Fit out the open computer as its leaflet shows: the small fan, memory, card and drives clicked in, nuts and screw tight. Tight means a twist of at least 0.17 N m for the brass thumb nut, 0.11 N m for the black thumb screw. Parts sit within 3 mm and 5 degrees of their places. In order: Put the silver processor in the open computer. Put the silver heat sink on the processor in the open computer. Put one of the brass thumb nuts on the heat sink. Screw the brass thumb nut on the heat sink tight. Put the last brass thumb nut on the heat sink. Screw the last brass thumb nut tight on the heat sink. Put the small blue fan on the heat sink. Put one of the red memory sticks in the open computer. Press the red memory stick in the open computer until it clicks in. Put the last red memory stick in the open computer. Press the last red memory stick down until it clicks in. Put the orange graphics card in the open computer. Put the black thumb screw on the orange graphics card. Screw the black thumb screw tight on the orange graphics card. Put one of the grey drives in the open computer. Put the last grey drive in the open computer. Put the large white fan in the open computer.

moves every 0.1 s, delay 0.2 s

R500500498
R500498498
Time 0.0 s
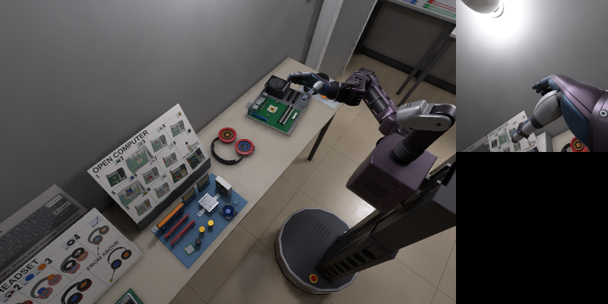C556 R562656423408504460460480590080t513490603i518589604m503590605r489590602l476588586e645688468

R500494498e500495501
R499487499e501487500
R499480499e501480500
R500475498e500476500
R500471498e499473500
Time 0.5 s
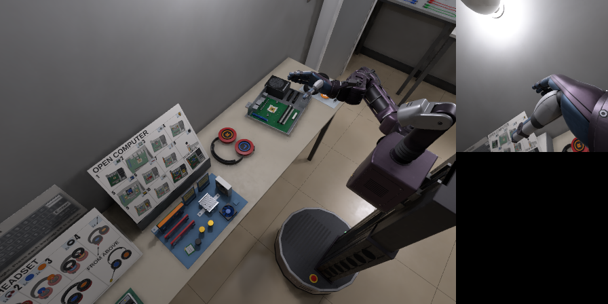C556 R562653423408504460460480590080t513490603i518589604m503590605r489590602l476588586e645686468

R500472498e500473500
R500473499e501474500
R500476499e502477501
R500476499e500476500
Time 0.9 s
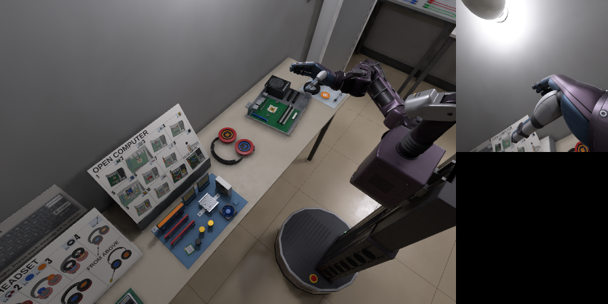C556 R562643423408504460460480590080t513490603i518589604m503590605r489590602l476588586e644676468

R499475498e500475500
R499474498e500474500
R500473498e500475500
R500475499e501476500
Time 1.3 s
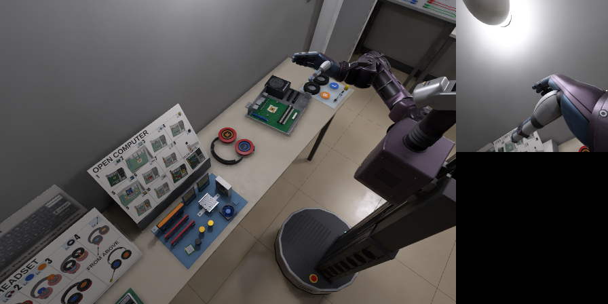C556 R562634423408504460460480590080t513490603i518589604m503590605r489590602l476588586e645667468

R500477498e501476501
R500476499e501475500
R500475498e500475500
R500474498e500474500
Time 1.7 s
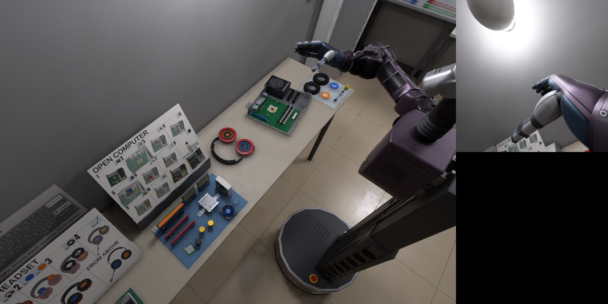C556 R562624423408504460460480590080t513490603i518589604m503590605r489590602l476588586e645657468

R499477498e501476501
R499481498e501479500
R500489499
hold
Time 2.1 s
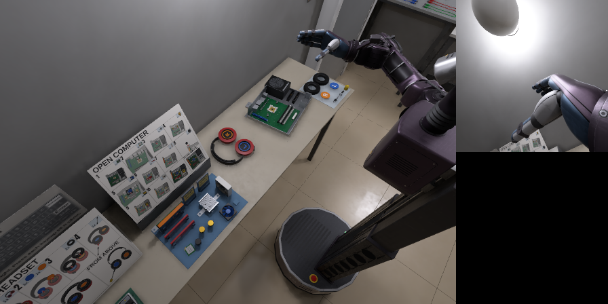C556 R562615423408504460460480590080t513490603i518589604m503590605r489590602l476588586e645648468

R500499499
hold
hold
hold
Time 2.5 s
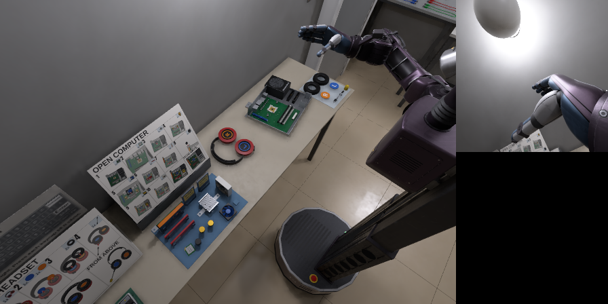C556 R562612423408504460460480590080t513490603i518589604m503590605r489590602l476588586e645645468

B500502500
B499506500
B499513500
B498520501
B497526501
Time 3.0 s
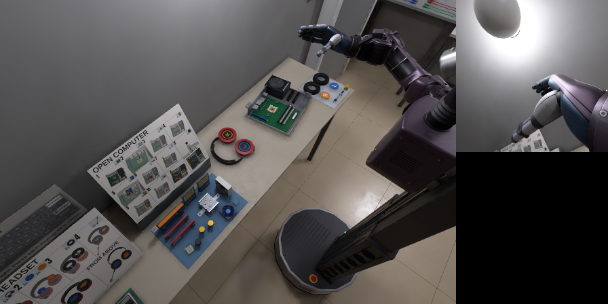C556 R562612423408504460460480590080t513490603i518589604m503590605r489590602l476588586e644645468

B496532502
B496538501
B496544502
B496548502
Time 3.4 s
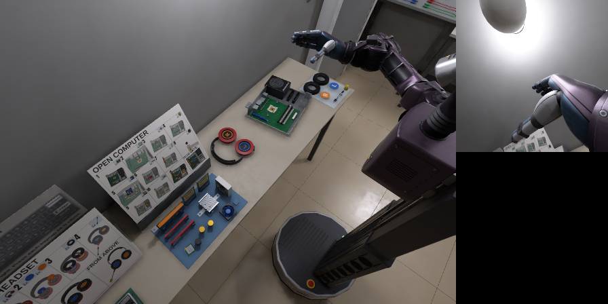C556 R555612414408504460460480589080t513490603i518589604m503590605r489590602l476588586e637645460

B495554502
B494558502
B493563502
B493566502
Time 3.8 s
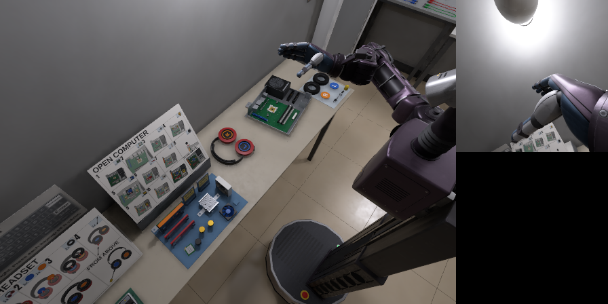C556 R543612399409504459460480589080t513490603i518589604m503590605r489590602l476588586e625645444

B493569502
B493572503
B493575503
B493576503
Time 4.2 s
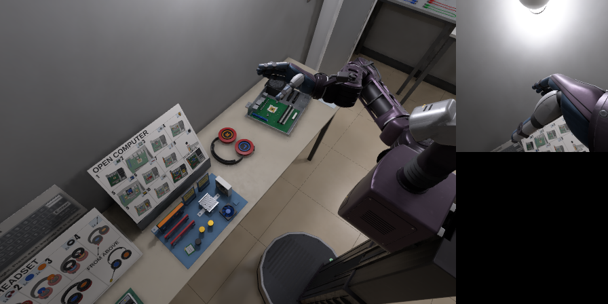C556 R526612376409504459459480589080t513490603i518589604m503590605r489590602l476588586e608645423

B492576503
B492578503
B492578503
B492578503
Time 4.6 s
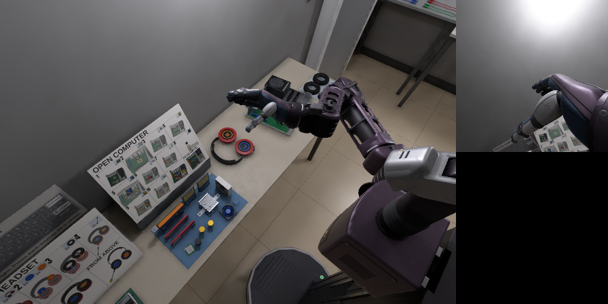C556 R506612351409504458458480589080t513490603i518589604m503590605r489590602l476588586e588645398

B492576503
B492575503
B493573503
B493571502
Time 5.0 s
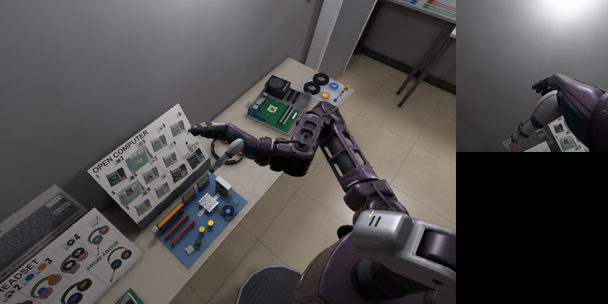C556 R487612324410504457457480588080t513490603i518589604m503590605r489590602l476588586e569645372

B493567502
B493564502
B494561503
B495556502
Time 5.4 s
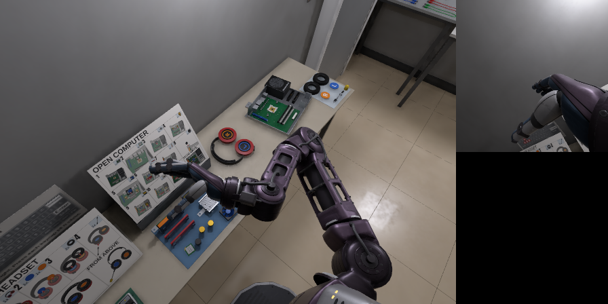C556 R469612300410504457457480588080t513490603i518589604m503590605r489590602l476588586e551645349

B495550502
B495546502
B496540502
B497535501
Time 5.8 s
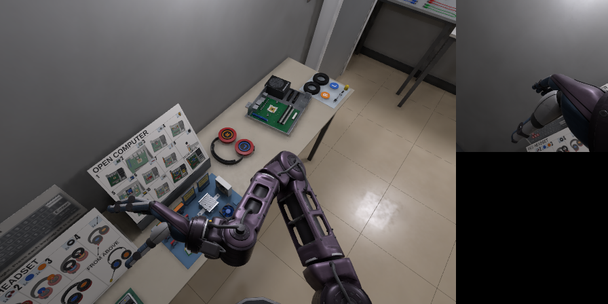C556 R455612280410504456456480588080t513490603i518589604m503590605r489590602l476588586e536645330

B497529501
B497523501
B498516501
B499509500
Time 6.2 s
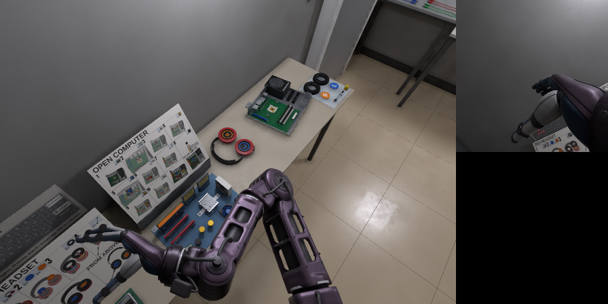C556 R446612268410504456456480588080t513490603i518589604m503590605r489590602l476588586e527645318

hold
hold
hold
hold
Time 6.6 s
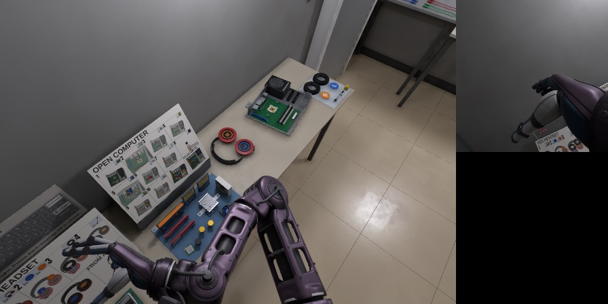C556 R443612264410504456456480588080t513490603i518589604m503590605r489590602l476588586e525645314

hold
hold
R498501500
R495507507502502498500e501508500
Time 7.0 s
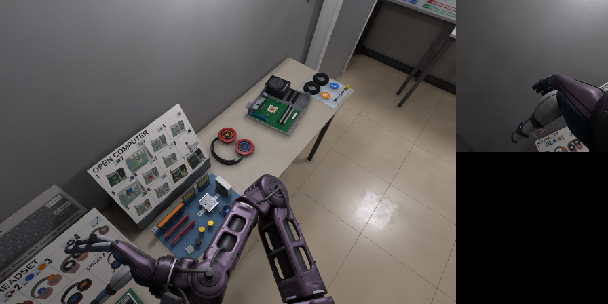C556 R444612264410504456456480588080t513490603i518589604m503590605r489590602l476588586e525645314

R487518518504506494500e499517500
R478533530507509489500e498526498
R472551541510512483500e499535497
R470570550513513478500e501544494
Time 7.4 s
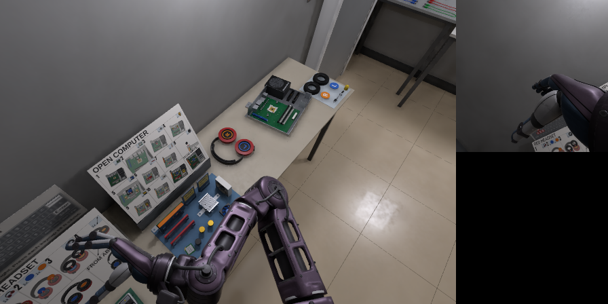C556 R442615267409508458458480588080t513490603i518589604m503590605r489590602l476588586e525647314

R473591556516514472500e504551491
R480611558518512466500e507557486
R492629555518510459500e510558482
R508641548518506455500e515558478
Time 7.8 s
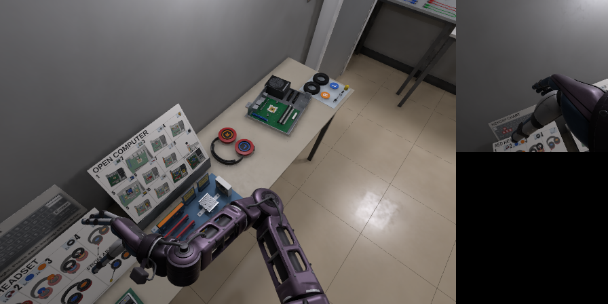C556 R431640286410537477466476591080t513490603i518589604m503590605r489590602l476588586e525663312

R524645538517502453500e519555475
R539642526514497452500e522551473
R549630515511494455500e522543473
R553613506508492459500e522535475
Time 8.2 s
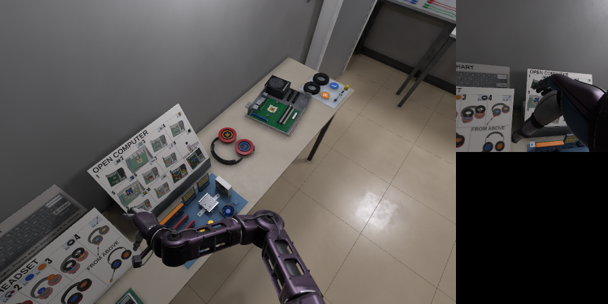C556 R433693306444583497459475588080t513490603i518589604m503590605r489590602l476588586e530685304

R551591500505492466500e519528478
R542564496503493474500e514519483
R527538496502496484500e509511490
R512517497501498493500e504505496
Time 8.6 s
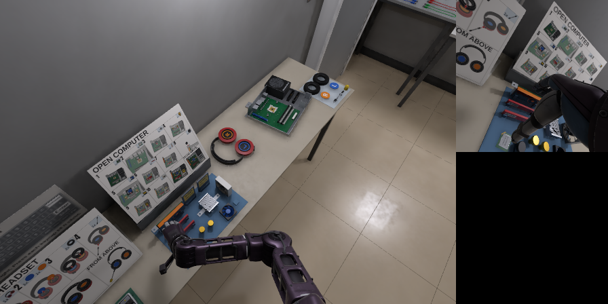C556 R454738311494600505442493581080t513490603i518589604m503590605r489590602l476588586e538699295

Re501502499
hold
R500498500500500500500
hold
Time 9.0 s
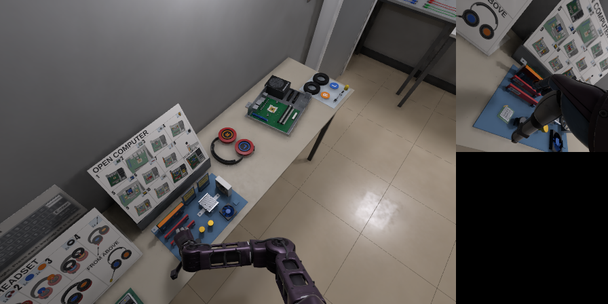C556 R461748310508599506438500579080t513490603i518589604m503590605r489590602l476588586e541702292

hold
Ri499500500m500490501r500495501l500499500
Ri497500500m500463490r500472498l501485506
Ri496500500m501450470r501448478l504459500
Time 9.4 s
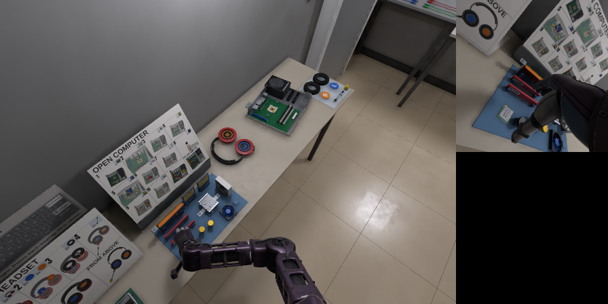C556 R462748310508599506438500578080t513490603i518589604m503589605r489590602l476588586e541702292

Ri496500500m502462461r502453460l506447479
Rm502482470r501473458l504462462
Rr501493474l501485465
Rm500498494r500499492l500500483
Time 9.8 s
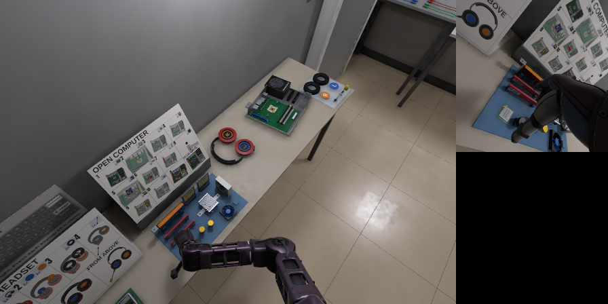C556 R461748310508599506438500579061t513490603i513588604m505538569r491535567l482533570e541702292

Rm500500496r500500498l501500497
R499501499t500508501i500493500m500500497r500500497l501500497
R499504501t500511497i500488494
R499512501500501499500t500512494i500488492
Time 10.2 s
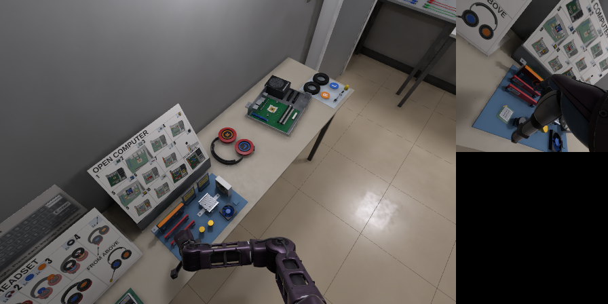C556 R461748310508599506438500578060t513490603i513588604m505537563r491534558l482533553e541702292

R499523501t500512488i500490487
R499532500t500509493i500498499
R500535499t500510498i501491498m500500498r500500499l500500499
R501533499t500502496i500498497m500500499r500500501l500500501
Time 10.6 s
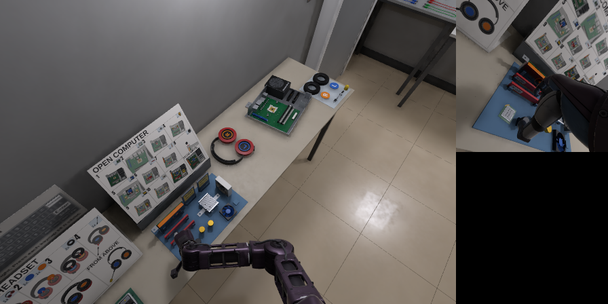C556 R461754311509599506439501579035t513506596i513571595m505537563r491534555l482533550e540703291

R500528499t500504499i500494497r500501500l500500499
R500524499t501510497i501491497m500500498r500501498l500500498
R500519498t500498498i500502498m500500501r500501500l501500500
R500512499r500500501l500500501
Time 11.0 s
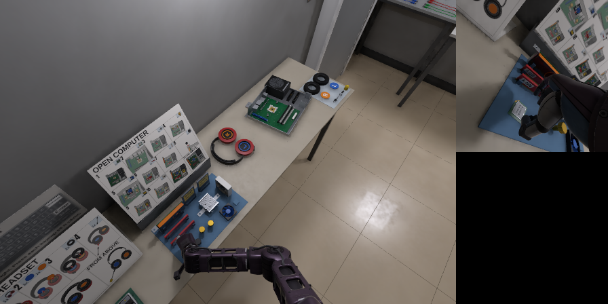C556 R461766311509599506439501579027t513512593i513567593m505537562r492534555l482533550e538706287

R500505499
hold
hold
hold
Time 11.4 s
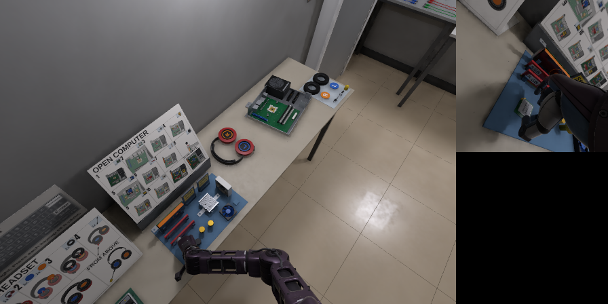C556 R461771311509599506439501579030t513510591i513569591m505536562r492534556l482533550e537708285

hold
hold
R499499499
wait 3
R499506498501500500500
R499512498
R499515498
R500512499
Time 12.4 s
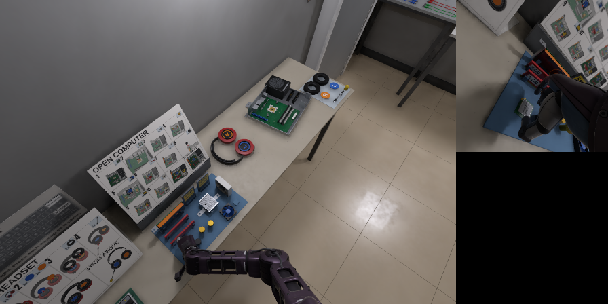C556 R461771311509599506439500579031t513509591i513569591m505537562r492534556l482533550e537708285

R500507499500499501500
hold
hold
hold
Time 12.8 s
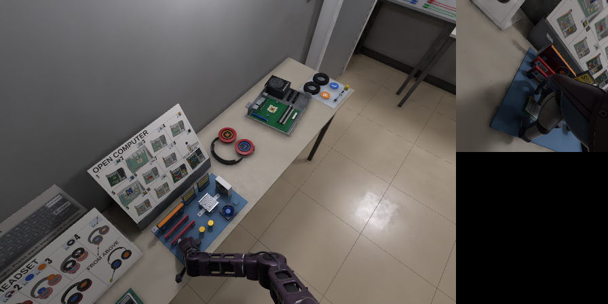C556 R461776311509599507438500579031t513509591i513569591m505537562r492534556l482533550e535709283

R500500499
R500501499
hold
hold
hold
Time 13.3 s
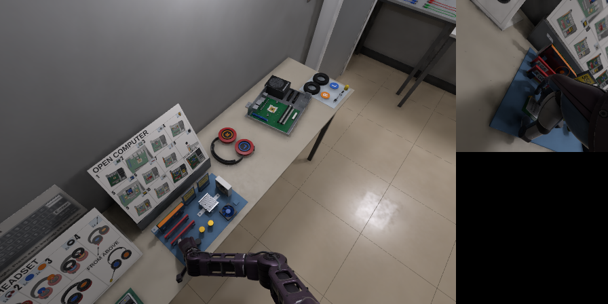C556 R461776311508599507438500579031t513509591i513569591m505537562r492534556l482533550e536709283

hold
hold
R500501499
Rt499500500
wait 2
Rt501510500i501488501
Rt502512500
Ri501488500
R500501499t501505500i500500499
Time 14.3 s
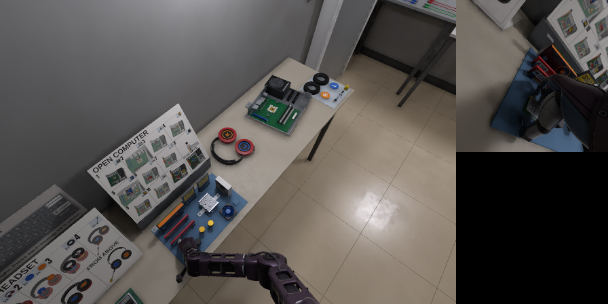C556 R461776311508599507438500579024t513513591i513564591m505537562r492534556l482533550e536709283

Rt500500499i501496498m500500499r500500499l501500499
Rm500500498r500500498l501500498
Rm500500497
R500500499t500503499i501494499r500500498l500500498
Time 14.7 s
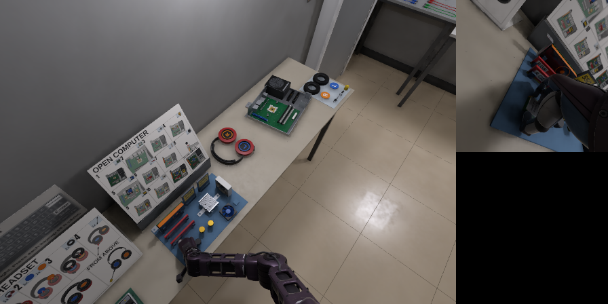C556 R461776311508599507438499579020t514516591i514562591m505537562r492534555l482533550e536709283

Rt500504499m500500498r500500498
hold
Rt500506498i501492498m500500498r500500498l500501498
R500499499
R501493499500499500500t500507498i501491497m500500497r500500498
R502486500500497500500
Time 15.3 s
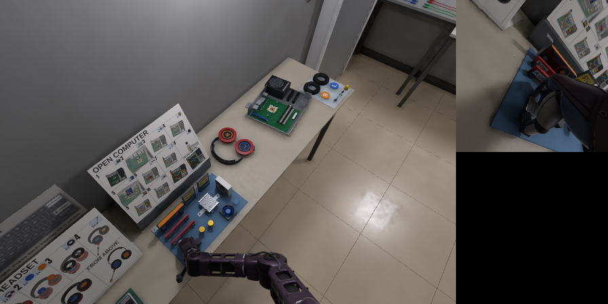C556 R461776311508599507438500579020t514516591i514561592m505537558r492534551l482534546e536709283

R504478501500493500500t500508497i501489496m500500498r500501498l500501498
R507474502500490500500
R510470502500486500500t500510497i502488496m500501498r500501498
R511468502500483500500
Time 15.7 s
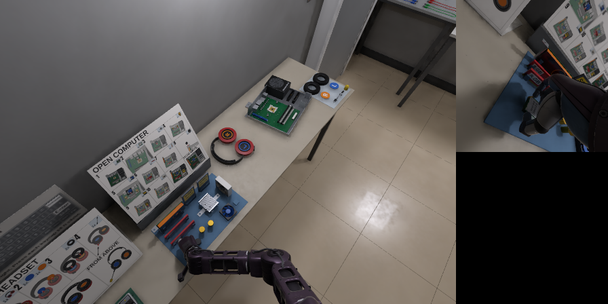C556 R462771311508599507434500575020t514516591i514561592m505537555r492535550l482534545e539708285

R511468503500482500500
R511470503500483500500i502488495m500500499r500501499l500500499
R510473502500485500500
R509477501500487500500
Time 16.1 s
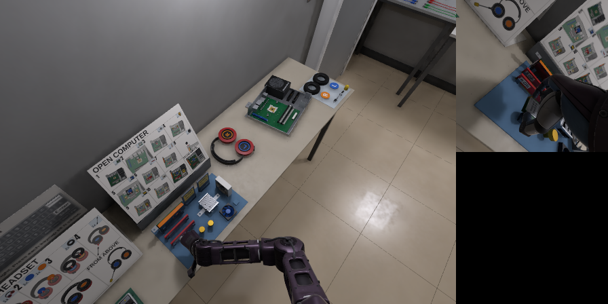C556 R466759312506599509419499559021t514516591i514560592m505538554r492535548l482535544e548702292

R507481501500489500500
R506484501500490500500
R504491501
R501496500
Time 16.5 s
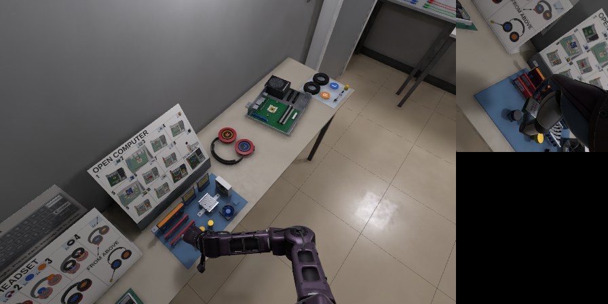C556 R470750313504599510411499545020t514516591i514560592m505537553r492536548l481535543e555694298

hold
hold
hold
R500499499 B500499500
B502496500
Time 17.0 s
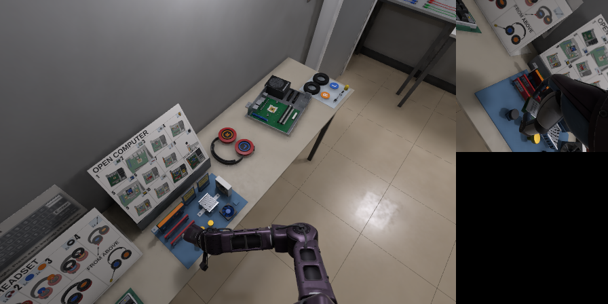C556 R470749314504599510409499542020t514516591i514560592m505537553r492536548l481535543e556692300

B504491500
B506485500
B507479500
B509474500
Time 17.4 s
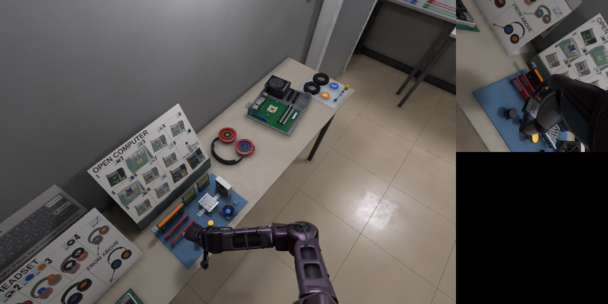C556 R471749316504599510409499542020t514516591i514560592m505537553r492536548l482535543e557692301

B511470500
B513465500
B515461500
B517457500
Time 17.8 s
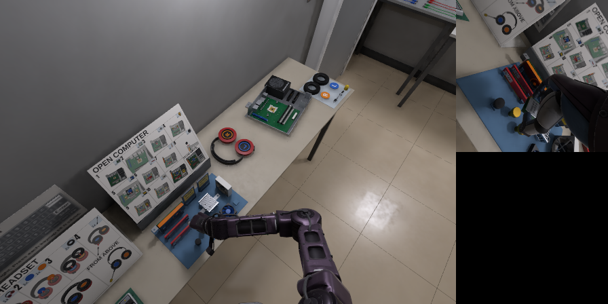C556 R475749327504599510409499542020t514516591i514560592m505537553r492536548l481535543e561692311

B518453500
B519449500
B520445499
B522442499
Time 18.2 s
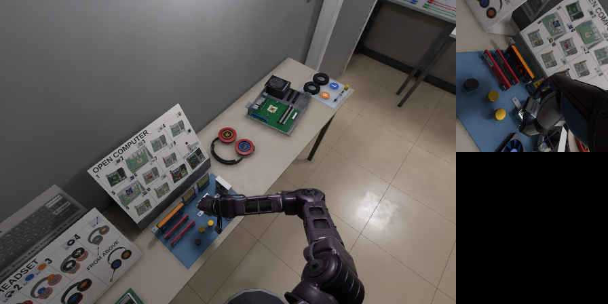C556 R482749345504599510409499542020t514516591i514560592m505537553r492536548l481535543e567692329

B523439500
B523439500
B524436500
B524434500
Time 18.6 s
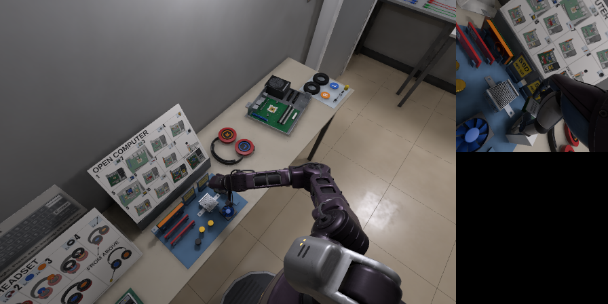C556 R491749369504599510409499542020t514516591i514560592m505537553r492536548l481535543e576692352

B525433500
B525432500
B526432500
B525433500
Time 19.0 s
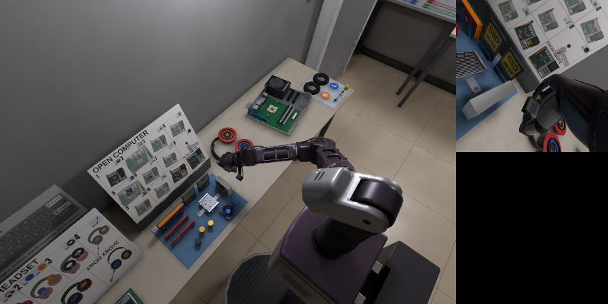C556 R501749396504599510409499542020t514516591i514560592m505537553r492536548l482535543e586692379

B525433499
B525434499
B525436500
B524437500
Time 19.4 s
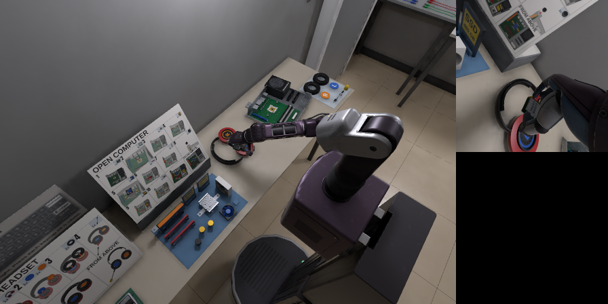C556 R511749424504599510409499542020t514516591i514560592m505537553r492536548l481535543e596692407

B523439500
B522441500
B521444500
B519448500
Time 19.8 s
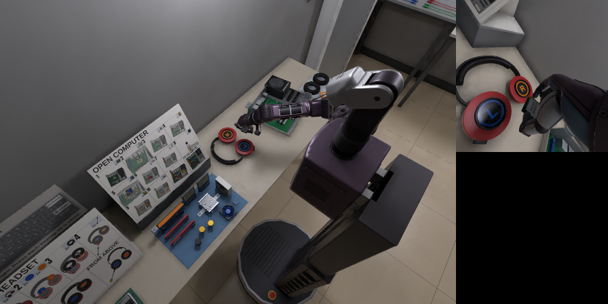C556 R521749450504599510409499542020t514516591i514560592m505537553r492536548l482535543e606692433

B518451500
B517455500
B515460500
B513464500
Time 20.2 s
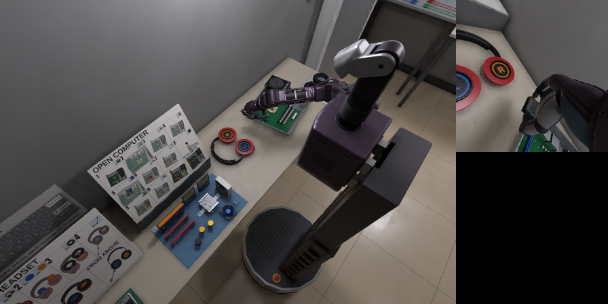C556 R529749471504599510409499542020t514516591i514560592m505537553r492536548l481535543e614692455

B512468500
B511473500
B508478500
B506483500
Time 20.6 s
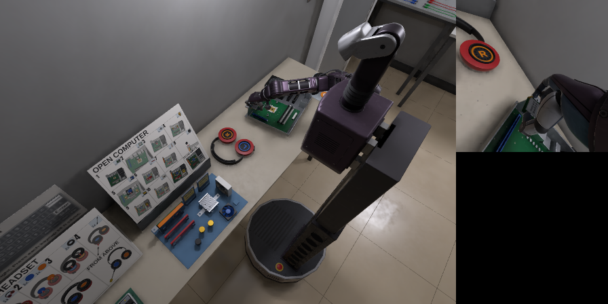C556 R534749485504599510409499542020t514516591i514560592m505537553r492536548l482535543e619692470

B504489500
B503494500
Rt498510497r500500499
hold
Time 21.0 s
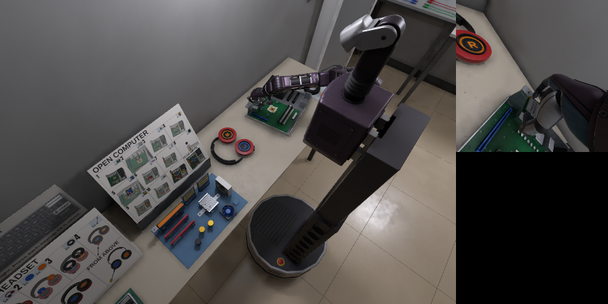C556 R537749492504599510409499542020t514516591i514560592m505537553r492536548l481535543e622692478

hold
hold
R504502501500495500500
R507504502500490500500t501510497
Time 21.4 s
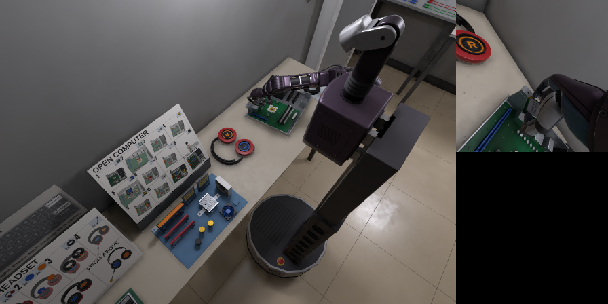C556 R536749492504599510409499542020t512516591i514560592m505537553r492536547l481535543e622692478

R509505502500486500500
R510505502500485500500
R511506502500483500500
R513507503500481500500
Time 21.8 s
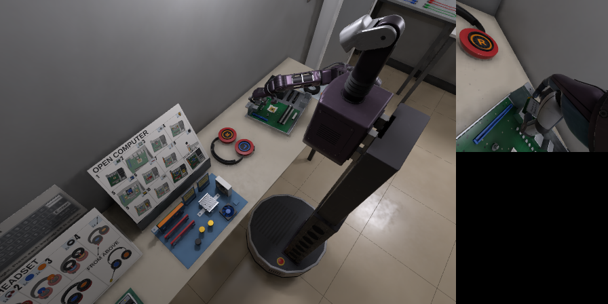C556 R539750493502599511404499530020t512516592i514560592m505537553r492536547l481535543e625690479

R513508503500480500500
R514508504500480500500
R514508505500480500500
R514507505500479500500
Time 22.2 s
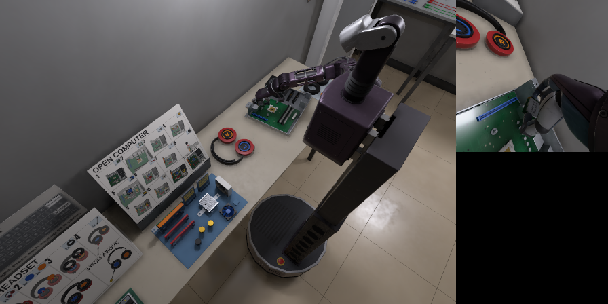C556 R544753494500599511400499505020t512516592i514560592m505537553r492536547l481535543e628684482

R514507505500479500500
R514508504500480500500
R514508504500480500500t502510497
R513508503500479499500
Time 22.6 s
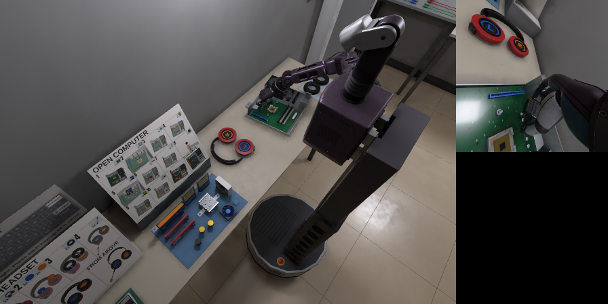C556 R549756497497599511402499479020t512516592i514560592m505537553r492536547l481535543e628679485

R513508503500479500500
R513509503500479500500
R514509503500479500500
R513509504500479499500
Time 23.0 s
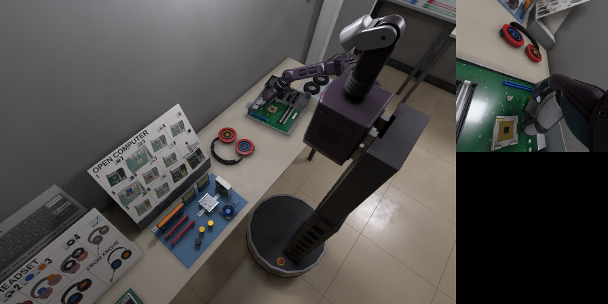C556 R554760498495599509411499454021t513515592i514560592m505537553r492536547l481535543e627681484

R513509504500480499500
R512509504500481500500
R511508503500482500500
R510507503500484500500
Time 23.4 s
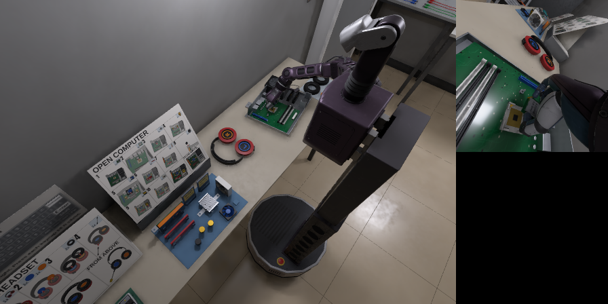C556 R560764500492599507429499430021t513515592i514560592m505537553r492536547l481535543e623685483

R509507502500487500500
R507507501500490499500
R506506501500492499500
R504505500500493499500
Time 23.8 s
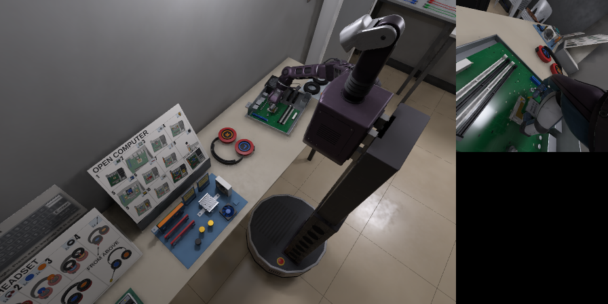C556 R563767501491599505442499419021t513515592i514560592m505537553r492536547l481535543e619687482

R502503500
hold
R500500499501500500500
hold
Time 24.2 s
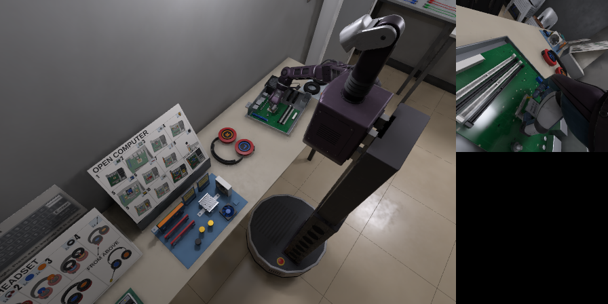C556 R565769502491599504448499415021t513515592i514560592m505537553r492536547l481535543e616688482

hold
hold
R499501499499500499500
R498502500498501496500
R497504500498501494500
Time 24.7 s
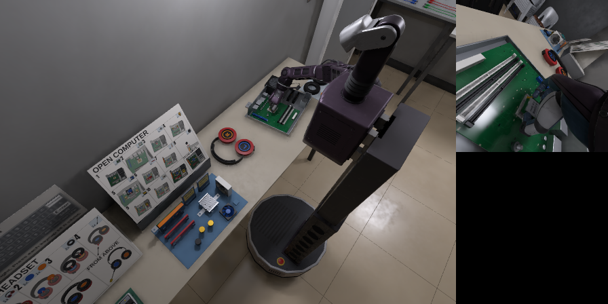C556 R565769502491599505448500415021t513515592i514560592m505537553r492536547l481535543e616688482

R497504500499501494500
R498505499499500496500
R499505499
R500504499
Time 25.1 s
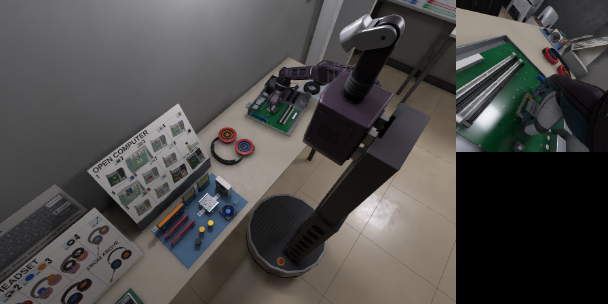C556 R564770502497600503447501415021t513515592i514560592m505537553r492536547l481535543e611689481

R500499499
hold
hold
hold
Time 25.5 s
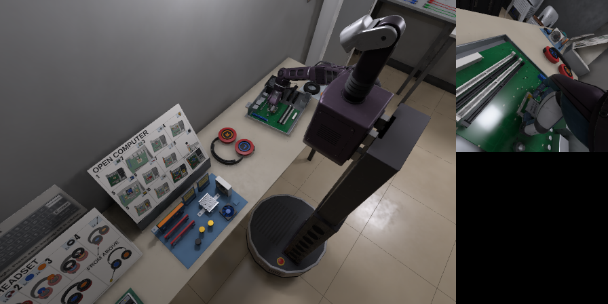C556 R564771502498600502447501415021t514515592i514560592m505537553r492536547l481535543e608690481

hold
hold
Rt500508497i502491497
Rt500503499i501497499
Rt500499500i500501500
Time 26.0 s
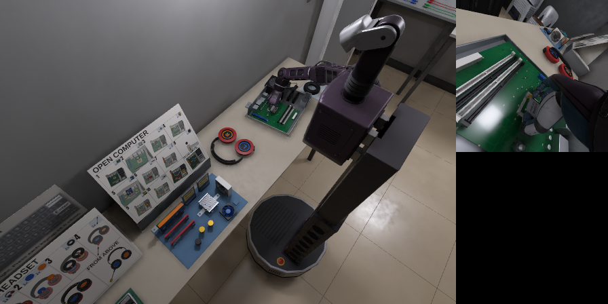C556 R564771502499600502447501415021t514515592i514560592m505537553r492536547l481535543e608690481

Rt500496500i499503500
Rt498494500i499506500
Rt499494500i499509500m500499504r500500503l500499503
Rt498497499i499508499m500500505r500499503
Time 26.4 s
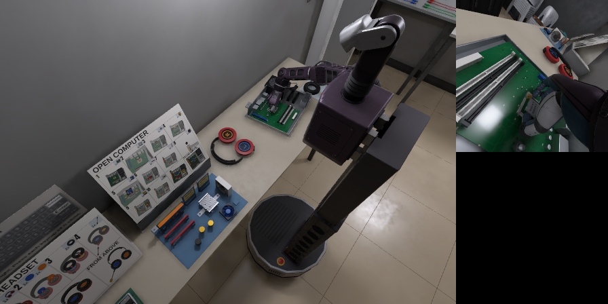C556 R564771502498600502447501415023t513513592i514561592m505537553r492536547l481535543e608690481

Rt499500499m500500505r500498506l501498505
Rt501501499i500501500m500500505r500499503l500500503
Rm500500504r500500503
R500497499t501500500i500499500m500500503r500500502l500500501
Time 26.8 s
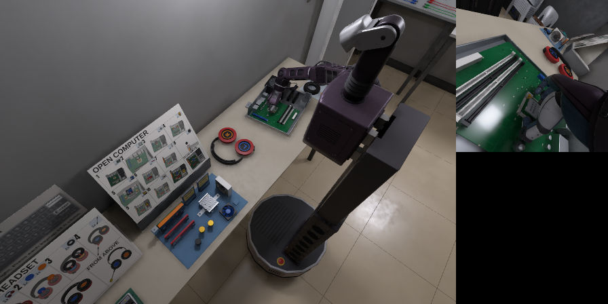C556 R564771502498600502447501415031t512509591i513570591m505537558r492534551l482533547e608690481

R500492499i500499500m500500502l500500501
R499486498500501500500r500499502l501499502
R497481495500503500500
R494479491499505500500
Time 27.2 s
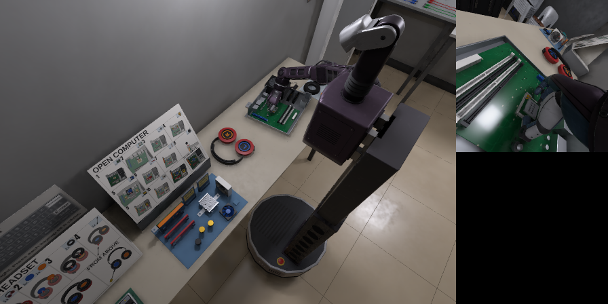C556 R564769502499600502447501415030t513510591i513569591m505537562r492534554l482533548e609689481

R489482484498509499500
R483486478497513498500
R478489472496516498500
R476490469495518498500
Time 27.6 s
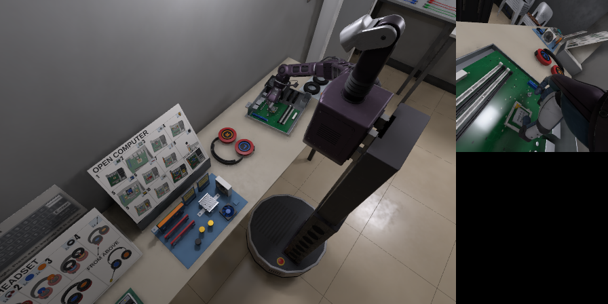C556 R561762499500600501440500420030t513510591i513569591m505537562r492533555l482533550e616686483

R475491467495519498500
R474493467495520498500e503498501
R474493467495520498500
R474494468496519498500
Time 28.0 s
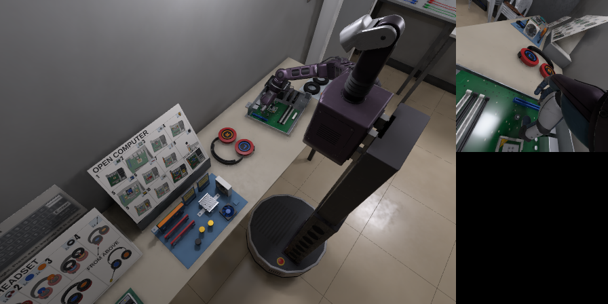C556 R551759486503600494421499439030t513510591i513569591m505537562r492533555l482533550e620685483

R476494469496518497500
R477495471496517498500
R479495473496516498500
R481496475496515498500
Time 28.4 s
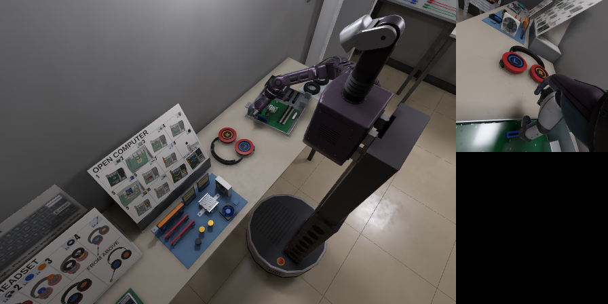C556 R542757475504599489410499457030t513510591i513569591m505537562r492533555l482533550e619685484

R482496477497514498500
R484497479497513499500
R486497481498511499500
R488498484498509499500
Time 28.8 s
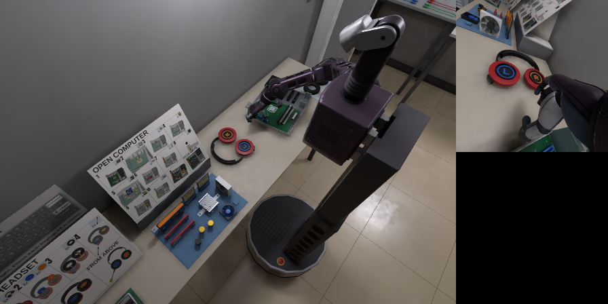C556 R535756466504599484403500475030t513510591i513569591m505537562r492533555l482533550e616686483

R492498490499506499500
hold
hold
hold
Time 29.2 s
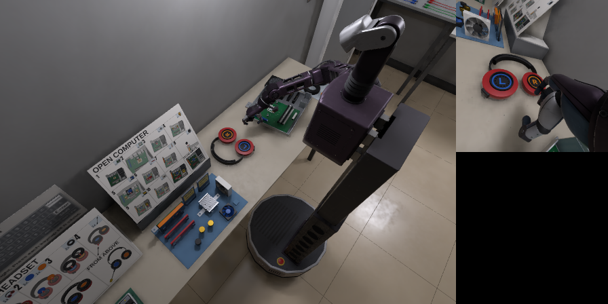C556 R531755461503598481401500485030t513510591i513569591m505537562r492533555l482533550e614688482

hold
hold
R501501498
hold
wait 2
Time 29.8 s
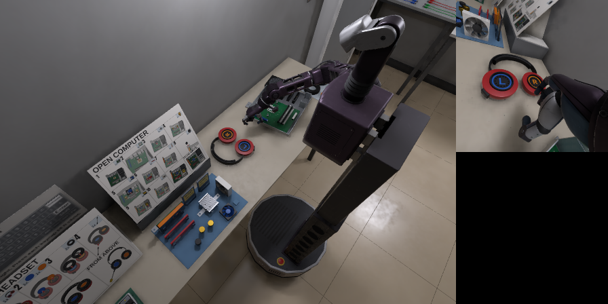C556 R531755461503598481401500486030t513510591i513569591m505537562r492533555l482533550e614688482

hold
Rt501499503i500502504m500500503
Rt501494510i501509511m499503519
Rt501487512i502516512m499523536
Rt499482509i504516508m499544538
Rt500487504i505508504m501548524
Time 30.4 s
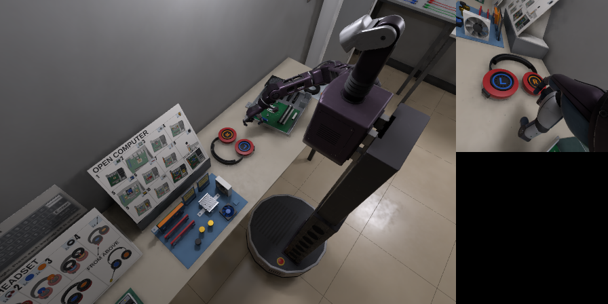C556 R532755461503598481401500485037t514506597i513575599m505537574r492533555l482533550e614688482

Rt499492500i505502501m501531507
Ri503501500m501516500
hold
hold
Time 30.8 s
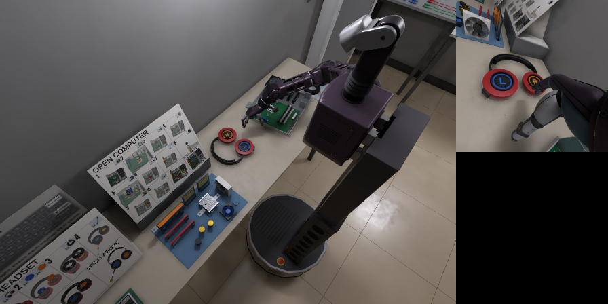C556 R532755461503598481401500485080t513490604i519587605m505585606r492533555l482533550e614688482

B498505500
B494514500
B489527500
B484539499
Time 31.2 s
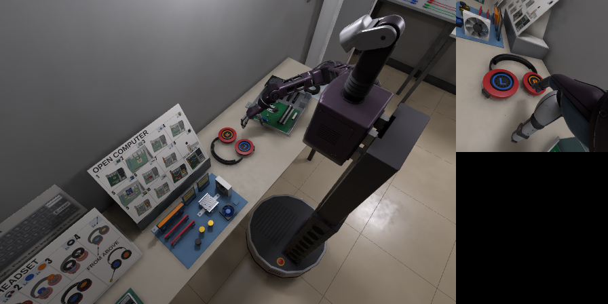C556 R531755460503598481401500486080t513490603i519589604m505590605r492533555l482533550e614688481

B480549499
B477556499
B476560500
B475562499
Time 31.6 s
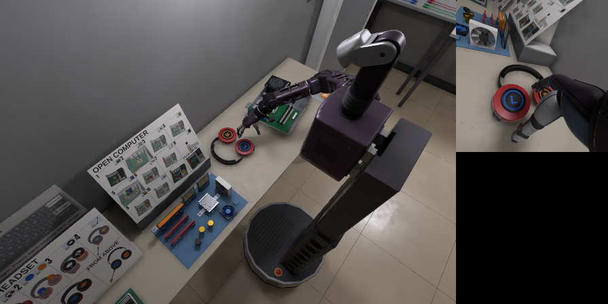C556 R525755443503598481401500486080t513490603i519589604m505590605r492533555l482533550e609689466

B475561499
B476557499
B480549500
B484540500
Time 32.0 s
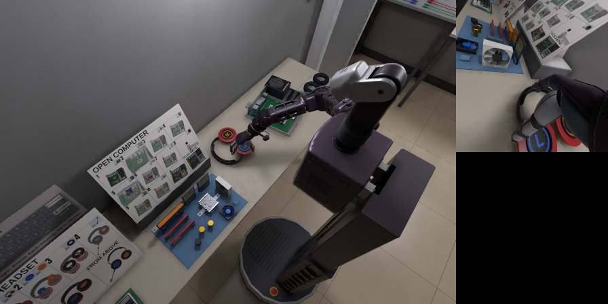C556 R516755414503598481401500486080t513490603i519589604m505590605r492533555l482533550e599688435

B488530500
B493517500
hold
hold
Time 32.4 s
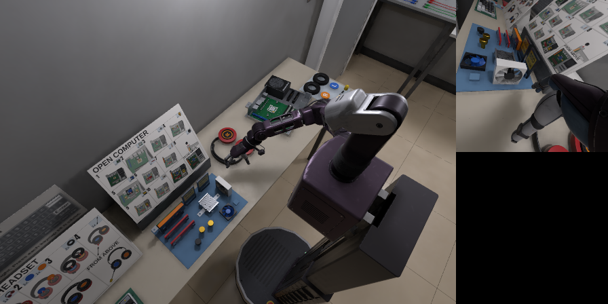C556 R511755401503598481401501486080t513490603i520589604m505590605r492533555l482533550e594688422

hold
hold
hold
hold
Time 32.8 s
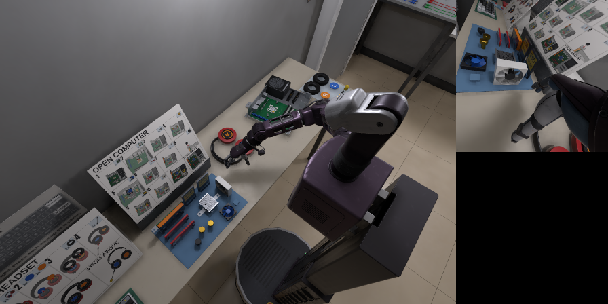C556 R512755402503598481401500486080t513490603i519589604m505590605r492533555l482533550e594688422

hold
hold
R494496493499504500500t500503501i500497501m500497500
R488493484498509501500
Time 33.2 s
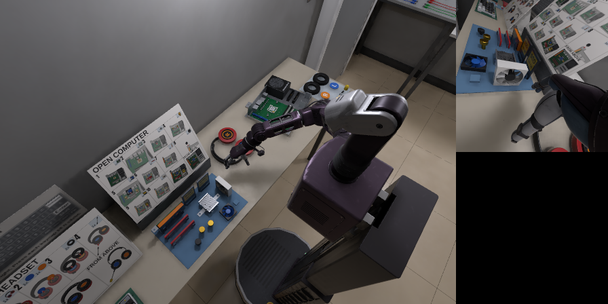C556 R511755401503598481401500486080t513490603i519589604m505590605r492533555l482533550e594688422

R482489475497514501500
R479488471496517501500
R476487468495519502500
R474488467495520502500
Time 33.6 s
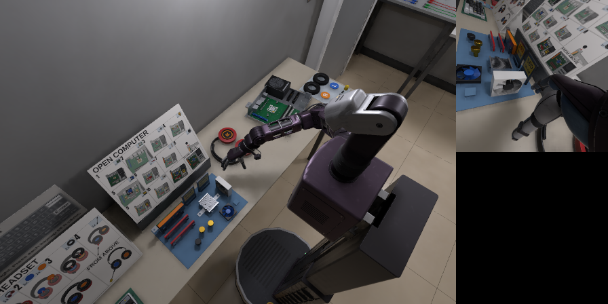C556 R507752395500598478400499498080t513492604i519586605m505587605r492533555l482533550e593691420

R474489466495520502500
R474490466495520502500
R474493465495521502500
R474496466495521502500
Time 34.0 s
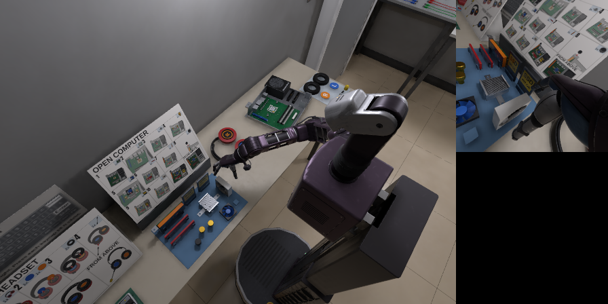C556 R497748383491596472403498524080t513492604i519586605m505587605r492533555l482533550e589701411

R475501466495520502500
R476506468495519502500
R478515471496517501500e482517459
R481522475497515501500e485513462
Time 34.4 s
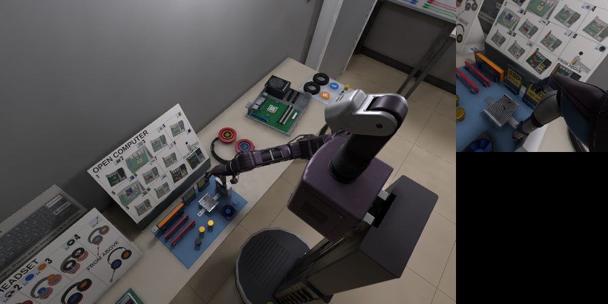C556 R487747370481593469413498549080t513492604i519586605m505587605r492533555l482533550e581712396

R486527481498511501500e490510470
R492528487499507501500
R496525494
R499519497
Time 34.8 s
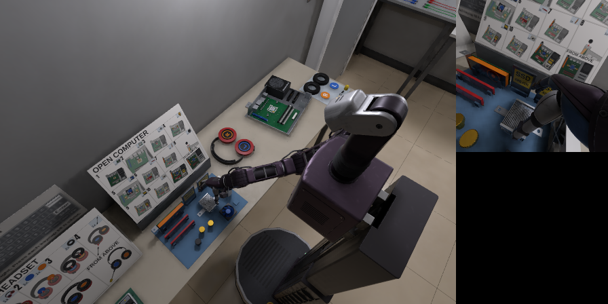C556 R480756362474592469424500565080t513492604i519586605m505587605r492533555l482533550e574718380

R500511499
R500504499
hold
hold
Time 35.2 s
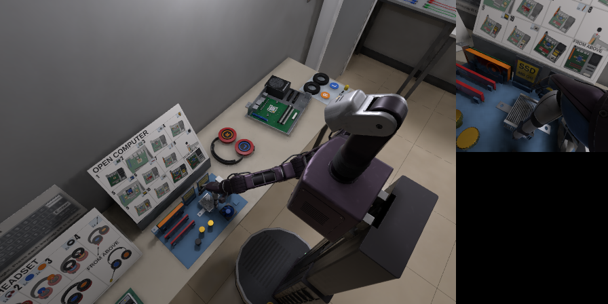C556 R479762361473591470424500565080t513492604i519586605m505587605r492533555l482533550e574719378

hold
hold
R499500500
hold
hold
R499499500
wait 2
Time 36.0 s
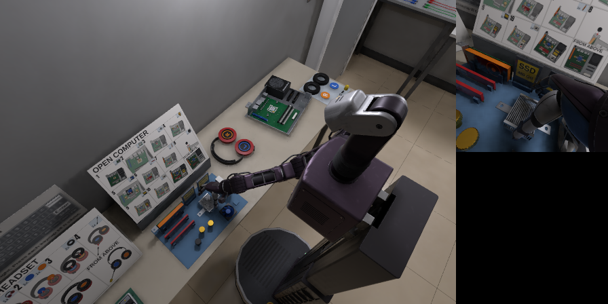C556 R479762361473592470424500565080t513492604i519586605m505587605r492533555l482533550e574719378

R501508499499501500500
R502515499
R502519499
R501515499
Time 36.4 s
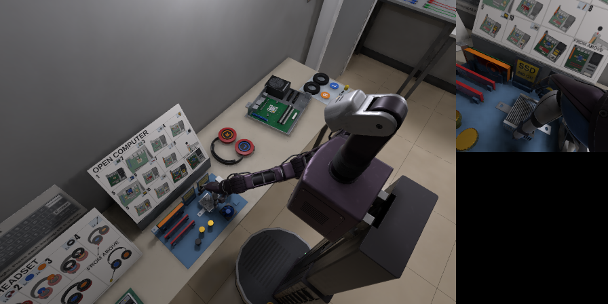C556 R479763361473591469425500566080t513492604i519586605m505587605r492533555l482533550e574719378

R500509499
hold
hold
hold
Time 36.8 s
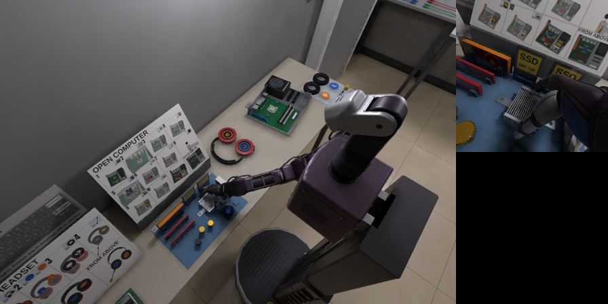C556 R480768361473591469425500566080t513492604i519586605m505587605r492533555l482533550e575719376

Rt500512500i500489500m500489500
hold
Rt500511500i500490500m500489500
Rt500503501i500501500m500501500
Rt501516502i500496502m500496500r500501498l500500498
R500500499t502529500i499490502m500490499r500500497
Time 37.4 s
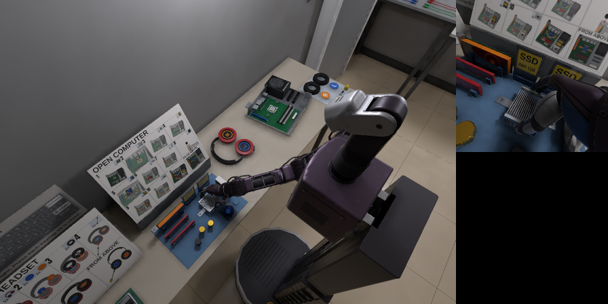C556 R480768361473591469425500566066t513499604i519578605m505579605r492533555l482533550e575719376

Rt502530499i499486501m500487499l501500498
Rt501528497i499484500m500485498r500500498l501500498
Rr500500498
Rr500500498l500500498
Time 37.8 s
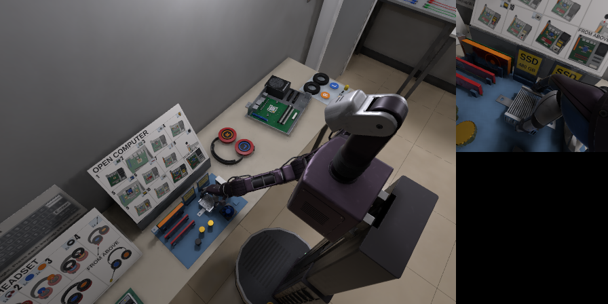C556 R480768361473591469425500566064t513503606i519579606m505580605r492534552l483533548e575719376

Rr500500498l500500498
R500498499
R500490500m500486499r500500498l500501498
R500480500
R500467502e500496512
R502458503r499501499l500501499
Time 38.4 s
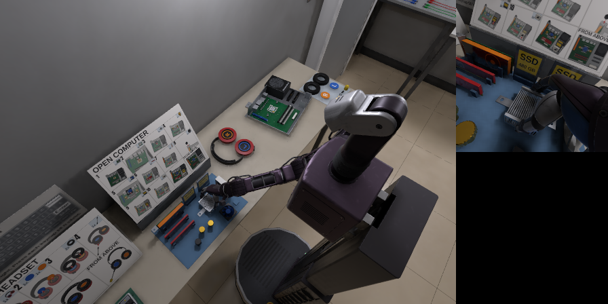C556 R480766361473591469425500566064t513502605i519579606m505579605r492534549l482533544e575719377

R505449508500499500500
R508445513
R514448524
R520456533500498500500t502529498r500501499l500501499e513488535
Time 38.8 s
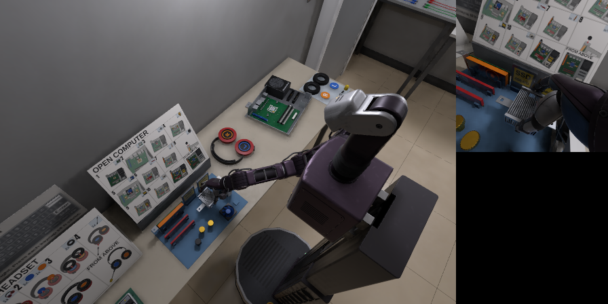C556 R481752362473591469425500566064t513502605i519579606m505579605r492534548l482534543e575718381

R527471543e524485540
R531486549500497499500e534482540
R532502551500497499500e541481535
R531512550500497500500e543480530
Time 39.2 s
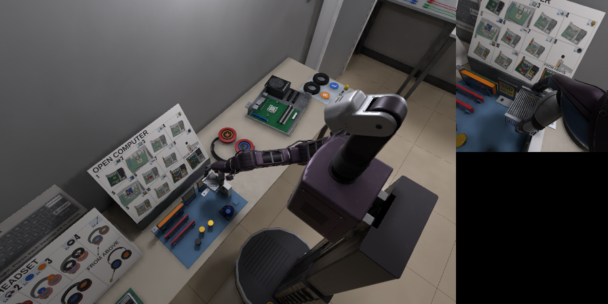C556 R488736374473591469423500564064t513502605i519579606m505579605r491535547l482535543e580714393

R530520547500498500500e541481524
R528522545500498500500e536481520
R525522541e530483516
R523521537500499500500e524484514
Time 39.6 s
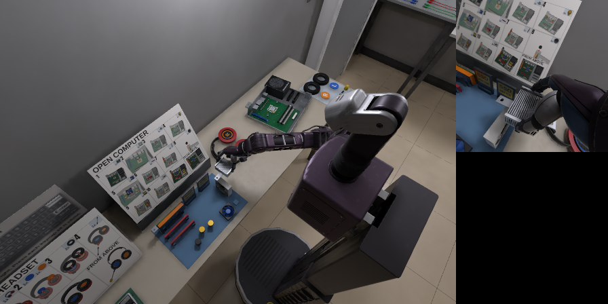C556 R500739393475591467421500562064t513502605i519579606m505579605r492535547l482535542e596707405

R519518530501499500500e518486511
R516514524e513488508
R509508514t503529498m499486499r500501500
R504503506
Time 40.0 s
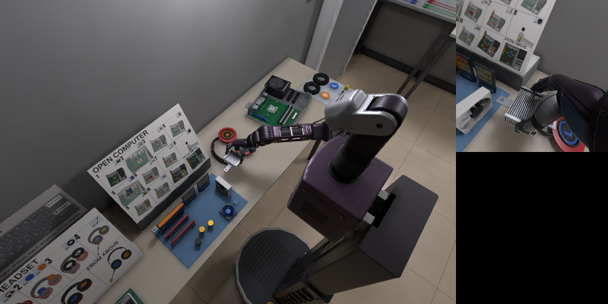C556 R509747408476591467420500560064t513502605i519579606m505579605r492535547l482535542e606701410

hold
hold
hold
hold
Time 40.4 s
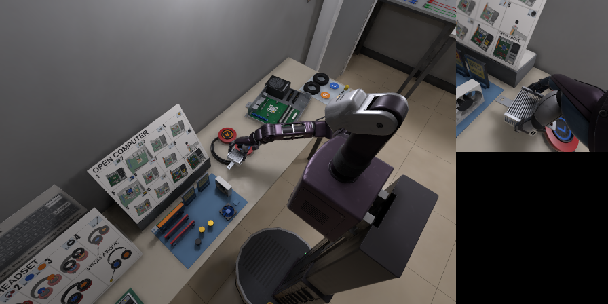C556 R511750412476591467420500560064t514502605i519579606m504579605r492536547l482535542e607699411

R500499498
hold
hold
R500500498
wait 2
Rt501529498 B500499500
B502493500
B505483500
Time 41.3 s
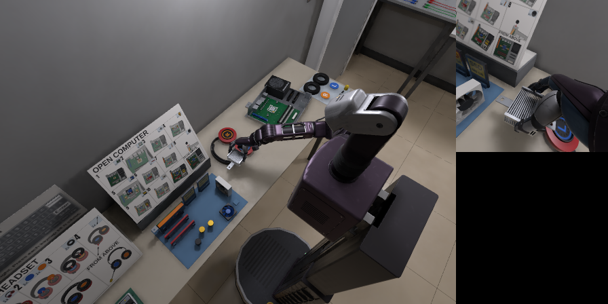C556 R511750411476591468420500560064t514502605i519579606m504579605r492536547l482535542e607699411

R500499501 B508470501
R501500503499499500500 B510459501
Rt500529498m501487499 B513450501
B514445501
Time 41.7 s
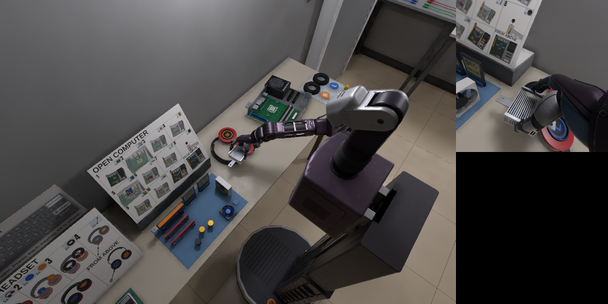C556 R514749418476592468420500560064t514502605i519579606m504579605r492536547l482535542e612699421

B515444501
B514447501
B513452501
B510461501
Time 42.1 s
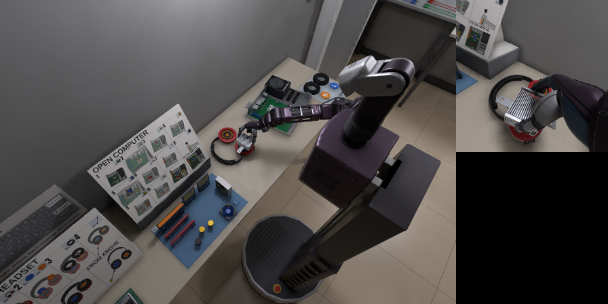C556 R524750437476591467419500559064t512502605i519578606m505579605r492536547l482535542e620699437

B507472500
B504485500
hold
hold
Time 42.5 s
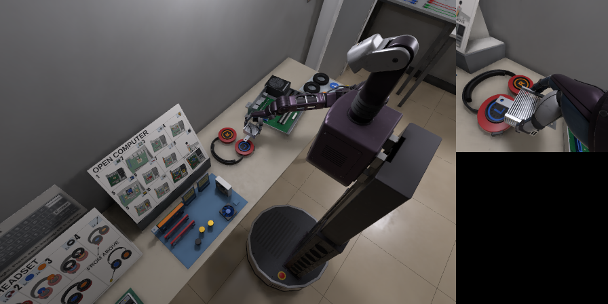C556 R531750453476591466419501559064t512502605i519578606m505579605r492536547l482535542e627699452

hold
Rt503529498m499486499
hold
hold
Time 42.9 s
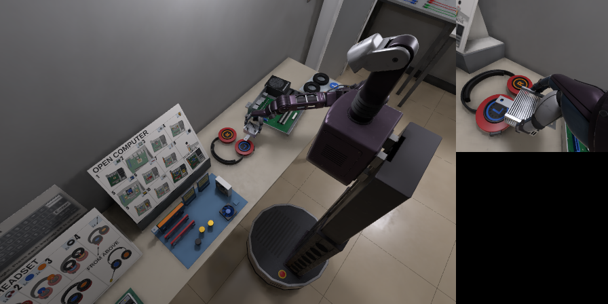C556 R531749452476591467419500559064t512502605i519578606m505579605r492536547l482535542e627699453

hold
hold
R507500510
R515501524500499500500
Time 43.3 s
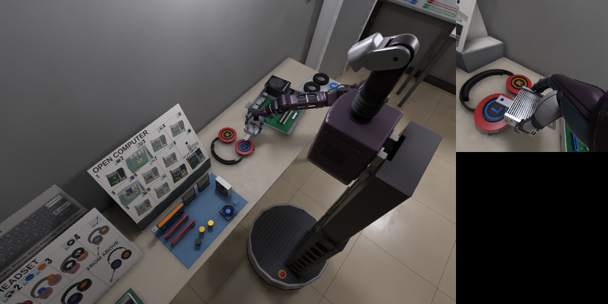C556 R532750453476591467419500559064t513502605i519578606m505579605r492536547l482535542e628699453

R524502539500498500500
R528503545500497500500
R531504550
R532504552501498500500
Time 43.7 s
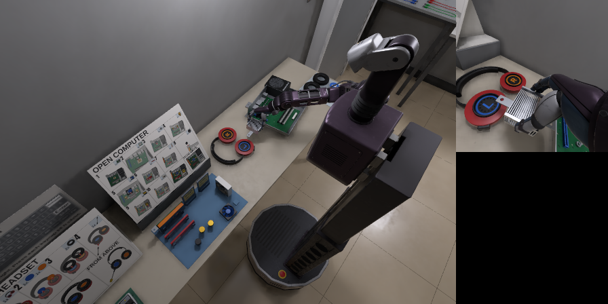C556 R536750461477591466418500558064t513502605i519578606m505579605r492536547l482535542e631694457

R533504553501498500500
R532505553
R529505549500498500500
R525506542500498500500
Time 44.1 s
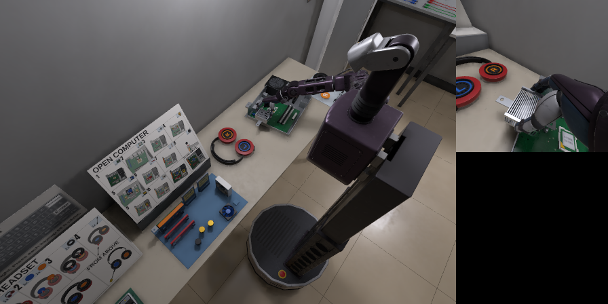C556 R549752480478591466416500555064t513502605i519578606m505579605r492536547l482535542e634683463

R521507533501498500500
R518508527501498500500
R513508519
R508508513
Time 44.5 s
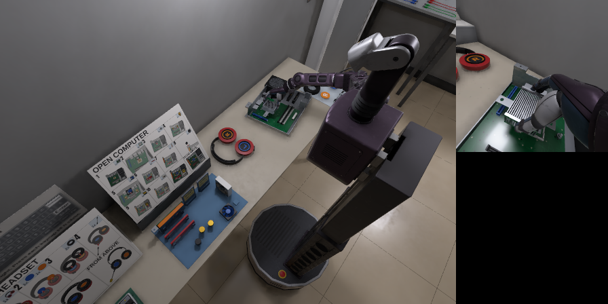C556 R559755498478591465415500553064t513502605i519578606m505579605r492536547l482535542e633685462

R504506506t501528498
hold
hold
hold
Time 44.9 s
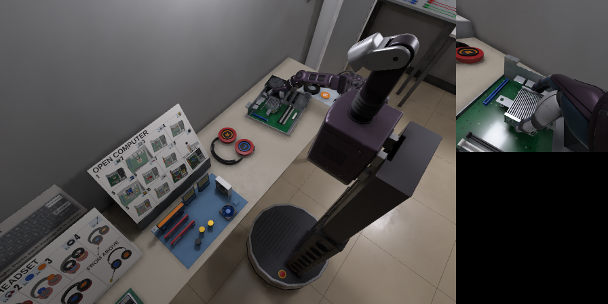C556 R563758504479591465415500552064t513502605i519578606m505579605r492536547l482535542e628688462

R501500499
R501502499499500501500
R500504499
R500505499
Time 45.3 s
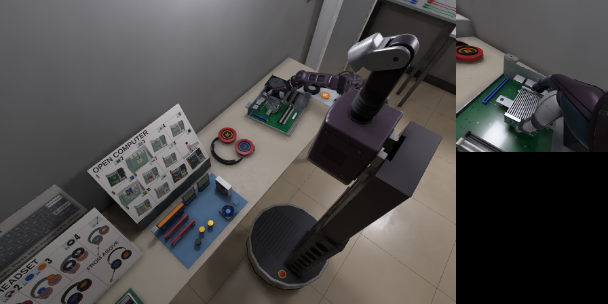C556 R563759504479591466415500552064t513502605i519578606m505579605r492536547l482535542e628688462

R500505499
R500505499
R500504499
R499504499
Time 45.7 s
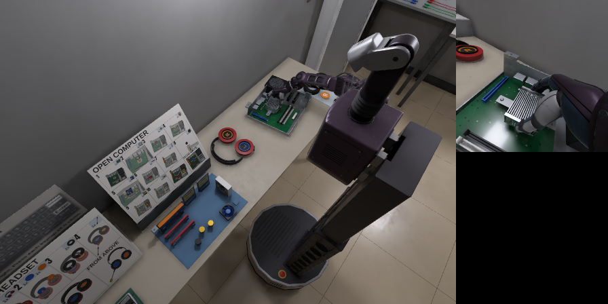C556 R563761504478591465415500552064t513502605i519578606m505579605r492536547l482535542e626690461

R500502499
hold
R500500498
Rt500528498m501486499
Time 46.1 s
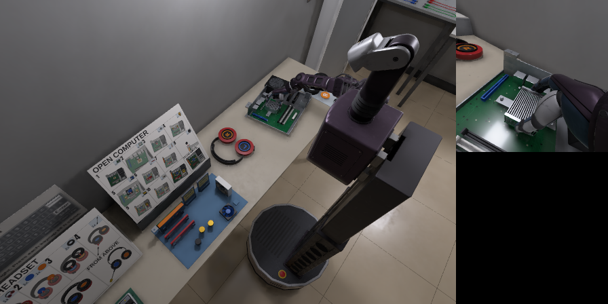C556 R563763504478591465415500552064t513502605i519578606m505579605r492536547l482535542e625691460

hold
Rt500521500i500489501m500490500
Rt500507500i500496500m500496500
Rt500499500i500501500m499501500
Rt500497500i500503500m499503500
Rt500496500m499504500
Ri500503500m500503500
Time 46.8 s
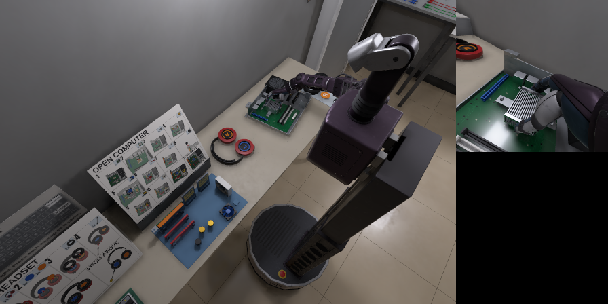C556 R563763504478591465415500552068t513500605i520580606m505580605r492536547l482535542e625691460

Rm500504500r500500501l500500501
Rt500498500i500502500m501503500r500498503l500499503
Rt500497500i500502500r500498505l501498505
Rr500499503l500499503
R500497499r500500502l500499504
R500492499t500499500r500500502l500499503
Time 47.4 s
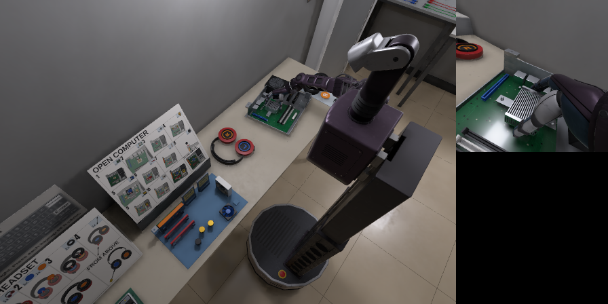C556 R563763504478591465415500552078t513495605i520585606m505586606r492534550l482534545e625691460

R499486498
R496480495
R492477489501499499500r500500502
R484479479502497499500
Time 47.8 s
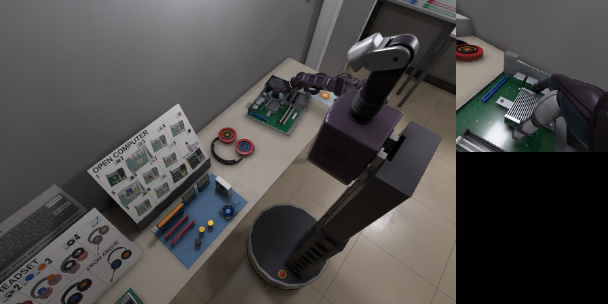C556 R563760504478591465415500552080t513493604i520585606m505586606r492534553l482533549e627690461

R476483468503495498500r500500502
R468487459504494498500e504487506
R464489454505494498500e498489507
R461491451505493498500
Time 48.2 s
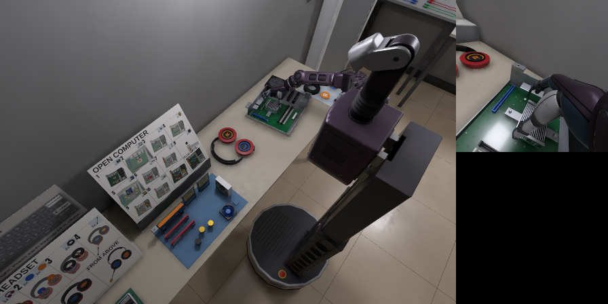C556 R558753497481592466413500549079t513493604i520585606m505586606r492534555l482533549e632685463

R462492451505493498500
R463493453504493498500
R465494456504494499500
R468495459504495499500
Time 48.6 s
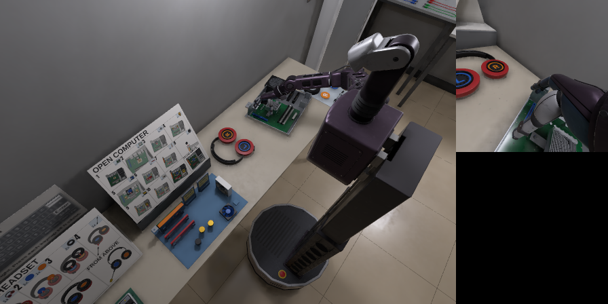C556 R544750480487595471409500541080t513493604i520585606m505586605r492534555l482533549e630683465

R471495462504495498500
R473496465504495498500
R475496468504495498500
R479497473503496499500
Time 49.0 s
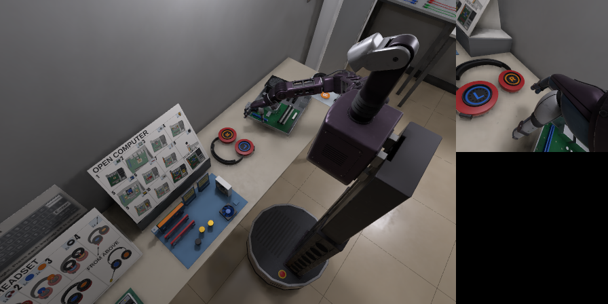C556 R532748464490596475406499535080t513493604i520585606m505586605r492534555l482533549e622688463

R483497477502497499500
R490498486
R495499493501499500500
hold
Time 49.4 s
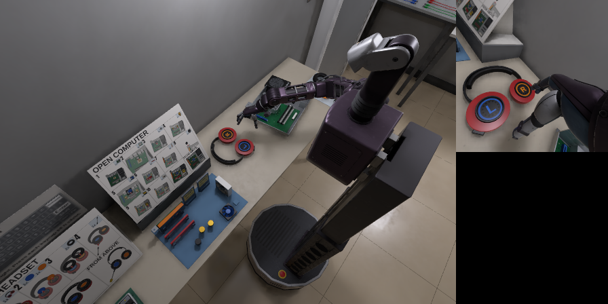C556 R523747454494598479404500529080t513493604i520585606m505586605r492534555l482533549e615692461

hold
hold
Rm500499500
Rt500499500i498501500m499486498
Rt500498499i496503499m499464487
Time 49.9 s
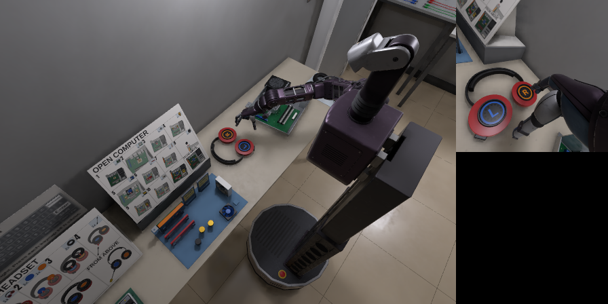C556 R522747452494598480404500528080t513493604i520585606m505586605r492534555l482533549e613693460

Rt500497499i494503498m500455467
Rt500497499m501467461
Ri497502499m501485471
hold
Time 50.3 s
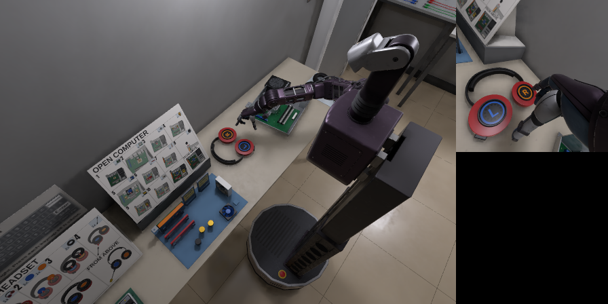C556 R522747452494598479404500528061t513491604i515587605m504544584r492534555l482533549e614693460

Rm500499496
Rm500500498
B499502502
B493510512
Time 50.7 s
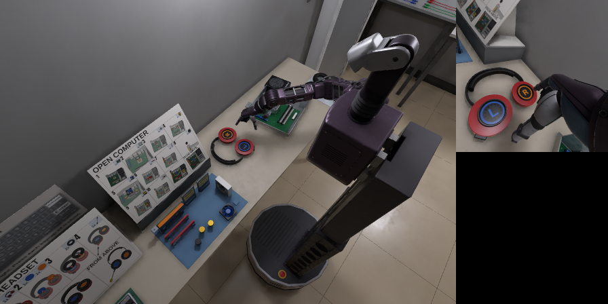C556 R522747452494598479404500528060t513489603i513588604m505536563r492534555l482533549e614693460

B484523526
B475536541
B470544551
B466549557
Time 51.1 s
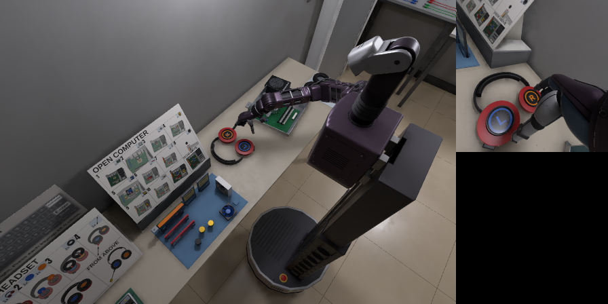C556 R517747443495598479403500524060t513489603i513588604m505537562r492534555l482533549e609693456

B466548556
R502500502 B470542550
B476533539
B486521524
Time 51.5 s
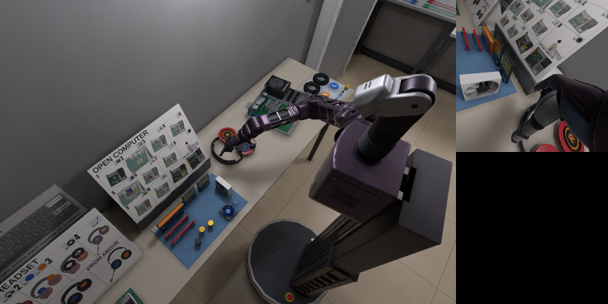C556 R503747404498598479400500509060t513489603i513588604m505537562r492534555l482533549e593693434

hold
hold
hold
hold
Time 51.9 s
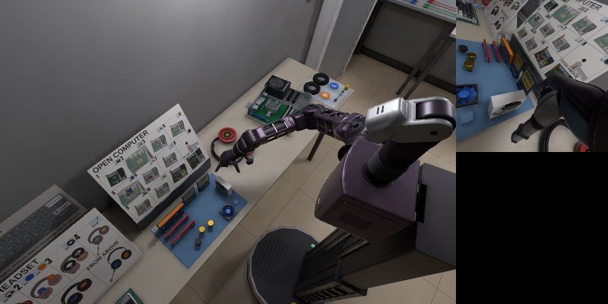C556 R500746389499598479400500503060t513489603i513588604m505537562r492534555l482533549e586693421

hold
hold
hold
hold
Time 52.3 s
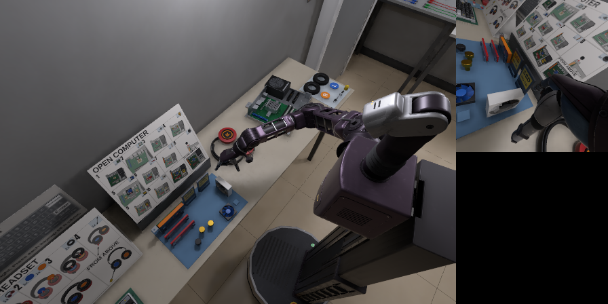C556 R500747391499598479400500503060t513489603i513588604m505537562r492534555l482533549e586693422

hold
hold
R499500496t500502501i500499501
R495501486501499500500t500517501i500488501
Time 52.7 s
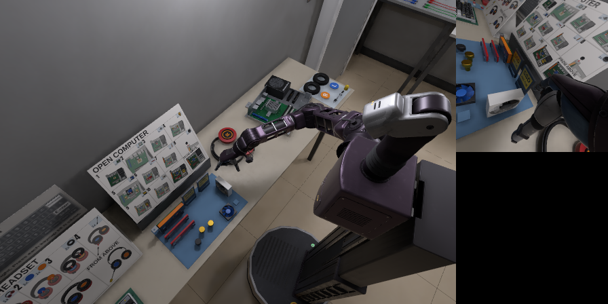C556 R500747391499598478400500503060t513489603i513588604m505537562r492534555l482533549e586693422

R490503475503497500500t500516501i500489501
R484505462504495500500t500511500i499487500
R480506452505494501500t500505500i499488500
R478507446506493501500t500512499i500487500
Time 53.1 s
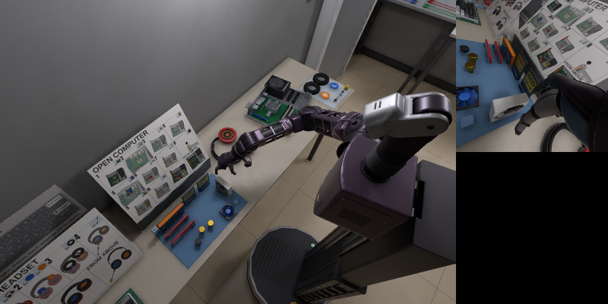C556 R497747385500598481400500500042t512502604i513577605m505537562r492534555l482533549e583695420

R477507443506493501500t500501498i500495500
R477508443506493501500t500506499i500495500
R477509443506493501500t500498500i500496500
R477510444506493501500t501510499i502486498m500500498r500500499l501500499e466506459
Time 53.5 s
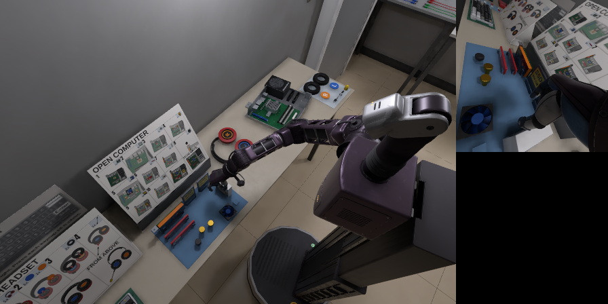C556 R489750365500599487400499491028t512510605i512566605m505536562r492534555l482533549e572701409

R478510446506494501500t500504500i500499500m500501500r500499500l500500501e467502459
R480511452505495501500t500505500m500500501r500500501
R483512457504495501500m500500501r500500501l500500501
R486512465504496501500
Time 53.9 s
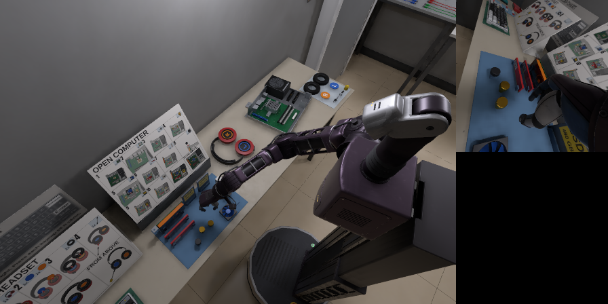C556 R480754345500600495401499483019t513516604i513559605m505537562r492534555l482533550e559704393

R490513472503496501500
R493513480
R496512488501498500500e492497487
R499508494e495497494
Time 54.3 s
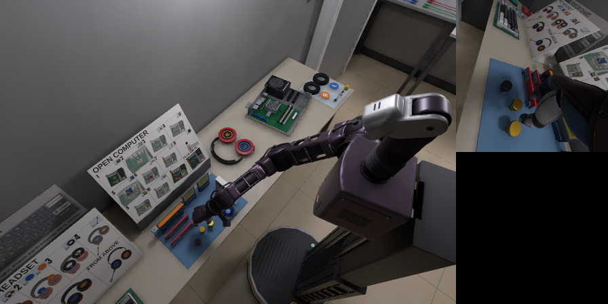C556 R475759333500600500403500477021t513516605i513563605m505537562r492534556l482533550e551704379

Re497498499
hold
hold
hold
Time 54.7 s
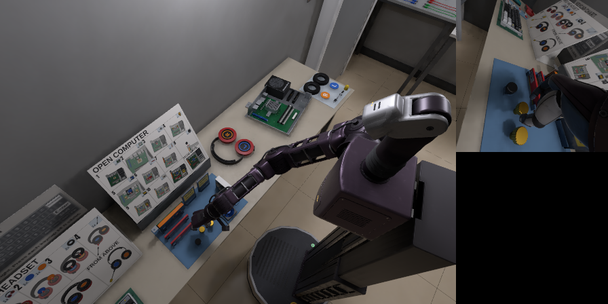C556 R474762330500600500403500476021t513516605i513563605m505537562r492534556l482533550e549703376

hold
R500500500
hold
R500500501
R500500500
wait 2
R501505498
R501511497500501500500e498499496
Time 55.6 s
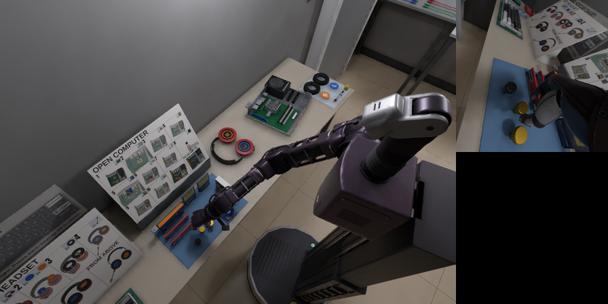C556 R474762331500600500403500476021t513516605i513563605m505537562r492534556l482533550e549703376

R501513497e497498496
R500511499e496497497
R500507500e498498499
hold
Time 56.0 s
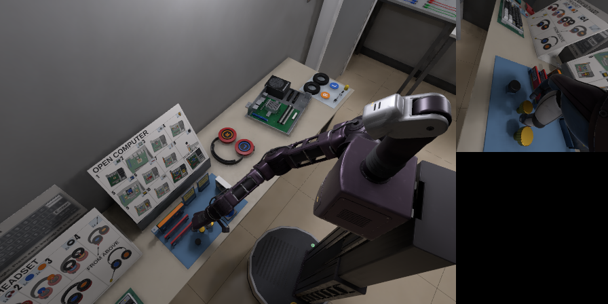C556 R474766330500600500403500477021t513516605i513563605m505537562r492534556l482533550e548703375

hold
hold
Rt500512500i500488500
Rt500505499i500496499r500500499
Rt501510498i501491498m500500498r500500498l500500498
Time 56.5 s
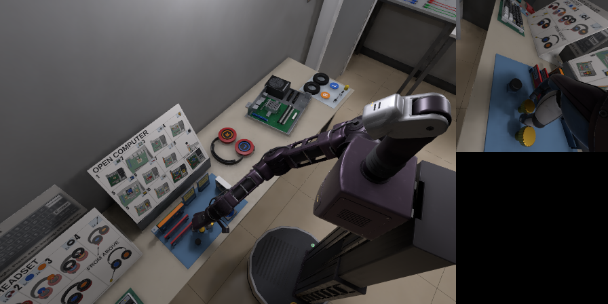C556 R474767330500600500403500477018t513518605i512561606m505537562r492534556l482533550e548702375

Rt500502499i500497499m500500501r500500499l501500500
Rt500507499i501491499m500500499l500500499
Rt501511497i502487497m500500497r500500498l500500498
Rt501514496i502486496m500500497l500500498
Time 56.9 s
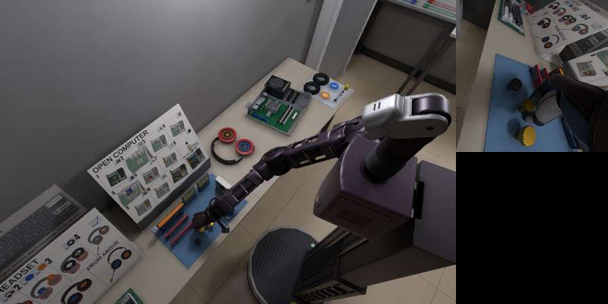C556 R474767330500600500403500477011t513523604i513557605m505536562r492534555l482533549e548702375

Rm500500497l501500498
Rm500500497r500500498l501501498
Rr500500498
Rm500500497r500500498l500500498
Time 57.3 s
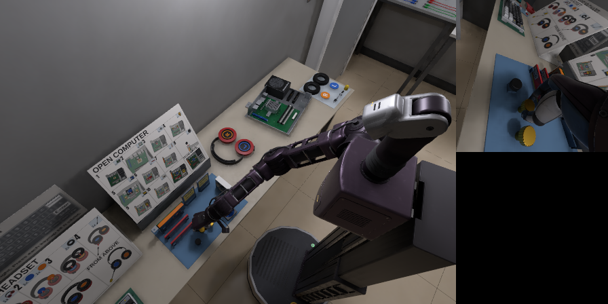C556 R474767330500600500403500477010t512523604i513555605m505537558r492534553l482533547e548702375

R500498499
R500490500m500500498r500500498l500500498
R501480502e497494514
R504468507500501500500m500501498r500501498e499492524
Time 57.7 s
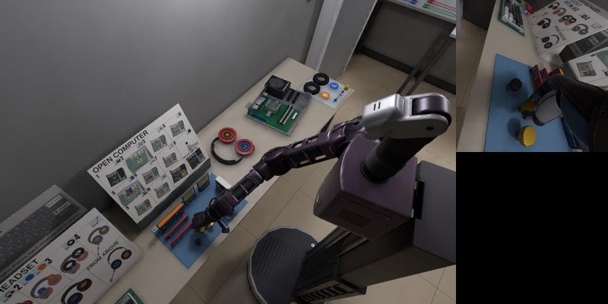C556 R474767330500600500403500477010t513523604i513555605m505537555r492534550l482533545e548702375

R508461514500502500500e502491531
R514458526500505500500e509493539
R519461537500507500500e515493544
R524469547500508500500r499501499l500501499e522494547
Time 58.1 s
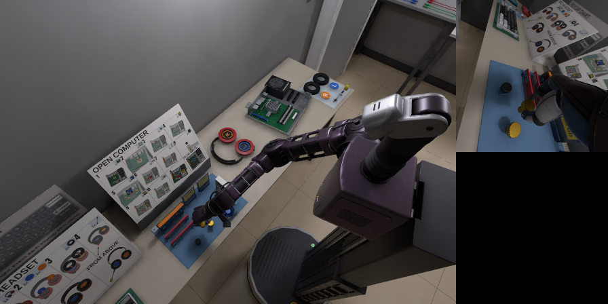C556 R476755334500600500402500479010t513523604i513555605m505538553r492534548l482534544e548700382

R527476552500509500500e528494546
R528484555500509499500e532494544
R528489554500509499500e534493541
R528494555500509499500e537492538
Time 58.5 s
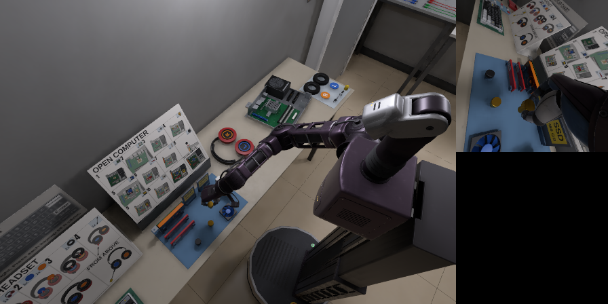C556 R485744352499600500401499490010t513523604i513555605m505538553r491535548l482534543e556698399

R529497556500510500500e540490536
R529498556501510500500
R529499555501510500500
R528500555500510499500
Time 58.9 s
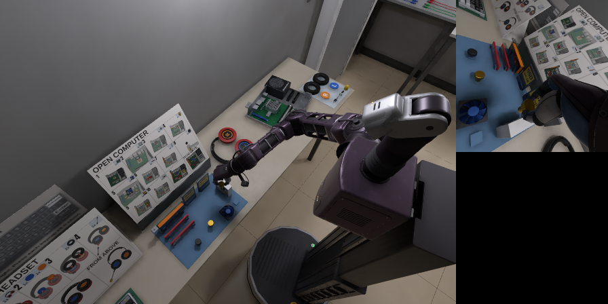C556 R497741376499600500400499504010t512523604i513555605m505538553r491535548l482535543e574694417

R528500555500510499500
R528500555500510500500
R528499555500509500500e538476520
R528500555500509500500e536474518
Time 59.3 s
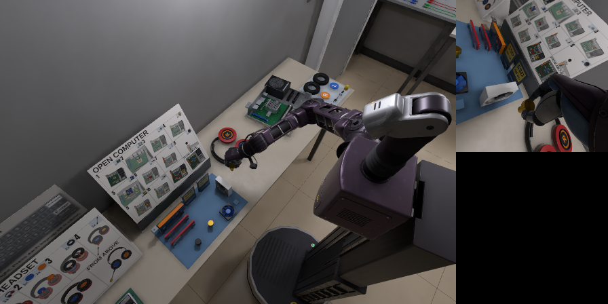C556 R506741394500600500401500515010t512523604i513555605m505538553r491535548l482535543e585689425

R528499555501510500500
R529500556501510500500
R529499556500510499500
R528500555500510499500
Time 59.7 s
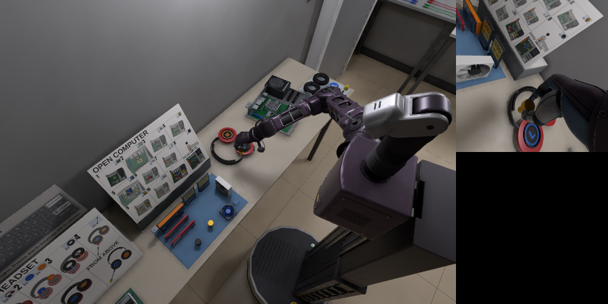C556 R517741416499600500404499527010t512523604i513555605m505538553r491535548l482535543e599680431

R528499555500510500500
R528499555501510500500
R528499555501510500500
R528500555501510500500
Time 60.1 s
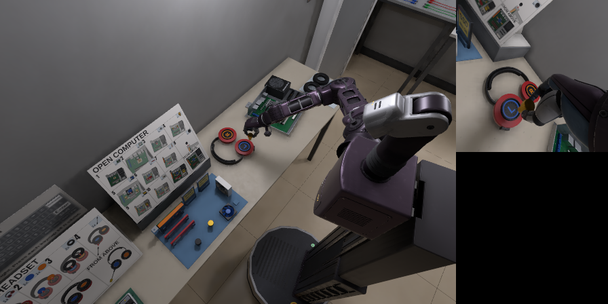C556 R528741437500600500408500540010t512523604i513555605m505538553r491535548l482535543e610672434

R527501555500509500500
R528503556500509500500
R528504556500510500500
R528508554501510500500
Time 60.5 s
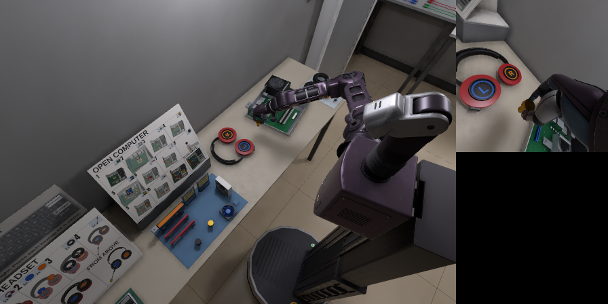C556 R539742459500600500414500551010t512523604i513555605m505538553r491535548l482535543e616666435

R526511551501509500500
R523515545501508500500
R519518538501507500500e483513500
R515522529501506500500
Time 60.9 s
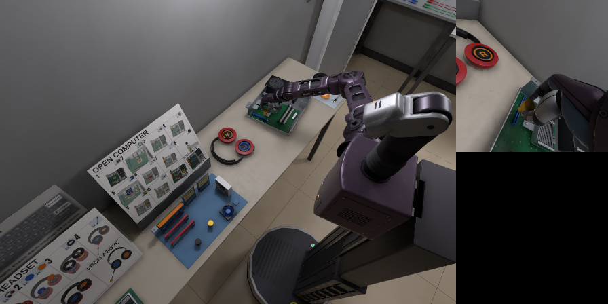C556 R549745480500600500421500561010t512523604i513555605m505538553r491535548l482535543e616665435

R510523520
R506522510500502499500
R503518503
R501511499
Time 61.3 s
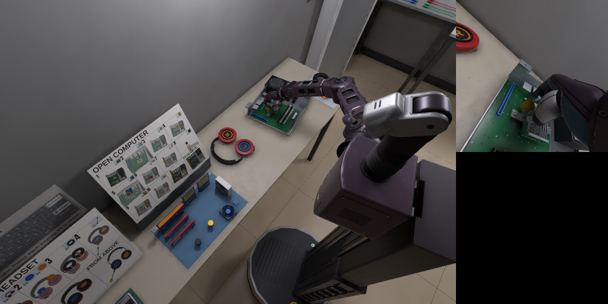C556 R555754491500600500425499566010t512523604i513555605m505538553r491535548l482535543e610671435

hold
hold
Rt502513496r500501499l500501500
hold
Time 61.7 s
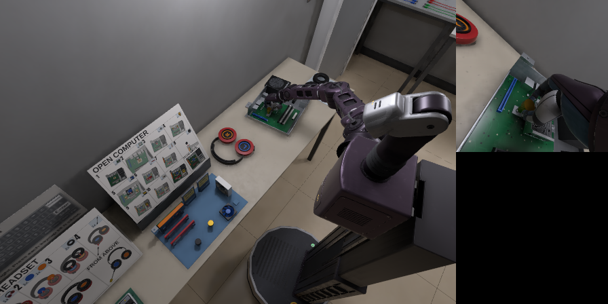C556 R555758491500600500425500566010t512523604i513555605m505538553r491535548l482535543e606676433

hold
hold
R499497497
hold
hold
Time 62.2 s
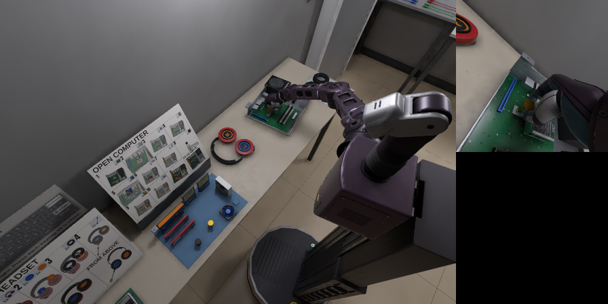C556 R555758491500600500425500566010t513523604i513555605m505538553r491536547l482535543e606676433

hold
hold
R499501499
R499503499
R499504498
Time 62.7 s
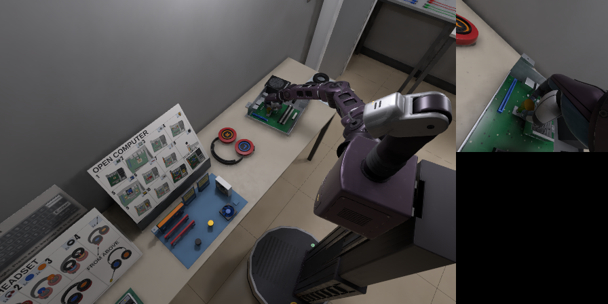C556 R555758491500600500425500566010t513523604i513555605m505538553r491536547l482535543e607676433

R499504498
R500504498
R500503498
R500501498
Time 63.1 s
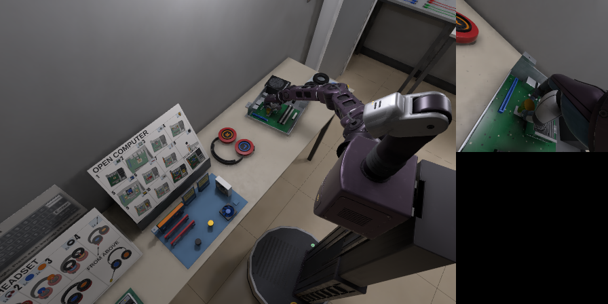C556 R555760491500600500425500566010t513523604i513555605m505538553r491536547l482535543e605677433

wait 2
Rt501511497i502489497
Rt500500499i500500499m500500501r500500501l500500501
Rt500495500i500505500m500500502r500499502
Rt496496500i503504500m500500503l500499502
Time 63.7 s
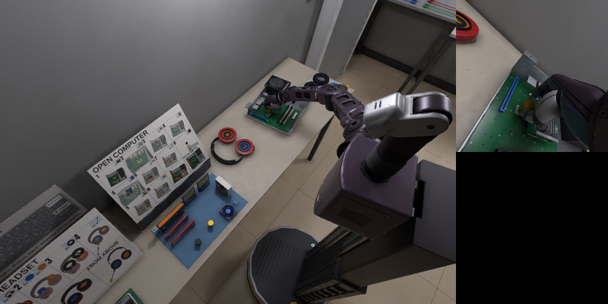C556 R555760491500600500425500566011t513523604i513555605m505538553r491536547l482535543e605678432

Rt491499500i509501500r500499502
Rt487504500i513496500m500500502l501499502
Rt487507500i512494500r500500502
Rt494508500i505493500m500500502
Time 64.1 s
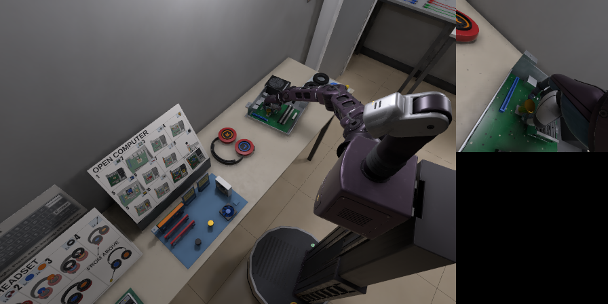C556 R555760491500600500425500566015t505520604i521558605m505538556r491535550l481534545e605679432

Rt503511500i498490499
Rt510513499i493487497l500500501
Rt512509499
hold
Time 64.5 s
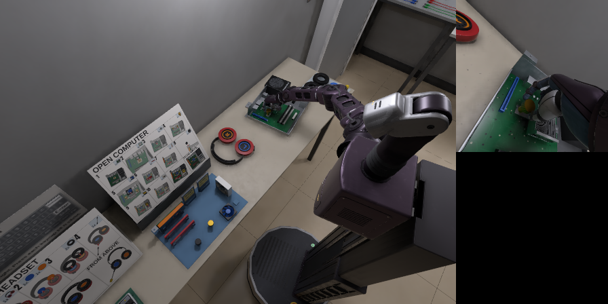C556 R555760491500600500425500566003t499528604i525550605m505538558r491535551l482534546e605679432

Rt511508498i495491496r500500501
Rt511509498i494491496
Rt511509497
Rt512510497i494490496m500500501
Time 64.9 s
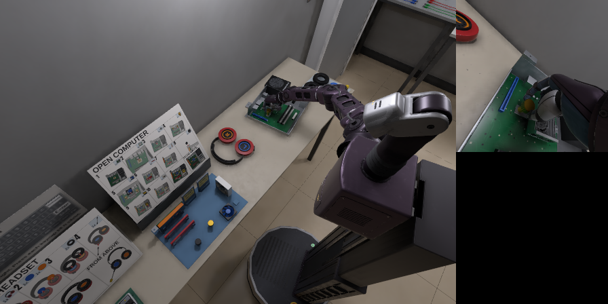C556 R555760491500600500425500566004t502527604i523551605m505538558r491535552l482534547e605678432

Rt512511496i495489495
Ri495489495
Rt510514496
Rt504500500i497501500
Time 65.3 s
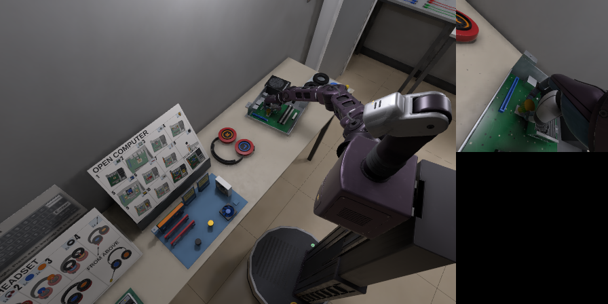C556 R555760491500600500425500566009t508523604i517554605m505538559r491535552l482534547e605679432

Rt502498500i498503500
Rt501496499i499505500
Rt499497500i501503500
Rt494499500i507501500
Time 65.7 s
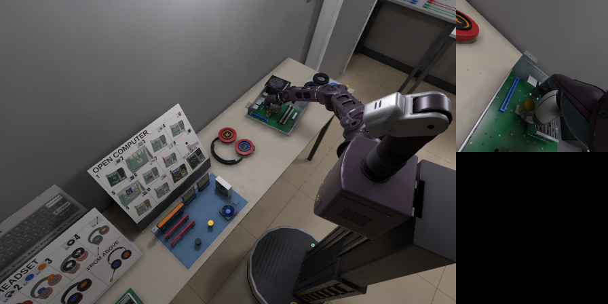C556 R555760491500600500425500566014t512521604i512557605m505538559r491535552l482534547e605678432

Rt489502500i512497500
Rt487506500i513494500
Rt491507500i508493500
Rt499510500i501491499
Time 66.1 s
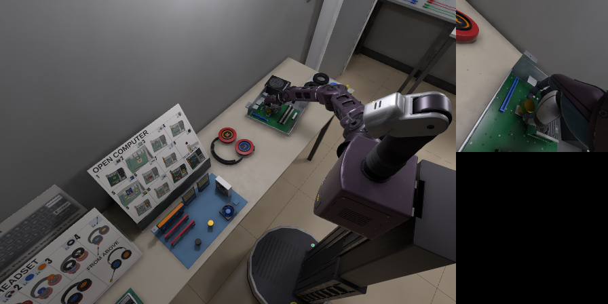C556 R555760491500600500425500566015t505520604i522558605m505538559r491535552l482534547e605678432

Rt507513499i495488497
Rt511513498i493487496
Rt510507499i494491497
Rt510506499
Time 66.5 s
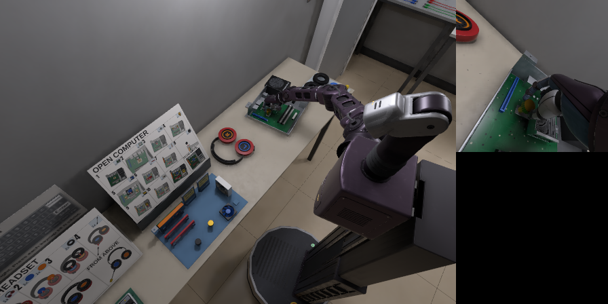C556 R555760491500600500425500566001t501530604i525549605m505538559r491535552l482534547e605679432

Rt511507498i494492496
Rt511508498i494491496
Rt511509497
Rt511511496i495490495
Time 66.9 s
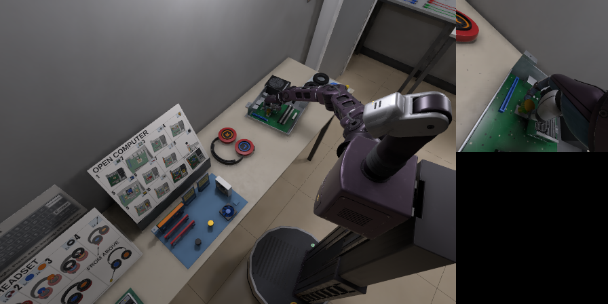C556 R555760491500600500425500566005t503527604i522551605m505538559r491535552l482534547e605678432

Rt511512496i495489496
hold
Rt509514496
Rt503499500i498501500
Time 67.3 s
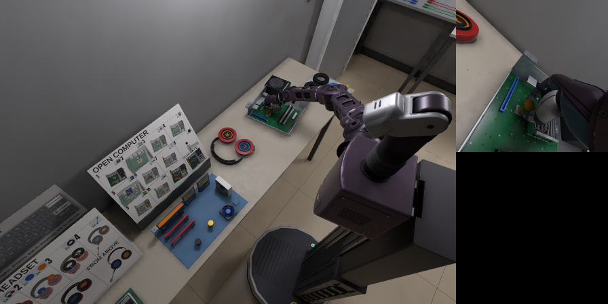C556 R555760491500600500425500566010t509523604i516554605m505538559r491535552l482534547e605679432

R499499498t502496500i499504500
Rt500495499i500505499
Rt496497499i504503499
Rt490501500i510499500
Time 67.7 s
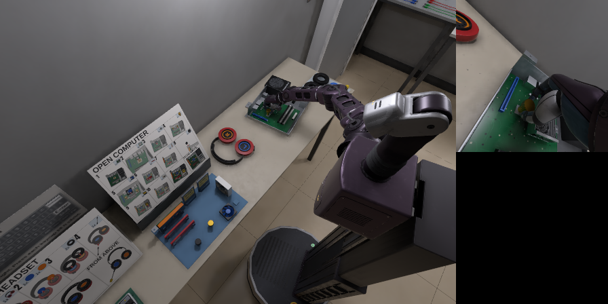C556 R555760491500600500425500566014t513521605i513557605m505538559r491535552l482534547e605679432

Rt487505500i513495500
Rt488507500i511493500
Rt496509500i504492500
Rt504511499i496489498
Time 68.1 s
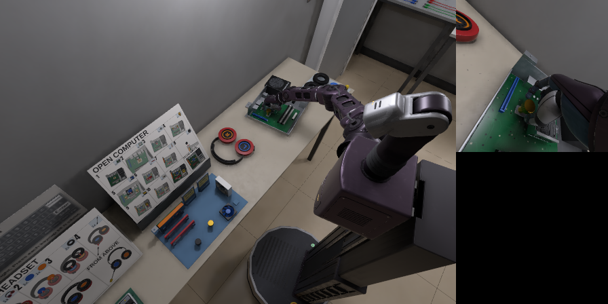C556 R555761491500600500425500566011t500522604i526555605m505538559r491535552l482534547e605679432

Rt510514498i492487496
Rt512509499i494490497
Ri495491497
Rt512508499i495491497
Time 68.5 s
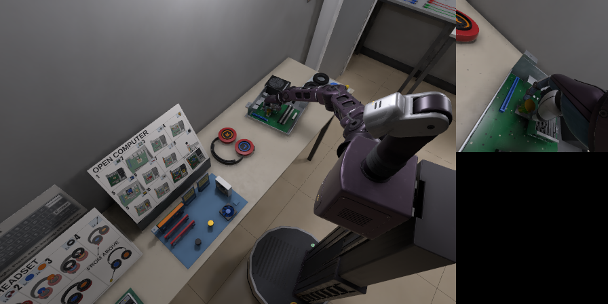C556 R555761491500600500425500566003t500528604i524549605m505538559r491535552l482534547e605679432

Rt511509498i494491496
Rt512510497i494491496
Ri494490495
Rt511512496i495490496
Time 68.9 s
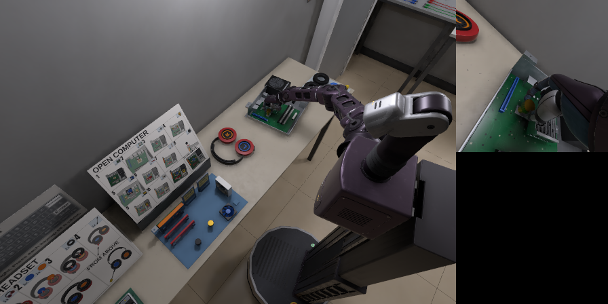C556 R555760491500600500425500566007t503525605i522551605m505538559r491535552l482534547e605679432

Ri496489496
Rt509514495i497488496
Rt503500499i496501499
Rt502498500i498504500
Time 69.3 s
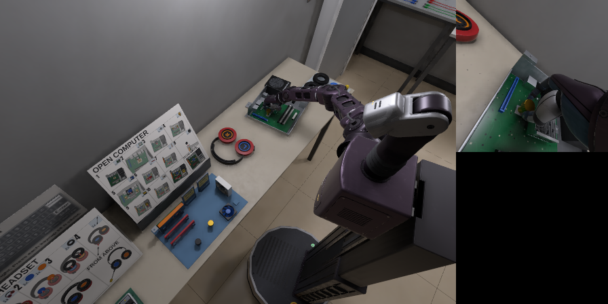C556 R555761491500600500425500566010t510523605i515554605m505538559r491535552l482534547e605679432

Rt500496500i499505500
Rt498497500i503504500
Rt492500500i508501500
Rt487504500i512497500
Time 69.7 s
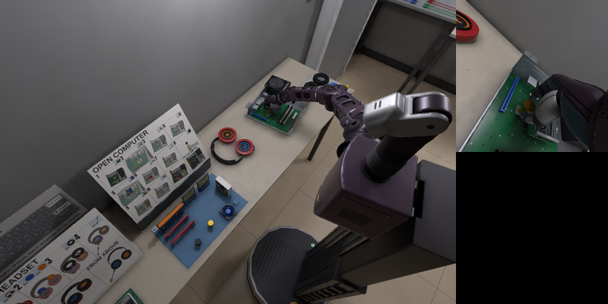C556 R555761491500600500425500566016t513520604i512558605m505538559r491535552l482534547e605679432

Rt487507500i512494500
Rt493508499i507492499
Rt502510499i500490498
Rt508513499i494487497
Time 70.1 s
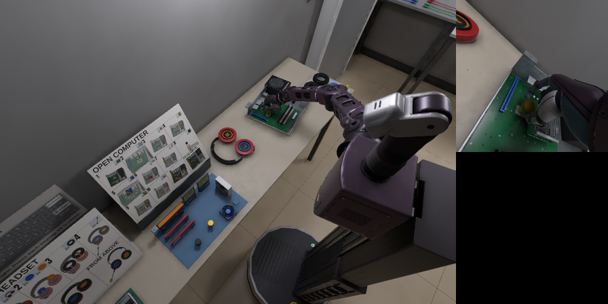C556 R555761491500600500425500566011t499523605i526555605m505538559r491535552l482534547e605679432

Rt510513498i493487496
Rt511508499i494491497
Rt511508499
Rt512508498i494491496
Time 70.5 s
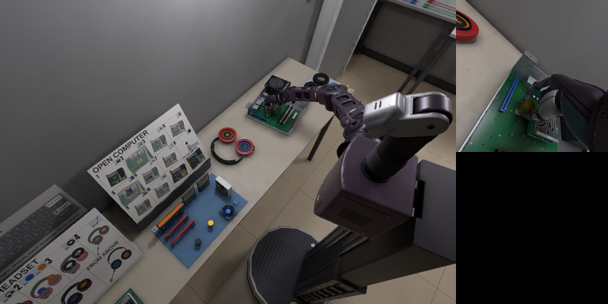C556 R555760491500600500425500566003t500528604i525549605m505538559r491535552l482534547e605679432

Rt512510497i494491496
Rt513511497i494491496
Rt512512496i494490496
Rt512513496
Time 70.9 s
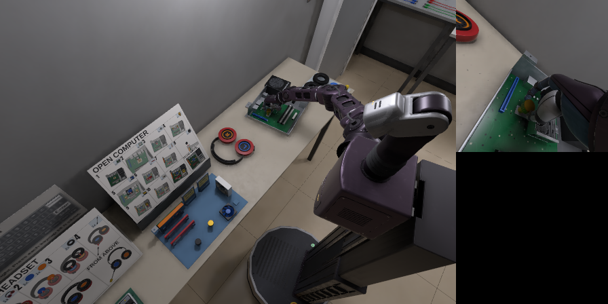C556 R555760491500600500425500566007t503525604i521552605m505538559r491535552l482534547e605679432

Ri497488496
Rt509515496
Rt503499500i498503500
Rt501496500i498505500
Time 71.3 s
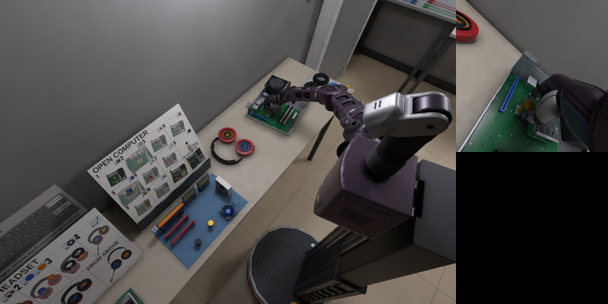C556 R555760491500600500425500566011t511522605i514554605m505538559r491535552l482534547e605679432

Rt500496499i500505499
Rt495498500i505502500
Rt489502500i511498500
Rt486506500i513495500
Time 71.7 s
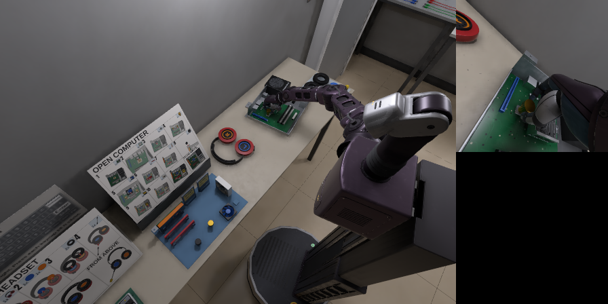C556 R555761491500600500425500566016t512519604i513559605m505538559r491535552l482534547e605679432

Rt490508500i510493500
Rt498509499i502492499
Rt506512499i495489498
Rt510513498i492487496
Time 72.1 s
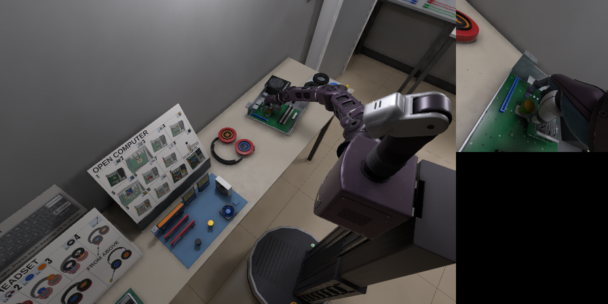C556 R555761491500600500425500566008t498524605i527554605m505538559r491535552l482534547e605679432

Rt512508499i495491497
hold
Ri496491497
Rt511509498i494491496
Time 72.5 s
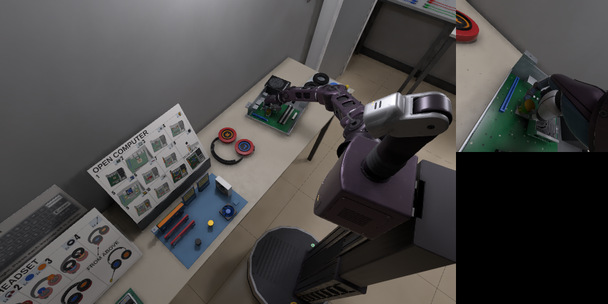C556 R555760491500600500425500566003t501528604i524550605m505538559r491535552l482534547e605679432

Rt512510497
Rt513511497i494491496
Rt513512496i495490496
R500499498i495489496
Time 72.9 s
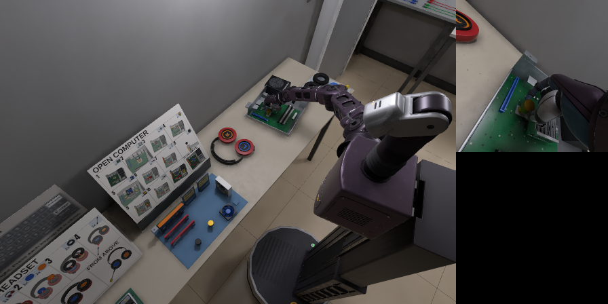C556 R555761491500600500425500566007t504525604i520552605m505538559r491535552l482534547e605679432

hold
Rt504500500i497501500
Rt502497500i499504500
Rt501496500i500505500
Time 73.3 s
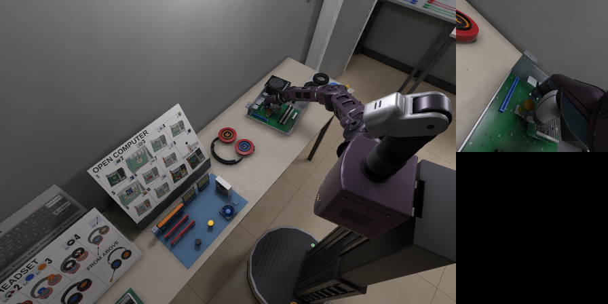C556 R555761491500600500425500566011t511522605i513554605m505538559r491535552l482534547e605679432

Rt498498499i504503499
Rt492500500i509500500
Rt487504500i512496500
Rt487507500i511494500
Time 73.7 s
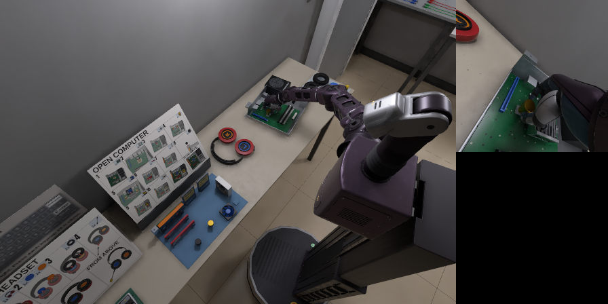C556 R555761491500600500425500566016t511519604i515559605m505538559r491535552l482534547e605679432

Rt494508499i505492499
Rt503511499i498490498
Rt510513498i494487497
Rt512509499i494490497
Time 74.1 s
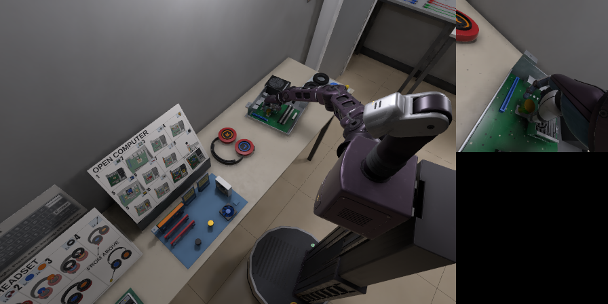C556 R555761491500600500425500566004t499527604i526550604m505538559r491535552l482534547e605679432

hold
Rt511508499
Rt511509498i495491496
Ri494491496
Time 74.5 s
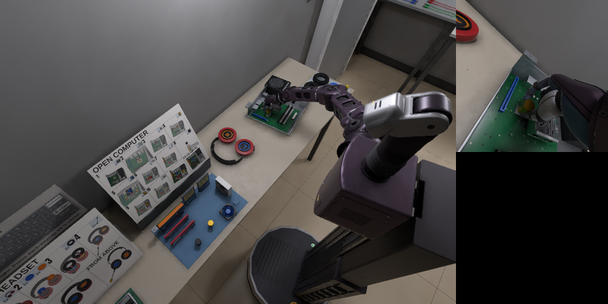C556 R555761491500600500425500566004t502527604i524550605m505538559r491535552l482534547e605679432

Rt512510497i493491496
Rt512511496i494490496
Ri495489496
Rt510514496
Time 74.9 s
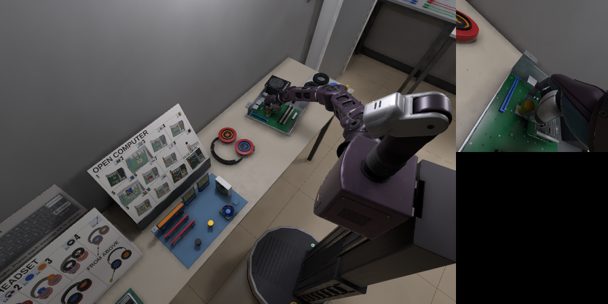C556 R555761491500600500425500566008t505524605i519553605m505538559r491535552l482534547e605679432

Rt505500500i497501500
Rt503498500i499503500
Rt501496500i499505500
Rt499497499i501504499
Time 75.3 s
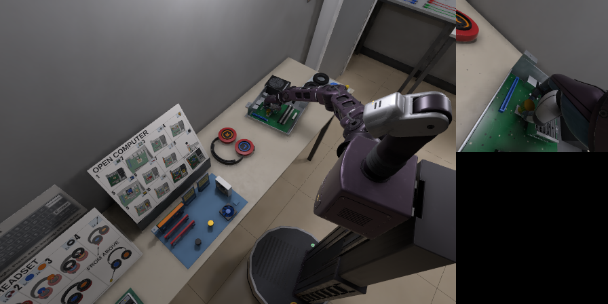C556 R555761491500600500425500566012t512522605i513555605m505538559r491535552l482534547e605679432

Rt493499500i506502500
Rt488503500i511498500
Rt487506500i513494500
Rt492508500i509493500
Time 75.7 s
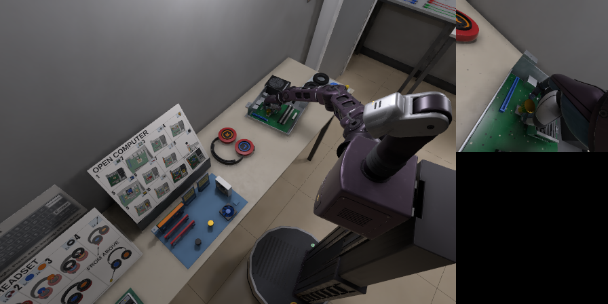C556 R555761491500600500425500566017t509519604i516559605m505538559r491535552l482534547e605679432

Rt500510499i501491499
Rt507512499i495488498
Rt510513498i492487496
Rt511507499i495491497
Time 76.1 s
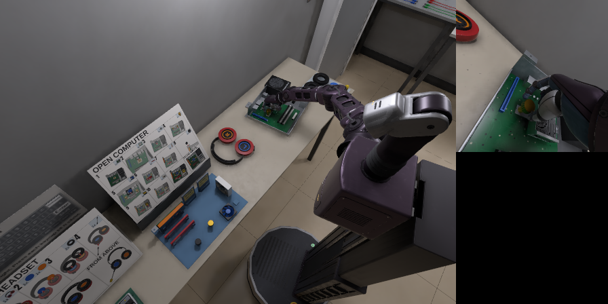C556 R555761491500600500425500566003t500528604i526551605m505538559r491535552l482534547e605679432

Ri495491497
Rt512508498i495491496
Ri494491496
Rt512510497i494491495
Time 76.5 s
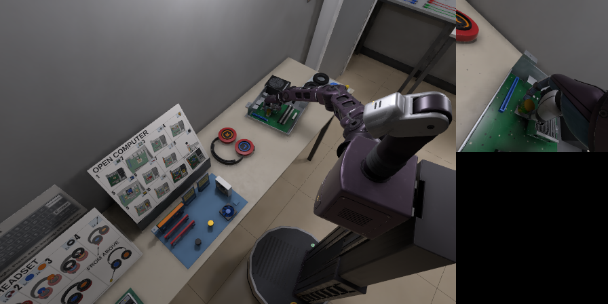C556 R555761491500600500425500566004t502527604i524550605m505538559r491535552l482534547e605679432

Ri494490495
Rt511512496
Rt510513496i496488496
hold
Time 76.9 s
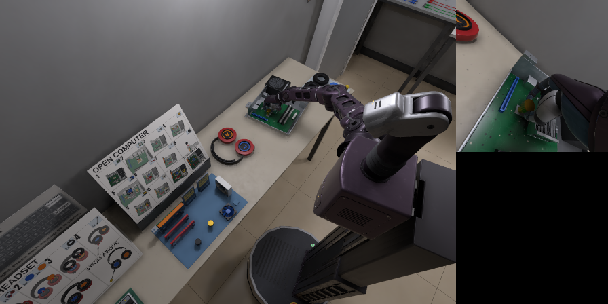C556 R555761491500600500425500566009t507524605i517554605m505538559r491535552l482534547e605679432

Rt504499499i498502500
Rt502496499i500504500
Rt500496500i500505500
Rt495498500i504503500
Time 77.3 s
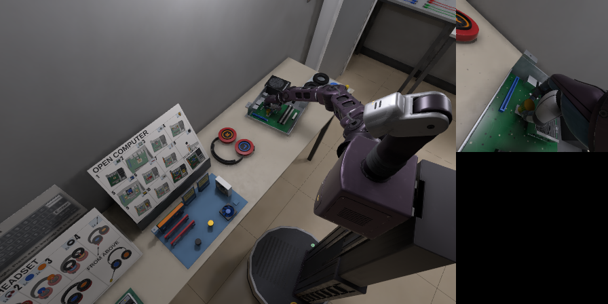C556 R555761491500600500425500566013t513521604i513556605m505538559r491535552l482534547e605679432

Rt490501500i510499500
Rt486505500i513495500
Rt488507500i511493500
Rt496508500i504492499
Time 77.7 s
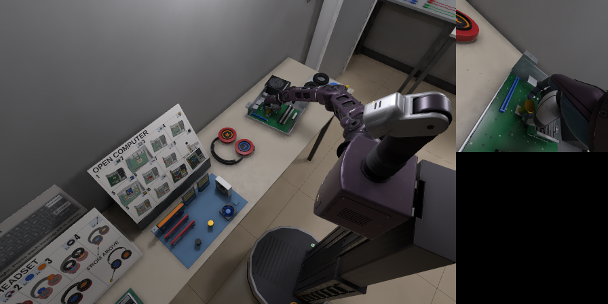C556 R555761491500600500425500566016t506520604i520558605m505538559r491535552l482534547e605679432

Rt505511499i497489498
Rt511513498i493487496
Rt512508499i494490497
hold
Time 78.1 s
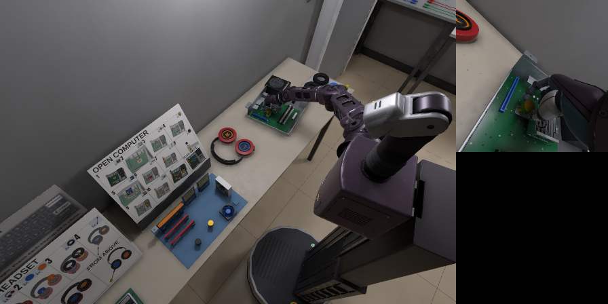C556 R555761491500600500425500566001t500529604i525549604m505538559r491535552l482534547e605679432

Ri495492497
Rt511508498i494491496
Rt511509497i493491496
Rt512510497
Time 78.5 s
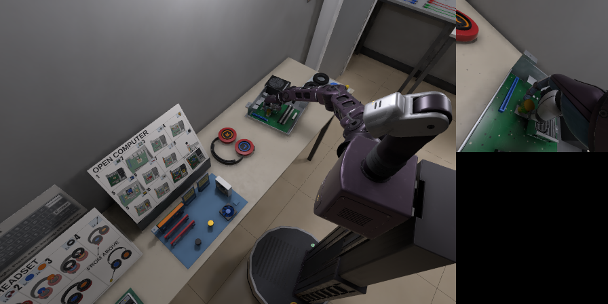C556 R555761491500600500425500566004t503527604i524550605m505538559r491535552l482534547e605679432

Rt511512496i494490496
Rt511513496
Ri497488496
Rt504500500i497501500
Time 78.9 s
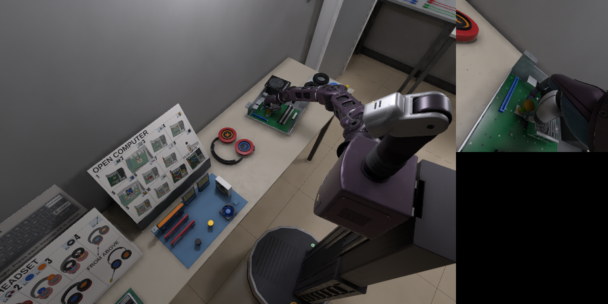C556 R555761491500600500425500566010t508523605i516554605m505538559r491535552l482534547e605679432

Rt502497500i498504500
Rt501496500i499505500
Rt498497499i502503499
Rt492499500i508501500
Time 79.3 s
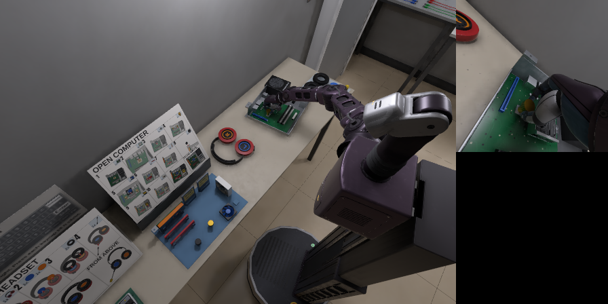C556 R555761491500600500425500566015t512520605i512558605m505538559r491535552l482534547e605679432

Rt487504500i512497500
Rt487507500i513494500
Rt493508499i507492499
Rt502510499i500490498
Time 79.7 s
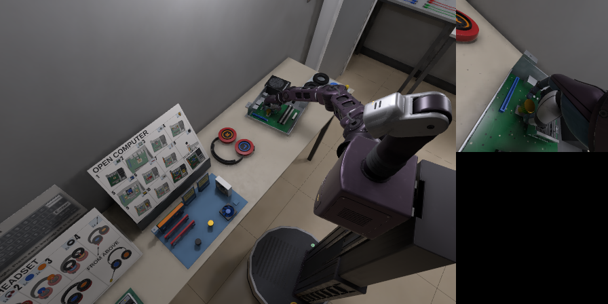C556 R555761491500600500425500566014t503520605i522558605m505538559r491535552l482534547e605679432

Rt509512499i494488497
Rt510513498i493488496
Rt511509499i494491497
Rt511508499
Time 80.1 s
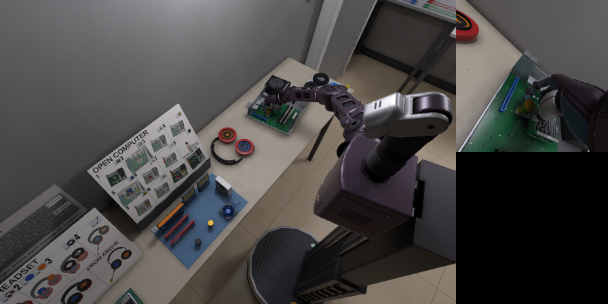C556 R555761491500600500425500566003t500528604i525549604m505538559r491535552l482534547e605679432

Rt512508498i495491497
Rt512509497i494491496
Rt512510497i494491496
Rt512512497i494490496
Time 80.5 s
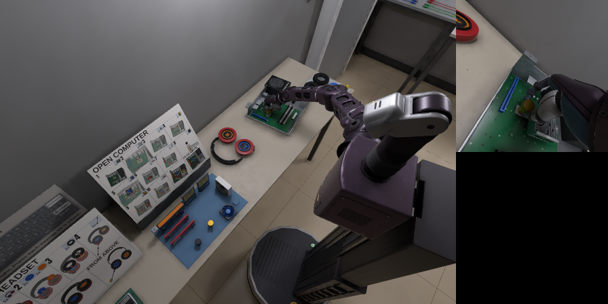C556 R555761491500600500425500566006t502526604i523551605m505538559r491535552l482534547e605679432

Rt511513496i495489496
Rt510514496
hold
Rt502499500i498502500
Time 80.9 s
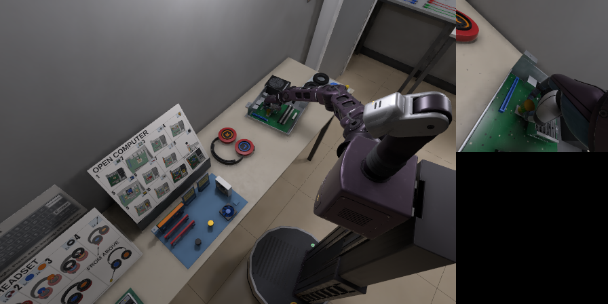C556 R555761491500600500425500566010t509523605i515554605m505538559r491535552l482534547e605679432

Rt501496499i499505500
Rt499496499i500505500
Rt495498500i505502500
Rt489502500i510498500
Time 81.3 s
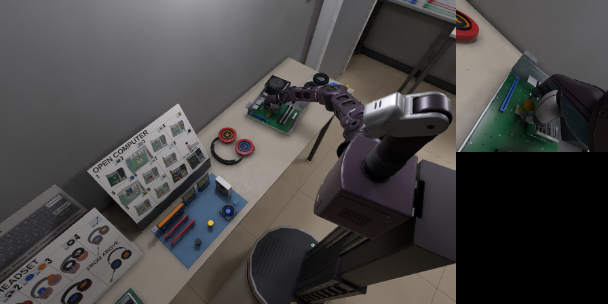C556 R555761491500600500425500566014t512520604i513557605m505538559r491535552l482534547e605679432

Rt487506500i513494500
Rt490508500i510493500
Rt498509500i503492499
Rt506511499i496489497
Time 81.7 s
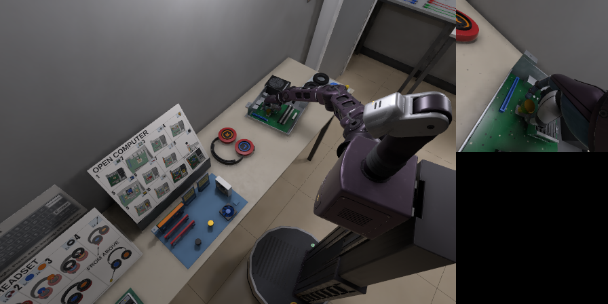C556 R555761491500600500425500566012t501522604i524556605m505538559r491535552l482534547e605679432

Rt511513498i493487496
Rt512508499i494491497
Rt511508499
Rt511508498i494491496
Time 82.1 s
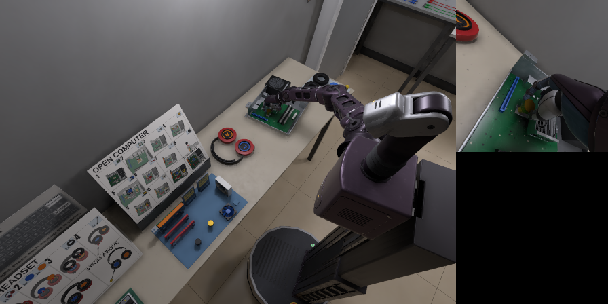C556 R555761491500600500425500566003t501528604i525549605m505538559r491535552l482534547e605679432

Rt511509498i494491496
Rt512510497i494491496
R500499498i495490496
Rt512513496i496489496
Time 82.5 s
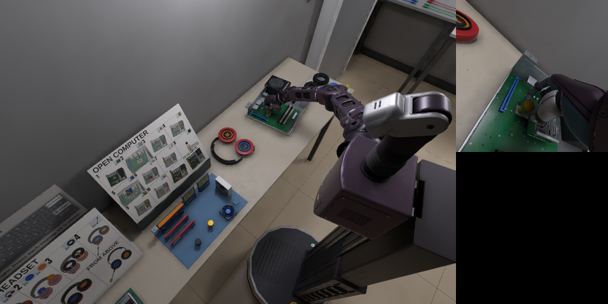C556 R555761491500600500425500566007t503525604i521552605m505538559r491535552l482534547e605679432

Ri496488496
Rt510514496i497488496
Rt505500500i497501500
Rt503497499i499504499
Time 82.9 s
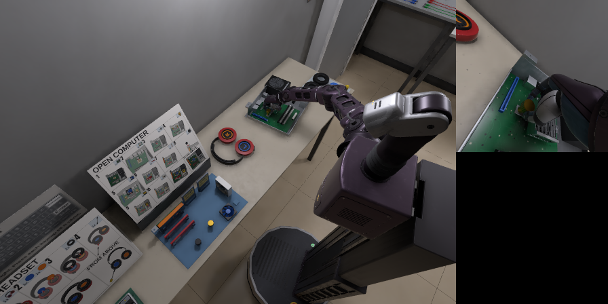C556 R555761491500600500425500566010t509523605i515554605m505538559r491535552l482534547e605679432

Rt502496499i500505499
Rt497497499i503503499
Rt491500500i508500500
Rt486504500i512496500
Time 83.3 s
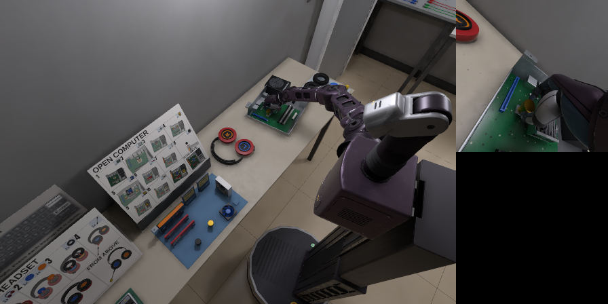C556 R555761491500600500425500566016t513520604i513558604m505538559r491535552l482534547e605679432

Rt488507500i512493500
Rt495509500i506492500
Rt503511500i498490499
Rt509513499i493487497
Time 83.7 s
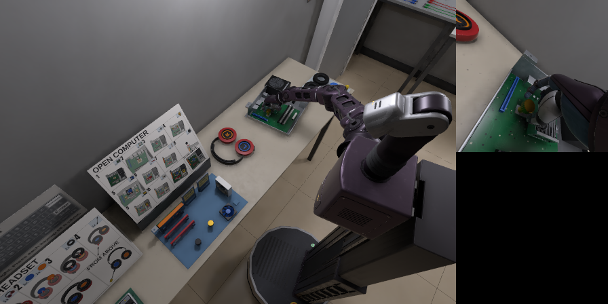C556 R555761491500600500425500566008t498524604i527553605m505538559r491535552l482534547e605679432

Rt512509499
Ri495491497
Ri495491497
Rt511509498i494491496
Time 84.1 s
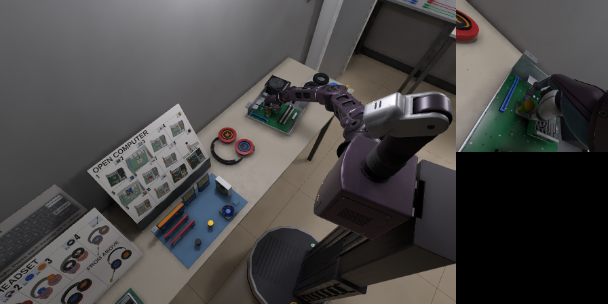C556 R555761491500600500425500566003t501528604i524549605m505538559r491535552l482534547e605679432

Rt512509497i494491496
Rt512510496i494491495
Rt512512496i495490495
Rt511513496i495489496
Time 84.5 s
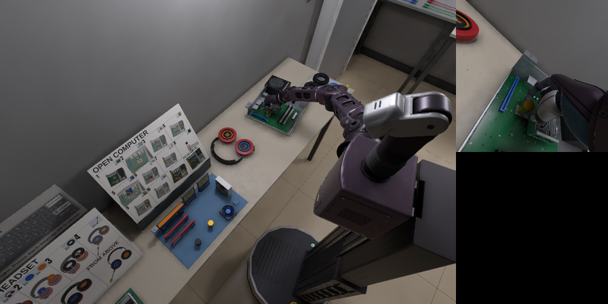C556 R555761491500600500425500566007t504525604i521552605m505538559r491535552l482534547e605679432

hold
Rt505500500i496501500
Rt503498500i498503500
Rt502496500i499505500
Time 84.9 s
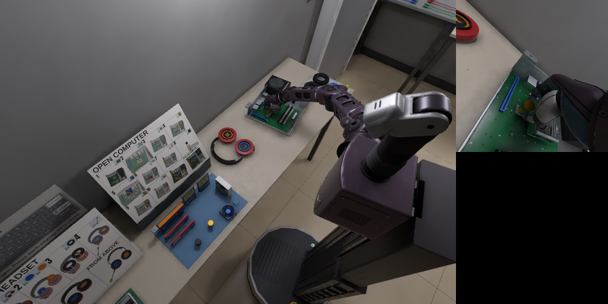C556 R555761491500600500425500566011t511523605i514555605m505538559r491535552l482534547e605679432

Rt499497500i502503500
Rt494499500i507501500
Rt488503500i512497500
Rt486506500i512494500
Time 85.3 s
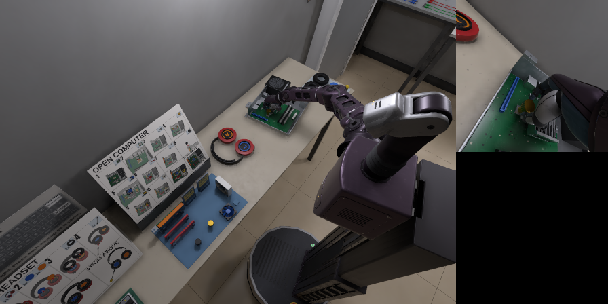C556 R555761491500600500425500566016t512519605i514559605m505538559r491535552l482534547e605679432

Rt491507499i508493499
Rt500510499i501491499
Rt508512498i495488497
Rt510513498i492487496
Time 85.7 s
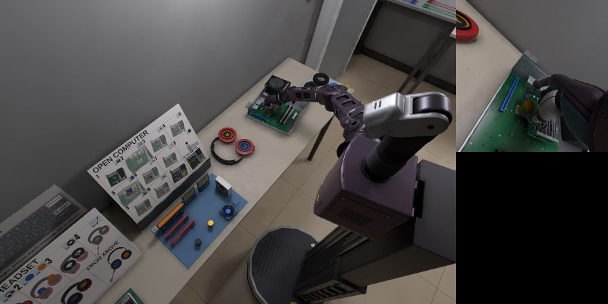C556 R555761491500600500425500566008t498525604i527553605m505538559r491535552l482534547e605679432

Rt511508499i494491497
hold
Rt511508498i495491496
Rt511509498i494491496
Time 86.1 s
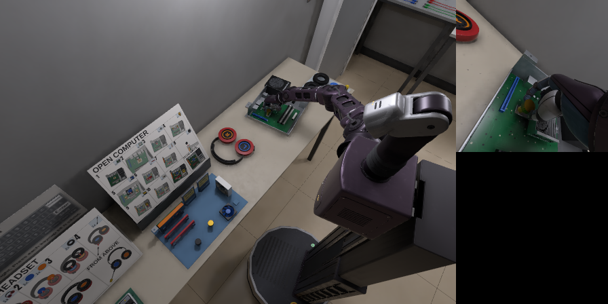C556 R555761491500600500425500566004t501527604i523550605m505538559r491535552l482534547e605679432

Rt512510497
Ri495490496
Rt511513496i495489496
Rt510513496
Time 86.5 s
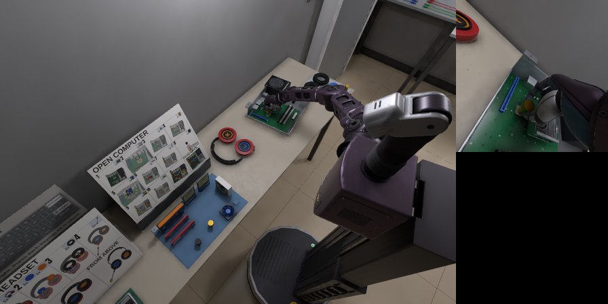C556 R555761491500600500425500566008t505524604i519553605m505538559r491535552l482534547e605679432

hold
Rt503499500i498502500
Rt501496500i499505500
Ri500505500
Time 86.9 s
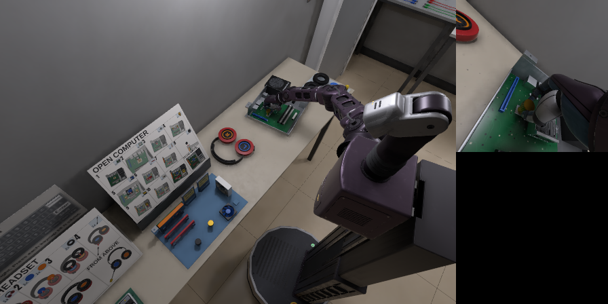C556 R555761491500600500425500566011t512523605i513554605m505538559r491535552l482534547e605679432

Rt496498499i504503499
Rt490501500i510499500
Rt487505500i513495500
Rt488506500i511494500
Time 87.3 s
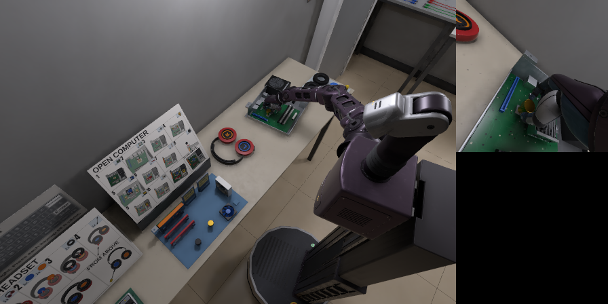C556 R555761491500600500425500566016t510519604i515559605m505538559r491535552l482534547e605679432

Rt496509499i504492499
Rt505511499i497489498
Rt510514498i493487496
Rt511508499i494490497
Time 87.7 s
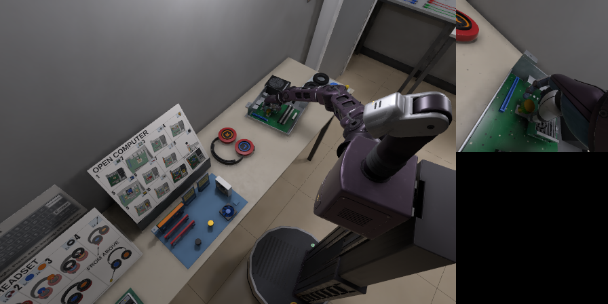C556 R555761491500600500425500566005t498526604i527552605m505538559r491535552l482534547e605679432

hold
Rt511507499i494492497
Rt511508498i494491496
Rt512509497i494491496
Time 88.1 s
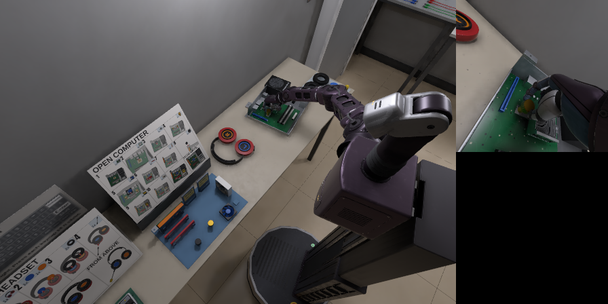C556 R555761491500600500425500566003t502528604i524550605m505538559r491535552l482534547e605679432

Ri495490496
Rt512512496i495489496
Ri495489496
hold
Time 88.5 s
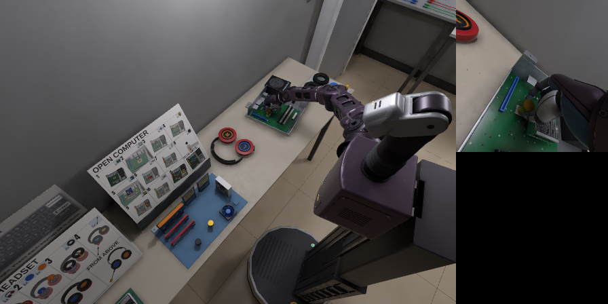C556 R555761491500600500425500566009t507524604i518553605m505538559r491535552l482534547e605679432

Rt504500500i496501500
Rt502497500i498504500
Rt501496500i499505500
Rt499497499i503503499
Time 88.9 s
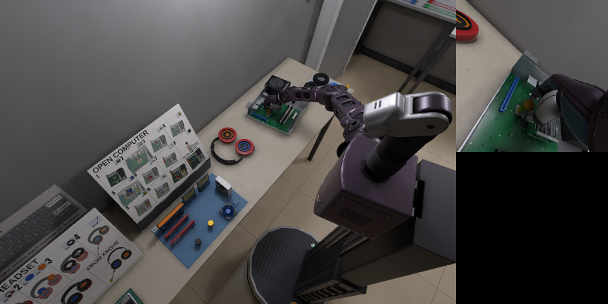C556 R555761491500600500425500566012t511522605i513555605m505538559r491535552l482534547e605679432

Rt493500500i508501500
Rt488504500i512497500
Rt487506500i513494500
Rt492508500i507493500
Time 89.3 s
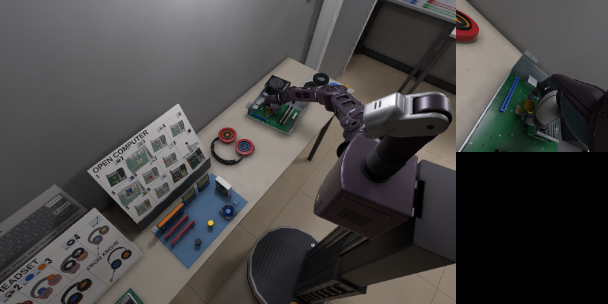C556 R555761491500600500425500566016t508519604i518559605m505538559r491535552l482534547e605679432

Rt501510499i499490498
Rt508513499i493487497
Rt511513498i493487496
Rt512508499i495491497
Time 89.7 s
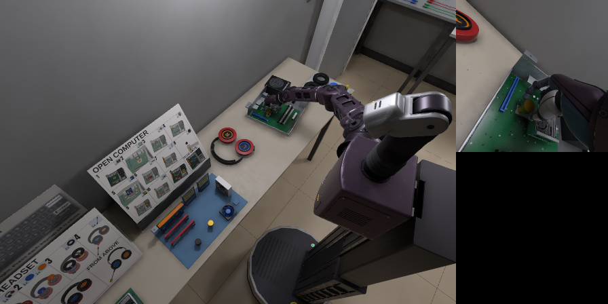C556 R555761491500600500425500566003t499528604i526550604m505538559r491535552l482534547e605679432

Ri495491497
Rt512508498i494491496
Rt512509497i494491496
Rt512510497i494490496
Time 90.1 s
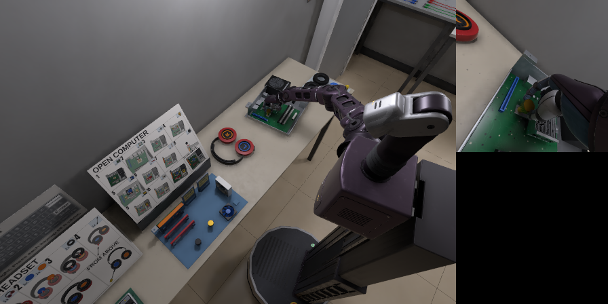C556 R555761491500600500425500566004t502527605i524550605m505538559r491535552l482534547e605679432

Rt512512496i494490495
Rt512513496
Ri497488496
R500499498i499488496
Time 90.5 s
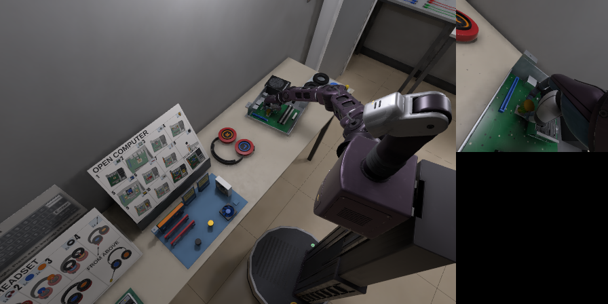C556 R555761491500600500425500566010t508523605i516554605m505538559r491535552l482534547e605679432

Rt503498499i498502500
Rt502495500i499505500
Rt500496500i501504500
Rt494498500i505502500
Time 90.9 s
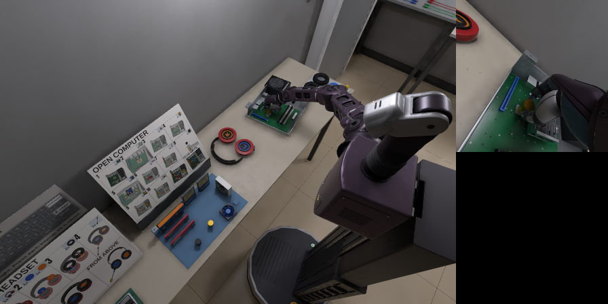C556 R555761491500600500425500566014t512521604i513557605m505538559r491535552l482534547e605679432

Rt488502500i510498500
Rt486506500i512495500
Rt490508500i509493500
Rt498509499i503492499
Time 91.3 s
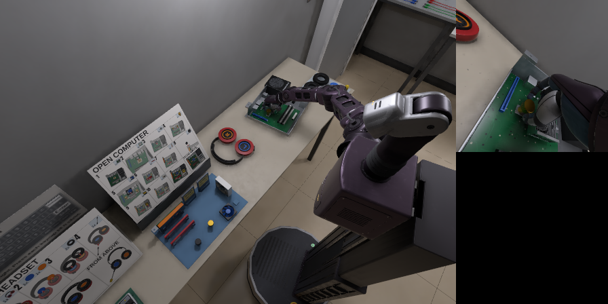C556 R555761491500600500425500566015t505520604i520558605m505538559r491535552l482534547e604679432

Rt506512499i496489498
Rt510513498i493487496
Rt512508499i494490497
Ri495491497
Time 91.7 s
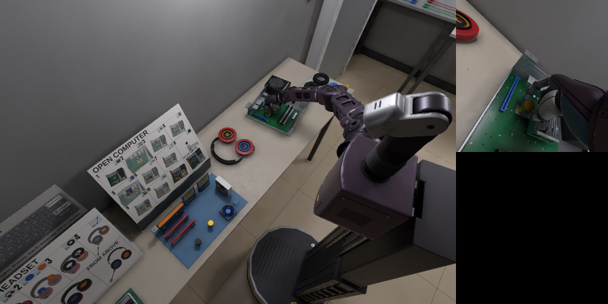C556 R555761491500600500425500566003t500528604i525550605m505538559r491535552l482534547e604679432

Rt512508498i495491496
Ri494491496
Rt512510497
Rt512511497i494490496
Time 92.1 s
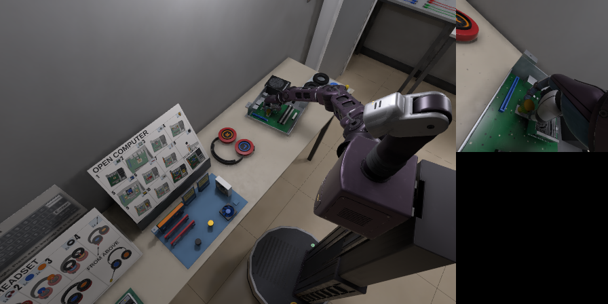C556 R555761491500600500425500566006t503526604i522551605m505538559r491535552l482534547e604679432

Rt512512496
Rt511513496i496488496
hold
Rt504500500i497501500
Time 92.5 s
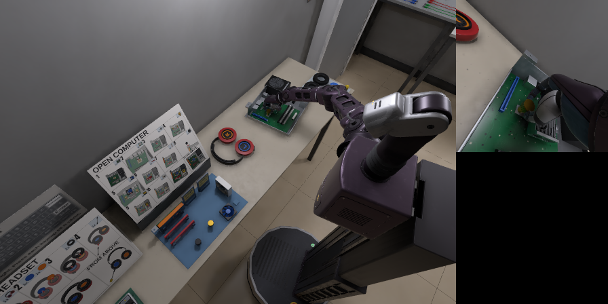C556 R555761491500600500425500566010t508523604i516554605m505538559r491535552l482534547e604679432

Rt503497500i498504500
Rt502496499i499505499
R499499498t498497499i503503499
Rt491500500i509500500
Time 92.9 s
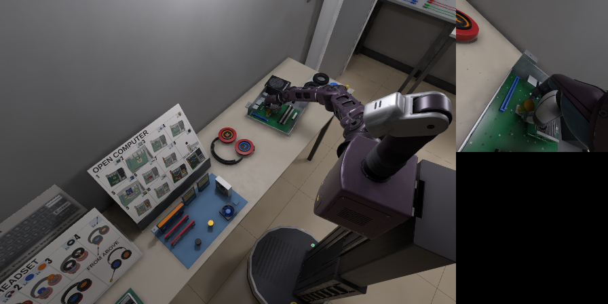C556 R555761491500600500425500566014t512521605i513557605m505538559r491535552l482534547e605679432

Rt487504500i513496500
Rt488507500i512493500
Rt494508500i505492500
Rt503511500i498490499
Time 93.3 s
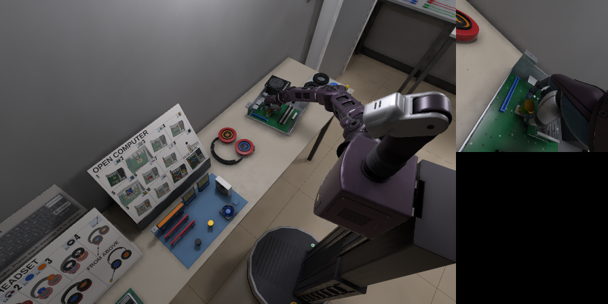C556 R555761491500600500425500566014t502521604i523557605m505538559r491535552l482534547e604679432

Rt509513499i493487497
Rt512509499
hold
Rt511508498i494491496
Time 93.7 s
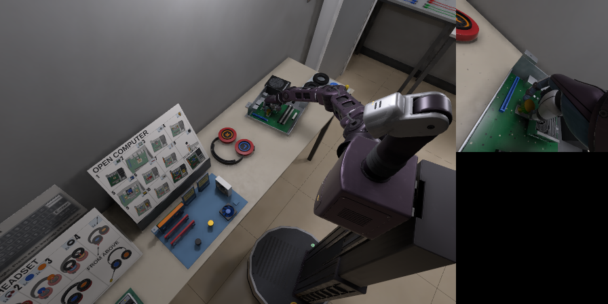C556 R555761491500600500425500566002t500528604i525549605m505538559r491535552l482534547e604679432

Rt511509498i494491496
Rt512510497i494491495
Ri495491496
Rt512512496i495490495
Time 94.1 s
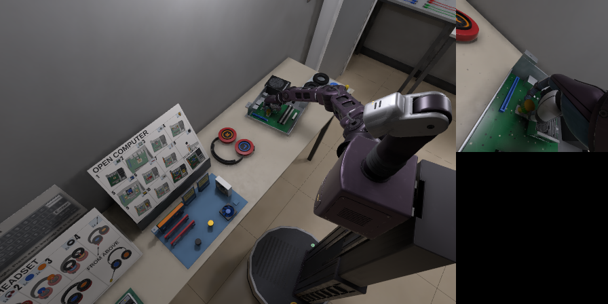C556 R555761491500600500425500566006t503525604i521551605m505538559r491535552l482534547e604679432

Rt511513496i495489496
Rt510513496
Rt505500500i496501500
Rt503498500i498503500
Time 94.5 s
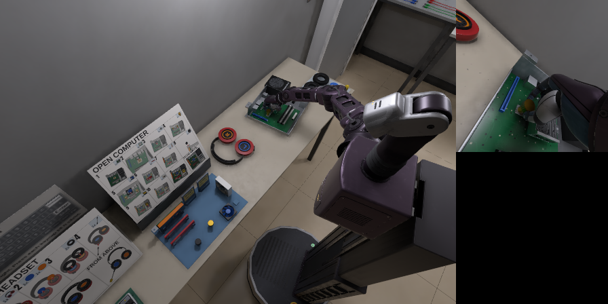C556 R555761491500600500425500566010t509523605i515554605m505538559r491535552l482534547e604679432

Rt502496500i499505500
Rt499497500i501504500
Rt494499500i507502500
Rt488503500i512497500
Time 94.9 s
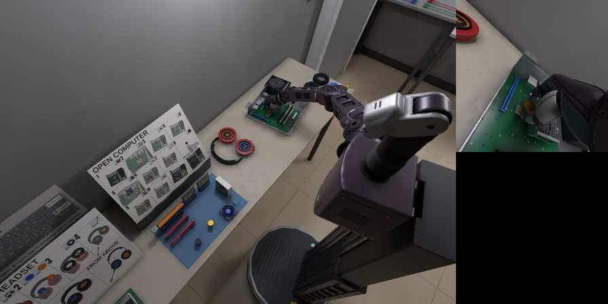C556 R555761491500600500425500566016t512519605i513559605m505538559r491535552l482534547e604679432

Rt486506500i513494500
Rt491508499i508493499
Rt500510499i501491499
Rt508513498i495488497
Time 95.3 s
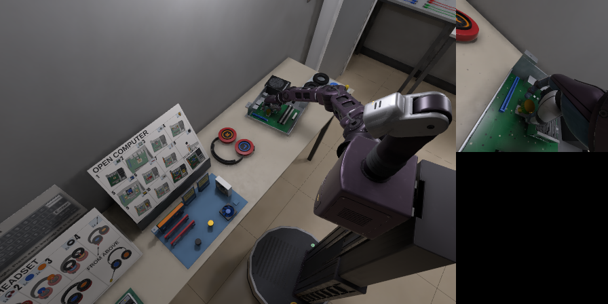C556 R555761491500600500425500566012t499522605i526555605m505538559r491535552l482534547e604679432

Rt511513498i493487496
Rt511507499i494491497
Rt511507499
Rt511508499i494491497
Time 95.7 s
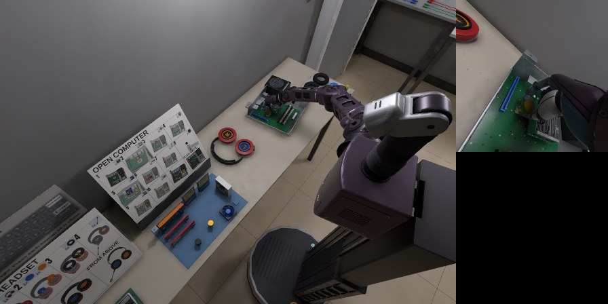C556 R555761491500600500425500566001t500529604i525549604m505538559r491535552l482534547e604679432

Rt511509498i494491496
Rt512510497
Rt512511496i494490495
Rt511512496
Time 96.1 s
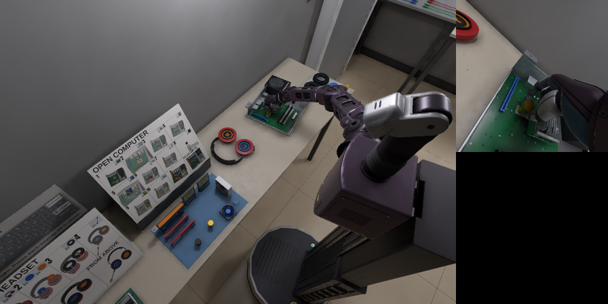C556 R555761491500600500425500566007t503525605i521552605m505538559r491535552l482534547e604679432

Rt510513496i496489496
Rt509514496
Rt503499499i498502500
Rt502496499i499505500
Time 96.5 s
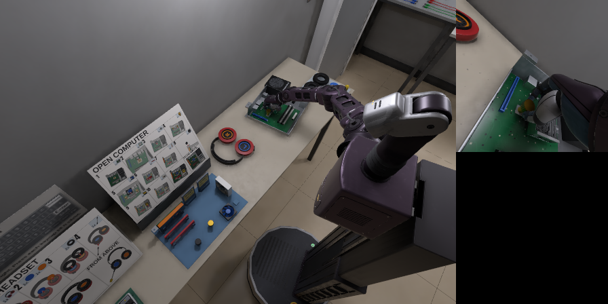C556 R555761491500600500425500566010t510523605i514554605m505538559r491535552l482534547e604679432

Ri500505500
Rt496498500i504503500
Rt490501500i510499500
Rt486505500i513495500
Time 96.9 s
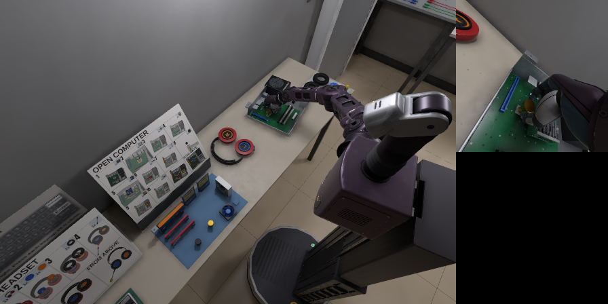C556 R555761491500600500425500566016t513519604i513559605m505538559r491535552l482534547e604679432

Rt488507500i511494500
Rt496508500i504492499
Rt505511500i497489498
Rt510513499i493486497
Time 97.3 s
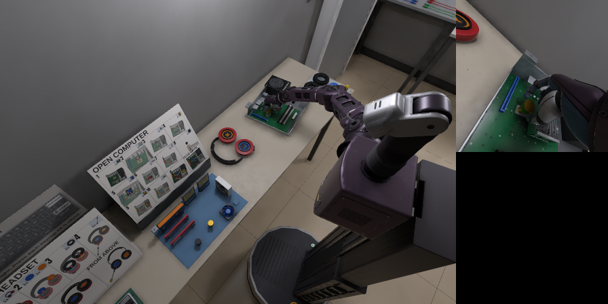C556 R555761491500600500425500566009t498524604i527554605m505538559r491535552l482534547e604679432

Rt512508499i494490497
hold
Ri494492497
Rt510508498i494492496
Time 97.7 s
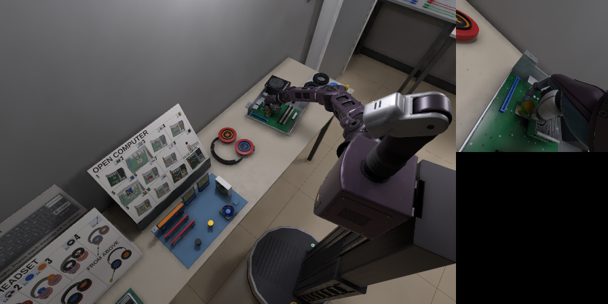C556 R555761491500600500425500566001t502529604i524549605m505538559r491535552l482534547e604679432

Rt511509497
Ri495491495
Rt511511496i495490496
Rt510512496i495489496
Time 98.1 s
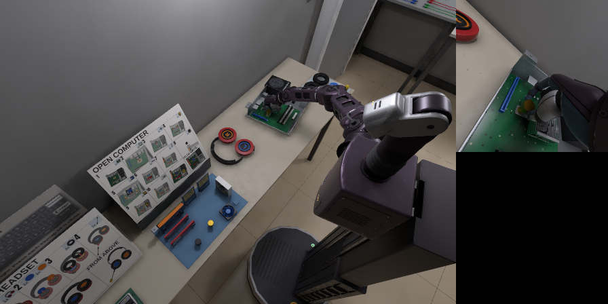C556 R555761491500600500425500566006t505526604i520552605m505538559r491535552l482534547e604679432

Rt509513496
Rt503500500i497501500
Rt502497500i499504500
Rt501496500i500505500
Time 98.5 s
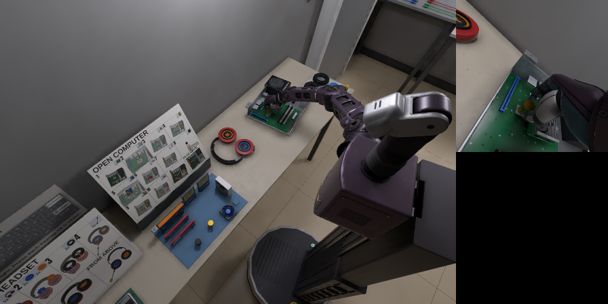C556 R555761491500600500425500566010t512523605i513554605m505538559r491535552l482534547e604679432

Rt498497500i502503500
Rt492500500i507501500
Rt487503500i512496500
Rt487507500i513494500
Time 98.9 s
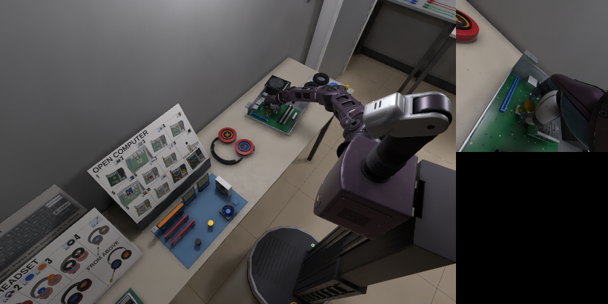C556 R555761491500600500425500566017t511519605i514559605m505538559r491535552l482534547e604679432

Rt493508499i507493499
Rt502510499i500491498
Rt509513498i494487497
Rt510513498i493487496
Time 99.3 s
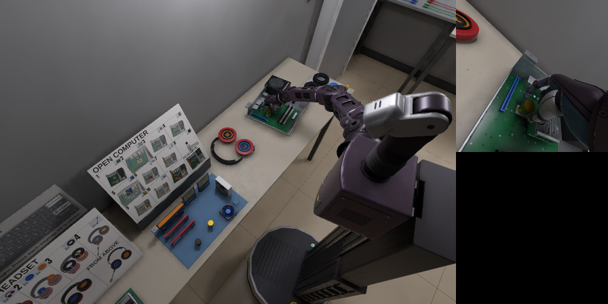C556 R555761491500600500425500566007t498526605i527553605m505538559r491535552l482534547e604679432

Rt511508499i494491497
Rt511508499
Rt512509498i494491496
Rt512510497i494491496
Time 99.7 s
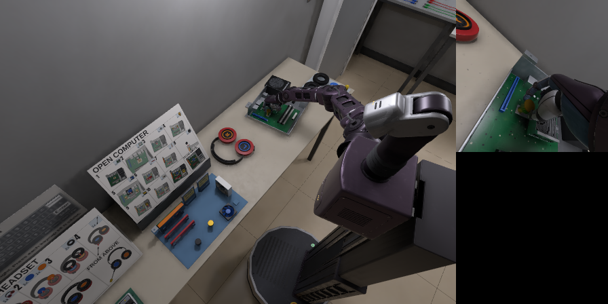C556 R555761491500600500425500566004t501527604i524550605m505538559r491535552l482534547e604679432

Rt512511497i494491496
Rt513512496i495490496
Ri496489496
Rt511514496i497488496
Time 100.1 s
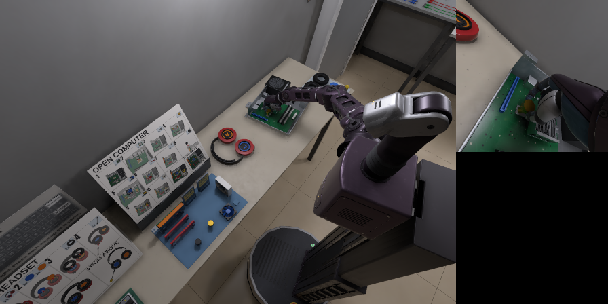C556 R555761491500600500425500566008t505524604i519553605m505538559r491535552l482534547e604679432

hold
Rt503499500i498502500
Rt501496499i499505500
Rt499496499
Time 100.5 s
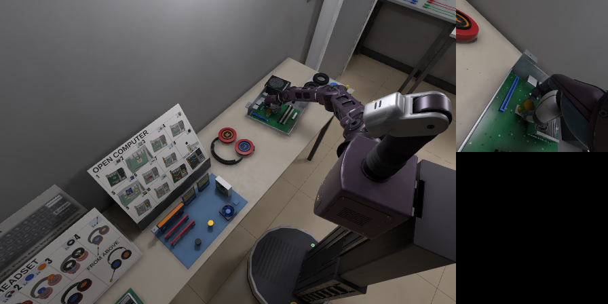C556 R555761491500600500425500566011t512523605i514554605m505538559r491535552l482534547e604679432

Rt495498500i505502500
Rt489502500i510498500
Rt486506500i513495500
Rt490508500i510493500
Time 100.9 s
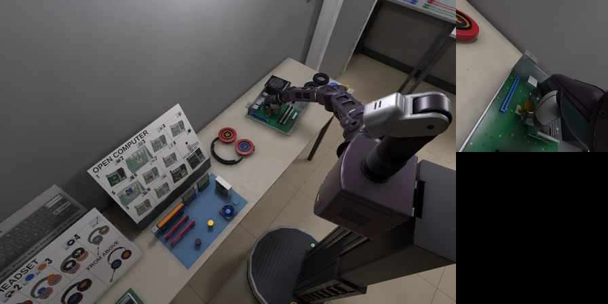C556 R555761491500600500425500566017t510519604i516559605m505538559r491535552l482534547e604679432

Rt498509500i503492499
Rt507512499i496489497
Rt510513498i492487496
Rt512509499i494491497
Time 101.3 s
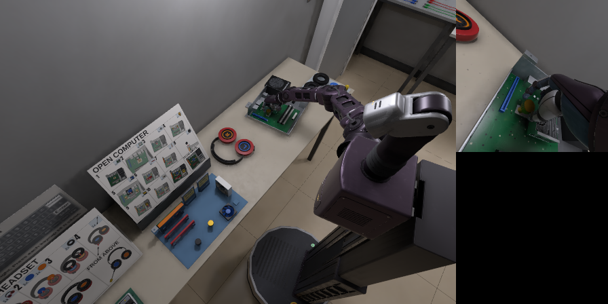C556 R555761491500600500425500566004t499527604i526551605m505538559r491535552l482534547e604679432

Rt511508499
Ri495491496
Rt512509497
Rt512510497i494491496
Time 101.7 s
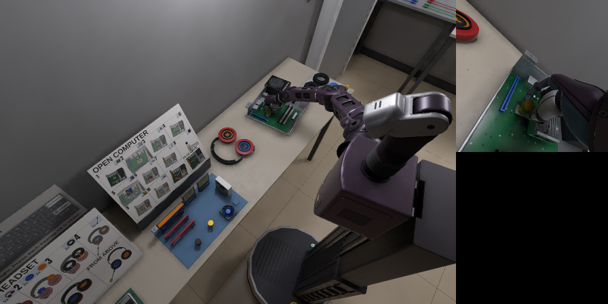C556 R555761491500600500425500566004t501527605i523550605m505538559r491535552l482534547e604679432

R500499498t512511496i494490496
Rt512512496
Rt511514496i496489496
hold
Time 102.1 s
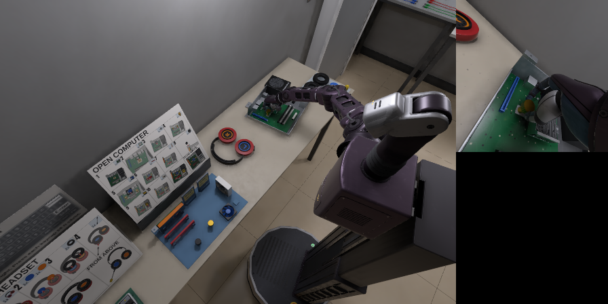C556 R555761491500600500425500566009t506523604i518553605m505538559r491535552l482534547e604679432

Rt504500500i497501500
Rt503497500i499504500
Rt502496500i500505500
Rt498497499i504503499
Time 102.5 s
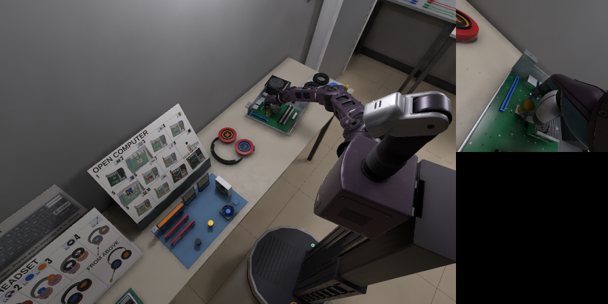C556 R555761491500600500425500566012t511522605i513556605m505538559r491535552l482534547e604679432

Rt491500500i509500500
Rt486504500i512496500
Rt487507500i511494500
Rt494509499i505492499
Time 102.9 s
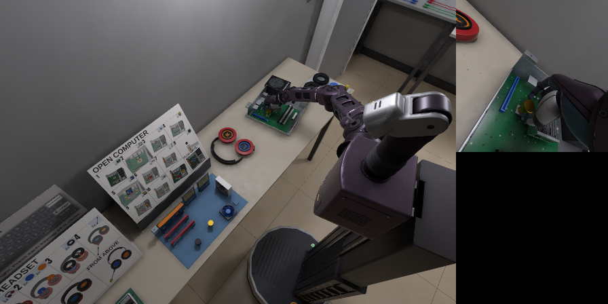C556 R555761491500600500425500566017t507519604i519559605m505538559r491535552l482534547e604679432

Rt503511499i498490498
Rt510513499i494487497
Rt512509499i494490497
hold
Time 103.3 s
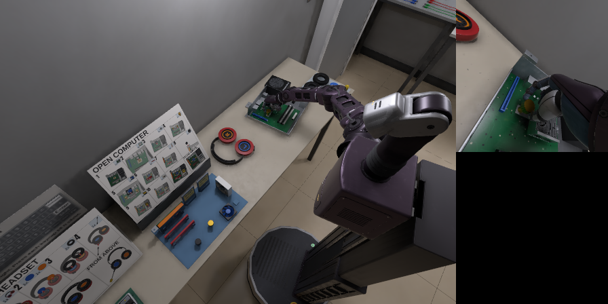C556 R555761491500600500425500566003t499528604i525550604m505538559r491535552l482534547e604679432

Rt511508499i494491497
Rt511509498i494491496
Rt512509497i494491496
Rt512511497
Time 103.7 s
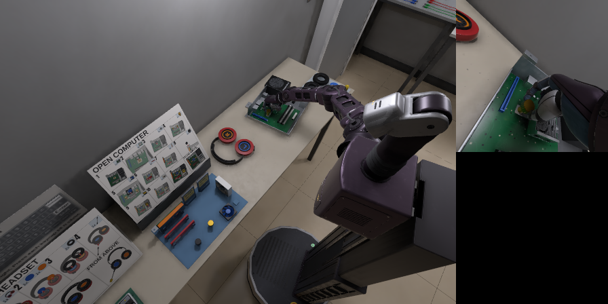C556 R555761491500600500425500566005t502527604i523550605m505538559r491535552l482534547e604679432

Rt512512496i495490496
Rt511513496
Ri496488496
Rt505500500i496501500
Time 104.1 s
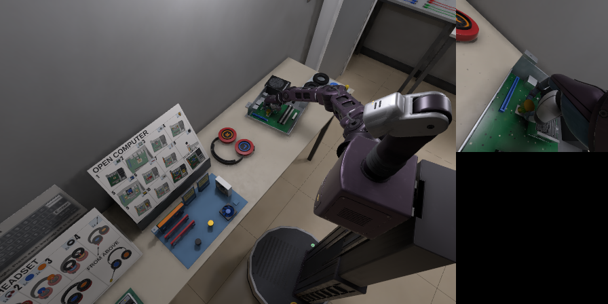C556 R555761491500600500425500566009t507524604i517553605m505538559r491535552l482534547e604679432

Rt504498500i498503500
Rt502496500i499505500
Rt500497499i502504499
Rt493499500i506501500
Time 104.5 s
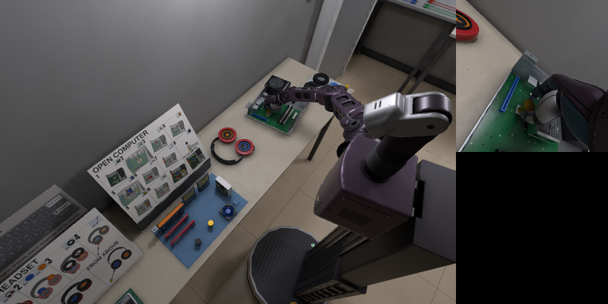C556 R555761491500600500425500566013t512521605i513557605m505538559r491535552l482534547e604679432

Rt488503500i511497500
Rt486506500i513494500
Rt492508500i509493500
Rt500510499i502491499
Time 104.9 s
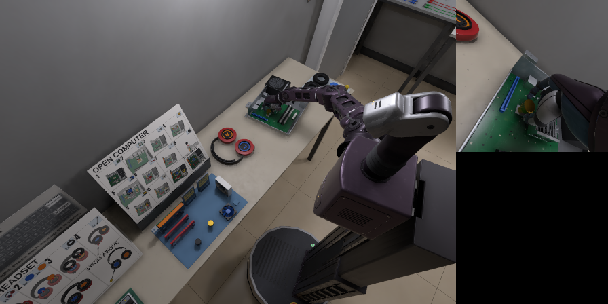C556 R555761491500600500425500566013t502521605i523556605m505538559r491535552l482534547e604679432

Rt508512498i495488497
Rt510513498i492487496
Rt511508499i494491497
hold
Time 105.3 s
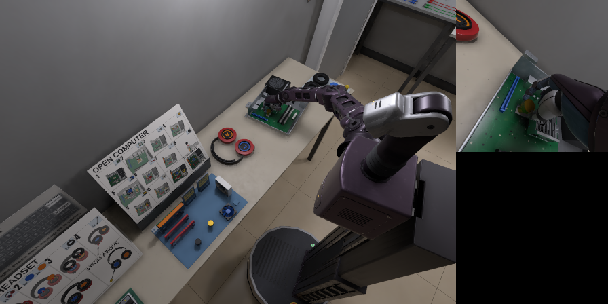C556 R555761491500600500425500566002t500529604i525549605m505538559r491535552l482534547e604679432

Rt512508498i495491496
Ri494491496
Rt512510497i494491496
Ri494490496
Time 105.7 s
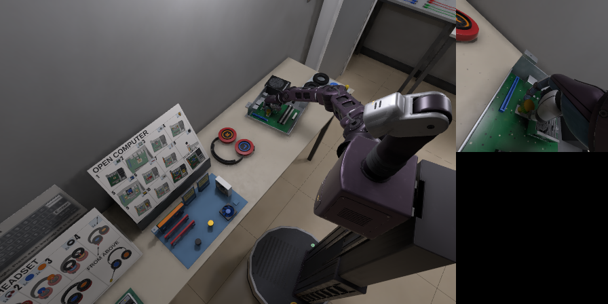C556 R555761491500600500425500566005t503526604i523550605m505538559r491535552l482534547e604679432

Rt512512496i495489496
Ri496489496
Ri497488496
Rt504499500i497502500
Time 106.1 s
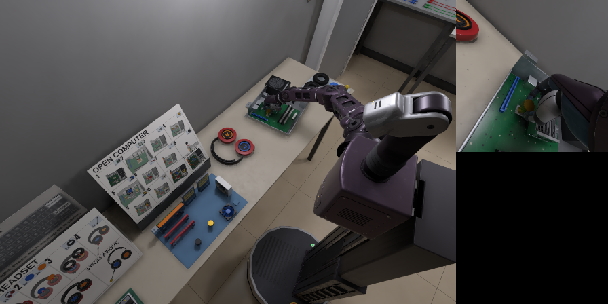C556 R555761491500600500425500566010t508523605i516554605m505538559r491535552l482534547e604679432

Rt502496500i498505500
Ri500505500
Rt496498499i505503499
Rt490501500i510499500
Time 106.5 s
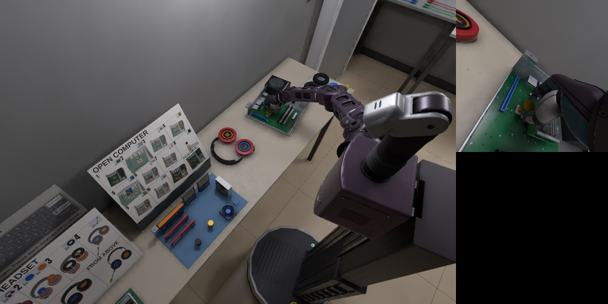C556 R555761491500600500425500566014t513520605i513557605m505538559r491535552l482534547e604679432

Rt486505500i513495500
Rt488507500i511494500
Rt496509499i504492499
Rt505511499i497489498
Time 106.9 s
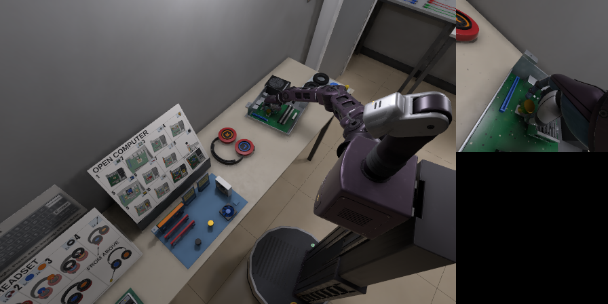C556 R555761491500600500425500566011t500523605i526555605m505538559r491535552l482534547e604679432

Rt510513498i492487496
Rt511508499
hold
Rt511507499i495492497
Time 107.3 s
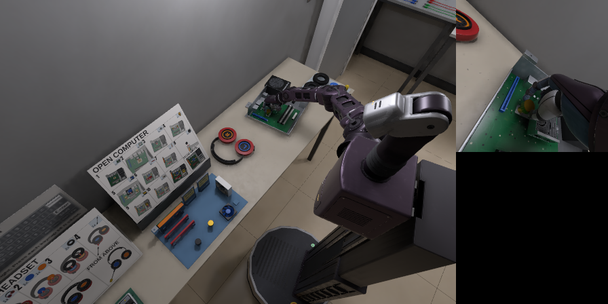C556 R555761491500600500425500566001t501529604i524549605m505538559r491535552l482534547e604679432

Rt511509498i495491496
Rt511510497i494491496
Rt511511497i494490496
Rt512512496
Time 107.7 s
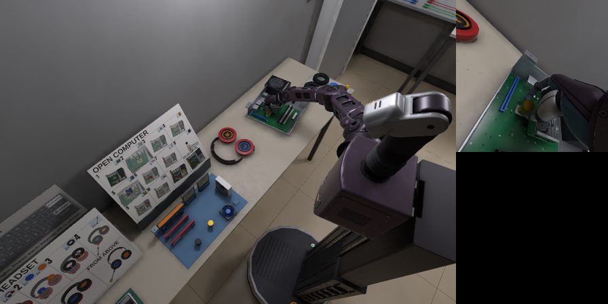C556 R555761491500600500425500566006t503526604i522551605m505538559r491535552l482534547e604679432

Ri496488496
hold
Rt504500500i497501500
Rt502497499i498504499
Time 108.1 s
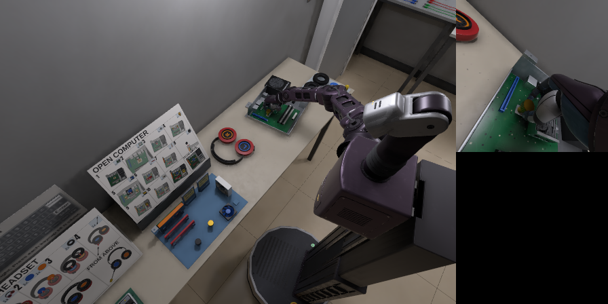C556 R555761491500600500425500566010t510523605i515554605m505538559r491535552l482534547e604679432

Rt501496499i499505499
Rt498497500i502503500
Rt493499500i508501500
Rt487504500i512497500
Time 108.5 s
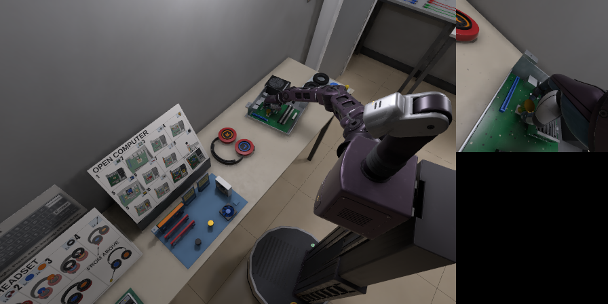C556 R555761491500600500425500566015t512520604i513558605m505538559r491535552l482534547e604679432

Rt487507500i512494500
Rt493508500i507493500
Rt502510500i500490499
Rt509513499i494487497
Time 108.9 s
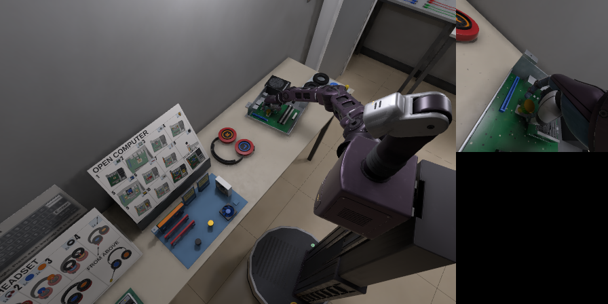C556 R555761491500600500425500566011t499523604i526555605m505538559r491535552l482534547e604679432

Rt510513498i493487496
Rt511508499i494491497
Rt511508498
Rt512508498i494491496
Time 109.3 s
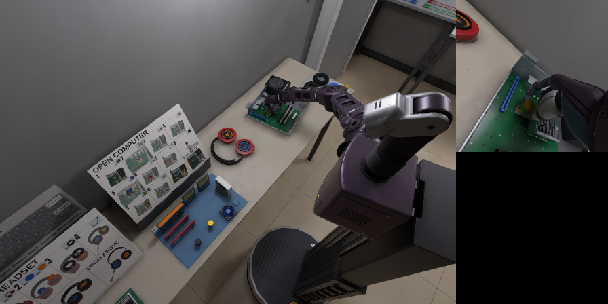C556 R555761491500600500425500566003t500528604i525549605m505538559r491535552l482534547e604679432

Rt512510497
Rt512511497i494491496
R500499498t512512496i494490495
Rt512513496
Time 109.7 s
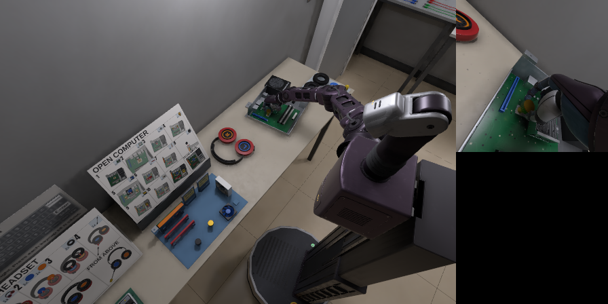C556 R555761491500600500425500566007t504525604i521552605m505538559r491535552l482534547e604679432

Ri497488496
hold
Rt502499499i498502500
Rt501496500i499505500
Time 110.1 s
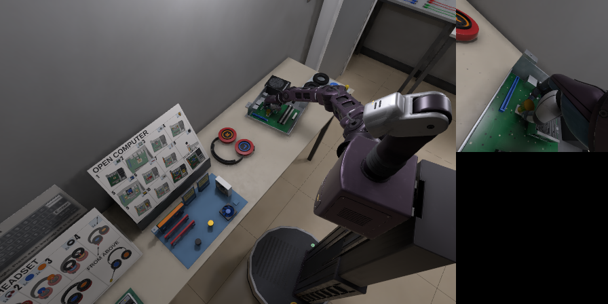C556 R555761491500600500425500566010t512523605i514555605m505538559r491535552l482534547e604679432

Rt499496500i500505500
Rt495498500i505502500
Rt489502500i510498500
Rt487506500i513494500
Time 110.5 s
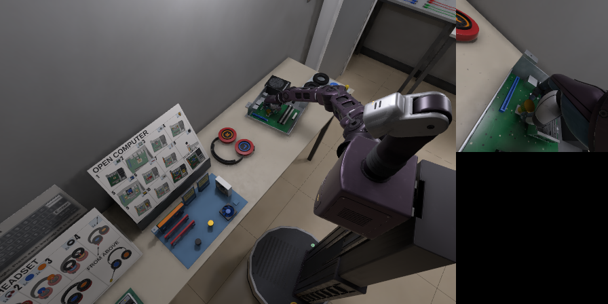C556 R555761491500600500425500566017t511519604i514559605m505538559r491535552l482534547e604679432

Rt490507500i510493500
Rt498509499i503492499
Rt506512499i496489498
Rt510513498i492487496
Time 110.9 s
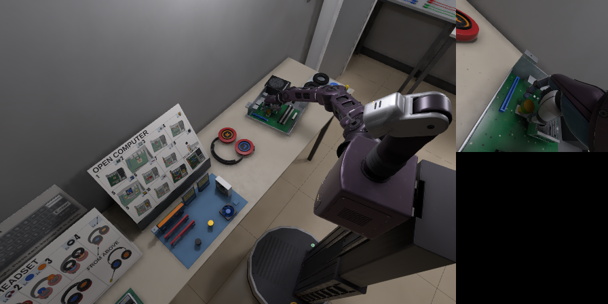C556 R555761491500600500425500566008t498524605i527553605m505538559r491535552l482534547e604679432

Rt511509499i494490497
Rt511508499i495491497
Ri495491496
Rt512509498i494491496
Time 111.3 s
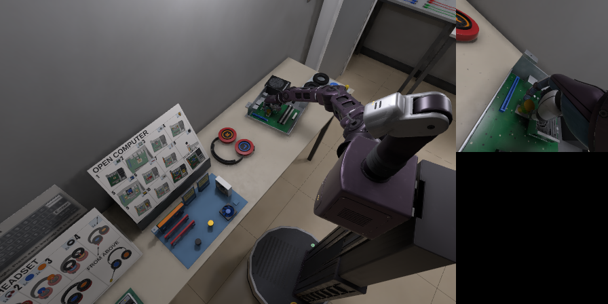C556 R555761491500600500425500566003t501528604i524550605m505538559r491535552l482534547e604679432

Rt512510497i494491496
Rt512511496i494490495
Rt512512496i495489496
Rt511513496i495488496
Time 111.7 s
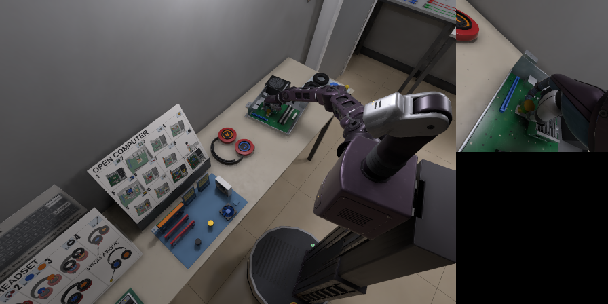C556 R555761491500600500425500566008t504525605i520552605m505538559r491535552l482534547e604679432

Rt510514496
Rt504500500i497501500
Rt502497499i500504499
Rt501496499i500505499
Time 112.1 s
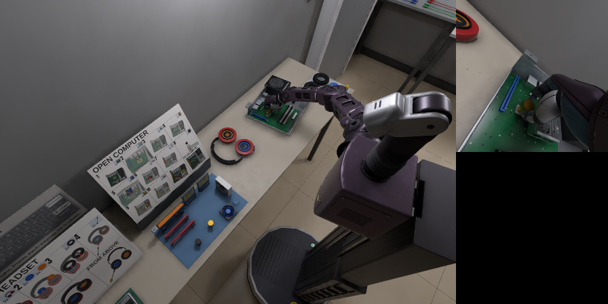C556 R555761491500600500425500566011t512523605i512555605m505538559r491535552l482534547e604679432

Rt498497499i504503499
Rt491500500i509500500
Rt487504500i513496500
Rt487507500i512493500
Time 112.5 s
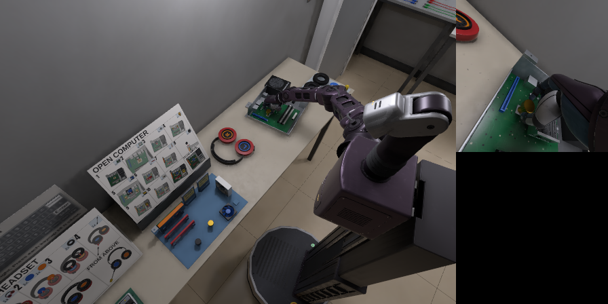C556 R555761491500600500425500566017t511519604i515559604m505538559r491535552l482534547e604679432

Rt494509500i505492500
Rt503511500i498490499
Rt509513499i493487497
Rt512509499
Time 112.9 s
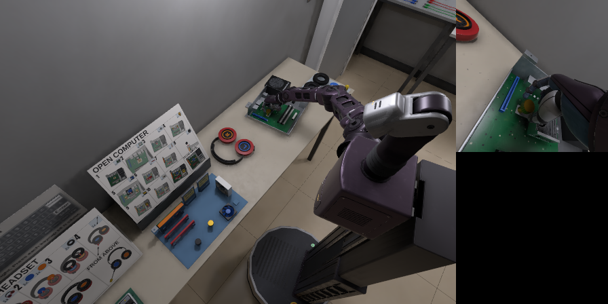C556 R555761491500600500425500566006t498526604i527552605m505538559r491535552l482534547e604679432

Ri494491497
Rt511508499
Rt511508498i494491496
Rt511510497
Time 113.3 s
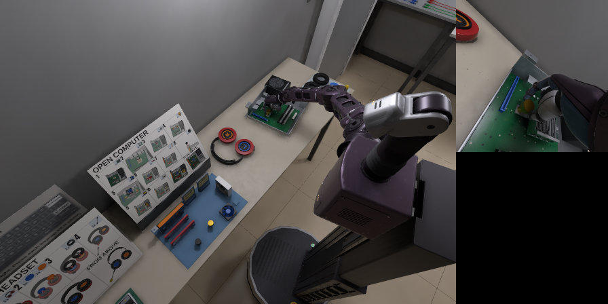C556 R555761491500600500425500566004t502527604i524550605m505538559r491535552l482534547e604679432

Rt512510496i494491495
Rt512511496
Rt512512496i495489496
Ri496488496
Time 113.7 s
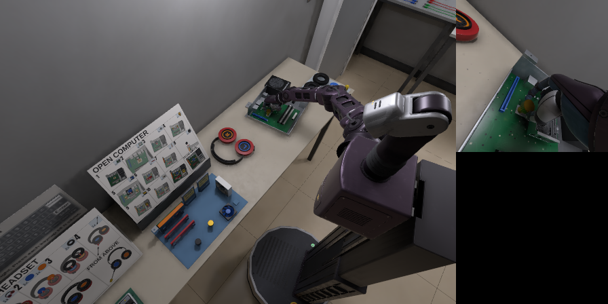C556 R555761491500600500425500566008t505524604i519553605m505538559r491535552l482534547e604679432

Rt505500500i496501500
Rt503498500i498503500
Rt502496500i500505500
Rt499497500i502504500
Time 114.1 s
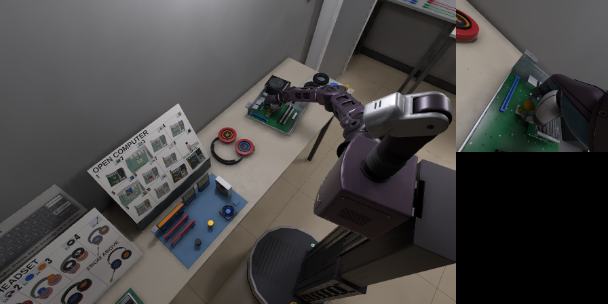C556 R555761491500600500425500566012t511522604i513555605m505538559r491535552l482534547e604679432

Rt494499500i507501500
Rt488503500i511497500
Rt486506500i512494500
Rt491508500i508493500
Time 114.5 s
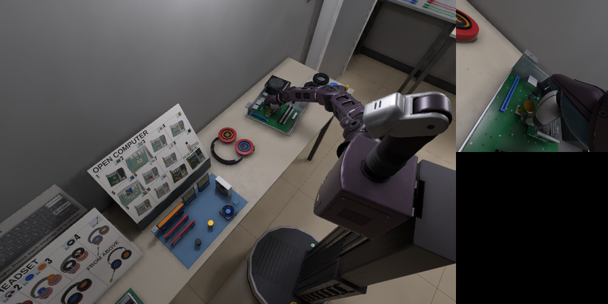C556 R555761491500600500425500566017t509519604i517559605m505538559r491535552l482534547e604679432

Rt500510500i501491499
Rt508513499i495488497
Rt511513498i493487496
Rt511508499i494491497
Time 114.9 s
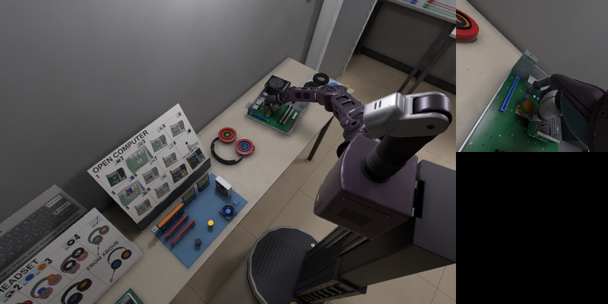C556 R555761491500600500425500566004t499527605i526550605m505538559r491535552l482534547e604679432

R499499498t511507499
Rt511508498i494491496
Rt511509497
Rt512510497i495491496
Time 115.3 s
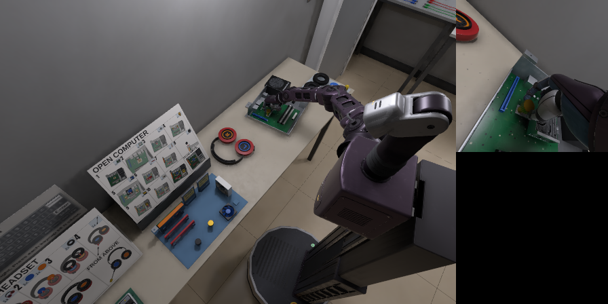C556 R555761491500600500425500566005t502527605i523550605m505538559r491535552l482534547e604679432

R500499498t512511497i495490496
Rt511512496i495490496
Rt510513496i496489496
Rt509514496
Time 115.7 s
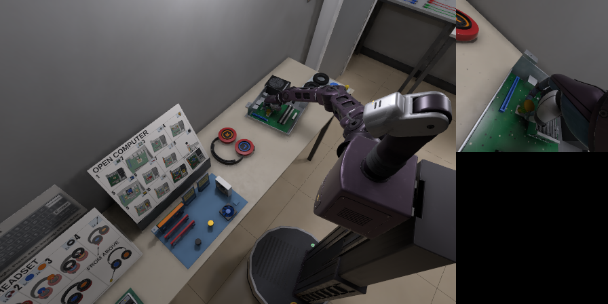C556 R555761491500600500425500566009t507523605i517553605m505538559r491535552l482534547e604679432

Rt503499500i498502500
Rt502496500i500505500
Rt500496500i500505500
Rt496498500i504503500
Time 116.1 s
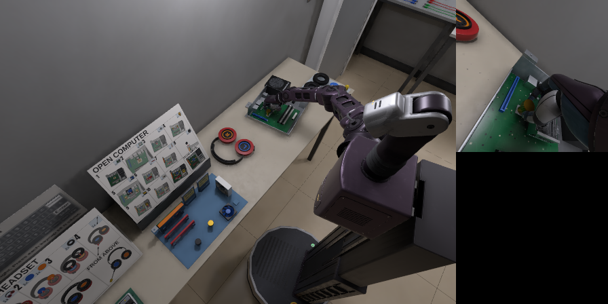C556 R555761491500600500425500566012t510522605i514555605m505538559r491535552l482534547e604679432

Rt491501500i509499500
Rt488505500i512495500
Rt489507500i510494500
Rt496509499i503492499
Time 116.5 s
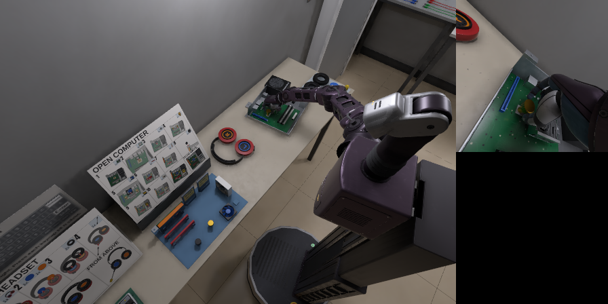C556 R555761491500600500425500566016t505520605i520558605m505538559r491535552l482534547e604679432

Rt505512499i496489498
Rt511513498i493487496
Rt512508499
Ri495492497
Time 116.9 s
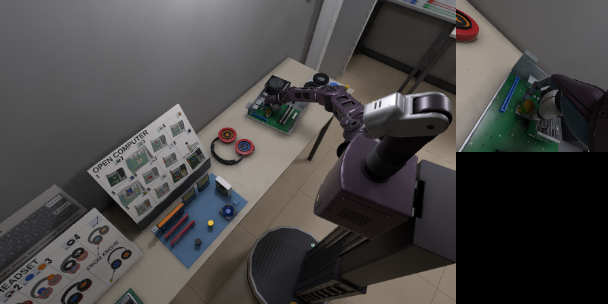C556 R555761491500600500425500566001t501530604i525549605m505538559r491535552l482534547e604679432

Rt510506499
hold
hold
Rt510508499
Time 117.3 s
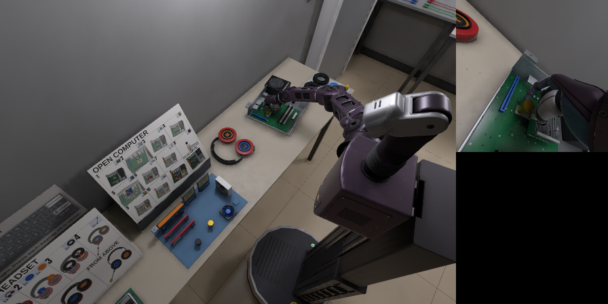C556 R555761491500600500425500566003t502529604i523550605m505538559r491535552l482534547e604679432

Ri496491496
Rt510509498
hold
Rt507511497i497489496
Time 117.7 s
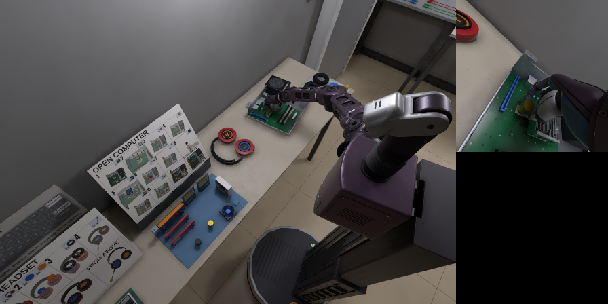C556 R555761491500600500425500566005t503527604i523551605m505538559r491535552l482534547e604679432

Rt503506499i498494498
Rt498499500i501501500
Rt497496500i502504500
Rt500495500i500505500
Rt506495500i496505500
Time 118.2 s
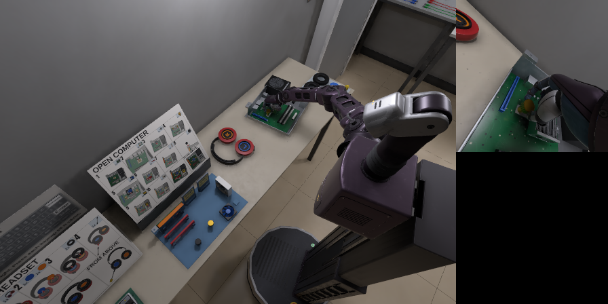C556 R555761491500600500425500566007t502526604i522552605m505538559r491535552l482534547e604679432

Rt510495500i491504500
Rt510497500i490503500
Rt499500500i501500500
Rt502500500i498501500m500499503r500499502l500500501
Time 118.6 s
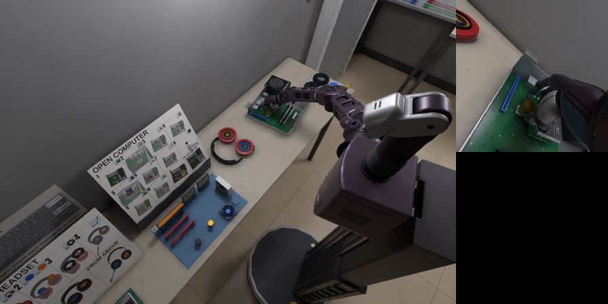C556 R555761491500600500425500566015t506520604i519558605m505538559r491535552l482534547e604679432

Rt502500500i498501500r500499503
Rt505497500i497504500m500499503r500499503l500500501
Rt502497500i498503500l500500501
hold
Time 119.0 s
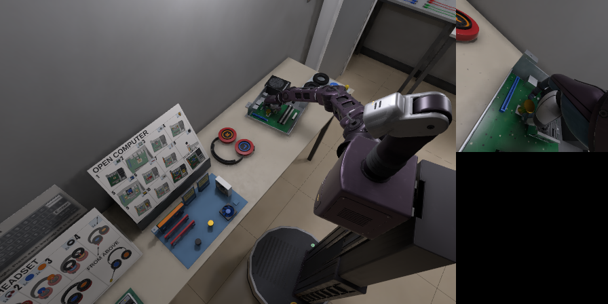C556 R555761491500600500425500566016t510519604i515560605m505537561r492534554l482534547e604679432

hold
R500498498
R500493498
R500486498
R497479493500499500500
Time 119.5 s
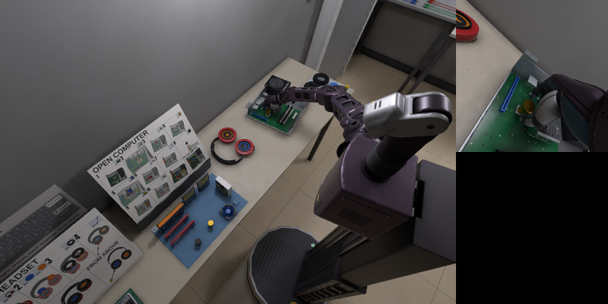C556 R555761491500600500425500566020t512516604i513562605m505536562r492534555l481534548e604679432

R493476485500498500500
R488477473500496500500
R484481463500494500500
R479486452499492500500
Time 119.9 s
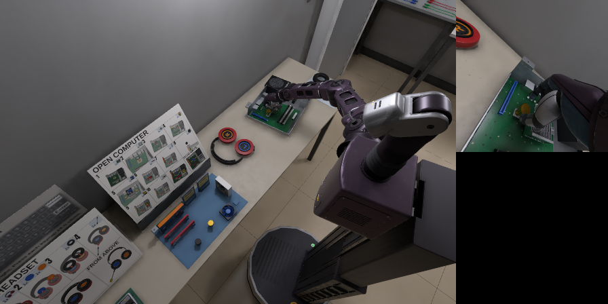C556 R554755489500600500425500566020t512516604i513563605m505536562r492534555l481534548e608673434

R476489445499490500500
R474492442500490501500
R474495441500490501500
R473497441500490500500
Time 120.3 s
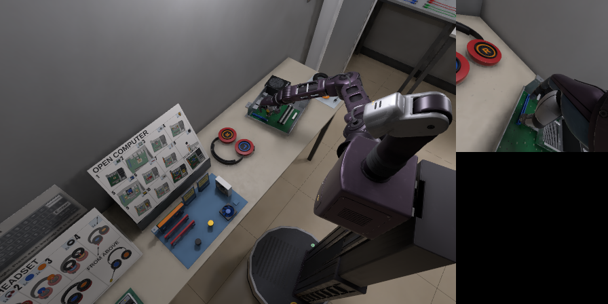C556 R546749474501600500418500558020t512516604i513563605m505536562r492534555l481534548e614666435

R473499440499489500500
R472499441499489500500
R473500442500489500500e486513498
R473499442500490500500
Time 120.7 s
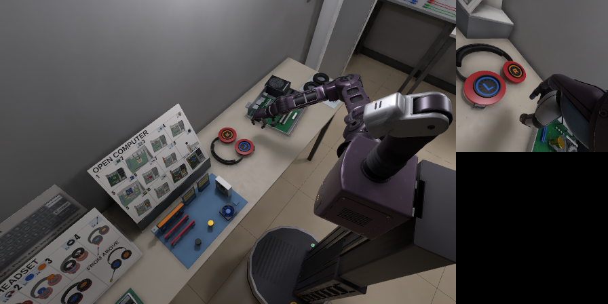C556 R536747451500600501411499546020t512516604i513563605m505536562r492534555l481534548e614669435

R473500441500490500500
R473500441499490500500
R473500441500489500500
R473499442500489500500
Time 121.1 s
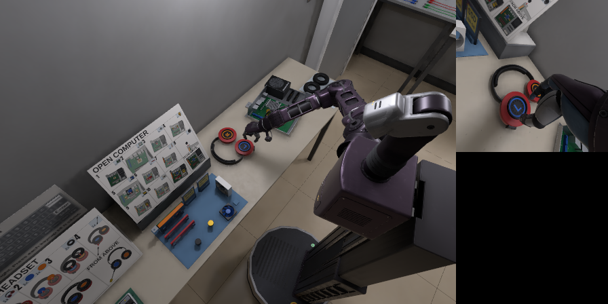C556 R525748427500600501405500532020t512516604i513563605m505536562r492534555l481534548e606677432

R473500442500489500500
R473500441500490500500e466521487
R473500441500490500500
R473499442500490500500
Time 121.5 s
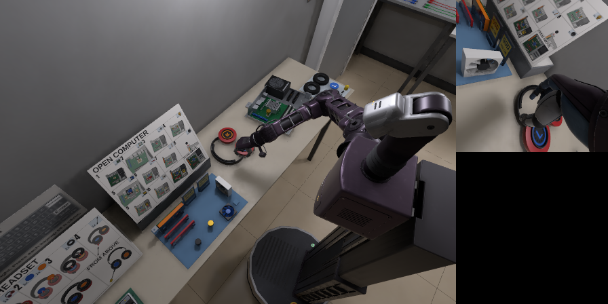C556 R516747408500600501402500520020t512516604i513563605m505536562r492534555l481534548e598684429

R473499442500489500500
R474500442500489500500
R473500441500489500500
R474502443500490500500e462512471
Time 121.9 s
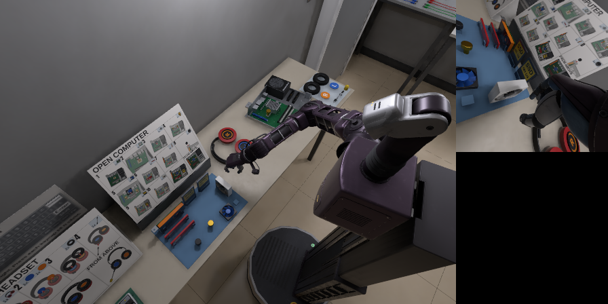C556 R505748386500600501400500507020t512516604i513563605m505536562r492534555l481534548e584692422

R475503444500491500500e463509470
R476505447499491501500
R478506451499491501500
R481508457500492500500
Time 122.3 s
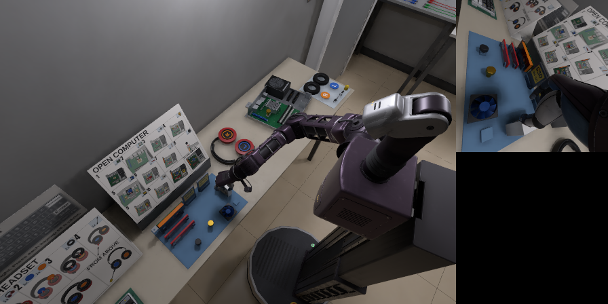C556 R495748364500600501400500494020t512516604i513563605m505536562r492534555l481534548e569697411

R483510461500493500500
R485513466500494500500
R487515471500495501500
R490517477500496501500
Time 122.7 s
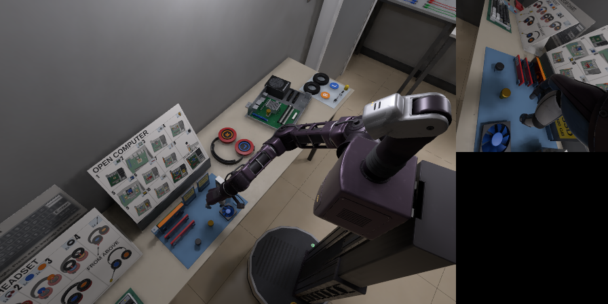C556 R487751347500600500401500483020t512516604i513563605m505536562r492534555l481534548e558700399

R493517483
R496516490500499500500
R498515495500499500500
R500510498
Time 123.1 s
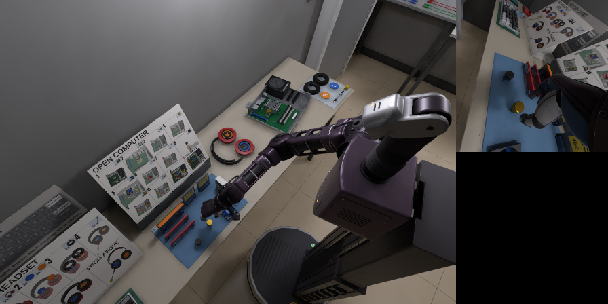C556 R483758338500600500403500477020t512516604i513563605m505536562r492534555l481534548e554703389

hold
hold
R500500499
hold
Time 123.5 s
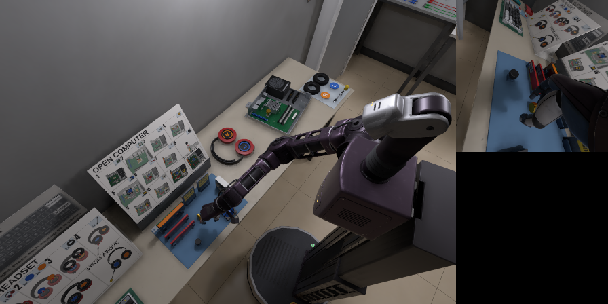C556 R483762337500600500403500476020t512516604i513563605m505536562r492534555l481534548e554703387

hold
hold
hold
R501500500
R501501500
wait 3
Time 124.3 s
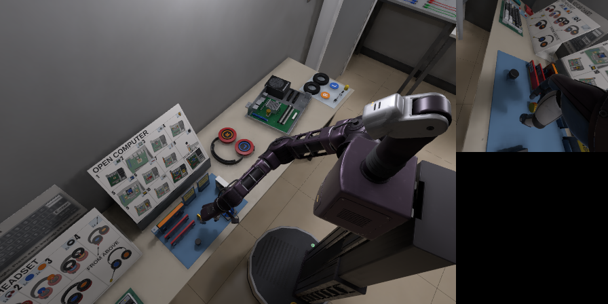C556 R483762337500600500403500476020t512516604i513563605m505536562r492534555l481534548e554703387

R500498500502498501500t500499500i500501500e497497503
R499496500505496503500e496496503
R497496501508494505500
R497497501510492507500
R496498501512489508500
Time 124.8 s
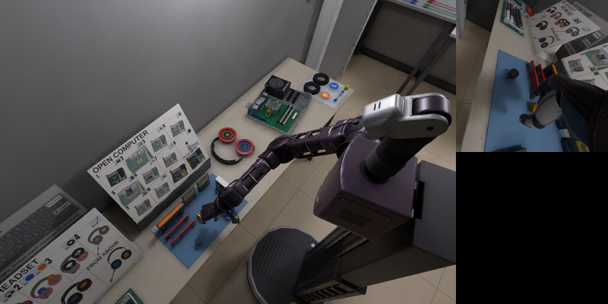C556 R482761338498600502403499474021t512516604i513563605m505536562r492534555l481534548e554703388

R496498501513488509500
R495499501514487509500
R496500501515487509500
R496501502515487509500
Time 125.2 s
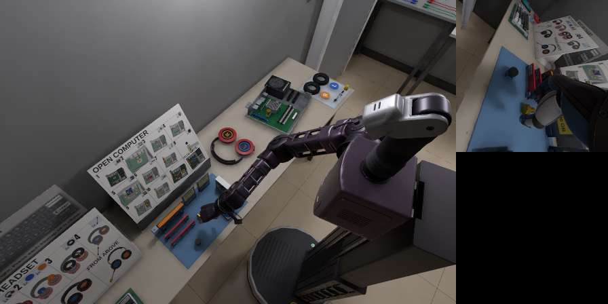C556 R480760339485597518409494460021t512516604i513563605m505536562r492534555l481534548e552701388

R496501502515488510500
R495501502514488510500
R495501502514487509500
R496502502514487509500
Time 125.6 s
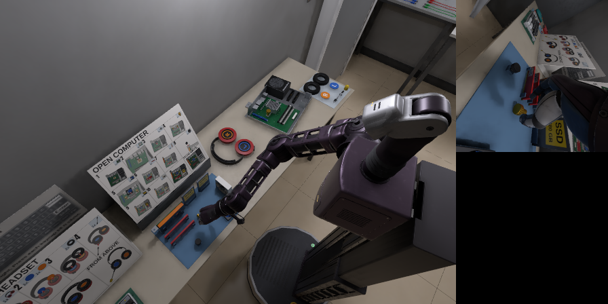C556 R478761340471591531417492445021t512516604i513563605m505536562r492534555l481534548e552701388

R496503503514488509500e498498500
R497505502513489508500e498499499
R496505502512490507500e498500498
R497507501510492506500e501502497
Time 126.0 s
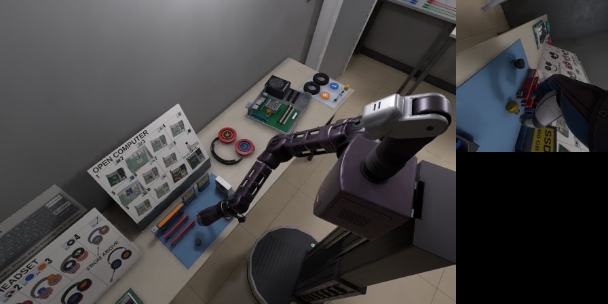C556 R476761342455579541428494431021t512516604i513563605m505536562r492534555l481534548e552701388

R498508501508493506500e502503496
R499509501505495504500
R500510501504496503500
R500507500
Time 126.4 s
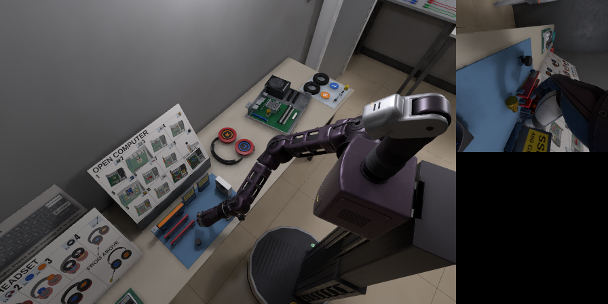C556 R474763343443569545437499423021t512516604i513563605m505536562r492534555l481534548e551701387

hold
hold
hold
R500507499
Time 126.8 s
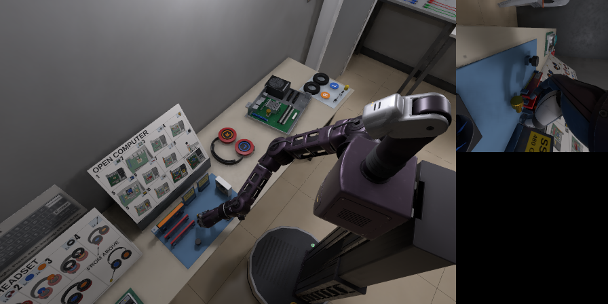C556 R474766343440566546439500421021t512516604i513563605m505536562r492534555l481534548e552702386

R499513498501499500500
R500516498
R500513499
R501508500
hold
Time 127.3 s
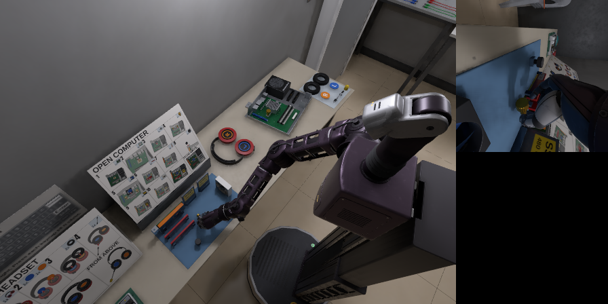C556 R474770343440566545440500420021t512516604i513563605m505536562r492534555l481534548e553704383

hold
R500500499
hold
R500500499
Rt500512500i500489500l501499502
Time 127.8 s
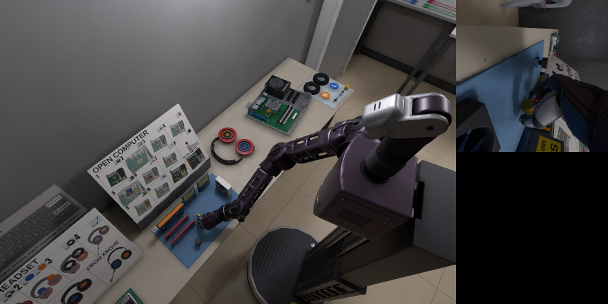C556 R474772343440566545440500420021t512516604i513563605m505536562r492534555l481534548e553705381

hold
Rt500511500i500488500
Rt501501499i501498499
Rt501506497i501493497m500500498r500500498l500500498
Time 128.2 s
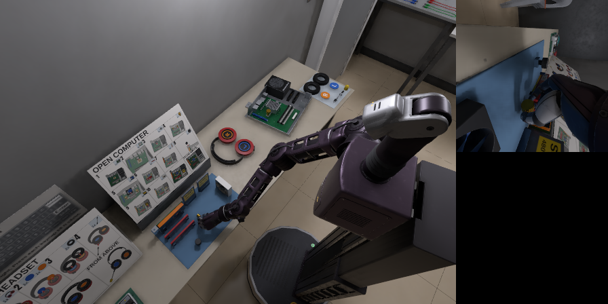C556 R474772343440566545440500420011t512523605i513557606m505536562r492534555l482533550e553705381

Rt501512496i502489496m500500497
Rr500500497
Rt501513497i502489497m500500497l501500498
Ri502488497m500500497r500500498
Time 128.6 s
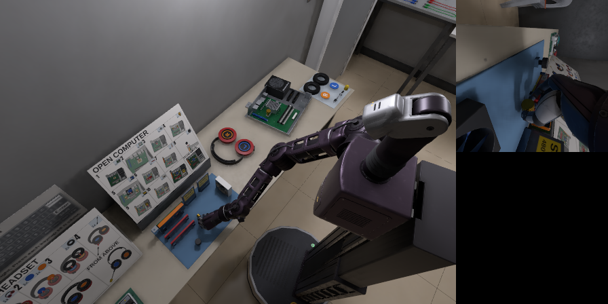C556 R474772343440566546440500420010t513523604i513555605m506536561r492534554l482533549e553705381

Rr500500498l501500498
Rm500500497r500500498l500500498
R500499499
R500493499m500500497r500500498l500500498
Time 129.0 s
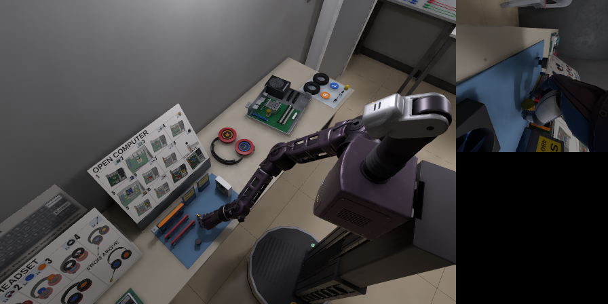C556 R474772343440566546440500420010t513524604i514555605m506536557r492534551l483533546e553705381

R500485500
R500475500499501500500
R501468502m500501499r500501498l500501499
R502460505498503499500e493482526
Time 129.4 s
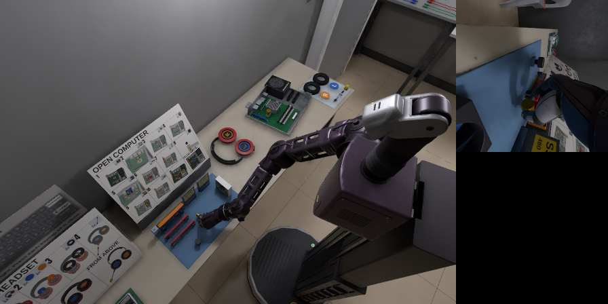C556 R474768343440566545440500420010t513524604i514555605m506536554r492533549l482533544e553704383

R504456510496506498500e494479529
R506456518493510497500
R507460526490514496500
R509469531488516495500
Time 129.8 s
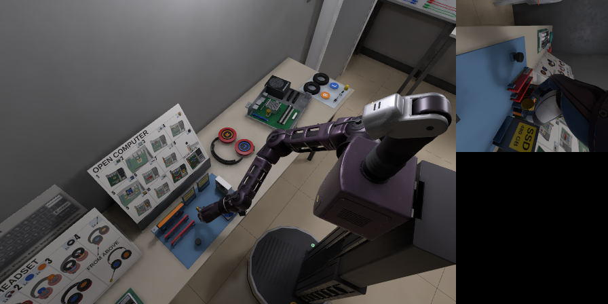C556 R475753345443568546436498423010t513524604i514555605m506537553r492534548l482534544e551698392

R510478533487518495500r500501499l500501499
R510488533488518495500
R510493532488517495500e514495519
R510497533488517494500
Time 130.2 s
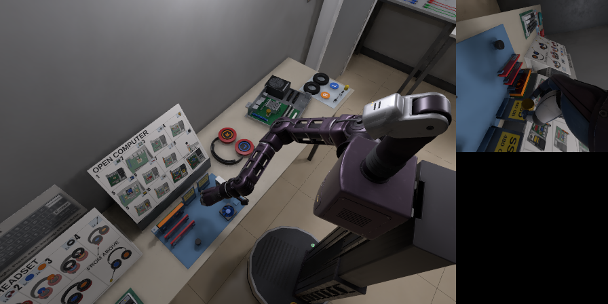C556 R479743357457579545421492439010t513524604i514555605m506537553r492535547l482535543e554693403

R509500533488517495500
R509503533488518495500
R510505532488517495500
R510506532488517495500
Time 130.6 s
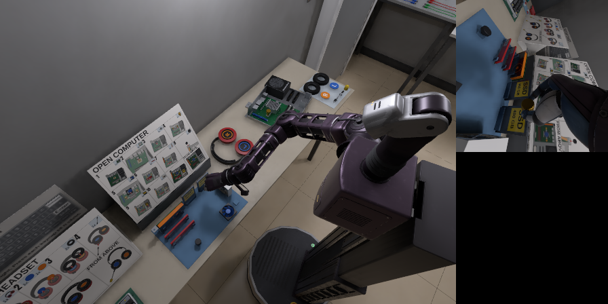C556 R483742370473588539409489460010t513524604i514555605m506537553r492535547l482535543e560692410

R510508532488517495500
R509509531488516495500
R509509530489515495500e513496511
R509509528490514496500e511495511
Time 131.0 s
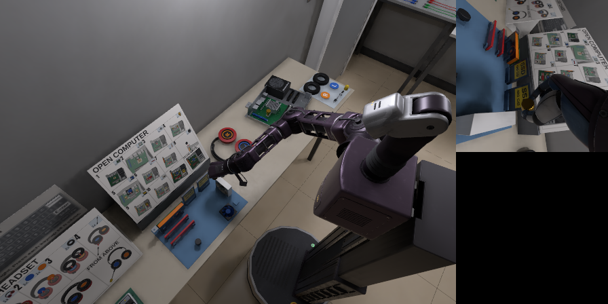C556 R487746384488596527401492486010t513524604i514555605m506537553r492535547l482535543e568692416

R508507525491513496500
R507507522492512497500
R506506520493511497500
R506506517494509497500
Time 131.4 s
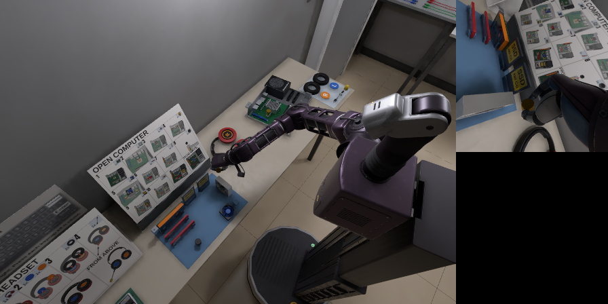C556 R491749393496599516400496502010t513524604i514555605m506537553r492535547l482535543e571691419

R505504515494508498500
R503502509
hold
hold
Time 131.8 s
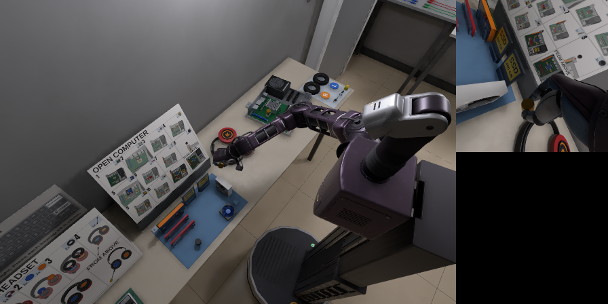C556 R493751399501600508401500515010t513524604i514555605m506537553r492535547l482535543e574690421

Rt502512496i501488496r499501500
hold
hold
R501500498
hold
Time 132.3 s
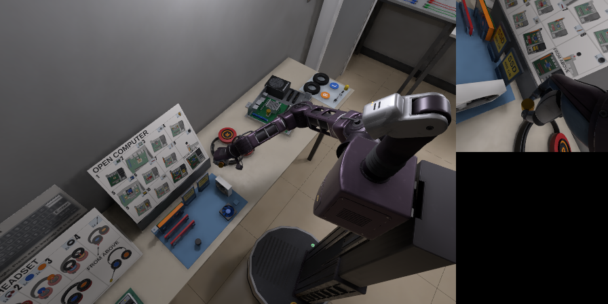C556 R493751400501600508401500515010t513524604i513555605m506537553r491536547l482535543e575690421

R500500498500500499500
hold
R500499499
B500499499
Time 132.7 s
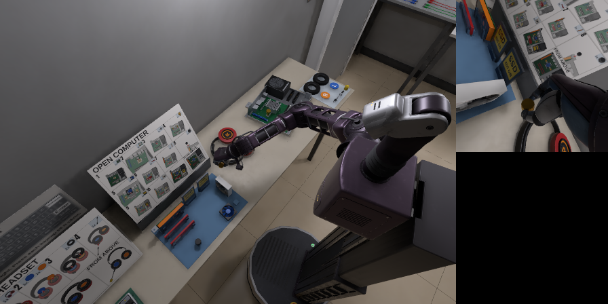C556 R493752400501600508401500515010t513524604i513555605m506537553r491536547l482535543e575690421

B501493495
B502482486
B504470476
B505458467
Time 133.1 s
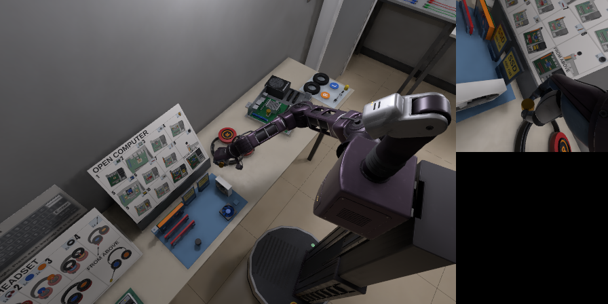C556 R493751400502600508401501516010t513524604i513555605m506537553r491536547l482535543e575690422

R502500503 B506449460
B506444456
B506444455
B506446457
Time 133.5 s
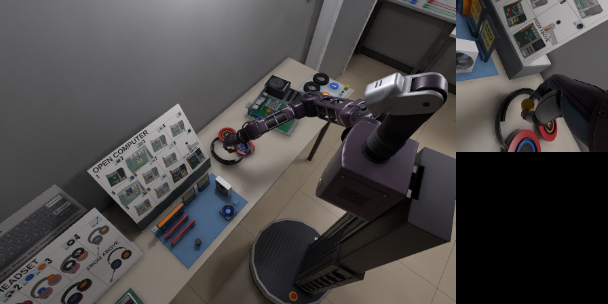C556 R506751424503600508403501524010t513524604i513555605m506537553r491536547l482535543e590690438

B505451461
B504459468
B503470476
Rt500512497 B502483487
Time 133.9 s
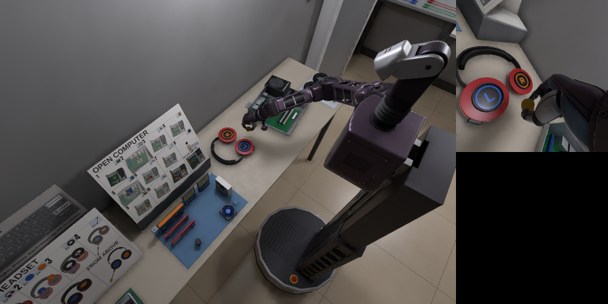C556 R528752456503600507407501536010t513524604i513555605m506537553r491536547l482535543e612690459

hold
hold
hold
hold
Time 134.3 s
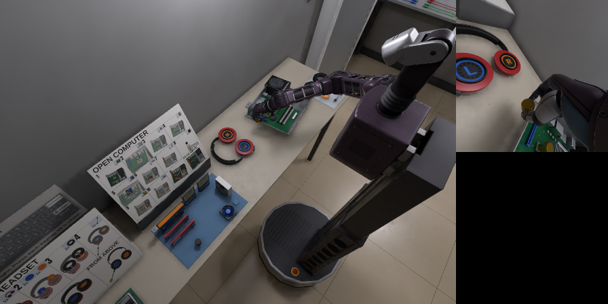C556 R538751467503600507408501540010t513523604i513555605m506537553r491536547l482535543e621690466

hold
hold
hold
hold
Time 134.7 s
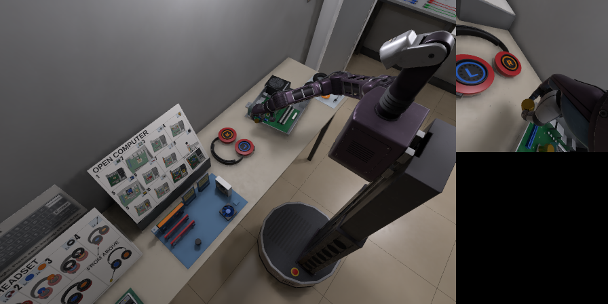C556 R537751466504600507408501540010t513523604i513555605m506537553r491536547l482535543e622690466

R504498504499503502500
R509497511497507504500
R514497519495511507500
R516496523494513509500
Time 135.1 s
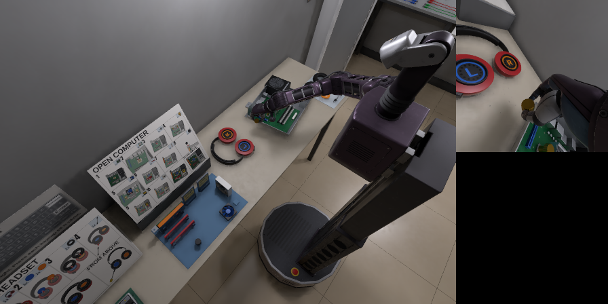C556 R537751466503600507409500541010t513523604i513555605m506537553r491536547l482535543e622690466

R518496525494515510500
R519495526493516510500
R520496526493516510500
R520496527493516510500
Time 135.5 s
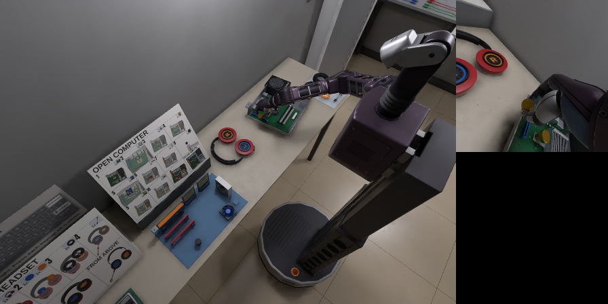C556 R543750475493600499417495555010t512523604i513555605m506537553r491536547l482535543e631690467

R520497527493516510500
R519497527493516510500
R519498526493516511500e519497498
R519498526493516511500e518497498
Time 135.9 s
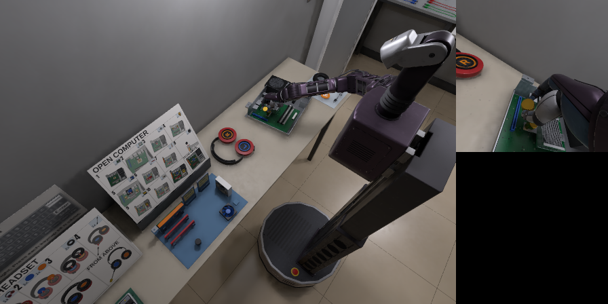C556 R550749485479598493431491572010t512523604i513555605m506537553r491536547l482535543e640689466

R520499526493516510500
R519500525493516510500
R520501526493517510500
R519503525493516510500
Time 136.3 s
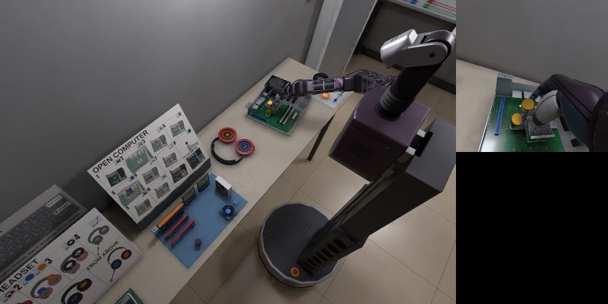C556 R557748495464593489449490586010t512523604i513555605m506537553r491536547l482535543e647688465

R519504525494516510500
R517506524494515510500
R516508521494514509500
R514510518495512508500
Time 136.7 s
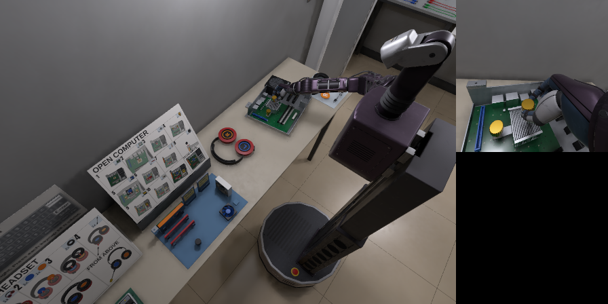C556 R564749505450586490470493595010t512523604i513555605m506537553r491536547l482535543e651690463

R512513515496510506500
R509515513497508505500
R506515508498506503500
R504514504499504502500
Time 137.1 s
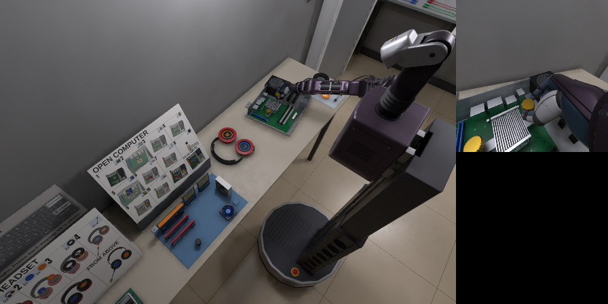C556 R569753513439579493486498599010t512523604i513555605m506537553r491536547l482535543e652693460

R501508501
R500503499
hold
hold
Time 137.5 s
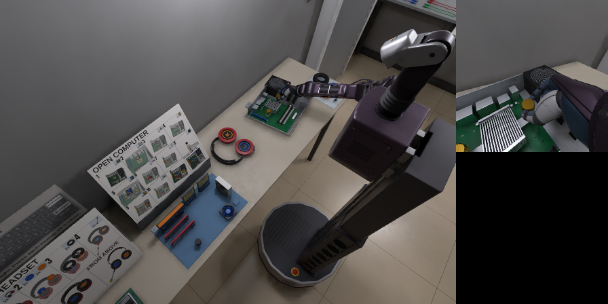C556 R571758516436577495492500600010t512523604i513555605m506537553r491536547l482535543e650696458

hold
hold
hold
R500499500
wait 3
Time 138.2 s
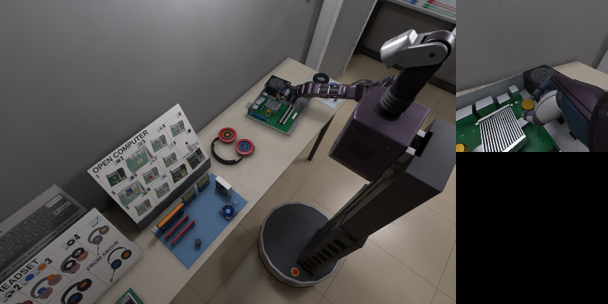C556 R571758516436577495492500600010t512523604i513555605m506537553r491536547l482535543e650696458

R499499499
R499501499
R499503499
R499504499
R500505499
R500505499
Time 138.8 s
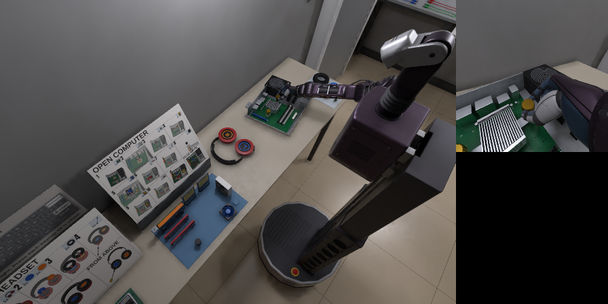C556 R571759516436577495492500600010t512523604i513555605m506537553r491536547l482535543e649696458

R500504499
hold
hold
Rt501510498i501491498
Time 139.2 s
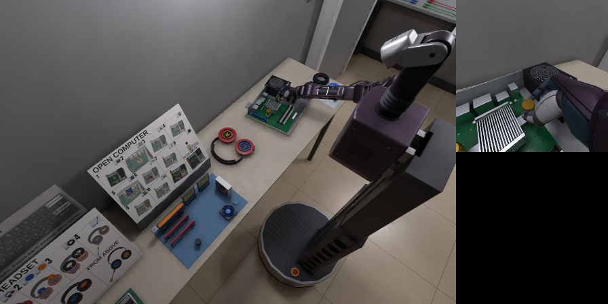C556 R571761516436577495492500600010t512523604i513555605m506537553r491536547l482535543e648697458

Rt500503499i500497499
Rt500499500i500501500
Rt500497500i500503500
Rt500495500i500505500
Rt500496500i500504500
Rm500500502r500500501l500500501
Rt501498500m500499505r500500503l500499503
Ri500501500m500500505r500499503l501497504
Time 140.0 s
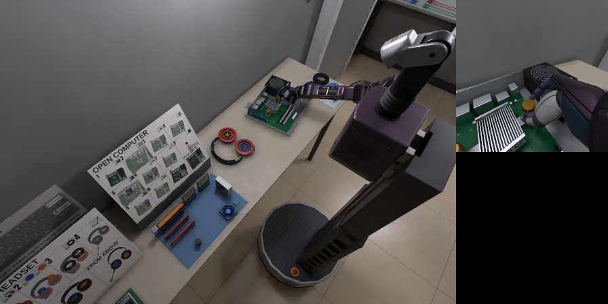C556 R571761516436577495492500600017t512518604i512560605m506537553r491536547l482535543e648697458

Rm500500505r500498505l500499503
R500499499500500499500m500500504r500500503
R499499499500500497500i500501500m500500504r500501503l501499502
R499499499500500495500r500500502l501499503
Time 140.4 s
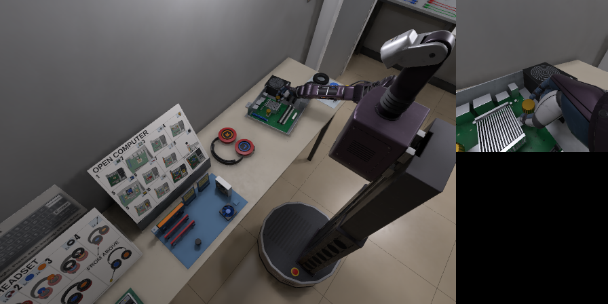C556 R571761516436577495492500600020t512517604i512561605m506537558r491535550l482533546e648697458

R499499498501500491500r500500502
R498498498501500488500e496492509
R497497499501500484500r500500501l500500501
R497497499502500482500
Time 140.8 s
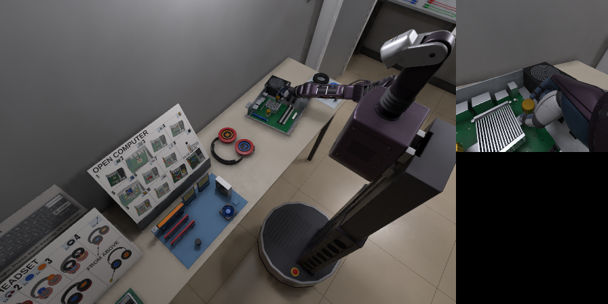C556 R571761516441581495492500600020t512517604i512562605m506537562r491535554l482533549e647697459

R497498499502500481500r500499501
R497498498502500481500
R497498498501500481500
R497498498501500482500
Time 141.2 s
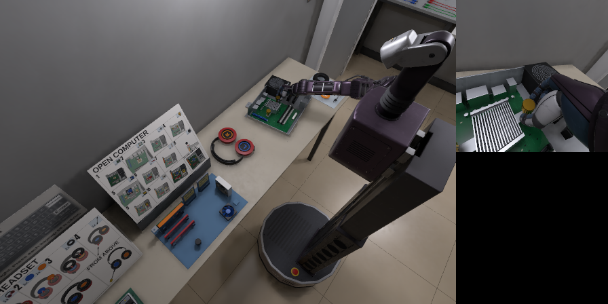C556 R570761516460592497492500600020t513517604i512562605m506537562r491535555l482533550e644694462

R497498499501500483500
R497498499501500485500
R498499499501500487500
R498499499501500490500
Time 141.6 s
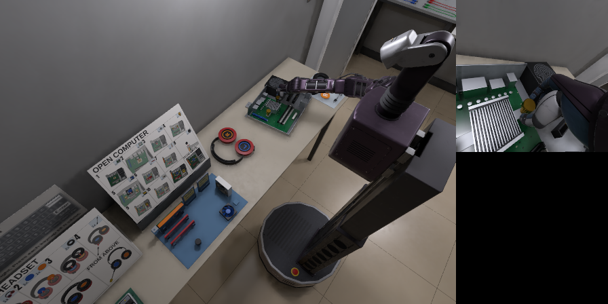C556 R570760516483598499492500600020t513517604i512562605m506537562r491534555l482533550e637693464

R499499499501500492500
R499499499501500494500
hold
hold
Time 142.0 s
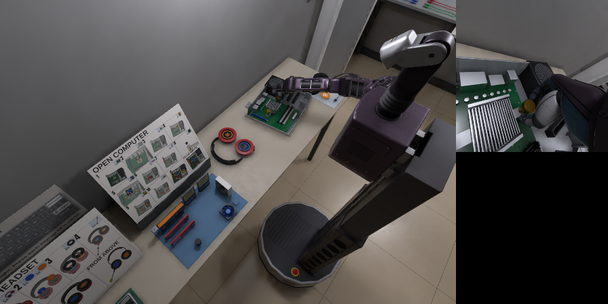C556 R570760516497600500492500600020t513517604i512562605m506537562r491534555l482533550e631693464

hold
Rt500504500i500496500
hold
Rt500504500
Rt500504500i500496500
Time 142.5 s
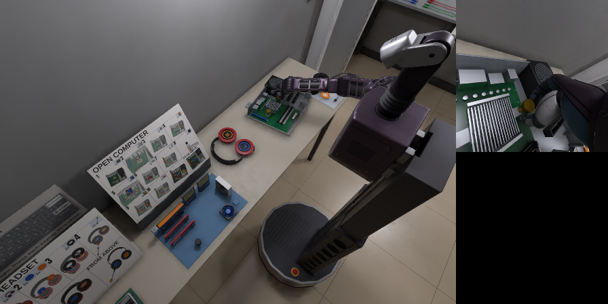C556 R570760516500600500492500600018t513518604i512561605m506537562r491534555l482533550e630693464

Ri500496500
Rt500503500
Rt500499500i500500501
Rt500504499i501496499
Rt501508498i502491498m500500497r500500498l501501498
Rt501512497i502488496
Ri501490497r500500497
Rt501512497i501489497m500500497l500500498
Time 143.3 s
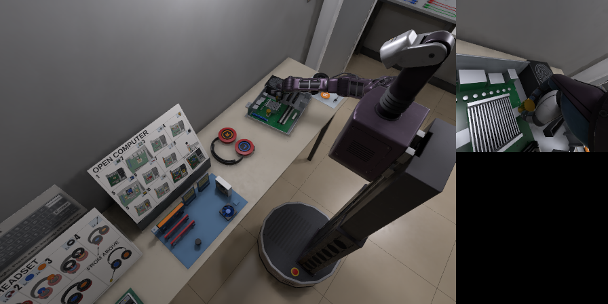C556 R570760516500600500492500600011t513522604i513556605m506537562r491534555l482533550e630693464

Ri501490497r500500498
Rm500500497r500500498l500500498
Rm500500497r500500498l500500498
hold
Rm500500498r500500498l500501498
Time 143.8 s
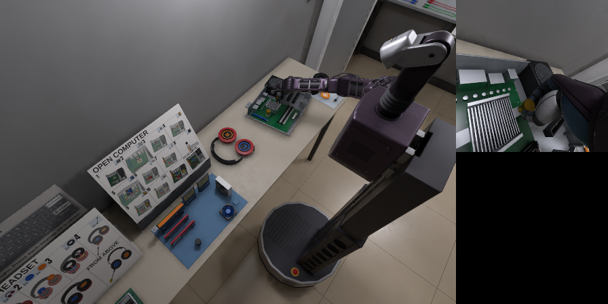C556 R570760516500600500492500600010t513523604i513555605m506537557r492534552l482533547e630693464

Rm500500498r500501498
hold
hold
Rm500501499r500501498l500501499
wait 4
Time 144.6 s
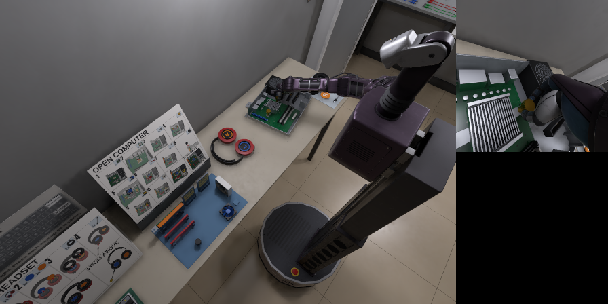C556 R570760516500600500492500600011t513523604i513555605m506538553r492535547l481535543e630693464

hold
Rt501506498i501494498m500500501r500500501l500500501
Rt500496500i500504500m500500502
Rt498495500i501505500r500499502l500499502
Rt493497500i506503500m500500502r500499502
Rt488502500i511498500m500500502
Rt486506500i513494500r500500502l501500501
Rt491508500i509493500m500500502l501500501
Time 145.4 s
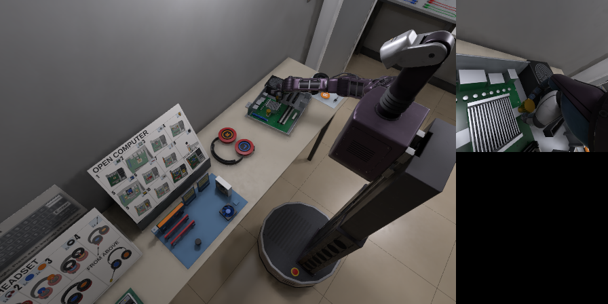C556 R570760516500600500492500600017t509519604i516559605m506538555r492535549l481534545e630693464

Rt499509500i502492499
Rt507512499i495489497r500500501l500500501
Rt511513498i493487496
Rt511507499i494491497
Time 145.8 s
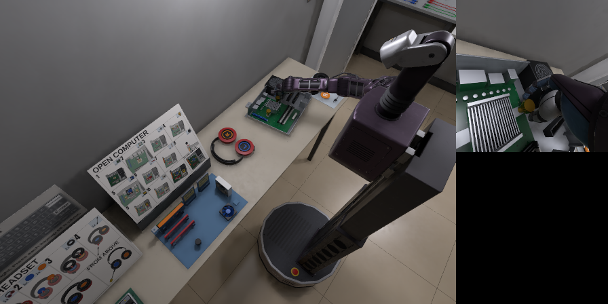C556 R570760516500600500492500600002t500529604i526550604m506538557r492535551l482534546e630693464

Rm500500501
Rt511507499i494491497
Rt512508498i494491496l500500501
Rt512510497i494491496
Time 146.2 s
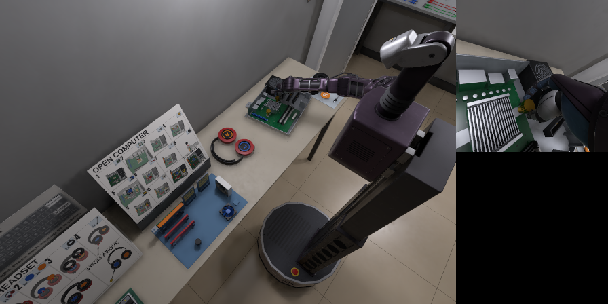C556 R570760516500600500492500600004t502528604i524550605m506538558r492535552l482534546e630693464

Rt512511496i494490495r500500501
Rt511512496i494489496
Rt511513496
hold
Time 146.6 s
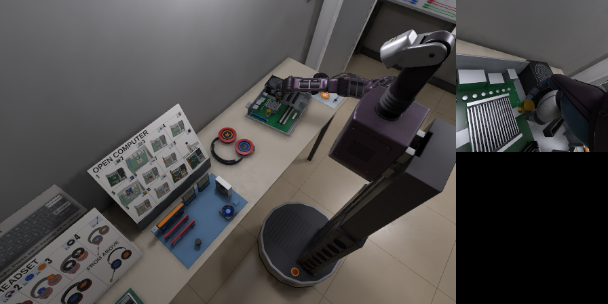C556 R570760516500600500492500600009t507524604i518554605m506538558r492535552l482534547e630693464

Rt503499499i498501500
Rt502496499i499504500
Rt501496500i499505500
Rt497497500i504503500
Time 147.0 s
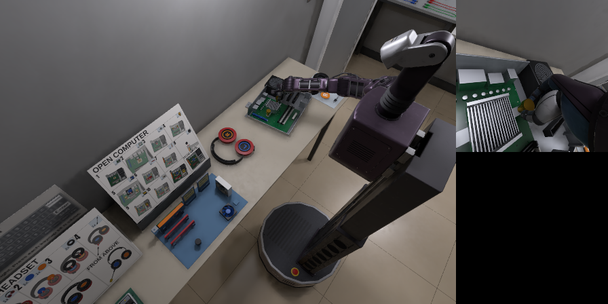C556 R570760516500600500492500600012t513522604i513556605m506538558r492535552l482534547e630693464

Rt490500500i510500500
Rt485505500i514495500
Rt486507500i512493500
Rt494509500i505492499
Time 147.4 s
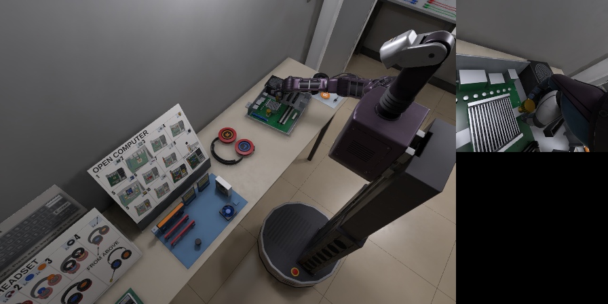C556 R570760516500600500492500600016t508519604i519559605m506538558r492535552l482534547e630693464

Rt504511499i497489498
Rt510513498i493487496
Rt512508499
Ri494491497
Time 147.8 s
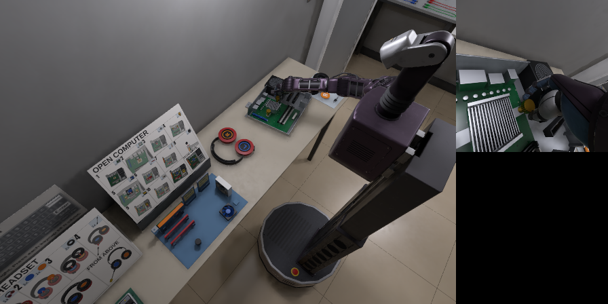C556 R570760516500600500492500600001t500530604i526549605m506538558r492535552l482534547e630693464

Rt511507499i494492497
Rt511508498i494491496
Rt511509497i494491496
Rt512510496i494490495
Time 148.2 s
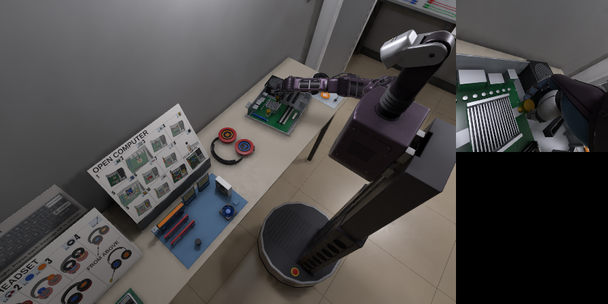C556 R570760516500600500492500600005t503527605i523551605m506538558r492535552l482534547e630693464

Rt512512496i494489496
Rt511513496i495488496
Ri497488496
Rt504500500i497501500
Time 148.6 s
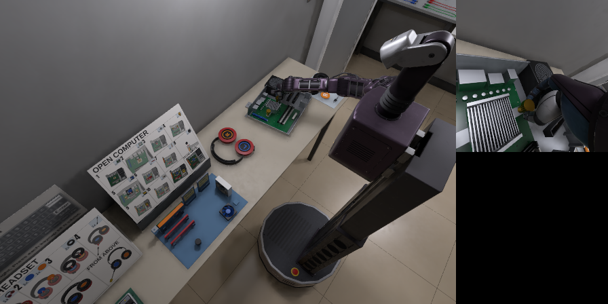C556 R570760516500600500492500600010t509524604i516554605m506538558r492535552l482534547e630693464

Rt502497500i499503500
Rt501496499i499505500
Rt499497499i502503499
Rt492499500i507501500
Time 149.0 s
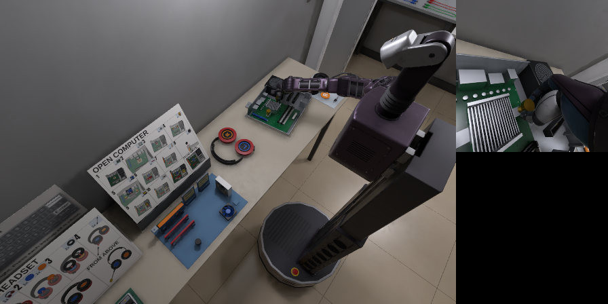C556 R570760516500600500492500600014t513521605i512557605m506538558r492535552l482534547e630693464

Rt487503500i513497500
Rt485506500i513494500
Rt491508500i508492500
Rt500510500i500491499
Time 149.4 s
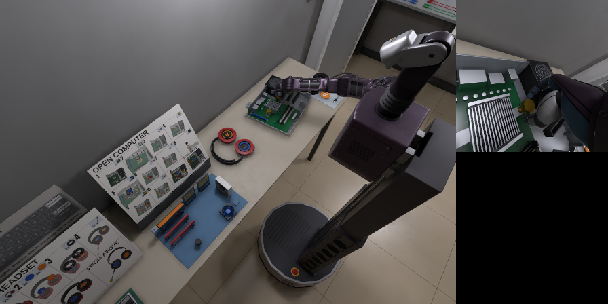C556 R570760516500600500492500600015t504521604i522558605m506538558r492535552l482534547e630693464

Rt508513499i494488497
Rt511513498i493487496
Rt511506499i495491497
Ri495492497
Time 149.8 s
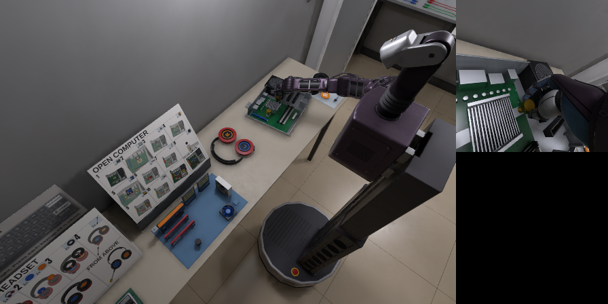C556 R570760516500600500492500600000t501531604i525549605m506538558r492535552l482534547e630693464

Rt511506498i494492496
Rt511508498i494491496
Rt511509497i494490496
Rt511511496i494490496
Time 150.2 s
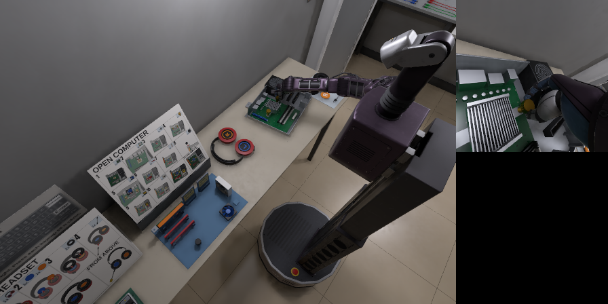C556 R570760516500600500492500600006t504526604i522552605m506538558r492535552l482534547e630693464

Rt511512496i494489496
Rt510513496
Rt509514496
Rt504499500i499502500
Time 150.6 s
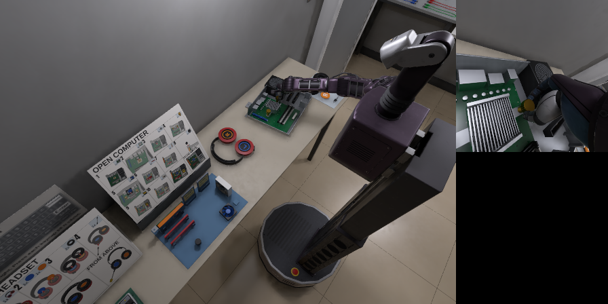C556 R570760516500600500492500600010t510523605i515554605m506538558r492535552l482534547e630693464

Rt502496499i499505500
Rt500496499
Rt495497500i505503500
Rt488501500i510499500
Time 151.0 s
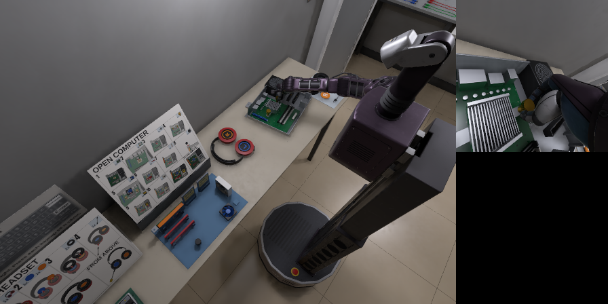C556 R570760516500600500492500600014t514521604i512558605m506538558r492535552l482534547e630693464

Rt485505500i514495500
Rt488508500i511492500
Rt496509500i504491499
Rt505512499i496489497
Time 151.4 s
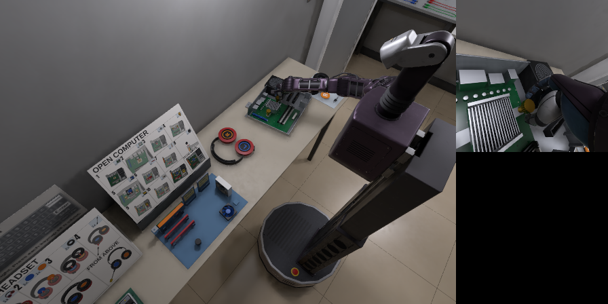C556 R570760516500600500492500600013t501522604i524557606m506538558r492535552l482534547e630693464

Rt511513498i493487496
Rt511508499i494491497
Rt511506499
Ri494492497
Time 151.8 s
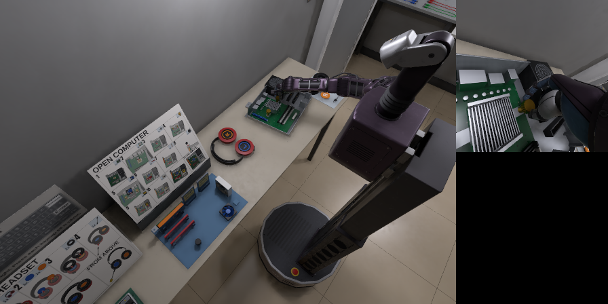C556 R570760516500600500492500600001t501530604i525549605m506538558r492535552l482534547e630693464

Rt511508498i494491496
Rt511509497i493491496
Rt512511496
Ri495489496
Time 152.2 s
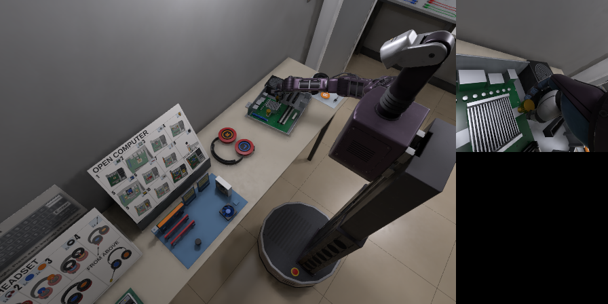C556 R570760516500600500492500600006t504526605i521552605m506538558r492535552l482534547e630693464

Rt510513496i496488496
hold
Rt504500500i498501500
Rt502497499i499504500
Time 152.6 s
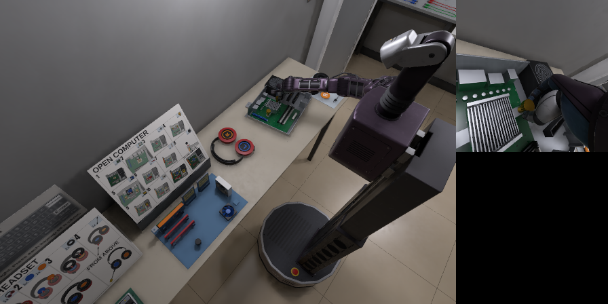C556 R570760516500600500492500600011t512523605i513555605m506538558r492535552l482534547e630693464

Rt502496499i500505499
Rt498497499i503503499
Rt491499500i508501500
Rt486504500i513496500
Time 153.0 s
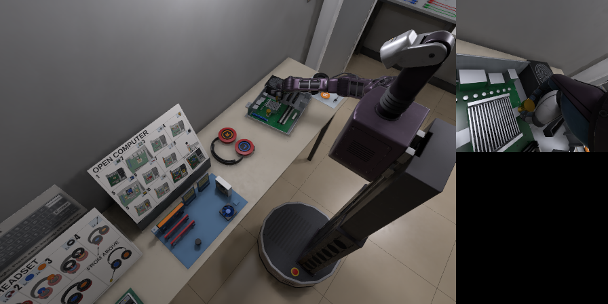C556 R570760516500600500492500600015t514520604i512558605m506538558r492535552l482534547e630693464

Rt486507500i513493500
Rt492508500i507492500
Rt502510500i499490499
Rt509513499i493487497
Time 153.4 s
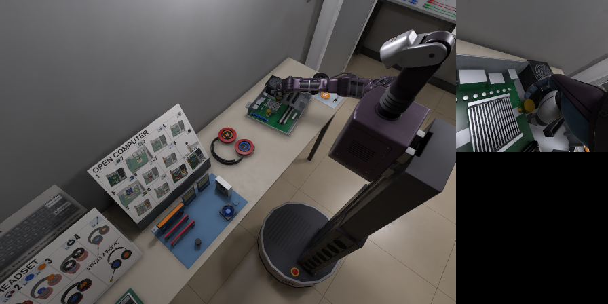C556 R570760516500600500492500600010t499523604i527555605m506538558r492535552l482534547e630693464

Rt510513498i492488496
Rt511507499i494491497
Ri495492497
Rt512508498i495491496
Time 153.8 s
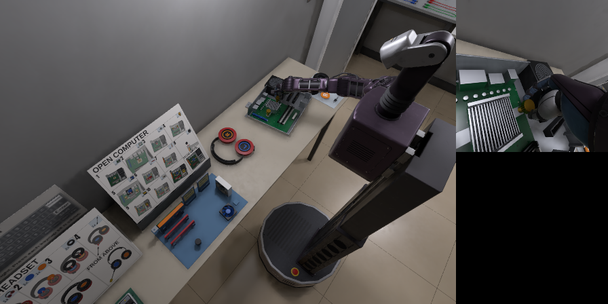C556 R570760516500600500492500600002t500529604i524550605m506538558r492535552l482534547e630693464

Rt512509497i494491495
Rt512510496i494490495
Rt511512496i494489496
Rt510513496
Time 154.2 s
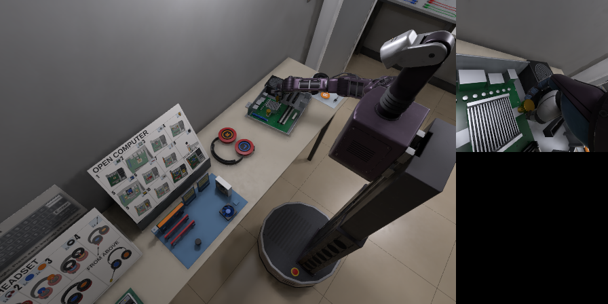C556 R570760516500600500492500600008t505525604i521553605m506538558r492535552l482534547e630693464

Rt509514496i497488496
hold
Rt503498500i498502500
Rt502495500i499505500
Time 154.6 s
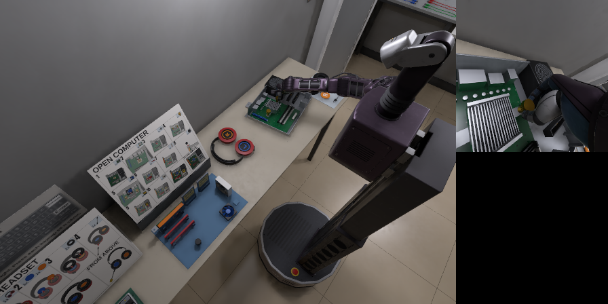C556 R570760516500600500492500600010t512523605i514555605m506538558r492535552l482534547e630693464

Rt500496500i500505500
Rt494498500i506502500
Rt487502500i511498500
Rt485506500i514494500
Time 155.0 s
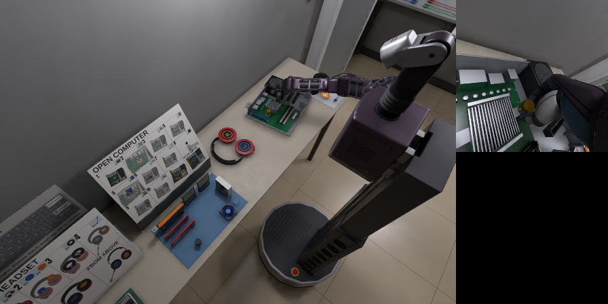C556 R570760516500600500492500600017t514519605i513559605m506538558r492535552l482534547e630693464

Rt490508499i510493499
Rt498510499i502491499
Rt507512499i495488498
Rt510513498i492487496
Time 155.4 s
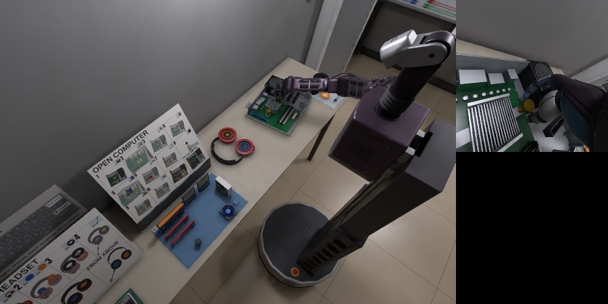C556 R570760516500600500492500600008t499525604i528553605m506538558r492535552l482534547e630693464

Rt511507499i494491497
hold
Rt512507498i495491496
Rt512509498i494491496
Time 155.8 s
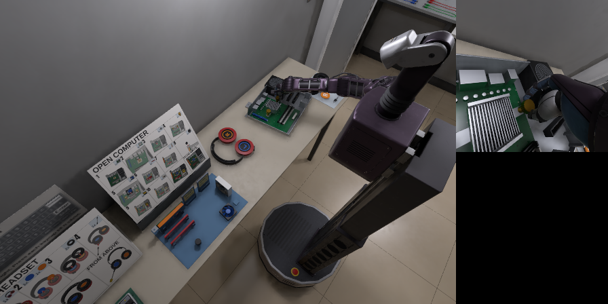C556 R570760516500600500492500600003t501528604i524550605m506538558r492535552l482534547e630693464

Rt512510497i494491496
Rt512511496i494490495
Rt511512496i494489496
Rt510513496
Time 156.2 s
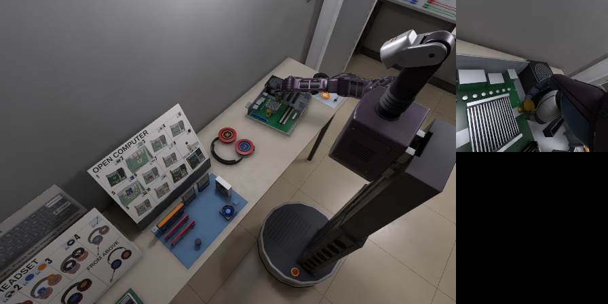C556 R570760516500600500492500600008t506525605i520553605m506538558r492535552l482534547e630693464

hold
Rt503499500i498501500
Rt502496500i499504500
Rt501495500i499505500
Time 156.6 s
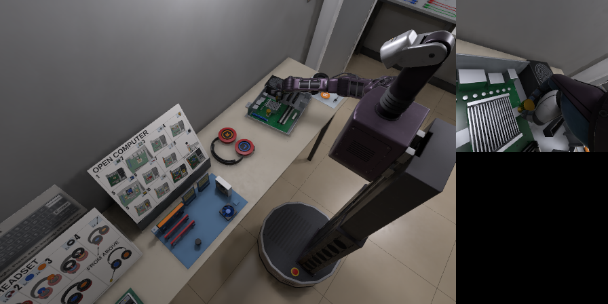C556 R570760516500600500492500600011t513523605i513555605m506538558r492535552l482534547e630693464

Rt496497499i503503499
R500500499t490500500i510500500
Rt486505500i514495500
Rt487507500i513493500
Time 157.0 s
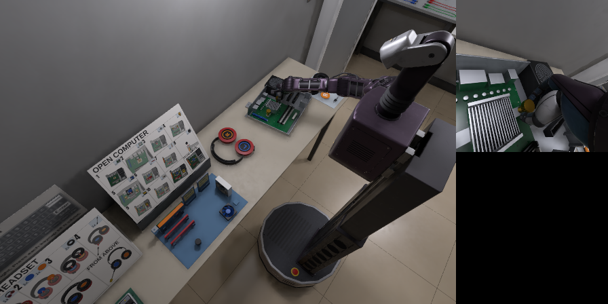C556 R570760516500600500492500600017t512519604i514559605m506538558r492535552l482534547e630693464

Rt494509499i505492499
Rt503511499i497489498
Rt510513499i493487497
Rt512508499i494490497
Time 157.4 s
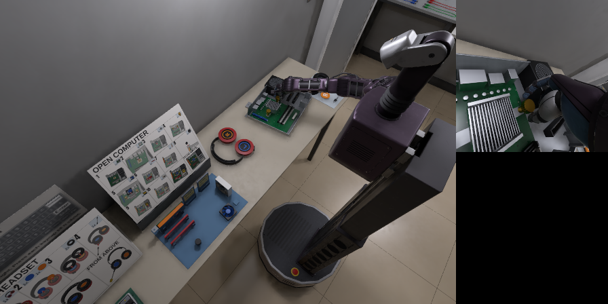C556 R570760516500600500492500600006t498526604i527552605m506538558r492535552l482534547e630693464

Ri494492497
Rt511507499
Rt511508498i494491496
Rt511509497i494491496
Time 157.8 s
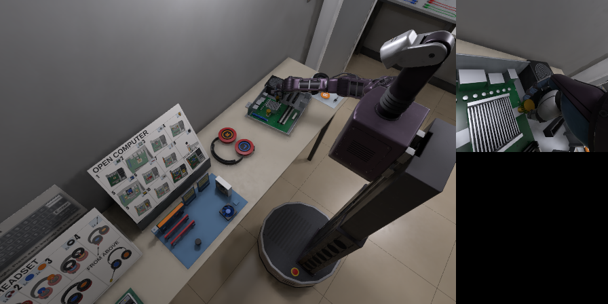C556 R570760516500600500492500600004t502528604i524550605m506538558r492535552l482534547e630693464

Rt512510496i494490495
Ri494489495
Rt510513496i495488496
Rt509514496
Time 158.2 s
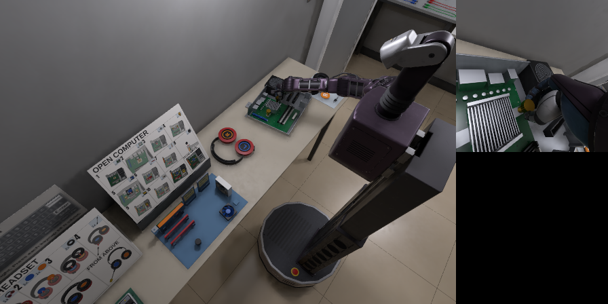C556 R570760516500600500492500600009t507524604i519553605m506538558r492535552l482534547e630693464

Rt504500500i497501500
Rt503497500i499503500
Rt502495500i500505500
Rt499497500i502503500
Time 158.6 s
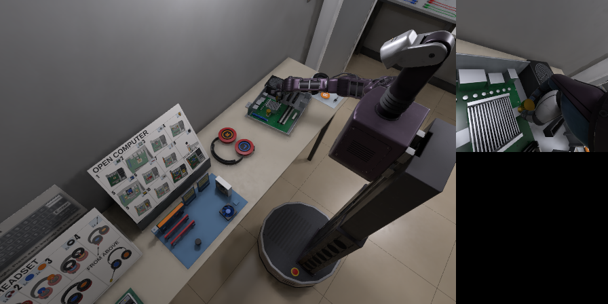C556 R570760516500600500492500600012t513522605i512556605m506538558r492535552l482534547e630693464

Rt492499500i507501500
Rt486503500i512497500
Rt485507500i513494500
Rt491508499i509493499
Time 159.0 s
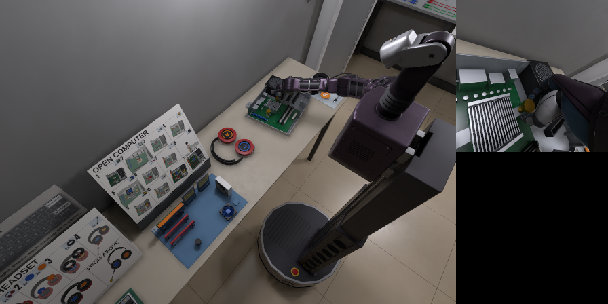C556 R570760516500600500492500600017t510519605i517559605m506538558r492535552l482534547e630693464

Rt500510499i501490498
Rt508512498i494488497
Rt510513498i492487496
Rt511507499i494491497
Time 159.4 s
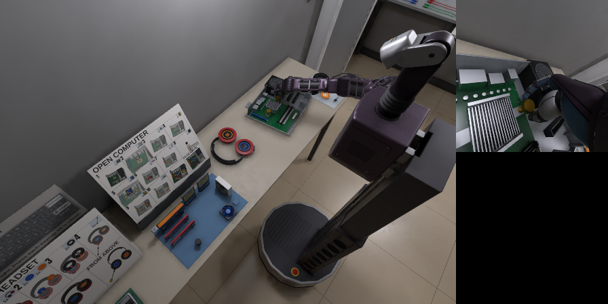C556 R570760516500600500492500600003t500528604i526550604m506538558r492535552l482534547e630693464

Ri495492497
Rt512507499i495492497
Rt512509497i494491496
Rt512510497i494490496
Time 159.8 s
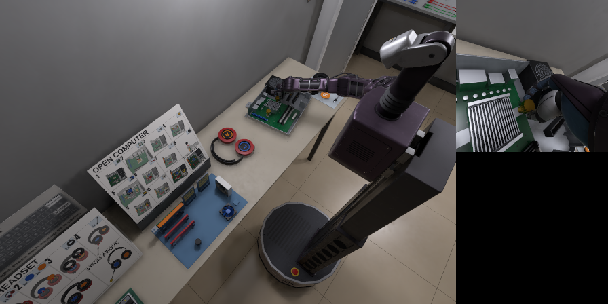C556 R570760516500600500492500600004t502527604i524550605m506538558r492535552l482534547e630693464

Rt512511496i494490496
Ri495489496
Rt510514496i496488496
hold
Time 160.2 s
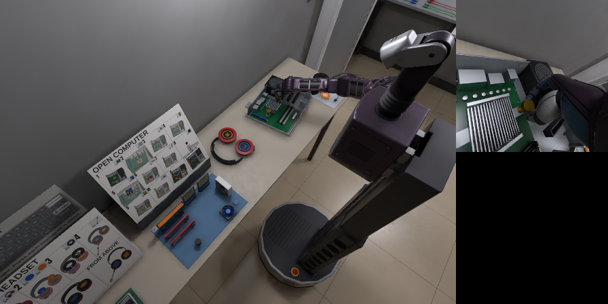C556 R570760516500600500492500600010t509523604i517554605m506538558r492535552l482534547e630693464

Rt504499500i498502500
Rt502496500i499505500
Rt500496500
Rt495497499i504503499
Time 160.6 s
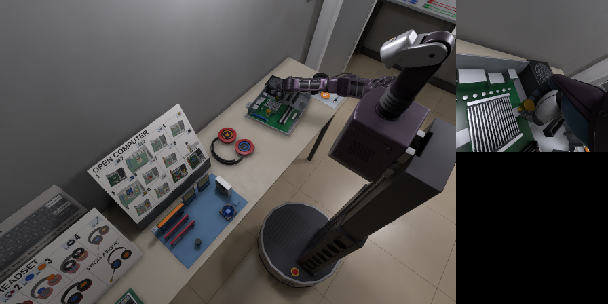C556 R570760516500600500492500600012t513522605i513556605m506538558r492535552l482534547e630693464

Rt488501500i510499500
Rt485505500i514495500
Rt488508500i511493500
Rt496509499i504491499
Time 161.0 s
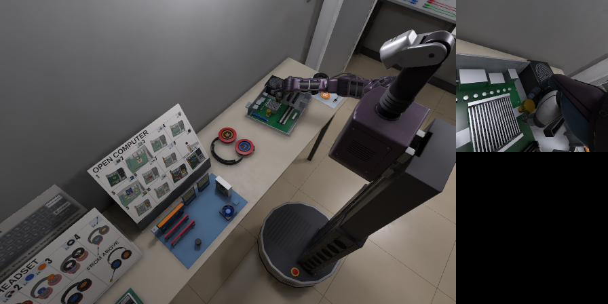C556 R570760516500600500492500600016t506520605i519559605m506538558r492535552l482534547e630693464

Rt505512499i496489498
Rt510513498i493487496
Rt512508499i494491497
hold
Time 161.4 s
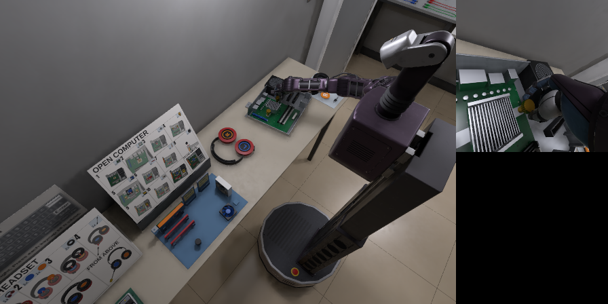C556 R570760516500600500492500600002t500529604i525550605m506538558r492535552l482534547e630693464

Rt512507499i495491497
Rt511509498i494491496
Rt512510497i494491496
Rt512511496i493490495
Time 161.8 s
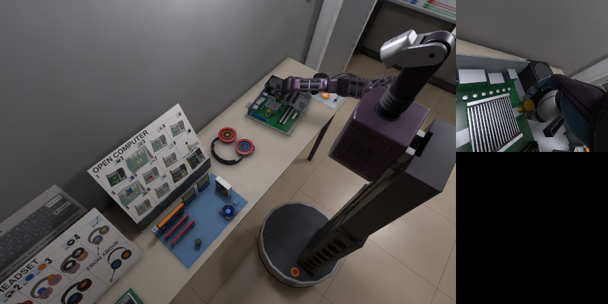C556 R570760516500600500492500600005t503527605i523551605m506538558r492535552l482534547e630693464

Rt512512496
Ri496488496
Rt509514495
Rt504500499i497501500
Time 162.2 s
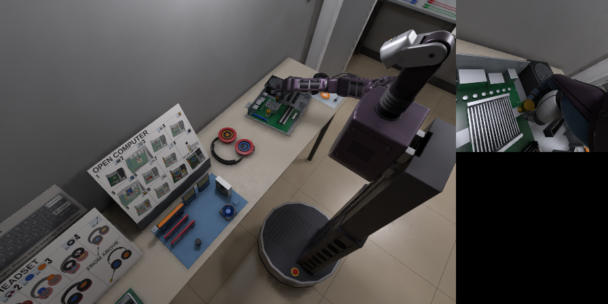C556 R570760516500600500492500600010t509524605i516554605m506538558r492535552l482534547e630693464

Rt503497500i498504500
Rt502495500i499505500
Rt498497500i502503500
Rt491499500i508500500
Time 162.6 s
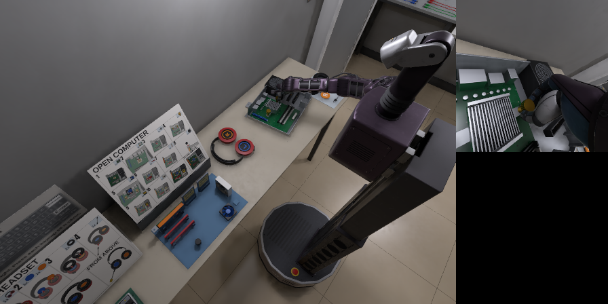C556 R570760516500600500492500600014t514521604i512557605m506538558r492535552l482534547e630693464

Rt485504500i513496500
Rt485507500i513493500
Rt492508499i507492499
Rt502511499i499490498
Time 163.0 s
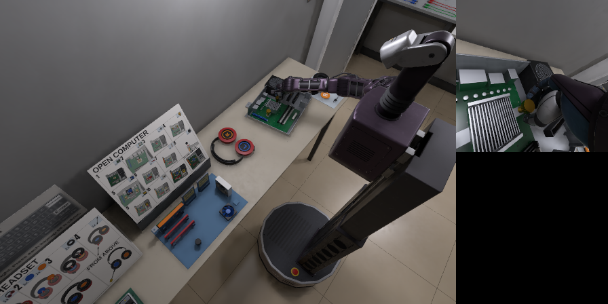C556 R570760516500600500492500600014t503521605i523557605m506538558r492535552l482534547e630693464

Rt509513499i493487497
Rt511512498i493488496
Rt510506499i494491497
Rt511506499i495492497
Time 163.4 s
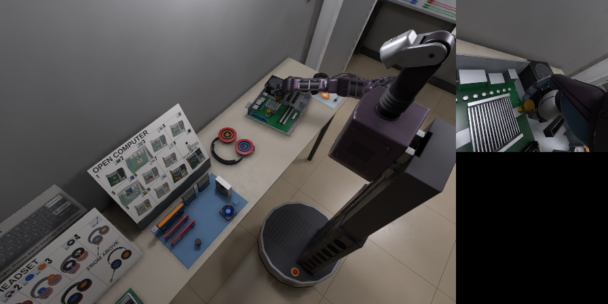C556 R570760516500600500492500600001t501530604i525549605m506538558r492535552l482534547e630693464

Rt511506498i494492496
Rt511508498
Rt511509497i494491496
Rt511510496i494490496
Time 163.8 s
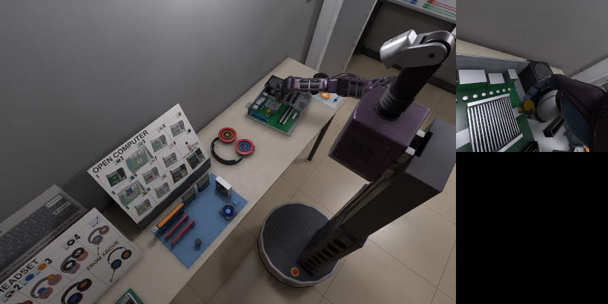C556 R570760516500600500492500600005t505527604i521552605m506538558r492535552l482534547e630693464

Rt511511496
Ri497488496
hold
Rt503498500i498503500
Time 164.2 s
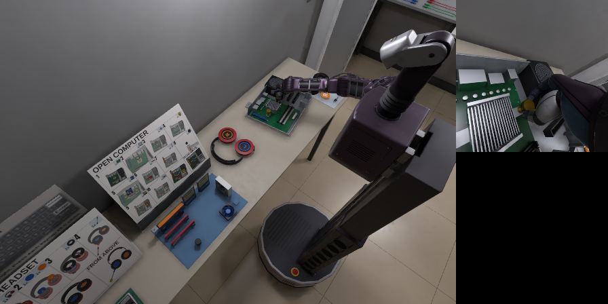C556 R570760516500600500492500600010t511524604i515554605m506538558r492535552l482534547e630693464

Rt501495500i498505500
Rt500495500i500505500
Rt494498500i506502500
Rt488502500i512498500
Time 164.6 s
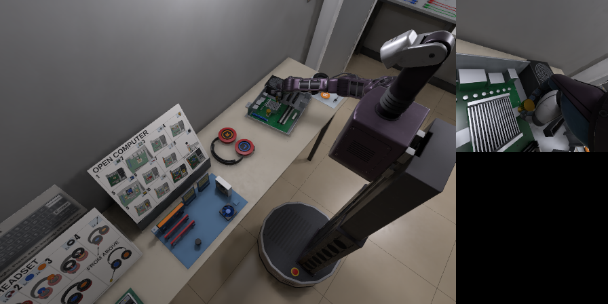C556 R570760516500600500492500600015t514521604i512558605m506538558r492535552l482534547e630693464

Rt485506500i514494500
Rt489508499i509492499
Rt498510500i502491499
Rt506512499i495488497
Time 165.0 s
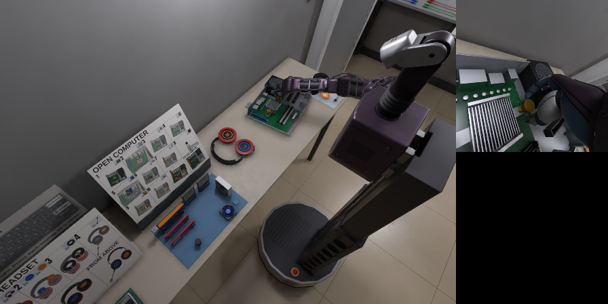C556 R570760516500600500492500600012t501522605i526556605m506538558r492535552l482534547e630693464

Rt510513498i492487496
Rt511507499i494491497
hold
Rt511506499i495492497
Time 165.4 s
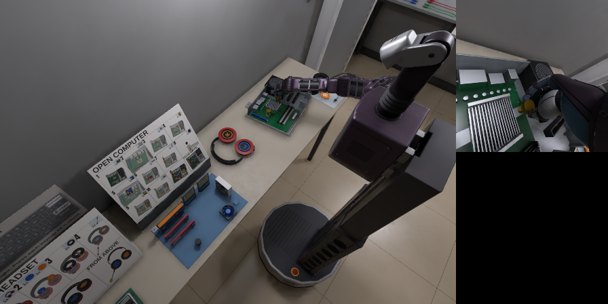C556 R570760516500600500492500600001t501530604i524549605m506538558r492535552l482534547e630693464

Rt511507497i494491496
Rt511509497i494491496
Rt511510496i494490495
Rt511511496i495489496
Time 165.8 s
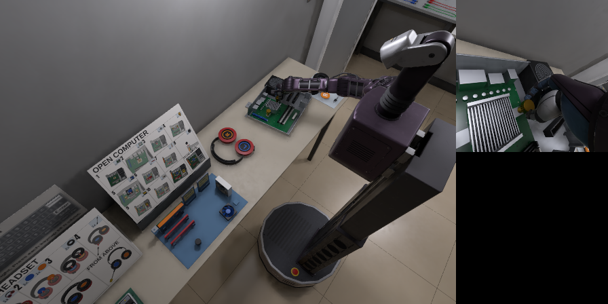C556 R570760516500600500492500600006t505526604i521552605m506538558r492535552l482534547e630693464

Rt510513496i496488496
hold
Rt503499500i498501500
Rt502496500i499504500
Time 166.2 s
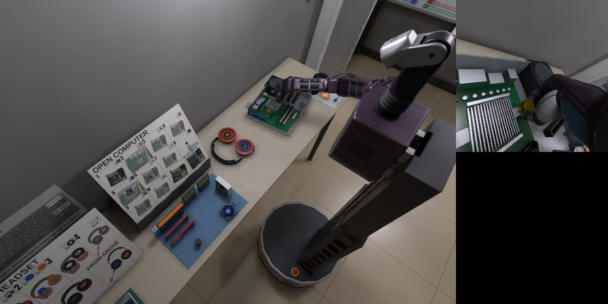C556 R570760516500600500492500600010t512523605i514555605m506538558r492535552l482534547e630693464

Rt501495500i499505500
Rt496497500i503503500
Rt489500500i509500500
Rt485505500i514495500
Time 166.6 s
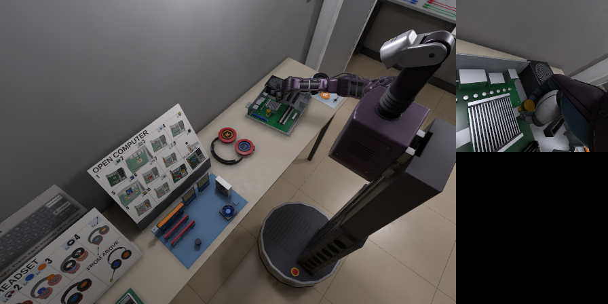C556 R570760516500600500492500600016t514519605i512559605m506538558r492535552l482534547e630693464

Rt487507499i513493499
Rt495509499i506492499
Rt504511499i497489498
Rt509513499i492487497
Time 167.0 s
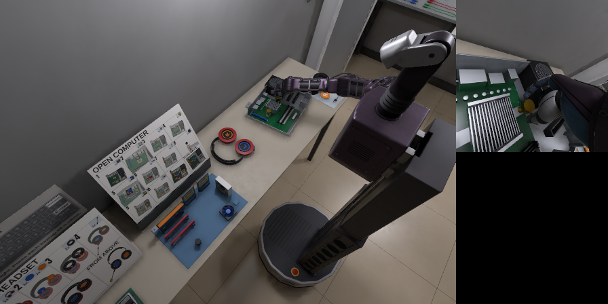C556 R570760516500600500492500600010t499524604i527554605m506538558r492535552l482534547e630693464

Rt512509499
hold
Ri495492497
Rt510507498i494492496
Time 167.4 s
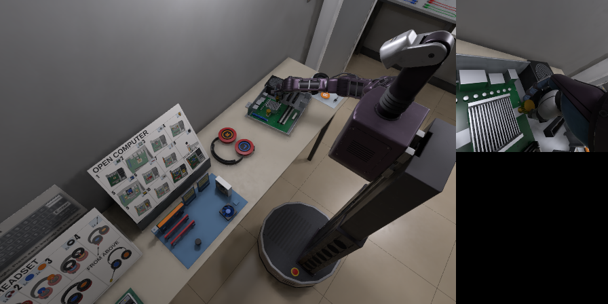C556 R570760516500600500492500600001t502530604i524549605m506538558r492535552l482534547e630693464

Rt511508497
Rt512510496i494490495
Ri494489496
Rt510512496
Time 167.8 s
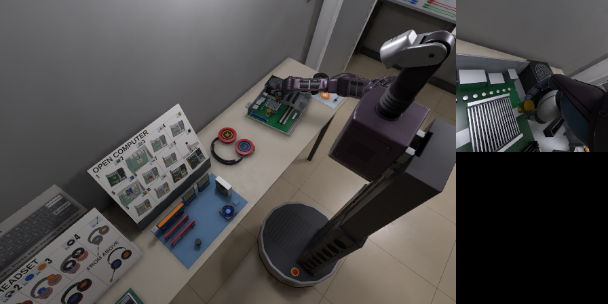C556 R570760516500600500492500600007t505526604i521552605m506538558r492535552l482534547e630693464

Rt509514496
Rt504500500i498501500
Rt502497500i498503500
Rt501495500i498505500
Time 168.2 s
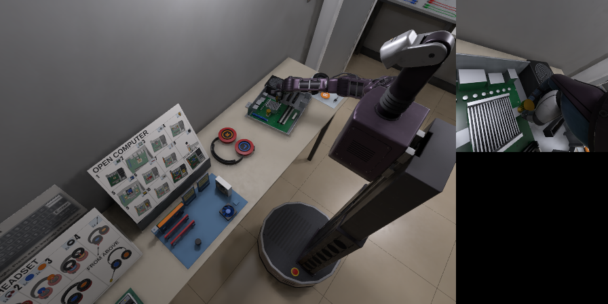C556 R570760516500600500492500600011t513523605i514555605m506538558r492535552l482534547e630693464

Rt499497499i501503499
Rt492499500i507501500
Rt487503500i513497500
Rt485507500i513494500
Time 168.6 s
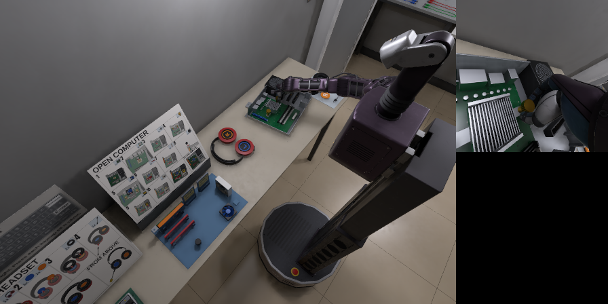C556 R570760516500600500492500600017t513519604i513559605m506538558r492535552l482534547e630693464

Rt491508500i508492500
Rt500510499i500491498
Rt508513499i494488497
Rt511513498i493487496
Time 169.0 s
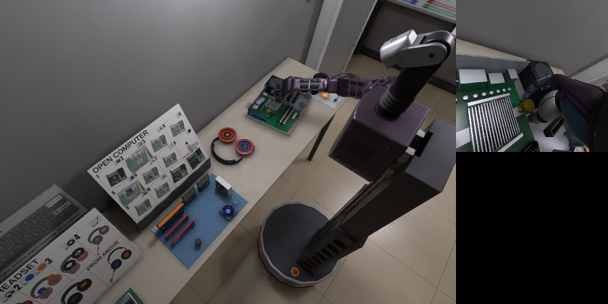C556 R570760516500600500492500600007t498525605i527553605m506538558r492535552l482534547e630693464

Rt511507499i495491497
Ri495492497
Rt511506498i494492496
Rt511508498i494491496
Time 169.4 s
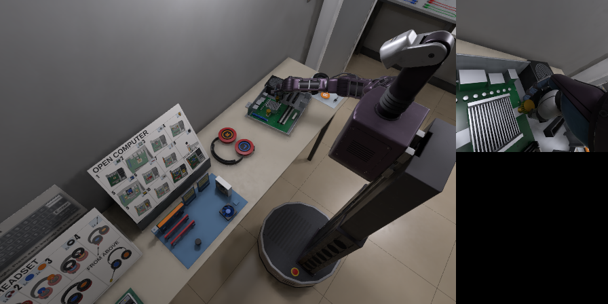C556 R570760516500600500492500600001t502530604i524550605m506538558r492535552l482534547e630693464

Rt511509497i494490496
Rt511510496i494489496
Rt511512496
Ri497488496
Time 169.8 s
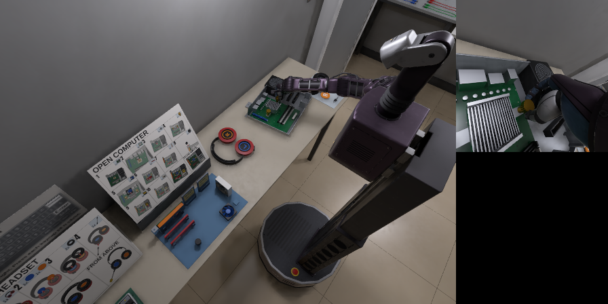C556 R570760516500600500492500600008t506525605i519553605m506538558r492535552l482534547e630693464

Rt508514496
Rt503499500i498502500
Rt502496500i498505500
Rt501496499
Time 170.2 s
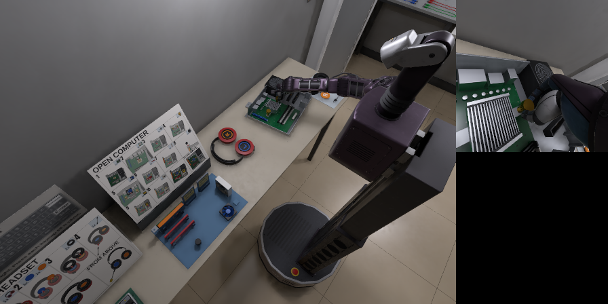C556 R570760516500600500492500600011t513523605i514555605m506538558r492535552l482534547e630693464

Rt495497499i504503499
R500500499t489501500i511499500
Rt485505500i514495500
Rt488508500i511492500
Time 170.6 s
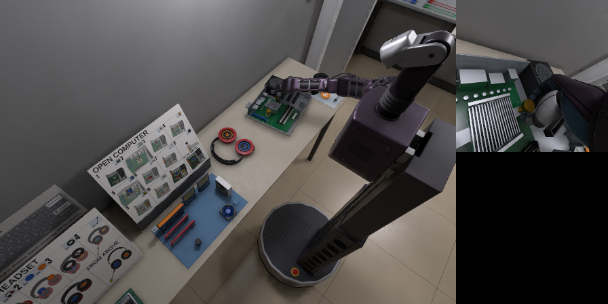C556 R570760516500600500492500600017t511519604i515559605m506538558r492535552l482534547e630693464

Rt496509500i503491499
Rt505512499i496489498
Rt511513498i493487496
Rt512508499i494490497
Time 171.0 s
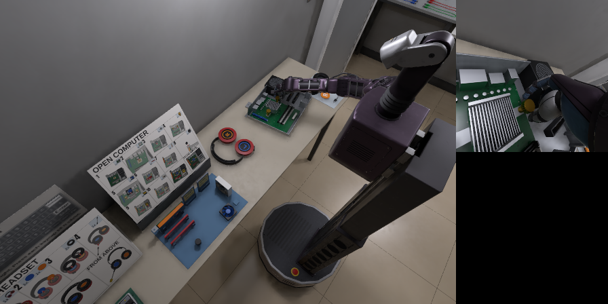C556 R570761516500600500492500600005t498527604i526551605m506538558r492535552l482534547e630693464

hold
Rt511508498i494491496
Rt511509498i494491496
Rt511510497i493491496
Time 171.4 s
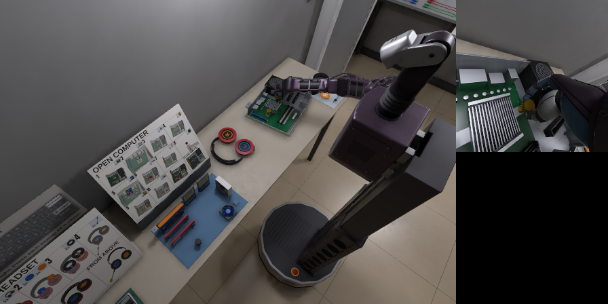C556 R570761516500600500492500600005t502527605i524551605m506538558r492535552l482534547e630693464

Rt512511496
Ri494489496
Rt510513496
Rt509514496
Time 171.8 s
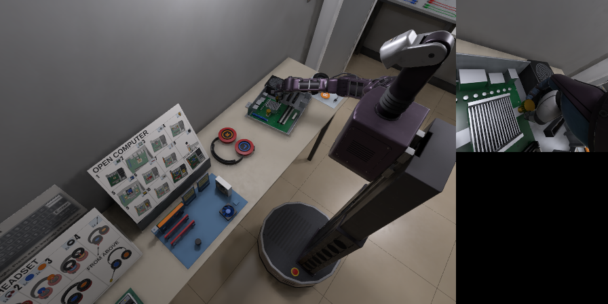C556 R570761516500600500492500600009t507524605i518554605m506538558r492535552l482534547e630693464

Rt503500500i498501500
Rt502497500i499504500
Rt501496499i499505499
Rt497497499i502503499
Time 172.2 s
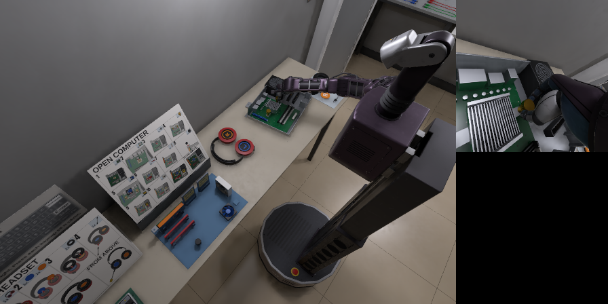C556 R570761516500600500492500600012t513522605i513556606m506538558r492535552l482534547e630693464

Rt491499500i508500500
Rt486504500i513496500
Rt486507500i513493500
Rt493508500i507492500
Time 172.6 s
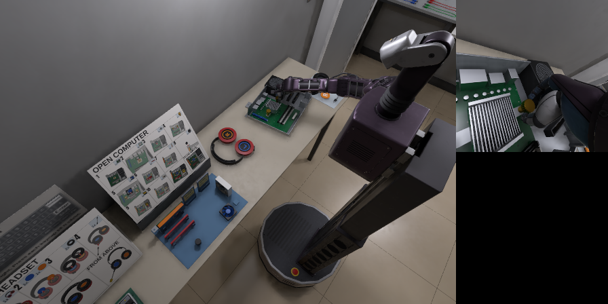C556 R570761516500600500492500600017t508519604i518559605m506538558r492535552l482534547e630693464

Rt502510500i499490499
Rt509513499i493487497
Rt510513498i493488496
Rt511508499i494491497
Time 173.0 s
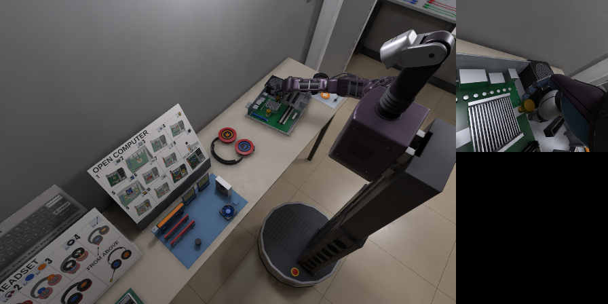C556 R570761516500600500492500600003t500528605i526549605m506538558r492535552l482534547e630693464

hold
Rt512508498i494491496
Rt512509497i494491496
Rt512511496i493491495
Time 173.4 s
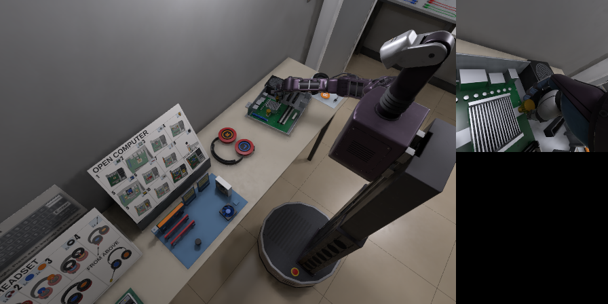C556 R570761516500600500492500600005t502527605i524550605m506538558r492535552l482534547e630693464

Rt512512496
Ri495489496
Rt509514495i497488496
hold
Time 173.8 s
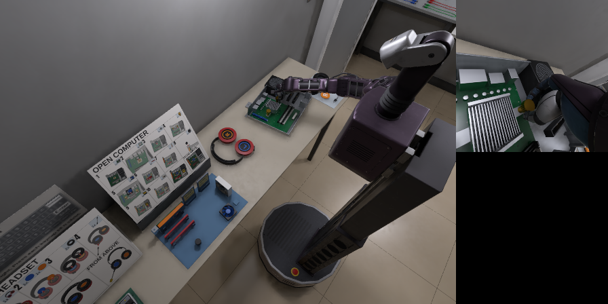C556 R570761516500600500492500600010t509523605i517554605m506538558r492535552l482534547e630693464

Rt502498499i497502500
Rt501495500i498505500
Rt499496500i500505500
Rt494498500i506502500
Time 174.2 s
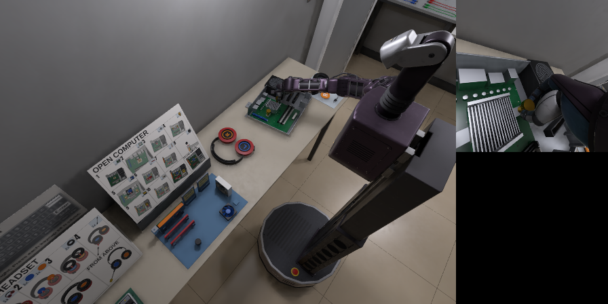C556 R570761516500600500492500600012t514522604i513556605m506538558r492535552l482534547e630693464

Rt488502500i512498500
Rt485506500i514494500
Rt489508500i510492500
Rt498510500i502491499
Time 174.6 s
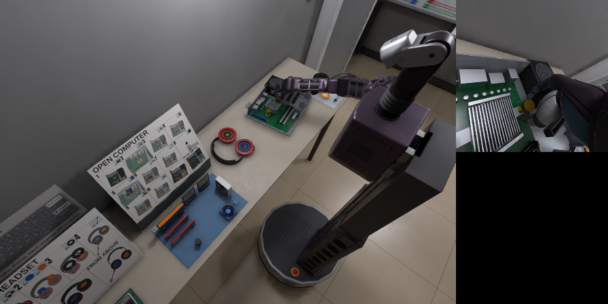C556 R570761516500600500492500600016t506520604i521558605m506538558r492535552l482534547e630693464

Rt507512499i495488497
Rt510513498i492487496
Rt511508499i494491497
Rt511508499i494491497
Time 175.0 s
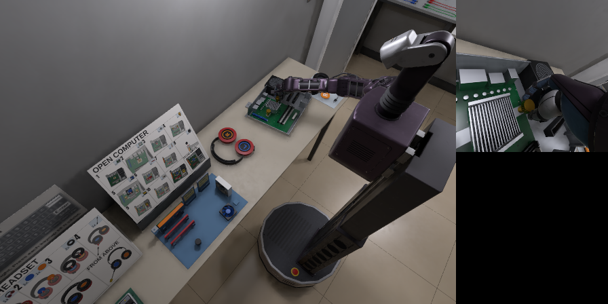C556 R570761516500600500492500600003t500528604i526549605m506538558r492535552l482534547e630693464

Rt512508498
Ri494491496
Rt512510496i494491495
Rt512511496i494490495
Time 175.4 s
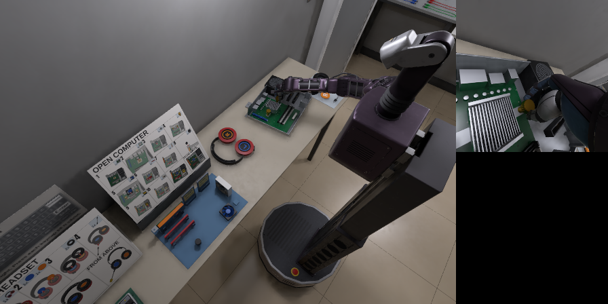C556 R570761516500600500492500600006t503526605i523551605m506538558r492535552l482534547e630693464

Rt511513496i494489496
Rt510514496
hold
Rt502499500i498501500
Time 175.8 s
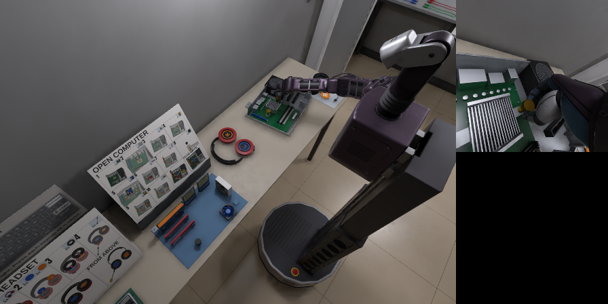C556 R570761516500600500492500600010t510523605i515555605m506538558r492535552l482534547e630693464

Rt501496500i499504500
Rt500495500i499505500
Rt496497499i503503499
Rt490500499i510500499
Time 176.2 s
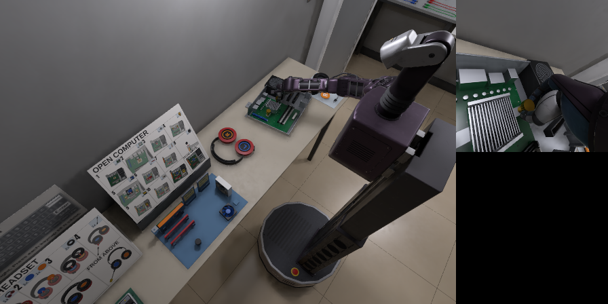C556 R570761516500600500492500600014t514521605i512558605m506538558r492535552l482534547e630693464

Rt486505500i514495500
Rt487507500i513493500
Rt494509500i505492500
Rt503511499i497489498
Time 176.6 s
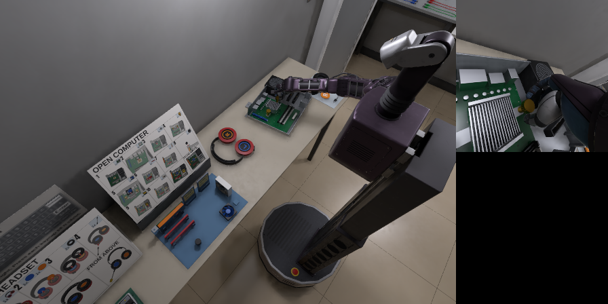C556 R570761516500600500492500600014t502521604i524557605m506538558r492535552l482534547e630693464

Rt510513499i493487497
Rt512509499i494490497
Ri494491497
Rt511508498
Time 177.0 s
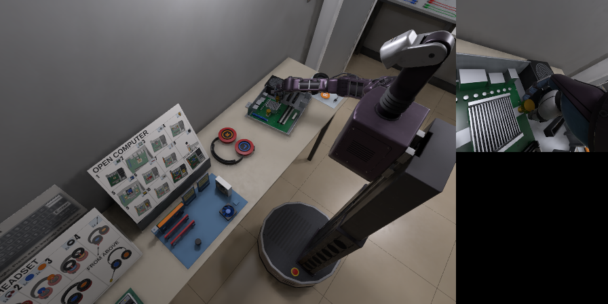C556 R570761516500600500492500600003t501528604i525549605m506538558r492535552l482534547e630693464

Rt511509498i494491496
Rt512510497i494491496
Rt512511496i493490495
Rt512512496
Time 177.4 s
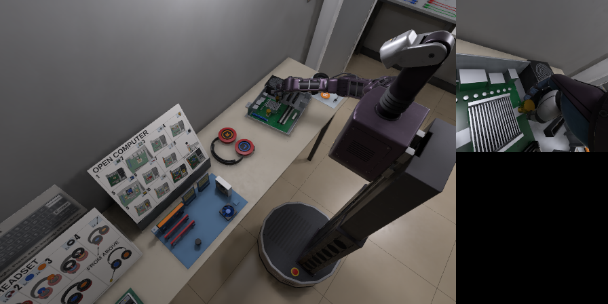C556 R570761516500600500492500600006t503526605i522551605m506538558r492535552l482534547e630693464

Ri495488496
Rt509514495
Rt503500499i497501500
Rt502497500i499503500
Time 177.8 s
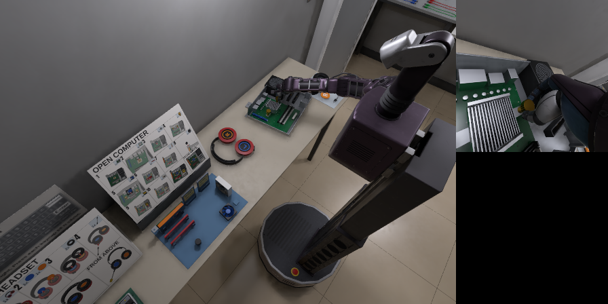C556 R570761516500600500492500600011t511523605i514555605m506538558r492535552l482534547e630693464

Rt501495500i500505500
Rt498497500i501503500
Rt492499500i507501500
Rt486503500i512497500
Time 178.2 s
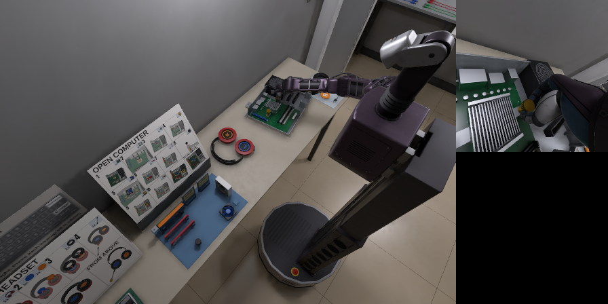C556 R570761516500600500492500600016t514520604i513559605m506538558r492535552l482534547e630693464

Rt485507500i514494500
Rt491508499i508492499
Rt501510499i501490498
Rt508512499i494488497
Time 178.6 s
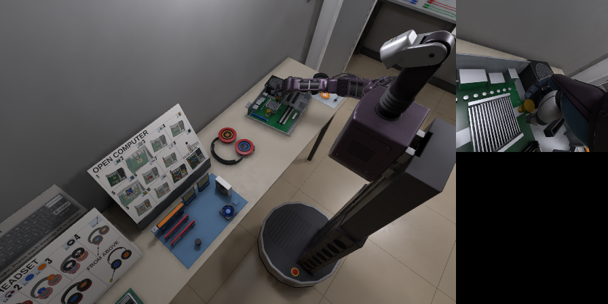C556 R570761516500600500492500600012t499523605i526556606m506538558r492535552l482534547e630693464

Rt511513498i493487496
Rt511508499i494491497
Rt511508499
Rt512508498i494492496
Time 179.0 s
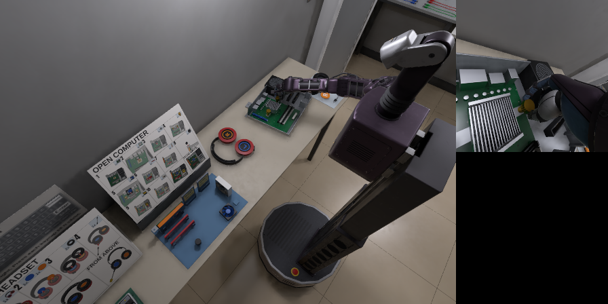C556 R570761516500600500492500600002t500528604i525549605m506538558r492535552l482534547e630693464

Ri494491496
Rt512510497i493491496
Rt512511496i494490496
Rt511512496i494489496
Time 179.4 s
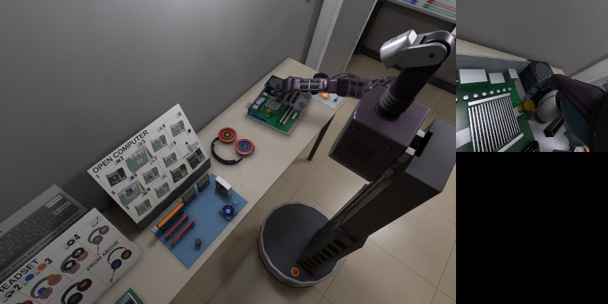C556 R570761516500600500492500600008t505525604i521553605m506538558r492535552l482534547e630693464

Rt510514496
hold
Rt502499499i498502500
Rt501496499i499505500
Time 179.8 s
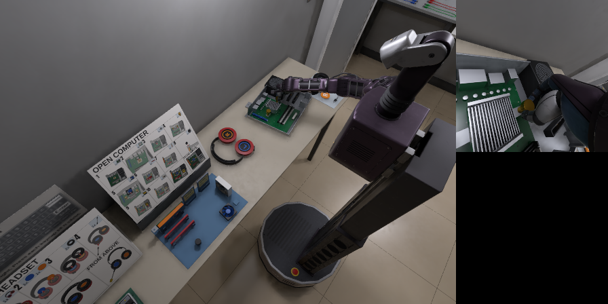C556 R570761516500600500492500600011t513523605i513555605m506538558r492535552l482534547e630693464

Rt500496500
Rt495497500i505503500
Rt489501500i511499500
Rt485505500i514495500
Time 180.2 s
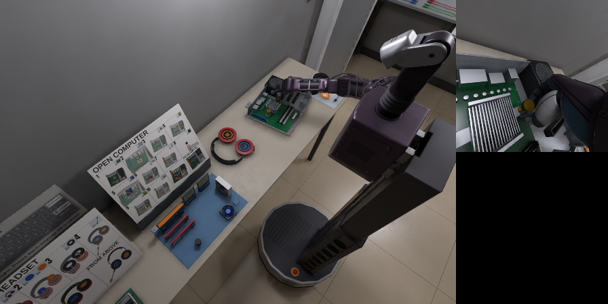C556 R570761516500600500492500600016t514520604i512559605m506538558r492535552l482534547e630693464

Rt488508500i511492500
Rt496509500i504491499
Rt505512499i496489497
Rt510513498i492487496
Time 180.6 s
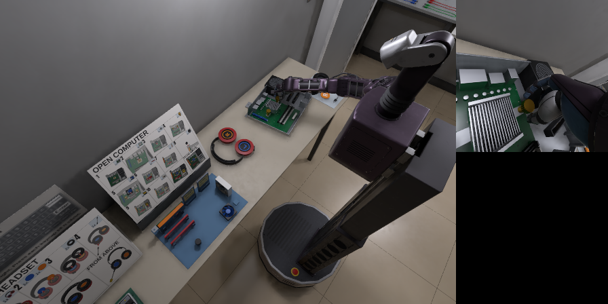C556 R570761516500600500492500600009t498524604i527554605m506538558r492535552l482534547e630693464

Rt511507499i494491497
hold
Rt511506499i495492497
Rt511508498i494491496
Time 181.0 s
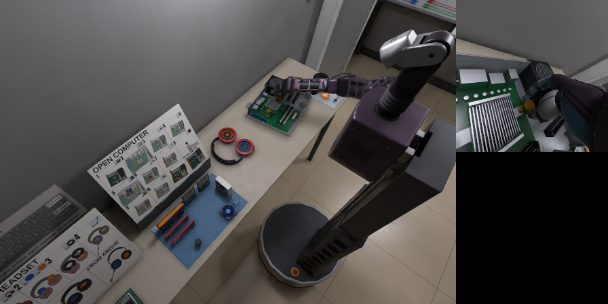C556 R570761516500600500492500600002t502529604i524549605m506538558r492535552l482534547e630693464

Rt511509497i493491496
Rt512510496
Ri494489496
Rt510513496
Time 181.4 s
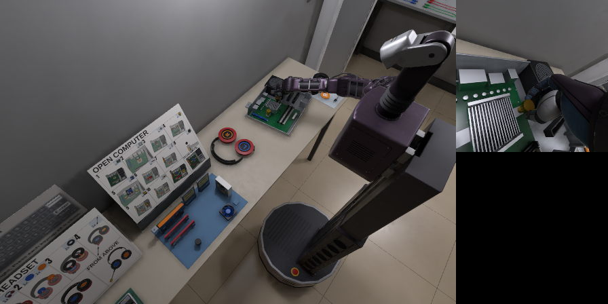C556 R570761516500600500492500600007t506525604i520553605m506538558r492535552l482534547e630693464

Rt509514496
Rt504500500i498501500
Rt502497500i498504500
Rt502495500i499505500
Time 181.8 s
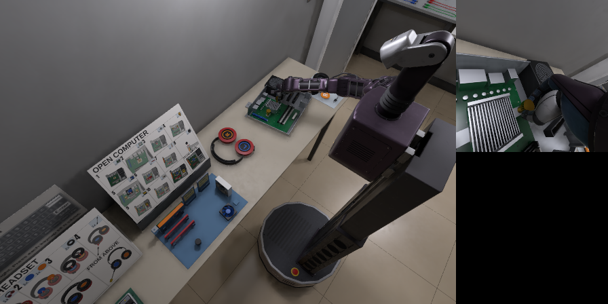C556 R570761516500600500492500600011t513523605i513555605m506538558r492535552l482534547e630693464

Rt497497499i502503499
R500500499t491499499i509500499
Rt485504500i513496500
Rt486507500i513493500
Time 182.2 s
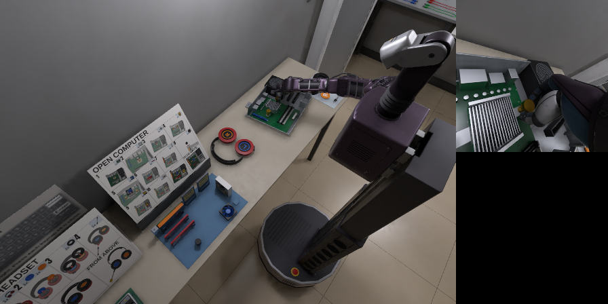C556 R570761516500600500492500600017t512519604i514559605m506538558r492535552l482534547e630693464

R500499499t493508500i507492500
Rt502511499i499490498
Rt509513499i493488497
Rt510512498i492488496
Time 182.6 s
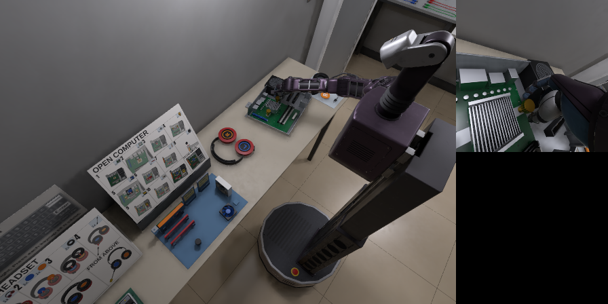C556 R570761516500600500492500600007t498526604i527552605m506538558r492535552l482534547e630693464

Rt511508499i494491497
Rt511508499i495491497
Rt512508498i495491496
Rt512509497i494491496
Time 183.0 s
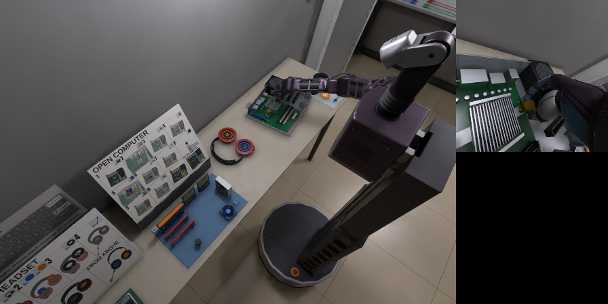C556 R570761516500600500492500600004t501528604i523550605m506538558r492535552l482534547e630693464

Rt512510497i494491496
Rt512512496i494490496
Rt511513496i495489496
Ri497488496
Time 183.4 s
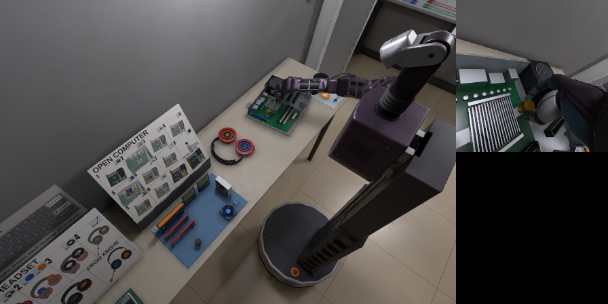C556 R570761516500600500492500600009t507524605i519553605m506538558r492535552l482534547e630693464

Rt507514495
Rt502498499i498503500
Rt502495500i499505500
Rt500496500
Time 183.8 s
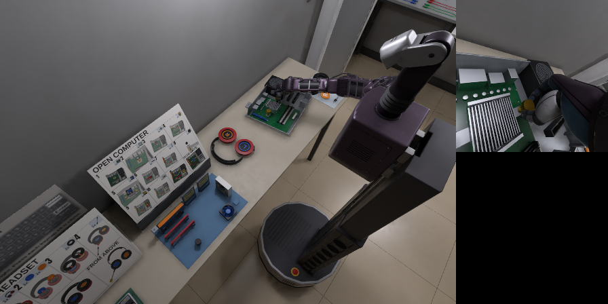C556 R570761516500600500492500600011t513523604i513555605m506538558r492535552l482534547e630693464

Rt494498500i506502500
Rt487502500i511498500
Rt485506500i514494500
Rt490508500i510493500
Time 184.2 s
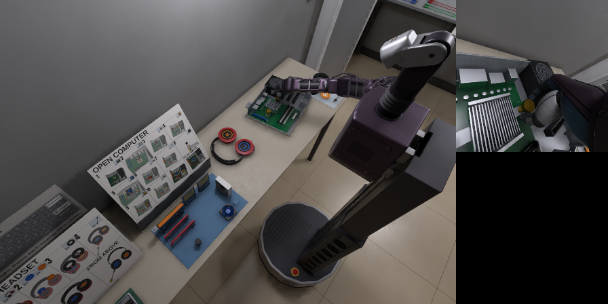C556 R570761516500600500492500600017t511519604i516559605m506538558r492535552l482534547e630693464

Rt498510500i502491499
Rt506512499i495488497
Rt510513498i492487496
Rt511508499i494491497
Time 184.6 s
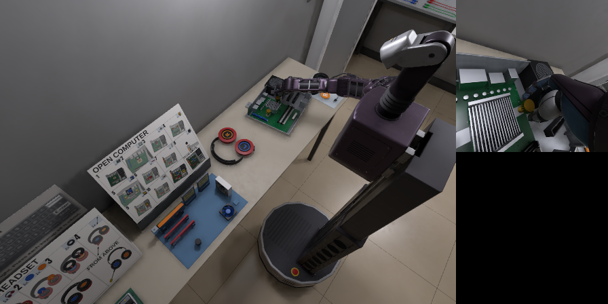C556 R570761516500600500492500600004t499528605i526551605m506538558r492535552l482534547e630693464

Rt511508499
Rt512508498i495491496
Rt512509498i494491496
Rt512510497i493491496
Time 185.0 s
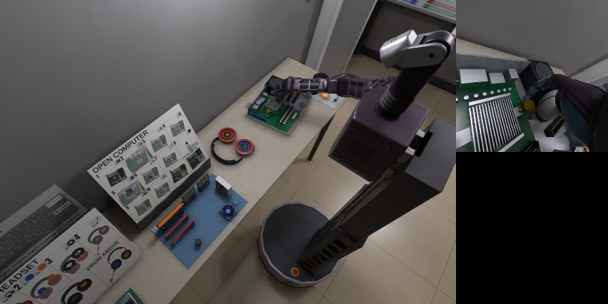C556 R570761516500600500492500600004t501527605i524550605m506538558r492535552l482534547e630693464

Rt512511496
Rt512512496i495489496
hold
Rt509514496
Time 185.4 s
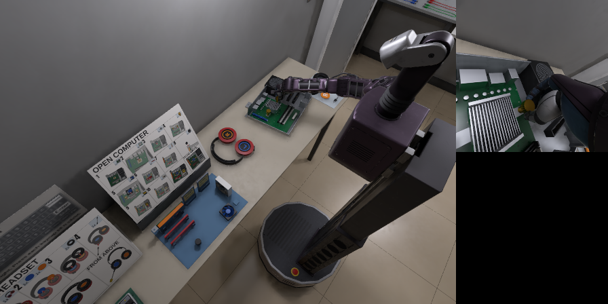C556 R570761516500600500492500600010t508524604i517554605m506538558r492535552l482534547e630693464

Rt504499500i497502500
Rt503496500i497505500
Rt503496499
Rt498497499i503503499
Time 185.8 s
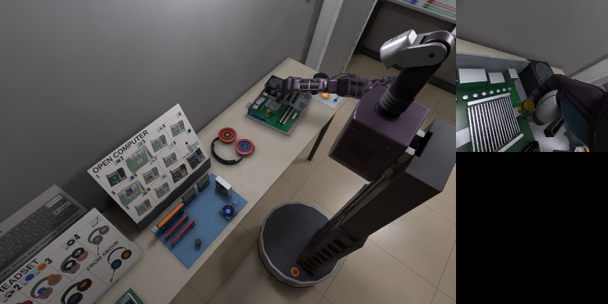C556 R570761516500600500492500600012t512522605i514556606m506538558r492535552l482534547e630693464

Rt490500500i509499500
Rt485505500i514495500
Rt486507500i512493500
Rt494509500i505492499
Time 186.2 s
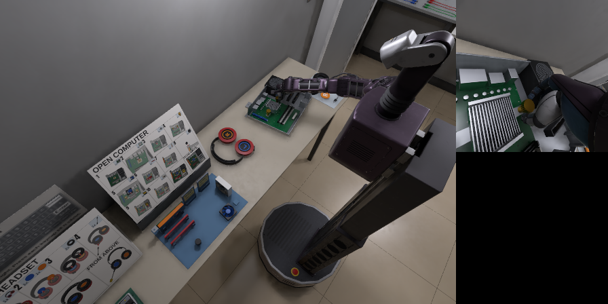C556 R570761516500600500492500600017t508519604i518559605m506538558r492535552l482534547e630693464

Rt504511499i498490498
Rt510513499i493487497
Rt512508499i494490497
Ri494491497
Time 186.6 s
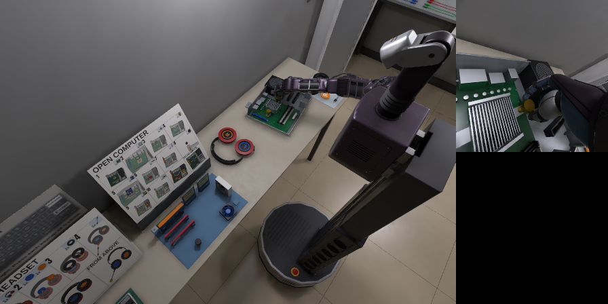C556 R570761516500600500492500600002t500529604i525549605m506538558r492535552l482534547e630693464

Rt511508498
Rt511508498i494491496
Rt512509497i494491495
Rt513510497i494491496
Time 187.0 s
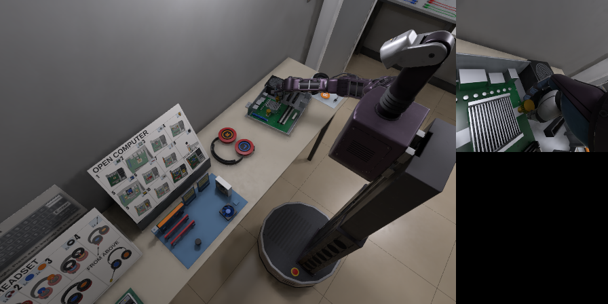C556 R570761516500600500492500600004t502527604i523550605m506538558r492535552l482534547e630693464

Rt513511497i494490496
Rt513512496i495489496
hold
Rt507499500i496501500
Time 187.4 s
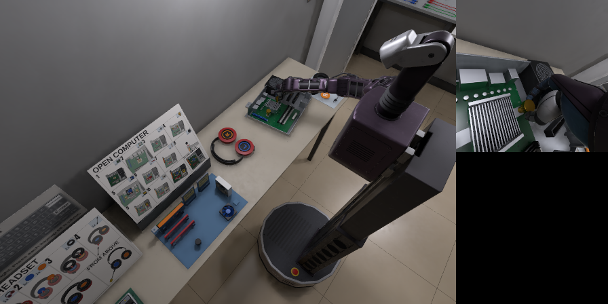C556 R570761516500600500492500600009t506524604i517554605m506538558r492535552l482534547e630693464

Rt506497500i498503500
Rt504495500i498505500
Rt500497500i501503500
Rt492499500i507501500
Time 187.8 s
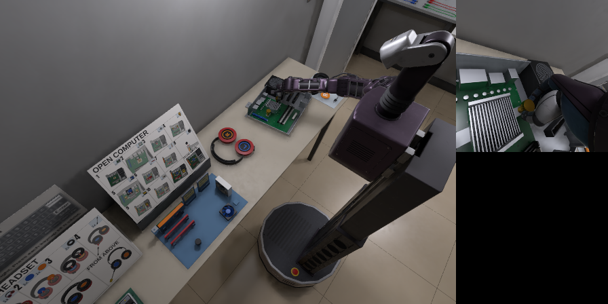C556 R570761516500600500492500600014t513521604i513557605m506538558r492535552l482534547e630693464

Rt486503500i512497500
Rt485507500i514494500
Rt491508499i508493499
Rt501510499i501491498
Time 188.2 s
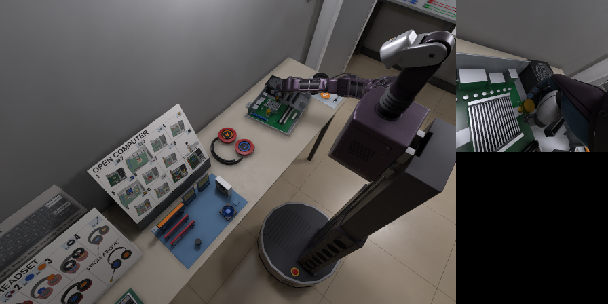C556 R570761516500600500492500600015t504520605i522558605m506538558r492535552l482534547e630693464

Rt508512499i494488497
Rt511513498i493487496
Rt511508499i494491497
Rt511508499
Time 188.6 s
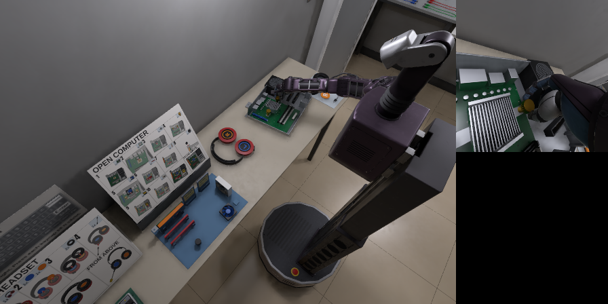C556 R570761516500600500492500600003t500528604i525550605m506538558r492535552l482534547e630693464

Rt512508498i494491496
Ri494491496
Rt513509497i494491496
Rt513510497i493490496
Rt514511496
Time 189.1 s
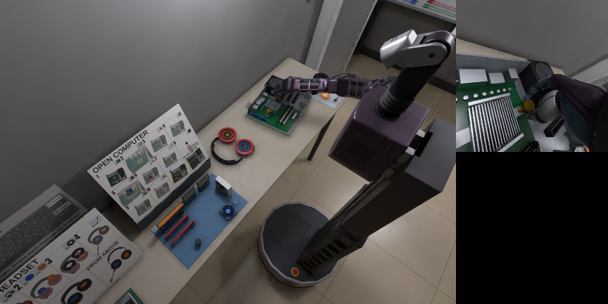C556 R570761516500600500492500600005t502527604i522551605m506538558r492535552l482534547e630693464

hold
Ri498488496
Rt507510497i499491497
Rt506502499i499499499
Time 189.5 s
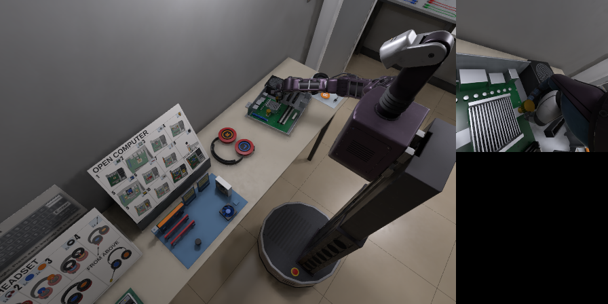C556 R570761516500600500492500600010t507524604i515554605m506538558r492535552l482534547e630693464

Rt506496500i499505500
Rt505495500
Rt502496500
Rt499498500
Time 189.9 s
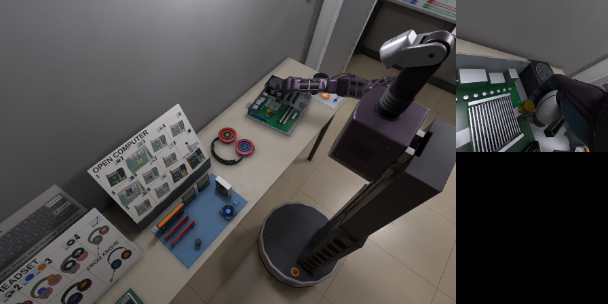C556 R570761516500600500492500600013t512522604i513556605m506538558r492535552l482534547e630693464

hold
Rt501500500
Rt500500501m500500501r500500501
Rt499500501m499499503r500499503l501499502
hold
Rt499498500i500503500m500499503r500500502l501499502
Rr500500501
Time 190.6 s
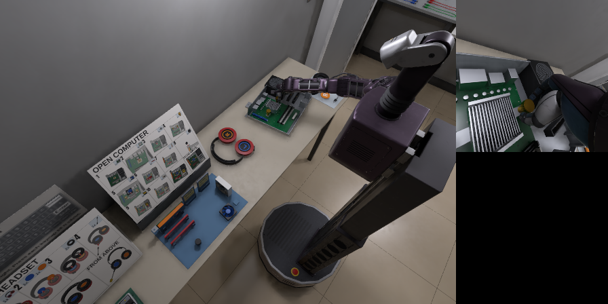C556 R570761516500600500492500600018t514518604i512560605m506538559r492534553l482534548e630693464

Ri500502500
R500499499
R500496499
R500492499
R500486499
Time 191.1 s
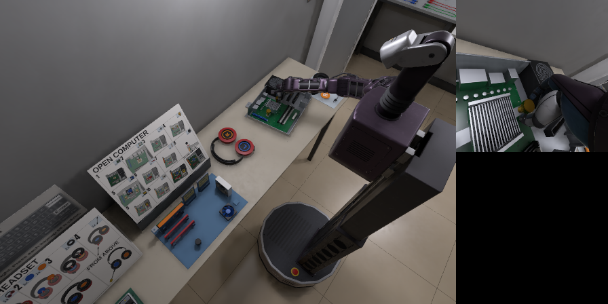C556 R570761516500600500492500600021t513516604i513562605m506537562r492534556l482533550e630693464

R500482499
R500482499
R500488499
hold
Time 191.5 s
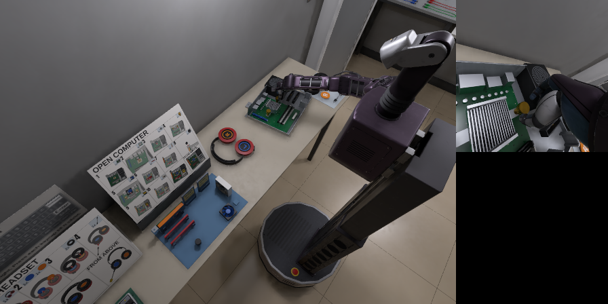C556 R570756516500600500492500600021t513516604i513562605m506537562r492534556l482533550e631691465

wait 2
Ri500501500
Rt500496501i501506502m499500507
Rt500486501i503514501m499506523
Rt500478500i505522500m499528539
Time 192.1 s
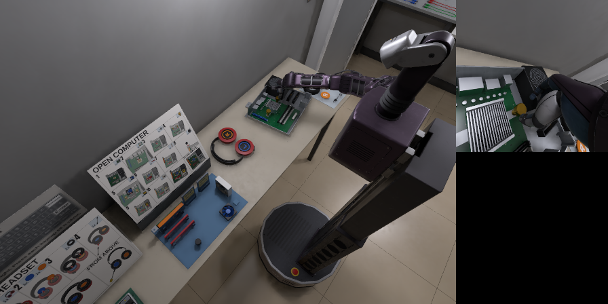C556 R570754516500600500492500600021t513516604i513562605m506537562r492534556l482533550e632690466

Rt500478498i506520498m500548535
Rm502541521
Rm500530504
hold
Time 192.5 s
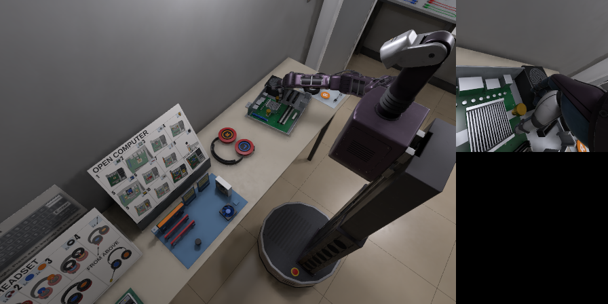C556 R570754516500600500492500600063t512496605i517584606m505560601r492534556l482533550e632690466

hold
R500499499500497500500t500508501i500491501m500490500
R500498499500494500500t500515501i500488501m500488500
R500498499500489500500t500514501i500488500m500488500
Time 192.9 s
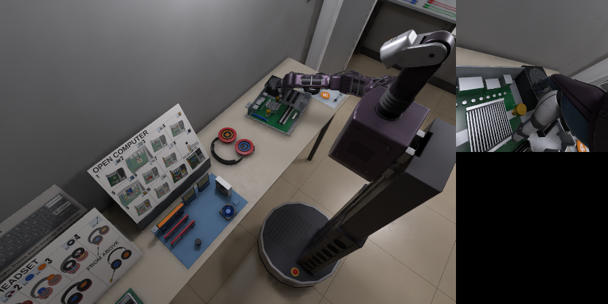C556 R570754516500600500492500600080t512490603i519588605m505589605r492534556l482533550e632690466

R500498498500486500500t500511500i501490500m500488500e509492505
R500498498500483500500t500511500i501489500m500488500
R500498499500481500500t500507500i500489500m500489500
R500499499500480500500t501508499i499497499m500498499r500500499
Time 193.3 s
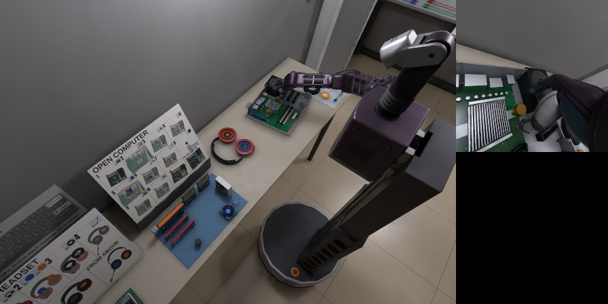C556 R570753516500600500477500597054t512506605i520573606m505572605r492534556l482533550e636688468

R500499499500480500500t500503500i500496500m500497500r499500500
R500499499500480500500t500503500m500498500r499500500
R500499499500479500500t500507499i500494499m500494499r500500499
R500499499500479501500t500501500i500499500m500499500r501500500
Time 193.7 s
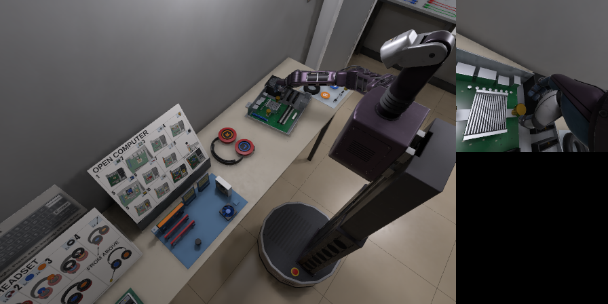C556 R570753516500600500456500590039t513514604i520566605m505566605r492534555l482533550e639686468

R500499499500479501500
R500499499500479500500m500501501
R500499499500479500500
R500500499500480500500
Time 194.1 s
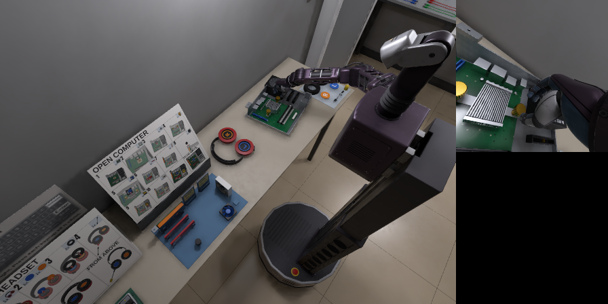C556 R570753516500600500430500572034t513516604i520563605m505563605r492534555l482533550e641682470

R500501499500480500500
R500501499500480500500r499500500
R500501499500481500500
R499501498500482500500
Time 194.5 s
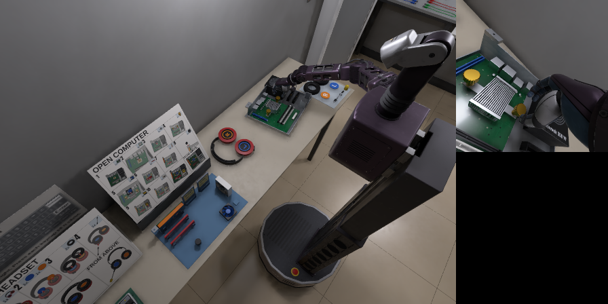C556 R570754516500600500414500551035t513515605i520563605m505563605r492534555l483533550e640680472

R499502498500484500500
R500503498500486500500
R500504498500489500500
R500505499500491500500
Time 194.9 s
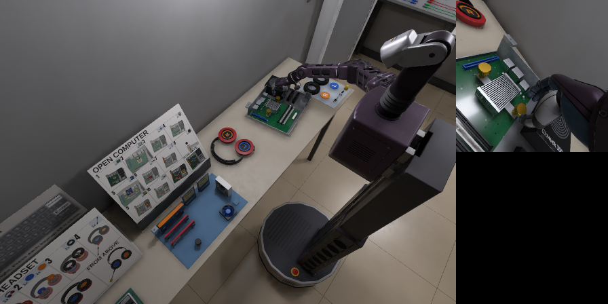C556 R570754516500600500406500533035t513515604i520563605m505563605r491534555l482533550e638681471

R500505498500494500500
R500504498
R500501498501499500500
hold
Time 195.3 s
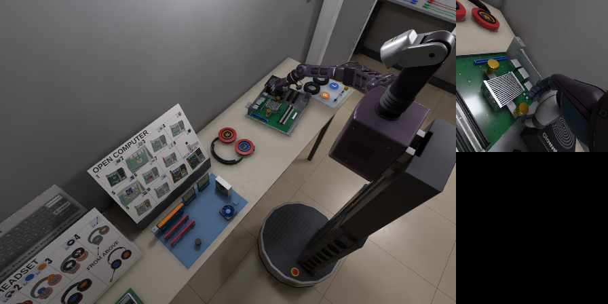C556 R570756516500600500402500520035t513515604i520563605m505563605r491534555l482533550e634684470

hold
hold
R500504499
R500509500
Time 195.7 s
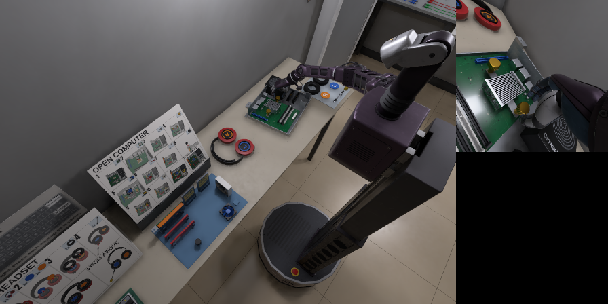C556 R570757516500600500402500520035t513515604i520563605m505563605r491534555l482533550e634684470

R500511499
R500509499
R500505498
hold
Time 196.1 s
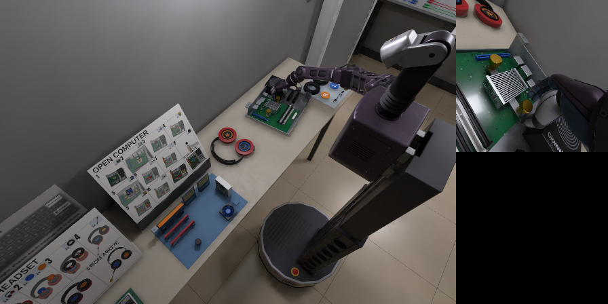C556 R570760516500600500402500520035t513515604i520563605m505563605r491534555l482533550e632685469

hold
hold
R500499499t500512500i500488500m500488500
hold
Rt500507500i500493500m500494500
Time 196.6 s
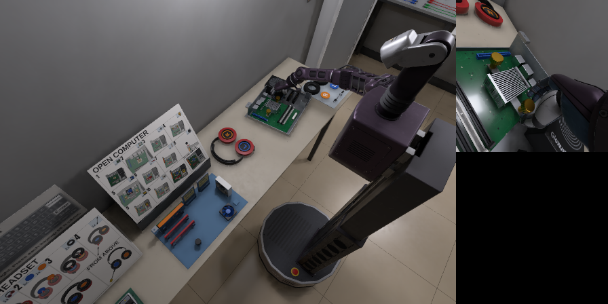C556 R570761516500600500402500520035t513515605i520563605m505563606r491534555l482533550e631686469

Rt501509497i499496498m500496497r500500499
Rt502522492i498490496m500491495r500500498l500500498
Rt504532485i497484494m499485492r500500497
Rt504532485i498483494m499485493
Ri498482493m499483492r500500498l501500498
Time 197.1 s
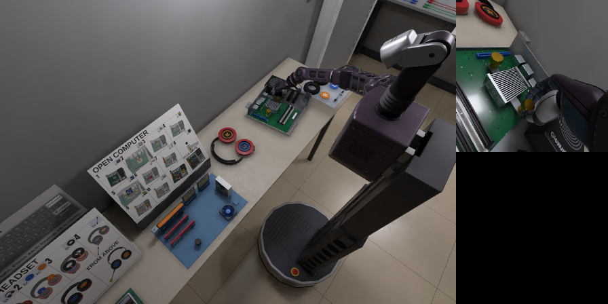C556 R570761516500600500402500520018t513524604i520555605m505555605r491533555l482533549e631686469

Rr500500498
Rt503531485m500484493r500500498l501500498
Rt503532484m501485493r500500498l500500498
R500498498500501500500
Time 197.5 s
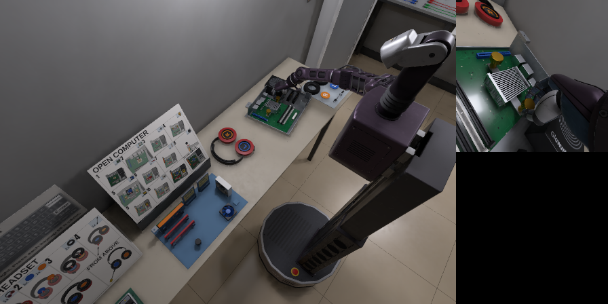C556 R570761516500600500402500520015t513525604i522554605m503553604r492533552l482533547e631686469

R499499499500505500500m501486493r500500498l500500498
R499499498500511500500e507494504
R500499498500515500500t503531485i495484494m500486494r500501498l500501498
R500499498500516500500
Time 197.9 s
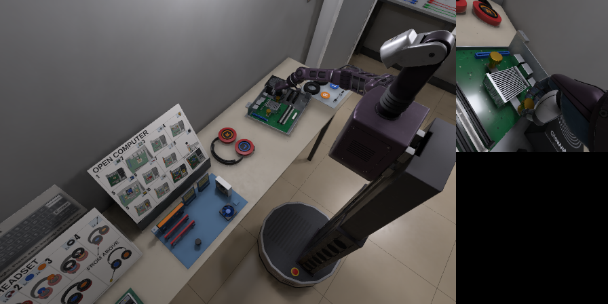C556 R570761516500600500402500522015t513525604i522554605m504553605r492533550l482533545e632686469

R500499499500516500500t504529486i496485494m500486494
R500499499500516500500t505529487r500501499l500501499
R500499500500516500500t507528487m500486493
R500499500500516500500i497486495r500501499
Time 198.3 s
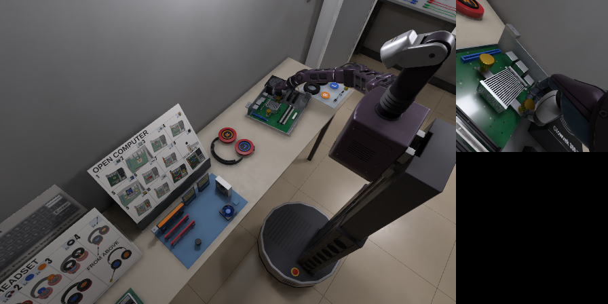C556 R570761516500600501409500541016t510525604i520554605m505554605r492534548l482534543e635683470

R500499500500516500500r500501500
R500499499500517500500
R500499499500517500500t508530486i497485494r500501500
R500499499500516500500
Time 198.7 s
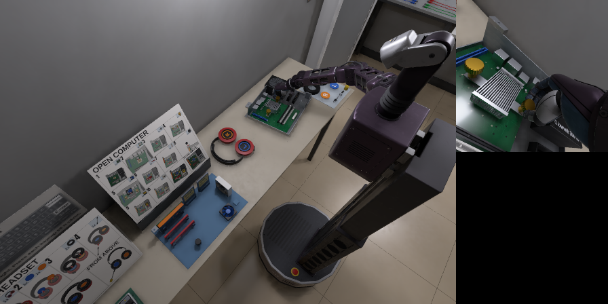C556 R570761516500600500419500558016t509525604i520553605m505554605r492535547l482535542e636682471

R500499500500516500500
R500498500500516500500
R500498500500517500500t509531486m500485493
R500498500500517500500
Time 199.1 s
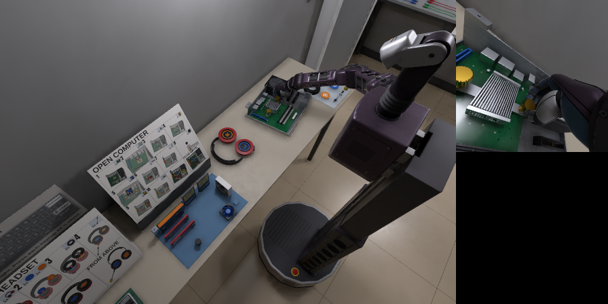C556 R570761516500600500433500574016t509525604i520553605m505554605r492536547l482535542e637685469

R500498500500517500500
R500498499500516500500
R500498499500516500500t510531485
R500499499500516500500e493503498
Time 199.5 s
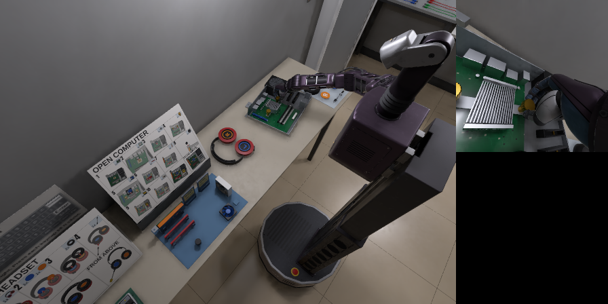C556 R570761516500600500450500587016t510525604i520553605m506554605r492536547l482535542e636688468

R500499499500516500500t510530486m498486493
R500498499500515500500
R500498499500511500500
Rt511531486m500486494
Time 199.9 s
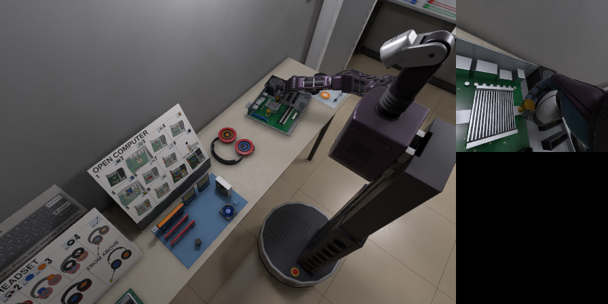C556 R570761516500600500469500595016t510525604i520553605m506554605r492536547l482535542e634690467

Rt511532485i498484494
hold
hold
Rt506517494i498492497m499492497
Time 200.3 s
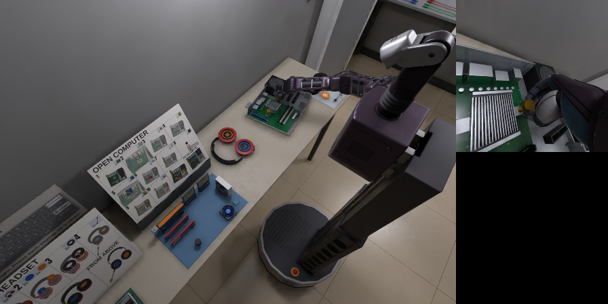C556 R570761516500600500478500598016t511525604i521553605m505554605r492536547l482535542e632690466

Rt499500500i499500500m499500500
Rt500498500i499502500m500502500
R500499499t500496500i499504500m500504500
Rt501492500i500509500m501509500r500500501l500500501
Rt502492500i499510500m500507500r500497503l500499503
Rt502496500i499505500m500504500r500498505l501498505
Rr500499503l500499503
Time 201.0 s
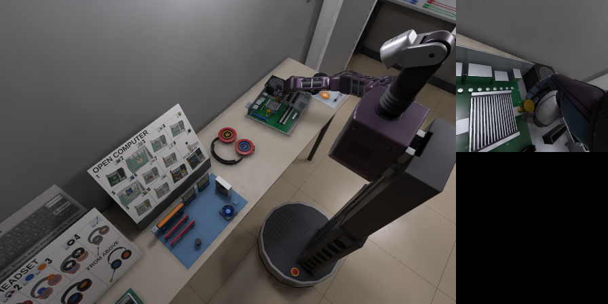C556 R570761516500600500478500598025t510520604i521558605m505558605r492536547l482535542e632690466

R500499499500491499500t501501500r500500502
R500499499500476500500i500499500r500500502l500500501
R501499499500463500500
R501500498500457500500l500500502
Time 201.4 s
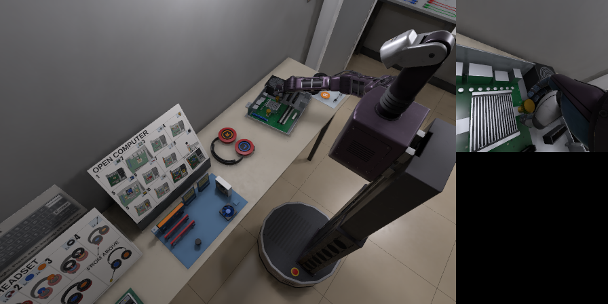C556 R570761516500600500475500597034t512516604i520563605m505562605r492534551l482534546e633690466

R500499498500459500500r500500502
R499498499500465501500
R500498500500471501500r500500502l501499502
R500499500500474501500
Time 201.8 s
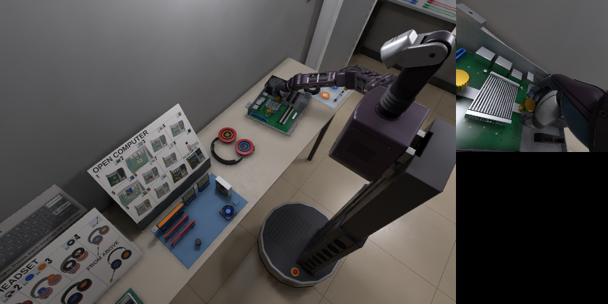C556 R570761515501600500431501573034t512516604i520562605m505562605r492534553l481534548e637685469

R500499500501475500500
R499498499501473500500
R499498498500473500500
R500498498500481501500
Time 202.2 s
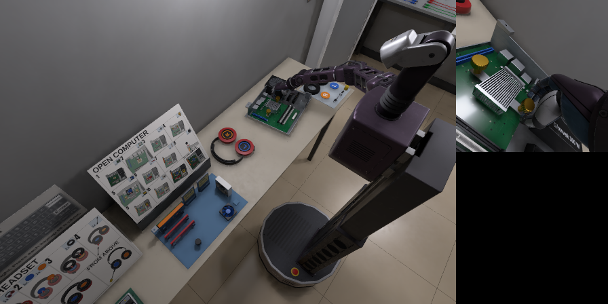C556 R570761516500600500410500544034t512516604i520562605m505562605r492534555l482533550e635682471

hold
R500499498500497500500
hold
hold
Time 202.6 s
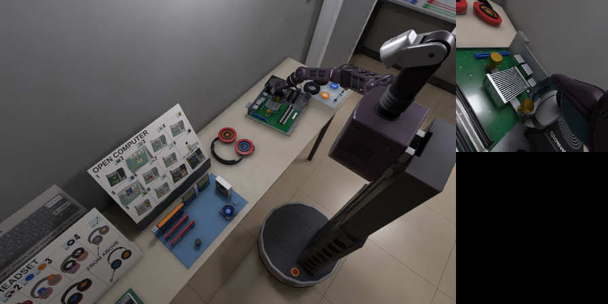C556 R570761516499600500402499520034t512516604i520562605m505562605r492534555l482533550e632685470

hold
Rt500510500i500490500m500490500
Rt500512500i500489500m500488500
Rt500505500i500496500m500496500
Rt501512497i499495499m500495498r500500499l500500499
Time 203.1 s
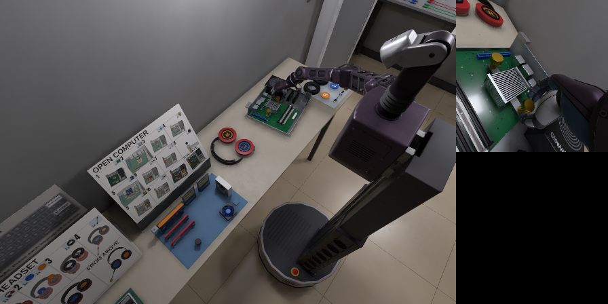C556 R570761516500600500402500519030t512518604i520561605m505561605r492534555l482533550e631685470

Rt503524491i498489496m500490495r500500497l500500498
Rt504533484i498484493m500485492
Rt504531485l501500498
Rt504532485i498482494m499483493r500500498l501501498
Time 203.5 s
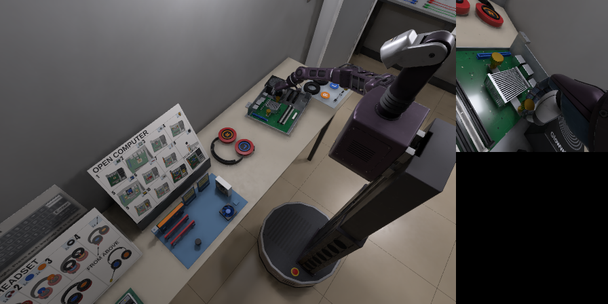C556 R570761516500600500402500519017t512525604i520555605m505554605r492534554l482533549e631685470

Ri497483494m499483492r500500498
Rr500500498l500500498
Rr500500498l500500498
R500499498500501500500
R500499498501505500500t504532484m498484492r500500498l500500498
R500499498501511500500
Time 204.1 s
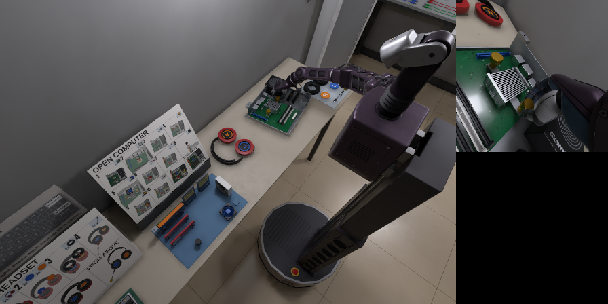C556 R570761516500600500402500519016t513525604i520554605m506554605r492533550l483533545e631685470

R500499499500514500500
R500499500500516500500r499501499l500501499
R500499500500516500500
R500499500500517500500
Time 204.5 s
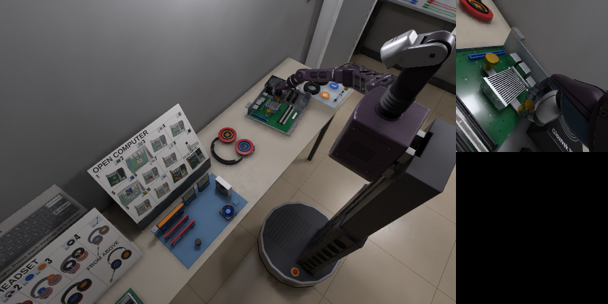C556 R570761516500600500405500533016t510526604i520554605m504554605r492533549l482533544e634684470

R500499500500517500500t510532485m500483492r500501499l500501500
R501499500500516500500
R501499500500516500500
R501499500500516500500t513531486i497486495r500501499
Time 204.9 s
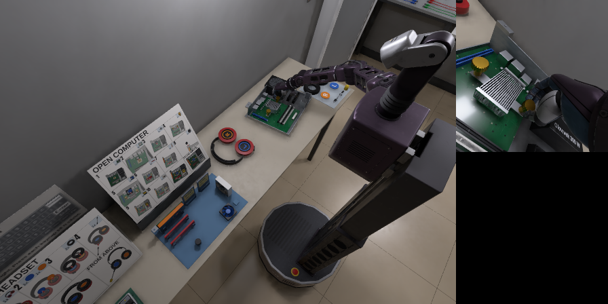C556 R570761515500600500414500552015t507526604i520553605m505555605r492535548l482535543e635681472

R501499500500514500500
R501499500500510500500t513529486m498484492
R501499500500507500500t514529487
R501499500500506499500i498486495m498484493
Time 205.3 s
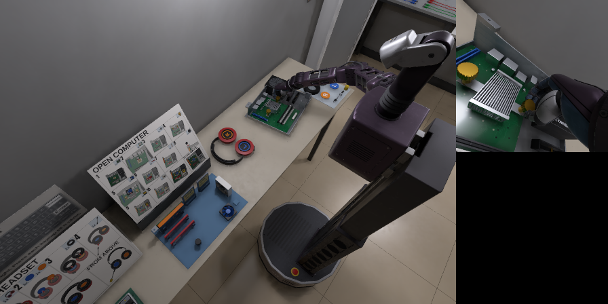C556 R570761516500600500425500566016t507525604i520553605m506555605r492536547l482535543e637682471

R500499499500506500500m499486494
R499499498501506500500
R499499498501509500500
R499499498500513500500t513527487i496485494m501490495
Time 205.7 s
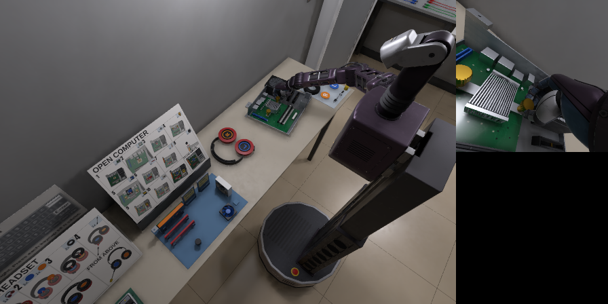C556 R570761516500600500430500572015t509526604i521554605m504552604r492536547l482535543e637683470

R499499498500512500500t513527488m501490496
R499499498500509500500t513526488
R499499498500507500500
R499499498500506500500
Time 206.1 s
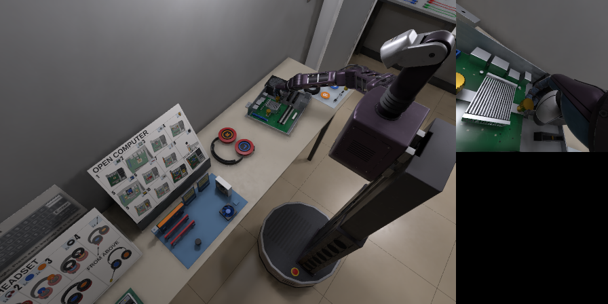C556 R571761516500600501440499580015t509526604i521554605m505552604r492536547l482535543e637685469

R499499498500506500500
R499499498500506500500t514527488m500489495
R498499498500509500500
R498499498500513500500
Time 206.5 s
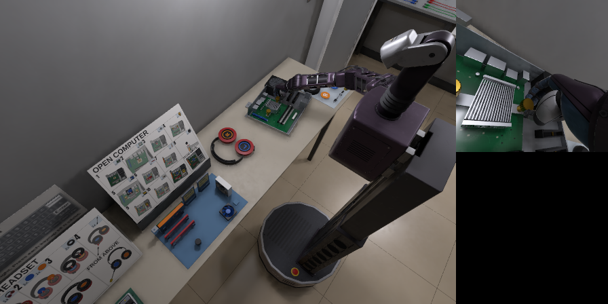C556 R571761516500600501447499585015t509526604i520554605m505552605r492536547l482535543e637686469

R498499498500516500500
R498499498500516500500
R498499498500516500500t515527488
R498499498500516500500
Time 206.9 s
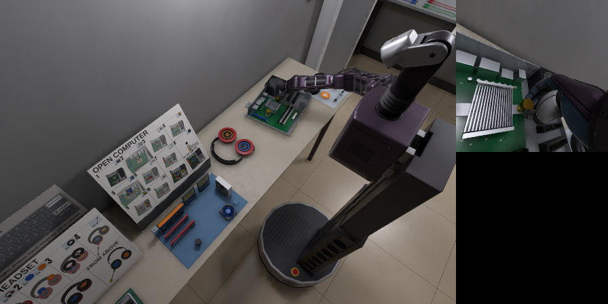C556 R571761516500600501461499592015t510526604i520554605m505552605r492536547l482535543e636688468

R498499499500512500500
hold
hold
R500499499500500500500
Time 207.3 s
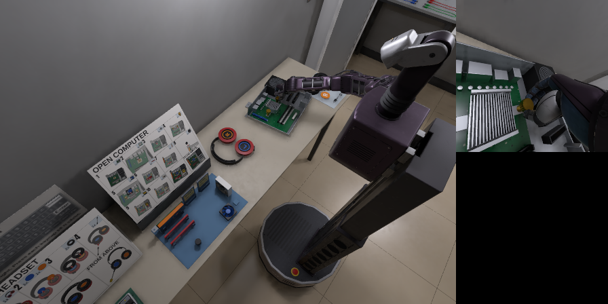C556 R571761516500600501477499597015t510525604i520554605m505552605r492536547l482535543e633690466

hold
hold
hold
Rt513525489i497485494m499491496
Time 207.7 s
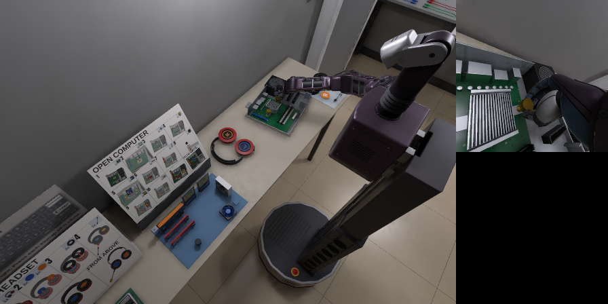C556 R571761516500600501477499597015t510525604i521555605m505552605r492536547l482535543e633690466

Rt507512497i498493498m499496498
Rt500499500i500501500m500501500
Rt500497500i500503500m501503500
Rt501496500i500504500m501505500
Rt502491500i500508500m500509500r500499502l500499502
Rt503491500i500506500r500498505l500499503
R500500499t502495500i499503500r500499504
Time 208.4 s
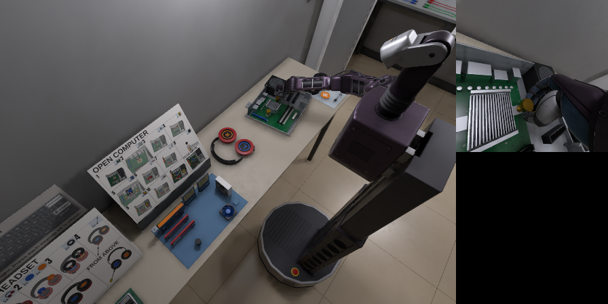C556 R571761516500600501477499597021t509522604i521557605m506555605r492536547l482535543e633690466

Rm500501501l501498503
R499499499500489500500t501501501r500500502l501498503
R498499498500473500500
R499499499500461500500t501501500r500500502
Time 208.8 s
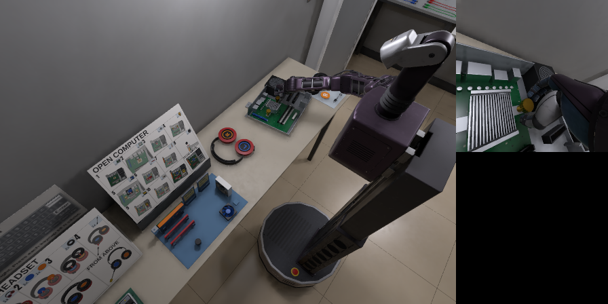C556 R571761516500600501478499597035t512515604i520563605m505562605r492534551l482533546e633690466

R500499498500457500500r500500502
R500498499500461500500l500501501
R500499499500467500500r500500502
R500499499500472500500
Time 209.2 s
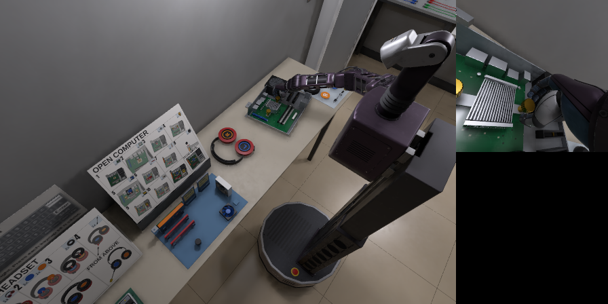C556 R570761516500600501434500575033t513516604i520563605m505562606r492534554l482532549e637684470

R501499500500474500500l500500501
R501498500500475500500
R499498499500474501500
R499498498500475501500
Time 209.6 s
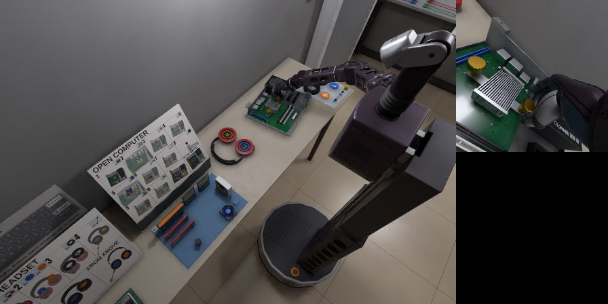C556 R570761516501600501413500550033t513516604i520563605m505562606r492534555l482533550e635681472

R499499497500482501500
R500499498
hold
hold
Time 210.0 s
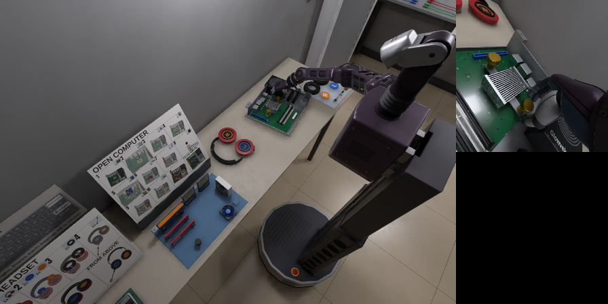C556 R570761516499600501402499522033t513516604i520563605m505562606r492534555l482532550e632684470

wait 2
Rt500505500i500494500m500493500
Rt500511500i500488500m500489500
Rt500505500i500495500m500496499
Rt501509498i500496499m500496498r500500499l500500499
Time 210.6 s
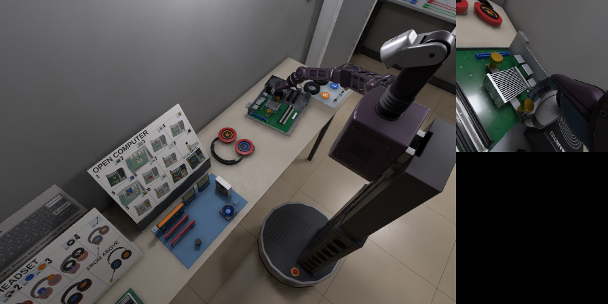C556 R570761516499600501402499520031t513517604i520561605m505561606r492534555l482532550e632685470

Rt502519493i499492496m499491495r500500497l501500498
Rt504530486i498485494m499485493
Rt503530486i498484494l501500498
Rt503530486i497483494m500485493r500500498l501500498
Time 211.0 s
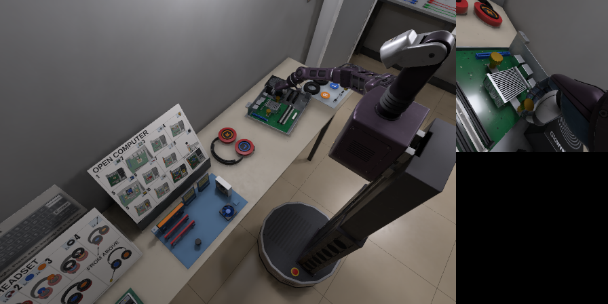C556 R570761516499600501402499520018t513524604i520556605m505555605r492534554l482532549e632685470

Rm500484493r500500498
Rr500500498l500500498
Ri498483494r500500498l500500498
hold
Rm499485493r500500498l500501498
hold
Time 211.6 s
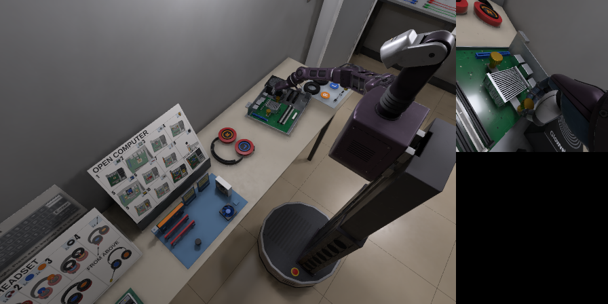C556 R570761516499600501402499520016t513525604i520555605m506554605r492534550l483533545e632685470

R500498497
Rr499501499l500501499
hold
hold
R500498498500503499500
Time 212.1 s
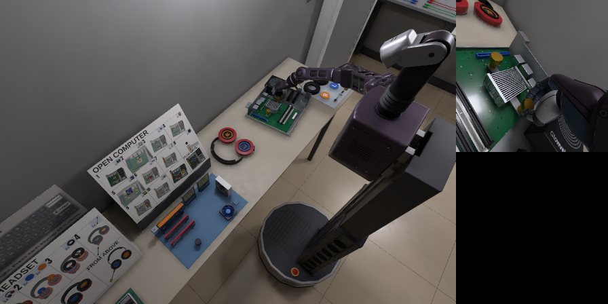C556 R570761516499600501402499520016t513525604i520555605m505554605r492534548l482534544e632685470

R500498498500509499500r500501499l500501499
R500498498500513500500
R500498498500516500500
R500499498501516500500
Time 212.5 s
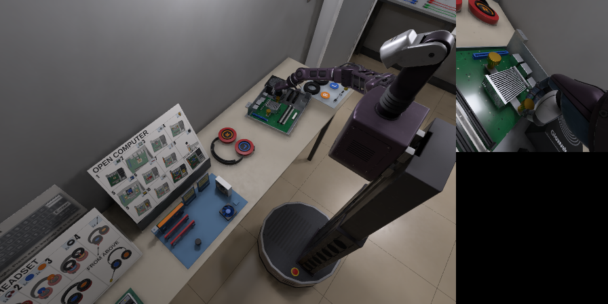C556 R570761516500600501404500527016t512525604i520555605m505554605r491535548l482535543e633684470

R500499498501516500500
R500498499500516500500
R500498499499516500500t509530486m499484493r500501500
R501498499499516500500
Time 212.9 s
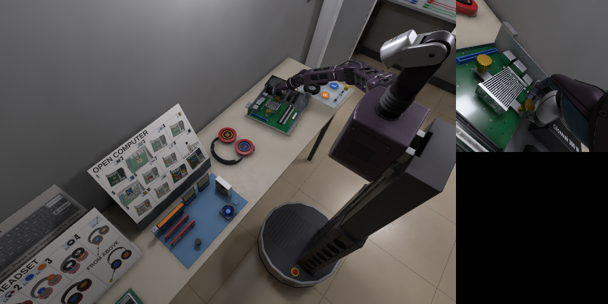C556 R570761516500600502411499546016t508526603i520553605m505555605r491535547l482535542e635681472

R501498499500517500500t512530486i497486495
R501498499500517500500
R501498499501517500500t514530486m499482492
R502498500500515500500t516530486
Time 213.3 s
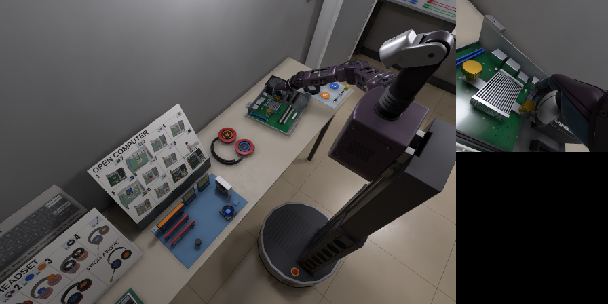C556 R570761515500600501422500563015t505526603i520552604m505555605r492536547l482535542e636680472

R502498500500511500500
R500498498500508500500i497484494m500485493
R500498497501506500500t515528486m501487493
R500498497500506500500
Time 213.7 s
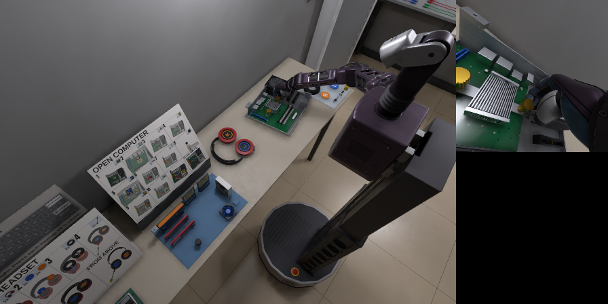C556 R570761516500600501434499575014t507527603i520554605m504553605r492536547l482535542e637683470

R500498497500506500500t516526488i497485494m500488494
R499498497500506500500
R499498497500506499500t516525488i496485494
R499498497500506500500m500489495
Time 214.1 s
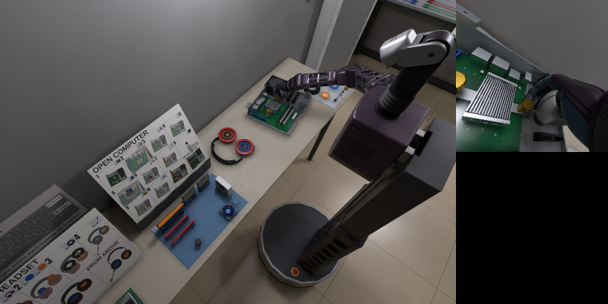C556 R571761516500600501440499580013t507527603i522554605m504553604r492536547l482535542e638685469

R498498497500506500500
R498498496500506500500t517526488i496483493
R496498495499505500500t514526487i497481492m500495498
R496498495499507500500
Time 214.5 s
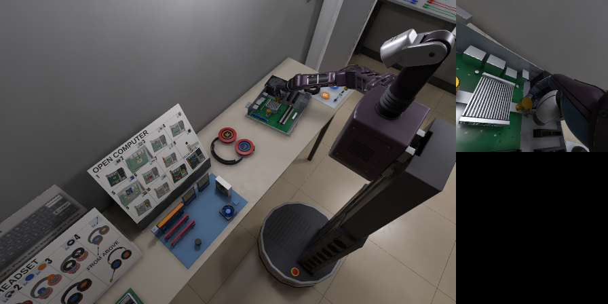C556 R572761517501600501446499584011t510528603i520556605m504548603r492536547l482535542e637686469

R499499498500499500500t514526487i496480492
hold
hold
Rt514526487i497479492m501500500
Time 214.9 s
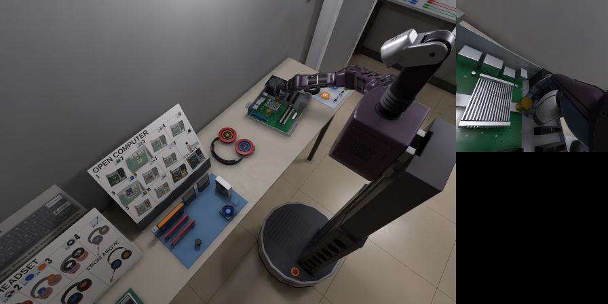C556 R572761517501600501448499585010t511529603i520556605m504546602r492536547l482535542e637686469

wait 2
R499499499500500500500
hold
Rt512524488i497480492m499495497
hold
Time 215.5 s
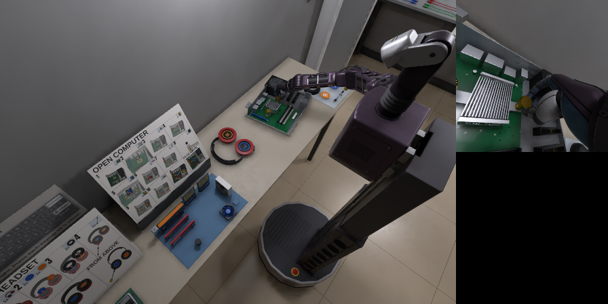C556 R572761517501600502447499585010t513529603i520556605m505546602r492536547l482535542e637686469

R495499497
Rt507520491i500484495
Rt503509496i501493498m500501500
Rt498499501i501503501m500502501
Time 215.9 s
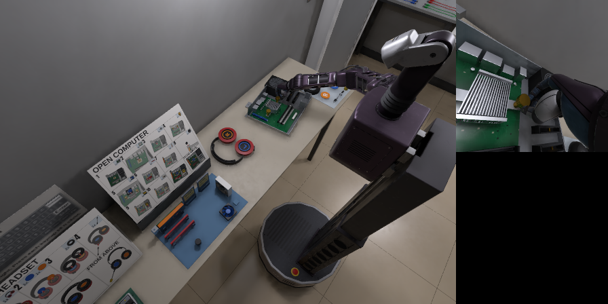C556 R573761517502600502447499585005t517530603i517554604m504542599r492536547l482535542e638686469

Rt498497500i500504500m500504501
Rt499496500i500506500m500505501
Rt500490500i500510500m500513503r500500501l500499501
Rt500489501i501510501m501514504r500500503l500498504
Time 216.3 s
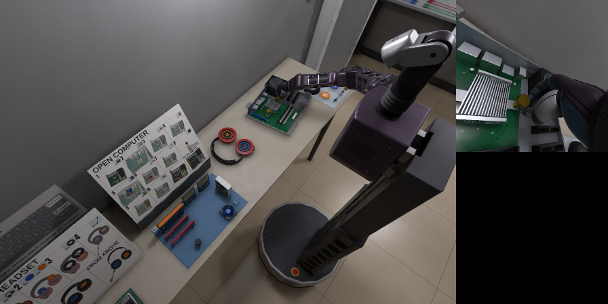C556 R573761517501600502447499585010t515527604i518556605m504543600r492536547l482535542e638686469

Rt499490501i502504501m501514504r500499503l500499503
Rt498496501i502498500m501508502r500498506l501499505
R499499498500489500500t499500500i501496500
R498499496500475500500t499502500r500500503l501499503
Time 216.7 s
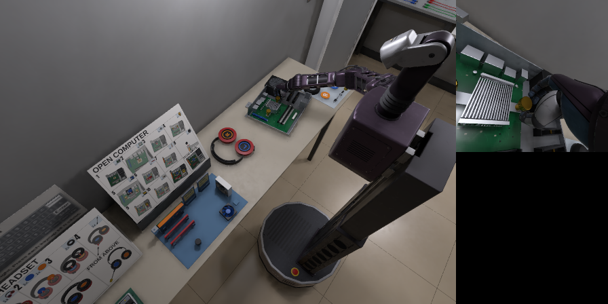C556 R572761517501600502447499585033t514516604i518566606m505558604r492536550l482534545e637686469

R499499497500468500500r500500502
R500499498499470500500l500500502
R501499500500474500500l500500501
R500498500500476499500
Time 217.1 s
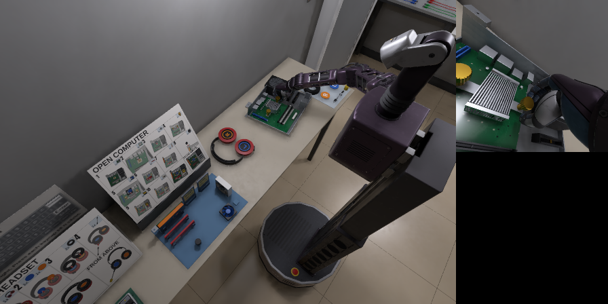C556 R571761516501600501428500569033t513516604i519562606m505562605r492535554l482533549e638683471

R500498499500476499500
R499498499500474500500
R499499497500475501500
R496499496499483502500
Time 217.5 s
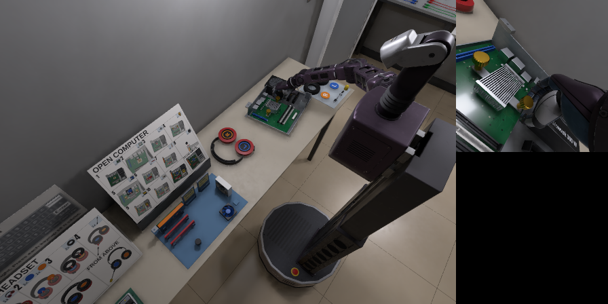C556 R572761517502600501408501538033t513516604i519562606m505562605r492534555l482533550e634681472

R494499495
R494499496
R497499498500500500500
hold
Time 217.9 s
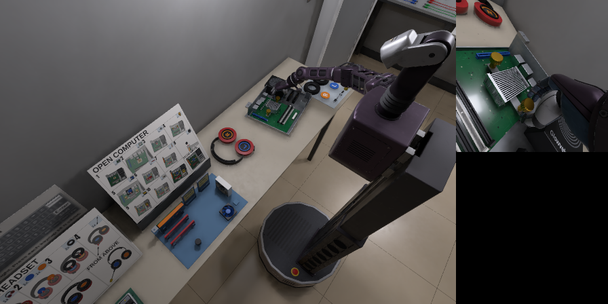C556 R570761516499600500402499520033t513516604i519562606m505562605r492534555l482533550e632684470

hold
hold
R501499498
R502499499
hold
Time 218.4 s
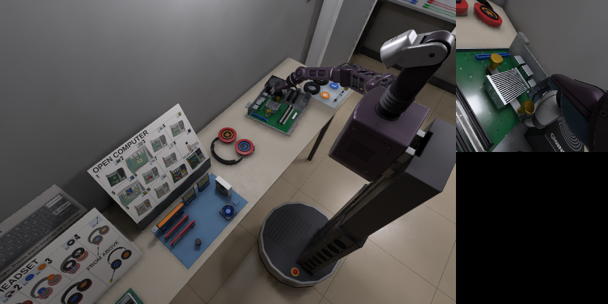C556 R570761516499600500402499520033t513516604i519562606m505562605r492534555l482533550e631684470

hold
R500500498500499500500
hold
hold
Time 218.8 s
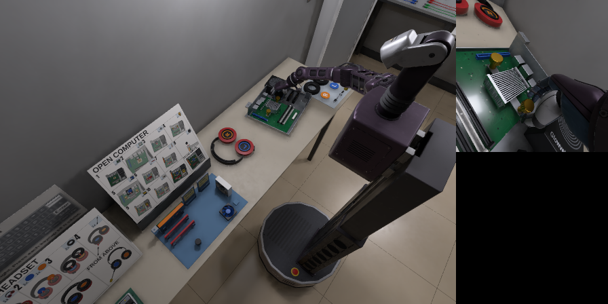C556 R570761516499600500402499520033t513516604i519562606m505562605r492534555l482533550e632684470

hold
Rt500512500i500488500m500489501
Rt500508499i500495499m500497500
Rt500503500i500495499m500497500
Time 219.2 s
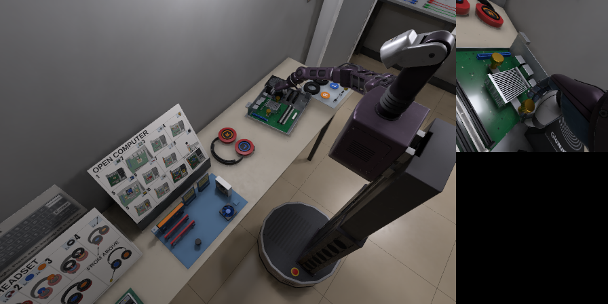C556 R570761516499600500402499519032t513517604i519562606m505562605r492534555l482533550e631684470

Rt500503499i500496499m500497499
Rt501516495i499489498m500490497r500500499l500500499
Rt503529489i498483495m499484494r500500498l500500498
R500499499t504533485i497482493m499483492l501500498
Rr500500498l501500498
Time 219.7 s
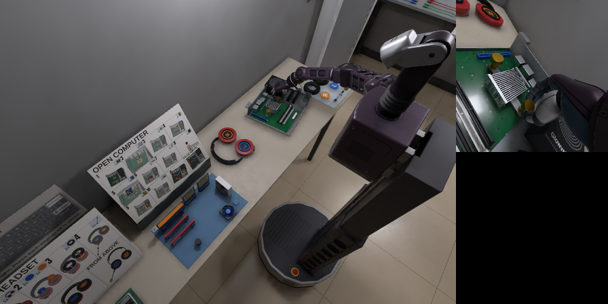C556 R570761516499600500402499519019t513523604i520555605m505556605r492534555l482533550e631684470

Ri498482493r500500498l501501498
Rm500484493r500500498
Rr500500498l500500498
hold
Rr500500498l500500498
R500499498500501499500
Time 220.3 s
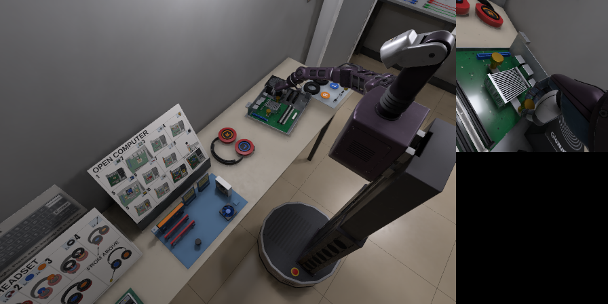C556 R570761516499600500402499519016t514525604i522553605m505554605r492534551l483533546e631684470

R500499499500506499500t502530486i495484494m499485493r500500498l500501498
R500499499500511500500t502529487r500501498
R500499499501515500500
R500499500501516500500t504528487m500486493l500501499
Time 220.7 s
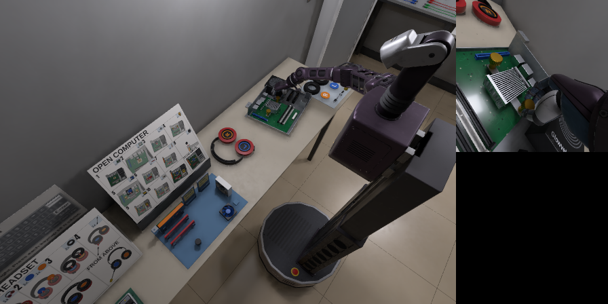C556 R570761516500600500403500524016t512525604i521553605m505554605r492534549l482534544e632684470

R500499500500516500500t506528488r499501499
R501499500500516500500
R501499500500516500500
R501499500500517500500
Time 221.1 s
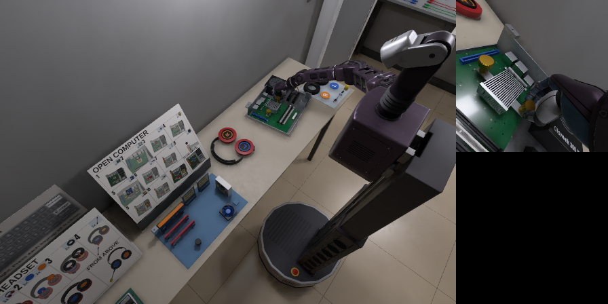C556 R570761515500600500409500543016t509525604i520552605m505555605r492535547l482535543e634681472

R501499501500517500500t511528488i497487494
R501499501500517500500
R501499501501517499500t514527488i497488495m499484493
R502498501501516499500t515528488i497487495
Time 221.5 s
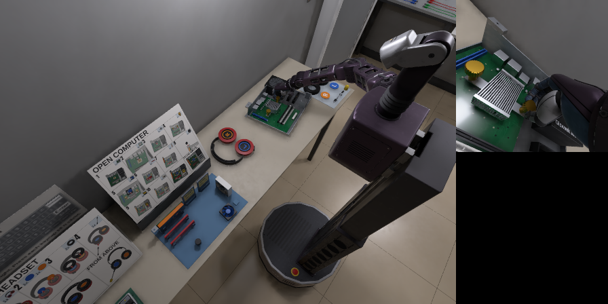C556 R570761515500600500420500560015t506525603i520551605m506555605r491536547l482535543e635679473

R502498502501513499500t517530487m499483492
R502498502500510500500
R502498501500508500500t518529486
R502498501500507500500t519529487
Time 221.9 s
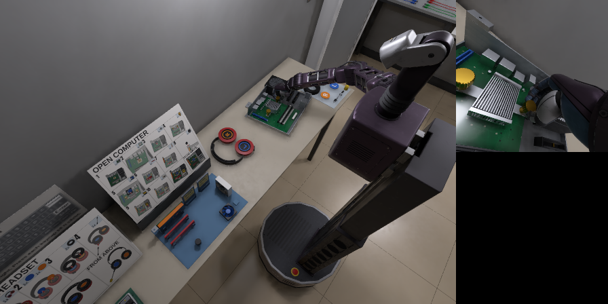C556 R569761515500600500432500573015t505525603i520550605m506555605r491536547l482535543e636682471

R502498501501507499500t520528488m498483493
R502498501501507499500t520527488i497488495m498484493
R502499501501507499500
R502499501500507500500t519526488
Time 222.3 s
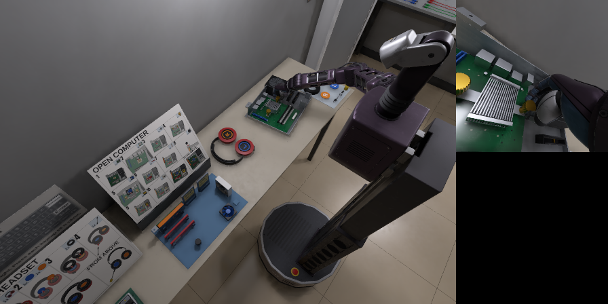C556 R569761515500600500438500578015t506525603i520551605m507555605r491536547l482535543e636683471

R500499499500499500500
hold
Rt509524490i498489496
Rt491505499i500492497m499489495
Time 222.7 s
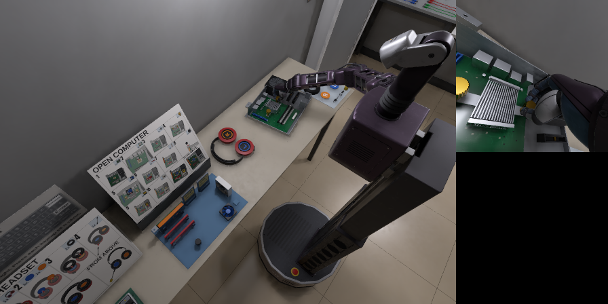C556 R569761515499600500439499579005t523534601i519549604m506554605r491536547l482535543e636684470

R505498496
R501498497500500500500t491503500i500491497m499489496
Rt492505499i499490497m499487495
Rt492506498
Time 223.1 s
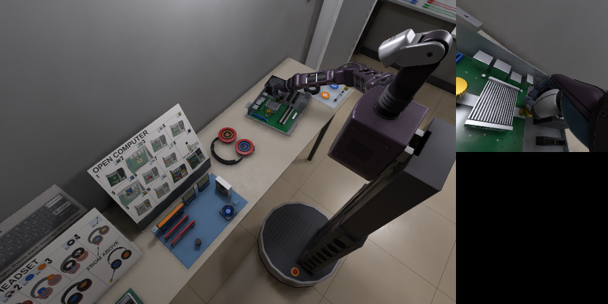C556 R569761516499600500439499579000t524544597i519548604m505552605r491536547l482535543e636683470

Rt492507496i498490496m500487494
hold
R503499497t494504497i498492497m500488495
R505499496t494492502i500501500m500497498r500499503l500500501
R506499496t491477505i501513502m500509500l501498505
Rt491471506i501518502m501513500r500499505l501497505
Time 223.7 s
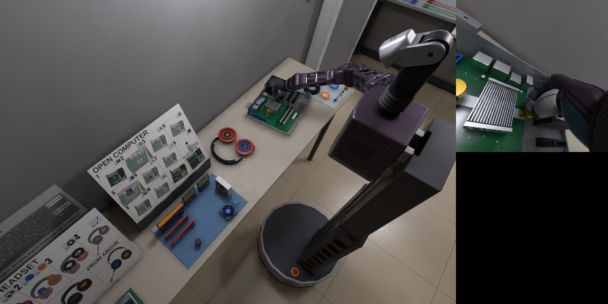C556 R568761516499600500439499579000t523543598i518546604m505550605r491536547l482535543e635683470

Rt489469506i501515501m501512499l501499506
Rt488474503m501507500l500500503
R500501499500500499500t495491501m500502500r500500502l500500502
R499500499t500501500l500500501
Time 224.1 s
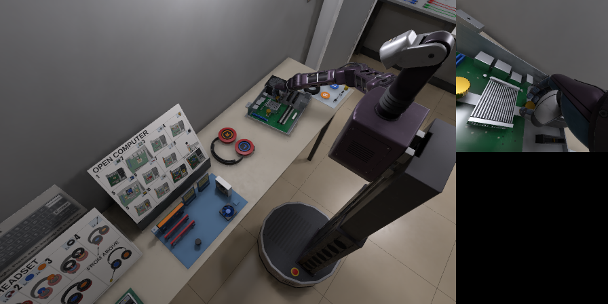C556 R570760515499600500439499579030t516519603i519562606m505562605r491534552l482532548e637683470

R499499498t502506500i500499499r500500502
Rt502506500
R500497499
R500495499
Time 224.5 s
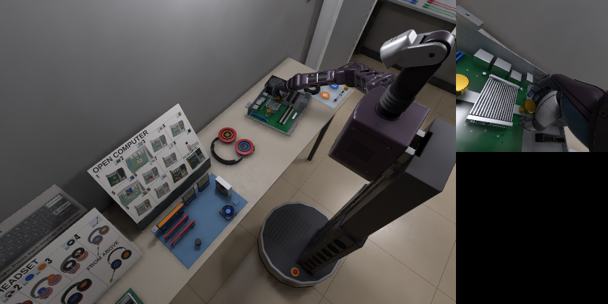C556 R570761515500600500439500579039t512512604i519564606m505564605r491534554l482533550e636683470

R500491499r500499501
R500489498
R501489499
hold
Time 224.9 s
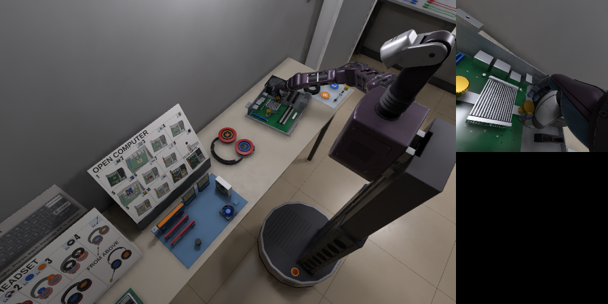C556 R570759515500600500439500579035t513516604i519563605m505564605r491534555l482533550e637682471

R500497499
hold
hold
hold
hold
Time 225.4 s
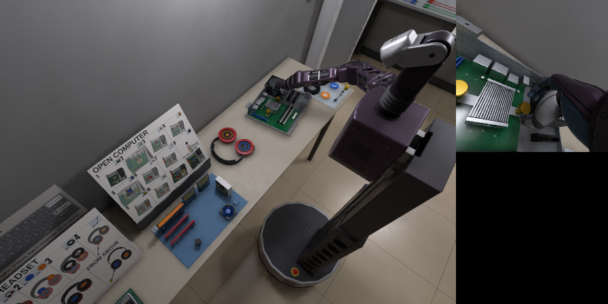C556 R570757515500600500439500579035t513516604i519563605m505564605r491533556l482533550e638681471

R500500499
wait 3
R498496497500498500500
R496493494500494500500
R494492490501490500500
R492493486501486500500
R490495482500483500500
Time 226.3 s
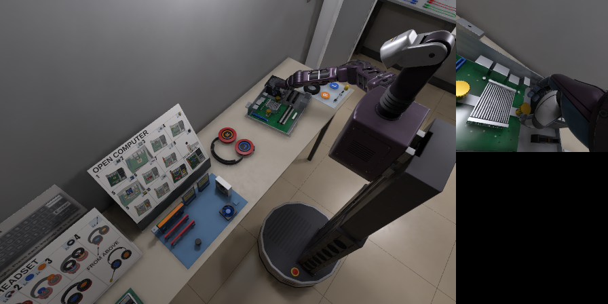C556 R569756515500600500436500577035t513516604i519563605m505564605r491533556l482533550e638680472

R489496480500481500500
R488498479500480500500
R488498480500479500500
R488499479499479500500
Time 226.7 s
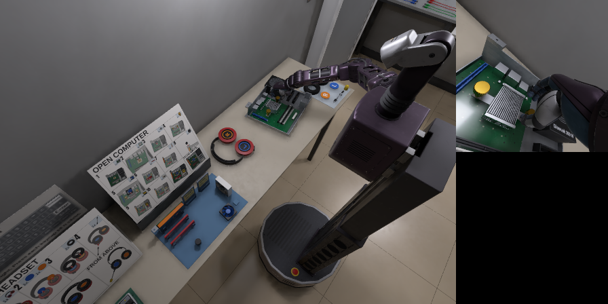C556 R566754509500600501422500562035t513516604i519563605m505564605r491533556l482533550e639678472

R488499479500479500500
R488500479500480500500e490492504
R489501480500481500500e489493504
R489501482500483500500
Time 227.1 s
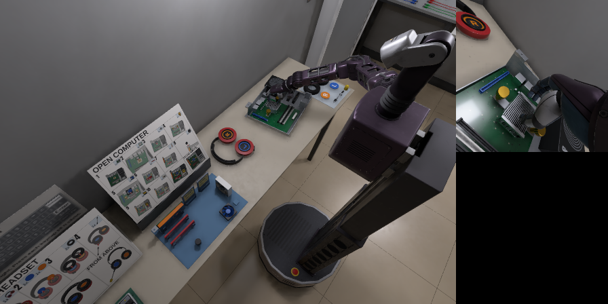C556 R561754501500600501408500539035t513516604i519563605m505564605r491533556l482533550e637676474

R491502484500484500500
R492502486500486500500
R494503488500489500500
R496505490500492500500
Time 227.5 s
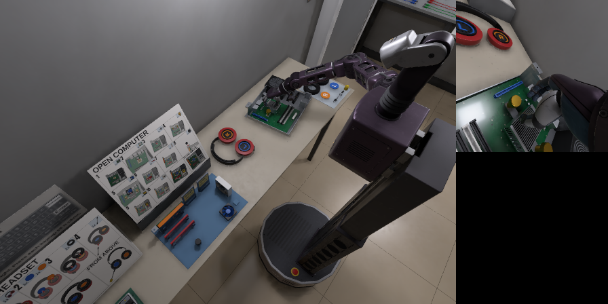C556 R557754495500600501401500516035t513516604i519563605m505564605r491533556l482533550e633674475

R497506492500494500500
R498504495
hold
hold
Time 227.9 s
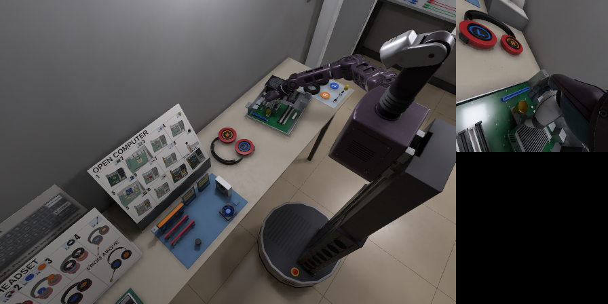C556 R555756491500600501400500504035t513516604i519563605m505564605r491533556l482533550e631676474

hold
R500504498500499500500
R500509498
R500512498
R500509499
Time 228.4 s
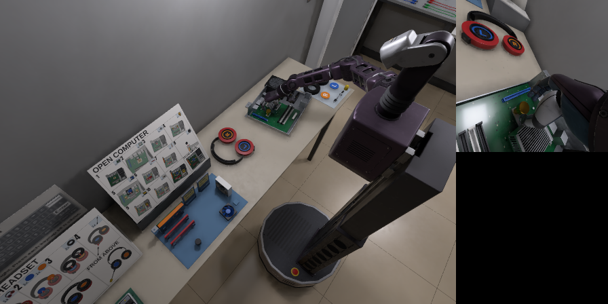C556 R555758491499600500400499502035t513516604i519563605m505564605r491533556l482533550e630678473

R500505499
R500502499
hold
hold
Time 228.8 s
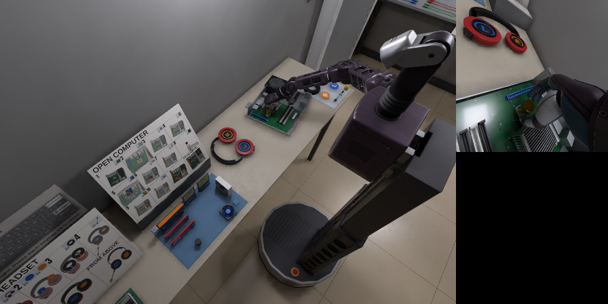C556 R555761491500600500400500502035t513516604i519563605m505564605r491533556l482533550e629680472

hold
Rt500511500i500489500m500488500
hold
Rt500511500i500489500m500489500
Rt500506498i500498499m500498498r500500499
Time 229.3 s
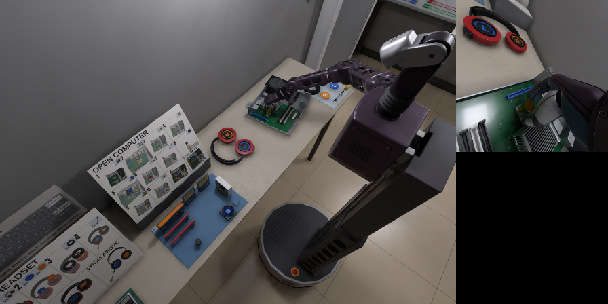C556 R555761491500600500400500502025t513520604i520558605m505558606r491533556l482533550e629680472

Rt502519494i499493497m500493496r500500498l500500498
Rt504530486i498487494m499487492r500500497l501500498
Rt504531485i498485494m499486493
Rt504532485i498483494m499484493r500500498l501500498
Rr500500498
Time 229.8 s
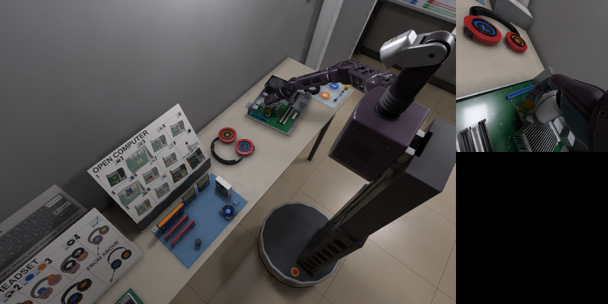C556 R555762491500600500400500502017t513525604i520554605m505554605r491533554l482533549e629680472

Rr500500498l500500498
Rr500500498l500500498
R499498499500501500500
R500499499500505500500r500500498l500501498
R500499499500510500500
R500499499500514500500
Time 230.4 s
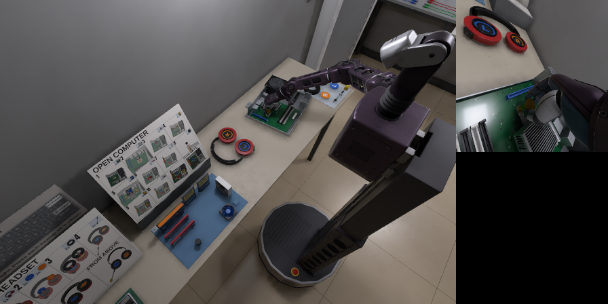C556 R555761491500600500400500502016t512525604i521553605m504553605r492533551l482533545e629680472

R500499499500515500500t506532484i496485494r500501499l500501499e500493503
R499499499500515500500
R499499499500515500500
R500499500500515500500
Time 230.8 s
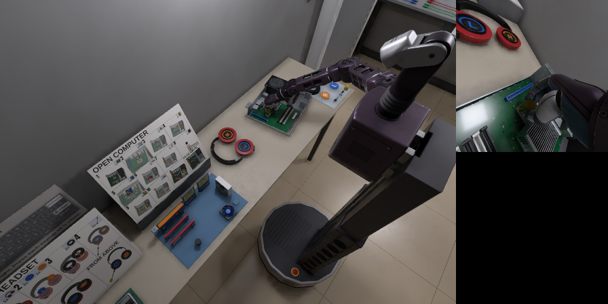C556 R555761491500600500402500517016t510525604i521552605m504554605r492533549l482534544e629678473

R500499501500515500500t511532485m500483492r500501499l500501499
R500499501500512500500
R500499501500509500500t514531486i497487495m500483492
R500499501500507500500
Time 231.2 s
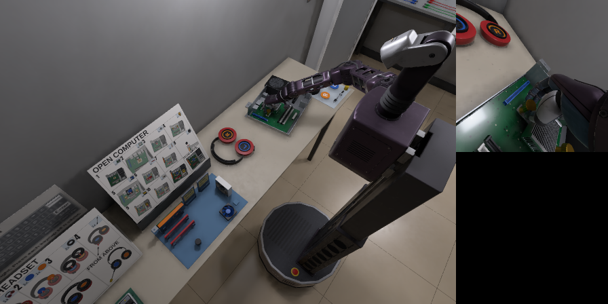C556 R555761490500600500406500535015t506525603i520552605m504555605r492534548l482535543e632681471

R500499500500506499500t514530486m501486493r500501499
R500499499500505499500t514529487
R500499499500505500500m500487494
R500499498500505500500
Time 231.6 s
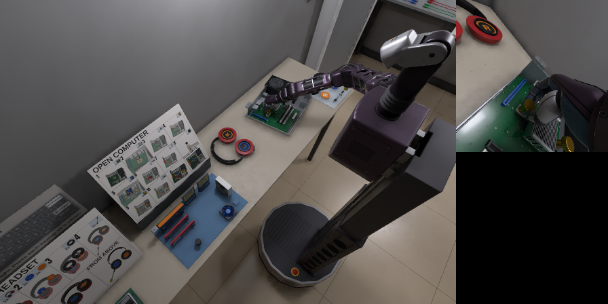C556 R555761491500600500410500544015t507525604i520553605m504553605r492535547l481536543e633684470

R500499498500506500500
R500499498501506500500t514528487m499488494
R500499498500506500500
R500498499500505500500t516528487
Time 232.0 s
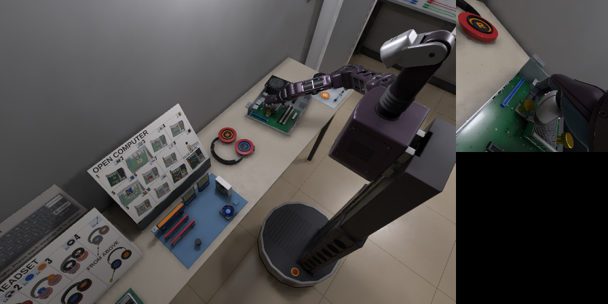C556 R555761491500600500413500549016t508525604i520553605m505553605r492536547l481536543e633685470

R500498499500505500500
Rt514529486m500487494
Rt513530485i498485494m500486493
hold
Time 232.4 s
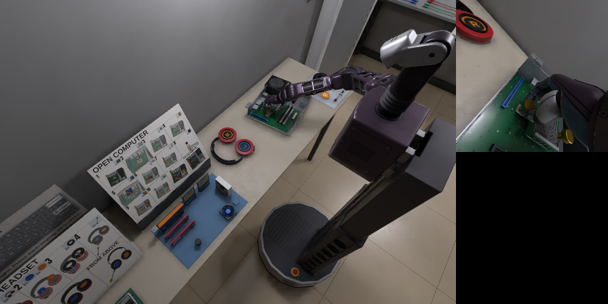C556 R555761491499600500416500555016t511525604i520553605m504554605r492536547l481536543e634686469

hold
hold
Ri496484493
hold
R499498499
Rt513532484m499485493
R500499499500500500500
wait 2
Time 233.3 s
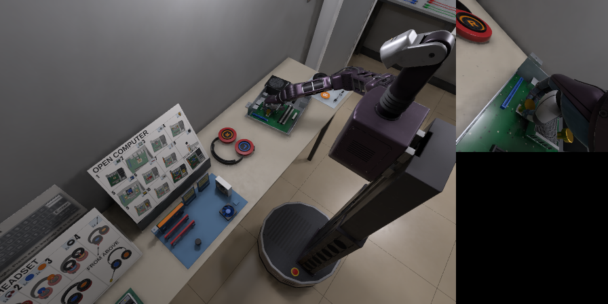C556 R555761491500600500417500555016t512525604i519553605m504554605r492536547l481536543e634686469

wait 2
Rt510525489i499487495m501489495
Rt504509498i499496499m501496499
Rt500499500i500501500m500501500
Rt500497500i499503500m499503500
Rt500496500i499505500m499505500
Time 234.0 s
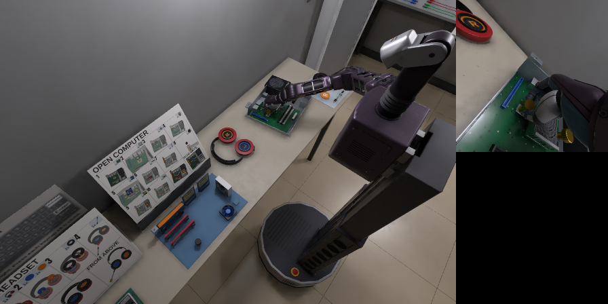C556 R555761491499600500416500555018t511523604i520554605m504554605r492536547l481536543e634686469

Rt501491500i500510500m500509500r500500503l501498502
Rm501507500r500499503l501497503
Rt501495500i501504500m502504500r500498506l500499503
R500499498t501499500r500499504l500499502
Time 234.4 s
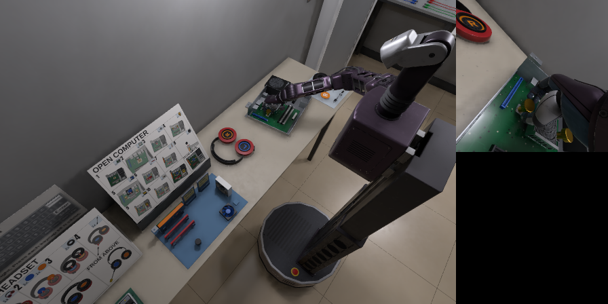C556 R555761491499600500417500555031t512517604i519562605m503561605r492536548l482534544e634686469

Rt500501500r500500503l500500502
R500498499i500499500r500500503l500500503
R500496499r500500502
R500493499l500500502
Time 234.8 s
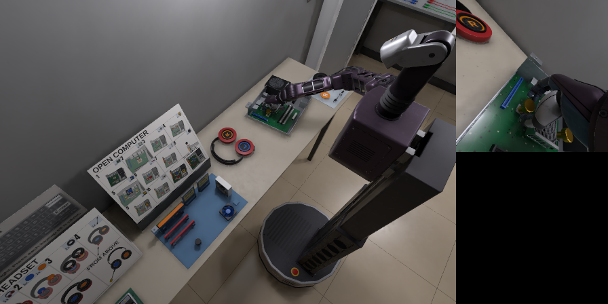C556 R555761491499600500417500555036t513515604i520564605m505563605r492534553l482533547e634686469

R500490499r500500501
R500489499
R500491499l501500501
hold
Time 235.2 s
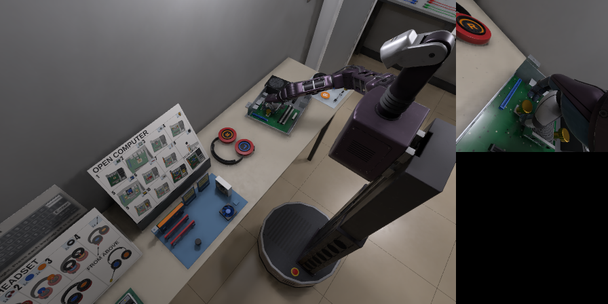C556 R555759491500600500417500555035t512515604i520563605m505563605r492534555l482533549e635685469

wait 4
R500500499
hold
hold
R498494495500501500500
R497488490500503500500
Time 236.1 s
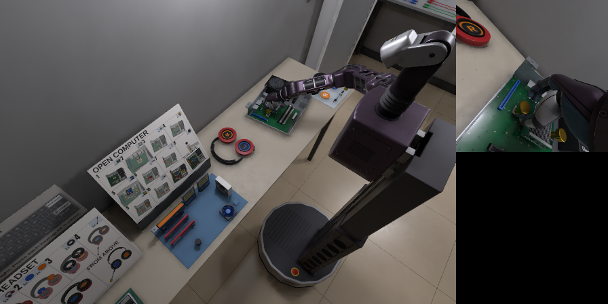C556 R555757491499600500417500555035t512515604i520563605m505563605r492534555l482533550e635684470

R495482483500504500500
R494480478501505500500
R492480476501506500500
R493483479500506500500
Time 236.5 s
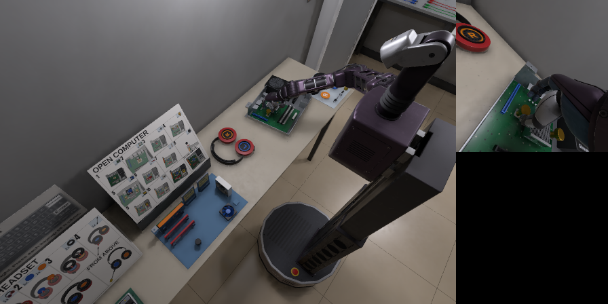C556 R554753487499600500419500558035t512515604i520563605m505563605r492534555l482533550e636684470

R495490486
hold
hold
hold
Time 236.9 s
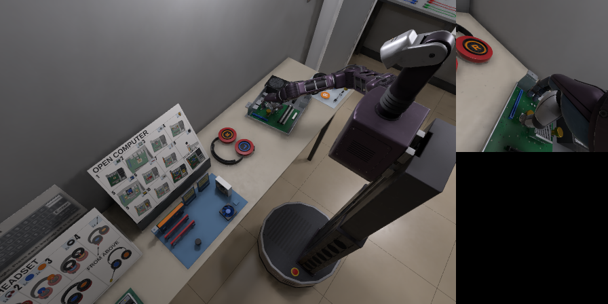C556 R552747481499600500423499563035t512515604i520563605m505563605r492534555l482533550e636685469

R500499499
B499504500
B496511500
B493520500
B491528500
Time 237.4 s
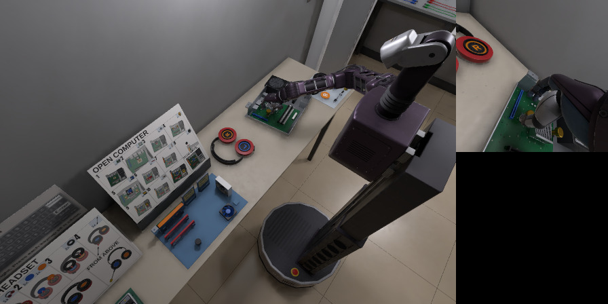C556 R552747480499600500423500563035t512515604i520563605m505563605r492534555l482533550e635685469

B488536500
B486543500
B483549500
B482555500
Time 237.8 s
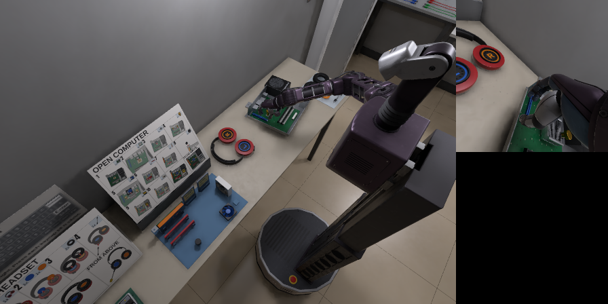C556 R546747468499600500423500563035t512515604i520563605m505563605r492534555l482533550e631685459

B480560500
B479565500
B477567500
B476571500
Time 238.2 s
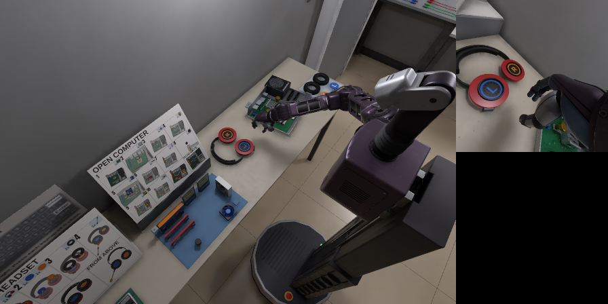C556 R537747446499600500423500563035t512515604i520563605m505563605r492534555l482533550e622685437

B476571500
B477571500
B477571499
B477569499
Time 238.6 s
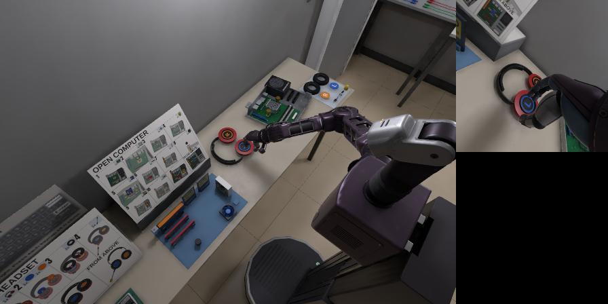C556 R526747417499600500423499563035t512515604i520563605m505563605r492534555l482533550e611685410

B477566500
B479563500
B481558500
B483552500
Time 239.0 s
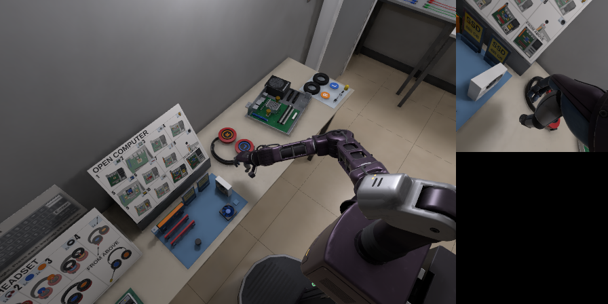C556 R515747390499600500423499563035t512515604i520563605m505563605r492534555l482533550e600685382

B484546500
B487539500
B490531500
B492523500
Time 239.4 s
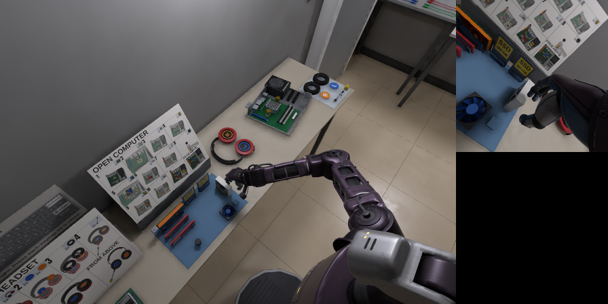C556 R507747370499600500423500563035t512515604i520563605m505563605r492534555l482533550e591685361

B495515500
B498507500
hold
hold
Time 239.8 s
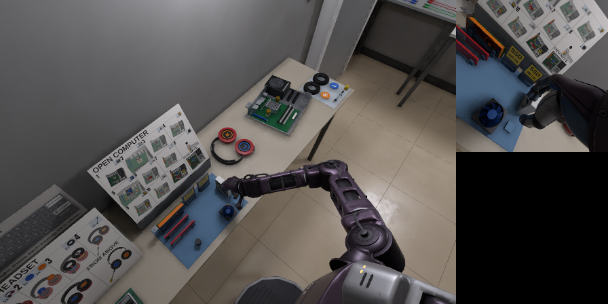C556 R503747361499600500423499563035t512515604i520563605m505563605r492534555l482533550e587685351

hold
hold
hold
hold
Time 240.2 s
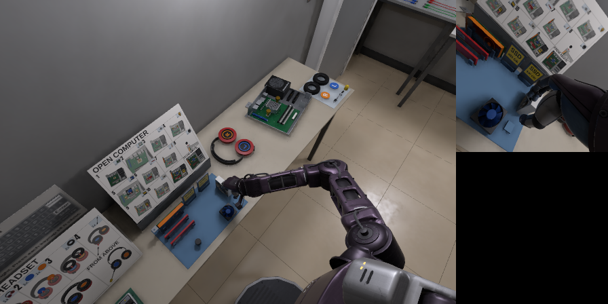C556 R503747362499600500423500563035t512515604i520563605m505563605r492534555l482533550e587685351

hold
hold
R499510493500502500500t500489500i500511500m500511500
R497520487500503500500t500485500i500515500m500516500
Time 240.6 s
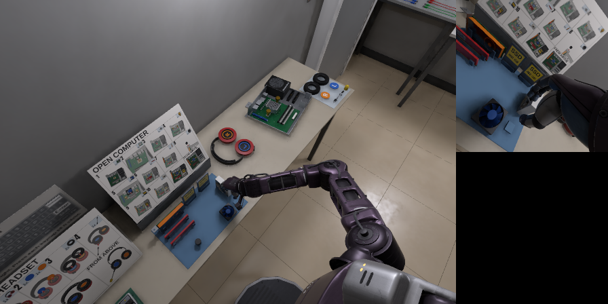C556 R503747362499600500423500563035t512515604i520563605m505563605r492534555l482533550e587685351

R496530482500505500500
R496531482500505500500m500507500
R497530483500505500500
R497526486501504500500
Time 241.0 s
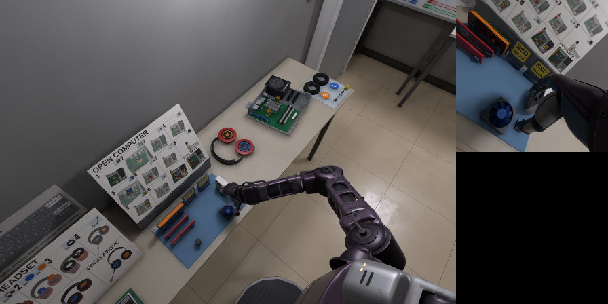C556 R502755358499600500426500567063t512502604i520577605m505578605r492534555l482533550e585689348

R498520489501503500500
R499515492500502499500
R500508496
hold
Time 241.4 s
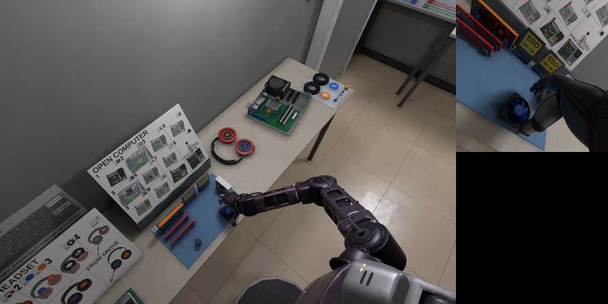C556 R501765353499600500429499570066t512500604i520578605m505579605r492534555l482533550e582696342

hold
hold
R499506499
R499511498501501500500
R499514498
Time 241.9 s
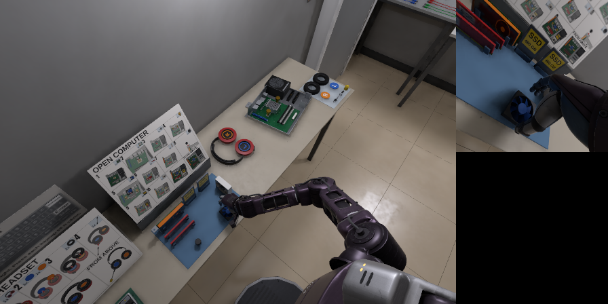C556 R501766352500600500429500571066t512500604i520578605m505579605r492534555l482533550e581698341

R500511499
R500507499
hold
hold
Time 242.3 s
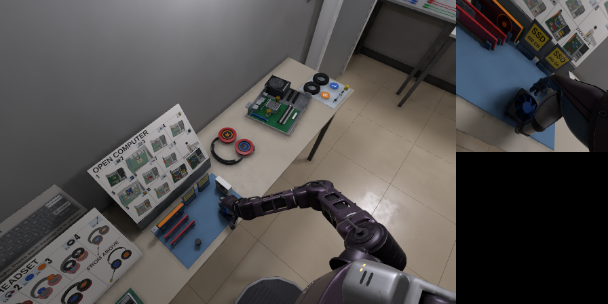C556 R501771352500600500430500571066t512500604i520578605m505579605r492534555l482533550e580700339

hold
Rt500506500i500494500m500489500
hold
Rt500506500i500494500m500495499
Rt500501500i500495500
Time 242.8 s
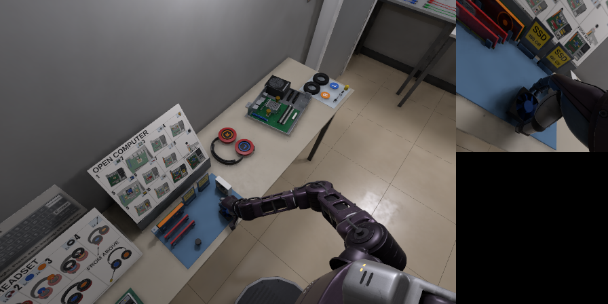C556 R501771352500600500430500571059t512503604i520575605m505574606r492534555l482533550e580700339

Rt500508500i500497500m500496499
Rt501519499i499492500m500489499r500500498l500500498
Rt502531495i499487499m500484497
Rt502532495i499485499m500484497r500500497
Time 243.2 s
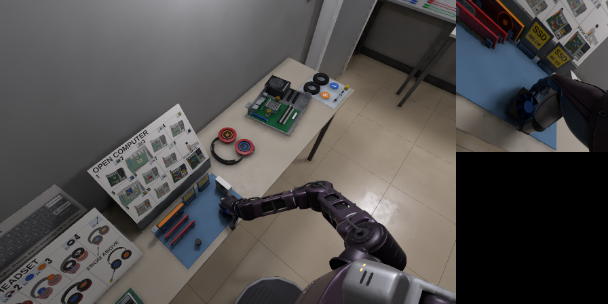C556 R501771352500600500430500571055t512504604i520572605m505572605r492534555l482533550e580700339

Rt502533494i499484498m500483496l500500498
Rr500500498
Rr500500498l500500498
Rr500500498l500500498
hold
R500498499r500500498l500501498
R503492500e505493507
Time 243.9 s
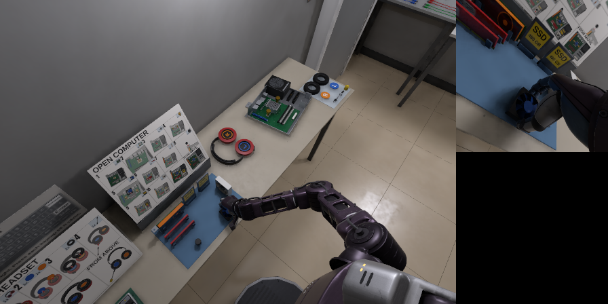C556 R501771352500600500430500571052t512506605i520571605m506571605r492534551l482533546e580700339

R508484501500499500500
R521479504500497500500r500501498l500501499
R532476509500496500500
R540475519500494500500
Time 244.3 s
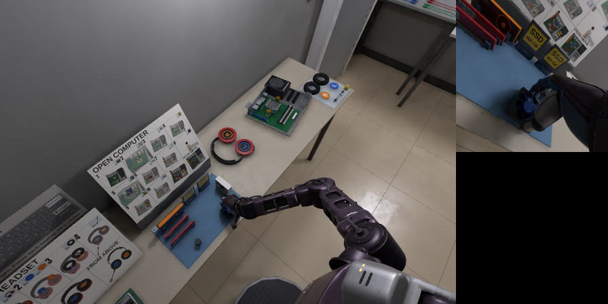C556 R503768352500600501429500571052t512506605i520571605m506571605r492534549l482534544e581698341

R539474529500493500500
R529475541499493500500r499501499
R515477548499493500500
R504480549500494500500
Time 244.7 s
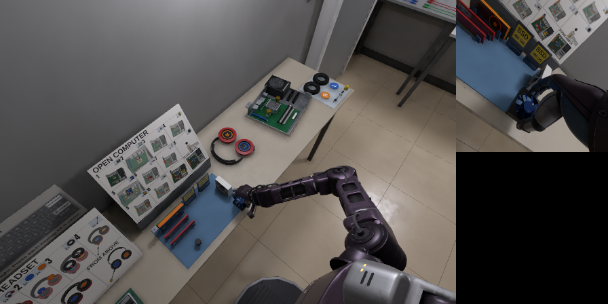C556 R517758361500600501424499565052t512506605i520570605m506571605r492535548l482535543e596688347

R498483545500495500500
R496487537500496500500
R496489530e489486508
R498493518
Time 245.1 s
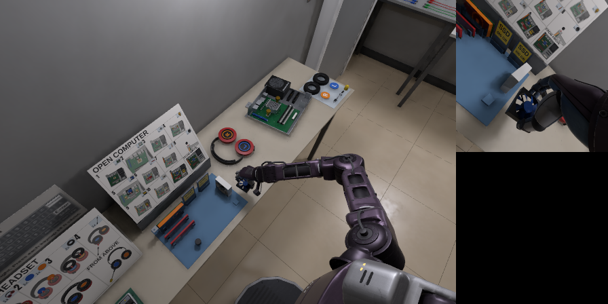C556 R519751379500600500419500559052t512506605i520570605m506571605r491536547l482535543e598679352

hold
R500499500501499500500
hold
hold
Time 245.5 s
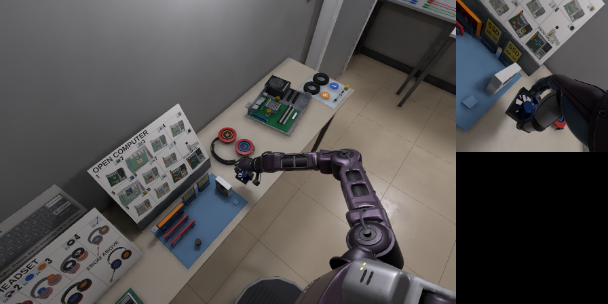C556 R518749386500600500418500558052t512506605i520570605m506571605r491536547l482535543e595675354

hold
B501498500
B503494500
B505486500
B508478500
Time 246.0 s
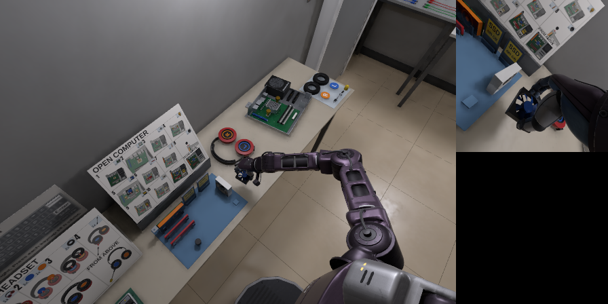C556 R519749386500600501418499557052t512506605i520570605m506571605r491536547l482535543e595675355

B511471500
Rt504533493r500501500 B514465500
B516458500
B519453501
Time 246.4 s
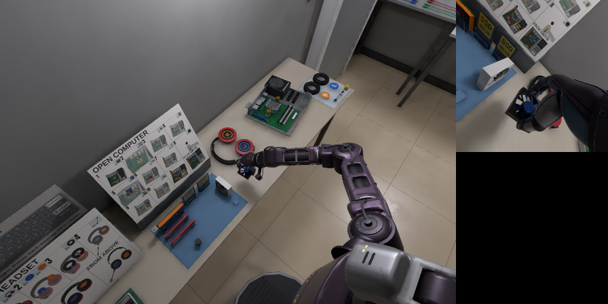C556 R522749393500600501418499557052t512506605i520570605m506571605r491536547l482535543e598675362

Rt502531494i499485498m499484497 B521448501
Rt501528495i499486498m499485497 B522444500
Rt500526496i499488499m499486498 B523441500
Rt500524497m499487498 B524438500
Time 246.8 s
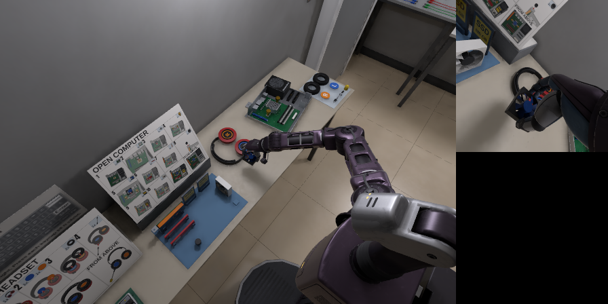C556 R528749412500600501418499557052t514506605i520571605m506571605r491536547l482535543e604675382

Rt500522497i500489499m500488498 B525436500
Ri500490499 B525436500
B524438501
Rt500526496i499487499m500486497 B524439501
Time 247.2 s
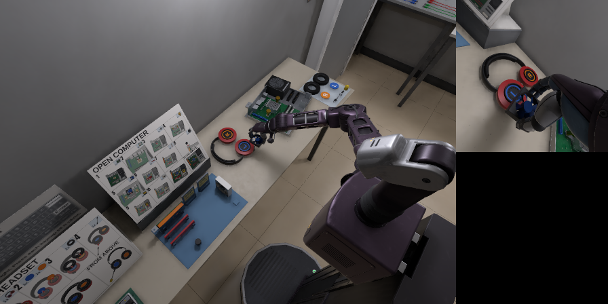C556 R537749438500600501418499557052t513506605i520571605m505571606r491536547l482535543e614675407

Rt501531494i499485498m499484496 B523441500
Rt501532494 B521445500
B520449500
Rt501531495m500484497 B518454500
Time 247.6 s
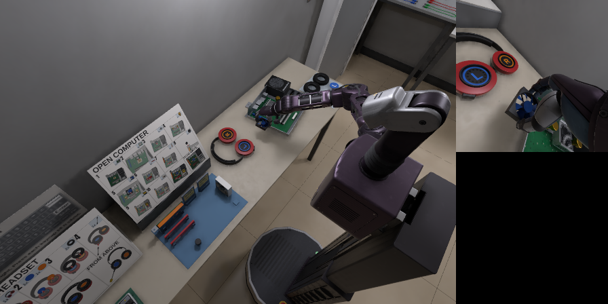C556 R546749463500600500418500557052t513506604i520571605m505571606r491536547l482535543e622675432

Rt501529495i499487499m500485497 B516460500
Rt501527496i499488499m500486497 B513465501
Rt501525497i499489500m500487498 B511472500
Rt501523497i499490499m500488498 B508480500
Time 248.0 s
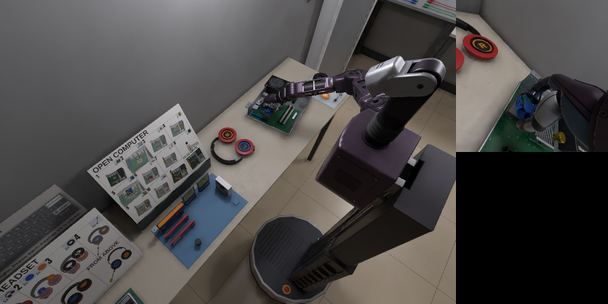C556 R552749483500600500418500557052t512506604i520570605m505570605r491536547l482535543e629675452

B505488500
Rt502527496i499487499m499486497
Rt502531494i499485498m499484496
Rt502532494m499483496
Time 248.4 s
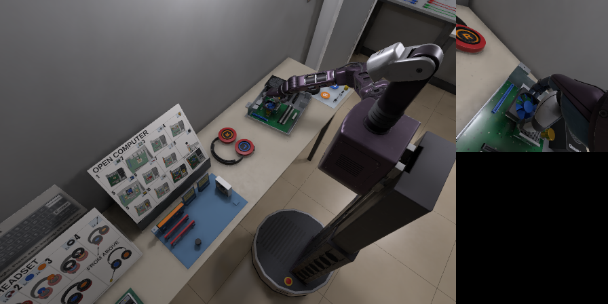C556 R555749492500600500418500557052t512506604i520571605m505571606r491536547l482535543e632675461

hold
hold
R500500500
Rt502529495i499487499m500485497
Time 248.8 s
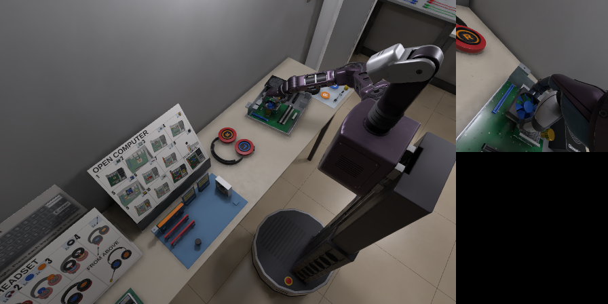C556 R555749492500600501418499557052t512506604i520571605m505570605r491536547l482535543e632675461

Rt501527496i499488499m500486497
Rt501525497m500487498
Rt501524497i500489499
Rt502530495i500486499m500485497
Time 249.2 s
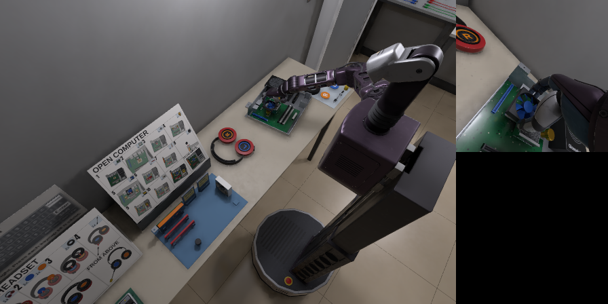C556 R555749492500600501418499557052t512506604i520571605m505571605r491536547l482535543e632675461

R501500501t502532494i499485498m500484496
R507504510500498500500
R512508519500497500500
R515511525500496500500
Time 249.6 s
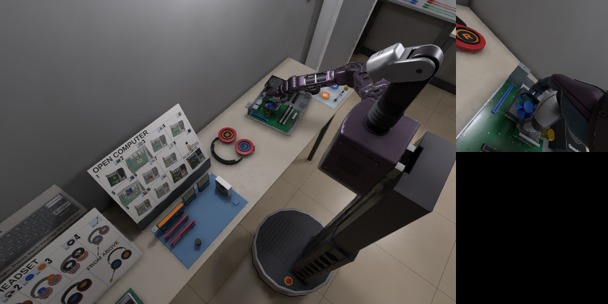C556 R555749492500600501418499557052t512506604i520571605m505571606r491536547l482535543e632675461

R514511524500497500500i499486499
R511510519500497500500
R507508512t502531495m500485497
R504505505
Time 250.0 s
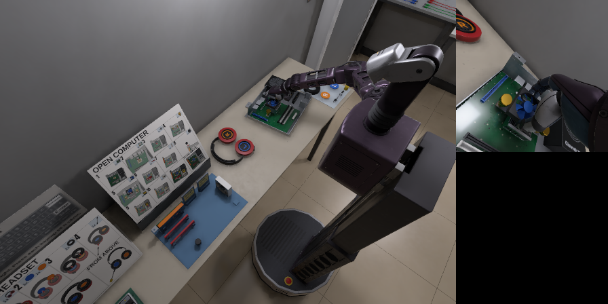C556 R561754501500600500415500553052t512506604i520570605m505570605r491536547l482535543e630674462

Rt502528495i499487498m500486497
Rt502529495
Rt502527496i499488499
Rt502528495i499487499
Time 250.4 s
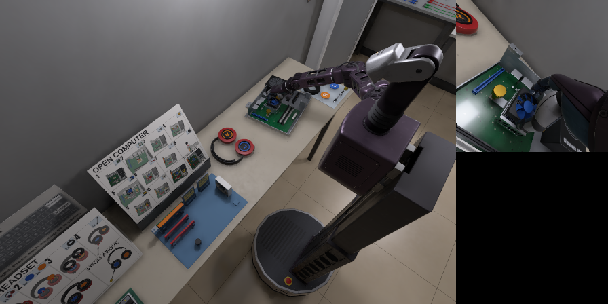C556 R562756504500600500414500552052t512506604i520570605m506570606r491536547l482535543e629675462

Rm499486497
Rt502530495i499486499m499485497
R500499498
Rt502528495i499487498m500486497
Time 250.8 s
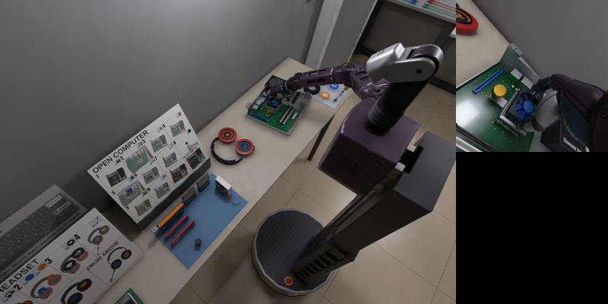C556 R563756504500600500414500552052t513506604i520571605m505571606r491536547l482535543e629675462

Rt501526496i499488499
Rt501525497m500487498
Rt501524497i499489499
Rt501523497m499488498
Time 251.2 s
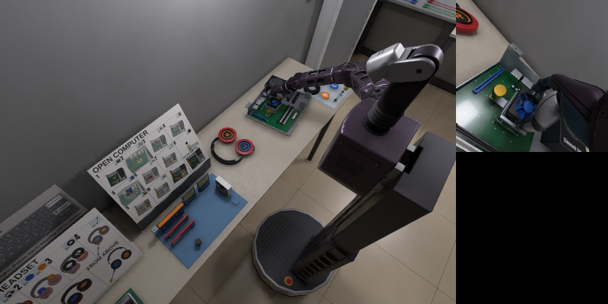C556 R563756504500600500414500552052t513506604i520571605m505571606r491536547l482535543e629675462

R500500498501500499500t502528496i499487499m499486497
R499502497502500499500t502531494i499485498m500484496
R499504496502500499500t502532494m500483496
R499505497
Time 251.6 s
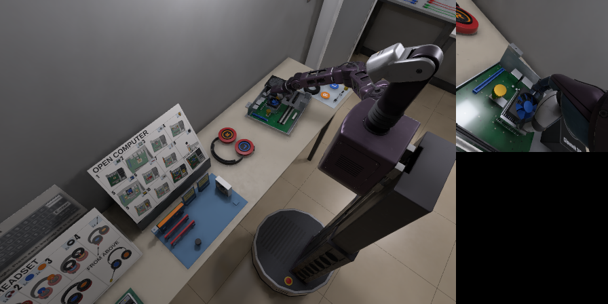C556 R563756504500600501414500552052t513506604i520571605m505571606r491536547l482535543e629675461

R499505498501500500500
R499505498501500500500
R500504498
R500504499
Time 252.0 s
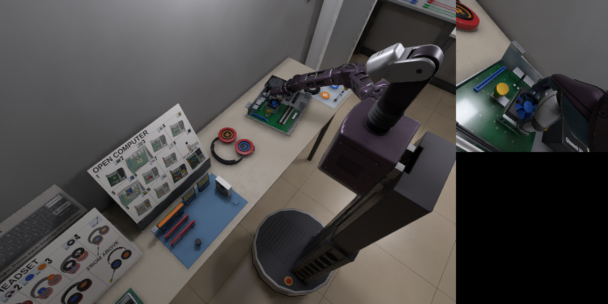C556 R562758503501600502414500552052t513506604i520570605m505570606r491536547l482535543e628676461

R500504498t502531495m500484497
R500505498
R500505498
hold
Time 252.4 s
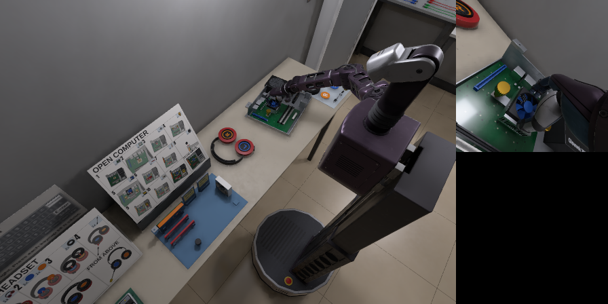C556 R562759504501600503415499552052t512506604i520570605m505570606r491536547l482535543e627677461

R500503498t502530495i499487499m500486498
R500501498
R500499498
R500498498t502531494i499486498m499485497
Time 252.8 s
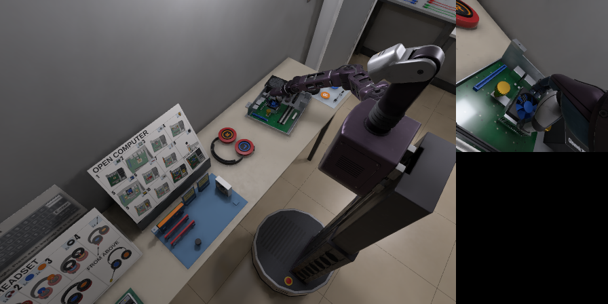C556 R562759504500600503415499552052t512505604i520570605m505570605r491536547l482535543e627677461

hold
R500498498
hold
R500498498t502527496i500487499m500486497
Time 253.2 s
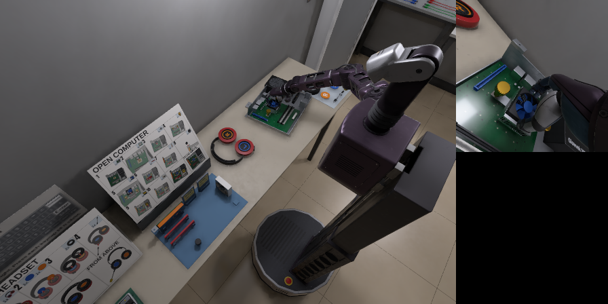C556 R562759504501600503414499552052t512506604i520571605m505571606r491536547l482535543e627677461

Rt501519498i500491499m500491498
Rt500505500i500497500m500497500
Rt500499500i500501500m500501500
Rt500497500i500503500m500503500
Rt500495500i500505500m500505500
R500498498t500493500i500509500m500508500r500500503l500500502
Rt500496500i500505500m500505500r500498505l500498504
Rt500499500i500502500r500497504l500499503
Rt500502500m500500499r500498504l501498504
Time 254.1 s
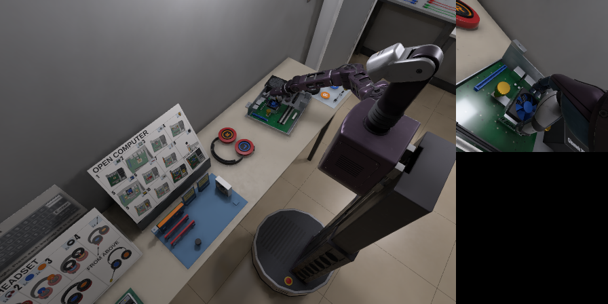C556 R562759503501600503414499552064t512500604i520577605m505577606r491536548l482535544e628677461

Rr500499504l501499503
R500497498r500501503
R500492498r500500502
R499486497l500500501
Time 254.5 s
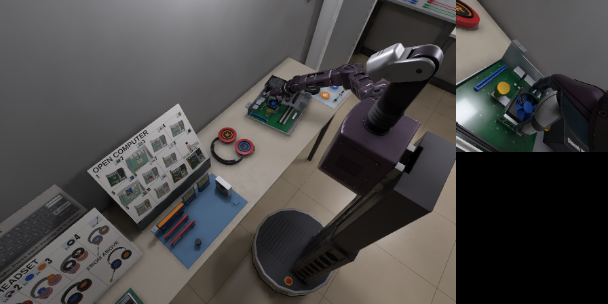C556 R562759503501600503414499552067t512499604i520579605m505579605r492534553l482533548e628677461

R493482491
R485482484500501500500
R476484476499502500500
R469486470499503500500e491501501
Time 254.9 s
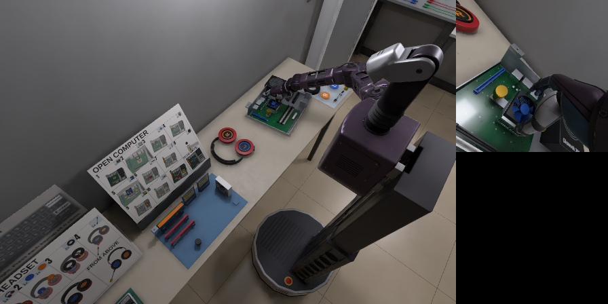C556 R562755503501600503414499552066t512500604i520579605m505579605r492534555l482533550e630675461

R464488466499503500500
R463489466500503500500
R465491466
R467492468500502500500
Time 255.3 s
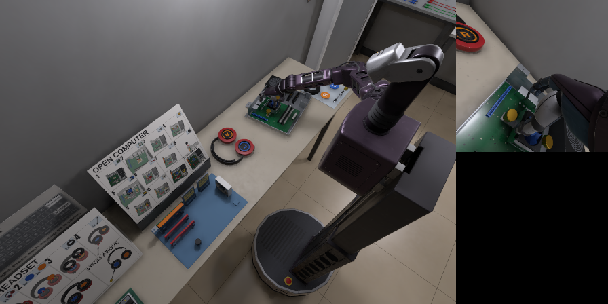C556 R551749493501600502416500555066t512500604i520579605m505579605r492534555l482533550e627675462

R471493471499502499500
R473494474499502499500
R476495477500502500500
R480496481
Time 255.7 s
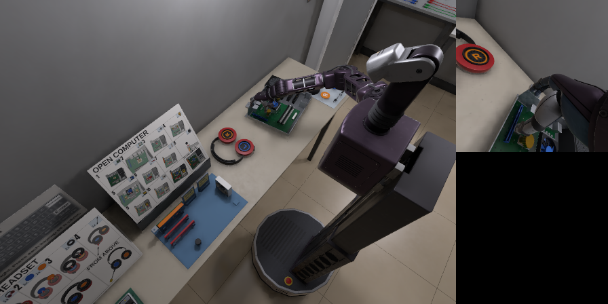C556 R539746481501600501418501557066t512500604i520579605m505579605r492534555l482533550e620679460

R488497487500501500500
hold
hold
hold
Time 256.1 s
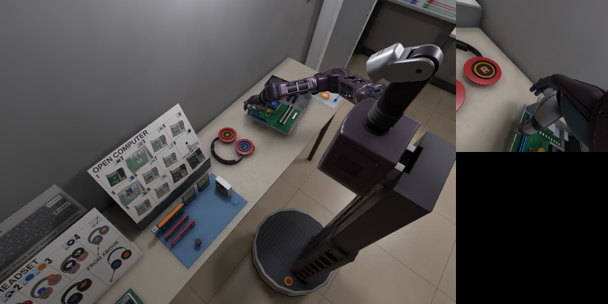C556 R531745474502600501419501559066t512500604i520579605m505579605r492534555l482533550e614681459

hold
R500500499
B499502500
B497508500
B494516500
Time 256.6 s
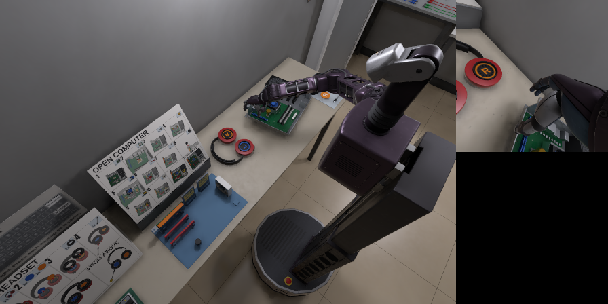C556 R531745474502600501419501559066t512500604i520579605m505579605r492534555l482533550e614681459

B491525500
B489533500
B486541500
B483548500
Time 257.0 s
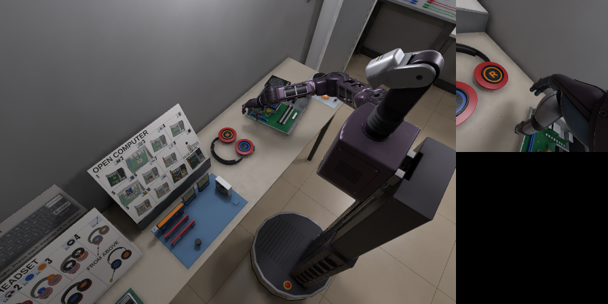C556 R528745467502600501419501559066t512500604i520579605m505579605r492534555l482533550e612681453

B481553500
B479559500
B478563500
B477566500
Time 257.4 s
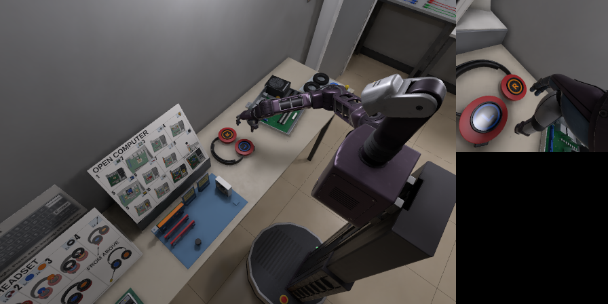C556 R520745447502600501419501559066t512500604i520579605m505579605r492534555l482533550e604681435

B476569500
B475571499
B475571499
B475570500
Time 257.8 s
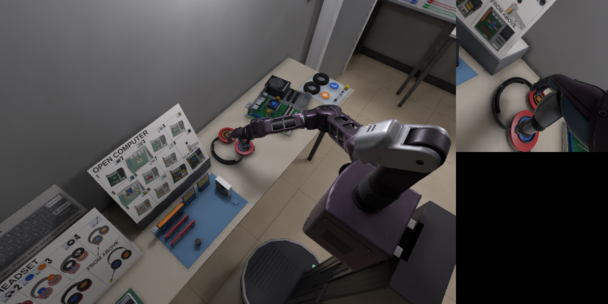C556 R510745420502600501419501559066t512500604i520579605m505579605r492534555l482533550e594681408

B476568500
B477565500
B479561500
B480557500
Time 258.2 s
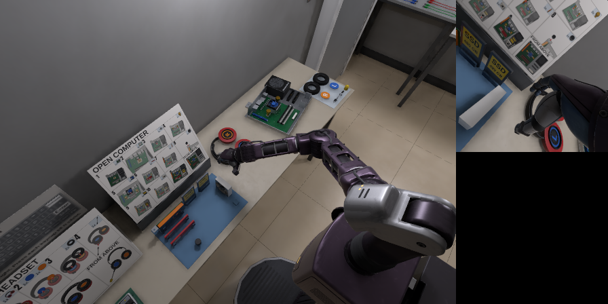C556 R499745391502600501419501559066t512500604i520579605m505579605r492534555l482533550e583681380

B482551500
B484545500
B487537500
B490529500
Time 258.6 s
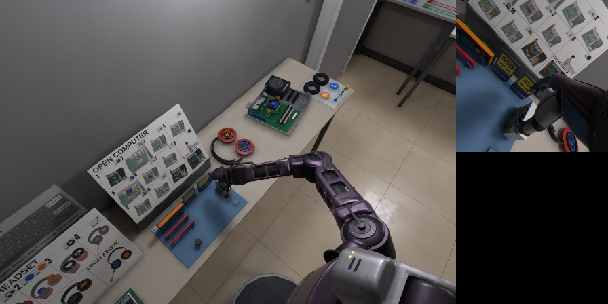C556 R490745369502600501419501559066t512500604i520579605m505579605r492534555l482533550e574681356

B493521500
B495512500
hold
hold
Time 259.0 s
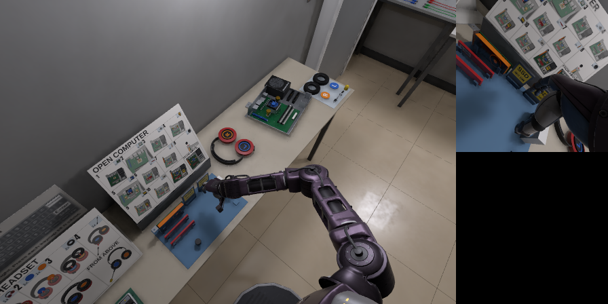C556 R486745358502600501419501559066t512500604i520579605m505579605r492534555l482533550e569681344

hold
hold
hold
hold
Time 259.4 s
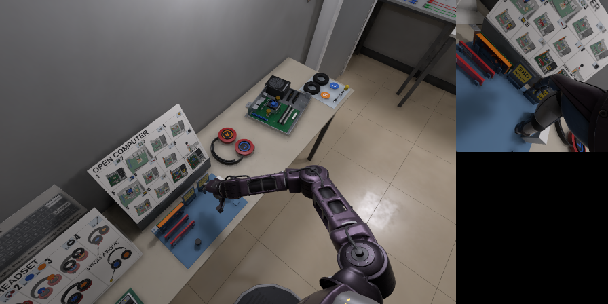C556 R486745358502600501419501559066t512500604i520579605m505579605r492534555l482533550e569681343

hold
hold
R491503490500501500500t500503500i500497500m500497500
R480507480t500512500i500488500m500488500
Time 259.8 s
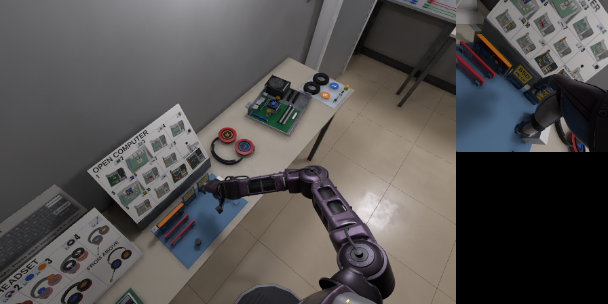C556 R486745358502600501419501559066t512500604i520579605m505579605r492534555l482533550e569681343

R468512470500502500500t500512500i500488500m500488500
R463515465500503500500t500511500i500488500m500488500
R459518461499503500500t500510500i500488500m500488500
R460518461499503500500t500510500i500488500m500488500e457515475
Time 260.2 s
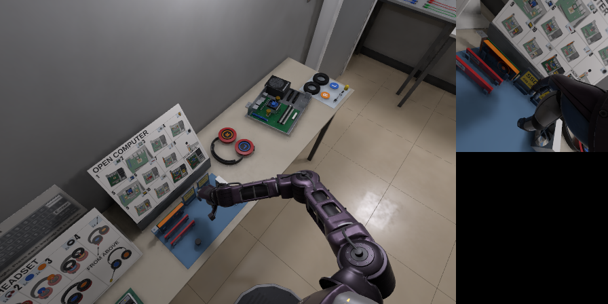C556 R478748350502600500420501561045t512510605i520568605m505568605r492534555l482533550e563685340

R463517464500503500500t500510500i500495500m500495500
R466516467500503500500t500503500i500495500m500495500
R472516472t500504500i500498500
R477514477500502500500t500503499i500497499
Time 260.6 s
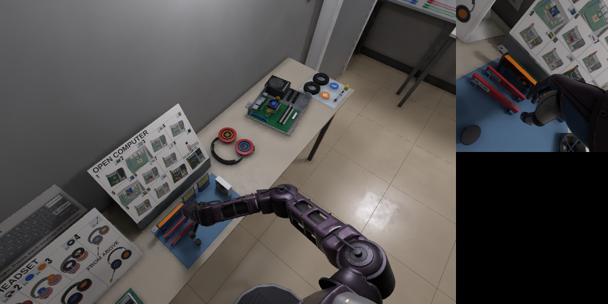C556 R463755337502600499423502564023t512521605i520557605m505557605r492534555l482533550e547691331

R484513484t501513497i499493498m500494498r500500498l500501499
R489511488t501504499i500498499m500498499r500501500l501500500
R495507494t501509497i499496499m500496498r500500498l500500499
Rt500494501i500504501m500503501r500500501l500500501
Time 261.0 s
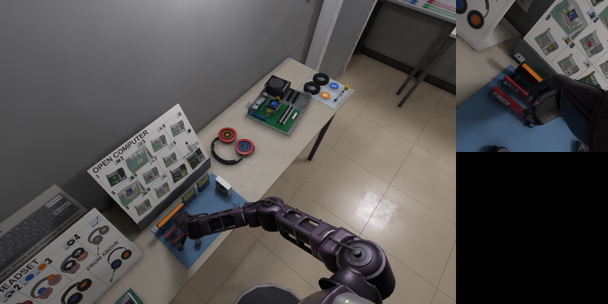C556 R455761329503600499424503565011t513528603i520552604m505552604r492534555l482533550e536694321

hold
Rt499493502
hold
hold
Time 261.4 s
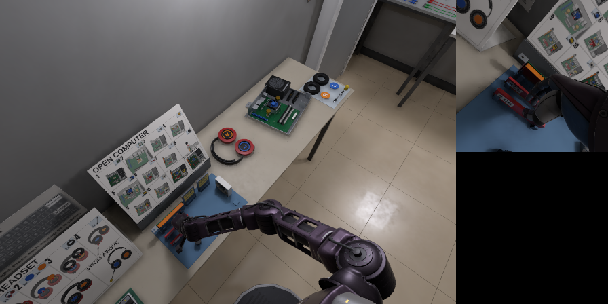C556 R454762328502600499424503565016t513525604i519554605m505554605r492534555l482533550e535695319

hold
R500500500
hold
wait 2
R500505497500500501500
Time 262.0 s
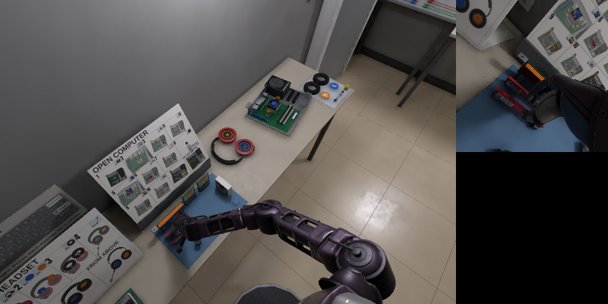C556 R454762328502600499424503565018t513524604i519555605m505554605r492534555l482533550e535695319

R501510497
R501513497
R500510498
R500506498
hold
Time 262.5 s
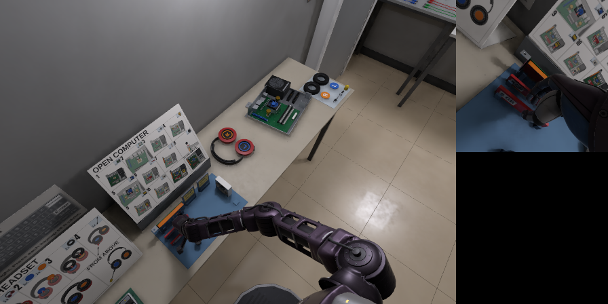C556 R454766328501600499424502565018t513524604i519555605m505554605r492534555l482533550e534696317

hold
R500500499
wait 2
Rt500505500i500496500m500496500
hold
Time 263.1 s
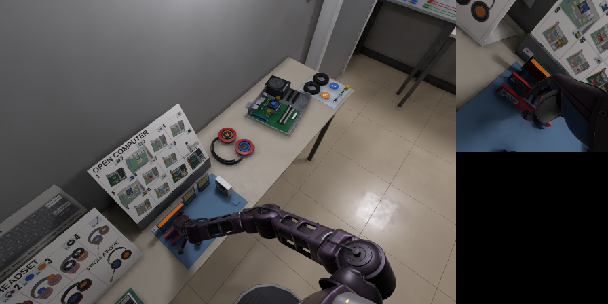C556 R454767328501600499424502565018t513524604i519555605m505554605r492534555l482533550e534696316

Ri500496500m500496500
Rt500504500i500496500m500495500
Rt500504500i500496500
Rt500504500i500496500m500495500
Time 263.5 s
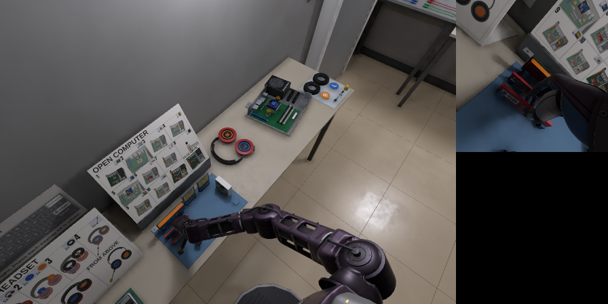C556 R454767328501600499424502565010t513528604i520551605m505550605r492534555l482533550e534696316

Ri500495500m500499500
Rt500499500i500495500m501500500
Rt500504499i500499499m500498499
Rt501509497i499498498m500496498r500500499l501500498
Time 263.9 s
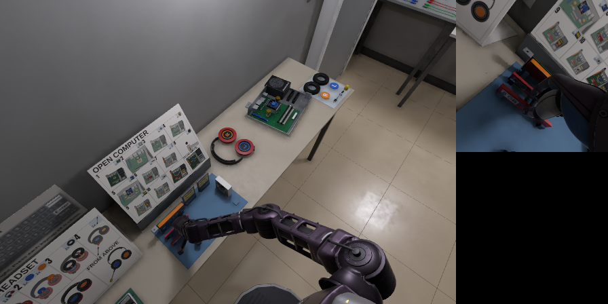C556 R454767328501600499424502565005t513530605i520547606m505547606r492534555l482533550e534696316

Rt501513496i499497498m499494498r500500497
hold
Ri499495499l500500498
Rt501510497i499495498m500494497r500500498l500500498
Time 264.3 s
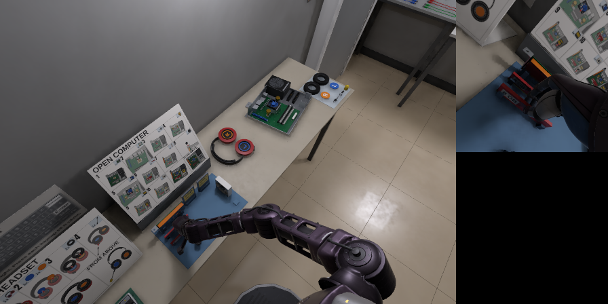C556 R454767328501600499424502565003t513531604i520547605m505547606r492534553l482533548e534696316

Rr500500498
Rr500500498l501500498
hold
R500498499r500500498l500500498
R500492499
R501485500
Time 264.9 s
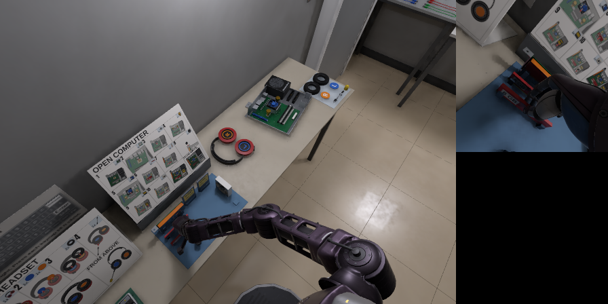C556 R454767328501600499424502565003t513531605i520547605m505546605r492534551l483533546e534696316

R506478505r500501498l500501499
R512474511500499500500e517490525
R519471519500498500500e524486531
R523470524500497500500
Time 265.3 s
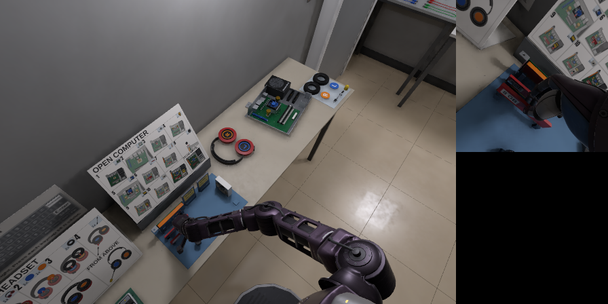C556 R455762328501600499424502565003t513531605i520547605m505546605r492534549l482533544e536696319

R526470526500497500500r500501499l500501499
R526471526500497500500
R524473524500497500500
R522476522500497500500
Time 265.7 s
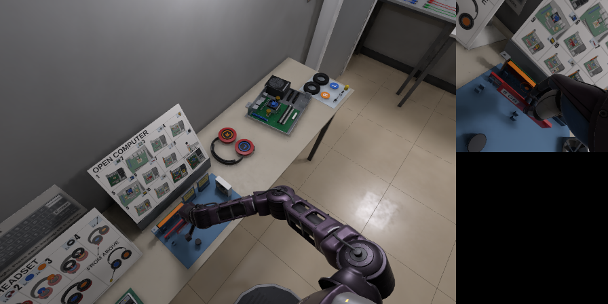C556 R463751337501600499422501563003t513531605i520547605m505546605r492535548l482534544e546690331

R519479519500497500500
R516483516
R510489510
hold
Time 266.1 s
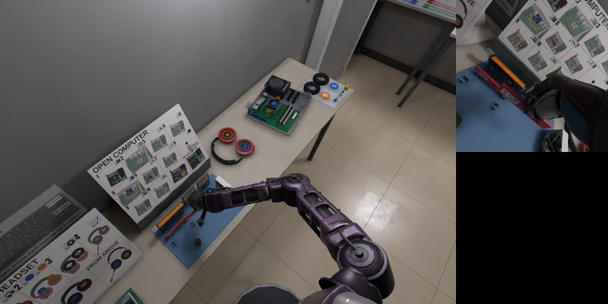C556 R471742346501600499420501560003t513531605i520547605m505546605r492535547l482535543e556685338

hold
hold
hold
B500497500
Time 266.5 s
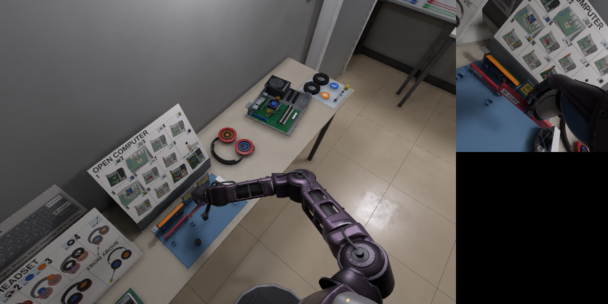C556 R474740349501600499420501559003t513531605i520547605m505546605r492535547l482535543e559683340

B501492500
B502485500
B502479500
B503473500
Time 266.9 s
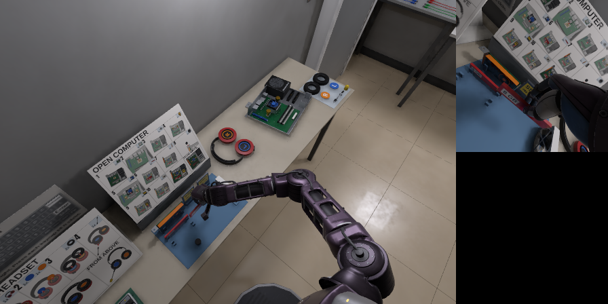C556 R474740349501600499420501559003t513531605i520547605m505546605r492535547l482535543e560683341

B504467500
R501499499 B504461500
B504457500
B505452500
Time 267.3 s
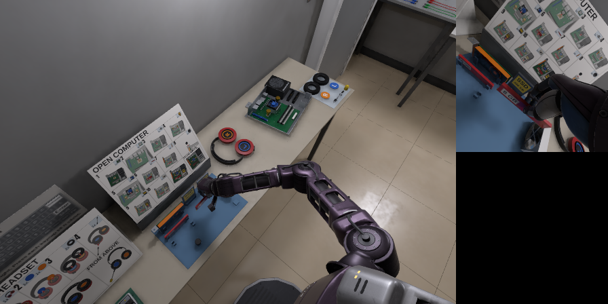C556 R480740358501600499420501560003t513531605i520547605m505546605r492535547l482535543e566683350

B506448500
B506444501
B506440501
B507437500
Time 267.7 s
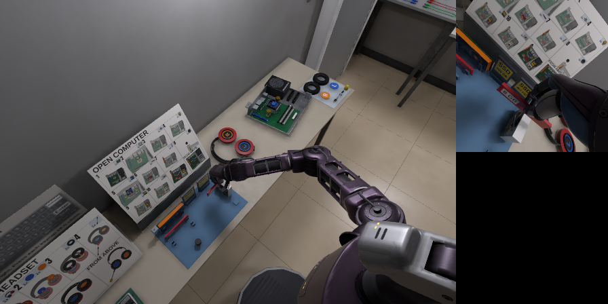C556 R491739374501600499420501560003t513531605i520547605m505546605r492535547l482535543e577683366

B507435500
B507433500
B507432500
B507432500
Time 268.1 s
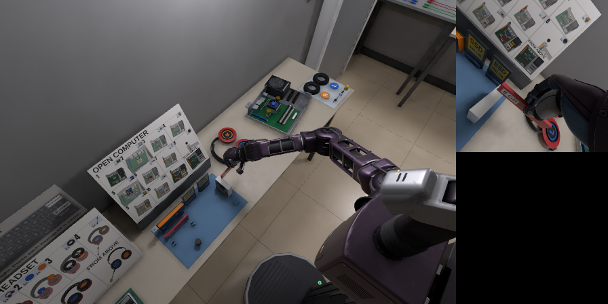C556 R506740395501600499420501559003t513531605i520547605m505546605r492535547l482535543e591683387

B507432500
B507433500
B508433500
B507436501
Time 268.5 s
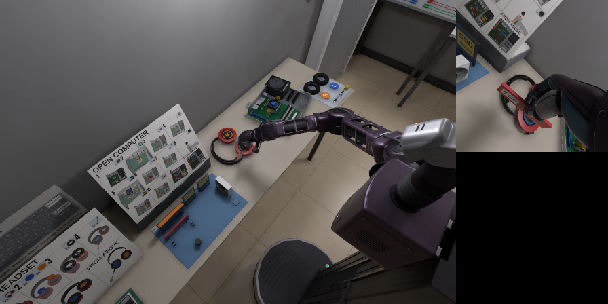C556 R522740418501600499420501559003t513531605i520547605m505546605r492535547l482535543e607683409

B507438501
B506441500
B506445500
B505449500
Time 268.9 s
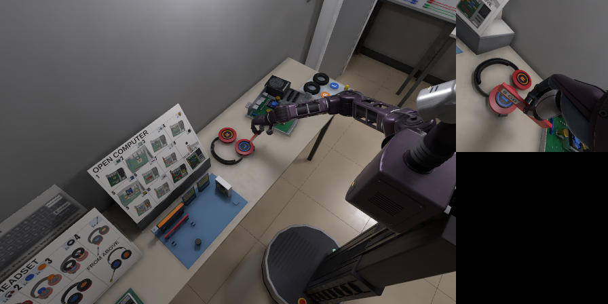C556 R536740440501600499419501559003t513531605i520547605m505546605r492535547l482535543e622683432

B505452500
B505457500
B504463500
B503468500
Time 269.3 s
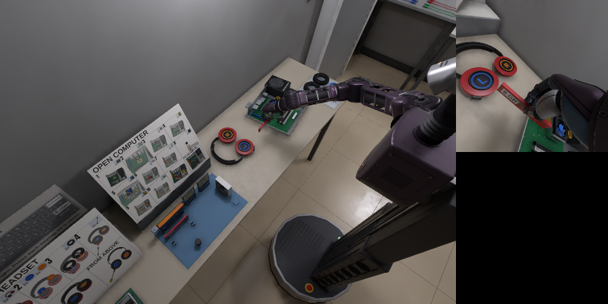C556 R549740458501600499419501559003t513531605i520547605m505546605r492535547l482535543e634683450

B503475500
B502480500
B501486500
Rt500510496i499496499r499501500 B501492500
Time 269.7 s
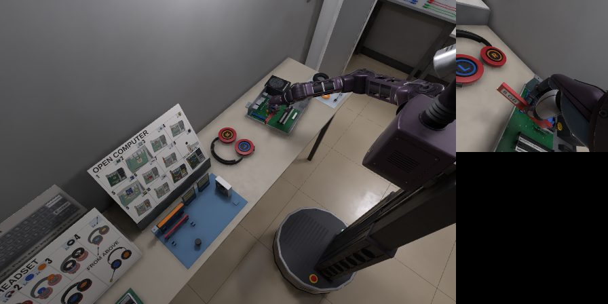C556 R556740469501600499419501559003t513531605i520547605m505546605r492535547l482535543e642683461

hold
hold
hold
hold
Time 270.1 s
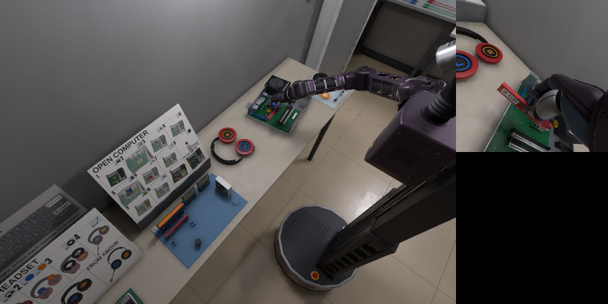C556 R559740472501600499419501559003t513531604i520547605m505546605r491536547l482535543e644683464

hold
hold
hold
hold
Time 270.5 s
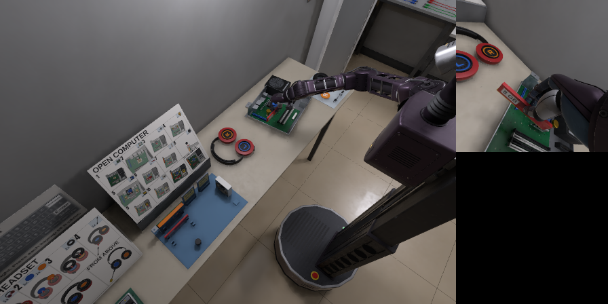C556 R558740472501600499419501559003t513531604i519547605m505546605r491536547l482535543e644683464

R508505506500499500500
R517512515500498500500
R527519525501497500500
R531522529501496501500
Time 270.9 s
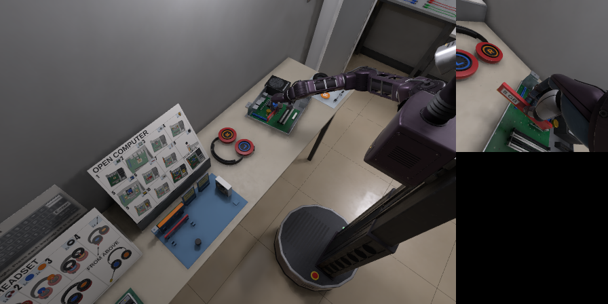C556 R560741474501600499419501559003t513531604i519547605m505546605r491536547l482535543e644683464

R531523530501496501500
R529522527500497501500
R524520523500497500500
R520518518501498500500
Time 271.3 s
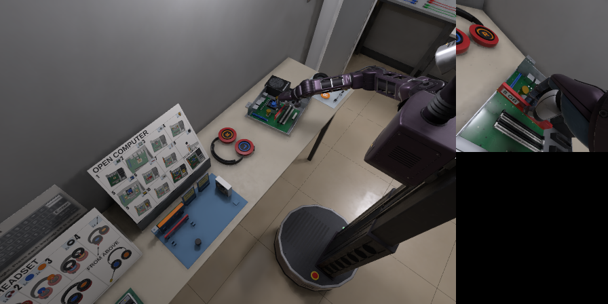C556 R571749485500600500416500555003t513531604i519547605m505546605r491536547l482535543e653683465

R514515513501498500500
R510512508
R505506504
hold
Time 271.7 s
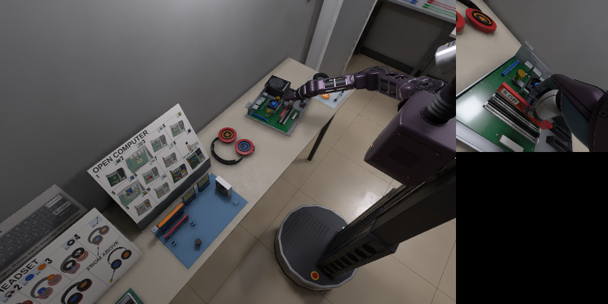C556 R578756492500600500415500552003t513531604i519547605m505546605r491536547l482535543e657684465

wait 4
R500500498
hold
hold
Rt499509497i499495498
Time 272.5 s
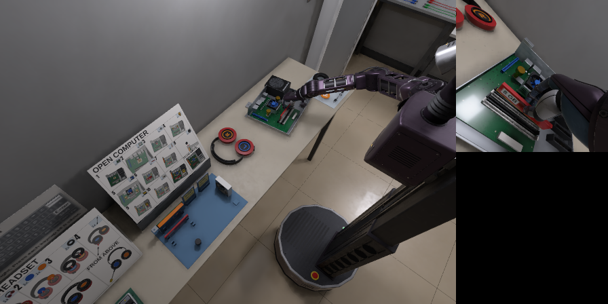C556 R579757493500600500415500552003t513531604i519547605m505546605r491536547l482535543e658684465

hold
hold
R500500498500499501500
R500502498501497503500
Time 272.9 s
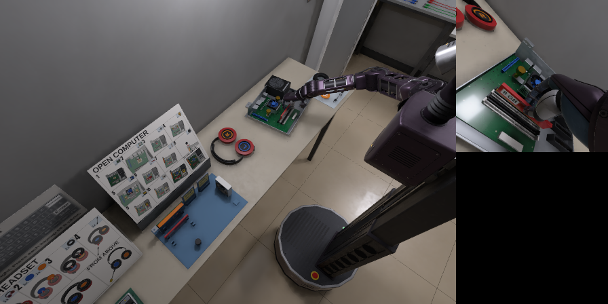C556 R579757492500600500415500552003t512531604i519547605m505546605r491536547l482535543e658684465

R500503498502496504500
R501504498502496503500
R500504499
R500504499
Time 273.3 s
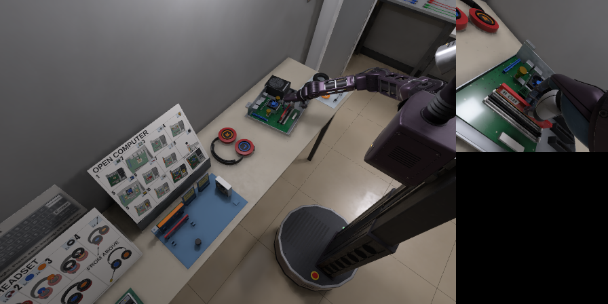C556 R579758492497600501413496549003t512531604i519547605m505546605r491536547l482535543e658685465

R500503499
hold
R500500498
hold
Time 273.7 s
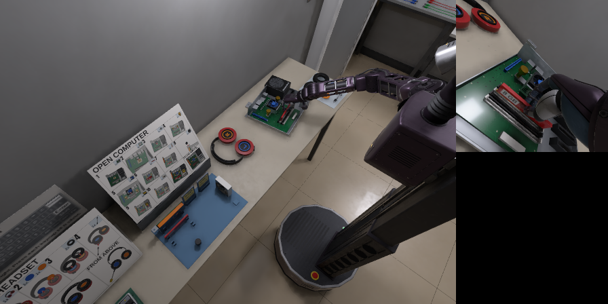C556 R579760492496600502412495548003t512531604i519547605m505546605r491536547l482535543e658685464

hold
R499500498500501500500t501515495i499493498m499492496
R499502498501503499500t502518493i499492496m499490494
R499503498501503498500i499491496
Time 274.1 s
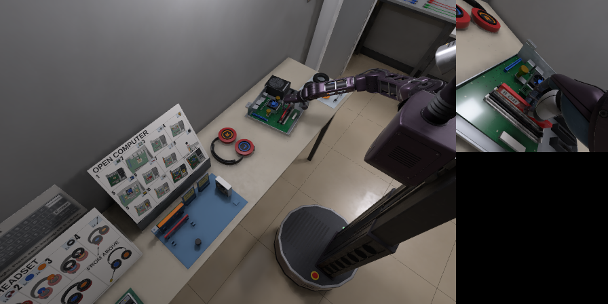C556 R579760492496600502412495548003t512531604i519547605m505546605r491536547l482535543e658686464

R500504498t502518493
R500504498500501499500
R501506498
R501507498
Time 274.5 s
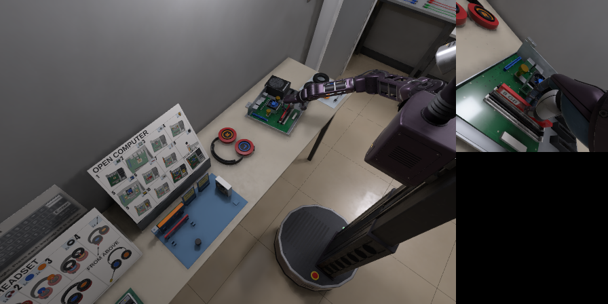C556 R579761492497600503414496550002t511531604i520546604m504546605r491536547l482535543e658687464

R501508498
R501506498
R501506498
R501504499
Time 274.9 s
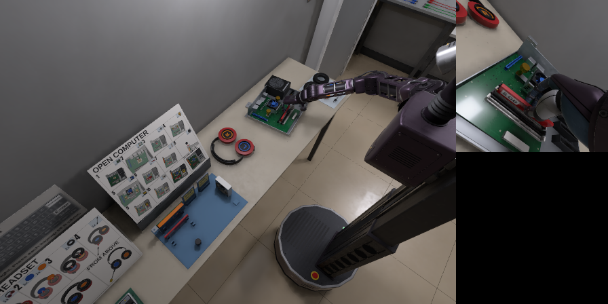C556 R579762492497600503414496551001t511531604i520546604m504546604r491536547l482535543e657687463

R500502499
R499501499
R499500499
R499499499
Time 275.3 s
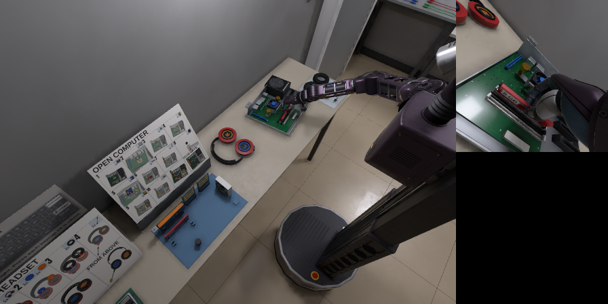C556 R579762492497600503414496551002t511531604i520545604m504546604r491536547l482535543e657687463

Rt503519492m501491496
hold
hold
R499495499e500495503
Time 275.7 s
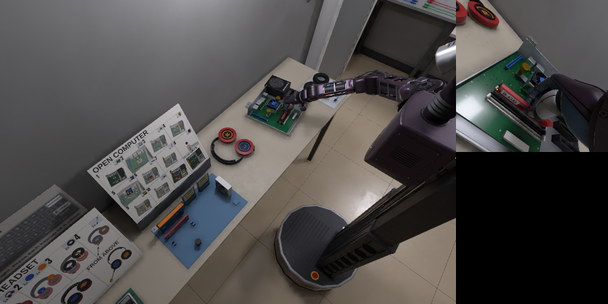C556 R579762492498600503414497551002t512531604i520545604m506546604r491536547l482535543e657687463

R499491499e502493504
R499488499e503492505
R500487498
hold
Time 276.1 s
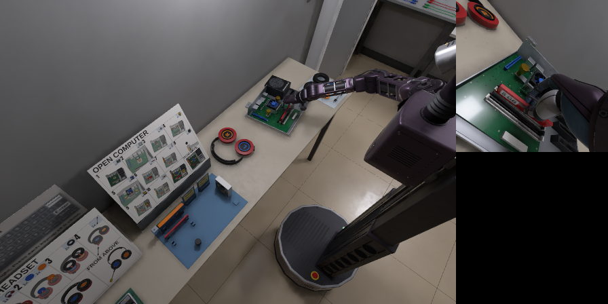C556 R579761492498600503414497551002t512531604i520546605m507546605r491536547l482535543e657686464

hold
Rt503519493
hold
hold
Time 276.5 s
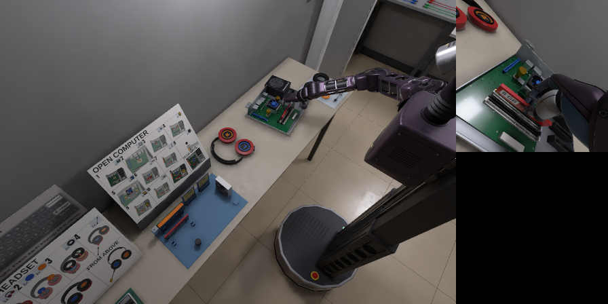C556 R579758492498600503414497551002t513532604i520546605m507546605r491536547l482535543e658685465

R500499499
hold
R500499500
hold
hold
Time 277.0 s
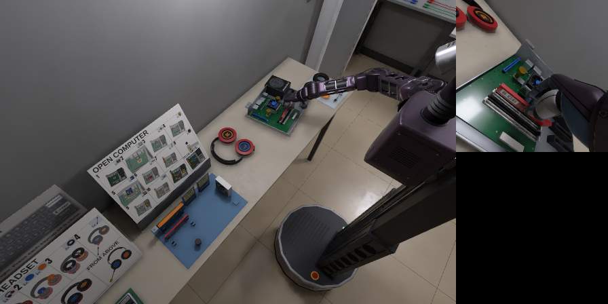C556 R579758492498600503414497551002t513532605i520546605m507546605r491536547l482535543e658685465

hold
R500500499500501499500
R500501499500503496500t503519492
R499502499500504495500
R499503499
R499503498
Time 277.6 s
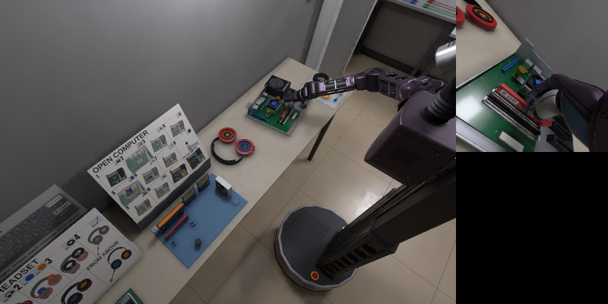C556 R579758492500600502415498552002t513532605i520546605m507546605r491536547l482535543e658685465

R500503499
R501502499
R501501499
hold
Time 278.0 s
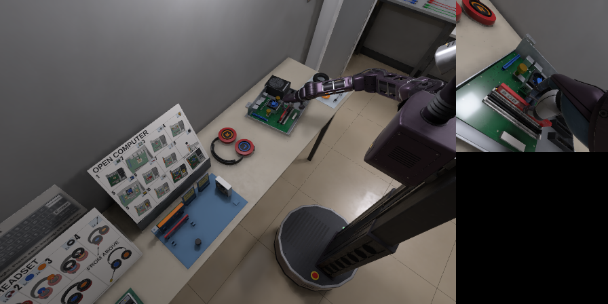C556 R579760492503600502416501554002t513532605i520546605m507546605r491536547l482535543e656685464

hold
hold
R500501499500500499500
R500502499
R500503499t504519492i498492497m497490495
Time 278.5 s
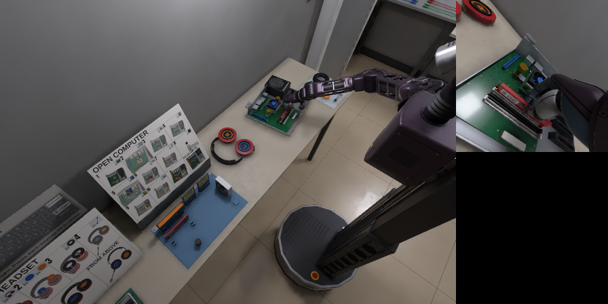C556 R579760492503600502416501554002t513532605i520546605m507546605r491536547l482535543e656686464

R500504499
R501506498
R501507498
R502508499
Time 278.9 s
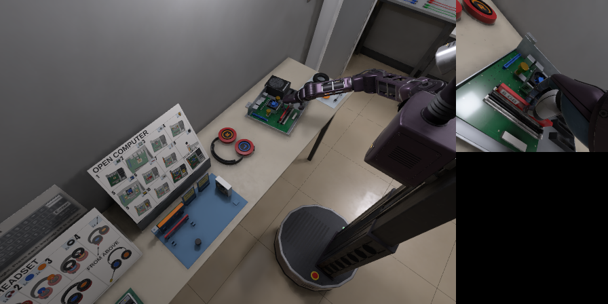C556 R579761492503600502416501554002t513532604i520546605m505546605r491536547l482535543e655686464

R501507499
hold
hold
R501504499
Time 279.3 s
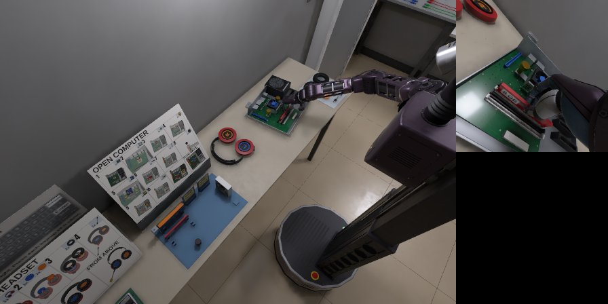C556 R579762492503600502416501554002t513532604i520546605m505546605r491536547l482535543e655687464

R500502499
R500500499
R500500500
R500500500
hold
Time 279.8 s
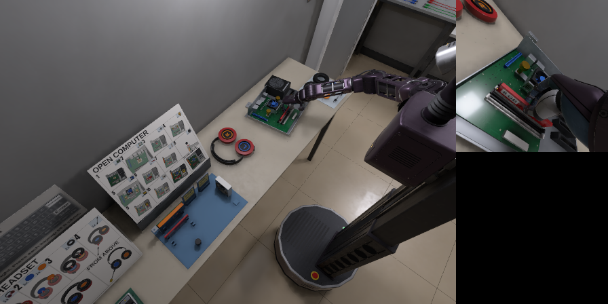C556 R579762492503600502416501554002t513532604i520546605m505546605r491536547l482535543e655686464

R500500499
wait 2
R500499499501499500500
R500498499t503519492
R500498499501499501500
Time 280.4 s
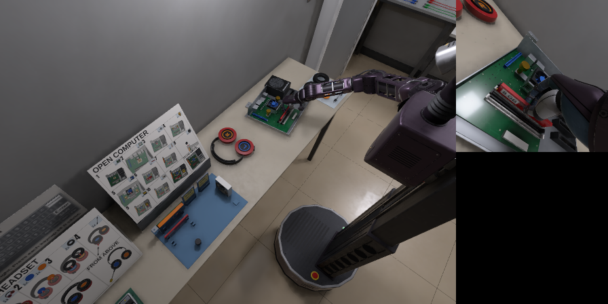C556 R579762492503600502416502554002t513532604i520546605m505546605r491536547l482535543e655686464

hold
R500500499
R501502499500500501500
R501504498
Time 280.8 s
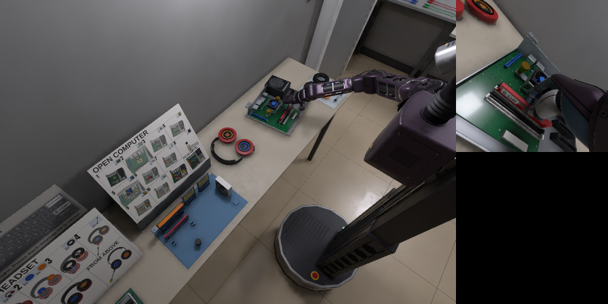C556 R579762492502600503415500553002t513532604i520547605m505546605r491536547l482535543e656686464

R502506498
hold
hold
R501505499
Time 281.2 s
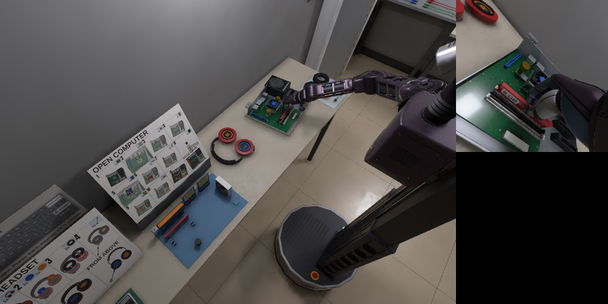C556 R579762492501600503415499553002t513532604i520546605m505546605r491536547l482535543e656687463

R500503499
R500502499
R500500499
hold
R500500499
hold
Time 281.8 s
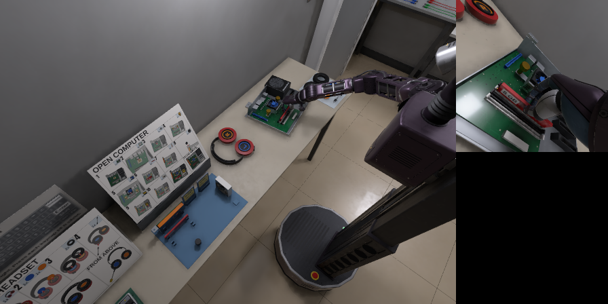C556 R579762492501600503415499553002t513532604i520546605m505546605r491536547l482535543e656687464

hold
Rt501510497i499495499m500495498
R500499499t499500500i500499500m500499500
R501499499t500498500i500502500m500502500
R502498498t500496500i500504500m500504500
R502495498t500496499i500505499m500505499
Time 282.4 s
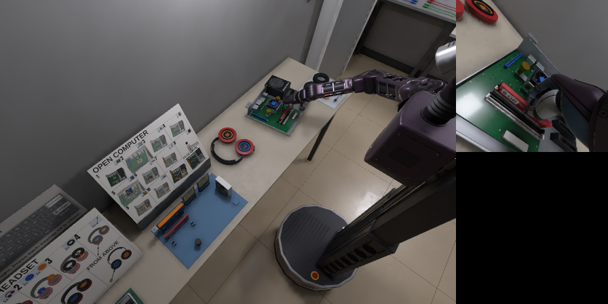C556 R579762492502600503415500553004t513530605i520547606m505547606r491536547l482535543e656687464

R501491498t500497500i500503500
R500487499m500502500r500500501l500500501
R499486499t500499500r500498503l501498502
R499489499r500498505l500499502
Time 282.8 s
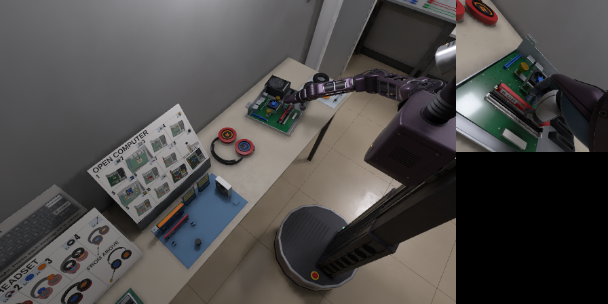C556 R580760492502600503415500553012t513527604i520552605m505552605r491536547l482535543e657686464

Ri499501500r500499503l501499504
Rr500500502l500499503
Rr500500502
Rl500500501
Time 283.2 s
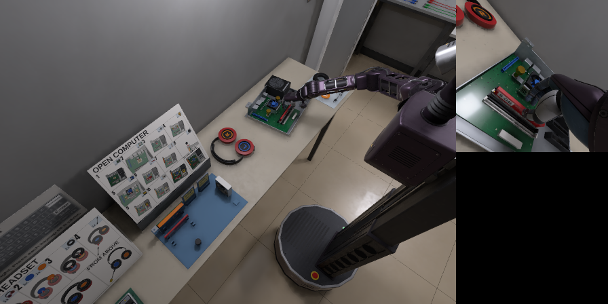C556 R580756492502600503415500553013t513526604i520552605m505552605r491534551l482534546e658684465

Rt500485500i498489496m499489494r500498497l501499498
Rt500474501
Rt502474500i499489495m500489494
Rt502477498i499489494m500490493r500499499
Rt503481496i499490494m500491493
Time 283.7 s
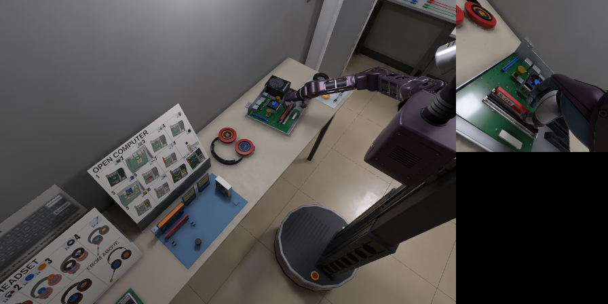C556 R580756492502600503415500553017t513515605i518545603m504544601r491533550l482532546e658684465

Rt501484496i498490493m500491492
Rt500485495m500492492
Rt499486494i499496496m500492492
Ri500497496m500493491
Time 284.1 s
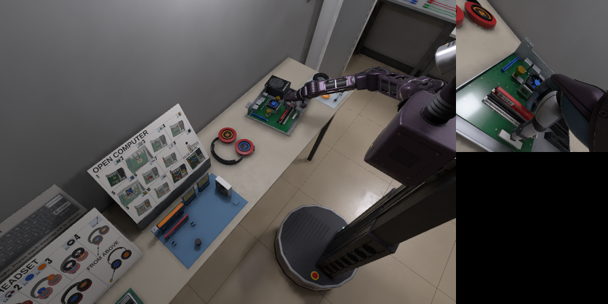C556 R580756492502600503415500553032t515488602i517533596m504533593r492532550l482532545e658684465

Rm500494491
Ri500498497m500496493
Ri500499497m500498494
Rt500495497i500499497m500499495
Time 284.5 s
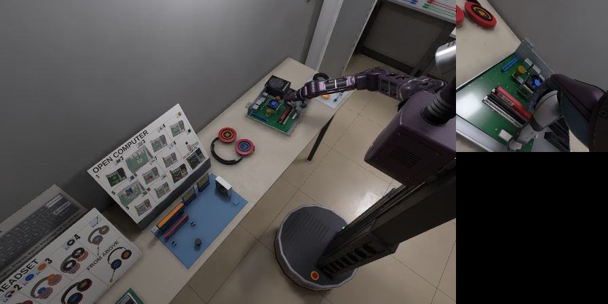C556 R580756492502600503415500553034t515479599i516528590m504524582r492532550l482532545e658684465

Rt499498498i500501498m500503499
Rt500496498i500499497m500500496
Ri500499497m500500496
Rt500497498i500498496m500499495
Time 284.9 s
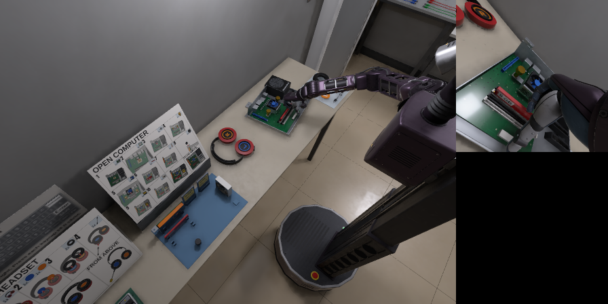C556 R580756492502600503415500553036t515476597i516527587m504522575r492532550l482532545e658684465

Ri500499496m500500496
Ri500499496m500501496
Ri500500497
Ri500500497m500501497
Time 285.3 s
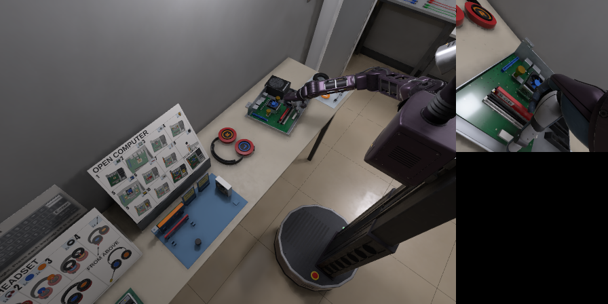C556 R580756492502600503415500553036t515475597i516525582m504523571r492532550l482532545e658684465

Ri500500497m500502497
Ri500500496m500502497
Ri500500496m500502497
Ri500500496m500502497
Ri500500496m500502496
Ri500500496
R501503496i500500497m500502497
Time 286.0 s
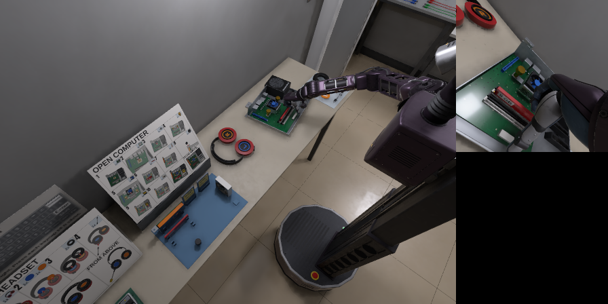C556 R580756492502600503415500553039t515474596i516525574m504526563r492532550l482532545e658684465

R504510493499499501500i500501497m500502497
R506516490498499501500i500501497
R507519490498499501500i500501497m500502497
R504518492i500501497m500502497
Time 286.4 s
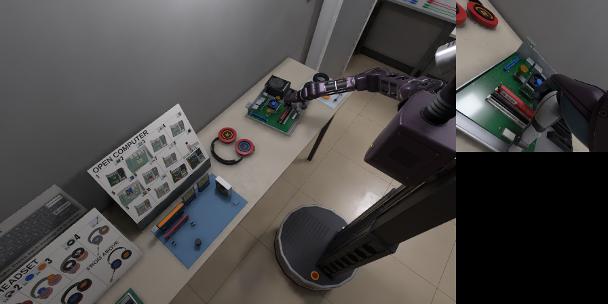C556 R580759491501600502415500552041t515474596i516525569m504529559r492532550l482532545e659685465

R502515495i500501497m500502498
R500510498i500501497m500503498
R500505499500500500500i500501497m500503498
Ri500501497
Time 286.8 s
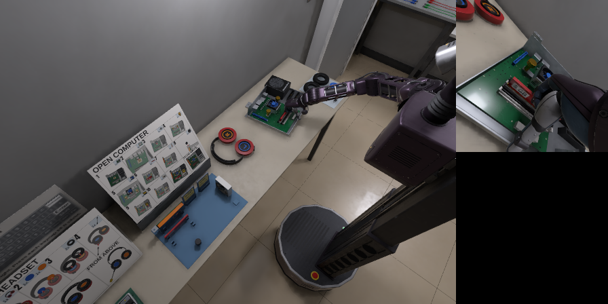C556 R582765488500600501414500552042t515474596i516527565m504531556r492532550l482532545e659688463

Ri500502497
Ri500502497
Ri500502497
R500502499i500502497
R500504499
R501506498i501502497
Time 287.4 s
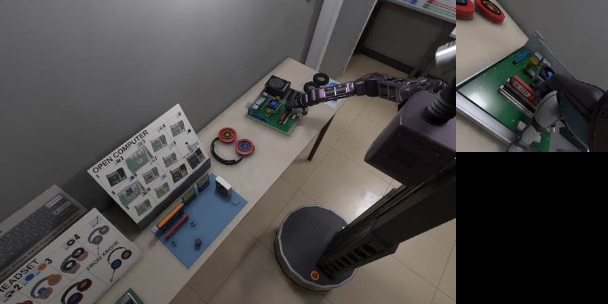C556 R582766488500600501414500552045t515474596i516529560m504534554r492532550l482532545e658689462

R502508497m501500500
R503510497i501502497
R503512497i500502498m501500501
R502513497i500502498
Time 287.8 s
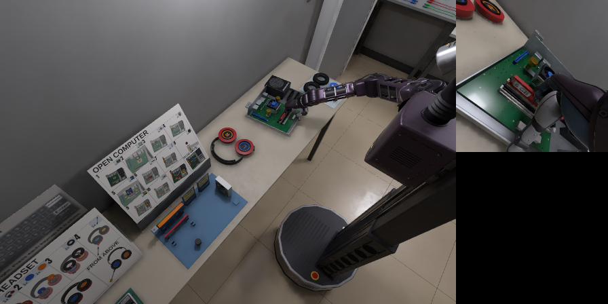C556 R582767488499600501414499552046t515474596i517532556m505534553r492532550l482532545e658690462

R502514497i500502498m500501502
R502514498m499502502
R502513498498500498500m498503503
R501509499m498503503
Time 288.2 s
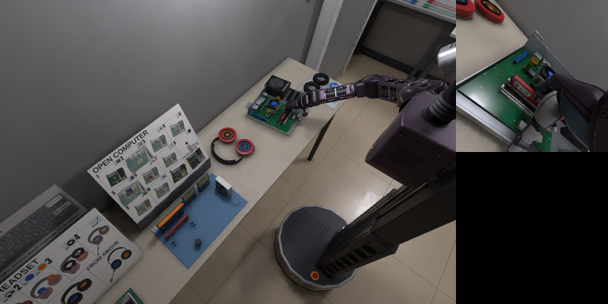C556 R582767488498600502414497552047t515474596i517535554m505533553r492532550l482532545e658691461

R500506498m499502501
R499504498m500501501
R499502498
R499499498
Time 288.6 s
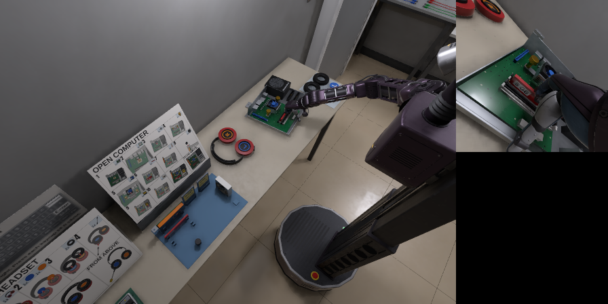C556 R583768488499600502415498552049t515474596i517535553m504535554r492532550l482532545e658690461

R499497498
hold
R499498499m499501501
hold
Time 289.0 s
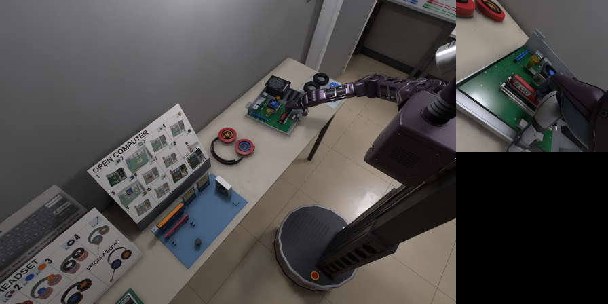C556 R582768488500600501415499552049t515474596i517535553m504535555r492532550l482532545e659690462

hold
R500493499
R499485498
R496477496e505489507
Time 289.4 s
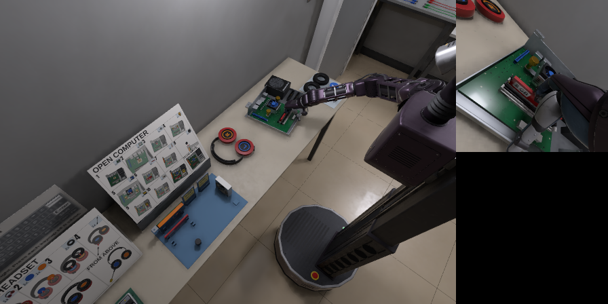C556 R582767488500600500414500552049t515474596i517535553m503536556r492532550l482532545e658690462

R490474493501501501500e503490506
R480473487502502503500e497496503
R471475481503503504500e492502499
R466476478503503505500
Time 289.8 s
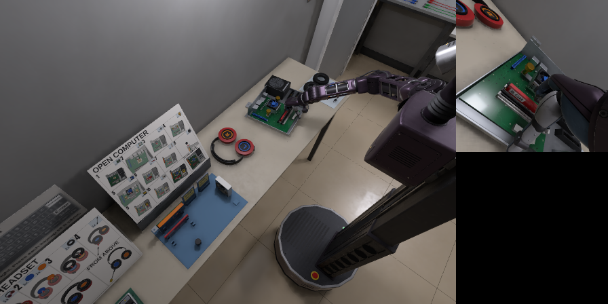C556 R581760487500600501415499552049t515474596i517535553m503536556r492532550l482532545e660686464

R466478478503503505500
R469481480503503505500
R471483481503503505500
R474485483503503504500
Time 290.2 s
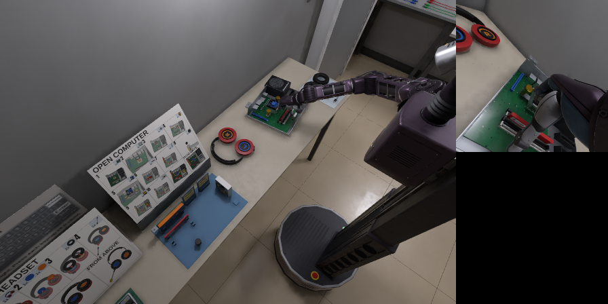C556 R567750479493600505417491556049t515474596i517535553m503536556r492532550l482532545e654689462

R478487485502502503500
R487492490
hold
hold
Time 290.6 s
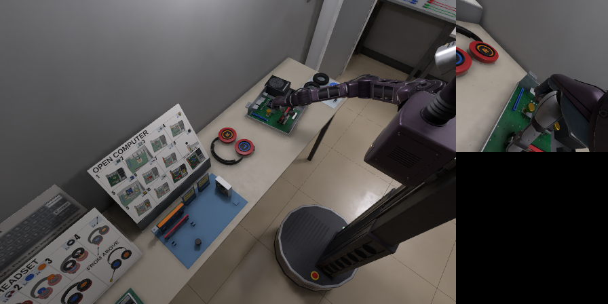C556 R559745474489599508420486558049t515474596i517535553m503536556r492532550l482532545e649691460

R500500499
hold
Rt499518508i500498523m501506530r500502505l500501503
Rt498515507i501512545m502542549
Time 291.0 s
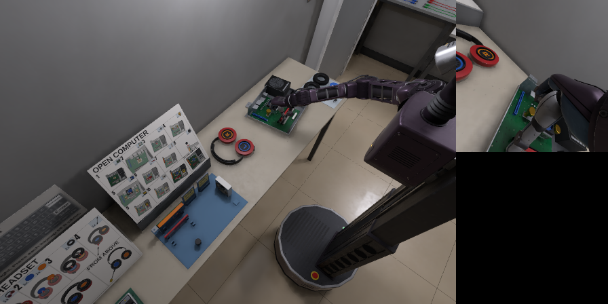C556 R557744473488599508420486558049t515474596i517535553m503536556r492532550l482532545e648691460

Rt499513506i502542550m502553544r500502505
Ri503556530l500500501
Ri502542508l500500501
Ri501520497m500508499l500500501
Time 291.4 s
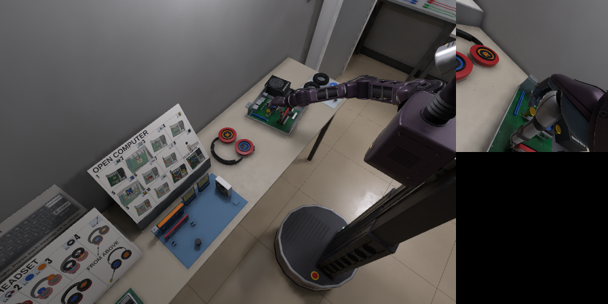C556 R557745473488599508420486558055t513488602i518545597m504566603r492534554l482533548e648691460

Ri500507498m500503500l500500502
Ri500503499
hold
B500501500
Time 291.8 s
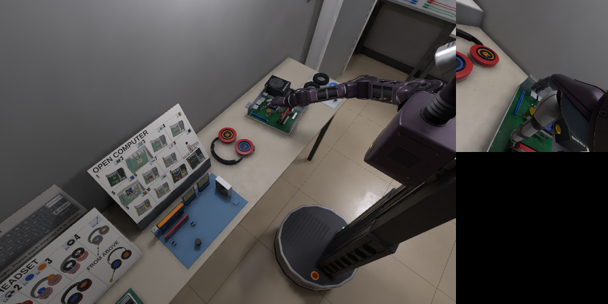C556 R557745473488599508420486558080t513490603i520588605m505589605r492534555l482533549e648691460

B500505500
B499511500
Rt499500500 B498519500
R498499497501500500500 B497527500
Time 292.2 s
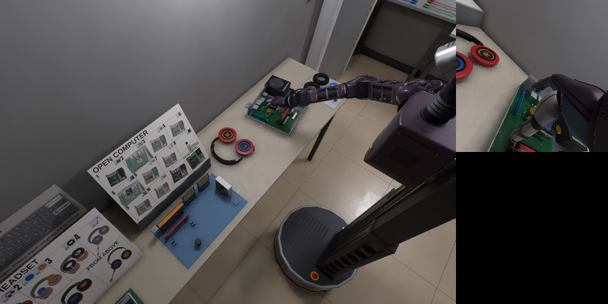C556 R557745473488599508420486558080t513490603i520589604m505589605r492534555l482533550e647691459

B496535500
B495542500
B495548500
B494554499
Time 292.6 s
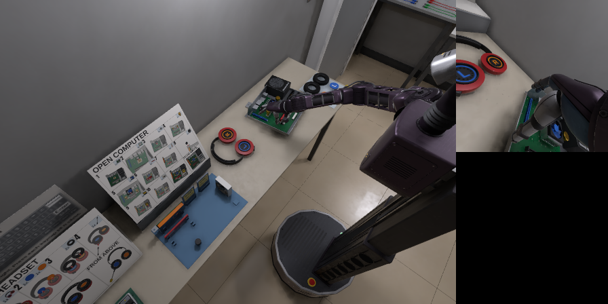C556 R550745463488599509420485558080t513490603i520589604m505589605r492534555l482533550e641691451

B494559499
R500499498 B493563500
B493568500
B492571500
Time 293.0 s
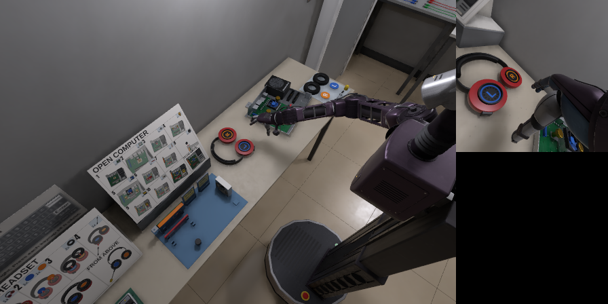C556 R537745444488599509420485558080t512490603i520589604m505589605r492534555l482533550e629691433

B492574500
B492576500
B492576499
B492576499
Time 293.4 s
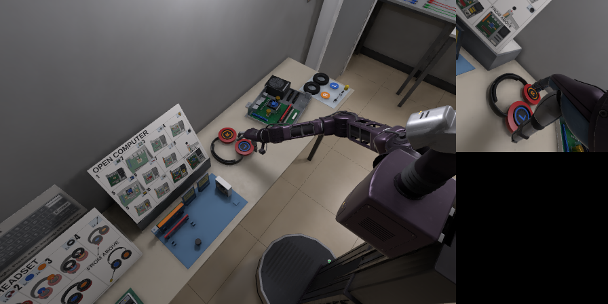C556 R521745420488599509420485558080t512490603i520589604m505589605r492534555l482533550e613691409

B492576500
B492574500
B493571500
B493569499
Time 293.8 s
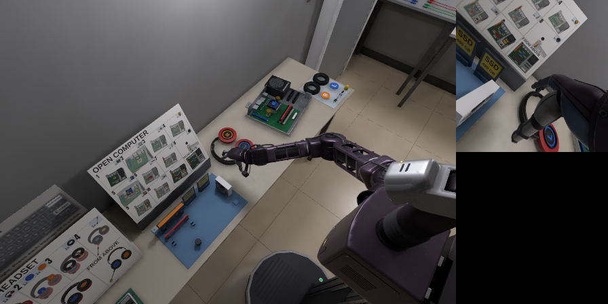C556 R503745394488599509420485558080t512490603i520589604m505589605r492534555l482533550e596691383

B493565500
B493560500
B494555500
B495549499
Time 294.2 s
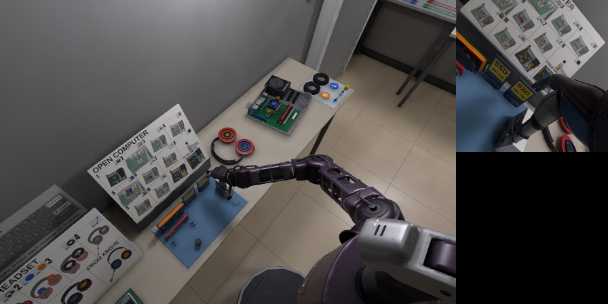C556 R487745371488599509420485558080t512490603i520589604m505589605r492534555l482533550e580691360

B496543500
B496537500
B497530500
B498522500
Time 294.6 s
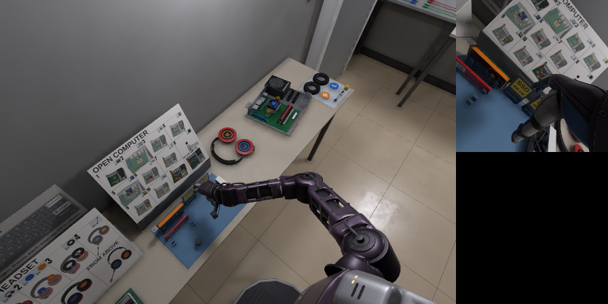C556 R476745355488599509420485558080t512490603i520589604m505589605r492534555l482533550e568691343

B499514500
hold
hold
hold
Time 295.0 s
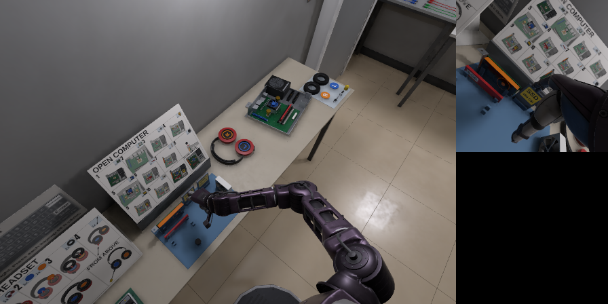C556 R471744348489599509420485558080t512490603i520589604m505589605r492534555l482533550e562691335

R494503495501501501500t500515501i500490501m500489500 B500500500
R485507489502501502500t500516501i500489501m500488500
R478511485503502503500t500514501i500487501m500488500
R476513484503502503500t500511500i500489500m500488500
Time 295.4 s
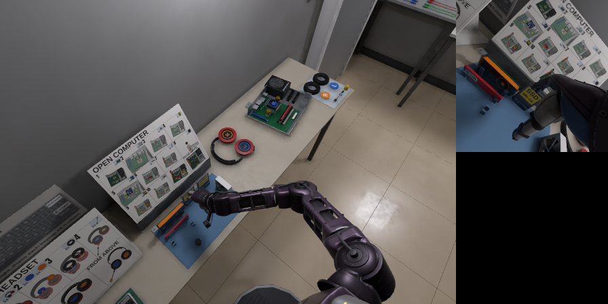C556 R470745348488599509421484559074t512497604i520583606m505584605r492534555l482533550e562691334

R476515484503503504500t500514500i500489500m500488500
R475515483503503504500t500513500i500490500m500488500
R475515484503503504500t500511500i500489500m500488500
R476515484503502503500t500509500i500488500m500488500
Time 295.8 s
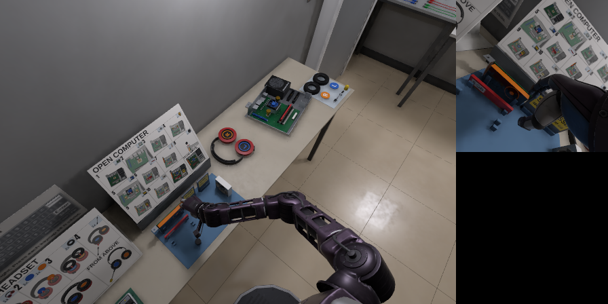C556 R461751343484598513423479560043t512513605i520569606m505569605r492534555l482533550e554697328

R479514486503502503500t500503499i500497499m500498499
R482512488502502503500t501513497i499493498m500494498r500500498l501500498
R485510490502501503500t500503499i500496499m500497499r500499500l501500500
R488510492502501502500t501512496i499491498m500491498r500500498l501500498
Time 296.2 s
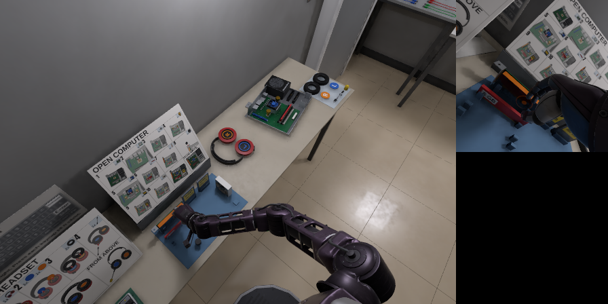C556 R452756337480597517426474562023t512522604i520559605m505559605r492534555l482533550e545701319

R491509493501501502500t502518492i499488497m499489496r500500497l500500498
R494508494t500499501i500501501m500500501r500500501l500500501
R497505496t500504499i500499500m500498500r500501500l500501500
R499502498501500500500t499486505i501506502m501506503r500500502l500500502
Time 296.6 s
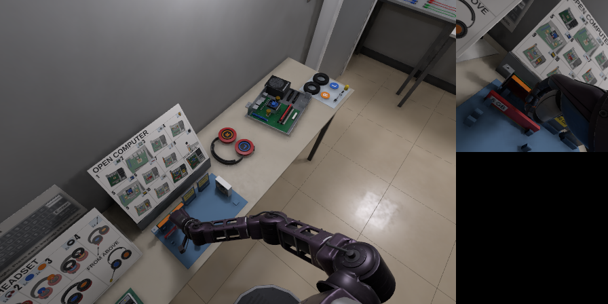C556 R447760335478596519428471563000t514538599i519548603m505548602r492534553l482533548e538703312

R500500499r500500501
Rt499490503m500504502
hold
R500503498
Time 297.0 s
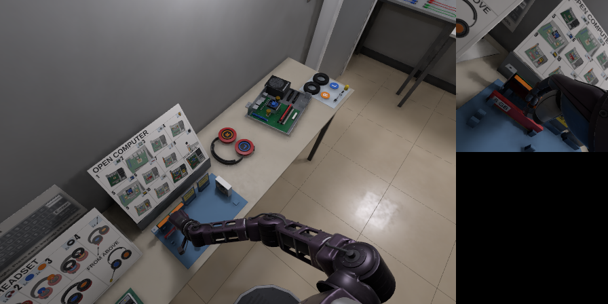C556 R447761334478596519428470563014t513527604i520553605m506553605r492534555l482533550e538703311

R500510497500500501500
R500515496
R500516497
R500511498501500500500
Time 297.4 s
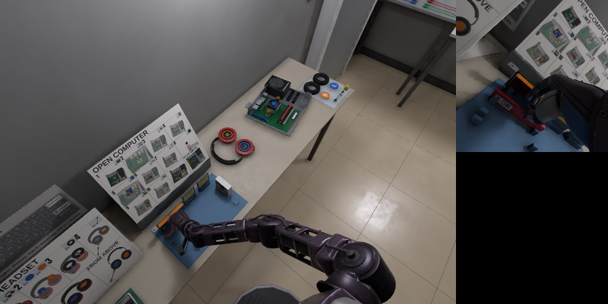C556 R447764334477595519428470563017t512524604i520554605m505554605r492534555l482533550e537703311

hold
R500501499
hold
hold
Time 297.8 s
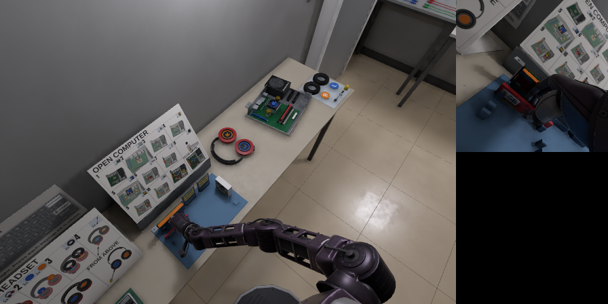C556 R447767334477595520428470562017t512524604i520554605m505554605r492534555l482533550e536704307

Rt500505500i500496500m500495500
hold
Rt500505500i500496500m500494500
Rt500505500i500496500m500494500
Rt500504500i500496500m500494500
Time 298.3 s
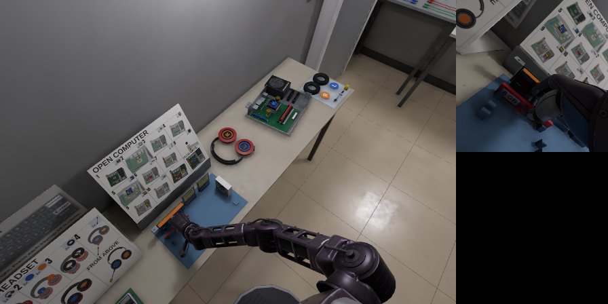C556 R447767334477595520428470562010t512528604i520551605m505550606r492534555l482533550e535704307

Rt500505500i500496500m500498499
Rt500499500i500495500m500500499
Rt501505498i500499499m500496498
Rt501509496i499497498m499493497r500500498l500500498
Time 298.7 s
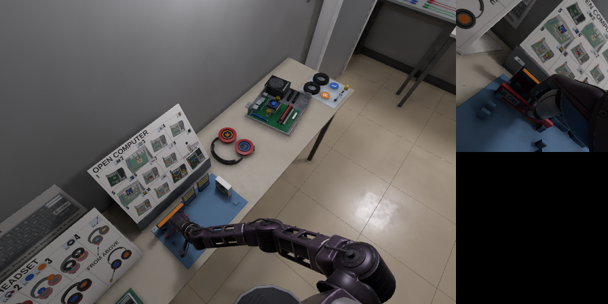C556 R447767334477595520428470562005t512530605i520547606m505548606r492534555l482533550e535704307

Rt501513496i498496498m499492497l501500498
Rt501511496r500500497
Rl501501498
Rr500500498
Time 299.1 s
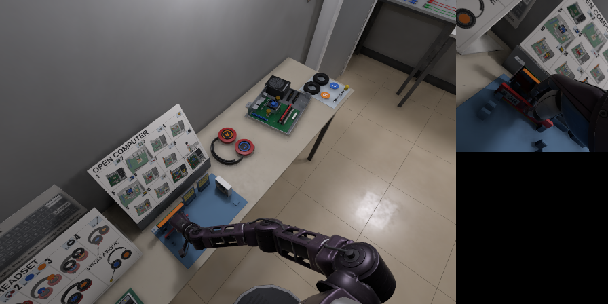C556 R447767334477595520428470562003t512531604i519547605m505547606r492534553l482533548e535704307

Rr500500498l500500498
hold
Rr500500498l500500498
R500496499e500497505
R500491499r500500498l500501498
R502484501
R507480503
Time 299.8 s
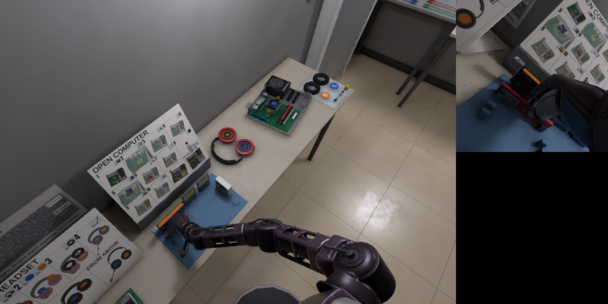C556 R447767334477595520428470562003t512531604i519547605m505547606r492534550l482533545e535704308

R513476508499499499500t501511497r500501499l500501499
R519475511498498498500
R524474515498497497500
R527474517498497497500
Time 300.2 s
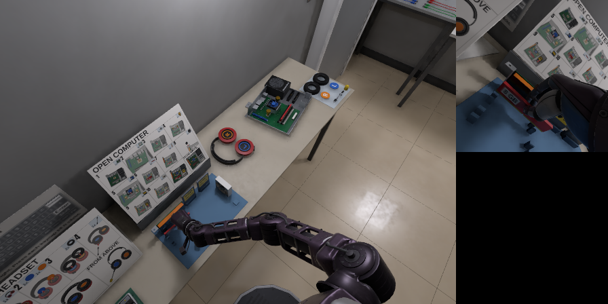C556 R449760335477595520428470562003t513531604i519547605m505546606r492534549l482534544e540703314

R528474518498497497500t500511496i500495498m500495498r499501499
R527475518498497497500e528483528
R525477517498498497500e525482525
R522480515498498498500e522483521
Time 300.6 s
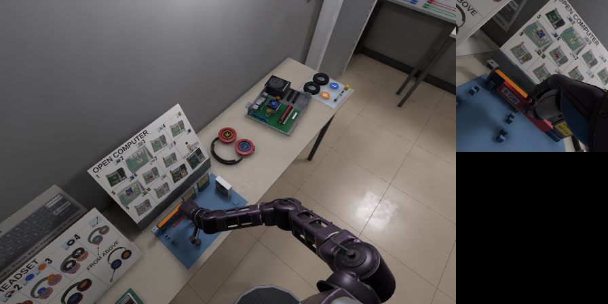C556 R459751341480597516424474560003t513531605i519547605m505546606r492535548l482535543e552699325

R520482513498498498500
R518484511498498498500
R514488508
hold
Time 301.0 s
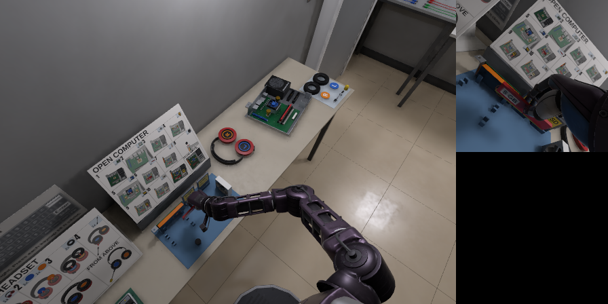C556 R469742348483598513422478558003t512531605i520547605m505546606r491535547l482535543e563692334

hold
R499499499
hold
R500499499
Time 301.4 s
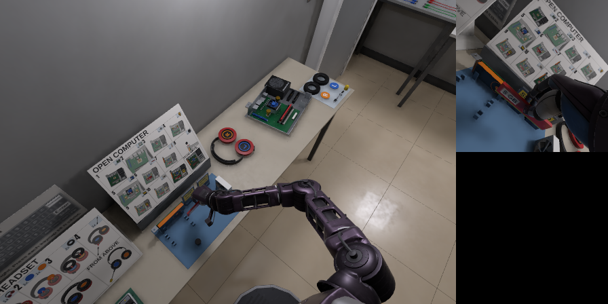C556 R472740350484598512421480558003t512531605i520547605m505546606r491535547l482535543e564691335

B500497500
B501492500
B502486500
B502480500
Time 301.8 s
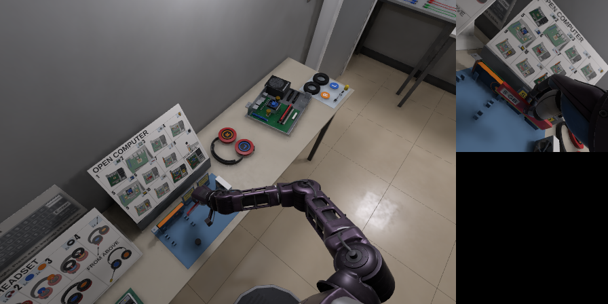C556 R472740350484598512421480558003t512531605i520547605m505546606r491535547l482535543e565690336

B502473500
B503467500
B504462500
B504457499
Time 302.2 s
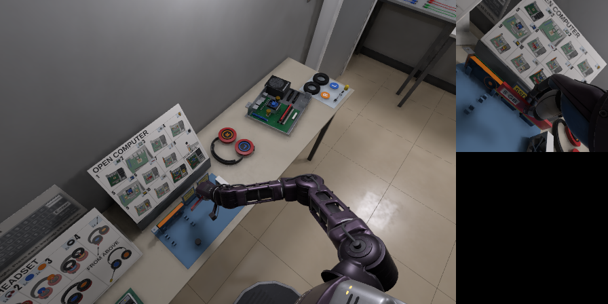C556 R476740356484598512421480558003t512531605i520547605m505546606r491535547l482535543e569690342

B504453499
B505448500
B506444500
B506440500
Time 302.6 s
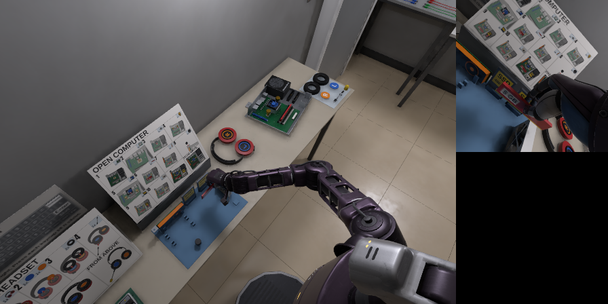C556 R486740370484598512421480558003t512531605i520547605m505546606r491535547l482535543e579690356

B506439499
B506436500
B506434500
B506433500
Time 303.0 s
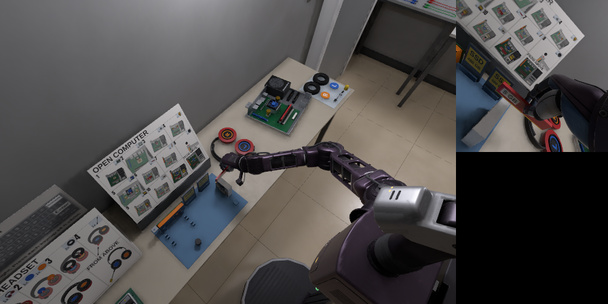C556 R500740390484598512421480558003t512531605i520547605m505546606r491535547l482535543e593690375

B507432499
B507431499
B507433499
B506433500
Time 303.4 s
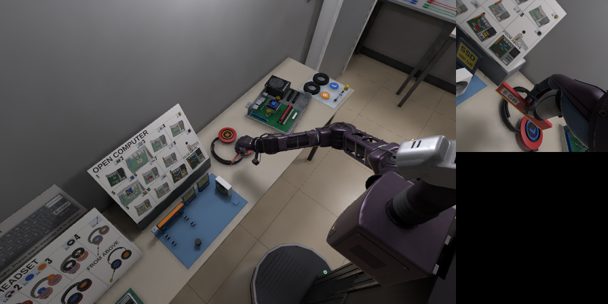C556 R516740413484598512421480558003t512531605i520547605m505546606r491535547l482535543e609690398

B506435500
B506437500
B506440499
B506444500
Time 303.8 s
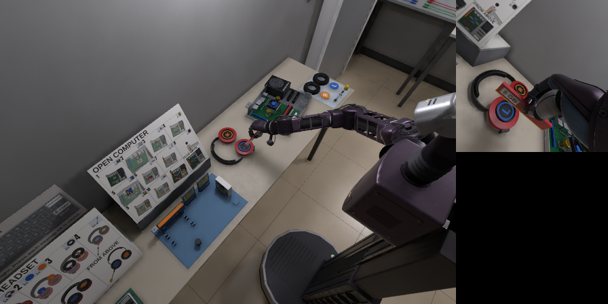C556 R532740435484598512421480558003t512531605i520547605m505546606r491535547l482535543e625690420

B505448500
B505451500
B504455499
B504461500
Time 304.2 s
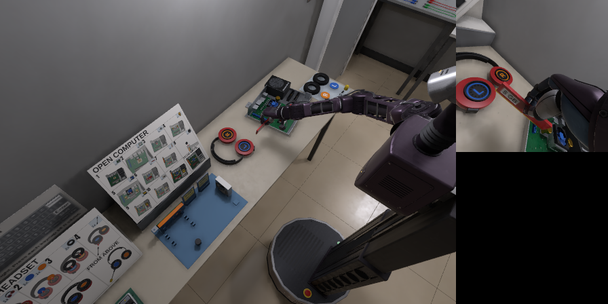C556 R546740455484598512421480559003t512531605i520547605m505546606r491535547l482535543e638691439

B503467500
B503472500
B502478499
B502484500
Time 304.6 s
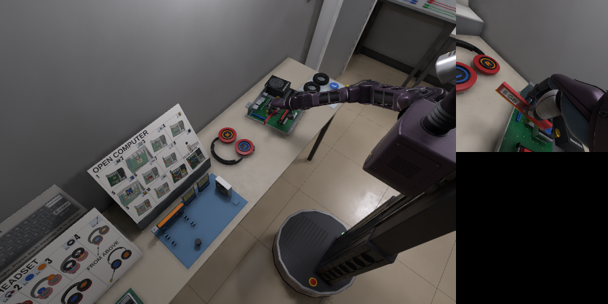C556 R556740468484598512422480559003t512531605i520547605m505546606r491535547l482535543e648691453

B501490500
hold
hold
hold
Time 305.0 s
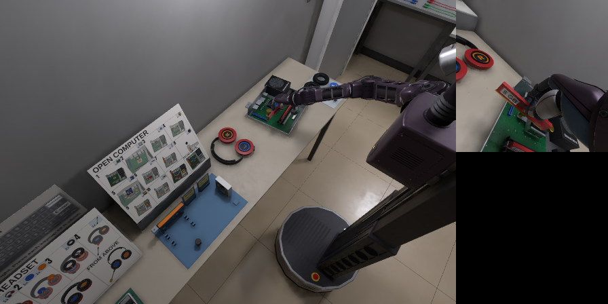C556 R560740474484598512422480559003t512531605i520547605m505546606r491535547l482535543e652691459

hold
hold
R502500501
R509505505499499499500
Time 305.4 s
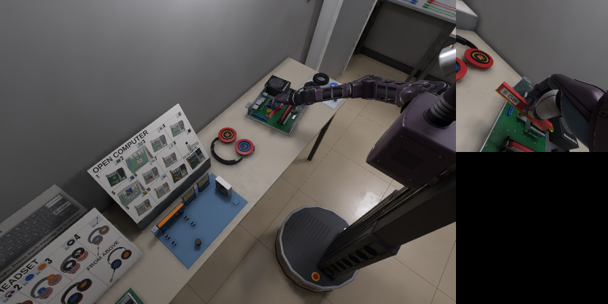C556 R560740474484598512422480559003t512531605i520547605m505546606r491535547l482535543e653690459

R519511511499498498500
R529519518498497496500
R534522523498496496500
R535523524497496496500
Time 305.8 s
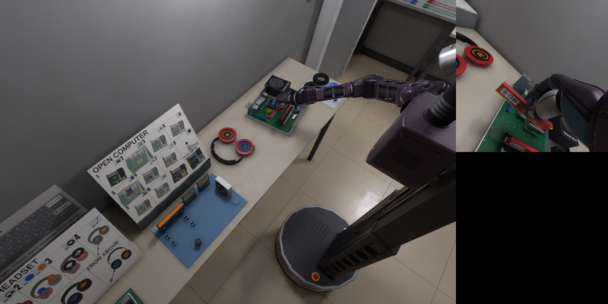C556 R565743477485598511420482558003t512531605i520547605m505546606r491535547l482535543e657689460

R533522522498496497500
R527520517498497497500
R522518514498497497500
R516515510
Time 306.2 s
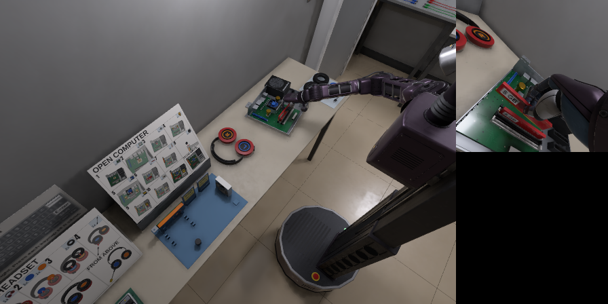C556 R576751485489599507417487554003t512531605i520547605m505546606r491535547l482535543e663687462

R511511507
R506507502500500499500
hold
hold
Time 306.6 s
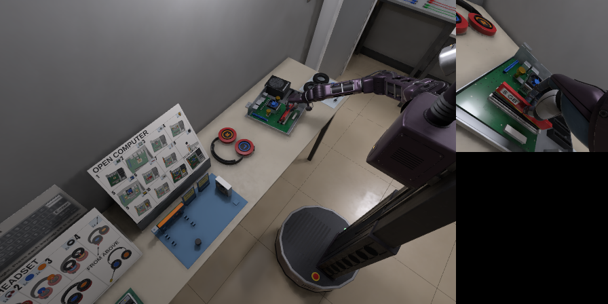C556 R583757490491600505415490552003t512531605i520547605m505546606r491535547l482535543e666686462

hold
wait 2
R500501498503499502500
R500503497506498503500
R500505496506497504500
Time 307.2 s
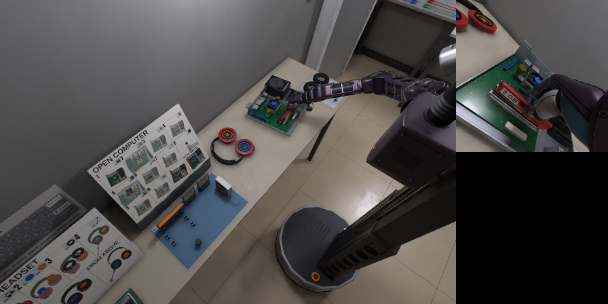C556 R584758490492600505415491552003t512531605i520547605m505546606r491535547l482535543e666686462

R500505497
R500505498
R499503499
R499502499501500500500
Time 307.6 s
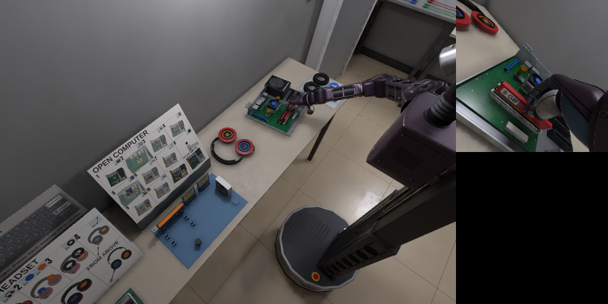C556 R584759490488599511414484549003t512531605i520547605m505546606r491535547l482535543e667689460

hold
hold
hold
hold
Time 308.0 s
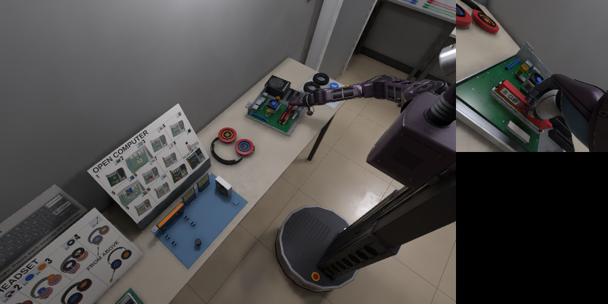C556 R584760490488599511414484549003t512531605i520547605m505546606r491535547l482535543e667690460

Rt500513495i498494497m500494497r500501500
R500501498t501519492i498491496m500491495
R500502498
R500503498t501519492m499491496
R500504498500501500500m498492496
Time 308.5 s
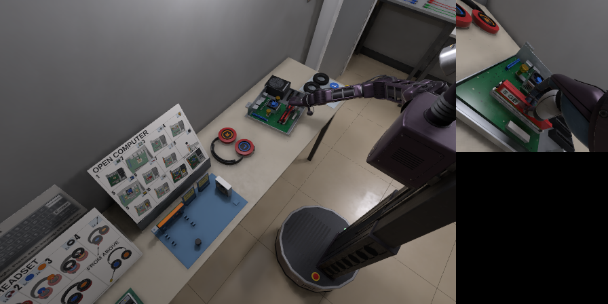C556 R584761490488599511414484549002t512531604i520546605m506546606r491536547l482535543e667690459

R500505498
R501507497
R501508497
R501507498m500490495r500500499
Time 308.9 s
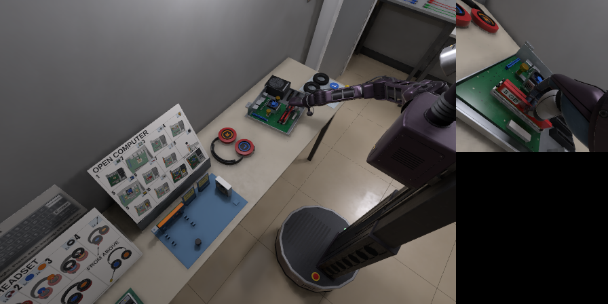C556 R584761490488599511415484550002t511532604i520546605m505546606r491536547l482535543e667691459

R501506499
hold
R500503499t502519492m499491496
R500501500
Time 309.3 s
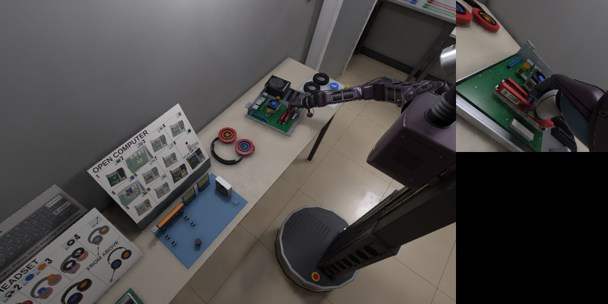C556 R584763489487599512415483550001t511532604i520546604m506546605r491536547l482535543e667692458

R500500500
R499499500
hold
hold
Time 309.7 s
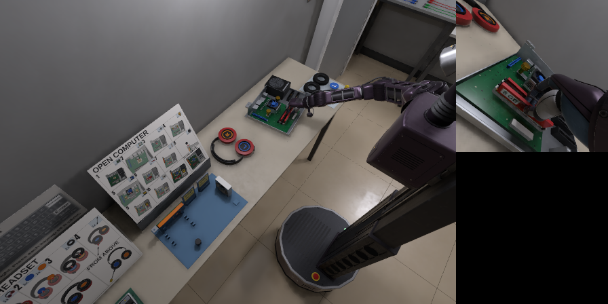C556 R584762489488599511415484550002t512532604i520546604m506546606r491536547l482535543e667692458

hold
hold
R499498500499500499500e497494505
R499497500497501497500
R499498501497501496500
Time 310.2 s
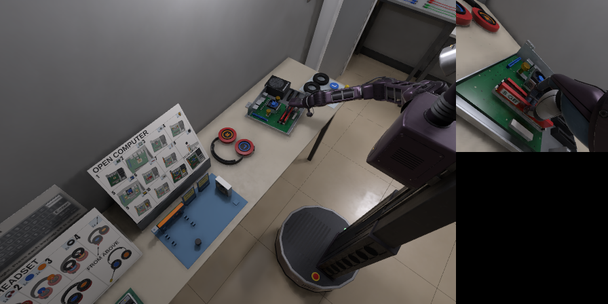C556 R584762489488599511415484550002t512532604i520546605m506546606r491536547l482535543e667692459

R499499500498501497500t503519492
R500501499499501498500
R501503499
R502505498
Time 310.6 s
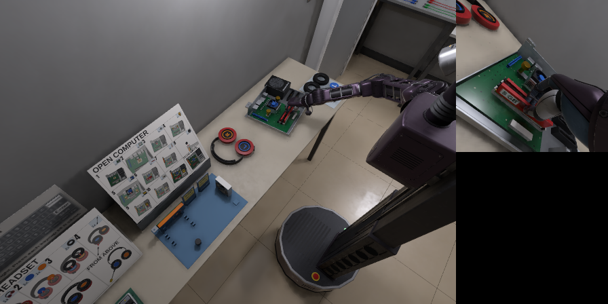C556 R584762489492599508415489551002t512532604i520546605m506546606r491536547l482535543e665689461

R502506498
R502507498
R501506499
R501504499
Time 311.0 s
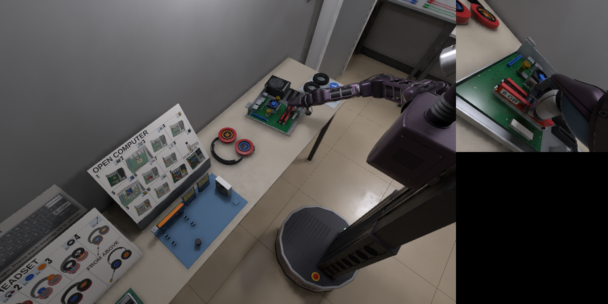C556 R584762489492599508415489552002t512532604i520546605m506546606r491536547l482535543e664689460

R500502499
R500501499
R500500499
R500500499
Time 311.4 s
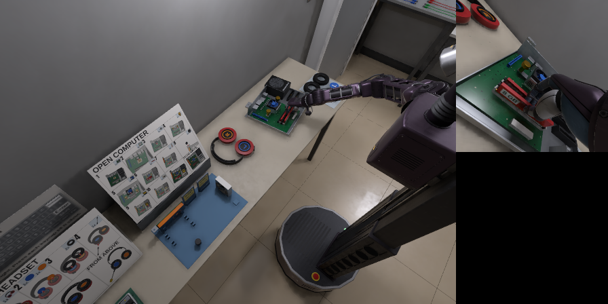C556 R584762489492599508415489552002t512532604i520546604m506546606r491536547l482535543e664689460

hold
hold
R500499499499500499500
R499498500498501498500
R499498500498502498500
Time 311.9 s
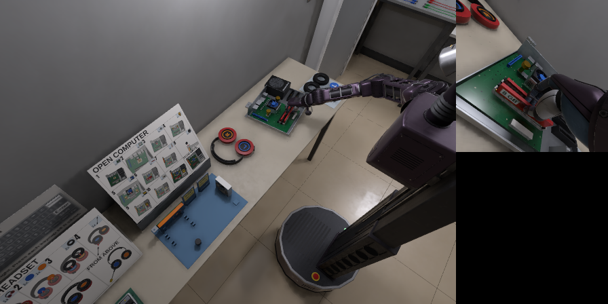C556 R584762489493599508415490552002t512532604i520546604m506546606r491536547l482535543e664689461

R499499500498502498500
R500501499
R500503499
R501505498
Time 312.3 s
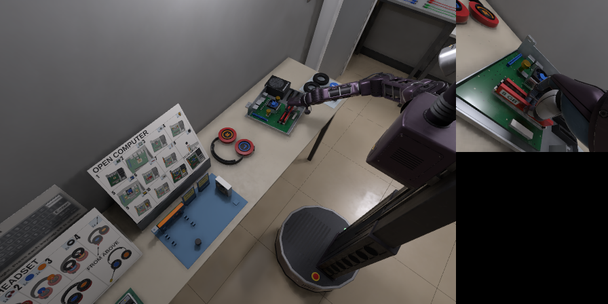C556 R584762489495600505416493554002t513532604i520546604m507546606r491536547l482535543e663688461

R502507498
hold
R501507498
R501506499
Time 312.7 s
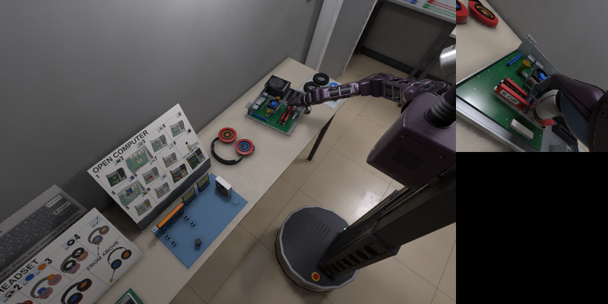C556 R584762489495600505416493554001t512532604i520546604m506546605r491536547l482535543e663688461

R500504499
R500502499
R500501499t504520492i498493497m498490496
hold
R500501499
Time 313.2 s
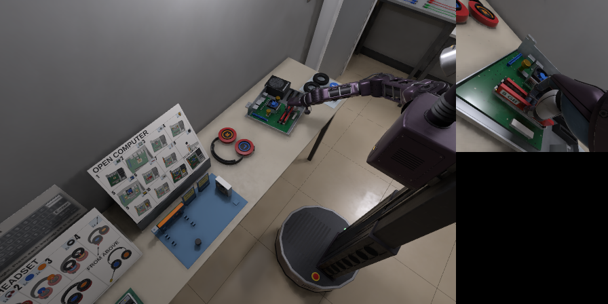C556 R584762489495600505416493554001t512532604i520546604m506546605r491536547l482535543e663688461

R500501500
hold
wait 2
R500500499499501498500
R499498499497501497500
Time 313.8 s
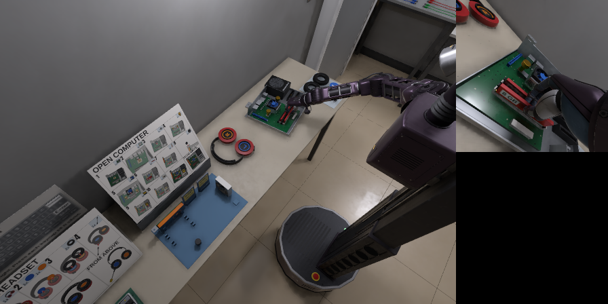C556 R584762489495600505416494553002t512532604i520546604m505546606r491536547l482535543e663688461

R499499500497502497500
R499500500498501498500
R500502499499501499500
R501505499
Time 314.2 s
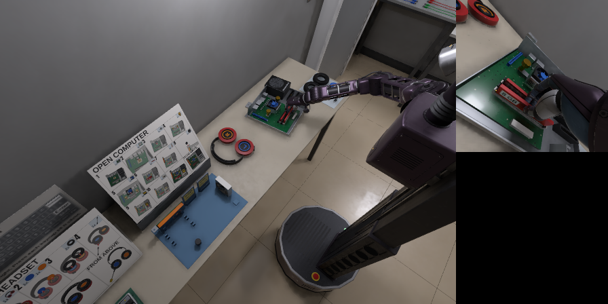C556 R584762489498600502416498555002t512531605i519546604m505546606r491536547l482535543e662687462

R501506498
R502508498
hold
hold
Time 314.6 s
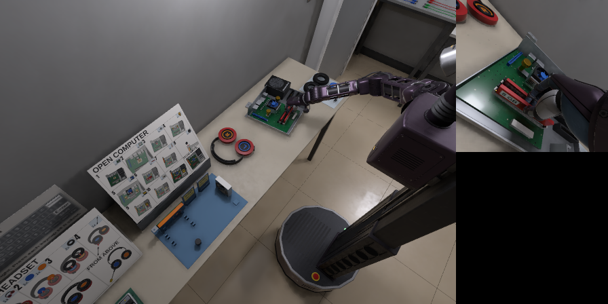C556 R584762489498600502417498555002t512531605i519546604m505546606r491536547l482535543e661687462

R501506499
R500504499
R500503499
R500502499
R500501499
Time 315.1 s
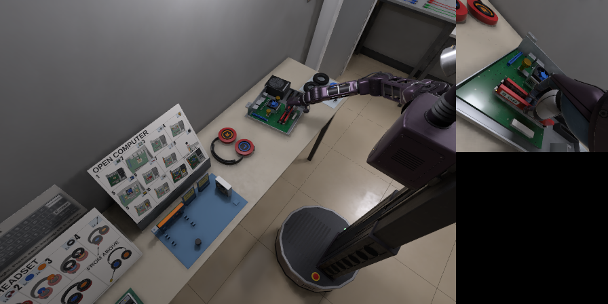C556 R584762489498600502417498555002t512531605i519545604m505546606r491536547l482535543e661687462

hold
hold
R500500499
R500499499
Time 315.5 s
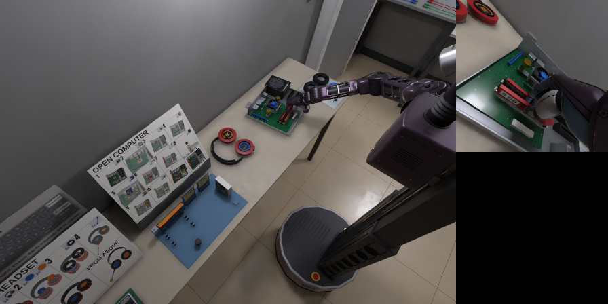C556 R584762489499600502417498555002t512531605i519545604m505546606r491536547l482535543e661687462

R500497499500499499500t504521491i499494498
R499496499
R499496499500499500500
hold
hold
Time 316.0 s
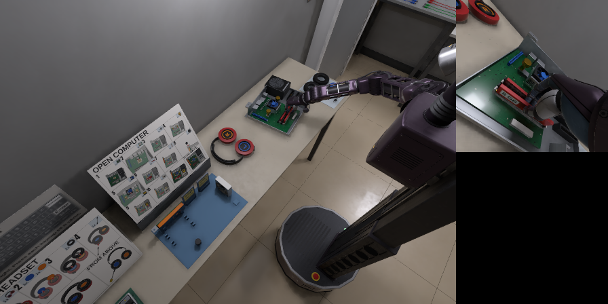C556 R584762489500600501416499554002t512532604i520546605m505546606r491536547l482535543e661687462

R500496499
R500495499
R500494499
hold
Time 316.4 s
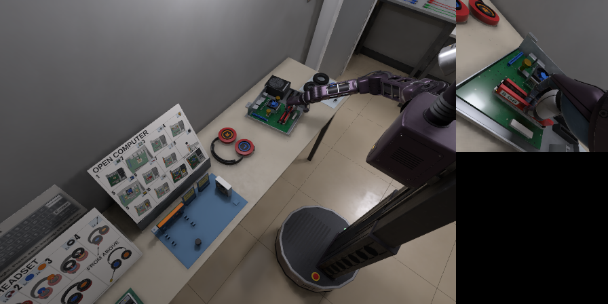C556 R583762490499600501416499554002t512532604i520546605m505547606r491536547l482535543e661687462

R500496498
hold
hold
hold
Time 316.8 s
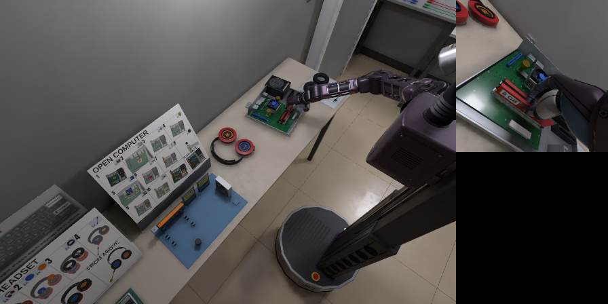C556 R583760490499600501416499554002t512532604i520546605m505547606r491536547l482535543e662686463

hold
hold
hold
R500500498
hold
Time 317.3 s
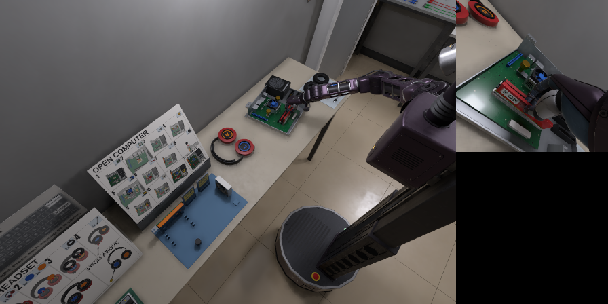C556 R584760489499600501416499554002t513532604i520547605m505546606r491536547l482535543e662686463

R500500498
hold
Rt503519492i498492497m499489494
hold
R500499498501499502500
R501500498503497505500
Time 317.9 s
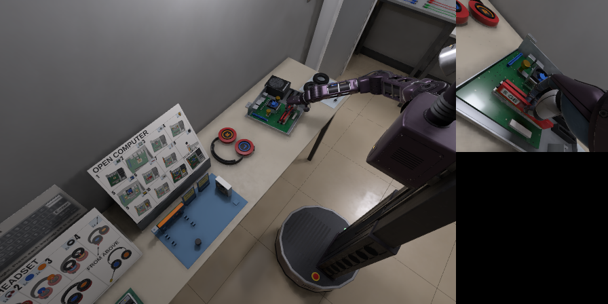C556 R584761489499600501416499554002t513532604i520547605m504546606r491536547l482535543e662686463

R501501499504496506500
R502502499504497505500
R501501499503498503500
hold
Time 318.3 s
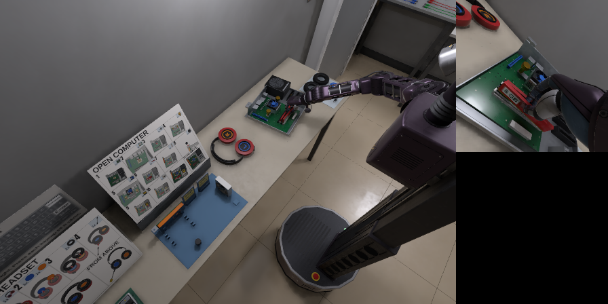C556 R584761489495600504414493551002t513532604i519547605m504546606r491536547l482535543e664687462

Rt501519492i499491496m501491495
hold
hold
R499499499
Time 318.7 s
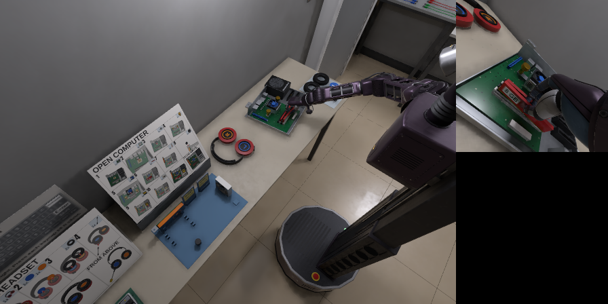C556 R584761489492599506414490550002t513532604i519547605m504546606r491536547l482535543e665688461

R499496499
R499494499
R499493499500500501500
hold
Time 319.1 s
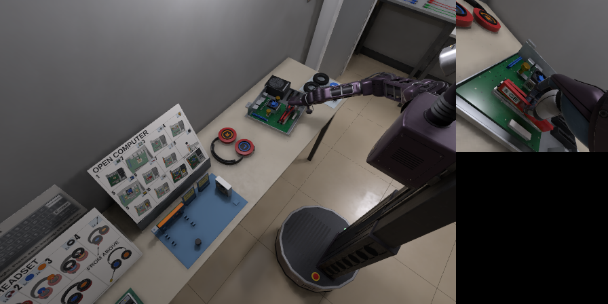C556 R584761489492599506414490550002t513532604i520547605m506546606r491536547l482535543e665688461

hold
hold
R500499499
hold
R500499499500499499500
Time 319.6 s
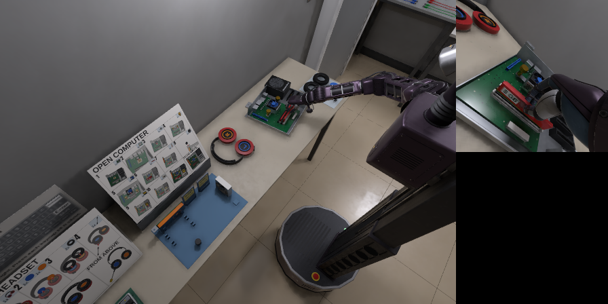C556 R584759489491599506414489550002t513532604i520547605m506546606r491536547l482535543e666687462

R501501500499498499500
R501502500499497499500
R501503500
R500503499
R500503499
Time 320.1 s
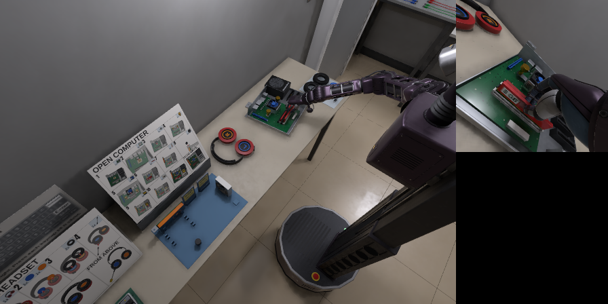C556 R584760489492600505413491548002t513532604i520547605m506546606r491536547l482535543e665686462

hold
R500501499
hold
hold
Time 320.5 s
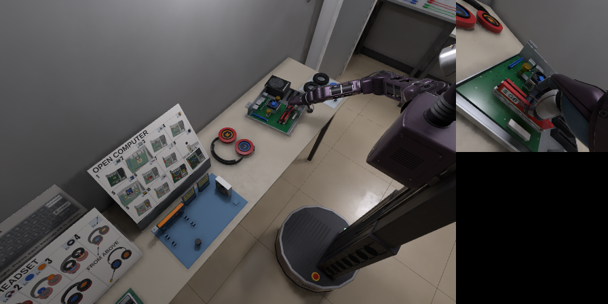C556 R584761490492600505412491547002t513532604i520547605m506546606r491536547l482535543e665687462

hold
R500501499
hold
R499502498
hold
R500503499
R500503499
R500504498
hold
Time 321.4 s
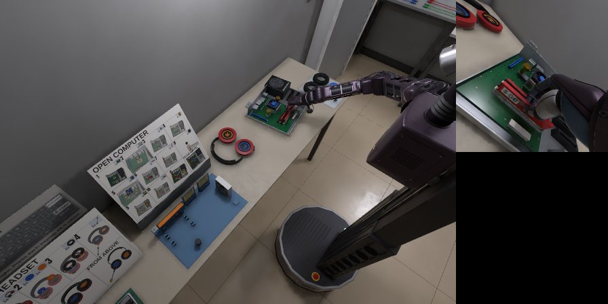C556 R584761489492600505412490547002t513532604i520547605m506546606r491536547l482535543e664687462

hold
hold
R500504499
R500506499
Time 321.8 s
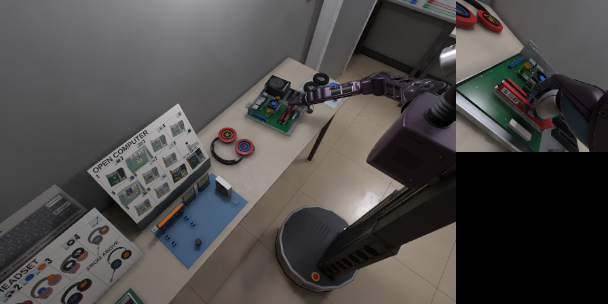C556 R584761489492600505412490547002t513532604i520547605m506546606r491536547l482535543e664687462

R500508498499500500500
R501508498
hold
R501507498
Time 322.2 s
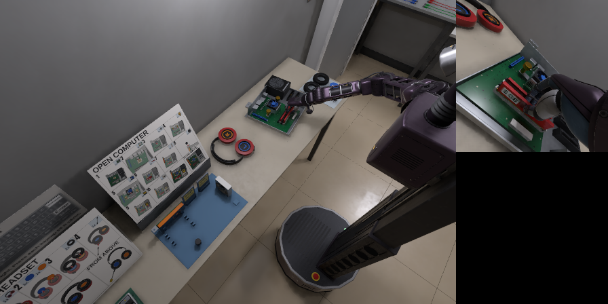C556 R584763489491600504413490547001t513532604i520547605m506546605r491536547l482535543e664688462

R500505499
R500503499
R500502499
R499500499
hold
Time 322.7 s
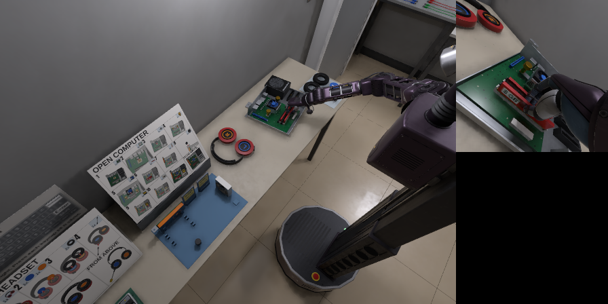C556 R584763489491600504413490547001t513532604i520547605m506546605r491536547l482535543e664688462

hold
Ri498493498
R500500499t501509497i499496499m499495498
Rt500499500i500500499m500501500
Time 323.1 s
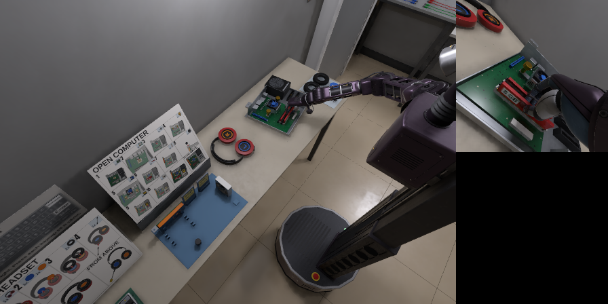C556 R584762489492600504412491547002t513532604i520547605m506546605r491536547l482535543e664687462

R501499498t500497500i500502500m500502500
Rt500496500i500504500m500504500
R501495498t500496500i500504500m500504500
R501491498t500497500e503493504
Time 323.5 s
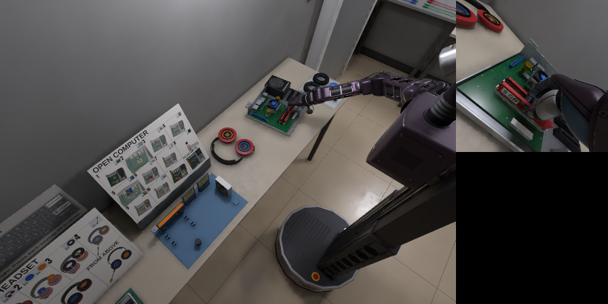C556 R584762489492600504412491547006t513530604i520549605m506548606r491536547l482535543e664687462

R500487498i500501500m500503500r500500501l500500501
R500486499r500499503
R500490499l500498504
R500495499m499500499r500499505l500499503
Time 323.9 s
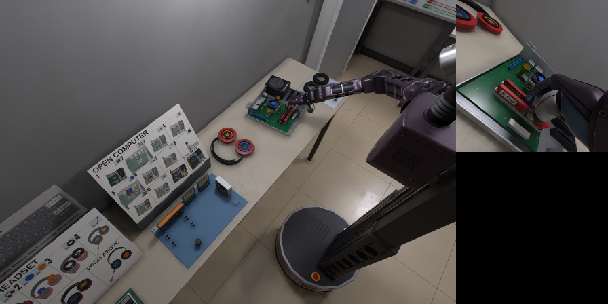C556 R584759489492600504413491548013t513527604i520552605m506552606r491536547l482535543e666686463

Rt500499500l501499505
Rm499500500r500500503
Ri500501500l501499502
Rr500500502l500500501
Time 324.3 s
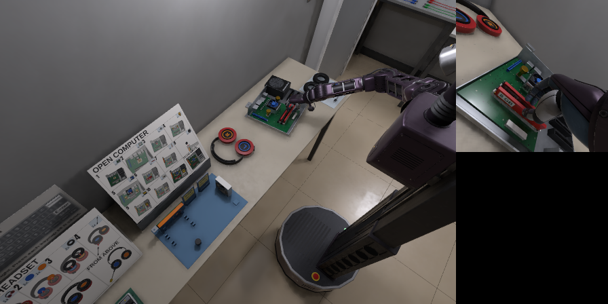C556 R584757489492600504412491548013t513526604i520552605m505552605r491534552l482533548e666684463

hold
Rl500500501
R500499500
Rr500499501
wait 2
Rt500492500i497495500m498494500r500499495l501499496
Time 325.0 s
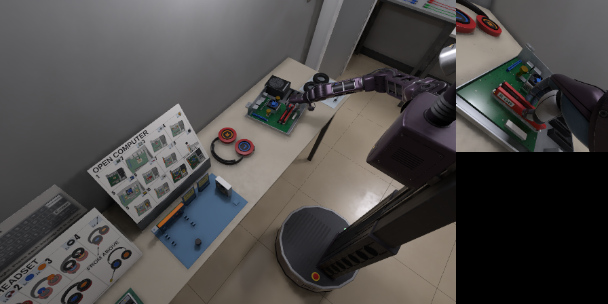C556 R584757489492600504412491547014t513526604i520553605m505553605r492534555l482533550e666684464

Rt500478500i497489496m499489495r500499495
Rt501477502i498489496m499489495r500499495
Rt502477500i499489495m500489494r500499497
Rt502479497i499489494m500490493
Rt502478494i499490494m501490493
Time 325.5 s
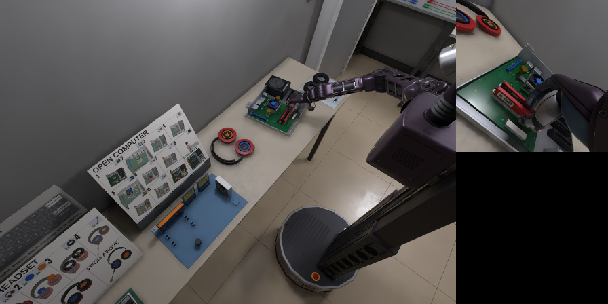C556 R584757489492600504412491547022t513509605i517544602m504543602r492533551l482532546e666684464

Rt501481493i500492494m500491492
Rt500485494i500495496m500492492
Rt499490494i500497496m500492491
Rt499494496i500498497m500493491
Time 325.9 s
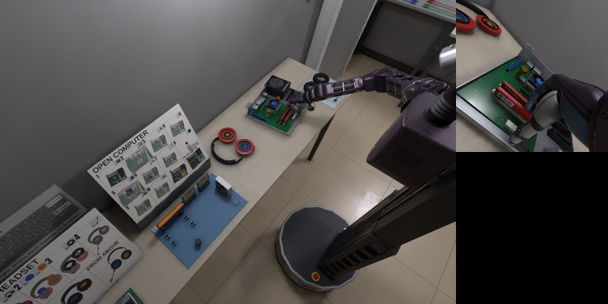C556 R584757489492600504412491547035t515483601i517532595m504532594r492532550l482532546e666684464

Rt499495497i500498497m500495493
Ri499498497m500497494
Ri499498497m500499496
Ri500500498m500501498
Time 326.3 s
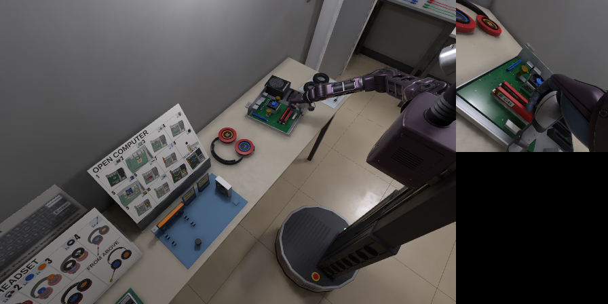C556 R584757489492600504412491547038t514474596i517528591m504522582r492532550l482532546e666684464

Ri500499497m500500496
Ri500499497m500500496
Ri500499497m500500496
Ri500499496m500500496
Rm500501496
Ri500499496m500501496
Ri500500496m500501496
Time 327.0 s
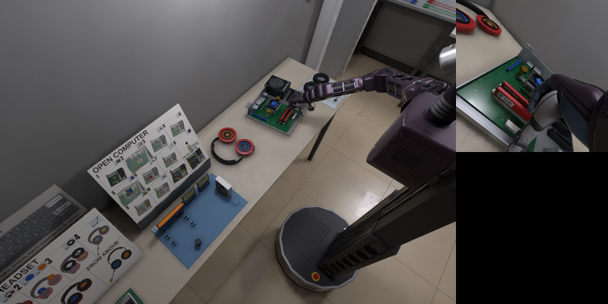C556 R584757489492600504412491547037t514474596i516525583m504522573r492532550l482532546e666684464

Rm500501496
Ri500500496m500501496
Ri500500496m500501496
Ri500500496m500501496
Ri500500496m500502497
R500501498i500500496m500502497
R502506494499501497500i500500496m500502497
R504512490498503494500i500500496m500502497
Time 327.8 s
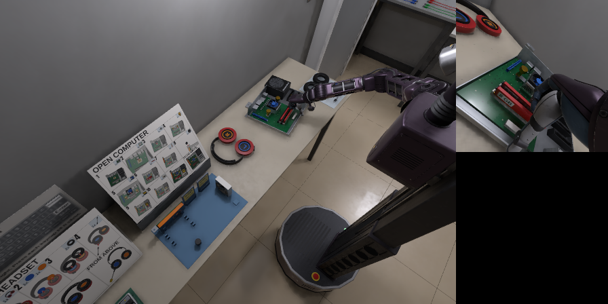C556 R584757489492600504412491547038t514474596i516525574m504525564r492532550l482532546e666684464

R505516489497504493500i500501497m500502497
R504518491498503495500i500501497m500502497
R503516494499502497500i500501497m500502497
R501512497i500501497m500502498
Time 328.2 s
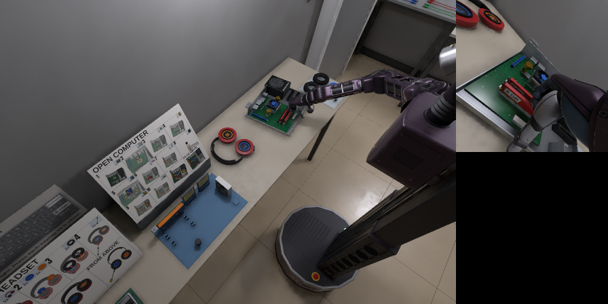C556 R586761487497600502414497550039t514474596i516525569m504528560r492532550l482532546e665686463

R499506498i500501497m500502498
Ri500501497m500502498
R500500499i500501497m500502498
Ri500501497m500502498
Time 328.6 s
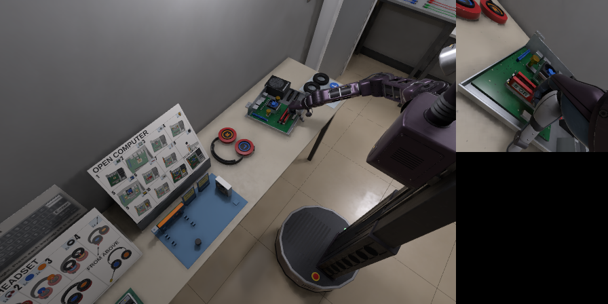C556 R587766485500600501414500552041t514474596i516527565m504530557r492532550l482532546e663688461

Ri500502497m500502498
R500501499i500502497
R500503499i500502497
R500505498i501502497
R501506498
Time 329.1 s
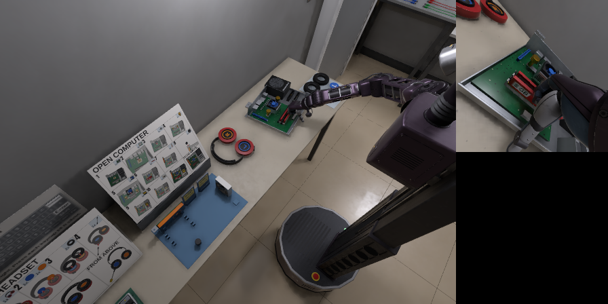C556 R587767486500600501414499552044t514474596i516529560m504533554r492532550l482532546e663688461

R502508498i501502498m501501500
R502511498499500499500i500502498m501502500
R502512498i500502497
R502513498i500502498m500502501
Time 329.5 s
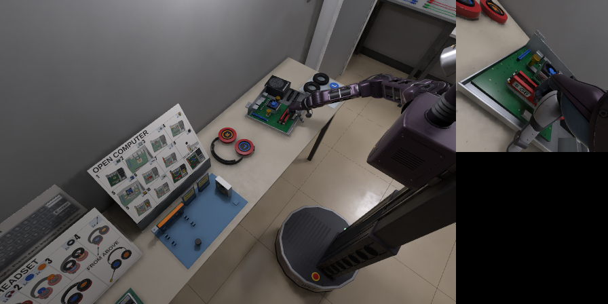C556 R587767485499600502414498552045t514474596i517532557m505533553r492532550l482532546e663689461

R502512498i500502498m500501502
Rm499500502
Ri500501499m499500504
R501507498m498499503
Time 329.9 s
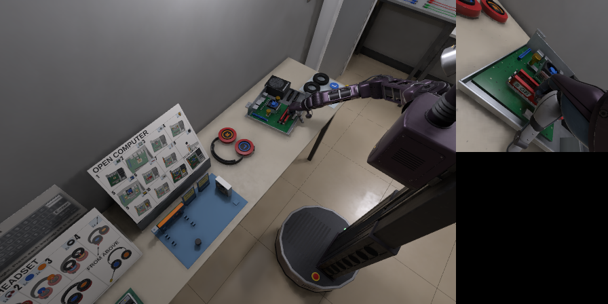C556 R587768485499600502414498552047t514474596i517534554m505535553r492532550l482532546e663690460

R500505498m498499503
R499503499m499500501
R498500498
R498498498
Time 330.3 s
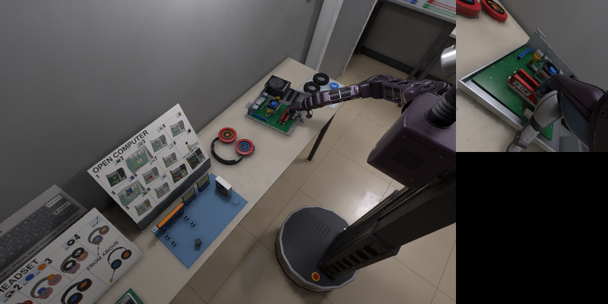C556 R587768486499600502415498552047t514474596i517535554m503533556r492532550l482532546e663690460

R498497498
hold
hold
hold
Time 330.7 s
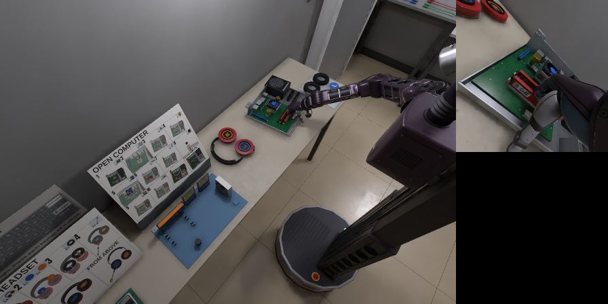C556 R586767485500600501414500552047t514474596i517535554m503534556r492532550l482532546e663689461

R500493499
R500485499
R497478496499501501500
R493475491498502502500
R484476481496503504500
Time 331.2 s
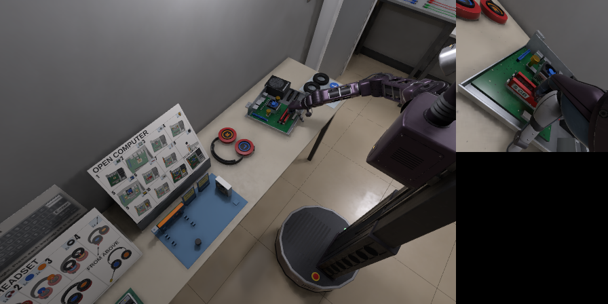C556 R586765485500600501414500552047t514474596i517535554m503534556r492532550l482532546e664688461

R476479473494504506500e496501500
R469482464492506509500e491507496
R465483461491507510500e488511493
R463485457490508511500e485516489
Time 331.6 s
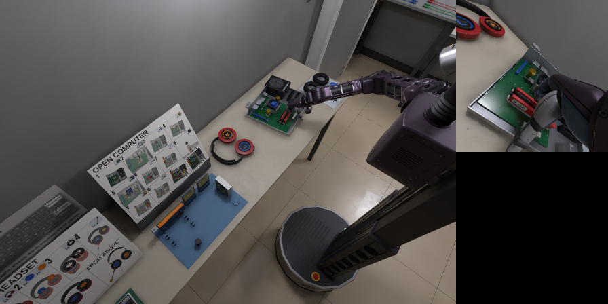C556 R581756480496600496416499555047t514474596i517535554m503534556r492532550l482532546e665686462

R462486456490508511500
R461486455489508511500
R461486456489508511500
R461487456490508511500
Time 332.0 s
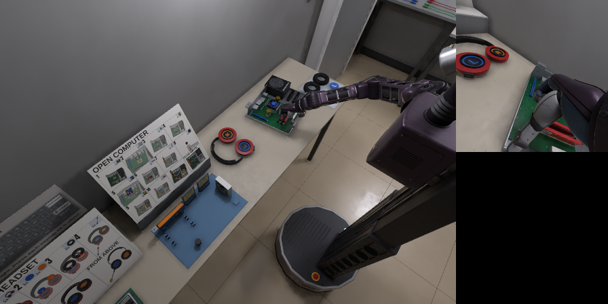C556 R567750464481597485423495563047t514474596i517535554m503534556r492532550l482532546e659692459

R463488456490508511500
R464489458491507511500e476519475
R466489461491507510500e477516475
R468490464492506509500e477515475
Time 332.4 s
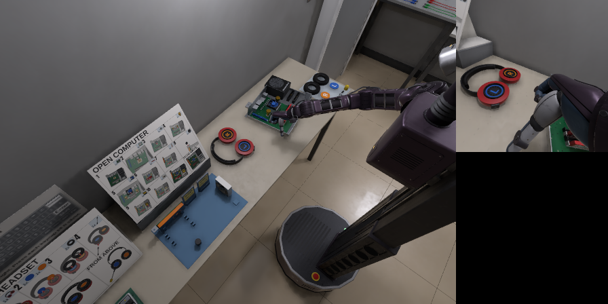C556 R552745447465590474431494572047t514474596i517535554m503534556r492532550l482532546e650700450

R471491466492506508500e479515474
R474492469493506508500e481512475
R477493472494505507500
R480494475495504506500
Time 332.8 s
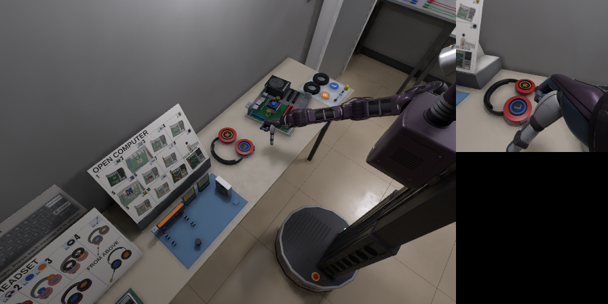C556 R538741432451581467439495579047t514474596i517535554m503534556r492532550l482532546e640707438

R483494479496503505500
R489496487497503503500
hold
hold
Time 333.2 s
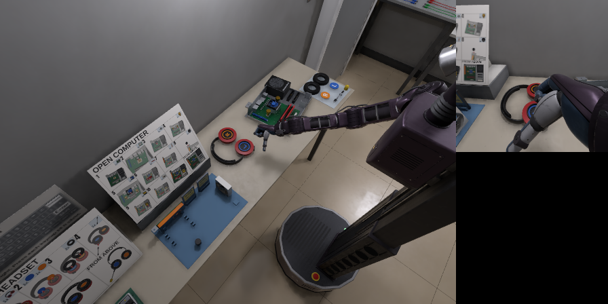C556 R531738424444575465443496582047t514474596i517535554m503534556r492532550l482532546e635709432

hold
hold
Ri500498503m500500501
Rt500503502i500496522m500499511r500498504l500499501
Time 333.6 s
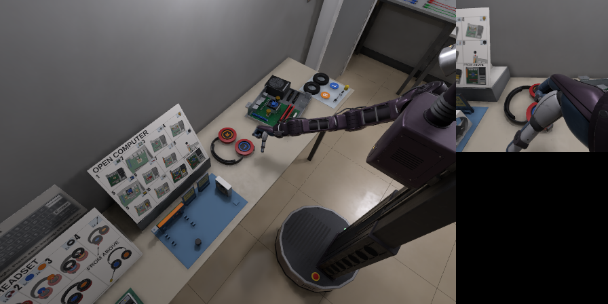C556 R529738423443574465444496583047t514474596i517535554m503534556r492532550l482532546e634710431

Rt499508504i500511544m501510533r500497520l501496512
Rt499512506i501543548m501538546r498521548l500505533
Rt498511505i500554530m500550538r496552548l496533543
Rt499508503i500543508m499542517r498555531l492557528
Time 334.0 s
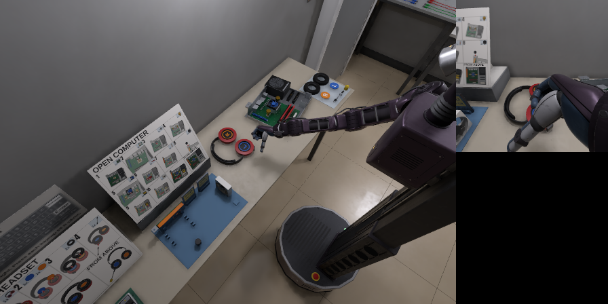C556 R529738423443574465444496583042t514480599i517535587m504535578r492528561l483528553e635710431

Ri500520498m499523502r500538508l494547510
Ri500508498m500513499r501516499l498526497
Rr500509499l500510496
Rl500506497 B501501501
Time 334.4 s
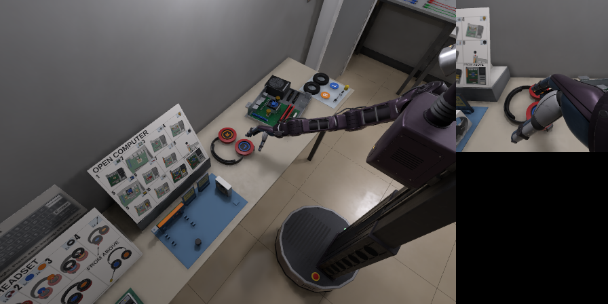C556 R529738423443574465444496583080t513489603i517586605m503584605r490583604l476580589e635710431

Rm500501500 B503507503
B507516507
B511526511
B515536516
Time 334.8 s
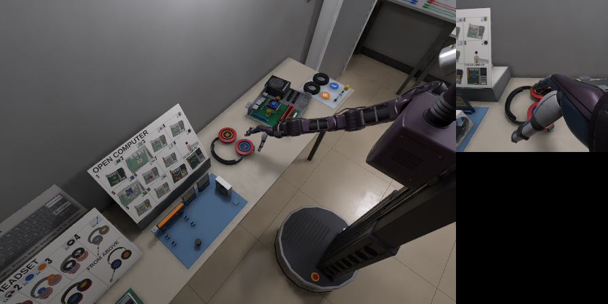C556 R528738422443574464444496583080t513490603i517588605m504590605r489590603l476587586e633710430

B519545520
B522552523
B524557525
B526562527
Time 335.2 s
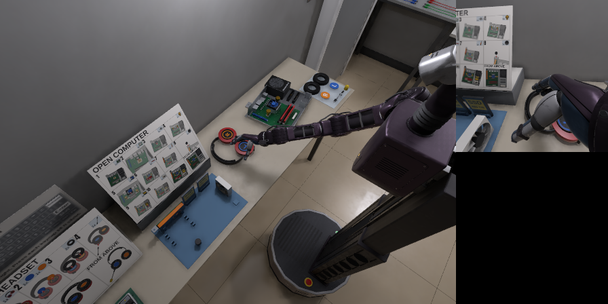C556 R509738408445574462440496580080t513490603i517587605m504590605r489590603l476588586e617710423

B527565529
B527567530
R500500498 B527567530
B527564528
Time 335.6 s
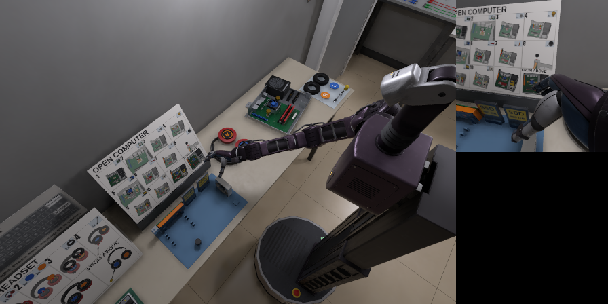C556 R481738384448574458434496575080t513490603i517587605m504590605r489590603l476588586e588710408

B526561527
B523556525
B520549522
B518542519
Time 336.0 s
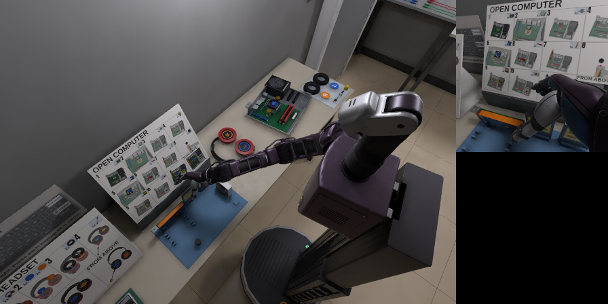C556 R451738355452574453428496569080t513490603i517587605m504590605r489590603l476588586e552710386

B515534515
B510524510
B506514506
hold
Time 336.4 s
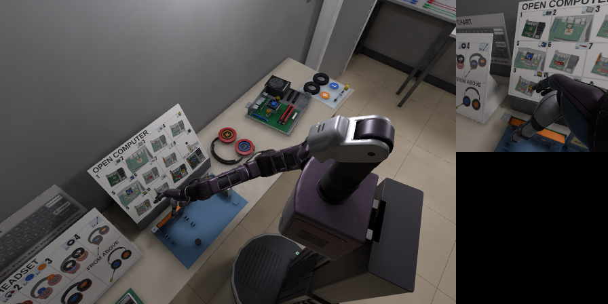C556 R438738340454574451425496566080t513490603i517587605m504590605r489590603l476588586e539710376

hold
hold
hold
hold
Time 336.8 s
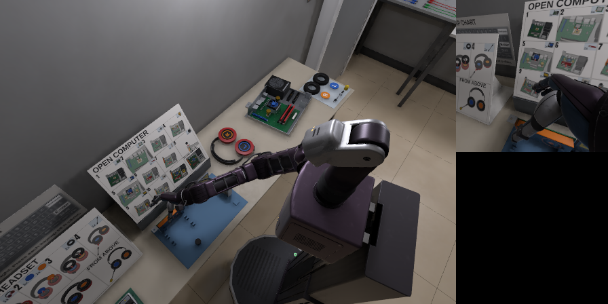C556 R436738338454574451424496565080t513490603i517587605m504590605r489590603l476588586e535710374

hold
hold
R501506500t500514502i500491501m500491500r500491500l500493504
R500513500t500517502i500488501m500488500r500488500l501491504
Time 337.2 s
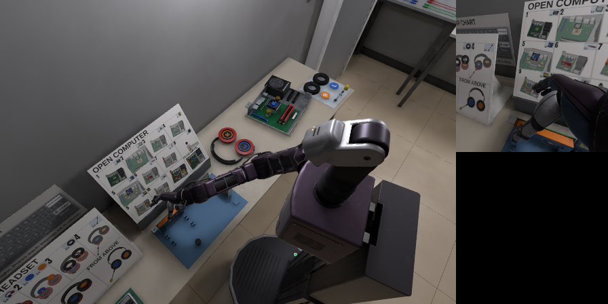C556 R436738338454574451424496565080t513490603i517587605m504590605r489590603l476588586e535710374

R500518499t500515501i500490500m500488500l501491504
R499517498t500510500m500488500r500490499l500491503
R500517499t500510500i500495499m500488500r500489500l500490502
R500516499t500505500i500490500m500488500r500489500
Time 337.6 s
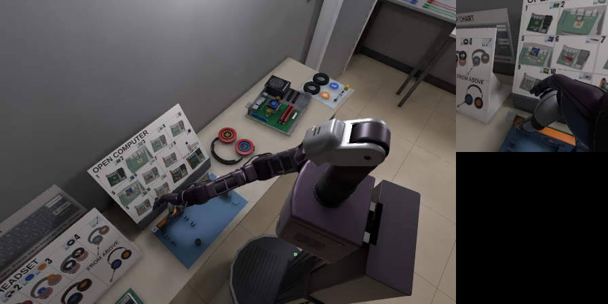C556 R436743338454574451424496565058t513506605i517575606m504577605r490578603l477578590e536711372

R500514500t500504500i500489500m500495500r500490500l500494500
R500512499t500503500i500491500m500495500r500495500l500496500
R500510499m500496500r500496500l500496500
R500509499t500504500l500497500
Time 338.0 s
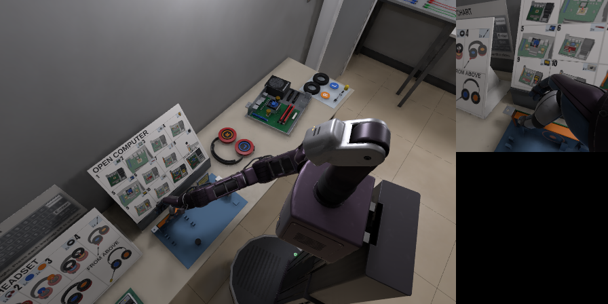C556 R436749338454574451424496565039t513513605i517564606m504565605r490564602l477568592e536712370

Rt500507499i500496499m500498499
Rt500502500i501500500m499500500l500499500
Ri500501500
Rt500498500i500502500
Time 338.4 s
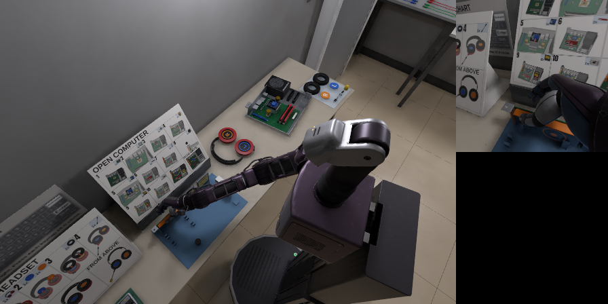C556 R436751338454574451424496565030t513518605i517560605m504562605r490563602l477565592e536712369

hold
R501504499
R502510500500500501500
R502516500
R502518500
R501517499
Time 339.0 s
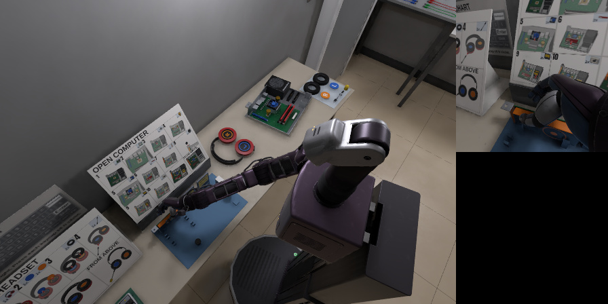C556 R436754338454574451424496565033t513516605i517562605m503562605r490562602l477564592e537713367

R500515499
R500510499e498500497
R500505499e498499500
hold
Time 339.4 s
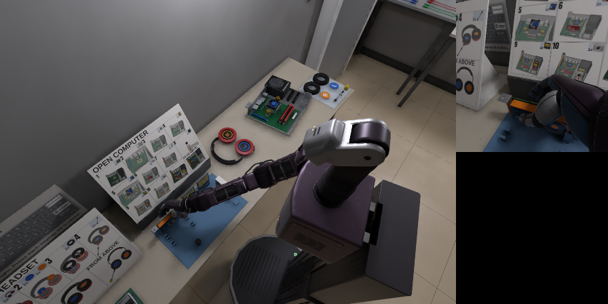C556 R437759338454574451424496565033t513516605i517562605m503562605r490562602l477564592e537713365

hold
hold
Rt500512500i500489500m500488500r500488500l500488500
hold
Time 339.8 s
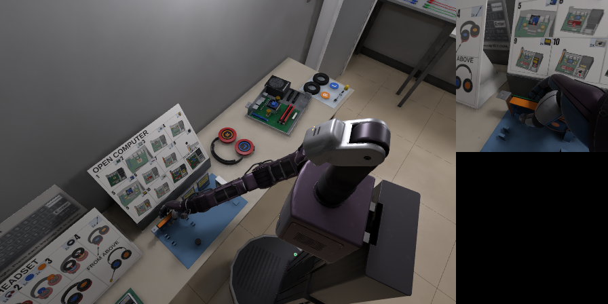C556 R437761338454574451424496565033t513516605i517562605m503562605r490562602l477564592e537713365

Rt500507500i500493500m501494500r500494500l500494500
Rt501507498i500497499m501498499r500496499l500496500
Rt501514495i500494498m501497498l500496500
Rt502521492i500490496m500494497r500496499
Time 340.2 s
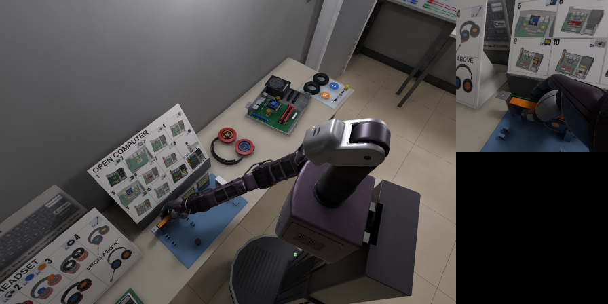C556 R436761338454574451424496565016t513525605i517553606m503554606r489553603l477555592e537713365

hold
Ri499489497m500494498l501497499
Ri499490497r501496499
hold
hold
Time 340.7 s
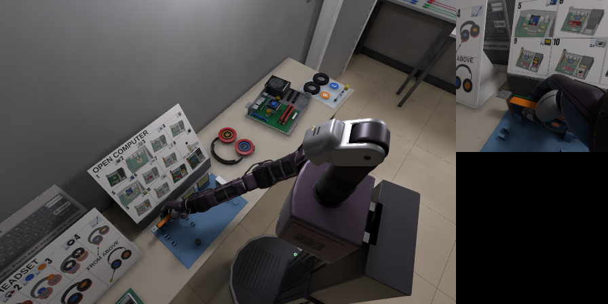C556 R436761338454574451424496565013t513527604i518553605m503553605r489553602l476552592e537713365

R501492499
R501484499
R501474499
R501468499
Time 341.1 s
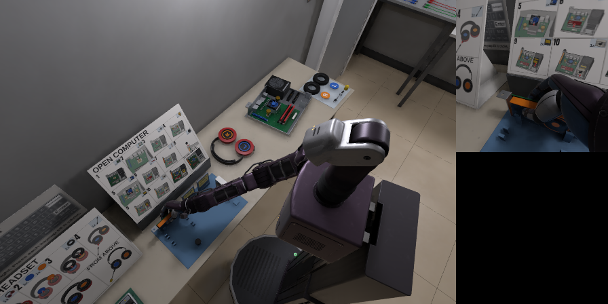C556 R436760338454574451424496565013t513527604i517553605m503553605r490552603l476552592e537713366

R500459499
R500453499e496492517
R500445500e493489519
R502442502501501500500e492488519
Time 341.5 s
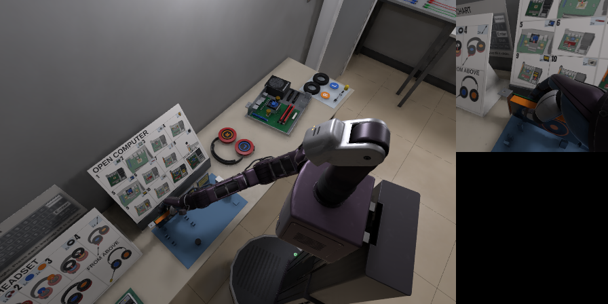C556 R437749338453574451424496565013t514527604i517553605m503552605r490551602l477550591e537712370

R511448513501504500500
R521461527500507500500
R530478541500510500500t499518493i500489496r500497499l500501500
R535491548500512500500e535502526
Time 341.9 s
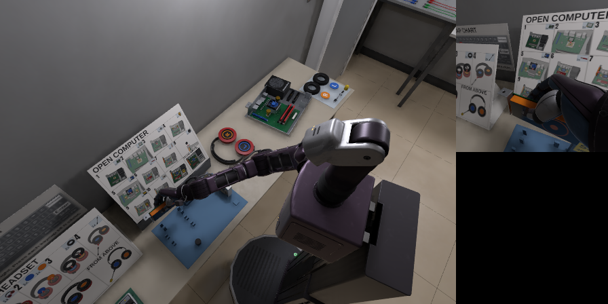C556 R438728340452574452426495567013t514527604i517553605m503552605r490551602l477550591e536709377

R537498550500513500500e539501525
R538500551500514500500e541499524
R537500550501514500500e541496522
R537501551501514499500e541494521
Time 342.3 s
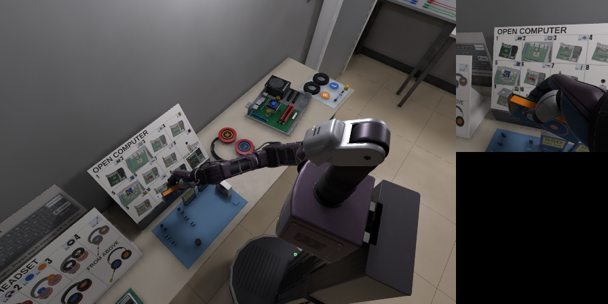C556 R452723359445574460438496578013t513527604i517553605m503552605r490551602l477551592e552709389

R537500551501514500500e541491520
R537500551500514500500e542488520
R537500551500514500500e541485519
R537500550500514499500e539483517
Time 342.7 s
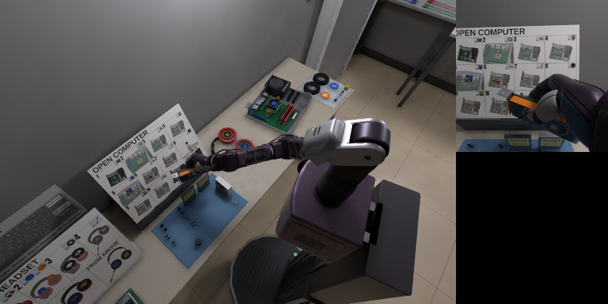C556 R464723377440574470451495587013t513527604i517553605m503552605r490551602l477551592e563707394

R537500550501514499500e538481516
R537500550501514500500e537479515
R536500550501514500500e536477514
R536500549501513500500e533475513
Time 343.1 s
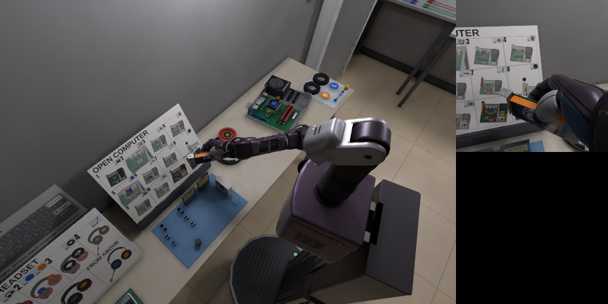C556 R478723397436574481467496594013t513527604i517553605m503552605r490551602l477551592e579701401

R536499549501513499500e531473512
R536499550501514499500e528472511
R536499550500514499500e525471509
R536500550500514500500e523471508
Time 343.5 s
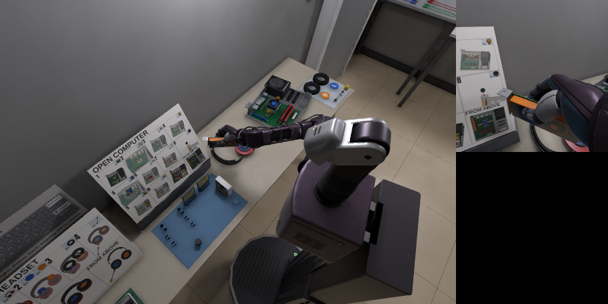C556 R492723416433574493484495599013t513527604i517553605m503552605r490551602l477551592e592691406

R536500549500514500500e520472507
R535499549501514500500e517474506
R535499550501514499500e514476505
R536501550501514499500e511481503
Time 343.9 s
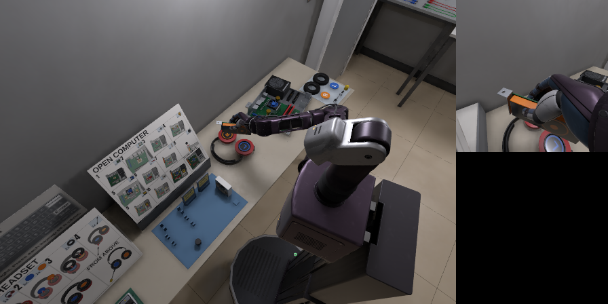C556 R506723436433574505502495600013t513527604i517553605m503552605r490551602l477551592e601680409

R536503550501514499500e509485502
R535505549501514499500e506492500
R534509548500513499500e503498499
R533513545500513500500e499504499
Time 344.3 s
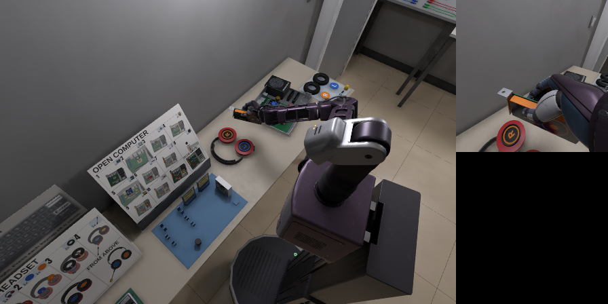C556 R519724456435574517520495598013t513527604i517553605m503552605r490551602l477551592e606673411

R530518541501512500500
R526521537501511500500t499518493i500490497r500496498
R521526529500508499500
R517528523500507499500
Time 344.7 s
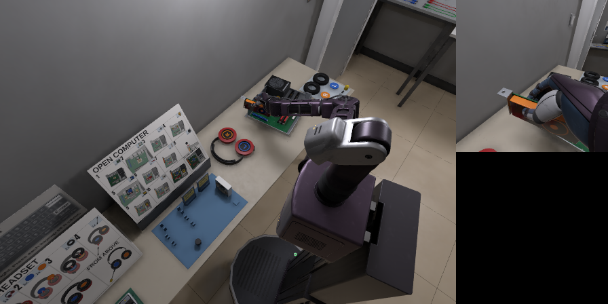C556 R532728474439574528536494593013t513527604i517553605m503552605r490551602l477551592e606673410

R513530516500505499500
R508529511501504500500
R504527506
R501523502500501499500e486516496
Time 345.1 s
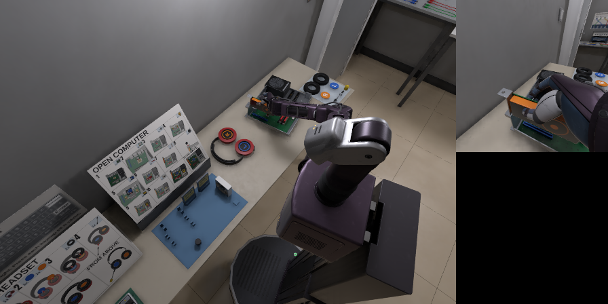C556 R540739485442574533544494589013t513527604i518553605m503552605r489551602l477551592e602682408

R500519500500501499500e488512497
R500515500
R500509499
hold
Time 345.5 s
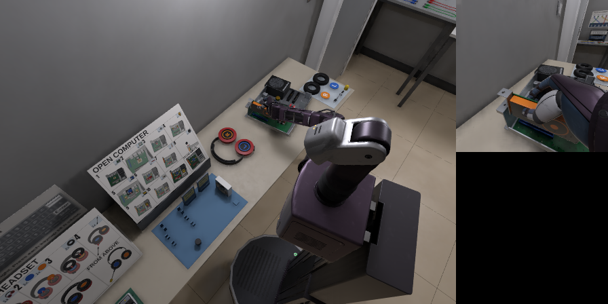C556 R541748487443574535546494589013t513527604i518553605m503552605r489551602l477551592e597689406

hold
R500499498
hold
R499501499499500499500
R497503500498500498500
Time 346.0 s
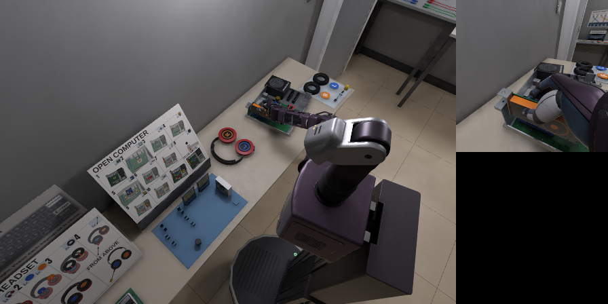C556 R541751487443574535546494588013t513527604i518553605m503552605r489551602l477551591e596691405

R495506500498501497500
R495507500498501497500
R496506499498501497500
hold
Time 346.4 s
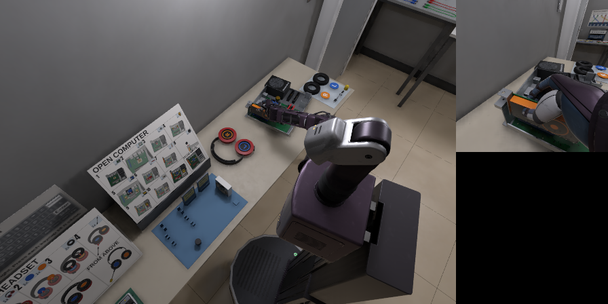C556 R540753487445576534547494588013t513527604i518553605m503552605r489551602l477551592e594691406

R499500499499500499500
hold
hold
hold
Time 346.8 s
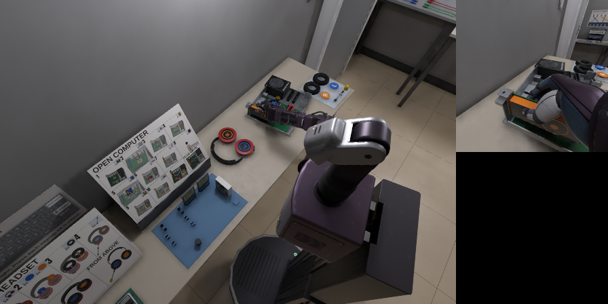C556 R540754488447578533547495588013t513527604i518553605m503552605r489551602l477551592e591692406

R500500499t498518493
R500503499
R500504499
R500505499
R500505499
R500506498
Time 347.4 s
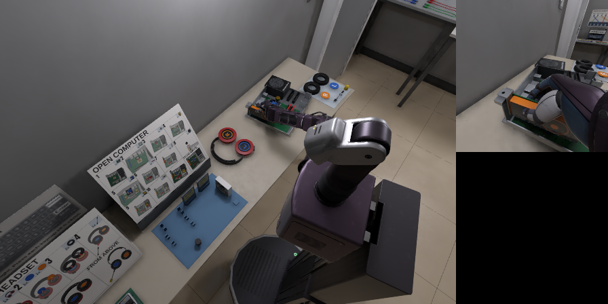C556 R540755488447578533547495588013t512527604i518553605m503552605r489551602l477551592e591692406

R501505498
R501504498
R500505499
R500504499
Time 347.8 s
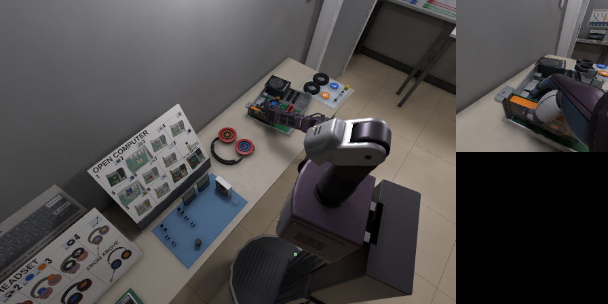C556 R539756488447578533547495588013t513527604i518553605m503552605r489551602l477551592e589693406

R500501499
R500499499
R500498499
hold
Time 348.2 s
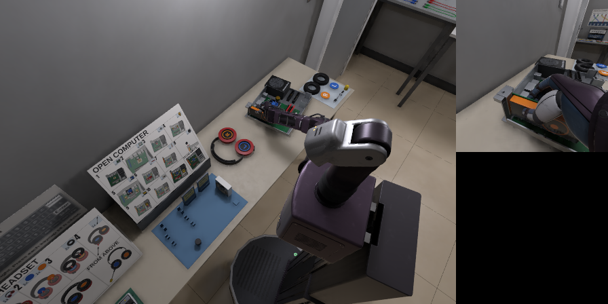C556 R540757488447578533547495588013t513527604i518553605m503552605r489551602l477551592e589694406

hold
Rt498517494m500496498r501497499
Rt499508498i500495499m500498500r500499499
Rt500499500i500501500m500501500r500501500
Rt500498500i500502500m500502500r500502500l500503500
Rt500496500i500504500m500504500r500504500l500505500
Rt500495500i500506500m500506500r500507500l500508500
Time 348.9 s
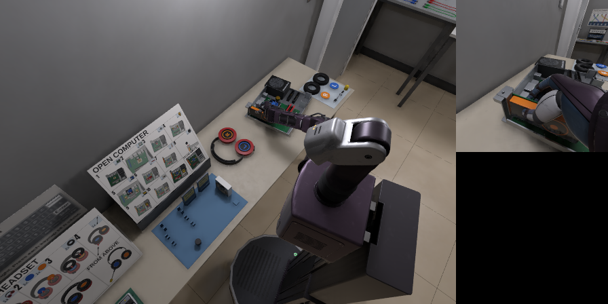C556 R540756488447578533547495588015t513525604i518554605m503553605r489552602l477551591e590693406

Rt500495500i500504500l500508500
Rt500497500
hold
hold
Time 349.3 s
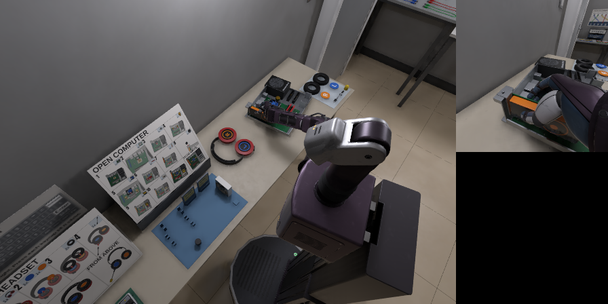C556 R540756488447578533547495588026t513520604i518559605m503559605r489559602l477560592e590693406

hold
R499495499
R499488499
R499479498501499500500
R499473496e516480509
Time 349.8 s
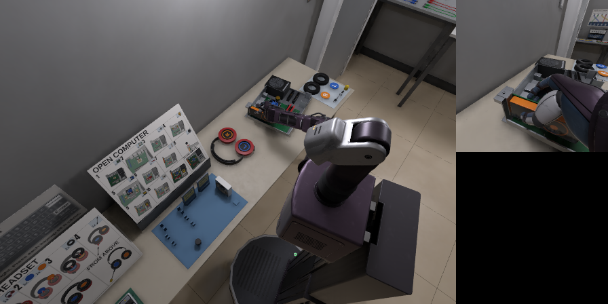C556 R540755488447578533547495588027t513519604i518559605m503559605r489559602l477561592e590693406

R492473488500495499500e517477509
R483478475499490497500
R473485463499485494500
R468490455500482493500
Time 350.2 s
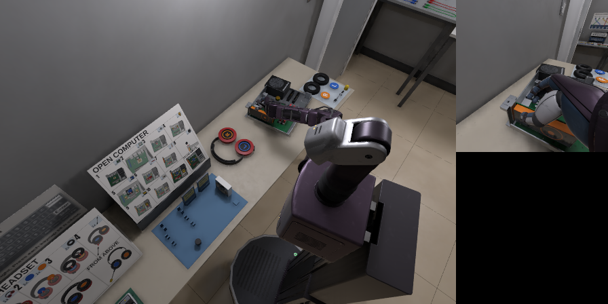C556 R538746485446578531544494590027t513519604i518559605m503559605r489559602l477561592e595686408

R465493452500480493500
R464494450499479493500e501491505
R463495449499479493500e497492506
R464496450499479493500e493495506
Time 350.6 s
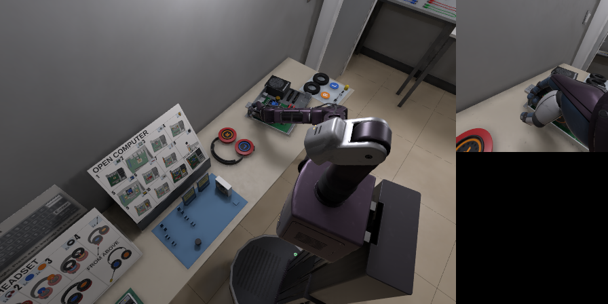C556 R526743468448583519521492597027t513519604i518559605m503559605r489559602l477561592e599682409

R463497450499479493500e491501504
R463497450499479493500e488504503
R464497451499480494500e486507502
R466497454500481494500e484508501
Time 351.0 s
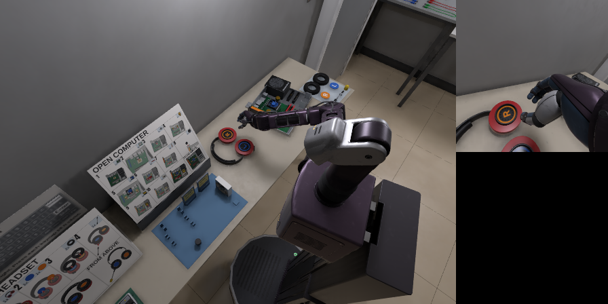C556 R513741449453588504494492599027t513519604i518559605m503559605r489559602l477561592e597680411

R468498457500482494500
R471498460500483494500
R474498464499485495500
R476498467499486496500
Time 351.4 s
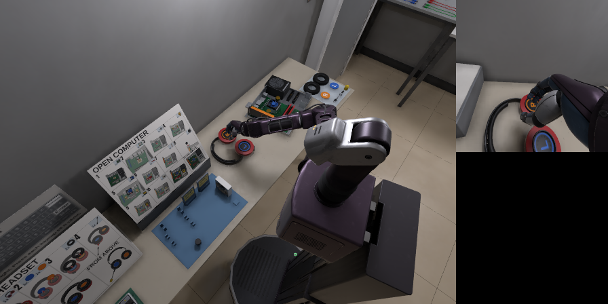C556 R500741432461592494469493595027t513519604i518559605m503559605r489559602l477561592e591684412

R479498471499488496500
R482498474500490497500
R487498482500493498500
R493499490
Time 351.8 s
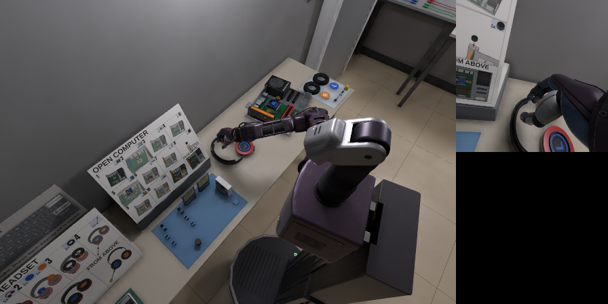C556 R492740420468594487453497588027t513519604i518559605m503559605r489559602l477561592e584688411

hold
hold
hold
Rt500499501i500502501m500499499
Rt500492502i499510502m500490493r500495498l500498500
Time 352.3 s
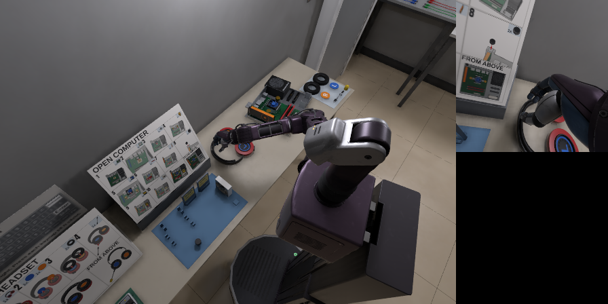C556 R489740416470594485449497586027t513519604i518559605m503559605r489559602l477561592e582689410

Rt500482501i497521501m501481481r501482487l503487496
Rt500475499i495525498m501481468r502474469l505475483
Rt500477497i496520496m501487466r502481461l505473465
Ri498511497m500497479r501492468l502485466
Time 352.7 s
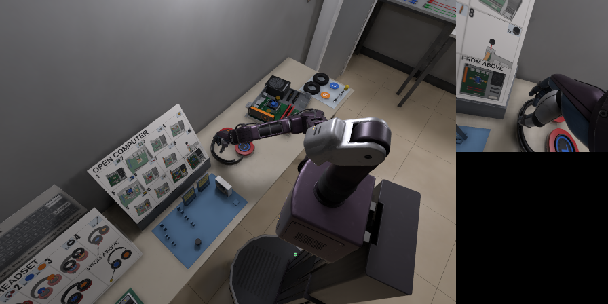C556 R489740416470594485449497586038t512508606i516574607m504545593r490547594l479553590e582689411

Rm501498492
Rm501500496l500500493
Rl501500498
Rr500500499l501500498 B497501500
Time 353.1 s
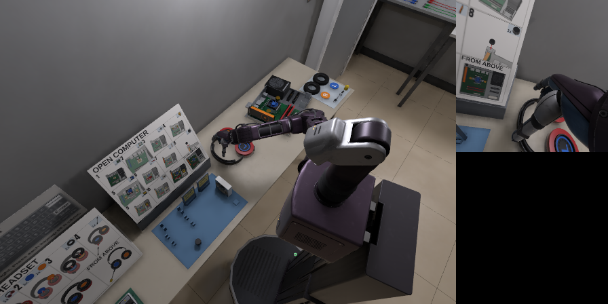C556 R489740416470594485449497586061t512490603i513589604m505537566r491533557l482533553e582689410

B487503500
B473507499
Rl500500499 B459511499
Rl500500499 B448515498
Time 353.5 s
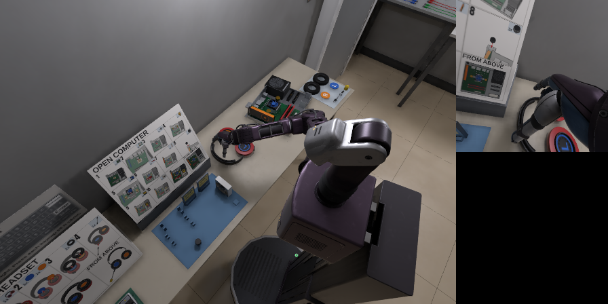C556 R491741415470594485449498586061t512489603i513589604m505537563r491533556l482532552e583689409

B442516498
B442516498
B448514499
B457512499
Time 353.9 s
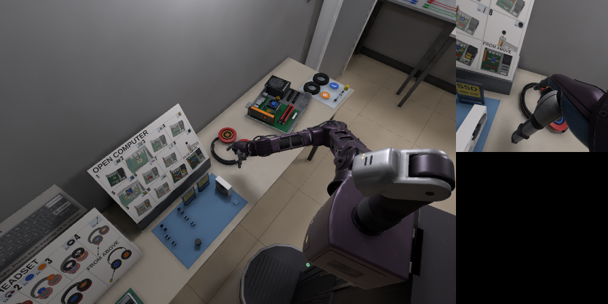C556 R509740400470594485449497586061t512489603i513589604m505537563r491533556l482532551e599689396

B471508499
B486504500
hold
hold
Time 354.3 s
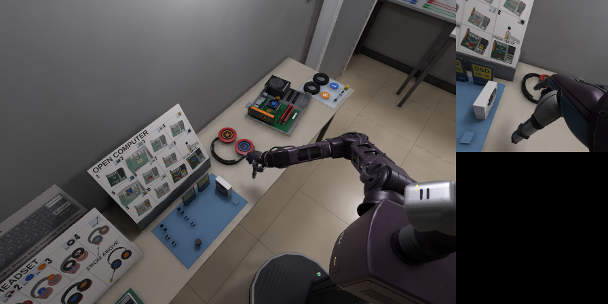C556 R523739389469594486449497586061t512489603i513589604m505537563r491533556l482532551e613689383

hold
hold
hold
hold
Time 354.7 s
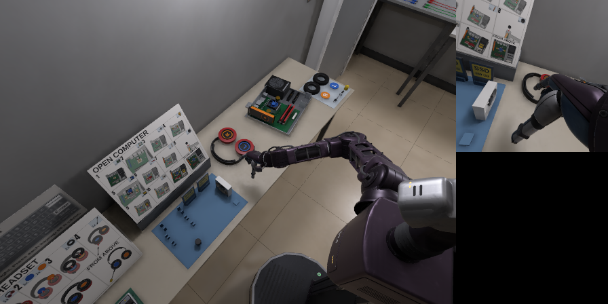C556 R521740390470594485449497586061t512489603i513589604m505537563r491533556l482532551e614689383

hold
hold
R492502489501496499500t500511502i499484502
R485505478503492498500t500512502i499483502
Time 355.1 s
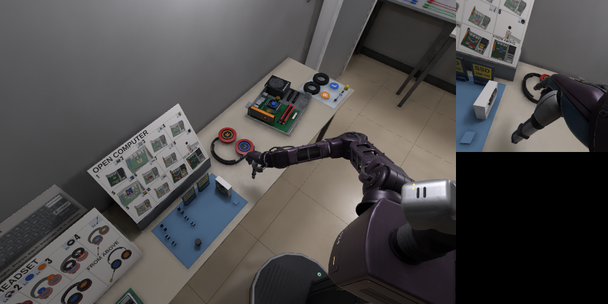C556 R521740389470594485449497586061t512489603i513589604m505537563r491533556l482532551e614689383

R476508465504487497500t500515501i499485501
R470510459505484497500t500510500i500490500
R466511454505481496500t500509500i500490500
R465511452506480496500t500510500i500495500
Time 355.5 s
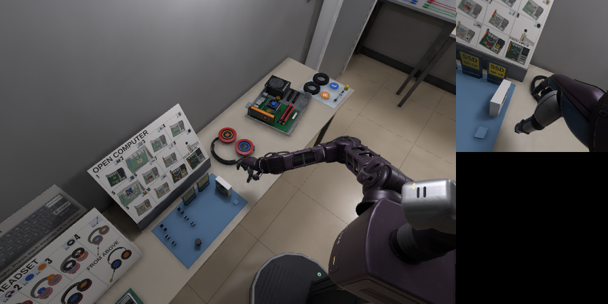C556 R515742381474595485439496579039t513503605i512572606m505537563r491533556l482532551e609693381

R465511450506480496500t500509500i500495500e461513485
R465511450506481496500t500505500i501492499m500500499r500501499l500500499e460511484
R465512450506481496500t500501500i500498500m500499500r500501500e459509482
R465512451505480496500t500504499i500495499e458507479
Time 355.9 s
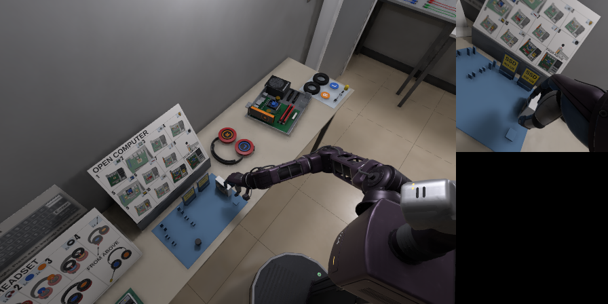C556 R502747363483598487421494561024t513514605i512564606m505537563r491533556l482532551e596700375

R465512450505480497500t500502499i500502500e458505477
R465512451505481497500e458502475
R466513451506481496500
R467513453506482496500
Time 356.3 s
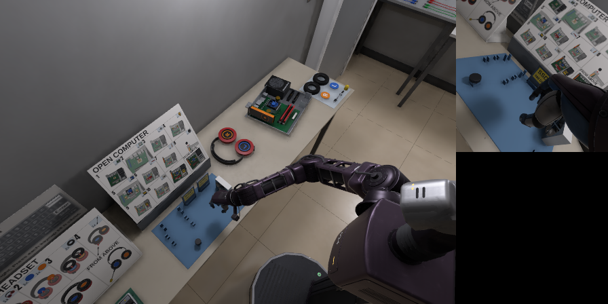C556 R489752345491599491408495539019t513517604i513560605m506536563r491534556l482532550e579703367

R471513457505483497500
R475512463504485498500
R479512470503488498500
R483512475503491498500
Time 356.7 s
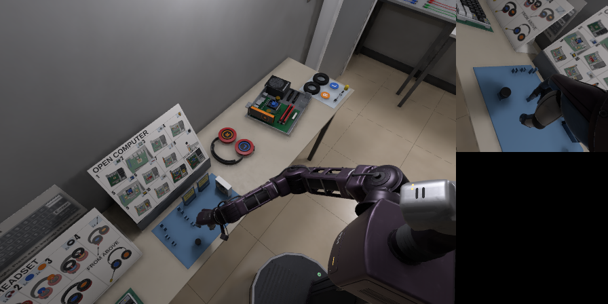C556 R477757328497600497401498516020t513516604i513562605m506536563r491534556l482532550e563702356

R488511482502493499500
R493510487
R497506494501498500500
hold
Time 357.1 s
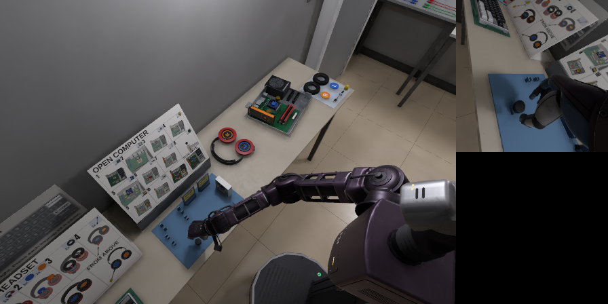C556 R471762319500600500400500504020t513516604i513562605m506536563r491534556l482532550e554701347

R500500499
hold
hold
R501505499
R501511498499500500500
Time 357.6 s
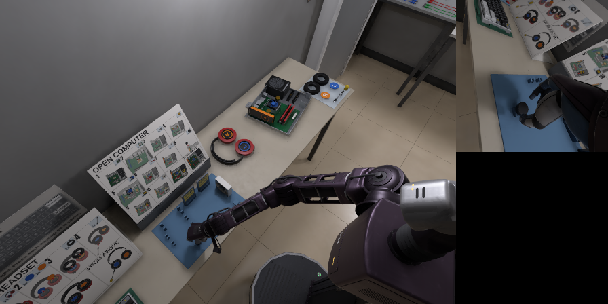C556 R471763318500600501400500503020t513516604i513562605m506536563r491534556l482532550e553701345

R501514498
R500511499
R501507500
hold
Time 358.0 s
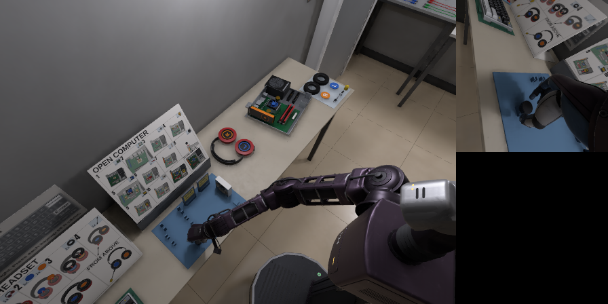C556 R471767318500600500400500502020t513516604i513562605m506536563r491534556l482532550e553701343

hold
hold
Rt500505500i500494500
Rt500511500i500489500
hold
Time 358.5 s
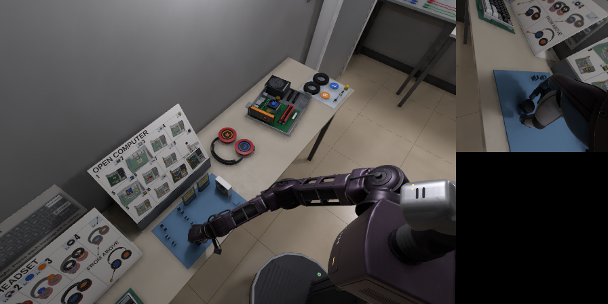C556 R471768318500600500400500503020t513516604i513562605m506536563r491534556l482532550e553702342

Rt500503500i500497499
Rt501506498i501493497m500500498r500500498l500501499
R500500499t501511497i502488496m500500497l501500498
Rt501512496r500500497l501501498
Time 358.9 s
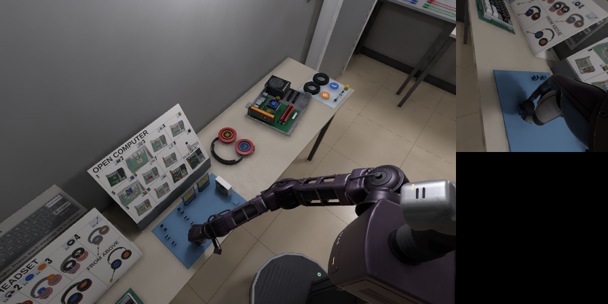C556 R471768318500600500400500503011t512522605i513556606m506536563r491534556l482532550e553702342

Rt501513497i502488497m500500497l501501498
Rm500500497r500500498l501500498
Ri502487496r500500498l500500498
Rm500500497r500500498l500500498
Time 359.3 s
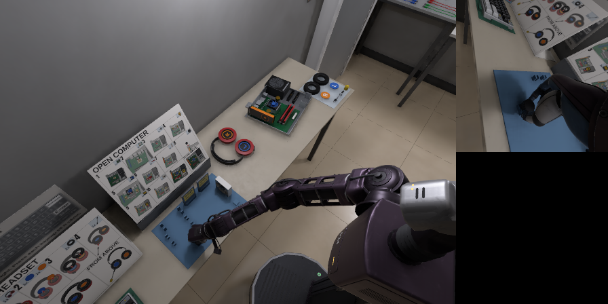C556 R471768318500600500400500503010t513523604i513555605m506536559r492534553l482533548e553702342

hold
R500496499m500500497r500500498l500500498
R500489499
R502482504
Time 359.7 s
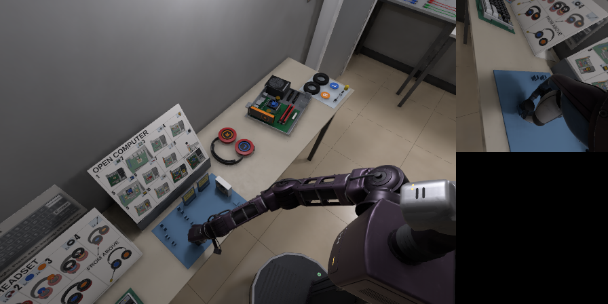C556 R471768318500600500400500502010t513523604i513555605m506536555r492534550l482534545e553702342

R507479512m500501499r500501498l500501499e507496524
R512478523500501500500e512495532
R517478531e518494537
R520478539500502500500e523493540
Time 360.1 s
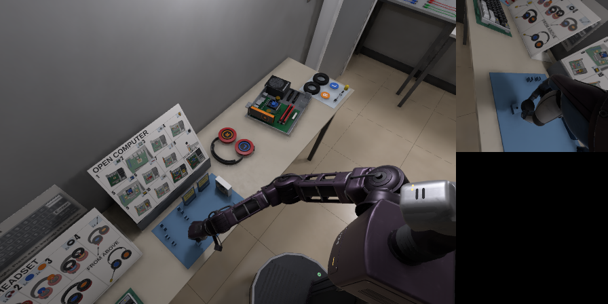C556 R472762321500600500400500503010t513523604i513555605m506537554r492534548l482534544e554701346

R524478545
R525478549500502500500
R526479550500502500500
R526480550500503499500
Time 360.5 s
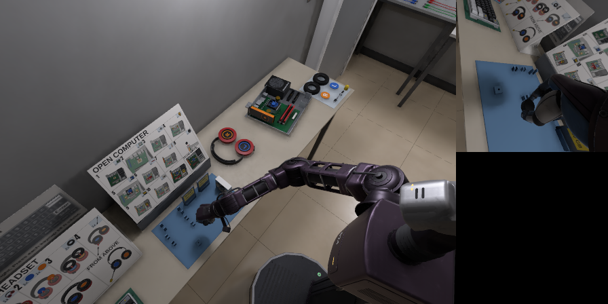C556 R480753336499600500400499505010t513523604i513555605m506537553r492535548l482534543e562698361

R525481548
R523482544500502499500
R521484541500502500500
R519486537e523481522
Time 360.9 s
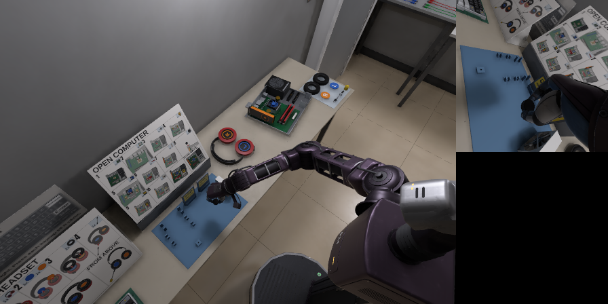C556 R491745358500600500400500508010t513523604i513555605m506537553r492535548l482534543e577691378

R517487534500501500500
R515488529500501500500
R513489525500501500500
R510492518
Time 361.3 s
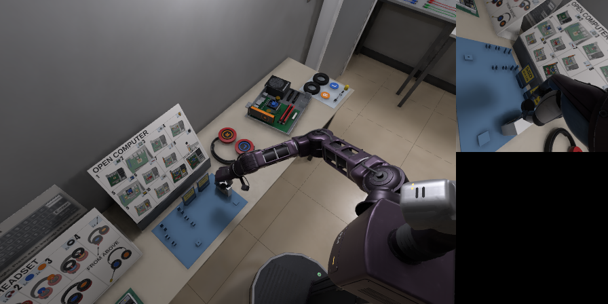C556 R497740371500600500401500510010t513523604i513555605m506537553r492535548l482534543e585685385

R506495510500501500500
hold
hold
hold
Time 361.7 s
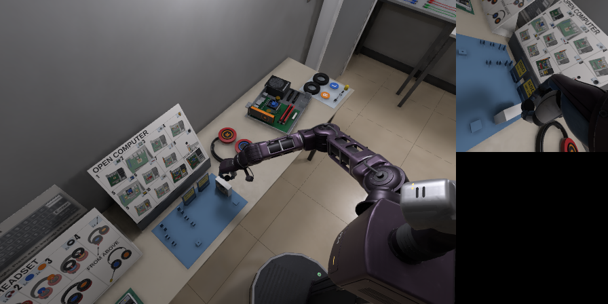C556 R500738376500600499401500511010t513523604i513555605m506537553r492535548l482534543e588682387

B501497500
B505490500
B511479500
B518467500
B523456501
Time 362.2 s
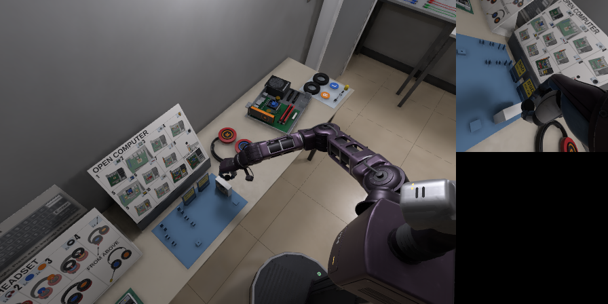C556 R500738377500600500401500511010t513523604i513555605m506537553r492535548l482534543e588682389

B526449501
B528444501
Ri501488496m500501499r500501499l500501499 B529443501
B530443501
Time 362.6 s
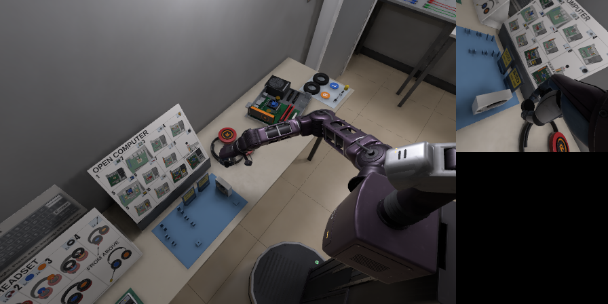C556 R499738396500600500401500511010t513523604i513555605m506537553r492535548l482534543e588682407

B529446501
B525452500
B521459500
B516469500
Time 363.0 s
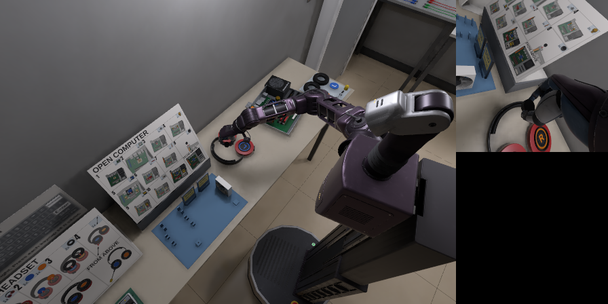C556 R499738422500600499401500511011t513523604i513554605m506538552r492536547l481535542e587682433

B510480501
hold
hold
hold
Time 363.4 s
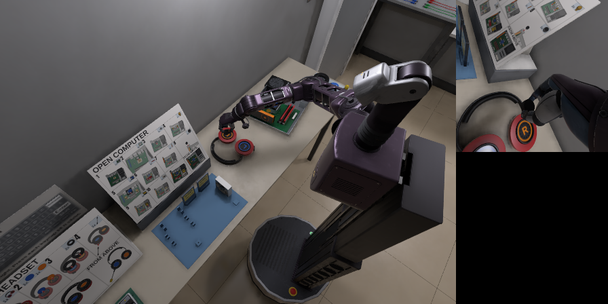C556 R498738438500600499401500511011t513523604i513554605m506538552r492536547l481535542e586683448

hold
hold
hold
hold
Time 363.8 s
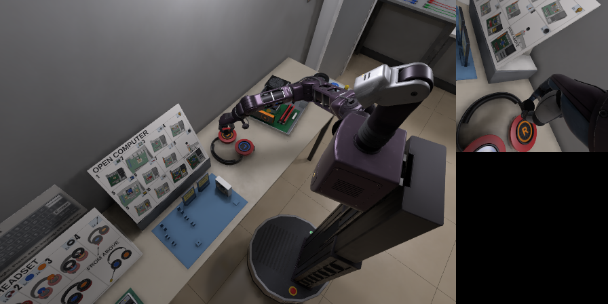C556 R498738436500600500401500511011t513523604i513554605m506538552r492536547l481535542e586683449

hold
R501499500
R506500510
R512500522500501500500
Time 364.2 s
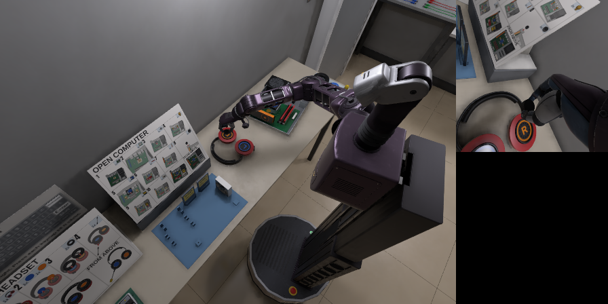C556 R498738437500600499401500511011t513523604i513554605m506538552r492536547l481535542e586682449

R518500534500502500500
R522500542500502500500
R524501548500502500500
R525501551501503500500
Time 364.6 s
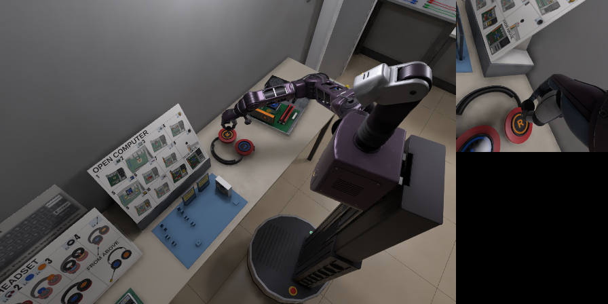C556 R502738445500600499401500512011t513523604i513554605m506538552r492536547l481535542e590680451

R526501552501503500500t501513496i502489497
R526502551
R526503550500502500500
R525503549501503500500
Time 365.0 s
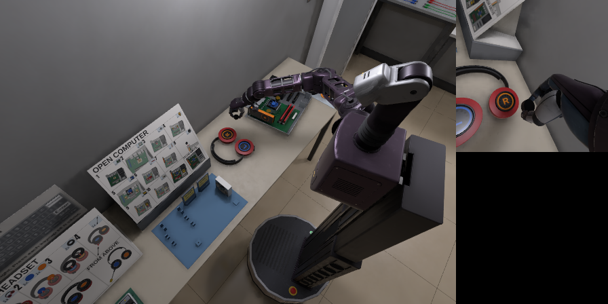C556 R511739464500600500401500515011t513523604i513554605m506538552r492536547l481535542e598675453

R522504544
R520504539501502500500
R517506532
R514506525
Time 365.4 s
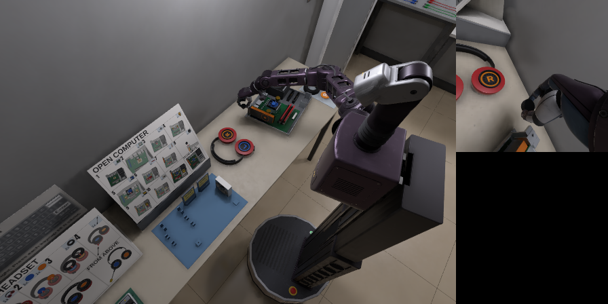C556 R521740483500600500402500518011t513523604i513555605m506538552r492536547l481535542e601673454

R509508518500501499500
R506508511
R503505505
R501502501501500500500
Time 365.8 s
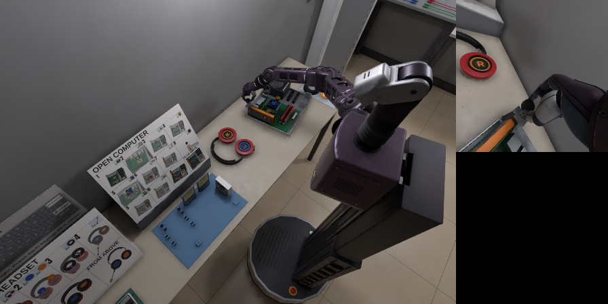C556 R526743494500600500402500519011t513523604i513555605m506538552r492536547l481535542e599675453

hold
hold
hold
hold
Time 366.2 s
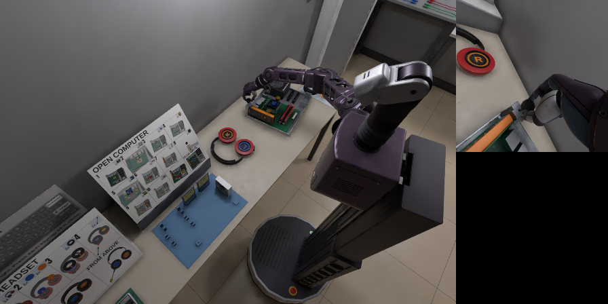C556 R527745495500600500402500520011t513523604i513555605m506538552r492536547l481535542e597677453

hold
R501498498
hold
hold
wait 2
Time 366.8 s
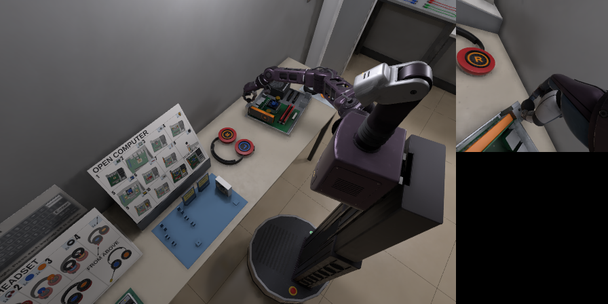C556 R527744495500600500402500520011t513523604i513555605m506538552r492536547l481535542e598676453

R500501498
R500503498
R500505498
R500505499
R500505499
R500504498
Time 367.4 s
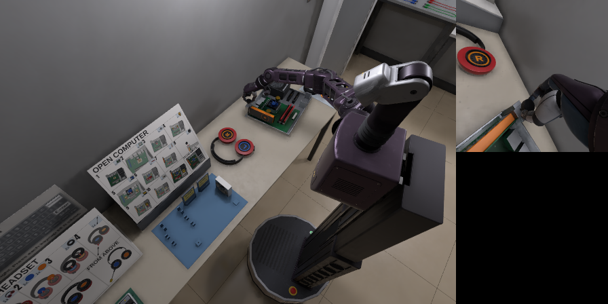C556 R527746495500600500402500520011t513523604i513555605m506538552r492536547l481535542e597677453

R500504498
R500503498
R500502499
hold
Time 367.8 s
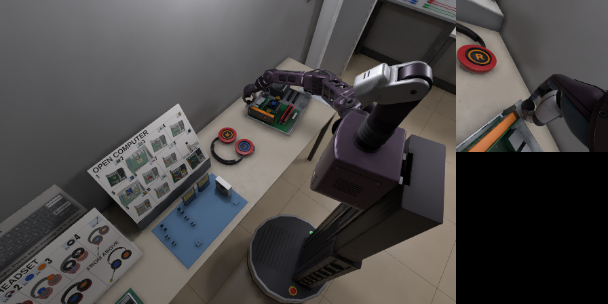C556 R527748495500600500402500520010t513523604i513555605m506538552r492536547l481535542e596678452

R500499498
hold
hold
hold
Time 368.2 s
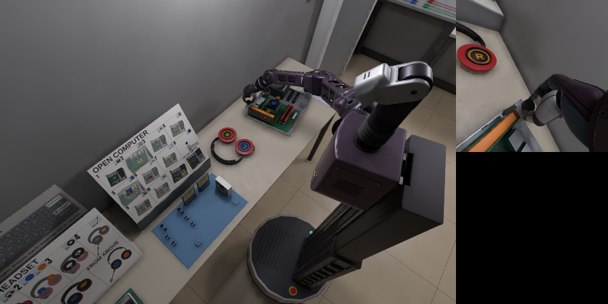C556 R527748495500600500402500520010t512524604i513555605m506538552r492536547l481535542e596679452

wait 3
Rt501507498i501493498m500500501r500500501l500500501
Rt500496500i500504500m500500502
Rt499495500i501505500r500499502l500499502
Rt494497500i506503500m500500502r500499502
Rt489501500i511499500m500500502
Rt486506500i513494500r500500502l501500501
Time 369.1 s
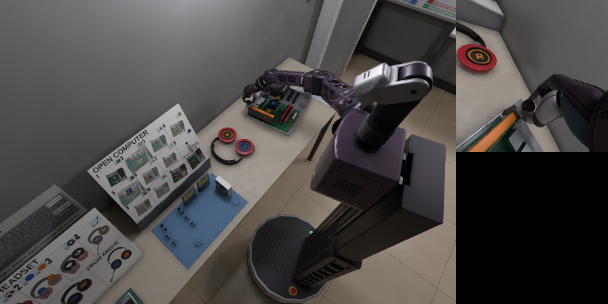C556 R527748495500600500402500520014t512521604i513558605m506538554r492536548l481535543e596679452

Rt490508500i509493500m500500502
Rt498509500i502491499
Rt506512499i495489498r500500501l500500501
Rt511513498i493487496
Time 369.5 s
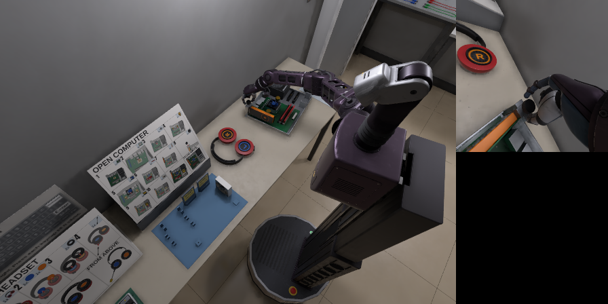C556 R527748495500600500402500520010t498524604i527555605m506538556r492535550l482535545e596679452

Rt512509499i494491497
hold
Rt511508499i494491497m500500501
Rt511509497i494491496
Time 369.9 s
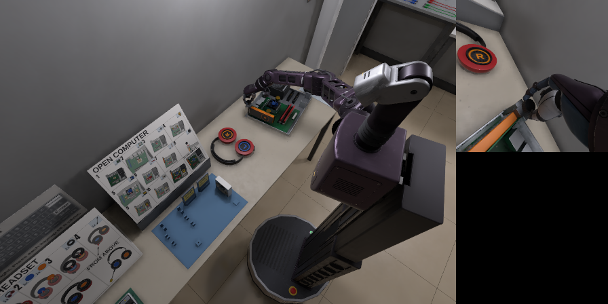C556 R527748495500600500402500520002t500529604i524549605m506538557r492535551l482535546e596679452

Rt512510497i494491496r500500501
Rt512512496i494490496
Rt512513496l500500501
Ri496488496
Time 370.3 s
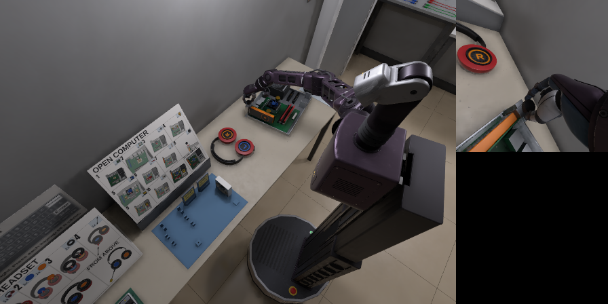C556 R527748495500600500402500519008t504525604i520552606m506538558r492535551l482535546e596679452

Rt509514495
Rt504500499i498501500
Rt502497499i500504500
Rt501496500i500505500
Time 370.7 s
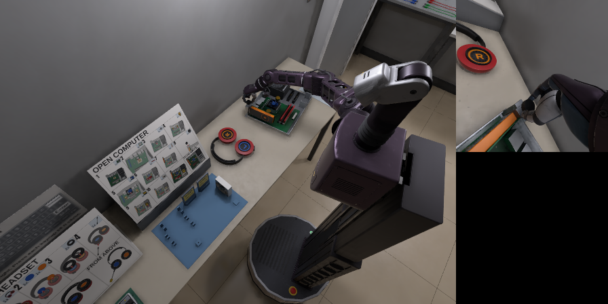C556 R527748495500600500402500520010t512523605i513555606m506538558r492535552l482535547e596679452

Rt497497500i503503500
Rt490500500i508500500
Rt485504500i513496500
Rt486507500i513493500
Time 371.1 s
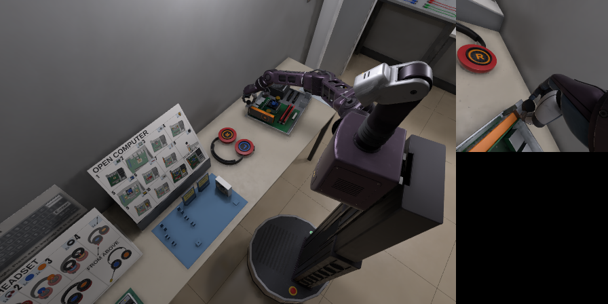C556 R527748495500600500402500520016t514520604i513559606m506538558r492535552l482535547e596679452

Rt493509500i506492499
Rt503511499i498490498
Rt510513498i493487496
Rt512509499
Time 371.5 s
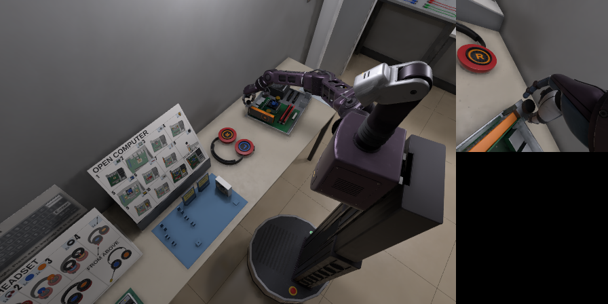C556 R527748495500600500402500520008t498525604i527553606m506538558r492535552l482535547e596679452

Ri495492497
Rt511506499i495492497
Rt510507498i494492497
Rt511508497i494492496
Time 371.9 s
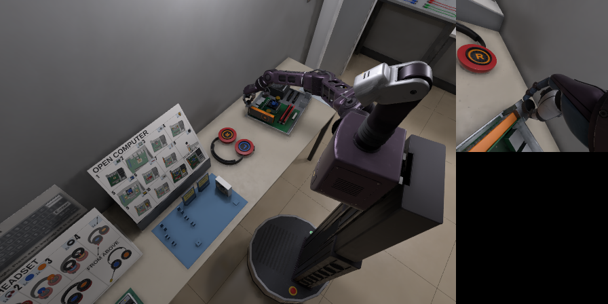C556 R527748495500600500402500520001t502530604i524549605m506538558r492535552l482535547e596679452

Rt512509497i494491496
Rt511511496i494490496
Rt511512496i495489496
hold
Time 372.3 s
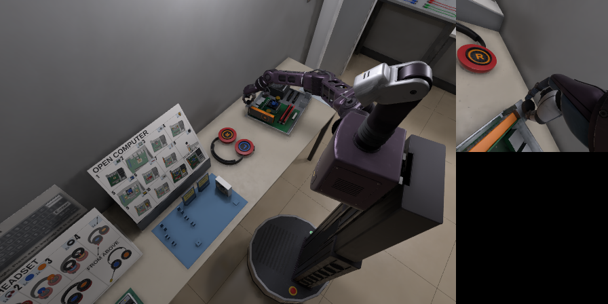C556 R527748495500600500402500519007t505526604i520553605m506538558r492535552l482535547e596679452

Rt504500500i497501500
Rt503498499i499503500
Rt502496499i499505500
Rt500497500i501503500
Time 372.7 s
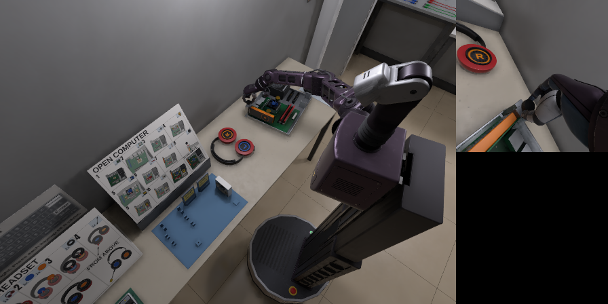C556 R527748495500600500402500520011t512523604i513555605m506538558r492535552l482535547e596679452

Rt493498500i506501500
Rt487502500i512497500
Rt485506500i514494500
Rt490508500i509493500
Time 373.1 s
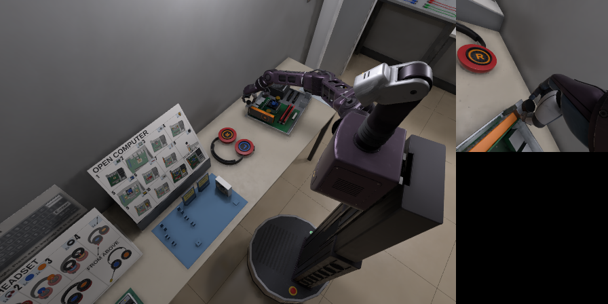C556 R527748495500600500402500520017t512519604i514559606m506538558r492535552l482535547e596679452

Rt499510500i501491499
Rt508513499i495488497
Rt511513498i493487496
Rt511508499i494491497
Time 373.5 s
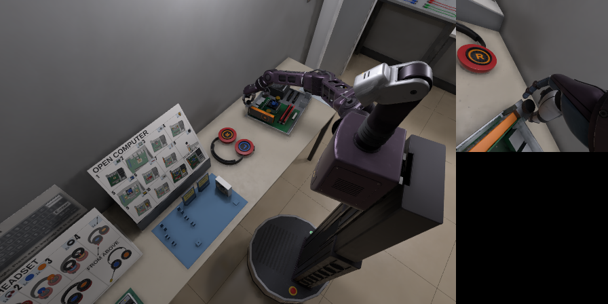C556 R527748495500600500402500520006t498527604i527552605m506538558r492535552l482535547e596679452

Rt511508499
Rt512508498i494491496
Ri494491496
Rt512511497i494491496
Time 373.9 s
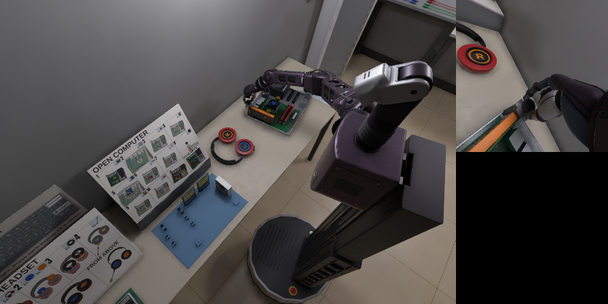C556 R527748495500600500402500520004t501527604i524550605m506538558r492535552l482535547e596679452

Rt512512496i494490496
Ri495489496
Rt510514495
hold
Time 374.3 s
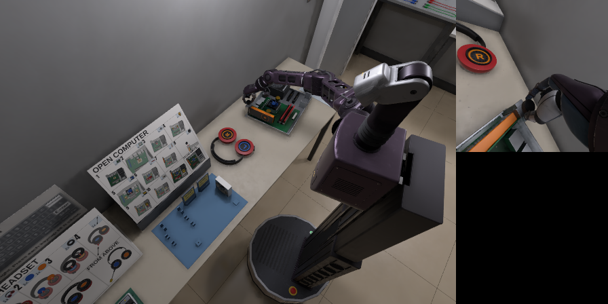C556 R527748495500600500402500520009t506524605i518554606m506538558r492535552l482535547e596679452

Rt503499499i498502500
Rt502496500i498505500
hold
Rt496498500i504503500
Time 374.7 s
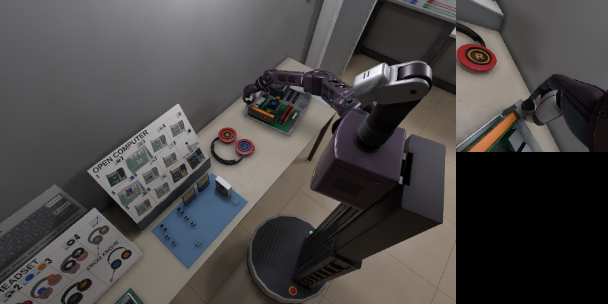C556 R527748495500600500402500520011t512523604i513555606m506538558r492535552l482535547e596679452

Rt489501500i510499500
Rt485505500i514495500
Rt487507500i512493500
Rt496509499i505492499
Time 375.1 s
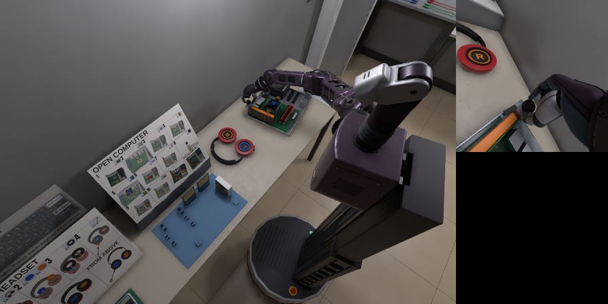C556 R527748495500600500402500520016t509520604i516559606m506538558r492535552l482535547e596679452

Rt505512499i497489498
Rt510513498i492487496
Rt512508499
Ri494491497
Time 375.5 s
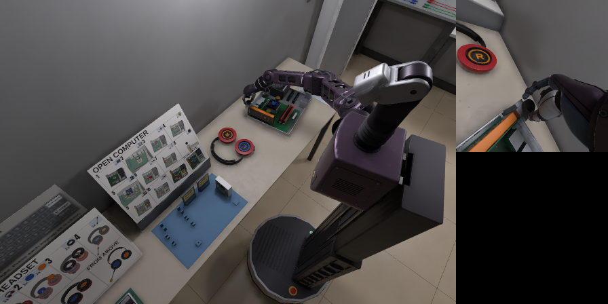C556 R527748495500600500402500520003t499528604i526550605m506538558r492535552l482535547e596679452

Rt512508499i495491497
Rt512509497i495491496
Rt512511497i495491496
Rt512512496i494490495
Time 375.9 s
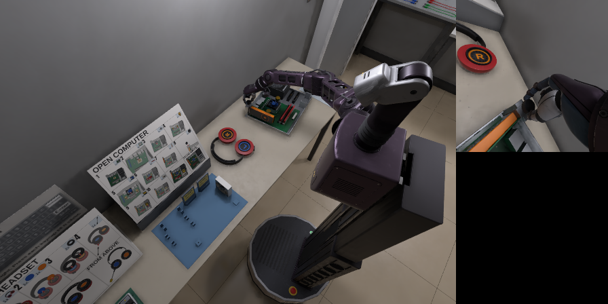C556 R527748495500600500402500520005t502526605i523551606m506538558r492535552l482535547e596679452

Ri494489496
Rt511513496i495488496
Rt509514495
Rt504500499i498501500
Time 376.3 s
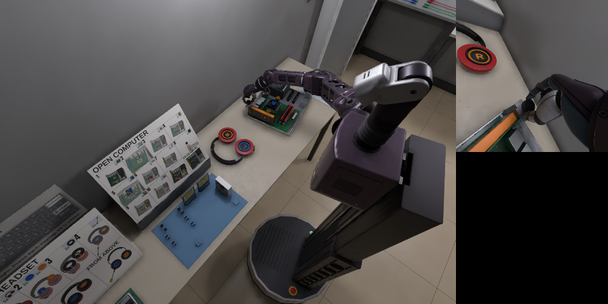C556 R527748495500600500402500520010t508524605i517554605m506538558r492535552l482535547e596679452

Rt502497499i499503500
Rt501496500i499505500
Rt498497500i501503500
Rt492499500i508501500
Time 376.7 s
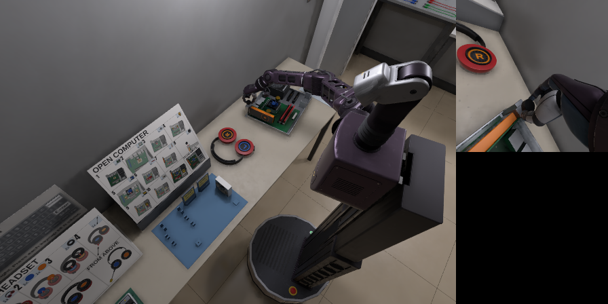C556 R527748495500600500402500520013t513522604i513557606m506538558r492535552l482535547e596679452

Rt486504500i513496500
Rt486507500i514493500
Rt492508500i507492499
Rt501510499i499491498
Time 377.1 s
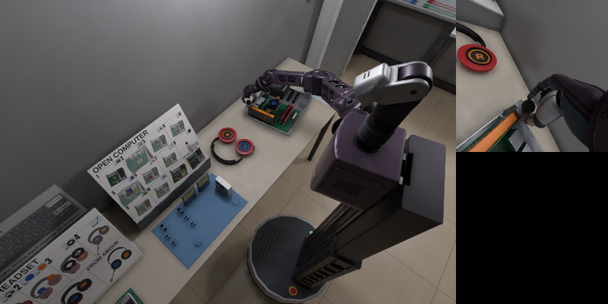C556 R527748495500600500402500520016t506520604i520559606m506538558r492535552l482535547e596679452

Rt508513499i493488497
Rt510513498i493488496
Rt512508499i495491497
Ri495492497
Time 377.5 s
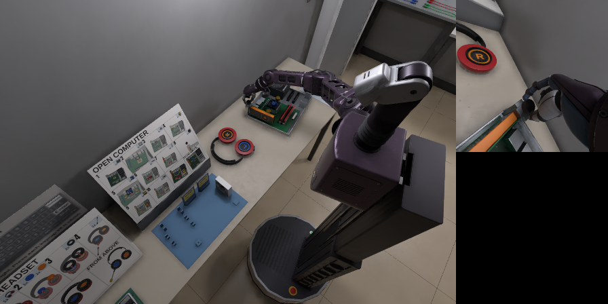C556 R527748495500600500402500520003t500528604i525550605m506538558r492535552l482535547e596679452

Rt512508498i494492496
Rt512510497i494491496
Rt512511496i494490496
Rt511512496i494490496
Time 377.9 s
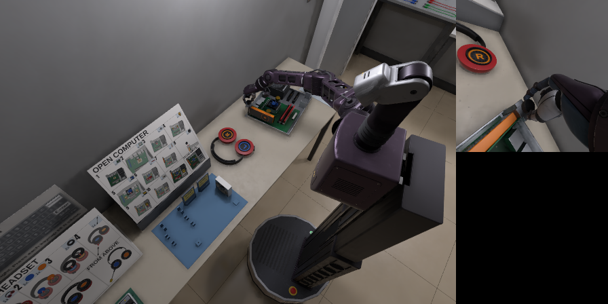C556 R527748495500600500402500520006t503526605i523551605m506538558r492535552l482535547e596678452

Rt511513496i495489496
Rt510514495i497488496
hold
Rt502499499i498502500
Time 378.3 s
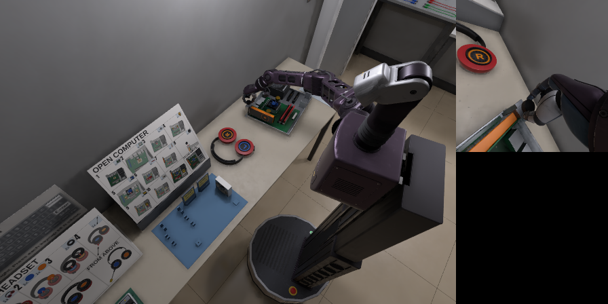C556 R527748495500600500402500519010t509523605i515554605m506538558r492535552l482535547e596679452

Rt501496500i499505500
Rt499496500i500505500
Rt494498500i505503500
Rt488502500i511498500
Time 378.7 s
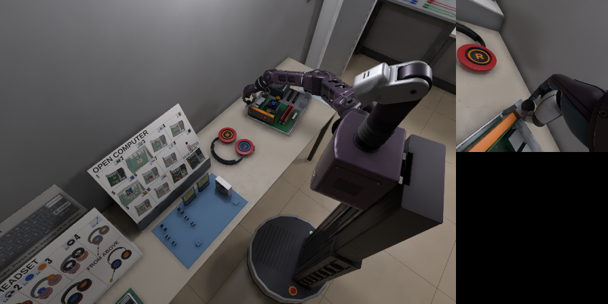C556 R527748495500600500402500520013t513521604i512557605m506538558r492535552l482535547e596679452

Rt485506500i514494500
Rt489508500i510492500
Rt498509500i503491499
Rt506512499i496489497
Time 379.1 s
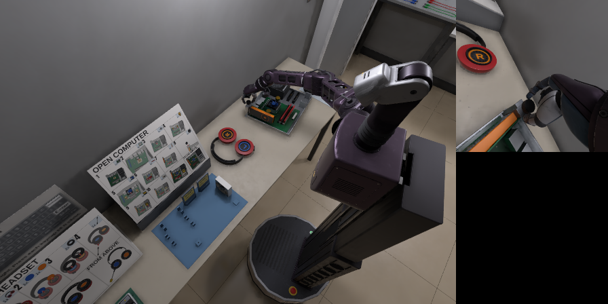C556 R527748495500600500402500520014t503521604i523557606m506538558r492535552l482535547e596679452

Rt511513498i493487496
Rt512509499i494491497
hold
Rt511508498i494492496
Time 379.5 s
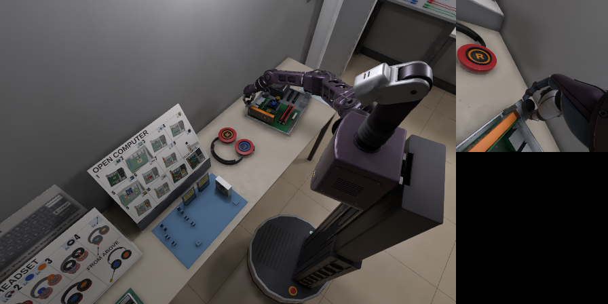C556 R527748495500600500402500520002t500529604i525549605m506538558r492535552l482535547e596679452

Rt512509497i494491496
Ri494491496
Rt512512496i494490496
Rt511513496i494489496
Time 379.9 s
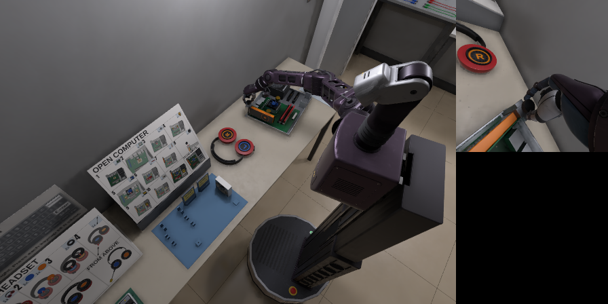C556 R527748495500600500402500519006t503526604i522551605m506538558r492535552l482535547e596679452

Rt511514495
hold
Rt503500499i498501500
Rt502497500i499504500
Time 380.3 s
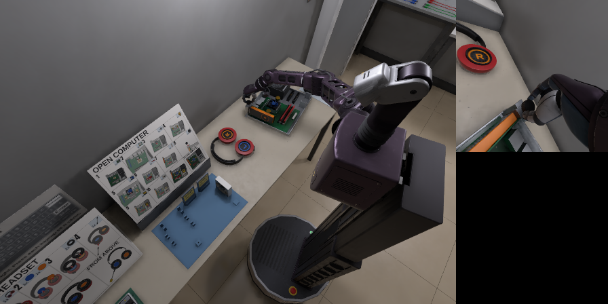C556 R527748495500600500402500519010t511523605i514554605m506538558r492535552l482535547e596679452

Rt501496500i499505500
Rt497497500i503504500
Rt490500500i509500500
Rt485505500i513496500
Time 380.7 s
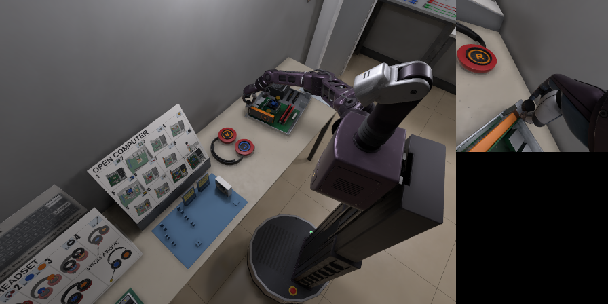C556 R527748495500600500402500520015t514521604i512558605m506538558r492535552l482535547e596679452

Rt486507500i513493500
Rt494509499i506492499
Rt503511499i498490498
Rt510513498i493487496
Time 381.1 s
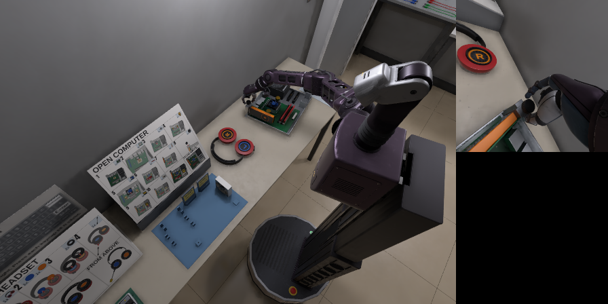C556 R527748495500600500402500520012t500523605i525556606m506538558r492535552l482535547e596679452

Rt512509499
Ri495491497
Rt511508499i494491497
Rt511509498
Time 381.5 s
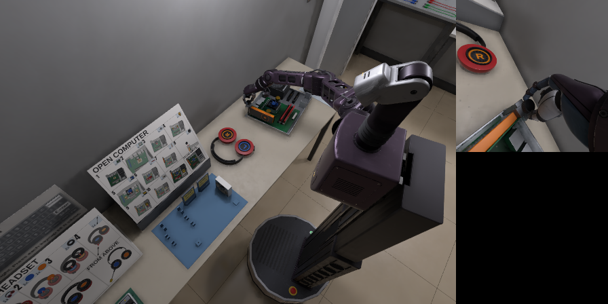C556 R527748495500600500402500520003t501528604i525549605m506538558r492535552l482535547e596679452

Rt512510497i494491496
Rt512511496i494490496
Rt512512496i494490496
Rt511513496i495489496
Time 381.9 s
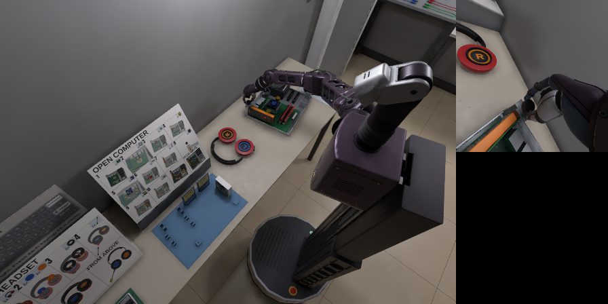C556 R527748495500600500402500520006t503526604i522552605m506538558r492535552l482535547e596678452

Rt510514496i497488496
Rt505500499i497501500
Rt503498499i498503500
Rt502496499i499505500
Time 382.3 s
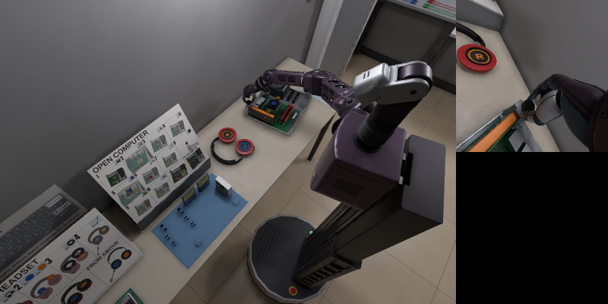C556 R527748495500600500402500520010t511523605i514555605m506538558r492535552l482535547e596679452

Rt499497500i500504500
Rt493499500i506502500
Rt487503500i512497500
Rt485507500i514493500
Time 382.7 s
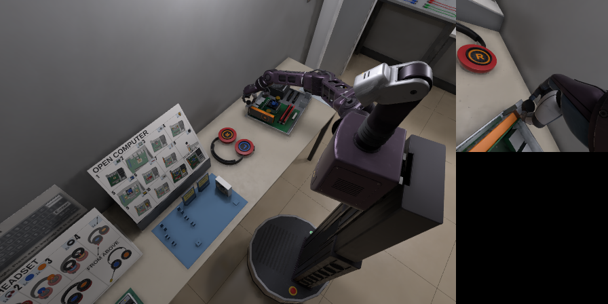C556 R527748495500600500402500520016t514520604i512559606m506538558r492535552l482535547e596679452

Rt490508500i509492499
Rt499510500i501491499
Rt508512499i495488497
Rt511513498i493487496
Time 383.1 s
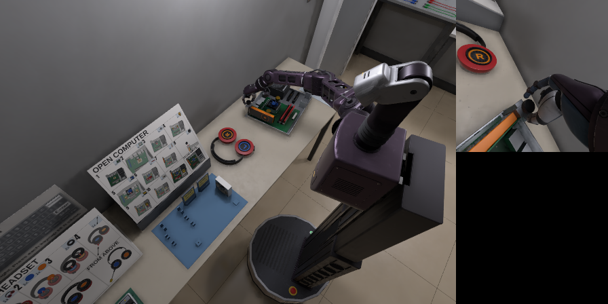C556 R527748495500600500402500520009t498524604i527554606m506538558r492535552l482535547e596679452

Rt511508499i494491497
Rt511508499
Rt512508498i494491496
Rt512509497i494491496
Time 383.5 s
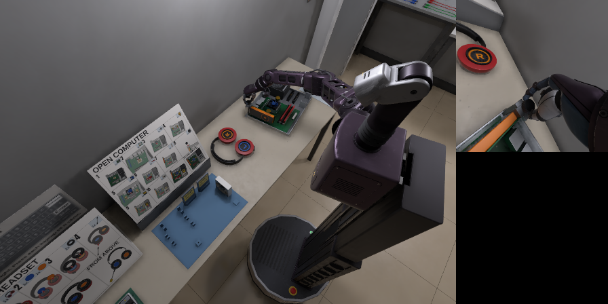C556 R527748495500600500402500520002t500529604i525549605m506538558r492535552l482535547e596679452

Rt512510497i494491496
Rt512512496i494490496
Rt511513496i495489496
Rt510514496
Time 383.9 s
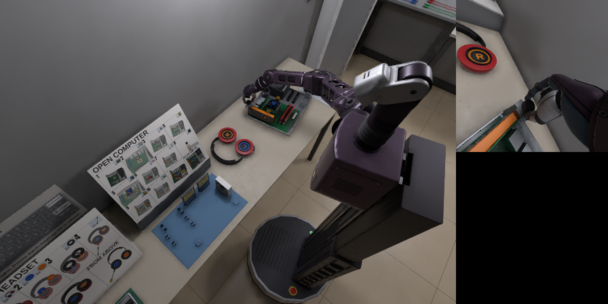C556 R527748495500600500402500519008t505524604i520553605m506538558r492535552l482535547e596679452

hold
Rt503499499i498502500
Rt502496499i498505500
hold
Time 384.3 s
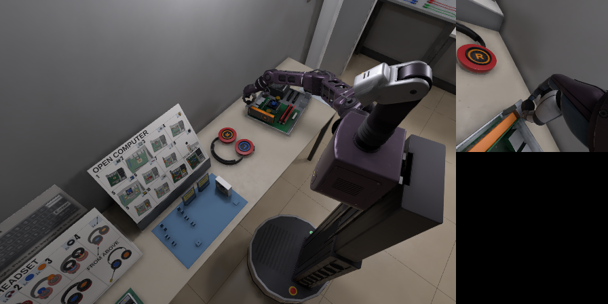C556 R527748495500600500402500520011t512523605i514555605m506538558r492535552l482535547e596679452

Rt496498500i503503500
Rt489501500i510499500
Rt485505500i514495500
Rt487507500i512493500
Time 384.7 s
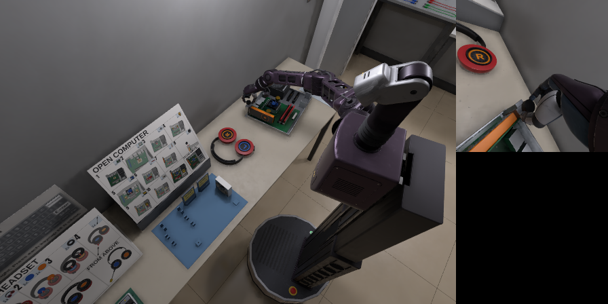C556 R527748495500600500402500520016t513520604i513559606m506538558r492535552l482535547e596679452

Rt496509500i505492499
Rt505511500i497489498
Rt511513498i493487496
Rt512509499
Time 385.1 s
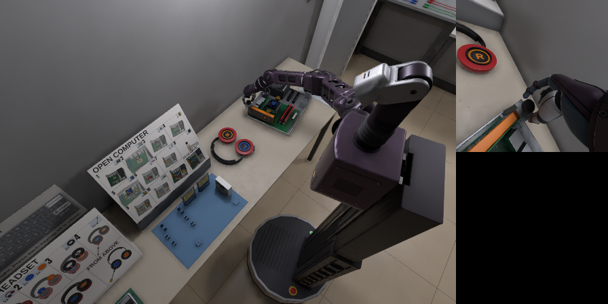C556 R527748495500600500402500520007t497525604i527553606m506538558r492535552l482535547e596679452

Rt511508499i494491497
Rt511508499
Rt511509497i494491496
R500500499t512510497i494491496
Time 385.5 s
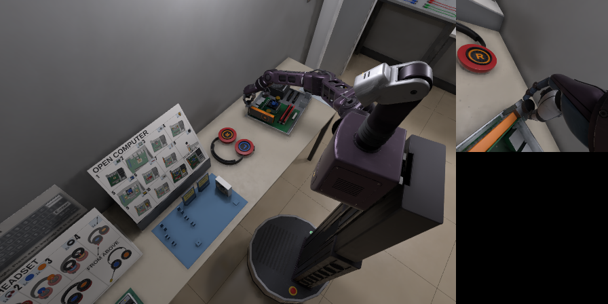C556 R527748495500600500402500520003t501528604i524550605m506538558r492535552l482535547e596679452

Rt512511496i494490495
Rt512512496i494490496
hold
Rt509515495i497488496
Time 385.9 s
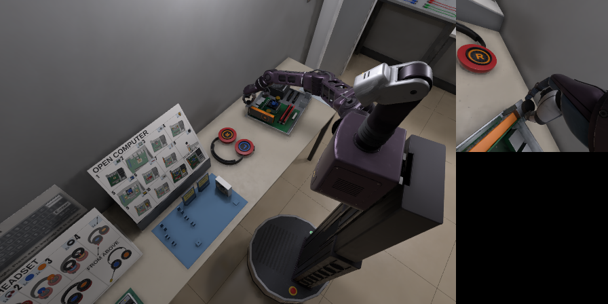C556 R527748495500600500402500519009t506524605i519553605m506538558r492535552l482535547e596679452

Rt503500499i497501500
Rt502498499i498504500
Rt501496500i499505500
Rt498497500i502503500
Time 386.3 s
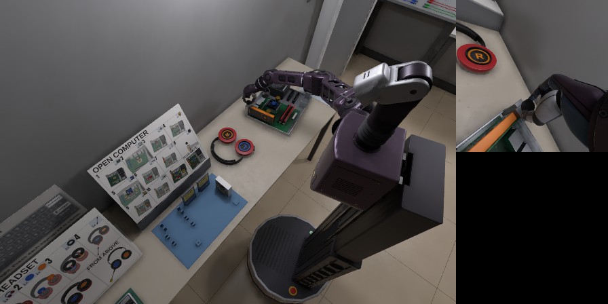C556 R527748495500600500402500519011t513523604i513555605m506538558r492535552l482535547e596679452

Rt492499500i508501500
Rt487504500i513496500
Rt486507500i513493500
Rt492508500i507492500
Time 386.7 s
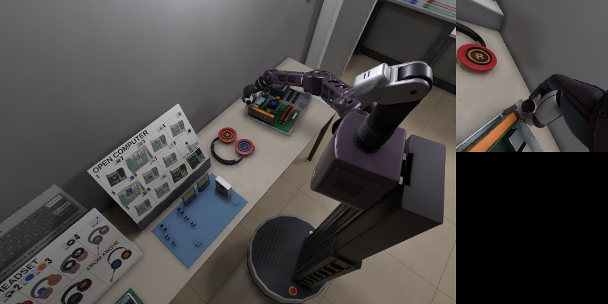C556 R527748495500600500402500520017t511519604i515559605m506538558r492535552l482535547e596679452

Rt501510499i500490498
Rt508513499i494488497
Rt510513498i493488496
Rt511508499i494491497
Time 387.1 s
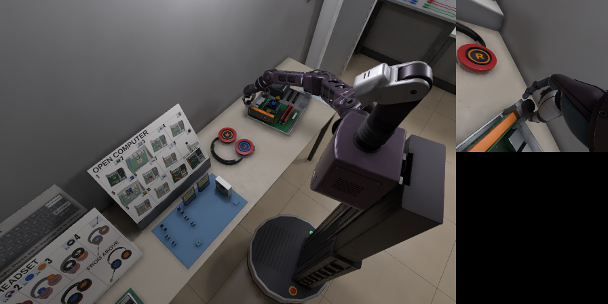C556 R527748495500600500402500520005t499527604i527551605m506538558r492535552l482535547e596679452

Rt511508499
Rt512508498i494491496
Rt512509497i494491496
Rt512510497i493491496
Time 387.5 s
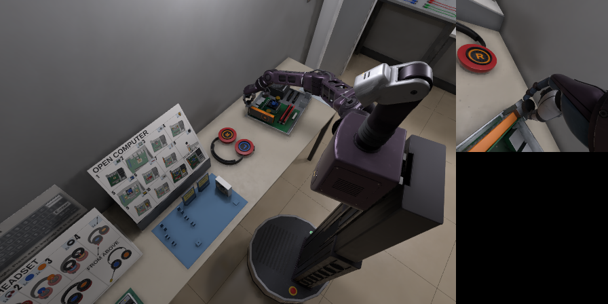C556 R527748495500600500402500520004t501528604i524550605m506538558r492535552l482535547e596679452

Rt512512496i494490496
Rt511513496i494489496
Rt510514495
hold
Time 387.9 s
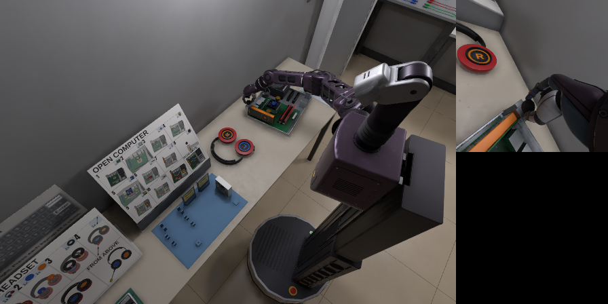C556 R527748495500600500402500519009t507524605i518554606m506538558r492535552l482535547e596679452

Rt502499499i498502500
Rt501496500i499505500
Rt499496500i500505500
Rt494498500i505503500
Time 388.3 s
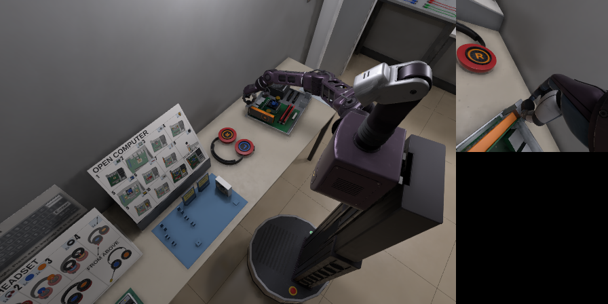C556 R527748495500600500402500520011t514523604i513555605m506538558r492535552l482535547e596679452

Rt488502500i511498500
Rt485506500i514494500
Rt489508500i510492500
Rt497509500i503491499
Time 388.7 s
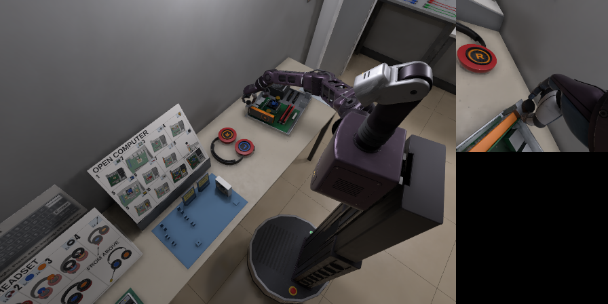C556 R527748495500600500402500520016t508520604i517559606m506538558r492535552l482535547e596679452

Rt506512499i496489497
Rt511513498i493487496
Rt512508499i494491497
hold
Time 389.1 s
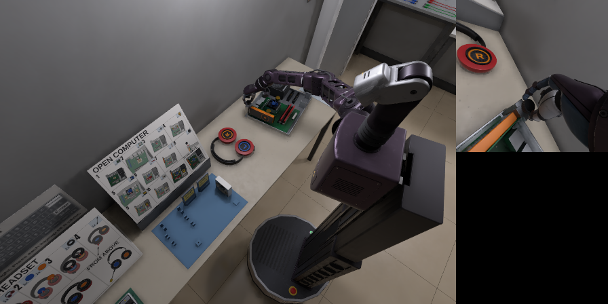C556 R527748495500600500402500520003t499528604i526550605m506538558r492535552l482535547e596679452

Rt511508498i494491496
Rt512509497i494491496
Ri494491496
Rt511511496i494490496
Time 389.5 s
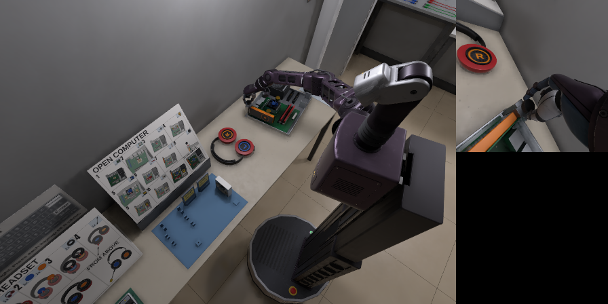C556 R527748495500600500402500520005t502527605i523550605m506538558r492535552l482535547e596679452

Rt511512496i495490496
Ri496488496
Rt508514495
Rt503500500i497501500
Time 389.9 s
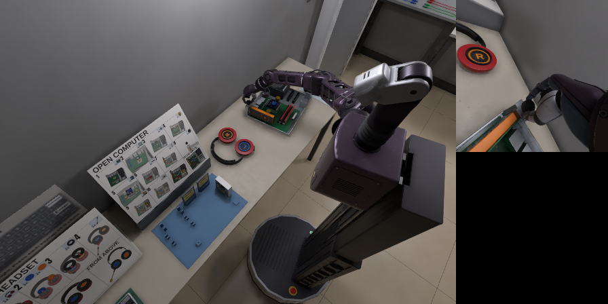C556 R527748495500600500402500519009t509524604i517554606m506538558r492535552l482535547e596679452

Rt501497500i498504500
Rt501496500i499505500
Rt497497499i503503499
Rt491500499i509500499
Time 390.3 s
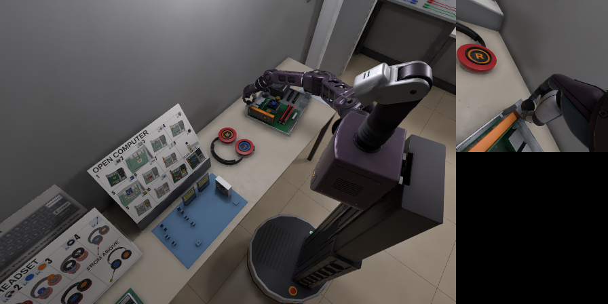C556 R527748495500600500402500520014t513521605i512557606m506538558r492535552l482535547e596679452

Rt485504500i513496500
Rt486507500i513493500
Rt493509500i506492500
Rt503511499i498490498
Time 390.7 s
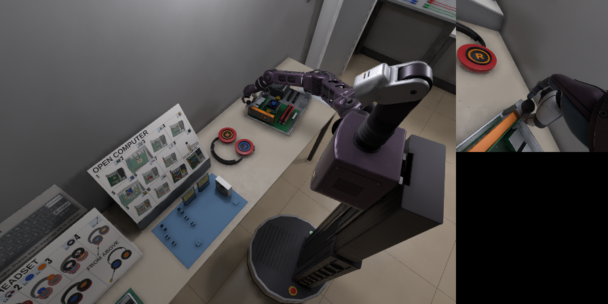C556 R527748495500600500402500520015t505520604i521558605m506538558r492535552l482535547e596679452

Rt510513499i493487497
Rt512509499i493490497
hold
Rt511508499
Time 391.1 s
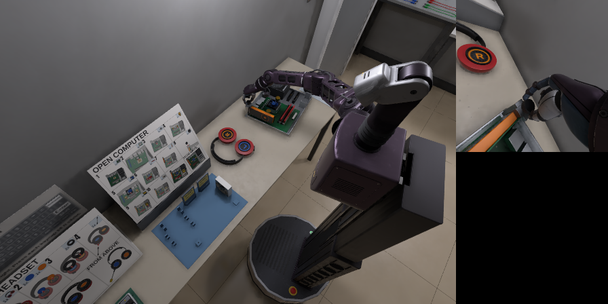C556 R527748495500600500402500520002t499529604i525550605m506538558r492535552l482535547e596679452

Rt512509498i495491496
Rt512510497i494491496
Rt513511496
Rt512512496i494489496
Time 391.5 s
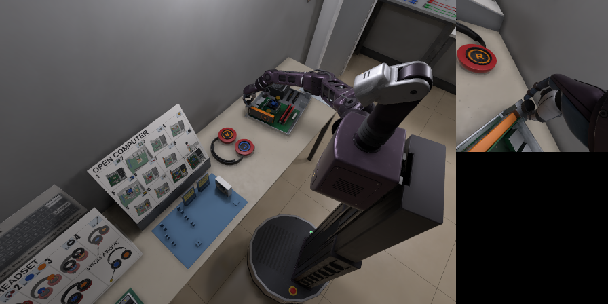C556 R527748495500600500402500520005t502526605i523551605m506538558r492535552l482535547e596679452

Rt511513496i495488496
hold
Rt504500500i497501500
Rt503498499i499503500
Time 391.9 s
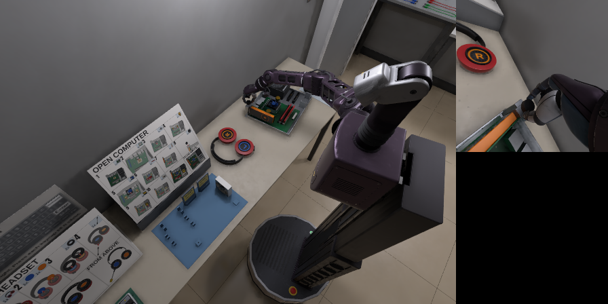C556 R527748495500600500402500520010t509523605i515554606m506538558r492535552l482535547e596679452

Rt502496499i499505500
Rt500497499i501503499
Rt493499500i506501500
Rt487503500i512497500
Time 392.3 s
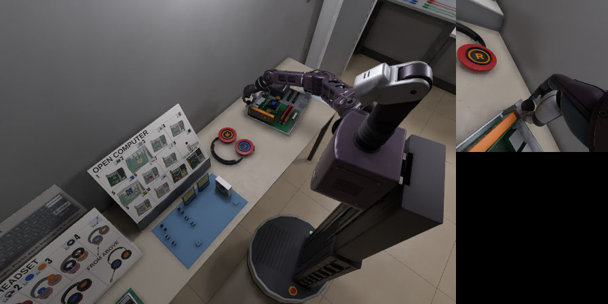C556 R527748495500600500402500520014t513521604i512558606m506538558r492535552l482535547e596679452

Rt485507500i514494500
Rt490508500i509493500
Rt499510500i501491499
Rt508512499i495488497
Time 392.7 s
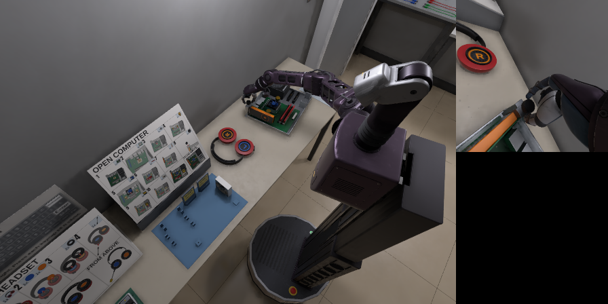C556 R527748495500600500402500520013t502522604i523557606m506538558r492535552l482535547e596679452

Rt511513498i493487496
Rt511508499i494491497
R500499498t511508499
Rt512508498i494491496
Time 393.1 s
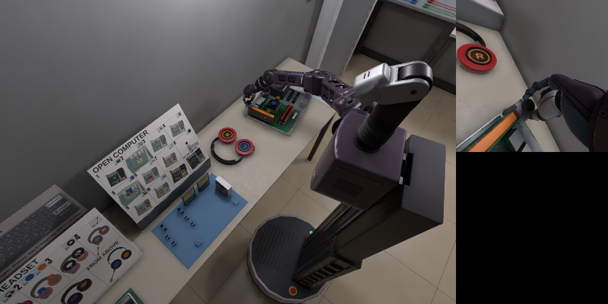C556 R527748495500600500402500520002t500529604i525549605m506538558r492535552l482535547e596679452

Rt512509497i494491496
Rt513510497i494490496
Rt512511496i494490496
Rt512513496i495489496
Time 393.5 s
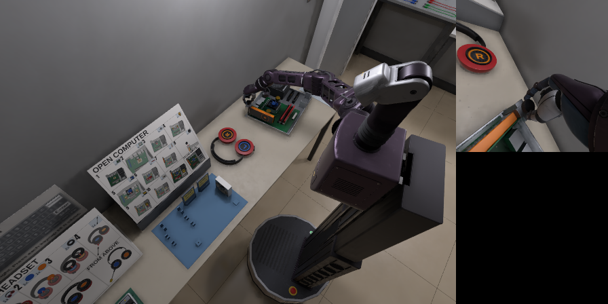C556 R527748495500600500402500520006t503526604i522552605m506538558r492535552l482535547e596679452

Ri496488496
hold
Rt503499500i497501500
Rt502496499i499504499
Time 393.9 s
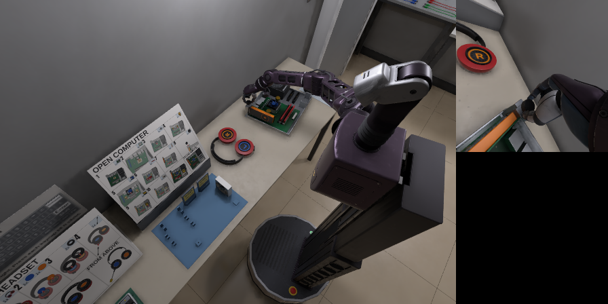C556 R527748495500600500402500520010t511523605i515555606m506538558r492535552l482535547e596679452

Rt501496499i499505499
Rt496497500i504503500
Rt489501500i510499500
Rt485505500i514495500
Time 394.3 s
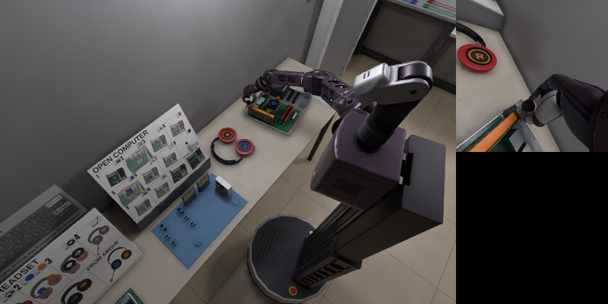C556 R527748495500600500402500520015t513520604i512558605m506538558r492535552l482535547e596679452

Rt487507500i512493500
Rt496509500i505492500
Rt505512499i497489498
Rt511514498i493486496
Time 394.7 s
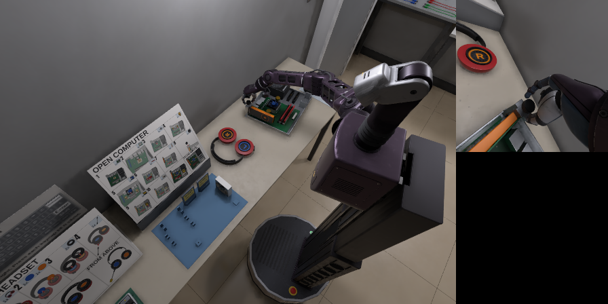C556 R527748495500600500402500520011t499523604i526556605m506538558r492535552l482535547e596679452

Rt512509499i494490497
Ri494491497
hold
Rt511509497i493491496
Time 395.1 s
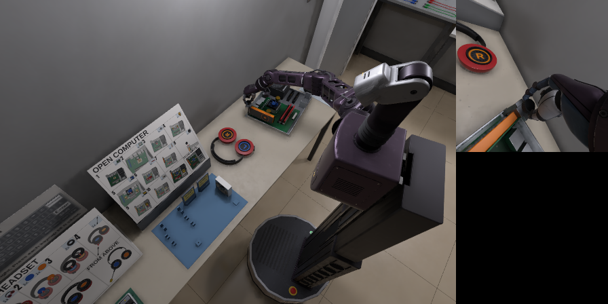C556 R527748495500600500402500520002t501529604i525549605m506538558r492535552l482535547e596679452

Rt512510497i493491496
Rt512511496
Rt512512496i495489496
Rt511514495i496488495
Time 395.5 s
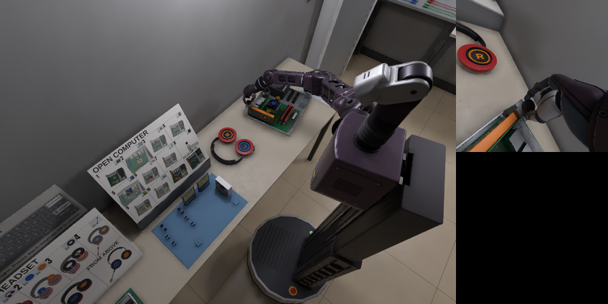C556 R527748495500600500402500519007t504525605i521552606m506538558r492535552l482535547e596679452

Ri497488496
Rt504500500i497501500
Rt502497499i499503500
Rt501496500i499505500
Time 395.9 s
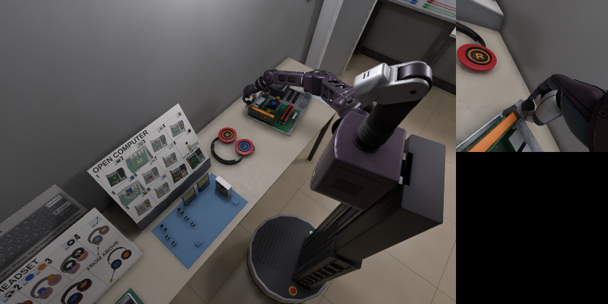C556 R527748495500600500402500520011t513523604i513555605m506538558r492535552l482535547e596679452

Rt498497499i502503499
Rt491499500i507501500
Rt486504500i512496500
Rt486507500i513494500
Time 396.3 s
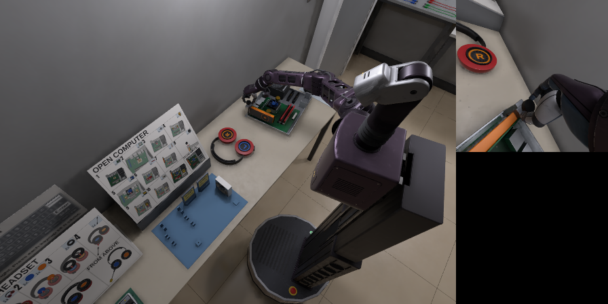C556 R527748495500600500402500520016t514520604i513559605m506538558r492535552l482535547e596679452

Rt492508500i508492500
Rt501510500i500490499
Rt508513499i494487497
Rt511513498i493487496
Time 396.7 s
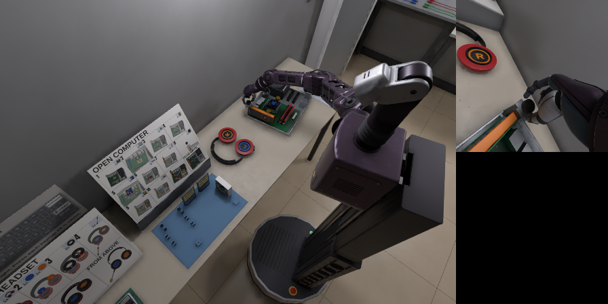C556 R527748495500600500402500520009t498525604i527554605m506538558r492535552l482535547e596679452

Rt511508499i494491497
Rt511508498
Rt512508498i494492496
Rt512509497i494491495
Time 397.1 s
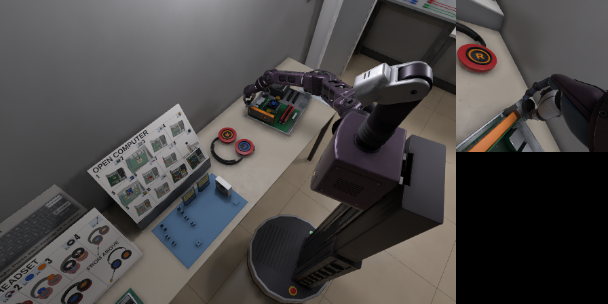C556 R527748495500600500402500520002t501529604i525549605m506538558r492535552l482535547e596679452

Rt512511496i493491495
Rt512512496
Rt511513496i495489496
Ri497488496
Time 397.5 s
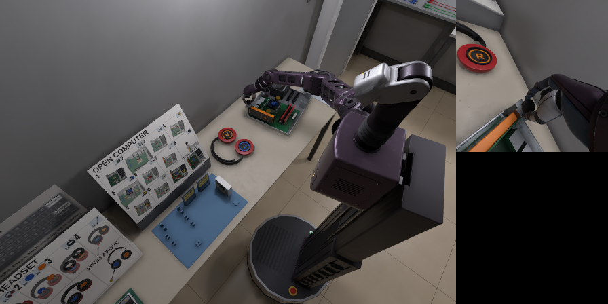C556 R527748495500600500402500519009t506524604i519553605m506538558r492535552l482535547e596679452

Rt508514495
Rt503499499i498502500
Rt502496499i499505500
Rt500496500
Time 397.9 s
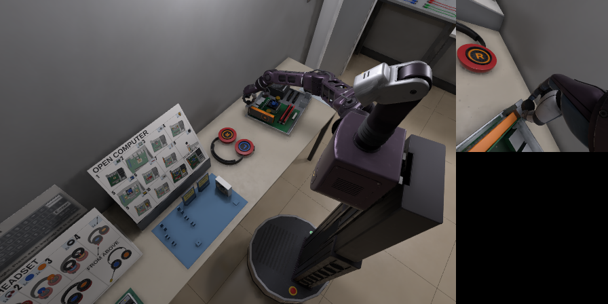C556 R527748495500600500402500520010t512523604i513555605m506538558r492535552l482535547e596679452

Rt494498500i505502500
Rt488502500i511498500
Rt485506500i514494500
Rt489508500i510493500
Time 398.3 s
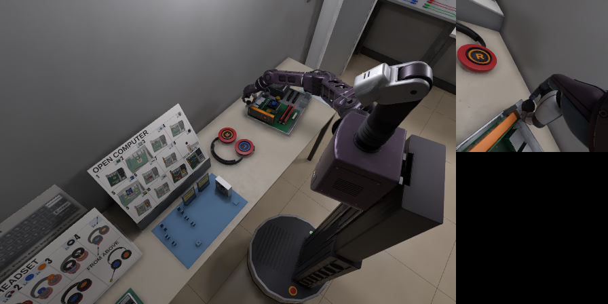C556 R527748495500600500402500520017t513520604i513559605m506538558r492535552l482535547e596679452

Rt497509500i503491499
Rt506512499i496489498
Rt510513498i492487496
Rt512508499i494491497
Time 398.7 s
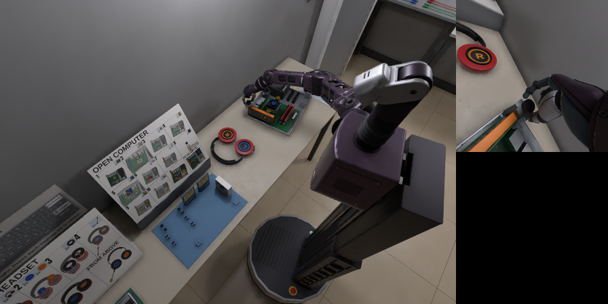C556 R527748495500600500402500520004t499528604i527551605m506538558r492535552l482535547e596679452

hold
Rt512508498i495491496
Ri494491496
Rt512510497i494491496
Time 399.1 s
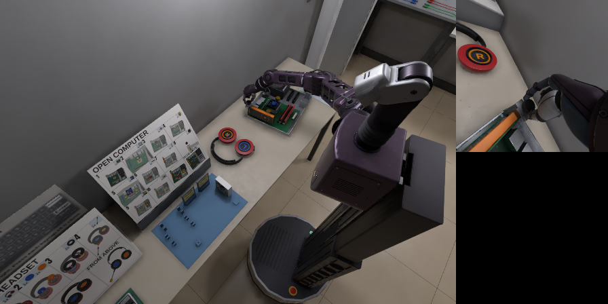C556 R527748495500600500402500520004t501528604i524550605m506538558r492535552l482535547e596679452

Rt512511496i494490496
Rt512513496i495489496
Ri495488496
Rt509514496
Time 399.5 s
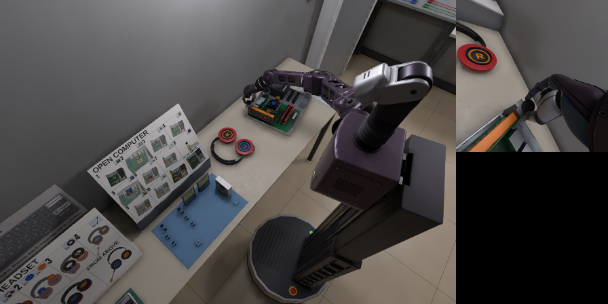C556 R527748495500600500402500520009t506524604i519553606m506538558r492535552l482535547e596679452

Rt503500499i497501500
Rt502497499i499504500
Rt501496499i500505499
Rt497497500i503503500
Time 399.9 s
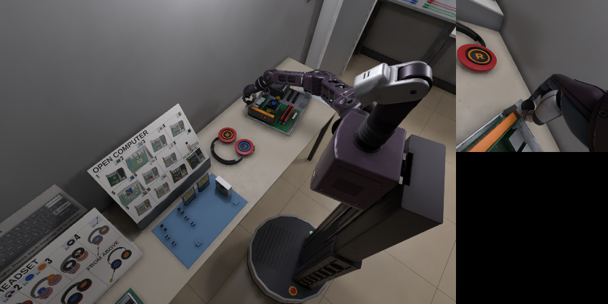C556 R527748495500600500402500520011t513523605i512555606m506538558r492535552l482535547e596679452

Rt490500500i509500500
Rt485504500i513496500
Rt486507500i512493500
Rt494508500i506492499
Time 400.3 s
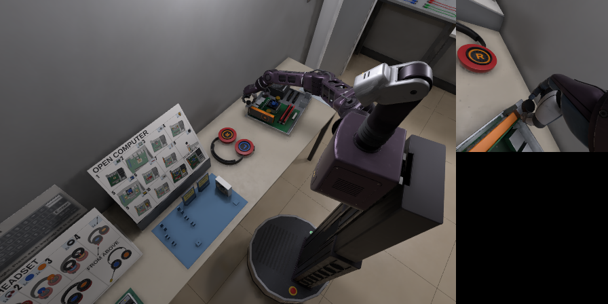C556 R527748495500600500402500520017t510519604i516560606m506538558r492535552l482535547e596679452

Rt503511499i498490498
Rt510513499i494487497
Rt512509499i494490497
hold
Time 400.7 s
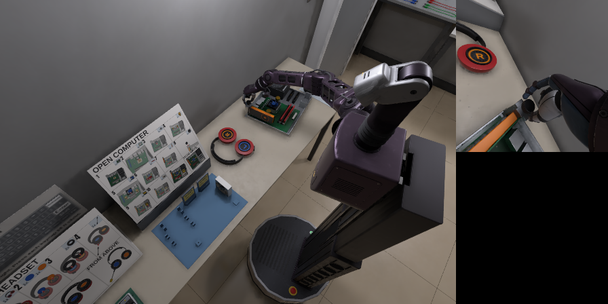C556 R527748495500600500402500520004t499528604i526551605m506538558r492535552l482535547e596679452

Rt511508499i494492497
Rt511509498i494491496
Rt512510497i494491496
Rt512511496i494490496
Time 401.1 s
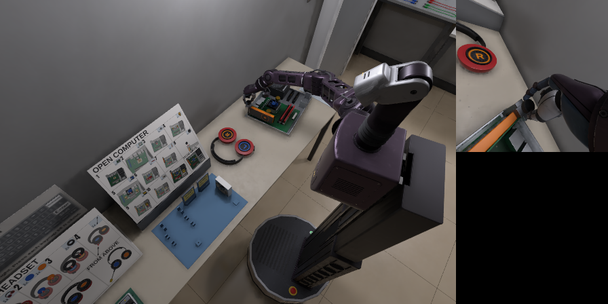C556 R527748495500600500402500520004t502527604i524550605m506538558r492535552l482535547e596679452

Rt512512496i494490496
Rt511513496i495489496
Rt510514495
Rt504500499i497501500
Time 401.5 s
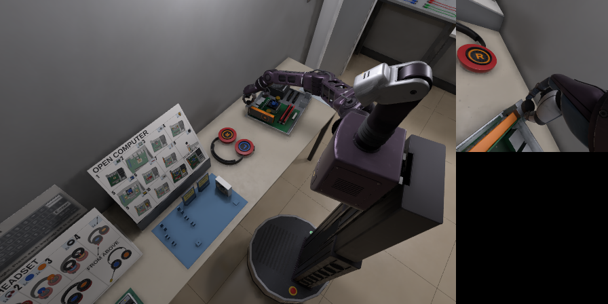C556 R527748495500600500402500519009t507524604i518554606m506538558r492535552l482535547e596679452

Rt503498499i498503500
Rt501496500i498505500
Rt499497500i500503500
Rt493499500i506501500
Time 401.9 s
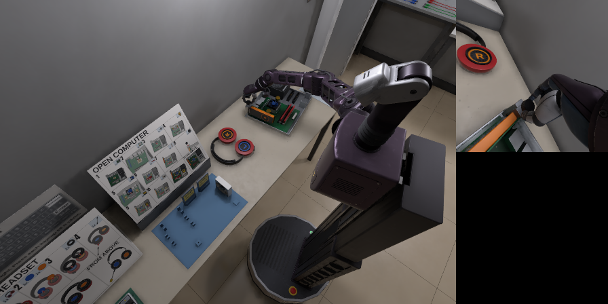C556 R527748495500600500402500520013t513522604i513557606m506538558r492535552l482535547e596679452

Rt487503500i512497500
Rt485506500i514494500
Rt490508500i509493500
Rt500510500i502491499
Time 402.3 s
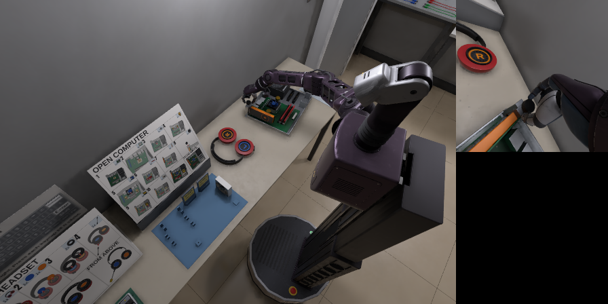C556 R527748495500600500402500520016t507520604i518559606m506538558r492535552l482535547e596679452

Rt508512499i495488497
Rt511513498i493487496
Rt511508499i494491497
Rt511508499
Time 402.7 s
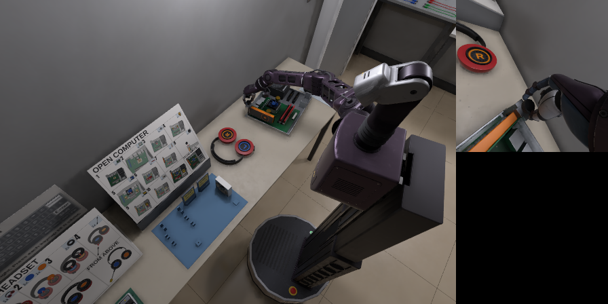C556 R527748495500600500402500520003t499528604i526550605m506538558r492535552l482535547e596679452

Rt512508498i494491496
Rt512509497i494491496
Rt512510496i494491495
Rt512512496i494490496
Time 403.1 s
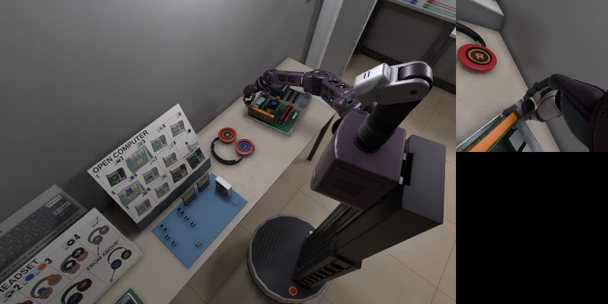C556 R527748495500600500402500520005t502527605i523551606m506538558r492535552l482535547e596679452

Rt511513496i495489496
Rt510514496i496488496
hold
Rt503499499i498501500
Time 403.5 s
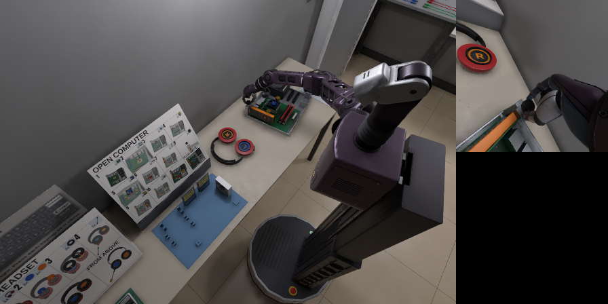C556 R527748495500600500402500520010t509524604i516554606m506538558r492535552l482535547e596679452

R500499498t502496499i499504500
Rt500496499i499505500
Rt495497500i504503500
Rt489501500i510499500
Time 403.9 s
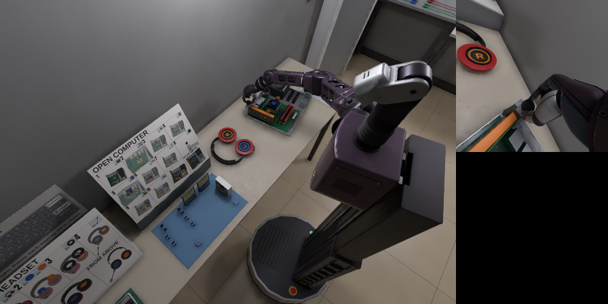C556 R527748495500600500402500520013t513522604i512557606m506538558r492535552l482535547e596679452

Rt485505500i514495500
Rt487507500i512493500
Rt496509500i505492499
Rt505512500i497489498
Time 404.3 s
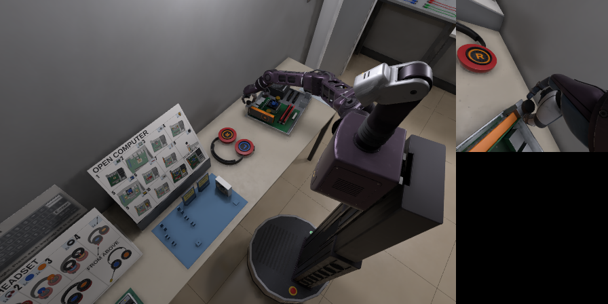C556 R527748495500600500402500520015t504521604i521558606m506538558r492535552l482535547e596679452

Rt511514498i493487496
Rt512509499i494490497
hold
Rt511508499i494492497
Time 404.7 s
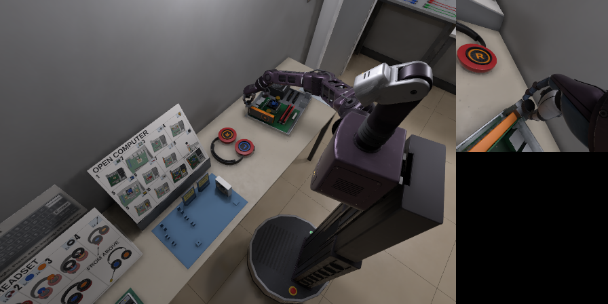C556 R527748495500600500402500520002t500528604i525549605m506538558r492535552l482535547e596679452

Rt511509498i493491496
Rt512510497i493491496
Rt512511496i494490496
Rt512513496i495489496
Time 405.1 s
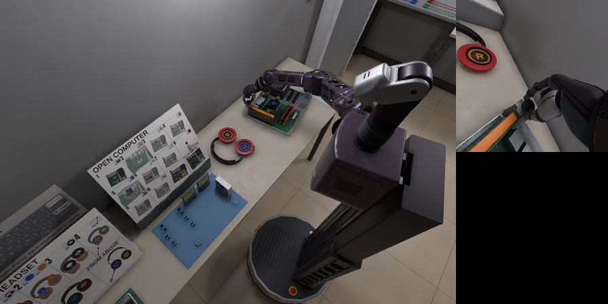C556 R527748495500600500402500520006t502526605i522551605m506538558r492535552l482535547e596679452

Rt511514495
Ri498488496
Rt504500499i497501500
Rt503497500i498504500
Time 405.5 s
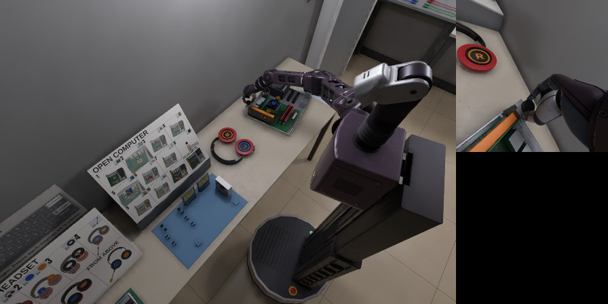C556 R527748495500600500402500519010t510523605i515554606m506538558r492535552l482535547e596679452

Rt502496500i499505500
Rt499497500i502504500
Rt491500500i507501500
Rt486504500i513496500
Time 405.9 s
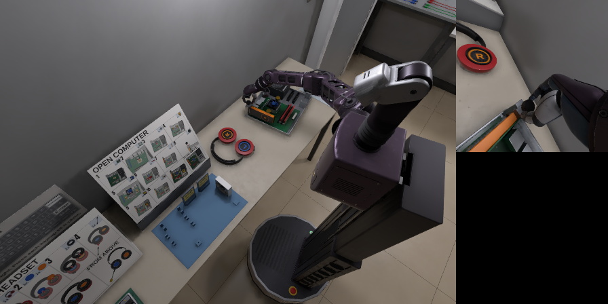C556 R527748495500600500402500520015t514521604i512558606m506538558r492535552l482535547e596679452

Rt485507499i513493499
Rt492508499i508492499
Rt501510499i499490498
Rt509512499i494488497
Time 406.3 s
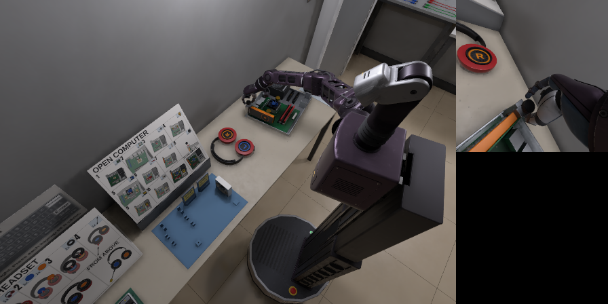C556 R527748495500600500402500520012t501522604i525556606m506538558r492535552l482535547e596679452

Rt511513498i493488496
Rt511508499i494491497
Rt511508499
Rt512508499i494492497
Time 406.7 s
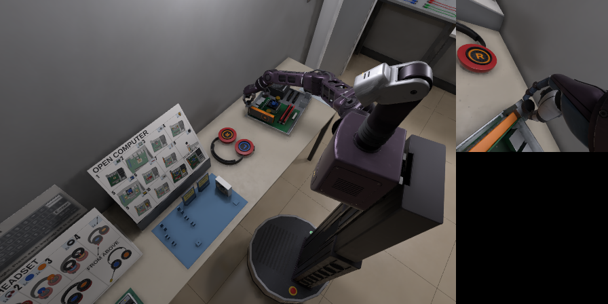C556 R527748495500600500402500520002t500528604i525549605m506538558r492535552l482535547e596679452

Rt512510497i494491496
Rt512511497i494491496
Rt512512496i494490496
Rt511513496
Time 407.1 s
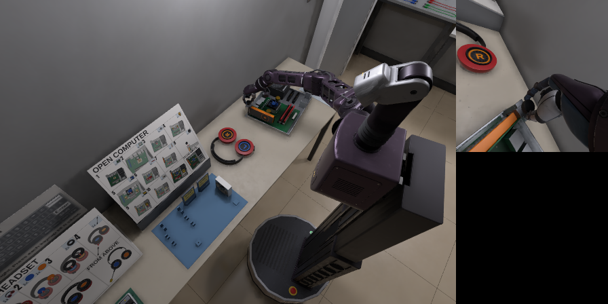C556 R527748495500600500402500520008t504525604i520552605m506538558r492535552l482535547e596679452

Rt510514495i497488496
hold
Rt503499499i498502500
Rt502496500i499505500
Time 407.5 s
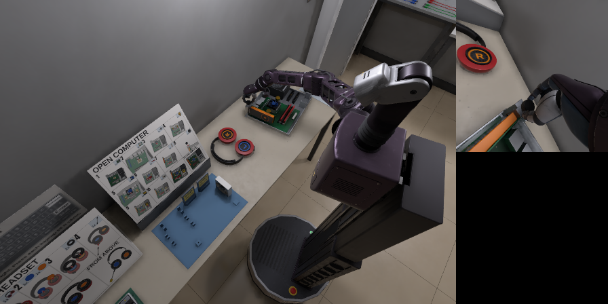C556 R527748495500600500402500520010t512523604i514555605m506538558r492535552l482535547e596679452

Rt500496500
Rt494498500i505503500
Rt488502500i511498500
Rt485506500i514494500
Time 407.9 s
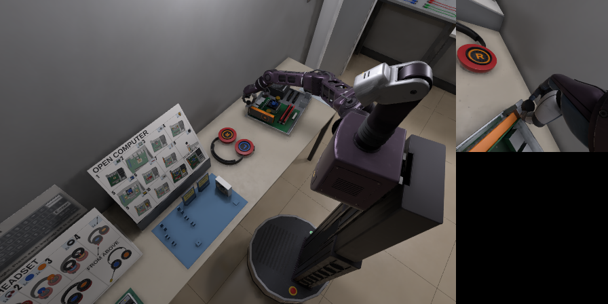C556 R527748495500600500402500520015t514520604i512559605m506538558r492535552l482535547e596679452

Rt489508500i511492500
Rt497509499i503491499
Rt506512499i496489498
Rt510513498i492487496
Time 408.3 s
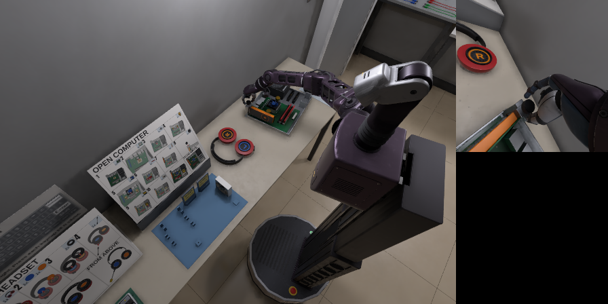C556 R527748495500600500402500520010t499524604i526555606m506538558r492535552l482535547e596679452

Rt512508499i494491497
hold
Rt512508498i495492496
Ri494491496
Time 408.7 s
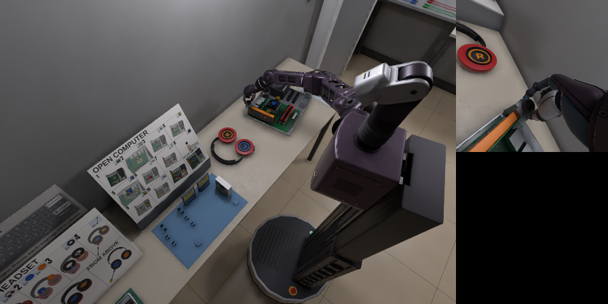C556 R527748495500600500402500520003t500528604i524549605m506538558r492535552l482535547e596679452

Rt512510497i493491496
Rt512511496
Rt512513496i495489496
Ri496488496
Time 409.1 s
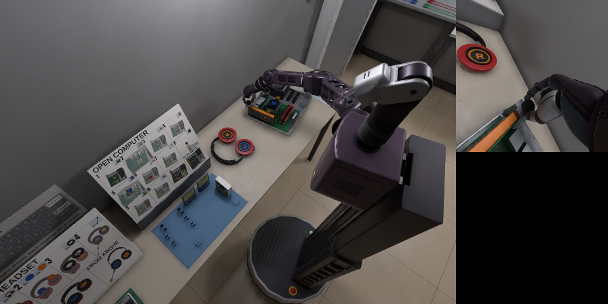C556 R527748495500600500402500520007t504525604i521552605m506538558r492535552l482535547e596679452

Rt509515496
Rt504500500i497502500
Rt502497499i498504500
Rt501496499i499505500
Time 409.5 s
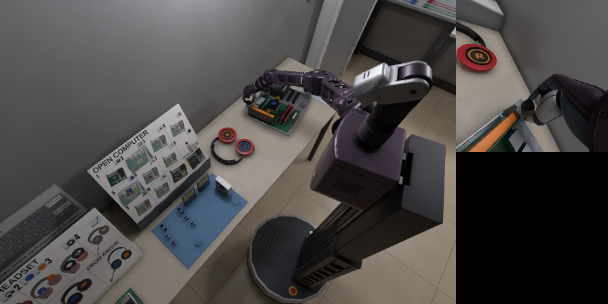C556 R527748495500600500402500520011t512523605i514554606m506538558r492535552l482535547e596679452

Rt497497499i503503499
Rt490500500i509500500
Rt486504500i514496500
Rt487507500i513493500
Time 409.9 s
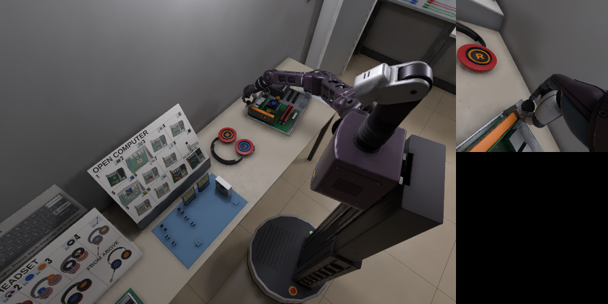C556 R527748495500600500402500520016t513520604i513559605m506538558r492535552l482535547e596679452

Rt494509500i506492499
Rt503511499i498490498
Rt509513499i493487497
Rt512509499i493490497
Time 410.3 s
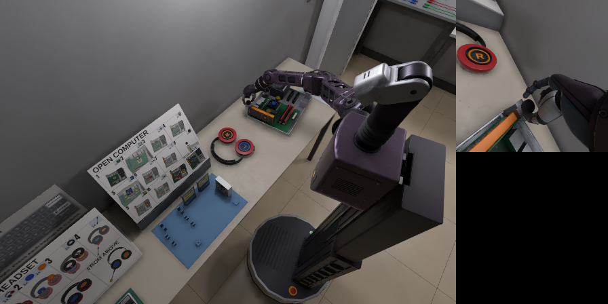C556 R527748495500600500402500520008t498525604i528553605m506538558r492535552l482535547e596679452

hold
Rt511508499
R500500499t511509498i495491496
Rt512510497i494491496
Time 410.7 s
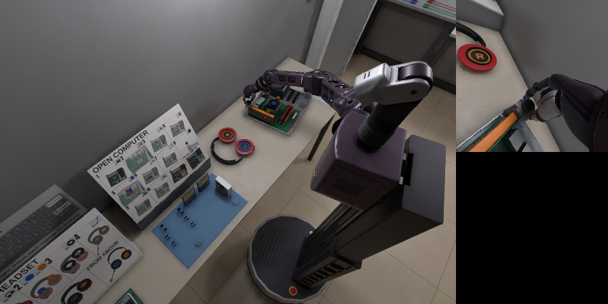C556 R527748495500600500402500520004t501527604i524550605m506538558r492535552l482535547e596679452

Rt512511496i494491496
Rt512512496i494490496
Ri495489496
Rt510514496
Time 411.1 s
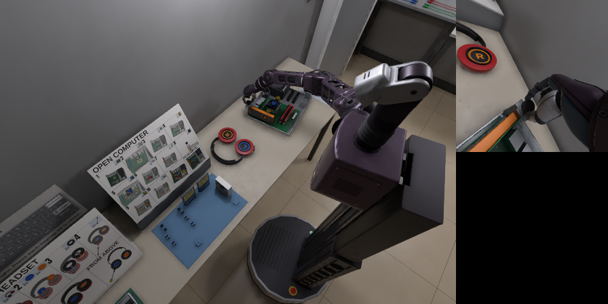C556 R527748495500600500402500519009t506524604i519553606m506538558r492535552l482535547e596679452

Rt504500500i497501500
Rt502498499i498503500
Rt501496499i499505500
Rt499497499i501504499
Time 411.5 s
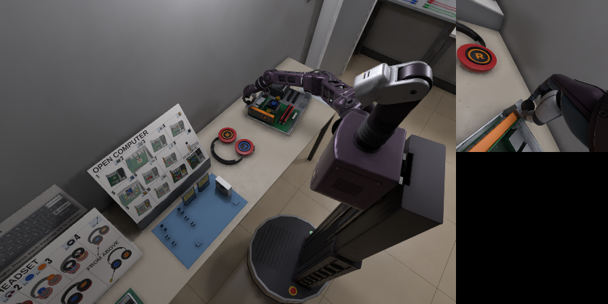C556 R527748495500600500402500520012t513522605i513556606m506538558r492535552l482535547e596679452

Rt493499500i506501500
Rt487503500i512497500
Rt486506500i514494500
Rt490508500i509493500
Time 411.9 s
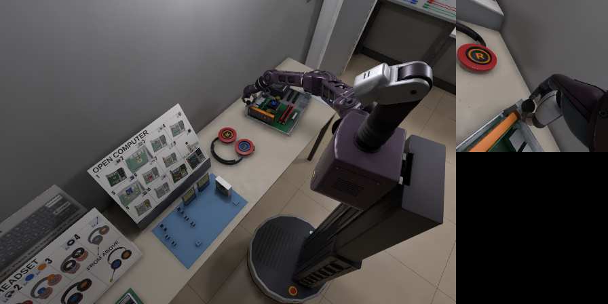C556 R527749495500600500402500520017t511519604i514560605m506538558r492535552l482535547e596679452

Rt499510500i501491499
Rt507512499i494488497
Rt511513498i493487496
Rt512508499i495491497
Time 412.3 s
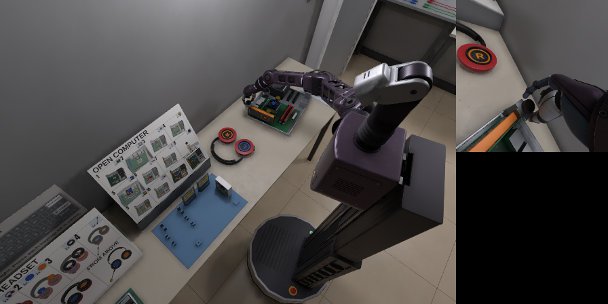C556 R527749495500600500402500520006t498527604i527552605m506538558r492535552l482535547e596679452

Ri495491497
Rt512508498i494491496
Rt512509497i494491496
Rt512510497i494490496
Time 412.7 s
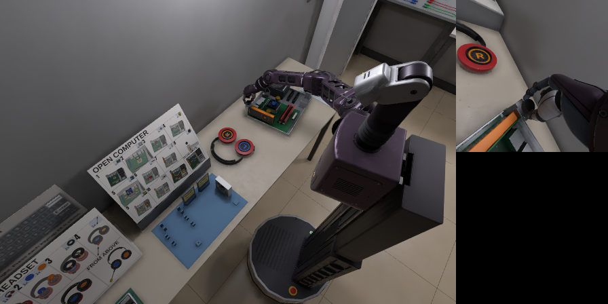C556 R527749495500600500402500520004t501528604i524550605m506538558r492535552l482535547e596679452

Rt512512496i494490496
Rt511513496i494489496
Rt510514496
Rt509514495
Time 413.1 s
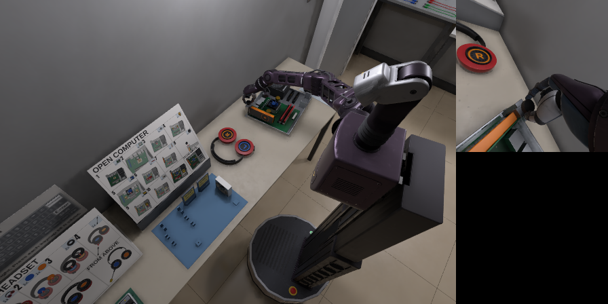C556 R527749495500600500402500520009t507524604i517554605m506538558r492535552l482535547e596679452

Rt503499499i498502500
Rt502496499i499505500
hold
Rt496498500i504503500
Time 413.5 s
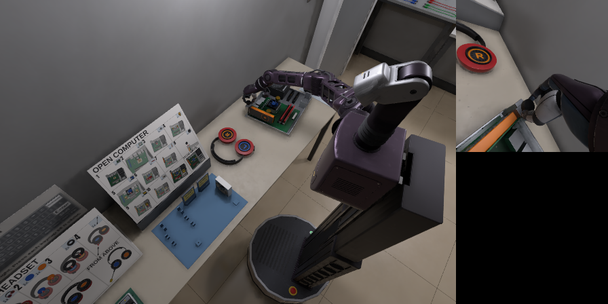C556 R527749495500600500402500520011t513523604i513555605m506538558r492535552l482535547e596679452

Rt489501500i510499500
Rt485505500i514495500
Rt487507500i512493500
Rt496509500i505492499
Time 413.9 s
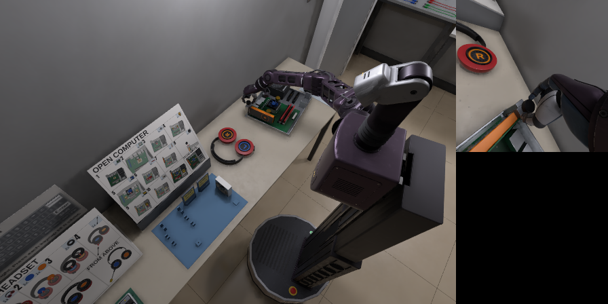C556 R527748495500600500402500520016t509520604i516559606m506538558r492535552l482535547e596679452

Rt505511500i497489498
Rt510513498i492487496
Rt512509499
hold
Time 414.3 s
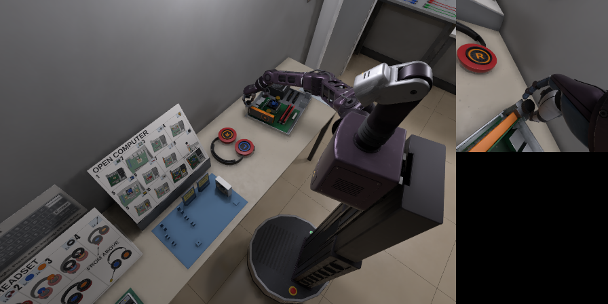C556 R527749495500600500402500520004t499528604i526550605m506538558r492535552l482535547e596679452

Ri495491497
Rt511509497
Rt512510497i494491496
Rt512511496i494490496
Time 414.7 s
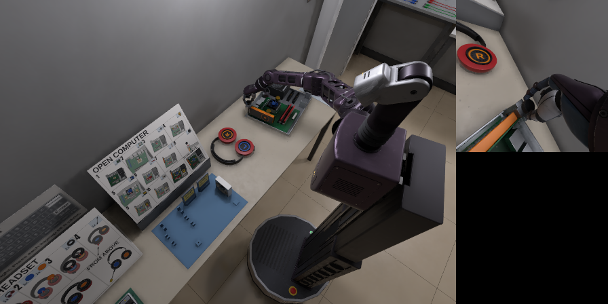C556 R527748495500600500402500520005t502527605i523550605m506538558r492535552l482535547e596679452

Rt512512496i494490496
Ri495488496
Rt510514496i497488496
Rt506500500i497501500
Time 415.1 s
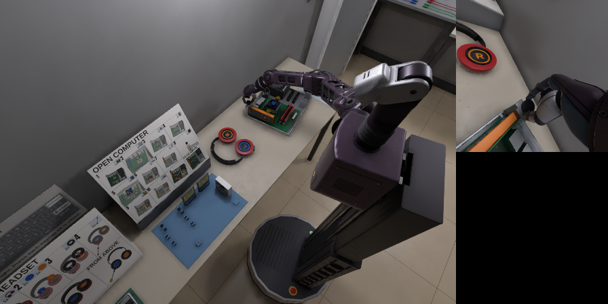C556 R527748495500600500402500519009t507524604i518554606m506538558r492535552l482535547e596679452

Rt505498500i498504500
Rt505496500i498505500
Rt499497499i501504499
Rt492499499i507501499
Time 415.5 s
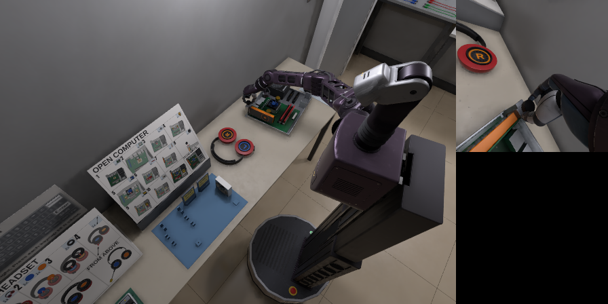C556 R527748495500600500402500519014t512521604i513557606m506538558r492535552l482535547e596679452

Rt487504500i513497500
Rt486507500i514493500
Rt492508500i508492500
Rt501510500i500490499
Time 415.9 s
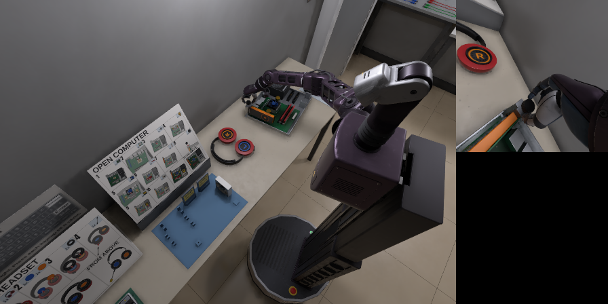C556 R527749495500600500402500520016t506520604i519559605m506538558r492535552l482535547e596679452

Rt509513499i494488497
Rt510513498i492487496
Rt511508499i494491497
hold
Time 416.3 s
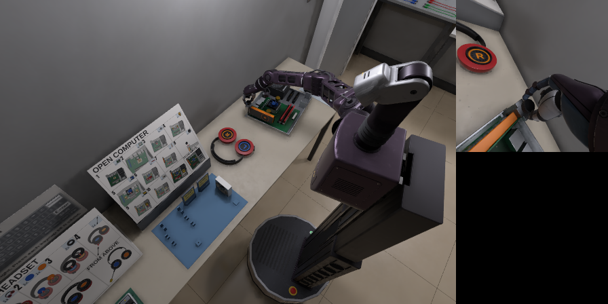C556 R527748495500600500402500520002t500529604i526549605m506538558r492535552l482535547e596679452

Rt512508498i495491496
Rt513508498i494491496
Rt514509497i494491496
Rt515510497i494491496
Ri494491496
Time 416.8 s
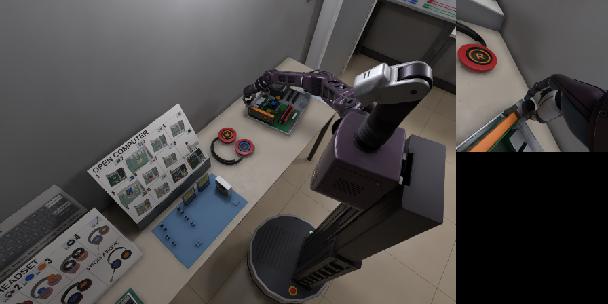C556 R527749495500600500402500519004t501527603i521551605m506538558r492535552l482535547e596679452

Rt515511496i495490496
hold
Rt512508498i498493498
Rt512500501i498502500
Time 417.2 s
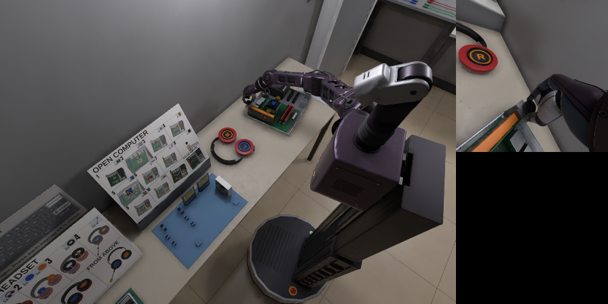C556 R527749494500600500402500519008t502525603i515552605m506538558r492535552l482535547e596679452

Rt512495501i497507500
Ri498506500
hold
Rt500498500
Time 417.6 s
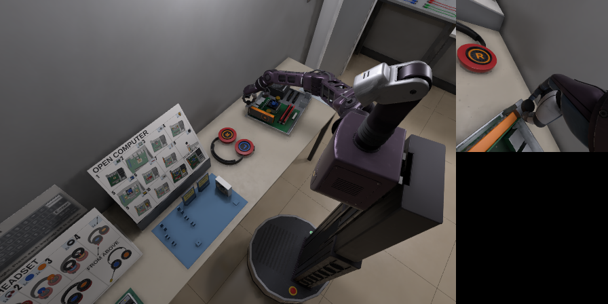C556 R527749495500600500402500519014t512521604i513557605m506538558r492535552l482535547e596679452

Ri501500500
Rt500501500i500499500
Rt500500501i501500500m500499502r500500501l500500501
Rm500499504r500500502
Rt499499501m500499504r500499503l501498503
Rt499498500i499502500l501499502
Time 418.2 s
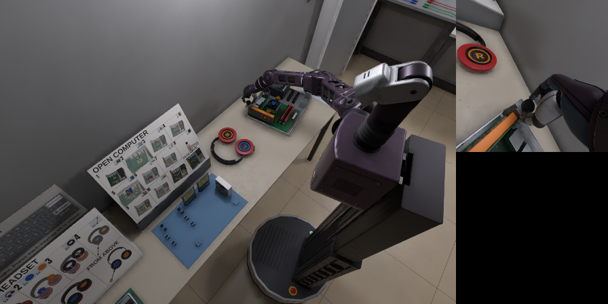C556 R527749495500600500402500520017t513519604i513560605m506537559r492535553l482535547e596679452

Ri499502500l501499502
Rt500498500
Ri500501500
hold
R500498498
R500497498
R500495499
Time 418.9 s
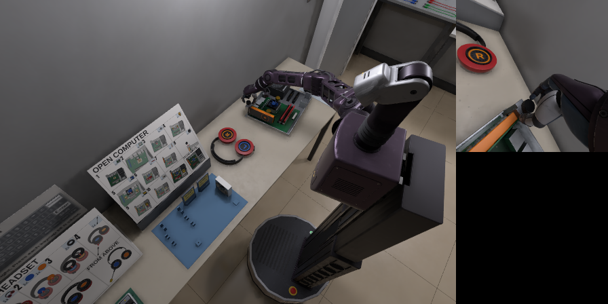C556 R527749495500600500402500520020t513516605i512562605m506537562r492534555l483533550e596679452

R500492499
R500489499
R501489498
hold
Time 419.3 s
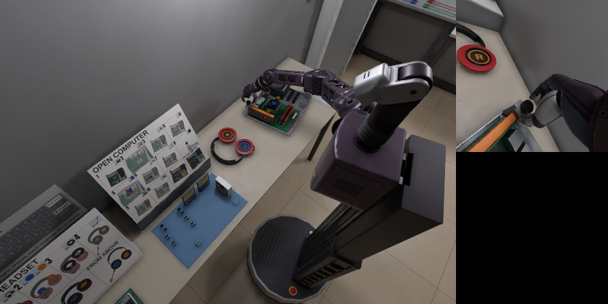C556 R527747495500600500402500520020t513516605i513562605m506537562r492534555l483533550e596678452

hold
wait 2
Ri500501500
Rt500495501i501507501m499500508
Rt500485501i503517501m498508526
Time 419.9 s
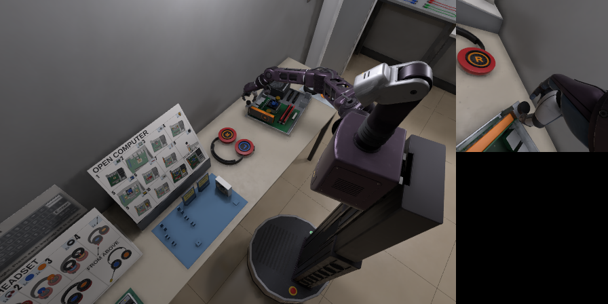C556 R527745495500600500402500520020t513516605i513562605m506537562r492534555l483533550e598677453

Rt500478499i505520500m499532539
Rt500478498i505517499m500545535
Ri505512497m501539518
Rm501525503
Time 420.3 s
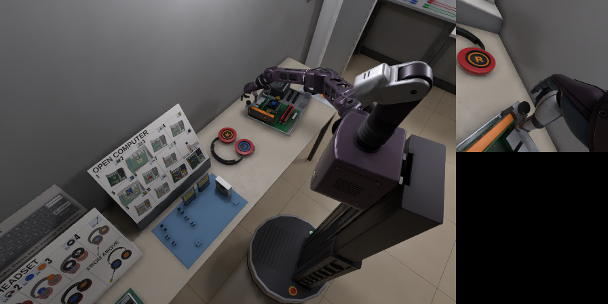C556 R527745495500600500402500520054t512500605i516580606m504552596r492534555l483533550e598677453

Ri502503499m501513499
hold
hold
Rt500507501i500495501m500495500
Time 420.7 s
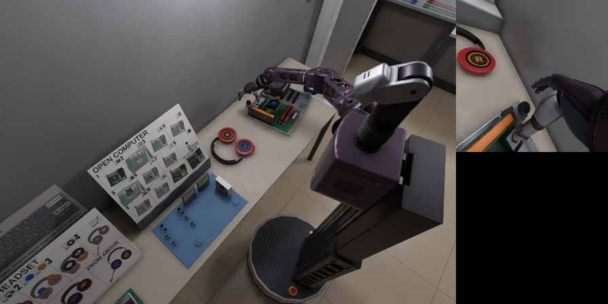C556 R527745495500600500402500520080t512490603i520589604m505587605r492534555l483533550e598677453

Rt500517501i500484501m500488500
R500498499m500488500
Rt500512500i500488500m500488500
Rt500512500i500488500m500488500
Rt500507500i500494500m500488500
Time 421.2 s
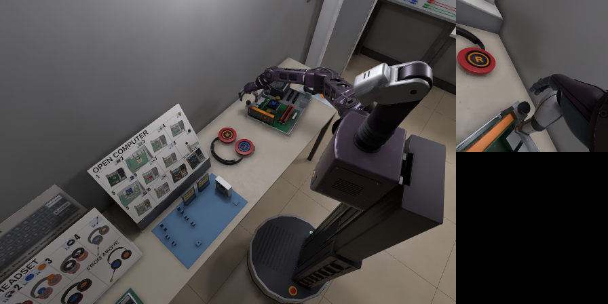C556 R527745495500600500402500520061t513503604i520576605m505579605r492534555l483533550e598677453

Rt500507500i500495500m500495500
Ri500496500m500495500
Rt500506499m500498499
Rt500501500m500497500
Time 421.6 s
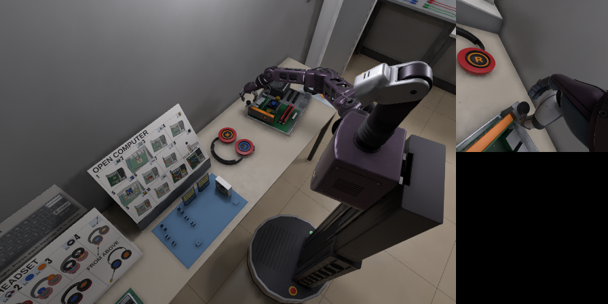C556 R527744495500600500402500520040t512513604i520567605m505566605r492534555l483533550e598676453

Rt501510499i499495500m500495499r500500499l500500499
Rt500498500i499500500m500499500r499500500l499500500
Ri500501500
R500501499t500495501r500500501l500500501
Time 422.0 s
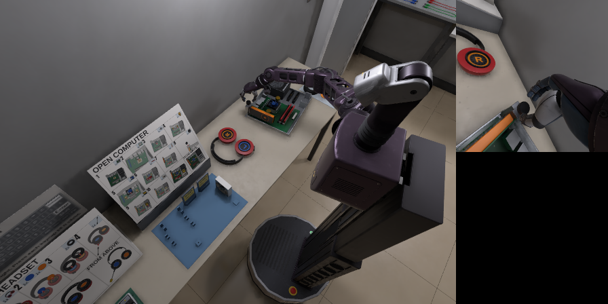C556 R527744495500600500402500520032t513518604i520562605m505563605r492534555l483533550e598676453

R500506499499501501500
R500510499
R500510499
R500507499
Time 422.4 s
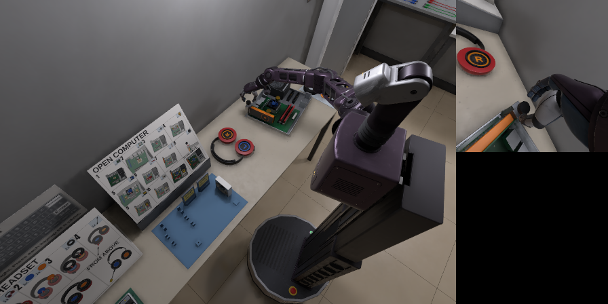C556 R527745495500600500402500520035t513516605i520563605m505563605r492534556l482533550e597677453

hold
hold
hold
Rt500508500i500494500m500495501
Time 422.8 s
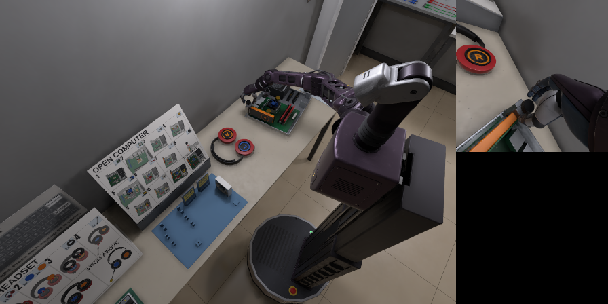C556 R527748495499600499402499520035t513516605i520563605m505563605r492534556l482533550e596679452

Rt500512500i500488500m500489501
Rt500509500m500489500
Rt500510498i499495499m500496498r500500499l500500499
Rt502521492i498493497m500494496r500500497l500500498
Rt504532485i498487494m499488493
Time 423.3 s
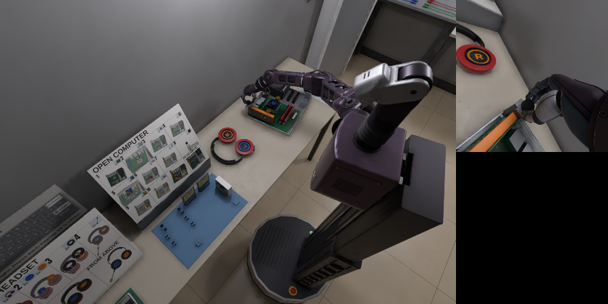C556 R527748495499600499402499520020t513523605i520555606m505555606r492534556l482533550e596679452

Rt504533484i498485494m499486493l501500498
Rt504533484i498482493m499484493r500500498l501501498
Rt504532484r500500498
Ri497483494r500500498l500500498
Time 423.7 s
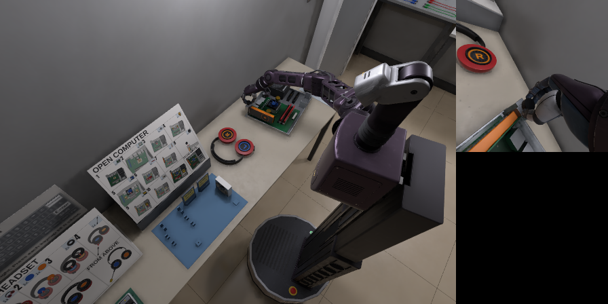C556 R527749495499600499402500520016t513526604i520555605m505555604r492534553l482533548e596679452

Rr500500498l500500498
hold
R499498499500503500500r500500498l500500498
R499498499500509500500
R499498499501514500500
R499498500501516500500r500501498l500501499
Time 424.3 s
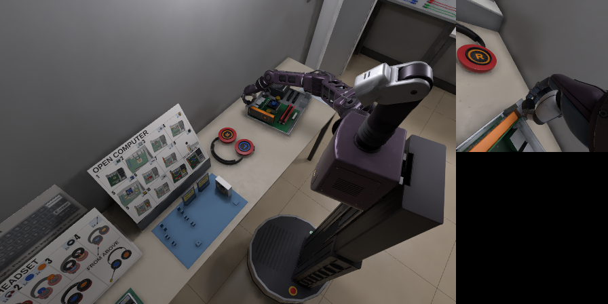C556 R527749495499600499402500521016t512526604i520555605m504554605r492534550l482534545e596679452

R499498500500516500500
R499498500500516500500t508533484l500501499
R500498501500514501500
R500498501501511501500t511532484i498486494m500485493r499501499
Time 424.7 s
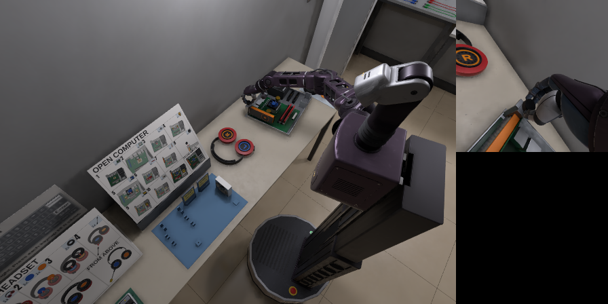C556 R527749495500600500408500539016t508526604i520553605m504555605r492534548l482534544e599677453

R500498501501508500500t513531485i498487495
R500498501501507500500
R500498501500506500500t514530486r500501500
R500498501500506500500i497488496m499486494
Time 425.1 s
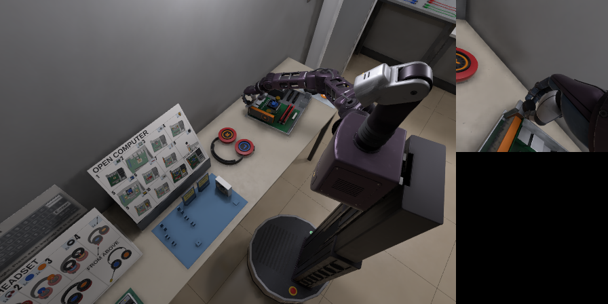C556 R527749495499600500414499551015t506526604i521552604m505555605r491535547l482535543e600676453

R500498500500506500500
R500498499500506500500t514529487i497487495
R500498499500506500500
R499498500500506500500t515528487m501488495
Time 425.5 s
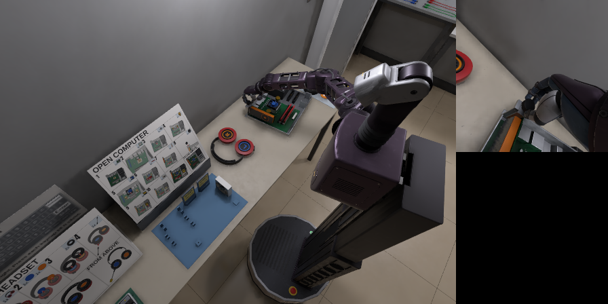C556 R527749495499600500418500557015t508526604i521553605m504554605r491536547l482535543e600677453

R499498499500506500500
R499498499500506500500m500489496
R499498498500508500500t516528488
R499498498501512500500t516527488e498500500
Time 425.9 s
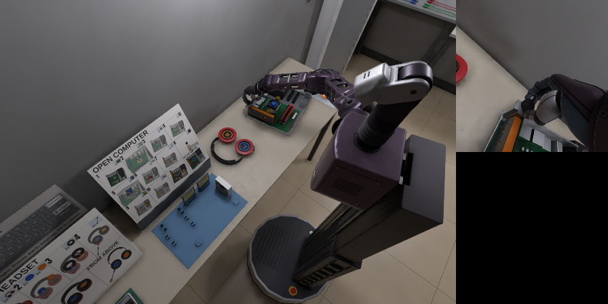C556 R527749495499600500422500563015t508526604i522553605m505554605r491536547l482535543e600677453

R500499499500498500500t517527488e500500500
hold
hold
hold
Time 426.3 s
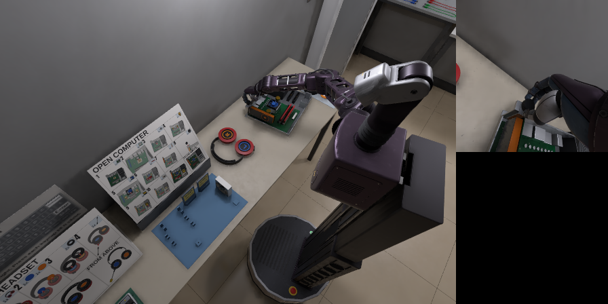C556 R527749495499600500427500569016t510526604i522553605m505555605r491536547l482535543e600677453

hold
Rt511527488i496485494m500489495
Rt506514496i498493498m500495498
Rt500499500i500501500m500501500
Rt500498500i500503500m500502500
R500499499t500496500i500504500m500504500
Rt501490500i500510500m500509500r500500501l500500501
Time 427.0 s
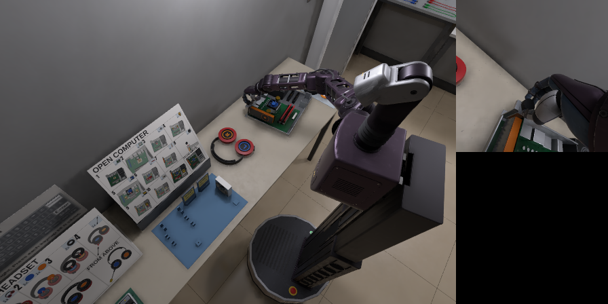C556 R527748495499600499423500564017t512524605i522554605m505555605r491536547l482535543e600677453

Rt501490500i499508500m500507500r500497503l501498503
Rt500494500i499504500r500498505l500498504
Rt500499500r500499503l500499502
Ri499499500r500500502l500500502
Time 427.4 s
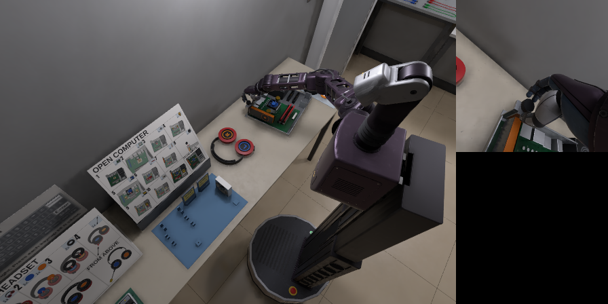C556 R527748495499600499424500565034t513516605i522563605m505563605r492535548l482534544e600677453

Ri499500500r500500502
R500497498t500501500
R500494498r500500502l500500501
R500490499r500500502l500500501
R500488499l500500501
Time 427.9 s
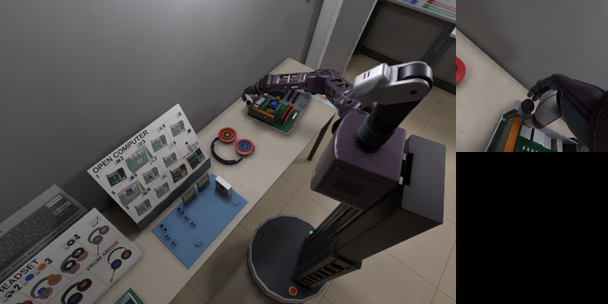C556 R527748495499600499424500565035t513515605i520563605m505564605r492534553l482533548e601677453

R500490499r500500502l501500501
R500494498l501500501
hold
Rl500500501
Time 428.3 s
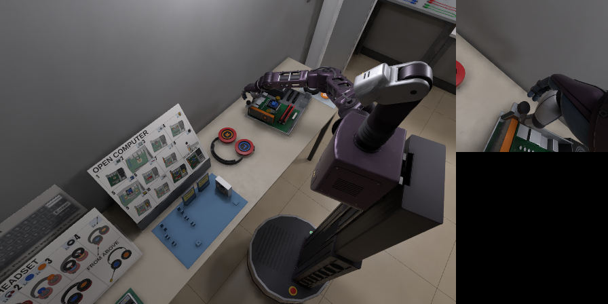C556 R527744495499600499424500565035t513515605i520563605m505564605r492534555l482533549e602675453

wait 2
Rt500497500i500505501m500502500r500500501
Rt500489501i499513502m500509501r500498511l501498506
Rt500480500i499521500m499518501r498512536l501501524
Rt500478498i498520498m499522500r497542545l497523539
Rt500484498i499513497m499518499r497556533l492551531
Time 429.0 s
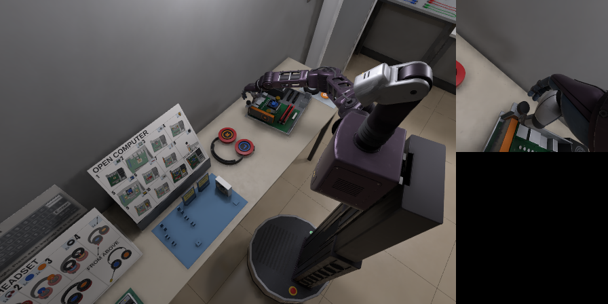C556 R527744495499600499424500565042t513512605i520568606m505566606r492533558l482532551e602675453

Ri499506498r499546512l493552513
Rr501519500l497532498
Rr501508498l500513495
Rl501505497
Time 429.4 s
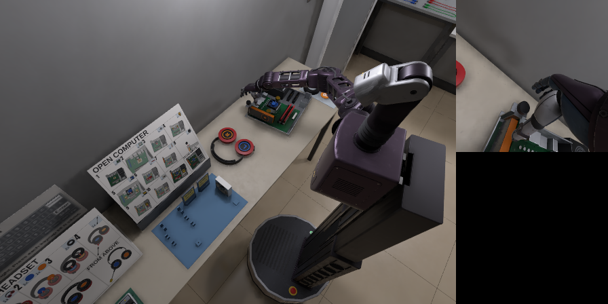C556 R527744495499600499424500565080t513490603i518588604m504589606r489583604l476574591e602675453

hold
Rr500501500
hold
hold
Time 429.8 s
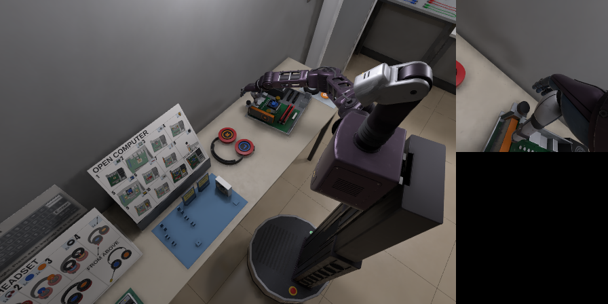C556 R527744495499600499424500565080t513490603i518589604m504590605r490590602l477586587e602675453

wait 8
R499494494t500515501i500485501m500489500r500489500l500490504
R498488487499500501500t500516501i500483501m500488500r500488500l500489504
R495486474498500502500t500514501m500489500r500488500l500488503
R493488463496500503500t500511500i500487500m500488500r500488500l499488500
R490491452495500504500t500512500i500487500m500488500r500488500l499492499
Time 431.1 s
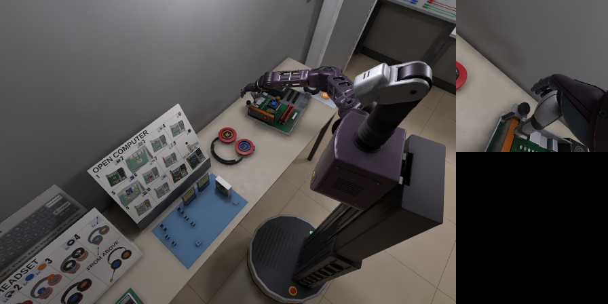C556 R527742493499600499424500565066t513501605i518577605m504582605r490582602l478576591e603674454

R489493446494500505500t500512500i500487501m500488500r500488500
R488496441494500506500t500510500i500495500m500488500r500488500l500498499
R488497440493500506500t500505500i500495500m500489500r500489500l500495500
R488499441493500505500t500504500m500494500r500495500e499509496
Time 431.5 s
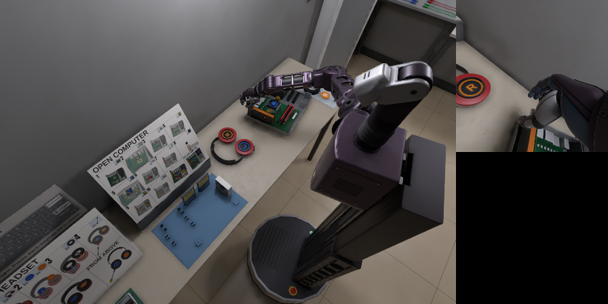C556 R523739477494600493424500565038t513514605i518562605m504568606r490568602l477563592e607674454

R486500442493500505500t500501500i500498500m500499500r500497500
R484500442493500505500t501509498i500495499m500498499l500499500
R483501442493500505500t500501500i500499500m499499500
R480500444493500506500t500508498i500496499m500497499
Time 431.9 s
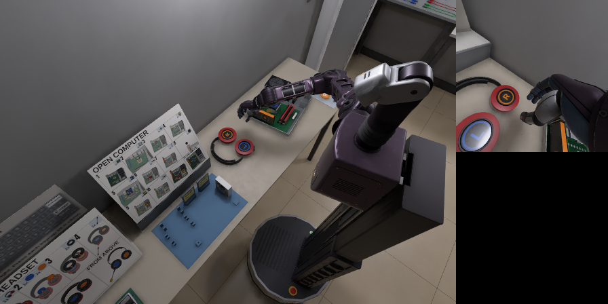C556 R518738455486598485424499565025t513520605i518557605m504559606r490558602l477559592e607678452

R478500444493500506500t499498500i500502500m500499500
R475500446493500506500
R472500447493500506500t500496501e475526481
R469500449493500506500e472525479
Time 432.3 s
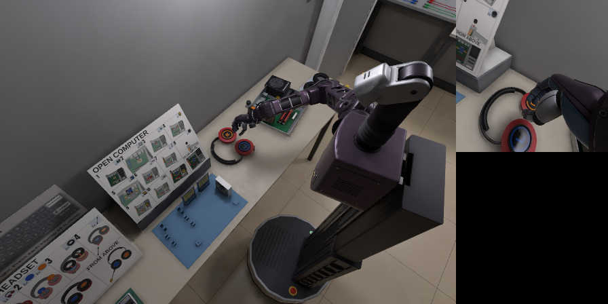C556 R511738433479595476424500565017t513526604i518554605m504557605r490557602l477559592e602687447

R466500450493500506500e469524477
R464501451493500506500
R463501454494500506500
R463501456494500506500
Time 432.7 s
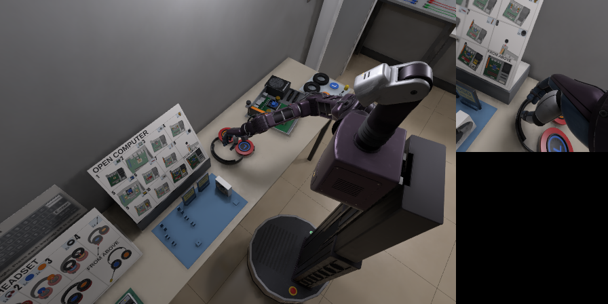C556 R499738414472590468425500566022t513522604i518557605m504557605r490557602l477559592e592697439

R464501458494500506500
R467503462494500506500e473512472
R470504466494500505500e476508474
R475506472495500504500e480506477
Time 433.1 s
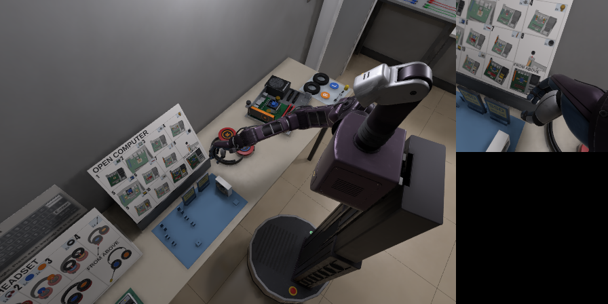C556 R485739397466585460424500565022t513522605i518557605m504557605r490557602l477559592e580705427

R480507476496500504500e485506479
R486509483
R492509488
R496507494
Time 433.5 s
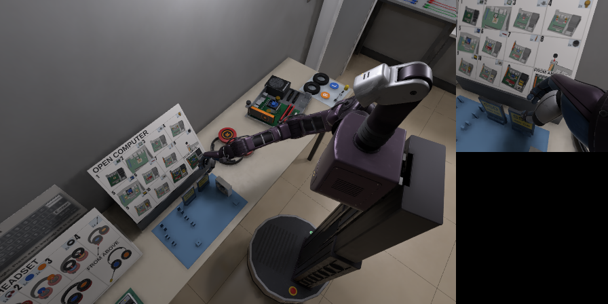C556 R474741384460580454424500565022t513522605i518557605m504557605r490557602l477559592e570708417

hold
hold
hold
hold
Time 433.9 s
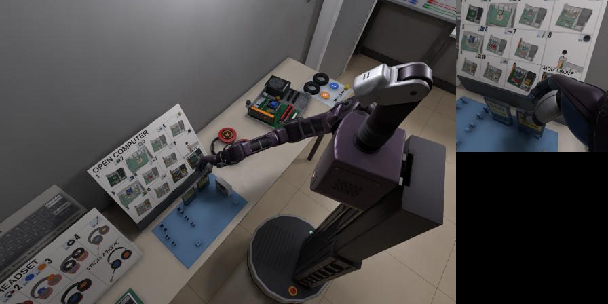C556 R472743382460579454424500565022t513522605i518557605m504557605r490557602l477559592e570709415

hold
R500500500
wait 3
R500505499499500501500
R500512499
R501517499499500500500
R500517499
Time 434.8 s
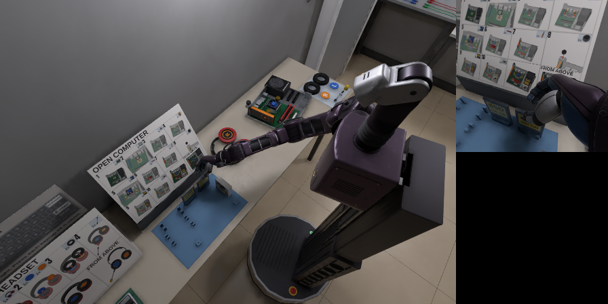C556 R472744383460579454424500565022t513522605i518557605m504557605r490557602l477559592e570709415

R500514498
R500512498
hold
hold
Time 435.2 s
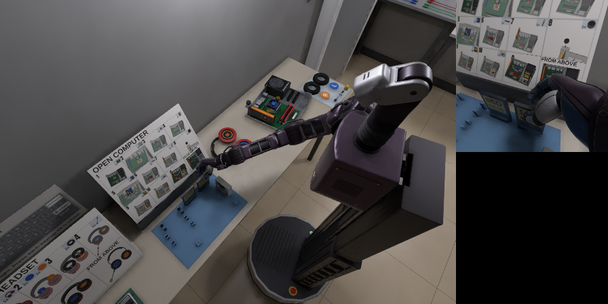C556 R472750383460578453424500565022t513522605i518557605m504557605r490557602l477559592e570710413

hold
Rt500505500i500496500m500495500r500495500l500495500
hold
Rt500505500m500495500r500495500l500495500
Rt500505500i500496500m500495500r500494500l500495500
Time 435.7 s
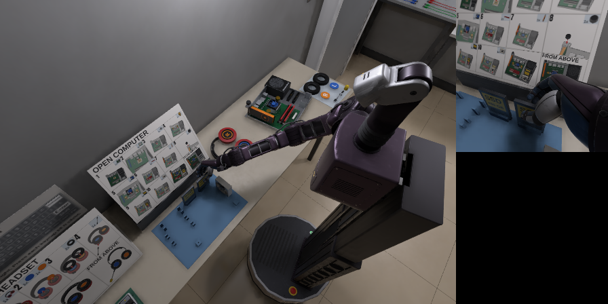C556 R472752383460579453424500565021t513523605i518556605m504556605r490557602l477558592e571711412

Rt500504500i500496500m500495500r500495500l500495500
Rt500505500i500496500m500495500r500494500l500495500
Rt500505500i500496500m500495500r500494500l500494500
Rt499500500i500496500m500499500r500494500l500495500
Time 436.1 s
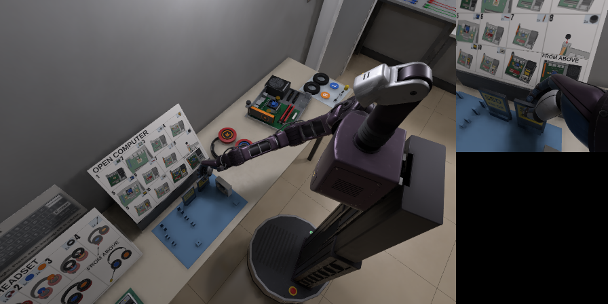C556 R472752383460579453424500565008t513529605i518551605m504549605r490549602l477551592e570711412

Rt500500499i500496500r500499499l500496500
Ri500495500m500501499
Ri500495500
Rt500509498i500498499m500498499r500499500
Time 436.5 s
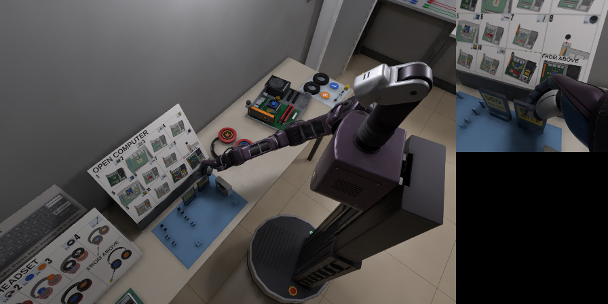C556 R472752383460579453424500565005t513528605i518546605m504547605r489546603l476545592e570711412

Rt501516495i499496497m500496499r500499500l501498499
Rt502522492i499493496m500494498r500498499
Rt502519493i499491496r501497499
R501500499
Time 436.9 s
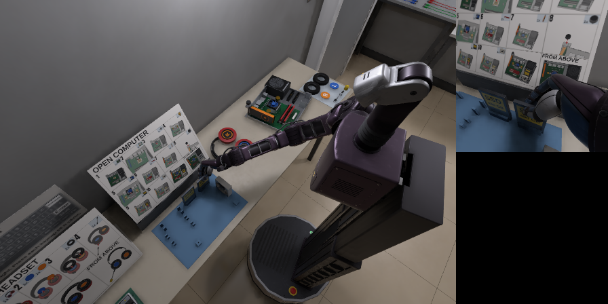C556 R472752383460579453424500565003t513530605i518545605m504546605r489546602l476545592e570711412

R501500499
hold
hold
R500494499
R501487499
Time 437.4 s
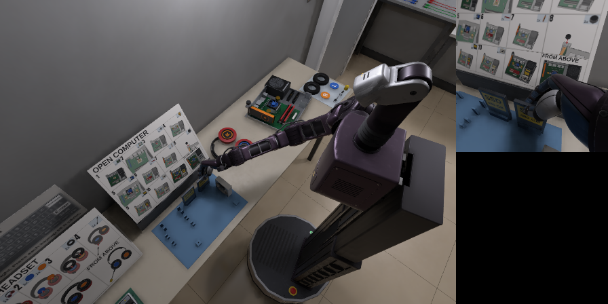C556 R472752383460579453424500565002t513531604i518545605m503546605r490546602l476545592e571711412

R503479501
R508476504500500500500
R515473509500498500500e511492523
R521472514500497501500e516490529
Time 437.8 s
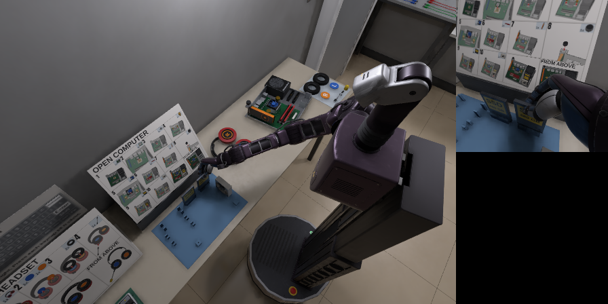C556 R473747383460579453424500565002t513531604i518545605m503545605r490545602l477544592e571710414

R525472518501496501500e521488533
R528472518501496501500e523487532
R528474518501496500500
R526475517500496501500
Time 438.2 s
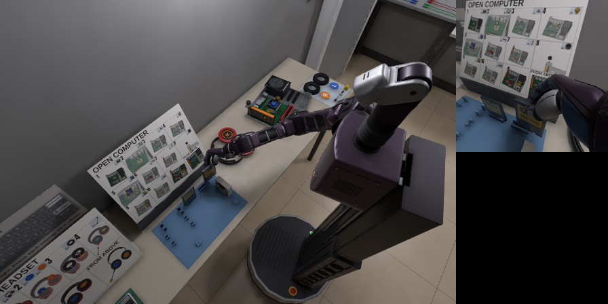C556 R481736389461578452422499562002t513531604i518546605m503545605r490544602l477543591e577707423

R523478515500496501500
R521480514500496501500
R519482512501497500500t500517494
R517484511501497500500
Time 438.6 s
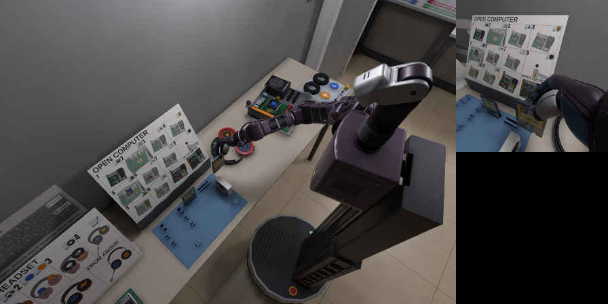C556 R491726396462578451419497558002t513531604i518546605m503545605r490544602l477543591e587700436

R510490506
R504496502
hold
hold
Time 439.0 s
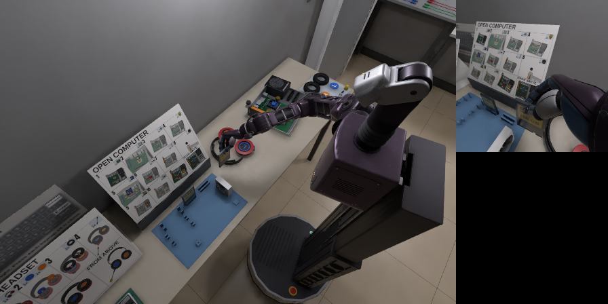C556 R496722399463579450417497556002t513531605i518546605m503545605r490544602l477543591e591696440

hold
hold
B499497500
B498491500
B497484500
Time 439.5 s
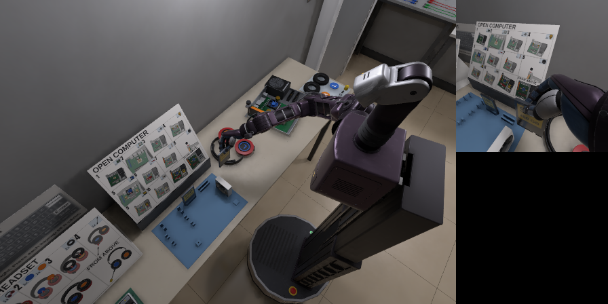C556 R496722399463579450417497556002t513531605i518546605m503545605r490544602l477543591e591696440

B497477500
B495471500
B494464500
B493459500
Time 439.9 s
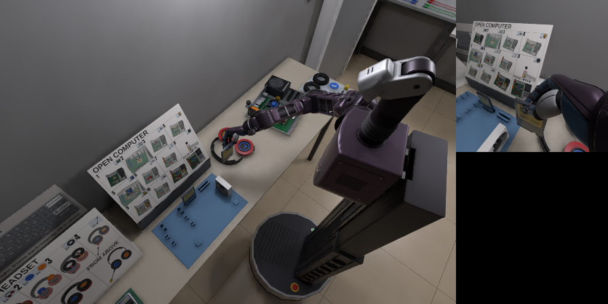C556 R500722405463579450417497556002t513531605i518546605m503545605r490544602l477543591e595696445

Rt499516493i499489495 B492453500
B491449499
B490444499
B490441500
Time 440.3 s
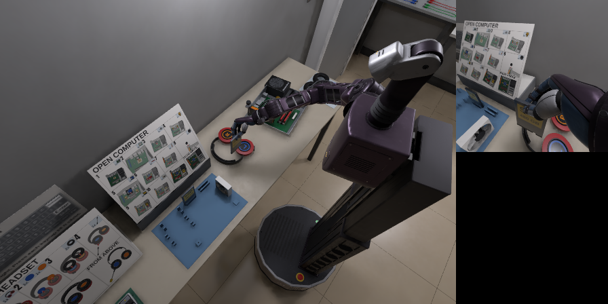C556 R510722420463579450417497556002t513531605i517546605m503545605r490544602l477543591e604696458

B490438500
B489436500
B489434500
B489433500
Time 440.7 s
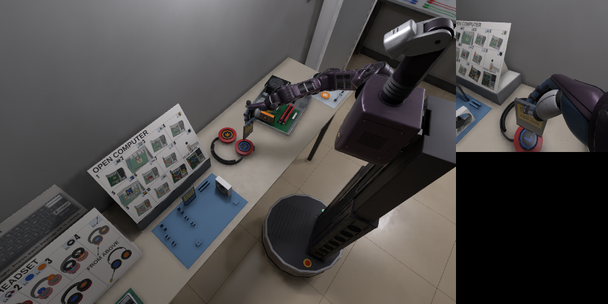C556 R525722440463579450417497556002t513531604i517546605m503545605r490544602l477543591e618696478

B489433499
B488433500
B488435500
B489437500
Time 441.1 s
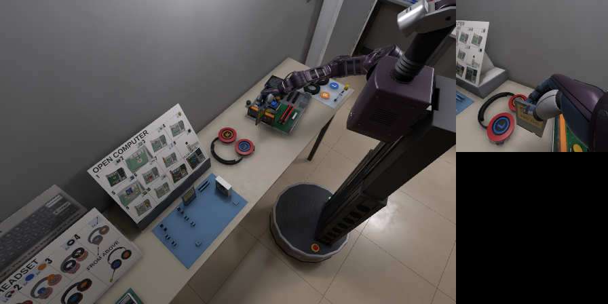C556 R541722463463579450417497556002t513531604i517546605m503545605r490544602l477543591e634696500

Rt499516494m500495497r499498499 B490440499
B490443500
B491446500
B492451500
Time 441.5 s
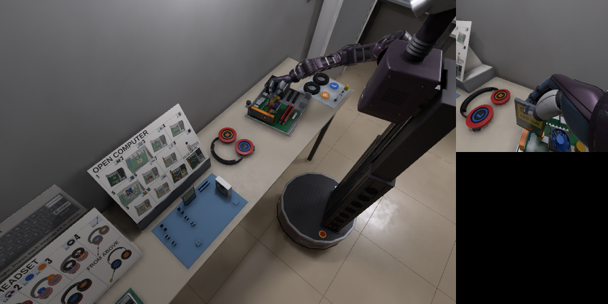C556 R558722486463579450417497556002t512531604i517546605m503545604r489544602l477543591e653696526

B493456500
B493462500
B494468500
B495474500
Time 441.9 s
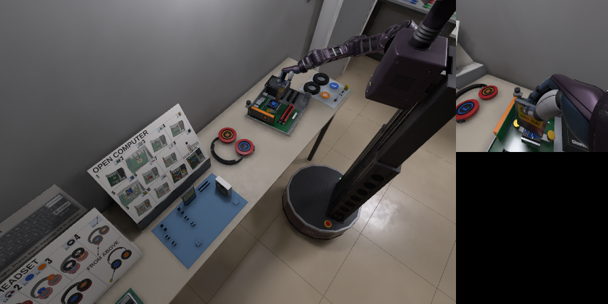C556 R568722500463579450417497556002t512531604i517546605m503545604r489544602l477543591e662696538

B497481500
B498487500
hold
hold
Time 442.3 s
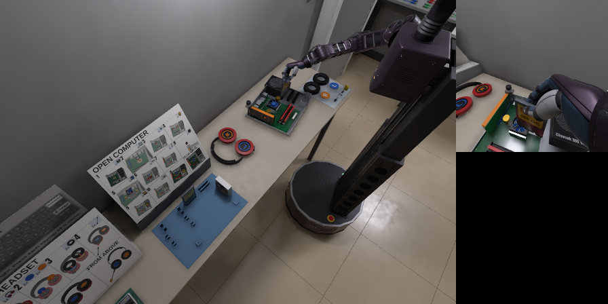C556 R574722508463579450417497556002t512531604i517546605m503545604r489544602l477543591e668696548

hold
hold
hold
hold
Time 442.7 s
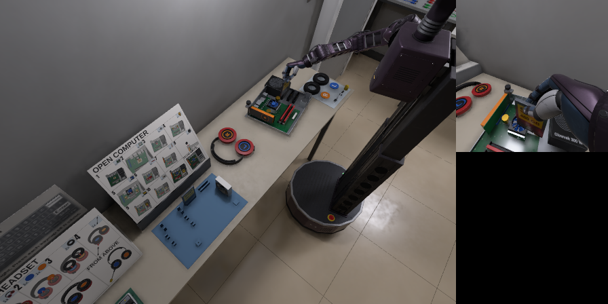C556 R574722508463579450417497556002t512531604i517546605m503545604r489544602l477543591e669696549

hold
hold
hold
R509506506500499500500
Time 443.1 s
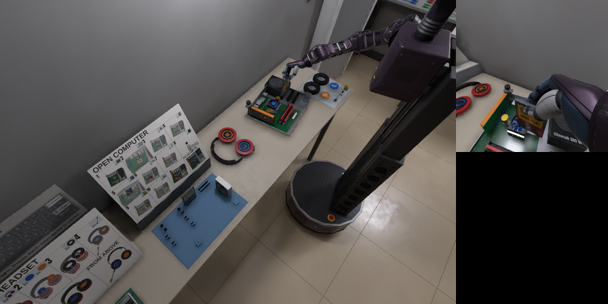C556 R574722509463579450417497556002t512531604i517546605m503545604r489544602l477543591e669696549

R520514513501497501500
R531522521501495501500
R536525524501494501500
R537527525501494501500
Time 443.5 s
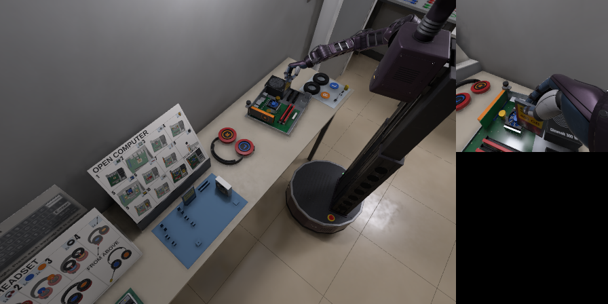C556 R580727513464579450415496553002t512531604i517546605m503545604r489544602l477543591e677694551

R534526523501495501500
R528523519501496501500
R522520515501497500500
R516517511500497500500
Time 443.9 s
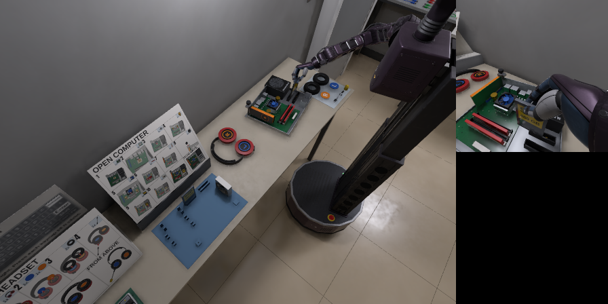C556 R592736521466579448412494548002t512531604i517546605m503545604r489544602l477543591e688689555

R511514507
R505508503
R502504500t498516494r501499500
R500501499501500500500
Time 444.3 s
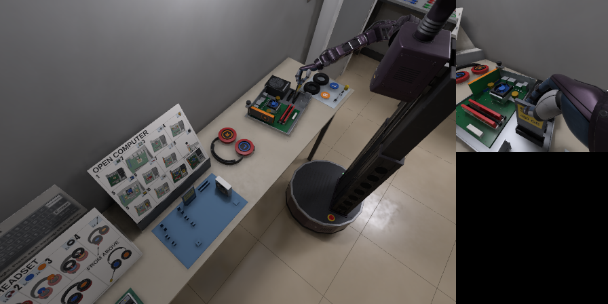C556 R598742526468579447411494545002t512531604i517546605m503545604r489544602l477543591e693685556

hold
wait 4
R499499498
hold
hold
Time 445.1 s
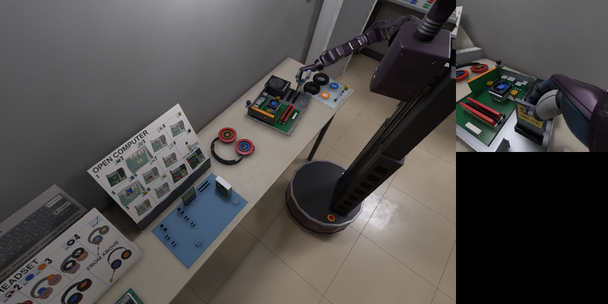C556 R598742526468579448411493545002t512531604i517546605m503545604r490544602l477543591e693686556

hold
hold
R500502499499499499500
R499504499499499497500
R499505500499499497500
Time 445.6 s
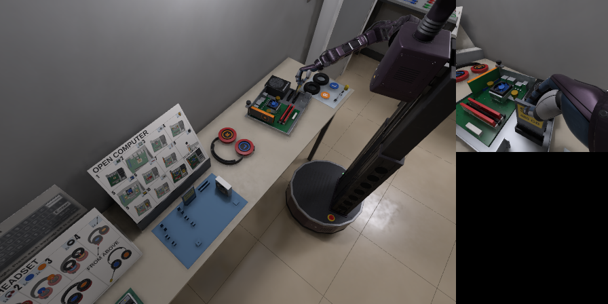C556 R598742525468579448411494545002t512531604i517546605m503545604r490544602l477543591e693686556

R499505500
R500505499
R500505499
R500506499
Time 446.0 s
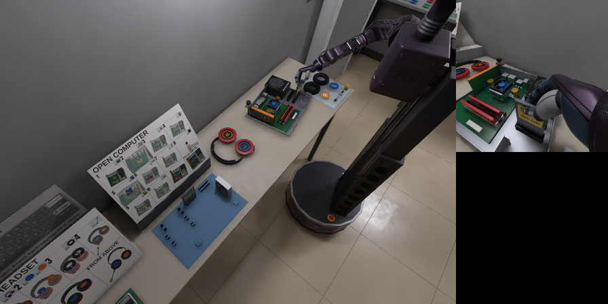C556 R598744526471579446410497544002t512531604i517546605m503545604r490544602l477543591e691685556

R500506499
R500506499
R500505499
R500506499
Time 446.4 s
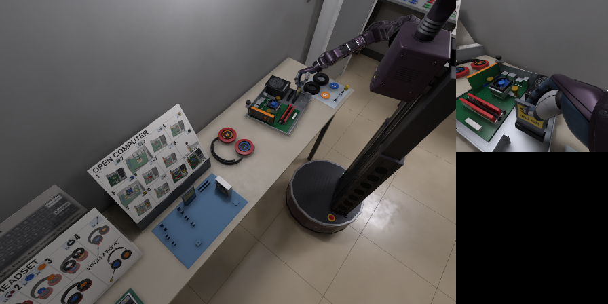C556 R598747526471579446410497544002t512531604i517546605m503545604r490544602l477543591e691686556

R500506499
R500506499
R500505499
R500505499
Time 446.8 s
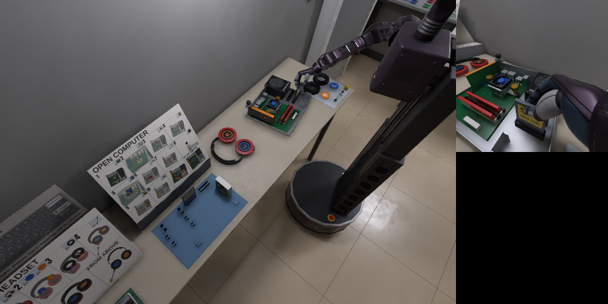C556 R598749526471579446410497544002t512531604i517546605m503545604r490544602l477543591e690688555

R500506499
hold
Rt499517494i500491497m501496499r500498499
R499500500
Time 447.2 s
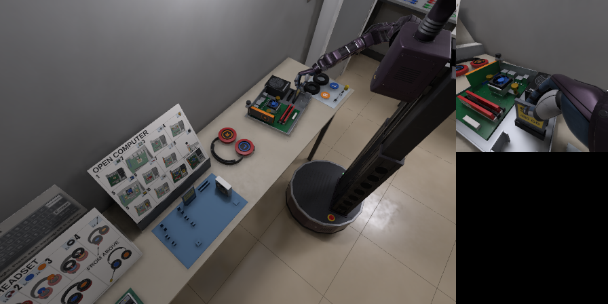C556 R598750525470579446410496544002t512531604i517545605m503545604r490544602l477543591e690688555

R499500499
hold
R499501499
hold
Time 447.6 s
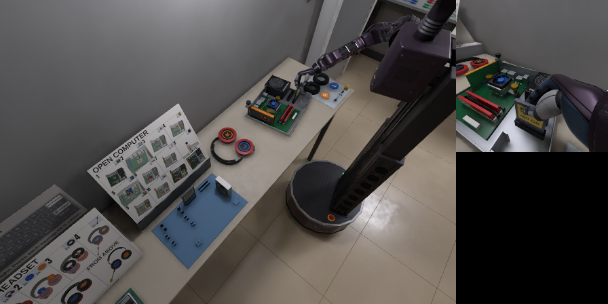C556 R598749526471579446410497544002t512530605i517545605m504545604r489544602l477543591e690688555

hold
R499500499
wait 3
Rt500514495i500493497m500497498r500499500
Rt500505498i500497499m500499499
R499501499t500499500i500501500m500501500r500501500l500501500
Rt500497500i500503500m500503500r500503500l500503500
Rt500496500i500505500m500505500r500506500l500505500
Rt500495500i500508500m500507501r500508500l499508500
Ri500506500m500506501r500508500
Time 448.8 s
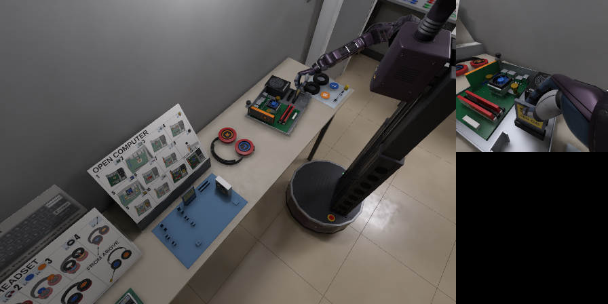C556 R598750526471579446410497544006t512528605i517547605m503546604r489545602l477544591e690688555

Rt500499500r500505500l499508501
Rl500506501
Ri501500500
hold
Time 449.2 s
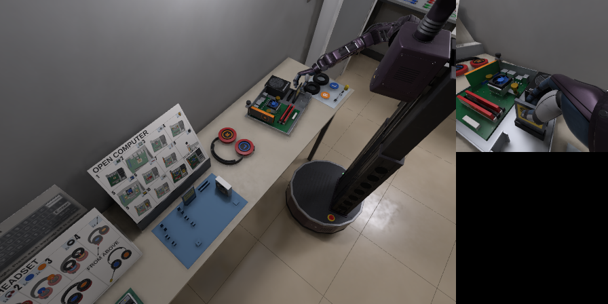C556 R598750526471579446410497544017t512524605i517554605m503553605r489554602l476553592e690688555

hold
R500499499
R500494499
R500488499
R499480498
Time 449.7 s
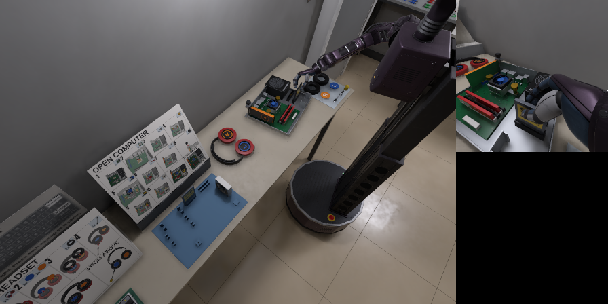C556 R598750526471579446410497544016t512524605i518554605m503553605r489554602l477556592e690688555

R497475497
R487476493500501500500
R475481487501503499500
R464486481501504499500
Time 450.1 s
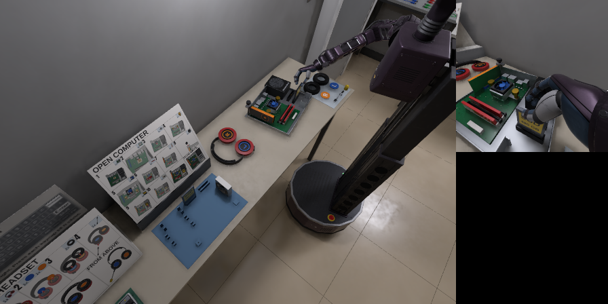C556 R597742525471579446410497544016t512524605i518554605m503553605r489554602l477556592e691685556

R460489480501505498500
R461491480501505499500
R463493481502505499500
R467494482502504499500
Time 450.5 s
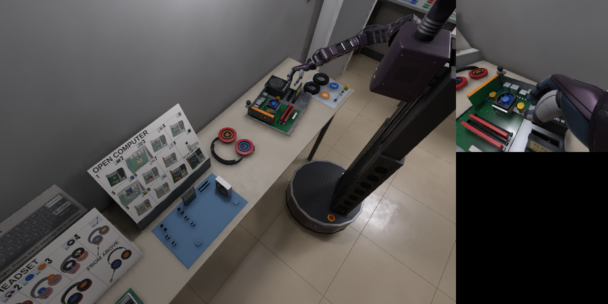C556 R584737519469580449413498549016t512524605i518554605m503553605r489554602l477556592e683691554

R470494484501504499500e468511487
R473496485501503499500
R477497488501503499500
R485498492
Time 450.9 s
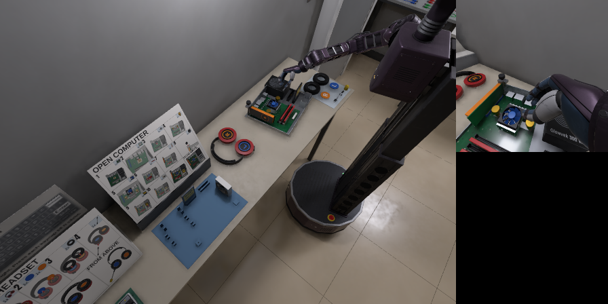C556 R572735513468581452416498554016t512524605i518554605m503553605r489554602l477556592e670698548

R493498496
hold
hold
hold
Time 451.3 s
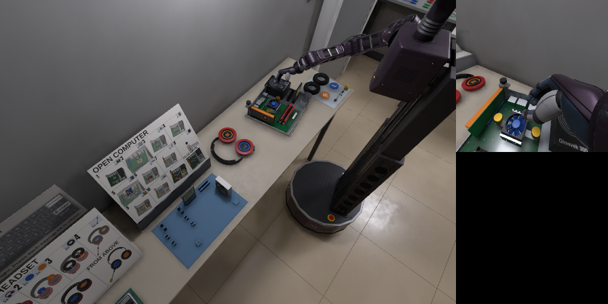C556 R567734510468582453417499555016t512524605i518554605m503553605r489554602l477556592e663699545

hold
B500501500
B501506500
B501513500
B502522500
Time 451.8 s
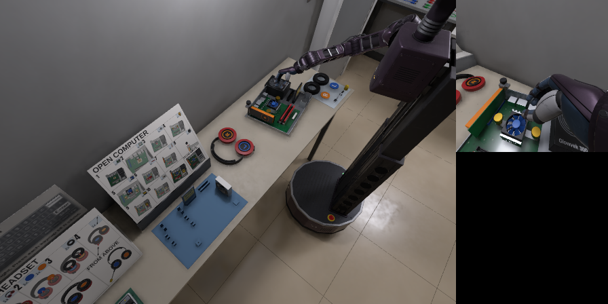C556 R567734510467582453417499555016t512524605i518554605m503553605r489554602l477556592e663699545

B502530501
B504538501
B504544501
B505550500
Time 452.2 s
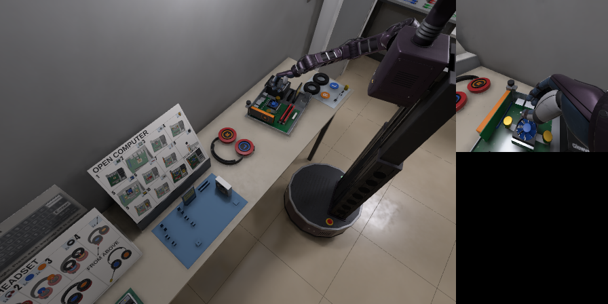C556 R562734502467582453417499555016t512524605i518554605m503553605r489554602l477556592e659700538

B505556501
B506560501
B506565501
B506569501
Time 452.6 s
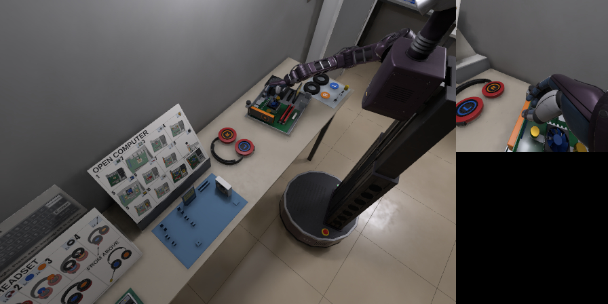C556 R550734484468582453416499555016t512524605i518554605m503553605r489554602l477556592e648699521

B506572501
B507575501
B507576501
B507577501
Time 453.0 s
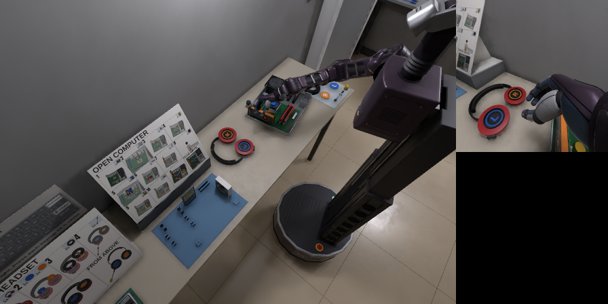C556 R536734459468582453416499555016t512524605i518554605m503553605r489554602l477556592e634699497

B507575501
B507575501
B507573501
B507571501
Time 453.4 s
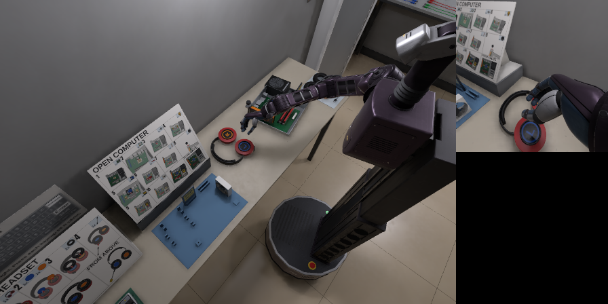C556 R519734431468582453416499554016t512524605i518554605m503553605r489554602l477556592e617699470

B506566501
B505562501
B505557501
B505551501
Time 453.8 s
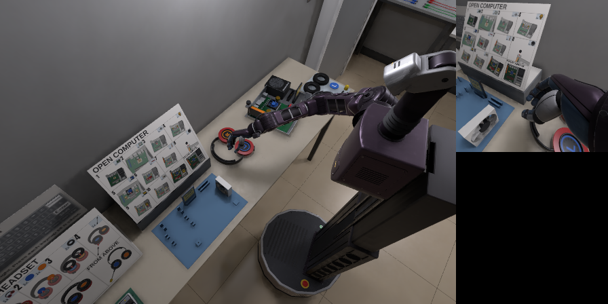C556 R504734406468582453416499554016t512524605i518554605m503553605r489554602l477556592e602699445

B504545501
B504538501
B503530500
B502522500
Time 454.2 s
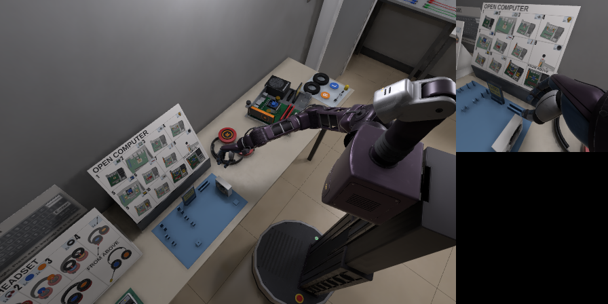C556 R494734388468582453416499554016t512524605i518554605m503553605r489554602l477556592e591699426

B501515500
B501508500
hold
hold
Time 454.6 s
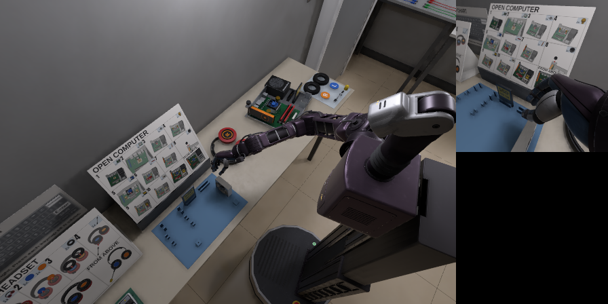C556 R490734381468582453416499554016t512524605i518554605m503553605r489554602l477556592e586699417

hold
hold
hold
R490501493501501500500t500498500i500503500m500503500r500503500l500503500
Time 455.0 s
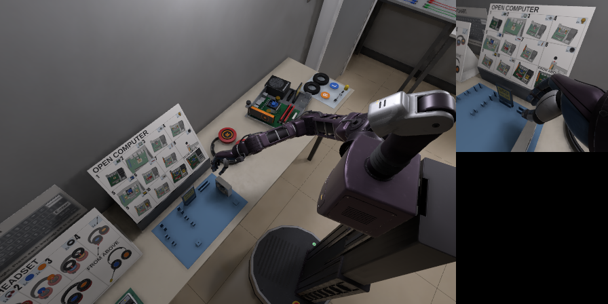C556 R490734382468582452416499554016t512524605i518554605m503553605r489554602l477556592e586699417

R479503489501503499500
R468506483501504499500m500503500
R461507480501505499500
R459508478501505499500
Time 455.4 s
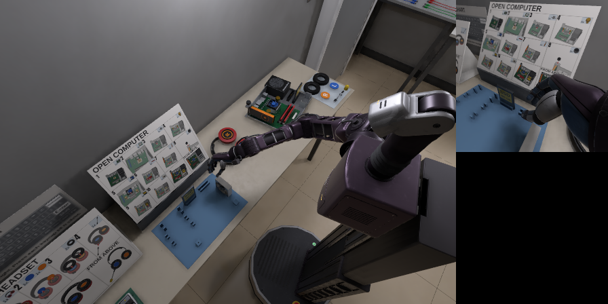C556 R485735379468582454417499556020t512523605i518556605m503556605r489556602l477558592e582701415

R459507478502506499500
R462508480502505499500
R466508482502505499500
R472508485501504499500e472495476
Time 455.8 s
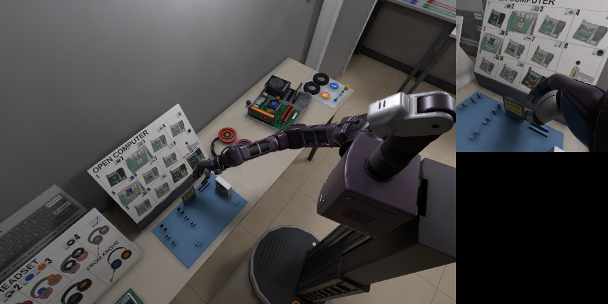C556 R469738372466584457421499561021t512523605i518557605m503557605r489557602l477559592e568703403

R477508487501503499500
R483508491501502500500
R489508493501502500500
hold
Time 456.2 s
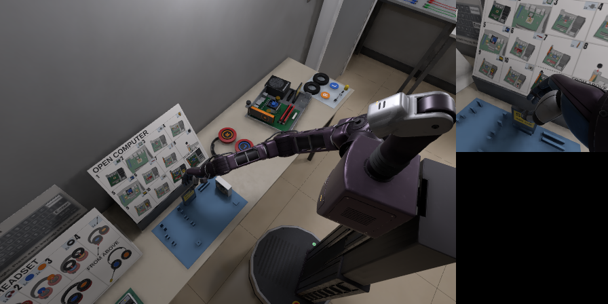C556 R459741366466585459424500564021t512523605i518557605m503557605r489557602l477559592e557702393

hold
hold
hold
R500500499
R500504499
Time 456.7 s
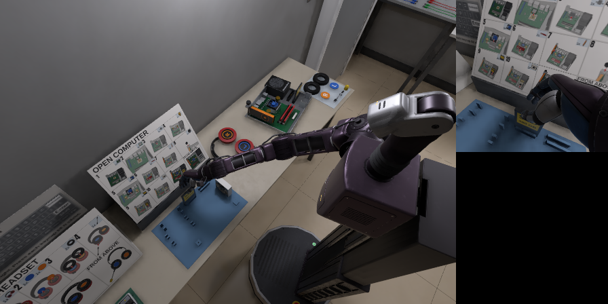C556 R457743365465585460424499566021t512523605i518557605m503557605r489557602l477559592e554702390

R501509499
R502514499
R502517500
R501517500
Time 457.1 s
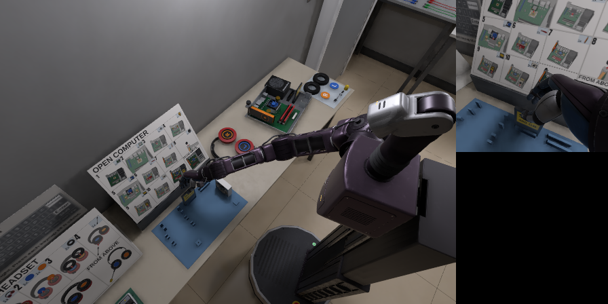C556 R457745365465585460424499565021t512523605i518557605m503557605r489557602l477559592e554702389

R501514500
R501509499
hold
hold
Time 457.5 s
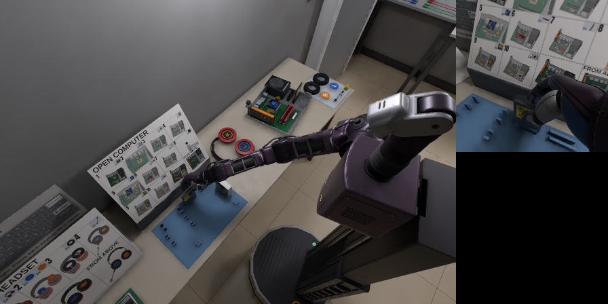C556 R457751366465585460424499565021t512523605i518557605m503557605r489557602l477559592e555703387

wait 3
Rt501507500i500495500m500495500r500495500l500495500
hold
R500500499t500507500i500495500m500495500r500495500l500494500
Rt500506500i500495500m500495500r500495500l500494500
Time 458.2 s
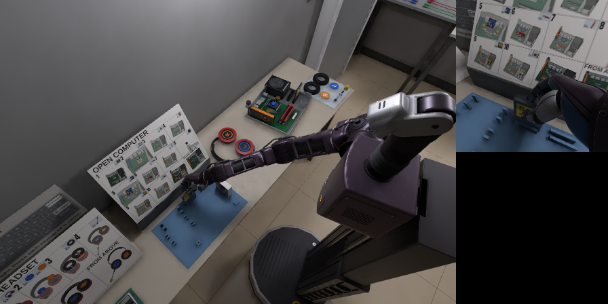C556 R457752366465585460424499566017t512525605i518555605m503555605r489555602l477557592e555703386

Rt500506500i500495500m500495500r500495500l500494500
Rt500506500i500495500m500495500r500495500l500494500
Rt500501500i500494500m500494500r500494500l500494500
Rt501509497i499497499m500498499r500496499
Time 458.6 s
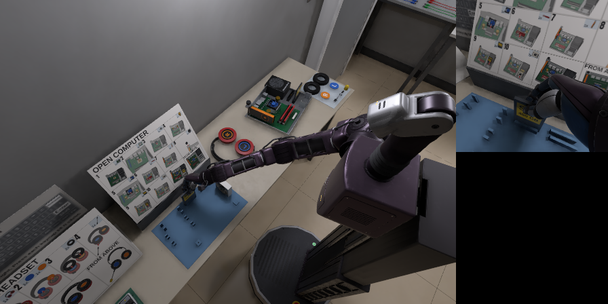C556 R457752366465585460424499566005t513532605i518549606m503549606r489549602l476549592e555703386

Rt502516493i499495497m500498498
Rt502524490i499494496m500498497r501497499l501499499
Rt502522491i500493497m500497498r501497499
Rt502520492m500496498
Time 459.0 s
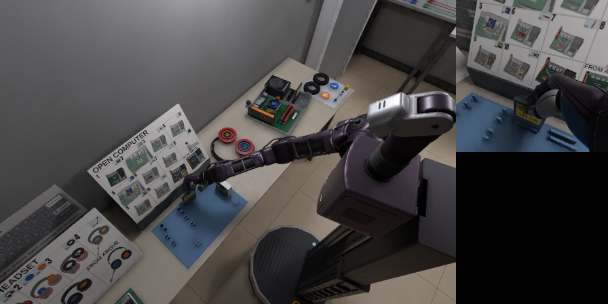C556 R457752366465585460424499565003t513532605i517547605m503547605r489547603l476546593e555703386

Rr501496498
Ri499492497
hold
hold
hold
R501499499
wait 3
R501492499
R502485499
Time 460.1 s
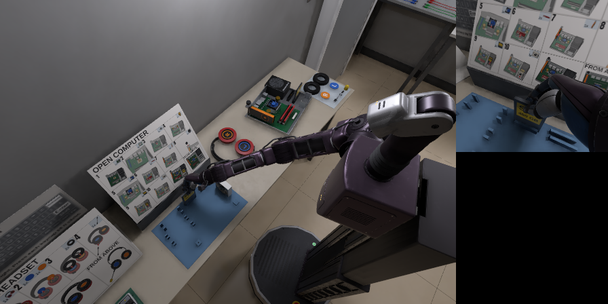C556 R457752366465585460424499565002t513533605i518548605m503548605r489547603l476547592e555703386

R505478502500500500500
R510475505500499500500
R518472511500498500500e515497528
R526472515500496500500t501518492i499490496r500498499e521496534
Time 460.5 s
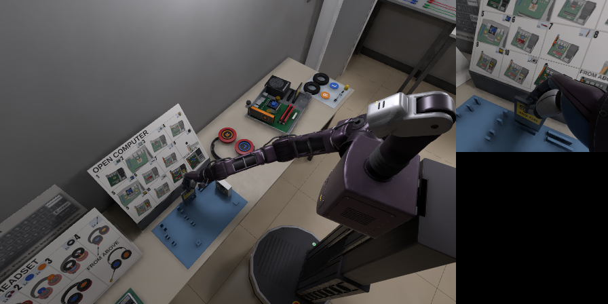C556 R458747366465585460424499565002t513533605i518548605m503548605r490546602l477546592e556703388

R531472518500496500500e525495537
R533473520500495500500
R532474519501495501500
R531476518501495501500
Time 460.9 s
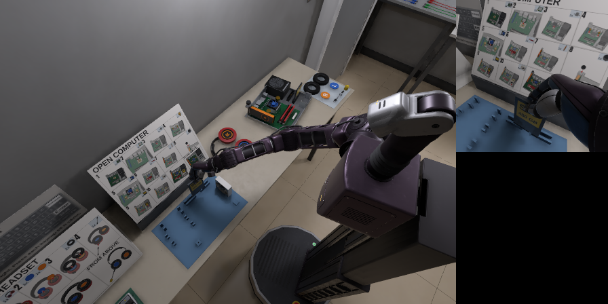C556 R469735373467585459421499561002t514534604i517549605m503548605r489545602l477545591e565702403

R529478516501496500500t499517493i500488496
R526480514500497500500
R522483513500497500500
R519486510500497500500
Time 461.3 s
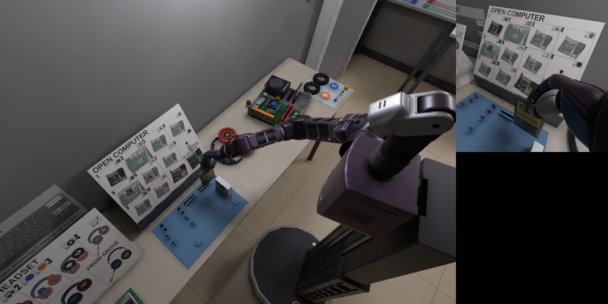C556 R479727379468585458418497557002t513534604i517549606m503548605r489546602l477545591e573699412

R512491506
R505496502500499500500
hold
hold
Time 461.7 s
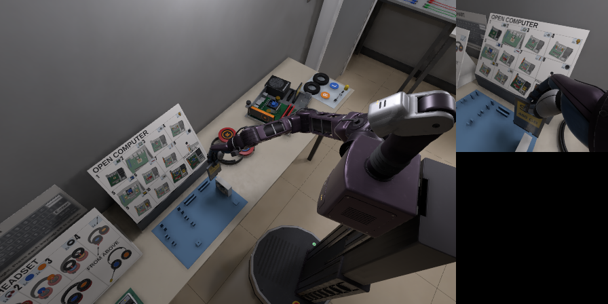C556 R486722383469585457417497555002t513534605i517549606m503548605r489546602l477545591e580696418

hold
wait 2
B500497500
B499492500
B499485500
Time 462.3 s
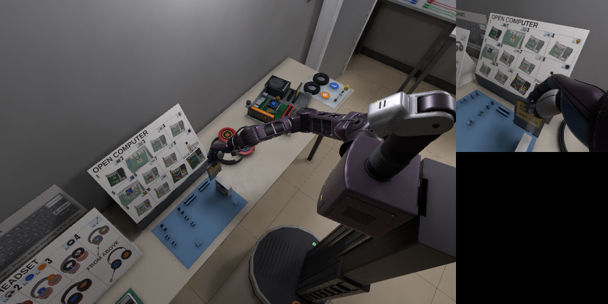C556 R486722383469585457416497555002t513534605i517549606m503548605r489546602l477545591e580696418

B498479500
B498473500
B497467500
Rt498517492r500499500 B496461499
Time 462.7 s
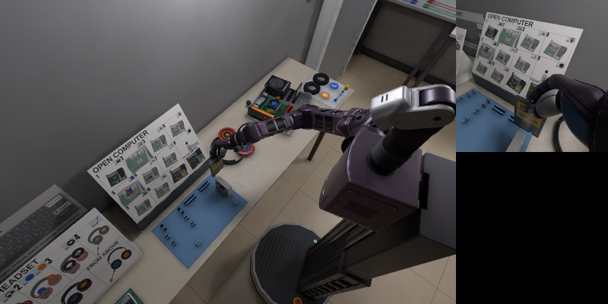C556 R489722389469585457416497555002t513534605i517549606m503548605r489546602l477545591e582696423

B496456499
B496451500
B496448500
B495444500
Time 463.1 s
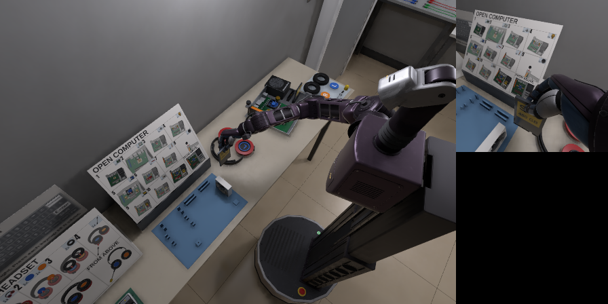C556 R497722403469585457417497555002t512534604i517549606m503548605r489546602l477545592e590696436

B494440499
B494437499
B494436499
B494433500
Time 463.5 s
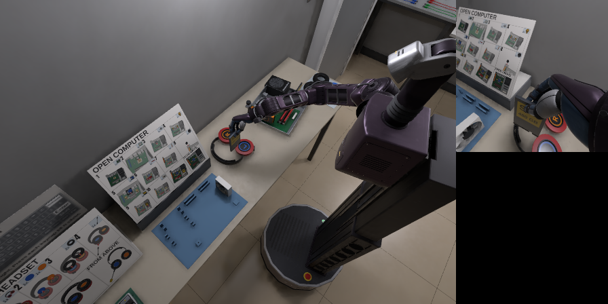C556 R509722424469585457417497555002t512534604i517549606m503548605r489546602l477545592e602696456

B494432500
B494432500
B494432499
B494431499
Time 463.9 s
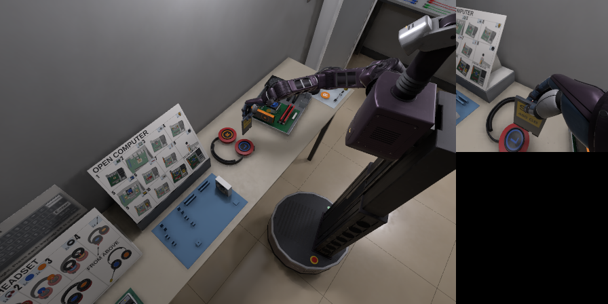C556 R523722448469585457417497555002t512534604i517549606m503548605r489546602l477545592e616696479

B494434499
B494436500
B494438500
B495441500
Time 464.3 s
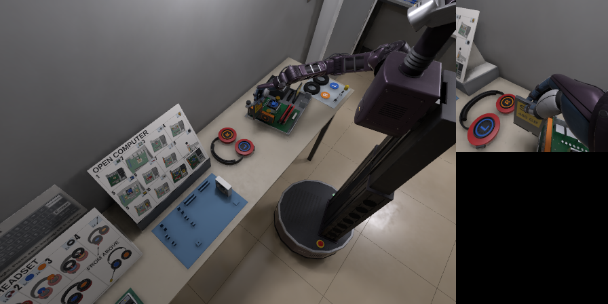C556 R537722472469585457417497555002t512534604i517549606m503548605r489546602l477545592e630696503

B495444500
B496449500
Rt499517493i500489495m501497499r500498499 B496453499
B496458499
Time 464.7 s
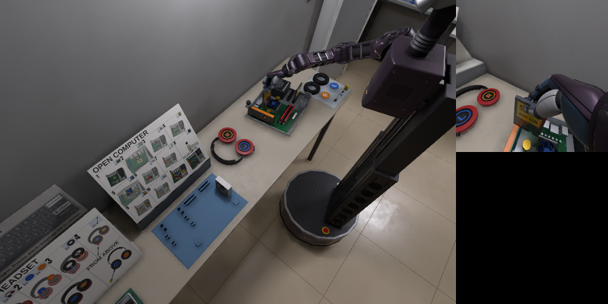C556 R550722492469585457417497555002t512534604i517549606m503548605r489546602l477545592e642696524

B496462500
B497468500
B498474500
B499481500
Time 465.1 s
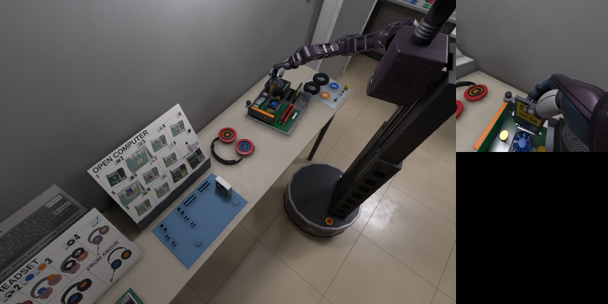C556 R558722507469585457417497555002t512533604i518548605m504548605r489546602l477545592e652696540

B499487500
B499493500
hold
hold
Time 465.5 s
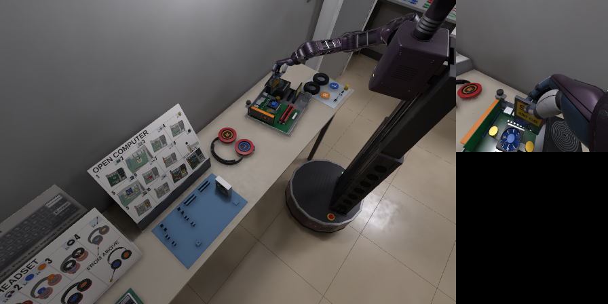C556 R562722513469585457417497555002t512533604i518548605m504548605r489546602l477545592e656696547

hold
hold
hold
hold
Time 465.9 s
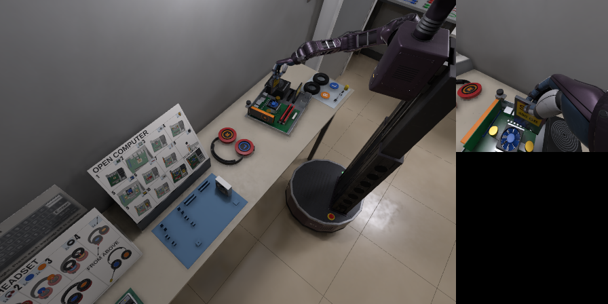C556 R562722513469585457417497555002t512533604i518548605m504548605r489546602l477545592e656696548

hold
R502500499
R510503504500499500500
R521506511500497501500
R533510518501496501500
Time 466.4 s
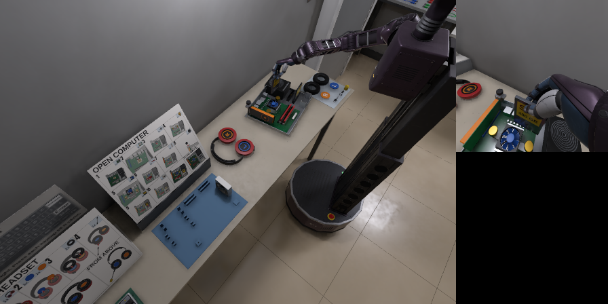C556 R562722513469585457417497555002t512533604i518548605m504548605r489546602l477545592e657696548

R540512523501495501500
R544514524501494501500
R544515524501494501500
R539518521501495501500
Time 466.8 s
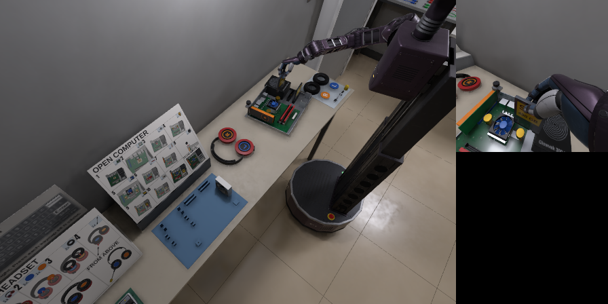C556 R573726520470585456414496552002t512533604i518548605m504548605r489546602l477545592e669694553

R531521517500496500500
R520525511500497500500
R512525506
R505522502
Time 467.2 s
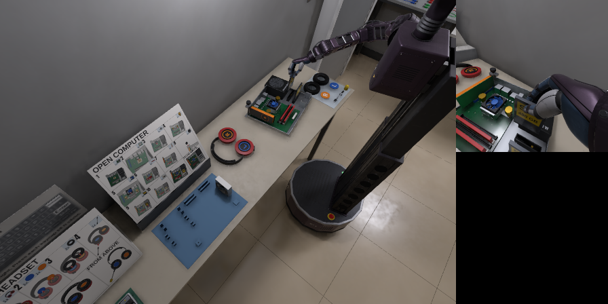C556 R588733528472585455411494546002t512533604i518548605m504548605r489546602l477545592e684687558

R502517500
R500510499
Rt499516494i499490497r501497499l501498499
hold
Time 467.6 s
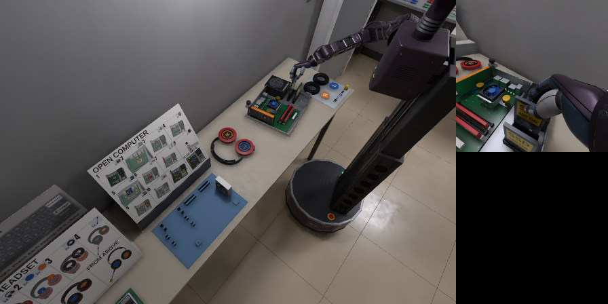C556 R591741530472585455411494544002t512533604i518548605m504548605r489546602l477545592e687688557

hold
hold
Rt499517493m500498499l500500501
R499499499
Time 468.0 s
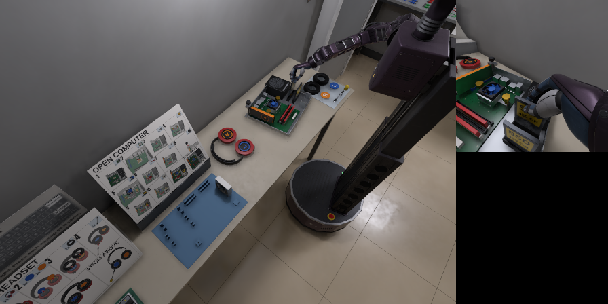C556 R591742530472585455411494544002t512533605i518548606m504547605r489546602l477544591e687689557

hold
R499500499i499490496l500498499
hold
hold
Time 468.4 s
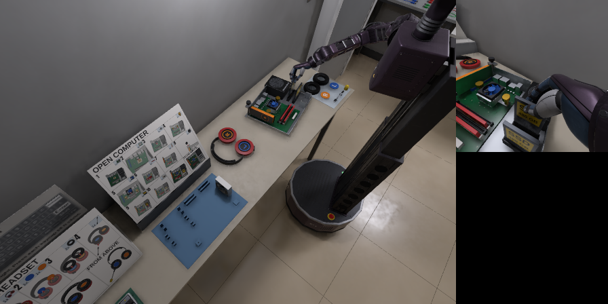C556 R591742530472585455411494544002t512533605i518548606m503548605r489546602l477545592e686689557

hold
R500500499
R501502498500499501500
R502505498500498501500
R503506498
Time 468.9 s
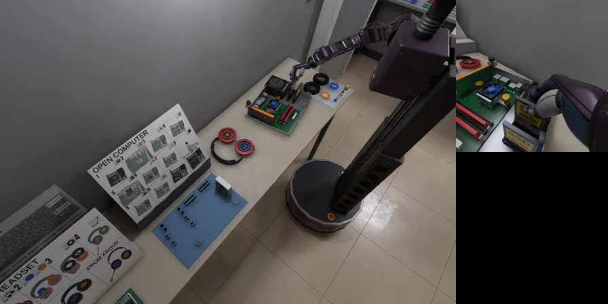C556 R591742530472585455411494544002t512533605i518548605m503547605r489545602l477543591e686689557

R502506499
R501506499
R500506499
R500506499
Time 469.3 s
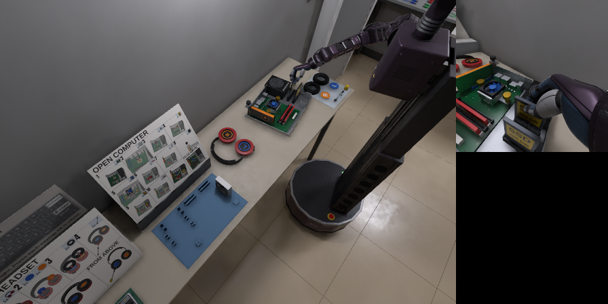C556 R591744530472585454410494543002t512533605i518548605m503547605r489545602l477543591e687689556

R500506499
R500506499
R500506499
R500506499
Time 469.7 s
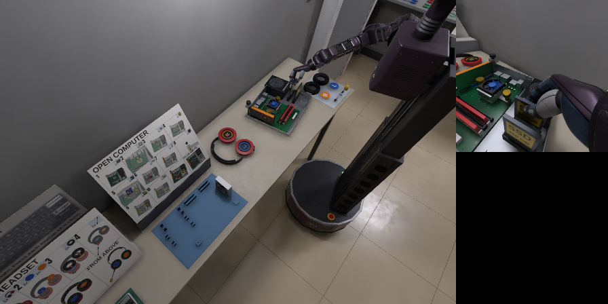C556 R592747530472584454410494543002t512533605i518548605m503547605r489545602l477544591e687690556

R500506499
R499506499t500517493r500498499l502499500
R499506499
R500506499
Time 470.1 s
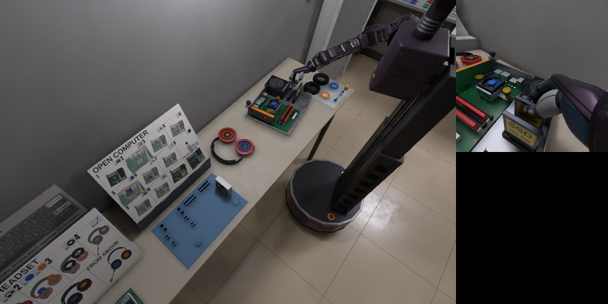C556 R592749530472584454410494543002t512533605i518548605m503547605r489545602l477544591e686691555

hold
R499505499
R499504499t498516494m500499500l499499499
R499500500500500500500
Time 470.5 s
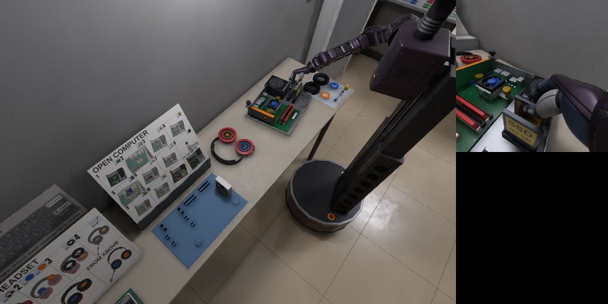C556 R592750530472584454410493543002t513533605i518548605m504547605r489545602l478543592e686692554

R499500499
hold
Rt498517493r500499500
hold
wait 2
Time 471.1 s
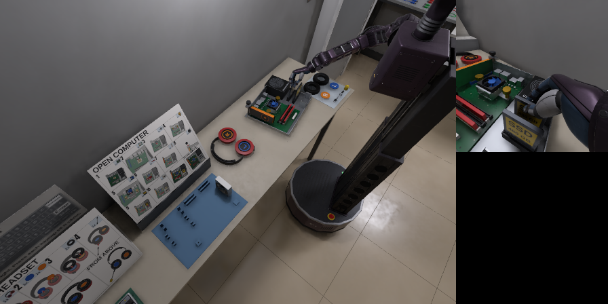C556 R592750530472584454410493543002t513533605i518548605m503547605r489545602l477543591e686692554

Rt499508498i500495499m500499500
R499501499500500499500t500499500i500501500m500501500r500501500l500501500
Rt500498500i500502500m500503500r500503500l499502500
Rt500496500i500504500m500505500r500505500l500503500
Rt500493499i500507500m500506500r500508500l499508500
Rt499493499i500505500m500504500l500510501
Rt500496500i500502500
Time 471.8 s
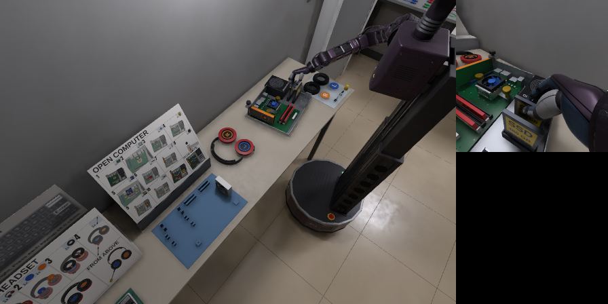C556 R591750530472584454410494543009t513529605i518551606m503551605r489549602l477546591e686692555

Rt500499500i500499500
R500499499l500502500
hold
R500495499r501500500
R500489499
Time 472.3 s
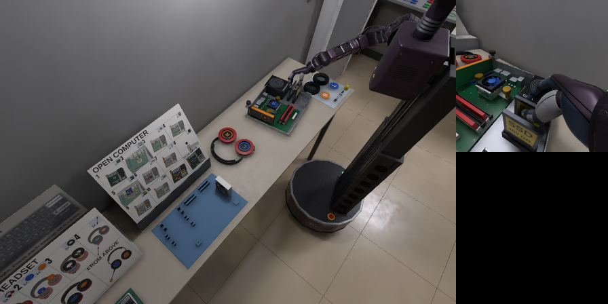C556 R591750530472584454410494543017t513525605i518554606m503554605r489554602l477555592e686692555

R499481497
R499475495500498500500
R496475487500494500500
R493481477500488499500
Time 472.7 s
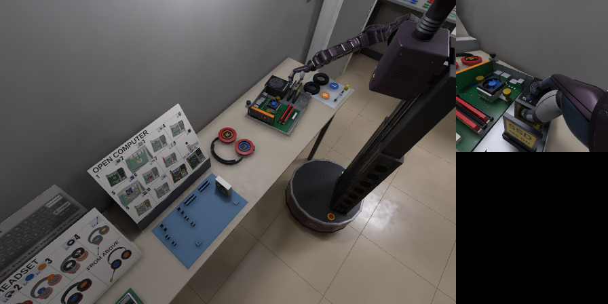C556 R591747530472584454410494543016t513525605i518554606m503554605r490554602l477556592e686691556

R488487467500484499500
R486490461500481499500
R486492459500480499500
R487493460500480499500
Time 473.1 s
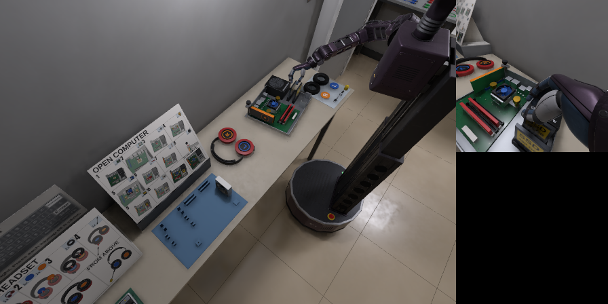C556 R589739522479585451405494531016t513525605i518554606m503554605r490554602l477556592e682687558

R488495463500482499500
R488495465500483499500
R489495469500485499500
R491496472500486499500
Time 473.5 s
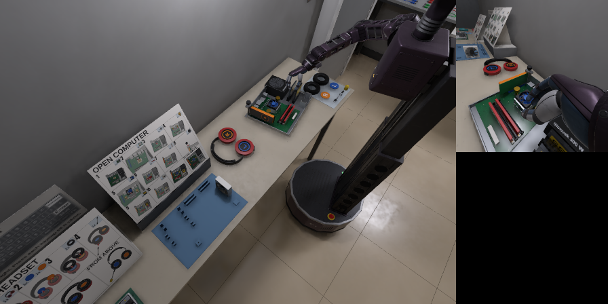C556 R585736508493585448400495506016t513525605i518554606m503554605r490554602l477556592e670687558

R492497475500488499500
R493497477500489499500e477497495
R495498483500492500500
R498499490
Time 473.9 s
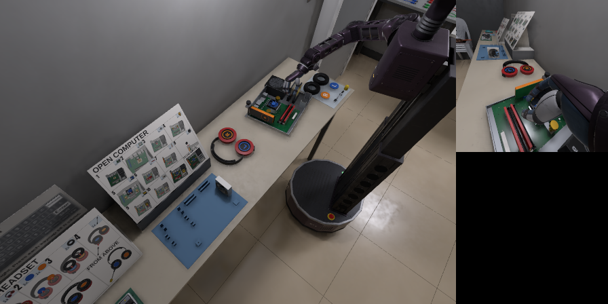C556 R581735497504585447401497487016t513525605i518554606m503554605r490554602l477556592e659687556

R500500497500499500500
R500499499
hold
hold
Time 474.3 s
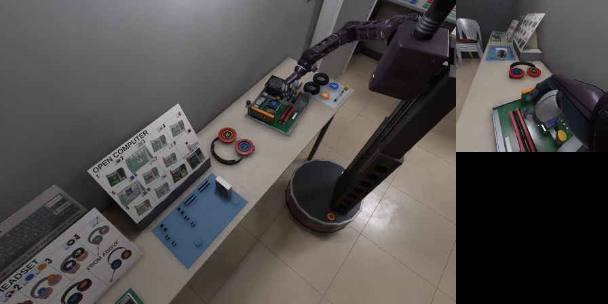C556 R580735493508585448402497480016t513525605i518554606m503554605r490554602l477556592e655686555

B502505500
B505513500
B509523500
B513532500
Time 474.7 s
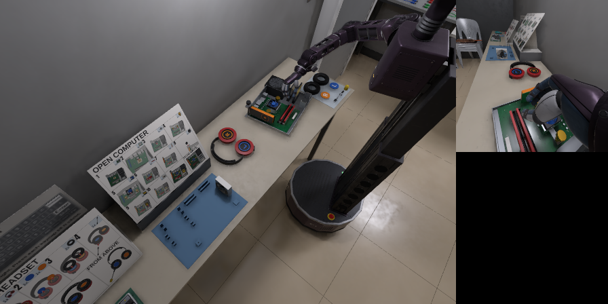C556 R580735493508585448402497480016t513525605i518554606m503554605r490554602l477556592e654686555

B517541499
B519548499
B521554500
B523560500
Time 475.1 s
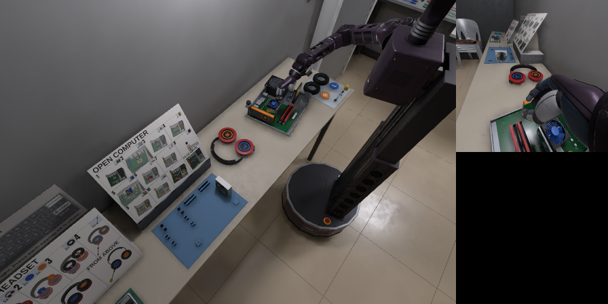C556 R570734483508585448402497480016t513525605i518554606m503554605r490554602l477556592e645686546

B525563499
B526565499
B528568500
B527568500
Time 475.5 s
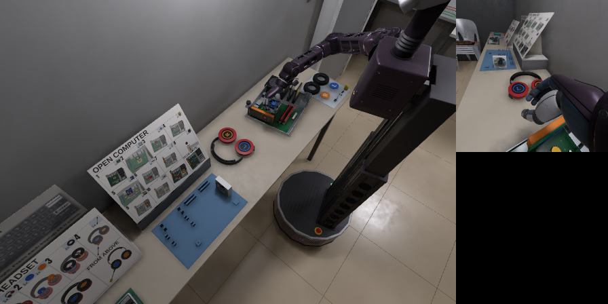C556 R549735464508585448402497480016t513525605i518554606m503554605r490554602l477556592e621686524

B527567499
B525565499
B524561499
B522556500
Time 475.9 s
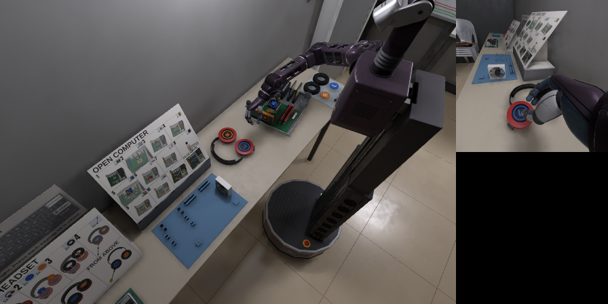C556 R527735444508585448402497481016t513525605i518554606m503554605r490554602l477556592e600686504

B520550500
B518543500
B514535500
B510526500
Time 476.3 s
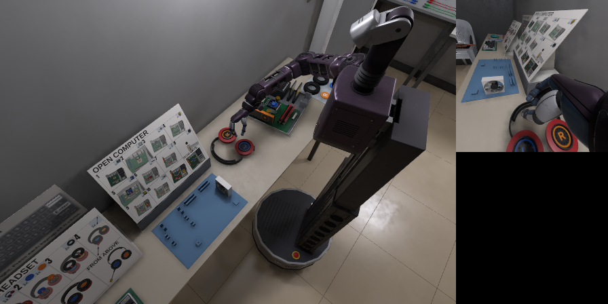C556 R511735429508585448402497481016t513525605i518554606m503554605r490554602l477556592e587686492

B506517500
B503507500
hold
hold
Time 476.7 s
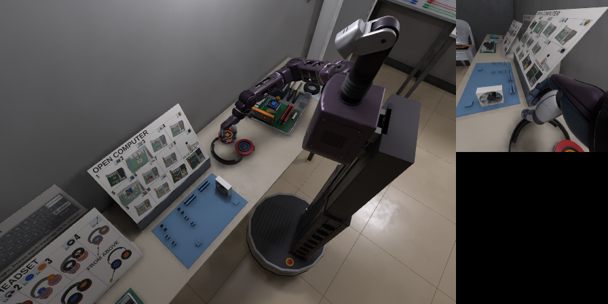C556 R501735420508585448402497481016t513525605i518554606m503554605r490554602l477556592e577686483

R498502491500496500500t500490500i500511500m500510500r500510500l500511500 B500500500
R494505480500491500500t500487500i500513500m500513500r500513500l500513500
R490508469501486499500m500511500r500511500
R488510466501483499500
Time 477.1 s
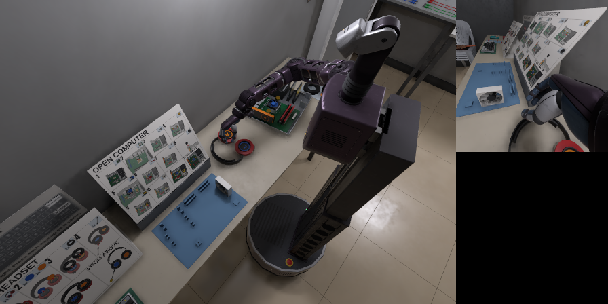C556 R502735421508585448402497480020t513523605i518555606m503556605r490556602l477558592e576686483

R488511462501481499500
R487512461500481500500
R488512460500481500500
R488512462501481500500
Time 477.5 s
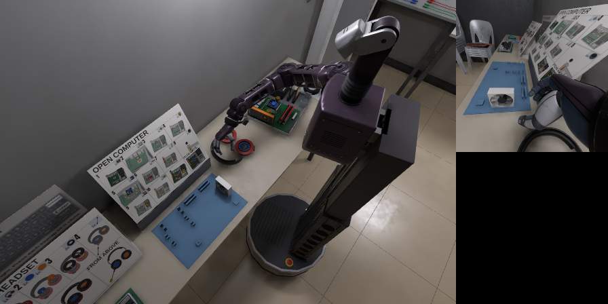C556 R498739408520585451409498460042t513512605i518566606m503567605r490567602l477568592e565689475

R489512465501482499500
R490512468501485499500
R492511473500488500500
R494510477501489500500
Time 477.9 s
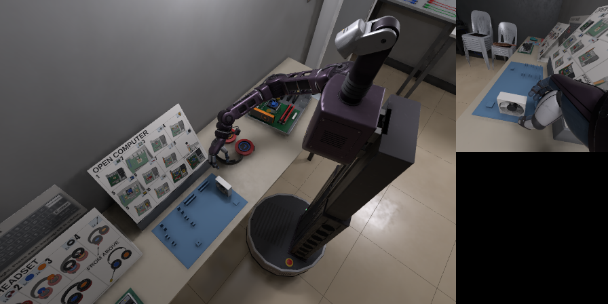C556 R494743394532585458422499438042t513512604i518567606m503567605r490567602l477569592e552692461

R496510483501492500500
R497509488501494500500
R498506493
hold
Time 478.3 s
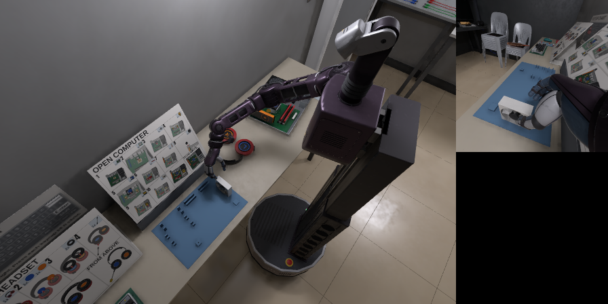C556 R491747386539585464432500427042t513512604i518567606m503567605r490567602l477569592e545693449

hold
R501500500
hold
hold
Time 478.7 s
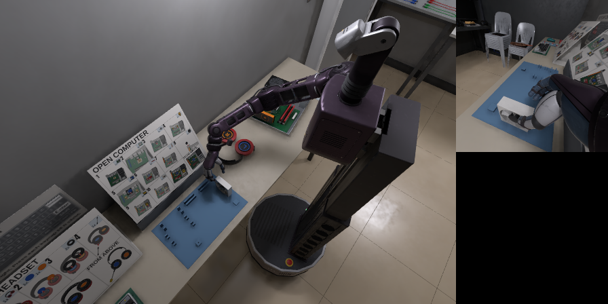C556 R490749384540585465434500425042t513512604i518567606m503567605r490567602l477569592e544694446

hold
R501501499
hold
hold
hold
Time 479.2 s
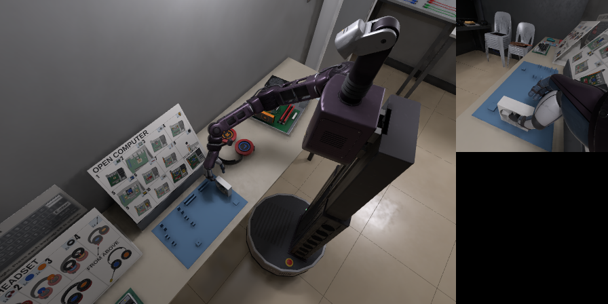C556 R491749384540585465433500425042t513512604i518567606m503567605r490567602l477569592e544694446

R501505498
R500510497
R500515497
R499515497
R500513498500500501500
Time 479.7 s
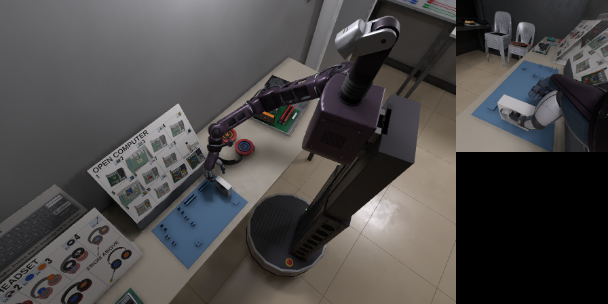C556 R491751384540585465433500425042t513512604i518567606m503567605r490567602l477569592e544694445

R500510499
hold
hold
hold
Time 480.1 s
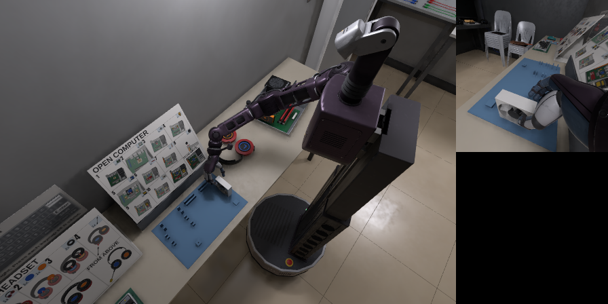C556 R490756384539585464434499425042t513512604i518567606m503567605r490567602l477569592e544696441

Rt500507500i500494500m500494500r500494500l500494500
Rt500513500i500488500m500488500r500488500l500488500
Ri500487500m500488500r500488500l500488500
Rt500510500i500493500m500494500r500495500l500495500
Rt500499500r500494500l500494500
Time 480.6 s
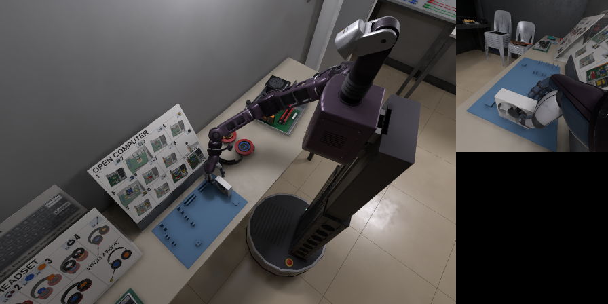C556 R490757384539585465434499425032t513517605i518561606m503562606r490562602l477563592e544696441

Rt500509497i499494498m500498498r500495500l500495500
Rt501517494i499490497m500495498
Rt502525491i499487495m500494497
Rt502523492
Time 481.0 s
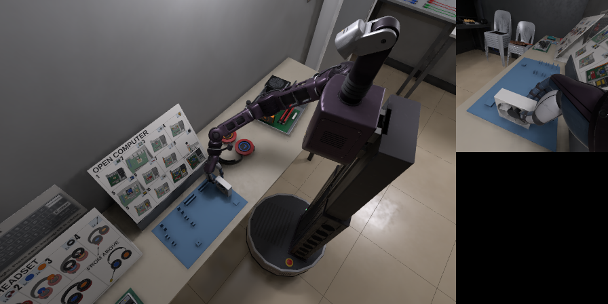C556 R490757384539585465434499425022t513521605i518556606m503556606r490552602l477554592e544696441

Ri500485495m500492497r500498500l500499500
hold
Rl500499500
hold
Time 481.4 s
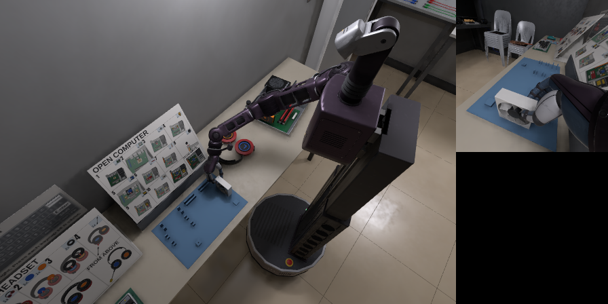C556 R490757384539585465433499425020t513524604i518556605m503556605r490550602l477552592e544696441

hold
R501493499
R501486499
R500476500e497489517
R500469499
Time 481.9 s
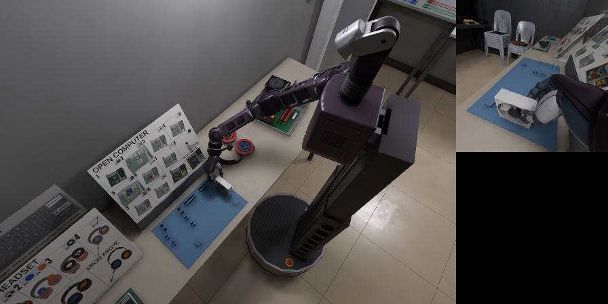C556 R490756384539585465433499425020t512523604i519555605m503556605r490549602l477551592e544696441

R500465499
R501465499
R501469499
R501474499
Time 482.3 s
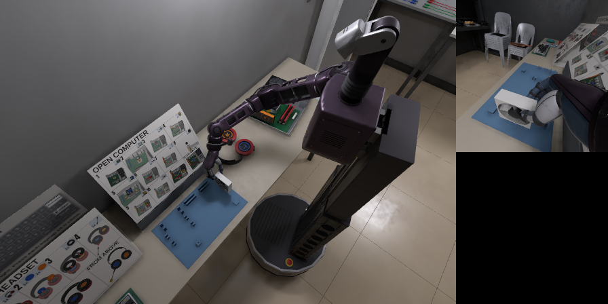C556 R490746384539585465433499425020t512523604i519555605m503556605r490549602l477551592e543692448

R501484499
Rt504522492m501492498
hold
hold
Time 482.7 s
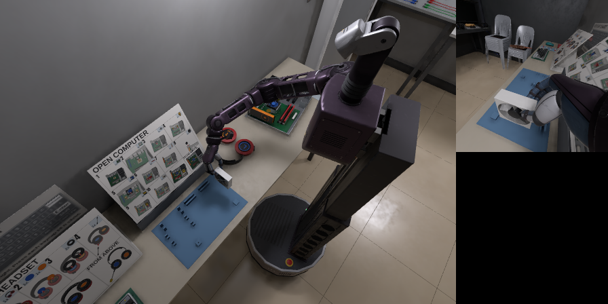C556 R490736384539585465433499425020t512523604i519555605m503556605r490549602l477551592e543688452

hold
B499499497
B498495487
R501499499 B495488472
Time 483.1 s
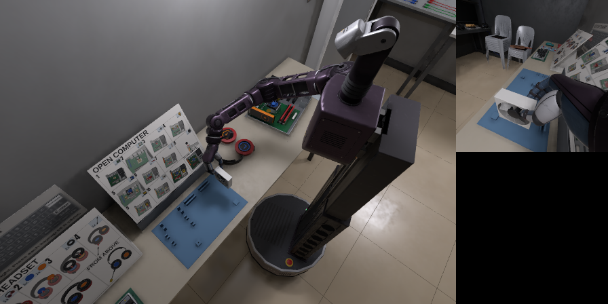C556 R490736384539585465433499425019t514524604i519555606m504556605r490549602l477551592e543688452

B492481456
B489476443
B487472433
B486470427
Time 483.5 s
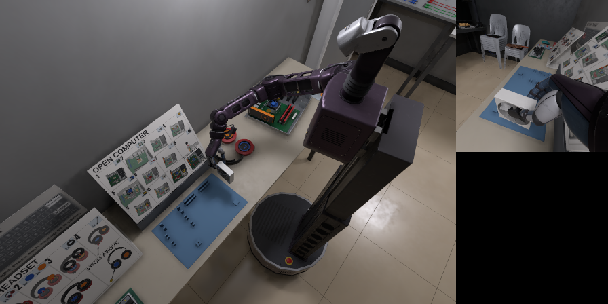C556 R494736393537585462429500430019t514524604i519555606m504556606r490549602l477551592e552688459

B485468423
B485468423
B486469425
B487472433
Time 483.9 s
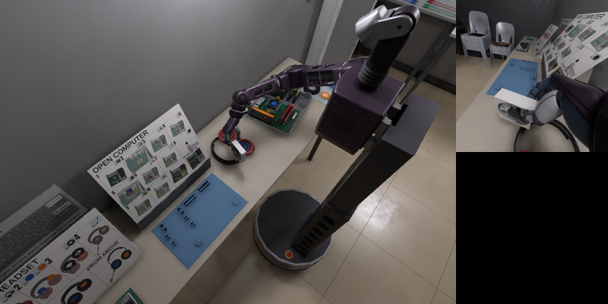C556 R511736422528585455416499446019t514524604i519555606m504556606r490549602l477551592e579688474

B489476443
B491481454
B495487468
B497493484
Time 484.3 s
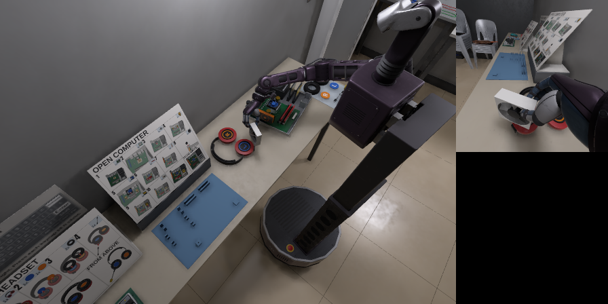C556 R532735446519585451407499463019t514524604i519555606m504556606r490549602l477551592e609688484

hold
hold
hold
hold
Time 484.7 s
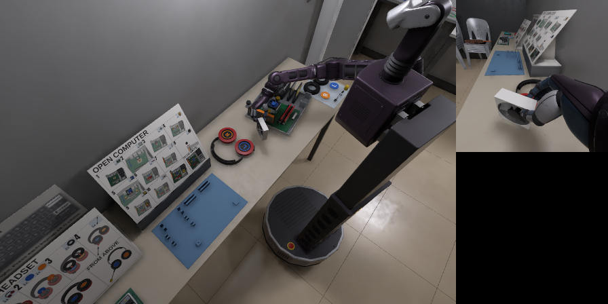C556 R539736452516585450405499469019t514524604i519555606m504556606r490549602l477551592e618688485

hold
hold
hold
R512500505500503500500
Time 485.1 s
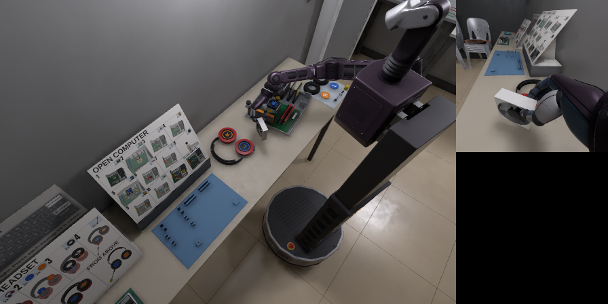C556 R539736452516585450405499469019t514524604i519555606m504556606r490549602l477551592e618688486

R526500512500506500500
R541500520499510500500
R549500525498512500500
R554500529498513500500
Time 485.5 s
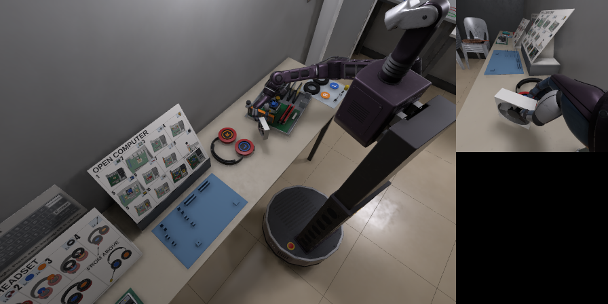C556 R543736454514585450404500472019t514524604i519555606m504556606r490549602l477551592e624688488

R555501530498514499500e567493513
R555501531498514499500t501522492i498485495m500492497
R554501533498514499500
R553501535499514500500
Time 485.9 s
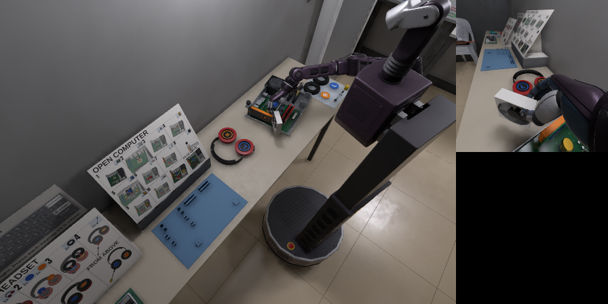C556 R562736465505584446401499489019t514524604i519555606m504556606r490549602l477551592e648688494

R551500538499515500500
R549501539498515500500
R547501542498515500500
R544501546498515500500e536484492
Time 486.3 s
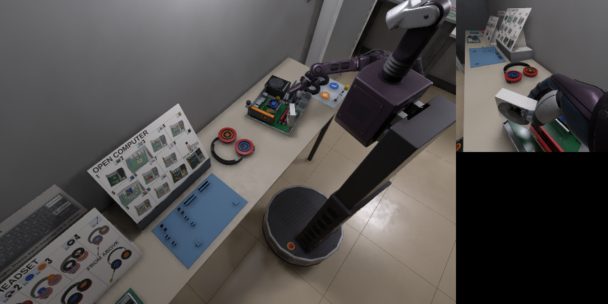C556 R582736479494583445400499508019t513524604i517556605m503556605r490549602l477551592e671684494

R540501549499515500500
R535502551499514500500
R531502552499514500500
R526503549498513500500
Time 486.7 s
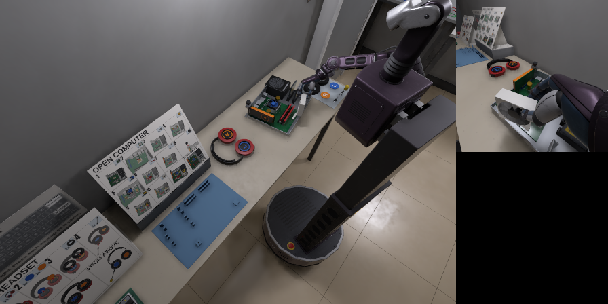C556 R601737499482582445405499530019t513524604i517556605m503556605r490549602l477551592e687677490

R523504543499512500500
R519506535499510500500
R516507529500508500500
R510510520500505499500
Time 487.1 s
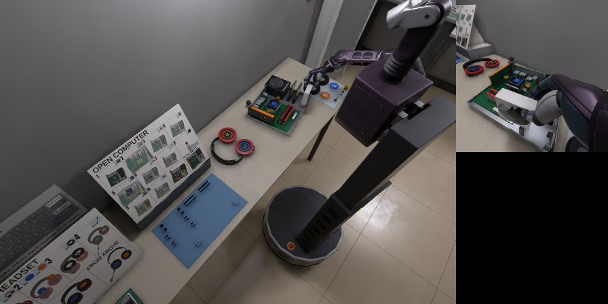C556 R610738515473581447410499544019t513524604i517556605m503556605r490549602l477551592e689678489

R507511512500504499500
R502507505
hold
hold
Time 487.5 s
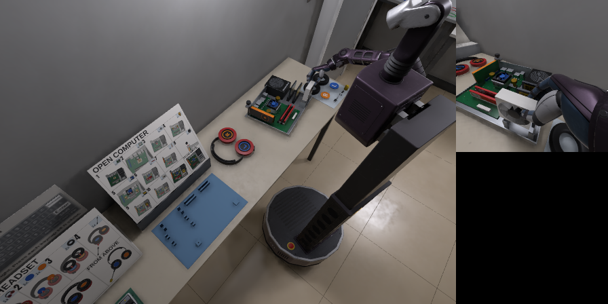C556 R615741524469580449414500551019t513524604i517556605m503556605r490549602l477551592e687680489

hold
hold
hold
R499499500
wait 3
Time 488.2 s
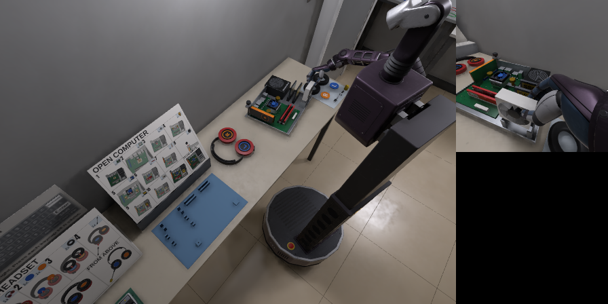C556 R615742525469580449415500552019t513524604i517556605m503556605r490549602l477551592e686680489

hold
R499500498502500500500
R499502497505499499500
R500503497506499499500
R500504498505499499500
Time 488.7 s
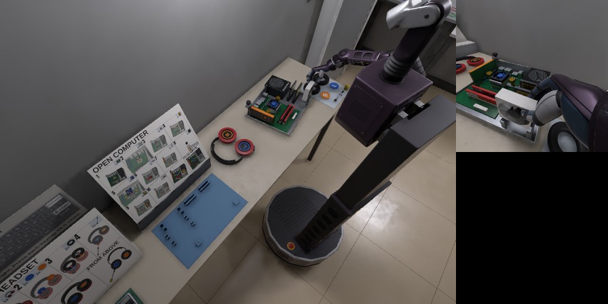C556 R615742525469581451415499552019t513524604i517556605m503556605r490549602l477551592e686680489

R500504498
R499505499
R499506499
R499506499
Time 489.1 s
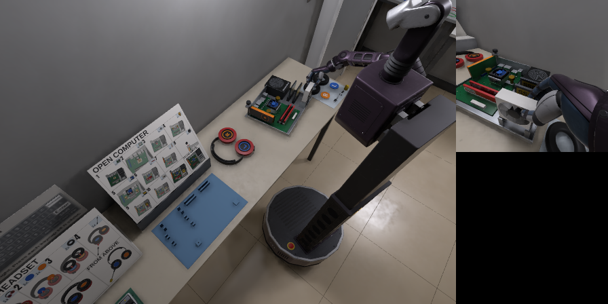C556 R615744525470584455414497551019t513524604i517556605m503556605r490549602l477551592e687680489

R500506499
R500506499e498501501
R499506499
R499506499
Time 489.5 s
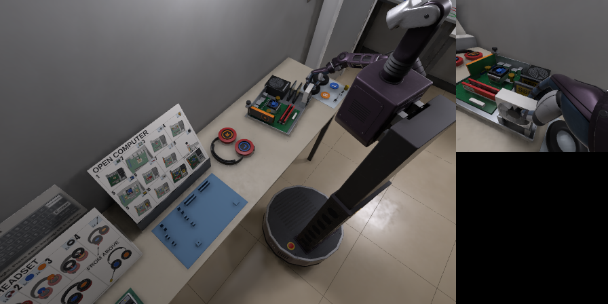C556 R615747525470584455414497551019t513524604i517556605m503556605r490549602l477551592e686682488

R499506499
R500505499
R500505499t501521493r500499499
R500506499
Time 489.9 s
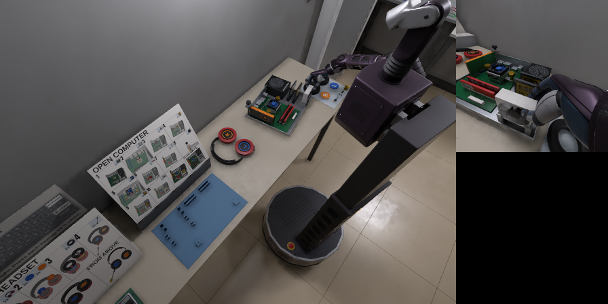C556 R615749525470584455414497551019t513524604i517556605m503556605r490549602l477551592e685683489

R499506498
R499506498i500486496r500501501
R499506499
R500506500
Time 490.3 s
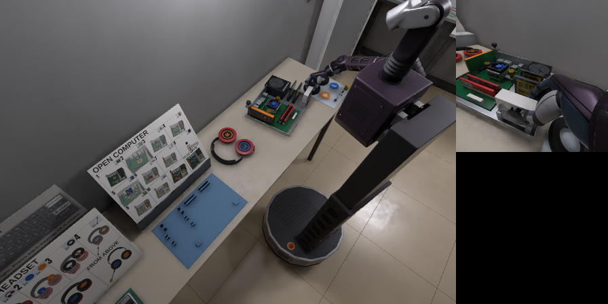C556 R615752525470584455414497551020t512523604i517555605m503556605r490548601l477551592e684684488

R499506499501500500500
R499505499
R499505499
R500504499
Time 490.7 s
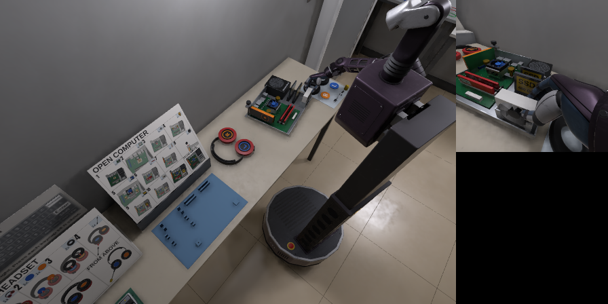C556 R615754525470584455414497551020t513523604i518555606m503556605r490549602l477551592e682686488

hold
hold
Rt501516495i500489497m500494498
Rt500506499i500496499m500498499
Rt500499500i500501500m500501500r500501500l500501500
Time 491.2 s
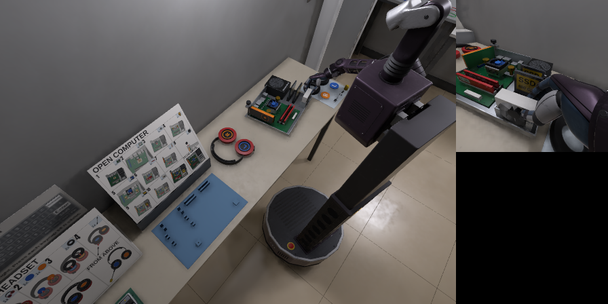C556 R615756525470584455414497551020t513523604i518556606m503556605r490549603l477551592e682687488

Rt500497500i499503500m500503500r500504500l500504500
Rt500495500i500505500m500505500r500506500l500506500
Rt500489499i500511499m500511499r500513500l498515500
Rt500492500i500508499m500507500l499513500
Ri500504500r500510500l500510500
Rr500506500
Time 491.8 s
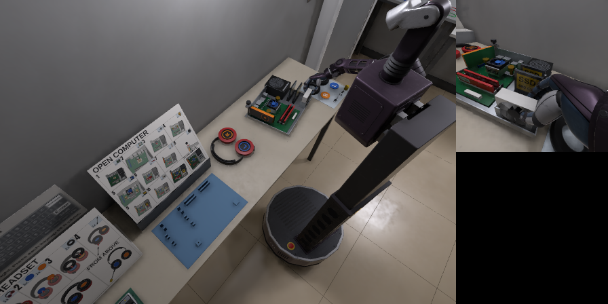C556 R615756525470584455414497551031t513518604i518562606m503562605r490555603l477558592e682687488

Ri500499500
Rt500501500
hold
R499498499
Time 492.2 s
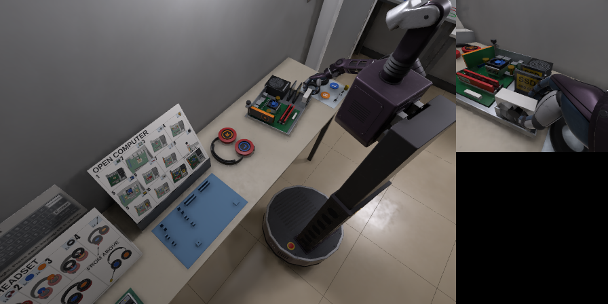C556 R615756525470584455414497551041t513512604i518565605m503566605r490566603l477568592e682687488

R499493499
R500486499
R500476499
R501467497
R504460492
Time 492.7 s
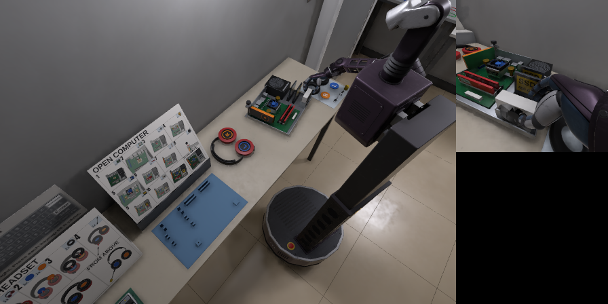C556 R615754525470584455414497551040t513513604i518565605m503566605r490566603l477568592e683686488

R509459485
R512464478e530469495
R514471474e529470492
R514478475
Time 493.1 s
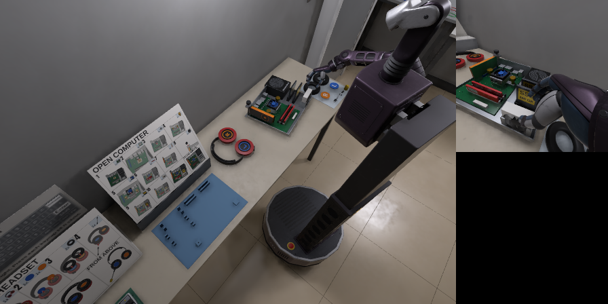C556 R616740522470585456414497551040t513513604i518565605m503566605r490566603l477568592e692677488

R512483478
R509487484
R506490488
R503495493
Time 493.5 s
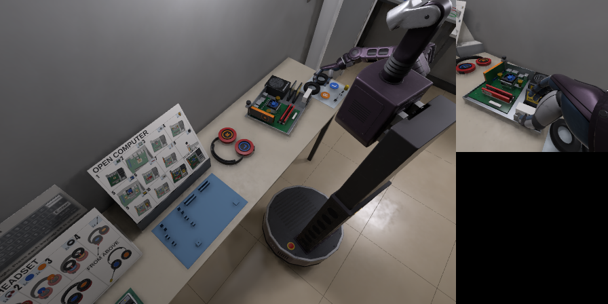C556 R622731513470585456414497551040t513513604i518565605m503566605r490566603l477568592e701667485

R501498496
hold
hold
hold
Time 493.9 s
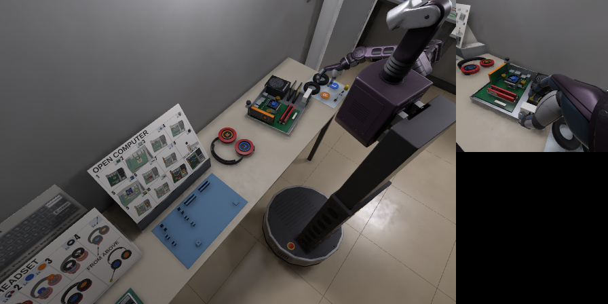C556 R624728510470584455414497551040t513513604i518565605m503566605r490566603l477568592e704663483

hold
hold
hold
hold
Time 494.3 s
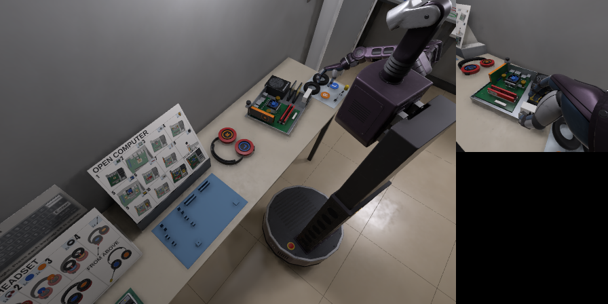C556 R624728510470584455414497551040t513513604i518565605m503566605r490566603l477568592e704663483

hold
hold
hold
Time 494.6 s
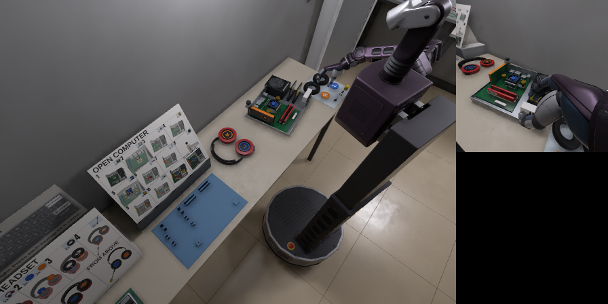C556 R624728510470584455414497551040t513513604i518565605m503566605r490566603l477568592e704663483

hold
hold
hold
hold
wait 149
done
